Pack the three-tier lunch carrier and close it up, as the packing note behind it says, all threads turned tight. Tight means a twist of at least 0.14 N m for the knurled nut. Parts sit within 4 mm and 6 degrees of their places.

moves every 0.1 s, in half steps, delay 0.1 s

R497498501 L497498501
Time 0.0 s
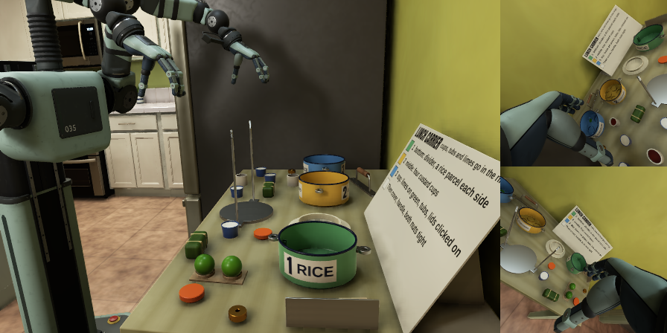C514 R454502440499600500593501464081t513490603i518589604m503590605r489590602e377442411 L498498525500600500407500536081t513510603i518411604m503411605r489410602e414439516

B501499504
B503495514
B505490527
B507485541
B510481552
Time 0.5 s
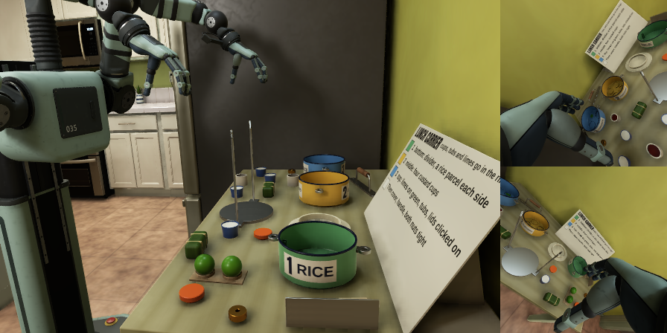C514 R457502443499600500595501469081t513490603i518589604m503590605r489590602e380442410 L496498531500600500405500531081t513510603i518411604m503411605r489410602e413439516

B513477562
B514475569
B515473573
B515473576
B515473575
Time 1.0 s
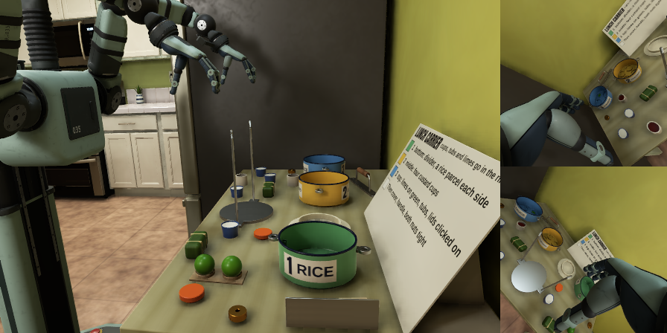C514 R471502454499600500600501494081t513490603i518589604m503590605r489590602e403442404 L487498549500600500400500506081t513510603i518411604m503411605r489410602e410439516

B515475571
B513477565
B511479558
B509483546
B507487535
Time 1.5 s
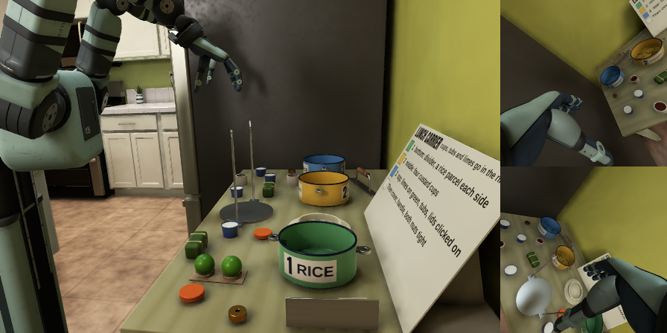C514 R481502470499600500598501518081t513490603i518589604m503590605r489590602e428442405 L473498566500600500402500482081t513510603i518411604m503411605r489410602e407439514

B504493521
hold
hold
hold
hold
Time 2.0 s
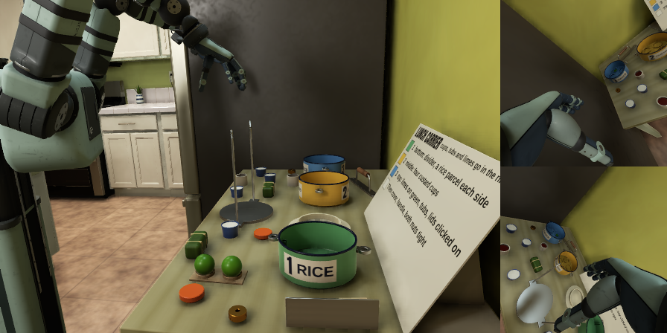C514 R482502473499600500597501523081t513490603i518589604m503590605r489590602e435442406 L470498569500600500403500477081t513510603i518411604m503411605r489410602e406439514

hold
hold
hold
L499504497
L505510496499502502500e502500511
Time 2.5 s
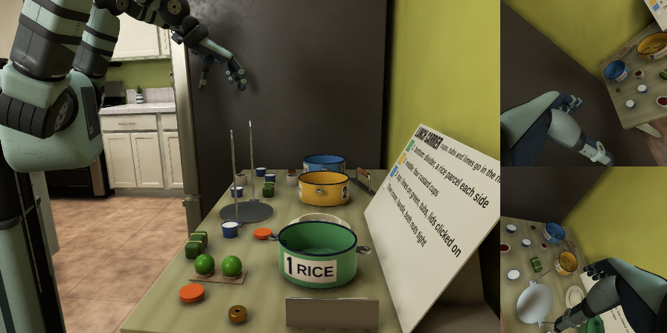C514 R482502473499600500597501523081t513490603i518589604m503590605r489590602e435442406 L470498569500600500403500477081t513510603i518411604m503411605r489410602e406439514

L512518493497504505500e501498520
L517526489495506504500e502498525
L523534484494508506500e503500528
L527536477494510506500e501500534
L530536469494510506500e500500536
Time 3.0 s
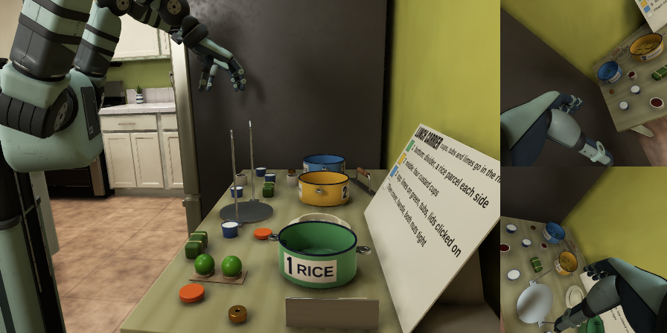C514 R482502473499600500597501523081t513490603i518589604m503590605r489590602e435442406 L475505566495600496402494482081t513510603i518411604m503411605r489410602e406438519

L532536461492512504500e500502540
L533532453491514503500e499502545
L536526442491514503500e498504547
L537516436490516501500e496504550
L533506431489516498500e495506552
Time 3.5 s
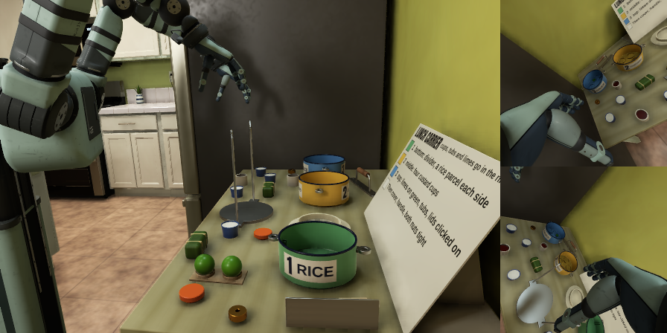C514 R482502473499600500597501523081t513490603i518589604m503590605r489590602e435442406 L484514553490599489401489495081t513510603i518411604m503411605r489410602e405438530

L530502429491518499500e497510553
L523502432495522497500e499514552
L517502434499528494500e501516553
L510498442503528495500e501518553
L503490447504528493500e499522552
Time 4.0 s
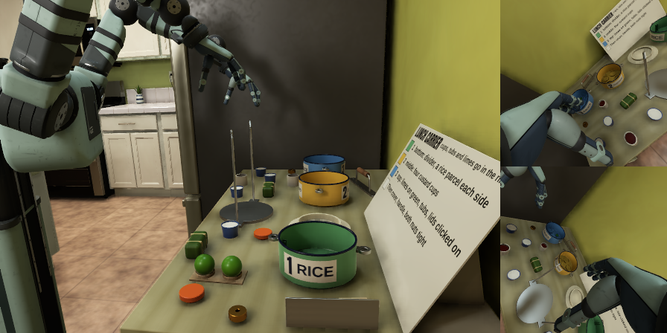C514 R482502473499600500597501523081t513490603i518589604m503590605r489590602e435442406 L491515535489599486402492517081t513510603i518411604m503411605r489410602e404441543

L496482455505528492500e497522548
L492474461505526492500e496522546
L489470469505522492500e497520541
L485470476505520492500e497520537
L482472483505520492500e497520534
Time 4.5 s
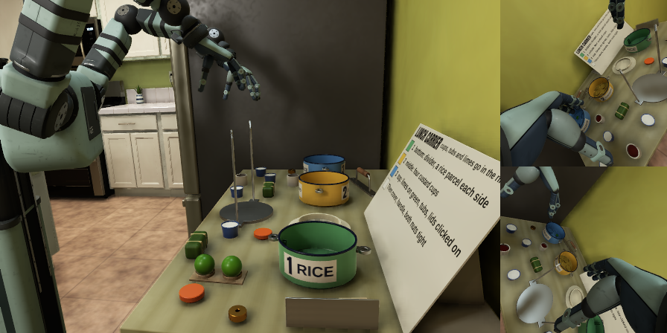C514 R482502473499600500597501523081t513490603i518589604m503590605r489590602e435442406 L490509525494600493408498539081t513510603i518411604m503411605r489410602e403446556

L482474491507518493500e497518529
L483478493506516494500e499516523
L485482497505512496500e498512518
L487484498505508496500e500510512
L491488499502506497500e500508507
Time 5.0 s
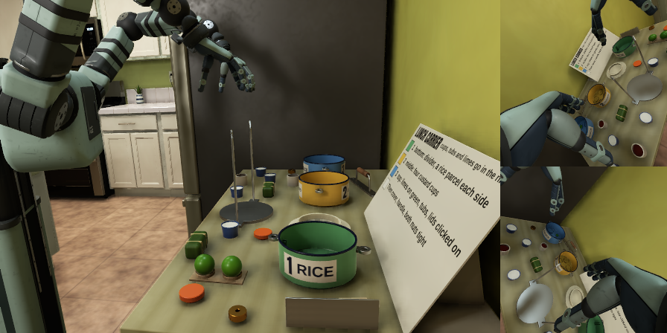C514 R482502473499600500597501523081t513490603i518589604m503590605r489590602e435442406 L486503524500600499415500552081t513510603i518411604m503411605r489410602e401450564

Le503504502
hold
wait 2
L497498498
R498500496t500501500i500499500m500499500r500499500
R502506482501500498500t500504501i500496501m500495500r500495500
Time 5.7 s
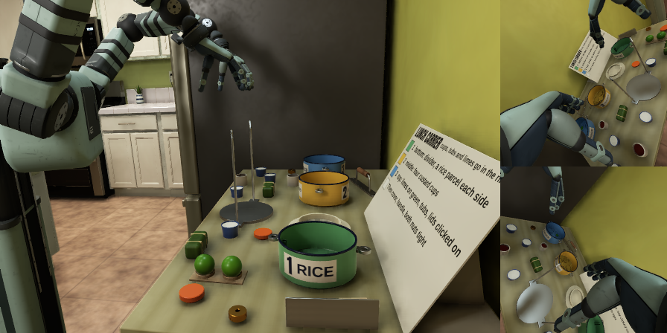C514 R482502473499600500597501523081t513490603i518589604m503590605r489590602e435442406 L486502524501600499416501554081t513510603i518411604m503411605r489410602e400451565

R510516463501498496500t500508501i500492501m500492500r500492500
R518528440503498492500t500510501i500490501m500490500r500490500
R524538423504496491500t500511500i500489500m500489500r500489500
R525544414502496489500t500511500i500490500m500489500r500489500
R527546412502496489500t500511500i500489500m500489500r500489500
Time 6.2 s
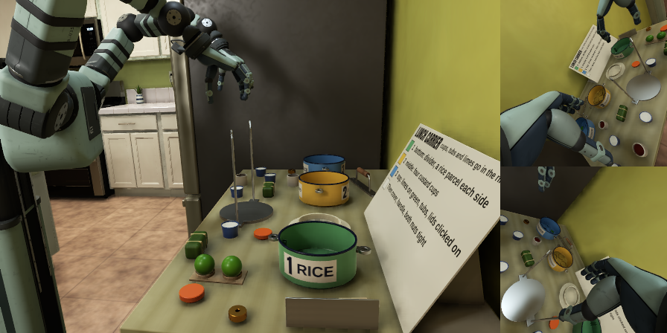C514 R487509460505600501597494526062t513502605i518576605m503577605r490577602e436446394 L486502524501600499416501554081t513510603i518411604m503411605r489410602e400451565

R525546414503496488500t500511500i500489500m500489500r500489500
R525548414503496488500t500512500i500489500m500488500r500489500e502572410
R527548412502498489500t500511500i500489500m500488500r500489500e497584410
R527550412502498489500t500509500i500495500m500495500r500495500e487592415
R527550415502496489500t500503500i500496500m500496500r500496500e474596419
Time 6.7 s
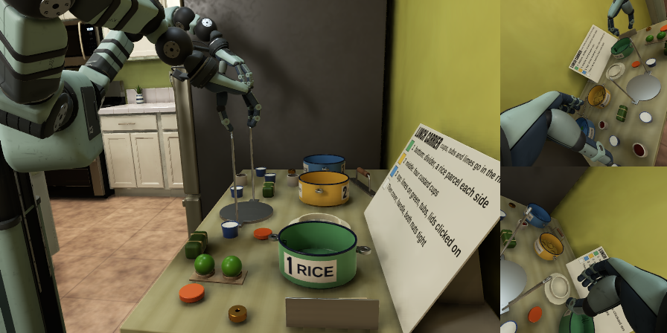C514 R495522436515599505595484528029t513518605i518559606m503559605r490560602e436463370 L486502523501600499416501554081t513510603i518411604m503411605r489410602e400451565

R527550415504496491500i500497500r500498500
R526550417504496491500t501511497i500491498m500495499
R524554416502496489500t500502500i500498500m500499500
R525554418503498488500i500502500
R524556420502498489500
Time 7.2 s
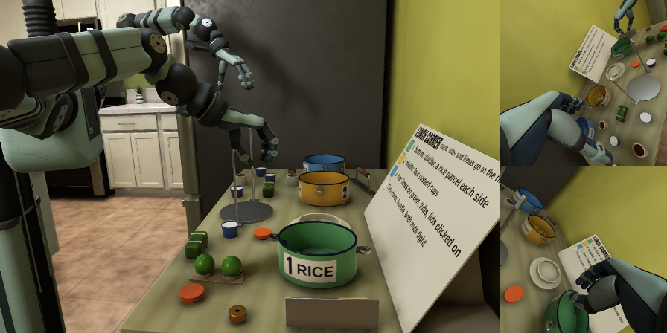C514 R503536413524597509592474531017t513525604i518553605m503556605r490557602e426493351 L486502523501600499416501554081t513510603i518411604m503411605r489410602e400451565

R523558422502496489500i500502500
R522560426504496491500t500499500
R520560437503496492500t500499500
R515554452500498493500
R508538474
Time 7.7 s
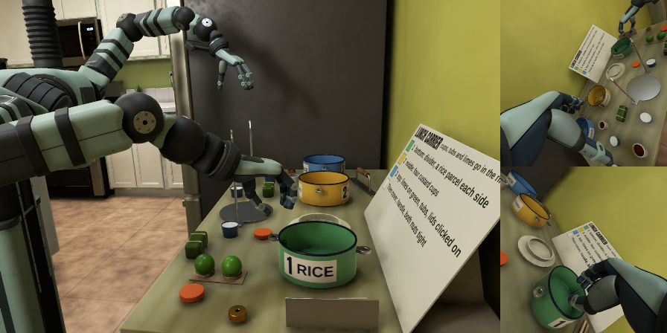C514 R510553394532594512588466532022t513522605i518557605m503557605r490557602e412517346 L486502523501600499416501554081t513510603i518411604m503411605r489410602e400451565

R502520489499500497500
R498506499
R497502501
hold
hold
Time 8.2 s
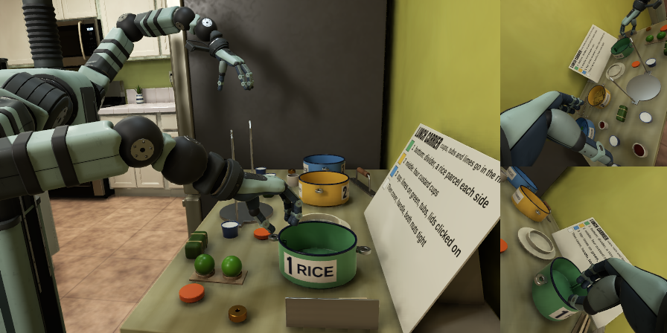C514 R511557391533594512588465532022t513522605i518557605m503557605r490557602e410520347 L486502523501600499416501554081t513510603i518411604m503411605r489410602e400451565

hold
hold
R496498502
R495496504
R495496504
R496496502
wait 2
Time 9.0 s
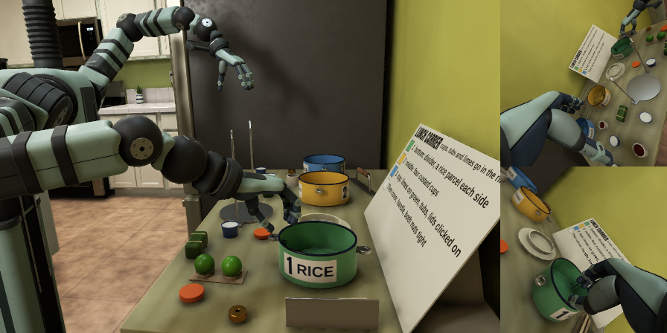C514 R510557392533594512588465532022t513522605i518557605m503557605r490557602e410520347 L486502523501600499416501554081t513510603i518411604m503411605r489410602e400451565

R499520494
R502540489
R501550491
R499546497
R497536501
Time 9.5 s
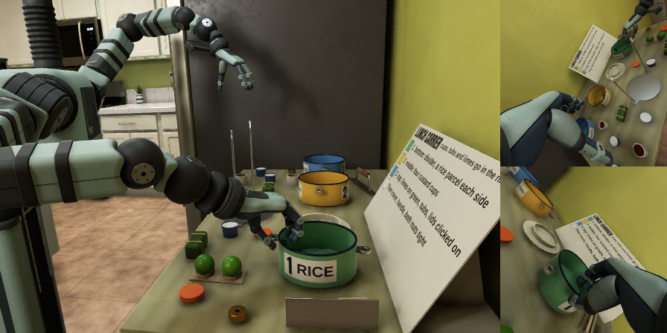C514 R511565390533594512588465532022t513522605i518557605m503557605r490557602e410521347 L486502523501600499416501554081t513510603i518411604m503411605r489410602e400451565

R497522501
R497510501
hold
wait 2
Rt500504500i500497500m500496500r500496500
Rt500505500i500495500m500495500r500495500
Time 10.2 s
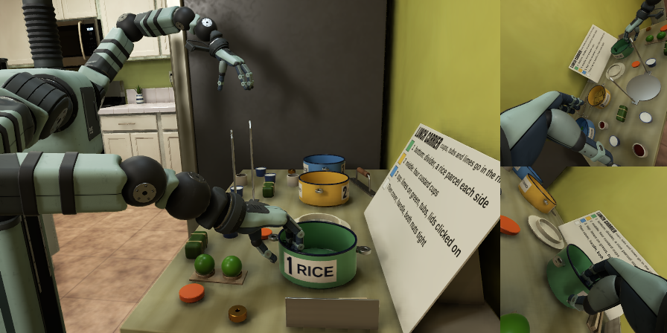C514 R511570390533594512588465532022t513522605i518556605m503557605r490557602e410521347 L486502523501600499416501554081t513510603i518411604m503411605r489410602e400451565

Rt500505500m500495500r500495500
Rt500505500i500495500m500495500r500494500
Rt500505500i500495500m500495500r500500499
Rt500505500i500495500m500495500r500501500
Rt500505500i500495500m500494500
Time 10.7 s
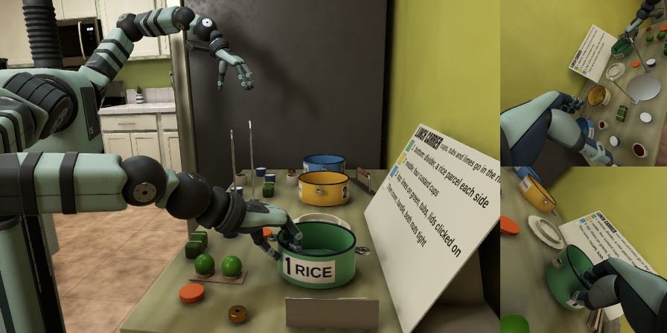C514 R511570390533594512588465532007t513530605i518549605m503549606r490552602e410521347 L486502523501600499416501554081t513510603i518411604m503411605r489410602e400451565

Rt500505500i500495500m500494500r500501500
Rt500500499i500495500m500497500
Rt502519492i499490495m500494496r500497499
Rt505535479i498481489m501490493r500495498
Rt508545465i498475482m501486490r501493498
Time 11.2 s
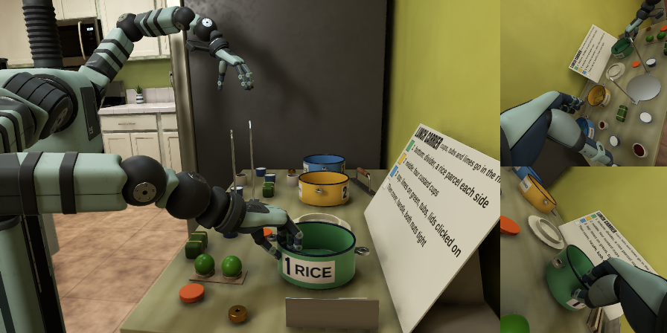C514 R511570390533594512588465532000t513533604i517544605m503545605r489552602e410521347 L486502523501600499416501554081t513510603i518411604m503411605r489410602e400451565

Rt508542467
Rt507540468i498473483m500484490
Rt506539470r500495498
hold
hold
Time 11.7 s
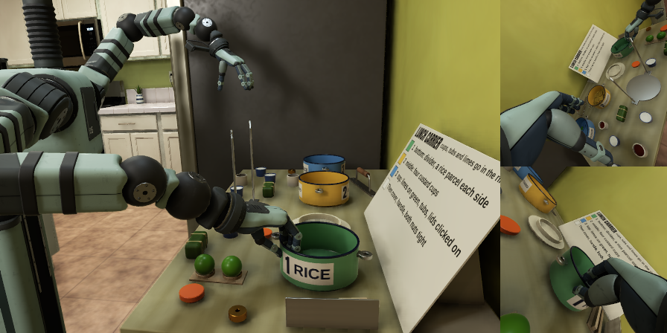C514 R511570390533594512588465533000t514537603i517546605m505545605r490549601e410521347 L486502523501600499416501554081t513510603i518411604m503411605r489410602e400451565

R496488502
R496478502i498471482
R497470501
R499468502
R499470502
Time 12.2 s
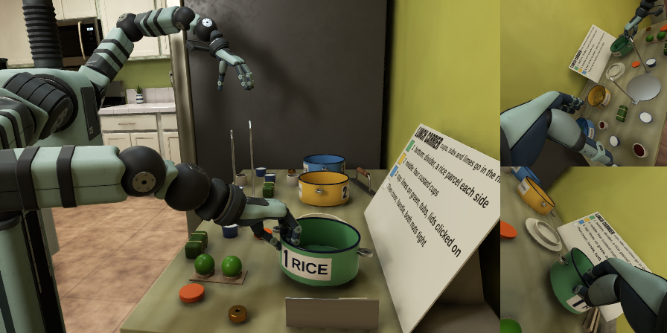C514 R511566390533594512588465532000t515537603i518546605m505544605r490548601e410521347 L486502523501600499416501554081t513510603i518411604m503411605r489410602e400451565

R497476501
R497486501
hold
hold
hold
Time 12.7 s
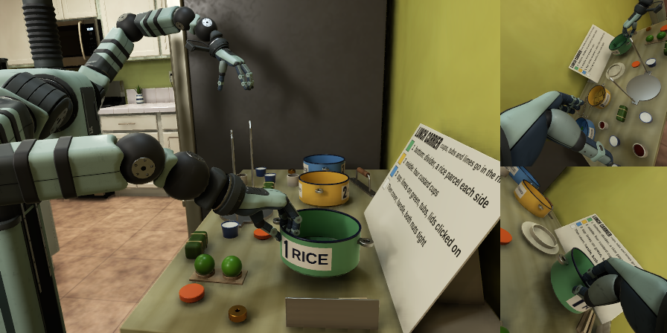C514 R511563390533594512588465532000t515537603i518546605m505544605r490548600e410520346 L486502523501600499416501554081t513510603i518411604m503411605r489410602e400451565

R498474506501496498500
R501450513501490498500
R509432527499480497500t504538471i498471481m500485491
R514424538498472499500
R515426543500466500500
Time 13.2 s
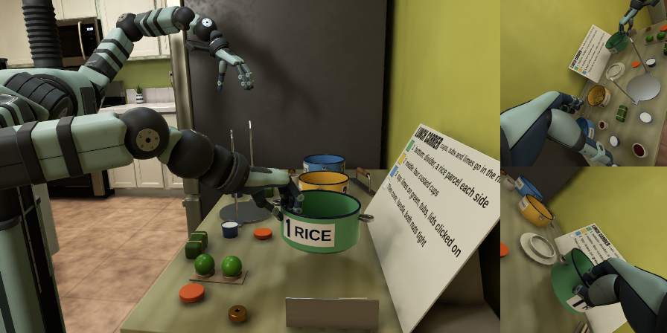C514 R512552394532593516584464542000t515537603i517546605m504544605r490548600e412517346 L486502523501600500416501554081t513510603i518411604m503411605r489410602e400451565

R515434543501464498500
R512442544501462498500
R509446544501464498500
R508448546501464498500
R506450545499462497500
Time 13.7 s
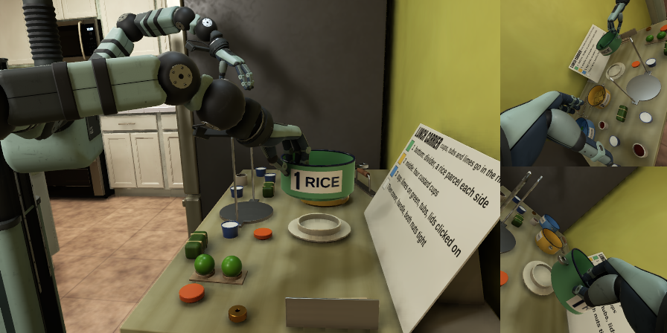C514 R516536406525593525565464567000t515537603i517546605m503544605r490548600e424500349 L486502523501600499416501554081t513510603i518411604m503411605r489410602e400451565

R504454545499462497500
R502456544501464498500
R500458543501464498500t503538471r500498500
R498458544501464498500
R495460544501464498500
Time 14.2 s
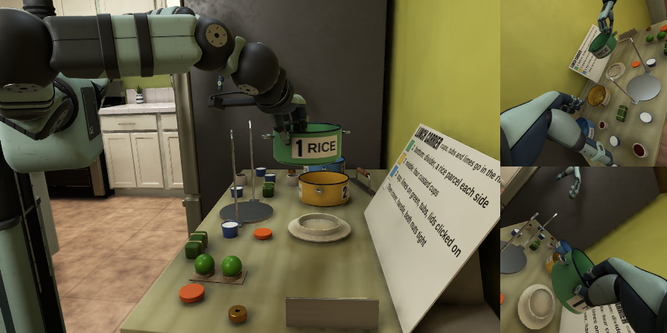C514 R518525418516593532538464585000t514537603i517546605m503544605r490548601e434486357 L486502523501600499416501554081t513510603i518411604m503411605r489410602e400451565

R493462543501464498500r501497499
R491464542503462499500
R489466543503462499500
R488468544501464498500
R486468543501464498500
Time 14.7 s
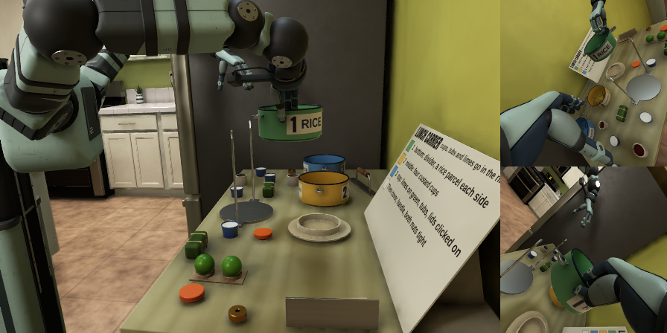C514 R516516429504593537507463593000t514537603i517546605m503544605r490548601e444478367 L486502523501600499416501554081t513510603i518411604m503411605r489410602e400451565

R483470541501464498500t502538472r500497499
R480472542501464498500
R478474541503464499500
R478478541502464501500
R475480541500462500500
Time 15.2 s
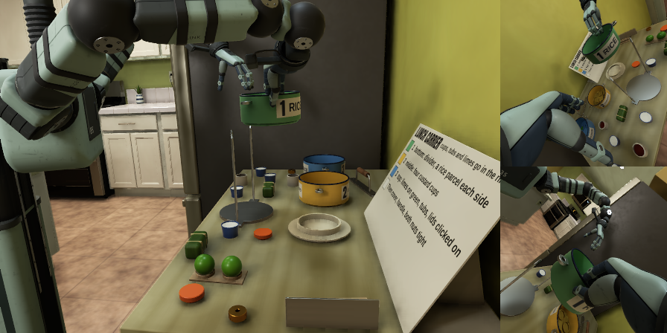C514 R511509440492593537475462589000t514536603i517546605m503544605r490547601e452474379 L486502523501600499416501554081t513510603i518411604m503411605r489410602e400451565

R473484542501462498500
R470490542503464499500
R469498540502466501500
R471518533500468500500
R475542527502474501500i498470480
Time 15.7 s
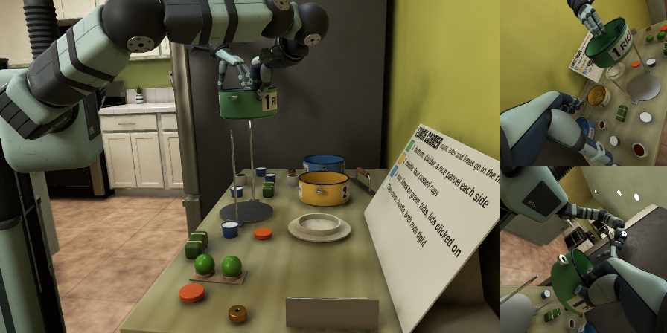C514 R504507451480593532447462576000t514536603i517546605m503544605r490547601e459474390 L486502523501600499416501554081t513510603i518411604m503411605r489410602e400451565

R483562515502486501500
R492566504
R497546498
R497524498
R497506501
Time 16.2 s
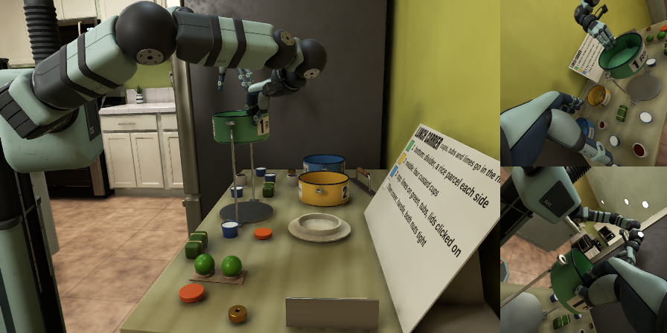C514 R502522454477592530440462571000t514536603i517546605m503544605r490547601e462478393 L486502523501600499416501554081t513510603i518411604m503411605r489410602e400451565

hold
R497498501
Rt502537473
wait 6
R497500498500498500500
R498504499499498502500
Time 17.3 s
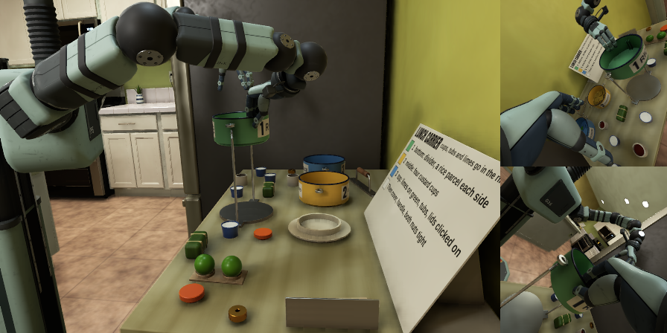C514 R502523454477593530440462571000t514536603i517546605m503544605r490547601e462478393 L486502524501600499416501554081t513510603i518411604m503411605r489410602e400451565

R498506499
R497506501
R497506501
R496506499t501537474r500496499
R497506498
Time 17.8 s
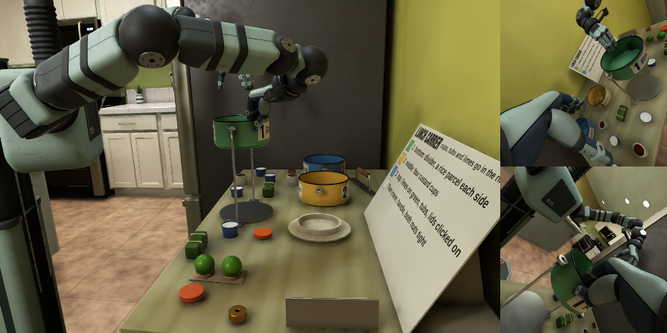C514 R502525454476593529440462570000t514536603i517546605m503544605r490547601e463479394 L486502524501600499416501554081t513510603i518411604m503411605r489410602e400451565

R498504499
hold
hold
R496498499
hold
hold
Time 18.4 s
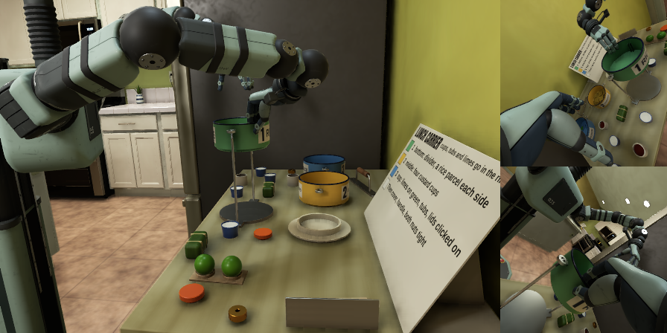C514 R502526454476593529440462570000t513536603i517545605m503544605r490547601e463480394 L486502524501600499416501554081t513510603i518411604m503411605r489410602e400451565

R496516499500500500500
R494538501
R496556499
R497564501
R497568501r500495498
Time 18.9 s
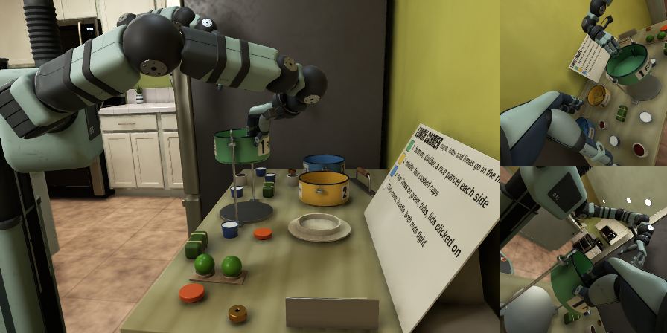C514 R502535454476593529440462571000t513536603i517545605m503544605r490547601e464482394 L486502524501600499416501554081t513510603i518411604m503411605r489410602e400451565

R497568501
R498568499
R498568499
R498566499
R496564499
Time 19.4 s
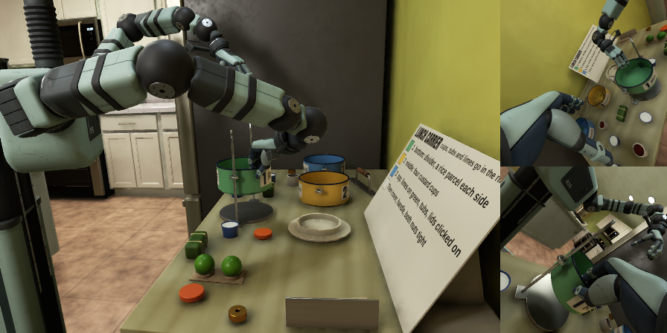C514 R502555454476593529440462570000t513536603i517545605m503544605r489546601e467491396 L486502523501600499416501554081t513510603i518411604m503411605r489410602e400451565

R497556501
R497544501
R498528499
R497516498
R496508499
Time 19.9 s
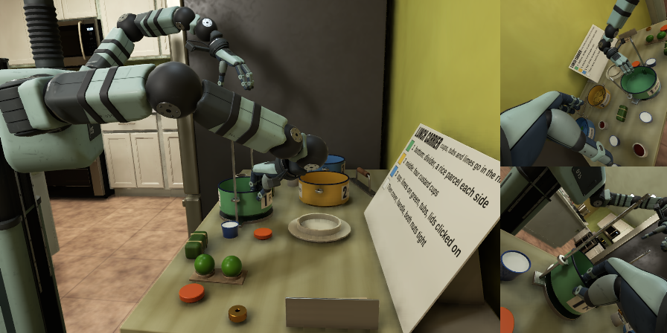C514 R502567453476593529440462570000t513536603i517545605m503544605r489546601e469500399 L486502524501600499416501554081t513510603i518411604m503411605r489410602e400451565

R497502501
hold
R497498501
hold
hold
R496498499500500500500t500530482i498476486m501489493r501496498
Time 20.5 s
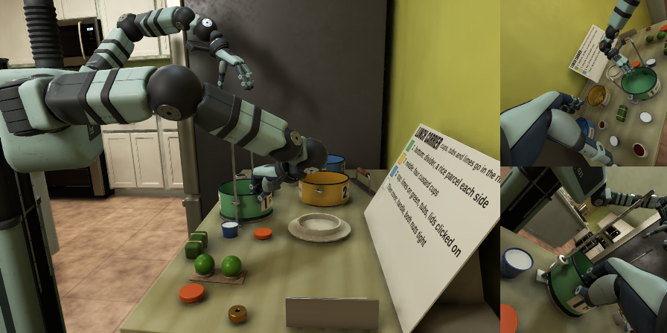C514 R502568454476593529440462570000t513536603i517545605m503544605r489546601e469501399 L486502524501600499416501554081t513510603i518411604m503411605r489410602e400451565

Rt499511495i500491496m500496498r500499500
Rt500499500i500501500m500501500r500501500
R498498499
Ri499501500m500501500r500501500
Rt499500500r500501500
R497498501t500498499i500502499m500503499r500503500
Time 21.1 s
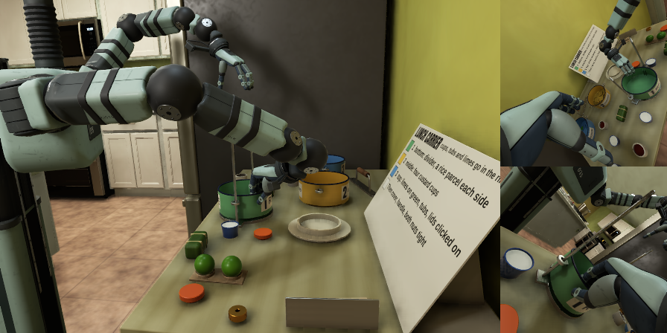C514 R502568453476593529440462570001t514533604i517548606m503546605r489548602e469501399 L486502523501600499416501554081t513510603i518411604m503411605r489410602e400451565

Rt499493500i500507500m500508500r500507500
Rt499489500i500510499m500510500r500509500
Rt499491501i500507500m500507501r500506500
Rt500496501i500502500r500502500
hold
hold
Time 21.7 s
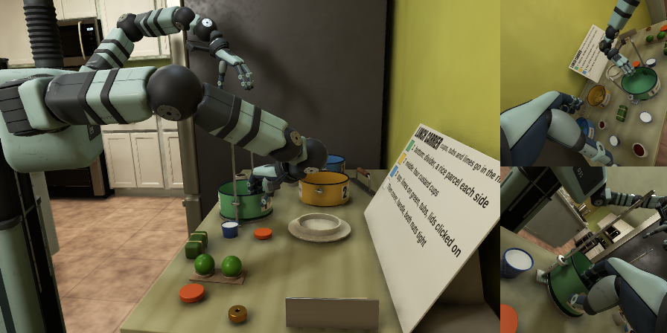C514 R502568454476593529440462570020t513523604i517556605m503555605r489556602e469501399 L486502524501600499416501554081t513510603i518411604m503411605r489410602e400451565

hold
R497496501
R497484501
R498470499
R497458498
R496454499
R497462501
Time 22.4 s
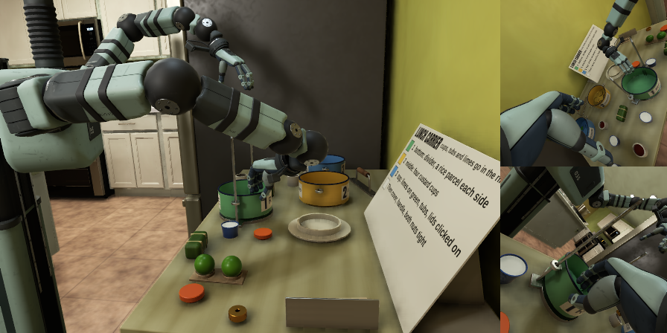C514 R502563453476593529440462570019t513524605i517556605m503555605r489556602e468497398 L486502524501600499416501554081t513510603i518411604m503411605r489410602e400451565

R497476501
R497490501
R498494499
hold
hold
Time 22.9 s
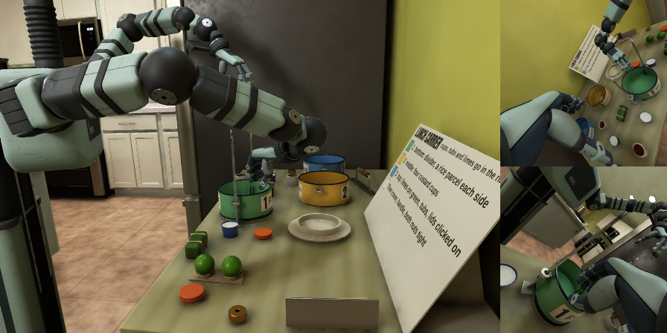C514 R502558453476593529440462570019t513524605i517556605m503555605r489556602e467494397 L486502524501600499416501554081t513510603i518411604m503411605r489410602e400451565

hold
Rt500499500i501501501
Rt500492501i501510502m500505501r500495498
Rt500480502i502522502m501517502r501485488
Rt500471500i502528499m502527501r502477471
Rt500473497i502523497m502528498r502483463
Ri501513497r501492470
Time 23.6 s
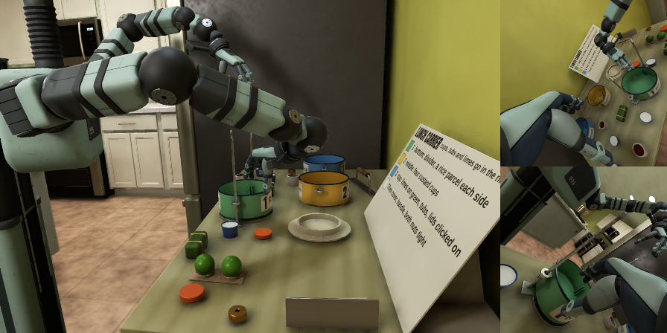C514 R502557453476593529440462570064t513501606i519580607m504576608r491536582e467494397 L486502523501600499416501554081t513510603i518411604m503411605r489410602e400451565

Rr501499484
Rr500499494
Rt500499500m500501500r500501496
Rr500501497
hold
hold
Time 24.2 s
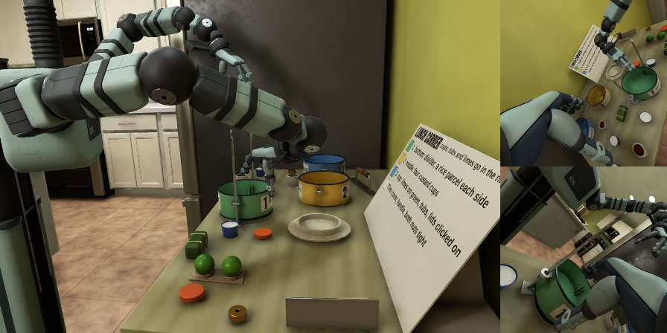C514 R502557453476593529440462570081t513489603i520589604m505589605r492533557e467494397 L486502524501600499416501554081t513510603i518411604m503411605r489410602e400451565

R499500487498516499500t500508501i500497501m500495500
R503500473498532499500t500511501i500493501m500492500
R503498466499538497500t500511501i500490501m500489501
R503498466498538499500t500510500i500490500m500489500
R503500466498538499500t500510500i500490500m500489500e471498443
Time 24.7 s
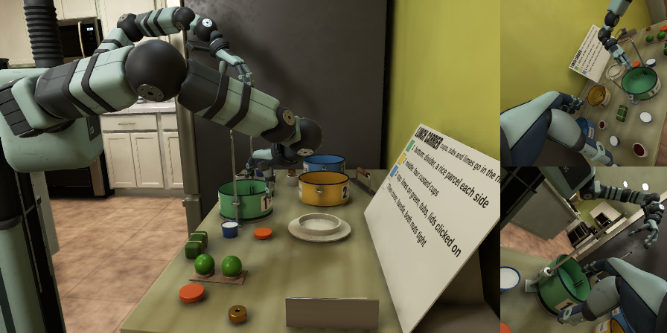C514 R503558449483593532454464581070t513499604i520582606m505582605r492534556e464491388 L486502524501600499416501554081t513510603i518411604m503411605r489410602e400451565

R504500469498540499500t500511500i500490500m500489500e467506440
R504500469498538499500t500511500i500489500m500489500e466504446
R504500469498538499500t500512500i500490500m500489500
R504500469498538499500t500511500i500489500m500489500
R504500469498538499500t500510500i500489500m500489500
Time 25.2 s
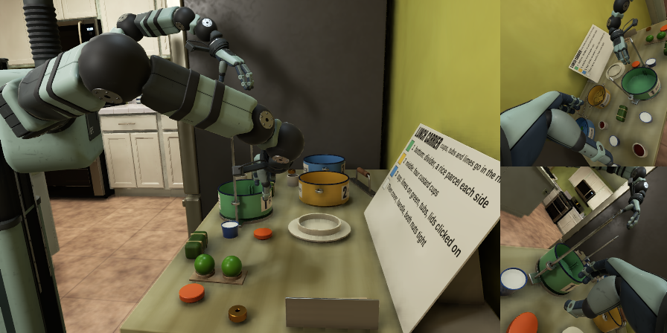C514 R505558440495594535485465593038t513514605i520566606m505565605r492534556e454491373 L486502523501600499416501554081t513510603i518411604m503411605r489410602e400451565

R504498469498538499500t500503500i500494500m500495500
R504500469499538502500t500503500i500495500m500496500
R503500471499536502500t500504499i500496499m500498499r500500499
R504500472497536501500t501516495i499491497m500492497r500500498
R505498470497538501500t500501500i500499500m500499500r500500499
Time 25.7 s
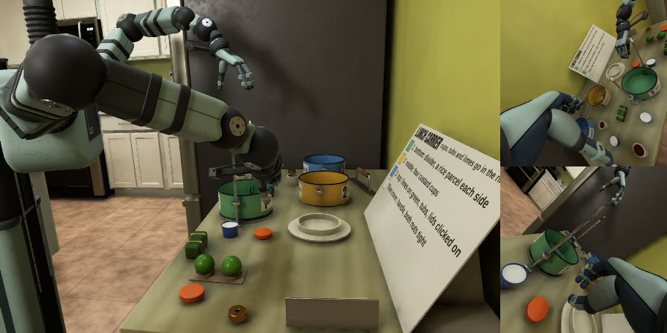C514 R507559432507594533519466592019t513523605i520555606m505555605r492534556e444492361 L486502523501600499416501554081t513510603i518411604m503411605r489410602e400451565

R504500469497538501500t501506498i499497499m500497499
R503500471498538499500t499493502i500503501m500503501r500500501
R504500472498538499500m500502501
R505500470499538502500i501503501
R505500470499538502500t500498501
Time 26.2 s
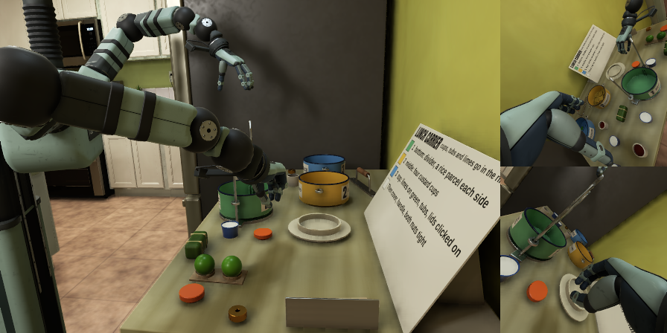C514 R509559423518595526550468580013t513527604i519552605m505553605r492534555e434496354 L486502523501600499416501554081t513510603i518411604m503411605r489410602e400451565

R505500470499538502500
R504498472497538501500
R504498472497538501500
R504500472499538502500
R504500472499538502500
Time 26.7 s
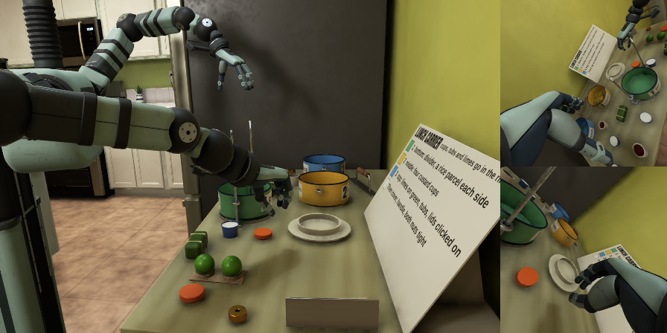C514 R511559414524595518576470558016t512525605i520554605m505554605r492534555e427501350 L486502523501600499416501554081t513510603i518411604m503411605r489410602e400451565

R505500470499538502500
R506498473499538502500
R506500473499538502500
R506500473499538502500
R505500470499538502500
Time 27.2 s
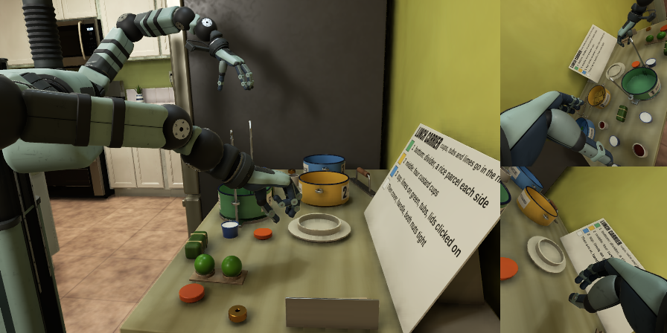C514 R513560406527596508592472527016t512525605i520554605m505554605r492534556e426501350 L486502523501600499416501554081t513510603i518411604m503411605r489410602e400451565

R505498470499538502500
R504498472499538502500
R505500470499538502500e533474519
R507500471499538502500e537474524
R507500471501538503500
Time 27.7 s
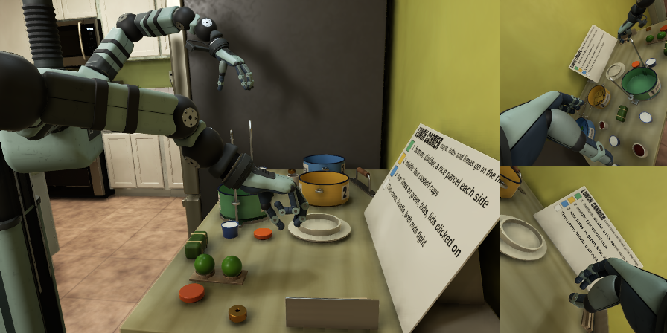C514 R515560397526596498596473494016t512525605i520554605m505554605r492534556e431496353 L486502523501600499416501554081t513510603i518411604m503411605r489410602e400451565

R506500473502538501500
R507498471502540501500
R505498470499540502500
R505500470499540502500
R507500471502538501500
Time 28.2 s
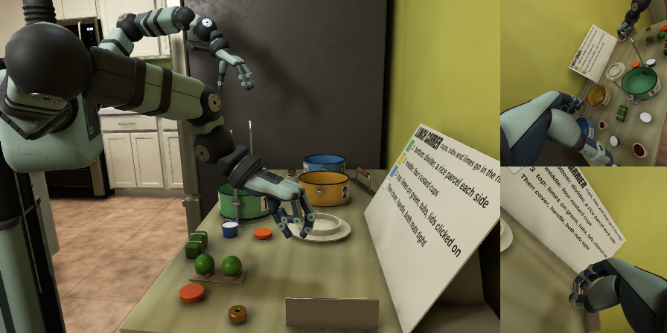C514 R517561389522597489588475460016t512525605i520554605m505554605r492534556e443488361 L486502523501600499416501554081t513510603i518411604m503411605r489410602e400451565

R508500469502538501500
R505500470501538503500
R505500470501540503500e540480555
R507500471502540501500e537474560
R507498471502540501500e535474564
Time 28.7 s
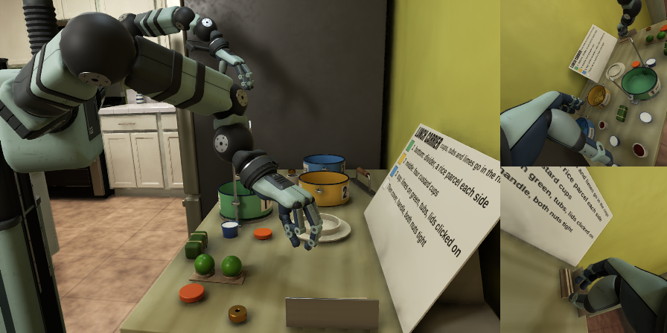C514 R519561380515597483569477431016t512525605i520554605m505554605r492534556e453484373 L486502523501600500416501554081t513510603i518411604m503411605r489410602e400451565

R505500470502538501500e532482561
R506500468500538500500e530490560
R506500468500538500500e528498559
R505500470502538501500e528504559
R505500470502538501500e528512559
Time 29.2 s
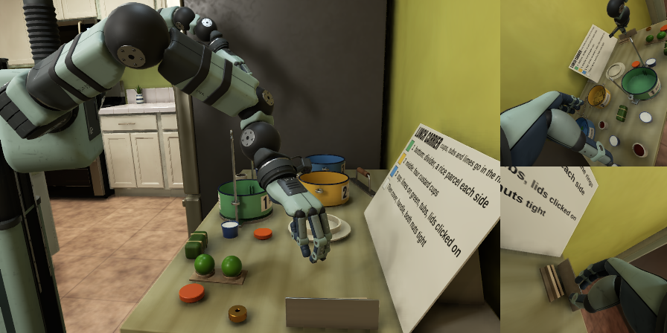C514 R522562372508598480540478411016t512525605i520554605m505554605r492534556e461480389 L486502523501600499416501554081t513510603i518411604m503411605r489410602e400451565

R506498468502538501500e528522556
R506500468502538501500e526532558
R505500467500538500500e528544559
R505500470500536500500e525558553
R504500476500530500500e519562541
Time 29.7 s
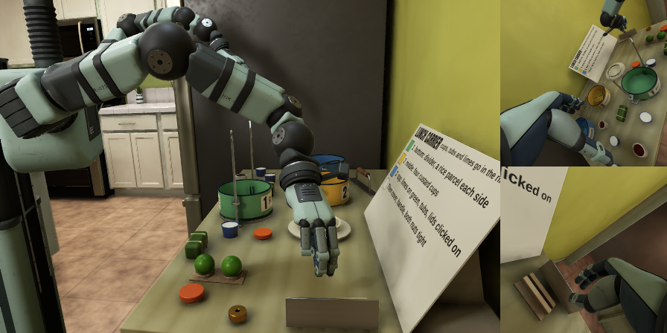C514 R524562363500598480506480402016t512525605i520554605m505554605r492534556e467485403 L486502523501600499416501554081t513510603i518411604m503411605r489410602e400451565

R501500484501520498500e515550529
R500498493501510498500e508530520
R498498496500504500500
R494498498500502500500
hold
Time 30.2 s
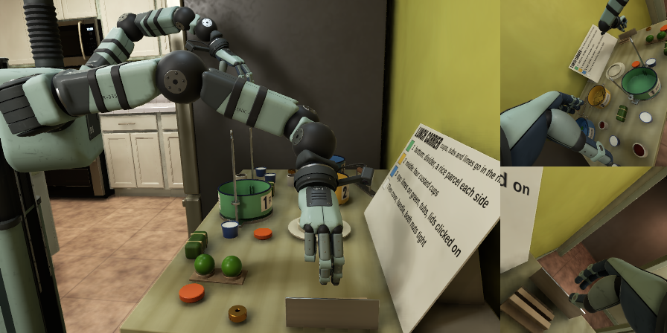C514 R525562359497598481490480402016t512525605i520554605m505554605r492534556e470495410 L486502523501600499416501554081t513510603i518411604m503411605r489410602e400451565

hold
hold
R501516496498498499500
R503534492
R502542494497498501500
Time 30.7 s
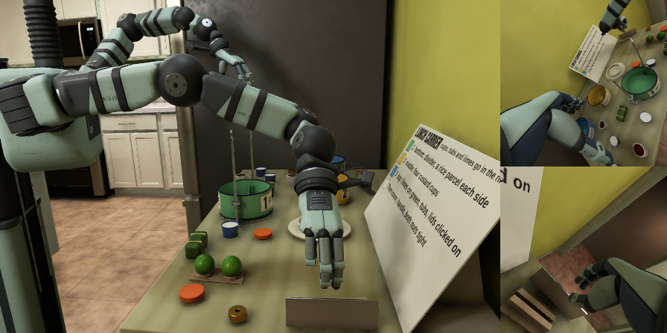C514 R526565359498598480490480402016t512525605i520554605m505554605r492534556e470496410 L486502524501600499416501554081t513510603i518411604m503411605r489410602e400451565

R498538499
R497530501
R497518501
R494508501
hold
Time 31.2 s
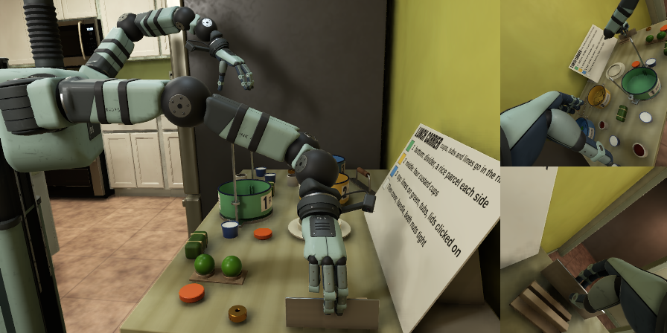C514 R526573358497598479491479403016t512525605i520554605m505554605r492534556e471505411 L486502523501600499416501554081t513510603i518411604m503411605r489410602e400451565

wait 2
Rt500503500i500498500m500498500
Rt500506500i500495500m500495500
Ri500495500
Rt500506500i500495500m500495500
Rt500505500i500494500m500495500
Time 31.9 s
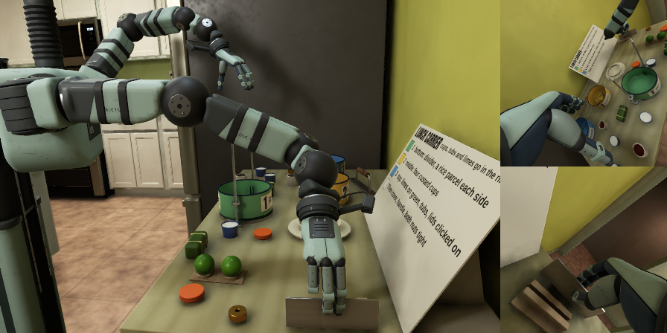C514 R526573358497598479491479403008t513529605i520550605m505550605r492534556e471505411 L486502523501600499416501554081t513510603i518411604m503411605r489410602e400451565

Rt500505500i500494500m500495500
Rt500505500i500494500m500495500
Rt501511496i498495498m500496498
Rt504529484i496487493m499488492r500500498
Rt507542468i494479487m498481485
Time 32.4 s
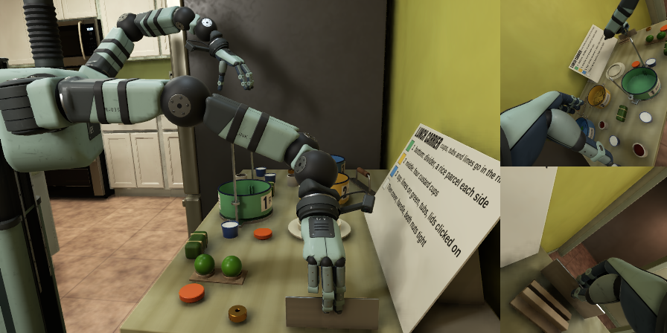C514 R526573358497598479491479403000t513533606i521545606m505545606r492534556e471505411 L486502524501600499416501554081t513510603i518411604m503411605r489410602e400451565

Rt509543464i494477485m498478483r500500497
R496496499t509542466i494476485m498477484
R496488499i494475485r500500498
R496478499t508541467r500500498
R494472501r500500498
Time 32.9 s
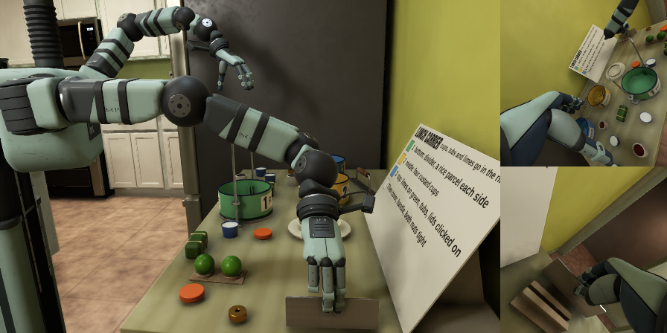C514 R526573358497598479491479403000t513537603i520545605m505545605r492534552e471505411 L486502523501600499416501554081t513510603i518411604m503411605r489410602e400451565

R496468502
R496472502r500500498
R497480501
R496490499
R496494499r500501498
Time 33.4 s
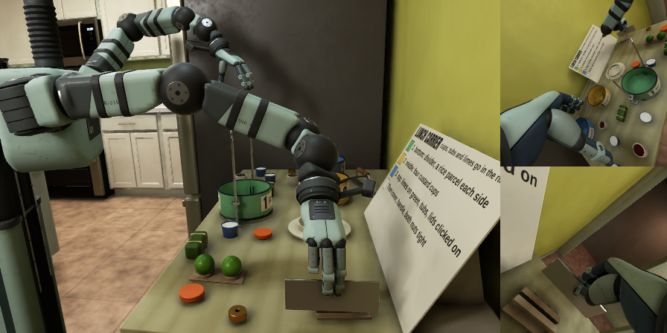C514 R526566358497598479491479403000t512537603i520545605m505545605r492534549e471499410 L486502523501600499416501554081t513510603i518411604m503411605r489410602e400451565

hold
R494496501
hold
Rr500501499
R498498503
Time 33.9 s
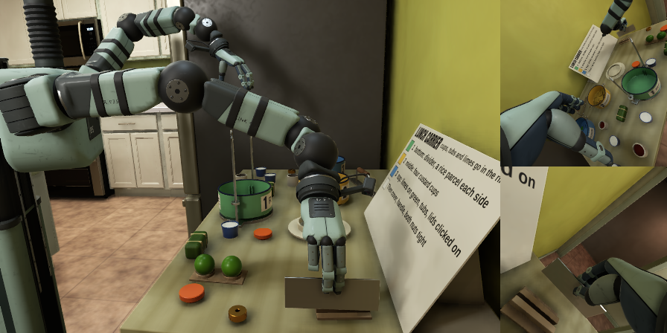C514 R526566358497598479491479403000t512537603i520545605m505545605r492535548e471499410 L486502523501600499416501554081t513510603i518411604m503411605r489410602e400451565

R505492522501494498500
R514486545501486498500
R520478571500478500500
R525474590500472500500
R527472601501470498500
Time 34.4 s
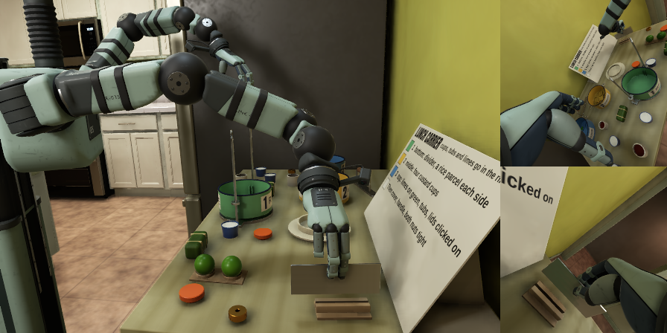C514 R529564367500598480500480402000t512537603i520545605m505545605r492536547e471494413 L486502523501600499416501554081t513510603i518411604m503411605r489410602e400451565

R521472602501468498500
R516472604500466500500
R509470606500464500500
R501470608501464498500
R493472605501464498500
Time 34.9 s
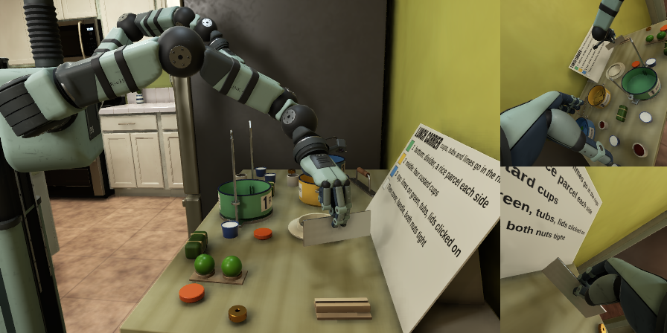C514 R536557395506598481530480407000t512537603i520545605m505545605r492536547e468482423 L486502524501600499416501554081t513510603i518411604m503411605r489410602e400451565

R484474604501462498500
R478474603500462500500
R470474597502462501500
R460476598503462499500
R451478592501464498500
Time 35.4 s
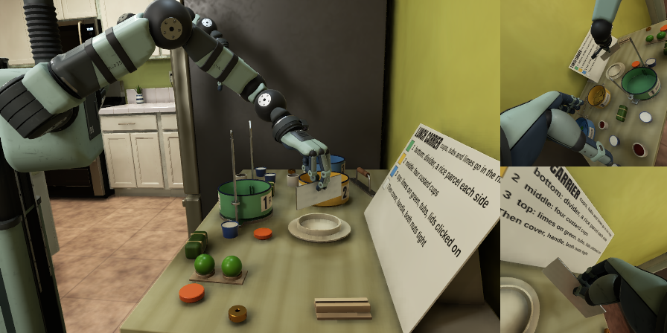C514 R532550424513598485560480423000t512537603i520545605m505545605r492536547e461468430 L486502524501600499416501554081t513510603i518411604m503411605r489410602e400451565

R445482591500462500500t508541468m498476483r500501500
R437484585502462501500
R429486583503464499500
R425490578503466499500
R421496573500466500500
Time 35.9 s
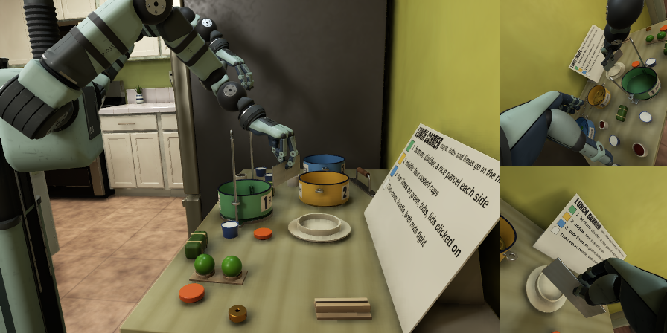C514 R516545448518598491583480448000t512537604i520545605m505545605r492536547e452457434 L486502524501600499416501554081t513510603i518411604m503411605r489410602e400451565

R417504568500468500500
R416514562502470501500
R430528548502476501500
R448540533500482500500
R470534516500490500500
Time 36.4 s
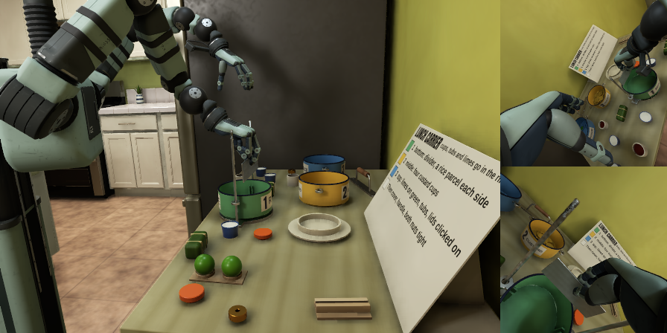C514 R496548466519598497594480473000t512537604i520545605m505545605r492537547e444452441 L486502524501600499416501554081t513510603i518411604m503411605r489410602e400451565

R491520503
R499508497
hold
R498500496
hold
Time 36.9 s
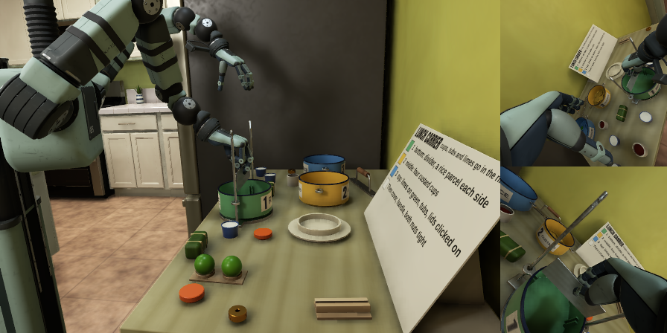C514 R492554469520598498595481477000t512537604i520545605m505545605r492537547e445455445 L486502524501600499416501554081t513510603i518411604m503411605r489410602e400451565

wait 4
R499500497
R501500496
hold
Rt508540469i494475485
hold
hold
R498506499
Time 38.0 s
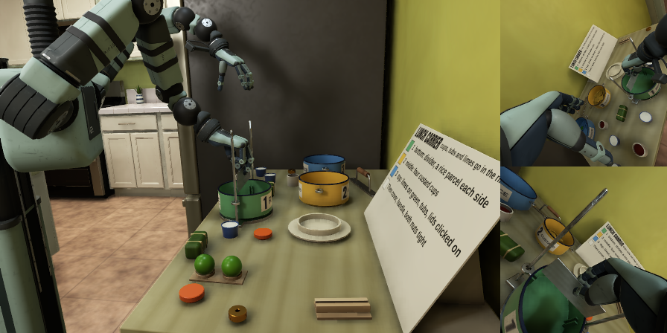C514 R492554468519598498595481477000t512537604i520545605m505545605r492537547e446455445 L486502524501600499416501554081t513510603i518411604m503411605r489410602e400451565

R499516497499502502500
R501520498
R500520500
R498514499
hold
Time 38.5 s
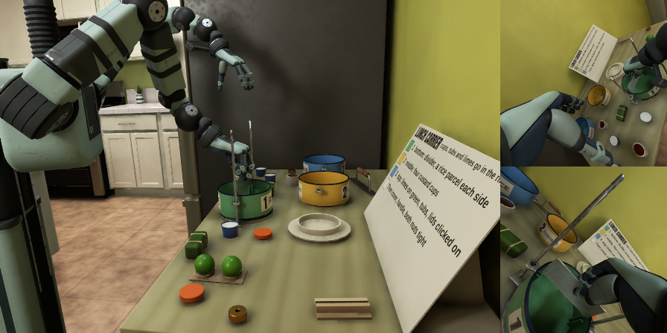C514 R493559468519598497595481477000t512537604i520545605m505545605r492537547e447458447 L486502524501600499416501554081t513510603i518411604m503411605r489410602e400451565

hold
hold
R497502498
R498504499499502502500
R498506499
R497506498
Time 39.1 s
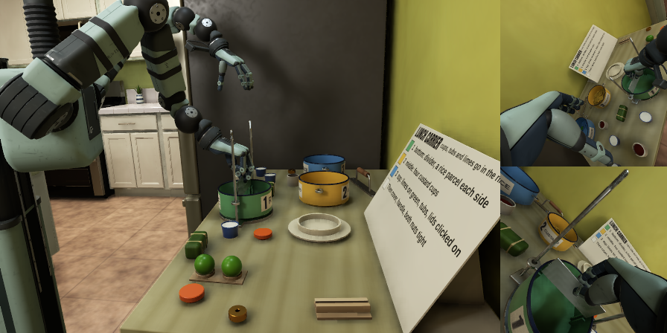C514 R493559468518598497595482476000t512537604i520545605m505545605r492537547e448459448 L486502524501600499416501554081t513510603i518411604m503411605r489410602e400451565

R497506498
R498506499
R498506499
R499504497
hold
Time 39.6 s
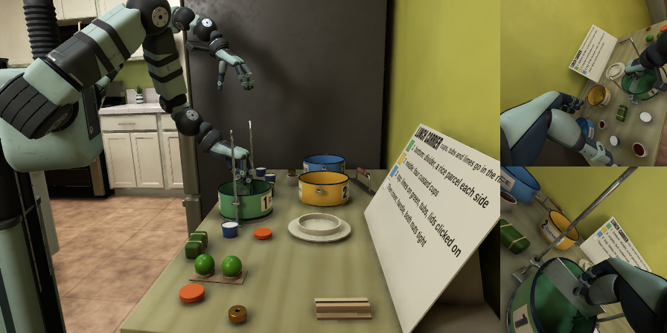C514 R492561468518598496595482476000t512537604i520545605m505545605r492537547e448461449 L486502524501600499416501554081t513510603i518411604m503411605r489410602e400451565

hold
hold
R498512499
R498526499499500497500
R498530499e518532509
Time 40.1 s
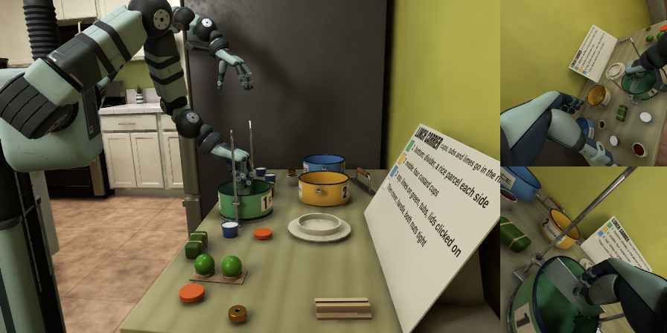C514 R492564468518598496595482476000t512537604i520545605m505545605r492537547e449462450 L486502524501600499416501554081t513510603i518411604m503411605r489410602e400451565

R498526499e523530498
R498520496e520526494
R498514496e518520495
R498508499
R498504499
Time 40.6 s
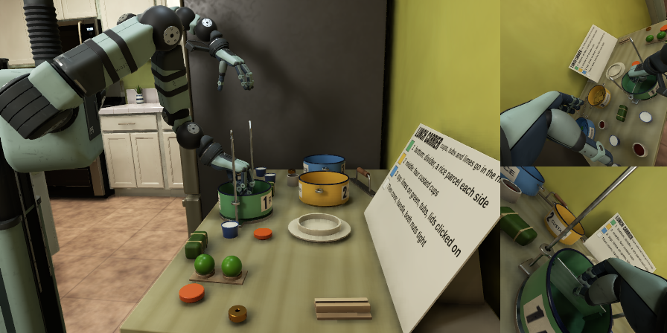C514 R492569468519598496595481476000t512536604i520545605m505545605r492537547e453469451 L486502524501600499416501554081t513510603i518411604m503411605r489410602e400451565

hold
hold
hold
Rt503523488i497486493m499487492
Rt500499500i500499500m500499500
Ri500501500m500501500
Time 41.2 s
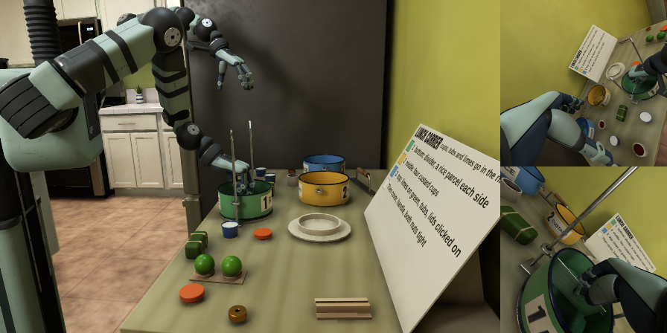C514 R492570468519598496595481476000t512536604i520545605m505545605r492537547e454469451 L486502524501600499416501554081t513510603i518411604m503411605r489410602e400451565

hold
R499502497t500501500i499501500m500501500
Rt500500499i499501500m500501500
Rt500496499i500505499m500505499
Rt500491499i500509499m500509499r500499504
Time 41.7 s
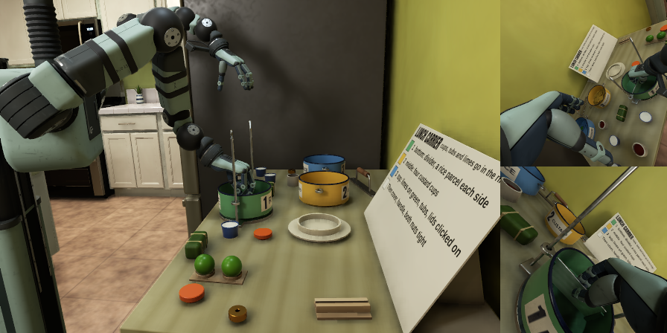C514 R493570468519598496595481476001t512533604i520547606m505548605r492537547e454470451 L486502524501600499416501554081t513510603i518411604m503411605r489410602e400451565

Rt500491501i500507500m500507500
Rt500494501i500503501m500503501r500499504
R498498499t500498501m500499501r500499504
Ri500499500r500499504
R498490499r500499504
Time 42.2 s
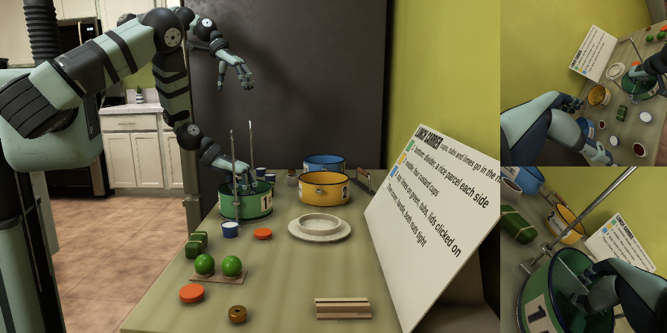C514 R493570468519598496595481476017t512525604i520554606m505555605r492535551e454470451 L486502524501600499416501554081t513510603i518411604m503411605r489410602e400451565

R497474498
R498460496
R499448497
R498452499
R497468498
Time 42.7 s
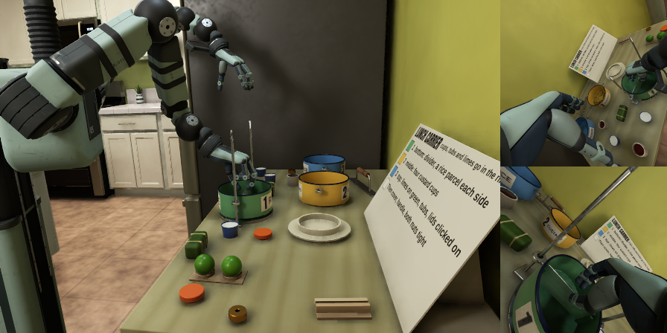C514 R493562468519598496595481476016t512525604i520554605m505554606r492534555e451463448 L486502524501600499416501554081t513510603i518411604m503411605r489410602e400451565

R498484499
R498492499
hold
hold
hold
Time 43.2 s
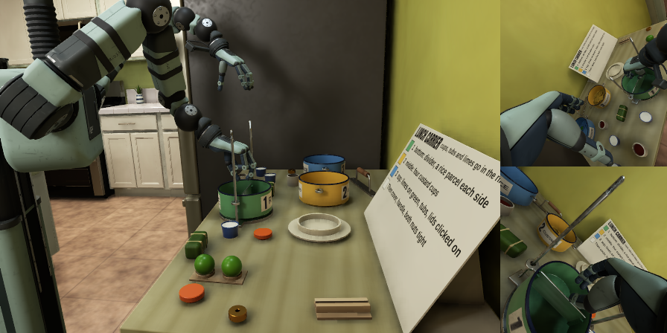C514 R492558468519598496595481476016t512525604i520554605m505554606r492534555e449460446 L486502524501600499416501554081t513510603i518411604m503411605r489410602e400451565

R499482497
R499460497
R498436496
R497422498
R498412499
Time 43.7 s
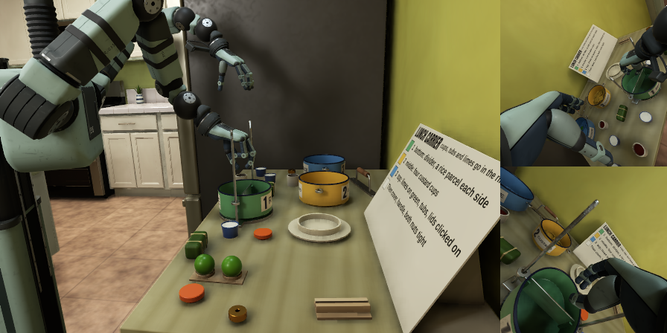C514 R492548468519598496595481476016t512525604i520554605m505554606r492534555e446454442 L486502524501600499416501554081t513510603i518411604m503411605r489410602e400451565

R498408499
R499406497e466462454
R499408497
R498418496
R497432498
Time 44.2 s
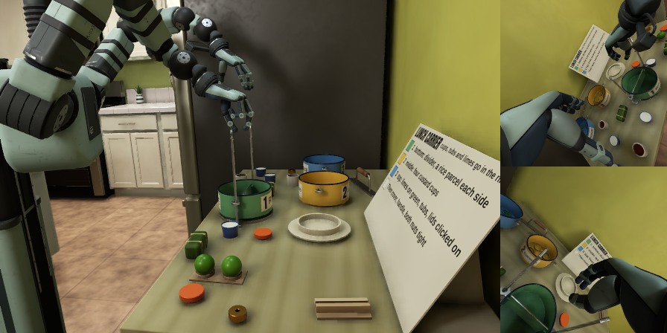C514 R493524468519598496595481476016t512525604i520554605m505554605r492534555e436443431 L486502524501600499416501554081t513510603i518411604m503411605r489410602e400451565

R498456499
R498476499
R499490497
hold
hold
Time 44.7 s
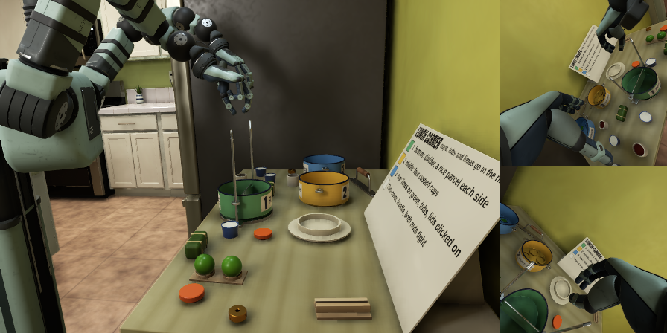C514 R493515468519598496595481476016t512525604i520554605m505554605r492534555e431439427 L486502524501600499416501554081t513510603i518411604m503411605r489410602e400451565

hold
B500500499
B498502491
B496506477
B494510460
B492514446
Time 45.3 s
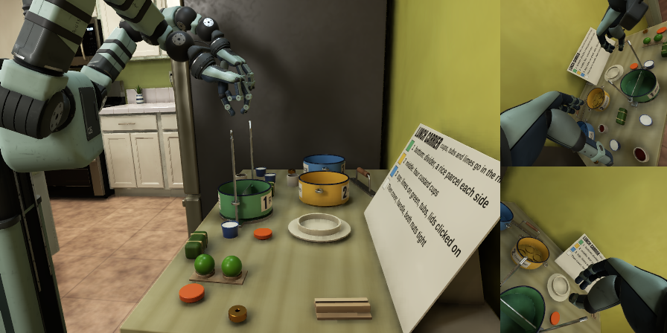C514 R491516464519598495594481472016t512525604i520554605m505554606r492534555e429439426 L487502519501600499418501557081t513510603i518411604m503411605r489410602e402451565

B490516437
R497498501 B489517432
B489517432
B490516436
B492513446
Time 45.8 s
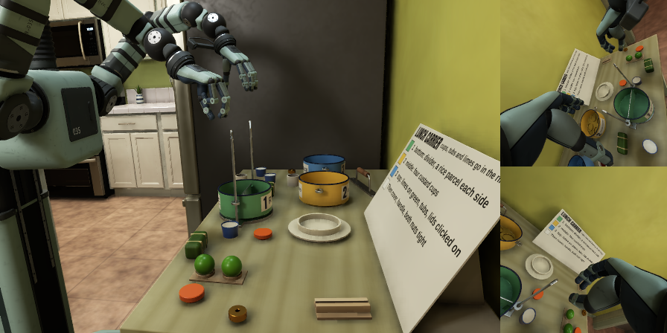C514 R480515442517598491584481450016t512525604i520554605m505554606r492534555e412439421 L489502497501600499434501575081t513510603i518411604m503411605r489410602e418451562

B494510458
B496507473
hold
hold
hold
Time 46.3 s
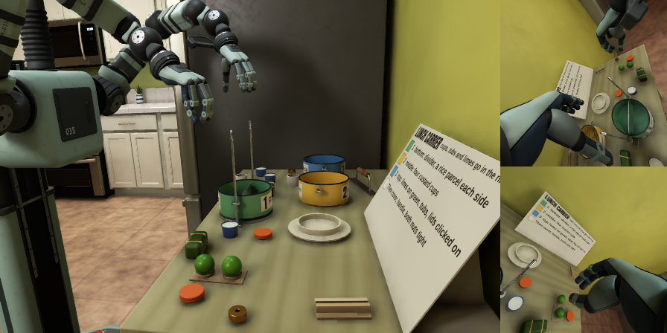C514 R474515433516598489578481441016t512525604i520554605m505554606r492534555e401439419 L489502487500600499443501582081t513510603i518411604m503411605r489410602e426451558

hold
hold
hold
hold
Li499500500m500507500r500502500
Li497500500m500525495r500521501
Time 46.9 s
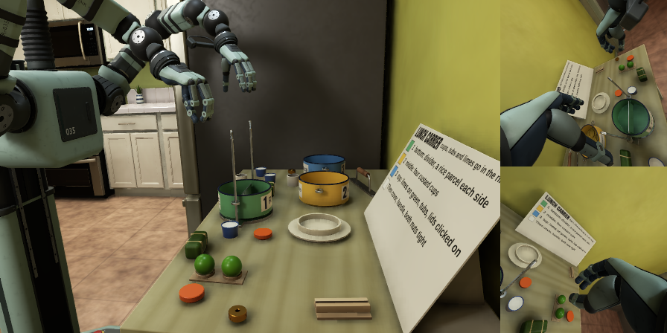C514 R474515433516598489578481441016t512525604i520554605m505554606r492534555e402439419 L489502487500600499443501582081t513510603i518411604m503411605r489410602e426451558

Li496500500m501545478r501546487
Li496500500m502544461r502551465
Lm501527463r502534454
Lm501509479
hold
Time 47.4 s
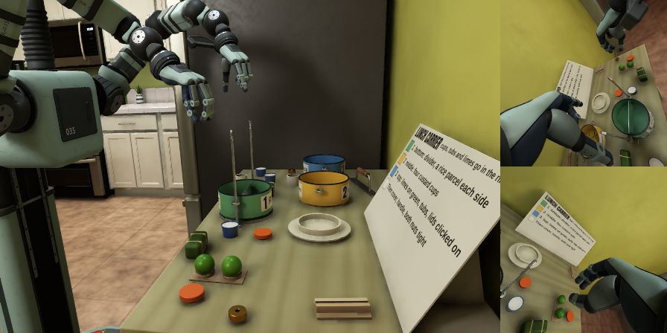C514 R474515433516598489578481441016t512525604i520554605m505554606r492534555e402439419 L489502487500600499443501582061t513510603i513412604m505462571r491465571e426451558

Lm500500497
R498498499500496500500 L500500500501502498500t500499500i500499500m500500498
R501492496501486503500 L511506509503514495500r500500499
R503486492504474505500 L520512520504526493500
R505484489506468506500 L526518526505532492500
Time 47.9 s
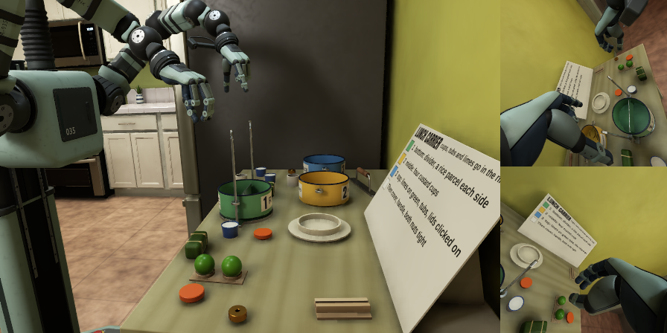C514 R474515433516598490581481445016t512525604i520554605m505554606r492534555e401439417 L490503488502600500446501584060t513510603i513412604m505463563r492466556e427452558

R505484489503466507500 L527522525505532489500
R504484491501466506500 L527528525505532489500
R503484492503468507500 L526532526505532489500
R504482493503468507500 L527538528505534489500
R504484493500468507500 L527544528502532489500
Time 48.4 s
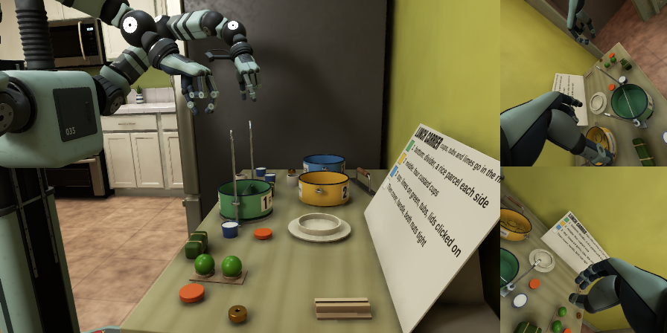C514 R476511431511599497595488471016t512525604i520554605m505554606r492534555e396440402 L498510495512599503474501597060t513509603i513412604m505463563r492466555e431456559

R504484493500468507500 L526554526502532489500
R504484493502468508500 L526566526500532488500
R504484493500468507500 L523580523499528490500
R504484493500468507500 L518592519501522491500
R504484493500468507500 L510598514502514494500
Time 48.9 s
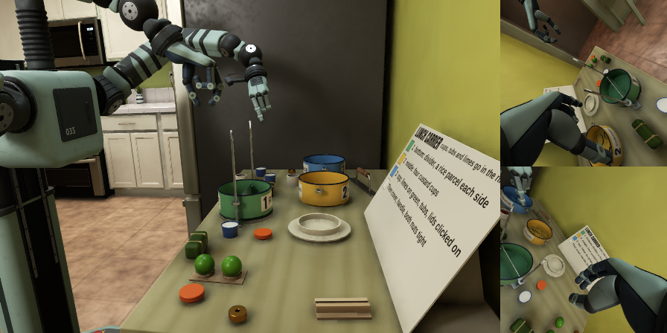C514 R478507430505600500600495501016t512525604i520554605m505554606r492534555e393443392 L507526502521598499503501600060t513509603i513412604m505463563r492466555e438464559

R504486493498470506500 L503600507499508497500
R501490496498480503500 L499602502e529556503
R499494497499490502500 L499600502e529558500
R498496499500496500500 L497588501
L496570499
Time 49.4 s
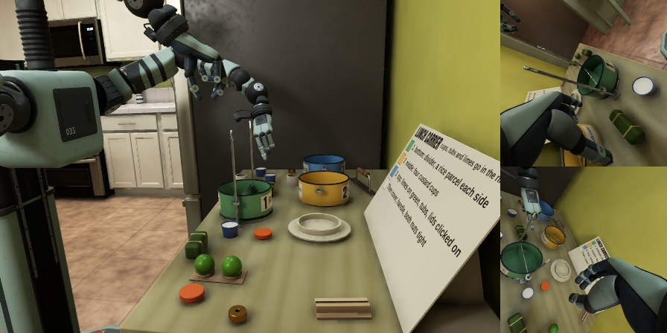C514 R479504428500600499597500523016t512525604i520554605m505554606r492534555e393445389 L509554504524597497511501599060t513509603i513412604m505463563r492466555e445477560

L496542499
L498518499
L498506499
hold
hold
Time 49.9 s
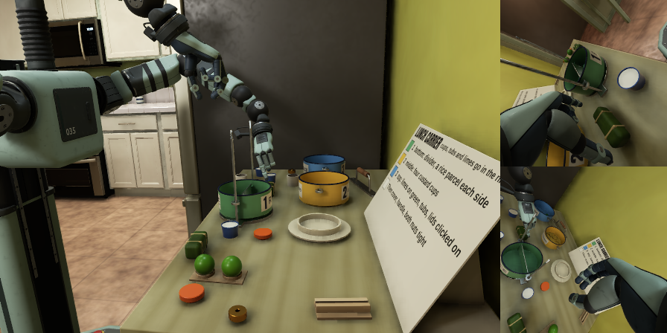C514 R479504428500600500597500523016t512525604i520554605m505554606r492534555e393445388 L509565504524597497511501599060t513509603i513412604m505463563r492466555e448483559

hold
hold
hold
L496496499
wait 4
L497514501
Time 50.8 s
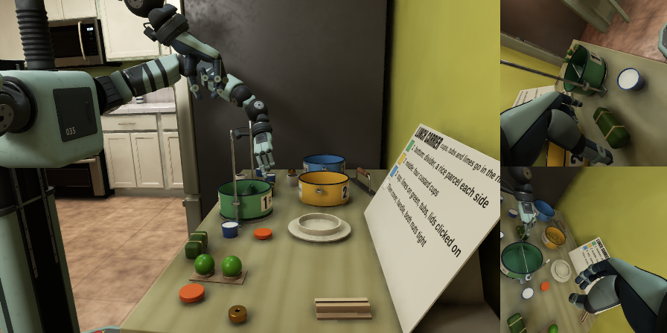C514 R479504428500600500597500523016t512525604i520554605m505554605r492534555e393445388 L509565504524597497511501599060t513509603i513412604m505463563r492466555e448483559

L497532501501498498500
L497540501
L499536502
L497528501
L498518499
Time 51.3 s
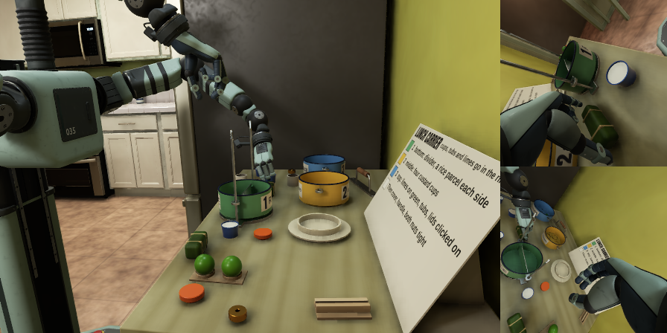C514 R479504428500600500597500523016t512525604i520554605m505554605r492534555e393445388 L509573504524597497510500599060t513509603i513412604m505463563r492466555e449487558

hold
L497500501
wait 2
Lt500495501i500505501
Lt500491501i500508501
Lt500491501i500508501
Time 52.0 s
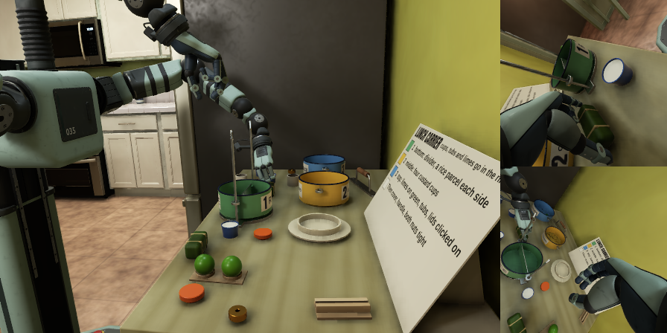C514 R479504428500600500597500523016t512525604i520554605m505554605r492534555e393445388 L509575504524597497510500599058t513509603i513413604m505463563r492466555e450488558

Lt500493500i500506500
Lt500497501i500504501
Lt500493501i500508501m500500498r500500498
Li500509502m500500497
Lt500491501i500509501r500500497
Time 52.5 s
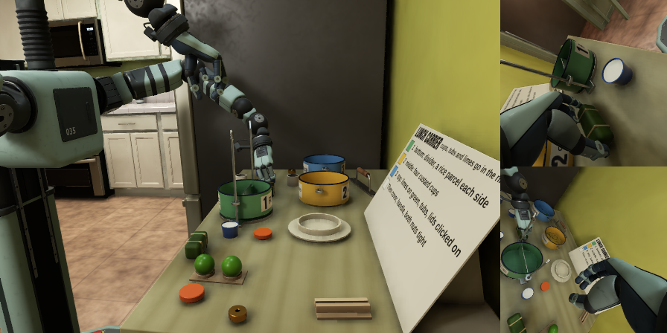C514 R479504428500600500597500523016t512525604i520554605m505554606r492534555e393445388 L509575504524597497510500599049t513503604i513419605m505463562r492466555e450488558

Lm500500497
Lr500500498
Li500507501m500500497r500500498
hold
L496480499m500500497r500500498
L490458501
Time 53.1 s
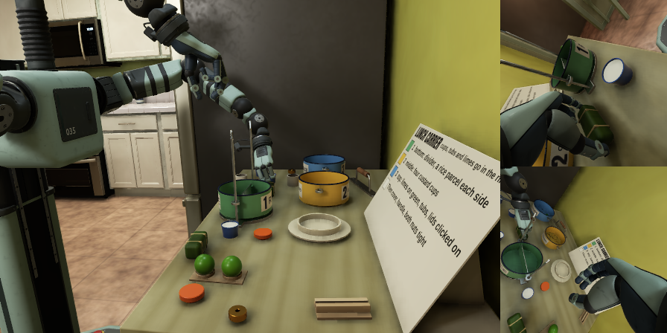C514 R479504428500600500597500523016t512525604i520554605m505554606r492534555e393445388 L509575504524597497510500599047t513501605i513420605m505463557r492466551e450488558

L467440502500502500500
L441430507m500500499r500499499e462450540
L422430506500504500500e451452549
L410438503500506500500
L405444492499506502500
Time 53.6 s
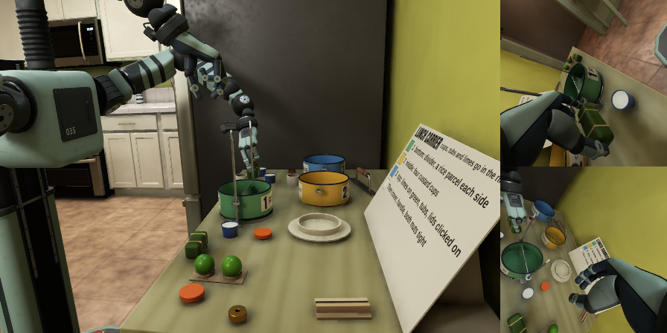C514 R479504428500600500597500523016t512525604i520554605m505554606r492534555e393445388 L495559506525597497512500599047t513501605i513420605m505463554r492465549e442477566

L408448480499506502500
R498500499 L423452454502508501500
L443460429502510501500
L478474409500510500500
L511492400500510500500
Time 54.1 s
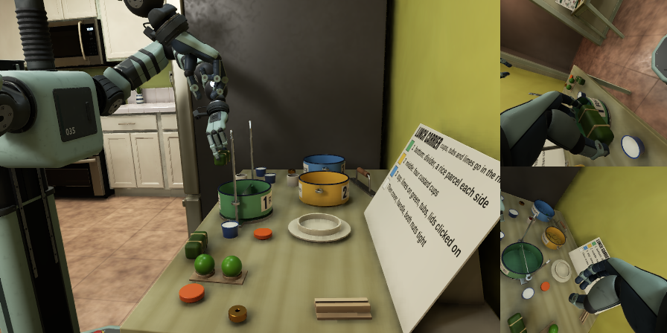C514 R479504429500600500597500523016t512525604i520554605m505554606r492534555e394445389 L476547495524597495520500598047t513501605i513420605m505463554r492465549e432467570

L533510402499508502500
L543524406499506502500
L538540427500504500500
L527550451
L514540478e528538475
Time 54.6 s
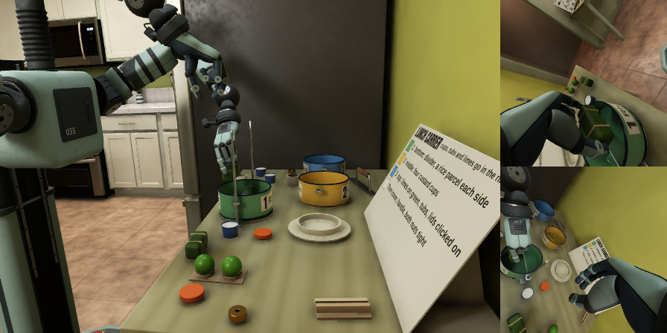C514 R479504428500600500597500523016t512525604i520554605m505554605r492534555e394445389 L485553471522597495525500597047t513501605i513420605m505463554r492465549e446469548

L503524495e514526493
L498510503498500499500
L498504503
L499500502
hold
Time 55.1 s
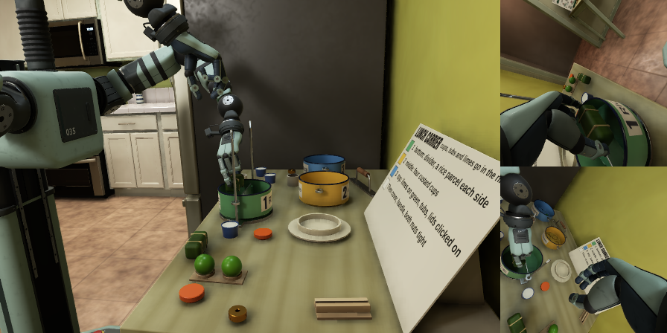C514 R479504428500600500597500523016t512525604i520554605m505554605r492534555e393445389 L486558469523597494525500597047t513501605i513420605m505463554r492465549e449474545

hold
hold
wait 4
L499512502t499492501r500499499
L498526503
L498534503
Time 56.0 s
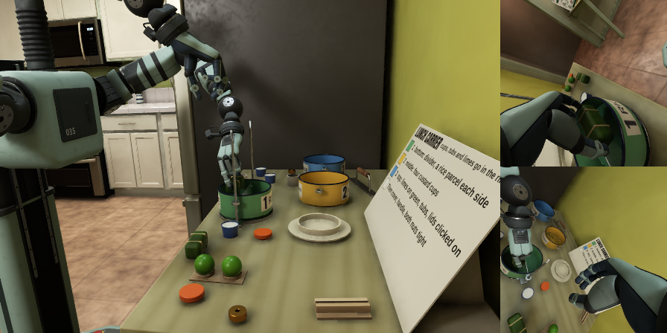C514 R479504428500600500597500523016t512525604i520554605m505554605r492534555e393445389 L486560470523597494525500597047t513501605i513420605m505463554r492465548e450475545

L497532501
L498530499
L498528499
L497522501
L496516502
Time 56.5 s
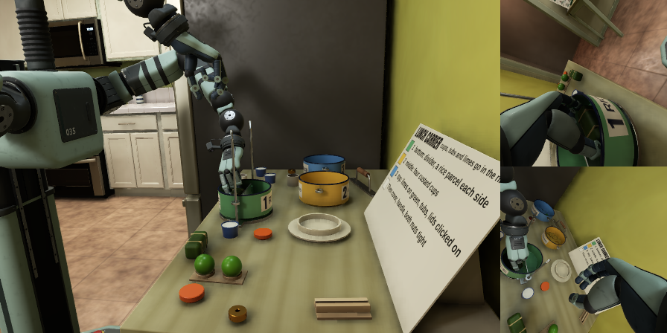C514 R479504428500600500597500523016t512525604i520554605m505554605r492534555e393445389 L486569469523597494525500597047t512501605i513420605m505463554r492464548e452480544

L497508501
L499504502
hold
L497498501
hold
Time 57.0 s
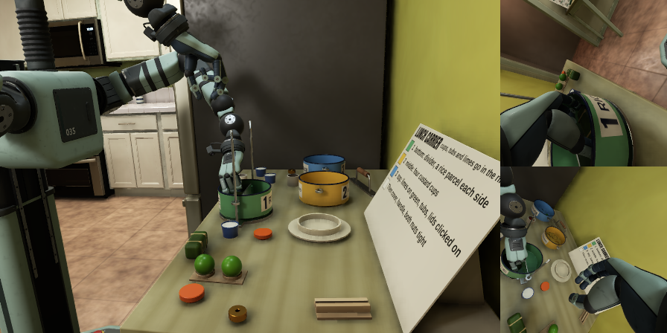C514 R479504428500600500597500523016t512525604i520554605m505554605r492534555e393445389 L486571470523597494525500597047t512501605i513420605m505463554r492464548e453481543

hold
Lt500494501i500506501
Lt500498500i500502500
L500500500t500501500i500499500
hold
Lt500501500i500499500
hold
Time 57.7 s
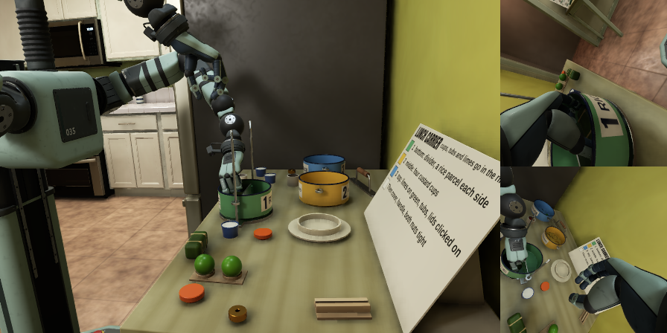C514 R479504428500600500597500523016t512525604i520554605m505554606r492534555e393445389 L486571470523597494525500597051t512503604i513418605m505463554r492464548e453481543

Lt500503500i500497500
Lt500504500i500497500
Lt500503500
Lt501500500
L497498501t500499500
hold
L497496501
L497482501
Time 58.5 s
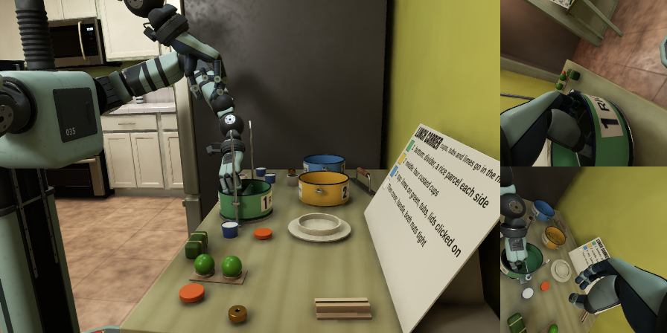C514 R479504428500600500597500523016t512525604i520554605m505554606r492534555e393445389 L486571470523597494525500597055t512506604i512414605m505463554r492464548e453481543

L497466501
L498450499m500500503r500501503
L497444501t500501500m500500505r500502505
L499458502m500501506r500502505
L499478502t501501500m500500505r500501504
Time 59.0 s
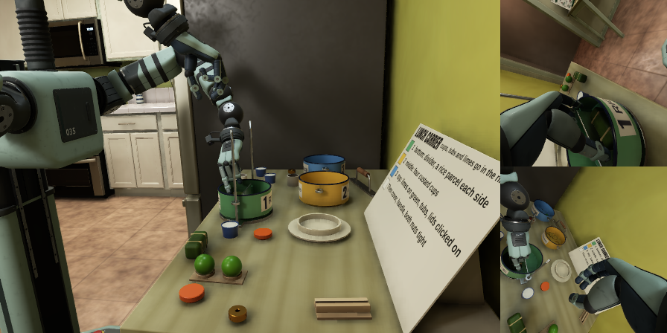C514 R479504428500600500597500523016t512525604i520554605m505554606r492534555e393445389 L486562470523597494525500597055t512506604i512415605m505463557r492465551e450475545

L500488500t501500500r500500503
hold
Lm500500501
hold
hold
L497480501
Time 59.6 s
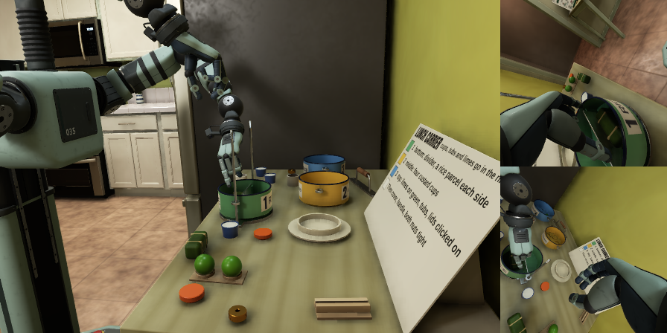C514 R479504428500600500597500523016t512525604i520554605m505554605r492534555e393445389 L486558470523597494525500597056t513507604i512415605m505463562r492466555e449474545

L497456501
L497432501e483472511
L497416501e478466512
L497406501e476462508
L498402499
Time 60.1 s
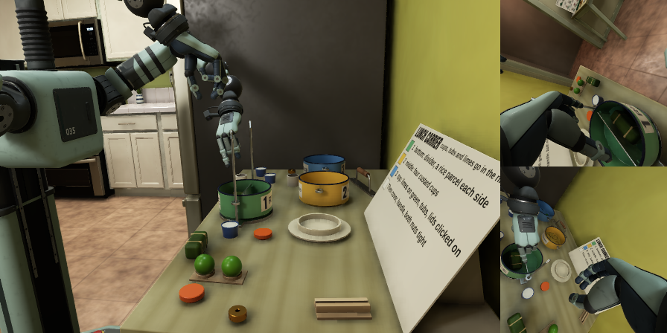C514 R479504428500600500597500523016t512525604i520554605m505554605r492534555e393445388 L486543470523597494525500597056t513507604i512415605m505463562r492466555e445467547

L498404499
L498404499
L499412502
L499428502
L497454501
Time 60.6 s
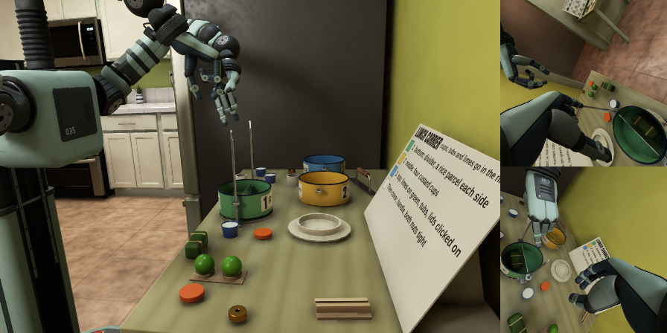C514 R479504428500600500597500523016t512525604i520554605m505554606r492534555e394445388 L486518470523597494525500597056t513507604i512415605m505463562r492466555e437457548

L498476499
L500490500
L499494502
hold
hold
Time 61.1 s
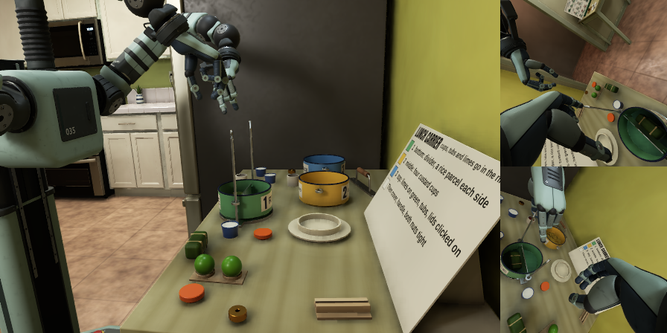C514 R479504428500600500597500523016t512525604i520554605m505554606r492534555e394445388 L486513470523597494525500597056t513507604i512415605m505463562r492466555e436455548

hold
hold
B502497497
B506486489
B512472479
B517460469
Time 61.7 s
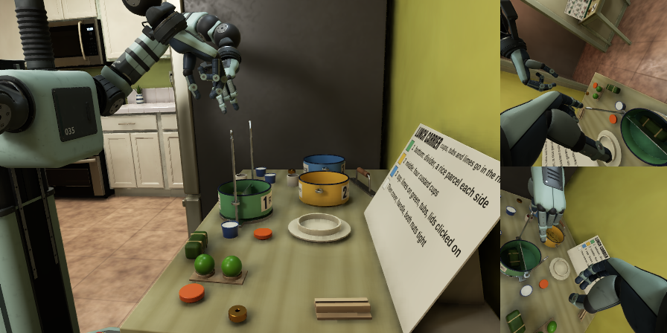C514 R479503424500600499598500521016t512525604i520554605m505554606r492534555e393445386 L487513465523597493527501596056t513507604i512415605m505463562r492466555e437455544

B521451462
B522447459
B522449460
B519455465
B514467474
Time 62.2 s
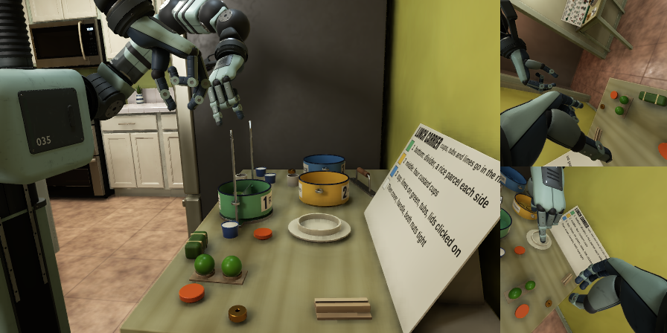C514 R476504376500600500600500507016t512525604i520554605m505554606r492534555e386445355 L489514416522597491541499591056t513507604i512415605m505463562r492466555e451455506

B508480484
hold
hold
hold
hold
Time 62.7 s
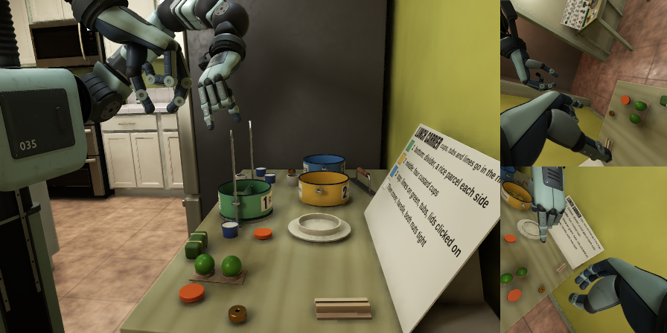C514 R473503366500600499600500504016t512525604i520554605m505554606r492534555e381445344 L488513405521597489544500590056t513507604i512415605m505463562r492466555e454455492

hold
hold
hold
hold
hold
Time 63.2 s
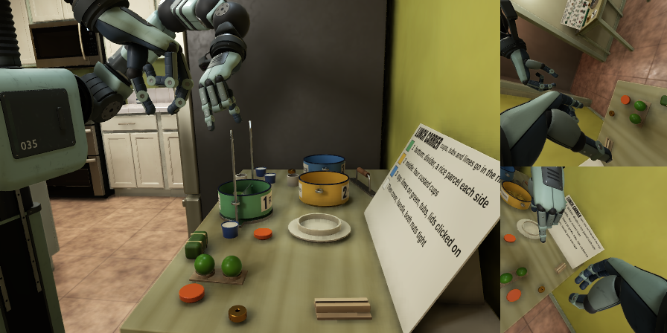C514 R473504365500600500600500503016t512525604i520554605m505554605r492534555e381445344 L488513404521597490544500590056t513507604i512415605m505463562r492466555e454455491

hold
R494500491500486500500 L491518506500496500500t500502499i500498499
R492500480500472500500 L482538510497492501500i500497499
R491500477500464500500 L473560516497490501500
R490498479500464500500 L467576521497486501500
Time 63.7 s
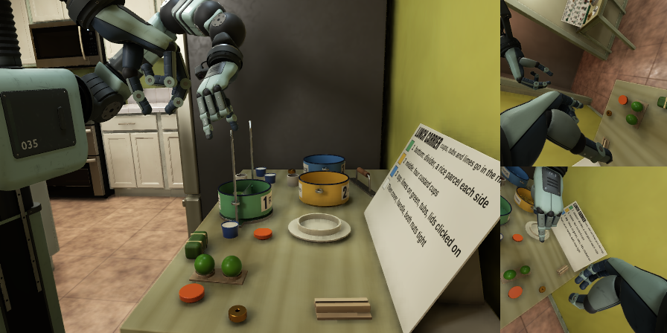C514 R472504363500600500599500517016t512525604i520554605m505554606r492534555e380446341 L486519406522597489541501591057t513509603i512414605m505463562r492466555e455455493

R490498482500466500500 L465586525496484502500t500501500
R490500482500466500500 L462590525494484501500
R492500480500466500500 L462592525494484501500
R490498479500466500500 L462590525496484502500e524542518
R490498479500466500500 L462590525496484502500e526548515
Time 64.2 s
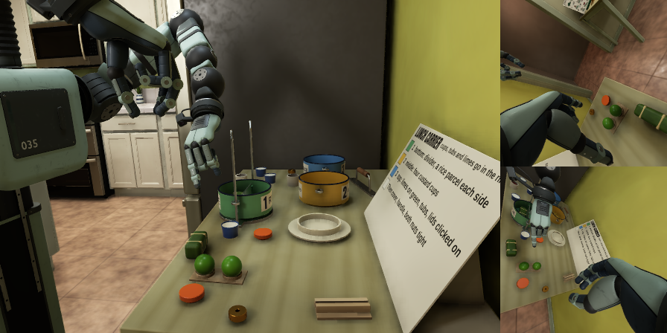C514 R470504357500600500588500548016t512525604i520554605m505554605r492534555e378450335 L477543412522597489527505596060t513510603i512412604m505463562r492466555e458462500

R492500480500464500500 L462588525496484499500
R490500479500464500500 L469578522496484499500
R490498482500468500500 L474564518497488501500
R493498488500480500500 L482542512498492499500
R496500495500490500500 L488522507
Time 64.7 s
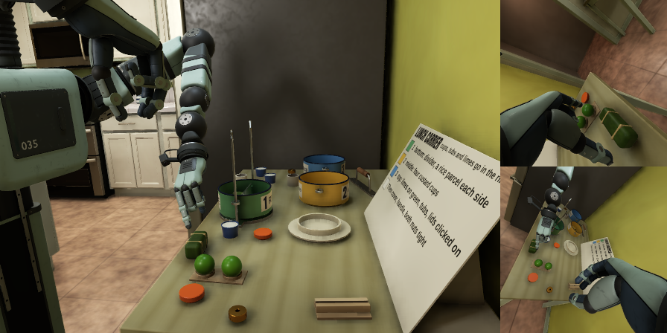C514 R468504352500600500569500572016t512525604i520554605m505554605r492534555e380453333 L469564418523597489514508599060t513510603i512412604m505463562r492466555e465474503

L495506504500498500500
R497498501
L499500502
hold
hold
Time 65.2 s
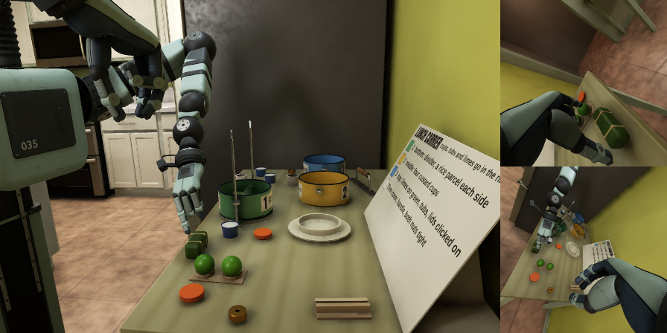C514 R468504351500600500567500574016t512525604i520554605m505554606r492534555e380453333 L468566418523597489513509599060t513510603i512412604m505463562r492466555e465476503

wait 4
R498500503
hold
hold
hold
R497498501 L498514499
L498532499
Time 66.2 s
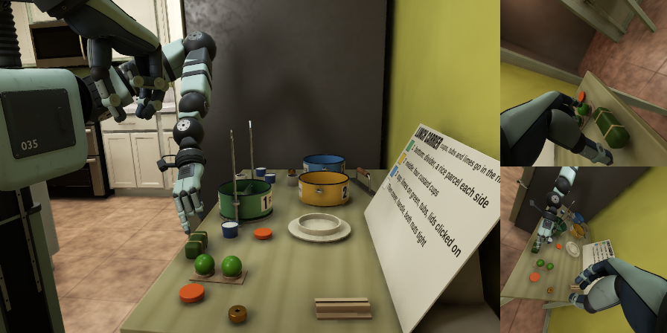C514 R468504351500600500567500574016t512525604i520554605m505554606r492534555e380453333 L468566418523597489513509599060t513510603i512412604m505463562r492466555e466476503

L497540501
L499538502
L499528502
L497518501
hold
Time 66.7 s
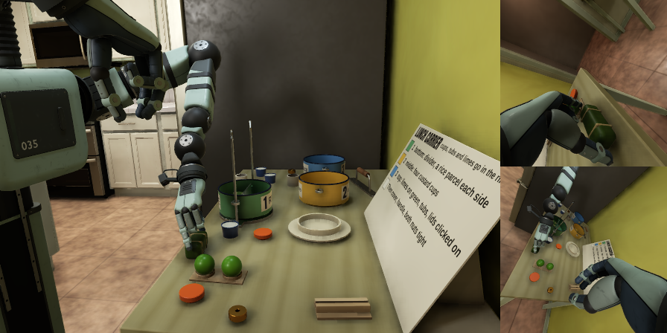C514 R468504351500600500567500574016t512525604i520554605m505554605r492534555e380453333 L468575418523597489513509599060t513510603i512412604m505463562r492466555e469482500

hold
hold
L499500502t500493501i500503501
Lt500491501i500505501
hold
Lt500494500i500499500
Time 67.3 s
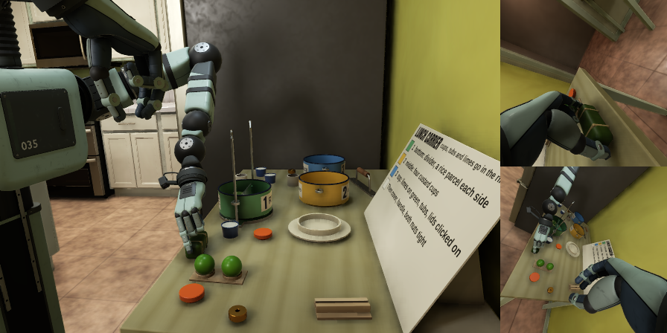C514 R468504351500600500567500574016t512525604i520554605m505554605r492534555e380453333 L468576418523597489513509599052t513503604i512416605m505463562r492466555e469483500

Lt500496501i500504501
Lt500493501i500509502m500500497r500500498
Lt500495501
Lt500492501i500509502r500500497
Li500507501m500500497
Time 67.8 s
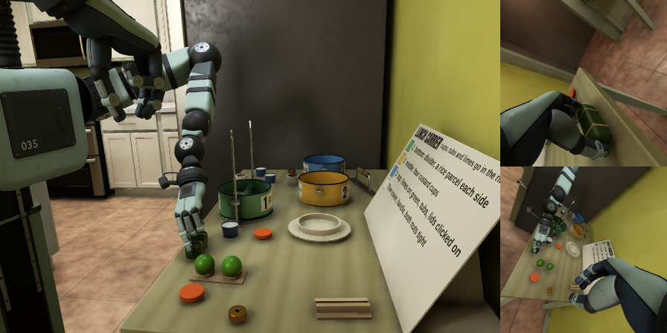C514 R468504351500600500567500574016t512525604i520554605m505554606r492534555e380453333 L468576418523597489513509599049t513502604i512418606m505463560r492466553e469483500

Lt500491501r500500498
Lm500500497r500500498
L502488501500496500500
L510468499500490500500m500500498r500500498
L522454500500482500500
L534454499500472500500e489472505
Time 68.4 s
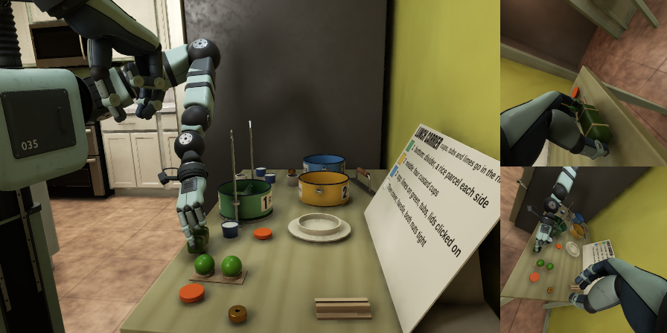C514 R468504351500600500567500574016t512525604i520554605m505554606r492534555e380453333 L470572418523597490508509599048t513501605i512419606m505463556r492466550e468481500

L542460499500466500500m500499499r500499499e491476499
L545466501498462499500e492474490
L542472501500462500500
L539474502500462500500
L538474504500462500500
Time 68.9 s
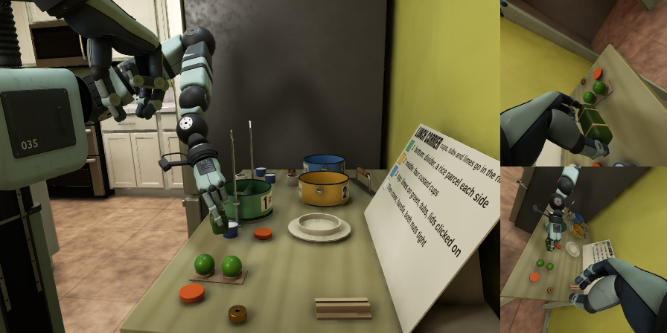C514 R468504351500600500567500574016t512525604i520554605m505554606r492534555e380453333 L482563418525597498475509596048t513501605i512419606m505462555r492465549e465473499

L536476507500462500500
L533478508500462500500
L533478508500462500500
L533478508500462500500
L531480508500462500500
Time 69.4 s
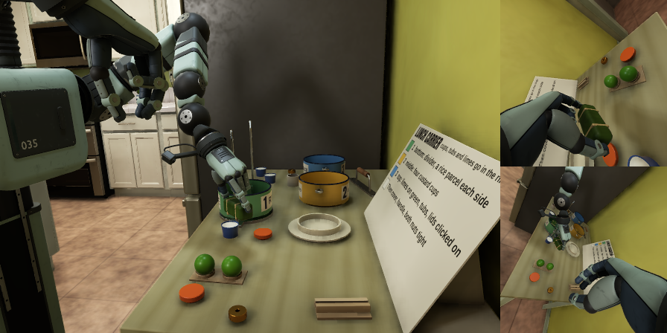C514 R468504351500600500567500574016t512525604i520554605m505554606r492534555e380453333 L492557420524597507443508582048t513501605i512419606m505462555r492465549e463466491

L527480510501462498500
L526482512501462498500
L525482514500462500500
L523482515500462500500
L522482517500462500500e496498469
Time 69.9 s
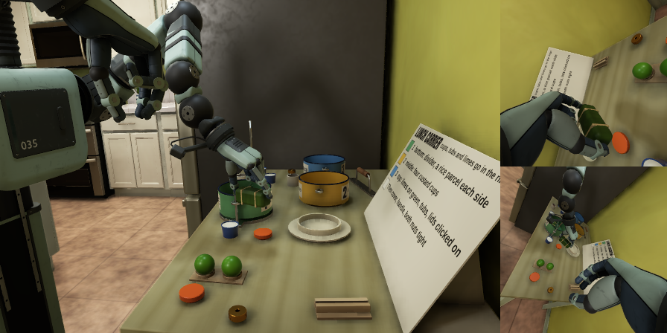C514 R468504351500600500567500574016t512525604i520554605m505554606r492534555e380453333 L499552423520597515418508557048t513501605i512419606m505462555r492465549e460461481

L520484518500464500500
L518486519500462500500
L517484518500462500500
L513484520500462500500
L512486522501464498500
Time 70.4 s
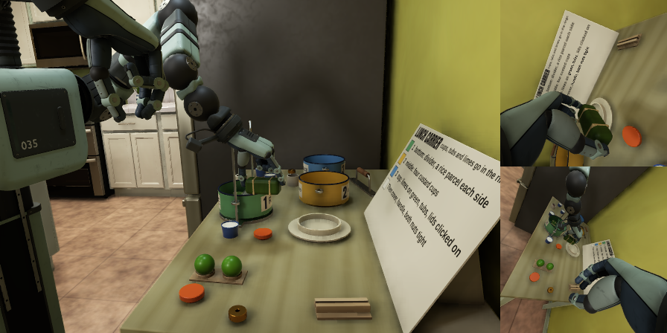C514 R468504351500600500567500574016t512525604i520554605m505554606r492534555e380453333 L504548428513597521403508524048t513501605i512419606m505462555r492465549e459460473

L511486524501464498500
L510488525500462500500
L510488525500462500500e489498466
L509488527500462500500e480490458
L506486528500462500500e479492462
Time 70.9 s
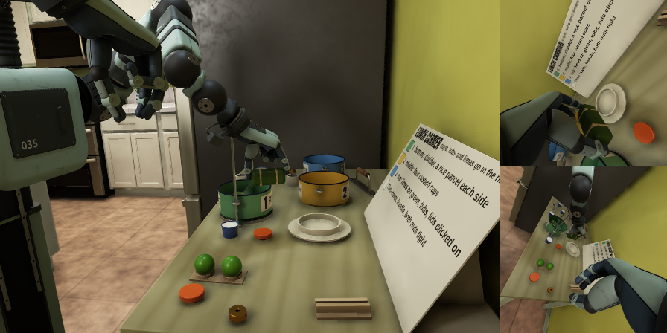C514 R468504351500600500567500574016t512525604i520554605m505554606r492534555e380453333 L507545434505597524401508490048t513501605i512419606m505462555r492465549e457460465

L502488530500462500500e483496465
L501490532500462500500e486500470
L500490533500464500500e486502470
L497492534502464501500e490504472
L496492536502462501500e491506473
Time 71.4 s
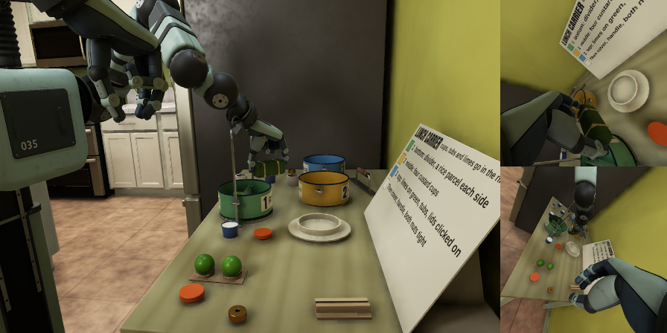C514 R468504351500600500567500574016t512525604i520554605m505554605r492534555e380453333 L508543442496597525411508456048t513501605i512419606m505462555r492465549e452458457

L494494534500462500500e494508477
L493494536500464500500e493508478
L491494539500462500500e497508483
L488496540500462500500e503510488
L487500542500462500500e503510488
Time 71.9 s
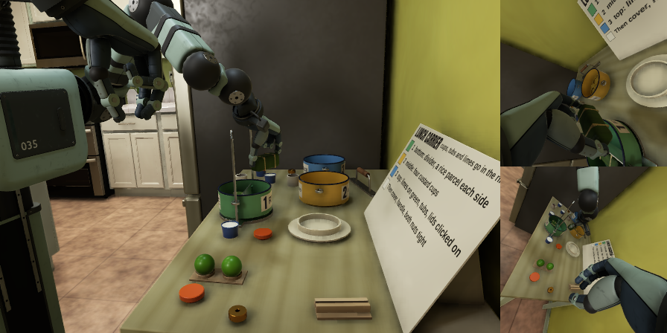C514 R468504351500600500567500574016t512525604i520554605m505554606r492534555e380453333 L506541451488597522432508427048t513501605i512419606m505462555r492465549e449459452

L486502543500464500500e505510492
L483506544502464501500e509512497
L480510545500462500500e511514498
L481522543500464500500t501492501r500499499e517518504
L481538540500468500500
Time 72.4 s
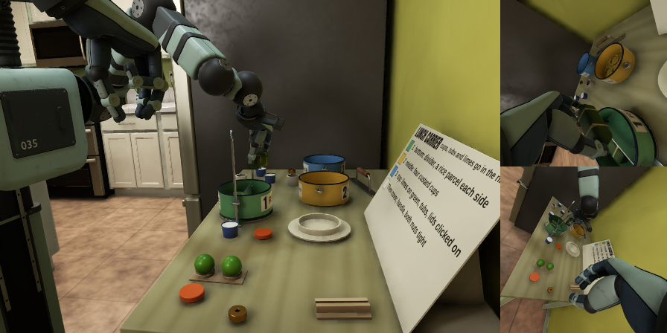C514 R468504351500600500567500574016t512525604i520554605m505554606r492534555e380453333 L502543462481597516461508408048t513501605i512419606m505462555r492465549e451460451

L485554531500478500500
L492568516500490500500
L497558505
L497534501
L497514501
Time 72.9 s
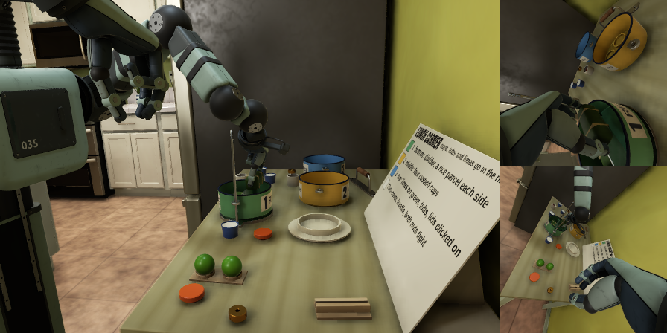C514 R468504351500600500567500574016t512525604i520554605m505554606r492534555e380453333 L500558466478597514473508404048t513501605i512419606m505462555r492464548e458468454

L497504501
L499500502
hold
hold
L497512501
L496526499
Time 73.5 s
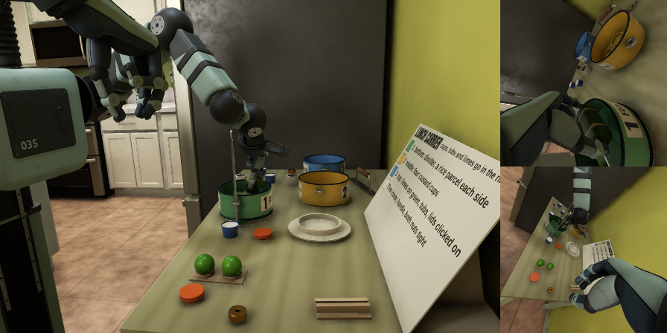C514 R468504351500600500567500574016t512525604i520554605m505554605r492534555e380453333 L500559466479597514473508404048t513501605i512419606m505462555r492464548e459470453

L497534501
L499532502501500498500
L499530502
L499528502
L496524502
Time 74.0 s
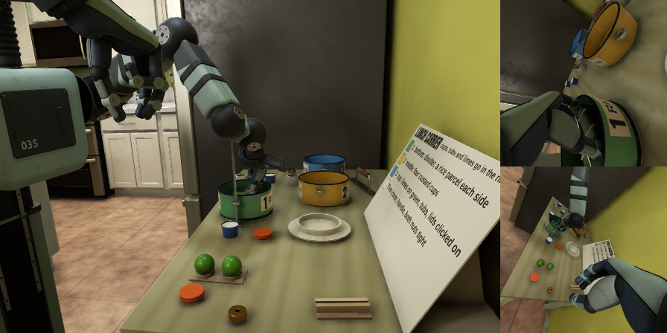C514 R468504351500600500567500574016t512525604i520554605m505554606r492534555e380453333 L500567466479597514473509404048t513501605i512419606m505462555r492464548e461475452

L498516503
L499510502
hold
hold
hold
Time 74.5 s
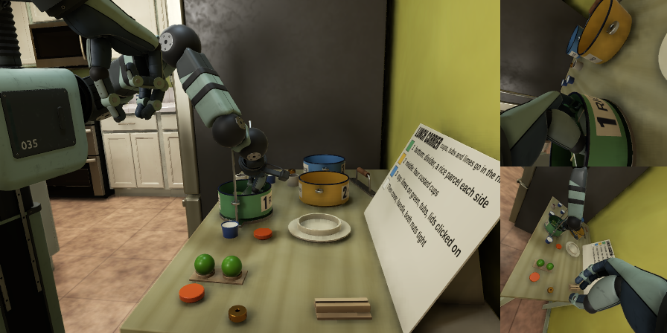C514 R468504351500600500567500574016t512525604i520554605m505554606r492534555e380453333 L500572466479597514473509404048t513501605i512419606m505462555r492464548e462478452

L498500503t500496501i500503501
Lt499500500i500501500
Lt500501500i500499500
L497500501
Lt500501500i500499500
hold
Lt500502500i500499500
Li500499500
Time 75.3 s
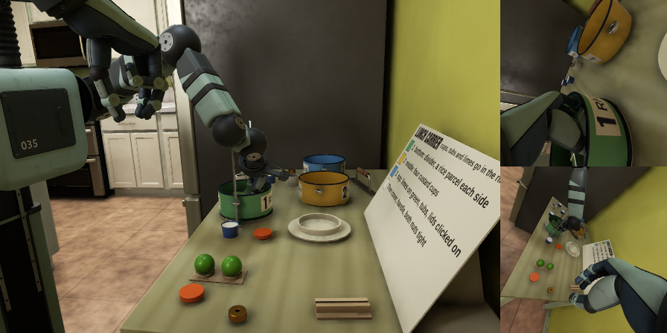C514 R468504351500600500567500574016t512525604i520554605m505554606r492534555e380453333 L500572466479597514473508404054t513505605i512415605m505462555r492464548e462478452

Li500499500
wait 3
L498490503
L498474503
L499452502m500500501r500501501
L499432502t500501500i500501500m500501503r500501502
L499414502m500501504r500501504
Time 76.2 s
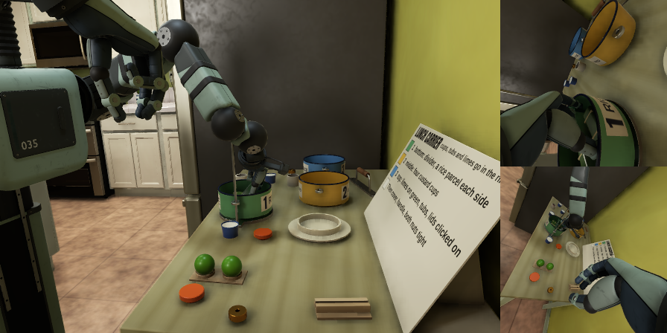C514 R468504351500600500567500574016t512525604i520554605m505554606r492534555e380453333 L500567466479597514473508404055t513505605i512414605m505462555r492464548e461474453

L499400502t500501500m500500505r500501505
L498396503t500501500i500499500m500500504
L498394503m500500503r500501503e451452484
L499394502m500500502r500500502e447458475
L499394502
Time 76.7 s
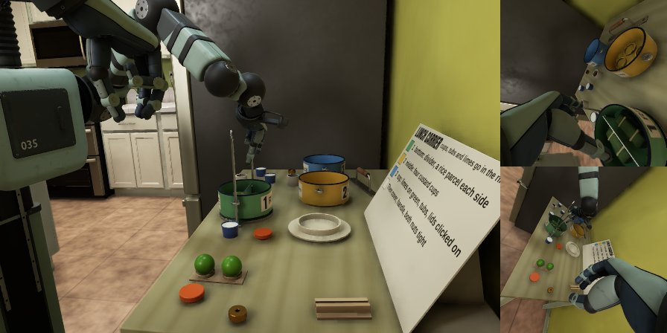C514 R468504351500600500567500574016t512525604i520554605m505554605r492534555e380453333 L500541466479597514473508404056t513507604i512414605m505463561r492466554e450459452

L499400502m500500501r500500501
L499414502
L499434502
L498464503
L498484503
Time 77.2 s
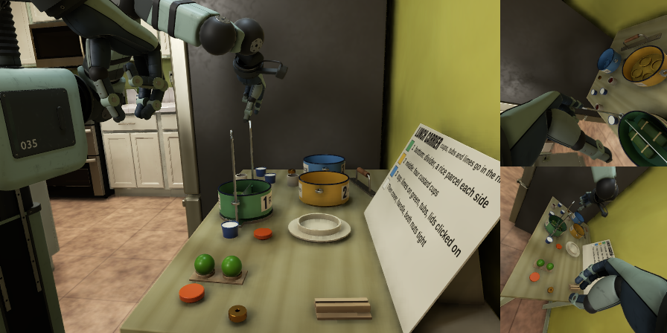C514 R468504351500600500567500574016t512525604i520554605m505554605r492534555e380453333 L500516466479597514473508404056t513507604i512414605m505463562r492466555e440453447

L499494504
hold
L498500503
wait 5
L498502503
hold
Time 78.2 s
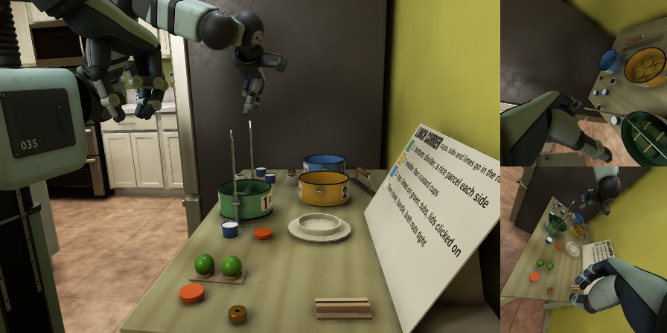C514 R468504351500600500567500574016t512525604i520554605m505554606r492534555e380453333 L500514466479597514473508404056t513507604i512414605m505463562r492466555e439453446

hold
hold
hold
Le517508507
Le526512515
Le525510514
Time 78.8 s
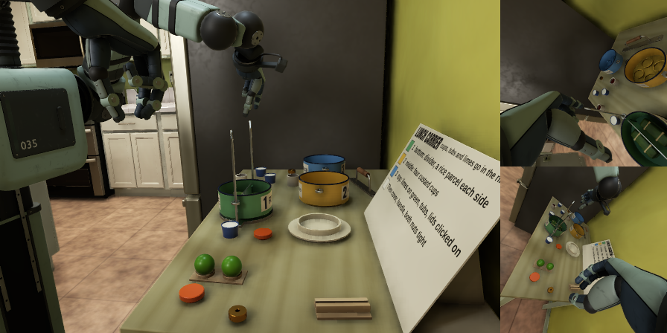C514 R468504351500600500567500574016t512525604i520554605m505554605r492534555e380453333 L500514466479597514473508404056t513507604i512414605m505463562r492466555e440453447

hold
hold
hold
hold
hold
hold
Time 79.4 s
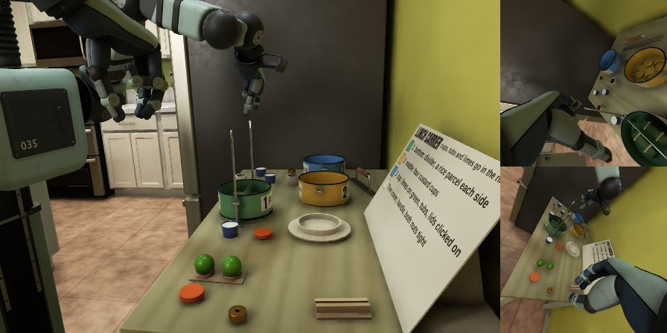C514 R468504351500600500567500574016t512525604i520554605m505554606r492534555e380453333 L500514466479597514473508404056t513507604i512414605m505463562r492466555e442454449

B498505504
B492516513
R499496509499500502500 B485530524
L497500519 B480541533
B476549540
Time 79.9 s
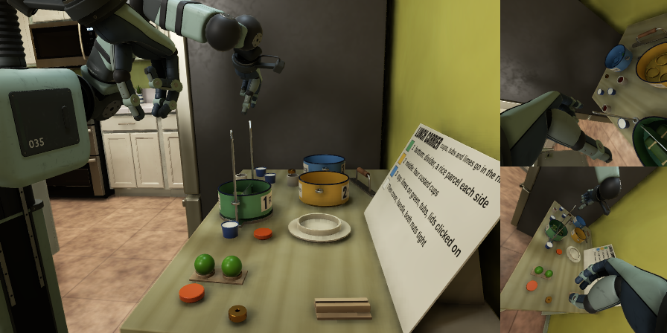C514 R471504364500600501564500577016t512525604i520554605m505554605r492534555e384453341 L497514480479597514478509403056t513507604i512414605m505463562r492466555e441453460

B474552542
B476549540
B480541534
B485529525
R499504487 B491516514
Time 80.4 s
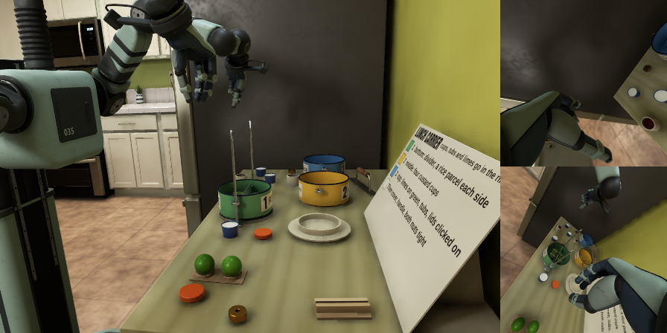C514 R477503411500600499552501585016t512525604i520554605m505554605r492534555e394453373 L486515530477597509492508401056t513507604i512414605m505463562r492466555e434453498

hold
hold
hold
hold
hold
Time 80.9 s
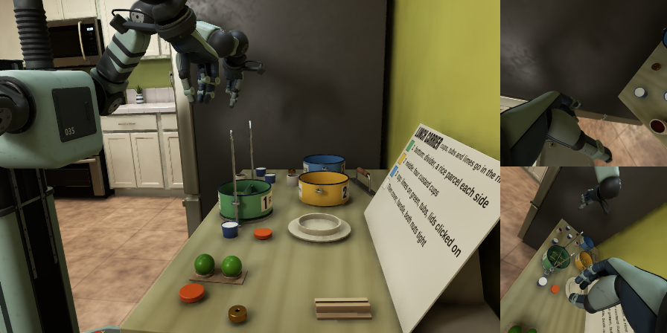C514 R477504412499600500551500586016t512525604i520554605m505554605r492534555e395453378 L485514531477597510493509401056t513507604i512414605m505463562r492466555e432454504

hold
hold
hold
hold
hold
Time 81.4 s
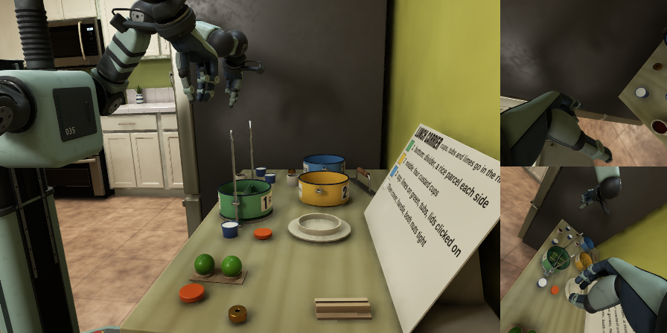C514 R477504413500600500551500586016t512525604i520554605m505554605r492534555e395453378 L485514532477597510493508401056t513507604i512414605m505463562r492466555e432453504

Li501500500m500500501
Lt500501500i502499500m500499510r500501504
Lt500502499i503497499m499488529r499499521
Lt500503499i504496499m498469539r498477542
Li504496499m498452532r498454543
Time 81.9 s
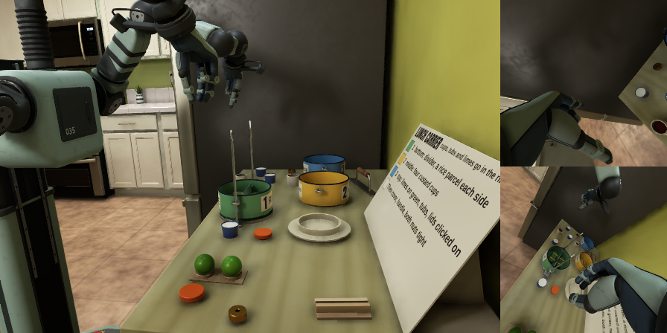C514 R477504413500600500551500586016t512525604i520554605m505554605r492534555e395453378 L485514532477597510493508401059t513509604i515414605m504460582r491468568e432453504

Lm499462515r499446525
Lm500477502r500466506
Lm500489500r500482498
Lm500493500
hold
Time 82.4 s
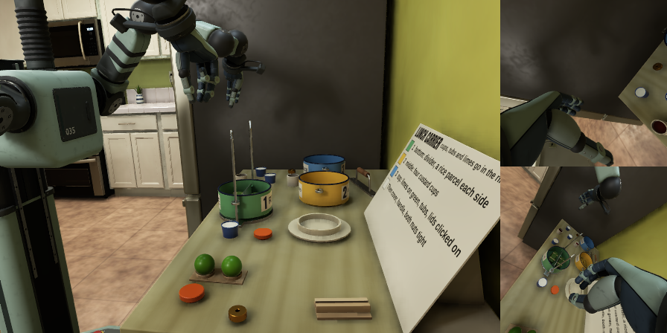C514 R477504413500600500551500586016t512525604i520554605m505554605r492534555e395453378 L485514532477597510493508401081t513510603i518411604m503413606r490413603e432453504

hold
L509502494501514498500t500492501i500503501m500503500r500504500
L520506484503528495500t500489501i500507501m500507500r500507500e486490493
L523508479503534495500t500487501i500510501m500510500r500510500e479486489
L523506479503536495500t500488500i500510500m500511500r500510500
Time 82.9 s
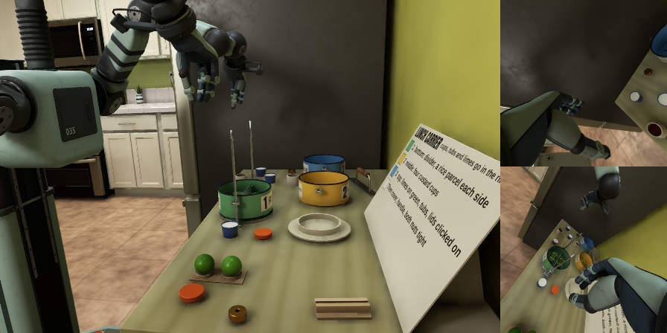C514 R477504413500600500551500586016t512525604i520554605m505554605r492534555e395453378 L488515530480597514480510403074t513502604i518416605m503415606r490416602e430452504

L525508480503536495500t500489500i500510500m500511500r500511500
L525508480502536494500t500488500i500510500m500511500r500511500
L525508480502536494500t500488500i500511500m500511500r500511500
L525508480503536492500t500488500i500511500m500511500r500511500
L525510480500534493500t500496500i500511500m500512500r500511500
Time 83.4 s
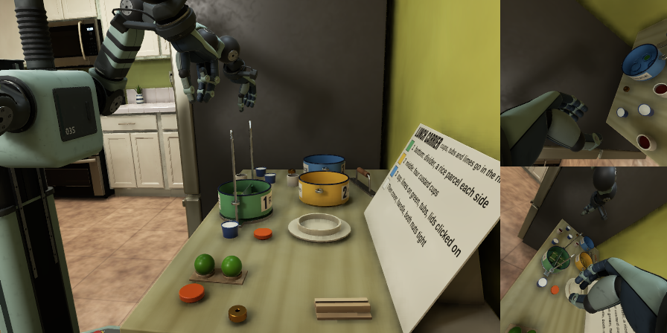C514 R477504413500600500551500586016t512525604i520554605m505554605r492534555e395453378 L495518524491597522449515415040t513485605i518432605m503432606r490432602e426448505

L525510480500534493500t500497500i500505500m500506500r500505500
L524510482500536493500t500497500i500505500m500506500r500505500
L524510482500536493500t500498499i500502499m500501499
L524510482500536493500t500494498i500505499m500503499
L525510483500536493500t500501500i500501500m500501500
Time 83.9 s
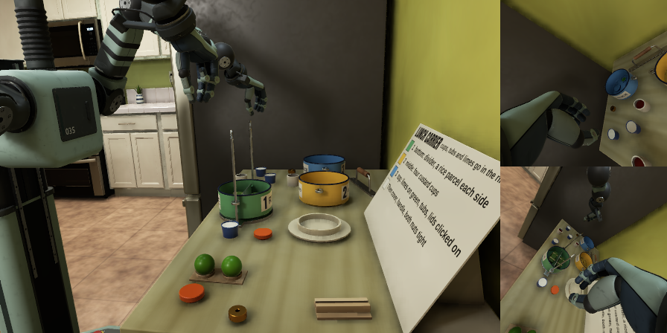C514 R477504413500600500551500586016t512525604i520554605m505554605r492534555e395453378 L503521519505597524426519436024t513479604i518442605m503442605r490442602e425446509

L524510482499534494500t500497500i500502500m500502500
L524512482499534494500t500496500i500502500m500502500
L524512482497536493500t500501500i500500501m500501500
L525512483497536493500i500499500
L525514483497536493500t500503501i500499500m500499500
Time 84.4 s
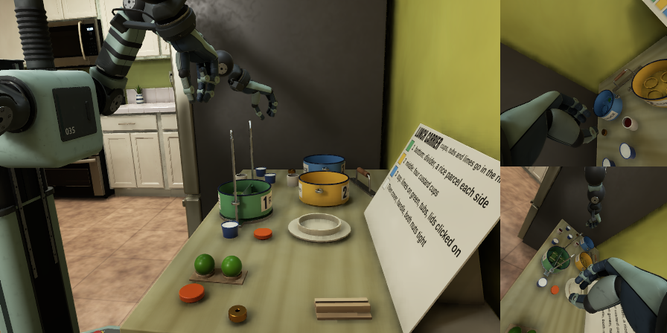C514 R477504413500600500551500586016t512525604i520554605m505554605r492534555e395453378 L511524513517597519410523464020t513476604i518444605m503444605r490442602e425445514

L524514485497534493500
L524514485497534493500
L525516483496536495500
L525518483496536495500
L525520483496536495500
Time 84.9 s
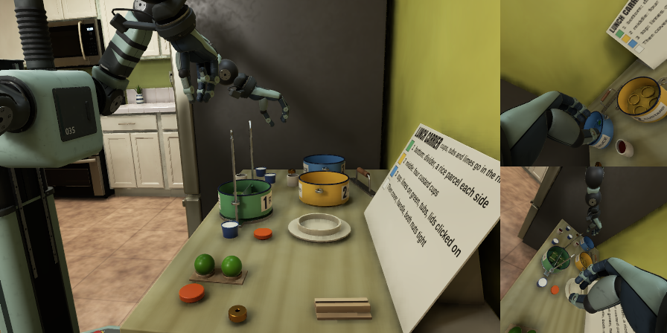C514 R477504413500600500551500586016t512525604i520554605m505554605r492534555e395453378 L518528507527596509404528494022t513478605i518443605m503443605r490442602e429446523

L525520483496534495500
L525520483493534496500e529526529
L525524483493536496500
L527526484493536496500
L527532484495536497500
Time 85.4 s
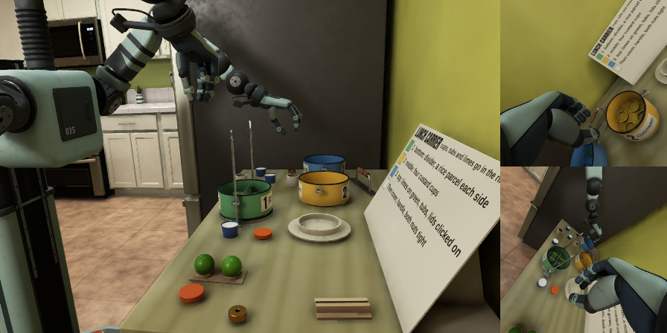C514 R477504413500600500551500586016t512525604i520554605m505554605r492534555e395453378 L526534502532595495408532524022t513478605i518443605m503443605r490442602e436452531

L525538483495536497500
L522548485495532497500
L519560489495526497500
L510570492497516498500
L502570497
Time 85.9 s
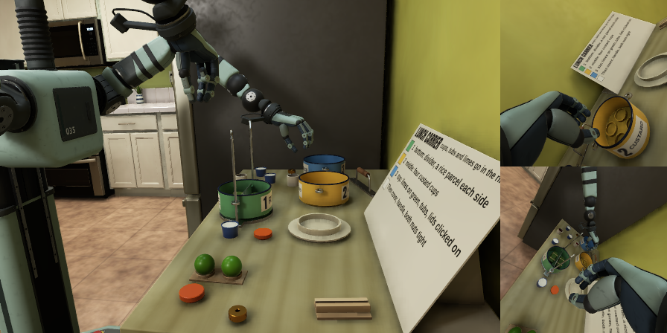C514 R477504414500600500551500586016t512525604i520554605m505554605r492534555e395453378 L533548497531593482420536548022t513478605i518443605m503443605r490442602e447466538

L498546499
L497524501
L497508501
hold
hold
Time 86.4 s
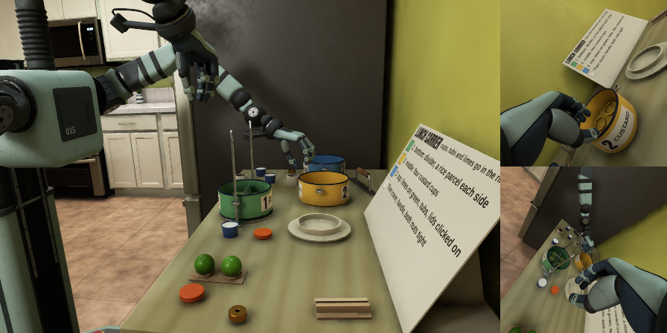C514 R477504414500600500551500586016t512525604i520554605m505554606r492534555e395453378 L533557497531593481420536548022t513478605i518443605m503443605r490442602e451474537

hold
hold
hold
L497496498
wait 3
L499518502500502500500
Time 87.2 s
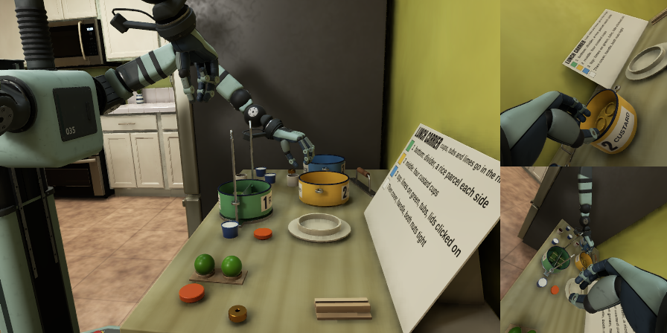C514 R477504414500600500551500586016t512525604i520554605m505554605r492534555e395453378 L533557497531593481420536548022t513478605i518443605m503443605r490442602e451474537

L499538502
L498548503
L497544501
L497532501
L496522499
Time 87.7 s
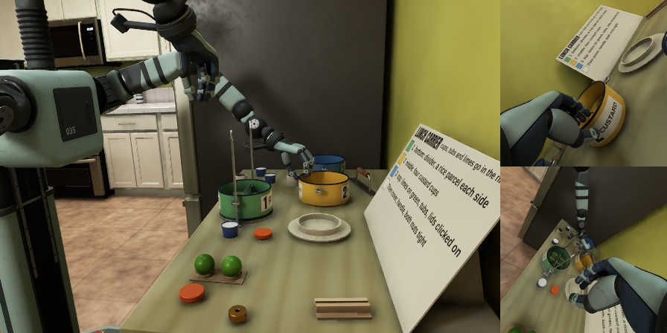C514 R477504414500600500551500586016t512525604i520554605m505554605r492534555e395453378 L533567497530593481420536549022t513478605i518443605m503443605r490442602e454481537

L497510501
hold
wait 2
Lt500496500i500503500m500503500r500504500
Lt500494500i500504500m500505500r500505500
Lt500494500i500504500r500505500
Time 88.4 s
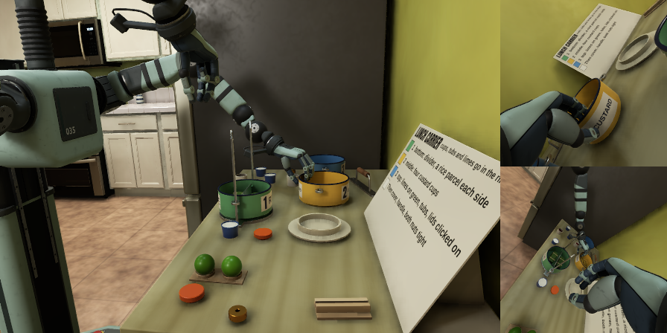C514 R477504414500600500551500586016t512525604i520554605m505554605r492534555e395453378 L533569497530593481420536549020t513477605i518445605m503445605r490444602e454483536

Lt500494500i500504500m500505500r500505500
Lt500495500i500504500m500505500r500505500
Lt500495500i500505500m500505500r500505500
Lt500495500i500505500m500505500r500506500
Lt500500499i500505500m500505500r500500499
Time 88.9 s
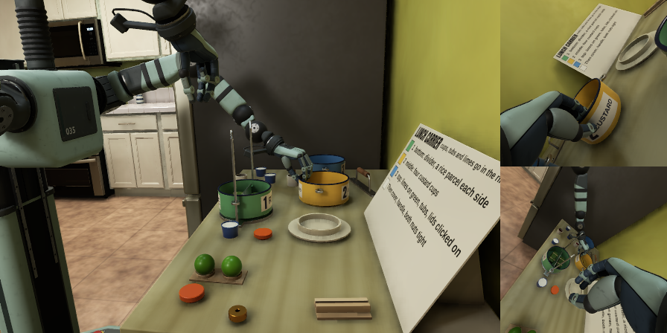C514 R477504414500600500551500586016t512525604i520554605m505554605r492534555e395453378 L533569497531593481421536549005t513469605i518451605m503452605r490450603e454483536

Li500505500m500505500
Li500505500m500504500
Lt502478492i499509496m501504497r500503499
Lt505462479i498518489m501508494r500504498
Lt506459475i498519487m501509493r500505498
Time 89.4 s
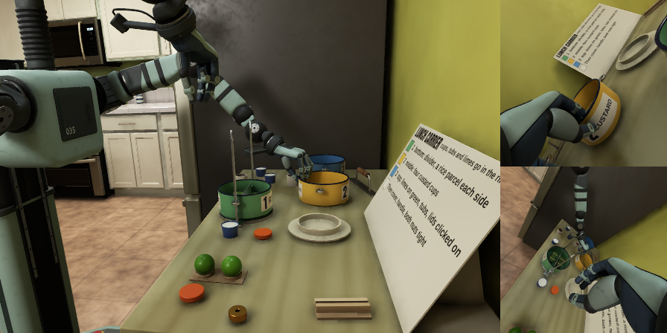C514 R477504414500600500551500586016t512525604i520554605m505554605r492534555e395453378 L533569497530593481420536549000t513468604i518457605m504456605r490451602e454483536

Lt504467480i498518489
Lt503469482i498521489m500511494
Li498522488
hold
hold
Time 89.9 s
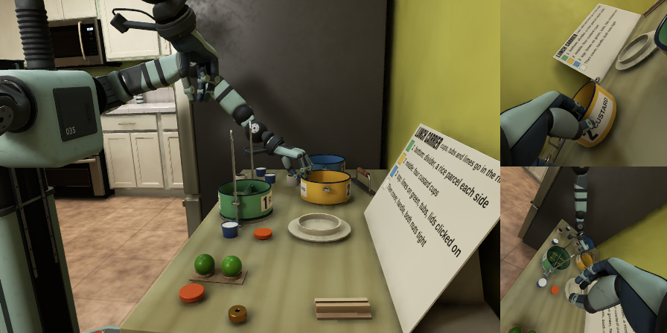C514 R477504414500600500551500586016t512525604i520554605m505554605r492534555e395453378 L533569497530593481420536549000t514464604i517454605m502456605r489453601e454483536

L497488501
L497478501
L497470501
L496468502
L497472501498500499500t503466478i499525486m503511494
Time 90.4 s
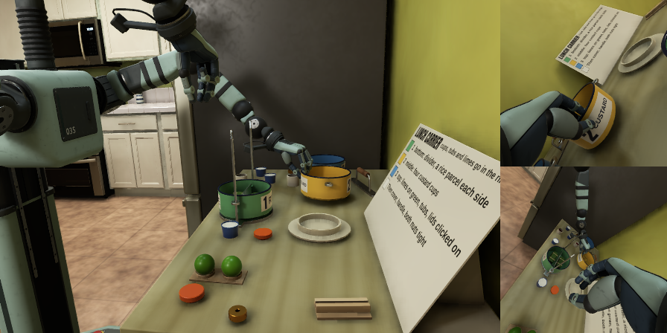C514 R477504414500600500551500586016t512525604i520554605m505554605r492534555e395453378 L533565497530593481420536549000t514464604i517454605m501456604r489454601e454481537

L497480501t504462473i498527483m503513492r501503499
L498488499t505460469i498529481m503514491r501504499
L499492502
hold
L497496501r500505498
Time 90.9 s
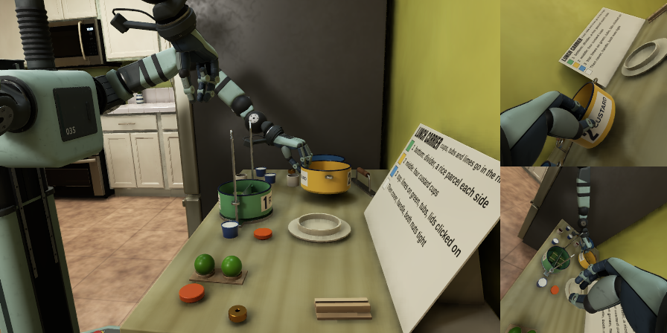C514 R477504414500600500551500586016t512525604i520554605m505554605r492534555e395453378 L533561497530593481420536549000t515463603i518454605m503456605r490454601e452478537

hold
hold
L496476499
L492450497t503461470
L484422495
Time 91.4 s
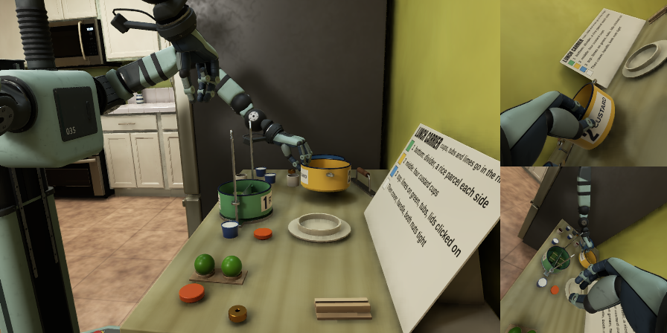C514 R477504414499600500551500586016t512525604i520554605m505554605r492534555e395453378 L533558497530593481420536549000t515463603i518454605m503457604r489455601e452476537

L472406491501502498500
L463396488501504498500
L455400485500504500500
L449404483500504500500
L444406480501506498500t502461470i498530480e441438507
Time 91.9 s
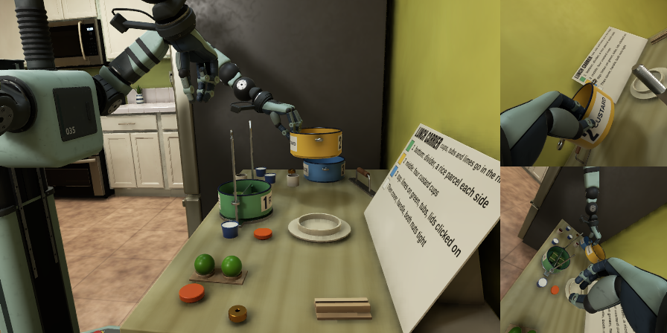C514 R477504413500600500551500586016t512525604i520554605m505554605r492534555e395453378 L524534493530593480422536551000t515463603i518454605m503457604r489455601e441458538

L436410477501506498500
L432416477501506498500
L427420473501506498500
L422426473501508498500
L417436470501508498500
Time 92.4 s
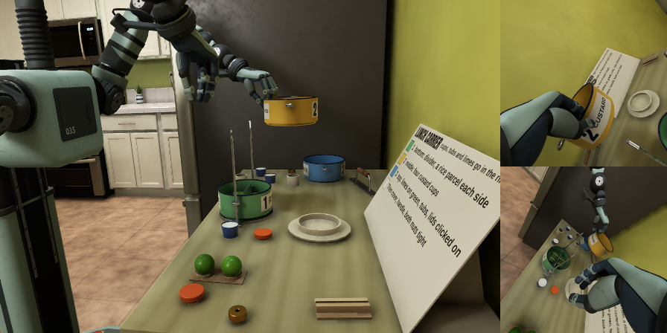C514 R477504414500600500551500586016t512525604i520554605m505554605r492534555e395453378 L506512487530593480425536556000t515463603i517454605m503457604r489455601e422441539

L411446468501508498500t501461471
L408474466501508498500e451488535
L408502466501508498500e488514576
L429536477500506500500e523528570
L454562486500504500500e546530540
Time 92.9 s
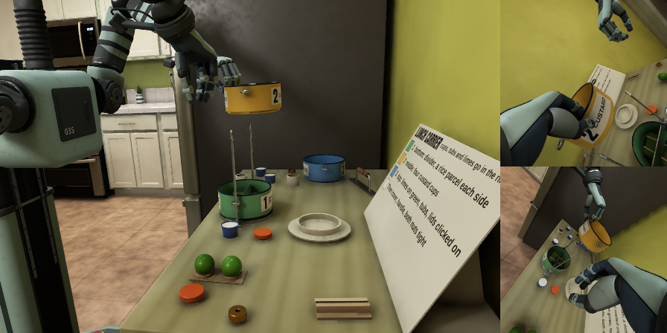C514 R477504413500600500551500586016t512525604i520554605m505554605r492534555e395453378 L483505478530593479430536561000t514463603i517454605m503457604r489455601e406436546

L474574492e551526510
L484568495501502498500
L491546496
L496520499
L496506502498500499500
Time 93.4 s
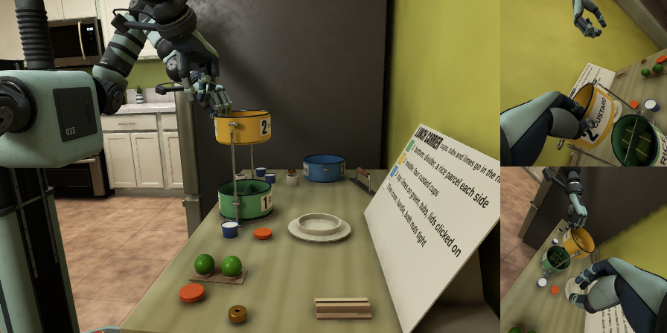C514 R477504413499600500551500586016t512525604i520554605m505554605r492534555e395453379 L478521476529593480431535563000t514463603i517454605m503457604r489455601e417442550

L498502503
Lt500462471r501505498
hold
hold
hold
L496496499499504502500
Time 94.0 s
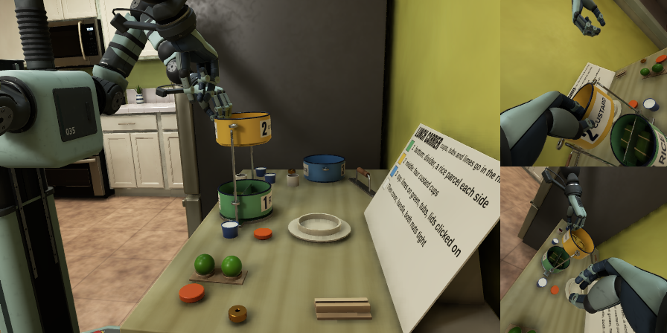C514 R477504413500600500551500586016t512525604i520554605m505554605r492534555e395453378 L478522477529593479431536563000t514463603i517454605m503457604r490455601e418442550

L496496499499508502500
hold
L499498502498502499500
hold
hold
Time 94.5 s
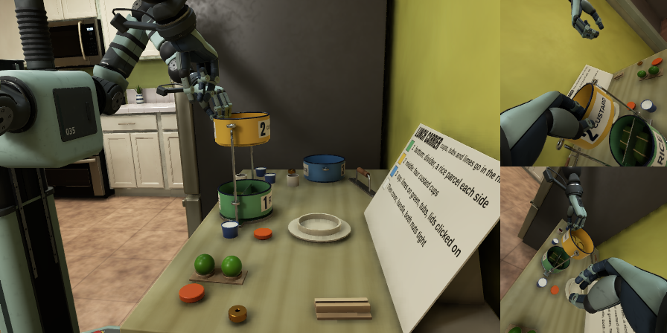C514 R477504414500600500551500586016t512525604i520554605m505554605r492534555e395453378 L478522476527594478433535565000t514463603i517454605m503457604r490455601e418443552

hold
L497502501500500500500
L497506501t500462472i498530479
L497506501
L497506501
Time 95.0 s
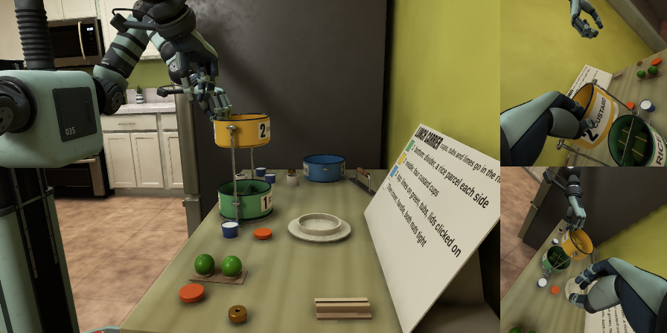C514 R477504414500600500551500586016t512525604i520554605m505554605r492534555e395453378 L478523476527594478433535565000t514463603i517454605m503457604r490455601e419444552

L497506501
L496506502
L496504502
L499502502
L499500502
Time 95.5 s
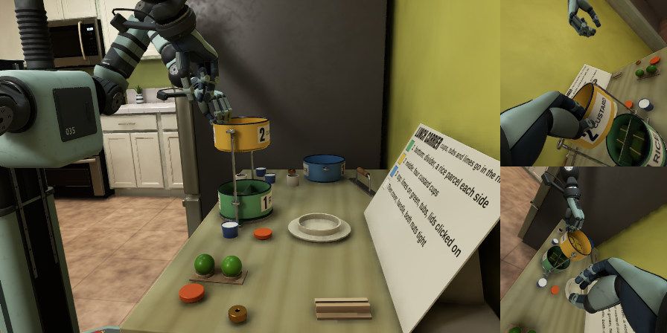C514 R477504414500600500551500586016t512525604i520554605m505554605r492534555e395453378 L478525476527594478433535565000t514463603i517454605m503457604r490455601e420444551

hold
hold
L497518501498498499500
L498538499
L500556500498498499500
L499564502
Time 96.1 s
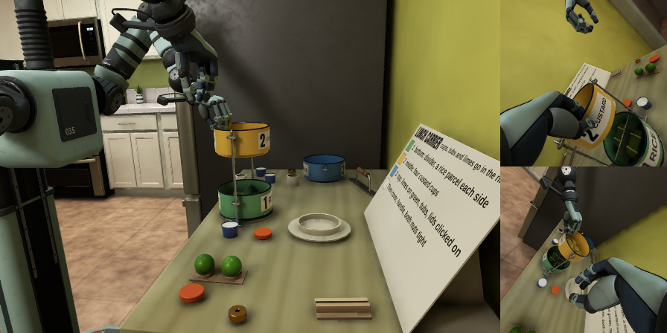C514 R477504414500600500551500586016t512525604i520554605m505554605r492534555e395453378 L478529476527594478432535564000t514463603i517454605m503457604r490455601e424446550

L496568502
L496566502500500500500
L496556502
L497544501
L497528501
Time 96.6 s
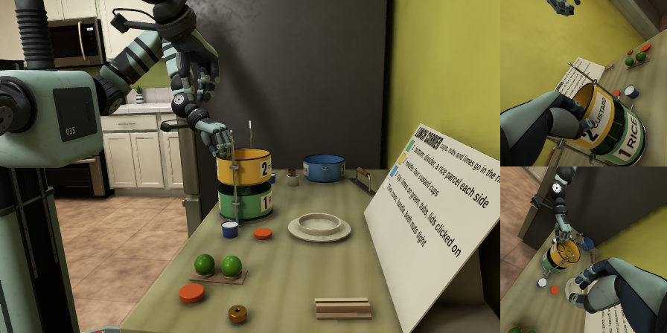C514 R477504414500600500551500586016t512525604i520554605m505554605r492534555e395453378 L478547476527594477432535564000t514463603i517454605m503457604r490455601e437457548

L497516501
L497508501
L499504502
hold
hold
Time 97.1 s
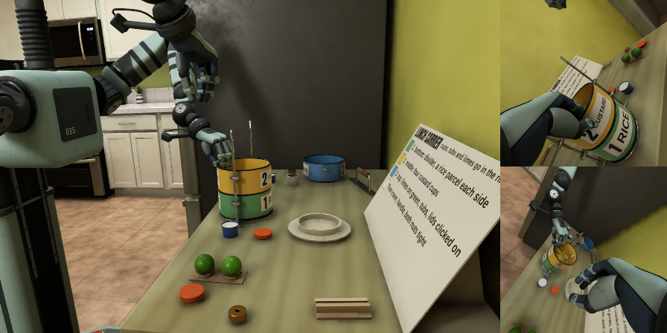C514 R477504414500600500551500586016t512525604i520554605m505554605r492534555e395453378 L478552476527594477432535564000t514463603i517454605m503457604r490455601e441461548

hold
L497498501t498478489i499517492m501507496r501503499
Lt500501500i500501500m500501500r500501500
Li500499500m500499500r500499500
L497500501500500500500
Lt499499499i500499499m500499499r500498500
Lt499500499m500499499
Lt499504500i500496500m500495500r500495500
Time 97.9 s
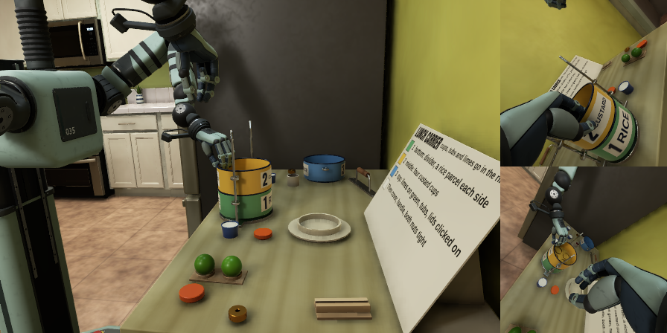C514 R477504413500600500551500586016t512525604i520554605m505554605r492534555e395453378 L478552476527594477432535564001t515466604i517451605m504454605r490453601e441461548

Lt499511500i500491500m500490500r500491500
Lt498512501i500491500m500491501r500492501
Lt499507501i500495500
Li500501500
hold
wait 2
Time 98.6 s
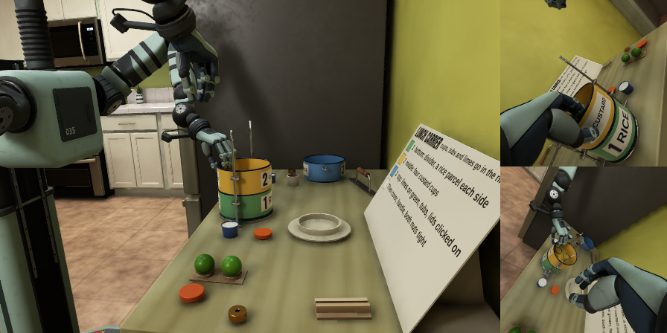C514 R477504414500600500551500586016t512525604i520554605m505554605r492534555e395453378 L478552476527594477432535564020t513477605i517445605m504445605r490444602e441461548

L497490501
L499476502
L499464502
L497454501
L497456501
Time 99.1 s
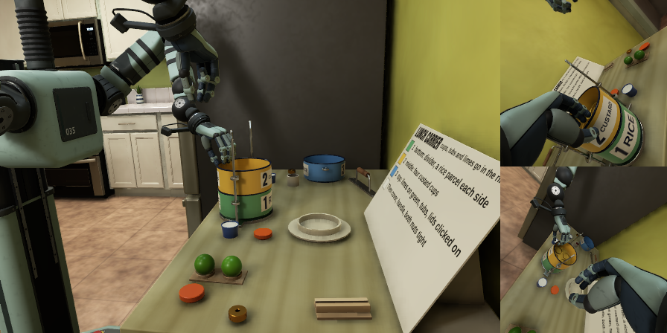C514 R477504414500600500551500586016t512525604i520554605m505554605r492534555e395453378 L478547476527594477432535564020t513477605i517445605m504444605r490444602e438458548

L497470501
L497486501
L500492500
hold
hold
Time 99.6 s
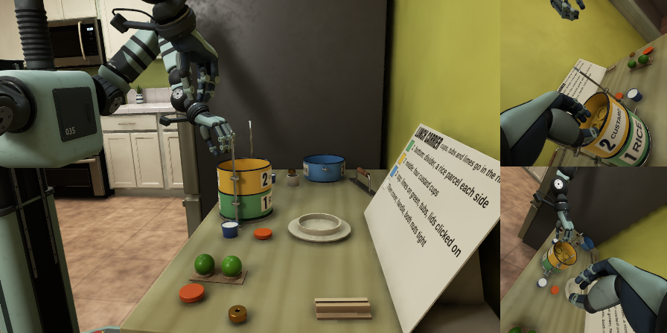C514 R477504413500600500551500586016t512525604i520554605m505554605r492534555e395453378 L478541476527594477432535564020t513477605i517445605m504444605r490444602e433453548

hold
Lt500501500i500498501m500501500
Lt499508501i499490502m500506497r500504498
Lt499520502i497478502m501516481r501515487
Lt500528500i496471499m501517467r502523469
Lt500526497i496476496m502512467r502517461
Lm501503477r501507468
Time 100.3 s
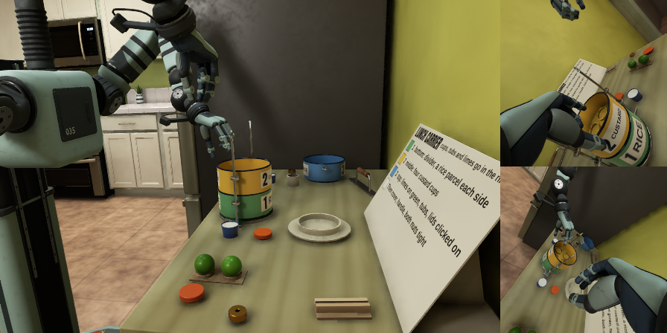C514 R477504413500600500551500586016t512525604i520554605m505554605r492534555e395453378 L478541476527594477432535564045t512499606i514419607m505462580r491464581e433453548

Lt500508498i499494498m500501491r500500486
Lm500500495r500500495
Lm500500497r500499497
hold
L495498511500498500500t500493501i500504501
L493496529504494501500t500489501i500507501
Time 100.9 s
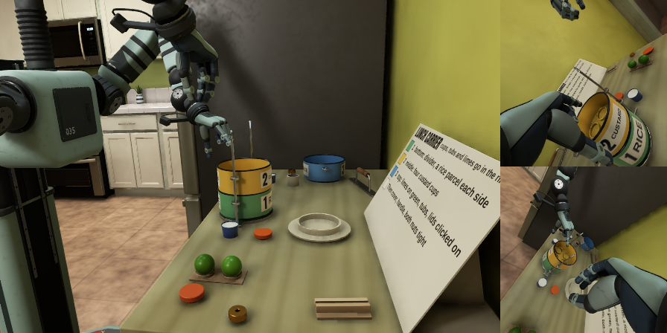C514 R477504413500600500551500586016t512525604i520554605m505554605r492534555e395453378 L478541476527594477432535564061t512510603i513411604m505463563r492466556e433453548

L491498554510488499500t500489501i500510501
L490508577513482499500t500490500i500510500
L490518592516478501500t500495500i500506500
L497524596518478502500t500495500i500506500e481498526
L504526596518478502500t500494500i500506500e489502524
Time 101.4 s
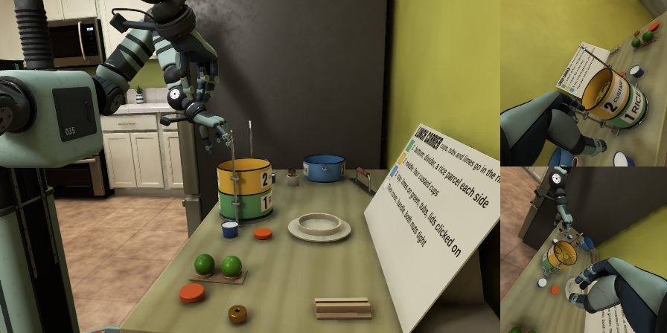C514 R477504414500600500551500586016t512525604i520554605m505554605r492534555e395453378 L476544495529595492423528557040t513496604i513424605m505463563r492466556e427450553

L510530598519476503500t501479498i501521499m500500498r500500498e496502514
L516532596519476503500t500499500i500502500m500500499r500501500
L521530592519476503500t500503500m500500501
L527530590518476505500m500500501r500500501
L534532590518476505500
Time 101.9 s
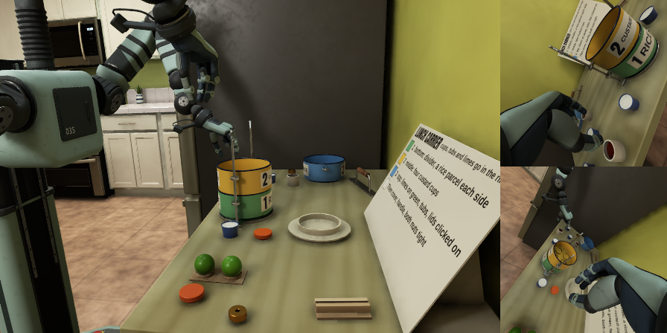C514 R477504414500600500551500586016t512525604i520554605m505554605r492534555e395453378 L481552521526596514411518542030t513490605i513431605m505463562r492467555e426451558

L541534587518476505500
L546534583517476507500
L553534580516476508500
L557532578516478508500
L557530571514480507500
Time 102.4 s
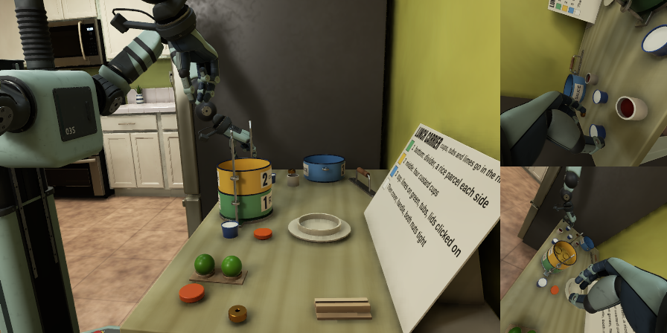C514 R477504414500600500551500586016t512525604i520554605m505554605r492534555e395453378 L493562544514593533403506523033t513492604i513429605m505463562r492466556e433455554

L551524560513482506500e538538486
L538518544509486504500
L521510523506492502500
L508502510
L501498503
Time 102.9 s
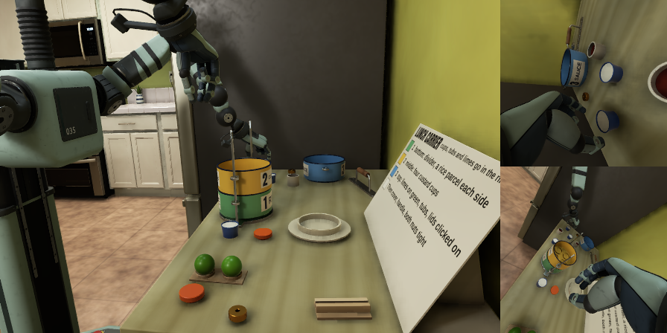C514 R477504414500600500551501586016t512525604i520554605m505554605r492534555e395453378 L504567556505590543401500511033t513492604i513429605m505463562r492466556e441463551

L499500502
hold
hold
L498498499
hold
L498506499
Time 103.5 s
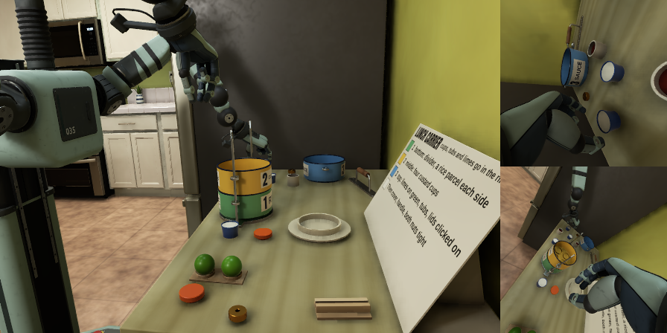C514 R477504414500600500551500586016t512525604i520554605m505554605r492534555e395453378 L504567557505590543401500511033t513492604i513429605m505463562r492466556e442464551

L497520501
L499530502
L500532500
L498528499
L497518501
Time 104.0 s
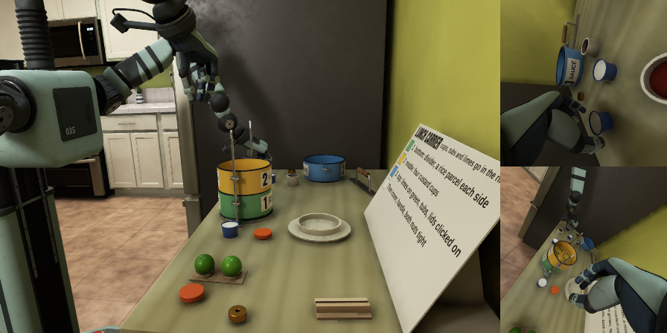C514 R477504414500600500551500586016t512525604i520554605m505554605r492534555e395453378 L505573557505590543401500511033t513492604i513429605m505463562r492466556e444468550

L497510501
hold
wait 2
Lt500495500i500504500
Lt500494500i500506500
hold
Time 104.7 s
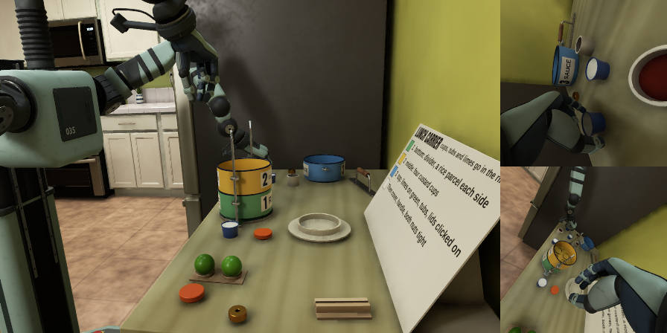C514 R477504414500600500551500586016t512525604i520554605m505554605r492534555e395453378 L504576556505590543401500511032t513491605i513430605m505463562r492466556e446470550

Lt500496500i500505500
Lt500496500i500505500
Lt500496500
Lt500499500i500501500
Lt500495499i500505499m500500499r500500499
Lt501491498i501509498m500500497r500500497
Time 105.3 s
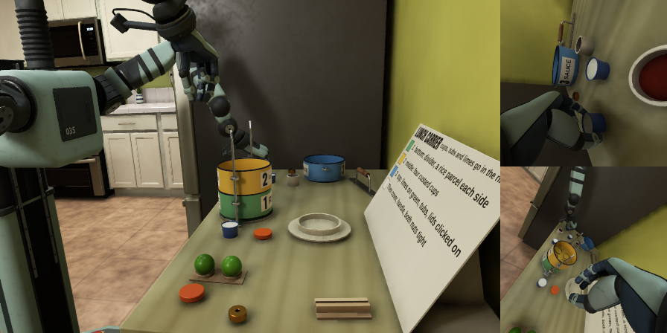C514 R477504414500600500551500586016t512525604i520554605m505554605r492534555e395453378 L504576556505590543401500511023t513485605i513436605m505463562r492466556e446470550

Lt501489498i501511498
Lt500488498i501511498m500500497
Lm500500497r500500498
Lr500500498
Lt501489498m500500497r500500498
hold
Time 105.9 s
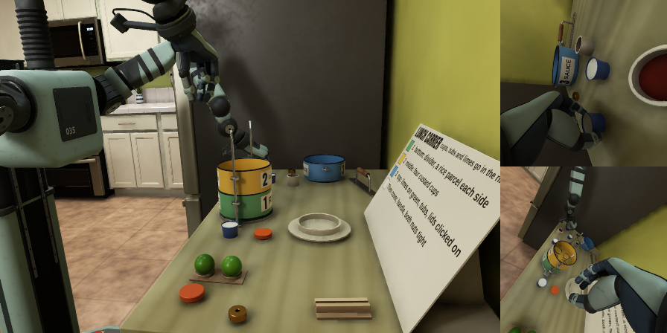C514 R477504414500600500551500586016t512525604i520554605m505554605r492534555e395453378 L504576557505590543401500511021t512484604i513438605m505463557r492466551e446470550

L502488497m500500498r500500498
L508472491502502501500m500500498
L521454478500504500500
L538442460500508500500m500499498r500499498
L548436445500512500500
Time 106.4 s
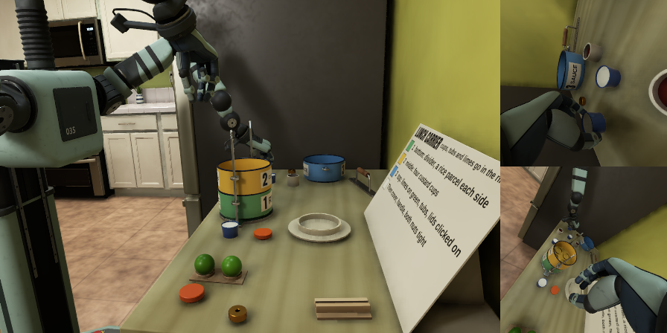C514 R477504414500600500551500586016t512525604i520554605m505554605r492534555e395453378 L508569553506590543401500513021t513484604i513438605m505463554r492466549e445467549

L552436439500514500500
L551434433500514500500
L545436431500516500500r500499499
L540436428500516500500
L536434428500516500500
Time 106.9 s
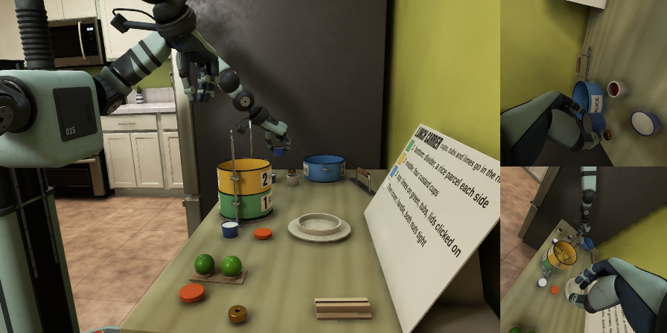C514 R477504414500600500551500586016t512525604i520554605m505554605r492534555e395453378 L522552536511590542404500527022t513484604i513438605m505462553r492465547e443461539

L528436425500518500500
L518436421499518497500
L509436420499518497500
L500438416500520500500
L489440414500520500500
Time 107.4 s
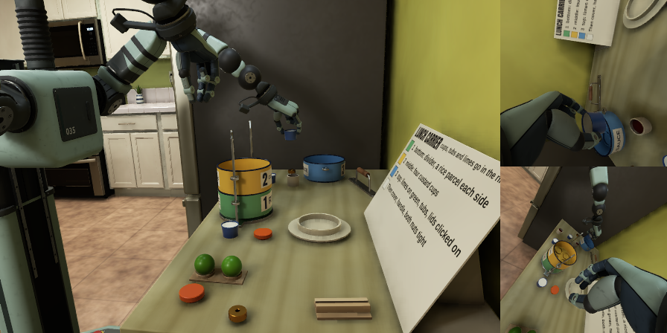C514 R477504413500600500551500586016t512525604i520554605m505554605r492534555e395453378 L528535514519590540409500542022t513484604i513438605m505462553r492464547e440456529

L478444414500520500500e482482474
L464452417500520500500
L454458417500520500500
L446468419500518500500
L436480419497518501500
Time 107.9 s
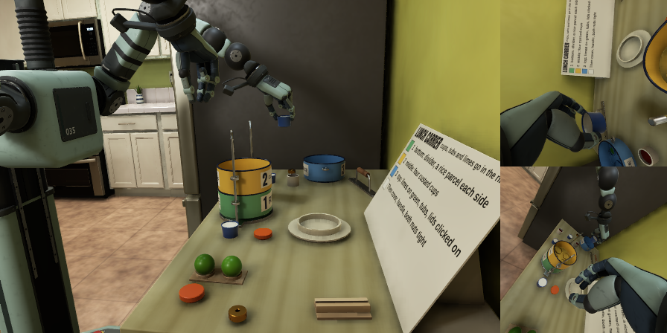C514 R477504413500600500551500586016t512525604i520554605m505554605r492534555e395453378 L519522491526590536419500558022t513484604i513438605m505462553r492464547e433449522

L431500426499518502500
L430522435500516500500
L440550449500512500500
L457578467500508500500
L477590485
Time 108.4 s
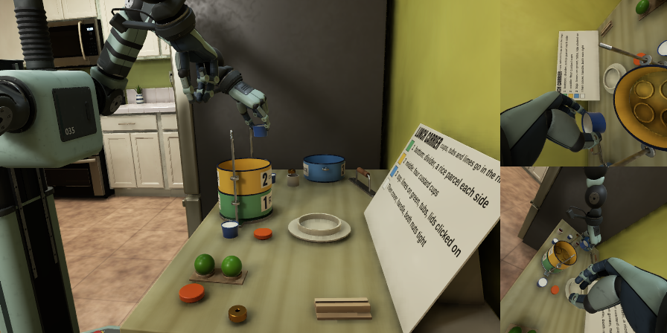C514 R477504413500600500551500586016t512525604i520554605m505554605r492534555e395453378 L503529473530590532428499569022t513484604i513438605m505462553r492464547e426445515

L491582496
L496562502
L498534503
L496514502
L496504502
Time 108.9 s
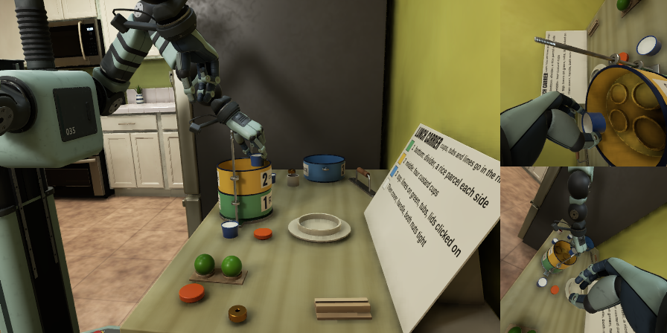C514 R477504413500600500551500586016t512525604i520554605m505554605r492534555e395453378 L501545472530590532428499570022t513484604i513438605m505462553r492464547e433452510

L498500503
hold
hold
hold
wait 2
L498510503
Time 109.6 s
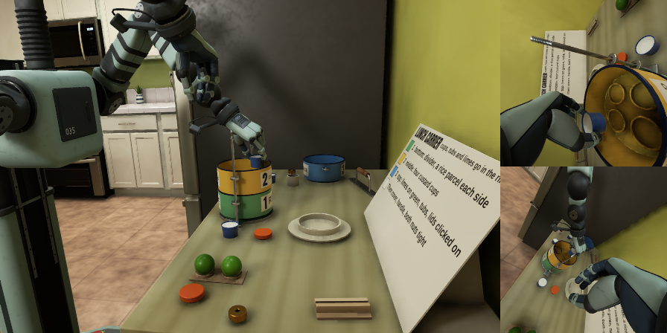C514 R477504413500600500551500586016t512525604i520554605m505554605r492534555e395453378 L501546472530590532428499570022t513484604i513438605m505462553r492464547e433452510

L498522503497502501500
L498530503
L499530504500500500500
L498526503
L496522502
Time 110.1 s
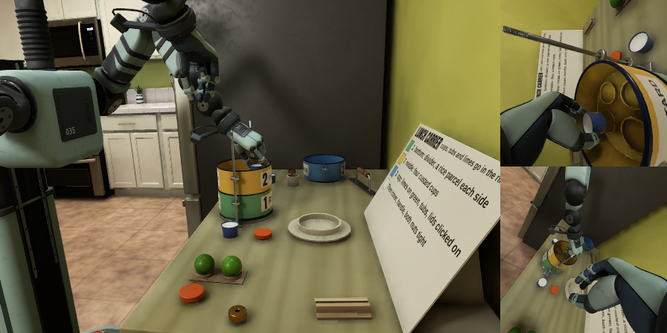C514 R477504413500600500551500586016t512525604i520554605m505554605r492534555e395453378 L501552472530590531429500570022t513484604i513438605m505462553r492464547e436455509

L497518501
L499514502
L499508502
L499504502
Lt499489498
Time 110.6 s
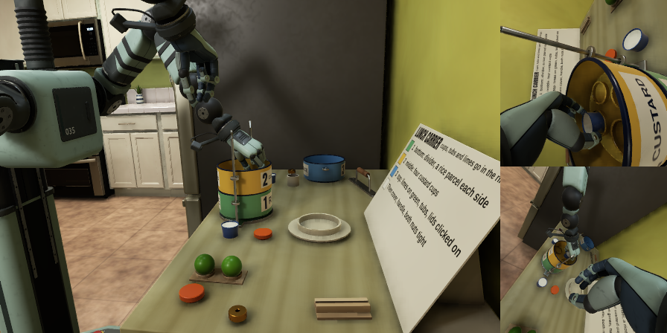C514 R477504413500600500551500586016t512525604i520554605m505554605r492534555e395453378 L501556472530590531429500570022t513484604i513438605m505462553r492464547e438458508

hold
hold
Lt500494499i501506499
L498500503t501500500i500501500
Lt501500500i500499500
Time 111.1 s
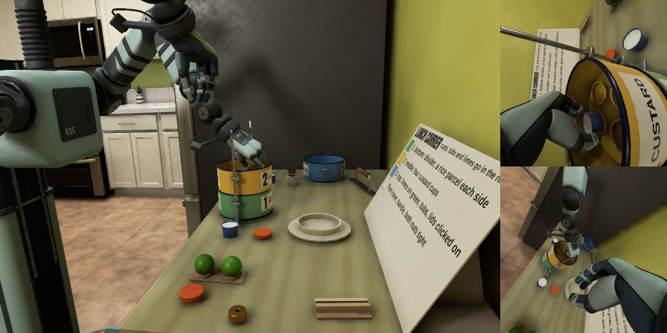C514 R477504413500600500551500586016t512525604i520554605m505554605r492534555e395453378 L501557472530590531429500570022t512485604i513438605m505462553r492464547e438458508

Lt501500500
Lt500501500i500499500
Li500499500
Lt500504500i500496500
Lt500503500i500497500
Lm500500502r500501502
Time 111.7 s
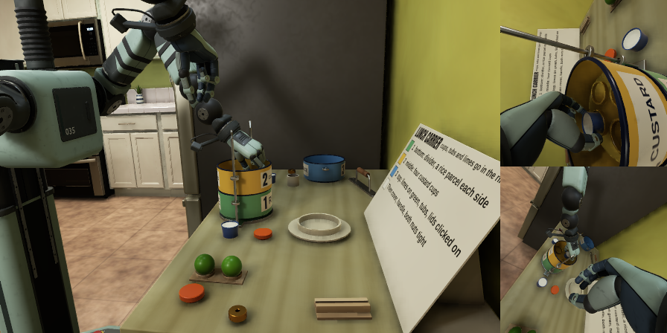C514 R477504413500600500551500586016t512525604i520554605m505554605r492534555e395453378 L501557472530590531429500570026t513487604i513435605m505462553r492464547e438458508

Li500499500m500501505r500501504
Lm500501506r500501505
Li500499500m500501506r500501505
L499488502m500500504r500501504
L499474502m500500503r500501503e495490511
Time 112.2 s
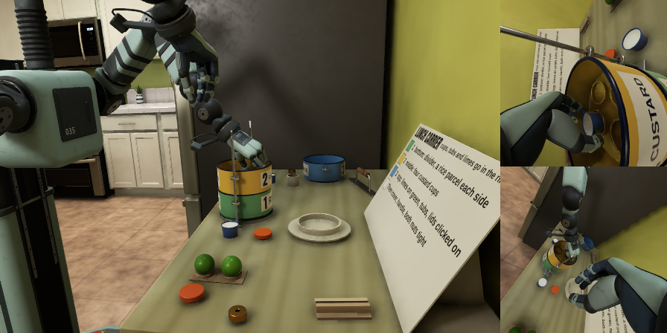C514 R477504413500600500551500586016t512525604i520554605m505554605r492534555e395453378 L501557472530590531429500570029t513489604i513433605m505464559r492466552e438458508

L499456502r500500502e489480517
L498442503
L498448503
L497466501
L499482502
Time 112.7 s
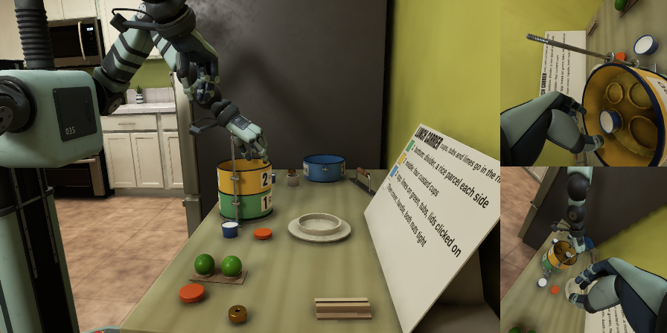C514 R477504413500600500551500586016t512525604i520554605m505554605r492534555e395453378 L501546472530590531429500570029t513490604i513432605m505464562r492466555e434453511

hold
hold
hold
hold
hold
hold
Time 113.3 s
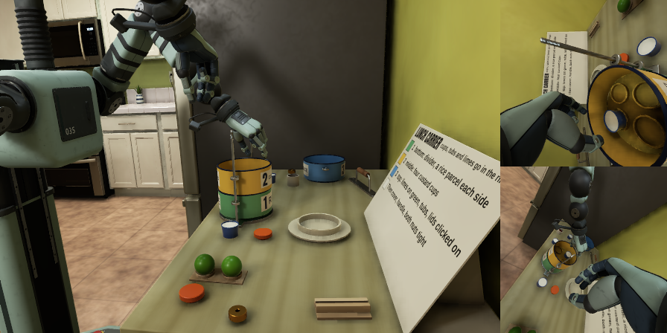C514 R477504413500600500551500586016t512525604i520554605m505554605r492534555e395453378 L501544472530590531429500570029t513490604i513432605m505464562r492466555e433451512

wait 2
L483492508494492506500t500503500i500497500
L465484513486482510500
L459480516481478514500t500502500
L457480518480476516500
L461482522478474515500
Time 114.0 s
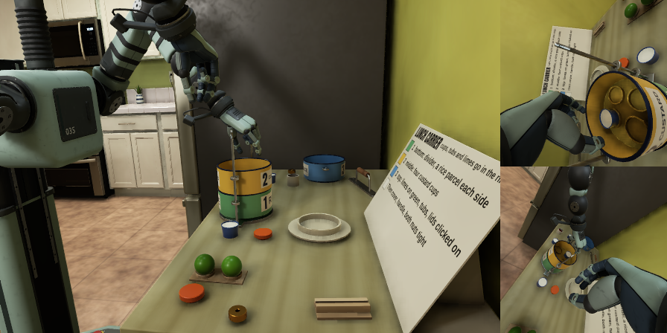C514 R477504413500600500551500586016t512525604i520554605m505554605r492534555e395453378 L495542474521594526422500562033t513492604i513430605m505464562r492466555e431448516

L466486523480474513500
L469488525478474512500
L472488527478474512500
L476492530476474511500
L479494532477476509500
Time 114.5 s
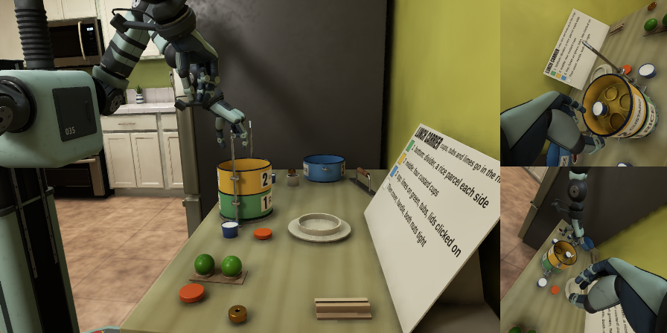C514 R477504413500600500551500586016t512525604i520554605m505554605r492534555e395453378 L486538479505599510409500542033t513492604i513430605m505464562r492466555e427444527

L484498535476476508500
L488502537476474508500
L489506538477474506500
L493510541476476504500
L497518541475476502500
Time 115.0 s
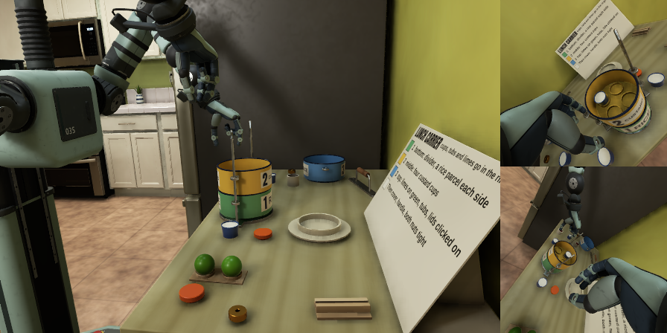C514 R477504413500600500551500586016t512525604i520554605m505554605r492534555e395453378 L482538488498599487402500519033t513492604i513430605m505464562r492466555e426445541

L502526544475474502500
L505536547476474501500
L508548546477476499500
L509568542479478498500
L509582537484482499500
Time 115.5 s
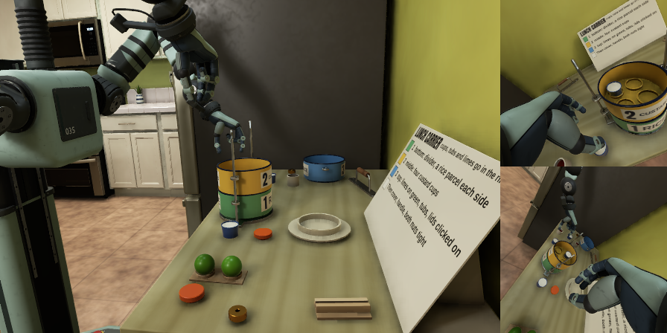C514 R477504414500600500551500586016t512525604i520554605m505554605r492534555e395453378 L483546498502593465400500496033t513492604i513430605m505464562r492466555e429453556

L506584528488488500500e544574531
L502574516494492498500e539570521
L500546507e524544506
L497522501498500499500e513520499
L497508498e507508497
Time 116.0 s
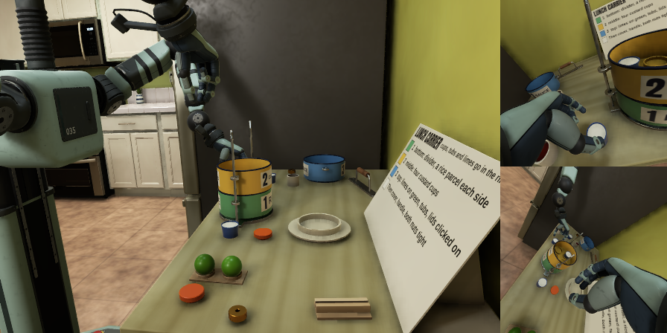C514 R477504414499600500551501586016t512525604i520554605m505554605r492534555e395453378 L486566504507590456401500485033t513492604i513429605m505464562r492466555e439469563

L498502499
hold
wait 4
L498498499
hold
hold
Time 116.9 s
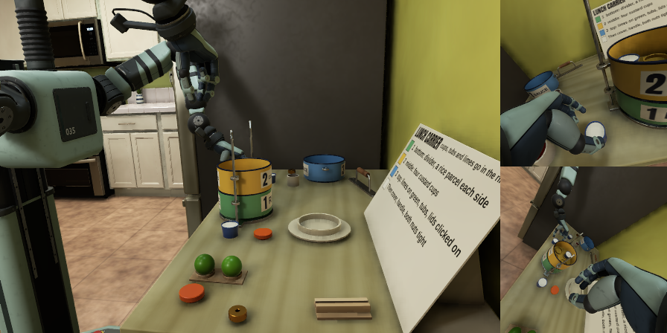C514 R477504414500600500551500586016t512525604i520554605m505554605r492534555e395453379 L486567504507589456401500486033t513492604i513429605m505464562r492466555e440470563

hold
L498514499
L498528499
L497534501502500501500
L497532501
L497524501
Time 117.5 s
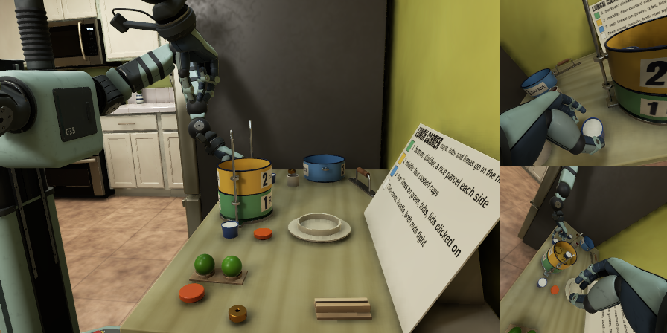C514 R477504414500600500551500586016t512525604i520554605m505554605r492534555e395453379 L486572503506590456401500486033t513492604i513429605m505464562r492466555e442474562

L497516501
L497508501
hold
hold
Lt500497500i500503500
Lt500494500i500506500
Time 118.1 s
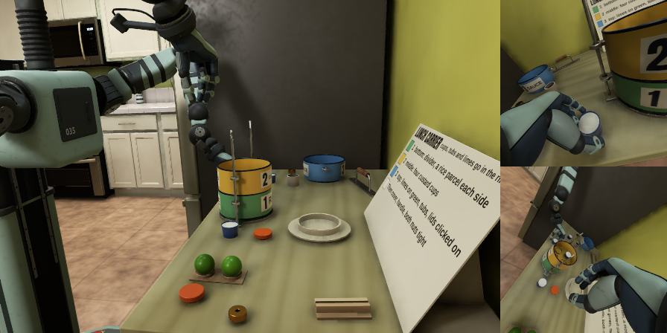C514 R477504414500600500551500586016t512525604i520554605m505554605r492534555e395453378 L486576503506590456401500486033t513492604i513430605m505464562r492466555e444477561

hold
Lt500495500i500505500
Lt500496500i500505500
Lt500496500
Lt499500500i500501500
Lt500495500i501504500
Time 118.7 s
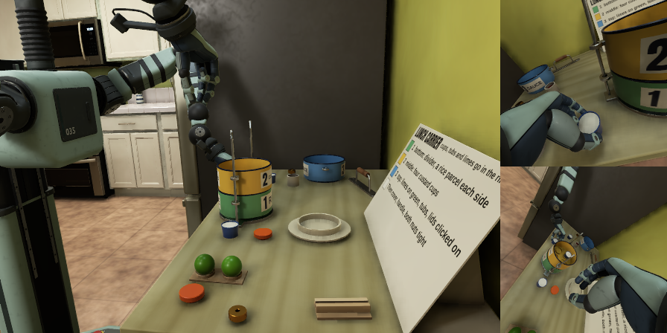C514 R477504414500600500551500586016t512525604i520554605m505554605r492534555e395453378 L486576503506590456401500486023t513486605i512437605m505464562r492466555e444477561

Lt500491499i501508499m500500497r500500498
Lt501489498i501511498
Lr500500497
Lt501488498i501512498m500500497
Lr500500498
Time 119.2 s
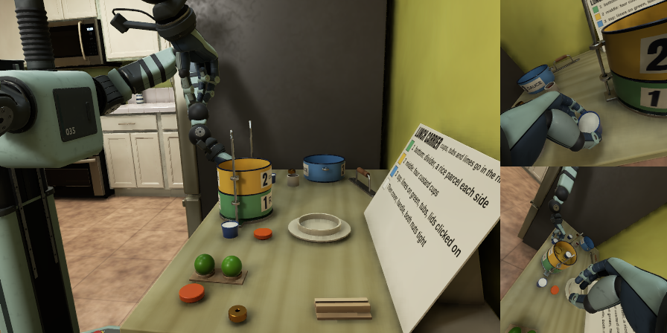C514 R477504414500600500551500586016t512525604i520554605m505554605r492534555e395453379 L486576503506590456401500486021t513484604i513438605m505464559r492466553e444477561

Lm500500497r500500498
hold
L497494501m500500497r500500498
L497476501
L498452499r500499498
L498424499m500499498r500499498
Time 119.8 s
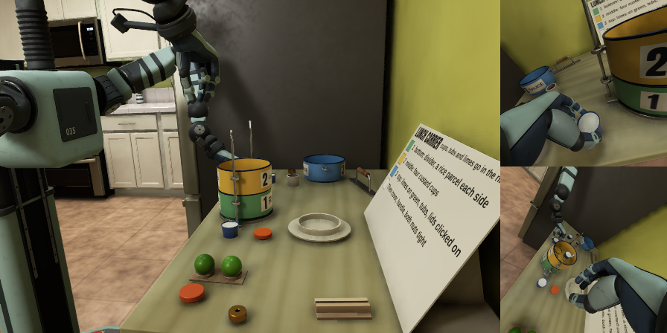C514 R477504414500600500551500586016t512525604i520554605m505554605r492534555e395453379 L485573503506590456401500486021t513484605i513438605m505463554r492466549e443475561

L496404495
L491396485500498500500
L485398471r500499499
L481406456500498500500
L478416438500496500500
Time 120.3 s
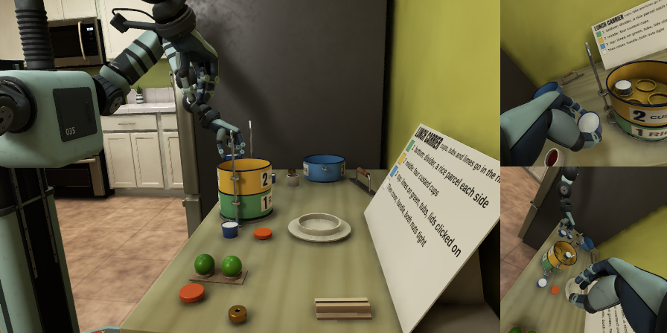C514 R477504414500600500551500586016t512525604i520554605m505554605r492534555e395453378 L483547499507590457401500485022t513484605i513438605m505462553r492465547e431457559

L482434421500494500500e482450419
L489452407500492500500
L510476401500492500500
L530498403500492500500
L552518414498492499500
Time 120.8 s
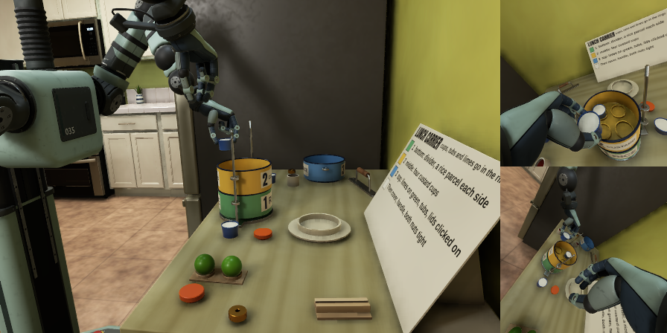C514 R477504413500600500551500586016t512525604i520554605m505554605r492534555e395453379 L482535476509590458402500478022t513484605i513438605m505462553r492464547e426444537

L563530429498494499500
L561538447498496499500
L551538466498496499500
L530528484
L508516498
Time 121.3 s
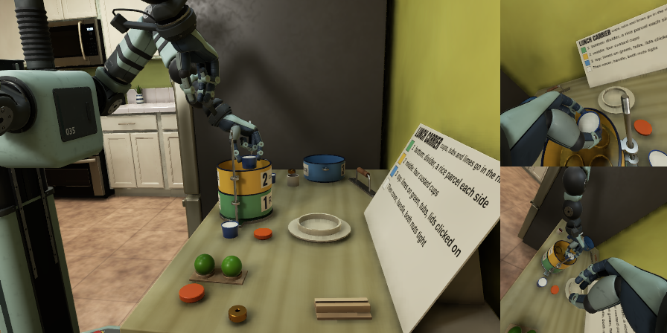C514 R477504413500600500551500586016t512525604i520554605m505554605r492534555e395453379 L498544460511590458404500473022t513484605i513438605m505462553r492464547e437454517

hold
L497502505
L498500503
hold
hold
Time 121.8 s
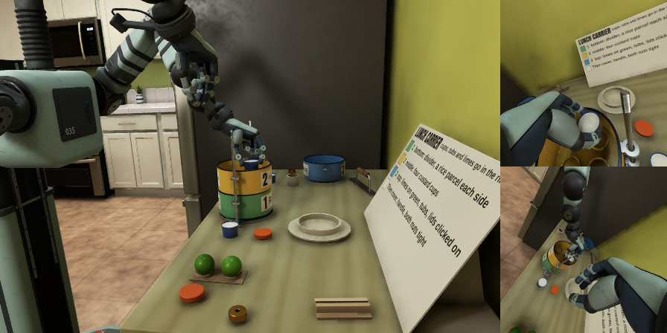C514 R477504413500600500551500586016t512525604i520554605m505554605r492534555e395453378 L498545460512590457404500473022t513484605i513438605m505462553r492464547e438456515

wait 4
L498498503
hold
hold
hold
L498512503
L499524502502500501500
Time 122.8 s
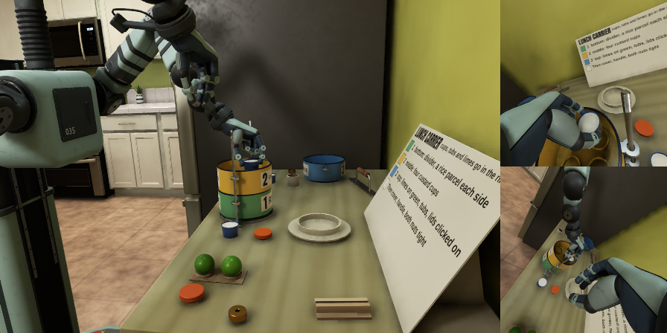C514 R477504413500600500551500586016t512525604i520554605m505554605r492534555e395453378 L498546460512590457404500473022t513484605i513438605m505462553r492464547e438456516

L499530502
L499528502
L498528503
L498524503
L498518503
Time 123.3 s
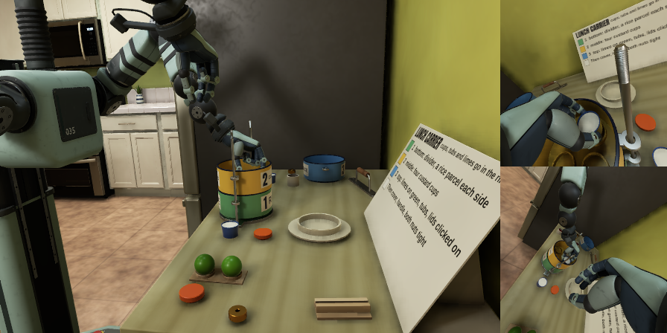C514 R477504413500600500551500586016t512525604i520554605m505554605r492534555e395453378 L498554460511590458404500473022t513484605i513438605m505462553r492464547e441460513

L499512502
L498508503
L498504503
L499500502
hold
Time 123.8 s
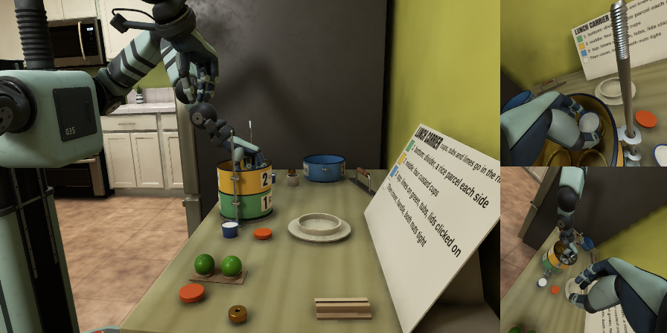C514 R477504413500600500551500586016t512525604i520554605m505554605r492534555e395453378 L498557461511590458404500473022t513484605i513438605m505462553r492464547e443462513

hold
Lt500491499i501509499
Lt500497500i500503500
L496500502t500501500i500499500
hold
Lt500501500i500499500
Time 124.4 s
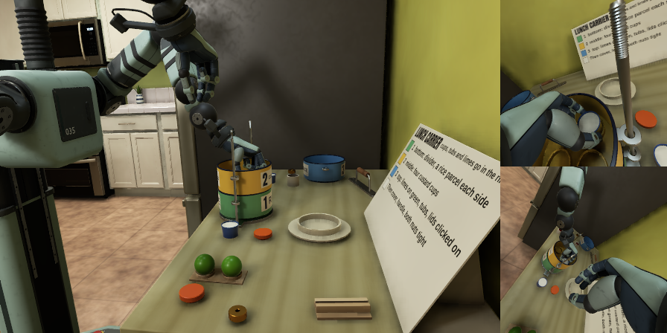C514 R477504413500600500551500586016t512525604i520554605m505554605r492534555e395453378 L498557460511590458404500473024t513485605i512436605m505462553r492464547e443462512

L499500502t500501500
Lt500503500i500497500
Lt500504500i500496500
Lm500500502r500501502
Lm500500505r500501504
Lm500500506r500501504
Lm500500505r500501505
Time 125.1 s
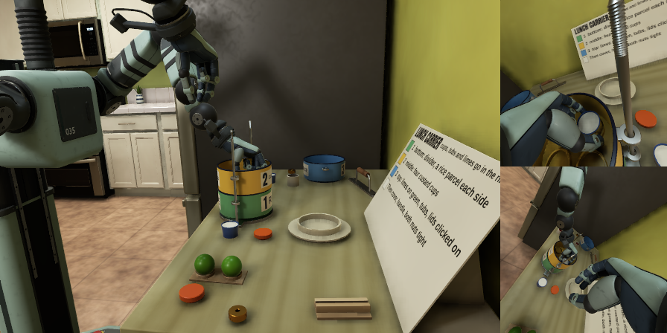C514 R477504413500600500551500586016t512525604i520554605m505554605r492534555e395453378 L498557460511590458404500473030t513490605i512432605m505463554r492465549e443463512

L498494503m500500504r500501504
L498480503m500501504r500501504
L499464502
L497450501
L498442503
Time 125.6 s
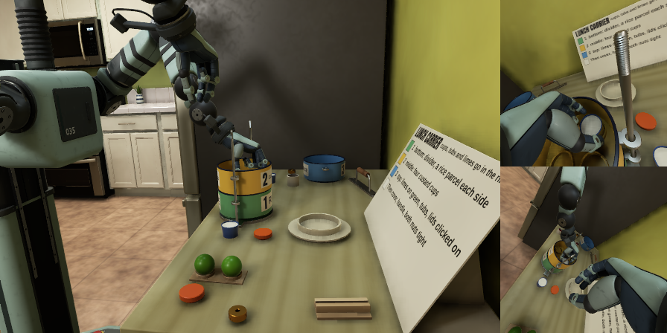C514 R477504413500600500551500586016t512525604i520554605m505554605r492534555e395453378 L498553460511590458404500473030t513490605i512432605m505463562r492466555e441460513

L498454503
L499474502
L499490502
hold
L498498503
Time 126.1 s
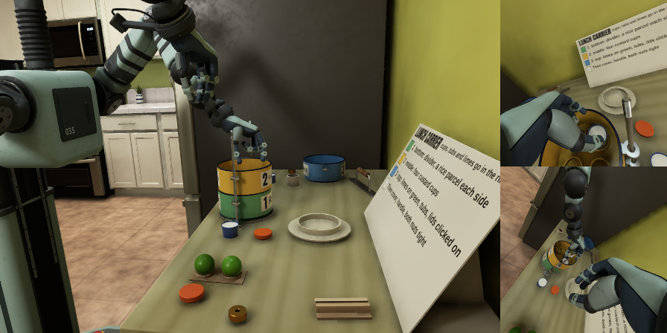C514 R477504413500600500551500586016t512525604i520554605m505554605r492534555e395453378 L498544460511590458404500473030t513490605i512432605m505464562r492467555e438455516

hold
hold
L499498502
L501496503t499502500i500498500
L507482507
L520466513500502500500t500502500
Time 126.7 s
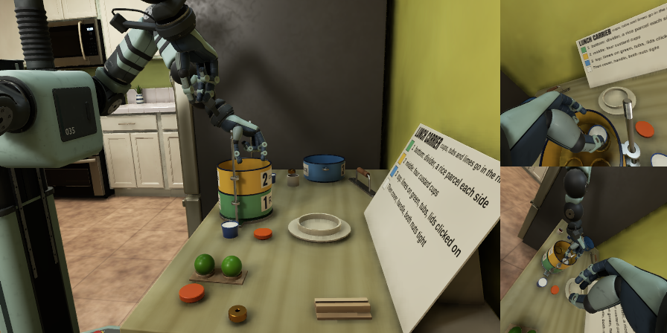C514 R477504413500600500551500586016t512525604i520554605m505554605r492534555e395453378 L498543461511590458404500473030t513490605i512431605m505464562r492467555e437455516

L543462529503504499500
L566470546506508502500
L580484560508510503500
L580496567508512503500
L576506574509512501500
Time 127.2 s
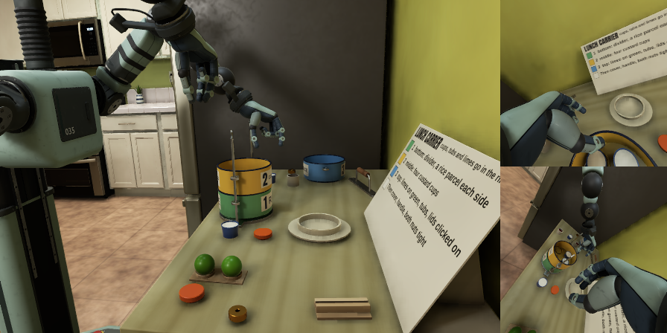C514 R477504413500600500551500586016t512525604i520554605m505554605r492534555e395453378 L512536469508592461402500478033t513492605i512430605m505464562r492467555e439455523

L565514579509512501500
L551520586510514499500
L540526593510514499500
L521532595510514499500
L506536597510514499500
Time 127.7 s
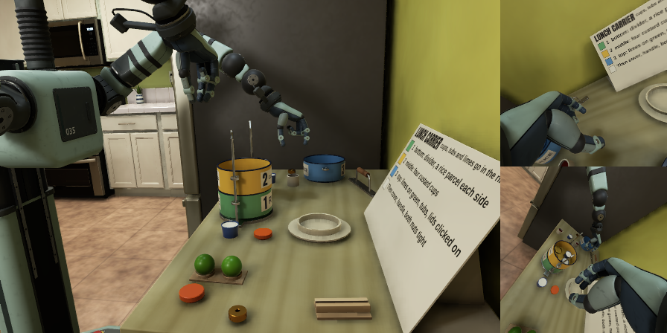C514 R477504413500600500551500586016t512525604i520554605m505554605r492534555e395453378 L528541491503595469400500491033t513492605i512430605m505464562r492467555e445463533

L488538595510512499500
L476538592509512501500
L465540587509512501500
L454544585508512498500
L448544579508510498500
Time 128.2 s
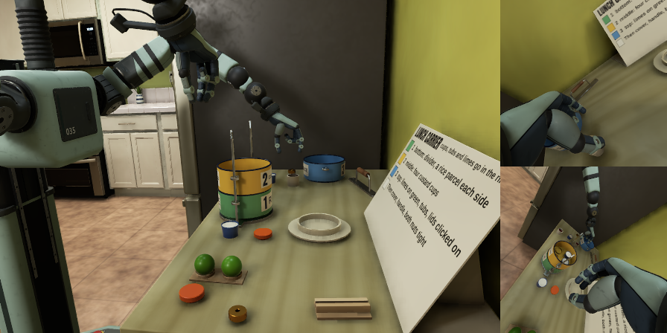C514 R477504414500600500551500586016t512525604i520554605m505554605r492534555e395453378 L525551516499597477400500503033t513492605i512430605m505464562r492467555e444465547

L445546574507508500500
L452546559504508501500e489516546
L460544546504506501500e494520539
L475532527e500516519
L488518511
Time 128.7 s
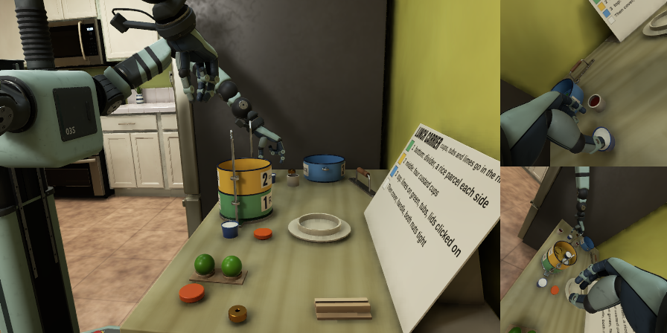C514 R477504414500600500551500586016t512525604i520554605m505554605r492534555e395453378 L513564534498599483401500511033t513492605i512430605m505464562r492467555e440468560

L494508501
hold
hold
hold
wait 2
L498498499
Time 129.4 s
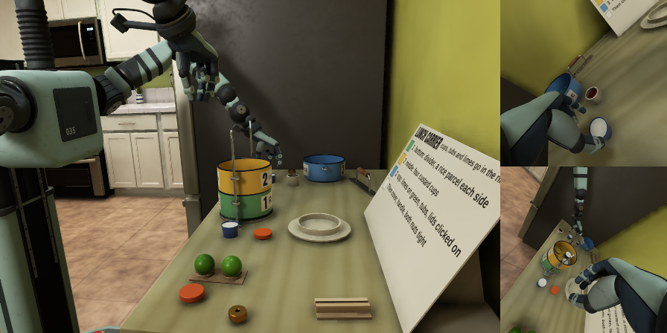C514 R477504414500600500551500586016t512525604i520554605m505554605r492534555e395453378 L512567535498599483401500511033t513492605i512430605m505464562r492467555e440469561

L498498496
hold
hold
hold
L499514502
L500528500501502498500
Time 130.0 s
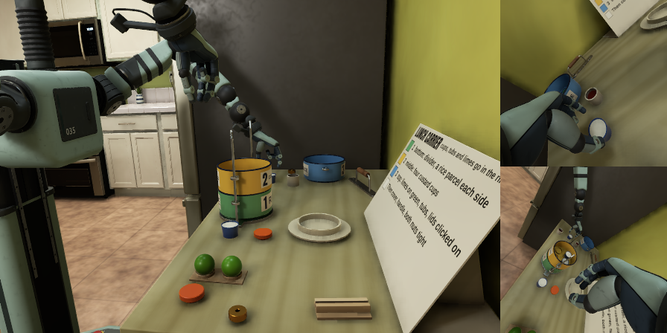C514 R477504414500600500551500586016t512525604i520554605m505554605r492534555e395453378 L512567535498599483401500511033t513492605i512430605m505464562r492467555e440469561

L500532500
L498530499
L497524501
L497514501
L497506501
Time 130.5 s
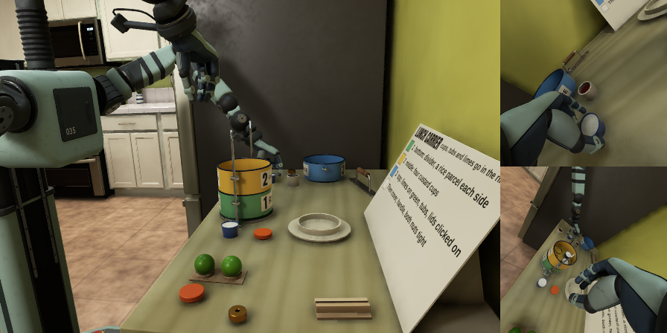C514 R477504414500600500551500586016t512525604i520554605m505554605r492534555e395453378 L512575535499599484401500512033t513492605i512430605m505464562r492467555e444474560

hold
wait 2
Lt500497500i500503500
Lt500496500i500505500
Lt500496500
Lt500496500i500505500
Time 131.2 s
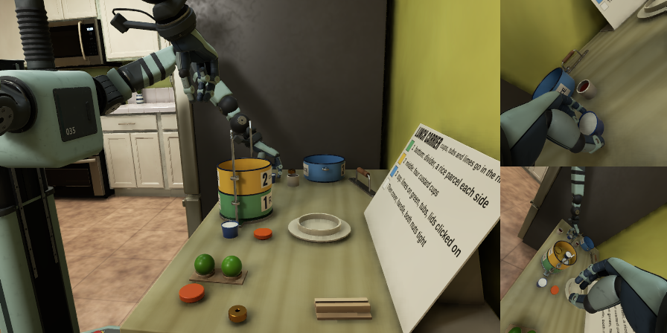C514 R477504414500600500551500586016t512525604i520554605m505554605r492534555e395453378 L512576535499599484401501512030t513490605i512432606m505464562r492467555e444475560

Lt500496500i500505500
Lt500496500i500506500
Lt499496500i500506500
Lt500497499i501504499
Lt500493499i501507499m500500499r500500499
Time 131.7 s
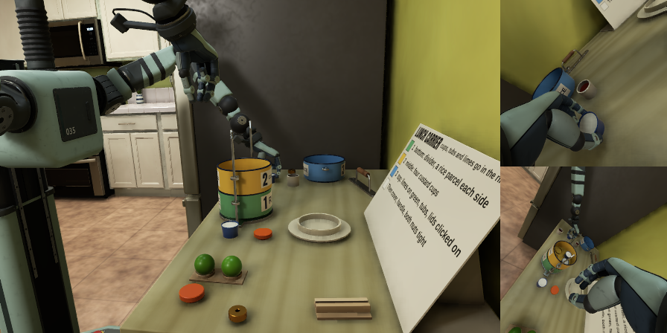C514 R477504414500600500551500586016t512525604i520554605m505554605r492534555e395453378 L512576535499599484401501512023t513486605i512438606m505464562r492467555e444475560

Lt501488498i501511498m500500497r500500497
Li501511498
Lt501487498i501512497m500500497
Lm500500497r500500498
Lr500500498
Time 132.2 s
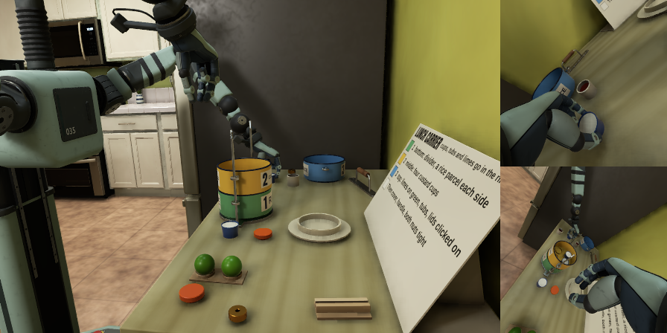C514 R477504414500600500551500586016t512525604i520554605m505554605r492534555e395453378 L512576535499599484401501512021t513485605i513439605m505464559r492466553e444475560

Lm500500497r500500498
L499486497
L502464494m500500497r500500498
L513442477500506500500
L525430454500512500500
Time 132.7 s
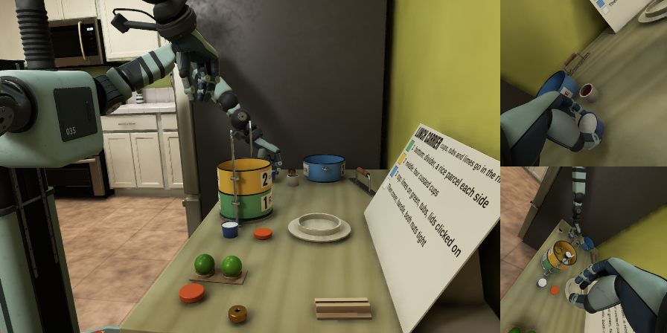C514 R477504414500600500551501586016t512525604i520554605m505554605r492534555e395453378 L513571534499599484401501512022t513485605i512439605m505464555r492466550e443473560

L535426432500518500500m500499499r500499498
L539430418500522500500
L537438412500524500500
L528444406500526500500
L519446402500530500500r500499500
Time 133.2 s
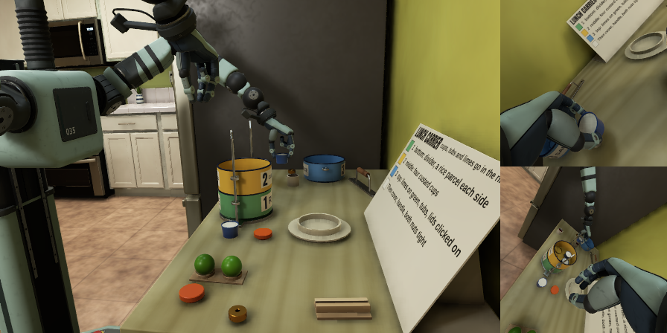C514 R477504414500600500551500586016t512525604i520554605m505554605r492534555e395453378 L522553514495599484405500531022t513485605i512439605m505463553r492465547e444466549

L508448400500532500500
L492450399500534500500
L477456401500534500500
L457458405499536497500
L440466413498536499500
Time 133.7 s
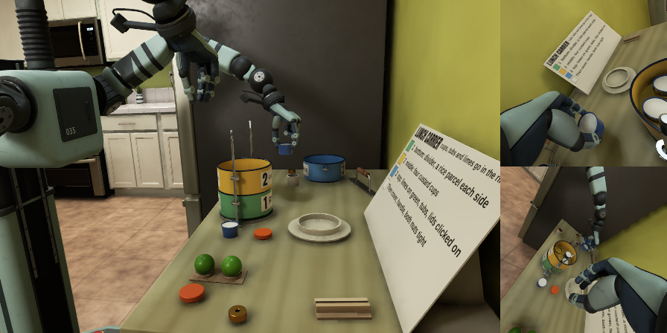C514 R477504413500600500551500586016t512525604i520554605m505554605r492534555e395453378 L521541487491599487419500558022t513485605i512439605m505463553r492465547e446464536

L425474422500534500500
L414482431500532500500
L405492440500530500500
L401506450500528500500e483480493
L411522461499524502500
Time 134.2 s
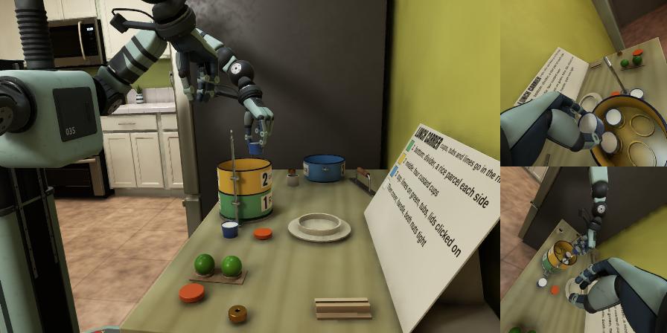C514 R477504413500600500551500586016t512525604i520554605m505554605r492534555e395453378 L498537468488599491440500580022t513485605i512440605m505463553r492465547e440456530

L431540474499516502500
L457540486500510500500
L479528496
L494514501
L498506503
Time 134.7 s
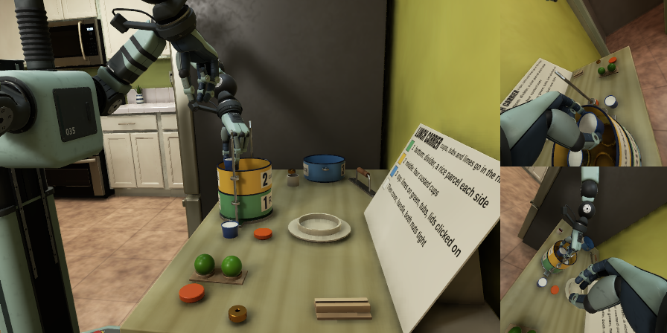C514 R477504413500600500551500586016t512525604i520554605m505554605r492534555e395453379 L485545463487599493450500586022t513485605i512440605m505463553r492465547e439455528

hold
hold
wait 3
L499498504
hold
hold
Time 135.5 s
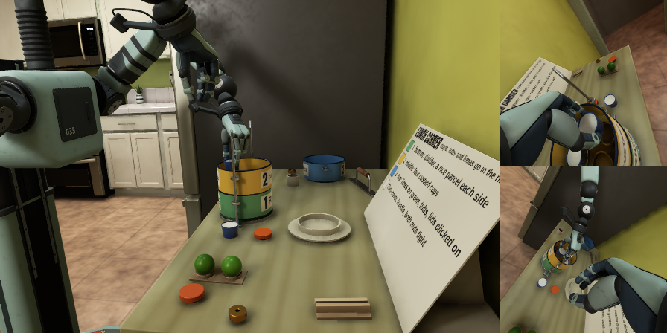C514 R477504413500600500551500586016t512525604i520554605m505554605r492534555e395453378 L486546463486599493449500586022t513485605i512440605m505463553r492465547e440456528

hold
L497512501
L496524499
L497530501
L496530502
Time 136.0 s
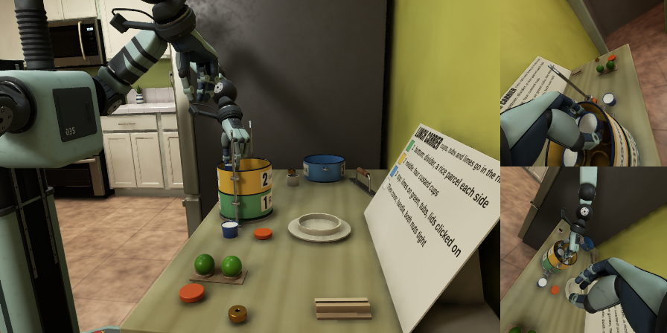C514 R477504413500600500551500586016t512525604i520554605m505554605r492534555e395453378 L485549463486599493449500586022t513485605i512440605m505463553r492465547e441457528

L498526503
L496522502
L499518502
L499514502
L499510502
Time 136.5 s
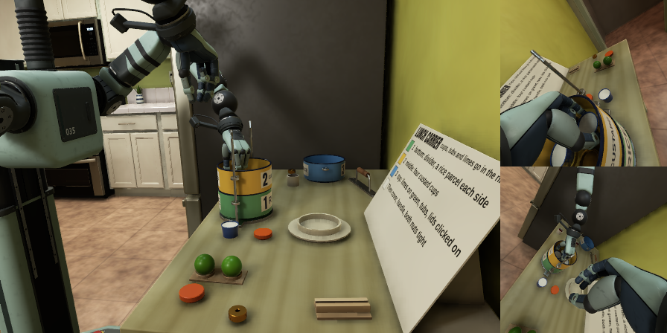C514 R477504413500600500551500586016t512525604i520554605m505554605r492534555e395453378 L485555463486599492450500586022t513486605i512440605m505463553r492465547e444461527

hold
hold
hold
L499502504
L498502503
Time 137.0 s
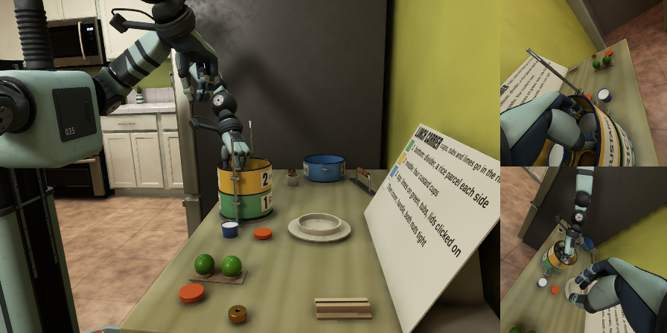C514 R477504413500600500551500586016t512525604i520554605m505554605r492534555e395453378 L485556462486599492450500586022t514486605i512440605m505463553r492465547e444462526

hold
hold
hold
Lt499490499i501509499
Lt500497500i501503500
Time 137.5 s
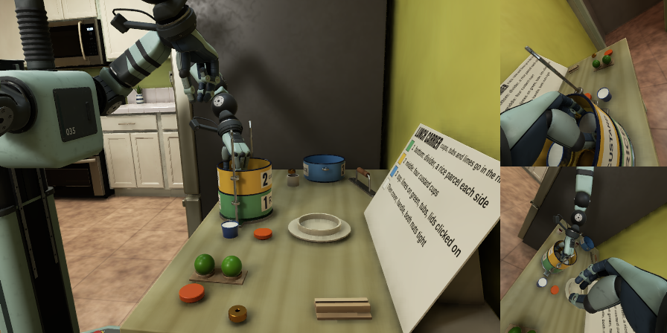C514 R477504413500600500551500586016t512525604i520554605m505554605r492534555e395453379 L485557463486599492449500586022t513486605i512440605m505463553r492465547e444462526

L497498501t500501500i500500499
Li500500499
Lt501501500i500499500
hold
Lt500503500i500497501
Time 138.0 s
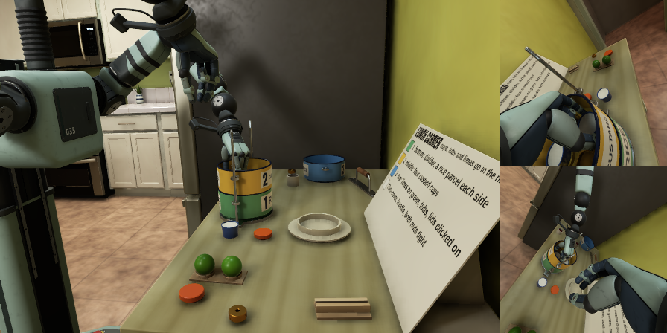C514 R477504413500600500551500586016t512525604i520554605m505554605r492534555e395453378 L485557463486599492449500586025t513488605i512437605m505463553r492465547e444462526

Lt500504500i500495500m500501503r500501502
Lt499503500m500500505r500501504
Lt499500500m500500505r500502505
Lm500500505r500501505
Lm500500504r500500504
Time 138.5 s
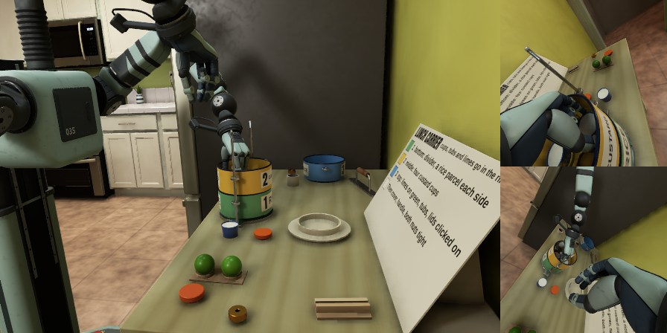C514 R477504413500600500551500586016t512525604i520554605m505554605r492534555e395453378 L485557463486599492449500586030t513490605i512432605m505463558r492466552e444462526

L499496502m500500503
L499482502m500500502
L499464502r500500501
L496448502
L496440502
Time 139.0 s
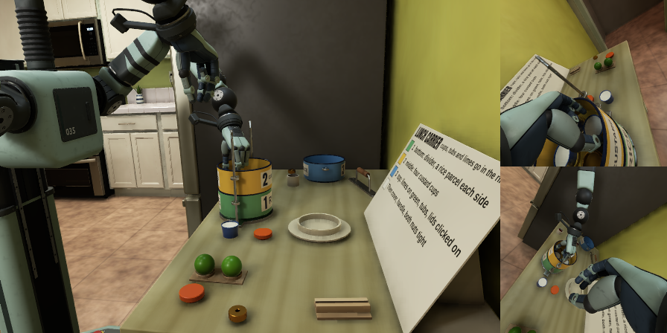C514 R477504413500600500551500586016t512525604i520554605m505554605r492534555e395453378 L485552463486599493449500586029t513490605i512432605m505463562r492466555e443459527

L496454502
L499474502
hold
L499496502
hold
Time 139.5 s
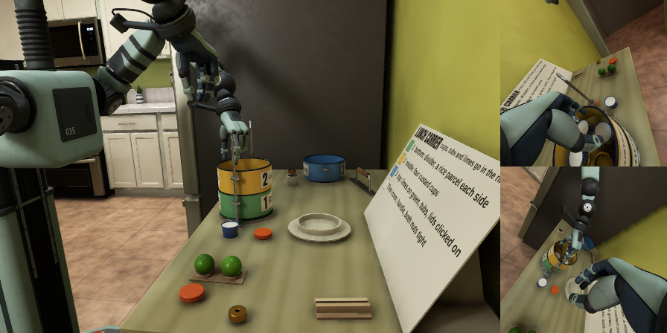C514 R477504413500600500551500586016t512525604i520554605m505554605r492534555e395453378 L485543463486599493449500586029t513490605i512432605m505463562r492466555e439455528

hold
hold
L499498502
hold
Rt500496501i500505501m500497498
Rt500486502i498517502m499488488
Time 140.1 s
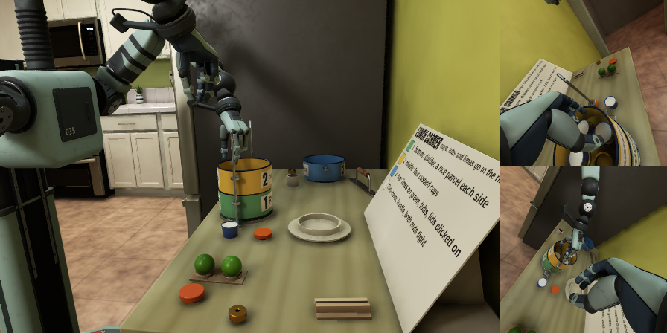C514 R477504413500600500551500586016t512525604i520554605m505554605r492534555e395453378 L485543463486599493449500586029t513490605i512432605m505463562r492466555e438454528

Rt500474501i496528501m499484473
Rt500470498i496529498m500487464
Rt501477497i495519496m501494473
Ri496509497
Rm501499495
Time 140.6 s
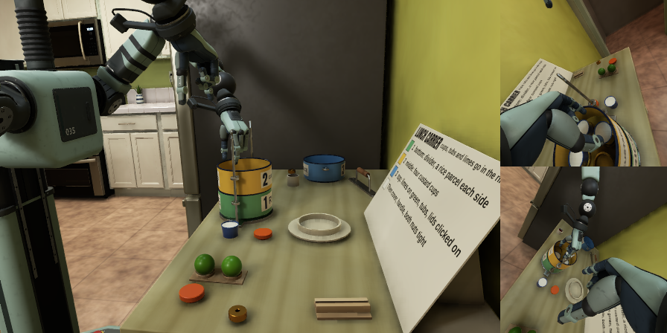C514 R477504413500600500551500586053t512495605i516585606m505536570r492534555e395453378 L485543463486599493449500586029t513490605i512432605m505463562r492466555e438454528

Rt500498499m500500496
R498502503t500501501i500498501m500501497 L499496502
R499516509500504500500t500505501i500494501m500501498 L498478506
R502536516501506503500t500508501i500490501 L498456513498498499500
R506560523502510504500t500511501i500489501 L501434532499492497500
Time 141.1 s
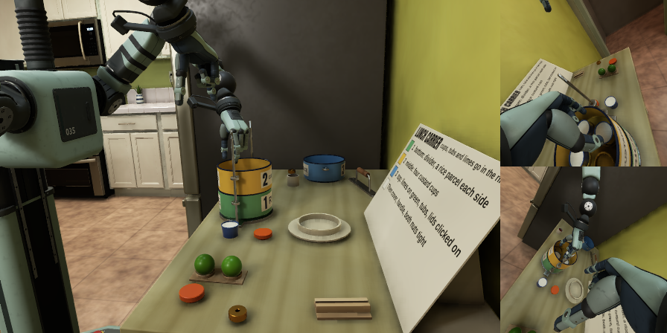C514 R477505414500600500552500586058t513491604i513586605m505536563r492534555e395453378 L485542463486599493449500586029t513490605i512432605m505463562r492466555e438454529

R509578530504512505500t500510500i500490500 L505424551502488497500
R510590535504514505500i500495500 L508422568502484497500
R510592535504516505500t500505499i500496500 L508430579502480497500
R510594535504516505500t500503500i500493500 L508436586503478495500
R511594534505516503500t500520499i501476497m500500498r500500498 L508442589506478494500
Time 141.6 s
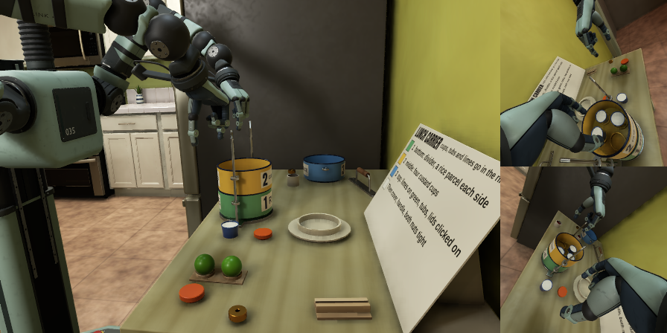C514 R480526421495600503561501579039t513504604i513573605m505537563r492534555e403460377 L487523477490599492439500579029t513490605i512432605m505463562r492466555e425444539

R511594534505516503500t500501500i500499500m500500499r500499500 L511448593506478494500
R510592533505514503500t500499500 L511452593506478494500
R511592534505514503500i499512501m500500501r500500501e549552509 L511454596506476494500
R511592534505516503500e548556510 L510458595508476496500
R510582528503514502500e542550513 L509466585507480497500e474502536
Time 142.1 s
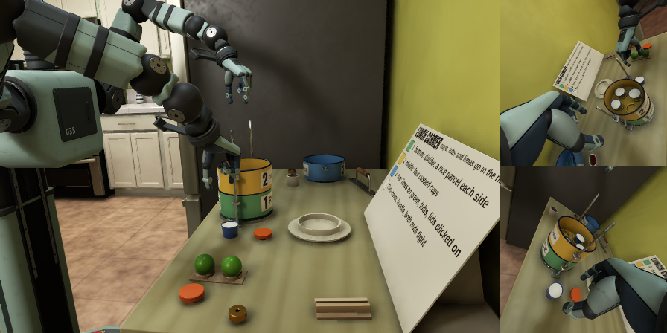C514 R483552431491599509572500570032t513509605i513569605m505537562r492533555e415471378 L490509502497600496424501565029t513490605i512432605m505463562r492466555e411439549

R506566523503512502500e533544515 L508472572505482496500e493524565
R503540517 L503482547504488498500e503526557
R500520507500504500500 L501490524503494499500e506514528
R499508502500502500500 L498496506
L497498501
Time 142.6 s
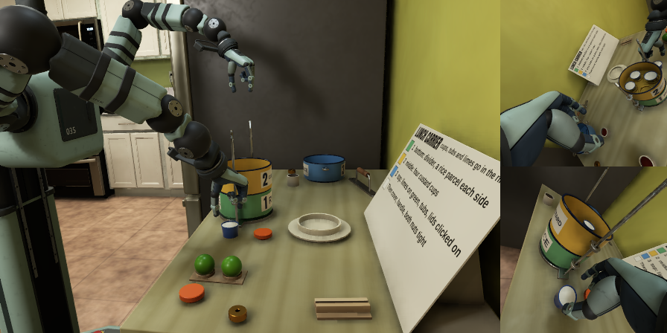C514 R485567437490599512578500563033t513508605i512570606m505537562r492534555e422480381 L493503518500600499416500554029t512490605i512432605m505463562r492466555e408442561

R498500499
hold
hold
hold
hold
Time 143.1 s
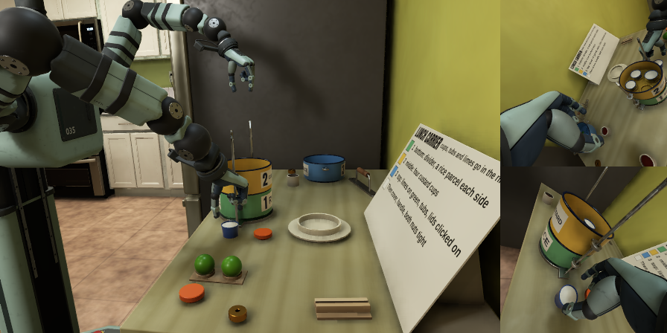C514 R485568437490599512578500563033t513508605i512570606m505537562r492534555e423480381 L493503518500600499416500554029t512490605i512432605m505463562r492466555e408442561

hold
L497498498
L495498497
hold
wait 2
R498514499
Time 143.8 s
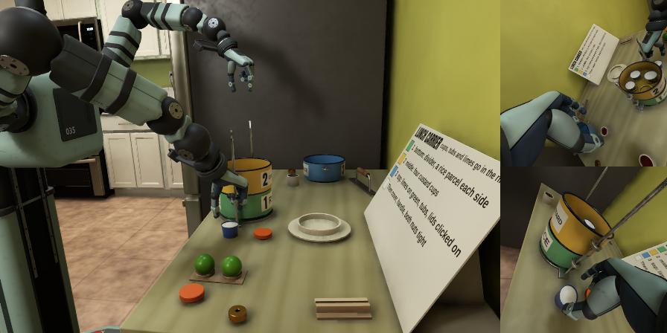C514 R485568436490599512578500563033t513508605i512570606m505537562r492534555e423480381 L492503518500600499416500554029t512490605i512432605m505463562r492466555e407442561

R498528496
R497536498 L498500499
R498532499
R498524499
R498514499 L497498501
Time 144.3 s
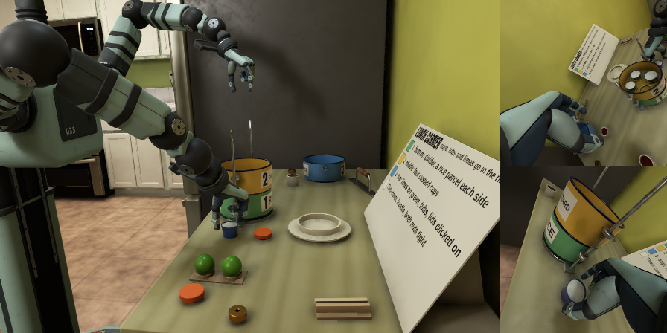C514 R485575436490599512578500563033t513508605i512570606m505537562r492534555e424484381 L493503518500600499416500554029t512490605i512432605m505463562r492466555e407442561

R497508501
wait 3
Rt499503500i500497500
Rt499505500i500496500
Ri500496500
Rt500504500i500495500
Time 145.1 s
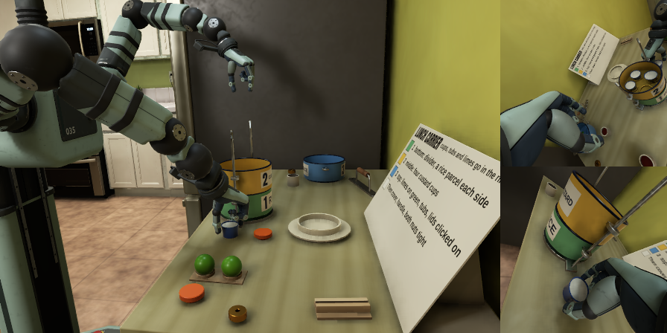C514 R485577436490599512578500563030t512510605i512568606m505537562r492534555e425486381 L493503518500600499416500554029t512490605i512432605m505463562r492466555e407442561

Rt500504500i500495500
Rt500504500i500495500
Rt500504500i500494500
Rt500503499i500496499
Rt501507499i501493499m500500498r500500499
Rt501512498i501489498m500500497r500500497
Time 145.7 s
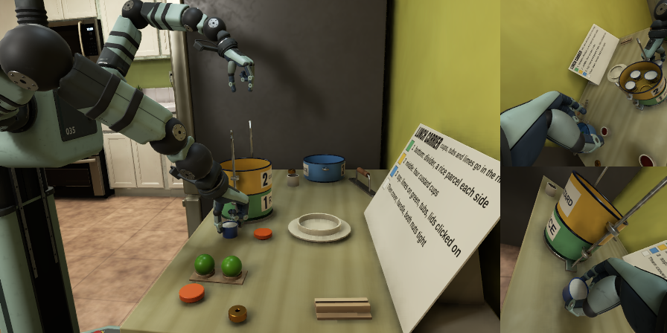C514 R485577436490599512578500563023t512514605i512563606m505537562r492534555e425486381 L493503518500600499416500554029t512490605i512432605m505463562r492466555e407442561

Rt501512498
Rt501513498i501488498m500500497
Rm500500497r500500498
Rr500500498
Ri502487497m500500497r500500498
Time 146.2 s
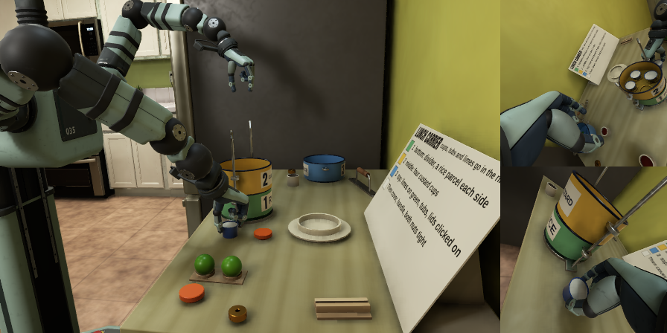C514 R485577436490599512578500563021t513515605i512562605m505537558r492534552e425486381 L493503518500600499416500554029t512490605i512432605m505463562r492466555e407442561

R498486499
R497466501m500500498r500500498
R497442501m500500498
R497420501
R497404501i501488498m500501498r500501498
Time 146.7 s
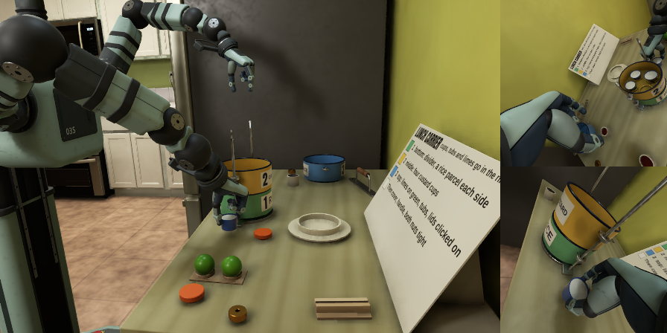C514 R485571436490599512578500563021t513515605i513561605m505537555r492534549e423482381 L493503518500600499416500554029t512490605i512432605m505463562r492466555e407442561

R500398500e472454496
R512400503
R531406511500502500500
R553420521r500501499
R571438530500504500500
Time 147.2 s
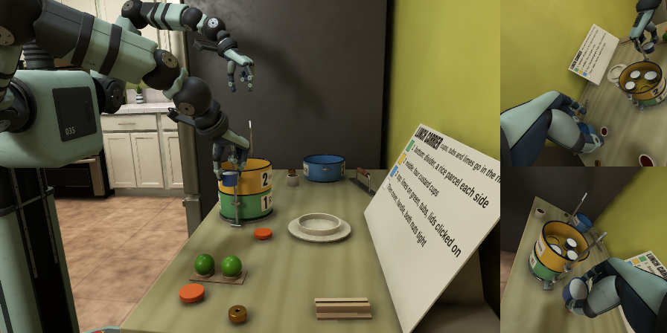C514 R488545437490599512578500562022t513515605i512562606m505538553r492535547e417469382 L492503518500600500416500554029t512490605i512432605m505463562r492466555e407442561

R579456540502506501500
R580470550500506500500
R565484564500506500500
R537498582501508498500
R501510587501510498500
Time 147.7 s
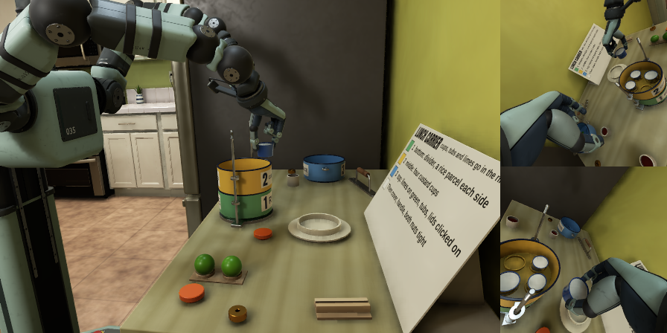C514 R509534449490599512581501559022t513515605i512562606m505538553r492536547e429470402 L493503518500600500416500554029t512490605i512432605m505463562r492466555e407442561

R462520583499510497500
R434526571499508497500
R421528558
R422528549500504500500e496496495
R433530537502504501500e501502496
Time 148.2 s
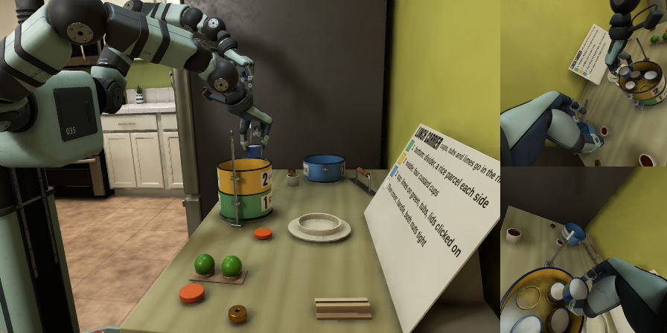C514 R499540470492599513585500553022t513515605i512562606m505538553r492536547e429467408 L492503518500600499416500554029t512490605i512432605m505463562r492466555e407442561

R453528524
R476520511500500500500
R492512502
hold
hold
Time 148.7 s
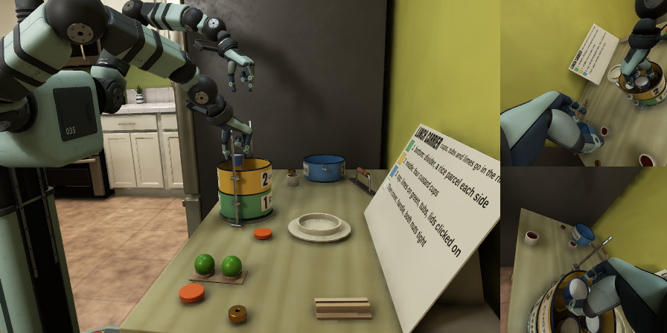C514 R489546477492599514586500551022t513515605i512562606m505538553r492536547e429468408 L493503518500600499416500554029t512490605i512432605m505463562r492466555e408442561

R497500498
hold
hold
Rt500513497
hold
hold
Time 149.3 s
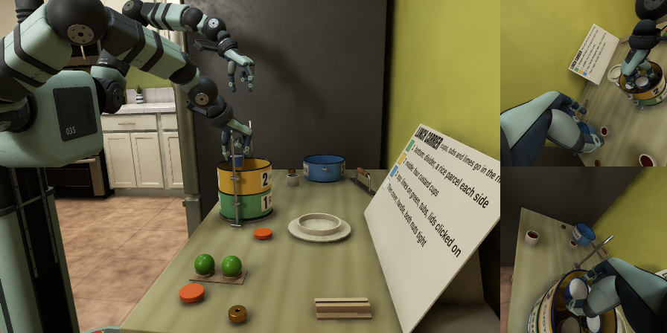C514 R489546476492599513586500551022t512515605i512562606m505538553r492536547e430468408 L493503518500600499416500554029t512490605i512432605m505463562r492466555e407442561

R499498497
hold
R498498496
hold
hold
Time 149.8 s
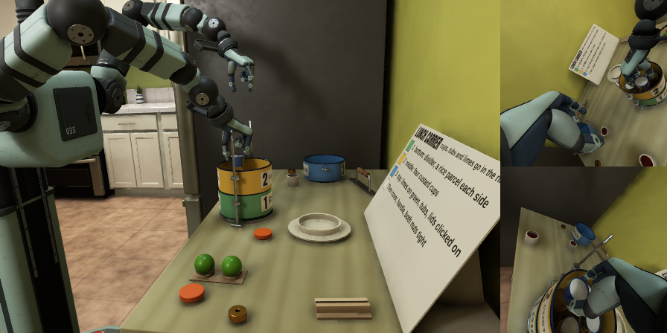C514 R489546476492599514586500551022t512516604i512562606m505538553r492536547e430468408 L493503518500600499416500554029t512490605i512432605m505463562r492466555e407442561

R497510501
R496522502
R497530501
R498528499
R498526499
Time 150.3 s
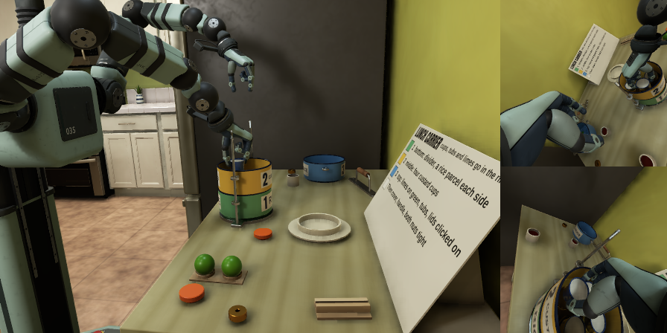C514 R489551477492599513586500551022t512516604i512562606m505538553r492536547e431470408 L493503518500600499416500554029t512490605i512432605m505463562r492466555e407442561

R498522499
R497520498
R497514498
R498508499
hold
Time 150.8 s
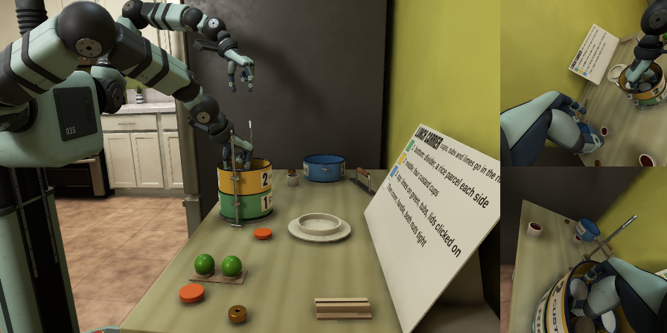C514 R489557477492599513586500551022t512516604i512562606m505538553r492536547e433474409 L493503518500600499416500554029t512490605i512432605m505463562r492466555e407442561

R498500499
hold
hold
Rt501506499i501493499
Rt500501500i500499500
Rt500499500i500501500
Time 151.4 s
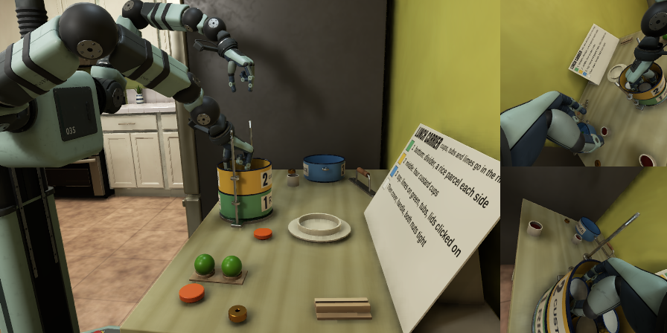C514 R489557477492599514586500551022t512515604i512562606m505538553r492536547e433474409 L493503518500600499416500554029t512490605i512432605m505463562r492466555e407442561

R497500498i500501500
Rt500499500i500501500
Rt500499500i500501500
Rt500495500i500505500
Rm500499504r500499504
Rt501497500m500500505
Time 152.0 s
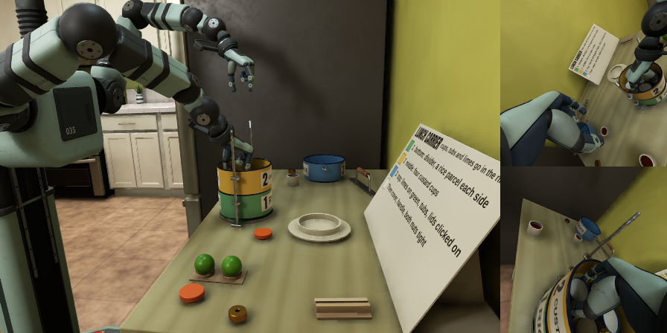C514 R489558477492599514586500551026t512512604i512565606m505538553r492536547e433474409 L493503518500600499416500554029t512490605i512432605m505463562r492466555e407442561

Rt501500500m500500506r500499504
Rm500500505r500499505
R498496499m500499504
R498488499m500499503r500499504
R497474501m500500502
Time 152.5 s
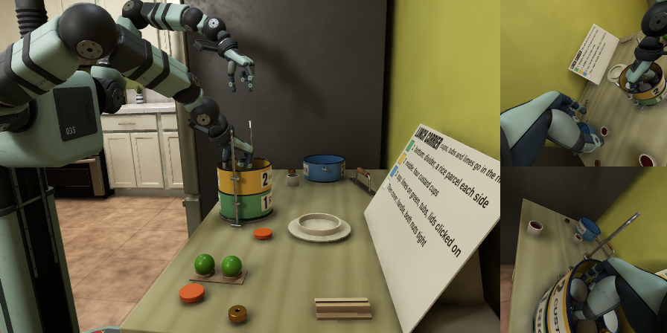C514 R489558477492599514586500551030t512510604i512569606m505537560r492534553e433474409 L493503518500600499416500554029t512490605i512432605m505463562r492466555e407442561

R496456499
R497442498
R497448498
R497466498
R498482499
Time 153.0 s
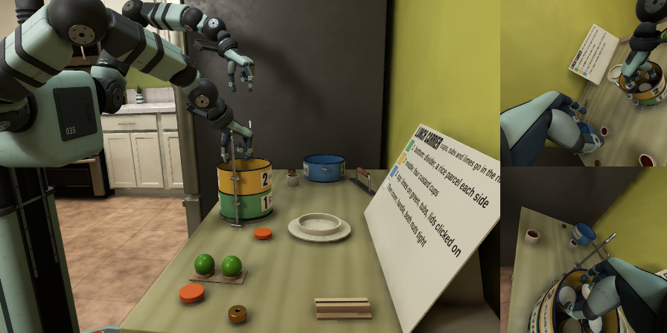C514 R489547477492599513586500551030t512510604i512569606m505537562r492533555e430468408 L492503518500600499416500554029t512490605i512432605m505463562r492466555e407442561

hold
R498496499
hold
R497498498
hold
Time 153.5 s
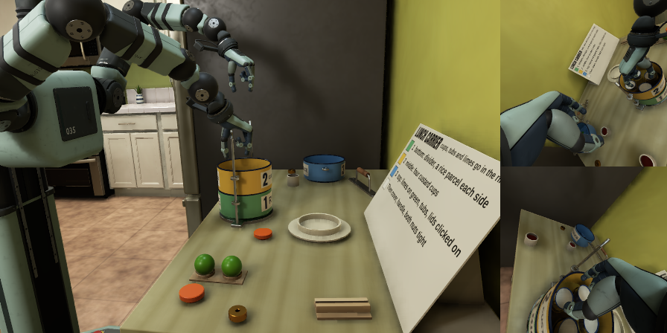C514 R489544477492599513586500551030t512510604i512569606m505537562r492533555e429466409 L493503518500600499416500554029t512490605i512432605m505463562r492466555e408442561

hold
Lt500501500i500498500m500500501
Lt500505500i501493501m499499510r500501504
Lt500512500i503486501m499488529r499499521
Lt500518499i505483499m498463540r498477542
Lt500516498i503487498m499451532r498454542
Lt500510498i503492498m499463515r499446525
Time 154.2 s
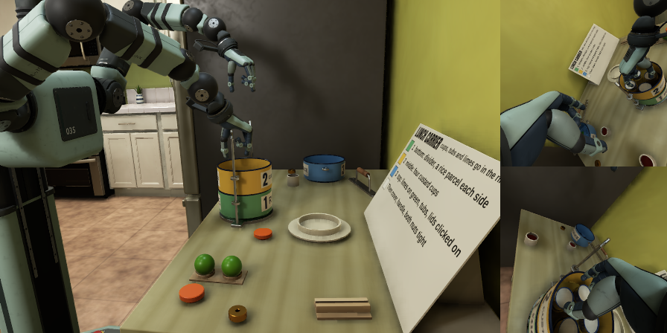C514 R489544477492599513586500551030t512510604i512569606m505537562r492533555e429467408 L493503518500600499416500554052t512500605i515419606m504453591r491465577e407442561

Lm500479501r500466506
Lm500490500r500482499
Lm500494500r500493499
Lm500497500
hold
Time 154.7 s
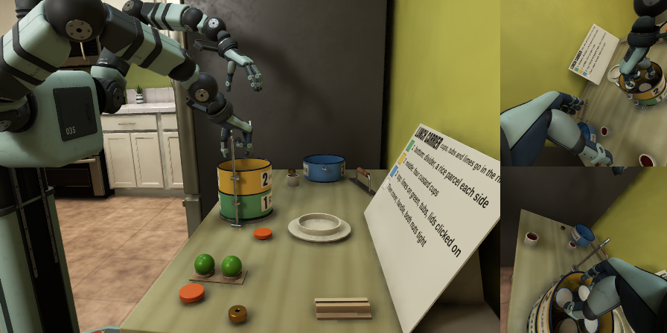C514 R489544477492599513586500551030t512510604i512569606m505537562r492533555e429467408 L493503518500600499416500554081t512510603i518411604m503411606r490411603e407442561

hold
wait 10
R496480495 L512516508498494496500t500492501i500506501m500503500r500503500
R494458487e487486487 L528534516497490493500t500489501i500509501m500506500r500506500
R493440471498500499500e476476475 L545554527497486491500t500487501i500511501m500509500r500509500
R489430455497498498500 L557566533494482487500t500488500i500511500m500510500r500510500
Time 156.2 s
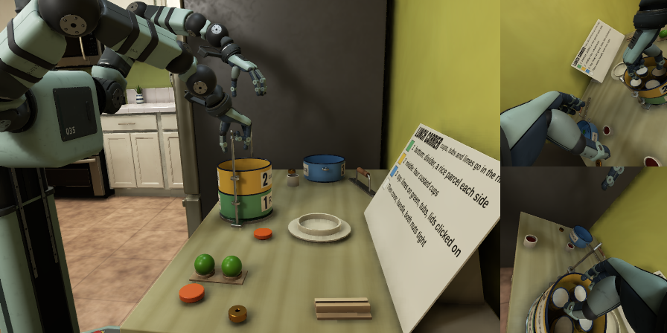C514 R488539475492599513586500551030t512510604i512569606m505537562r492533555e427465407 L497508521503600498413504549073t512502604i518418605m503415605r490415603e410443562

R484430437495496497500 L565574536493480486500t500488500i500511500m500511500r500511500
R482434426495496497500 L566578538493480486500t500488500i500511500m500511500r500511500
R482440419495496497500 L566578538495480485500t500488500i500511500m500512500r500511500
R479446415495496497500 L565576536495480485500t500488500i500511500m500512500r500511500
R479452412494496498500 L565576536497480483500t500496500m500512500r500511500
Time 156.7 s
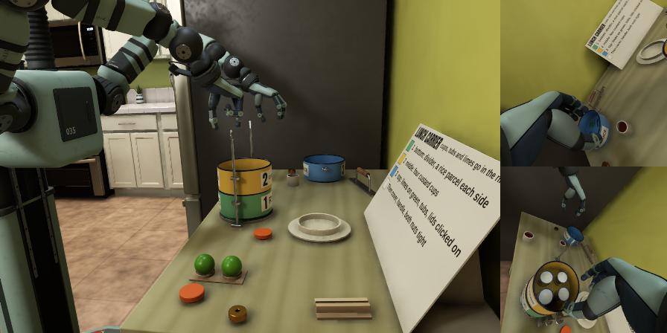C514 R485521456495599509584499554030t512510604i512569606m505537562r492533555e415456395 L516529531516598494407517532039t512484604i518435605m503431605r490431603e424454565

R481456413494496498500 L565576536497480483500t500498500i500505500m500507500
R480458410495496497500 L566576538497480483500t500498500i500504500m500505500r500505500
R480460410495496497500 L564574537497480483500t500499500i500502500m500500499r500504500
R478462409495494497500e457502460 L556566532498482484500t501494499i500504499m500502499
R480466410493494496500e459504464 L547556526499484487500t500499500i500501500m500502500
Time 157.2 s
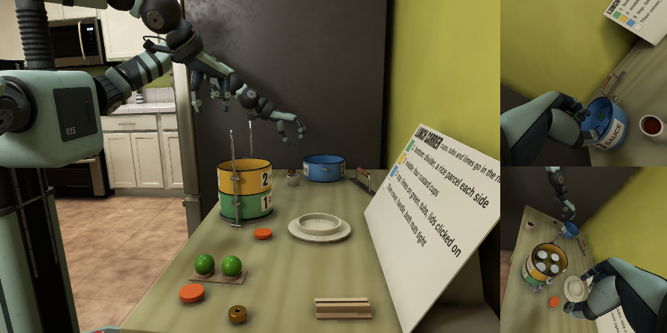C514 R480510433498600504582500557030t512510604i512569606m505537562r492533555e401452383 L535550541531595495406531514025t512480604i518443605m503441605r490442603e439470564

R481472420495496497500e465504473 L531534515500490493500t500499500i500501500m500500501
R483476434495498497500 L513516506501496496500t500495499i500503499m500501500
R488484456497498498500 L503502502499498497500t500501500i499500500
R493492478 L499500502t500501500i500499500m500501500
R496496492
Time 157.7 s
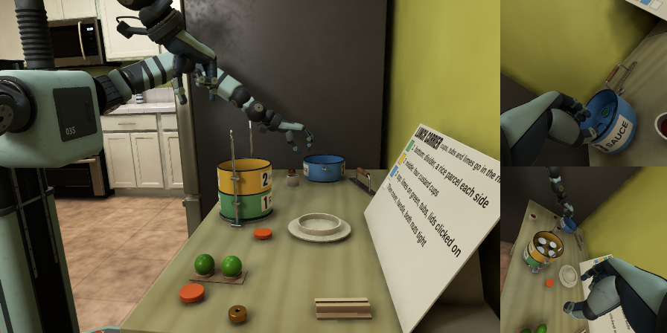C514 R477504415500600500580499560030t512510604i512569606m505537562r492533555e391453375 L541556544536593496407536507020t513476604i517445605m503443605r490443603e445479562

R498498496
hold
L497498501
hold
hold
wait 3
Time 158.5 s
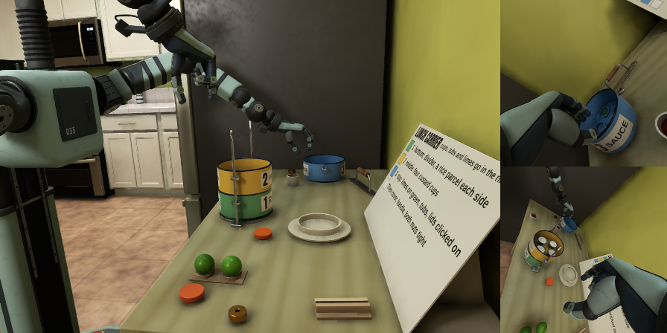C514 R477504415500600500580500560030t512510604i512569606m505537562r492533555e390453375 L541557544536593496407536507022t513478604i518444605m503443605r490443603e445479562

R497500501
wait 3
L497518501
L498538503500502500500
L498546503
L499542502
R497498501 L498532499
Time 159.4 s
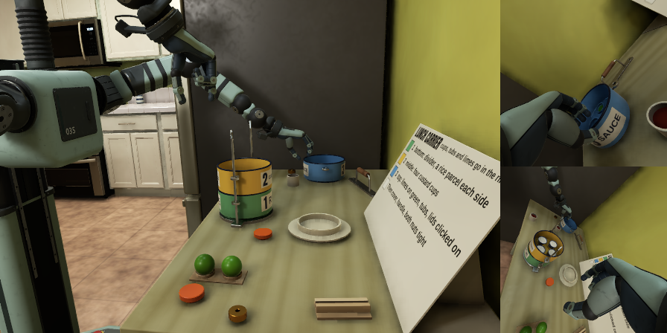C514 R477504415500600500580500560030t512510604i512569606m505537562r492533555e391453375 L541563544536593496407536508022t513478604i518444605m503443605r490443603e447484562

L498520499
L497510498
hold
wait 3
L499496502
hold
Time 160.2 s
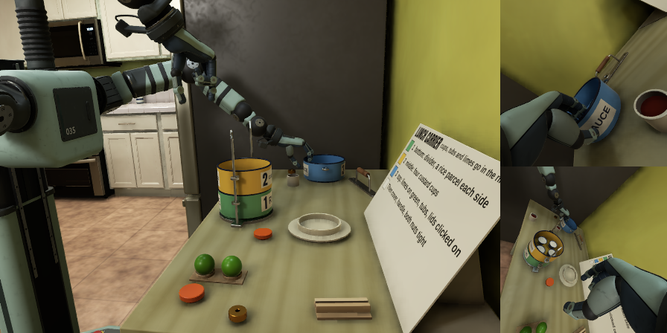C514 R477504415500600500580500560030t512510604i512569606m505537562r492533555e391453375 L541569544536593496407536508022t513478604i518444605m503443605r490443603e448488561

hold
hold
Lt500498500i500502500m500503500r500504500
Lt500496500i500504500m500505500r500506500
Lm500505500r500506500
Lt500497500i500504500m500505500r500506499
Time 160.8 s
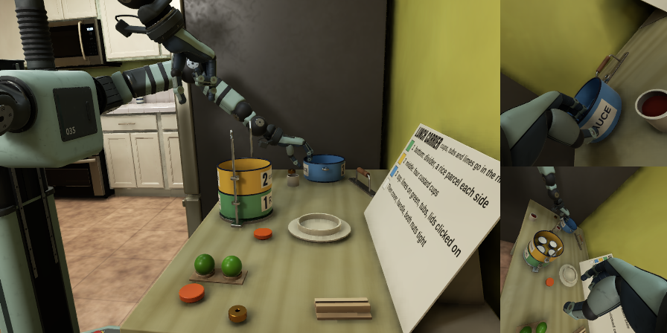C514 R477504415500600500580500560030t512510604i512569606m505537562r492533555e391453375 L542569544536593496407536508017t513476604i518446605m503446605r490447603e448488561

Lt500497500i500504500m500505500r500506499
Li500504500m500505500r500501499
Lt500497500i500504500m500505500r500499500
Lt500497500i500504500m500505500
Lt500496500i500504500m500505500
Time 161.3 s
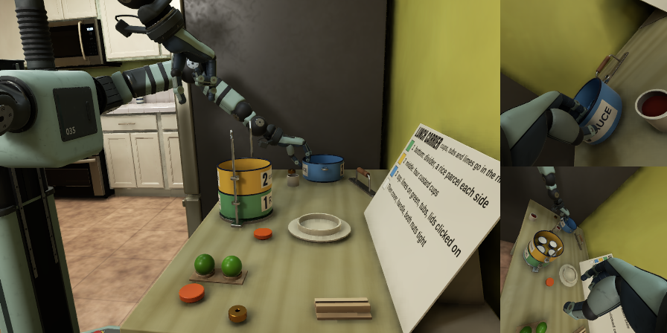C514 R476504415500600500580500560030t512510604i512569606m505537562r492533555e391453375 L542569544536593496407536508007t513472604i518452605m503453605r490450602e448488561

Lt500501500i500505500m500504500
Li500505500m500501499
Lt502484494i499508496m500505497r500502499
Lt503471487i499513492m501509495r500504499
Lt503474489i499511494m501508496
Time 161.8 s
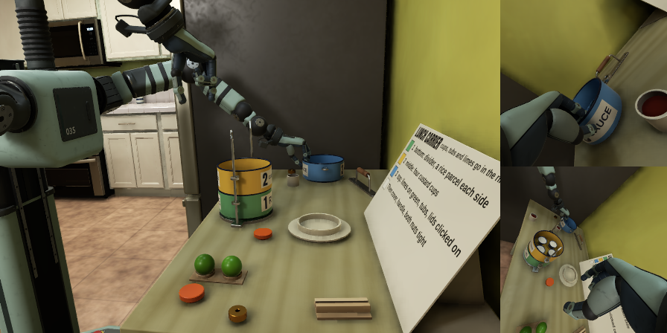C514 R477504415500600500580500560030t512510604i512569606m505537562r492533555e391453375 L542569544536593496407536508000t513469604i517458605m503457605r490450602e448488561

Lt503473486i500514492m501510494r500504499
Lt504471483i501518490m500512493r500505498
hold
Lm498512493
Lt503472484i499519489
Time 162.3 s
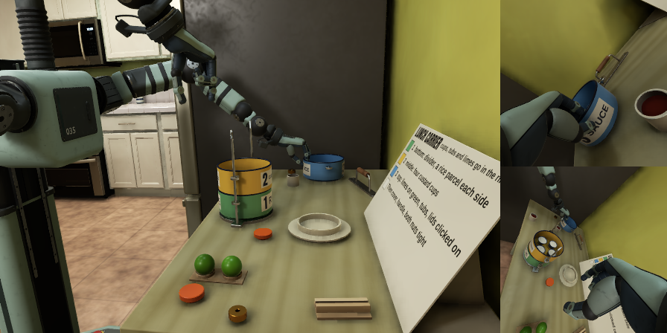C514 R477504415500600500580500560030t512510604i512569606m505537562r492533555e391453375 L542569544536593496407536508000t514466603i517456605m502457605r489453601e448488561

L497492501t503471483i499520488
L497484501
L498474499t502470481i499521487m500512492
L497468498t502469480i499522487m500513492r501503499
L497468498t503467478i499524486e494488506
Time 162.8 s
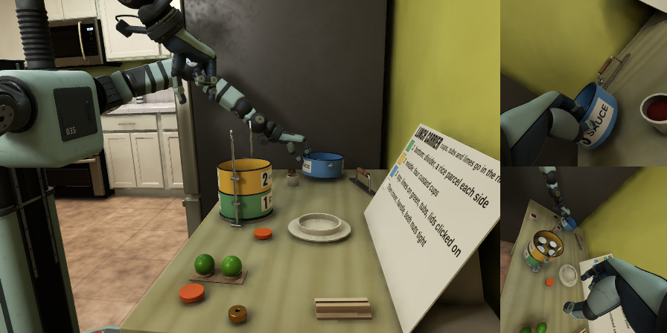C514 R477504415500600500580500560030t512510604i512569606m505537562r492533555e390453375 L542566544535593496407536508000t515465603i517456604m504457605r489454601e448486561

L497474501t504464474i499526483m501515490r501504499
L497482501501500498500t504463473i499527482
hold
L498496499
L498496499t503464473r500503499
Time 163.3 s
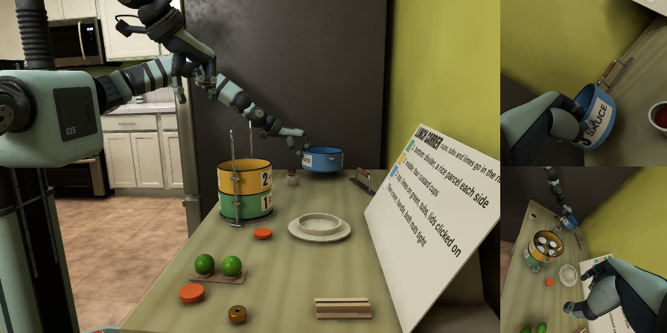C514 R477504415500600500580500560030t512510604i512569606m505537562r492533555e390453375 L541562545536593496407536508000t515465602i517455605m503458605r490455601e446483562

hold
hold
L485480486499502497500
L473460472499504497500
L461436458501506498500
L452426449501508498500
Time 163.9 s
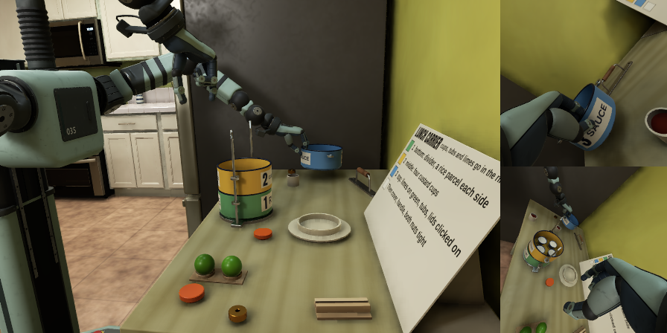C514 R477504415500600500580500560030t512510604i512569606m505537562r492533555e390453375 L539558542536593495407537510000t515465602i517455605m503458604r490456601e444479563

L447418442501510498500t502464474i498528482m502515490r500504499
L444420439501510498500
L445420438501510498500
L444422437501510498500e461452498
L442422436499512497500t501464474r501505498e460454495
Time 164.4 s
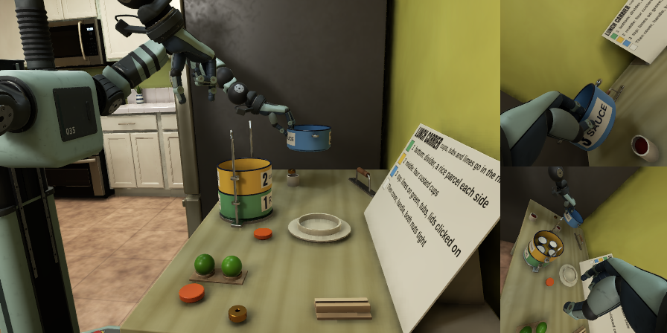C514 R476504415500600500580500560030t512510604i512569606m505537562r492533555e391453375 L525538527537593493409537518000t515465602i517455605m503458604r489456601e434462563

L441424437499512497500e458452487
L442424436501510498500e460454481
L440426434501510498500e458456480
L438428431501512498500
L437434432499512497500
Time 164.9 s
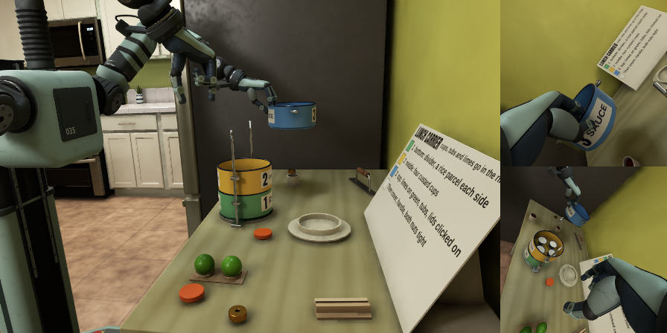C514 R477504415500600500580500560030t512510604i512569606m505537562r492533555e391453375 L510518509537592490412539527000t515465602i517455605m503458604r490456601e421449561

L435438431498512499500
L433442427498512499500e467474481
L431452423501512498500e486490493
L429466422501514498500t500464474r501505497e502500497
L429492422499514497500e522508493
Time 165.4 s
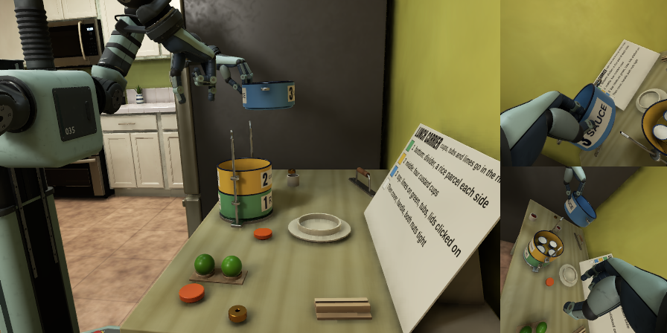C514 R476504415500600500580500560030t512510604i512569606m505537562r492533555e391453375 L492502490537592486416539537000t515465602i517455605m503458604r490457601e412441556

L435522428499512497500e540514483
L448550444499510497500e550516475
L467568466e548514467
L482576483498504499500e545514465
L488572492t499465475r500504498e540516469
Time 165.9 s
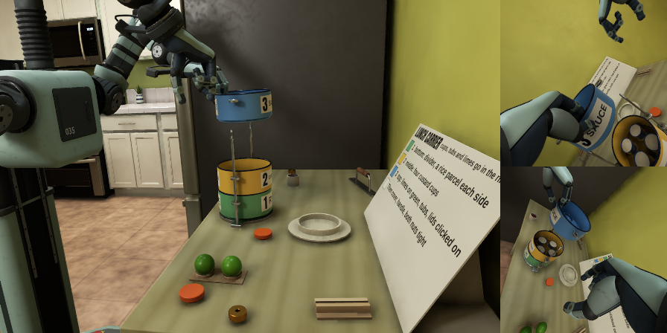C514 R477504414500600500580500560030t512510604i512569606m505537562r492533555e391453375 L478511473537591483420541545000t515465602i517455605m503458604r490457601e421444550

L494548498e530514479
L496522502e517510489
L498508503e508506496
Le506504499
hold
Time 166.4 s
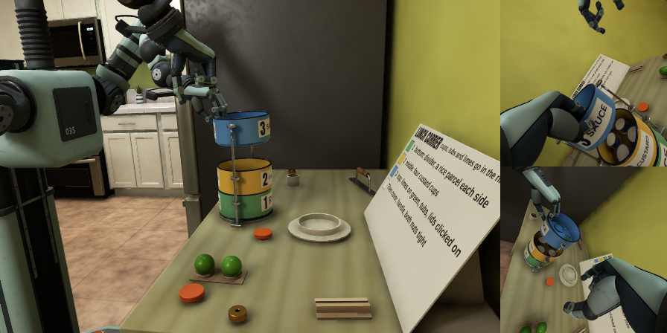C514 R477504415500600500580500560030t512510604i512569606m505537562r492533555e391453375 L477522472537591482421541545000t514465602i517455605m503458604r489456601e427446546

hold
hold
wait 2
Lt498465475r501505498
L496498502
hold
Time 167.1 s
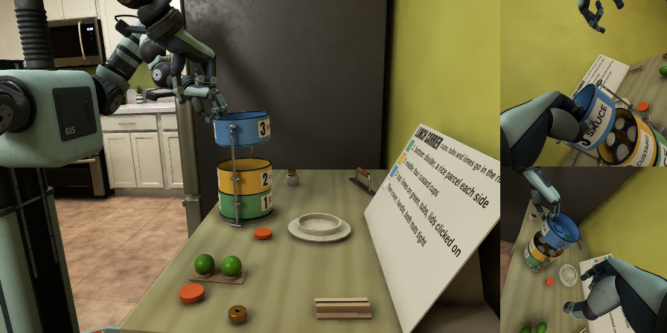C514 R476504415500600500580500560030t512510604i512569606m505537562r492533555e391453375 L477522472537591482421541545000t514465602i517455605m503458604r490456601e427446546

hold
hold
L499498502500500500500
L498502503496500502500
L498506503495500504500
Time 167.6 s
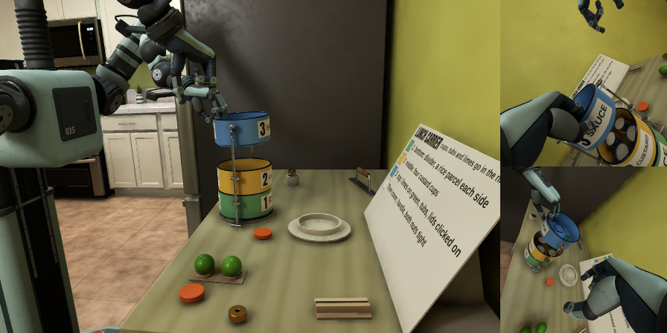C514 R476504414500600500580500560030t512510604i512569606m505537562r492533555e391453375 L477522472536591482421540545000t513465602i517455605m503458604r490456601e427446546

L498506503
L499506502
L497506501r501506497
L496504499
L497502501
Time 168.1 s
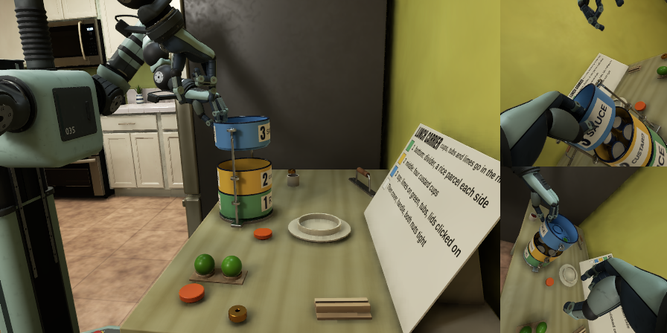C514 R477504415500600500580500560030t512510604i512569606m505537562r492533555e391453375 L477525472534592480420540545000t513465602i517455605m503458604r490457601e429448547

hold
hold
L496498502
hold
hold
L499518502
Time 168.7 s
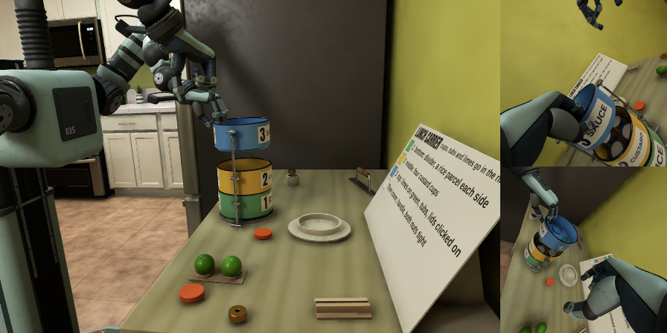C514 R477504415500600500580500560030t512510604i512569606m505537562r492533555e391453375 L476525473534592480420540545000t513465602i517455605m503458604r490457601e429448547

L500538500500502500500
L497546501
L499540502
L497530501
L496518502
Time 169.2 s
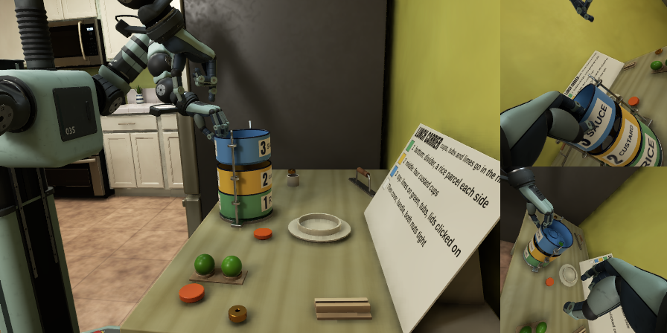C514 R477504415500600500580500560030t512510604i512569606m505537562r492533555e391453375 L477534472534592480420539546000t513465602i517455605m503458604r490457601e435453544

L496508502
L497502501
hold
hold
hold
L496500502t498480490i499515492m501508495r500503498
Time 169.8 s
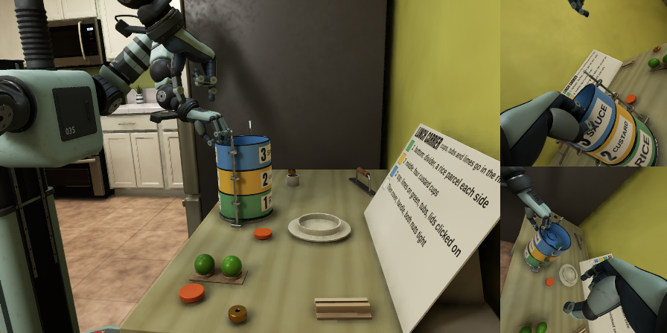C514 R477504414500600500580500560030t512510604i512569606m505537562r492533555e391453375 L477537472534592480420539546000t513465602i517455605m503458604r490457601e437454543

Lt500501500i500501500m500501500r500501500
Li500499500m500499500r500499500
hold
L499500502t499499499i500499499m500499499r500498500
Lt499500500m500499500
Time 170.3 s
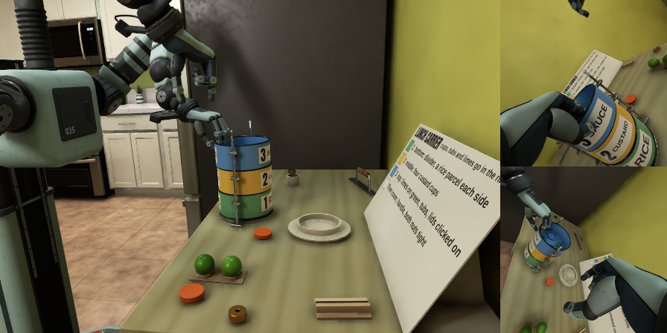C514 R476504415500600500580500560030t512510604i512569606m505537562r492533555e391453375 L476537472534592480420539546001t514468603i517453605m503457605r490455601e437454543

Lt499504500i500496500m500495500r500495500
Lt499510501i500491500m500487500r500491500
Lt499511501i500490500m500489500r500491501
Lt500506501i500495500m500493500
Lt500501501
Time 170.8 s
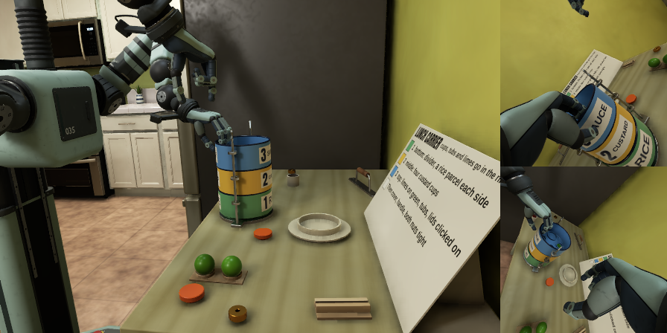C514 R476504415500600500580500560030t512510604i512569606m505537562r492533555e391453375 L477537472534592480420539545020t512477604i517444605m503445605r490446602e437454543

Li500501501
hold
L497498501
L497492501
L497480501
L497470501
L497464501
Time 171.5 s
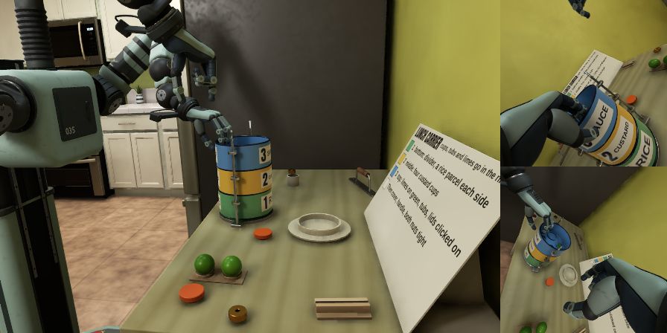C514 R477504415500600500580500560030t512510604i512569606m505537562r492533555e391453375 L477536472534592480420539546020t513477604i517444606m503445605r490445602e436453544

L499466502
L499474502e490496515
L499486502
L499494502
hold
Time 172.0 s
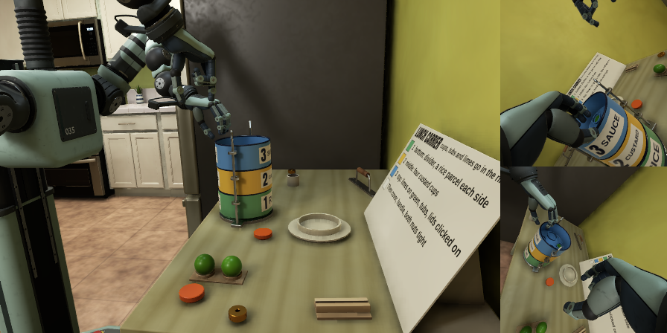C514 R476504415500600500580500560030t512510604i512569606m505537562r492533555e391453375 L477529472534592480420539546020t513477604i517445606m503445605r490445602e431450546

hold
hold
R501516496497500498500t500499500 L501484513501500503500
R505536489493500496500 L507468526503500507500
R509558482488498492500 L514458548505502511500
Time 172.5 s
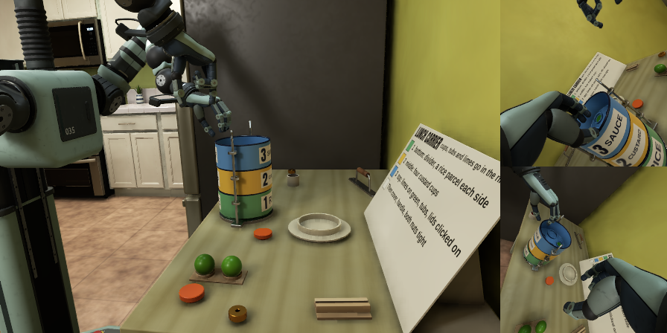C514 R477507413501600499580500560030t512510604i512569606m505537562r492533555e391453375 L477526474533593481420538546020t513477604i517445606m503445605r490445602e430450548

R513574477486498488500 L522456565508502513500
R515584474486498488500 L526454577509502515500
R514588471486498488500 L528454581510502518500
R514590471484500487500 L529454584511502519500
R514588471484500487500e526536486 L529456584512502518500
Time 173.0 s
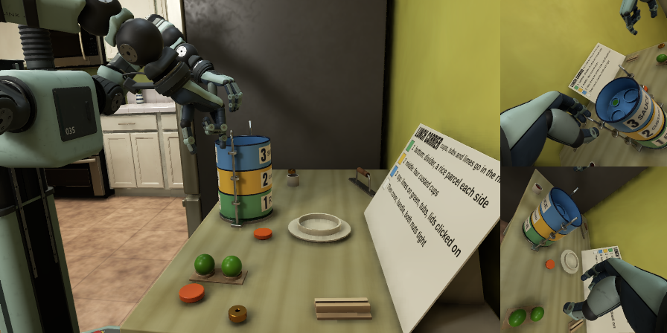C514 R481528406511598486579500561031t512510604i512569606m505537562r492533555e394459372 L484515493519597488416523550020t513477604i517445606m503445605r490445602e420453567

R515586469484498487500e529540485 L530458582512502518500
R514590468484498487500 L530462582512502518500
R514590468484498487500 L524468573511502517500
R514586471484498487500 L518472560508502513500
R512576474486500488500 L511480538506502509500
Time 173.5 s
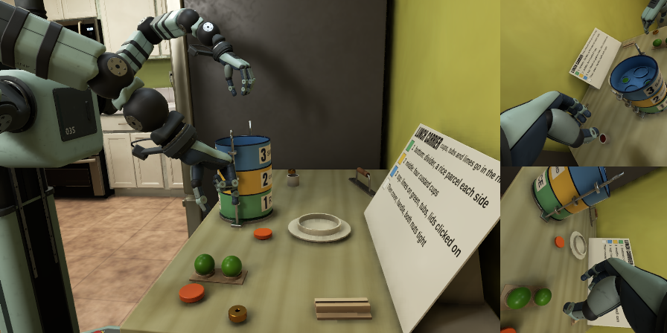C514 R486552397522594472578500562031t512510604i512569606m505537562r492533555e401469368 L491505514503600497415504553020t513477604i517445606m503445605r490445602e415454573

R510564478489500491500 L506490520
R504540486493498496500 L502496508502500501500
R501520491497500498500
R499506497
R500502500499500497500 L497498501
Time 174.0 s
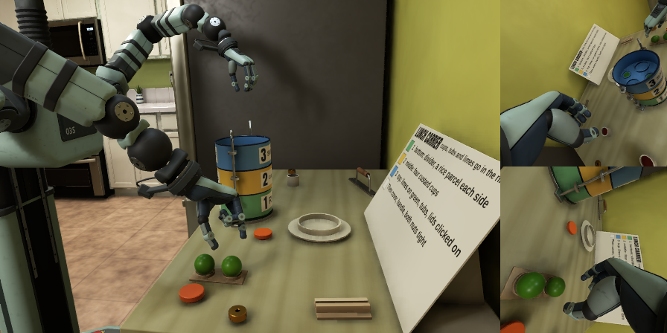C514 R488565393527590466578501562031t512510604i512569606m505537562r492533555e407476368 L493503518500600499415500553020t513477604i517445606m503445605r490445602e415453572

L497498501
hold
R497498501
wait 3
R497518501
R497538501499500502500
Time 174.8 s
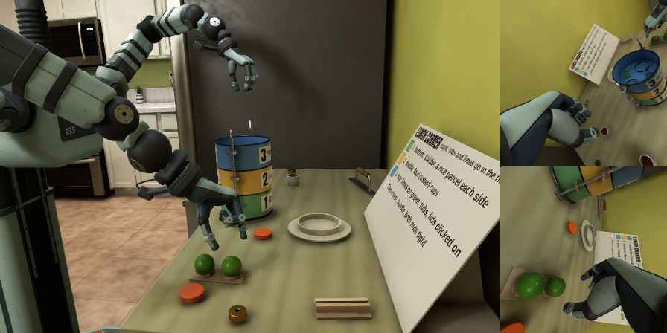C514 R488565393528590465578500563031t512510604i512569606m505537562r492533555e407476368 L492503518500600499415501553020t513477604i517445606m503445605r490445602e415453572

R498546499
R500542500e516532498
R497532501e509528497
R496522499e509516501
R497510501
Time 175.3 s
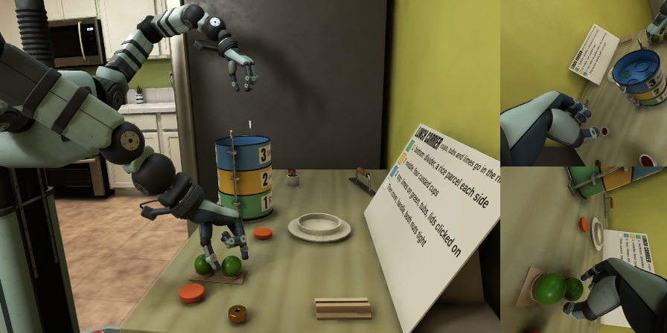C514 R488575393527590465578501563031t512510604i512569606m505537562r492533555e411483368 L493503518500600499415500553020t513477604i517445606m503445605r490445602e415453572

hold
hold
hold
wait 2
R498496499
hold
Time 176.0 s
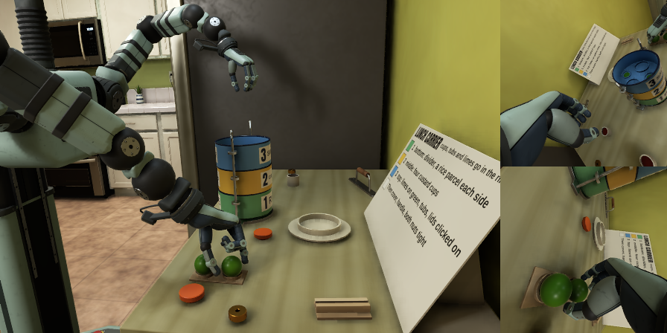C514 R488577393527590465578501563031t512510604i512569606m505537562r492533555e411483368 L493503518500600499415501553020t513477604i517445606m503445605r490445602e415453572

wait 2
Rt500504500i500498499
Rt500505500i500496499
Rt500505500i500495500
Rt500504500i500495500
Rt500504500i500495500
Rt500504500i500495500
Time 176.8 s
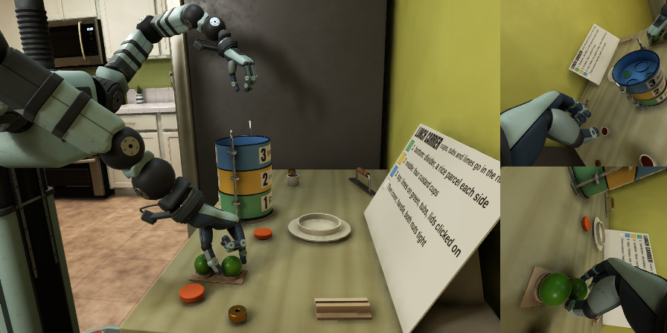C514 R488576393527590465578501563023t512514604i512564605m505537562r492533555e411483368 L493503518500600499415501553020t513477604i517445606m503445605r490445602e415453572

Rt501500500i501499500
Rt500504499i501495499m500500499r500500499
Rt501509498i502490498m500500497r500500498
Rt500511498i501489498r500500497
Rm500500497
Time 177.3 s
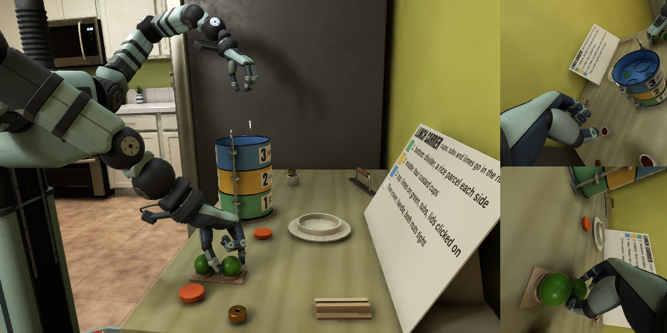C514 R488576393527590465578501563021t513516604i513562605m506537561r492533555e411483368 L493503518500600499415501553020t513477604i517445606m503445605r490445602e415453572

Rt501511498i501489498m500500497r500500498
Rr500500498
Rm500500497r500500498
hold
R498488503m500500498r500500498
R498468506500498500500m500500498r500500498
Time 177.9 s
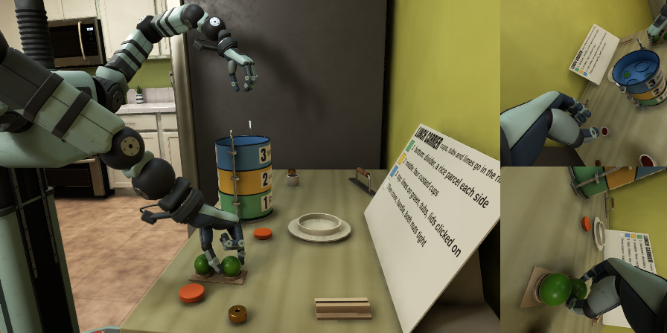C514 R488576393527590465578501563020t513517604i513561605m506537556r492533551e411483368 L493503518500600499415501553020t513477604i517445606m503445605r490445602e415453572

R502446518500494500500
R505430537500490500500
R508422553500488500500m500501498r500501499
R509418566500484500500
R511420571500482500500e505460529
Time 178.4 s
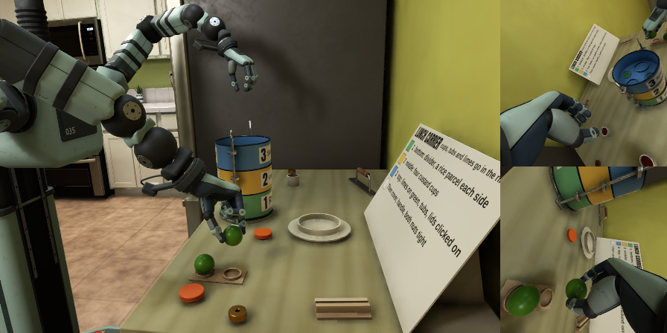C514 R490562400529590467574501568020t513517604i513561605m506537554r492534549e409474371 L492503518500600499415501553020t513477604i517445606m503445605r490445602e415453572

R511422574500480500500e506464530
R512426577500480500500r499501499
R512428577500480500500
R514430581501480498500
R513434583502480501500
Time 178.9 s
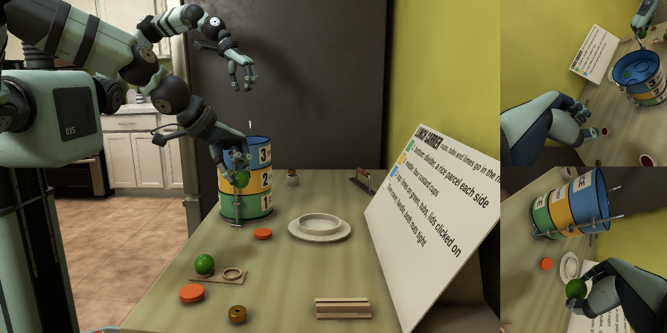C514 R494542420535590473560501580020t513517604i513561605m506538552r491535547e411463380 L493503518500600499415501553020t513477604i517445606m503445605r490445602e415453572

R513436585500478500500
R515440586501478498500
R516446589501478498500
R515452591500476500500e528496552
R515468594500474500500
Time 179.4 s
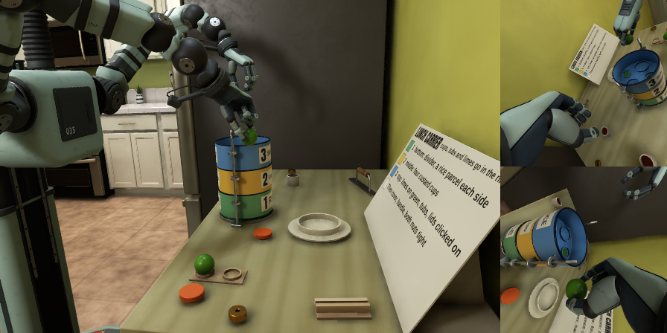C514 R498526444540590481543500590020t513517604i513561605m506538552r491535547e415456393 L493503518500600499415501553020t513477604i517445606m503445605r490445602e415453572

R518492593503476499500
R513520578503480499500
R507546548500488500500
R502548518500494500500
R499532504
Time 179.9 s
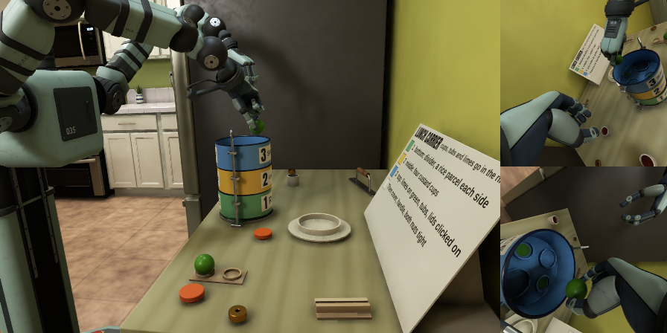C514 R503527466542590489525500597020t513517604i513561605m506538552r491535547e424460406 L493503518500600499415501553020t513477604i517445606m503445605r490445602e415453572

R497514498
R497506498
hold
hold
hold
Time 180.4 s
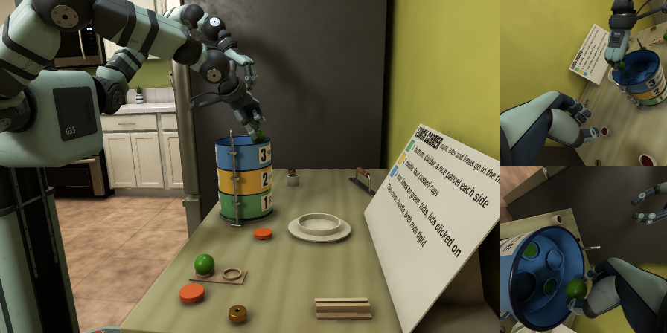C514 R503532467542590490524500597020t513517604i513561605m506538552r491535547e426462406 L492503518500600499415501553020t513477604i517445606m503445605r490445602e415453572

hold
hold
hold
R495498497
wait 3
R498510496
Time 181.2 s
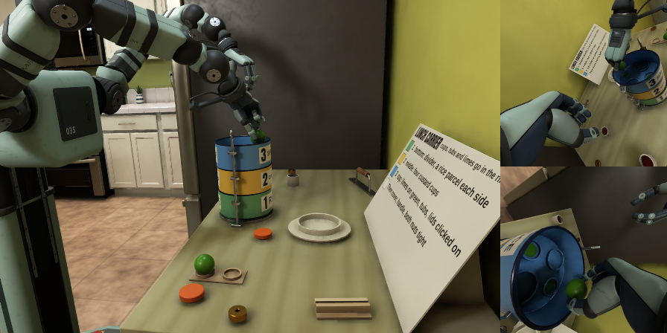C514 R503532467542590490524500597020t513517604i513561605m506538552r491535547e425462406 L493503518500600499415501553020t513477604i517445606m503445605r490445602e415453572

R499522494
R498530496498500499500
R497530498
R497528498
R497524498
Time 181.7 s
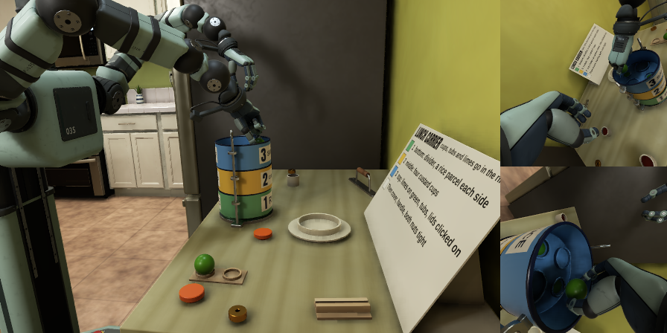C514 R503538466543590489524501597020t513517604i513561605m506538552r491535547e427465406 L493503518500600499415501553020t513477604i517445606m503445605r490445602e415453572

R498518499
R498512499
R497508498
R497504498
hold
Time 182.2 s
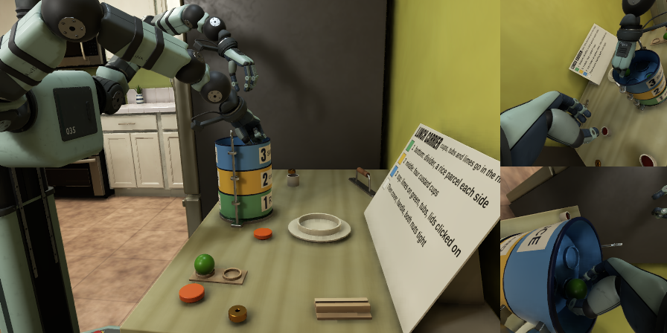C514 R503543466543590489524501597020t513517604i513561605m506538552r491535547e429467406 L493503518500600499415501553020t513477604i517445606m503445605r490445602e415453572

hold
Rt502508499i501492499r500501500
Rt500503500i500497500r500501500
R498500499t499500500i500501500r500499500
Rt499499500r500499500
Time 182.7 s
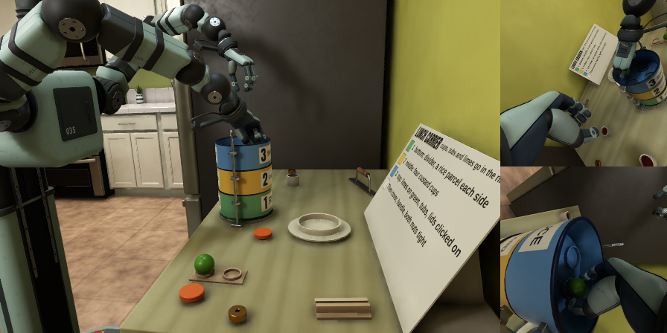C514 R503543466543590489524501597021t513516604i513561605m506538552r491536547e429467406 L493503518500600499415501553020t513477604i517445606m503445605r490445602e415453572

Ri500501500
R497498498t500499500
Rt500497500i500503500
Rt500496500i500503500
Rt500497500
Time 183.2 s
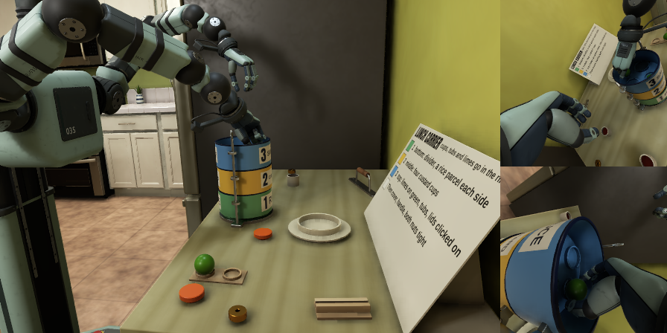C514 R503543466543590489524501597025t512513604i512564605m506538552r491535547e429467406 L493503518500600499415501553020t513477604i517445606m503445605r490445602e415453572

Rt500499500i500502500m500499504r500499504
Rm500499505r501498505
Rm500500506r501498505
R498494499m500500505r500500505
R497480498m500500505
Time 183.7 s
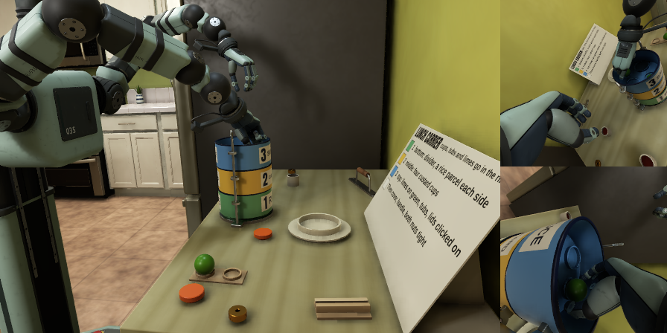C514 R503543466543590489524501597028t512512604i512567605m506537558r492533552e429467406 L493503518500600499415501553020t513477604i517445606m503445605r490445602e415453572

R497464498e493492496
R496448499r500500501
R497440498
R498452499
R498474499
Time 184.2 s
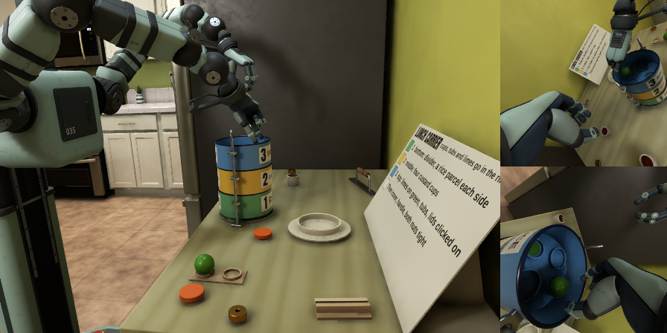C514 R503531466543590489524501597028t512512604i512567605m506537562r491534555e426463406 L493503518500600499415501553020t513477604i517445606m503445605r490445602e415453572

R498490499
R497496498
R497498498
hold
hold
R498480489502500501500t500498500i500502500
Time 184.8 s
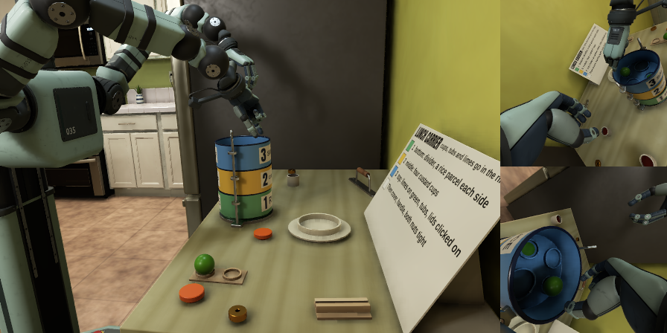C514 R503529466543590489524501597028t512512604i512567605m506537562r491534555e425461406 L493503518500600499415501553020t513477604i517445606m503445605r490445602e415453572

R500466474502502504500
R506474444505508511500i500502500
R507496416505512518500
R505516401506512520500
R499532399506514520500
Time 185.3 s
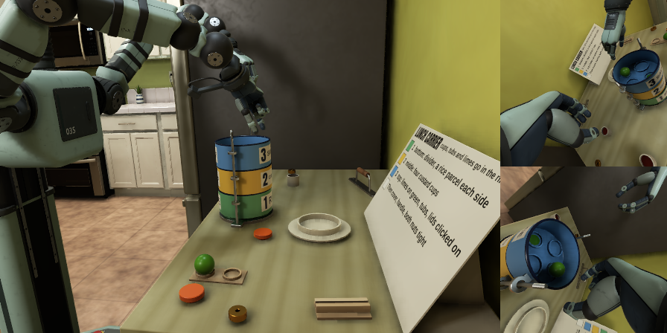C514 R504526453533594489530500595030t512510604i512569605m506537562r491534555e422461401 L492503518500600499415501553020t513477604i517445606m503445605r490445602e415453572

R493542402508514520500
R484546408508514520500
R477548411508512520500e494536448
R472552415508512517500
R467554416508514517500
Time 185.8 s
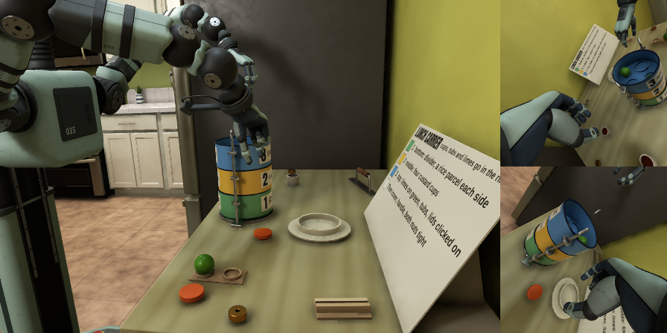C514 R500538428514599494542500591030t512510604i512569605m506537562r491534555e420468387 L493503518500600499415501553020t513477604i517445606m503445605r490445602e415453572

R460556419510512518500
R457556424510512518500
R450558427510512518500
R447556432509512515500
R442556436509512515500
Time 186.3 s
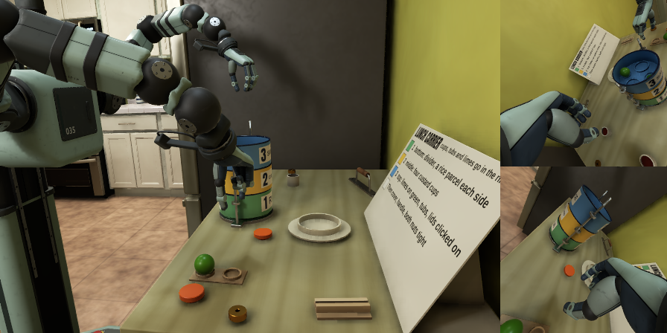C514 R489554407497600502552500585030t512510604i512569605m506537562r491534555e415476374 L493503518500600499415501553020t513477604i517445606m503445605r490445602e415453572

R447548446510510514500
R454540458507508512500
R468526472504506508500
R483512486
R493504496
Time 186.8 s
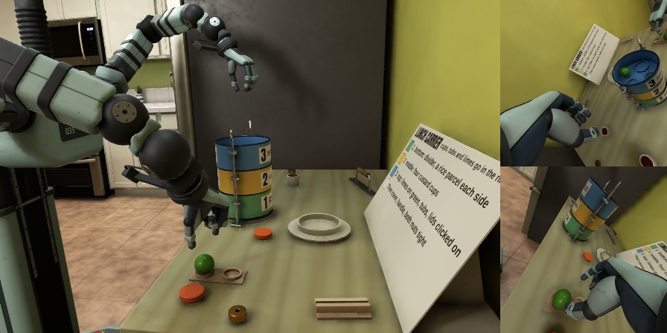C514 R477564395488599509559500581030t512510604i512569605m506537562r491534555e408482366 L492503518500600499415501553020t513477604i517445606m503445605r490445602e415453572

R496500499
hold
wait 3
R499498502
R499498504
hold
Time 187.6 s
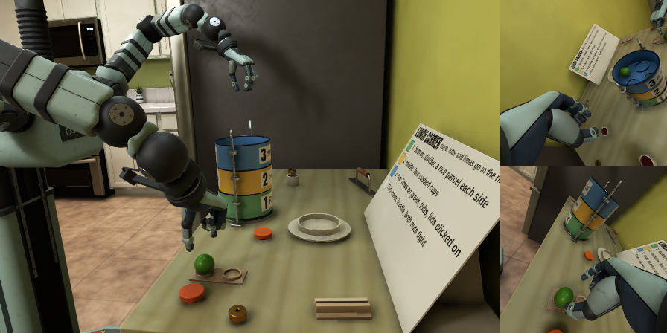C514 R476565395488599509559500581030t512510604i512569605m506537562r491534555e407482365 L493503518500600499415501553020t513477604i517445606m503445605r490445602e415452572

hold
hold
R497518501
R497536501499500502500
R497544501
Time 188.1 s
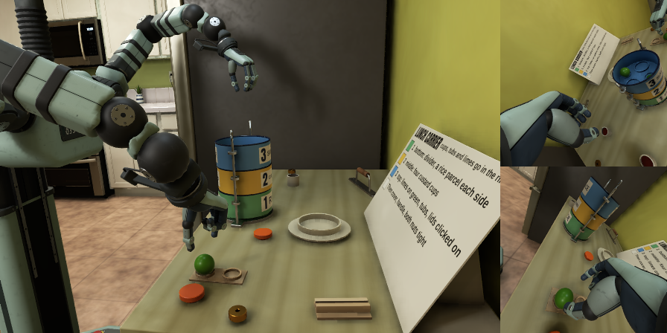C514 R477566395488599509559500581030t512510604i512569605m506537562r491534555e408483365 L492503518500600499415501553020t513477604i517445606m503445605r490445602e415452572

R499542502
R497532501
R497520501e506522499
R497508501
hold
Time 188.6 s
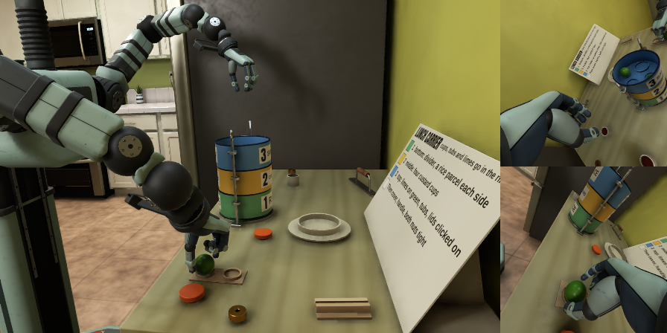C514 R476576395487599509559501581030t512510604i512569605m506537562r491534555e411489366 L493503518500600499415500553020t513477604i517445606m503445605r490445602e415453572

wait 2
Rt500502500i500498500
Rt500506500i500495500
hold
Ri500495500
Rt500504500i500495500
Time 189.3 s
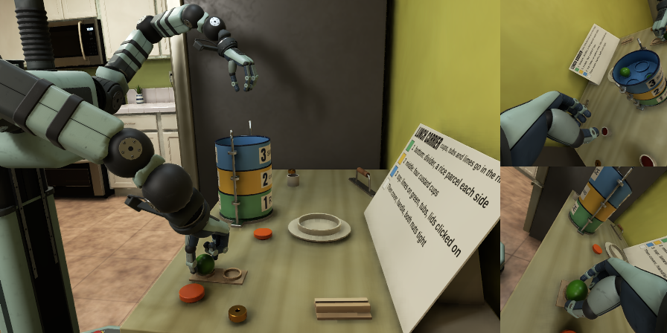C514 R476576395487599509559501581025t512514604i512565605m506537562r491534555e410489365 L493503518500600499415501553020t513477604i517445606m503445605r490445602e415453572

Rt500504500i500495500
Rt500501500i500498500
Rt501505499i501494499m500500499r500500499
Rt501510498i501490498m500500497r500500497
Rt501511498i501489498
Rt500512498i501488498m500500497
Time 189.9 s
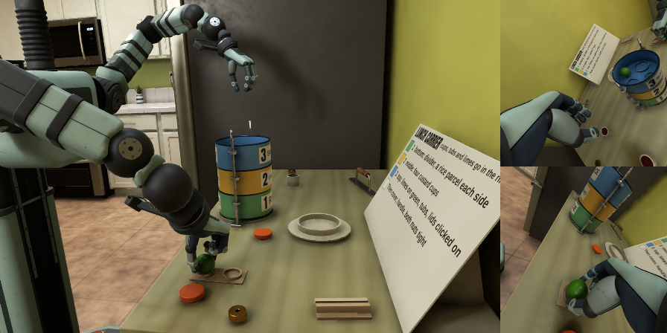C514 R476576395487599509559501581020t513516604i513561605m506537560r491534553e410489365 L493503518500600499415501553020t513477604i517445606m503445605r490445602e415453572

Rm500500497r500500498
Rt501512498r500500498
Ri502488497m500500497r500500498
hold
R497496501m500500498r500501498
R496480507m500500498
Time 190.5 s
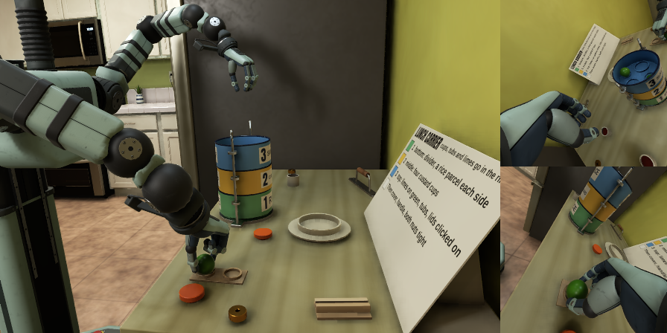C514 R476576395487599509559501581019t513517604i513560605m506537556r491534550e410489365 L493503518500600499415501553020t513477604i517445606m503445605r490445602e415453572

R492462516500498500500
R484444535500496500500i501489498m500501498r500501498
R475432556500492500500
R473424571500490500500
R476424577500490500500
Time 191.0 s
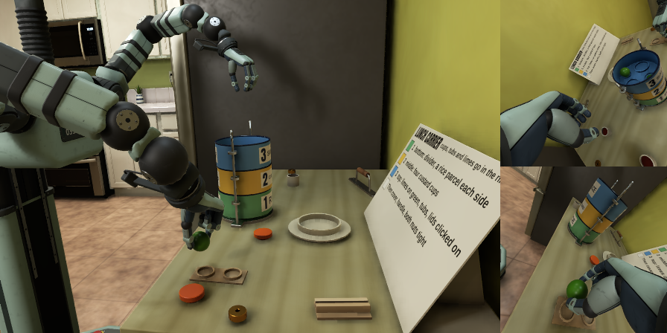C514 R474565402487599508556500583020t513517604i513560605m506538553r491535548e407482365 L493503518500600499415500553020t513477604i517445606m503445605r490445602e415453572

R481426581500488500500
R484428583500488500500
R488428583502488501500
R493428584502488501500
R499430585500488500500e522472536
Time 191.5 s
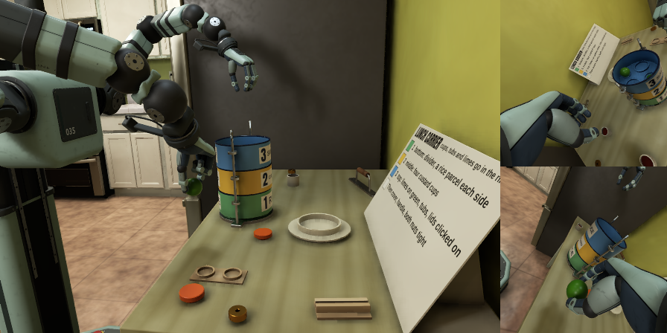C514 R469546424486599507547500588020t513517604i513561605m506538553r491535547e406470371 L493503518500600499415500553020t513477604i517445606m503445605r490445602e415453572

R505430587500486500500
R512436587501488498500
R520440590501488498500
R527448590502486501500
R534456590502486501500
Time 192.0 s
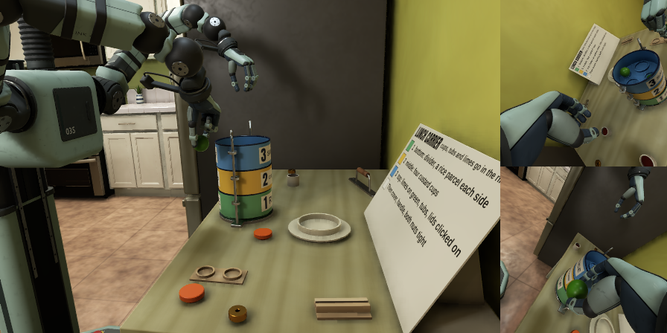C514 R472528448485599505536500593020t513517604i513561605m506538553r491535547e413462384 L493503518500600499415501553020t513477604i517445606m503445605r490445602e415453572

R543476591501486498500
R545500585501488498500
R534530561500490500500
R519550529
R506542509
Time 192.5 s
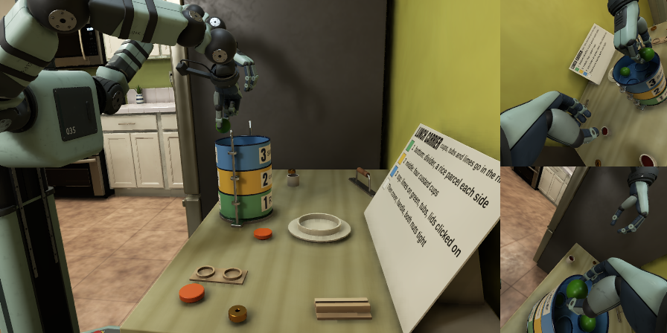C514 R483525470484599504525500597020t513517604i513561605m506538553r491535547e426464404 L493503518500600499415501553020t513477604i517445606m503445605r490445602e415453572

R498522499
R497508498501500498500
hold
R498500499
hold
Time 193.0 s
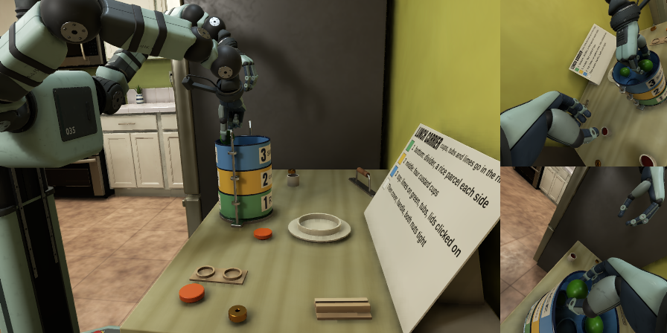C514 R484532471485599504524500597020t513517604i513561605m506538553r491535547e429467406 L492503518500600499415501553020t513477604i517445606m503445605r490445602e415453572

hold
hold
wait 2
R495498497
hold
hold
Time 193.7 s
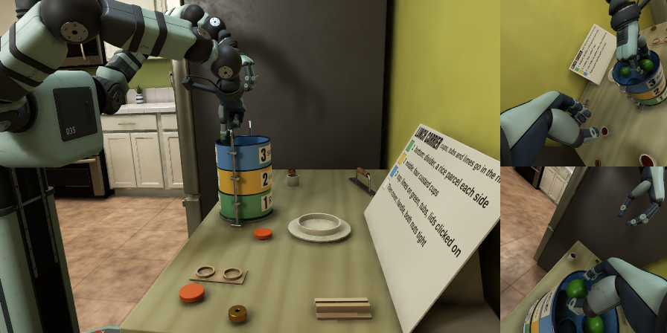C514 R484532471485599504524500597020t513517604i513561605m506538553r491535547e429467405 L493503518500600499415501553020t513477604i517445606m503445605r490445602e415453572

hold
R497514498
R494532498
R495540497
R497538498
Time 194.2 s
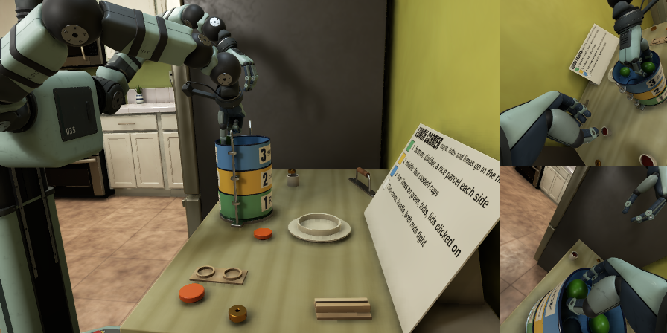C514 R483536471485599504524500597020t513517604i513561605m506538553r491535547e429469405 L493503518500600499415501553020t513477604i517445606m503445605r490445602e415453572

R498528499
R496520499
R497510498
R498506499
hold
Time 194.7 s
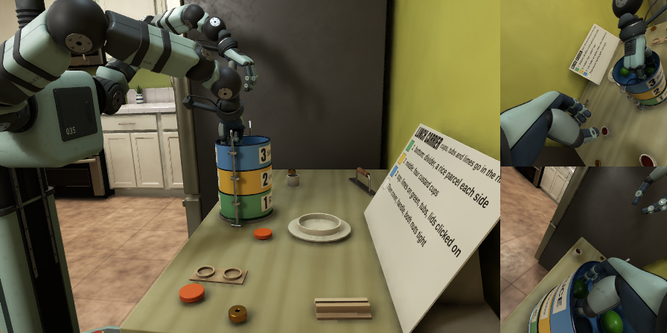C514 R483543471485599504524500597020t513517604i513561605m506538553r491535547e431472405 L493503518500600499415501553020t513477604i517445606m503445605r490445602e415453572

hold
R497498498
hold
Rt501509498i500491498r500501500
Rt500503500i500497500r500501500
Rt500499500i500501500r500499500
Rr500499500
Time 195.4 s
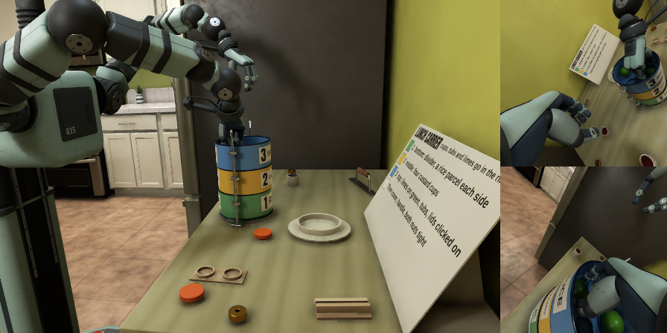C514 R483543471485599504524500597020t513516604i512561605m506538553r491536547e431472405 L493503518500600499415501553020t513477604i517445606m503445605r490445602e415453572

Rt500499500i501501500
hold
Rt500497500i500503500
Rt500495500i500506500m500499503r500500502
Rt500496500i500505500m500499506r500499505
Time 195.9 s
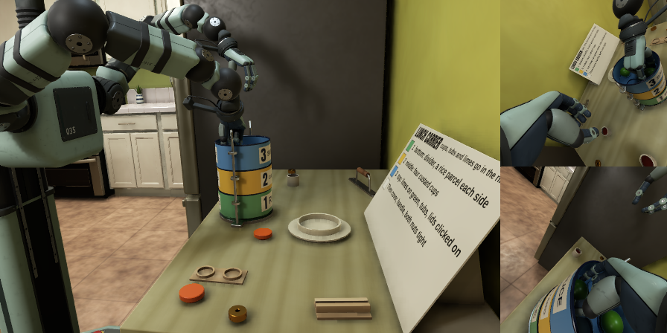C514 R483543471485599504524500597024t512514605i513563606m506538553r491535547e431472405 L493503518500600499415501553020t513477604i517445606m503445605r490445602e415453572

Rt500499500i500502500m500498506r500498505
Rm500500506r500499505
Rr500500504
R497496498m500500503
R497482498
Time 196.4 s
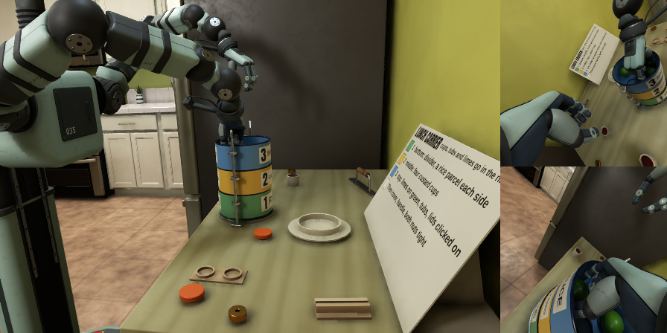C514 R483543471485599504524500597028t512511605i513567606m506537561r491534554e431472405 L493503518500600499415501553020t513477604i517445606m503445605r490445602e415453572

R498464499
R498446499
R496438499e491482503
R497454498
R497476498
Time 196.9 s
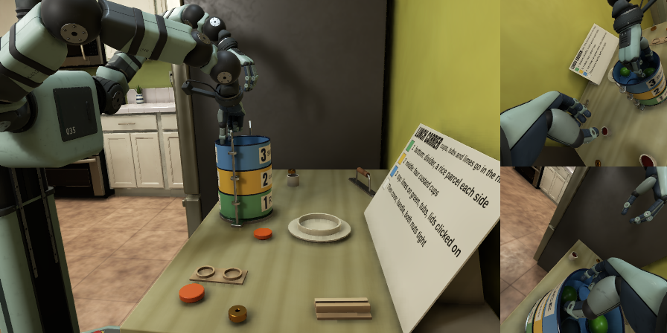C514 R483533471485599504524500597028t512511605i513567606m506536562r491534555e428468405 L493503518500600499415501553020t513477604i517445606m503445605r490445602e415453572

R497488498
R498494499
hold
hold
hold
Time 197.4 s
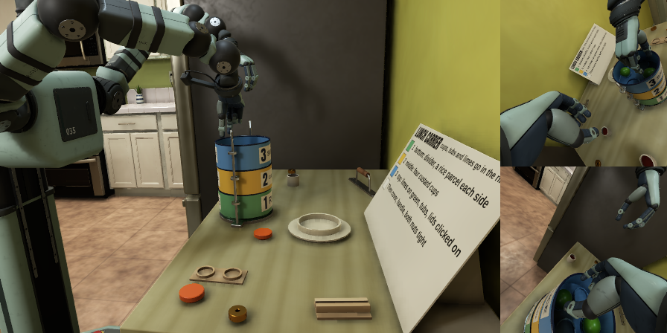C514 R483529471485599504524500597028t512511605i513567606m506536562r491534555e428467405 L493503518500600499415501553020t513477604i517445606m503445605r490445602e415453572

Lt500501500i500499500m500501500
Lt500508502i500490502m500507497r500504498
Lt500520501i498478501m501517481r501516487
Lt500528499i496471498m502518467r502522470
Lt500526497i495476496m502511465r502517462
Li497486497m501502477r501505470
Lm500500489r500498484
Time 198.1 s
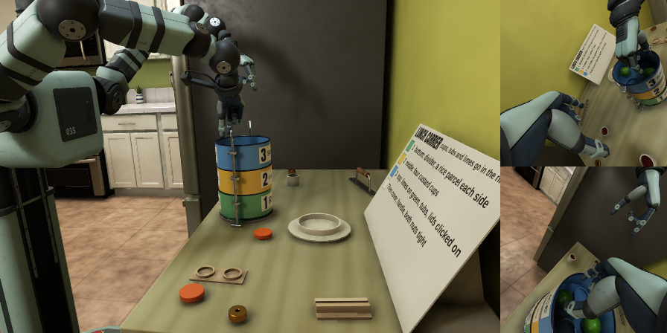C514 R483529471485599504524500597028t512511605i513567606m506536562r491534555e428467405 L493503518500600499415501553054t512505604i513414605m505464569r492468568e415453572

Lm500500496r500499492
hold
R496490488498502499500 L503508499500498500500t500492501i500503501
R493476474499508497500 L513526502499494502500t500488501i500506501
R491462451501516496500 L528550504498490503500t500486501i500509501e534522499
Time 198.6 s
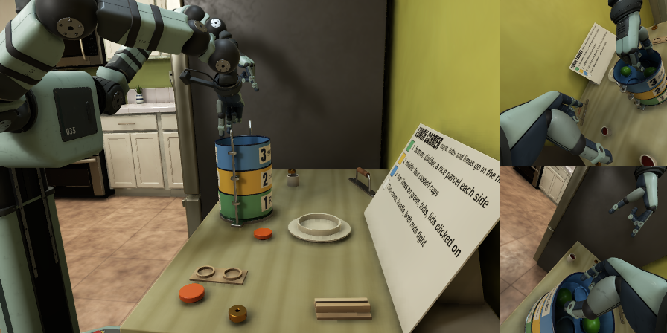C514 R483528470485599503525500597028t512511605i513567606m506536562r491534555e427466405 L494504518500600499415501552055t513506604i513413605m505464563r492466556e415453572

R487454425499524494500 L541570507496484502500t500488500i500509500e546530499
R487454407497530493500 L548582507494482501500t500494500i500507499e548534496
R484454401496534492500 L551588510494482501500t500496500e552538491
R484456401496536492500 L552590512494482501500t500498500i500500499
R485458399494536494500 L552590512494480501500i500502500
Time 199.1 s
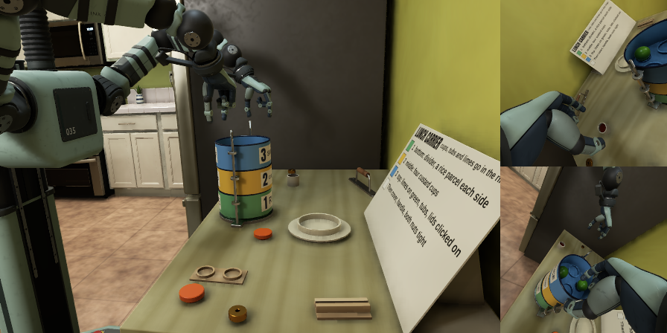C514 R481516448492600504550500587028t512511605i513567606m506536562r491534555e414458389 L506525521498600495408500539035t513493604i513427605m505464563r492466556e426460571

R485460399494534494500 L551590510494480501500t500497500i500503500
R486460397494534494500 L553590511494480501500t501485499i501515499m500500498r500500498
R486464405494532494500e448494466 L553590511493482500500t500500501i499501500m500500499r500500499
R486468416495530497500 L553590511493482500500t500503500i499499500
R489476440497522498500 L548584510494482501500m500500501r500500501
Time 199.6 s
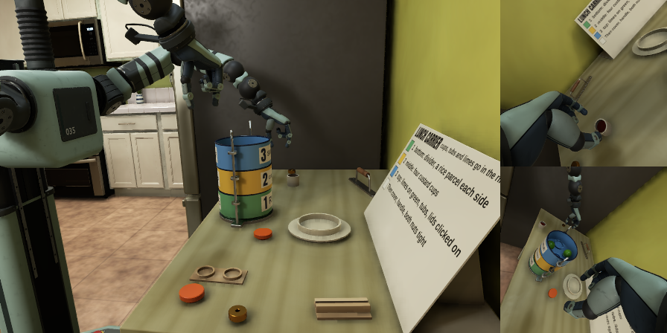C514 R478506422499600501574500567028t512511605i513567606m506536562r491534555e396454377 L521550523497599488403500522025t513486605i513433605m505464561r492466555e439473566

R494486465497512498500 L543574511496484499500i500498500
R497494486 L531552508497488498500
R497496493498502499500 L516528505
L504510501498498499500
L500502500
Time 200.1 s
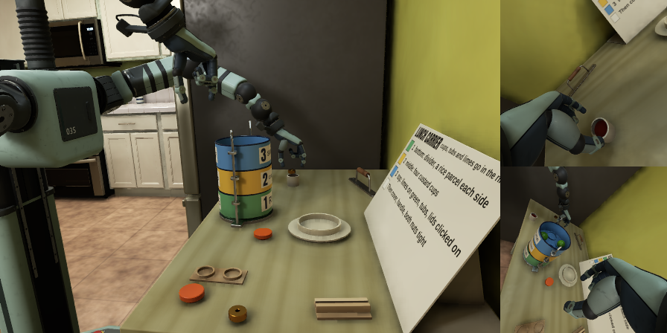C514 R477504414500600500580500560028t512511605i513567606m506536562r491534555e391454375 L530565525498599485401500512032t513491604i513430606m505464562r492466555e448484560

hold
hold
hold
hold
hold
R498500503
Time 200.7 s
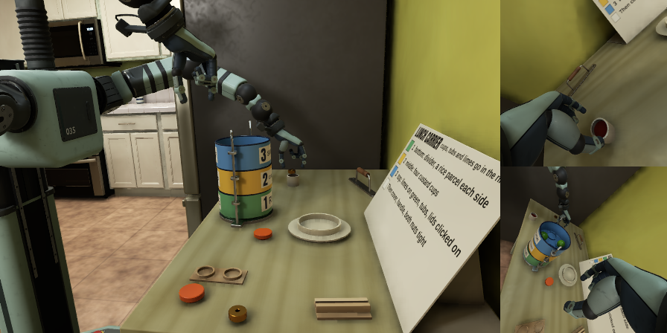C514 R477504414500600499580500560028t512511605i513567606m506536562r491534555e391454375 L530565525498599484401500512032t513491604i513430606m505464562r492466555e448485560

hold
hold
hold
L497514501
L497530501
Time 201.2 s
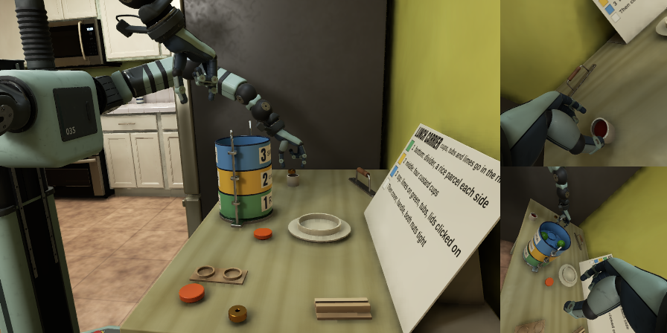C514 R477504415500600499580500560028t512511605i513567606m506536562r491534555e391454375 L530565525498599484401500512032t513491604i513430606m505464562r492466555e448485560

L497536501500498500500
L498532499
L497526498
L496518499
L497506501
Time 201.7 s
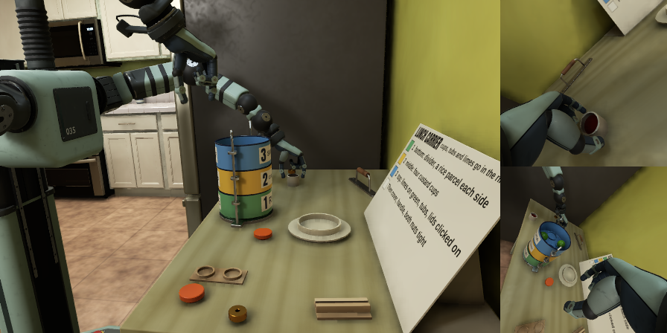C514 R477504415500600499580500560028t512511605i513567606m506536562r491534555e391454375 L530574525498599484401500511032t513491604i513430606m505464562r492466556e450489559

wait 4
L498498499
hold
hold
hold
Lt500496500i500503500
Lt500494500i500504500
Li500504500
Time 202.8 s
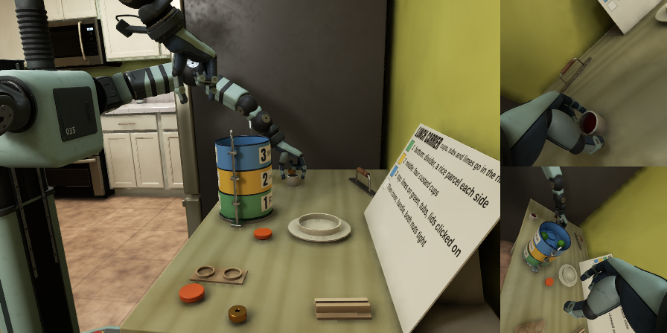C514 R477504415500600499580500560028t512511605i513567606m506536562r491534555e391454375 L530574525498599484401500511030t513490604i513431606m505464562r492466556e450490559

Lt500495500i500505500
Lt500496500i500505500
Lt500496500i500506500
Lt500501500i500502500
Lt500496499i500505499m500500499r500500499
Lt500491498i501509498m500500497r500500497
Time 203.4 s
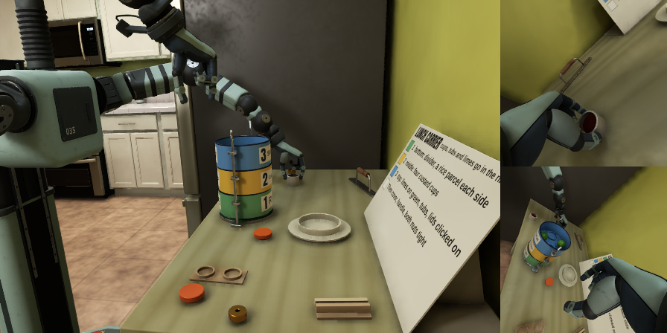C514 R477504415500600499580500560028t512511605i513567606m506536562r491534555e391453375 L530574525498599484401500511023t513486604i512437606m505464562r492466555e450490559

Lt501488498i501511498
Lm500500497
Lt501488498i501511498m500500497r500500498
Lr500500498
Lm500500497r500500498
hold
L498486499m500500497r500500498
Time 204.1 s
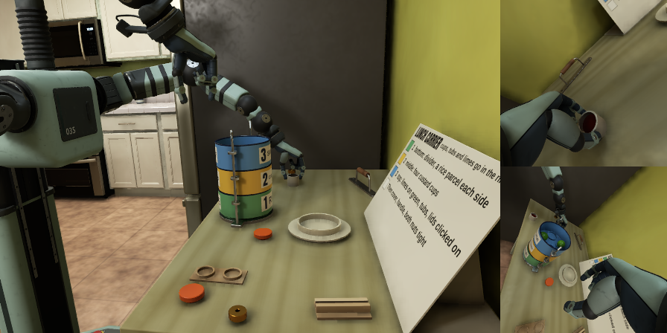C514 R477504415500600499580500560028t512511605i513567606m506536562r491534555e391453375 L530574525498599484401500511020t513484604i512438605m505463556r492466551e450490559

L497466498
L498442492e492478504
L497420483500502500500m500499498r500499498e490466501
L496406473
L495402461500502500500
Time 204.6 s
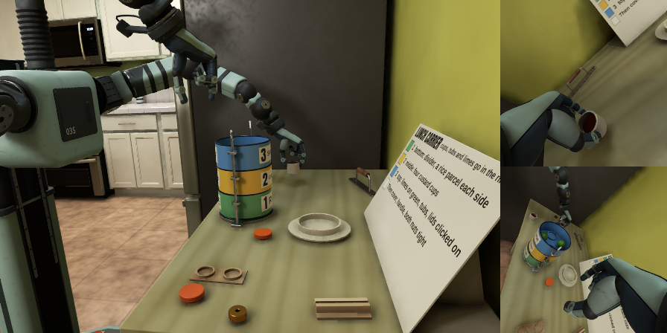C514 R477504415500600499580500560028t512511605i513567606m506536562r491534555e391454375 L530561522498599484401500512021t513484604i512438605m505463553r492466548e448484560

L494408448500502500500
L493416438r500499499
L488422430500504500500
L483428427502504501500
L476432420500504500500
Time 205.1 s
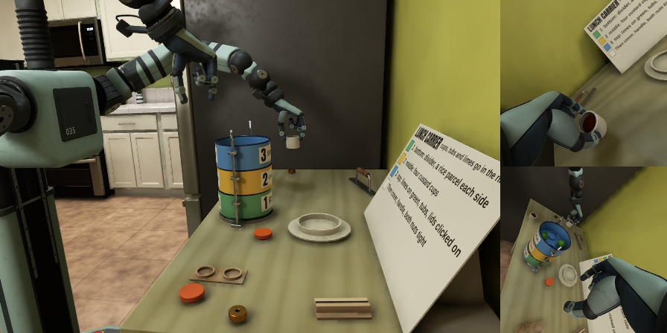C514 R477504415500600499580500560028t512511605i513567606m506536562r491534555e391454375 L528538507498599484401500514021t513484604i512438605m505462553r492464547e446471553

L470438418500504500500
L463446418500506500500
L458452418500506500500
L450458419500506500500
L442464421500504500500e489478466
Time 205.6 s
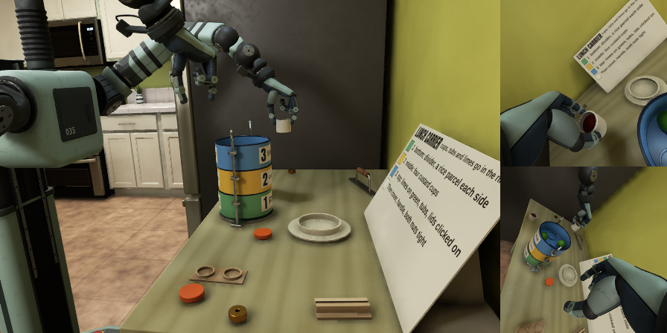C514 R477504415500600500580500560028t512511605i513567606m506536562r491534555e391454375 L519524485497599485402500518021t513484604i512438605m505462553r492464547e443461541

L433472423500504500500
L427482428500506500500
L421496434499506502500
L418510439499506502500
L430528454
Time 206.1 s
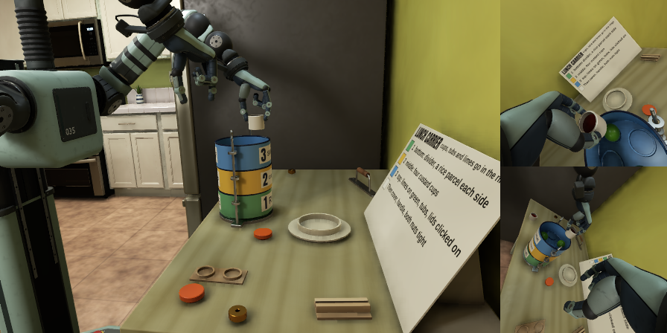C514 R477504415500600500580500560028t512511605i513567606m506536562r491534555e391454375 L500519465496599485403500523021t513484604i512438605m505462553r492464547e439455533

L449544469500502500500
L468546484
L487530494
L497514501
L498504503
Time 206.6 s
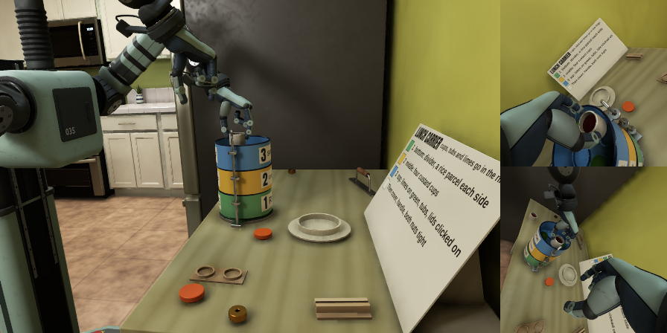C514 R477504414500600500580500560028t512511605i513567606m506536562r491534555e391454375 L491529458496599485403500524021t513484604i512438605m505462553r492464547e439455529

hold
hold
hold
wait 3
L499500504
hold
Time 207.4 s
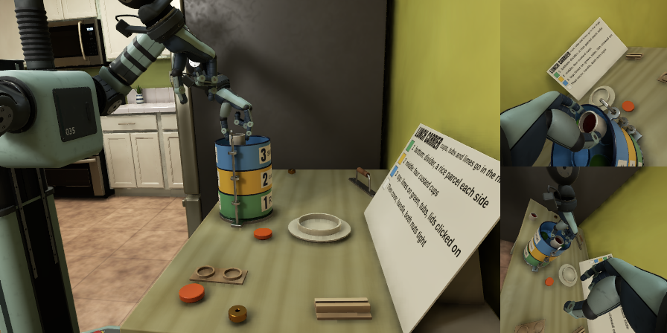C514 R477504414500600500580500560028t512511605i513567606m506536562r491534555e391454375 L490529459496599485403500524021t513484604i512438605m505462553r492464547e439455529

L498500503
hold
hold
L498514503498502499500
L498530503t500489498
L498540503
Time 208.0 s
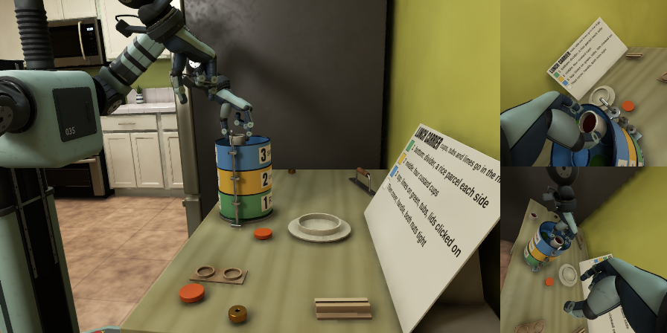C514 R477504414501600500580500560028t512511605i513567606m506536562r491534555e391454375 L491531459496599485403500525021t513484604i512438605m505462553r492464547e440456530

L497538501
L497530501
L499520502
L498510503
L498504503
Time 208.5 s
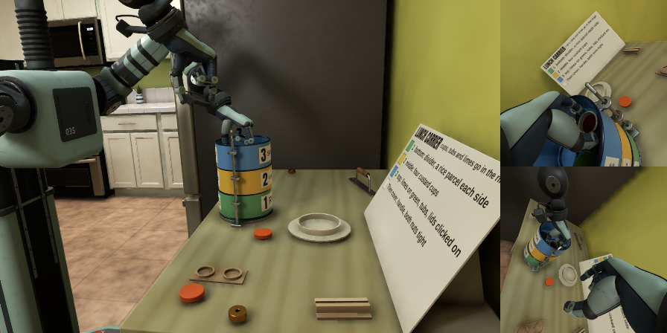C514 R477504414500600500580500560028t512511605i513567606m506536562r491534555e391454375 L491540459496599485403500525021t512484604i512438605m505462553r492464547e443460529

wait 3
Lt500494499i501506499
Lt500501500i500501500
L497500501i500499500
hold
Lt500501500i500499500
Li500499500
Lt500504500i500496500
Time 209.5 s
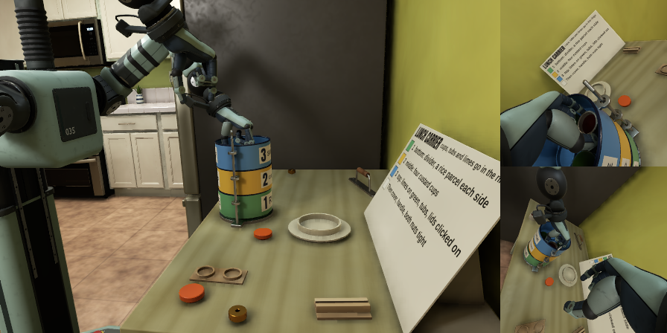C514 R477504415500600500580500560028t512511605i513567606m506536562r491534555e391454375 L491540459496599485403500525024t512486604i512436605m505462553r492464547e443460529

Lt500503500
Lm500500502r500501502
L498498503m500500505r500501504
Lt501500500m500502506r500500505
Lm500501506r500501505
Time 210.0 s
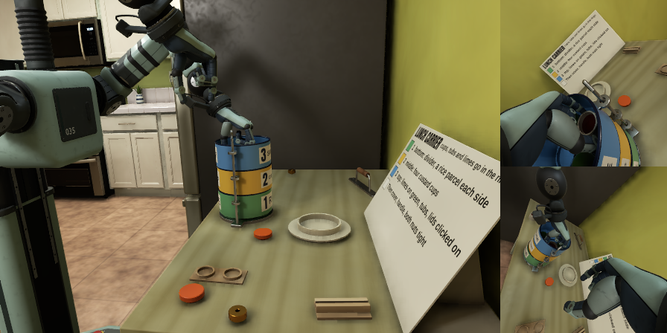C514 R477504414500600500580500560028t512511605i513567606m506536562r491534555e391454375 L490540459496599485403500525029t512489604i512432605m505463554r492465548e443460529

L499490502m500500505r500501504
L499476502r500501503
L499460502i501500500r500500502e493490507
L498446503m500500501
L498450503r500500501
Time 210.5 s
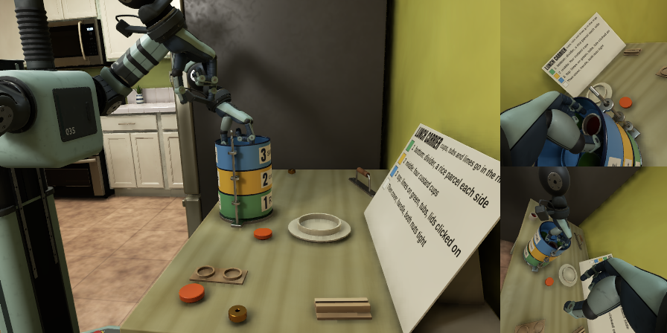C514 R477504414500600500580500560028t512511605i513567606m506536562r491534555e391454375 L491536459496599485403500525029t513489604i512432605m505463562r492466554e442459530

L497468501
L497484501
hold
L499496502
hold
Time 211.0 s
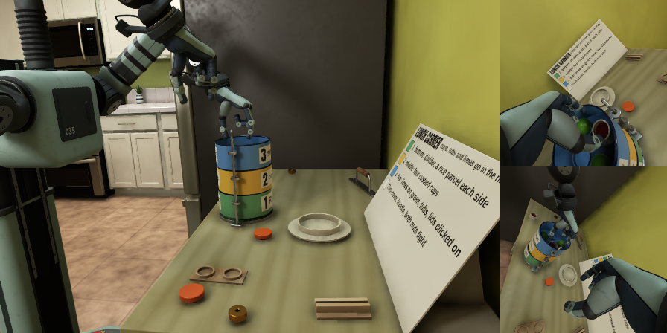C514 R477504414500600500580500560028t512511605i513567606m506536562r491534555e391454375 L490529459496599485403500525028t513489604i513432605m505463562r492466555e440456530

hold
hold
L488490518503498499500t500503500i500498500
L475482538507498497500
L461480563511496498500
L454484585515496495500i500499500
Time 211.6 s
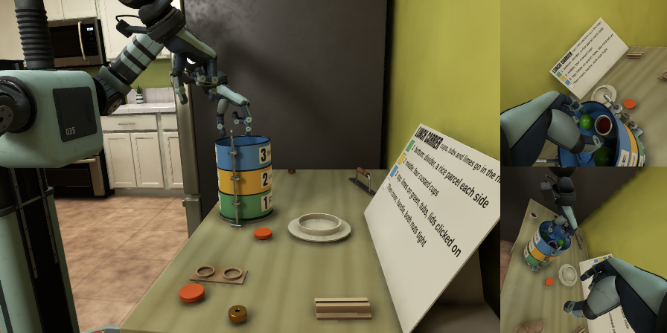C514 R477504414500600500580500560028t512511605i513567606m506536562r491534555e391454375 L488527463497599487403500524031t513490604i513431605m505463562r492466555e437453533

L457492599518494495500
L464502603519494496500
L475510603520494499500e478496552
L484516604520494499500e483504551
L493526605521494497500e488510547
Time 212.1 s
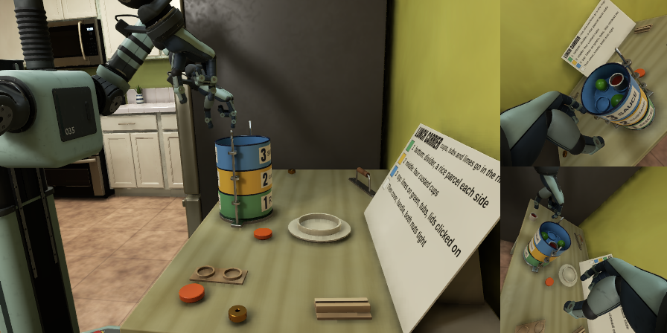C514 R477504415501600500580500560028t512511605i513567606m506536562r491534555e391454375 L479526488501600503402501519032t512491604i513430605m505463562r492466555e428448547

L502532602519494496500
L512540599518494498500
R497498501 L518550593518494498500
L523564585516496498500
L527572575514496497500
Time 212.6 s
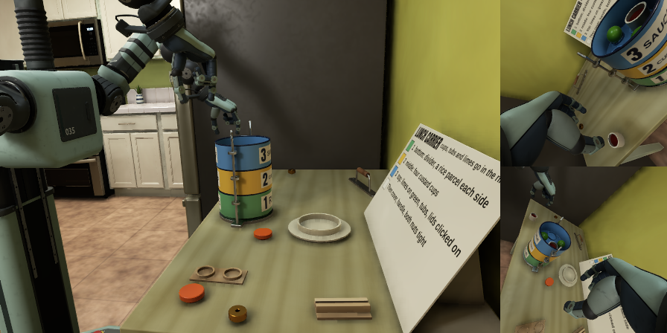C514 R477504415501600500580500560028t512511605i513567606m506536562r491534555e391454375 L481536516503598520401500514032t512491604i513430605m505463562r492466555e427453559

L524582561511496498500
L520590546510498499500e546556506
L512588532506498499500
L507576519504498498500
L503548507
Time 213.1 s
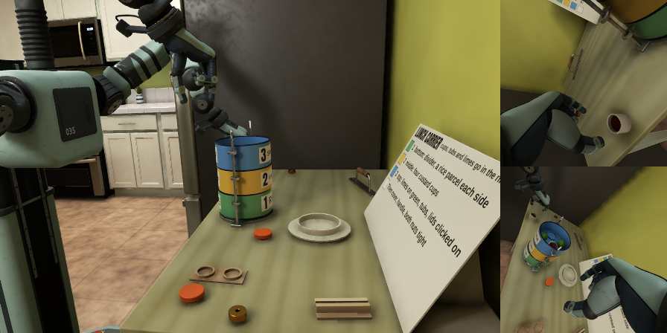C514 R477504415500600499580500560028t512511605i513567606m506536562r491534555e391454375 L487558531503596529401500511032t512491604i513430605m505463562r492466555e437466563

L499524502
L497508501
L497502501
hold
hold
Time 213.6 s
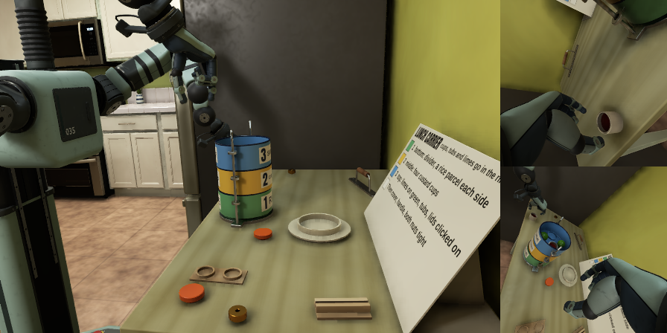C514 R477504415501600500580500560028t512511605i513567606m506536562r491534555e391454375 L488565532504595530401501511032t512491604i513430605m505463562r492466555e440470561

hold
hold
L498498499
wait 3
L497514498
L497530498
L498536499
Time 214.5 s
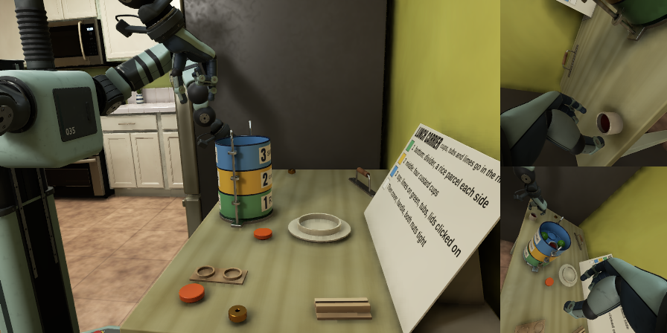C514 R477504415500600499580500560028t512511605i513567606m506536562r491534555e391454375 L488567532504595530401501511032t512491604i513430605m505463562r492466555e441470561

L498534499
L497524501
L499516502
hold
hold
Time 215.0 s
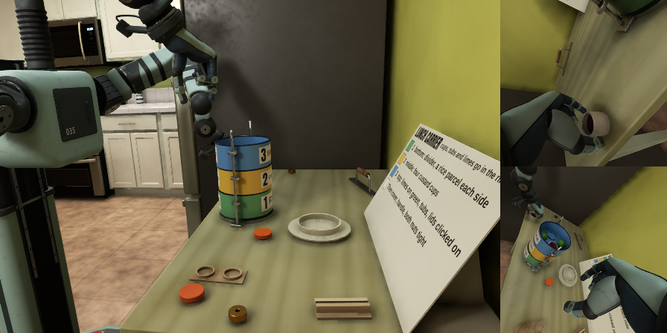C514 R477504415500600499580500560028t512511605i513567606m506536562r491534555e391454375 L488575532504595530401501511032t512491604i513430605m505463562r492466555e445475559

hold
Lt500496500i500504500
Lt500494500i500505500
Li500505500
Lt500495500i500505500
Lt500496500i500505500
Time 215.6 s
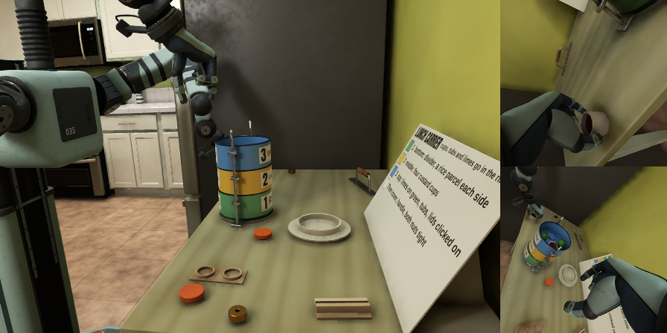C514 R477504415500600500580500560028t512511605i513567606m506536562r491534555e391454375 L488575532504595530401501511025t513486604i513435605m505463562r492466555e445475559

Lt500496500i500505500
Lt500498500i500502500
Lt501494499i501506499m500500499r500500499
Lt501489498i501510498m500500497r500500497
Li501511498
Lt501488498i501512498m500500497
Lm500500497r500500498
Lr500500498
Lt500488498m500500497r500500498
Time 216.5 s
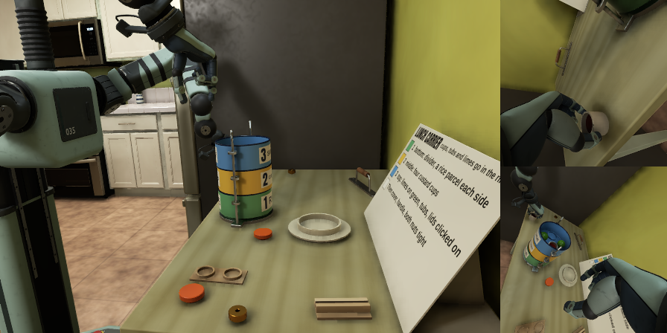C514 R477504415500600500580500560028t512511605i513567606m506536562r491534555e391454375 L488575532504595530401501511021t513484604i513439605m505463558r492466552e445475559

hold
L497488498m500500498r500500498
L495466497m500500498
L493440488500502500500e480466506
L487420477m500499498r500499498e474454500
L481410464500502500500
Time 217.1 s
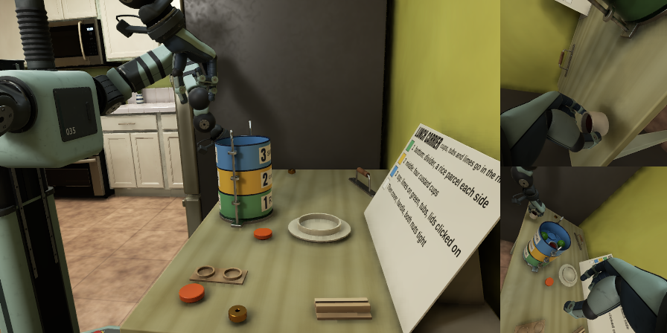C514 R477504415500600499580500560028t512511605i513567606m506536562r491534555e391454375 L488568531504595530401501512021t512484604i513438605m505463554r492466549e442471560

L477406454500504500500
L477406447
L478410442499504502500r500499499
L483410439
L487414436502504501500
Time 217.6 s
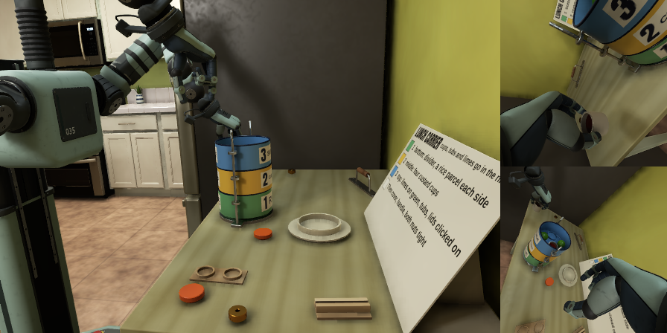C514 R477504415500600500580500560028t512511605i513567606m506536562r491534555e391454375 L482544518505595530401500515021t512484604i513438605m505462553r492465547e433455553

L493416433502506501500
L500418431500506500500e480472458
L508422429
L518430426500504500500
L531440420500508500500
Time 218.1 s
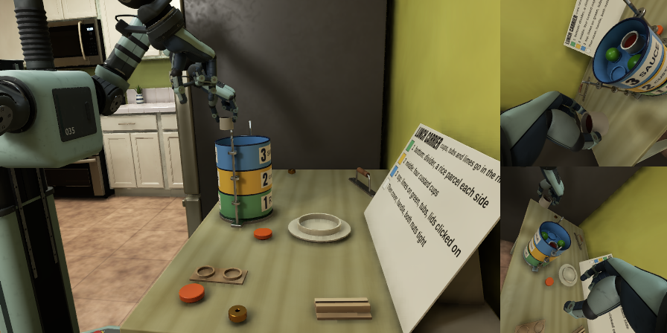C514 R477504415500600500580500560028t512511605i513567606m506536562r491534555e391454375 L481522500505595530402500518021t512484604i513438605m505462553r492464547e426445541

L544456419500508500500
L549490425500506500500
L548536441498504499500
L538566460499504497500
L520574480
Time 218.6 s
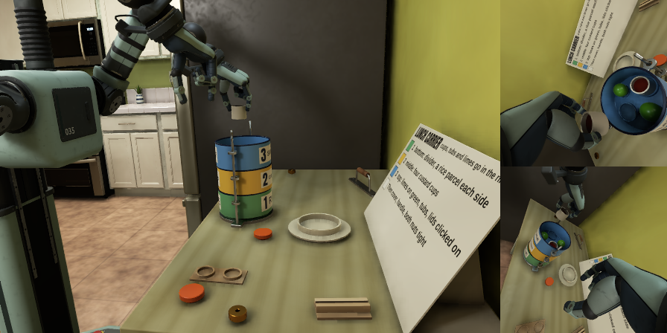C514 R477504414501600500580500560028t512511605i513567606m506536562r491534555e391454375 L492516479507595530403499524021t512484604i513438605m505462553r492464547e429446523

L505558496
L497534501
L498514503
L498504503
hold
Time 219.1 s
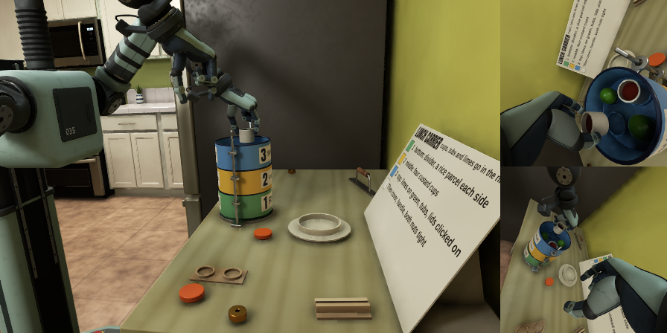C514 R477504415501600500580500560028t512511605i513567606m506536562r491534555e391454375 L496529476508595530403500525021t512484604i513438605m505462553r492464547e435452518

hold
hold
hold
Lt502489498
hold
L498500503
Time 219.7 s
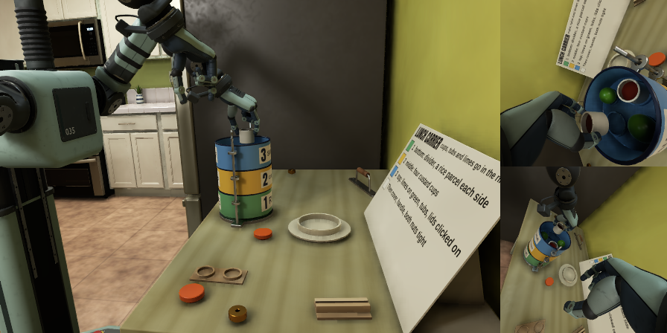C514 R477504414500600500580500560028t512511605i513567606m506536562r491534555e391454375 L496529476508595530403500525021t513484604i513438605m505462553r492464547e435452518

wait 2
L498498503
hold
L498500503
L497510505
L497522505499500502500
L498528503
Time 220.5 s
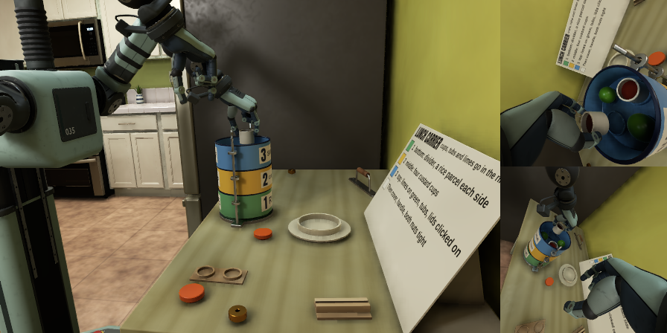C514 R477504414501600500580500560028t512511605i513567606m506536562r491534555e391454375 L495530477508595530403500525021t513484604i513439605m505462553r492464547e435452519

L499530502e518520498
L499528502
L498522503
L496518502
L496514502t500488498
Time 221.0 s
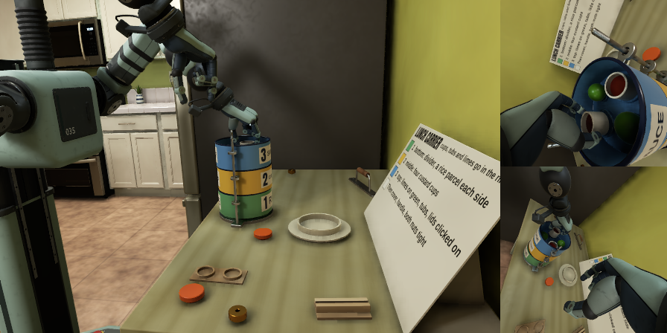C514 R477504414500600500580500560028t512511605i513567606m506536562r491534555e391454375 L496538477507595530403499525021t513484604i513439605m505462553r492464547e439456518

L498508503
L499506504
L498506506
hold
hold
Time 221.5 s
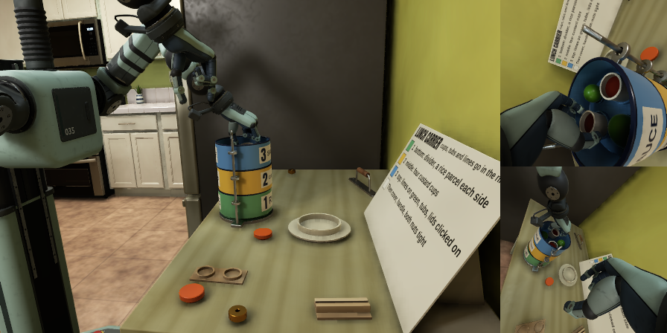C514 R477504414501600500580500560028t512511605i513567606m506536562r491534555e391454375 L495540477507595529403500525021t513483604i513438606m505462553r492464547e440457518

hold
L498504503
L499504502
hold
L498502503
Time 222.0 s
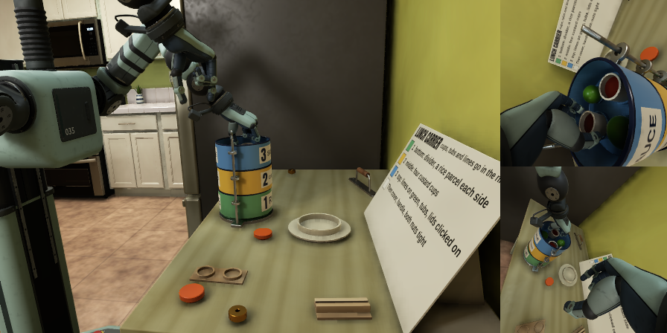C514 R477504414501600500580500560028t512511605i513567606m506536562r491534555e391454375 L495540476507595529403500525021t513484604i513438605m505462553r492464547e440457517

hold
hold
Lt500493499i501508499
L498504503t500498500i500502500
Lt500501500i500499500
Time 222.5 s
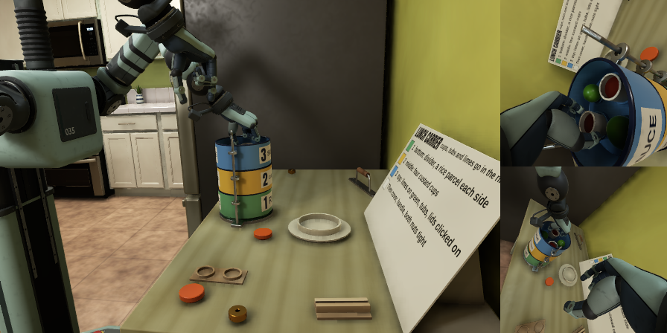C514 R477504414500600500580500560028t512511605i513567606m506536562r491534555e391454375 L495540476507595529403500525021t513484604i513438606m505462553r492464547e439457517

hold
Lt500501500i500499500
Li500499500
Lt500503500i500496500
Lt500504500
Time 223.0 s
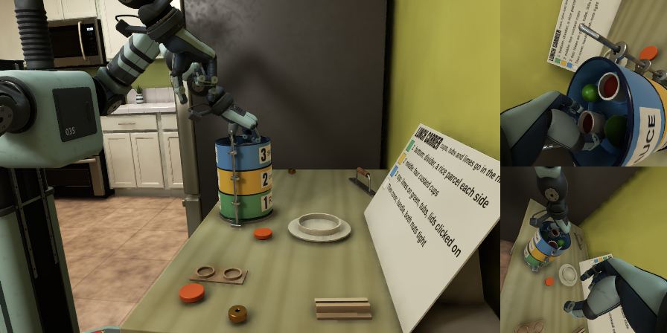C514 R477504414500600500580500560028t512511605i513567606m506536562r491534555e391454375 L495540476507595530403499525024t512486604i513436606m505462553r492464547e440457517

hold
Lt500501500m500501504r500501504
Lm500502506r500501505
Lm500501507r500500506
L499494502m500500505r500501505
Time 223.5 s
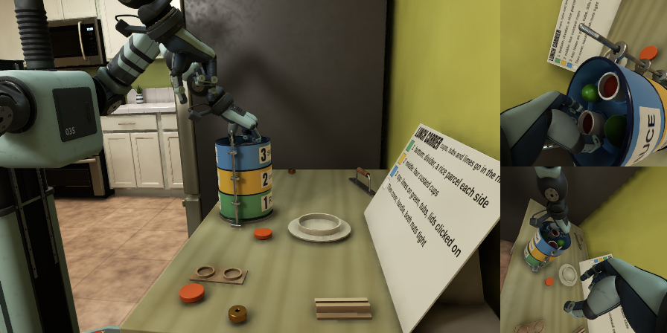C514 R477504414500600500580500560028t512511605i513567606m506536562r491534555e391454375 L495540476507595530403499525029t512489604i513433606m505464556r492465550e440457517

L499482502m500499504r500501504
L498468503
L498454503
L499446502
L499442502
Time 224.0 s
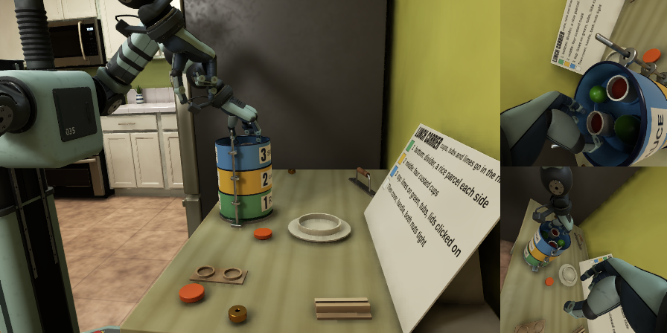C514 R477504414500600500580500560028t512511605i513567606m506536562r491534555e391454375 L495534477507595530403499525029t512489604i513433606m505463562r492466555e437454518

L498446503
L498462503
L499480502
L499492502
L499496502
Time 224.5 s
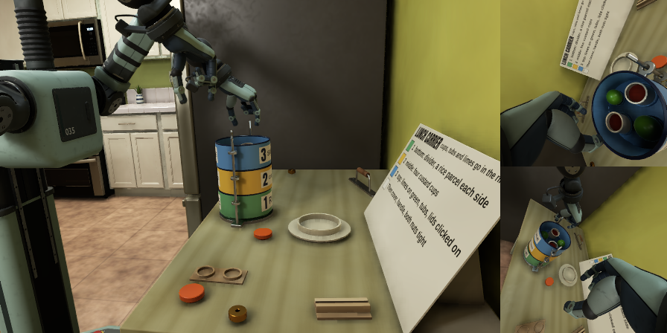C514 R477504414501600500580500560028t512511605i513567606m506536562r491534555e391454375 L495523477507595530403500525029t512489604i513433606m505463562r492466555e433450519

hold
hold
L496510502508512498500
L496520499518524498500t500503500i500497500
L494526498521528497500
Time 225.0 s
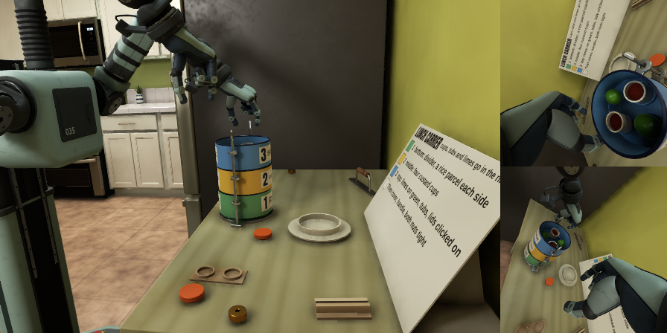C514 R477504414500600500580500560028t512511605i513567606m506536562r491534555e391454375 L495524477509594533405499530029t512489604i513433606m505463562r492466555e433450519

L496526499519526496500
L494522501517522497500
L494514501513518499500e509508497
L496508502507510500500
L498504503503504499500
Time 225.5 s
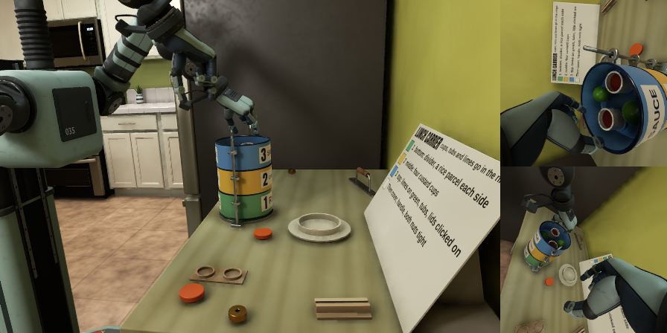C514 R477504414501600500580500560028t512511605i513567606m506536562r491534555e391454375 L495530476519587545413495549033t512492604i512430606m505463562r492466555e434451517

L499500502
hold
hold
hold
L499514502
L499530502501502498500
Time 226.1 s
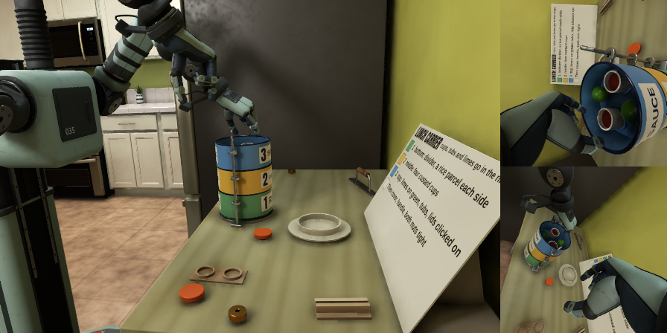C514 R477504414500600500580500560028t512511605i513567606m506536562r491534555e391454375 L495530476520587545413495550033t512492604i512430606m505463562r492466555e434451517

L498538503
L498536503
L496526502
L497516501
L499508502
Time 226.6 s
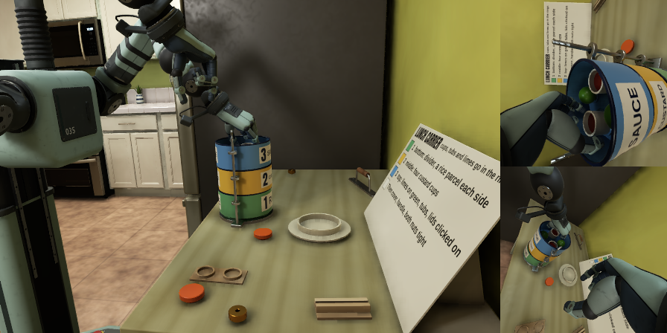C514 R477504414500600500580500560028t512511605i513567606m506536562r491534555e391454375 L495539476521587545414495550033t512492604i512430606m505463562r492466555e437455514

hold
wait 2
Lt500496500i500503500
Lt500494500i500504500
Li500504500
Lt500495500i500505500
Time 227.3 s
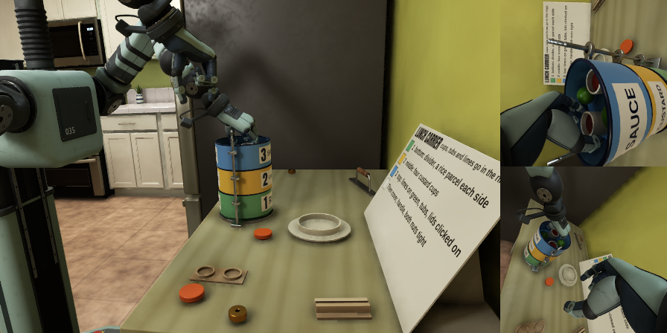C514 R477504414500600500580500560028t512511605i513567606m506536562r491534555e391454375 L495540476521587545414495550028t512488604i513433606m505463562r492466555e437455514

Lt500496500i500505500
Lt500496500i500506500
Lt500501500i500502500
Lt501496499i501506499
Lt501491499i501509498m500500497r500500498
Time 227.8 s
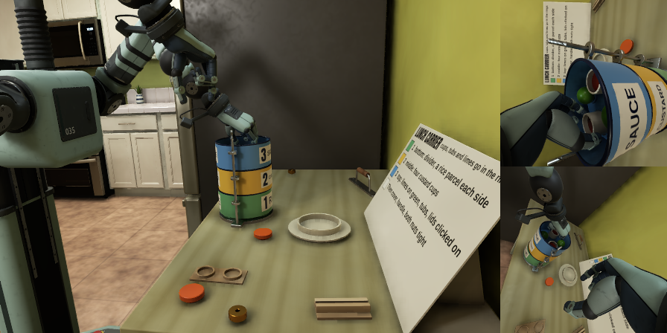C514 R477504414500600500580500560028t512511605i513567606m506536562r491534555e391454375 L495540476521587545414495550023t512486605i512437606m505463562r492466555e437455514

Lt501489498i501510498
Lt501488498i501510498r500500497
Li501510498m500500497
Li501511498r500500498
Lm500500497r500500498
Lt500488498m500500497r500500498
L496488502498498499500r500500498
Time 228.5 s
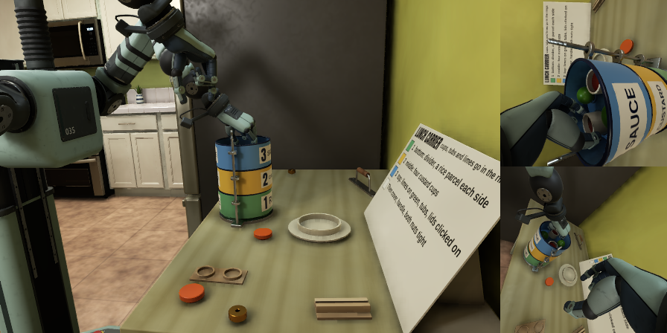C514 R477504414500600500580500560028t512511605i513567606m506536562r491534555e391454375 L495540476521587545414495550021t513484604i513439605m505463557r492466551e437455514

L496470502m500500498r500500498
L498452503497498501500
L501442503494494501500i501512498m500499498r500499498
L499440504492488502500
L501446506489482502500
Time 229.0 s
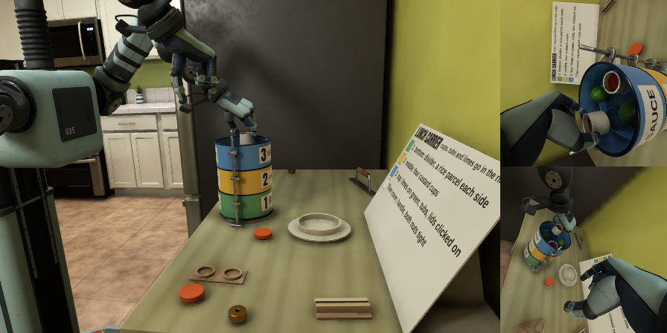C514 R477504414501600500580500560028t512511605i513567606m506536562r491534555e391454375 L495529476519588543412496547021t512484604i512439605m506462553r492465548e434451516

L501462506483478503500
L501484506482476502500r500499499
L500504507482476502500
L501524506483480501500
L501530506488486500500
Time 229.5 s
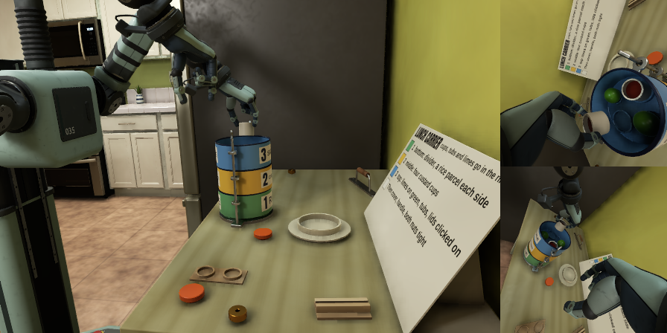C514 R477504414500600500580500560028t512511605i513567606m506536562r491534555e391454375 L495525477509594532404499529021t512484604i512439605m506462553r492464547e433450519

L499524504
L498512503
L496506502
hold
hold
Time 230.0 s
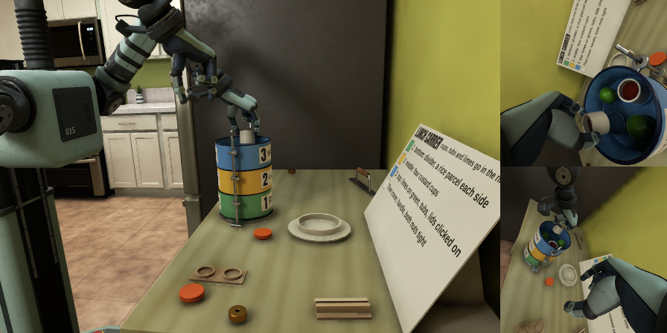C514 R477504414501600500580500560028t512511605i513567606m506536562r491534555e391454375 L496529477508595529403500524021t512484604i512439605m506462553r492464547e435452519

hold
L498508499507500500500
L497518498514500500500
L496524495519500500500
L496524495520500499500
L495522497517500499500
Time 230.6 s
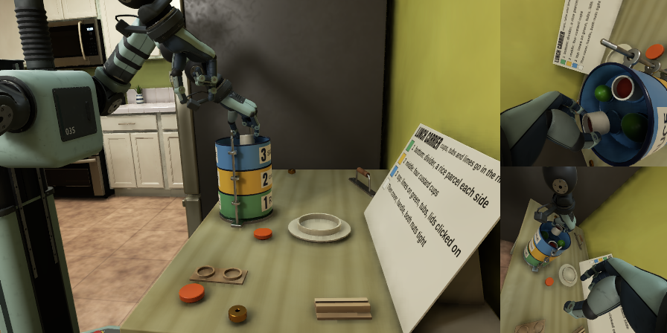C514 R477504414500600500580500560028t512511605i513567606m506536562r491534555e391454375 L495533476508592538403498524021t512484604i512439605m506462553r492464547e436454513

L498514499512500500500
L497508501507500500500
L498504503
hold
hold
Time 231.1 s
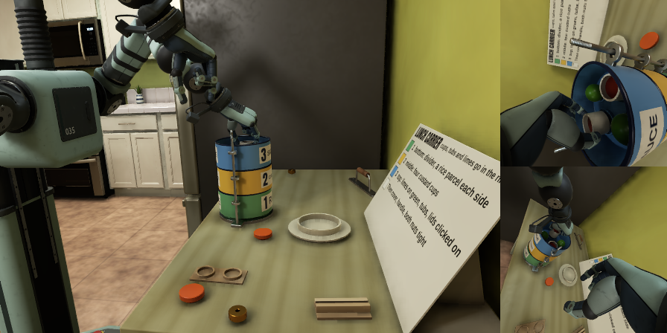C514 R477504414500600500580500560028t512511605i513567606m506536562r491534555e391453375 L495537476508588547403496524021t512484604i512439605m506462553r492464547e436456505

hold
L499504502
L498510503
L498514503e512514500
L498512503
L499508502
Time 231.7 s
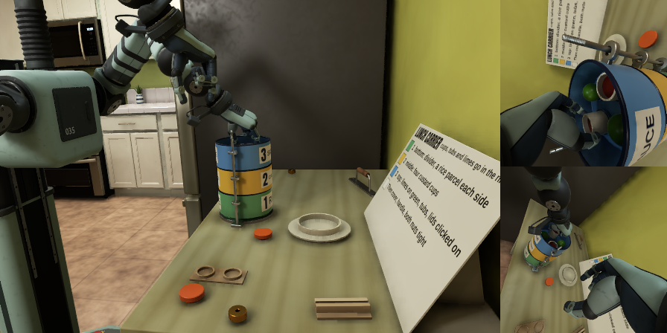C514 R477504414501600500580500560028t512511605i513567606m506536562r491534555e391454375 L495538476508588547403496524021t512484604i512439605m506462553r492464547e437458506

L498506499
hold
hold
hold
hold
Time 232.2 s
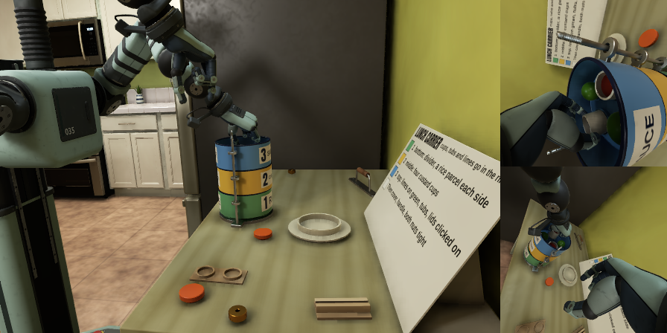C514 R477504414501600500580500560028t512511605i513567606m506536562r491534555e391454375 L495539476508588547403496524021t510484604i512439605m506462553r492464547e437458505

hold
L498502503t504489498
L498498503500500500500
L498498503
hold
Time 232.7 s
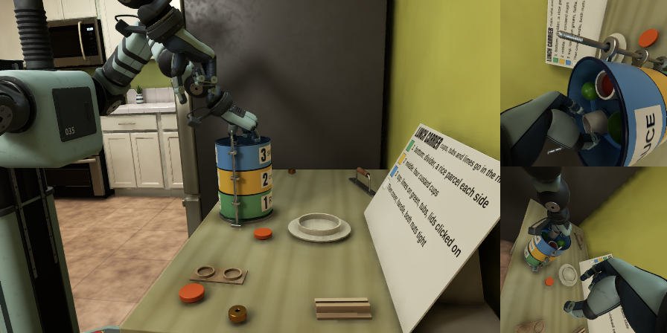C514 R477504414500600500580500560028t512511605i513567606m506536562r491534555e391454375 L496539476508588547403496524021t512484604i512439605m506462553r492464547e437458506

L497502501
L497504498
L495506497
L494508494
hold
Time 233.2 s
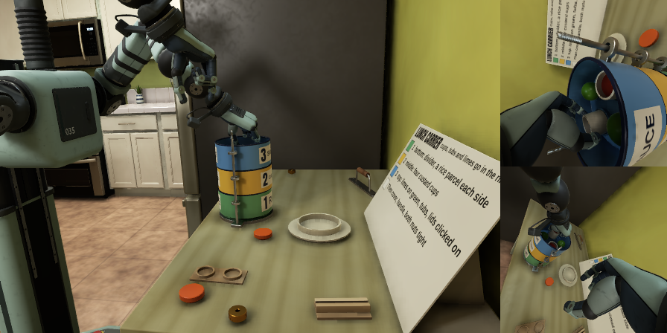C514 R477504415501600500580500560028t512511605i513567606m506536562r491534555e391454375 L495539476508588547403497523021t511484604i512439605m506462553r492464547e437458505

hold
hold
L498498503
L498492506500500500500
L498494503507500497500
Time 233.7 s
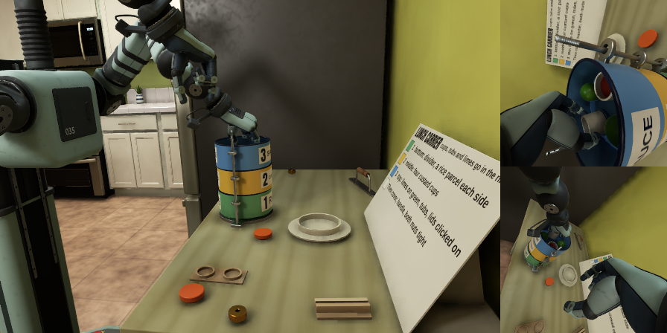C514 R477504414501600500580500560028t512511605i513567606m506536562r491534555e391454375 L495539476508588547403496523021t512484604i512439605m506462553r492464547e437459505

L496496502512500493500
L497498501509500494500
hold
Lt500488498
hold
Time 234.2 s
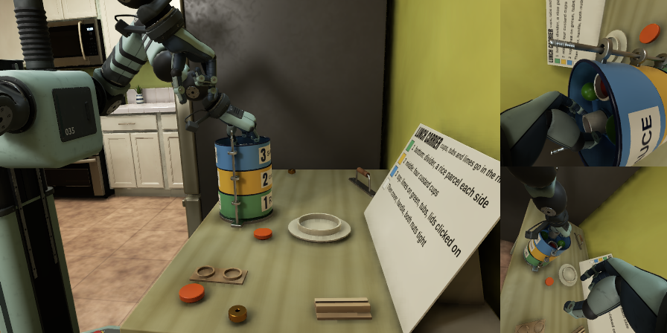C514 R477504414501600500580500560028t512511605i513567606m506536562r491534555e391454375 L495539476511585552403498523021t513484604i512439605m506462553r492464547e436459501

hold
hold
L498498503501500503500
L498498506501500506500
hold
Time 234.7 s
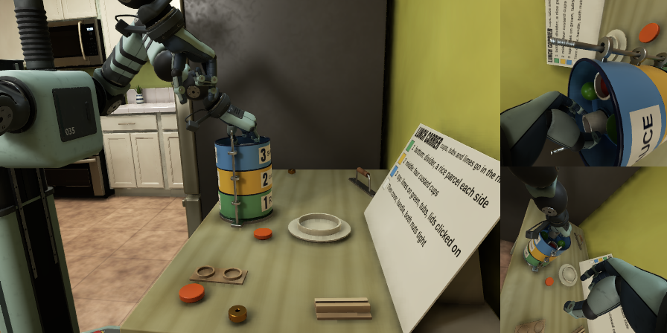C514 R477504414500600500580500560028t512511605i513567606m506536562r491534555e391454375 L495539476510584553403497523021t513484604i512439605m506462553r492464547e436459501

hold
L499502502
L497504501501500498500
L497504501t499489498
L497504501503500499500
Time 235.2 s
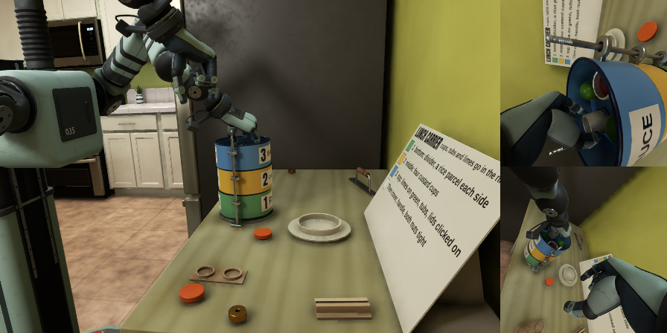C514 R477504414500600500580500560028t512511605i513567606m506536562r491534555e391454375 L495539476509584553403496523021t513484604i512439605m506462553r492464547e436459501

hold
hold
hold
hold
hold
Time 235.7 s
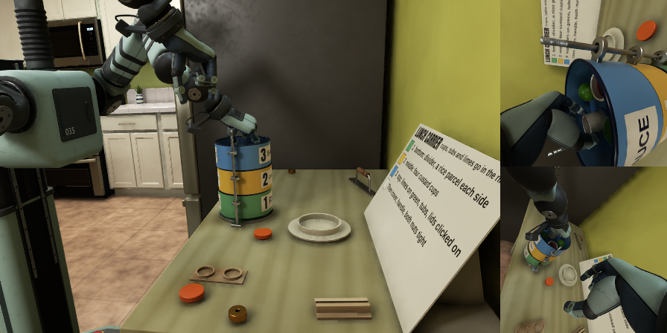C514 R477504414501600500580500560028t512511605i513567606m506536562r491534555e391454375 L495540476509584554403496523021t512484604i512439605m506462553r492464547e436460500

hold
hold
hold
hold
Lt500492499i501508499
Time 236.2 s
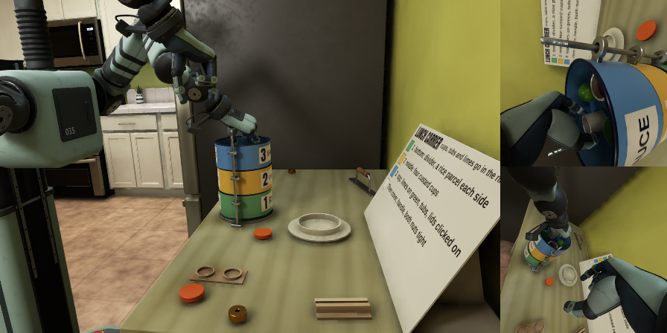C514 R477504414500600500580500560028t512511605i513567606m506536562r491534555e391454375 L495540476509584554403496523021t512484604i512439605m506462553r492464547e436460500

Lt500498500i500502500
Lt500501500i500499500
hold
Lt500501500
Li500499500
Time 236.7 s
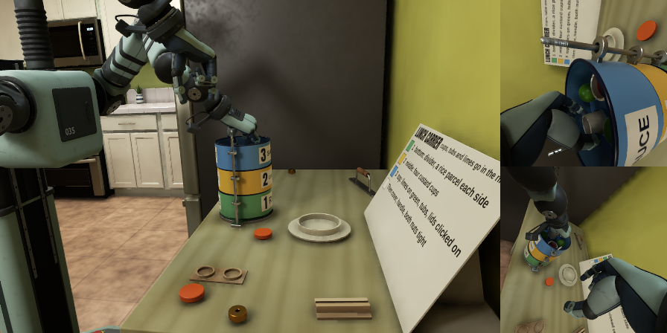C514 R477504414500600500580500560028t512511605i513567606m506536562r491534555e391454375 L495540476509584554403496523023t512485604i512437606m506462553r492464547e436460500

Lt500503500i500497500
Lt500505500i500493500m500501503r500501503
Li501495500m500500505r500501504
Lt501502500i501498500m500500505r500500505
Lt501500500m500500505r500501505
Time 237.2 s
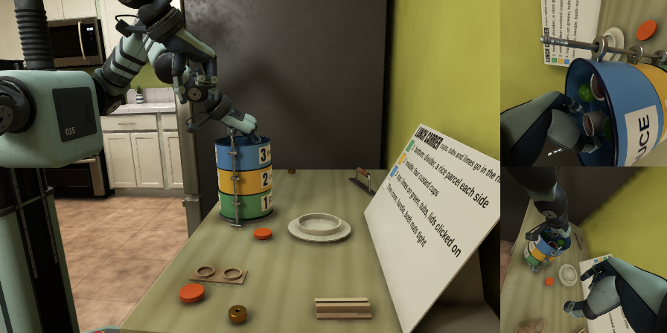C514 R477504414500600500580500560028t512511605i513567606m506536562r491534555e391454375 L495540476509584554403496523031t512490604i512431606m506463556r492465550e436460500

Lm500501504r500501504
L498496503t500499500m500501504r500501503
L498484503
L499470502r500500501
L499456502r500500501
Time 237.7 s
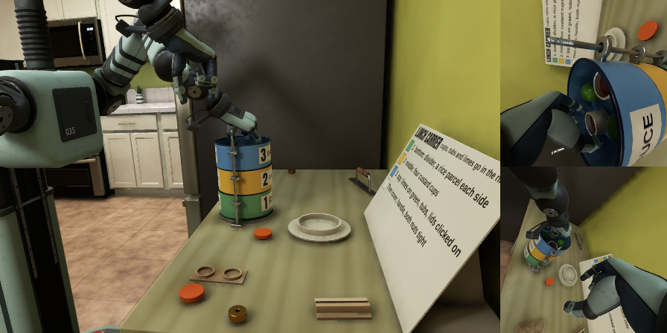C514 R477504414500600500580500560028t512511605i513567606m506536562r491534555e391454375 L495538476509584554403496523029t512489604i513432606m505463562r492466555e435459501

L498446503
L498442503
L498446503
L498460503
L499478502
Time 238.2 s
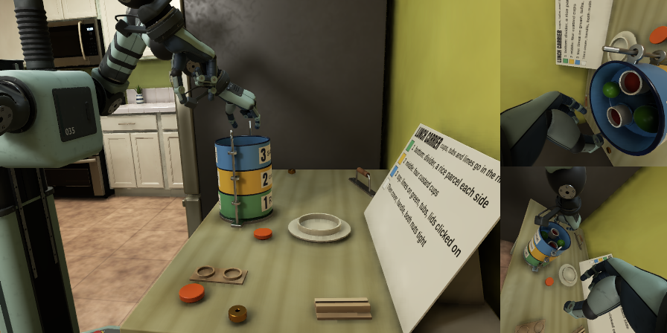C514 R477504414501600500580500560028t512511605i513567606m506536562r491534555e391454375 L495524476509584554403496523029t512489604i513432606m505463562r492466555e431453503

L499490502
hold
L498498503
hold
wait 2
B503504496
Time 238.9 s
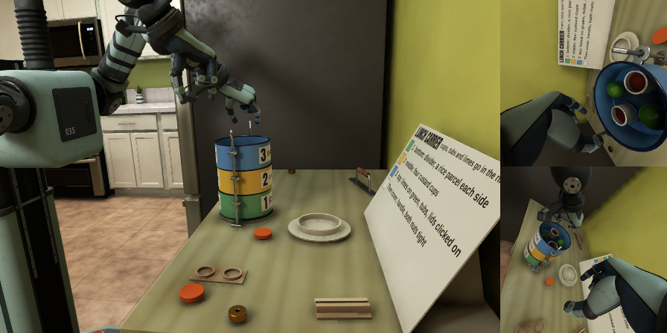C514 R477504414500600500580500560028t512511605i513567606m506536562r491534555e391454375 L495522476509584554403496523029t512489604i513432606m505463562r492466555e430452503

B511513486
B522524472
R506500509499500502500 B532533461
B537538456
B538539455
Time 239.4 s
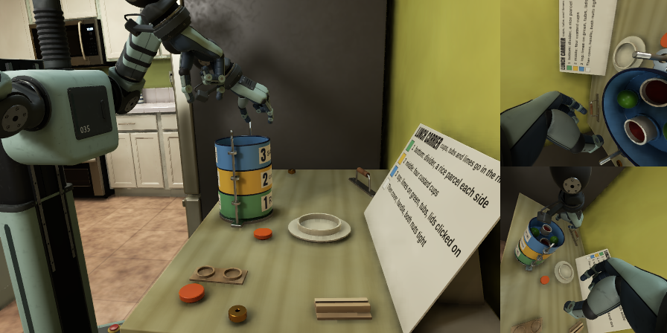C514 R482504413500600499585500553028t512511605i513567606m506536562r491534555e394453381 L506522473514584553405496532029t512489604i513432606m505463562r492466555e441452505

B534536459
B526528468
B515516480
hold
hold
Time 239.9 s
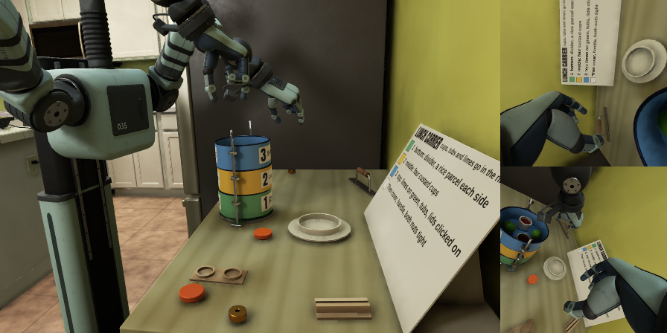C514 R491504411500600499591501542028t512511605i513567606m506536562r491534555e398453390 L522523468520584551410496543029t512489604i513432606m505463562r492466555e462452507

hold
hold
hold
hold
hold
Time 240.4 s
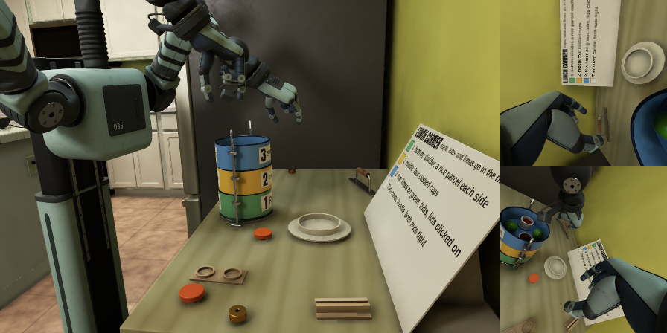C514 R490504411500600500590500543028t512511605i513567606m506536562r491534555e398453390 L521522467520584551410496543029t512489604i513432606m505463562r492466555e462452507

hold
hold
hold
R494520494500504500500t500497500i500503500 L503492521493512503500
R489544483500510500500t500496500i500504500 L506484538488524507500
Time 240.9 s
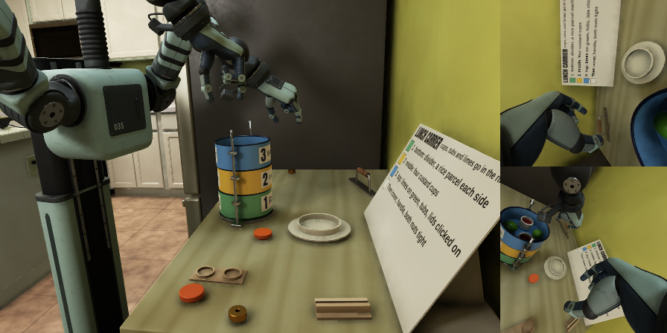C514 R490504410500600499591500542028t512511605i513567606m506536562r491534555e398453390 L521522467521584551410496544029t512489604i513432606m505463562r492466555e462452507

R482566474500516500500 L504478548486530507500
R476582463500520500500 L503478547486532507500
R474592456500522500500 L502478544485532509500
R473594454500522500500 L505480544486532510500
R475598455500524500500 L505480547488532511500
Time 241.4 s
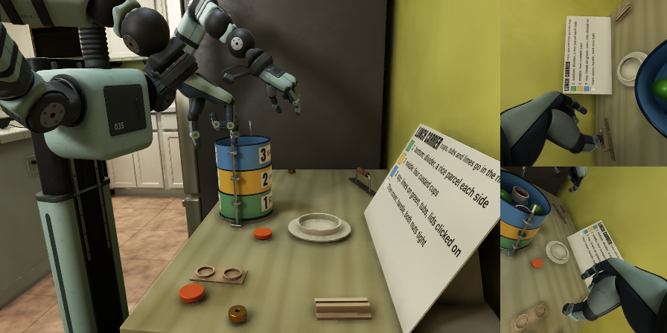C514 R484525400500600500596500526033t512508605i513571606m506536562r491534555e394461382 L523517478526591532426497568029t512489604i513432606m505463562r492466555e467445534

R475596455498524499500 L507480548488532511500
R475596455498524499500e491552470 L505480547487532513500
R474596456500522500500e491554473 L505480547488532514500
R473596454500522500500e495552478 L505480547491530513500
R473594454500522500500e498548482 L506478545491532513500
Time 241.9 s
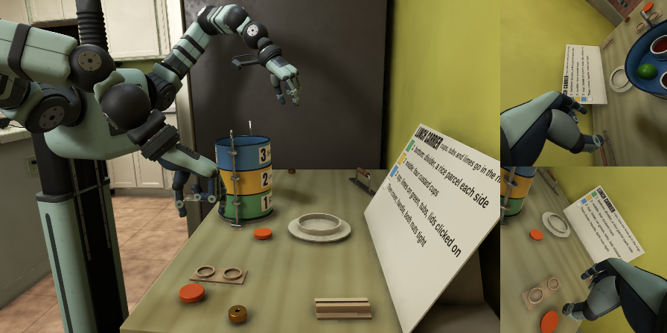C514 R478552388500600500600500505033t512508605i513571606m506536562r491534555e390474374 L524512490522596515450498587029t512489604i513432606m505463562r492466555e469450561

R477584459500520500500e500542486 L506478545492532516500
R481570466498518499500e502536489 L506480545492532516500
R487544480498512499500e502520494 L508480546495532516500
R494520491e502510497 L509480544496532514500
R497506498500502500500 L508480543496532517500
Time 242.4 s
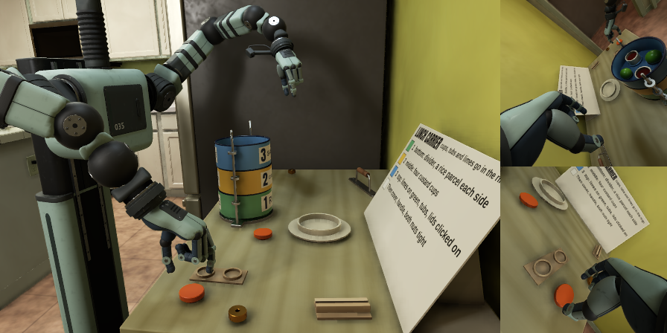C514 R473570379500600500599500490033t512508605i513571606m506536562r491534555e389485371 L526506501511599503479499598029t512489604i513432606m505463562r492466555e469456574

R497502501 L504482541496530517500
L504486531498522511500
L500492519500514507500
L498494511
hold
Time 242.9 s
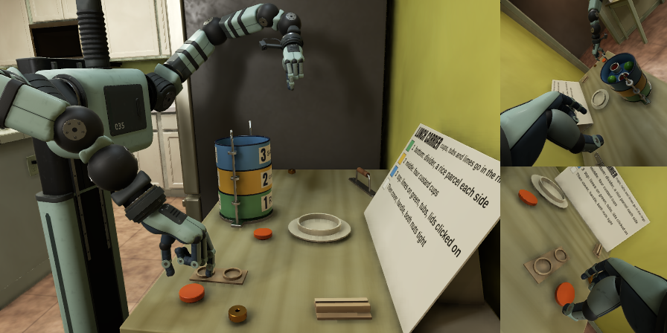C514 R473571378500600500599500489033t512508605i513571606m506536562r491534555e389485370 L528503509500600500499500600029t512489604i513432606m505463562r492466555e470457572

L499498502500502500500
hold
L499500502500500500500
hold
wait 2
L497500501
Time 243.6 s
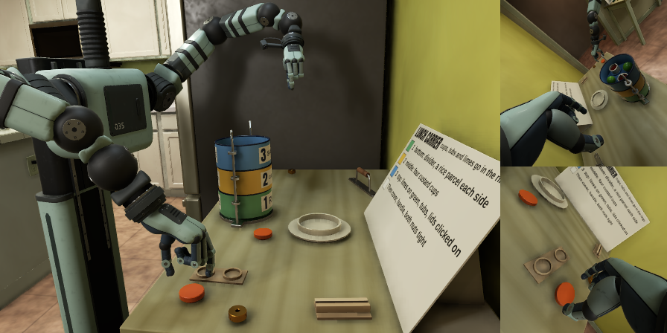C514 R473571378500600500599500489033t512508605i513571606m506536562r491534555e389485370 L528503509500600500500500600029t512489604i513432606m505463562r492466555e470457571

hold
L497500501
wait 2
R497512501
R497528501
R498534499
R498532499
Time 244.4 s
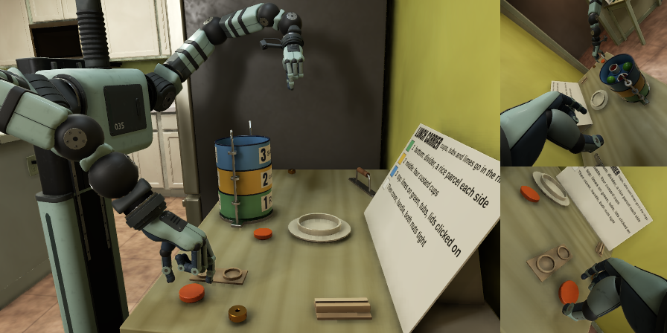C514 R473575378500600500599500489033t512508605i513571606m506536562r491534555e390486370 L528503509500600500500500600029t512489604i513432606m505463562r492466555e470457572

R499524502
R499516502
hold
hold
hold
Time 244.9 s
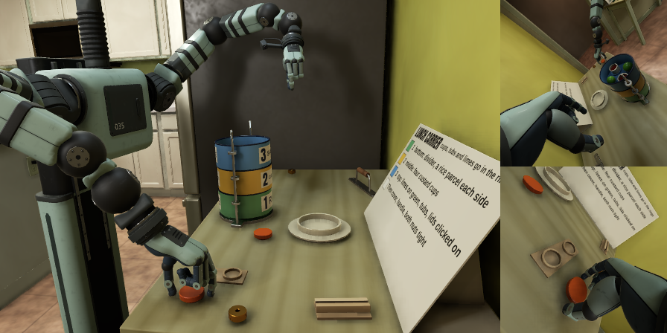C514 R473580378500600500599500489033t512508605i513571606m506536562r491534555e392488370 L528503509500600500500500600029t512489604i513432606m505463562r492466555e470457572

hold
Rt501502500
Rt501505500i500496500
Rt500505500
Rt500505500
Rt500504500i500496500
Rt500504500i500495500
Rt500504500i500495500
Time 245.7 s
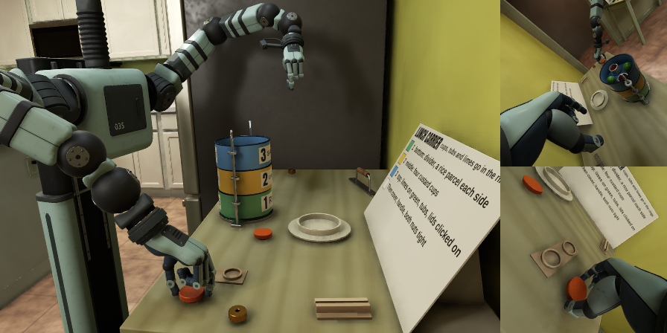C514 R473580378500600500599500489025t513514605i513567606m506536562r491534555e392488370 L528503509500600500500500600029t512489604i513432606m505463562r492466555e470457572

Rt500501500i500497500
Rt500507499i500492499m500500499r500500499
Rt501512498i501487498m500500497r500500497
Rt501515497i502486497
Rt501516497i502484497m500500497
Rm500500497r500500498
Rr500500498
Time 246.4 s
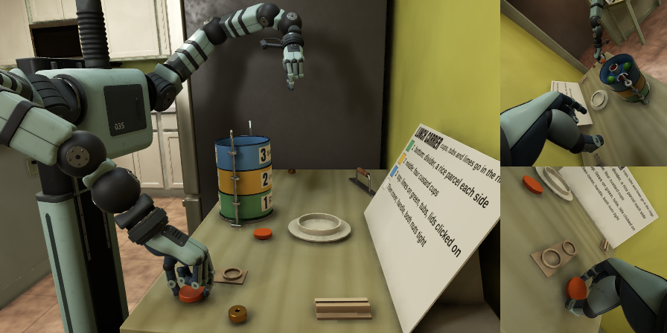C514 R473580378500600500599500489022t513515605i513563606m506536558r491534552e392488370 L528503509500600500500500600029t512489604i513432606m505463562r492466555e470457572

Rt501516497m500500497r500500498
R498496503
R498476506m500500497r500501498
R500452514
R504430534500502500500
R510416554m500501499r500501498
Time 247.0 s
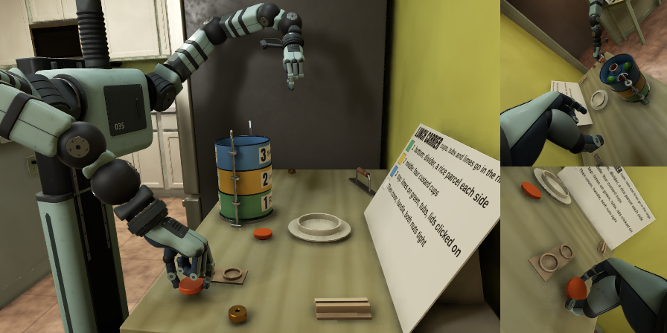C514 R473575380500600500599500489022t513515605i513563606m506536554r491535549e391486370 L528503509500600500500500600029t512489604i513432606m505463562r492466555e470457572

R514412566499504502500e518448519
R514412574
R513416578500504500500
R515418579500504500500
R516420582500504500500
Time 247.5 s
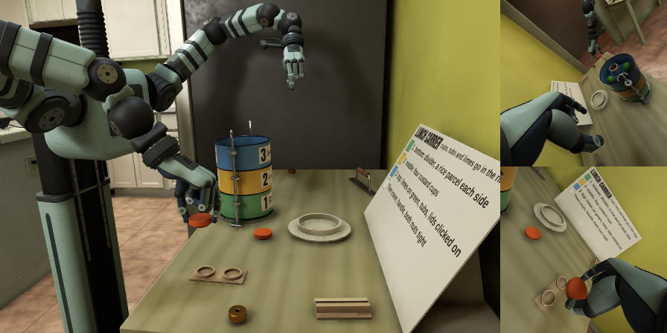C514 R477552397500600499599500486022t513515605i513563606m506537553r491536547e395472376 L528503509500600500500500600029t512489604i513432606m505463562r492466555e470457571

R516424582500504500500
R516428585500504500500
R518428586502504501500
R517430588502504501500
R516432589500504500500
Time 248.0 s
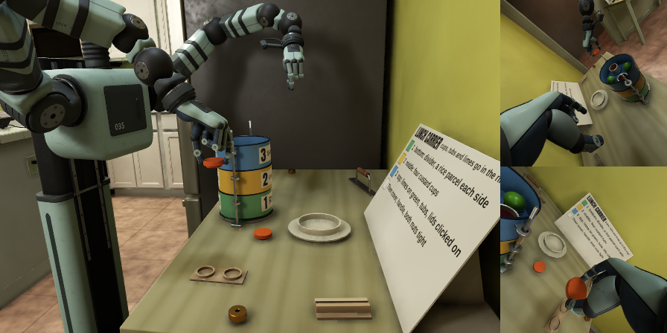C514 R482532419499600499598501482022t513515605i513563606m506537553r491536547e404453392 L528503509500600500500500600029t512489604i513432606m505463562r492466555e470457571

R518436593501506498500e531458573
R518442596501506498500e532466576
R519452599500504500500e534470582
R519470599500504500500e538478585
R517512588e550496573
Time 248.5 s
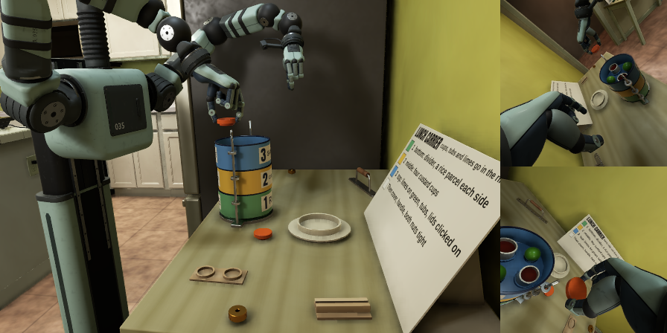C514 R487516445499600499598500478022t513515605i513563606m506537553r491536547e412442413 L528503509500600500500500600029t512489604i513432606m505463562r492466555e470457572

R512554565500504500500
R507576536
R501576510
R497552498
R495526497
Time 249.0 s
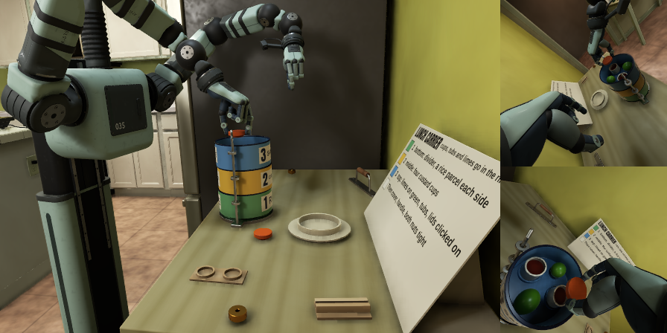C514 R491529460499600499597501475022t513515605i513563606m506537553r491536547e424444426 L528503509500600500500500600029t512489604i513432606m505463562r492466555e470457571

R497508498
R496502499
R498500499
hold
hold
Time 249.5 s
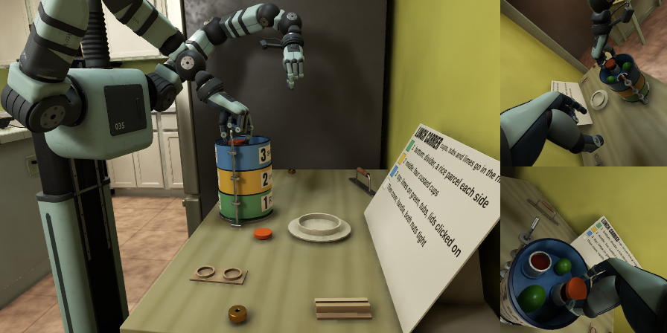C514 R491533460499600499597501475022t513515605i513563606m506537553r491536547e426445427 L528503509500600500500500600029t512489604i513432606m505463562r492466555e470457572

hold
hold
hold
R497498498
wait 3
R497510498501500498500
R497520498
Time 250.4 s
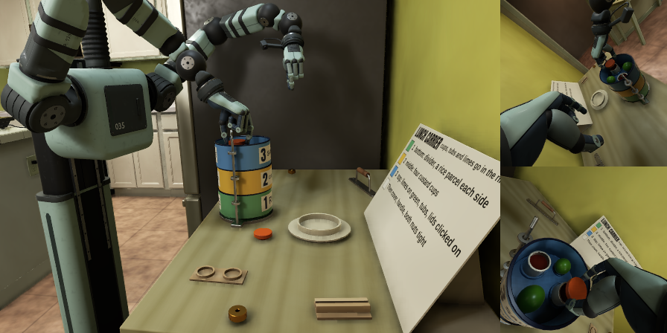C514 R491533459499600499597501475022t513515605i513563606m506537553r491536547e426445426 L528503509500600500500500600029t512489604i513432606m505463562r492466555e470457572

R496522499
R497516498
R497510498
hold
R497500501
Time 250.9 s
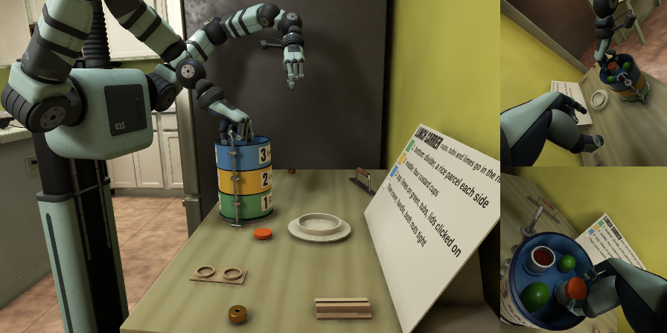C514 R491537459500600500597500475022t513515605i513563606m506537553r491536547e429447427 L528503509500600500500500600029t512489604i513432606m505463562r492466555e470457572

hold
hold
hold
Rt501508499i500492499
R497500498t501500500i500499500
Rt500499500i500501500
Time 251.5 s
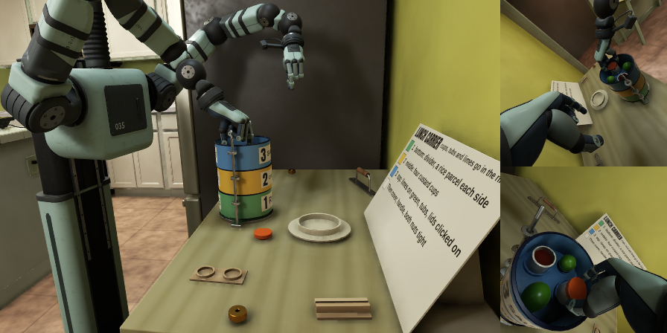C514 R491538459500600500597500475023t513515605i513564606m506537553r491536547e429447427 L528503509500600500500500600029t512489604i513432606m505463562r492466555e470457572

hold
Rt499499500i500501500
hold
Rt500496500i501504500
hold
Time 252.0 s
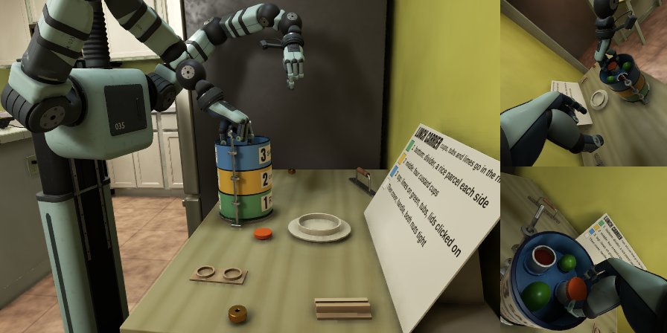C514 R490538459500600500597500475026t513513605i513566606m506537553r491536547e429447427 L528503509500600500500500600029t512489604i513432606m505463562r492466555e470457572

Ri500503500m500500502r500499502
Rt500499500m500500505r500499504
Ri499500500m500499506r500499504
Rm500499506r500499505
R498494499m500500504r500499504
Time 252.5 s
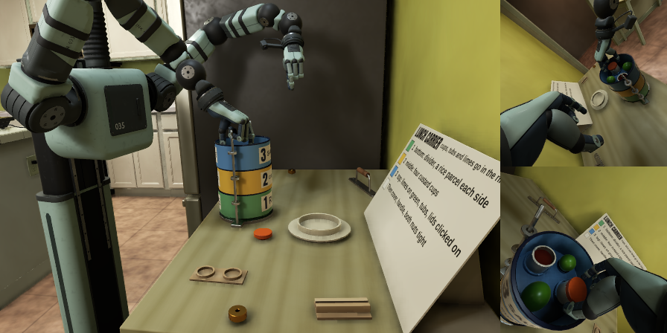C514 R490538459500600500597500475031t513510605i513569606m506537557r491535550e429447427 L528503509500600500500500600029t512489604i513432606m505463562r492466555e470457572

R497484501m500500503r500499504
R496480499r500500502
R497482498i500499500
R497488498
R498492499
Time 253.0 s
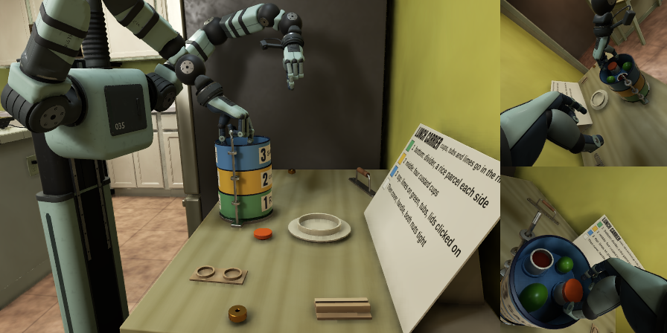C514 R490535459500600500597500475030t513510605i512569606m506536562r491534555e427446426 L528503509500600500500500600029t512489604i513432606m505463562r492466555e470457572

hold
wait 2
Rt500503500i500497500
Rt500507500i500493500
Rt500510500i500490500
Rt500512500i500489500
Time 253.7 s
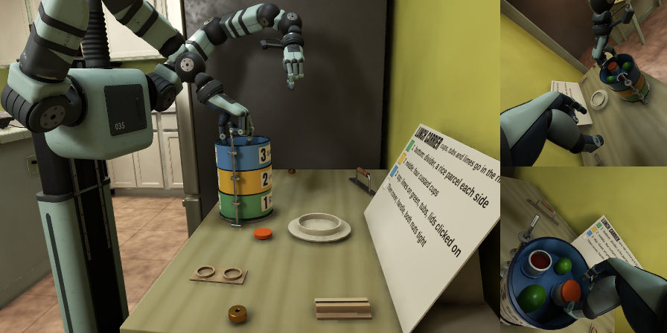C514 R491534459500600500597500475026t513512605i512566606m506536562r491534555e427445426 L528503509500600500500500600029t512489604i513432606m505463562r492466555e470457572

Rt500511500i500493500
Rt500504500i500494500
Rt500504500
Rt500503499i501493499
R497502498t500502500i500499500
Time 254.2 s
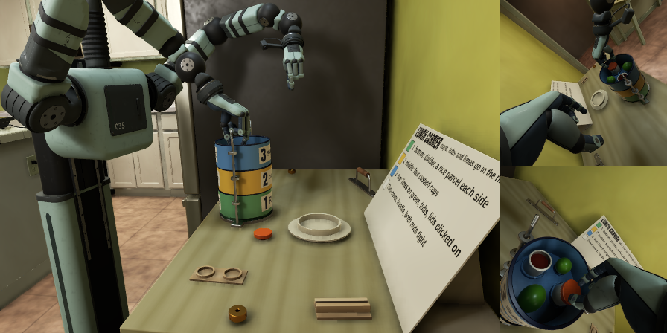C514 R491534459500600500597500475009t513524605i513554606m506536562r491534555e427445426 L528503509500600500500500600029t512489604i513432606m505463562r492466555e470457572

R497506498
R497508498i500502500
R498510499
R497510501
R497514501
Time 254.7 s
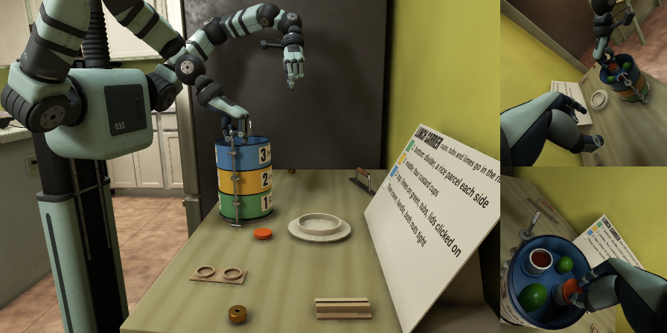C514 R491535459500600500597500475006t513525605i513552605m506536562r491534555e427446426 L528503509500600500500500600029t512489604i513432606m505463562r492466555e470457572

R498518499
R497522498
R497524498t500501499
R496526499
R496528499
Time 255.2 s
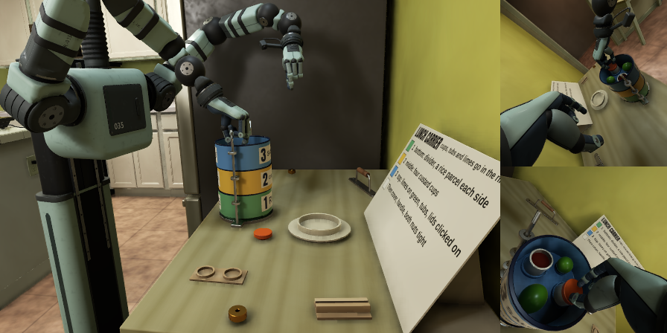C514 R491535459501600500597499475006t512525604i513552605m506536562r491534555e428446426 L527503509500600500500500600029t512489604i513432606m505463562r492466555e471457571

R496530499
R496534499t501504499i501496499
R500500500500500500500t501509498i501491497m500500498r500500498
R498500499501498503500t502514497i502487496m500500497
Rr500500497
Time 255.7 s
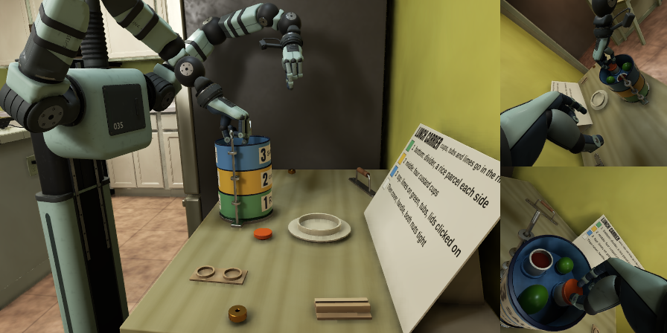C514 R491535459501600500597499475003t512527603i513550604m506536562r491534555e428446427 L527503509500600500500500600029t512489604i513432606m505463562r492466555e471457571

Rt501507498m500500497
Rt501506498m500500497r500500498
Rr500500498
R496496499500500500500t499492503i498510503m500500502r500500504
R496482499499500502500
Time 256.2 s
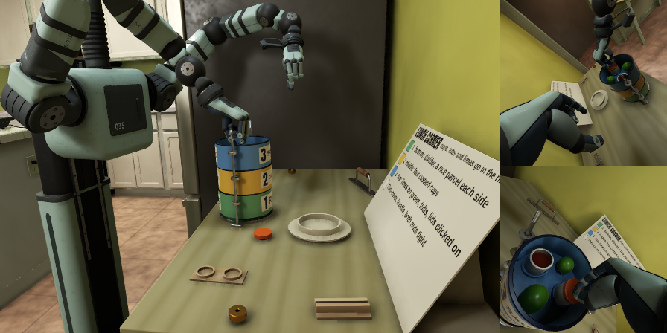C514 R491536459501600500597500476000t513534602i514543603m506536557r491534551e428446426 L527503509500600500500500600029t512489604i513432606m505463562r492466555e470457572

R496470499r500500504
R496470499t500496500m499500502
R497480498i500501500
Rm500500502
R498496499
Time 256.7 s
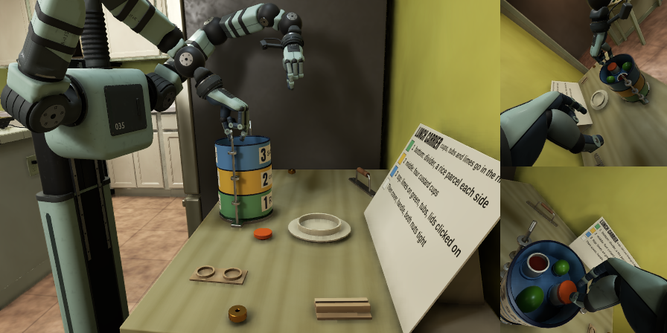C514 R490530459500600500597500476006t512526604i513553606m505536561r491534556e424444426 L528503509500600500500500600029t512489604i513432606m505463562r492466555e470457572

hold
hold
R499496497i500501500
R513486494503496499500t500496501i500504500
R533476490506490499500t500492501i500508500
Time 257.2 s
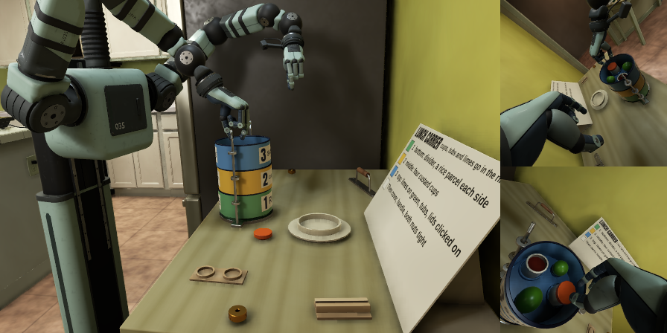C514 R491530459500600500597500476006t513526604i513553605m506536562r491534556e424444426 L528503509500600500500500600029t512489604i513432606m505463562r492466555e470457572

R558476478507482500500t500489500i500510500
R574484460510476499500t500488500i500511500
R562508438511470498500t500488500i500511500
R539532423514468497500t500492500
R508556422511472498500
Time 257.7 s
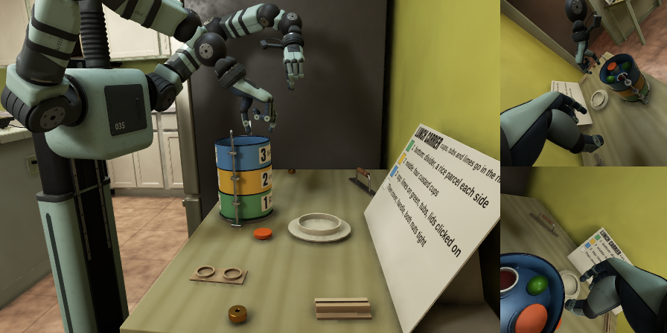C514 R506526451499600507600501494027t512512605i513566606m506536562r491534556e426450414 L528503509500600500500500600029t512489604i513432606m505463562r492466555e470457571

R488574427508476498500
R479588445507482500500e500562431
R480598458506488499500e508566443
R486602474503492499500e519562464
R489604483e526562479
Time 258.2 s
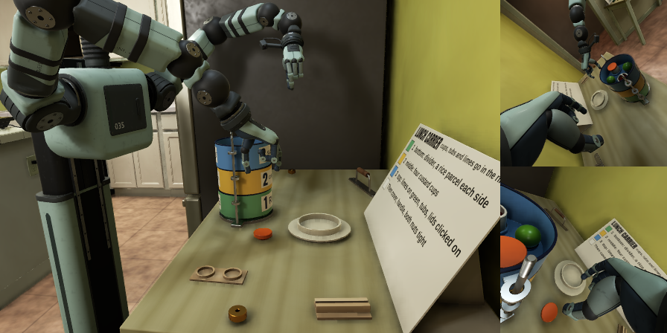C514 R505547434498599515599500513033t512508605i513570605m506536562r491534556e426465394 L528503509500600500500500600029t512489604i513432606m505463562r492466555e470456572

R494594491
R497578498
R497550501500500500500
R497524501
R497508501
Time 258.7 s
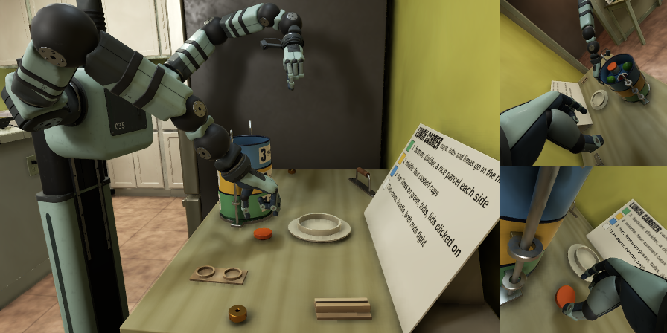C514 R503570432497599515599500515033t512508605i513570605m506536562r491534556e432478391 L528503509500600500500500600029t512489604i513432606m505463562r492466555e470456572

hold
hold
R496514499
R494528501
R496534499
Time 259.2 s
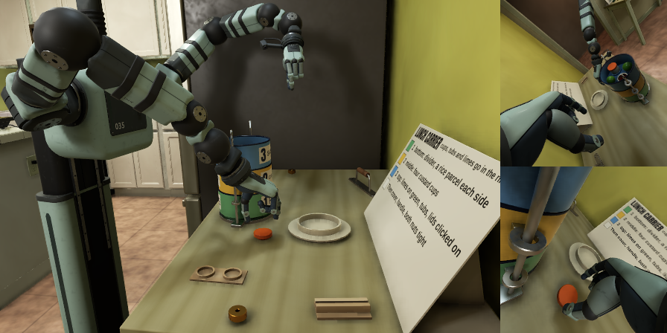C514 R503572432497599516599500515033t512508605i513570605m506536562r491534556e433480391 L528503509500600500500500600029t512489604i513432606m505463562r492466555e470456572

R496532499
R497524498
R498516499
hold
hold
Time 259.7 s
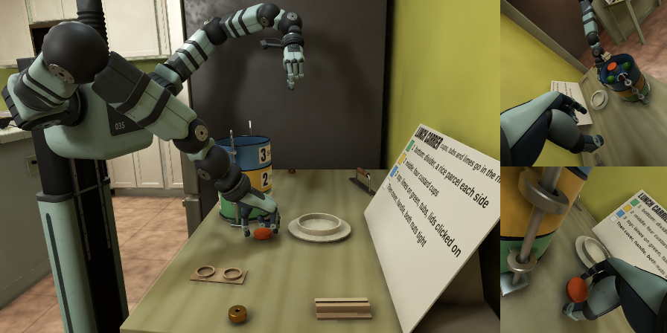C514 R503580432497599516599500515033t512508605i513570605m506536562r491534556e435484391 L528503509500600500500500600029t512489604i513432606m505463562r492466555e470456572

R497498501
hold
Rt500502500i499499500
Rt500505500i499495500
Rt500505500i500495500
Rt500505500i500495500
Rt500504500i500495500
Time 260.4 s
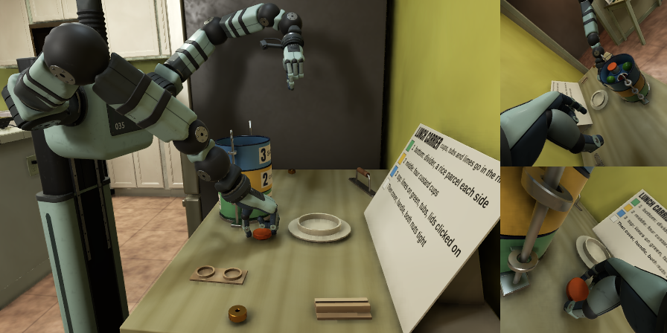C514 R503580432497599516599500515027t512512605i512566605m506536562r491534556e435484391 L528503509500600500500500600029t512489604i513432606m505463562r492466555e470456572

Rt500504500i500494500
Rt500502500i500497500
Rt500507499i501493499m500500499r500500499
Rt501513497i502488497m500500497r500500497
Rt501515497i502486497
Rt501516497i502485497m500500497
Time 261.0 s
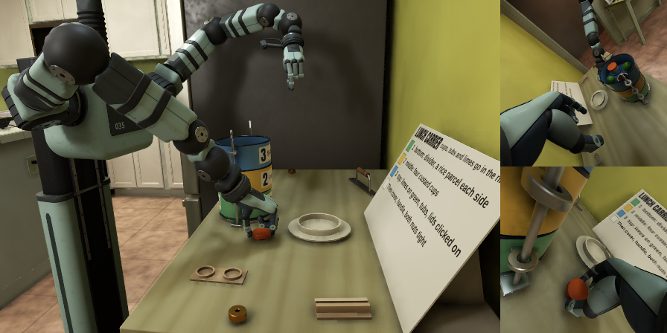C514 R503580432497599516599500515023t513514604i513563605m506537560r491534554e435484391 L528503509500600500500500600029t512489604i513432606m505463562r492466555e470456572

Rm500500497r500500498
Rr500500498
Rm500500497r500500498
hold
R498496499m500500497r500500498
R497476501
R497452501
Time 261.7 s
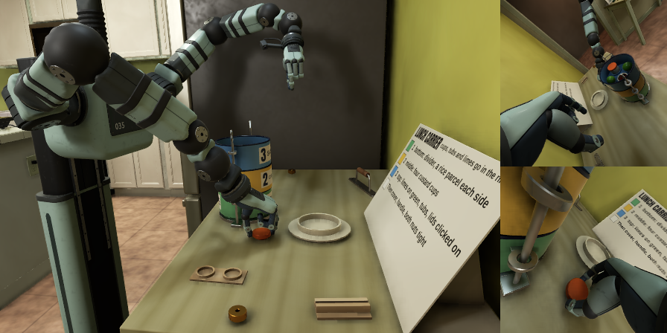C514 R503580432497599516599500515022t512515604i513563605m506537555r491534550e435484391 L528503509500600500500500600029t512489604i513432606m505463562r492466555e470456572

R499424502t502515497m500501499r500501498
R499404502
R501392506e470444506
R504392512500502500500
R510394521500504500500r500501499
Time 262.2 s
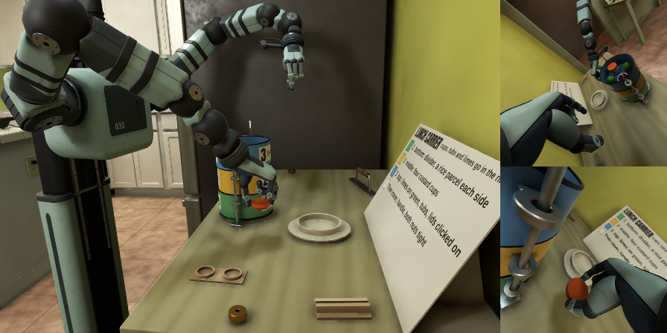C514 R503559433498599516599500515023t513515604i513563605m506538553r491535548e428472392 L528503509500600500500500600029t512489604i513432606m505463562r492466555e470457572

R516398530500506500500
R522402543500510500500
R521410555500514500500
R519422570500516500500
R513438583500520500500
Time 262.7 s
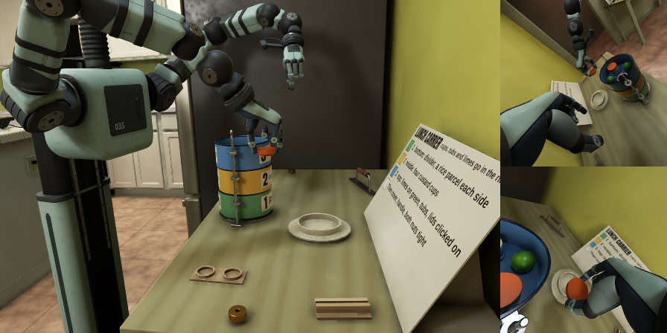C514 R508533442499599516600500507023t513515604i513563605m506538553r491536547e426457402 L528503509500600500500500600029t512489604i513432606m505463562r492466555e470457572

R495460595500524500500e523472575
R477482600500526500500
R456504593500524500500
R442520581500522500500
R441532561500518500500
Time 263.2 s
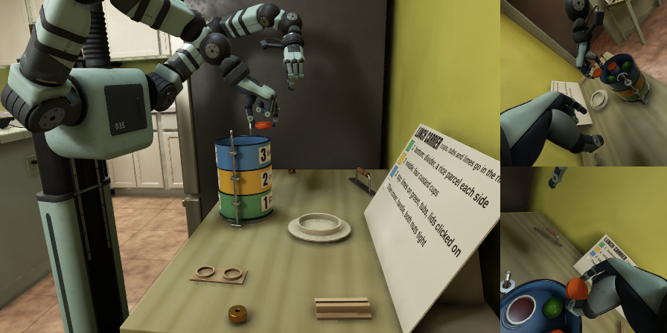C514 R506524467502599515599500486023t513515604i513563605m506538553r491536547e430449422 L528503509500600500500500600029t512489604i513432606m505463562r492466555e470456572

R450538544501514498500
R471530522
R488518507
R496510499
hold
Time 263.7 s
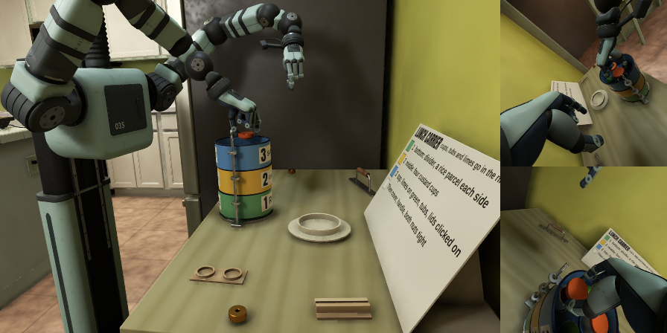C514 R496532478504599515597500476023t513515604i513563605m506538553r491536547e432448432 L528503509500600500500500600029t512489604i513432606m505463562r492466555e470456571

hold
hold
R498512499500502500500
R498524499
R498524499
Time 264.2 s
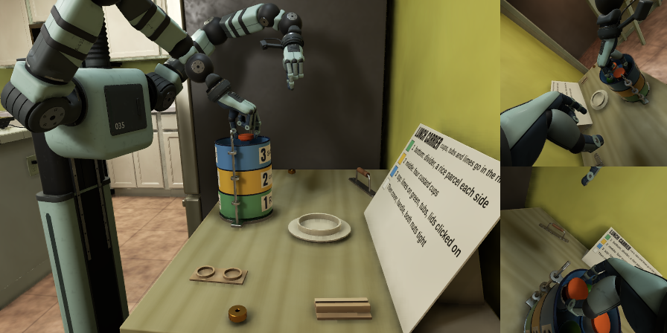C514 R496534478504599516597500476023t513515604i513563605m506538553r491536547e432449432 L528503509500600500500500600029t512489604i513432606m505463562r492466555e470456572

R497518501
R496512499
hold
R497500498
hold
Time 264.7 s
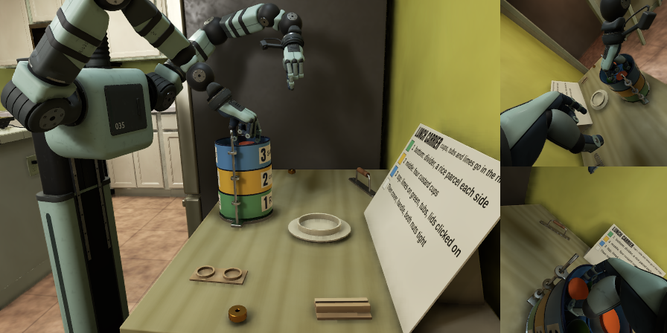C514 R496538478504599515597500476023t513515604i513563605m506538553r491536547e435450433 L528503509500600500500500600029t512489604i513432606m505463562r492466555e470456572

hold
Rt500508499i500492499
Rt499500500i500500501
R497502498t500499500i500501500
hold
Rt500499500i500500499
Rt500499500i500501500
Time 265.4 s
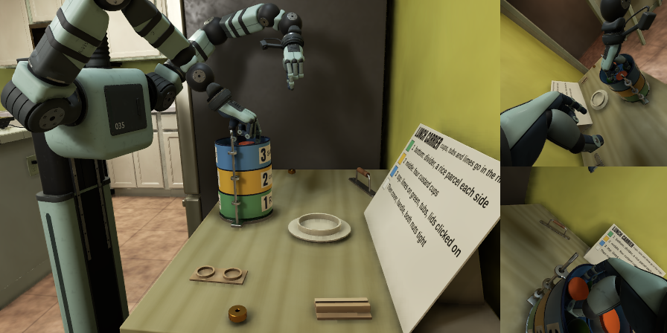C514 R496538478504599515597500475025t513513604i513565606m506538553r491536547e435450433 L528503509500600500500500600029t512489604i513432606m505463562r492466555e470456572

R498498499t500496500i500504500
hold
Rt500498500m500499502r500499502
Rm500500505r500499504
Rm500499506r500498505
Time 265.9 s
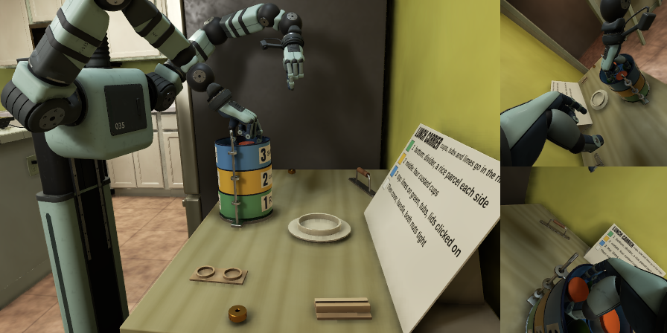C514 R496538478504599515597500476030t513510604i513569605m506537554r491535548e435451433 L528503509500600500500500600029t512489604i513432606m505463562r492466555e470456572

Rm500499506r500499505
R497494501m500500504r500499505
R496484499m500500503
R497480498r500500502
R497482498
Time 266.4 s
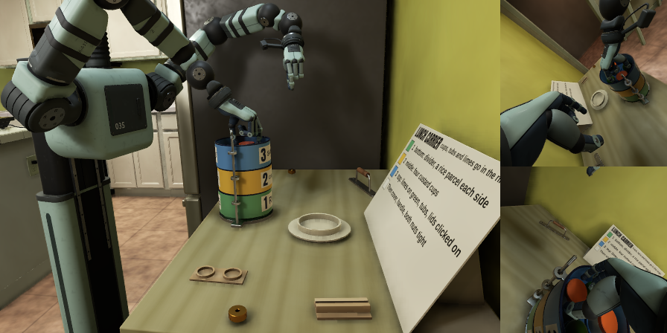C514 R496536478504599515597500475030t513510604i513569605m506536561r492533555e434450433 L528503509500600500500500600029t512489604i513432606m505463562r492466555e470456572

R498486499
hold
hold
hold
R496498499t500504500i500497500
Rt500507500i500493500
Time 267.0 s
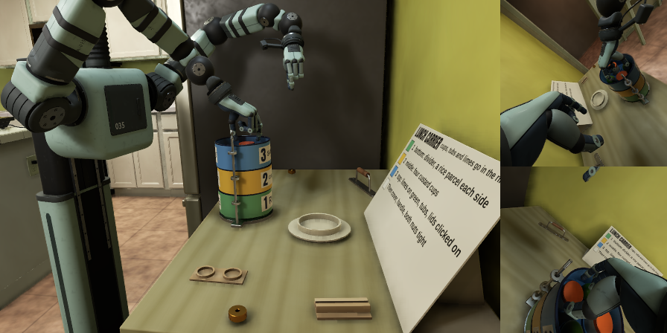C514 R496534478504599515597500475030t513510604i513569605m506536562r491534555e433449433 L528503509500600500500500600029t512489604i513432606m505463562r492466555e470456572

Rt500510500i500490500
Rt500511500i500489500
Rt500510500i500492500
Rt499503499i500495499
Rt500499500i500499500
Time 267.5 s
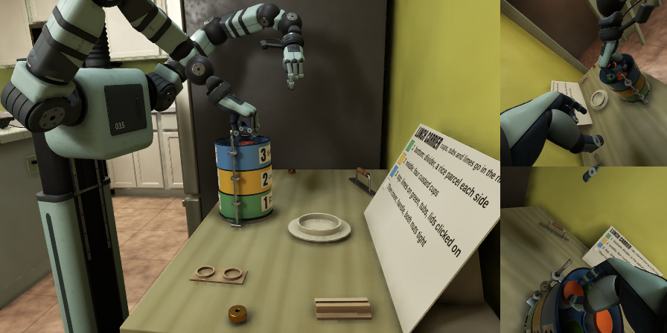C514 R496534478504599515597500476010t513523605i513556606m506536562r491534555e433449433 L528503509500600500500500600029t512489604i513432606m505463562r492466555e470456572

Rt500501500i500497500
Rt500501500i500499500
Rt500507498i501493498m500500499r500500499
Rt500502500i500499500m499500500r500500501
Rt500501500i500499500r500500501
Rt500505499i500495499m500500499r500500499
Rt500500501i500501501m500500501r500501500
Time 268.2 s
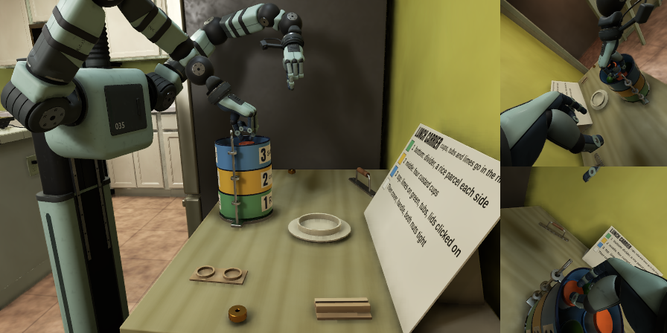C514 R496534478504599515597500476006t513526604i513552605m505536562r492533556e433449433 L528503509500600500500500600029t512489604i513432606m505463562r492466555e470456572

R498500499t500502500i500498500m500500501
R498504499t499498501i499504501r500500501
R498508499
R496510499
R496512499t500499500
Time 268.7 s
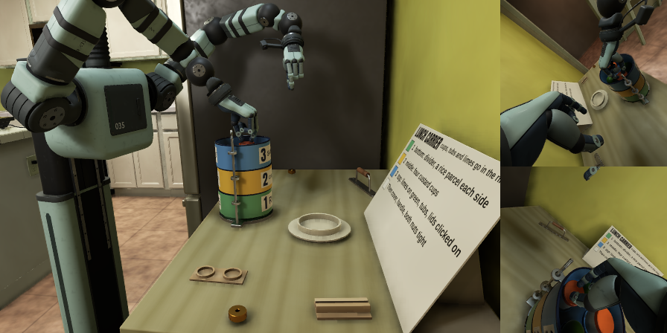C514 R496535478504599515597500476004t513527604i513551605m505536563r491534556e433449433 L528503509500600500500500600029t512489604i513432606m505463562r492466555e470456572

R497516498499500502500i500501500
R497520498t500498500i500501500
R497520498t500497501
R497524498
R497526498t500498501
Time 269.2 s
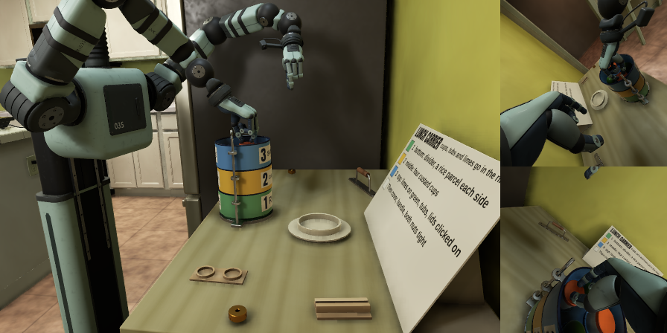C514 R496536478504599515597500475004t513527604i513552605m505536563r491534556e434449433 L527503509500600500500500600029t512489604i513432606m505463562r492466555e471456571

R497530498t501504499i501495499m500500499r500500499
R497532498t501510498i501490497m500500497r500500497
R501500498500500500500t501512497i502487496
R499500497499500502500m500500497
Rt501508498m500500497r500500498
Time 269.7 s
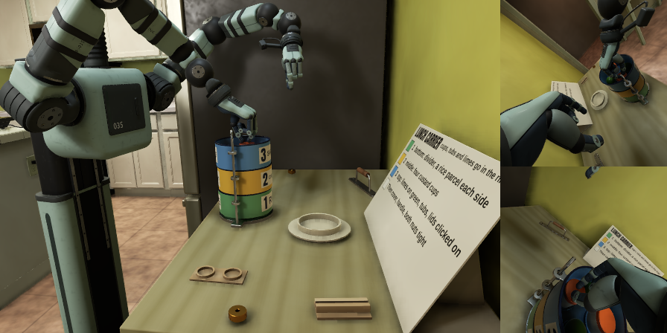C514 R496536478504599515597500475000t513533602i514544603m505536560r492534553e434450433 L527503509500600500500500600029t512489604i513432606m505463562r492466555e471457571

Rt501506498r500500498
Rm500500497r500500498
Rr500500498
R497498498t500492502i499508502m500500505r500500504
R497492498t500491502i499509502
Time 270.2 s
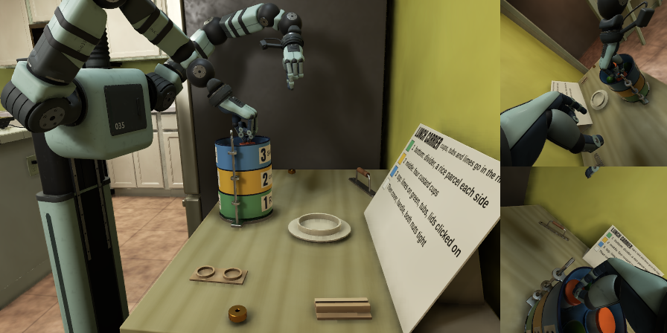C514 R496536478504599515597500475000t513535602i514543603m505537556r492534551e433449433 L528503509500600500500500600029t512489604i513432606m505463562r492466555e470456572

R496482499i499508502
R496474499i499504501
R496468499
R496472499
R498480499
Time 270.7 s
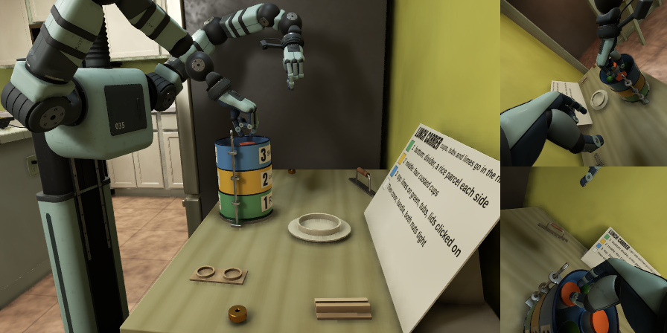C514 R496531478504599515597500475005t513526604i513552605m505537562r492534555e431447433 L528503509500600500500500600029t512489604i513432606m505463562r492466555e470456572

R498490499
R498494499
hold
hold
hold
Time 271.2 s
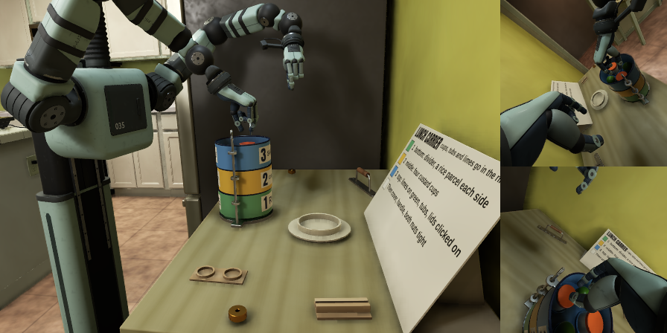C514 R496528478504599515597500475006t513526604i513552605m505537562r492534555e429446433 L528503509500600500500500600029t512489604i513432606m505463562r492466555e470456572

Ri500502500
Rt499493502i500509502m500500506
Rt499481502i502520502m499505522
Rt500473501i505529501m498526539
Rt501473498i505526498m499544535
Rt501480497i505516497m501547520
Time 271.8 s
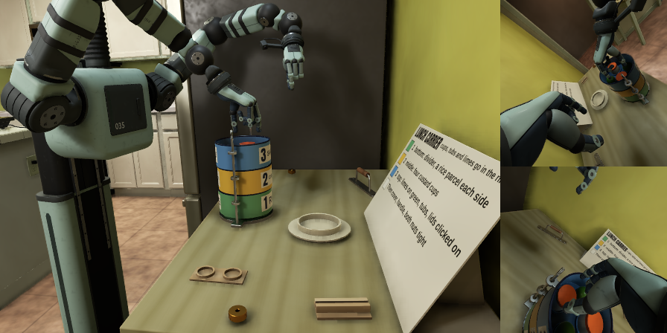C514 R496528478504599515597500475044t512506607i516577607m504548594r492534555e429446433 L528503509500600500500500600029t512489604i513432606m505463562r492466555e470456572

Rt500488497i503508498
Rm501515500
hold
hold
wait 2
R507486483498494499500t500507501i500497501m500497500
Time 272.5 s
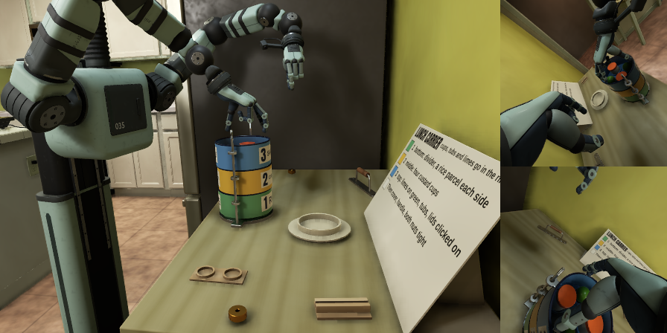C514 R496528478504599515597500475081t513490603i520588605m505589605r492534555e429446433 L528503509500600500500500600029t512489604i513432606m505463562r492466555e470456572

R519474464495486497500t500511501i500494501m500494500
R531472442494476494500t500513501i500491500m500490500
R542480425494468491500t500512500i500491500m500489500
R549492415492466490500t500511500m500489500
R550504416492466487500t500511500i501494499m500489500
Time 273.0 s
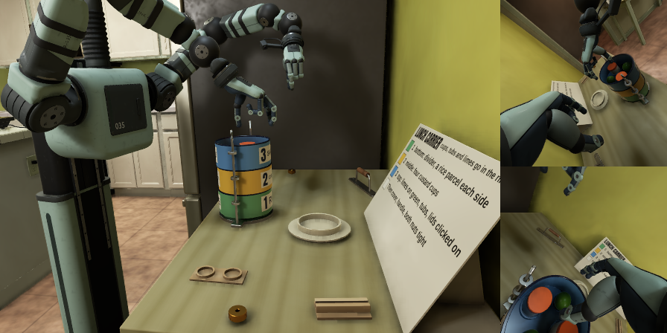C514 R503523467505599512600496492063t513503605i519578606m505580605r492534555e427447422 L528503509500600500500500600029t512489604i513432606m505463562r492466555e470456572

R549518418492464487500t500512500i500492499m500489500
R549532418492464487500t500512500i500490500m500489500
R545550420494466487500t500511500i500489500m500489500
R542566425496470488500t500510500i500489500m500488500
R533582438498476489500t500502500i500489500m500489500
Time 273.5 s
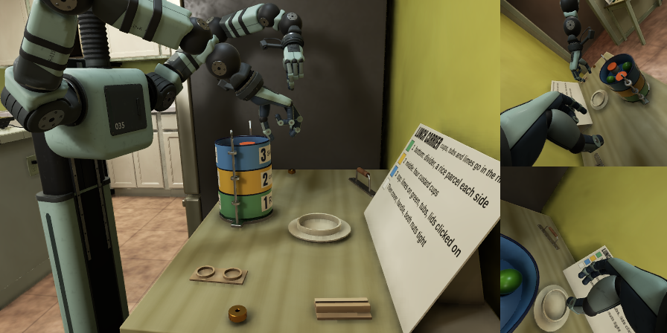C514 R517530445513599508596485524032t513520605i520566605m505563605r492534555e428458404 L528503509500600500500500600029t512489604i513432606m505463562r492466555e470456572

R525594454497480491500t500503500i500492500m500495500e532578466
R517604470497486493500t500502500i500495500m500496500
R509606482t500500499i500499500m500499500
R503594492499496497500t500505498i500497499m500496499r500500499
R499580497t500499500i500499500m501500500r500500501
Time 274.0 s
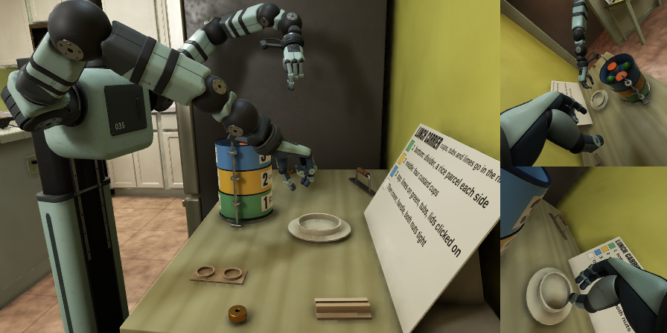C514 R524556433518598509590480539016t513525604i520554605m505553605r492534555e436477397 L528503509500600500500500600029t512489604i513432606m505463562r492466555e470456572

R497552501t500505499i500497499m500498499r500500499
R497524501t501509498i499496499m500496498r500500498
R497508501t501513496i499494498m500494497
R497502501t501510497m500495498r500500498
Rt499493502i501503501m500503502r500500502
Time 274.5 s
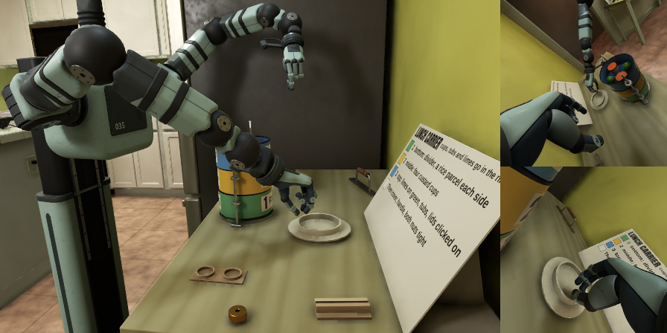C514 R524569433519598508589479540003t513534602i519550604m505548603r492534553e440485397 L528503509500600500500500600029t512489604i513432606m505463562r492466555e470456572

Rm500506503
Rt499490503
hold
R498500499
R498512499
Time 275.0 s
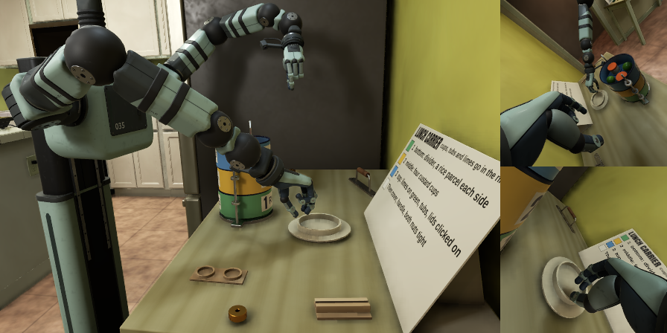C514 R524569433519598508589479540013t513527604i520552605m505552605r491534555e440485397 L528503509500600500500500600029t512489604i513432606m505463562r492466555e470456572

R497526501500502500500
R497534501
R498532499
R498524499
R498516499
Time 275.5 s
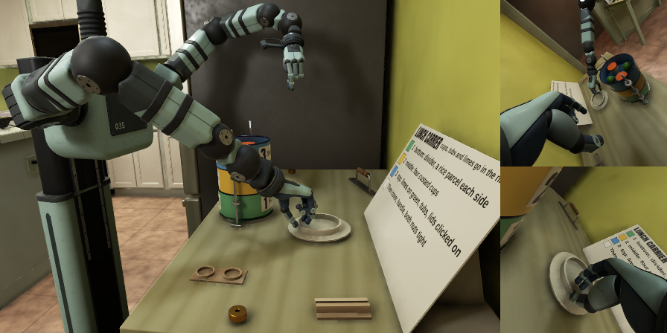C514 R524576433519598508590480539013t513526604i520552605m505552605r491534555e442489397 L528503509500600500500500600029t512489604i513432606m505463562r492466555e470456572

R497508501
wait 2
Rt500499501
Rt500500501m500498500
Rt500503501i500496501m500495500
Rt500505500i500496500m500495500
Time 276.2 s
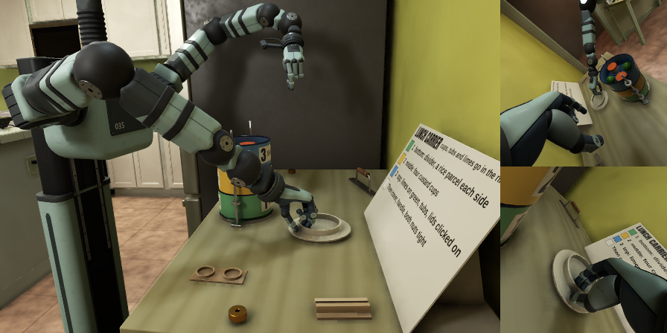C514 R524577433519598508590479539013t512527604i520552605m505552605r491534555e442491397 L528503509500600500500500600029t512489604i513432606m505463562r492466555e470456572

Rt500505500i500495500m500494500
Rt500505500i500494500m500494500
Rt500504500m500498500
Rt500499500i500494500m500500499
Rt502519492i498491496m499490494r500500499
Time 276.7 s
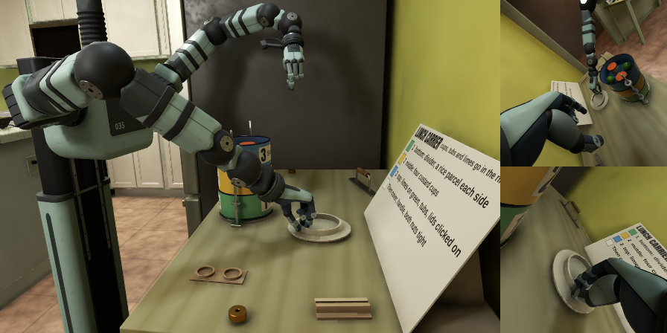C514 R525577433519598508590479539002t512532605i521546606m505546606r491534555e442491397 L528503509500600500500500600029t512489604i513432606m505463562r492466555e470456572

Rt505535478i495483490m498481488r500500497
Rt509544465i493477485m498476483
hold
Rt508541467m497476483r500500498
Rr500500498
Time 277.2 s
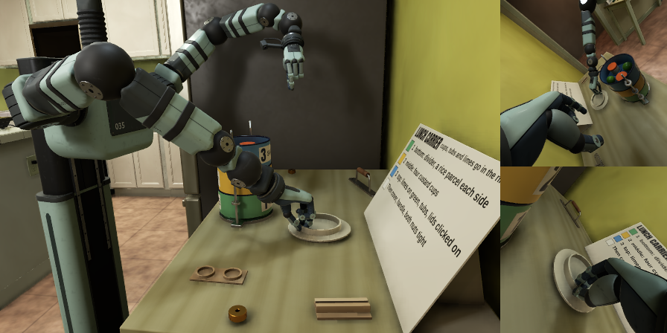C514 R524578433519598508590479539000t513536603i520545605m505545605r492534553e442491397 L528503509500600500500500600029t512489604i513432606m505463562r492466555e470456572

Ri494476486r500500498
hold
R498496499i494476485r500500498
R498490499
R497480501
R497472501t508540468r500501498
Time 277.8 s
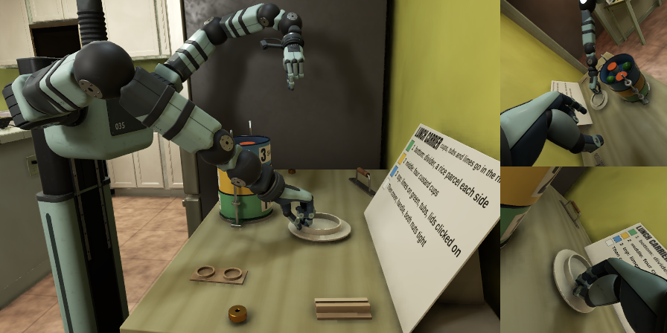C514 R524577433519598508590479539000t512536603i520545605m506545605r492534549e442491397 L528503509500600500500500600029t512489604i513432606m505463562r492466555e470456572

R498468499
R498472499e494494494
R497480501e494496494
R496490499t508539469i494475485m497474482r500501499
R497492501
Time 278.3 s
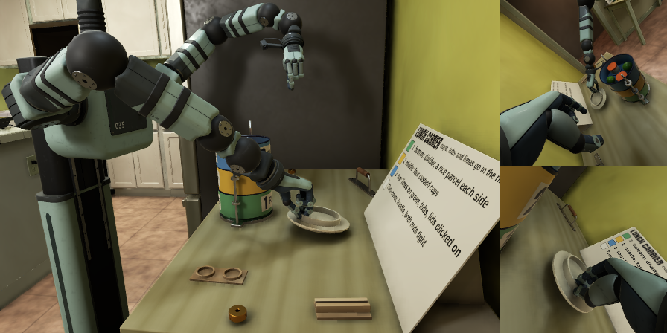C514 R524571433519598508590480539000t512537603i520546605m506546606r492535547e440487396 L528503509500600500500500600029t512489604i513432606m505463562r492466555e470456572

hold
hold
R498498499
Rt509539470m497473480
R497494501
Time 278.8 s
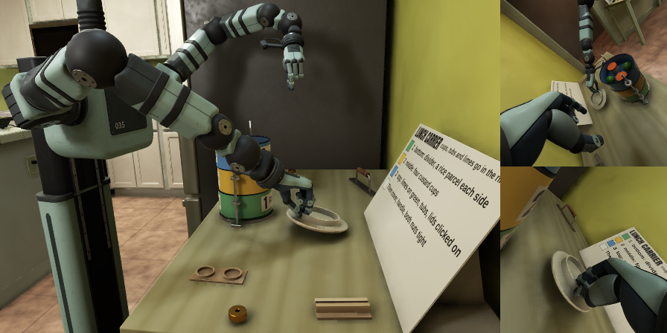C514 R524570433519598508590480539000t512537603i520546605m506547606r491536547e440486396 L528503509500600500500500600029t512489604i513432606m505463562r492466555e470456572

R496474499
R494450501
R492422502501500498500
R489402505
R482392510501498498500
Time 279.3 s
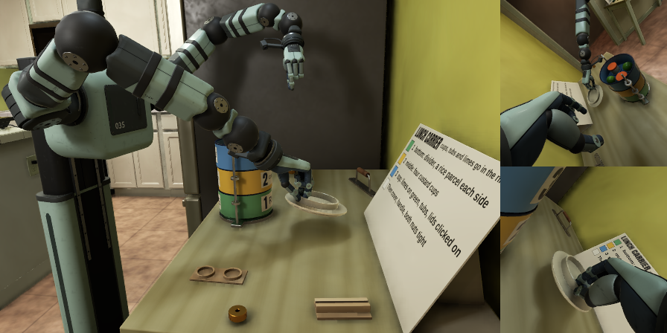C514 R524558433519598509590479539000t512537603i520546605m506547606r491536547e437480396 L528503509500600500500500600029t512489604i513432606m505463562r492466555e470456572

R477392513502498497500
R469394518501498496500
R461398522501496496500t509538471m497472479e452450497
R451402530502496494500
R445410533503496492500
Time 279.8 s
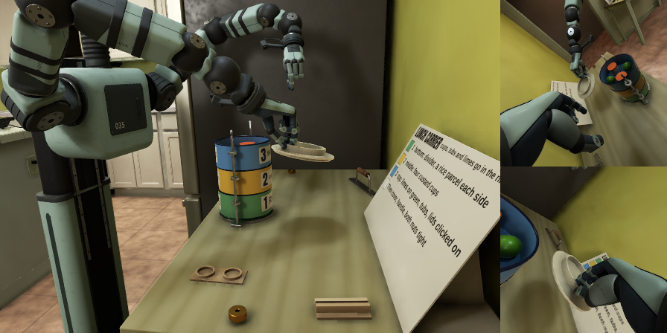C514 R516530438522597510588476541000t512537603i520546605m506546606r491536547e425463396 L528503509500600500500500600029t512489604i513432606m505463562r492466555e470456572

R435420541503494492500
R426434547504494491500
R417454553503494488500
R412474557503492488500
R415504557504492491500
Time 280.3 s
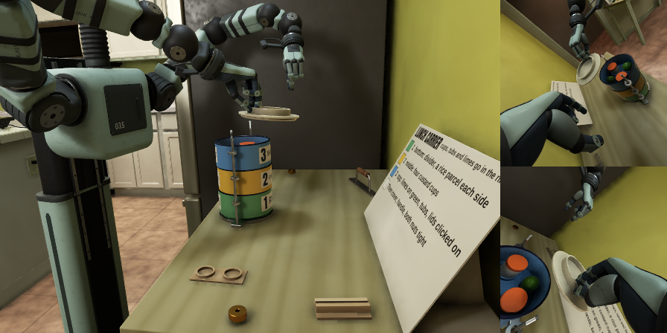C514 R498513451531594513583467545000t512537603i520546605m506546606r491536546e409453394 L528503509500600500500500600029t512489604i513432606m505463562r492466555e470456572

R422532549504492491500e488510485
R446554534
R468560520502498497500
R487546508501498498500
R493524503t509538472m497472478
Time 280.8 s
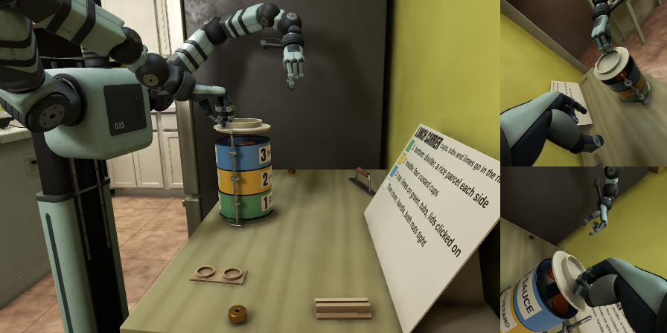C514 R483523461535592517579461547000t512537603i520546605m506546606r491536546e407454392 L528503509500600500500500600029t512489604i513432606m505463562r492466555e470456572

R496508499
hold
R497500501
hold
hold
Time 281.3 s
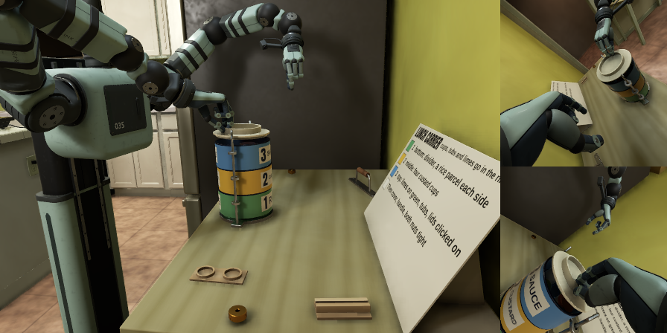C514 R483526461535592517578461548000t512537603i520546605m506546606r491536546e409456391 L528503509500600500500500600029t512489604i513432606m505463562r492466555e470456572

hold
R497508501501500496500
R496516502500502493500
R497518501
R497514501
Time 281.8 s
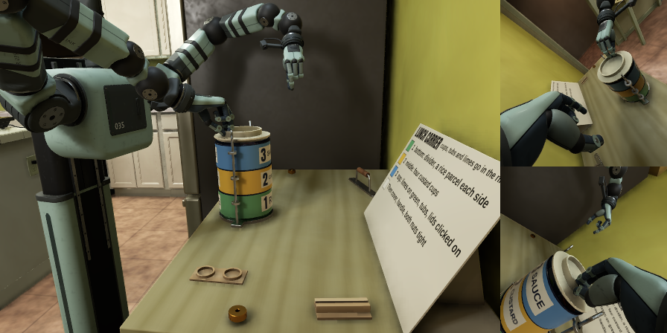C514 R483528461538591517578459547000t512537603i520546605m506546606r491536546e410457391 L528503509500600500500500600029t512489604i513432606m505463562r492466555e470456572

R497508501
R497504501m497472477
hold
hold
hold
Rt504522489i497486493m498484490
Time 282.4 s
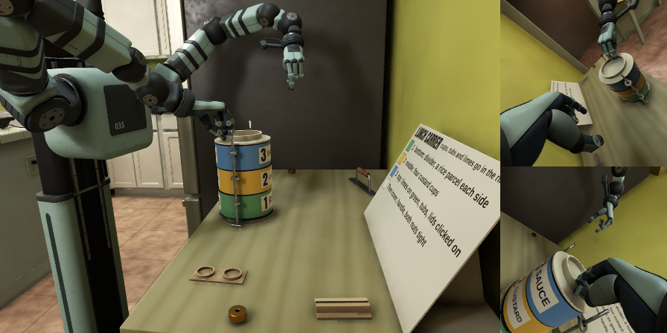C514 R483530461538591517578459547000t512537603i520546605m506546606r491536546e412459390 L528503509500600500500500600029t512489604i513432606m505463562r492466555e470456572

Rt499500500i500499500m500499500
R498500499t500499500i499501500m500501500
Ri498501500
Ri499501500m499500499
Rt500499500m499500499
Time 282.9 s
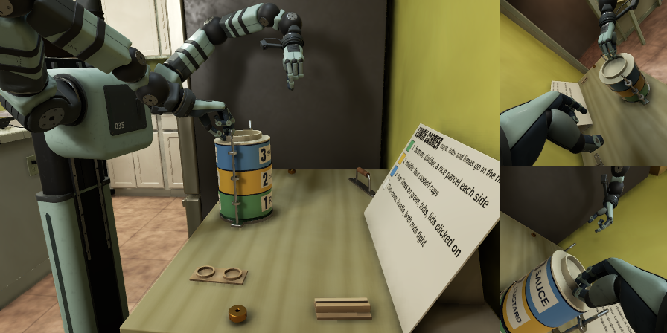C514 R483530461538591517578458547001t512535603i520548606m506549607r491536546e412459390 L528503509500600500500500600029t512489604i513432606m505463562r492466555e470456572

Rt500494500i499504499m499504499
Rt501490501i500507499m500506498r500499504
Rt501488501i500507499r500499505
R497500501t501487502i500503500m500502499r500500506
Rt501487502m500499500r500499505
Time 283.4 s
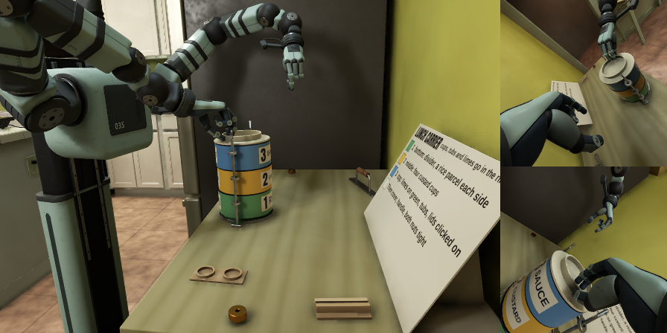C514 R483530461538591517578458547010t513531602i520554605m505554605r492535549e412459390 L528503509500600500500500600029t512489604i513432606m505463562r492466555e470456572

Ri500498500r500499504
R496494499t501488503
R496482499i500499500
R496476499t500491502
R497478501t499499501
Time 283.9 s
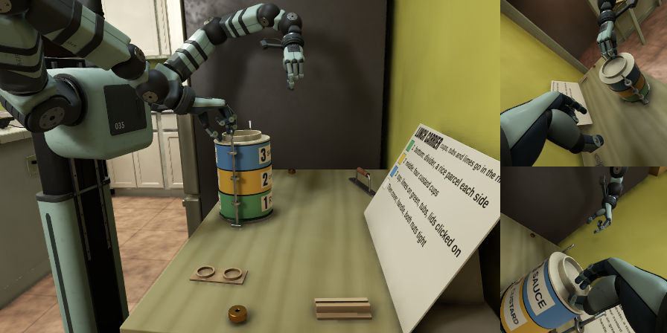C514 R483528461538591517578459547020t514520605i520553605m505553605r492534555e411457391 L528503509500600500500500600029t512489604i513432606m505463562r492466555e470456572

R497484501t499506499
Rt499508499
R498496499
hold
hold
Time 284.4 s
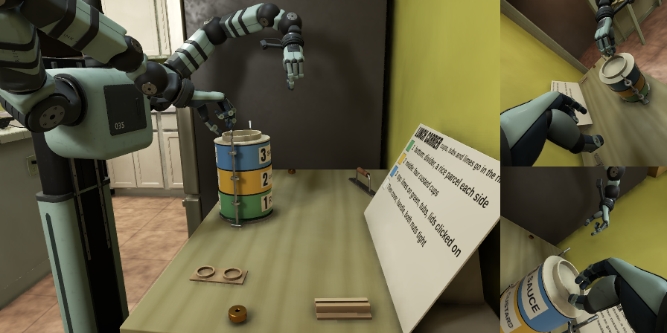C514 R483525462538591517578459547017t512524605i520553605m505553605r492534555e409456391 L528503509500600500500500600029t512489604i513432606m505463562r492466555e470456572

hold
Lt500501500i500499500m500500501
Lt500505501i501494501m499499510
Lt500513500i504486500m499491527
Lt500518499i505482498m499467539
Lt500516498i506485498m501450532
Lm501459516
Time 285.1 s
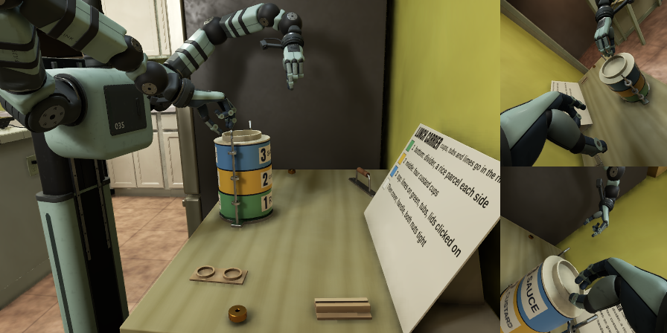C514 R483525461538591517578458547016t512525604i520553605m505553605r492534555e409456391 L528503509500600500500500600050t512500605i516419606m504455589r492466555e470456572

Lm501475502
Lm500490500
Lm500495500
hold
hold
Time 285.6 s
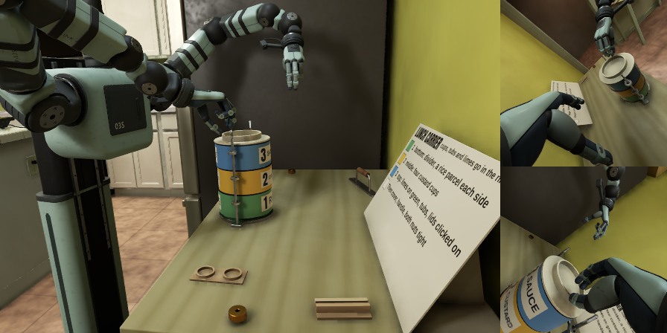C514 R483525461538591517578458547016t512525604i520553605m505553605r492534555e409456391 L528503509500600500500500600081t512510603i520411604m505411605r492466555e470456572

R495484485498500503500 L512514500500488500500t500492501i500503501m500503500
R490466467495502508500 L525530502498474499500t500488501i500507501m500507500
R487454444493504514500 L534538503498466499500t500486501i500510501m500510500
R484452422491506521500 L537540503498464499500t500488500i500510500m500511500
R481452409490506522500e435514472 L536542500498464499500t500488500i500510500m500511500
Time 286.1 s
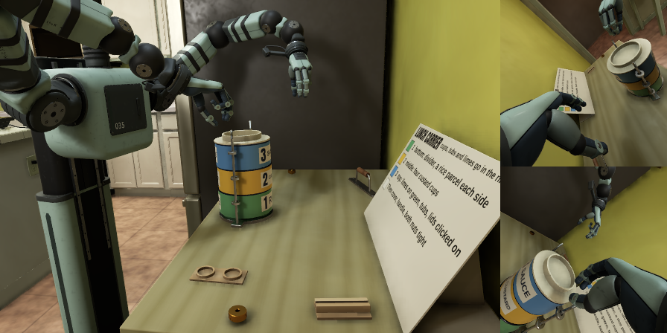C514 R481518452531594513582467547015t512525604i520553605m505553605r492534555e400453390 L534509509500600499481501598066t512498604i520420606m505419605r492466555e472459573

R481456401491506525500e453530467 L538542501498464499500t500488500i500510500m500511500
R482460400490506527500e470528473 L540542500498462499500i500511500m500511500
R482462404490506527500e484520485 L539542502498462499500t500494500i500511500m500511500
R482464414491506525500e493510493 L538542504498462499500t500496500i500511500m500511500
R484472430493506522500e504504498 L537540503498464499500i500505500m500505500
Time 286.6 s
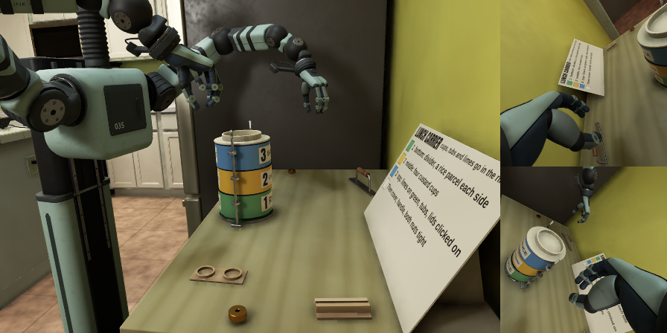C514 R476507426509600503589491544015t512525604i520553605m505553605r492534555e387459383 L545521509501600498449503586036t512484604i520436606m505436605r492466555e476465574

R489482455494504513500e507498500 L537540503498464499500t500497500i500504500m500504500
R495492478496502507500 L538542504499464497500t501500500
R497496493 L538542504499464497500t501496499i500504499m500504499r500500499
R497498498 L539542502498462499500t500499500i500501500m500501500r500501500
L538542501498462499500t500497500i500502500m500502500r500500499
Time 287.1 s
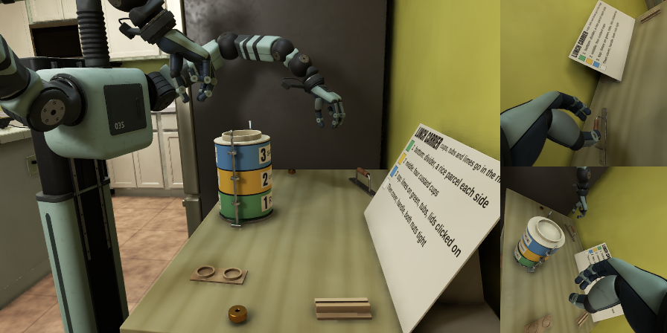C514 R474504417500600500591500542015t512525604i520553605m505553605r492534555e387459383 L556533510503600497423504563026t513480604i520442605m505442605r492466555e481469570

L538540501499464497500t500500501i500499500m500499500r500500501
L537540503499464497500
L538542504499464497500
L539542502499464497500
L538540501501462498500
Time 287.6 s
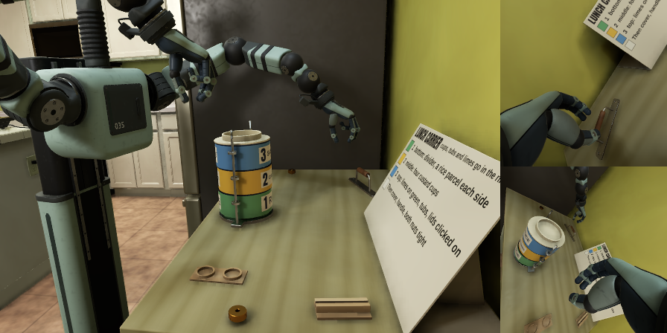C514 R474504417500600499591500542015t512525604i520553605m505553605r492534555e387459383 L567545510505600497406505534026t513480605i520442605m505441605r492466556e488474561

L537540503501462498500
L537542503499464497500
L537540503499464497500
L537538503501466498500
L525526502501476498500
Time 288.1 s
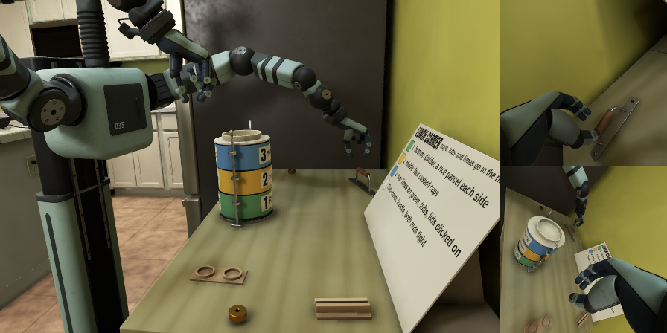C514 R474504417500600499591500542015t512525604i520553605m505553605r492534555e387459383 L578556510506600499400506499026t513480605i520442605m505441605r492466556e494483546

L512514500501486498500
L503504502
L499500502498498499500
hold
R499498502 L498500503500500500500
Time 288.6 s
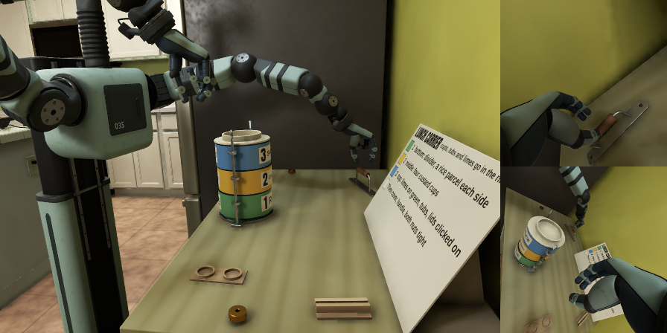C514 R474504417500600499591500542015t512525604i520553605m505553605r492534555e387459383 L581559510507600500401507490026t513480605i520442605m505441605r492466556e495489538

hold
hold
L497498501
hold
hold
R498500503
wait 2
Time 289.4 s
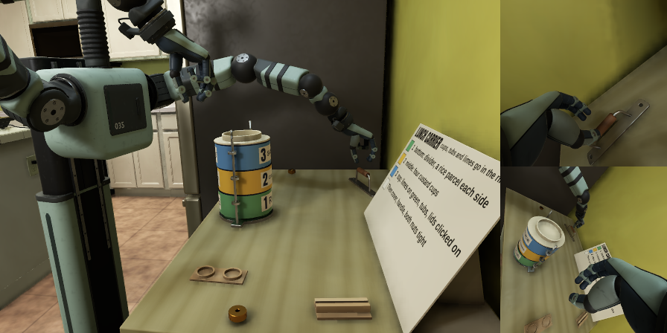C514 R474504417500600499591500542015t512525604i520553605m505553605r492534555e387459383 L581559510507600500401507490026t513480605i520442605m505441605r492466556e495489538

hold
L499514502
L499528502
L498534503
L499532502
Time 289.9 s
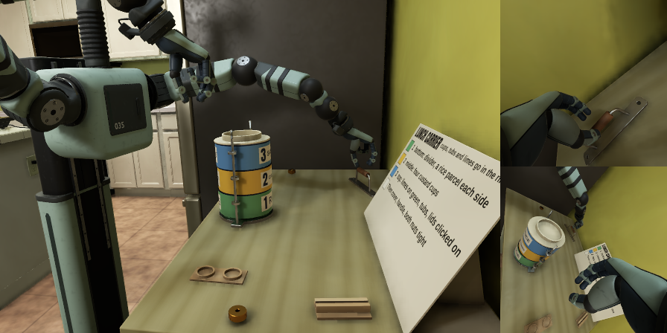C514 R474504417500600499591500542015t512525604i520553605m505553605r492534555e387459383 L582563511507600500401507490026t513480605i520442605m505441605r492466556e495491538

L499524502
L496516502
L496506502
hold
hold
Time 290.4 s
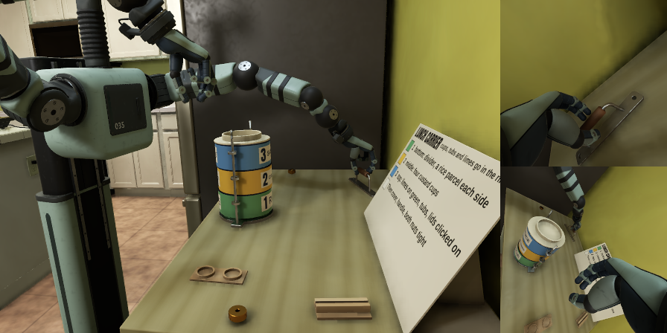C514 R474504417500600499591500542015t512525604i520553605m505553605r492534555e387459383 L582568511507600500401507490026t513480605i520442605m505441605r492466556e496495537

hold
Lt500497499i500501500m500501500
Lt500493499i500504500m500505500
Lt500494500
Li500504500m500505500
Lt500497500i500504500m500505500
Lt500496500i500504500m500505500
Lt500495500i500504500m500501500
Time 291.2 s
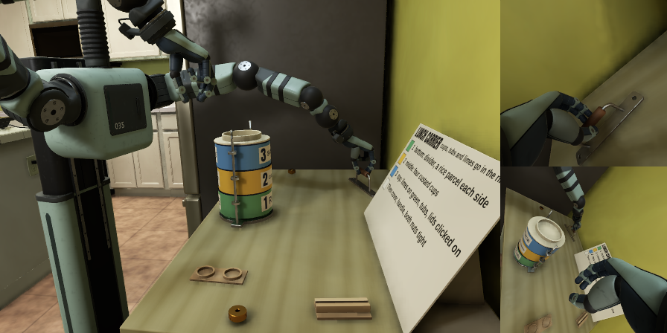C514 R474504417500600499591500542015t512525604i520553605m505553605r492534555e387459383 L582568511507600500401507490014t513474605i520447605m505448605r492466556e496495537

L497500501t500499500i500501500m500501500
Lt500495498i500502499m500503498r500500499
Lt500491497i499504499m500506498r500500497
Lt501489496i499504498
Li499505499m500506498
Lr500500498
Lr500500498
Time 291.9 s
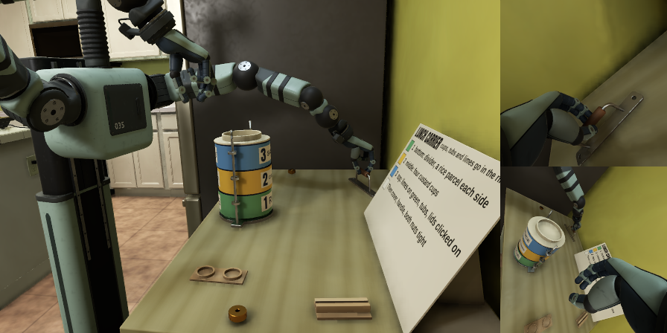C514 R474504417500600499591500542015t512525604i520553605m505553605r492534555e387459383 L582568511507600500401507490011t513472604i520448605m506449605r492466553e496495537

Lr500500498
L498498503
L498490503r500500498
L499480502
L497470501
L497468501r500499498
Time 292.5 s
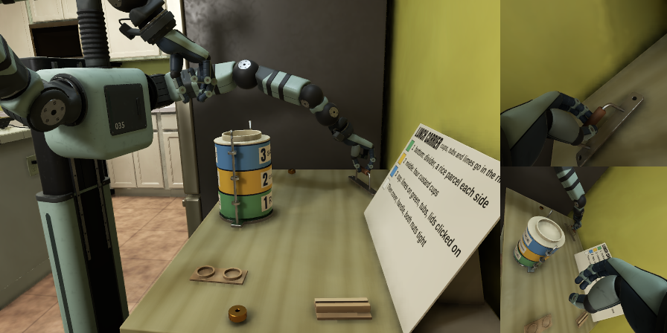C514 R475504417500600499591500542015t512525604i520553605m505553605r492534555e387459383 L582566511507600500401507490011t513473604i520449605m506449605r492466550e496494537

L496472502
L497480501
L497490501
L497494501r500499499
L497496501
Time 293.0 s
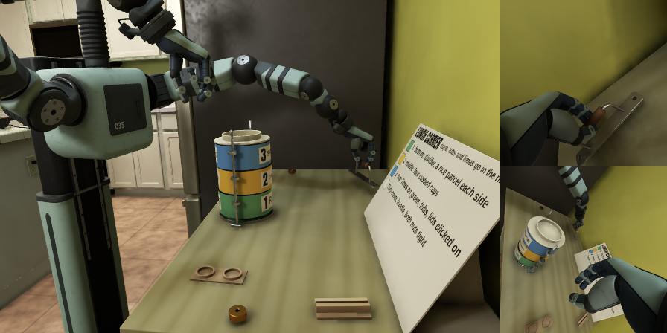C514 R474504417500600499591500542015t512525604i520553605m505553605r492534555e387459383 L582561511507600500401507490011t513473604i520449606m506449605r492465548e495490538

hold
hold
hold
L488478497
L477458492500502500500e495474516
L457440481500504500500
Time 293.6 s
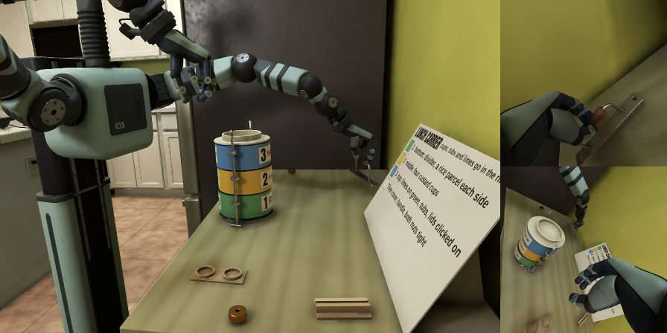C514 R475504417500600499591500542015t512525604i520553605m505553605r492534555e387459383 L581558510507600500401507490011t513473604i520449606m506449605r492464547e495489538

L438434474500506500500
L427430466498508499500
L423434464500510500500
L420436462500510500500
L420440462500508500500
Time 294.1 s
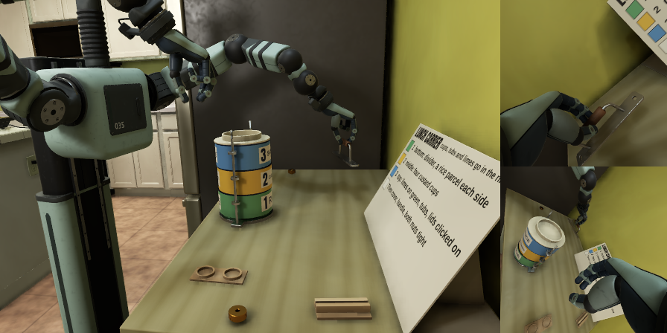C514 R474504417500600499591500542015t512525604i520553605m505553605r492534555e387459383 L563541502508600499400508497011t513473604i520449606m506449605r492464547e490474547

L417440462500508500500
L415442461500510500500
L415444461500510500500
L415446461500510500500
L414448460500510500500e475466491
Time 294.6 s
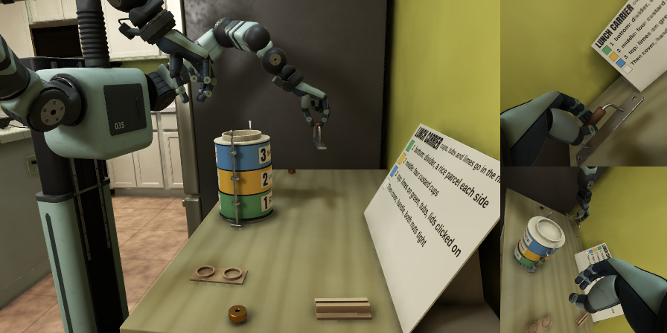C514 R474504417500600499591500542015t512525604i520553605m505553605r492534555e387459383 L541526491509600499401509506011t513473604i520449606m506449605r492464547e482461549

L413448457500510500500e472466484
L415450458502510501500e459454478
L412452459502510501500e450448474
L410454458500510500500e443446474
L410456458499510502500e444454475
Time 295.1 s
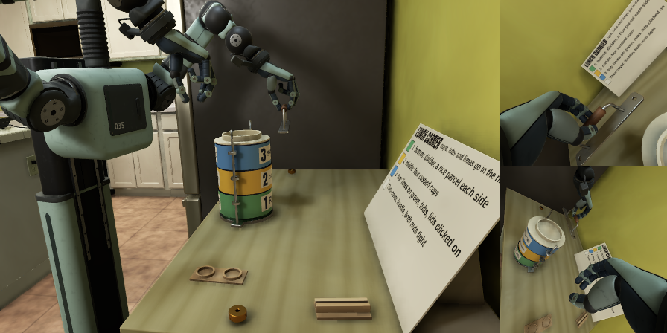C514 R474504417500600500591500542015t512525604i520553605m505553605r492534555e387459383 L518513480509600499402509515011t513473604i520449606m506449605r492464547e472449545

L409460460499510502500
L409468460500510500500
L423486464500510500500
L438502471500508500500
L465512484
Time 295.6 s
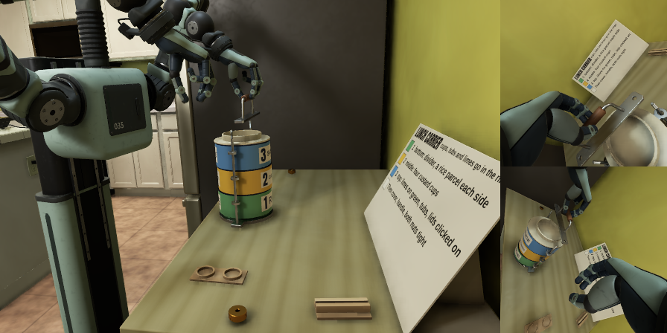C514 R474504417500600500591500542015t512525604i520553605m505553605r492534555e388459383 L495507469509600498403509524011t513473604i520449606m506449605r492464547e459440539

L488512497
L498508503
hold
hold
hold
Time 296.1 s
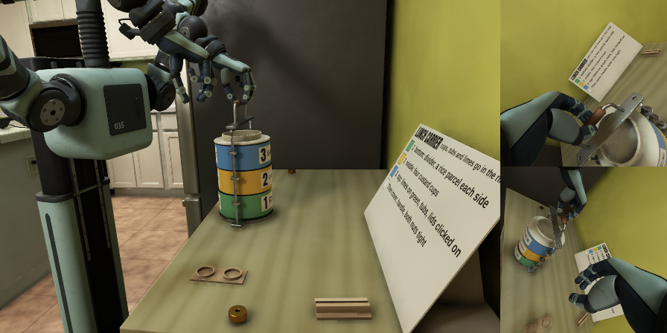C514 R474504417500600500591500542015t512525604i520553605m505553605r492534555e388459383 L493509468509600498404509525011t513473604i520449606m506449605r492464547e458439536

hold
L499502504498502499500
L499506504498504499500
L499508504
L499508504
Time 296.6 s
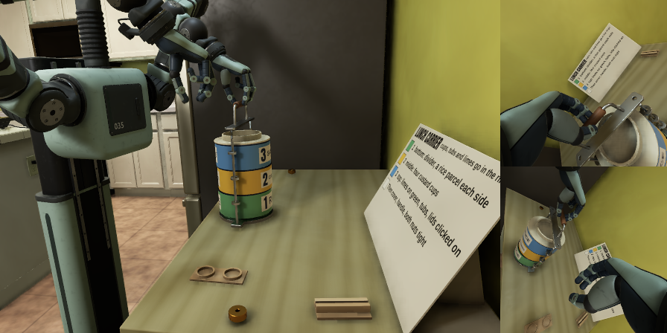C514 R474504417500600500591500542015t512525604i520553605m505553605r492534555e387459383 L493510468509600497404509526011t513473604i520449606m506449605r492464547e459440537

L498506503
L498506503t501491498i499505498
L499504502
L499502502
hold
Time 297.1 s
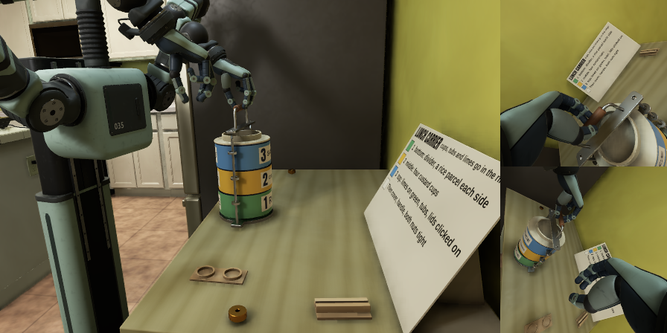C514 R474504417500600500591500542015t512525604i520553605m505553605r492534555e387459383 L493512468509600497404509526012t513473605i520449605m506449605r492464547e460440536

hold
hold
L501506503499500504500
L501512503502500508500
L501514503
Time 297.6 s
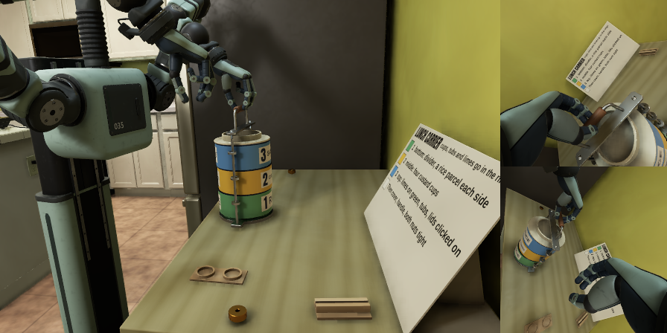C514 R474504417500600500591500542015t512525604i520553605m505553605r492534555e387459383 L493513468507600498404507526012t513473605i520449605m506449605r492464547e460440536

L499512502
L498506503
L498502503
hold
hold
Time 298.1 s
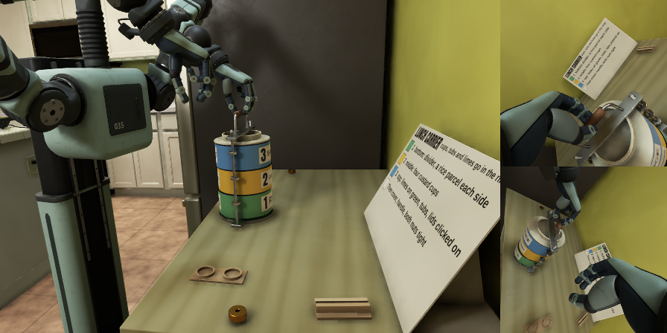C514 R474504417500600500591500542015t512525604i520553605m505553605r492534555e387459383 L493515468505600498404506526012t513473605i520449605m506449605r492464547e462441536

Lt500492498i500503499m499504499
Lt500497500i500501500m500501500
L498502503t500501500i500499500m500499500
hold
Lt500501500i500499500m500499500
Lt500501500i500499500m500499500
Lt500503500i500497500m500497500
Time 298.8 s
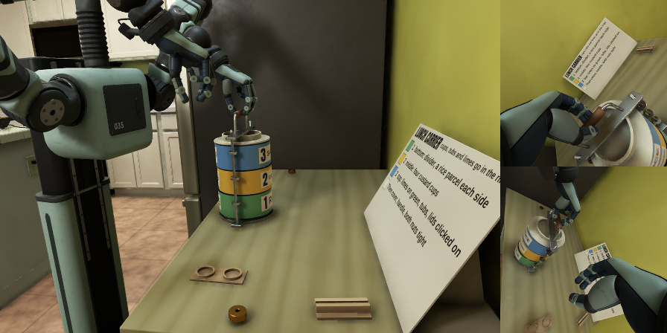C514 R474504417500600500591500542015t512525604i520553605m505553605r492534555e387459383 L493516468505600498404506526015t513475605i520448605m506448606r492464547e462441535

Lt500506500i500494500m500493500r500501502
Lm500494500r500501504
Lt500503499r500501504
Lr500501505
Lr500501504
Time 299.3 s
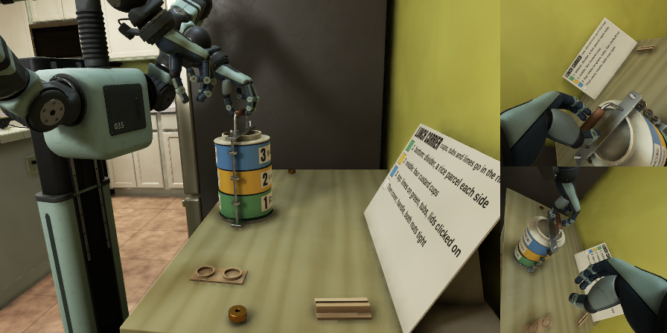C514 R474504417500600500591500542015t512525604i520553605m505553605r492534555e387459383 L493516468505600498404506526026t513480605i520442605m506441606r492465550e462441535

Lr500501504
L499498502
L499496502
L499488502
L499480504
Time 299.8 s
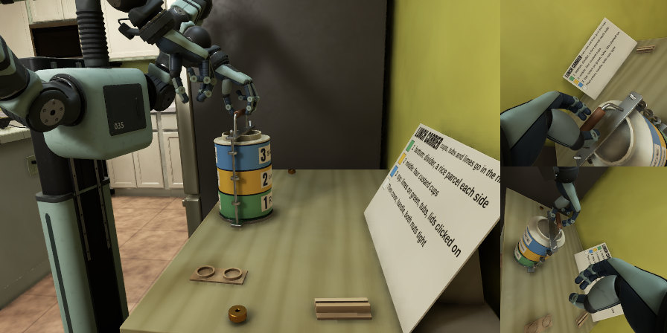C514 R474504417500600500591500542015t512525604i520553605m505553605r492534555e387459383 L493516468505600498404506526027t513480604i520441605m506441606r492467555e462441535

L499472504
L498470503
L499476502
L499482502
hold
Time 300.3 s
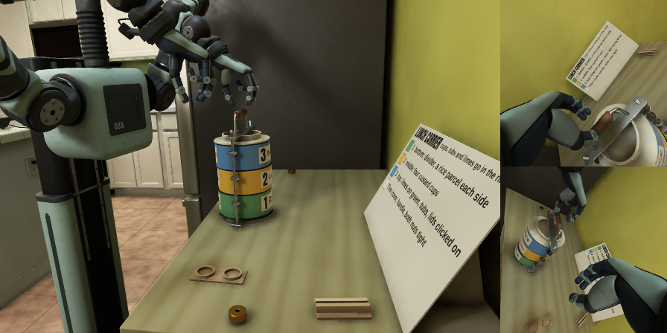C514 R474504417500600500591500542015t512525604i520553605m505553605r492534555e387459383 L493509468505600498404506526027t513480604i520441605m506441606r492467555e459440537

L498496503
L498498503
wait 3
Lt500501501i500498501m500501499
Lt499507502i499491502m499507495
Lt499517501i496480501m499518481
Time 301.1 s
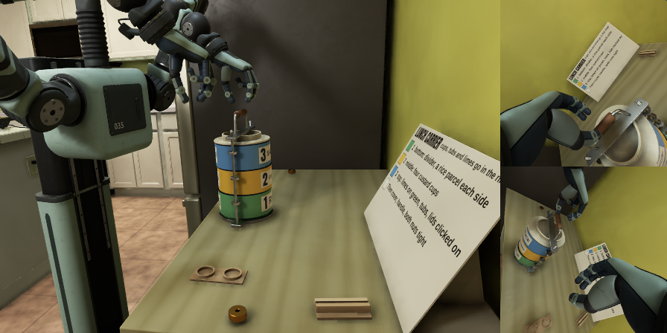C514 R474504417500600500591500542015t512525604i520553605m505553605r492534555e388459383 L493508468505600498404506526028t513481605i520440606m506442605r492467555e459439538

Lt500525499i495475498m499519469
Lt501524498i497479497m499514465
Li498487497
Lt500507498i497495498m501501489
Lm501500496
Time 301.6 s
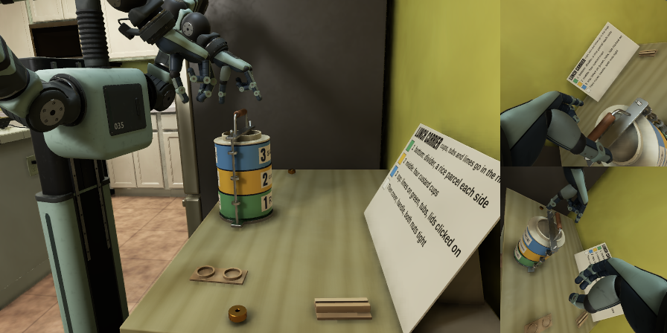C514 R474504417500600500591500542015t512525604i520553605m505553605r492534555e388459383 L493508468505600498404506526059t513509603i516411604m505463565r492467555e459439538

hold
Lt500501500
hold
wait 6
L503484517500494500500t500494501i500501500e503502507
L511474534500488500500t500490501i500505500
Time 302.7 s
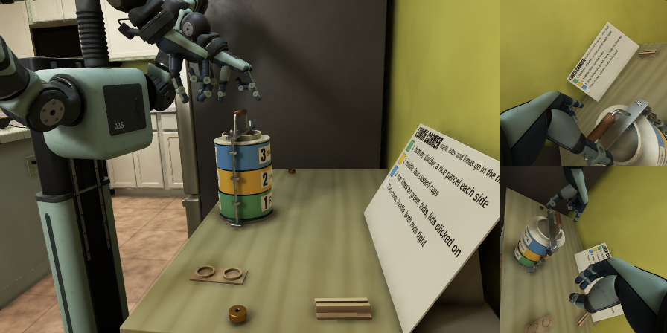C514 R474504417500600500591500542015t512525604i520553605m505553605r492534555e387459383 L493508468505600498404506526060t513511603i513414605m505463563r492467555e459439538

L524492559500480500500t500488501i500508500
L533518584502470501500t500488500i500508499
L537538593501466503500t500489500e510506533
L536550591499466502500t500488500i500506499e507506529
L536556588500466500500t500494500i500507500
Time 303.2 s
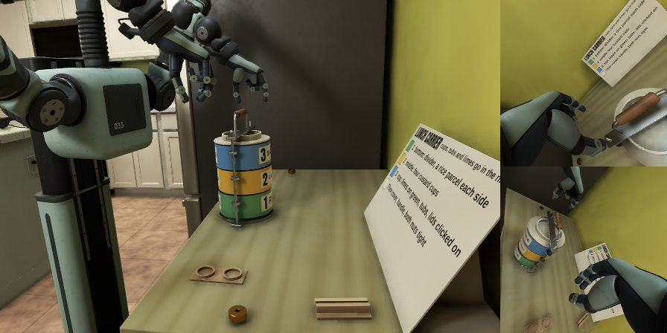C514 R474504417500600500591500542015t512525604i520553605m505553605r492534555e388459383 L501511487504600500400504502036t513494604i513426605m505463563r492467555e460440546

L536558588500468500500t500495500
L535560585501468503500t500497500i500505500e518514517
L535562585501468503500i500504500e517514514
L533562584500470500500t500500501i500502500m500500499
L532564583500470500500t500495500i500506500m500500498r500499499
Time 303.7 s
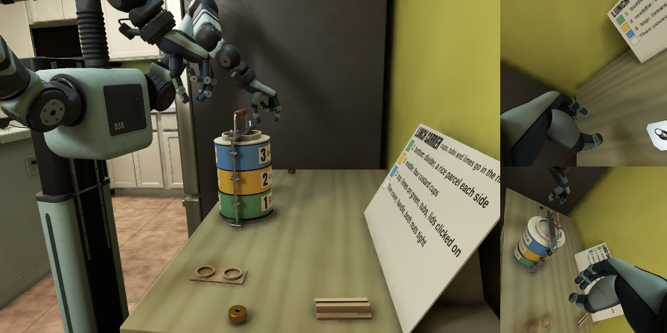C514 R474504417500600500591500542015t512525604i520553605m505553605r492534555e387459383 L511527509503600500404503472026t513487604i513435605m505463563r492467555e464444552

L532564583500468500500t500498500i499501500m500500499r500499500
L533564581500468500500t500496499i500504499e531526508
L533566581499470502500t500501500i500498500m500500501r500500501e529528507
L533566581499470502500e533538515
L531566580500470500500e537546520
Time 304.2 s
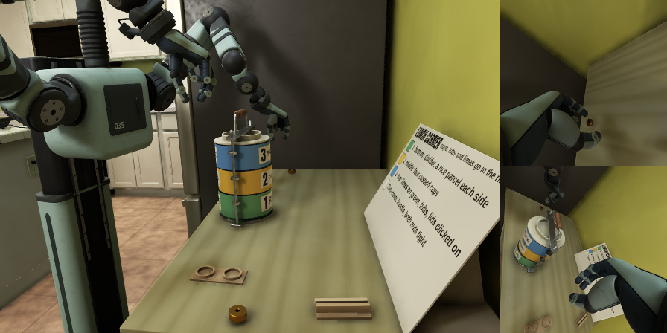C514 R474504417500600499591500542015t512525604i520553605m505553605r492534555e387459383 L521545531501600500416501446021t513484604i513437605m505463562r492466556e473452556

L533568581500470500500
L533568581500470500500
L531566577500472500500
L526558570498474499500
L521548559500478500500
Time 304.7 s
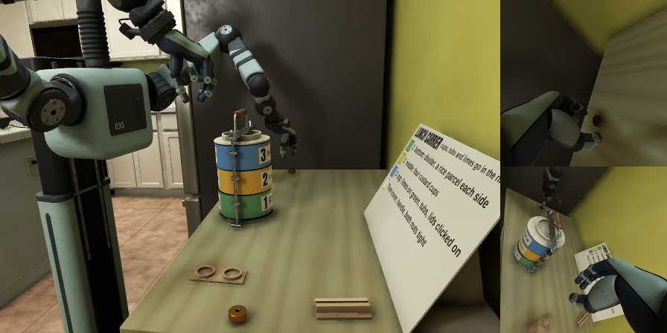C514 R474504417500600499591500542015t512525604i520553605m505553605r492534555e387459383 L530563552500600500434500425023t513485605i513436605m505463562r492466556e482465561

L514530538500486500500
L505514518
L500504507498498499500
L499500502
hold
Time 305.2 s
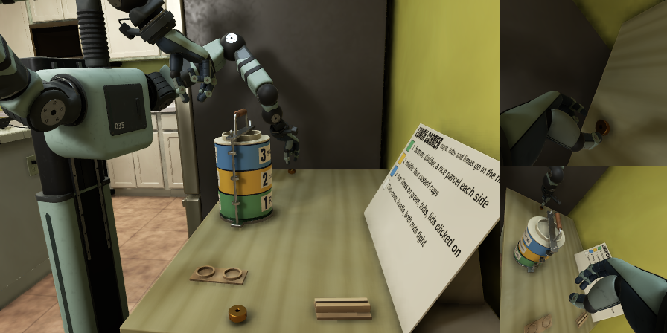C514 R474504417500600499591500542015t512525604i520553605m505553605r492534555e387459383 L533570559500600499441499419023t513485605i513436605m505463562r492466556e485471564

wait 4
L498498499
hold
hold
L497500501
hold
L497506501
L497520501
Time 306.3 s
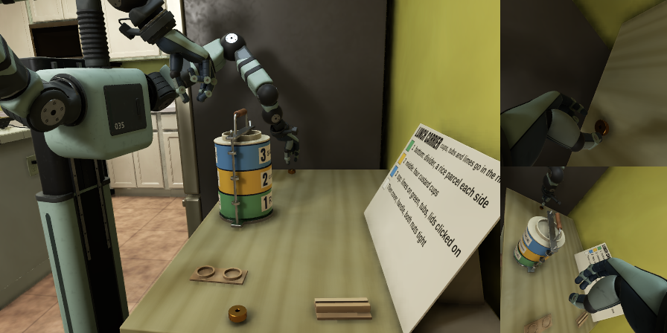C514 R474504417500600499591500542015t512525604i520553605m505553605r492534555e387459383 L533570559500600499441499419023t513485605i513436605m505463562r492466556e485471564

L497532501502500501500
L499536502
L500530500
L497520501
L497510501
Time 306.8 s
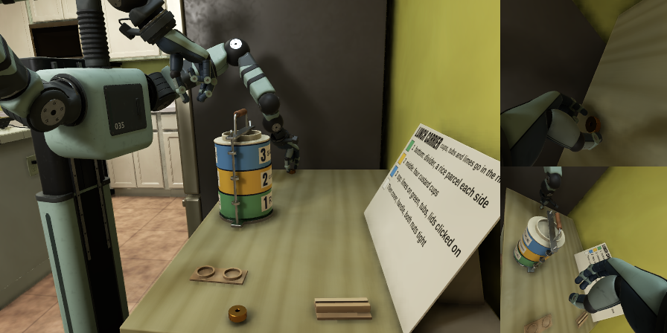C514 R474504417500600499591500542015t512525604i520553605m505553605r492534555e387459383 L533577559500600500441499419023t513485605i513436605m505463562r492466556e488476561

hold
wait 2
Lt500496500i500503500
Lt500495500i500505500
Lt500495500
Lt500495500i500505500
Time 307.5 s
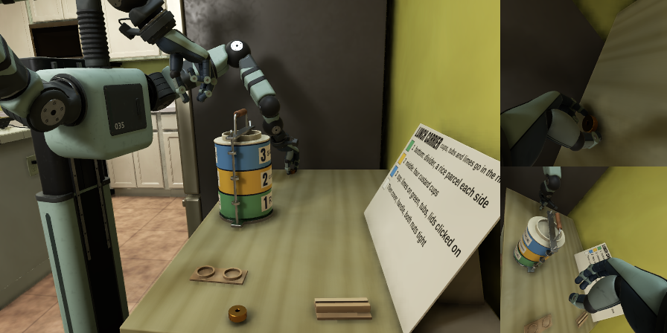C514 R474504417500600499591500542015t512525604i520553605m505553605r492534555e387459383 L533579559500600500441500419020t513483605i513438605m505463562r492466556e488477561

Lt500496500i500505500
Lt500496500i500505500
Lt500499500i500501500
Lt500493498i500507498m500500499r500500499
L497500501t501487496i502513496m500500497r500500497
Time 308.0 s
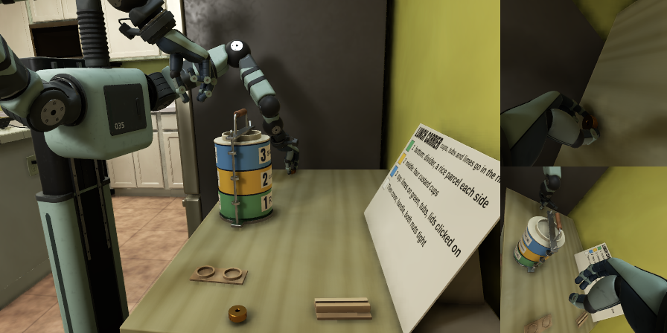C514 R474504417500600499591500542015t512525604i520553605m505553605r492534555e387459383 L533579559500600500441500419013t513479605i513443606m505463562r492466556e488477561

Lt501483495i502517495
Li502516495m500500497
Lt501483495i502516495m500500497r500500498
Lr500500498
Lm500500497r500500498
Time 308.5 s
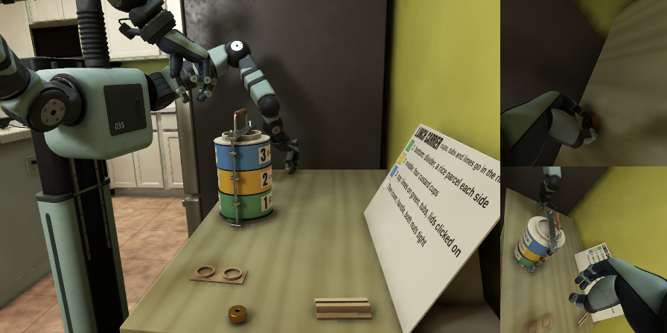C514 R474504417500600499591500542015t512525604i520553605m505553605r492534555e387459383 L533579559500600500441500419011t513477604i513444605m505463559r492466553e488477561

hold
L498486499m500500498r500500498
L497466498m500500498r500500498
L490442486501504498500
L482422469501512498500m500500498r500499498e473452509
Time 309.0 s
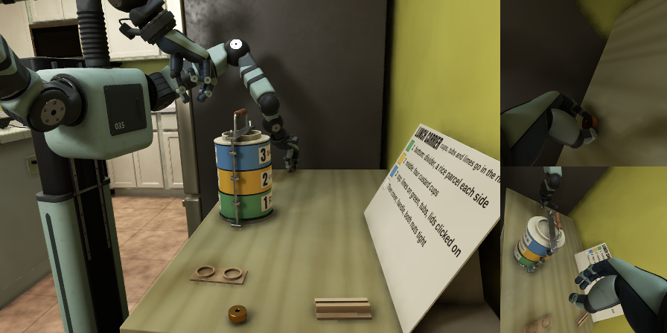C514 R475504417500600499591500542015t512525604i520553605m505553605r492534555e387459383 L533576559500600500441499419011t513477604i513444605m506463555r492466550e487475561

L477412451500518500500
L471414443500520500500
L466420435500524500500
L465424429500526500500m500499499r499499499
L463426428500526500500
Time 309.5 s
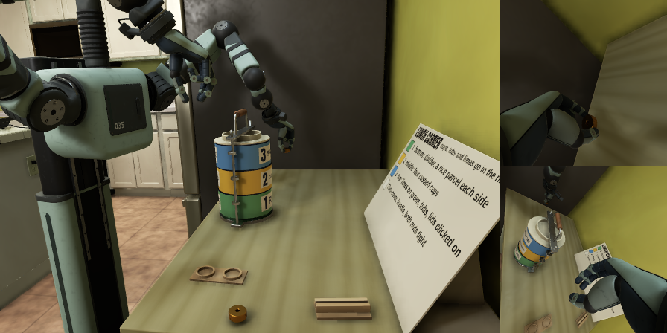C514 R474504417500600499591500542015t512525604i520553605m505553605r492534555e387459383 L526554546501600500428500430011t513477604i513444605m506463553r492465548e478460561

L463430425499528502500
L462432423499528502500
L461434422500528500500
L459436420500530500500e464466479
L459440420500530500500e467472481
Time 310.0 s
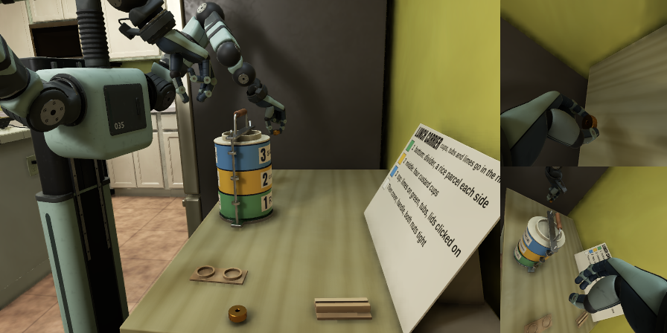C514 R474504417500600499591500542015t512525604i520553605m505553605r492534555e387459383 L516536526501600500413501451011t513477604i513444605m506462552r491464547e467447555

L459444420500530500500
L458444418499532502500
L458448415499532502500
L457454412500532500500
L460470419500530500500
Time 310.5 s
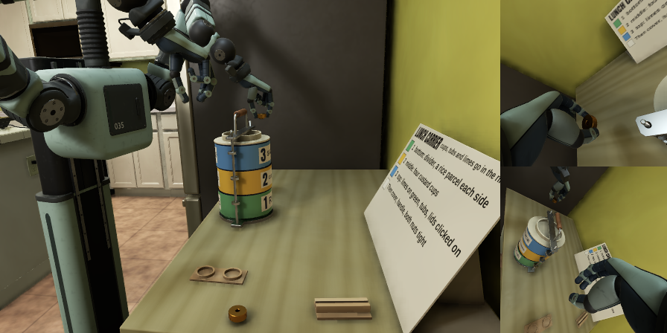C514 R474504417500600499591500542015t512525604i520553605m505553605r492534555e388459383 L505521503500600500402501478011t513477604i513444605m506462552r491464547e457439549

L465490429499526502500
L476508456499518502500
L489514481
L497510498498502499500
L499504504
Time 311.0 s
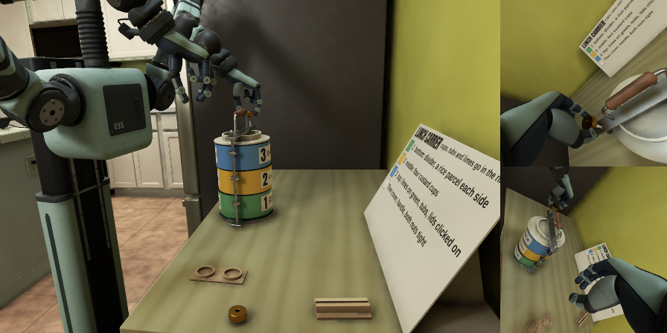C514 R474504417500600500591500542015t512525604i520553605m505553605r492534555e388459383 L498519487500600501400500498011t513477604i513444605m506462552r491464547e455437542

L499502504
hold
hold
hold
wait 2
L499498504
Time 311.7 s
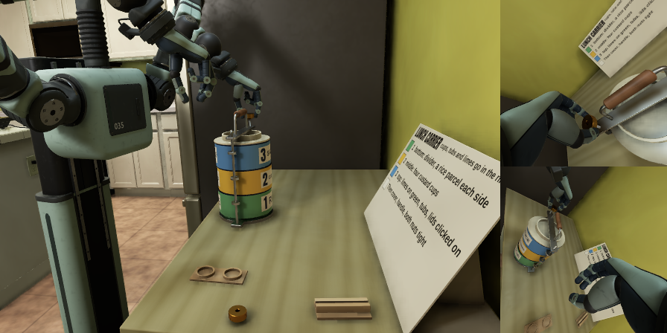C514 R474504417500600500591500542015t512525604i520553605m505553605r492534555e388459383 L498520488500600500400500498011t513477604i513444605m506462552r491464547e455438542

hold
L498500503
L498500503
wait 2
L498502503
L498508503
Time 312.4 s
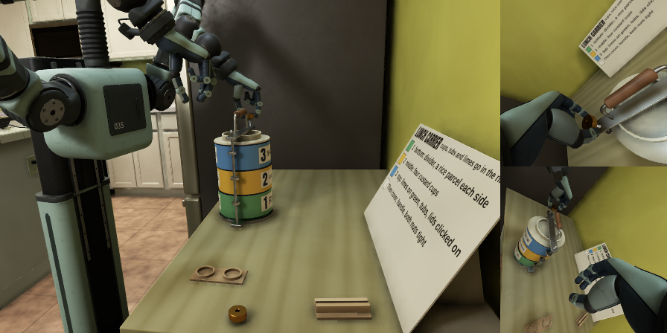C514 R474504417500600500591500542015t512525604i520553605m505553605r492534555e388459383 L498520488500600500400500498011t513477604i513444605m506462552r491464547e455438542

L499510502
L499510502
hold
L498502503
L498500503
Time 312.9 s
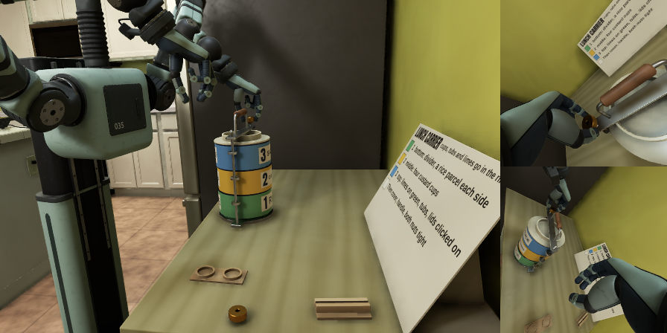C514 R474504417500600500591500542015t512525604i520553605m505553605r492534555e388459383 L498522488500600500400500498011t513477604i513444605m506462552r491464547e456438541

hold
hold
L498504503
L498508503499502502500
L499508502
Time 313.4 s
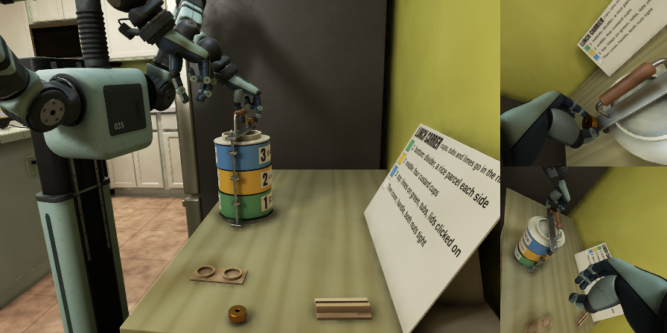C514 R474504417500600500591500542015t512525604i520553605m505553605r492534555e387459383 L498523488500600500400500498011t513477604i513444605m506462552r491464547e456438541

L498504503500500500500
L496502502
hold
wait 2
L499498502
hold
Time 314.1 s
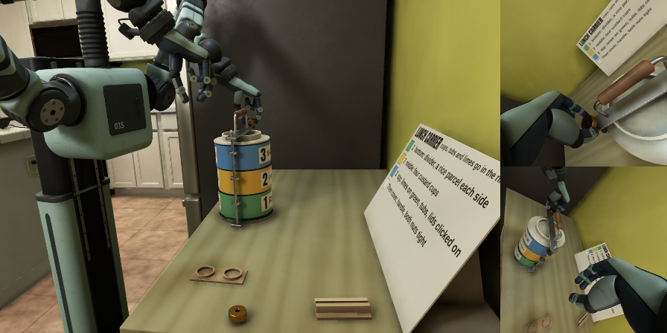C514 R474504417500600500591500542015t512525604i520553605m505553605r492534555e387459383 L498524488500600500400500499011t513476604i513444605m506462552r491464547e457438541

L498500503
hold
Lt501490497i501510497
Lt500498500i500502500
Lt500501500i500499500
hold
Lt500501500
Lt500501500i500499500
Lt500504500i500497500
Li500496500
Li500498500m500500501r500500501
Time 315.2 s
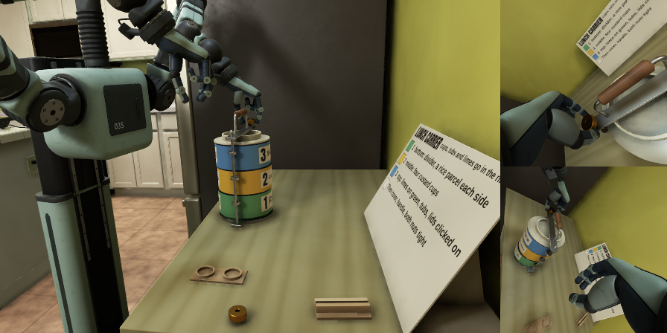C514 R474504417500600500591500542015t512525604i520553605m505553605r492534555e388459383 L498524488500600500400500499017t513480604i513440605m506462552r491464547e457439541

Lm500501504r500501504
L499500502m500502506
Lm500502506r500501504
Lm500500505r501501504
Lm500500504r501501504
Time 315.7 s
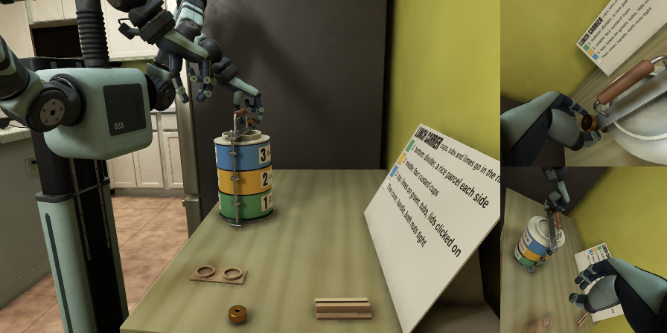C514 R474504417500600500591500542015t512525604i520553605m505553605r492534555e388459383 L498524488500600500400500499018t512482604i513439605m506464559r491465551e457439541

hold
Lr500500502
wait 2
Lt500498500i500503500
Lt500495500i500505500
Li500506500
Lt500496500i500506500
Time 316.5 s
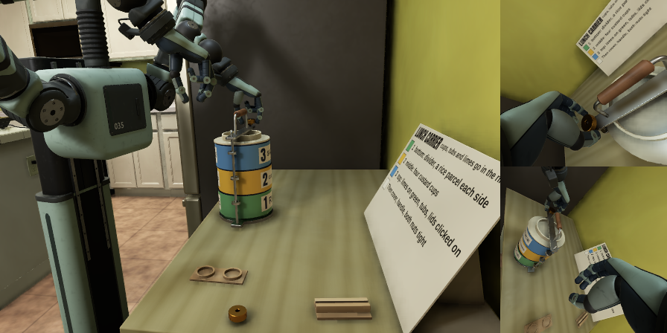C514 R474504417500600500591500542015t512525604i520553605m505553605r492534555e388459383 L498524488500600500400500499016t513480604i513441606m506464562r492466555e457439541

Lt500496500i500501500
Lt500497499i500505498
Lt501494498i501508497m500500498r500500498
Li501509498m500500497
Lt500494499r500500497
Lm500500497
Lm500500497r500500498
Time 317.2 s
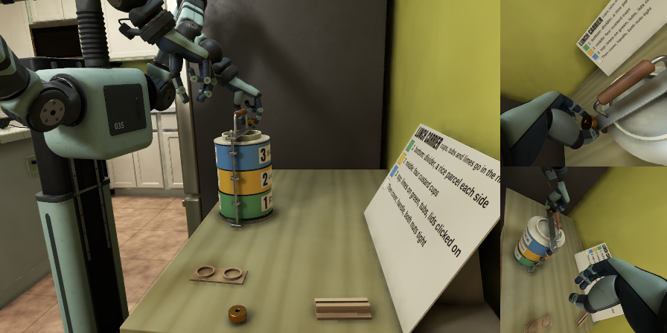C514 R474504417500600500591500542015t512525604i520553605m505553605r492534555e387459383 L498524488500600500400500499012t513478604i512444605m506464559r492466553e457439541

Lr500500498
hold
Lm500499498r500500498
hold
hold
Lr500499499
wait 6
Lt501495499i501505499m500500501r500500501
Lt500503500i500497500m500500502r500500502
Lt500505500i500495500
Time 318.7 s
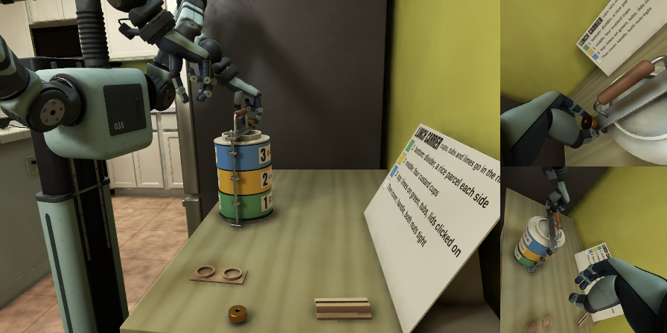C514 R474504417500600500591500542015t512525604i520553605m505553605r492534555e387459383 L498524488500600500400500499012t512478604i513443605m506463555r492465549e457439541

Li499496500m500500502r500501502
Lt501503500m500500502
Lm500500502r500500502
Lt502499500i500501500m500500502
Lt501496500i500504500
Lt501491499i501509499r500500501
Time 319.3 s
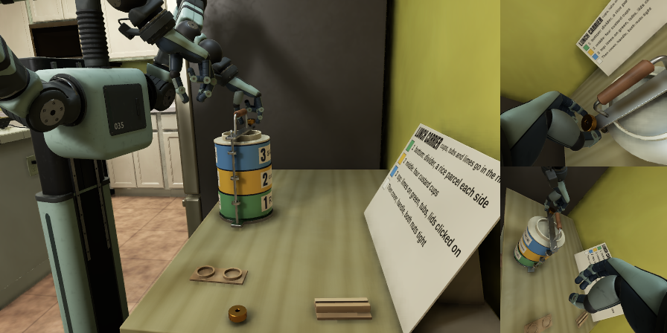C514 R474504417500600500591500542015t512525604i520553605m505553605r492534555e388459383 L498524488500600500400500499018t514482604i512439606m506463559r492465553e457439541

Lt500489498i502512498m500500501
Lt498490498
Lt497492498r500500501
Lt496491498i502509498m500500501
Lt496491498i504510498
L498500503t495490499i505510498
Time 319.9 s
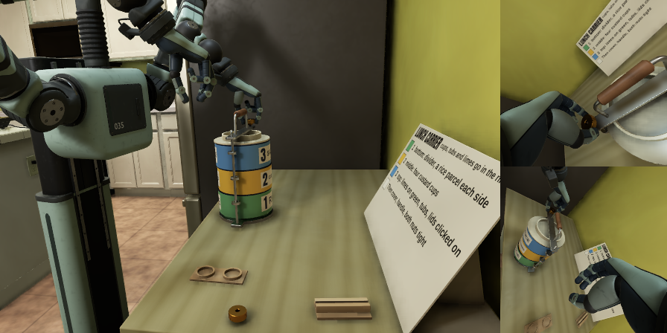C514 R474504417500600500591500542015t512525604i520553605m505553605r492534555e388459383 L498524488500600500400500499012t512477604i513443605m506463560r492465554e457439541

Lt495489499i505511498
Lt496488499i504512498
Lt497487498i503512497
Li501512497
Lt496497499i503502499
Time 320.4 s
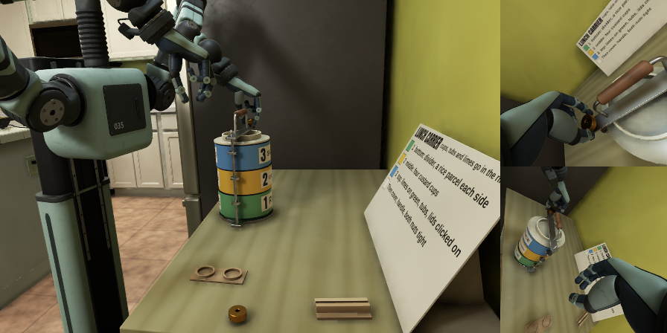C514 R474504417500600500591500542015t512525604i520553605m505553605r492534555e387459383 L498524488500600500400500499007t503474605i523447606m506463561r492465554e457439541

Lt495500500i504499500
Lt495502500i504497500
Lt499504500i500496500
Lt507507500i494493500
Lt514508500i487492500
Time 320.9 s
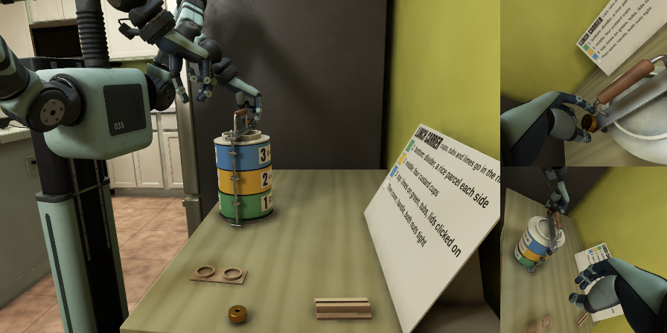C514 R474504417500600500591500542015t512525604i520553605m505553605r492534555e388459383 L498524488500600500400500499007t496474604i528446605m506463561r492465554e457439541

Lt516506500i486494500
Lt511501499i490500500
Lt505495499i496506499
Lt501490498i500511498
Lt500489498i501511498
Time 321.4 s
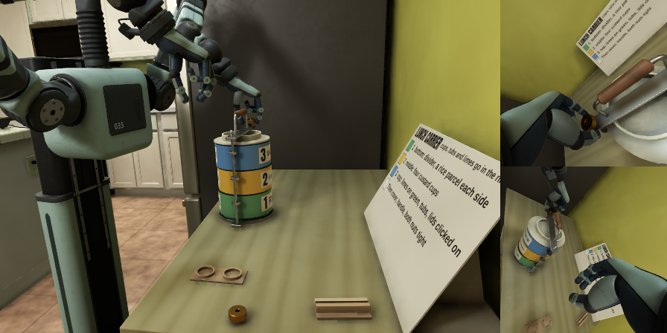C514 R474504417500600500591500542015t512525604i520553605m505553605r492534555e388459383 L498524488500600500400500499015t513480604i512441605m506463561r492465554e457439541

Lt498492499
Lt497492498i502509498
Lt496492498i503510498
Lt496491498i505510498
Lt495490499i505511498
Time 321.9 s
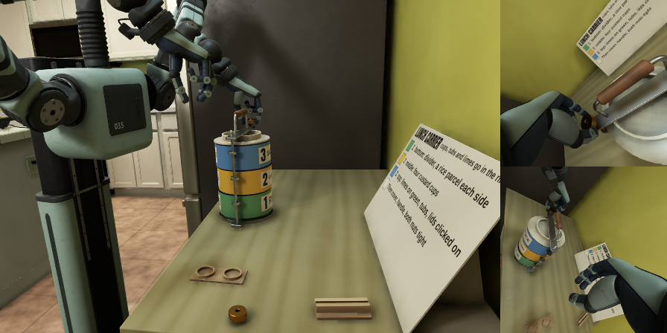C514 R474504417500600500591500542015t512525604i520553605m505553605r492534555e387459383 L498524488500600500400500499011t511477604i514443606m506463561r492465554e457439541

Lt495489499i505512498
Lt496488499i504512498
Lt498487498i502512497
Li500511497
Lt496499500i503501500
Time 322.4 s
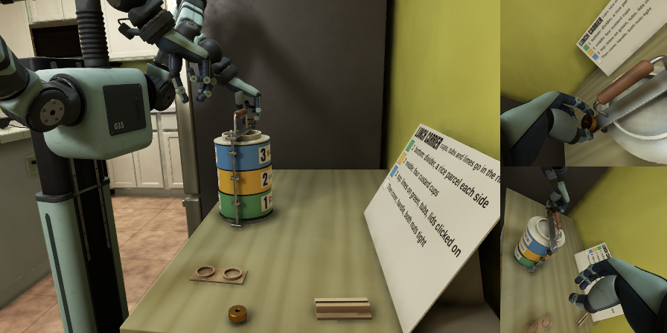C514 R474504417500600500591500542015t512525604i520553605m505553605r492534555e387459383 L498524488500600500400500499005t501473604i524448606m506463561r492465554e457439541

Lt495502500i504498500
Lt497503500i503497500
Lt503506500i497494500
Lt511508500i490492500
Lt516507500i485493500
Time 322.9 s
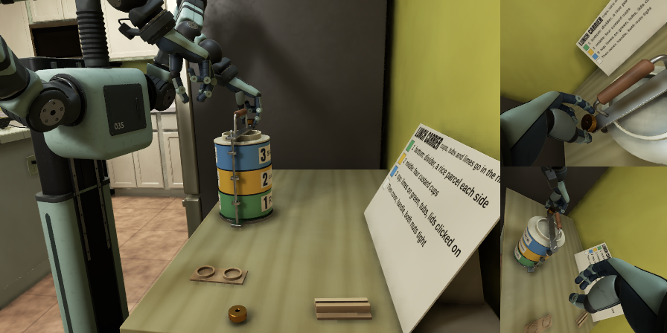C514 R474504417500600500591500542015t512525604i520553605m505553605r492534555e388459383 L498524488500600500400500499010t499476605i526444606m506463561r492465554e457439541

Lt513504499i488497499
Lt508498499i494503499
Lt503492499i499509499
Lt501489499i501511499
Lt498491499i501510499
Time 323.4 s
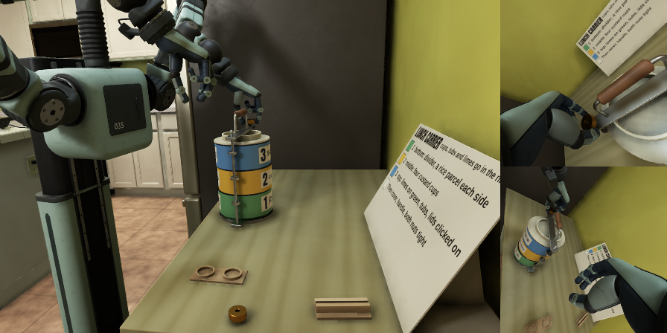C514 R474504417500600500591500542015t512525604i520553605m505553605r492534555e388459383 L498524488500600500400500499012t514477604i512442605m506463561r492465554e457439541

Lt497492498
Lt497492498i503510498
Lt495491498i504510497
Lt495490498i505511497
Lt495489498i505511497
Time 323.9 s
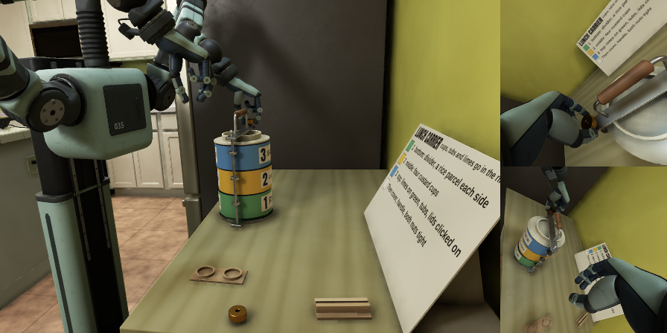C514 R474504417500600500591500542015t512525604i520553605m505553605r492534555e387459383 L498524488500600500400500499011t510477604i515443606m506463561r492465554e457439541

Lt496488498i504512497
Lt498488499i503512498
Lt499488499
Lt496498500i503502500
Lt495501500i504499500
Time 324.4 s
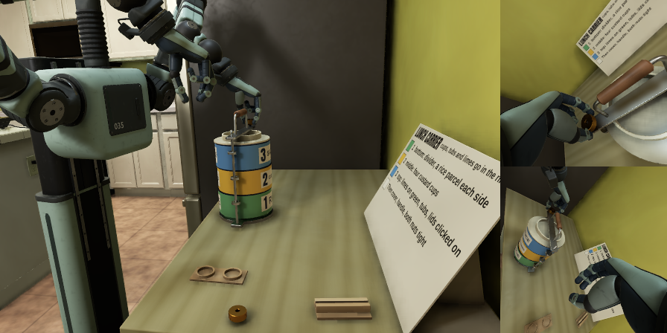C514 R474504417500600500591500542015t512525604i520553605m505553605r492534555e387459383 L498524488500600500400500499004t500472605i524448606m506463561r492465554e457439541

Lt496502500i504498500
Lt500505500i499495500
Lt508507500i492493500
Lt514508500i486492500
Lt515506500i487495500
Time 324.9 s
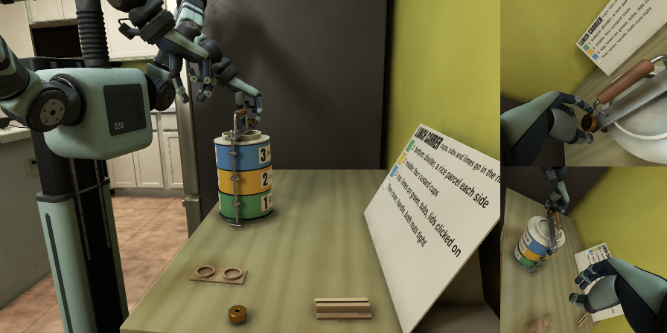C514 R474504417500600500591500542015t512525604i520553605m505553605r492534555e388459383 L498524488500600500400500499013t501478605i523442606m506463561r492465554e457439541

Lt510500499i492501499
Lt505494499i497507499
Lt501489498i500511498
Lt498490498i501511498
hold
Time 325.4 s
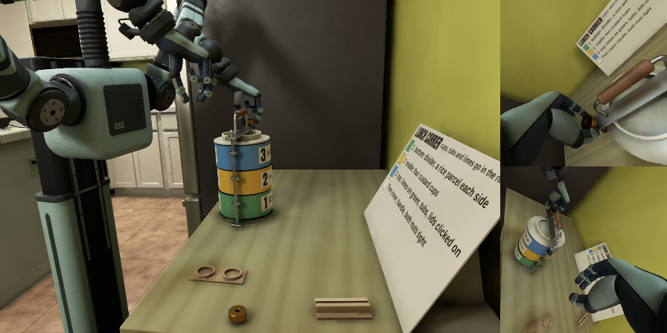C514 R474504417500600500591500542015t512525604i520553605m505553605r492534555e388459383 L498524488500600500400500499012t514477604i512443605m506463561r492465554e457439541

Lt497492498i502510498
Lt496491498i504510498
Lt495490499i505511498
Lt495489499i506511498
Lt496488498i505512497
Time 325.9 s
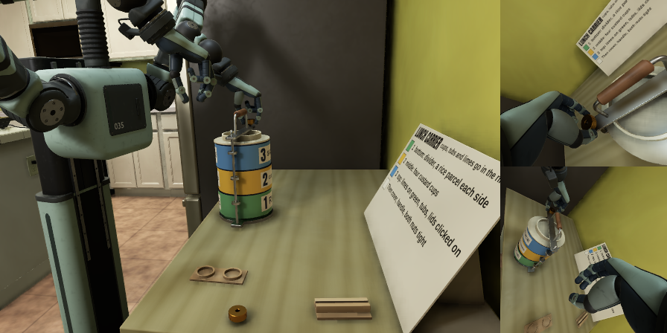C514 R474504417500600500591500542015t512525604i520553605m505553605r492534555e387459383 L498524488500600500400500499011t508476605i517444606m506463561r492465554e457439541

Lt497488498i503512497
Lt499488498i501512497
Lt496497500i502503500
Lt496500500i504500500
Lt495502500i504498500
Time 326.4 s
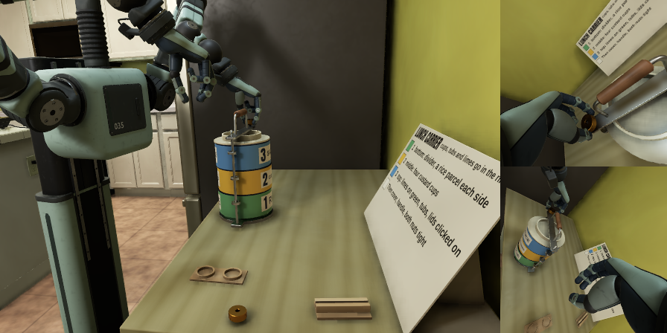C514 R474504417500600500591500542015t512525604i520553605m505553605r492534555e387459383 L498524488500600500400500499005t499473604i525448606m506463561r492465554e457439541

Lt498503500i501497500
Lt505507500i495494500
Lt512508500i488492500
Lt516507500i486494500
Lt512502500i489498500
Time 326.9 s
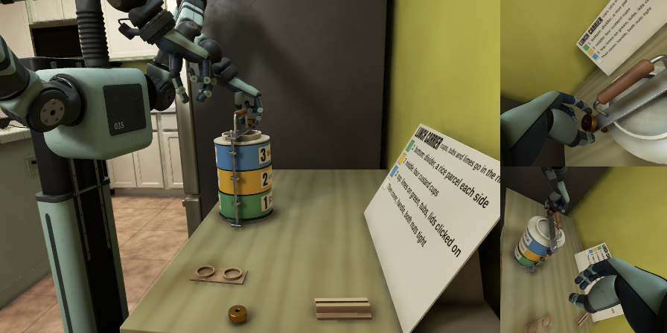C514 R474504417500600500591500542015t512525604i520553605m505553605r492534555e388459383 L498524488500600500400500499015t504479605i520441606m506463561r492465554e457439541

Lt507496499i495505499
Lt503490498i500510498
Lt501489498i502512498
Lt498491498
Lt497492498
Lt496491498i502510498
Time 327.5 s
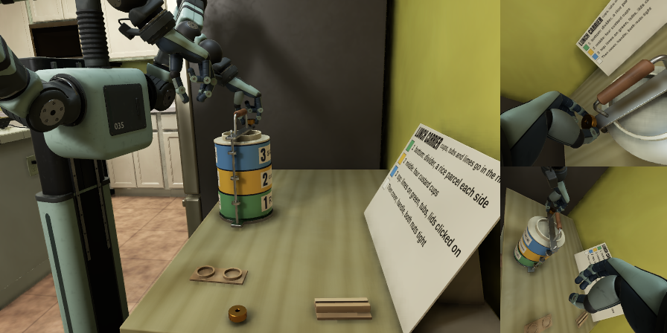C514 R474504417500600500591500542015t512525604i520553605m505553605r492534555e388459383 L498524488500600500400500499012t514477604i513443606m506463561r492465554e457439541

Lt496491498i504510497
Lt495490498i505511497
Lt495488498i505512497
Lt496488499i504512498
Lt497487499i502512498
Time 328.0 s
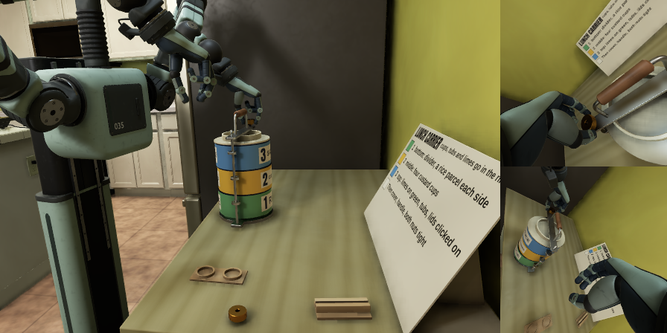C514 R474504417500600500591500542015t512525604i520553605m505553605r492534555e387459383 L498524488500600500400500499010t507476604i519445605m506463561r492465554e457439541

hold
Lt495498500i503502500
Lt495501500i505499500
Lt496502499i504497499
Lt502505499i498494499
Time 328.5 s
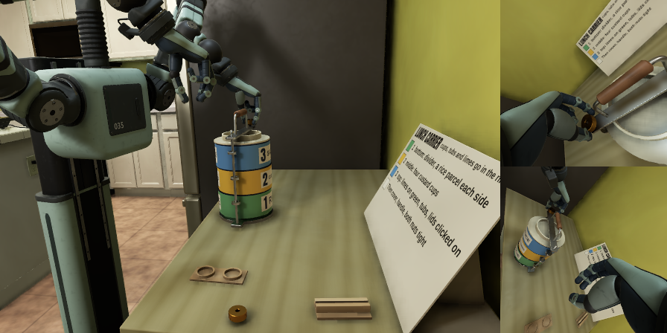C514 R474504417500600500591500542015t512525604i520553605m505553605r492534555e387459383 L498524488500600500400500498005t498473605i526448606m506463561r492465554e457439541

Lt509508500i490492500
Lt515508500i485493500
Lt514505500i487497500
Lt509499500i493502500
L499500502t504493499i499508499
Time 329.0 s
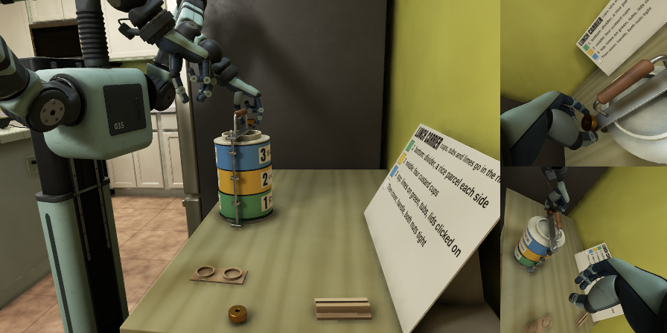C514 R474504417500600500591500542015t512525604i520553605m505553605r492534555e388459383 L498524488500600500400500499017t510481605i514439605m506463561r492465554e457439541

Lt501489498i501511498
Lt498490498i501510498
hold
Lt497491498i502509498
Lt496491498i504510498
Lt495490498i505511498
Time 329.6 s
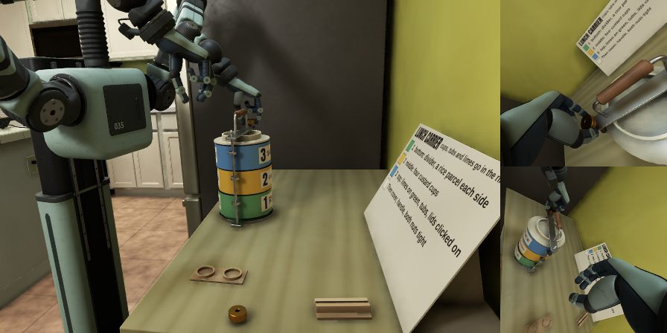C514 R474504417500600500591500542015t512525604i520553605m505553605r492534555e388459383 L498524488500600500400500499011t511477604i513443605m506463561r492465554e457439541

Lt495489499i505511498
Lt496488499i505512498
Lt497487499
Li502512497
Lt496497499i503502499
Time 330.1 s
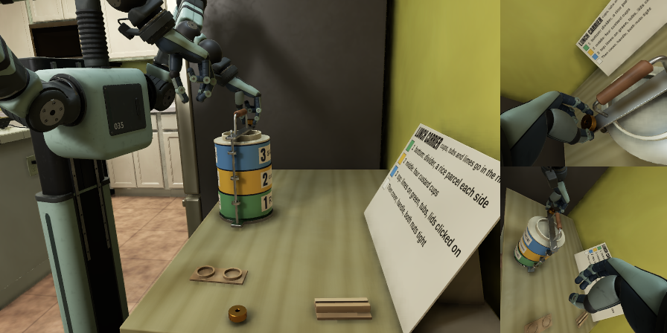C514 R474504417500600500591500542015t512525604i520553605m505553605r492534555e387459383 L498524488500600500400500499006t502474605i523447606m506463561r492465554e457439541

Lt495500500i504499500
Lt495502500i504497500
Lt499504500i500496500
Lt507507500i494493500
Lt514508500i487492500
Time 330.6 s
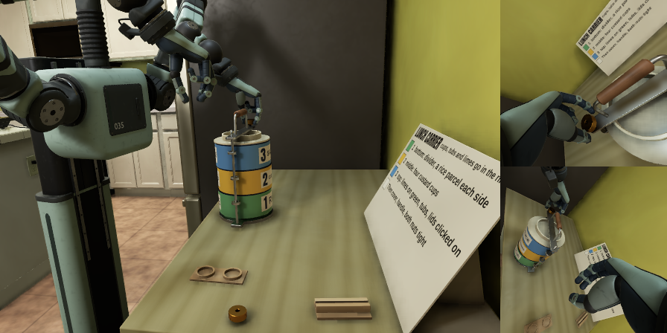C514 R474504417500600500591500542015t512525604i520553605m505553605r492534555e388459383 L498524488500600500400500499008t497475605i527445605m506463561r492465554e457439541

Lt516506500i486494500
Lt511501499i491500500
Lt505495499i496506499
Lt502490498i500511498
Lt501489498i501511498
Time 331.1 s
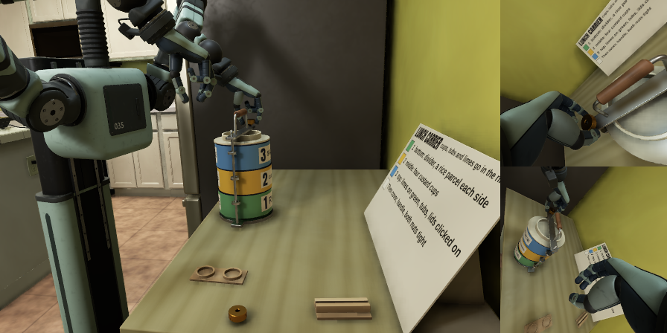C514 R474504417500600500591500542015t512525604i520553605m505553605r492534555e388459383 L498524488500600500400500499014t513478604i512442605m506463561r492465554e457439541

Lt498492498
Lt497492498i502509498
Lt496491498i503510498
Lt495491499i504510498
Lt495490499i505511498
Lt495488499i505511498
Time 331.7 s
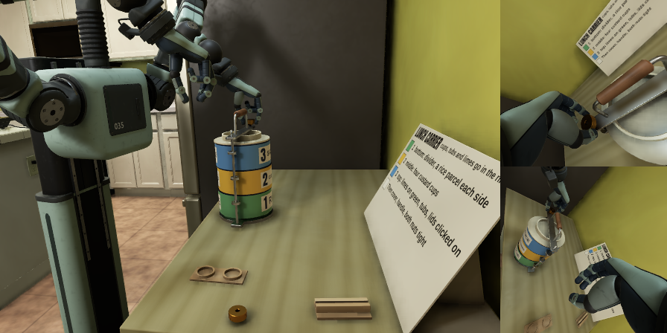C514 R474504417500600500591500542015t512525604i520553605m505553605r492534555e387459383 L498524488500600500400500499011t509477604i516444606m506463561r492465554e457439541

Lt496487498i504512497
Li502512497
Lt500488498
Lt496499500i504501500
Lt495501500i505498500
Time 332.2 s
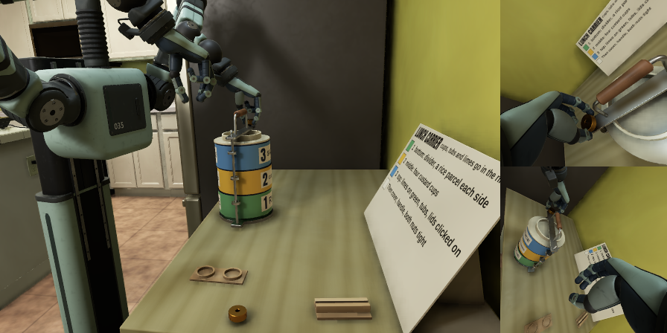C514 R474504417500600500591500542015t512525604i520553605m505553605r492534555e387459383 L498524488500600500400500499004t500472604i524449605m506463561r492465554e457439540

Lt497503500i503496500
Lt503506500i497493500
Lt511508500i489492500
Lt516507500i485494500
Lt513503500i488498500
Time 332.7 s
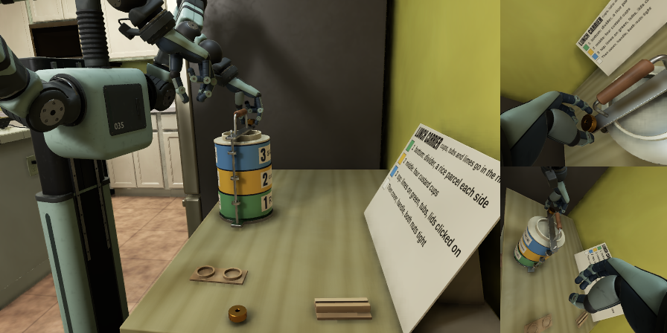C514 R474504417500600500591500542015t512525604i520553605m505553605r492534555e388459383 L498524488500600500400500499014t503479605i521441606m506463561r492465554e457439541

Lt508498499i494504499
Lt503492499i499509499
Lt501489498i501511498
Lt498491498i501510498
Li502509498
Lt497492498i503510498
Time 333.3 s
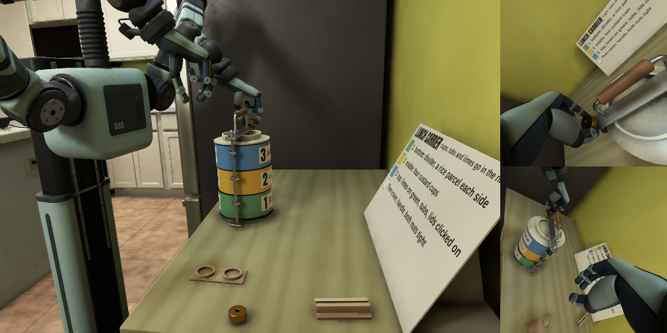C514 R474504417500600500591500542015t512525604i520553605m505553605r492534555e388459383 L498524488500600500400500499011t513477604i512443605m506463561r492465554e457439541

Lt495491498i504510498
Lt495490499i505511498
Lt495489499i505511498
Lt496488499i504512498
Lt498487498i503512497
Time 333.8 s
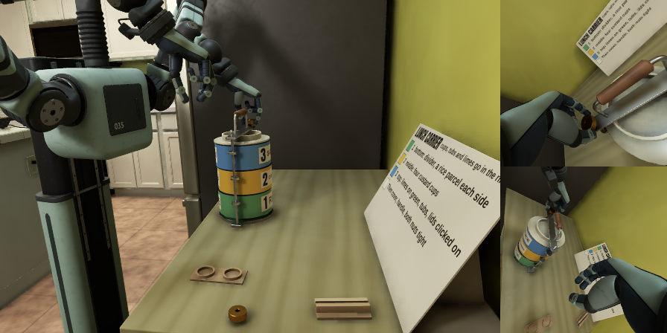C514 R474504417500600500591500542015t512525604i520553605m505553605r492534555e387459383 L498524488500600500400500499010t506476605i519445606m506463561r492465554e457439541

hold
Lt496498500i503502500
Lt495501500i504499500
Lt496502500i504497500
Lt501504500i500495500
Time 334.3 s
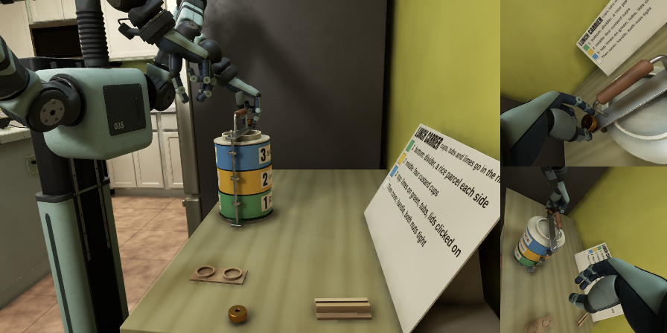C514 R474504417500600500591500542015t512525604i520553605m505553605r492534555e388459383 L498524488500600500400500499005t498473605i526448606m506463561r492465554e457439541

Lt508507500i492492500
Lt514508500i486493500
Lt515506500i486495500
Lt510501499i492501500
Lt505494498i497507499
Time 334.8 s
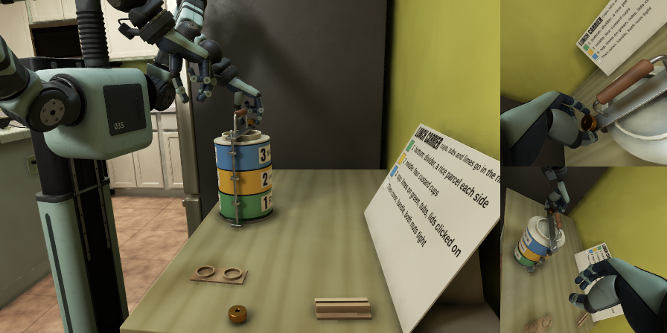C514 R474504417500600500591500542015t512525604i520553605m505553605r492534555e388459383 L498524488500600500400500499017t509481605i516439606m506463561r492465554e457439541

Lt501489498i500511498
Lt498490498i501511498
hold
Lt497492498i503510498
Lt496491499i504510498
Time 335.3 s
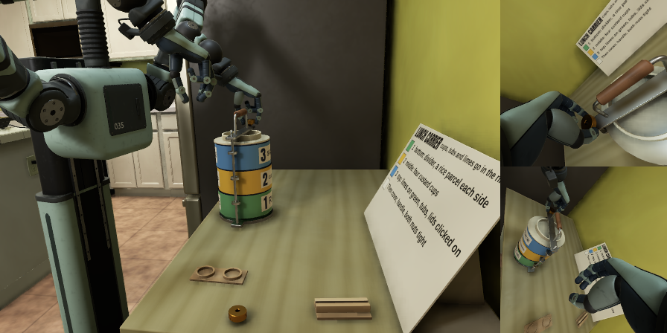C514 R474504417500600500591500542015t512525604i520553605m505553605r492534555e388459383 L498524488500600500400500499012t513477604i512443606m506463561r492465554e457439541

Lt495490498i505510497
Lt495489498i505511497
Lt495488498i504512497
Li503512498
Lt498488499i501512498
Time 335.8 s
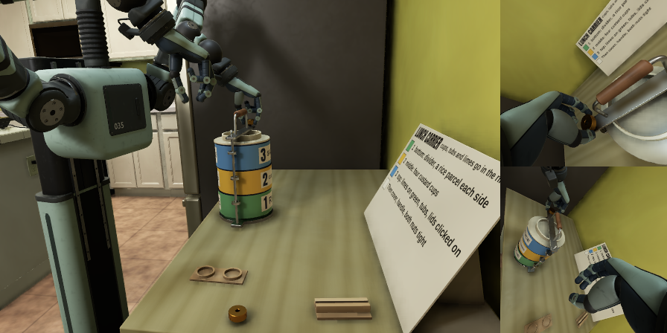C514 R474504417500600500591500542015t512525604i520553605m505553605r492534555e387459383 L498524488500600500400500499008t504475604i521446605m506463561r492465554e457439540

Lt496497500i503503500
Lt495499500i503500500
Lt495501500i504498500
Lt498503500i501496500
Lt505506500i496493500
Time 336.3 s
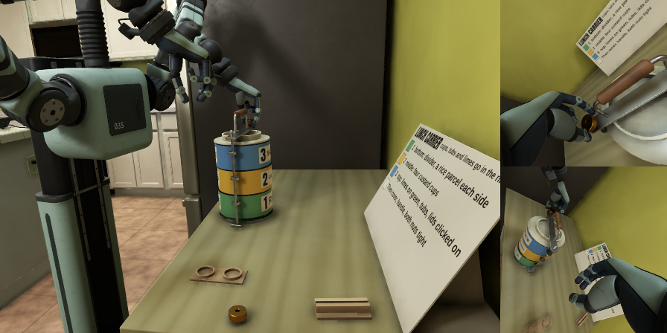C514 R474504417500600500591500542015t512525604i520553605m505553605r492534555e388459383 L498524488500600500400500498006t497474605i528447606m506463561r492465554e457439541

Lt512508500i488492500
Lt515507500i485494500
Lt512503499i489499499
Lt507496499i495505499
Lt503490498i500510498
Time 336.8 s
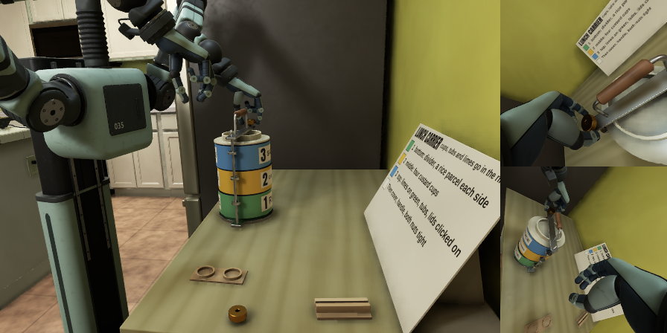C514 R474504417500600500591500542015t512525604i520553605m505553605r492534555e388459383 L498524488500600500400500499017t512481605i513440606m506463561r492465554e457439541

Lt501489498i501511498
Lt498491498
Lt497492498i502509498
L498500503t496491498i503510498
Lt496491498i505510498
Lt495490499i505511498
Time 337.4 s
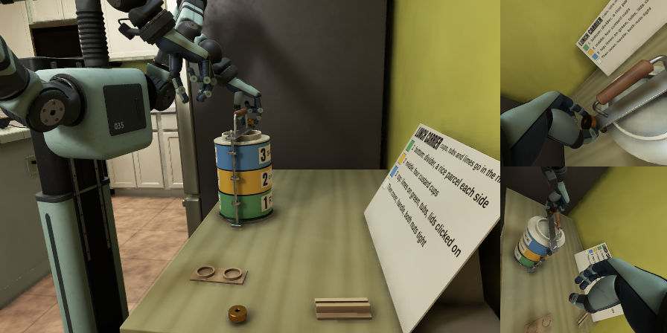C514 R474504417500600500591500542015t512525604i520553605m505553605r492534555e387459383 L498524488500600500400500499012t511477604i513443605m506463561r492465554e457439541

Lt495489499i505511498
Lt496488499i503512498
Lt498487499i502512498
Li500511497
Lt495498499i503501499
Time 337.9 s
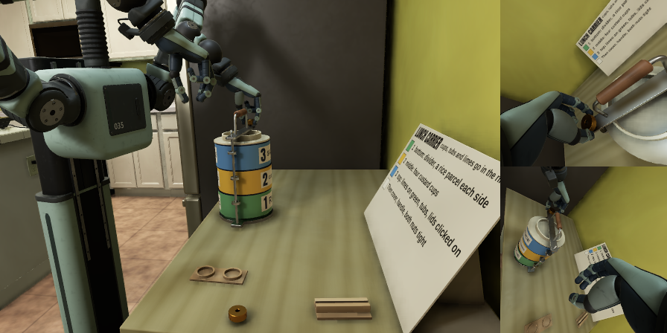C514 R474504417500600500591500542015t512525604i520553605m505553605r492534555e387459383 L498524488500600500400500499006t502474605i523447606m506463561r492465554e457439541

Lt494501499i504498499
Lt496503500
Lt502506500i499495500
Lt510508500i491492500
Lt515507500i485493501
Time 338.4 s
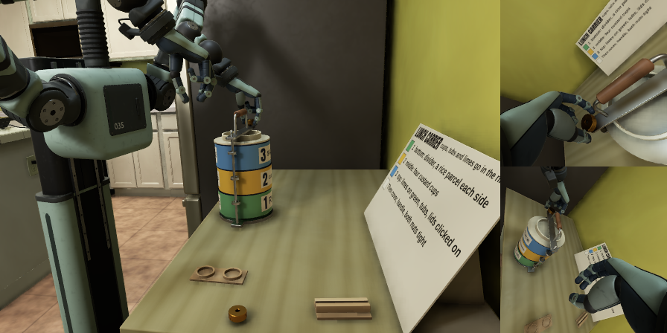C514 R474504417500600500591500542015t512525604i520553605m505553605r492534555e388459383 L498524488500600500400500498008t497475605i527446605m506463561r492465554e457439540

Lt514504499i487496500
Lt509499499i493502500
Lt504493499i499508499
Lt501489499i501511499
Lt498490498i501510498
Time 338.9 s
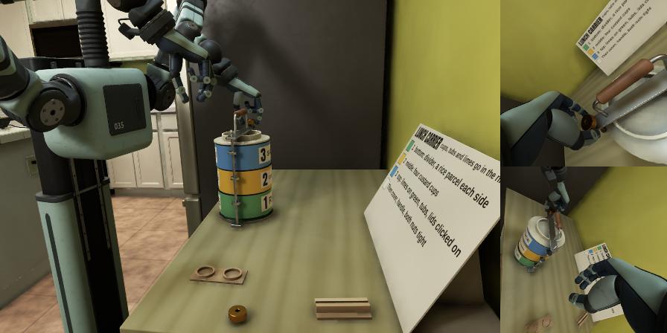C514 R474504417500600500591500542015t512525604i520553605m505553605r492534555e388459383 L498524488500600500400500499014t514479604i513441605m506463561r492465554e457439541

hold
Lt497492498i502510498
Lt496491498i504510497
Lt495490498i505511497
Lt495489498i505511497
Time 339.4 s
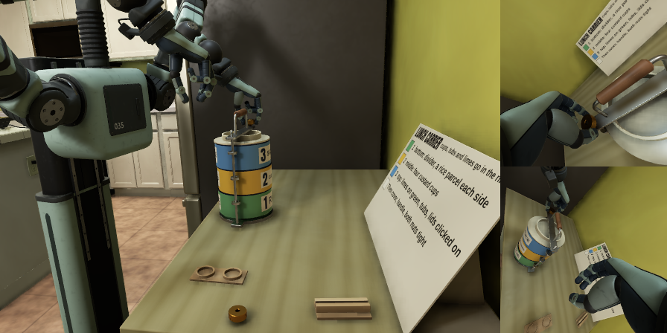C514 R474504417500600500591500542015t512525604i520553605m505553605r492534555e387459383 L498524488500600500400500499011t510477604i515443606m506463561r492465554e457439541

Lt496488499i504511498
Lt497487499i503512498
Li501512498
Lt496497500i503503500
Lt495500500i504499500
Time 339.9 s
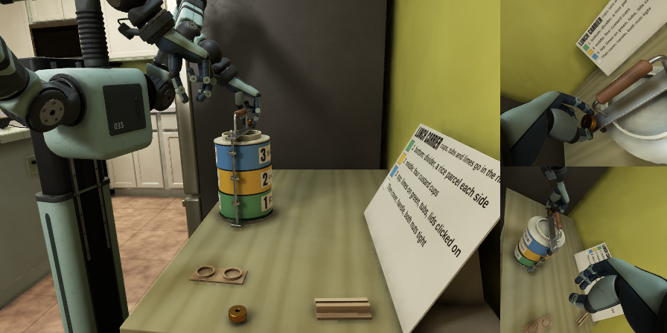C514 R474504417500600500591500542015t512525604i520553605m505553605r492534555e387459383 L498524488500600500400500499004t501473605i524448606m506463561r492465554e457439540

Lt495502499i504498499
Lt499504499i501496499
Lt506507500i494493500
Lt513508500i487492500
Lt516506500i486494500
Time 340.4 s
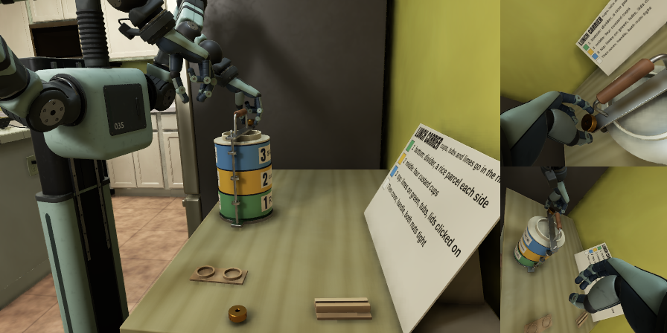C514 R474504417500600500591500542015t512525604i520553605m505553605r492534555e388459383 L498524488500600500400500499012t500477604i524443605m506463561r492465554e457439541

Lt511501500i490499500
Lt506495499i496506499
Lt502490499i500511499
Lt500489498i501511498
Lt498492498
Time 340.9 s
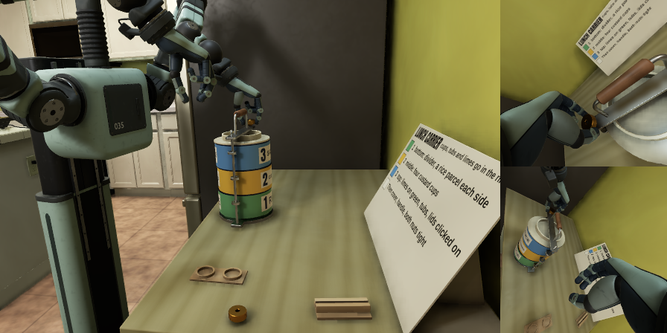C514 R474504417500600500591500542015t512525604i520553605m505553605r492534555e388459383 L498524488500600500400500499012t514477604i512443605m506463561r492465554e457439541

Lt497492498i502509498
Lt496492498i503510498
Lt496491499i505510498
Lt495490499i505511498
Lt495488499i505511498
Lt496488498i503512497
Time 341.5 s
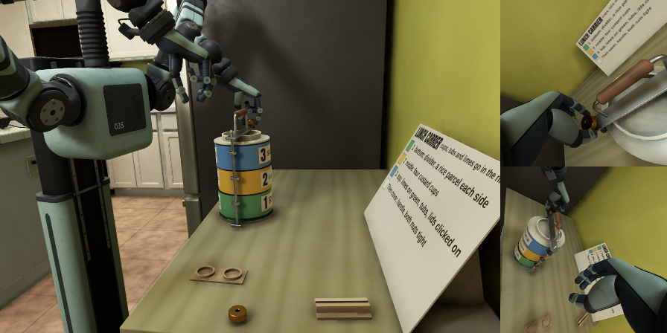C514 R474504417500600500591500542015t512525604i520553605m505553605r492534555e387459383 L498524488500600500400500499010t508476605i517444606m506463561r492465554e457439541

Lt498488498i502512497
Lt500488498
Lt496499500i504501500
Lt495502500i505498500
Lt497503500i503497500
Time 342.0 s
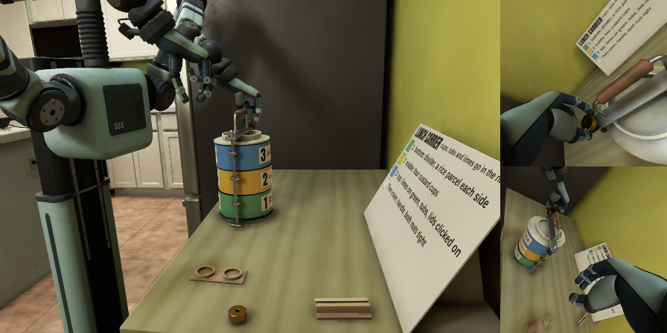C514 R474504417500600500591500542015t512525604i520553605m505553605r492534555e387459383 L498524488500600500400500499004t499472604i525448606m506463561r492465554e457439540

Lt503506500i497494500
Lt511508500i490492500
Lt515507500i485493500
Lt513503500i488497500
Lt508498499i494504499
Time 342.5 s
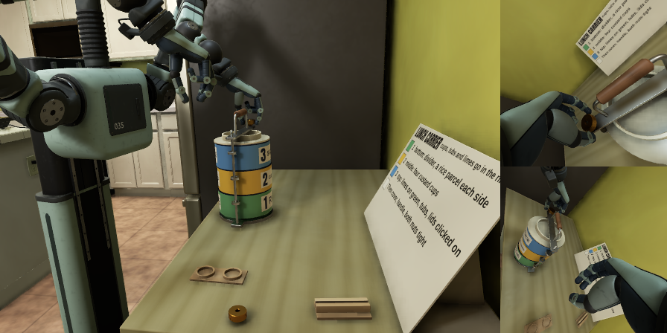C514 R474504417500600500591500542015t512525604i520553605m505553605r492534555e388459383 L498524488500600500400500499016t506480605i519440606m506463561r492465554e457439541

Lt503492499i499509499
Lt501489498i501512498
Lt498491498
hold
Lt497492498i503510498
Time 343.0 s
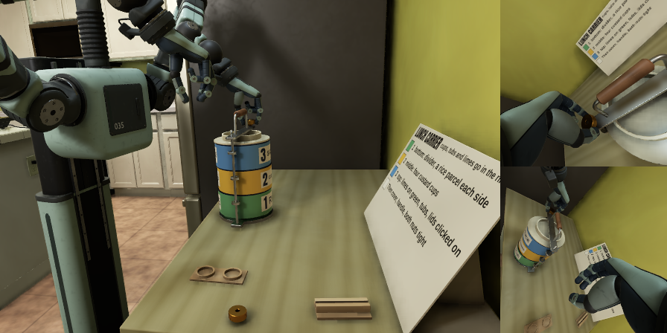C514 R474504417500600500591500542015t512525604i520553605m505553605r492534555e388459383 L498524488500600500400500499012t513477604i512443605m506463561r492465554e457439541

Lt496491498i505510498
Lt495490498i506511497
Lt495489498i505511497
Lt496488499i503512498
Lt498488499i502512498
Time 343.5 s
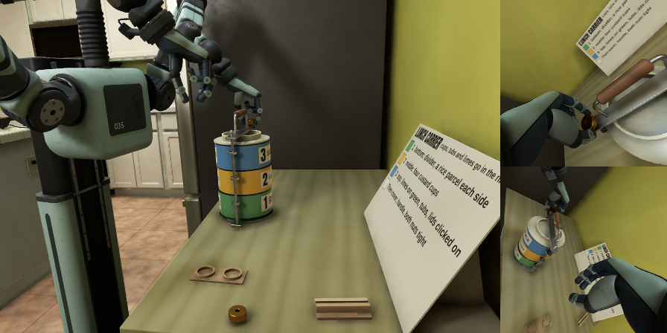C514 R474504417500600500591500542015t512525604i520553605m505553605r492534555e387459383 L498524488500600500400500499009t506476604i519445605m506463561r492465554e457439540

Lt499488499
Lt496498500i503502500
Lt495501500i504499500
Lt496502500i504498500
Lt501505500i500495500
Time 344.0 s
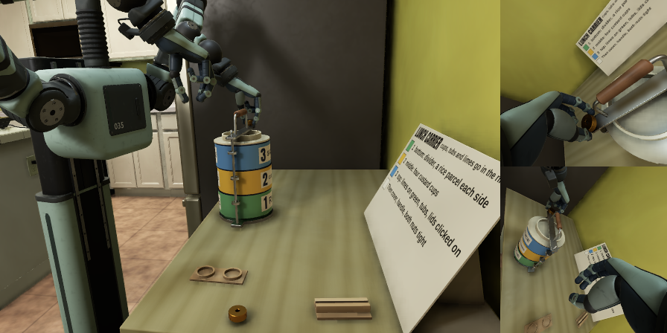C514 R474504417500600500591500542015t512525604i520553605m505553605r492534555e387459383 L498524488500600500400500499005t498473605i526448606m506463561r492465554e457439541

Lt508507500i492493500
Lt514508500i486493500
Lt515506499i486495499
Lt510500499i492501499
Lt505494499i498507499
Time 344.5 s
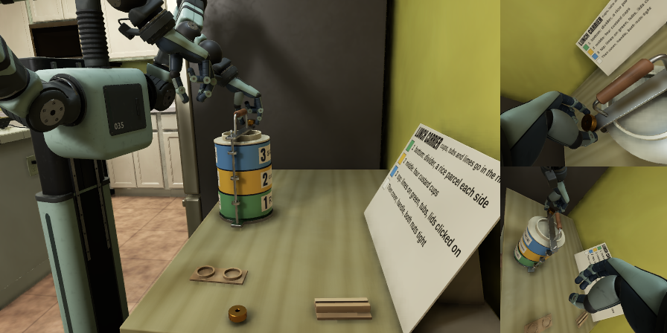C514 R474504417500600500591500542015t512525604i520553605m505553605r492534555e388459383 L498524488500600500400500499017t509481605i515440606m506463561r492465554e457439541

Lt501489499i500511499
Lt498490498i501511498
hold
Lt497492498i502510498
Lt497491498i504510498
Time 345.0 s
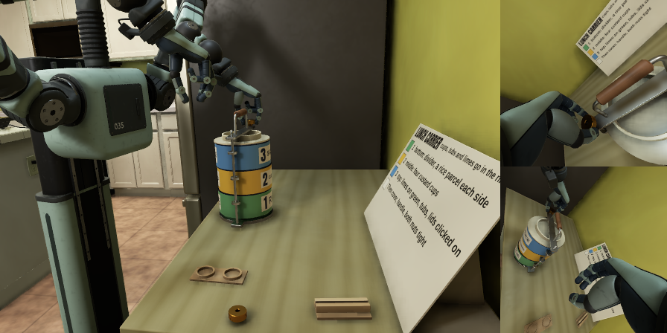C514 R474504417500600500591500542015t512525604i520553605m505553605r492534555e388459383 L498524488500600500400500499011t513477604i512443606m506463561r492465554e457439541

Lt495490498i505510497
Lt494489498i505511497
Lt495488498i505512497
Lt496488499i503512498
Lt498488499i501512498
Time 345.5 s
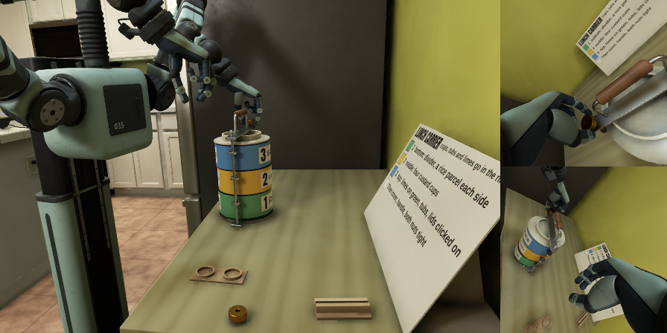C514 R474504417500600500591500542015t512525604i520553605m505553605r492534555e387459383 L498524488500600500400500499008t504475604i521446605m506463561r492465554e457439540

Lt496497500i503503500
Lt495499500i504500500
Lt495501499i505498499
Lt498503500i501497500
Lt505507500i495494500
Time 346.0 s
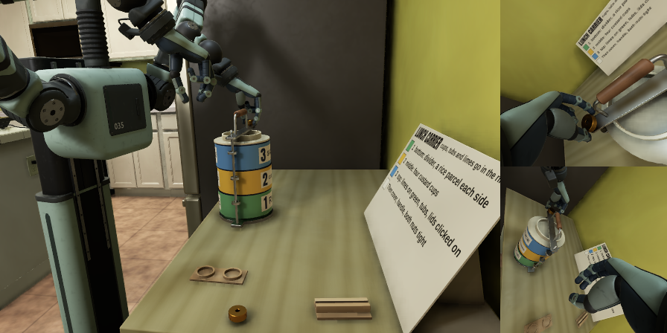C514 R474504417500600500591500542015t512525604i520553605m505553605r492534555e387459383 L498524488500600500400500498006t497473604i528447605m506463561r492465554e457439540

Lt512508500i488492500
Lt516507500i485494500
L499500502t512502499i489498500
Lt507496499i495505499
Lt502491498i500510498
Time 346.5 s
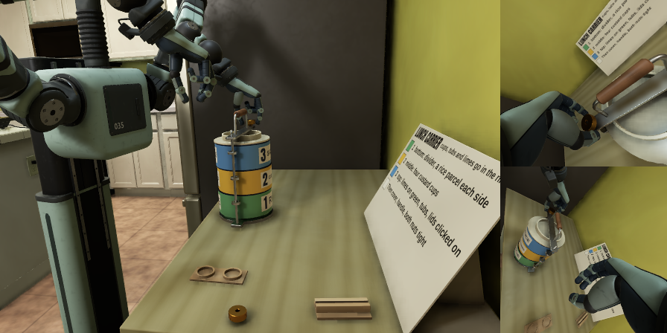C514 R474504417500600500591500542015t512525604i520553605m505553605r492534555e388459383 L498524488500600500400500499017t513481604i513439606m506463561r492465554e457439541

Lt500489498i501512498
Lt498491499
Lt498492498i502509498
Lt497491498i503509498
Lt496491498i505510498
Lt495490499i505511498
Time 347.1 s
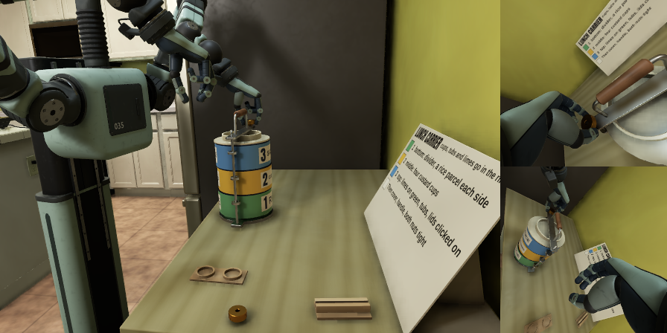C514 R474504417500600500591500542015t512525604i520553605m505553605r492534555e388459383 L498524488500600500400500499011t511477604i514443606m506463561r492465554e457439540

Lt495489499i505511498
Lt496488498i503512497
Lt498487498i502512497
hold
Lt496498500i504501500
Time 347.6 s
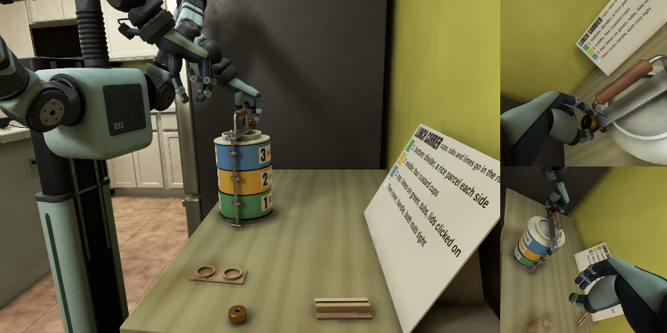C514 R474504417500600500591500542015t512525604i520553605m505553605r492534555e387459383 L498524488500600500400500499005t502473604i523448606m506463561r492465554e457439540

Lt495501500i505498500
Lt496502500i504497500
Lt501505500i498494500
Lt509507500i490492500
Lt515507500i485493500
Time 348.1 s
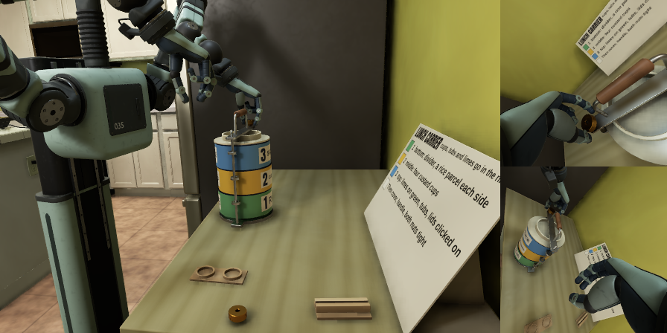C514 R474504417500600500591500542015t512525604i520553605m505553605r492534555e388459383 L498524488500600500400500499010t498476605i526444606m506463561r492465554e457439540

Lt514504500i487497500
Lt509499499i493502499
Lt504493499i498508499
Lt501489498i501511498
Lt498491498i501510498
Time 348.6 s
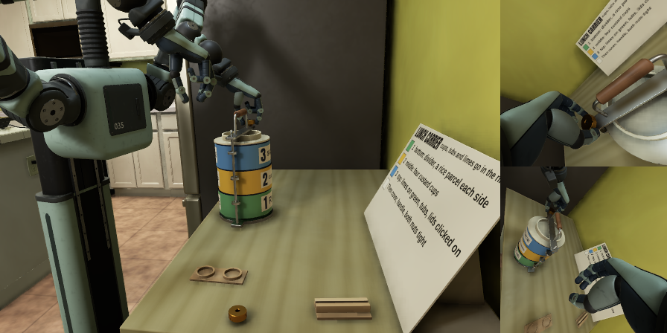C514 R474504417500600500591500542015t512525604i520553605m505553605r492534555e388459383 L498524488500600500400500499012t514478604i512442605m506463561r492465554e457439540

hold
Lt497492498i503509498
Lt496491498i504510498
Lt495490498i505510498
Lt495489499i505511498
Lt496488499i504512498
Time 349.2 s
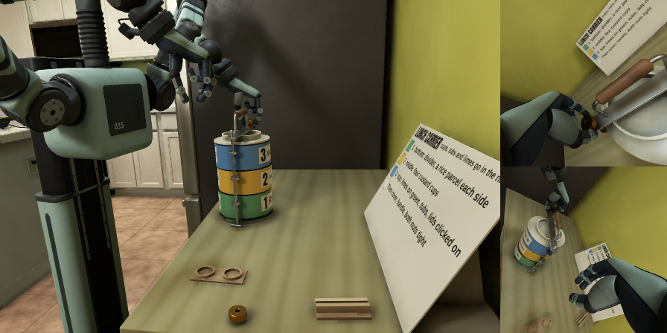C514 R474504417500600500591500542015t512525604i520553605m505553605r492534555e387459383 L498524488500600500400500499011t509477604i516444605m506463561r492465554e457439540

Lt497487499i503512498
hold
Lt496497499i503503499
Lt495500499i504499499
Lt496501500i505498500
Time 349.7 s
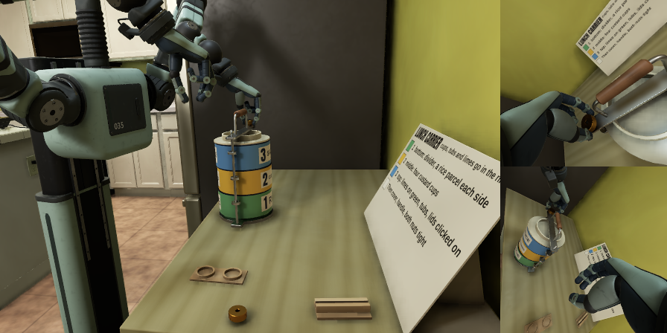C514 R474504417500600500591500542015t512525604i520553605m505553605r492534555e387459383 L498524488500600500400500499005t500473605i524448606m506463561r492465554e457439540

Lt500504500i501496500
Lt507507500i494493500
Lt513508500i487492500
Lt515507500i486494500
Lt511501500i490500500
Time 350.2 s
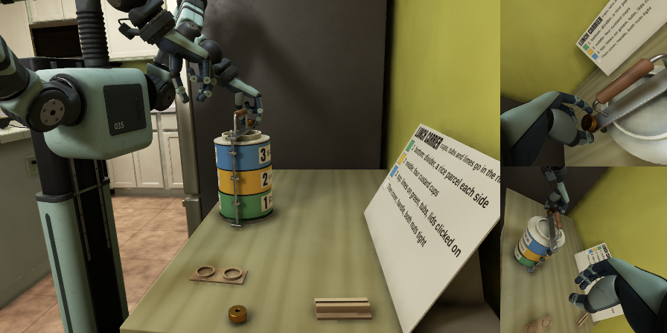C514 R474504417500600500591500542015t512525604i520553605m505553605r492534555e388459383 L498524488500600500400500499014t503478605i522441606m506463561r492465554e457439540

Lt506495499i496506499
Lt502490498i500511498
Lt500489498i501511498
Lt498492498
Lt497492498i502509498
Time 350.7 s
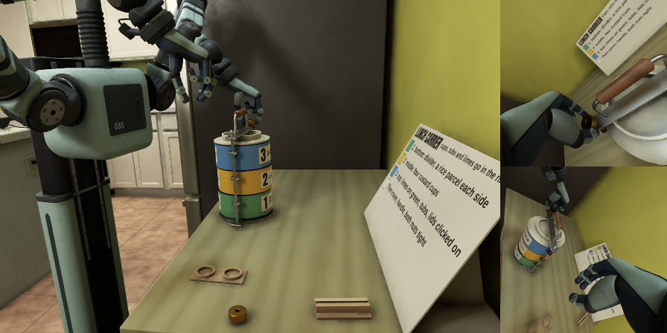C514 R474504417500600500591500542015t512525604i520553605m505553605r492534555e388459383 L498524488500600500400500499012t514477604i512443605m506463561r492465554e457439540

Lt496491498i503510498
Lt495491499i505510498
Lt495490499i506511498
Lt495488499i505511498
Lt497488498i504512497
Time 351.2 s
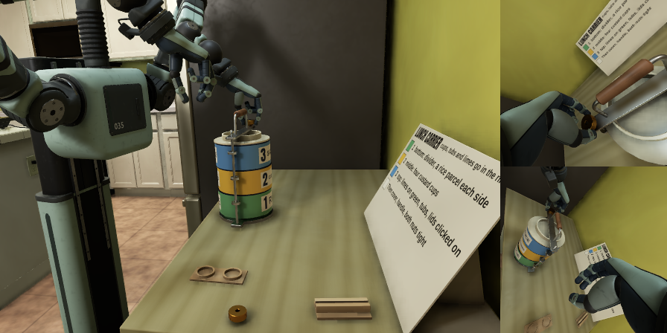C514 R474504417500600500591500542015t512525604i520553605m505553605r492534555e387459383 L498524488500600500400500499010t507476605i519444606m506463561r492465554e457439540

Lt498488498i501512497
hold
Lt496499500i503501500
Lt495502500i505498500
Lt497503500i503496500
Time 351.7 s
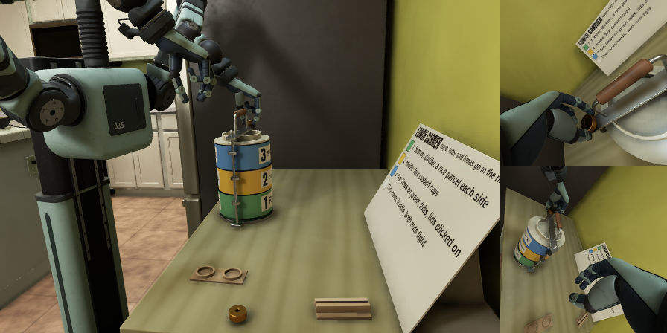C514 R474504417500600500591500542015t512525604i520553605m505553605r492534555e387459383 L498524488500600500400500498005t499473604i525449605m506463561r492465554e457439540

Lt503506500i497493500
Lt511508500i490492500
Lt515507500i485494500
Lt513503500i488498500
Lt508497499i494503499
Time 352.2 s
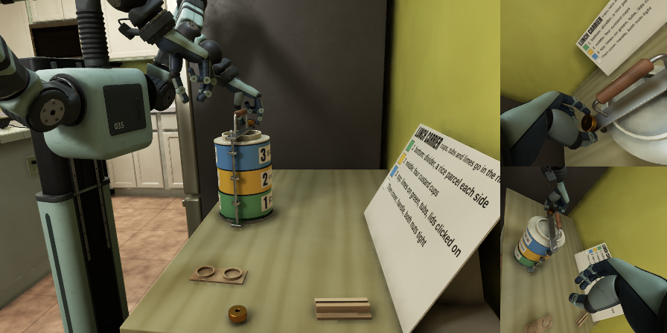C514 R474504417500600500591500542015t512525604i520553605m505553605r492534555e388459383 L498524488500600500400500499017t509481605i516439606m506463561r492465554e457439540

Lt503491499i499509499
Lt501489498i501511499
Lt498491499i501510499
hold
L498500503t497492498i503510497
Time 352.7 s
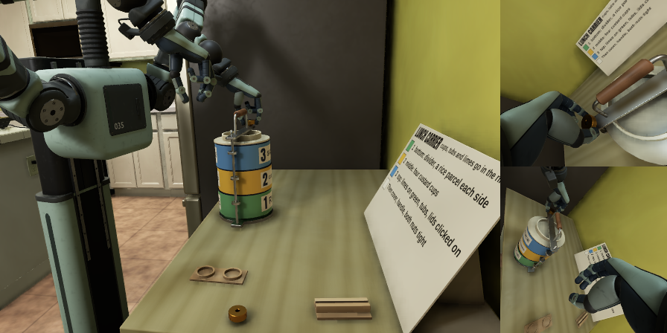C514 R474504417500600500591500542015t512525604i520553605m505553605r492534555e388459383 L498524488500600500400500499012t513477605i512443606m506463561r492465554e457439540

Lt496491498i504510497
Lt495490498i505511497
Lt495489498i505511498
Lt495488499i504512498
Lt497487499i503512498
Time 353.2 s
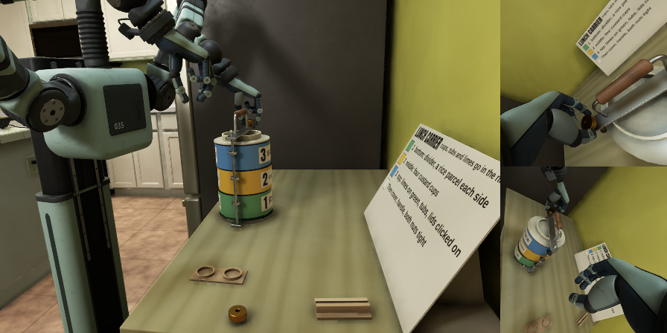C514 R474504417500600500591500542015t512525604i520553605m505553605r492534555e387459383 L498524488500600500400500499009t506476605i520445606m506463561r492465554e457439540

Li501512497
Lt495498499i503502499
Lt495501499i504499499
Lt495502500i503497500
Lt500505500i499495500
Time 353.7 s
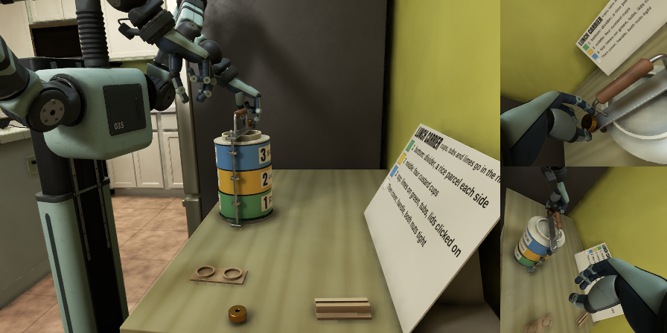C514 R474504417500600500591500542015t512525604i520553605m505553605r492534555e387459383 L498524488500600500400500498005t498473604i527448605m506463561r492465554e457439540

Lt508507500i492493500
Lt515507500i486493500
Lt515506499i486495500
Lt510500499i492501500
Lt504494499i497507499
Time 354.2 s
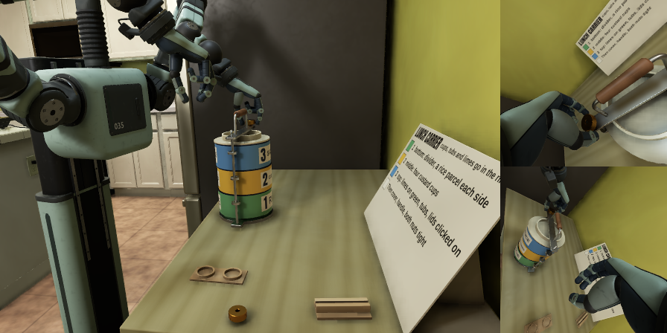C514 R474504417500600500591500542015t512525604i520553605m505553605r492534555e388459383 L498524488500600500400500499018t511481604i513439605m506463561r492465554e457439540

Lt502489499i501511499
Lt499490499i502511499
Lt498492498i502510498
Lt497492498
Lt496491498i503510497
Lt495490498i504510497
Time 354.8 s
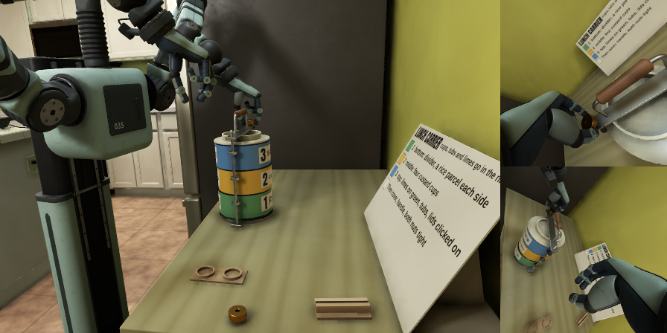C514 R474504417500600500591500542015t512525604i520553605m505553605r492534555e388459383 L498524488500600500400500499012t512477604i513443606m506463561r492465554e457439540

Lt495489498i505511497
Lt496488499i505511498
Lt497487499i504512498
Lt498487499i502512498
Lt495497500i503503500
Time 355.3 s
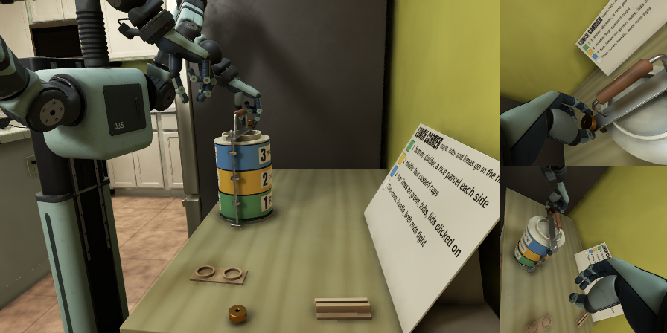C514 R474504417500600500591500542015t512525604i520553605m505553605r492534555e387459383 L498524488500600500400500499007t504474605i522446606m506463561r492465554e457439540

Lt495500499i503500499
Lt495502499i504498499
Lt498503500i501496500
Lt505507500i496493500
Lt512508500i488492500
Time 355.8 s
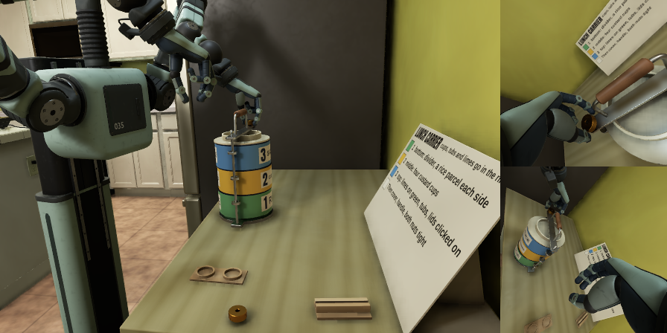C514 R474504417500600500591500542015t512525604i520553605m505553605r492534555e388459383 L498524488500600500400500499007t496474604i528447605m506463561r492465554e457439540

Lt516506500i485494500
Lt512502499i489499500
Lt507496499i495505500
Lt503491498i500510499
Lt501489498i501511498
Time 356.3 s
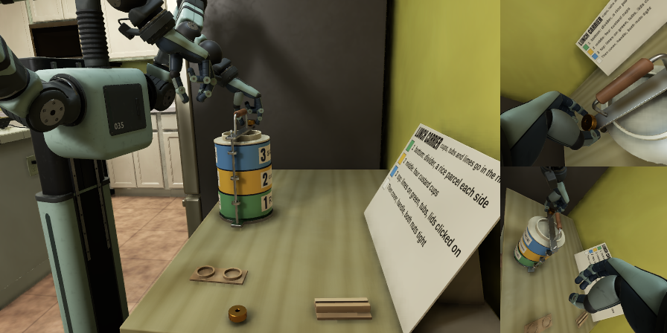C514 R474504417500600500591500542015t512525604i520553605m505553605r492534555e388459383 L498524488500600500400500499016t513480604i512440605m506463561r492465554e457439540

Lt498491498i501510498
Lt497492499i502509498
Lt496492499i503510498
Lt496491499i505510498
Lt495490498i505511497
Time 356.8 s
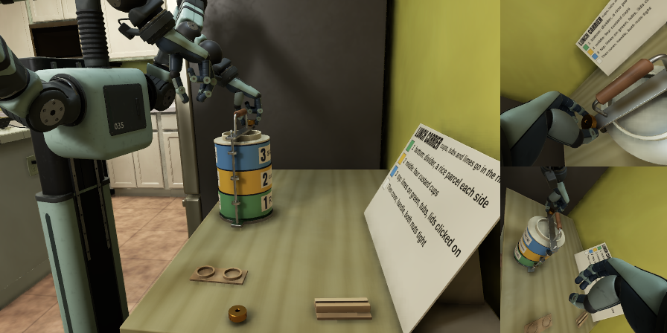C514 R474504417500600500591500542015t512525604i520553605m505553605r492534555e388459383 L498524488500600500400500499011t511477605i514443606m506463561r492465554e457439540

Lt496489498i505511497
Lt496488498i503512497
Lt498487499i502512498
hold
Lt496498500i504501500
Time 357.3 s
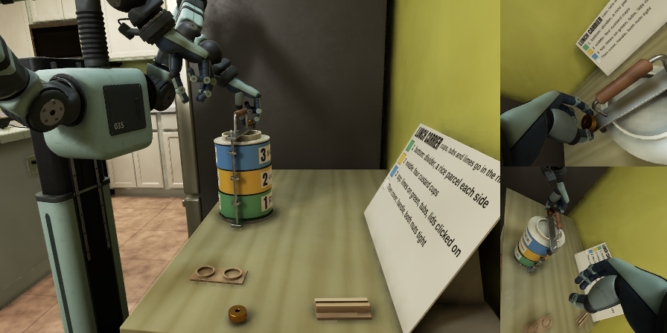C514 R474504417500600500591500542015t512525604i520553605m505553605r492534555e387459383 L498524488500600500400500499005t501473605i524448606m506463561r492465554e457439540

Lt495501500i505498500
Lt496503500i503497500
Lt501505500i498494500
Lt509507500i490492500
Lt515507500i485493500
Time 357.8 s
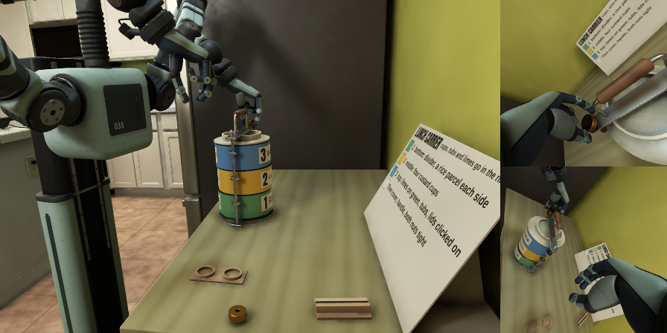C514 R474504417500600500591500542015t512525604i520553605m505553605r492534555e388459383 L498524488500600500400500499010t498476605i526444606m506463561r492465554e457439540

Lt514504499i487497499
Lt509499499i493502499
Lt504493499i499508499
Lt501490498i501511499
Lt498491498i501510498
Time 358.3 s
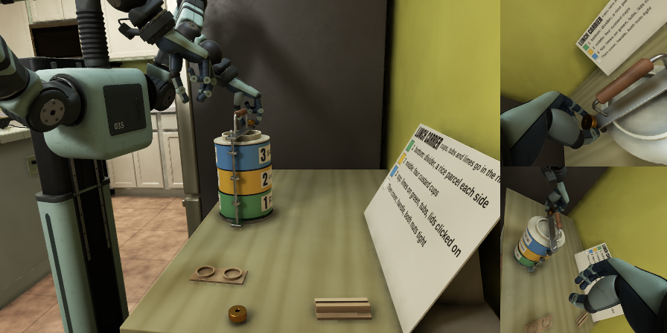C514 R474504417500600500591500542015t512525604i520553605m505553605r492534555e388459383 L498524488500600500400500499012t513477604i512442605m506463561r492465554e457439540

hold
Lt497492498i503509498
Lt496491498i504510498
Lt495490499i505510498
Lt495489499i505511498
Lt496488499i504512498
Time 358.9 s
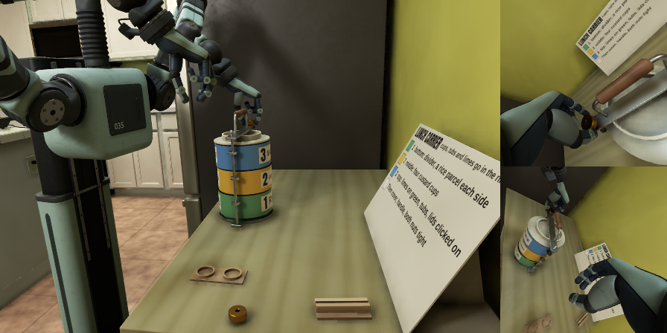C514 R474504417500600500591500542015t512525604i520553605m505553605r492534555e387459383 L498524488500600500400500499011t509477604i516444606m506463561r492465554e457439540

Lt497488498i503512497
Lt499488498i501512497
Lt496497500i503503500
Lt496500500i504499500
Lt496502500i504498500
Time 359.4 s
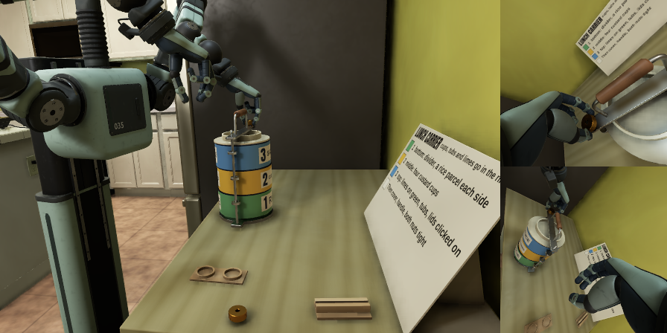C514 R474504417500600500591500542015t512525604i520553605m505553605r492534555e387459383 L498524488500600500400500499004t499472605i525449606m506463561r492465554e457439540

Lt500504500i501496500
Lt506507500i494493500
Lt513508500i487492500
Lt515506500i485494500
Lt511501499i490499499
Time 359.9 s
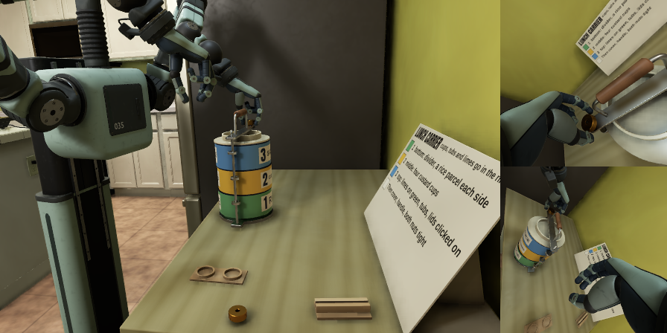C514 R474504417500600500591500542015t512525604i520553605m505553605r492534555e388459383 L498524488500600500400500499014t503478605i522441606m506463561r492465554e457439540

Lt506495499i496506499
Lt502490498i500511498
Lt501489498i502511498
Lt498492498
Lt497492498
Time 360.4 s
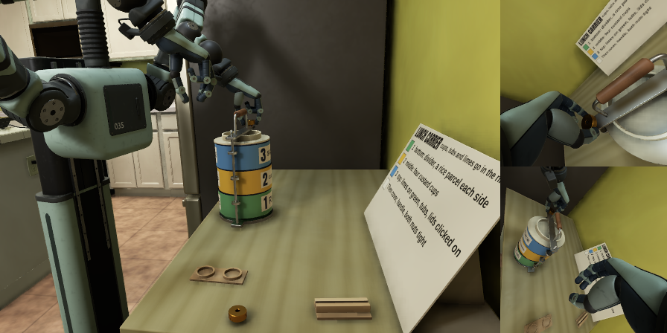C514 R474504417500600500591500542015t512525604i520553605m505553605r492534555e388459383 L498524488500600500400500499012t514477604i512443605m506463561r492465554e457439540

Lt496492498i503510498
Lt495491498i504510498
Lt495490499i505511498
L498500503t496489499i505512498
Lt497488499i504512498
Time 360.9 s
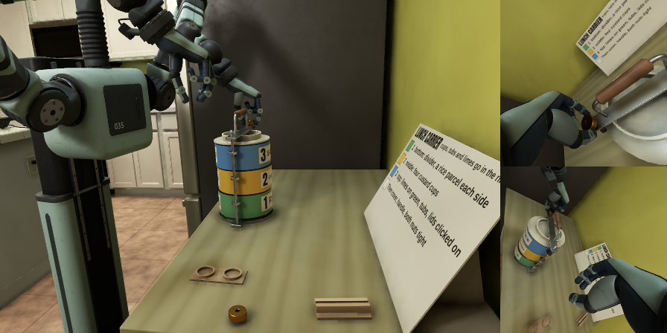C514 R474504417500600500591500542015t512525604i520553605m505553605r492534555e387459383 L498524488500600500400500499010t507476604i517444606m506463561r492465554e457439540

Lt499488499
Lt500488499i499511497
Lt495499500i503501500
Lt495502500i505498500
Lt497504500i503497500
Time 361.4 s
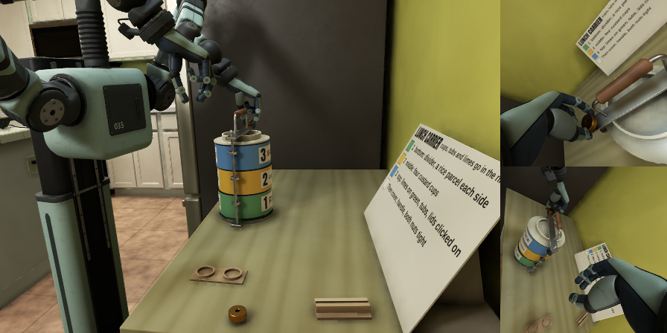C514 R474504417500600500591500542015t512525604i520553605m505553605r492534555e387459383 L498524488500600500400500499004t499472605i525448606m506463561r492465554e457439540

Lt503506500i497494500
Lt511508500i490492500
Lt516507500i485493500
Lt513504499i488497499
Lt508498499i494503499
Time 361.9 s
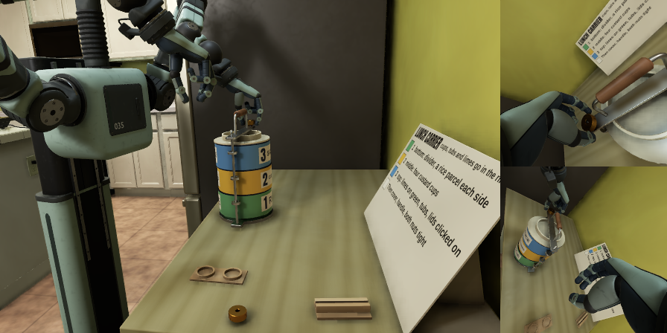C514 R474504417500600500591500542015t512525604i520553605m505553605r492534555e388459383 L498525488500600500400500499016t506480605i519440606m506463561r492465554e457439540

Lt503492499i499509499
Lt501489498i501512499
Lt498491498
Lt497492498i501510498
Lt496492498i502510497
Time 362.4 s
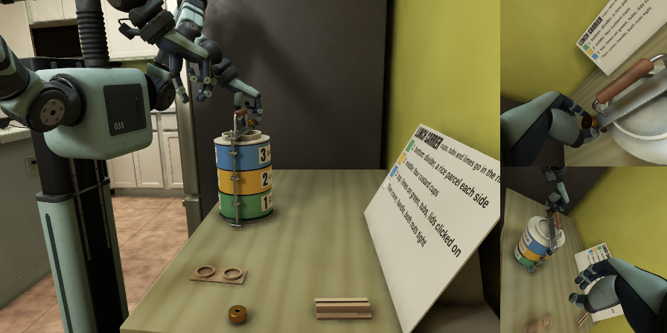C514 R474504417500600500591500542015t512525604i520553605m505553605r492534555e388459383 L498524488500600500400500499012t513477604i512443606m506463561r492465554e457439540

Lt495491498i504510497
Lt495490498i506511497
Lt495489499i506511498
Lt496488499i504512498
Lt497488499i502512498
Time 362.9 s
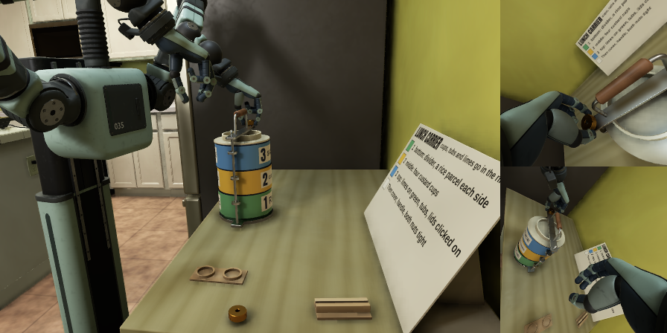C514 R474504417500600500591500542015t512525604i520553605m505553605r492534555e387459383 L498524488500600500400500499009t506475605i521445606m506463561r492465554e457439540

Lt499488498i500512497
Lt496498499i503502499
Lt495501500i504499500
Lt495502500i503498500
Lt500505500i499495500
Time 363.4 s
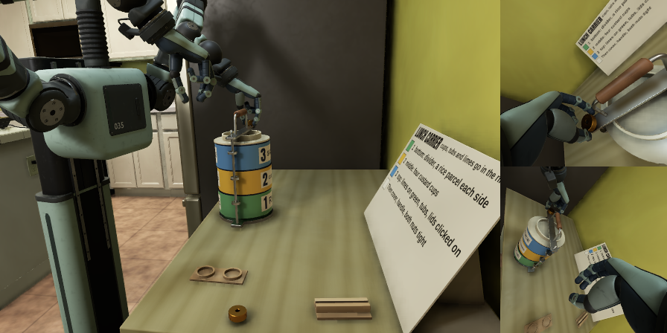C514 R474504417500600500591500542015t512525604i520553605m505553605r492534555e387459383 L498524488500600500400500498006t498473605i527447606m506463561r492465554e457439540

Lt508507500i492493500
Lt515508500i487492500
Lt515506500i487495500
Lt510500499i492501499
Lt505494499i497507499
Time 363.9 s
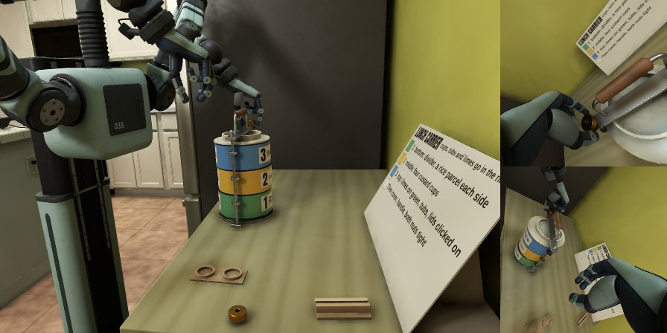C514 R474504417500600500591500542015t512525604i520553605m505553605r492534555e388459383 L498524488500600500400500499018t511481605i514439606m506463561r492465554e457439540

Lt501489498i500511498
Lt498490498i501511498
hold
Lt497492498i502510498
Lt496491498i503510498
Lt495490499i505510498
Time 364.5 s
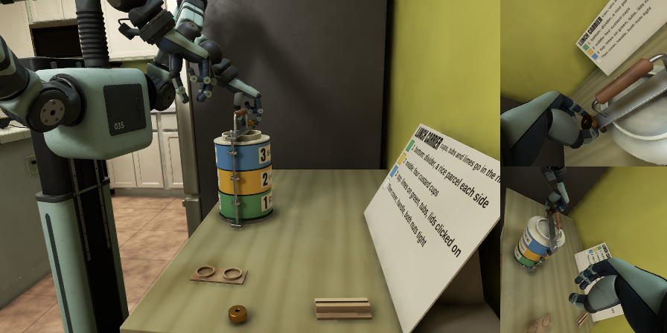C514 R474504417500600500591500542015t512525604i520553605m505553605r492534555e387459383 L498524488500600500400500499012t512477604i513443605m506463561r492465554e457439540

Lt495489499i506511498
Lt495488499i505512498
Lt496488498i503512497
Lt498488498i501512497
Lt496497500i503503500
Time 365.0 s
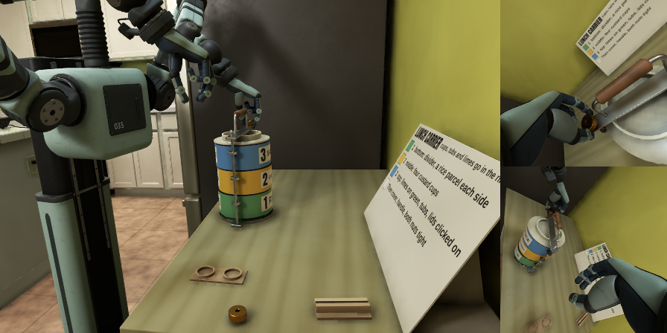C514 R474504417500600500591500542015t512525604i520553605m505553605r492534555e387459383 L498524488500600500400500499006t502474605i523447606m506463561r492465554e457439540

Lt495500500i504500500
Lt495501500i504498500
Lt498503499i501497499
L499500502t505506500i495494500
Lt512508500i488492500
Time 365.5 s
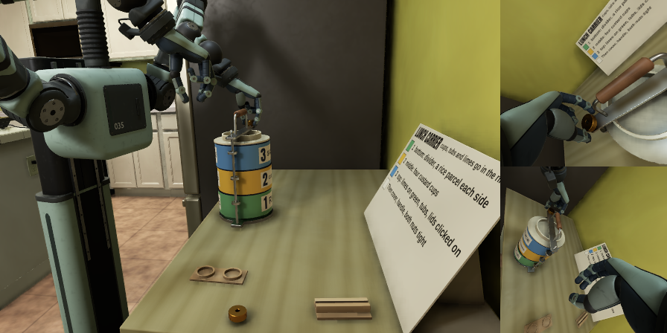C514 R474504417500600500591500542015t512525604i520553605m505553605r492534555e388459383 L498525488500600500400500499007t497474604i527446605m506463561r492465554e457439540

Lt516507500i486494500
Lt512503500i489498500
Lt507496499i495505500
Lt502491498i499510499
Lt500489498i501512498
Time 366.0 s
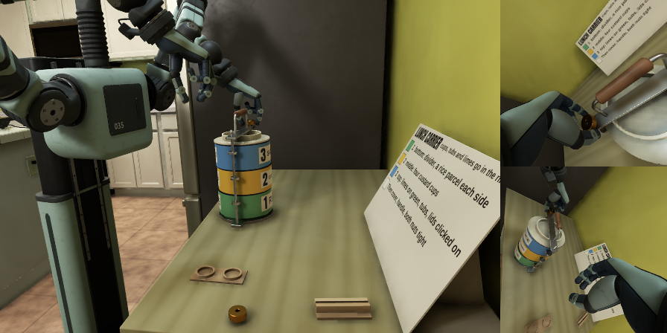C514 R474504417500600500591500542015t512525604i520553605m505553605r492534555e388459383 L498525488500600500400500499014t514479604i512441606m506463561r492465554e458439540

Lt498491498i502510498
Lt497492499
Lt496491498i503509497
Lt496491498i504510497
Lt495490498i505511497
Lt495489499i505511498
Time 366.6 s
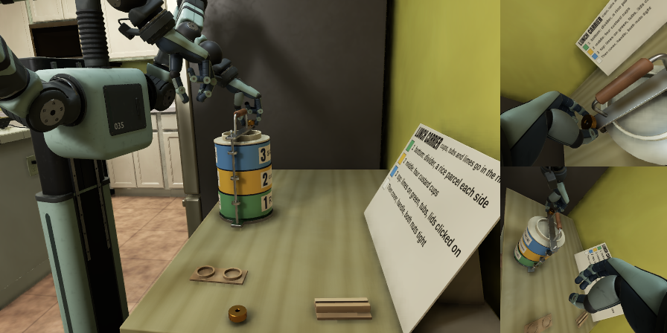C514 R474504417500600500591500542015t512525604i520553605m505553605r492534555e387459383 L498525488500600500400500499011t510477604i515443605m506463561r492465554e457439540

Lt496488499i504512498
Lt498487499i502512498
hold
Lt496498500i503501500
Lt495501499i505498499
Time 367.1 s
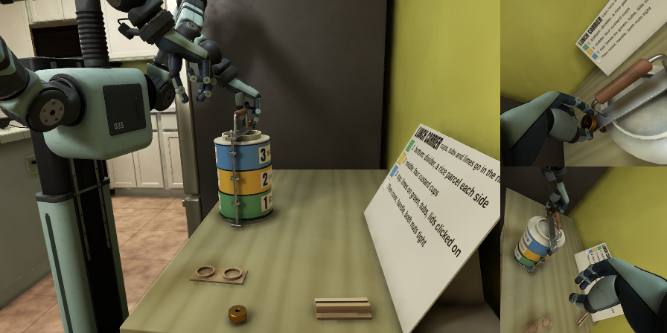C514 R474504417500600500591500542015t512525604i520553605m505553605r492534555e387459383 L498524488500600500400500499005t501473605i524448606m506463561r492465554e457439540

Lt496502499
Lt502505500i499494500
Lt509508500i491492500
Lt515508500i485493500
Lt514504500i487497500
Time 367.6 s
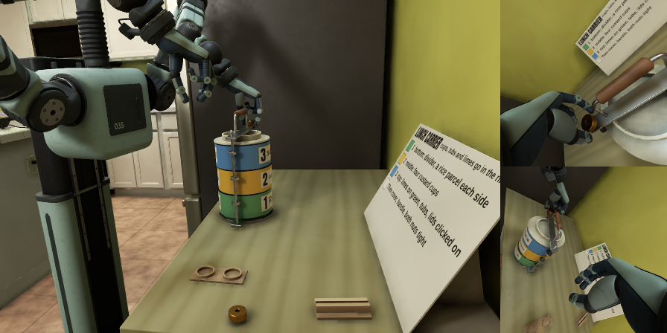C514 R474504417500600500591500542015t512525604i520553605m505553605r492534555e388459383 L498525488500600500400500499012t500477605i525443606m506463561r492465554e458439540

Lt509499499i493502500
Lt504493499i498508499
Lt501489498i501511498
Lt498491498i501510498
hold
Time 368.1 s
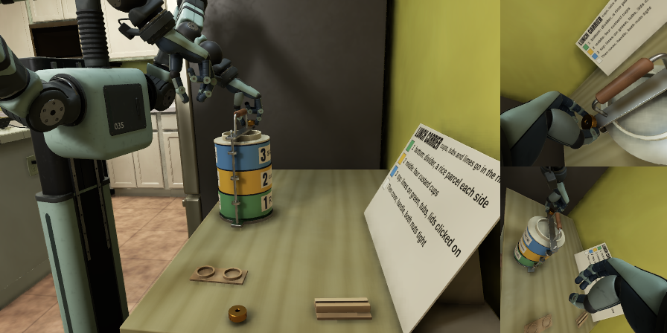C514 R474504417500600500591500542015t512525604i520553605m505553605r492534555e388459383 L498525488500600500400500499012t514477604i512443605m506463561r492465554e458439540

Lt497492498i502509498
Lt496491499i504510498
Lt495490499i505510498
Lt495489499i505511498
Lt496488498i505512497
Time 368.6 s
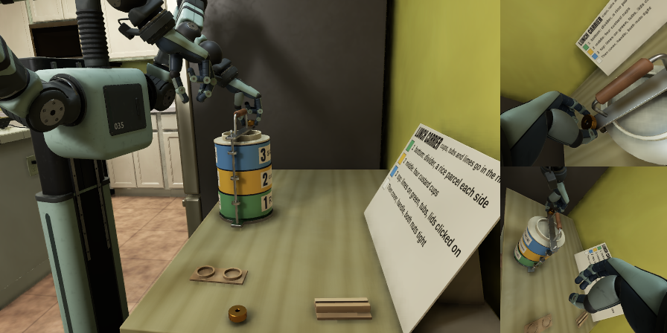C514 R474504417500600500591500542015t512525604i520553605m505553605r492534555e387459383 L498525488500600500400500499010t508476605i517444606m506463561r492465554e457439540

Lt497488498
Lt497487498i501512497
Lt494496499i503503500
Lt492499499i504499500
Lt493500499i505497500
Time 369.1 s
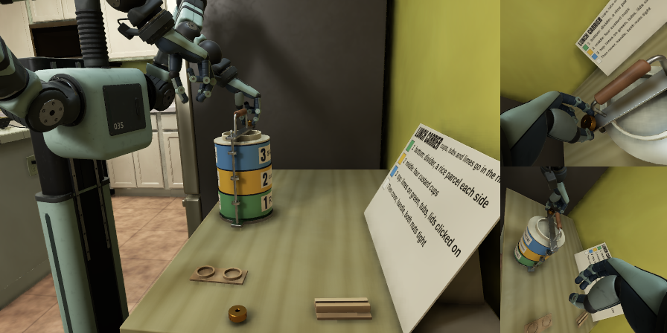C514 R474504417500600500591500542015t512525604i520553605m505553605r492534555e387459383 L497524488500600500400500498006t501474605i525449605m506463561r492465554e457439540

Lt498503499i501495500
Lt506507500i494493500
Lt514508500i487493500
Lt516506500i486495500
Lt511501499i490499500
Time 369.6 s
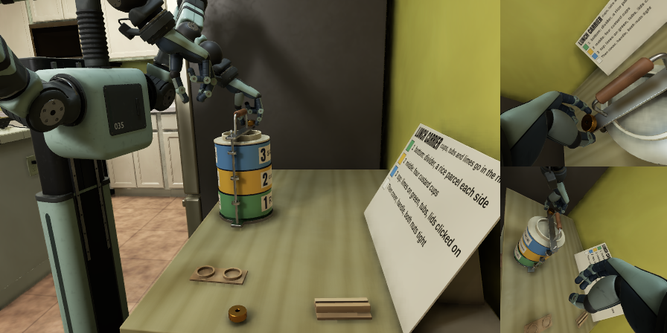C514 R474504417500600500591500542015t512525604i520553605m505553605r492534555e388459383 L498525488500600500400500499016t506480605i519440605m506463561r492465554e458439540

Lt505495499i496505500
Lt502490499i500510499
Lt500489499i501511499
Lt498492499i501510498
Lt497492498i502510498
Lt496492498i504510497
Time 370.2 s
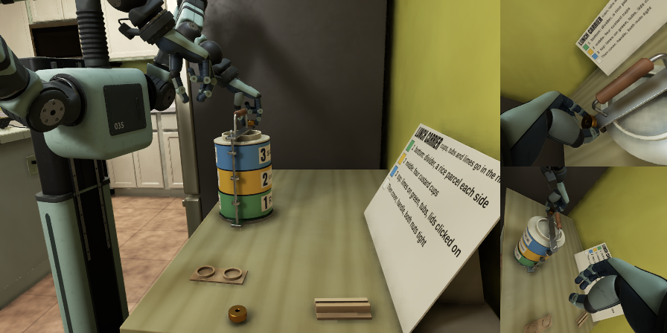C514 R474504417500600500591500542015t512525604i520553605m505553605r492534555e388459383 L498524488500600500400500499011t513477605i512443606m506463561r492465554e457439540

Lt495491498i505510497
Lt494490498i505511497
Lt494488498i505511497
Lt494488499i504511498
Lt494487499i502512498
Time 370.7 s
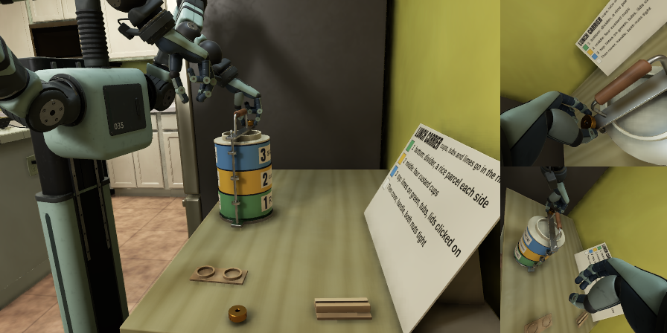C514 R474504417500600500591500542015t512525604i520553605m505553605r492534555e387459383 L497524487500600500400500499009t509476605i521446605m506463561r492465554e457439540

Lt495488498
Lt495493498i500504499
Lt491498498i503498500
Lt490502499i506494501
Lt493503499i503493501
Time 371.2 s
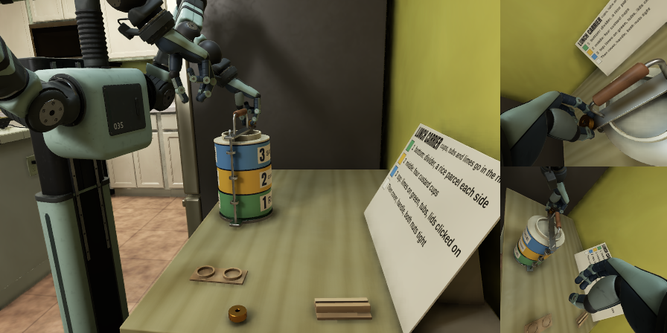C514 R474504417500600500591500542015t512525604i520553605m505553605r492534555e388459383 L497524488500600500400500499004t501473605i525451605m506463561r492465554e457439540

Lt502506499i497492500
Lt511507500i490492500
Lt514507500i486493500
Lt499499500i501501500
Lt502501500i498500500m500500501
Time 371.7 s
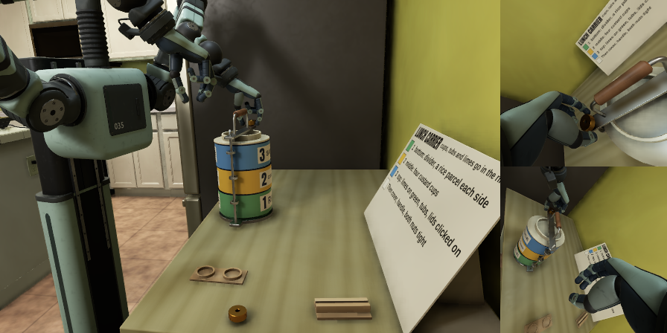C514 R474504417500600500591500542015t512525604i520553605m505553605r492534555e388459383 L498525488500600500400500499017t508480605i517439606m506463561r492465554e458439540

Lt505502500i496499500m499500502r500501501
hold
Lr500501501
L498492503t502502499
L498478503t500503500i499498500
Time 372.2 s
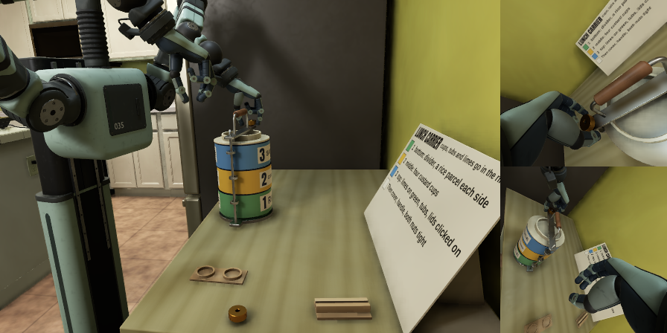C514 R474504417500600500591500542015t512525604i520553605m505553605r492534555e388459383 L498524488500600500400500499019t512482605i513439606m505463562r492466555e458439540

L499470502t500503500
L499476502t500502500e501500510
L499486502e511506509
L499494502e514508507
Le512506503
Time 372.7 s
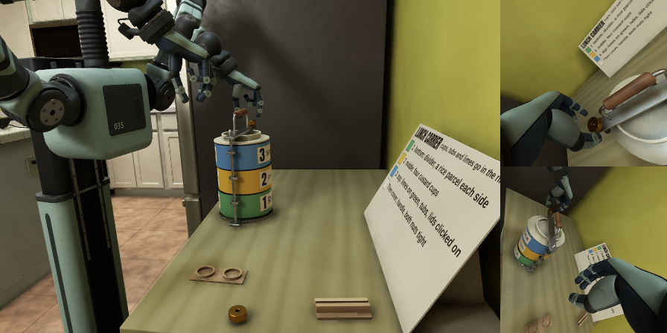C514 R474504417500600500591500542015t512525604i520553605m505553605r492534555e387459383 L498519488500600500400500499023t512485605i513437606m505463562r492466555e457438543

hold
hold
hold
Rt500499500i500502501
Rt500492502i499511503m499495497
Rt500479502i498523502m499485480
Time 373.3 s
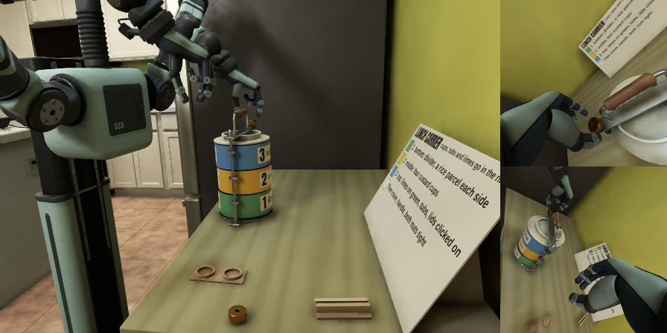C514 R474504417500600500591500542016t512525604i520554606m505553605r492534555e387459383 L498519488500600500400500499023t512485605i513437606m505463562r492466555e458439543

Rt500470500i496530499m500485468
Rt500472497i494525496m501491466
Rm501499478
Rm500500489
Rm500499495
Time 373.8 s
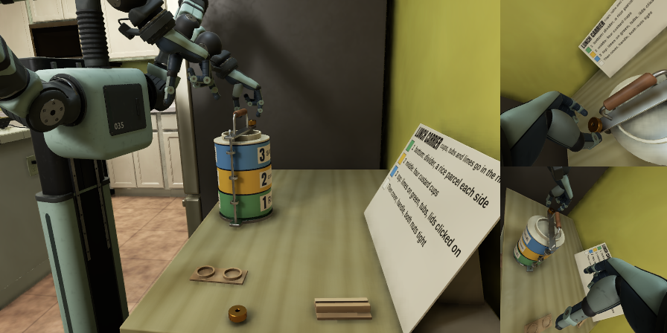C514 R474504417500600500591500542059t512491604i514588604m505538566r492534555e388459383 L498519488500600500400500499023t512485605i513437606m505463562r492466555e458439543

hold
R501508496t500503501i499496501 L501490503500506500500
R505524482500502500500t500507501i499493501 L503474502500518500500
R513546466500506500500t500510501i499490501 L504462501500526500500
R517564452500510500500t501511501i500491500 L506456502500530500500e511512548
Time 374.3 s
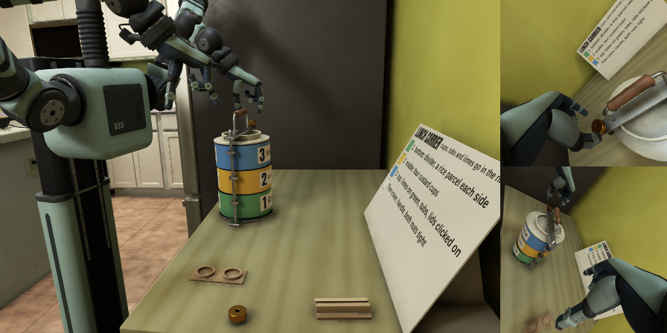C514 R475508414500600500591500541052t512494604i513581606m505537563r492534555e388460382 L498516488500600500400500507023t512485605i513437606m505463562r492466555e457439546

R520578441500510500500t500511500i500495499 L507452500498530499500e518518550
R523582436500510500500t500511500 L507454500498530499500e514518545
R523584436500510500500t500510500i500497499 L506460499500528500500e511516534
R521584435500510500500t500509500i500493500 L502472501500518500500e513514520
R521582435500510500500t500502500i500491500 L501486503500510500500
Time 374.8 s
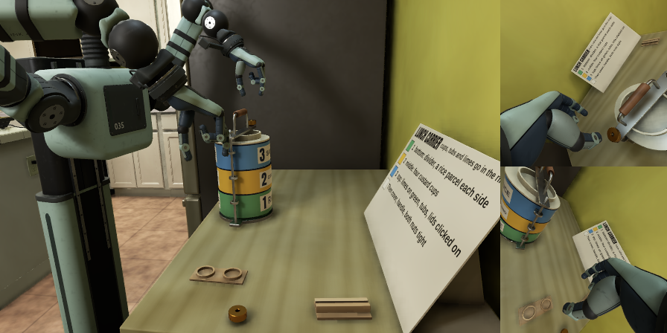C514 R481529397500600500595500533032t513510605i513572606m505537563r492534555e391470377 L500504487500600500406500533023t512485605i513437606m505463562r492466555e460442558

R521584435500510500500t500502500i500497500 L499494502
R520582437498510499500t500502500i500497500
R520582437498510499500t500504499i500494499 L499498502
R522582438500510500500t501516497i502482496m500500498r500500499
R523584436500512500500t500501500i500499500m500500499r500500501
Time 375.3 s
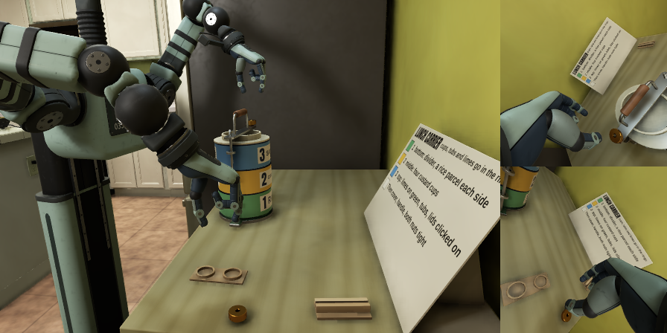C514 R487552379499600500597501524022t513515604i513563605m505536563r492534555e397479373 L500503487500600500407500536023t512485605i513437606m505463562r492466555e461443560

R521576439499510497500m500500501
R518566447499508497500m500500501r500500501
R512548463500506500500
R506528480500504500500
R502510494t500499500
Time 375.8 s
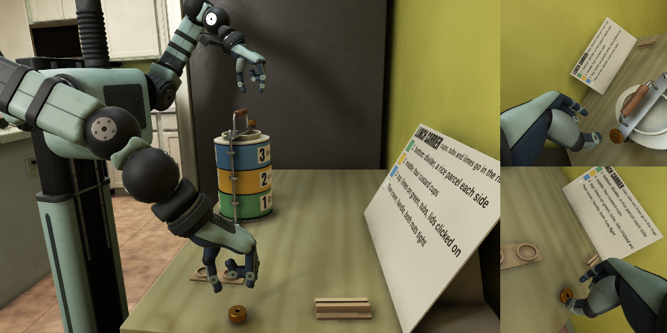C514 R492570365499600501599501516022t512516605i513563606m505536562r492534556e406488373 L500503487500600500407500536023t512485605i513437606m505463562r492466555e461443560

R500502500498502499500
hold
hold
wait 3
R501496503
hold
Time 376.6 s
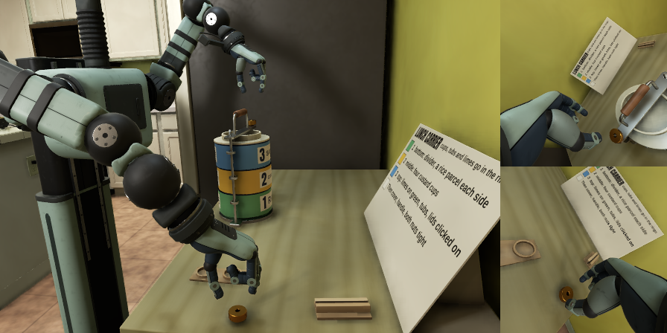C514 R493571365500600500599500515022t512515605i513563606m505536562r492534556e407489373 L500503487500600500407500536023t512485605i513437606m505463562r492466555e461443560

hold
hold
R499512502
R499526502
R499532502
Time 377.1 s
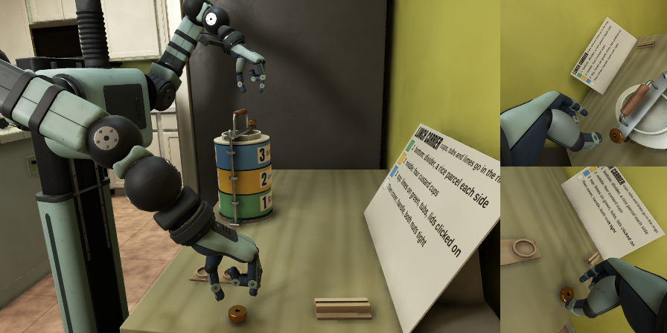C514 R493573365500600500599500515022t512515605i513563606m505536562r492534556e408490373 L500503487500600500407500536023t512485605i513437606m505463562r492466555e461443560

R499532502
R499524502
R499514502
R499506502
hold
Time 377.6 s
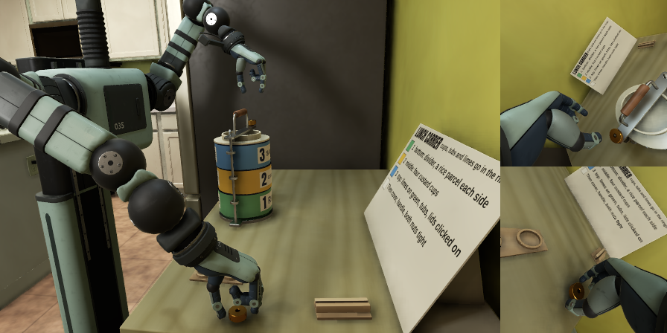C514 R493580365500600500599500515022t512515605i513563606m505536562r492534556e410493373 L500503487500600500407500536023t512485605i513437606m505463562r492466555e461443560

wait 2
Rt500504500i500495500
Rt500506500i500494500
Ri500494500
Rt500505500i500493500
Rt500505500i500494500
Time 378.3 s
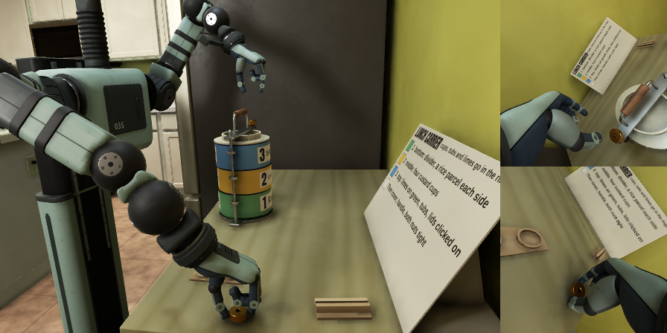C514 R493580365500600500599500515014t512520605i513558606m505536562r492534556e410494373 L500503487500600500407500536023t512485605i513437606m505463562r492466555e461443560

Rt500501500i500497500
Rt501507498i501492497m500500499r500500499
Rt501513496i502486495m500500497r500500497
Rt502518494i503483493
Ri503484495m500500497
Rt501518495m500500497r500500498
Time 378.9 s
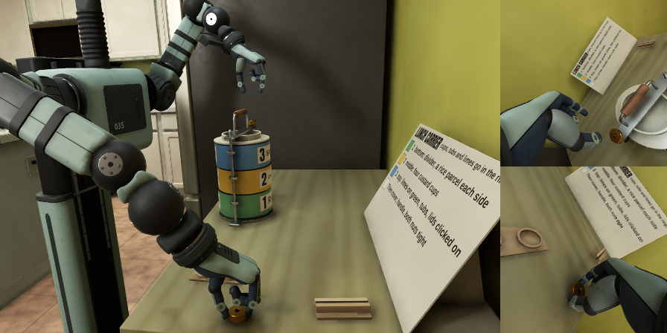C514 R493580365500600500599500515011t513521604i513554605m505537560r492534553e410494373 L500503487500600500407500536023t512485605i513437606m505463562r492466555e461443560

Rr500500498
Ri501483494m500500497r500500498
hold
Rt503517495m500500497r500500498
R497486505e497502498
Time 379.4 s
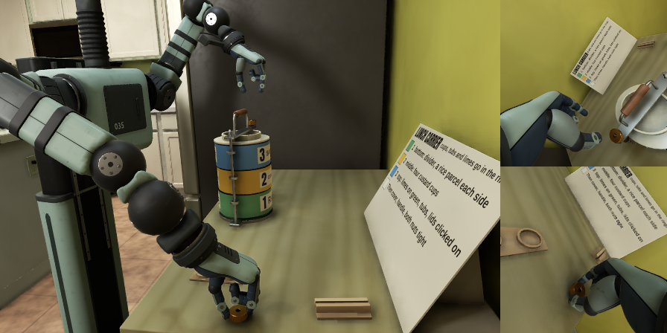C514 R493580365500600500599500515011t512522604i513555605m505537556r492534551e410494373 L500503487500600500407500536023t512485605i513437606m505463562r492466555e461443560

R498464511
R497442527m500501498r500501498
R497424553500498500500
R494418570
R495418580500496500500
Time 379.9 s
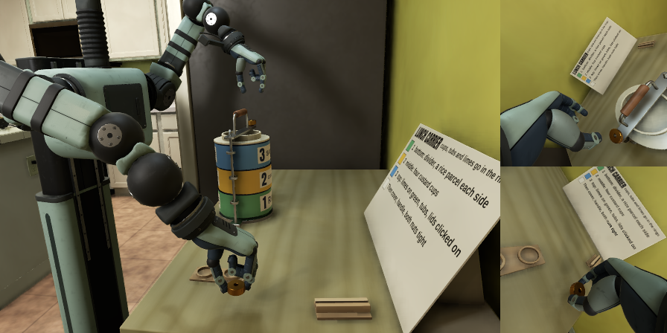C514 R492569370500600500599500516011t513522604i513555605m505537553r492535548e406488373 L500503487500600500407500536023t512485605i513437606m505463562r492466555e461443560

R493424584r500501499
R493426587500498500500
R492428588499498502500
R493430591499496502500e505462518
R493432591e507464519
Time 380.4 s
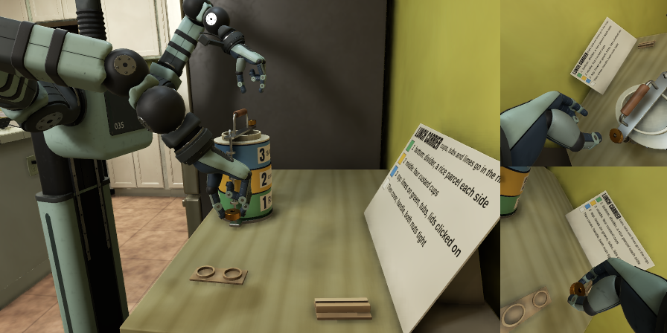C514 R491549392500600500598500518011t513522604i513555605m505538553r492536547e402476376 L500503487500600500407500536023t512485605i513437606m505463562r492466555e461443560

R493436591500498500500
R492436593500498500500
R492438595502496501500
R494438597
R492442595500498500500
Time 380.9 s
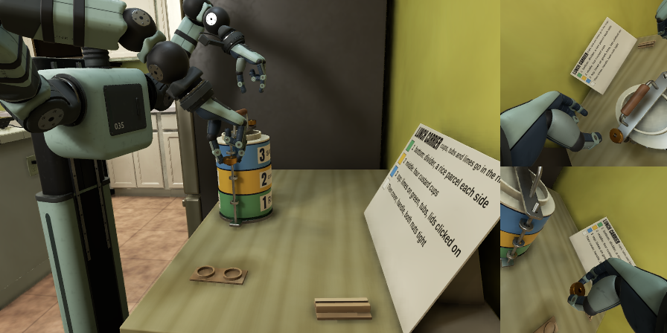C514 R490532417500600500598500521011t513522604i513555605m505538553r492536547e405464383 L500503487500600500407500536023t512485605i513437606m505463562r492466555e461443560

R492444600500496500500
R491448602e528460549
R492462595500496500500
R493486579
R494502556
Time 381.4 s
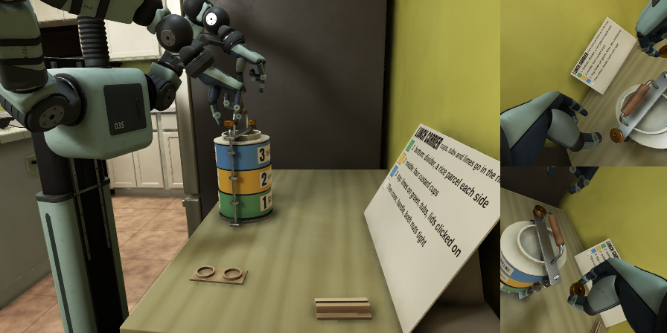C514 R488518443499600500597501523011t513522604i513555605m505538553r492536547e411453396 L500503487500600500407500536023t512485605i513437606m505463562r492466555e461443560

R497510527
R498510506
R498506499
hold
R497500501
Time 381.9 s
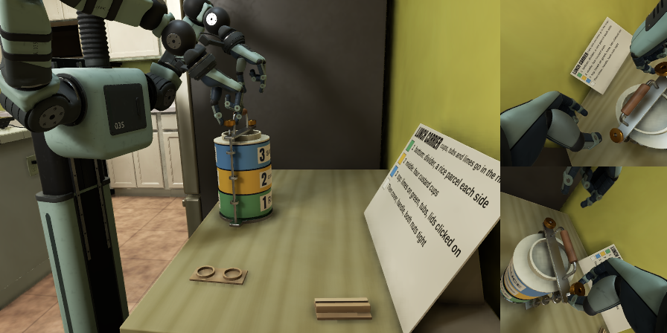C514 R488520451499600500597501524011t513522604i513555605m505538553r492536547e415451400 L501503487500600500407500536023t512485605i513437606m505463562r492466555e461443560

Rt500517495
hold
hold
hold
hold
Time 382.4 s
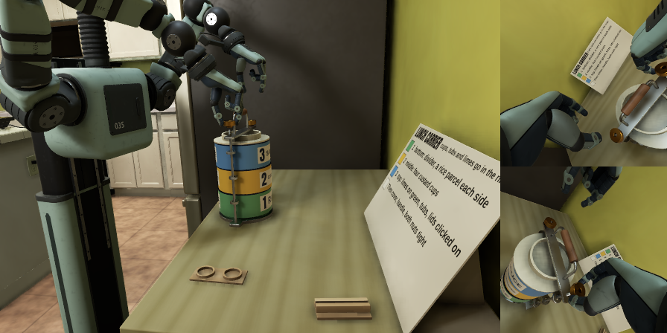C514 R488520451499600500597501524011t512522604i513555605m505538553r492536547e415451400 L501503487500600500407500536023t512485605i513437606m505463562r492466555e461443560

R497500498
hold
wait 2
R497500501
R497502501
R498506499501500498500
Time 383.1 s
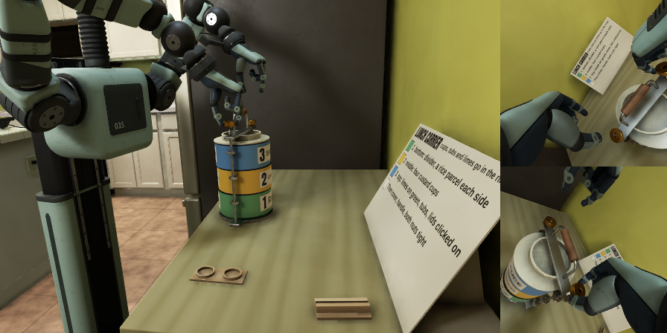C514 R487520450499600500597501524011t511522604i513555605m505538553r492536547e415451400 L501503487500600500407500536023t512485605i513437606m505463562r492466555e461443560

R498506499
R497506501
R497506501
R497508501t503517495
R497498501
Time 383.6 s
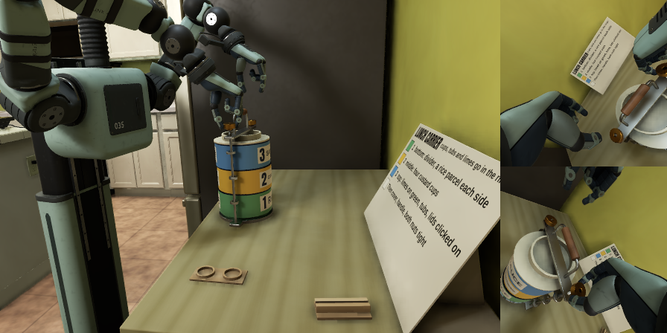C514 R488522450500600500597500524011t511522604i513555605m505538553r492536547e415452399 L500503487500600500407500536023t512485605i513437606m505463562r492466555e461443560

hold
hold
hold
hold
hold
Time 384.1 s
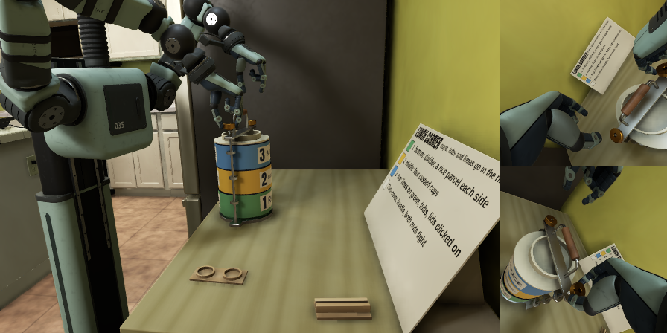C514 R487522450500600500597500524011t513522604i513555605m505538553r492536547e415452399 L501503487500600500407500536023t512485605i513437606m505463562r492466555e461443560

R499498502
R499494502
hold
R498496503
R498498503498500499500
R499502502
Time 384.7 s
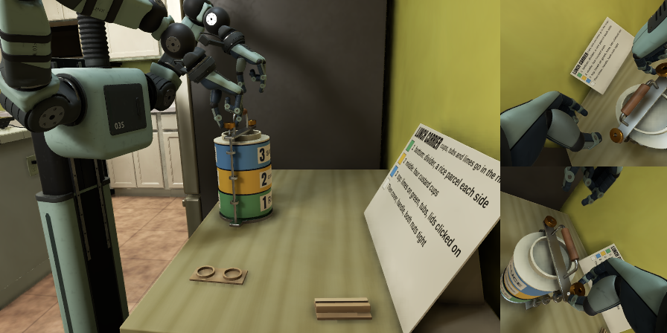C514 R488521450500600500597500524011t513522604i513555605m505538553r492536547e415452399 L501503487500600500407500536023t512485605i513437606m505463562r492466555e461443560

R499506502
R497508501
R497508501
hold
R497502501
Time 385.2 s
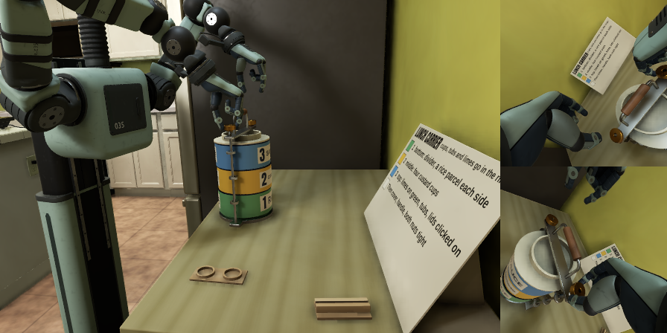C514 R488523451500600500597500524011t513522604i513555605m505538553r492536547e416452400 L501503487500600500407500536023t512485605i513437606m505463562r492466555e461443560

hold
hold
hold
R497502501
R498506499502500501500
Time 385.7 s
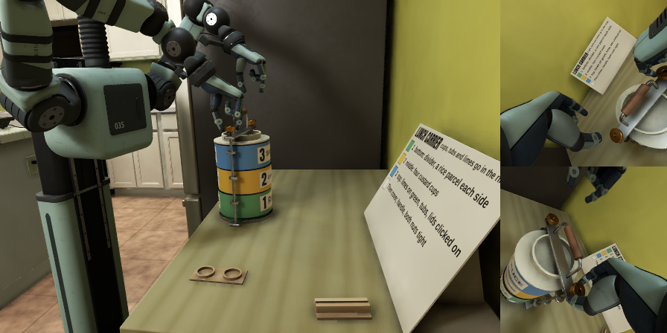C514 R488523451500600500597500524011t513522604i513555605m505538553r492536547e416452399 L501503487500600500407500536023t512485605i513437606m505463562r492466555e461443560

R498506499
hold
R497500501
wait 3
Rt500513496i502487496
Rt500504499i501496499
Rt500499500i500501500
hold
Rt500499500
Rt500499500i500501500
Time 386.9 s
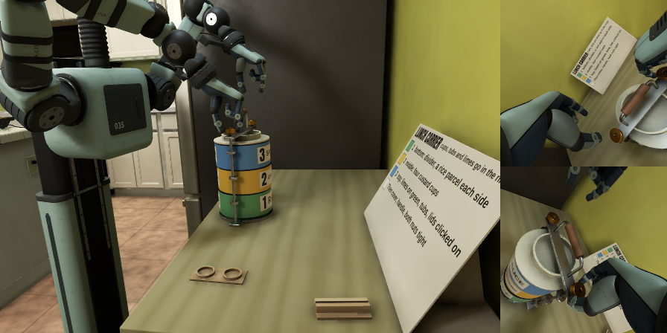C514 R488524450499600500597500524015t512520604i512557605m505538553r492536547e416453399 L501503487500600500407500536023t512485605i513437606m505463562r492466555e461443560

Rt500497500i500503500
Rt500496500i500504500
Rt500497500i500504500m500500501r500500501
Rt500499500i500502500m500499505r500499504
hold
Rm500500505r500499505
R497500498m500500505r500499504
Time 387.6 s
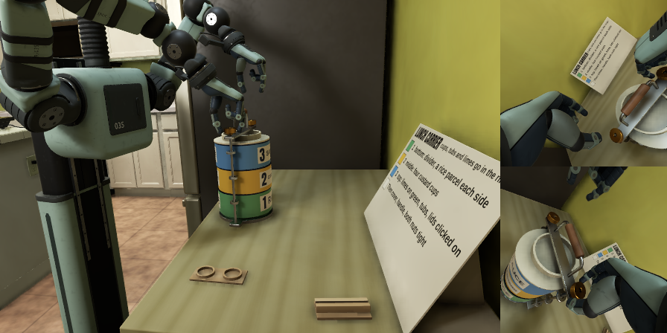C514 R488524450499600500597500524019t512517604i512561605m505537556r492535550e416453399 L501503487500600500407500536023t512485605i513437606m505463562r492466555e461443560

Rr500499504
Rm500500502
Rm500500502
Rr500500501
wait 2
Rt500503500i500496500
Rt500505500i500494500
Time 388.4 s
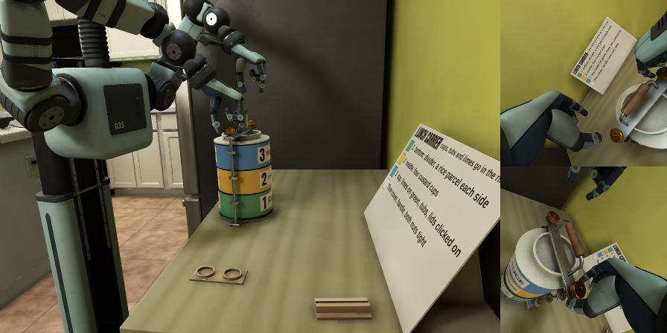C514 R487525450499600500597500524019t512517604i512561605m505536562r492534556e416453399 L501503487500600500407500536023t512485605i513437606m505463562r492466555e461443560

hold
Rt500504500i500494500
Rt500504500i500499499
Rt501502500i501495499
Rt501506499i502491498m500500498r500500498
Ri501491498m500500497
Rt500507498i501491498r500500497
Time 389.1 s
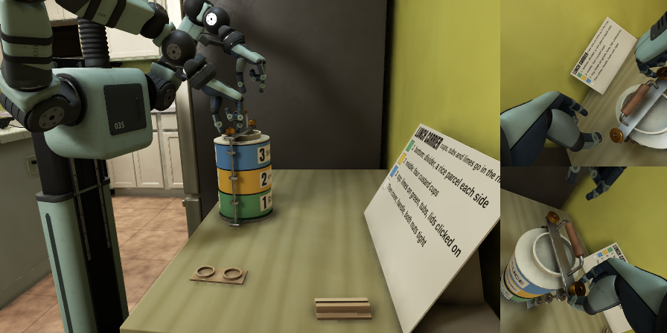C514 R488525450500600500597500524012t513522605i513556606m505537561r492534555e416453399 L501503487500600500407500536023t512485605i513437606m505463562r492466555e461443560

Rm500500497
Rm500500497r500500498
Rr500500498
Rm500500497r500500498
hold
Rm500500498r500501498
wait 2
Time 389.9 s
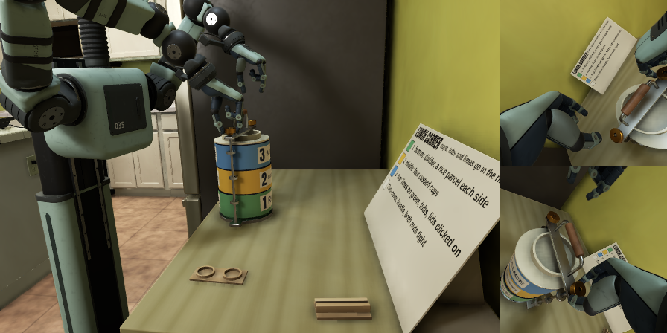C514 R488525450499600500597500524012t512522604i513556606m506537555r492534550e416453399 L501503487500600500407500536023t512485605i513437606m505463562r492466555e461443560

hold
Rm500501499r500501499
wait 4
Rt500503499i500497499m500500501r500500501
Rt500496500i500504500m500500502r500500502
Rt499495500i502505500m500500503
Rt493497500i507503500r500499502
Rt488502500i512498500m500500502r500499502
R499498502t485506500i513494500
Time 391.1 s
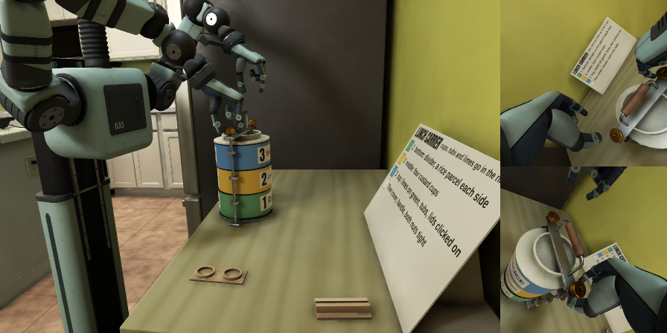C514 R487525450499600500597500524018t511518604i515560606m506538557r492536550e416453399 L500503487500600500407500536023t512485605i513437606m505463562r492466555e461443560

Rt490508500i509492500m500500501
Rt497508500i502492500m500500501r500500501
Rt505510500i497491499m500500501
Rt508510500i494490498m500500501r500500501
Rt508506500i495494498m500500501
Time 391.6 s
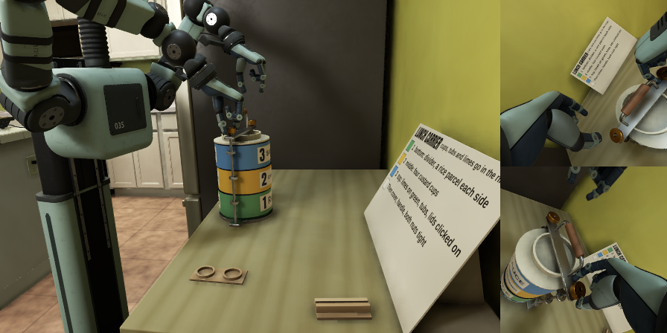C514 R488525450499600500597500524004t498527604i526550606m506538558r492535552e416453399 L501503487500600500407500536023t512485605i513437606m505463562r492466555e461443560

Rt508505499r500500501
Rt509504499i495496498
Rt510504499i495496498
Rt511505499i494496498
Rt511506498i494495497
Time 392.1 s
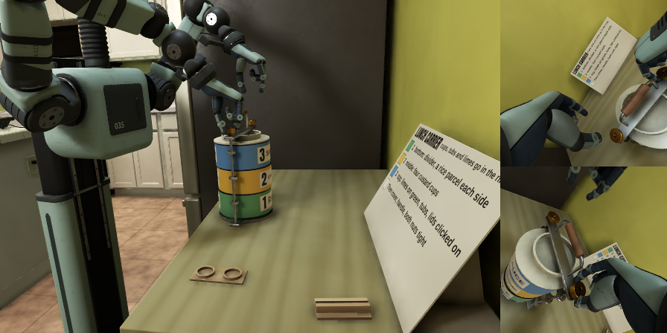C514 R488525450499600500597500524007t502525604i522552606m506538559r492535553e416453399 L501503487500600500407500536023t512485605i513437606m505463562r492466555e461443560

Rt510507498i493494498m500500501
Rt510508498
hold
Rt504499500i498501500
Rt502496500i498504500
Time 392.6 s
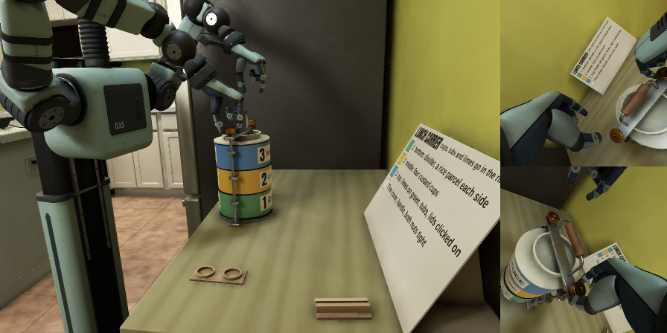C514 R488525450499600500597500524012t512522605i513556606m506538560r492535553e416453399 L501503487500600500407500536023t512485605i513437606m505463562r492466555e461443560

Rt502495500i499505500
Rt496497500i503503500
Rt489500500i510500500
Rt484505500i514495500
Rt486508499i513493499
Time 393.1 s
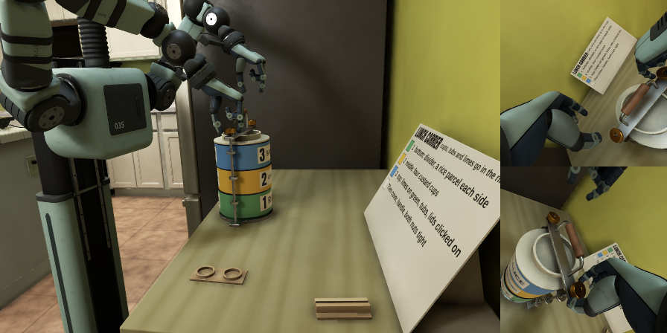C514 R488524450500600500597500524019t509518605i516560606m506538560r492535553e416453399 L500503487500600500407500536023t512485605i513437606m505463562r492466555e461443560

Rt494509499i506492499
Rt502510499i499491499
Rt507510499i494490498
Rt509506500
Ri496495499
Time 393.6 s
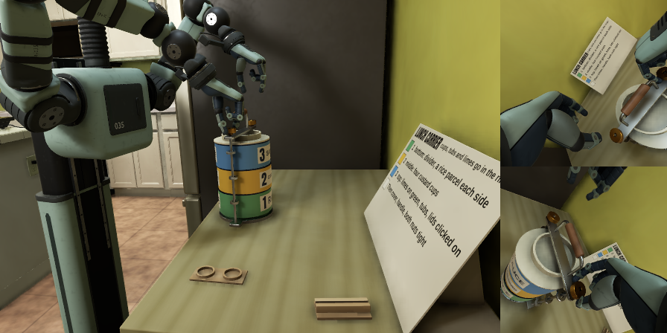C514 R487525450499600500597500524003t498528604i526550605m506538560r492535553e416453399 L501503487500600500407500536023t512485605i513437606m505463562r492466555e461443560

Rt508505500i496495499
Rt509505499i495496498
Rt510505499i494496498
Rt511505498i493496497
Rt511506498i493495498
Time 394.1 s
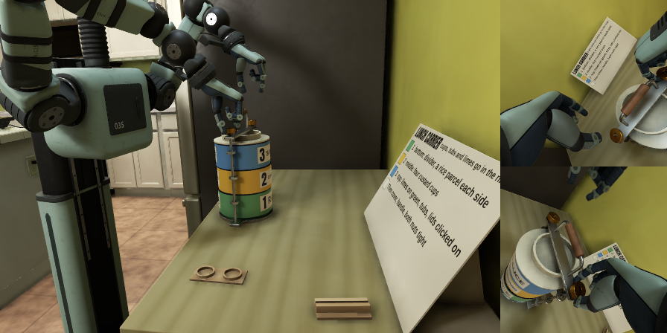C514 R487524450499600500597500524008t503525605i522552606m506538560r492535553e416453399 L500503487500600500407500536023t512485605i513437606m505463562r492466555e461443560

Rt510508498i494493498
Rt508509498
Rt504500500i497501500
Rt503497500i499503500
Rt502495500i499505500
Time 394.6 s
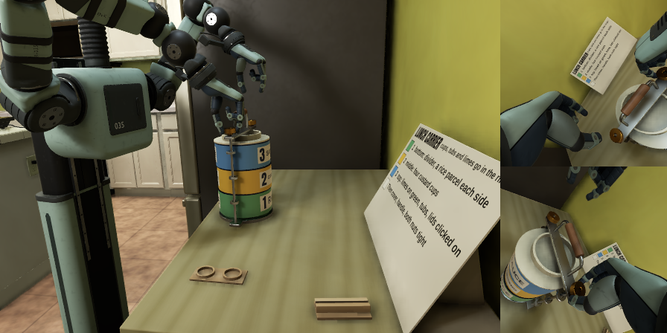C514 R488525450500600500597500524012t512522605i513556606m506538560r492535553e416453399 L501503487500600500407500536023t512485605i513437606m505463562r492466555e461443560

Rt499497500i501503500
Rt492499500i507501500
Rt486503500i513497500
Rt485507499i515493499
Rt490508499i509492499
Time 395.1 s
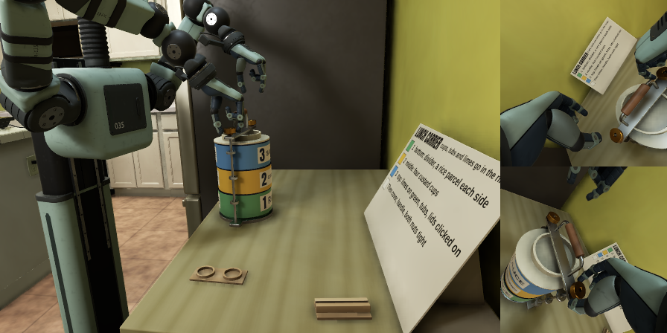C514 R488525450499600500597500524018t506518605i519559606m506538560r492535553e416453399 L501503487500600500407500536023t512485605i513437606m505463562r492466555e461443560

R497500501t498509499i501492499
Rt505510500i495491499
Rt508509499i494491498
Rt508505500i496494499
Rt508505500i496495499
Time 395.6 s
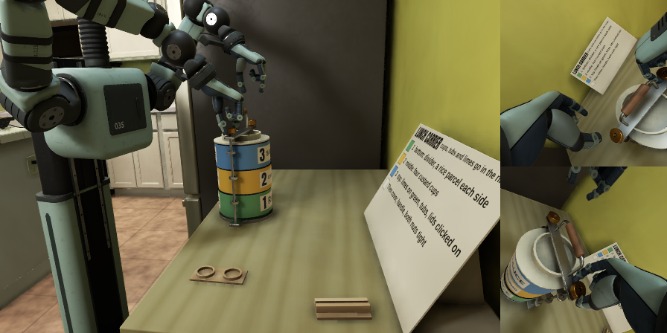C514 R487525450499600500597500524003t499528604i525550605m506538560r492535553e416453399 L500503487500600500407500536023t512485605i513437606m505463562r492466555e461443560

Rt509504500i495496498
Rt509504499i494496498
Rt510505498i493496497
Rt511506498i494495498
Rt511507498i494494498
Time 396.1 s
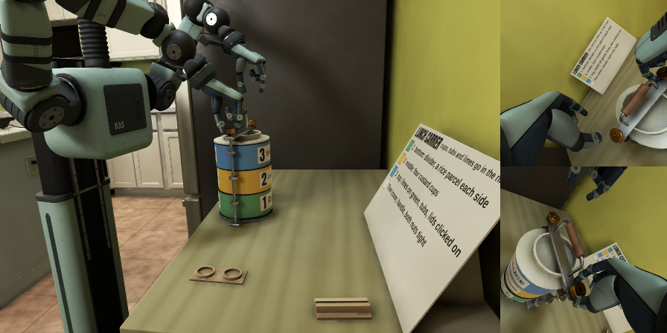C514 R487525450499600500597500524009t504524604i520553606m506538560r492535553e416453399 L501503487500600500407500536023t512485605i513437606m505463562r492466555e461443560

Rt509508498i495493498
Rt508509498
Rt504499500i498502500
Rt502496500i499504500
Rt500496500i500504500
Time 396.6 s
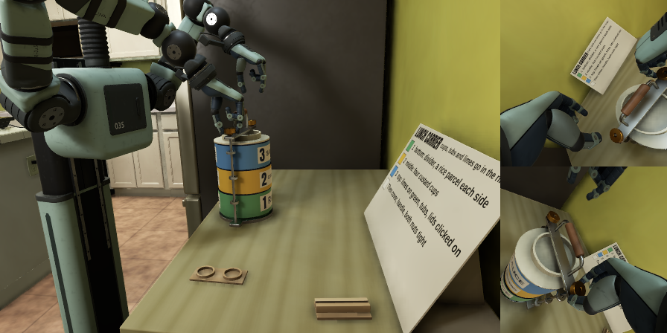C514 R488525450499600500597500524013t513522605i512556606m506538560r492535553e416453399 L501503487500600500407500536023t512485605i513437606m505463562r492466555e461443560

Rt495497500i505502500
Rt488501500i511499500
Rt484505500i514495500
Rt487508500i511493500
Rt495509499i505492499
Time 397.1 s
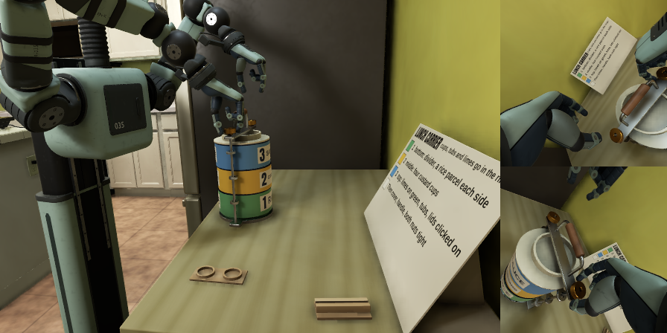C514 R487525450499600500597500524016t503519605i522558606m506538560r492535553e416453399 L501503487500600500407500536023t512485605i513437606m505463562r492466555e461443560

Rt503510499i498491498
Rt508510499i495490498
Rt508506500i495493499
Rt508505500i496495499
Rt508504499i495496498
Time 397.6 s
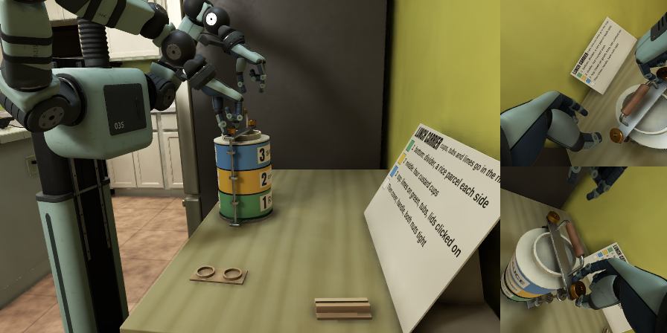C514 R487525450499600500597500524003t499528604i526549605m506538560r492535553e416453399 L500503487500600500407500536023t512485605i513437606m505463562r492466555e461443560

Rt509504499i494496498
Rt510505499i493496498
Rt510506498i493495498
Rt511507498i494494498
Rt510508498i495493498
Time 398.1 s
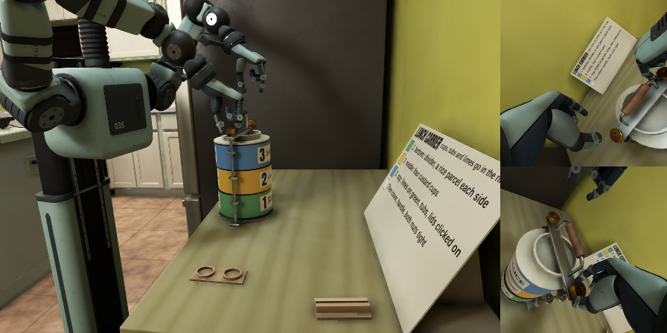C514 R487525450500600500597500524010t505523605i519554606m506538560r492535553e416453399 L501503487500600500407500536023t512485605i513437606m505463562r492466555e461443560

hold
Rt504500500i497501500
Rt502497500i498504500
Rt502496499i499505499
Rt498497499i503503499
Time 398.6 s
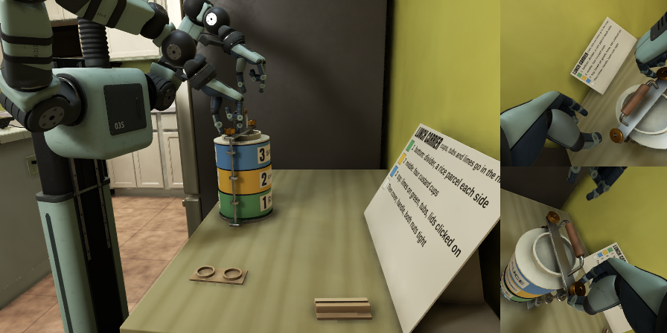C514 R488525450500600500597500524014t513521605i512557606m506538560r492535553e416453399 L501503487500600500407500536023t512485605i513437606m505463562r492466555e461443560

Rt491499500i509500500
Rt485504500i514496500
Rt485507500i513493500
Rt492508500i508492500
Rt500509499i500492499
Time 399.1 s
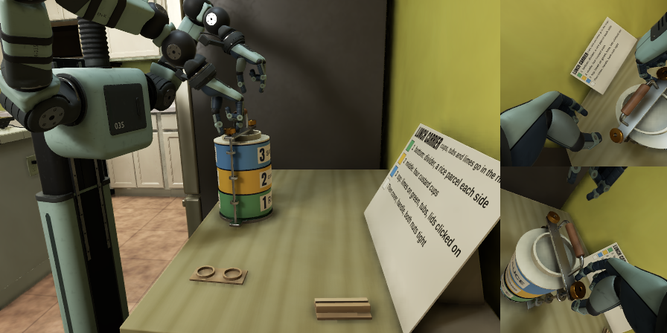C514 R487525450499600500597500524014t500521605i525557606m506538560r492535553e416453399 L501503487500600500407500536023t512485605i513437606m505463562r492466555e461443560

Rt506510499i495490498
Rt508509499i494491498
Rt508505500i496495499
Ri495496499
Rt509504499i495496498
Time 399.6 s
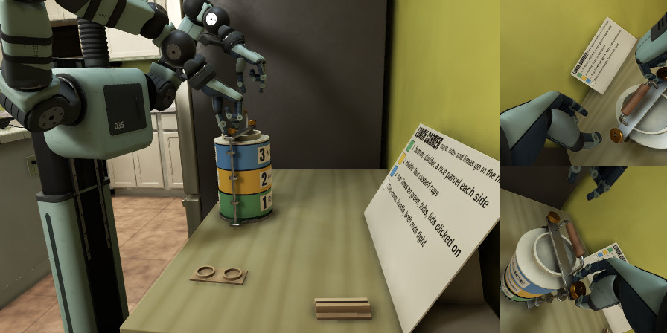C514 R487525450499600500597500524003t500528604i525550606m506538560r492535553e416453399 L500503487500600500407500536023t512485605i513437606m505463562r492466555e461443560

Rt510504499i494496498
Rt510505498i493495497
Rt510506498i493495498
Rt510508498i494494498
Rt509509498i496493498
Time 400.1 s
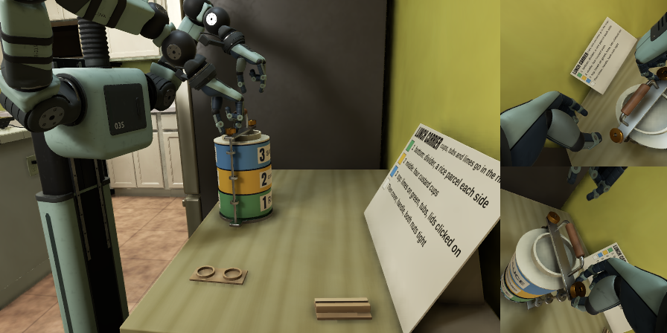C514 R488525450499600500597500524011t507522604i518554606m506538560r492535553e416453399 L501503487500600500407500536023t512485605i513437606m505463562r492466555e461443560

hold
Rt503498500i498502500
Rt502496500i499505500
Rt499496500i500504500
Rt493498500i506502500
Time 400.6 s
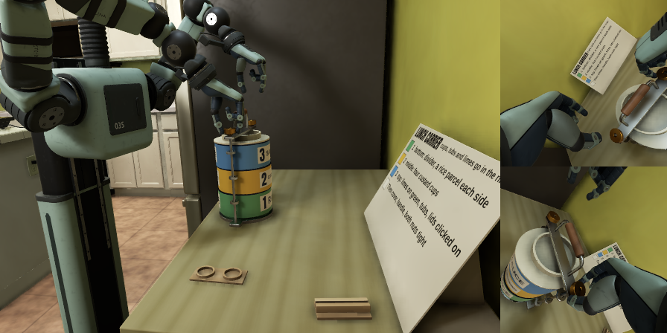C514 R488525450500600500597500524015t513520605i512558606m506538560r492535553e416453399 L501503487500600500407500536023t512485605i513437606m505463562r492466555e461443560

Rt487502500i512498500
Rt485506500i515494500
Rt489508499i510492499
Rt497509499i503492499
Rt504510499i497491498
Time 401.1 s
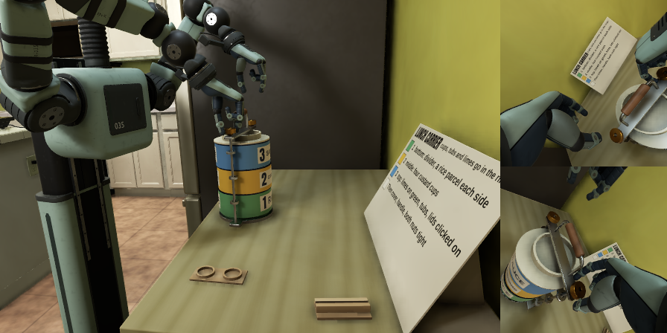C514 R487525450499600500597500524011t498522605i527555606m506538560r492535553e416453399 L501503487500600500407500536023t512485605i513437606m505463562r492466555e461443560

Rt507509499i494491498
Rt507506500i495494499
Rt508505500
Rt508504499i495495498
Rt509504499i494496498
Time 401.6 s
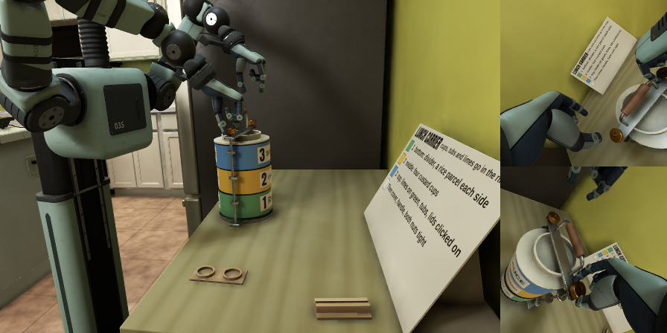C514 R487525450499600500597500524004t500527604i525550606m506538560r492535553e416453399 L500503487500600500407500536023t512485605i513437606m505463562r492466555e461443560

Rt510505499i493496498
Rt511506498i494495498
Rt510507498i494494498
Rt509508498i495493498
Rt508509498
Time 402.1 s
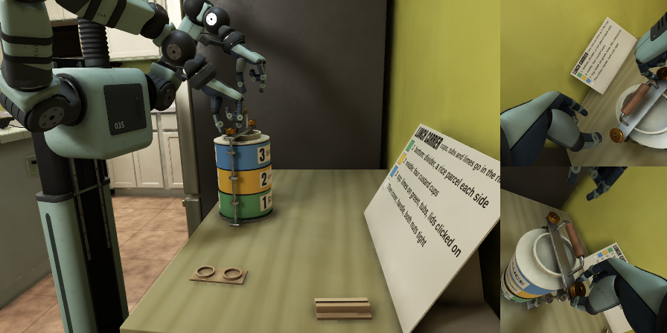C514 R488525450500600500597500524011t508522605i517555606m506538560r492535553e416453399 L501503487500600500407500536023t512485605i513437606m505463562r492466555e461443560

Rt504500500i498501500
Rt502497500i499504500
Rt501496500i499505500
Rt496497499i503503499
Rt489500500i510500500
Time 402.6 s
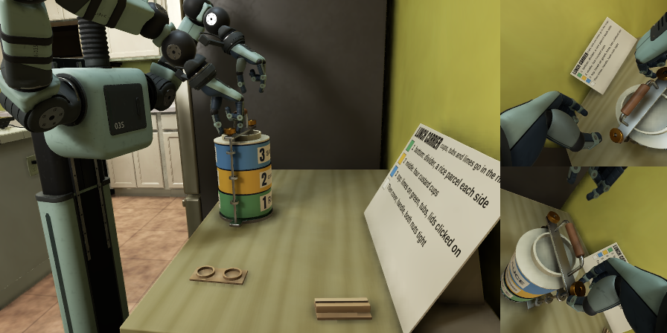C514 R487525450499600500597500524016t514519605i512559606m506538560r492535553e416453399 L501503487500600500407500536023t512485605i513437606m505463562r492466555e461443560

Rt485505500i515495500
Rt486507500i513493500
Rt494508499i506492499
Rt502509499i499491499
Rt507510499i494490498
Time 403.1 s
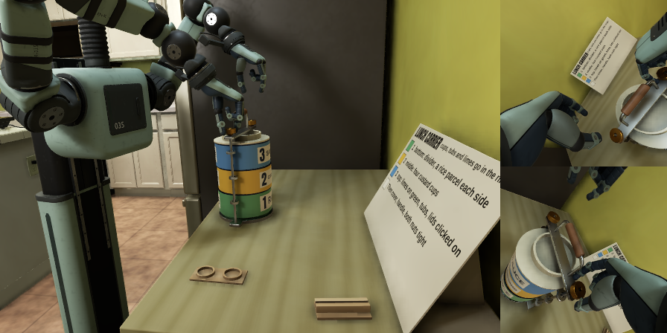C514 R487525450499600500597500524009t497524605i528554606m506538560r492535553e416453399 L501503487500600500407500536023t512485605i513437606m505463562r492466555e461443560

Rt508506500
hold
Rt508505499i496495498
Rt509504499i495496498
Rt510504499i494496498
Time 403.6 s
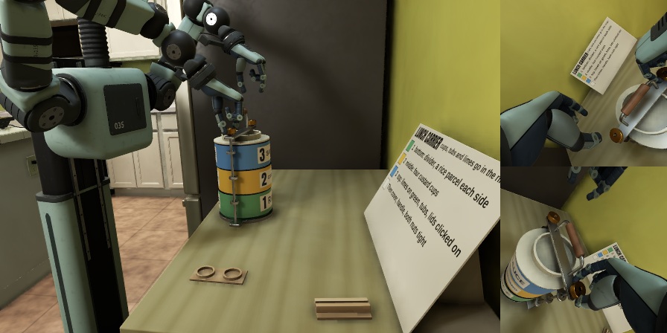C514 R487525450499600500597500524005t500527604i525550605m506538560r492535553e416453399 L500503487500600500407500536023t512485605i513437606m505463562r492466555e461443560

Rt511505499i493496498
Rt511506498i493495498
Rt510508498i494494498
Rt508509498i495493498
Rt504500500i496501500
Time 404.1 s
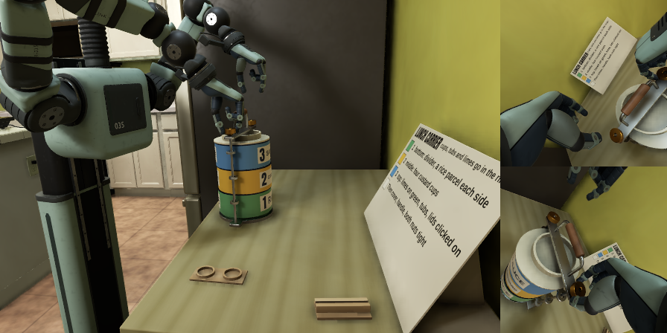C514 R488525450500600500597500524012t510522605i516555606m506538560r492535553e416453399 L501503487500600500407500536023t512485605i513437606m505463562r492466555e461443560

Rt503498500i498503500
Rt501496499i499504500
Rt498497499i501503499
Rt492499500i508501500
Rt486503500i513497500
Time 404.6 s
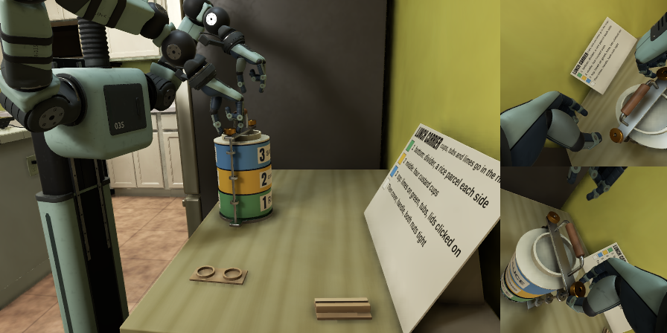C514 R487525450499600500597500524017t513519604i512559606m506538560r492535553e416453399 L501503487500600500407500536023t512485605i513437606m505463562r492466555e461443560

Rt485507500i515493500
Rt490508500i509492500
R497500501t498509500i501492499
Rt505510499i495491498
Rt508509499i494491498
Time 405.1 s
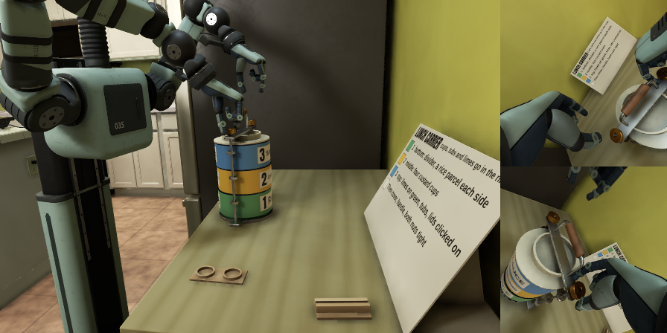C514 R487525450500600500597500524007t497525605i528552606m506538560r492535553e416453399 L501503487500600500407500536023t512485605i513437606m505463562r492466555e461443560

Rt508505500i496494499
Rt508504500i496495499
Rt509504499i495495498
Rt510504499i494496498
Rt510504498i493495497
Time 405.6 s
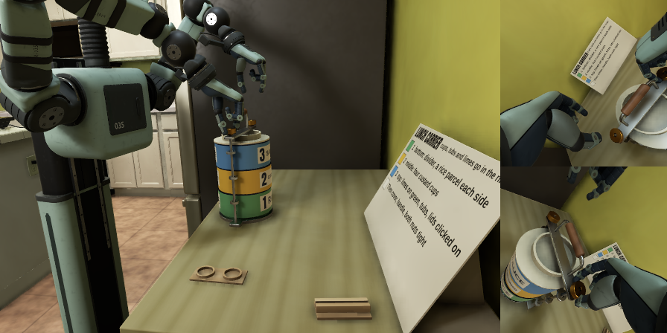C514 R487525450500600500597500524005t501527604i524551606m506538560r492535553e416453399 L501503487500600500407500536023t512485605i513437606m505463562r492466555e461443560

Rt511505498i493495497
Rt511507498i494494498
Rt510508498i495493498
Rt508509498
Rt504499500i498501500
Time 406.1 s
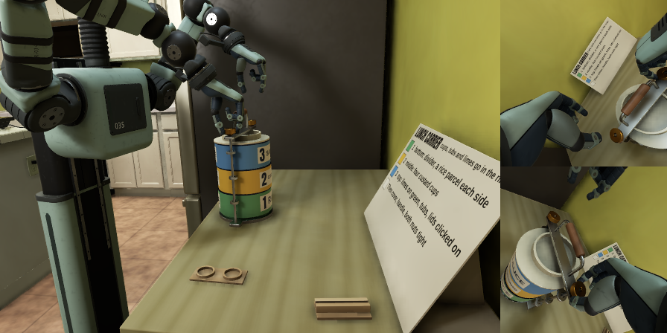C514 R487525450499600500597500524012t510522604i514556606m506538560r492535553e416453399 L501503487500600500407500536023t512485605i513437606m505463562r492466555e461443560

Rt502495500i499504500
Rt500495500
Rt494497500i505502500
Rt488501500i511499500
Rt484506500i515494500
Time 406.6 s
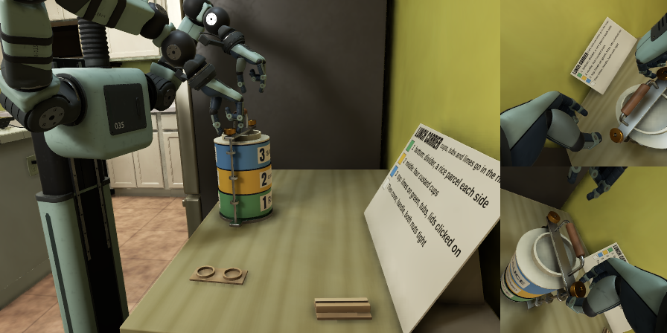C514 R487525450499600500597500524018t513518605i513560606m506538560r492535553e416453399 L500503487500600500407500536023t512485605i513437606m505463562r492466555e461443560

Rt488508500i512492500
Rt495509499i505492499
Rt503510499i497491498
Rt507510499i494491498
Rt508506500
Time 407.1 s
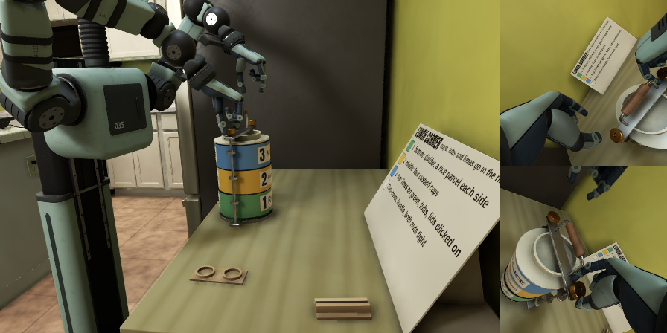C514 R487525450499600500597500524004t498527604i527550605m506538560r492535553e416453399 L501503487500600500407500536023t512485605i513437606m505463562r492466555e461443560

Rt508504500i496495499
Ri495495498
Rt509504499i494496498
Rt510504499i493496498
Rt511505498i493495498
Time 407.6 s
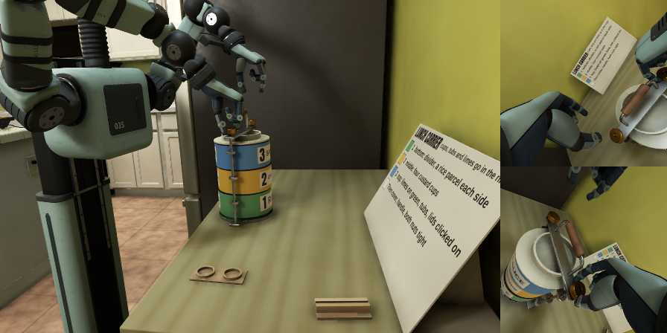C514 R487525450500600500597500524006t501526604i523552606m506538560r492535553e416453399 L501503487500600500407500536023t512485605i513437606m505463562r492466555e461443560

Rt511506498i494494498
Rt510507498i495493498
Rt509508498
Rt505500500i497501500
Rt502497500i498503500
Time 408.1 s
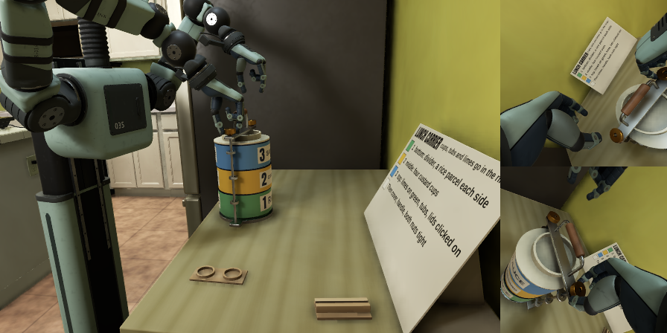C514 R488525450500600500597500524012t512522605i514556606m506538560r492535553e416453399 L501503487500600500407500536023t512485605i513437606m505463562r492466555e461443560

Rt501495500i499504500
Rt497496499i502503499
Rt491499500i509500500
Rt485504500i513496500
Rt485508500i514493500
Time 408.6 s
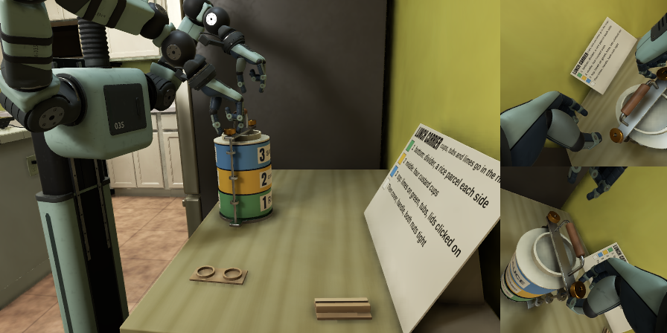C514 R487525450499600500597500524019t510518604i515560606m506538560r492535553e416453399 L501503487500600500407500536023t512485605i513437606m505463562r492466555e461443560

Rt492509499i508492499
Rt500509500i500492499
Rt506510499i495491498
Rt507509499i494491498
Rt508505500i496495499
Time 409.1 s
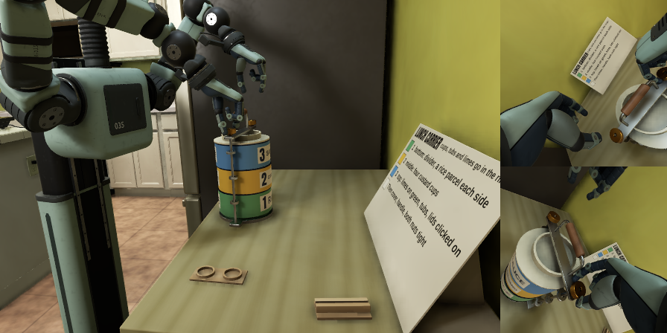C514 R487525450499600500597500524004t499528604i526550605m506538560r492535553e416453399 L501503487500600500407500536023t512485605i513437606m505463562r492466555e461443560

Rt508504500i496495499
Rt509504499i495496498
Rt510504499i494496498
Rt510504498i493495497
Rt511505498i493495497
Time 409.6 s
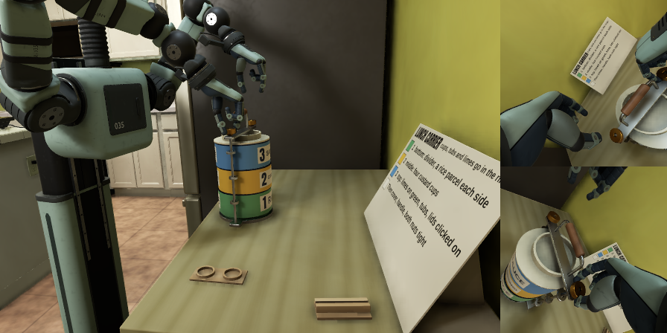C514 R487525450500600500597500524007t502525604i522552606m506538560r492535553e416453399 L501503487500600500407500536023t512485605i513437606m505463562r492466555e461443560

Rt510507498i493494498
Rt509508498
Rt507509498
Rt504498500i499502500
Rt502495500i499504500
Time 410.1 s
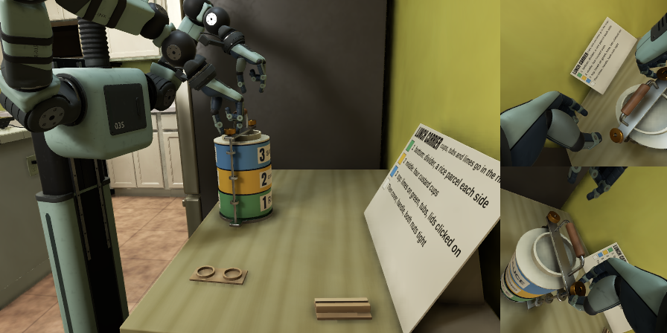C514 R487525450500600500597500524012t512522604i513556606m506538560r492535553e416453399 L501503487500600500407500536023t512485605i513437606m505463562r492466555e461443560

Rt499495500i500504500
Rt493497500i506502500
Rt487502500i512498500
Rt485506500i515494500
Rt489508500i510492500
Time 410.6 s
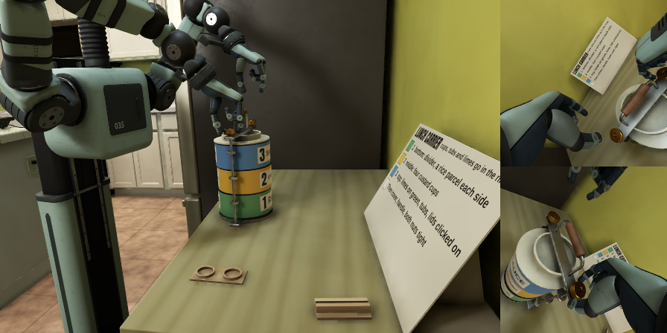C514 R487525450499600500597500524018t507518605i518560606m506538560r492535553e416453399 L500503487500600500407500536023t512485605i513437606m505463562r492466555e461443560

Rt497509500i503491499
Rt504510499i496490498
Rt507510499i494490498
Rt508506500i496494499
Rt508504500i496495499
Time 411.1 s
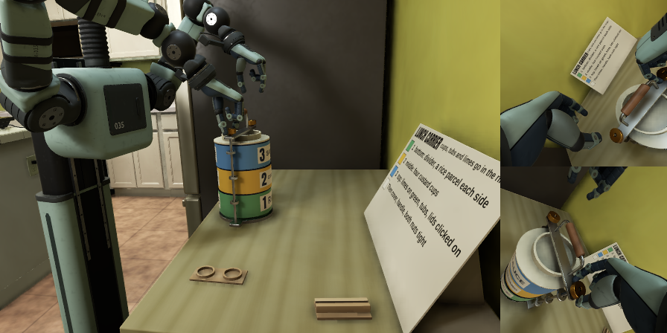C514 R487525450499600500597500524003t499528604i525550605m506538560r492535553e416453399 L501503487500600500407500536023t512485605i513437606m505463562r492466555e461443560

Rt508504500i495496498
Rt509504499i494496498
Rt510505498i494496497
Rt511505498i494495498
Rt511506498i494494498
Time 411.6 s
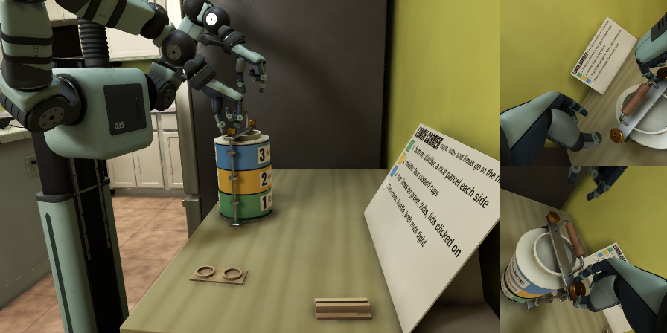C514 R487525450500600500597500524008t503525605i521553606m506538560r492535553e416453399 L501503487500600500407500536023t512485605i513437606m505463562r492466555e461443560

Rt510507498i495493498
Rt508508498
Rt504499500i497501500
Rt503496500i498504500
Rt501495500i498505500
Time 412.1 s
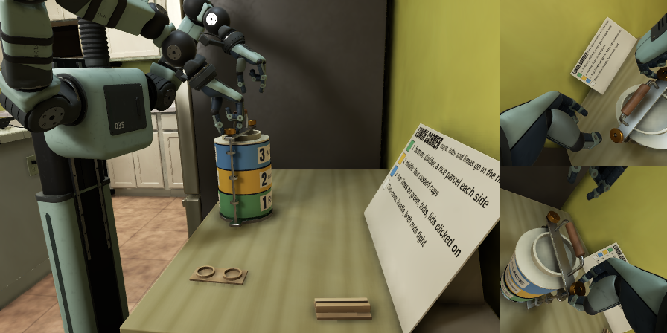C514 R488525450500600500597500524013t512522605i513556606m506538560r492535553e416453399 L501503487500600500407500536023t512485605i513437606m505463562r492466555e461443560

Rt496497500i503503500
Rt489500500i510499500
R500500500t485505500i515495500
Rt486508499i513493499
Rt493509499i506492499
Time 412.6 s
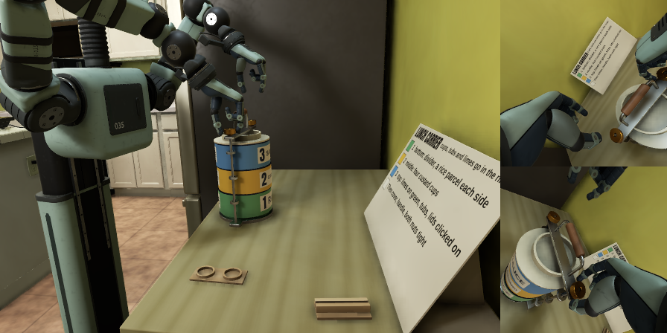C514 R487525450499600500597500524017t504519605i521559606m506538560r492535553e416453399 L501503487500600500407500536023t512485605i513437606m505463562r492466555e461443560

Rt502509500i499491499
Rt507510500i495490499
Rt509506500i495493498
hold
Rt508504500i495496498
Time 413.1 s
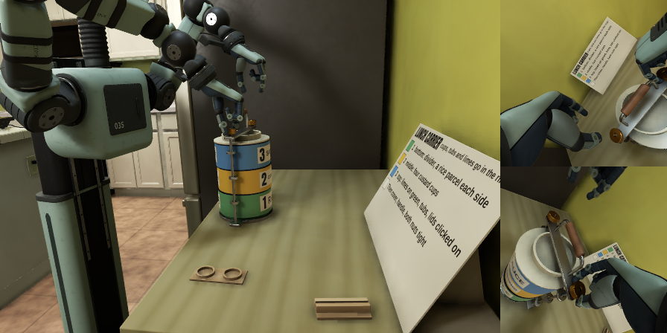C514 R488525450499600500597500524003t499528604i526549606m506538560r492535553e416453399 L500503487500600500407500536023t512485605i513437606m505463562r492466555e461443560

Rt509504499i494496498
Rt510504499i493496498
Rt511505498i494495498
Rt511506498i494495498
Rt510507498i494494498
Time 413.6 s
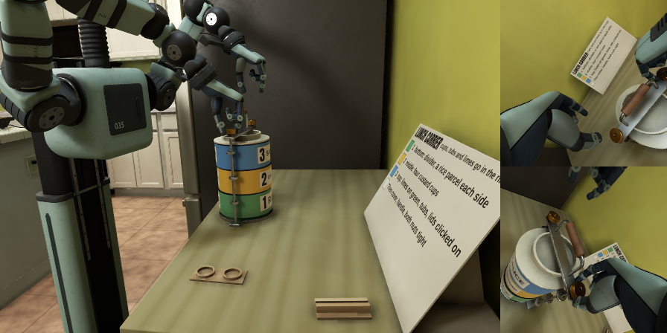C514 R488525450499600500597500524009t504524604i519554606m506538560r492535553e416453399 L501503487500600500407500536023t512485605i513437606m505463562r492466555e461443560

Rt509508498
Rt505500500i497501500
Rt503498500i499503500
Rt502496500i499505500
Rt499497500i501504500
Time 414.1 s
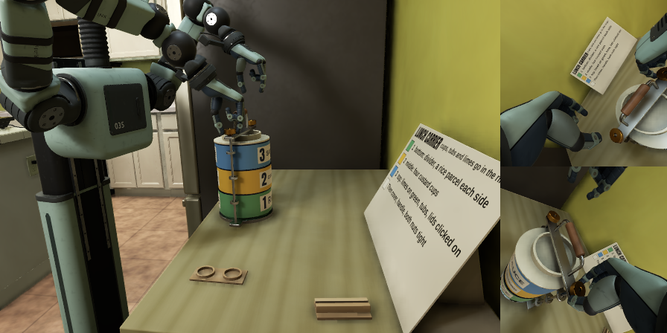C514 R488525450500600500597500524014t513521605i513557606m506538560r492535553e416453399 L501503487500600500407500536023t512485605i513437606m505463562r492466555e461443560

Rt492499500i507501500
Rt486503500i513497500
Rt484507500i514493500
Rt490508499i509492499
Rt499509499i502492499
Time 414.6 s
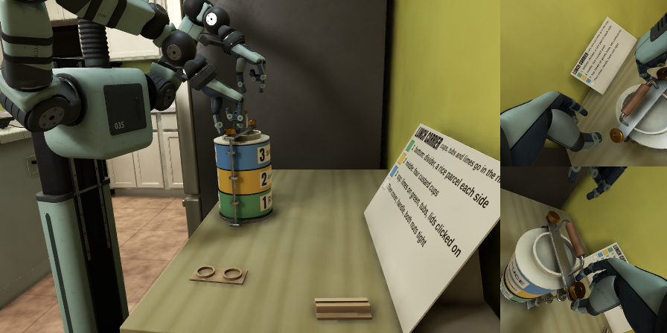C514 R488525450499600500597500524014t501520605i524557606m506538560r492535553e416453399 L501503487500600500407500536023t512485605i513437606m505463562r492466555e461443560

Rt506510499i496491498
Rt508509499i494491498
Rt508505500i495494499
Rt508504500i496495499
Rt509504500i495495498
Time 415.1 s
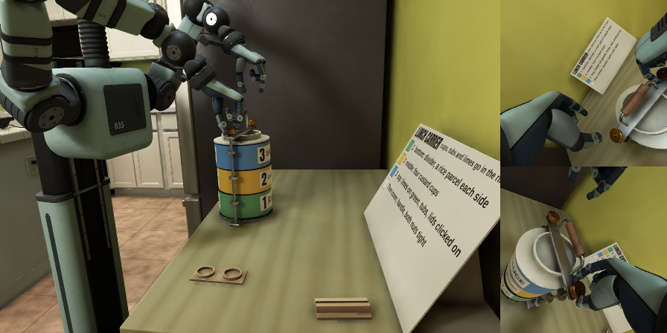C514 R487525450499600500597500524003t499528604i525550605m506538560r492535553e416453399 L500503487500600500407500536023t512485605i513437606m505463562r492466555e461443560

Rt510504499i495496498
Rt511505499i494496498
Rt511506498i493495498
Rt510507498i493494498
Rt510508498
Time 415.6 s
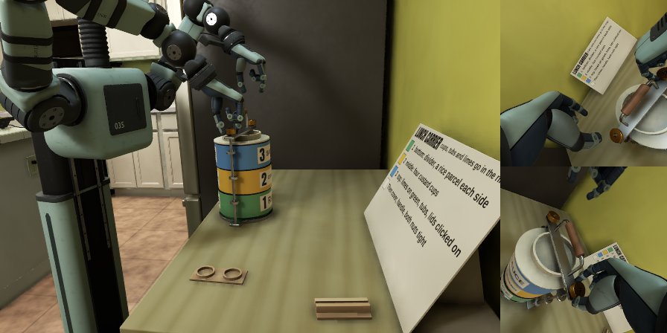C514 R488525450500600500597500524010t506523605i519554606m506538560r492535553e416453399 L501503487500600500407500536023t512485605i513437606m505463562r492466555e461443560

hold
Rt504499500i498502500
Rt503496500i499505500
Rt501496500
Rt495497500i504503500
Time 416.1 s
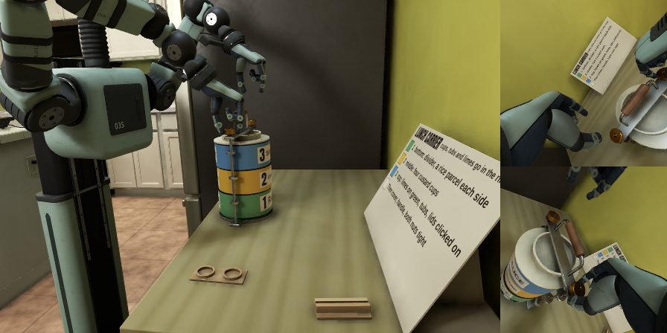C514 R488525450499600500597500524015t513520605i513557606m506538560r492535553e416453399 L501503487500600500407500536023t512485605i513437606m505463562r492466555e461443560

Rt488501500i511499500
Rt484506500i514494500
Rt488508499i512492499
Rt495509499i504492499
Rt503509499i498491498
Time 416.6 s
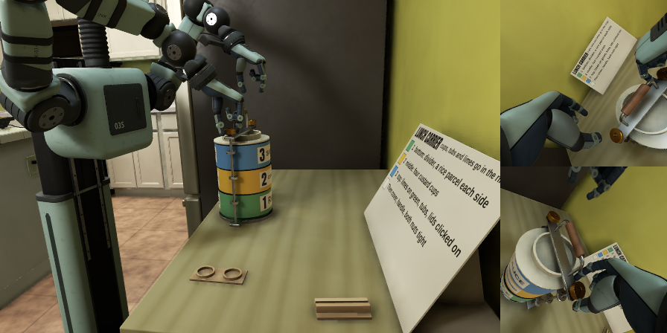C514 R488525450499600500597500524012t498522605i526555606m506538560r492535553e416453399 L501503487500600500407500536023t512485605i513437606m505463562r492466555e461443560

Rt507510499i494491498
Rt508506500
Rt508505500i496495499
Rt508505500i495495499
Rt509505499i495496498
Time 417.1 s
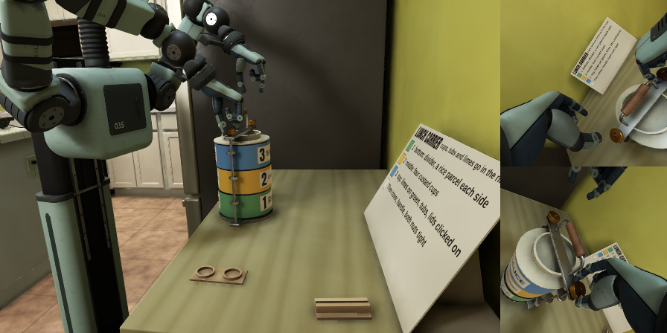C514 R487525450499600500597500524004t500527604i525550605m506538560r492535553e416453399 L500503487500600500407500536023t512485605i513437606m505463562r492466555e461443560

Rt510505499i494496498
Rt511506498i494495498
Rt511507498i493495498
Rt510508498i494494498
Rt509509498
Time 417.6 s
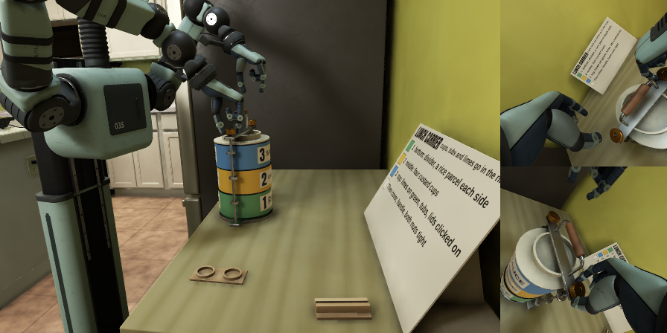C514 R488525450500600500597500524011t507522605i518554606m506538560r492535553e416453399 L501503487500600500407500536023t512485605i513437606m505463562r492466555e461443560

Rt504500500i497501500
Rt502497499i498504500
Rt502496499i499505500
Rt498497500i503503500
R497500501t491499500i509500500
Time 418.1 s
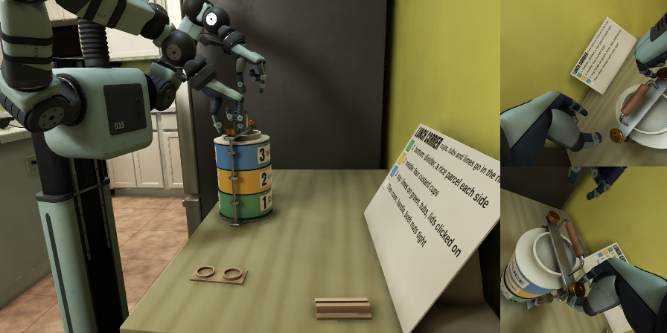C514 R488525450500600500597500524016t513519604i512559606m506538560r492535553e416453399 L500503487500600500407500536023t512485605i513437606m505463562r492466555e461443560

Rt485504500i514496500
Rt485507500i513493500
Rt491508500i507492500
Rt500509500i500491499
Rt507511499i495490498
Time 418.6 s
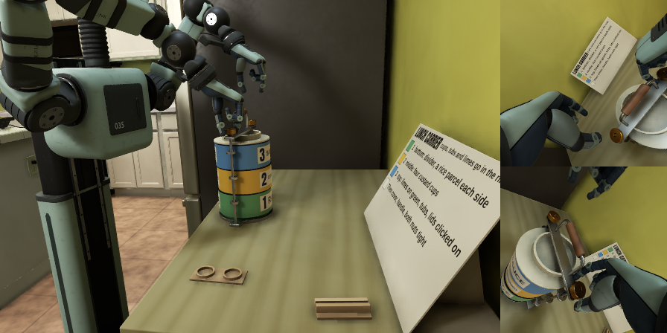C514 R487525450499600500597500524010t497523605i528554606m506538560r492535553e416453399 L501503487500600500407500536023t512485605i513437606m505463562r492466555e461443560

Rt508509499i494491498
Rt508505499i496495498
Ri496495498
Rt509504499i495496497
Rt510504499i494496498
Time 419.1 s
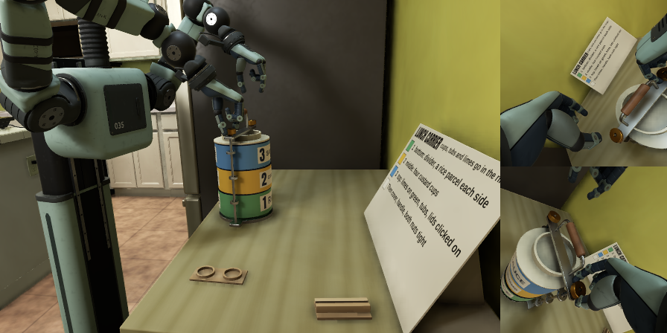C514 R487525450499600500597500524004t500527604i525550606m506538560r492535553e416453399 L501503487500600500407500536023t512485605i513437606m505463562r492466555e461443560

Rt510505499i493496498
Rt510506498i493495498
Rt510507498i494494498
Rt509509498i495493498
hold
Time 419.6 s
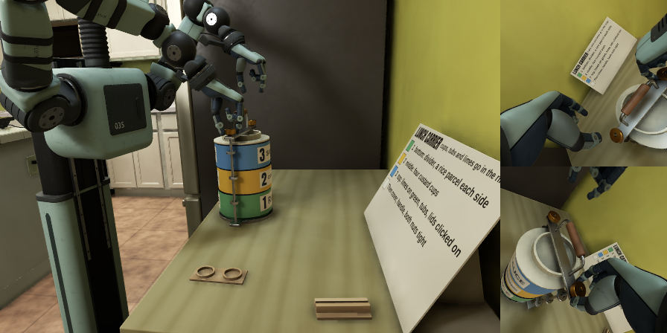C514 R488525450499600500597500524012t509522605i516555606m506538560r492535553e416453399 L501503487500600500407500536023t512485605i513437606m505463562r492466555e461443560

Rt503498500i498502500
Rt502495499i499505500
Rt499496500i500504500
Rt493498500i506502500
Rt487502500i512498500
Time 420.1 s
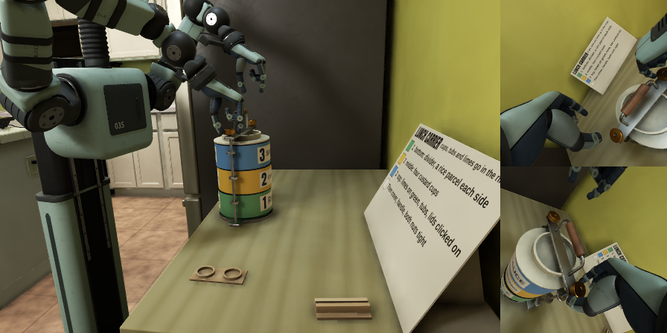C514 R487525450500600500597500524017t514519604i512559606m506538560r492535553e416453399 L500503487500600500407500536023t512485605i513437606m505463562r492466555e461443560

Rt485507500i515494500
Rt489508500i510492500
Rt497509499i503492499
Rt504510499i496491498
Rt507510499i494491498
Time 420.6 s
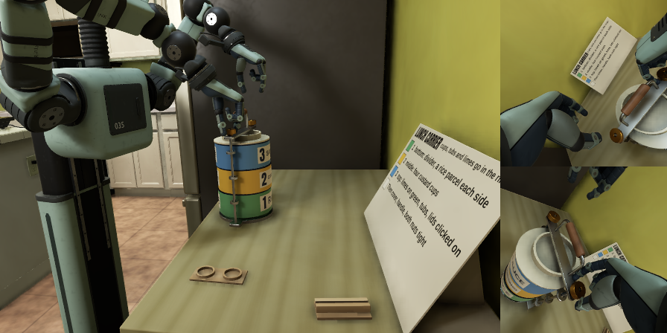C514 R488525450499600500597500524008t497525605i528553606m506538560r492535553e416453399 L501503487500600500407500536023t512485605i513437606m505463562r492466555e461443560

Rt508505500
Ri496495499
Rt509504499i496495498
Rt509504499i494495498
Rt510505498i493495497
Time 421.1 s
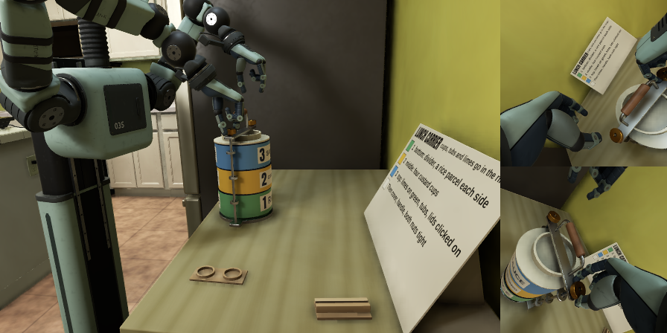C514 R488525450500600500597500524005t500526604i524551606m506538560r492535553e416453399 L501503487500600500407500536023t512485605i513437606m505463562r492466555e461443560

Rt511506498i493495497
Rt511507498i494494498
Rt510508498i495493498
hold
Rt504499500i498501500
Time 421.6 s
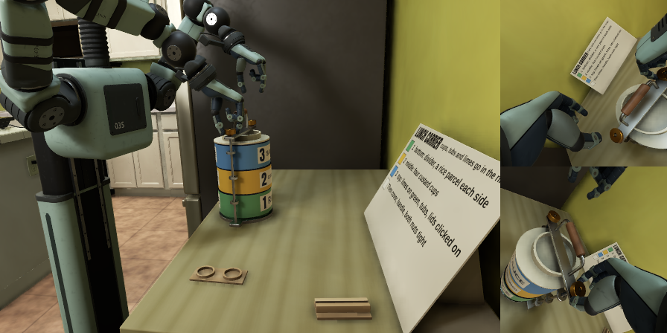C514 R488525450499600500597500524012t510522604i514556606m506538560r492535553e416453399 L501503487500600500407500536023t512485605i513437606m505463562r492466555e461443560

Rt502496500i499504500
Rt501496500i499504500
Rt496497500i503503500
Rt489500500i510499500
Rt485505500i515495500
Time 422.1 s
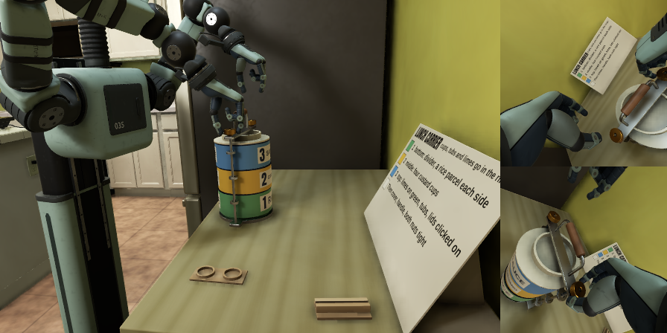C514 R487525450500600500597500524018t513518605i512560606m506538560r492535553e416453399 L500503487500600500407500536023t512485605i513437606m505463562r492466555e461443560

Rt486507500i513493500
Rt493509499i506492499
Rt502509499i499491498
Rt507510499i494490498
Rt509506500
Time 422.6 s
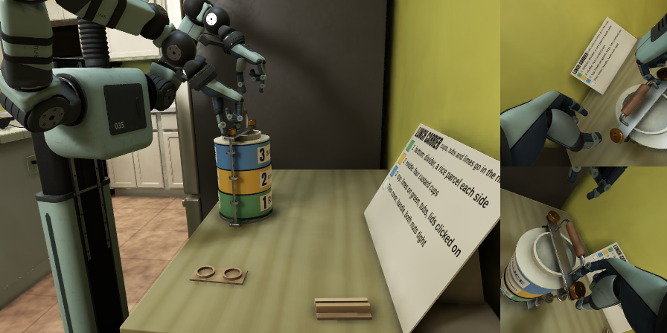C514 R487525450499600500597500524005t498527604i527551605m506538560r492535553e416453399 L501503487500600500407500536023t512485605i513437606m505463562r492466555e461443560

Ri496495499
Rt508504500i496495498
Rt509504499i495496498
Rt510505499i494496498
Rt511505498i493496498
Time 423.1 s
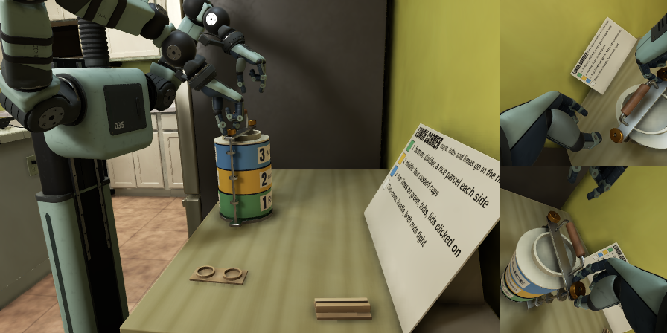C514 R487525450500600500597500524006t501526605i524551606m506538560r492535553e416453399 L501503487500600500407500536023t512485605i513437606m505463562r492466555e461443560

Rt511506498i493495498
Rt510508498i494494498
Rt508509498
Rt505500500i497501500
Rt503498500i498503500
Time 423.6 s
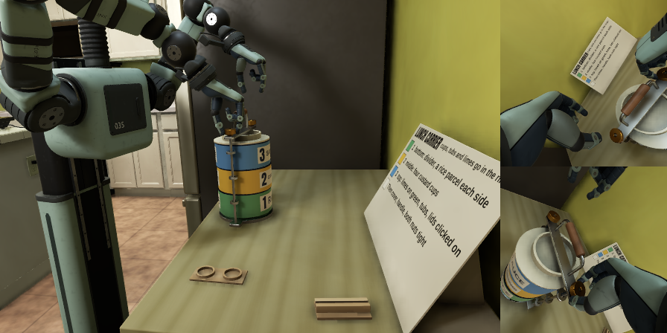C514 R488525450500600500597500524012t511522605i514556606m506538560r492535553e416453399 L501503487500600500407500536023t512485605i513437606m505463562r492466555e461443560

Rt502496500i498505500
Rt499496499i501503499
Rt492498500i507501500
Rt486503500i513497500
Rt484507500i514493500
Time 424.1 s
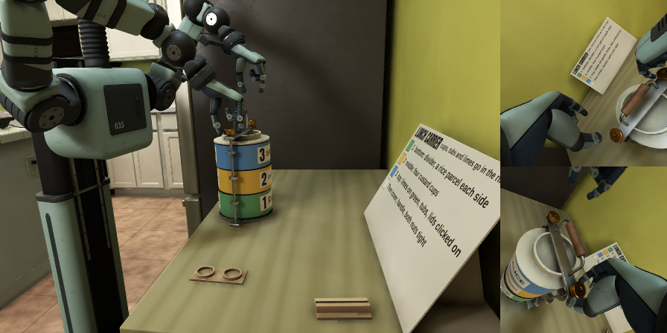C514 R487525450499600500597500524019t512518604i515560605m506538560r492535553e416453399 L501503487500600500407500536023t512485605i513437606m505463562r492466555e461443560

Rt490509500i509492500
Rt498509499i501492499
Rt506510499i496491498
Rt508509499i494491498
Rt508505500i496494499
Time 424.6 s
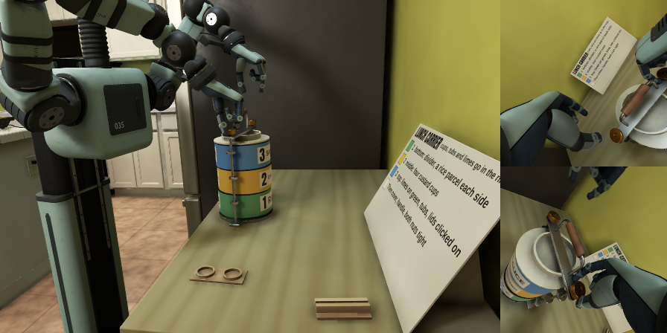C514 R487525450499600500597500524004t498528604i526550605m506538560r492535553e416453399 L501503487500600500407500536023t512485605i513437606m505463562r492466555e461443560

Ri496495499
Rt508504499i495495498
Rt510504499i494495498
Rt511504498i493496497
Rt511505498i493495497
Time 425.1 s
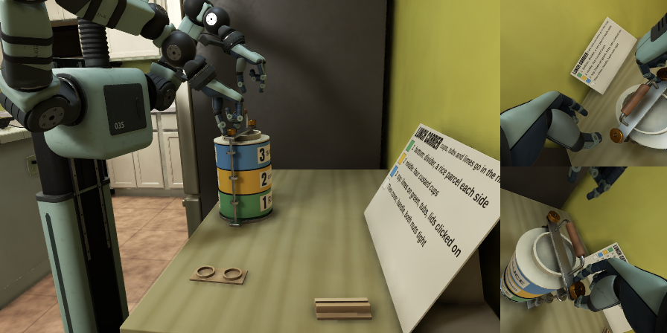C514 R488525450500600500597500524007t501526604i523552606m506538560r492535553e416453399 L501503487500600500407500536023t512485605i513437606m505463562r492466555e461443560

Rt511507498i494494498
Rt510508498i496493498
Ri497492498
Rt504499500i498501500
Rt502496500i498504500
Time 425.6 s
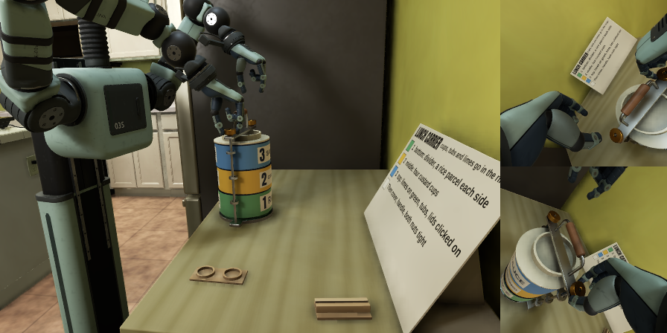C514 R488525450500600500597500524012t512522604i514556606m506538560r492535553e416453399 L501503487500600500407500536023t512485605i513437606m505463562r492466555e461443560

Rt500496500
Rt495497500i505502500
Rt488501500i511499500
Rt484505500i515495500
Rt487508500i511493500
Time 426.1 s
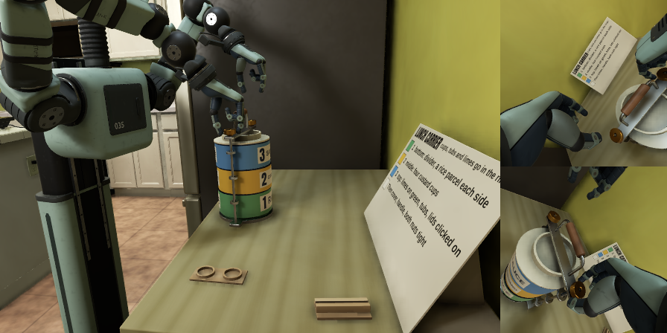C514 R487525450499600500597500524018t509518605i517560606m506538560r492535553e416453399 L501503487500600500407500536023t512485605i513437606m505463562r492466555e461443560

Rt495509499i505492499
Rt504510499i498491498
Rt507510499i494490498
Rt508505500i495493499
Ri495495499
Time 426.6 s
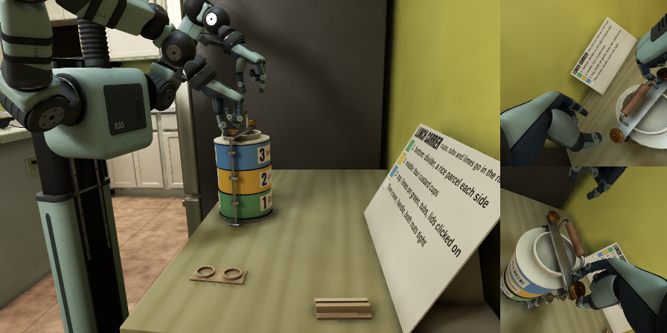C514 R487525450499600500597500524003t499528604i526550605m506538560r492535553e416453399 L501503487500600500407500536023t512485605i513437606m505463562r492466555e461443560

Rt508504500
Rt509504499i495496498
Rt510504499i494496498
R497500501t511505498i493495497
Rt511506498i493494498
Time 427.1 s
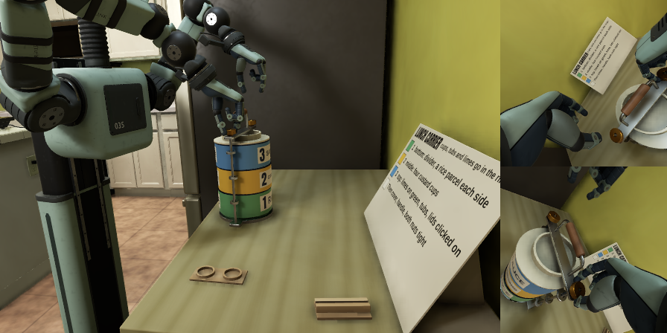C514 R488525450500600500597500524008t502525604i522553606m506538560r492535553e416453399 L501503487500600500407500536023t512485605i513437606m505463562r492466555e461443560

Rt510507498i494493498
Rt509508498
Rt505500500i498501500
Rt503497500i499503500
Rt502496500i500504500
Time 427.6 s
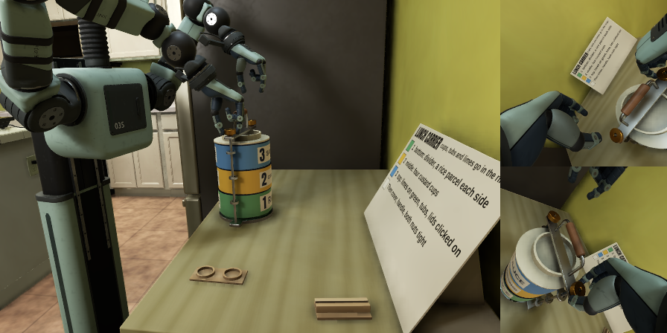C514 R488525450500600500597500524013t512522605i512556606m506538560r492535553e416453399 L501503487500600500407500536023t512485605i513437606m505463562r492466555e461443560

Rt497496500i502503500
Rt491499500i509500500
Rt485504500i513496500
Rt485507499i514493499
Rt492508499i508492499
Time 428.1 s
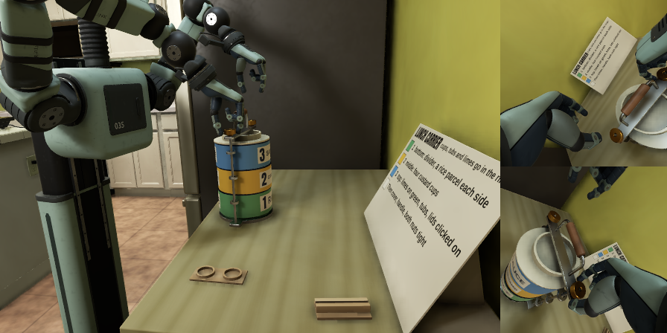C514 R487525450499600500597500524017t505519605i520559606m506538560r492535553e416453399 L501503487500600500407500536023t512485605i513437606m505463562r492466555e461443560

Rt500509500i500492499
Rt506510500i495491499
Rt507509500i494491498
Rt508505500i496495499
Ri496495498
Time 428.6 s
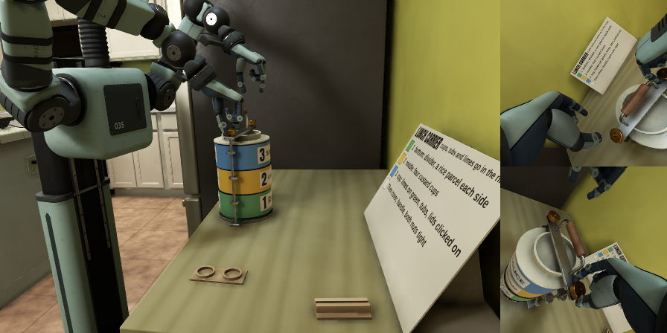C514 R487525450499600500597500524003t499528604i525550606m506538560r492535553e416453399 L500503487500600500407500536023t512485605i513437606m505463562r492466555e461443560

Rt509504499i495496498
Rt510504499i494496498
Rt510505498i493496498
Rt511506498i493495498
Rt511507498i494494498
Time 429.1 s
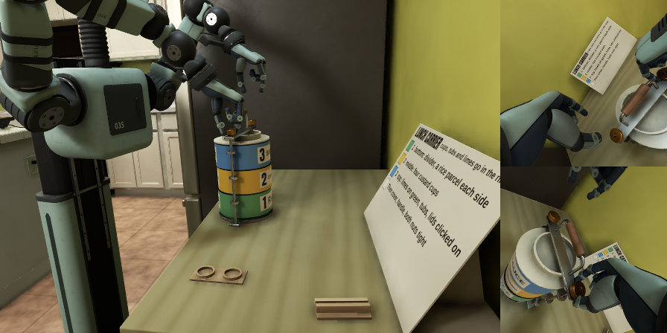C514 R487525450500600500597500524009t504524605i520553606m506538560r492535553e416453399 L501503487500600500407500536023t512485605i513437606m505463562r492466555e461443560

Ri496493498
Rt507509498
Rt503498500i498502500
Rt502495500i498505500
Rt500495500i500504500
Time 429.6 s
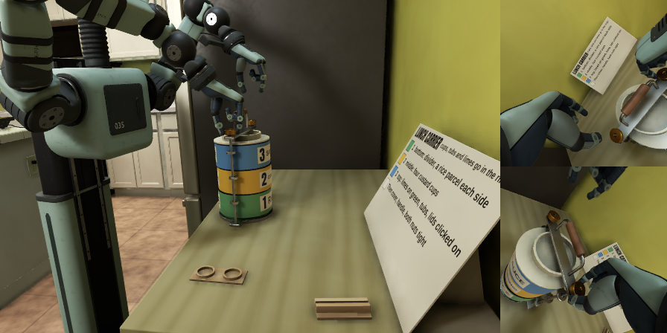C514 R488525450500600500597500524013t512522605i513556606m506538560r492535553e416453399 L501503487500600500407500536023t512485605i513437606m505463562r492466555e461443560

Rt494498500i506502500
Rt487502500i512498500
Rt484507499i514494499
Rt489508499i511492499
Rt497509499i503492499
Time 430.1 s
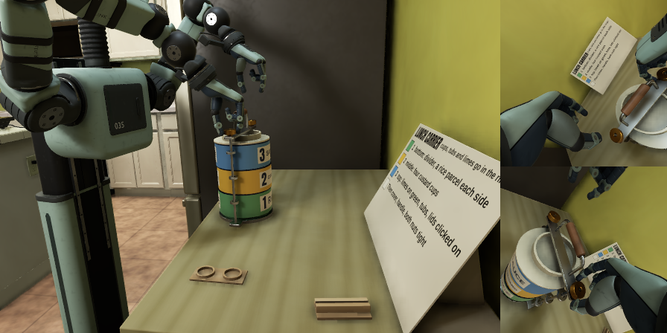C514 R487525450499600500597500524015t502520605i523558606m506538560r492535553e416453399 L501503487500600500407500536023t512485605i513437606m505463562r492466555e461443560

Rt504509500i497491499
Rt507509500i494491499
Rt508506500i495494499
Rt508505500
Rt508504500i495496498
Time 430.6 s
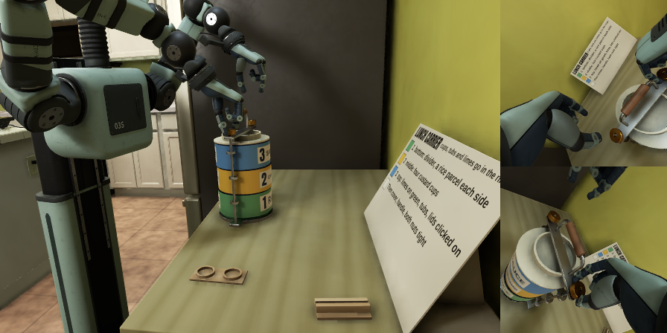C514 R487525450499600500597500524003t499528604i525550606m506538560r492535553e416453399 L500503487500600500407500536023t512485605i513437606m505463562r492466555e461443560

Rt510504499i495496498
Rt511505498i494496497
Rt511505498i494495498
Rt510506498i493494498
Rt509507498i494493498
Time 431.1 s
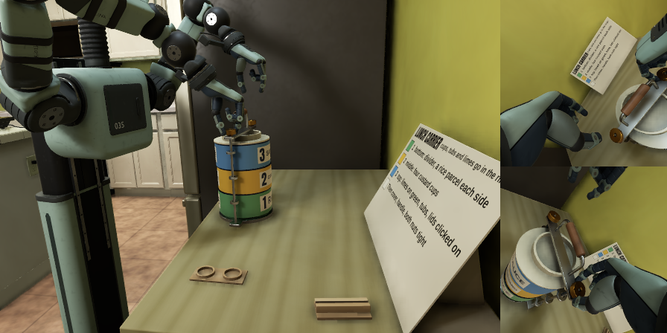C514 R488525450499600500597500524010t506524604i519554606m506538560r492535553e416453399 L501503487500600500407500536023t512485605i513437606m505463562r492466555e461443560

Rt508508498
Rt504499500i498501500
Rt503496500i499504500
Rt501496500i499505500
Rt496497500i503503500
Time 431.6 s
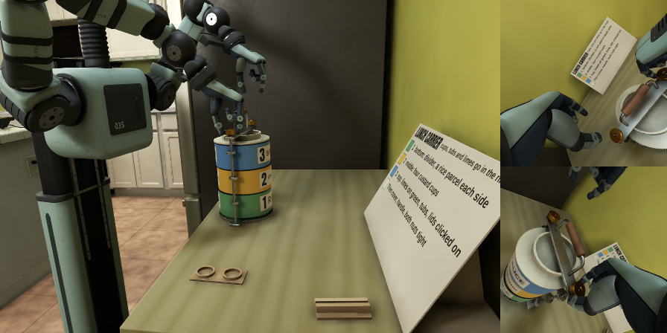C514 R488525450500600500597500524014t513521604i512557606m506538560r492535553e416453399 L501503487500600500407500536023t512485605i513437606m505463562r492466555e461443560

Rt489500500i510500500
Rt485505500i515495500
Rt486507500i513493500
Rt493508499i506492499
Rt502509499i499491498
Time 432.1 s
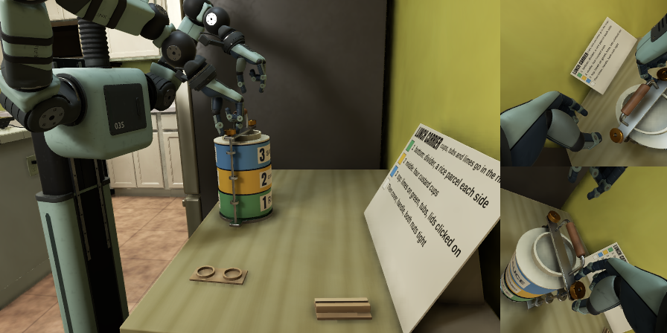C514 R487525450499600500597500524013t499521605i526556606m506538560r492535553e416453399 L501503487500600500407500536023t512485605i513437606m505463562r492466555e461443560

Rt507510499i494490498
Rt509506500
Ri496495499
Rt508504500i496495498
Rt509505499i495496498
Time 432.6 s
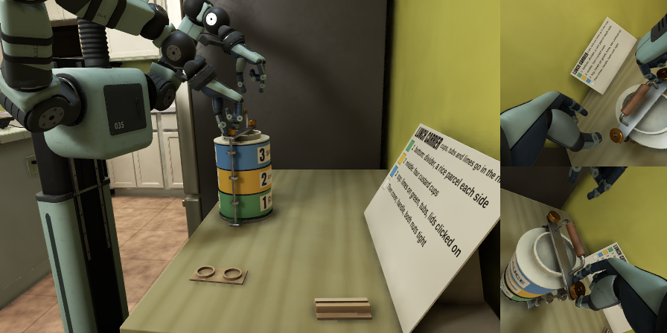C514 R487525450500600500597500524004t500527604i525550606m506538560r492535553e416453399 L500503487500600500407500536023t512485605i513437606m505463562r492466555e461443560

Rt510505499i494496498
Rt511505498i493496498
Rt511506498i493495498
Rt510507498i494493498
R497500501t508508498
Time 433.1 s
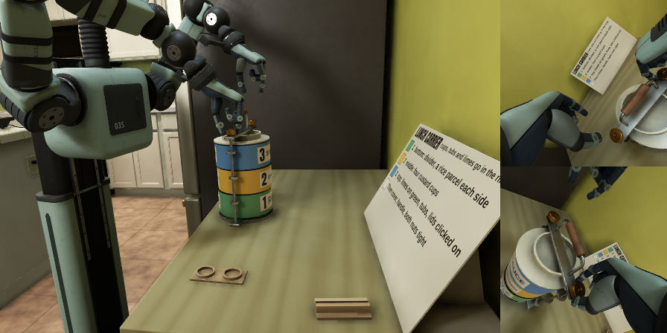C514 R488525450500600500597500524011t507523604i517555606m506538560r492535553e416453399 L501503487500600500407500536023t512485605i513437606m505463562r492466555e461443560

Rt504500500i497501500
Rt503497500i498503500
Rt503495500i499505500
Rt499496500i501503500
Rt492499500i507501500
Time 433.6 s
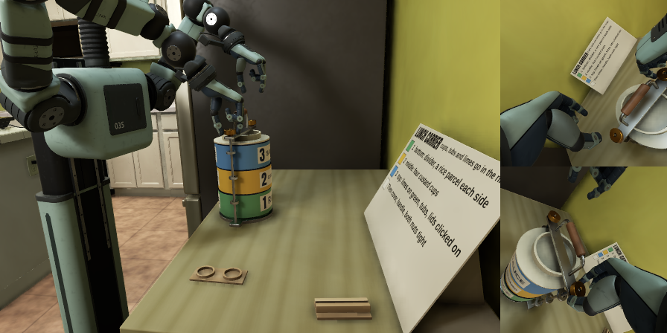C514 R487525450500600500597500524016t513520605i512559606m506538560r492535553e416453399 L501503487500600500407500536023t512485605i513437606m505463562r492466555e461443560

Rt486503500i513497500
Rt485507500i515493500
Rt490508499i509492499
Rt498509500i501491499
Rt505510499i495491498
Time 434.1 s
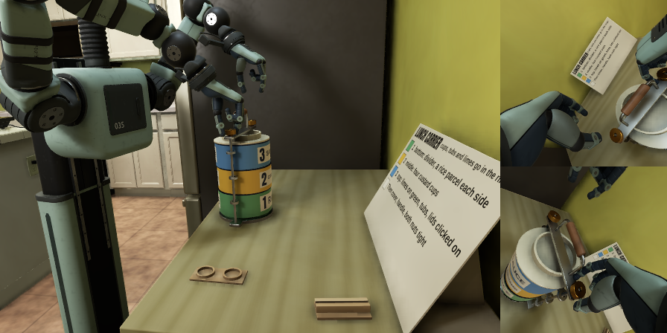C514 R487525450499600500597500524011t498523605i528554606m506538560r492535553e416453399 L501503487500600500407500536023t512485605i513437606m505463562r492466555e461443560

Rt507510499i494491498
Rt508505500i496494499
Ri496495498
Rt508504499i495495498
Rt509504499i494496498
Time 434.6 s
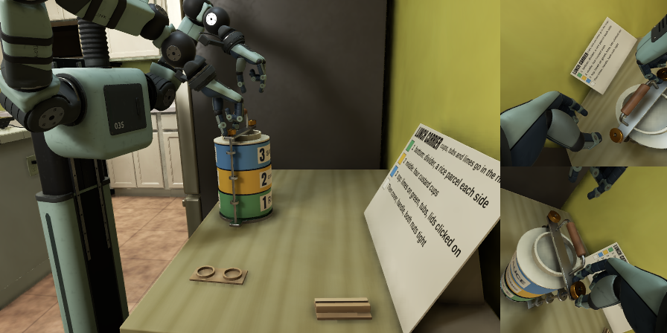C514 R487525450500600500597500524004t500527605i525550606m506538560r492535553e416453399 L500503487500600500407500536023t512485605i513437606m505463562r492466555e461443560

Rt511505498i494496498
Rt511506498i494495498
Rt511507498i494494498
Ri495493498
Rt507509498
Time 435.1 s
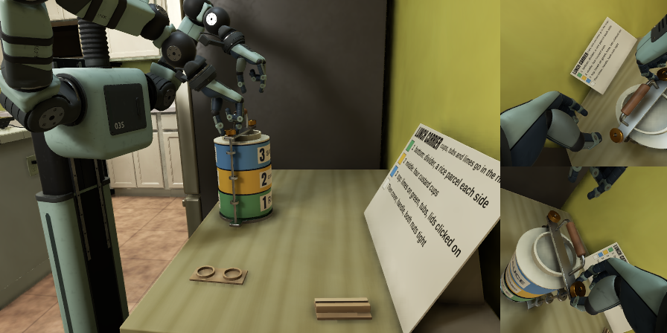C514 R488525450500600500597500524012t508522605i517555606m506538560r492535553e416453399 L501503487500600500407500536023t512485605i513437606m505463562r492466555e461443560

Rt503499500i498502500
Rt502496500i498505500
Rt500496499
Rt495497499i504502499
Rt488501500i511498500
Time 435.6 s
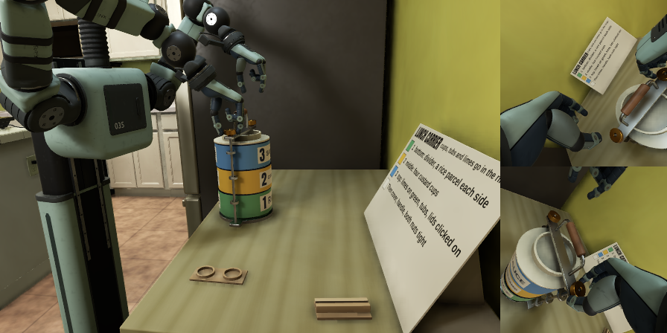C514 R487525450500600500597500524017t513519605i512559606m506538560r492535553e416453399 L500503487500600500407500536023t512485605i513437606m505463562r492466555e461443560

Rt485505500i515494500
Rt488508500i512493500
Rt495509500i505492499
Rt503510500i498491499
Rt507510499i494490498
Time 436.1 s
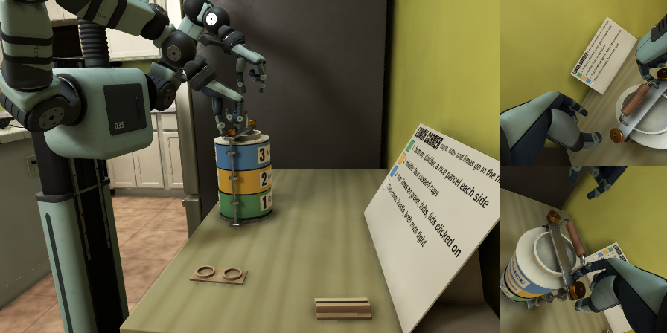C514 R487525450499600500597500524008t497524604i528553606m506538560r492535553e416453399 L501503487500600500407500536023t512485605i513437606m505463562r492466555e461443560

Rt508506500i495494499
hold
Rt508504499i495495498
Rt509504499i494496498
Rt510504498i493496497
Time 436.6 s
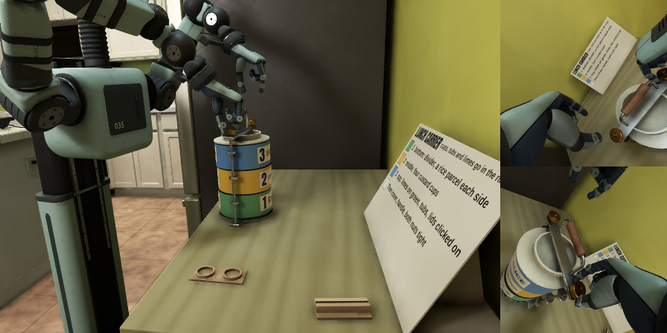C514 R487525450500600500597500524005t500527605i524550606m506538560r492535553e416453399 L500503487500600500407500536023t512485605i513437606m505463562r492466555e461443560

Rt510505498i493495497
Rt510507498i494494498
Rt510508498i495493498
hold
Rt504500500i497501500
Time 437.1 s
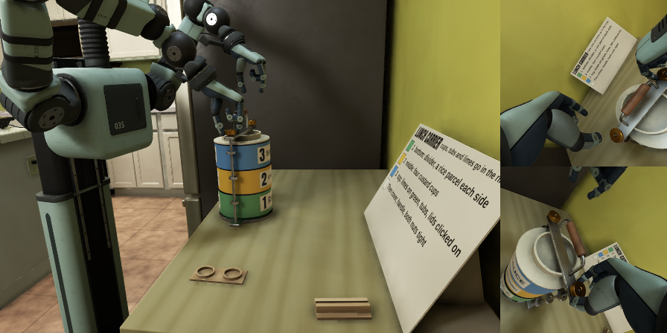C514 R488525450499600500597500524012t510522605i515556606m506538560r492535553e416453399 L501503487500600500407500536023t512485605i513437606m505463562r492466555e461443560

Rt503497500i499503500
Rt503496500i499504500
Rt498497500i502503500
Rt490499500i508500500
Rt485504500i514496500
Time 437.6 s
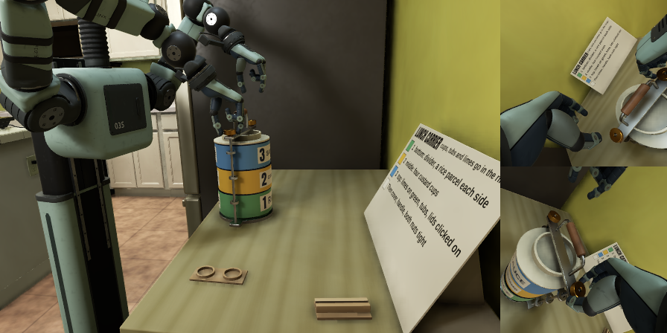C514 R487525450500600500597500524018t514518605i513560606m506538560r492535553e416453399 L500503487500600500407500536023t512485605i513437606m505463562r492466555e461443560

Rt485507499i514493499
Rt492508499i508493499
Rt500509500i500492499
Rt506510500i495491499
Rt507509499i494491498
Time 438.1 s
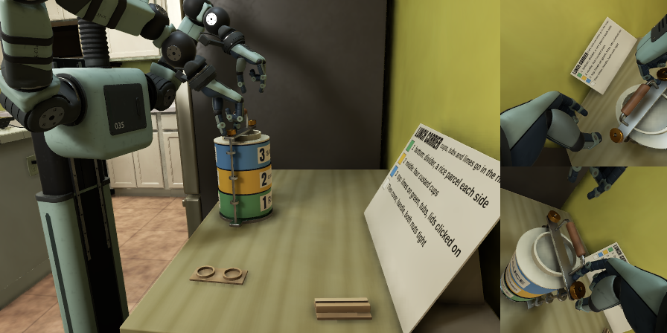C514 R487525450499600500597500524006t498526604i528552605m506538560r492535553e416453399 L501503487500600500407500536023t512485605i513437606m505463562r492466555e461443560

Rt507505500i495494499
Rt508504499i496495498
Rt509504499i495495498
Rt510504499i494496498
Rt511504499i493496498
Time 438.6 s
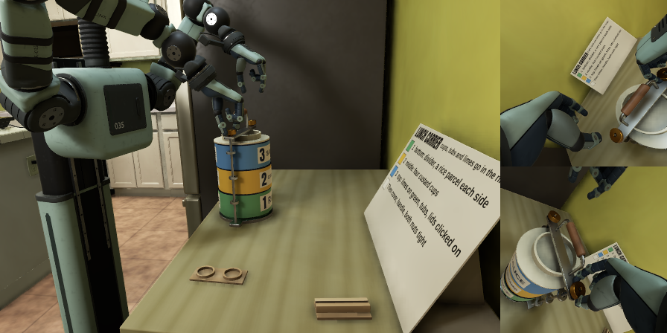C514 R487525450499600500597500524005t500527604i524551606m506538560r492535553e416453399 L501503487500600500407500536023t512485605i513437606m505463562r492466555e461443560

Rt512505499i493496498
Rt513506499i494494498
Rt513507499i495493498
hold
Rt509504499i498495499
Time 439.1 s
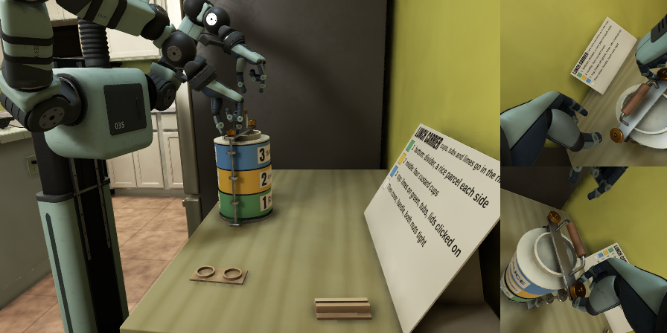C514 R488525450500600500597500524011t505523604i515555606m506538560r492535553e416453399 L501503487500600500407500536023t512485605i513437606m505463562r492466555e461443560

Rt508498500i499502500
Rt507494500i499505500
hold
Rt501497500
hold
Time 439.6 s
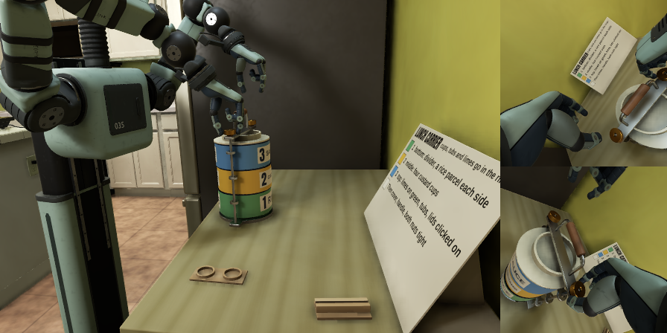C514 R487525450500600500597500524017t514519604i512559606m506538560r492535553e416453399 L500503487500600500407500536023t512485605i513437606m505463562r492466555e461443560

Rt499499500i501501500
Rt500501500i501500500
Rt499500500m500500501r500500501
Ri500500499m500499502r500499502
hold
R497494501t500498500i500503499
R497486501t500497500
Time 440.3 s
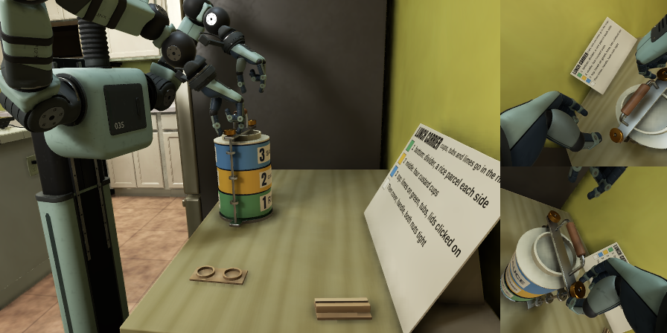C514 R487525450499600500597500524018t513518604i513560605m506537562r492534555e416453399 L501503487500600500407500536023t512485605i513437606m505463562r492466555e461443560

R499476502i500503500
R499470502
R497472501
R497478501
R497486501
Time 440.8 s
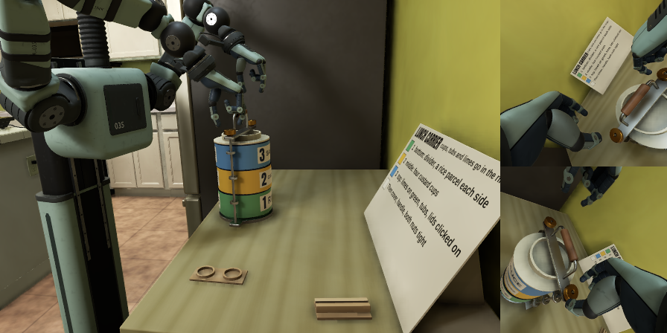C514 R487520450499600500597500524023t513515604i513564605m506537562r492534555e414451400 L500503487500600500407500536023t512485605i513437606m505463562r492466555e461443560

hold
hold
R498498499
hold
R497498501
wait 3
Lt500503500i500496500m500500503
Lt500510501i502487501m500499517
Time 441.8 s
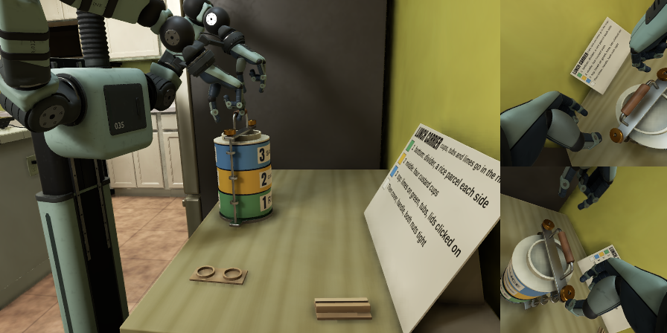C514 R487518450499600500597500524023t513515604i513564605m506537562r492534555e413450400 L501503487500600500407500536023t512485605i513437606m505463562r492466555e461443560

Lt500519500i505480500m499481535
Lt500522499i505482499m500454538
Lt501517498i505486498m500454525
Lm502464508
Lm501483500
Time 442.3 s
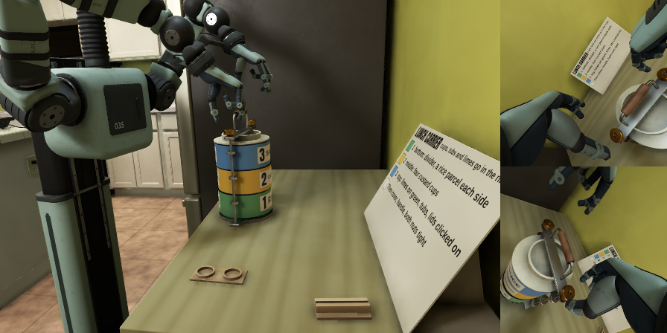C514 R487518450499600500597500524023t513515604i513564605m506537562r492534555e413450400 L501503487500600500407500536074t512507604i518414605m504427605r492466555e461443560

Lt500501500
hold
Rt500497501i500504501m499500504
Rt500490501i502512501m499504519
Rt500481500i504520500m499520535
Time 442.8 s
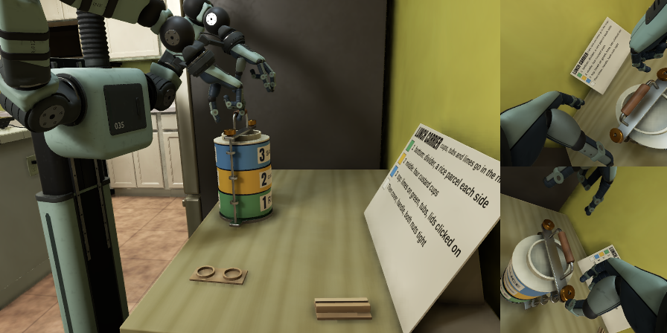C514 R487518450499600500597500524024t513514604i513565605m505536563r492534555e413450400 L501503487500600500407500536081t513511603i519413605m505410605r492466555e461443560

Rt500479499i505520499m499546538
Rt500484498i505513498m500545524
Rt500491498i504507499m502535508
Rm501516500
hold
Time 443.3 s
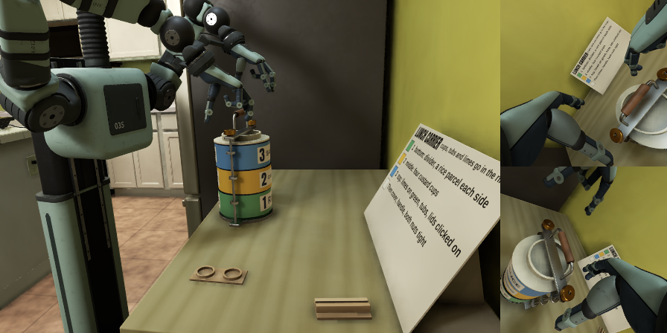C514 R487518450499600500597500524081t512491604i519588604m504583606r492534555e413450400 L501503487500600500407500536081t513511603i519413605m505410605r492466555e461443560

hold
hold
hold
R500500500498496499500t500508501i500493501m500497500 L493518503500504500500t500495501i501503500m500504500
R500502500498490499500t500512501i500490501m500493500 L492540504500506500500t500492501i501506500m500507500
Rt500514501i500488501m500490500 L491554506500508500500t500489501i501509500m500510500
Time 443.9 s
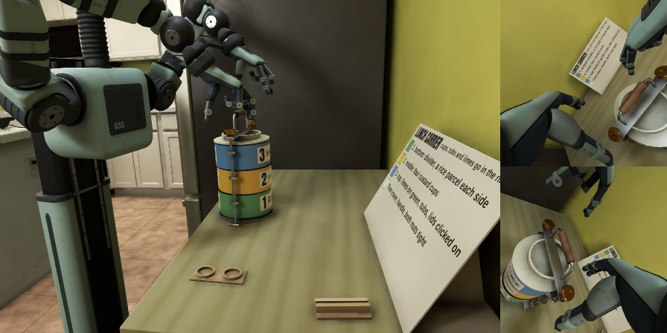C514 R488518450500600500597500526081t513493604i520585605m505588605r492534555e413450400 L500506488500600500407500537081t513509604i520415606m505412605r492466555e461444560

Rt500512500i500489500m500489500 L489558505500510500500t500489501i500508499m500511500
R497498501t500511500i500489500m500489500 L489542505500508500500i500508499m500511500
Rt500507500i500489500m500489500 L492522504i500509500m500511500
Rt500507500i500495500m500489500 L496508502500502500500t500497498i500510500m500511500
Rt500506500i500495500m500495500 L497504501t500494499i500506500m500505500
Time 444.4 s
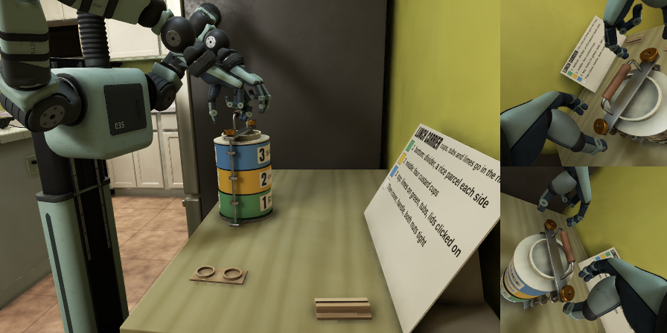C514 R488518450500600500596500528047t513510604i520568605m505571605r492534555e413451399 L499517489500600500410500543055t513496605i520429605m505429605r492466555e465447562

Rt500504500i500496500m500495500 Lt500491499i500505500m500505500
Ri500498500m500499500 Lt500499500i500501500m500501500
Rt501507499i499495499m500495499r500500499 Lt500495500i500505500m500505500r500500499
Rt500499500i500499500m501500500r500500501 Lt500498500i500502500m500502500r500500501
Rt500505500i500496500m500496500r500500499 Lt500495500r500500501
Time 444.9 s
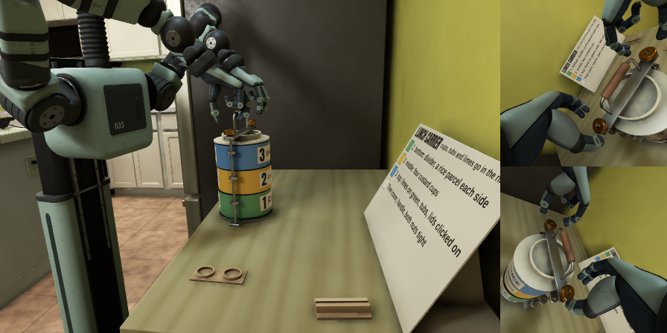C514 R488518450500600500596500528034t513517604i520563605m505564605r492534555e413451399 L499517489500600500410500543041t513489604i520436605m505436605r492466555e466447562

Rt500497500i500502500m500500501r500500501 Lt500494500i500502500m500503500r500499500
Rt500498500 L497498498t500499500i500499500m501500500r500500499
Ri500502500m500501500 Lt500499500i500499500m500499500r500500499
hold
Lr500500501
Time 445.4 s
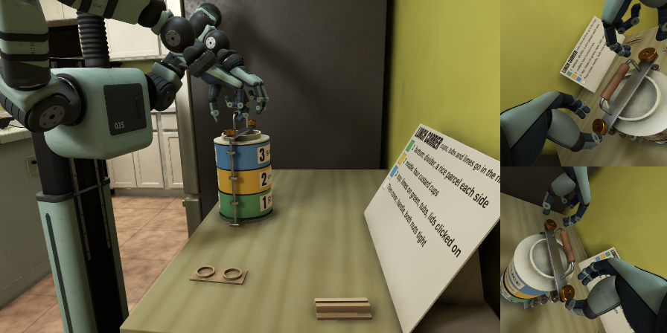C514 R488518450500600500596500528036t513515604i520564605m505564605r492534556e413451399 L498517488500600500410500543036t513485604i520436605m505436605r492466555e466447562

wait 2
R497508501 L497508501498500499500
R497518501 L499518502
R497524501 L499524502
R498524499 L499524502
R498520499 L497520501
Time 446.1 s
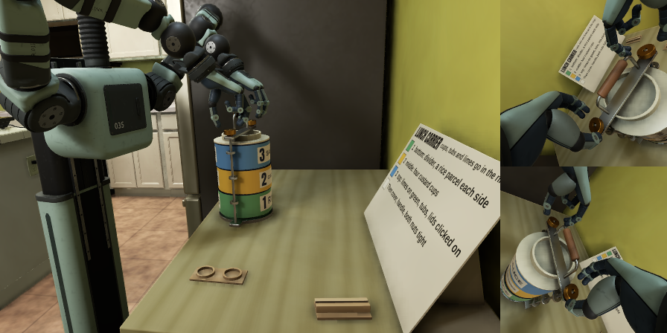C514 R488522450500600500596500528036t513515604i520564605m505564605r492534556e414452399 L499520489500600500410500543037t513485604i520436605m505436605r492466556e467448562

R497514501 L497514501
R496508502 L497508501
L497504501
hold
hold
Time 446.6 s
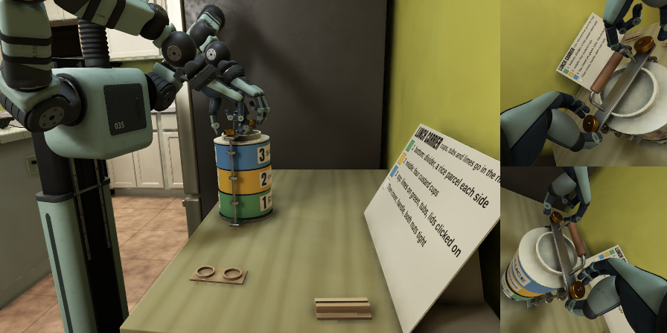C514 R487525450500600500596500528036t513515604i520564605m505564605r492534556e416453398 L499524489500600500410500543037t513485604i520436605m505436605r492466556e469449561

hold
Rt500503500i500497500m500496500 Lt500497500i500503500m500503500
Rt500505500i500496500m500495500 Lt500495500i500505500m500505500
Ri500496500m500495500
R498500499t500504500i500496500m500495500 Lt500496500i500505500m500505500
Rt500503500i500496500m500495500 Lt500496500i500505500m500505500
Rt500503500i500496500m500495500 Lt500496500i500505500m500505500
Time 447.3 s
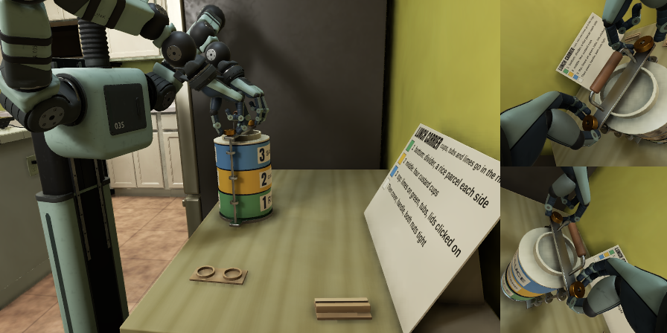C514 R488525450500600500596500528027t513519604i520559605m505558605r492534556e416453398 L499524489500600500410500543027t513480604i520441605m505441605r492466556e469449561

Rt500503500i500496500m500495500 Lt499496500i500505500m500505500
Rt500499500i500496500m500499499 Lt499501500i500505500m501500500
Rt500501500i500499500m500498499 Lt500493498i499503499m500503498r500500499
Rt500509498i499497499m500495498r500500499 Lt501484495i499506498m500507497r500500497
Rt501517496i499494498m500492497r500500497 Lt502480494i498507497m499509497
Rt501515496 Lt501485496i499506498m500507498
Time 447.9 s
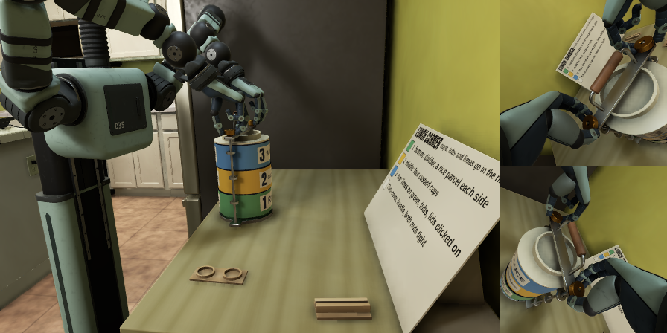C514 R488525450500600500596500528021t513521604i520555605m505554605r492534556e416453398 L499524489500600500410500543020t513478604i520446605m505445605r492466555e469449561

Rt501514496i499493498m500492497 Li499507498r500500498
Rr500500498 Lr500500498
Rr500500498 Lr500500498
Rr500500498
Lt502484496i499508498m499508497r500500498
Rr500500498 L498498499500508500500t502484495r500500498
L497498501500524500500t502483495r500500498
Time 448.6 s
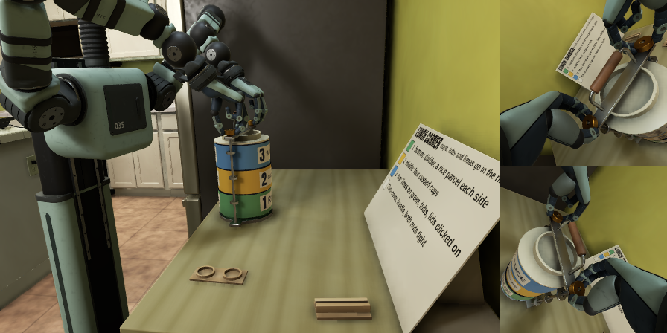C514 R488525450500600500596500528019t513523604i520555605m505554605r492534551e416453398 L499524489500600500410500543019t513477604i520446605m505445605r492466551e469449561

L497498501500532500500r500499498
Rr500501498 L497500501500534500500t501482494i498508497
L498498499500532500500t499480493i498510496m500509496e513530535
L498498499500530500500t498479493i498511496r500499499
L498498499500526500500
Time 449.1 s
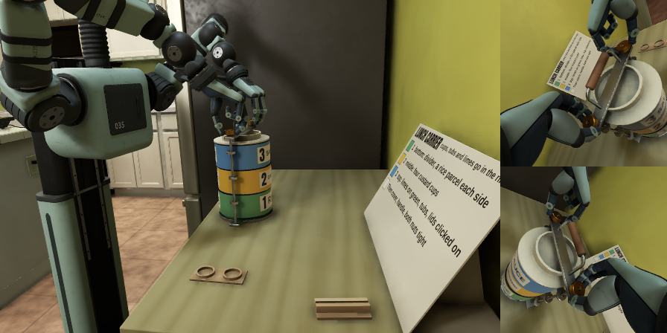C514 R488525450500600500596500528019t513522604i520554605m505554605r492535548e416453398 L499524489500600500424500565019t516477604i520446605m504446605r492465548e471455569

Rr500501499 L497498501498516499500m501508497
L496498499498510499500t496479493
L496498499500508500500
R497498501 L497498501500508500500
L497498501500508500500t494479493
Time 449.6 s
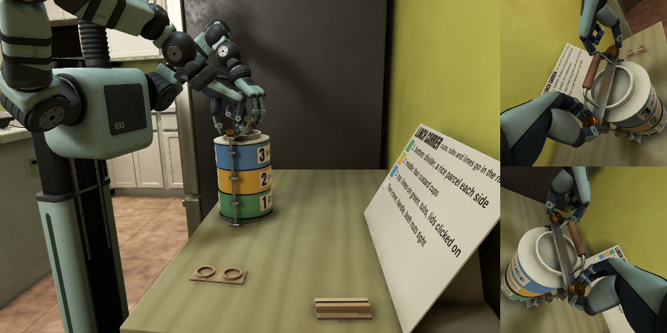C514 R488525450500600500596500528019t513522604i520554605m505554605r492536547e416453398 L499524489500600499434501576018t517477604i519446605m505446605r492464547e471458573

L496498499500508500500
L496500499500508500500
L497498501500508500500
L497498501500508500500t493480493
L498500499500506500500
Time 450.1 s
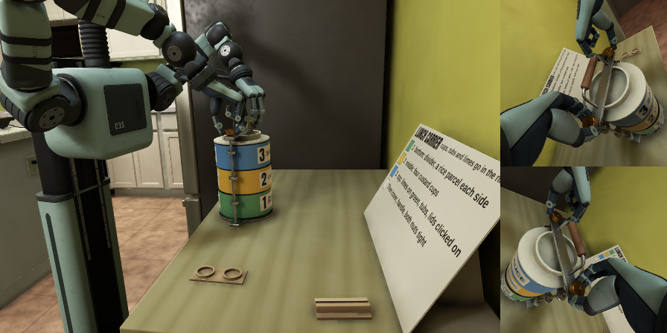C514 R488525450500600500596500528019t513522604i520554605m505554605r492536547e416453398 L499524489500600499440500580018t517477604i520446605m505446605r492464547e472460575

L499498502500506500500
L499498502501510498500i499509497
L499500502501514498500
L499500502500514500500t492480492
L500498500500512500500
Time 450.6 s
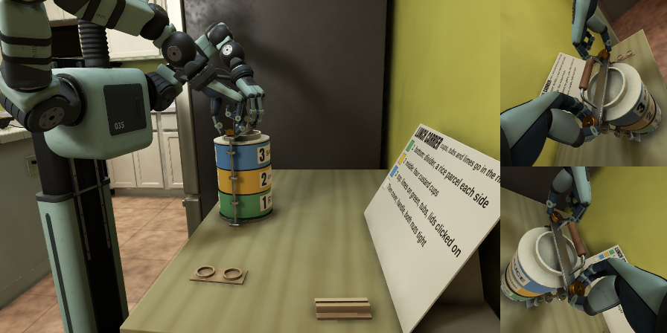C514 R488525450500600500596500528019t513522604i520555605m505554605r492536547e416453398 L498524488500600500446500584018t516477604i520447605m505446605r492464547e472461576

L500498500500510500500
L499500502498508499500
L497498501500498500500
Lt491480493
hold
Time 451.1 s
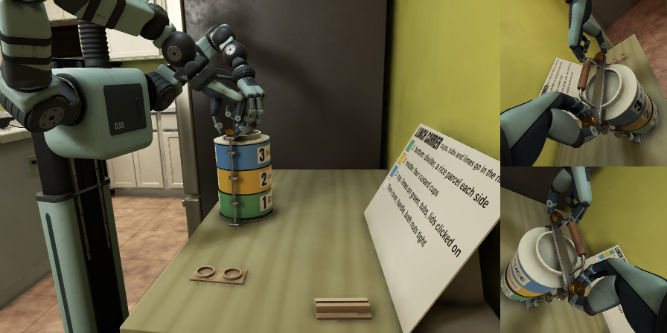C514 R488525450500600500596500528019t513522604i520554605m505554605r492536547e416453398 L498524489500600499451500587018t516476604i520447605m505445605r492464547e472462577

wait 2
Lt494488496i499505499m500506498
Lt499498500i500501500m500501500
Lt500501500i500499500m500499500
hold
Lt499501500i500499500m500499500
Li500499500m500499500
Lt499504500i500496500m500496500
Lt497505500i500495500m500495500r500501503
Rt502514496 Lr500501504
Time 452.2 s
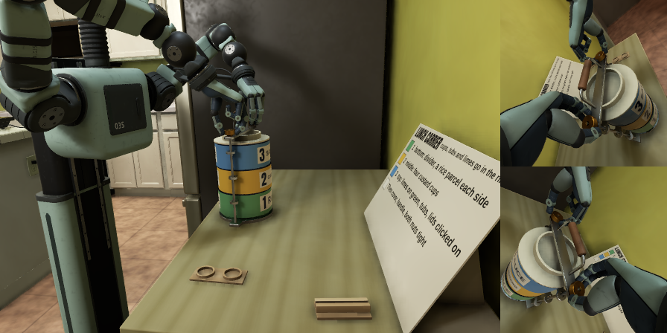C514 R488525450500600500596500528019t513522604i520554605m505554605r492536547e416453398 L498524489500600500451500587024t516479605i520444605m505442605r492464547e472461576

Lt498502500i500497500r500500505
Lt499500500r500501505
Lm501500500r500501504
Lr500501503
hold
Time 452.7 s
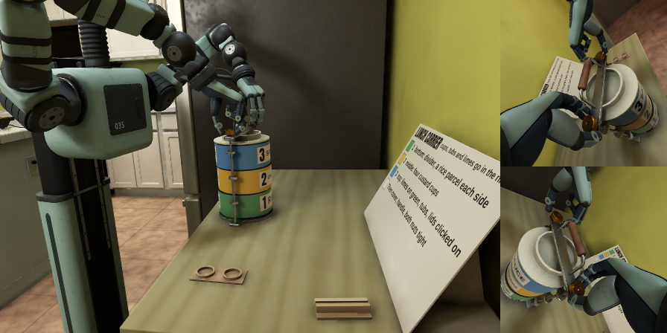C514 R488525450500600500596500528019t513522604i520554605m505554605r492536547e416453398 L498524489500600500451500587032t513483605i520439605m505438606r492466554e472462576

hold
Lt499496500i500502500m500503500
Lt499494500i500504500m500506500
Li500504500
Lt500495500i500505500m500506500
Lt500500499i500504500m500501499
Li500504500m500501499
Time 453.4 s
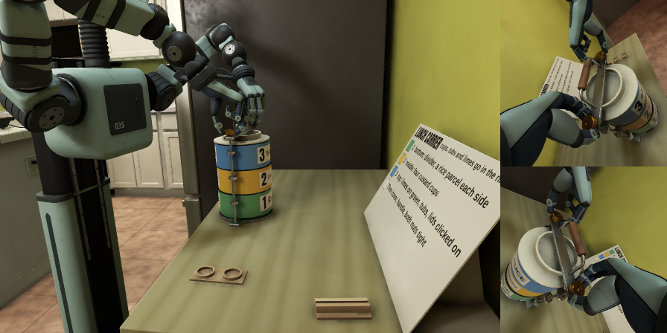C514 R488525450500600500596500528019t513522604i520554605m505554605r492536547e416453398 L498524489500600500451500587023t512479605i520443605m506443606r492466555e472462576

Li500505500
Lt501495499i499501499m500503499
Lt501487497i499504498m499506498r500500499
Lt502479494i498507497m499510496r500500497
Li499508498
Lt502486497i499506499m500507498
Lr500500498
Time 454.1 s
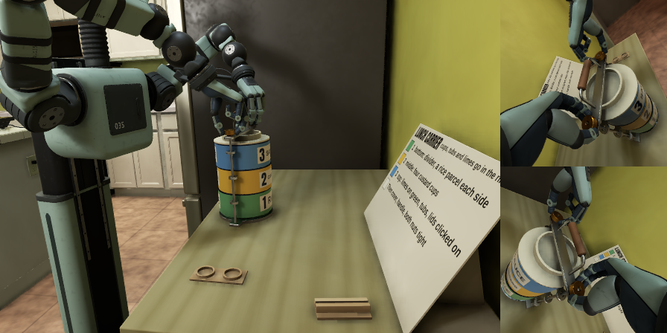C514 R488525450500600500596500528019t513522604i520554605m505554605r492536547e416453398 L498524489500600500451500587019t512477604i520446605m505445605r492466553e472462576

Li499506498r500500498
Lt501486496r500500498
R497498501500506500500
R497498501500520500500 Lr500500498
R497498501500532500500
R498498499500534500500t502517495i499493498
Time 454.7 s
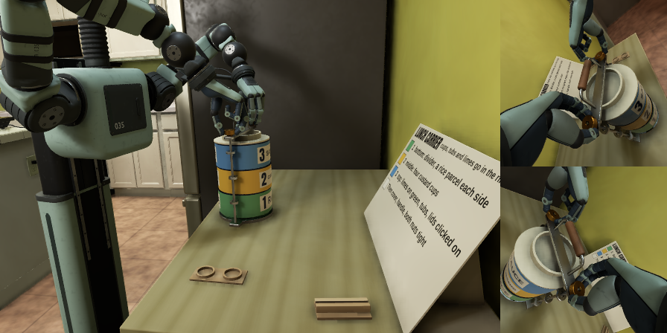C514 R488525450500600500598500519019t512522604i520554605m505554605r492536547e416452400 L498524489500600500451500587019t512477604i520446605m505445605r492466550e472462576

R498498499500534500500t504519495i499492498m499490497 Lr500499498
R498498499498532499500t505521493i499491497m499489496
R498500499498526499500t507521493
R498500499501518498500
R498498499501510498500 Lr500499499
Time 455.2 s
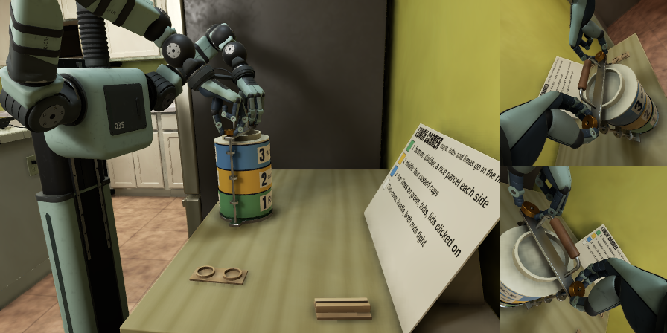C514 R488525450500600499600500492018t509523604i521553605m505554606r492536547e419447408 L498524489500600500451500587019t512477604i520446605m505444605r492465547e472461576

R497498501500508500500
R499498502500508500500t509520493
R499498502500508500500
R499498502500510500500t510520493i498491497
R499498502500514500500
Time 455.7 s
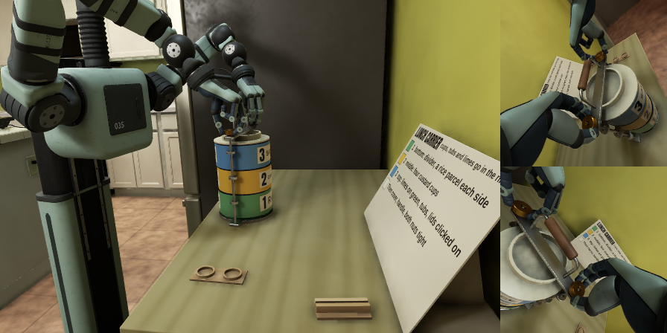C514 R487525450500600500599500484018t509523604i521554605m505553606r492536547e419446411 L498524489500600500451500587019t512477604i520446605m505444605r492464546e472462576

R499498502500516500500t511521493
R499498502500512500500
R499498502500508500500t512521493i497491497
R499498502500508500500
R499498502500508500500t513521493
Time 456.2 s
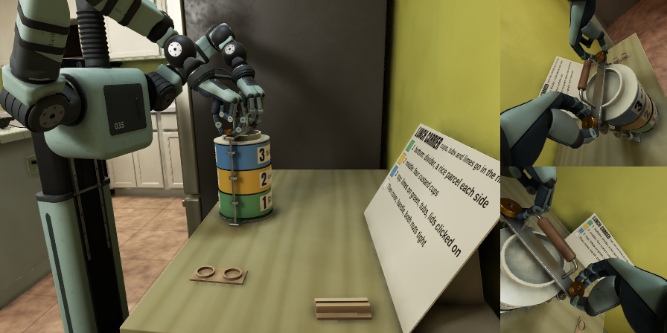C514 R487525450500600499597500474017t509523604i521554605m505553606r492536547e420445415 L498524489500600500451500587019t512477604i520446605m505444605r492464546e472462576

R497498501500498500500
hold
Rt514521492i498490497
R499500502500500500500
hold
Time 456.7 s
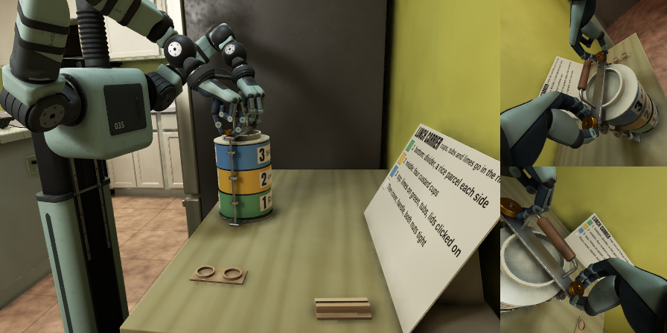C514 R487525450500600499597500475018t510523604i520554605m505553605r492536547e420445415 L498524489500600500451500587019t512477604i520446605m505445605r492464546e472462576

Rt507512497i499494498m500495498 Lt501492498i499503499m500504498
Rt500501500i500499500m500499500 Lt500499500i500501500m500501500
Rt499500500i500501500m500501500 L497500501t500501500i500499500m500499500
Rt500499500m500501500
Ri500501500m500501500 Lt500501500i500499500m500499500
Rt502499500i500502500m500501500 Li500499500m500499500
Rt502496500i500505500m500505500 Lt500504500i500495500m500495500
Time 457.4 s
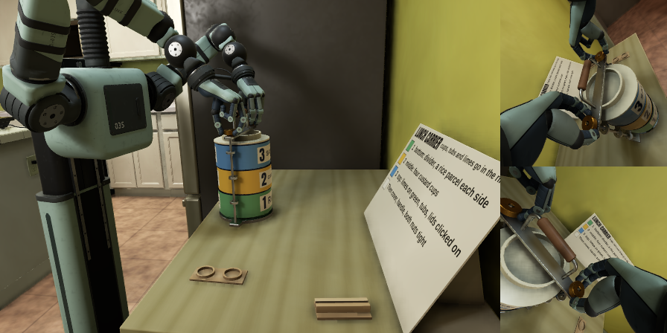C514 R488525450500600499597500475022t508521604i521556605m505554606r492536547e420445415 L498524489500600500451500587023t512479605i520445605m505443606r492464546e472462576

Rt503492500i500508500m500511499r500499504 Lt500507500i500491500m500491500r500501504
Rt503490500i500511500m500513499 Lt501510500i500489500m500489500r500502506
Rt502490500i499512500m500512499r500500505 Lt501511500i500488500m500489500r500502507
Rt501490500i499512500m500511500r500499505 Lt501512500i500488500m500490500
Rt501492500i499509500m500508500 Lr500500503
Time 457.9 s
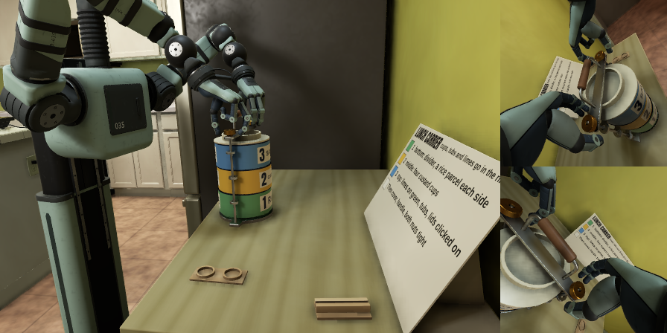C514 R488525450500600499597500475047t512510604i520569605m505569605r492535552e420445415 L498524489500600500451500587047t513490605i520431605m505430606r492466553e472462576

Ri500504500r500499503
hold
Lr500500501
hold
hold
L498498499
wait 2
R497490498 L497490501
R496478499 L497476501
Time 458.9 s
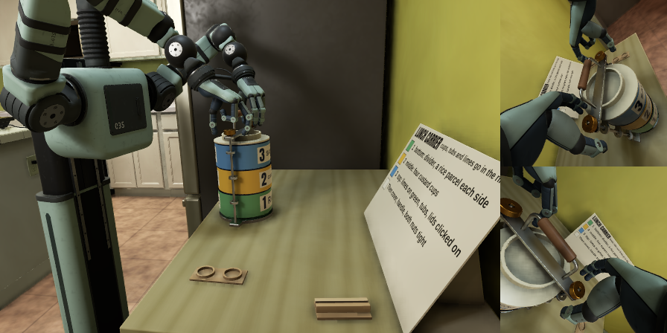C514 R488525450500600499597500475059t513503604i520575605m505575605r492534555e420445415 L498524489500600500451500587060t513497605i520425605m505425606r492466555e472462576

R496462499 L496458499
R496446499 L497440501
R493440496500498500500 L499430516500498500500
R489446491500492500500 L501432546500494500500
R483458482500482500500 L504442567500490500500e472514546
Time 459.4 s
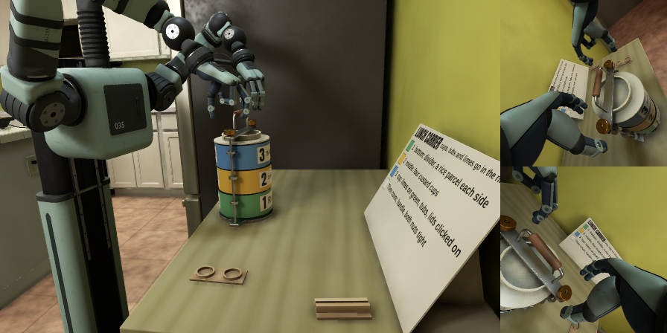C514 R487515450500600499597500475059t513503604i520575605m505575605r492534555e415442415 L499512490500600500450500587060t513497605i520425605m505425606r492466555e468458578

R477468473500474500500 L504456574500490500500e484530547
R474476466500468500500 L503472562500492500500e493532536
R472482462502466501500 L501486534e501520517
R470482461503466499500 L498492513503498499500e504508505
R470482461501464498500 L498496503
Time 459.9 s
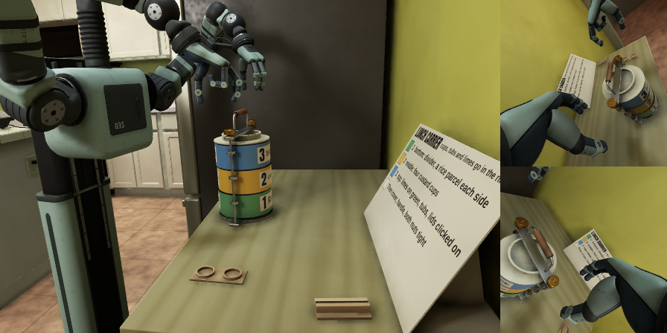C514 R482506443500600499600500500059t513503604i520575605m505575605r492534555e403444402 L500502506500600499444501583060t513497605i520425605m505425606r492466555e463464589

R474484466500470500500 L497498501
R483488479500480500500
R489492491500488500500
hold
R498498499
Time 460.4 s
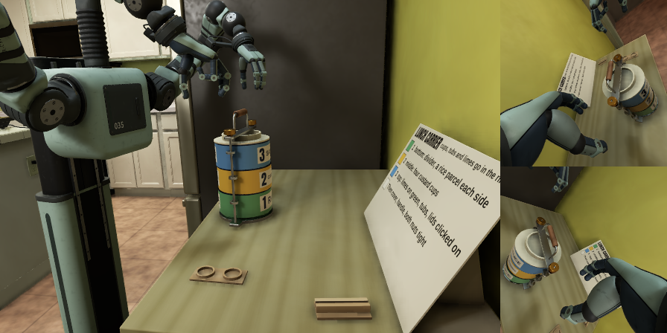C514 R477503435500600500597499523059t513503604i520575605m505575605r492534555e394450392 L500501507500600500444500583060t513497605i520425605m505425606r492466555e463464589

hold
hold
hold
hold
hold
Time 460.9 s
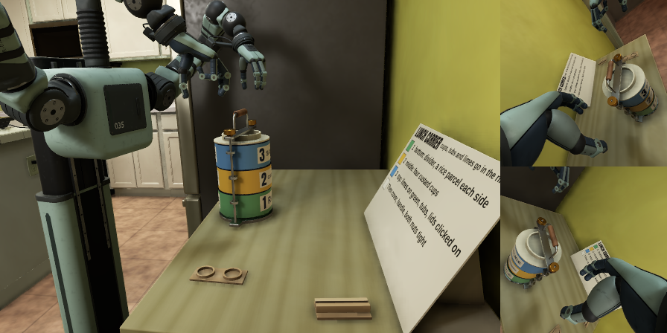C514 R477503435500600500597500523059t513503604i520575605m505575605r492534555e394450392 L500501507500600500444500583060t513497605i520425605m505425606r492466555e463464589

hold
hold
hold
hold
hold
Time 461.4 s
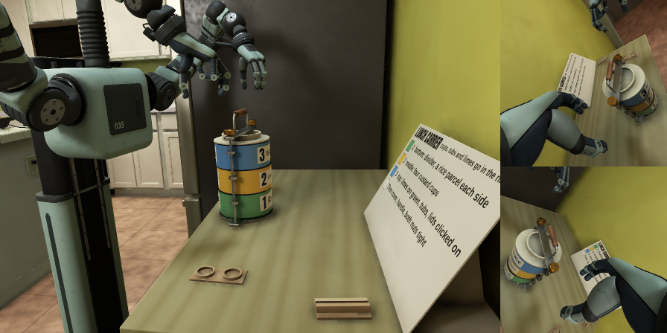C514 R477503435500600500597500523059t513503604i520575605m505575605r492534555e394450392 L500501507500600500444500583060t513497605i520425605m505425606r492466555e463464589

done
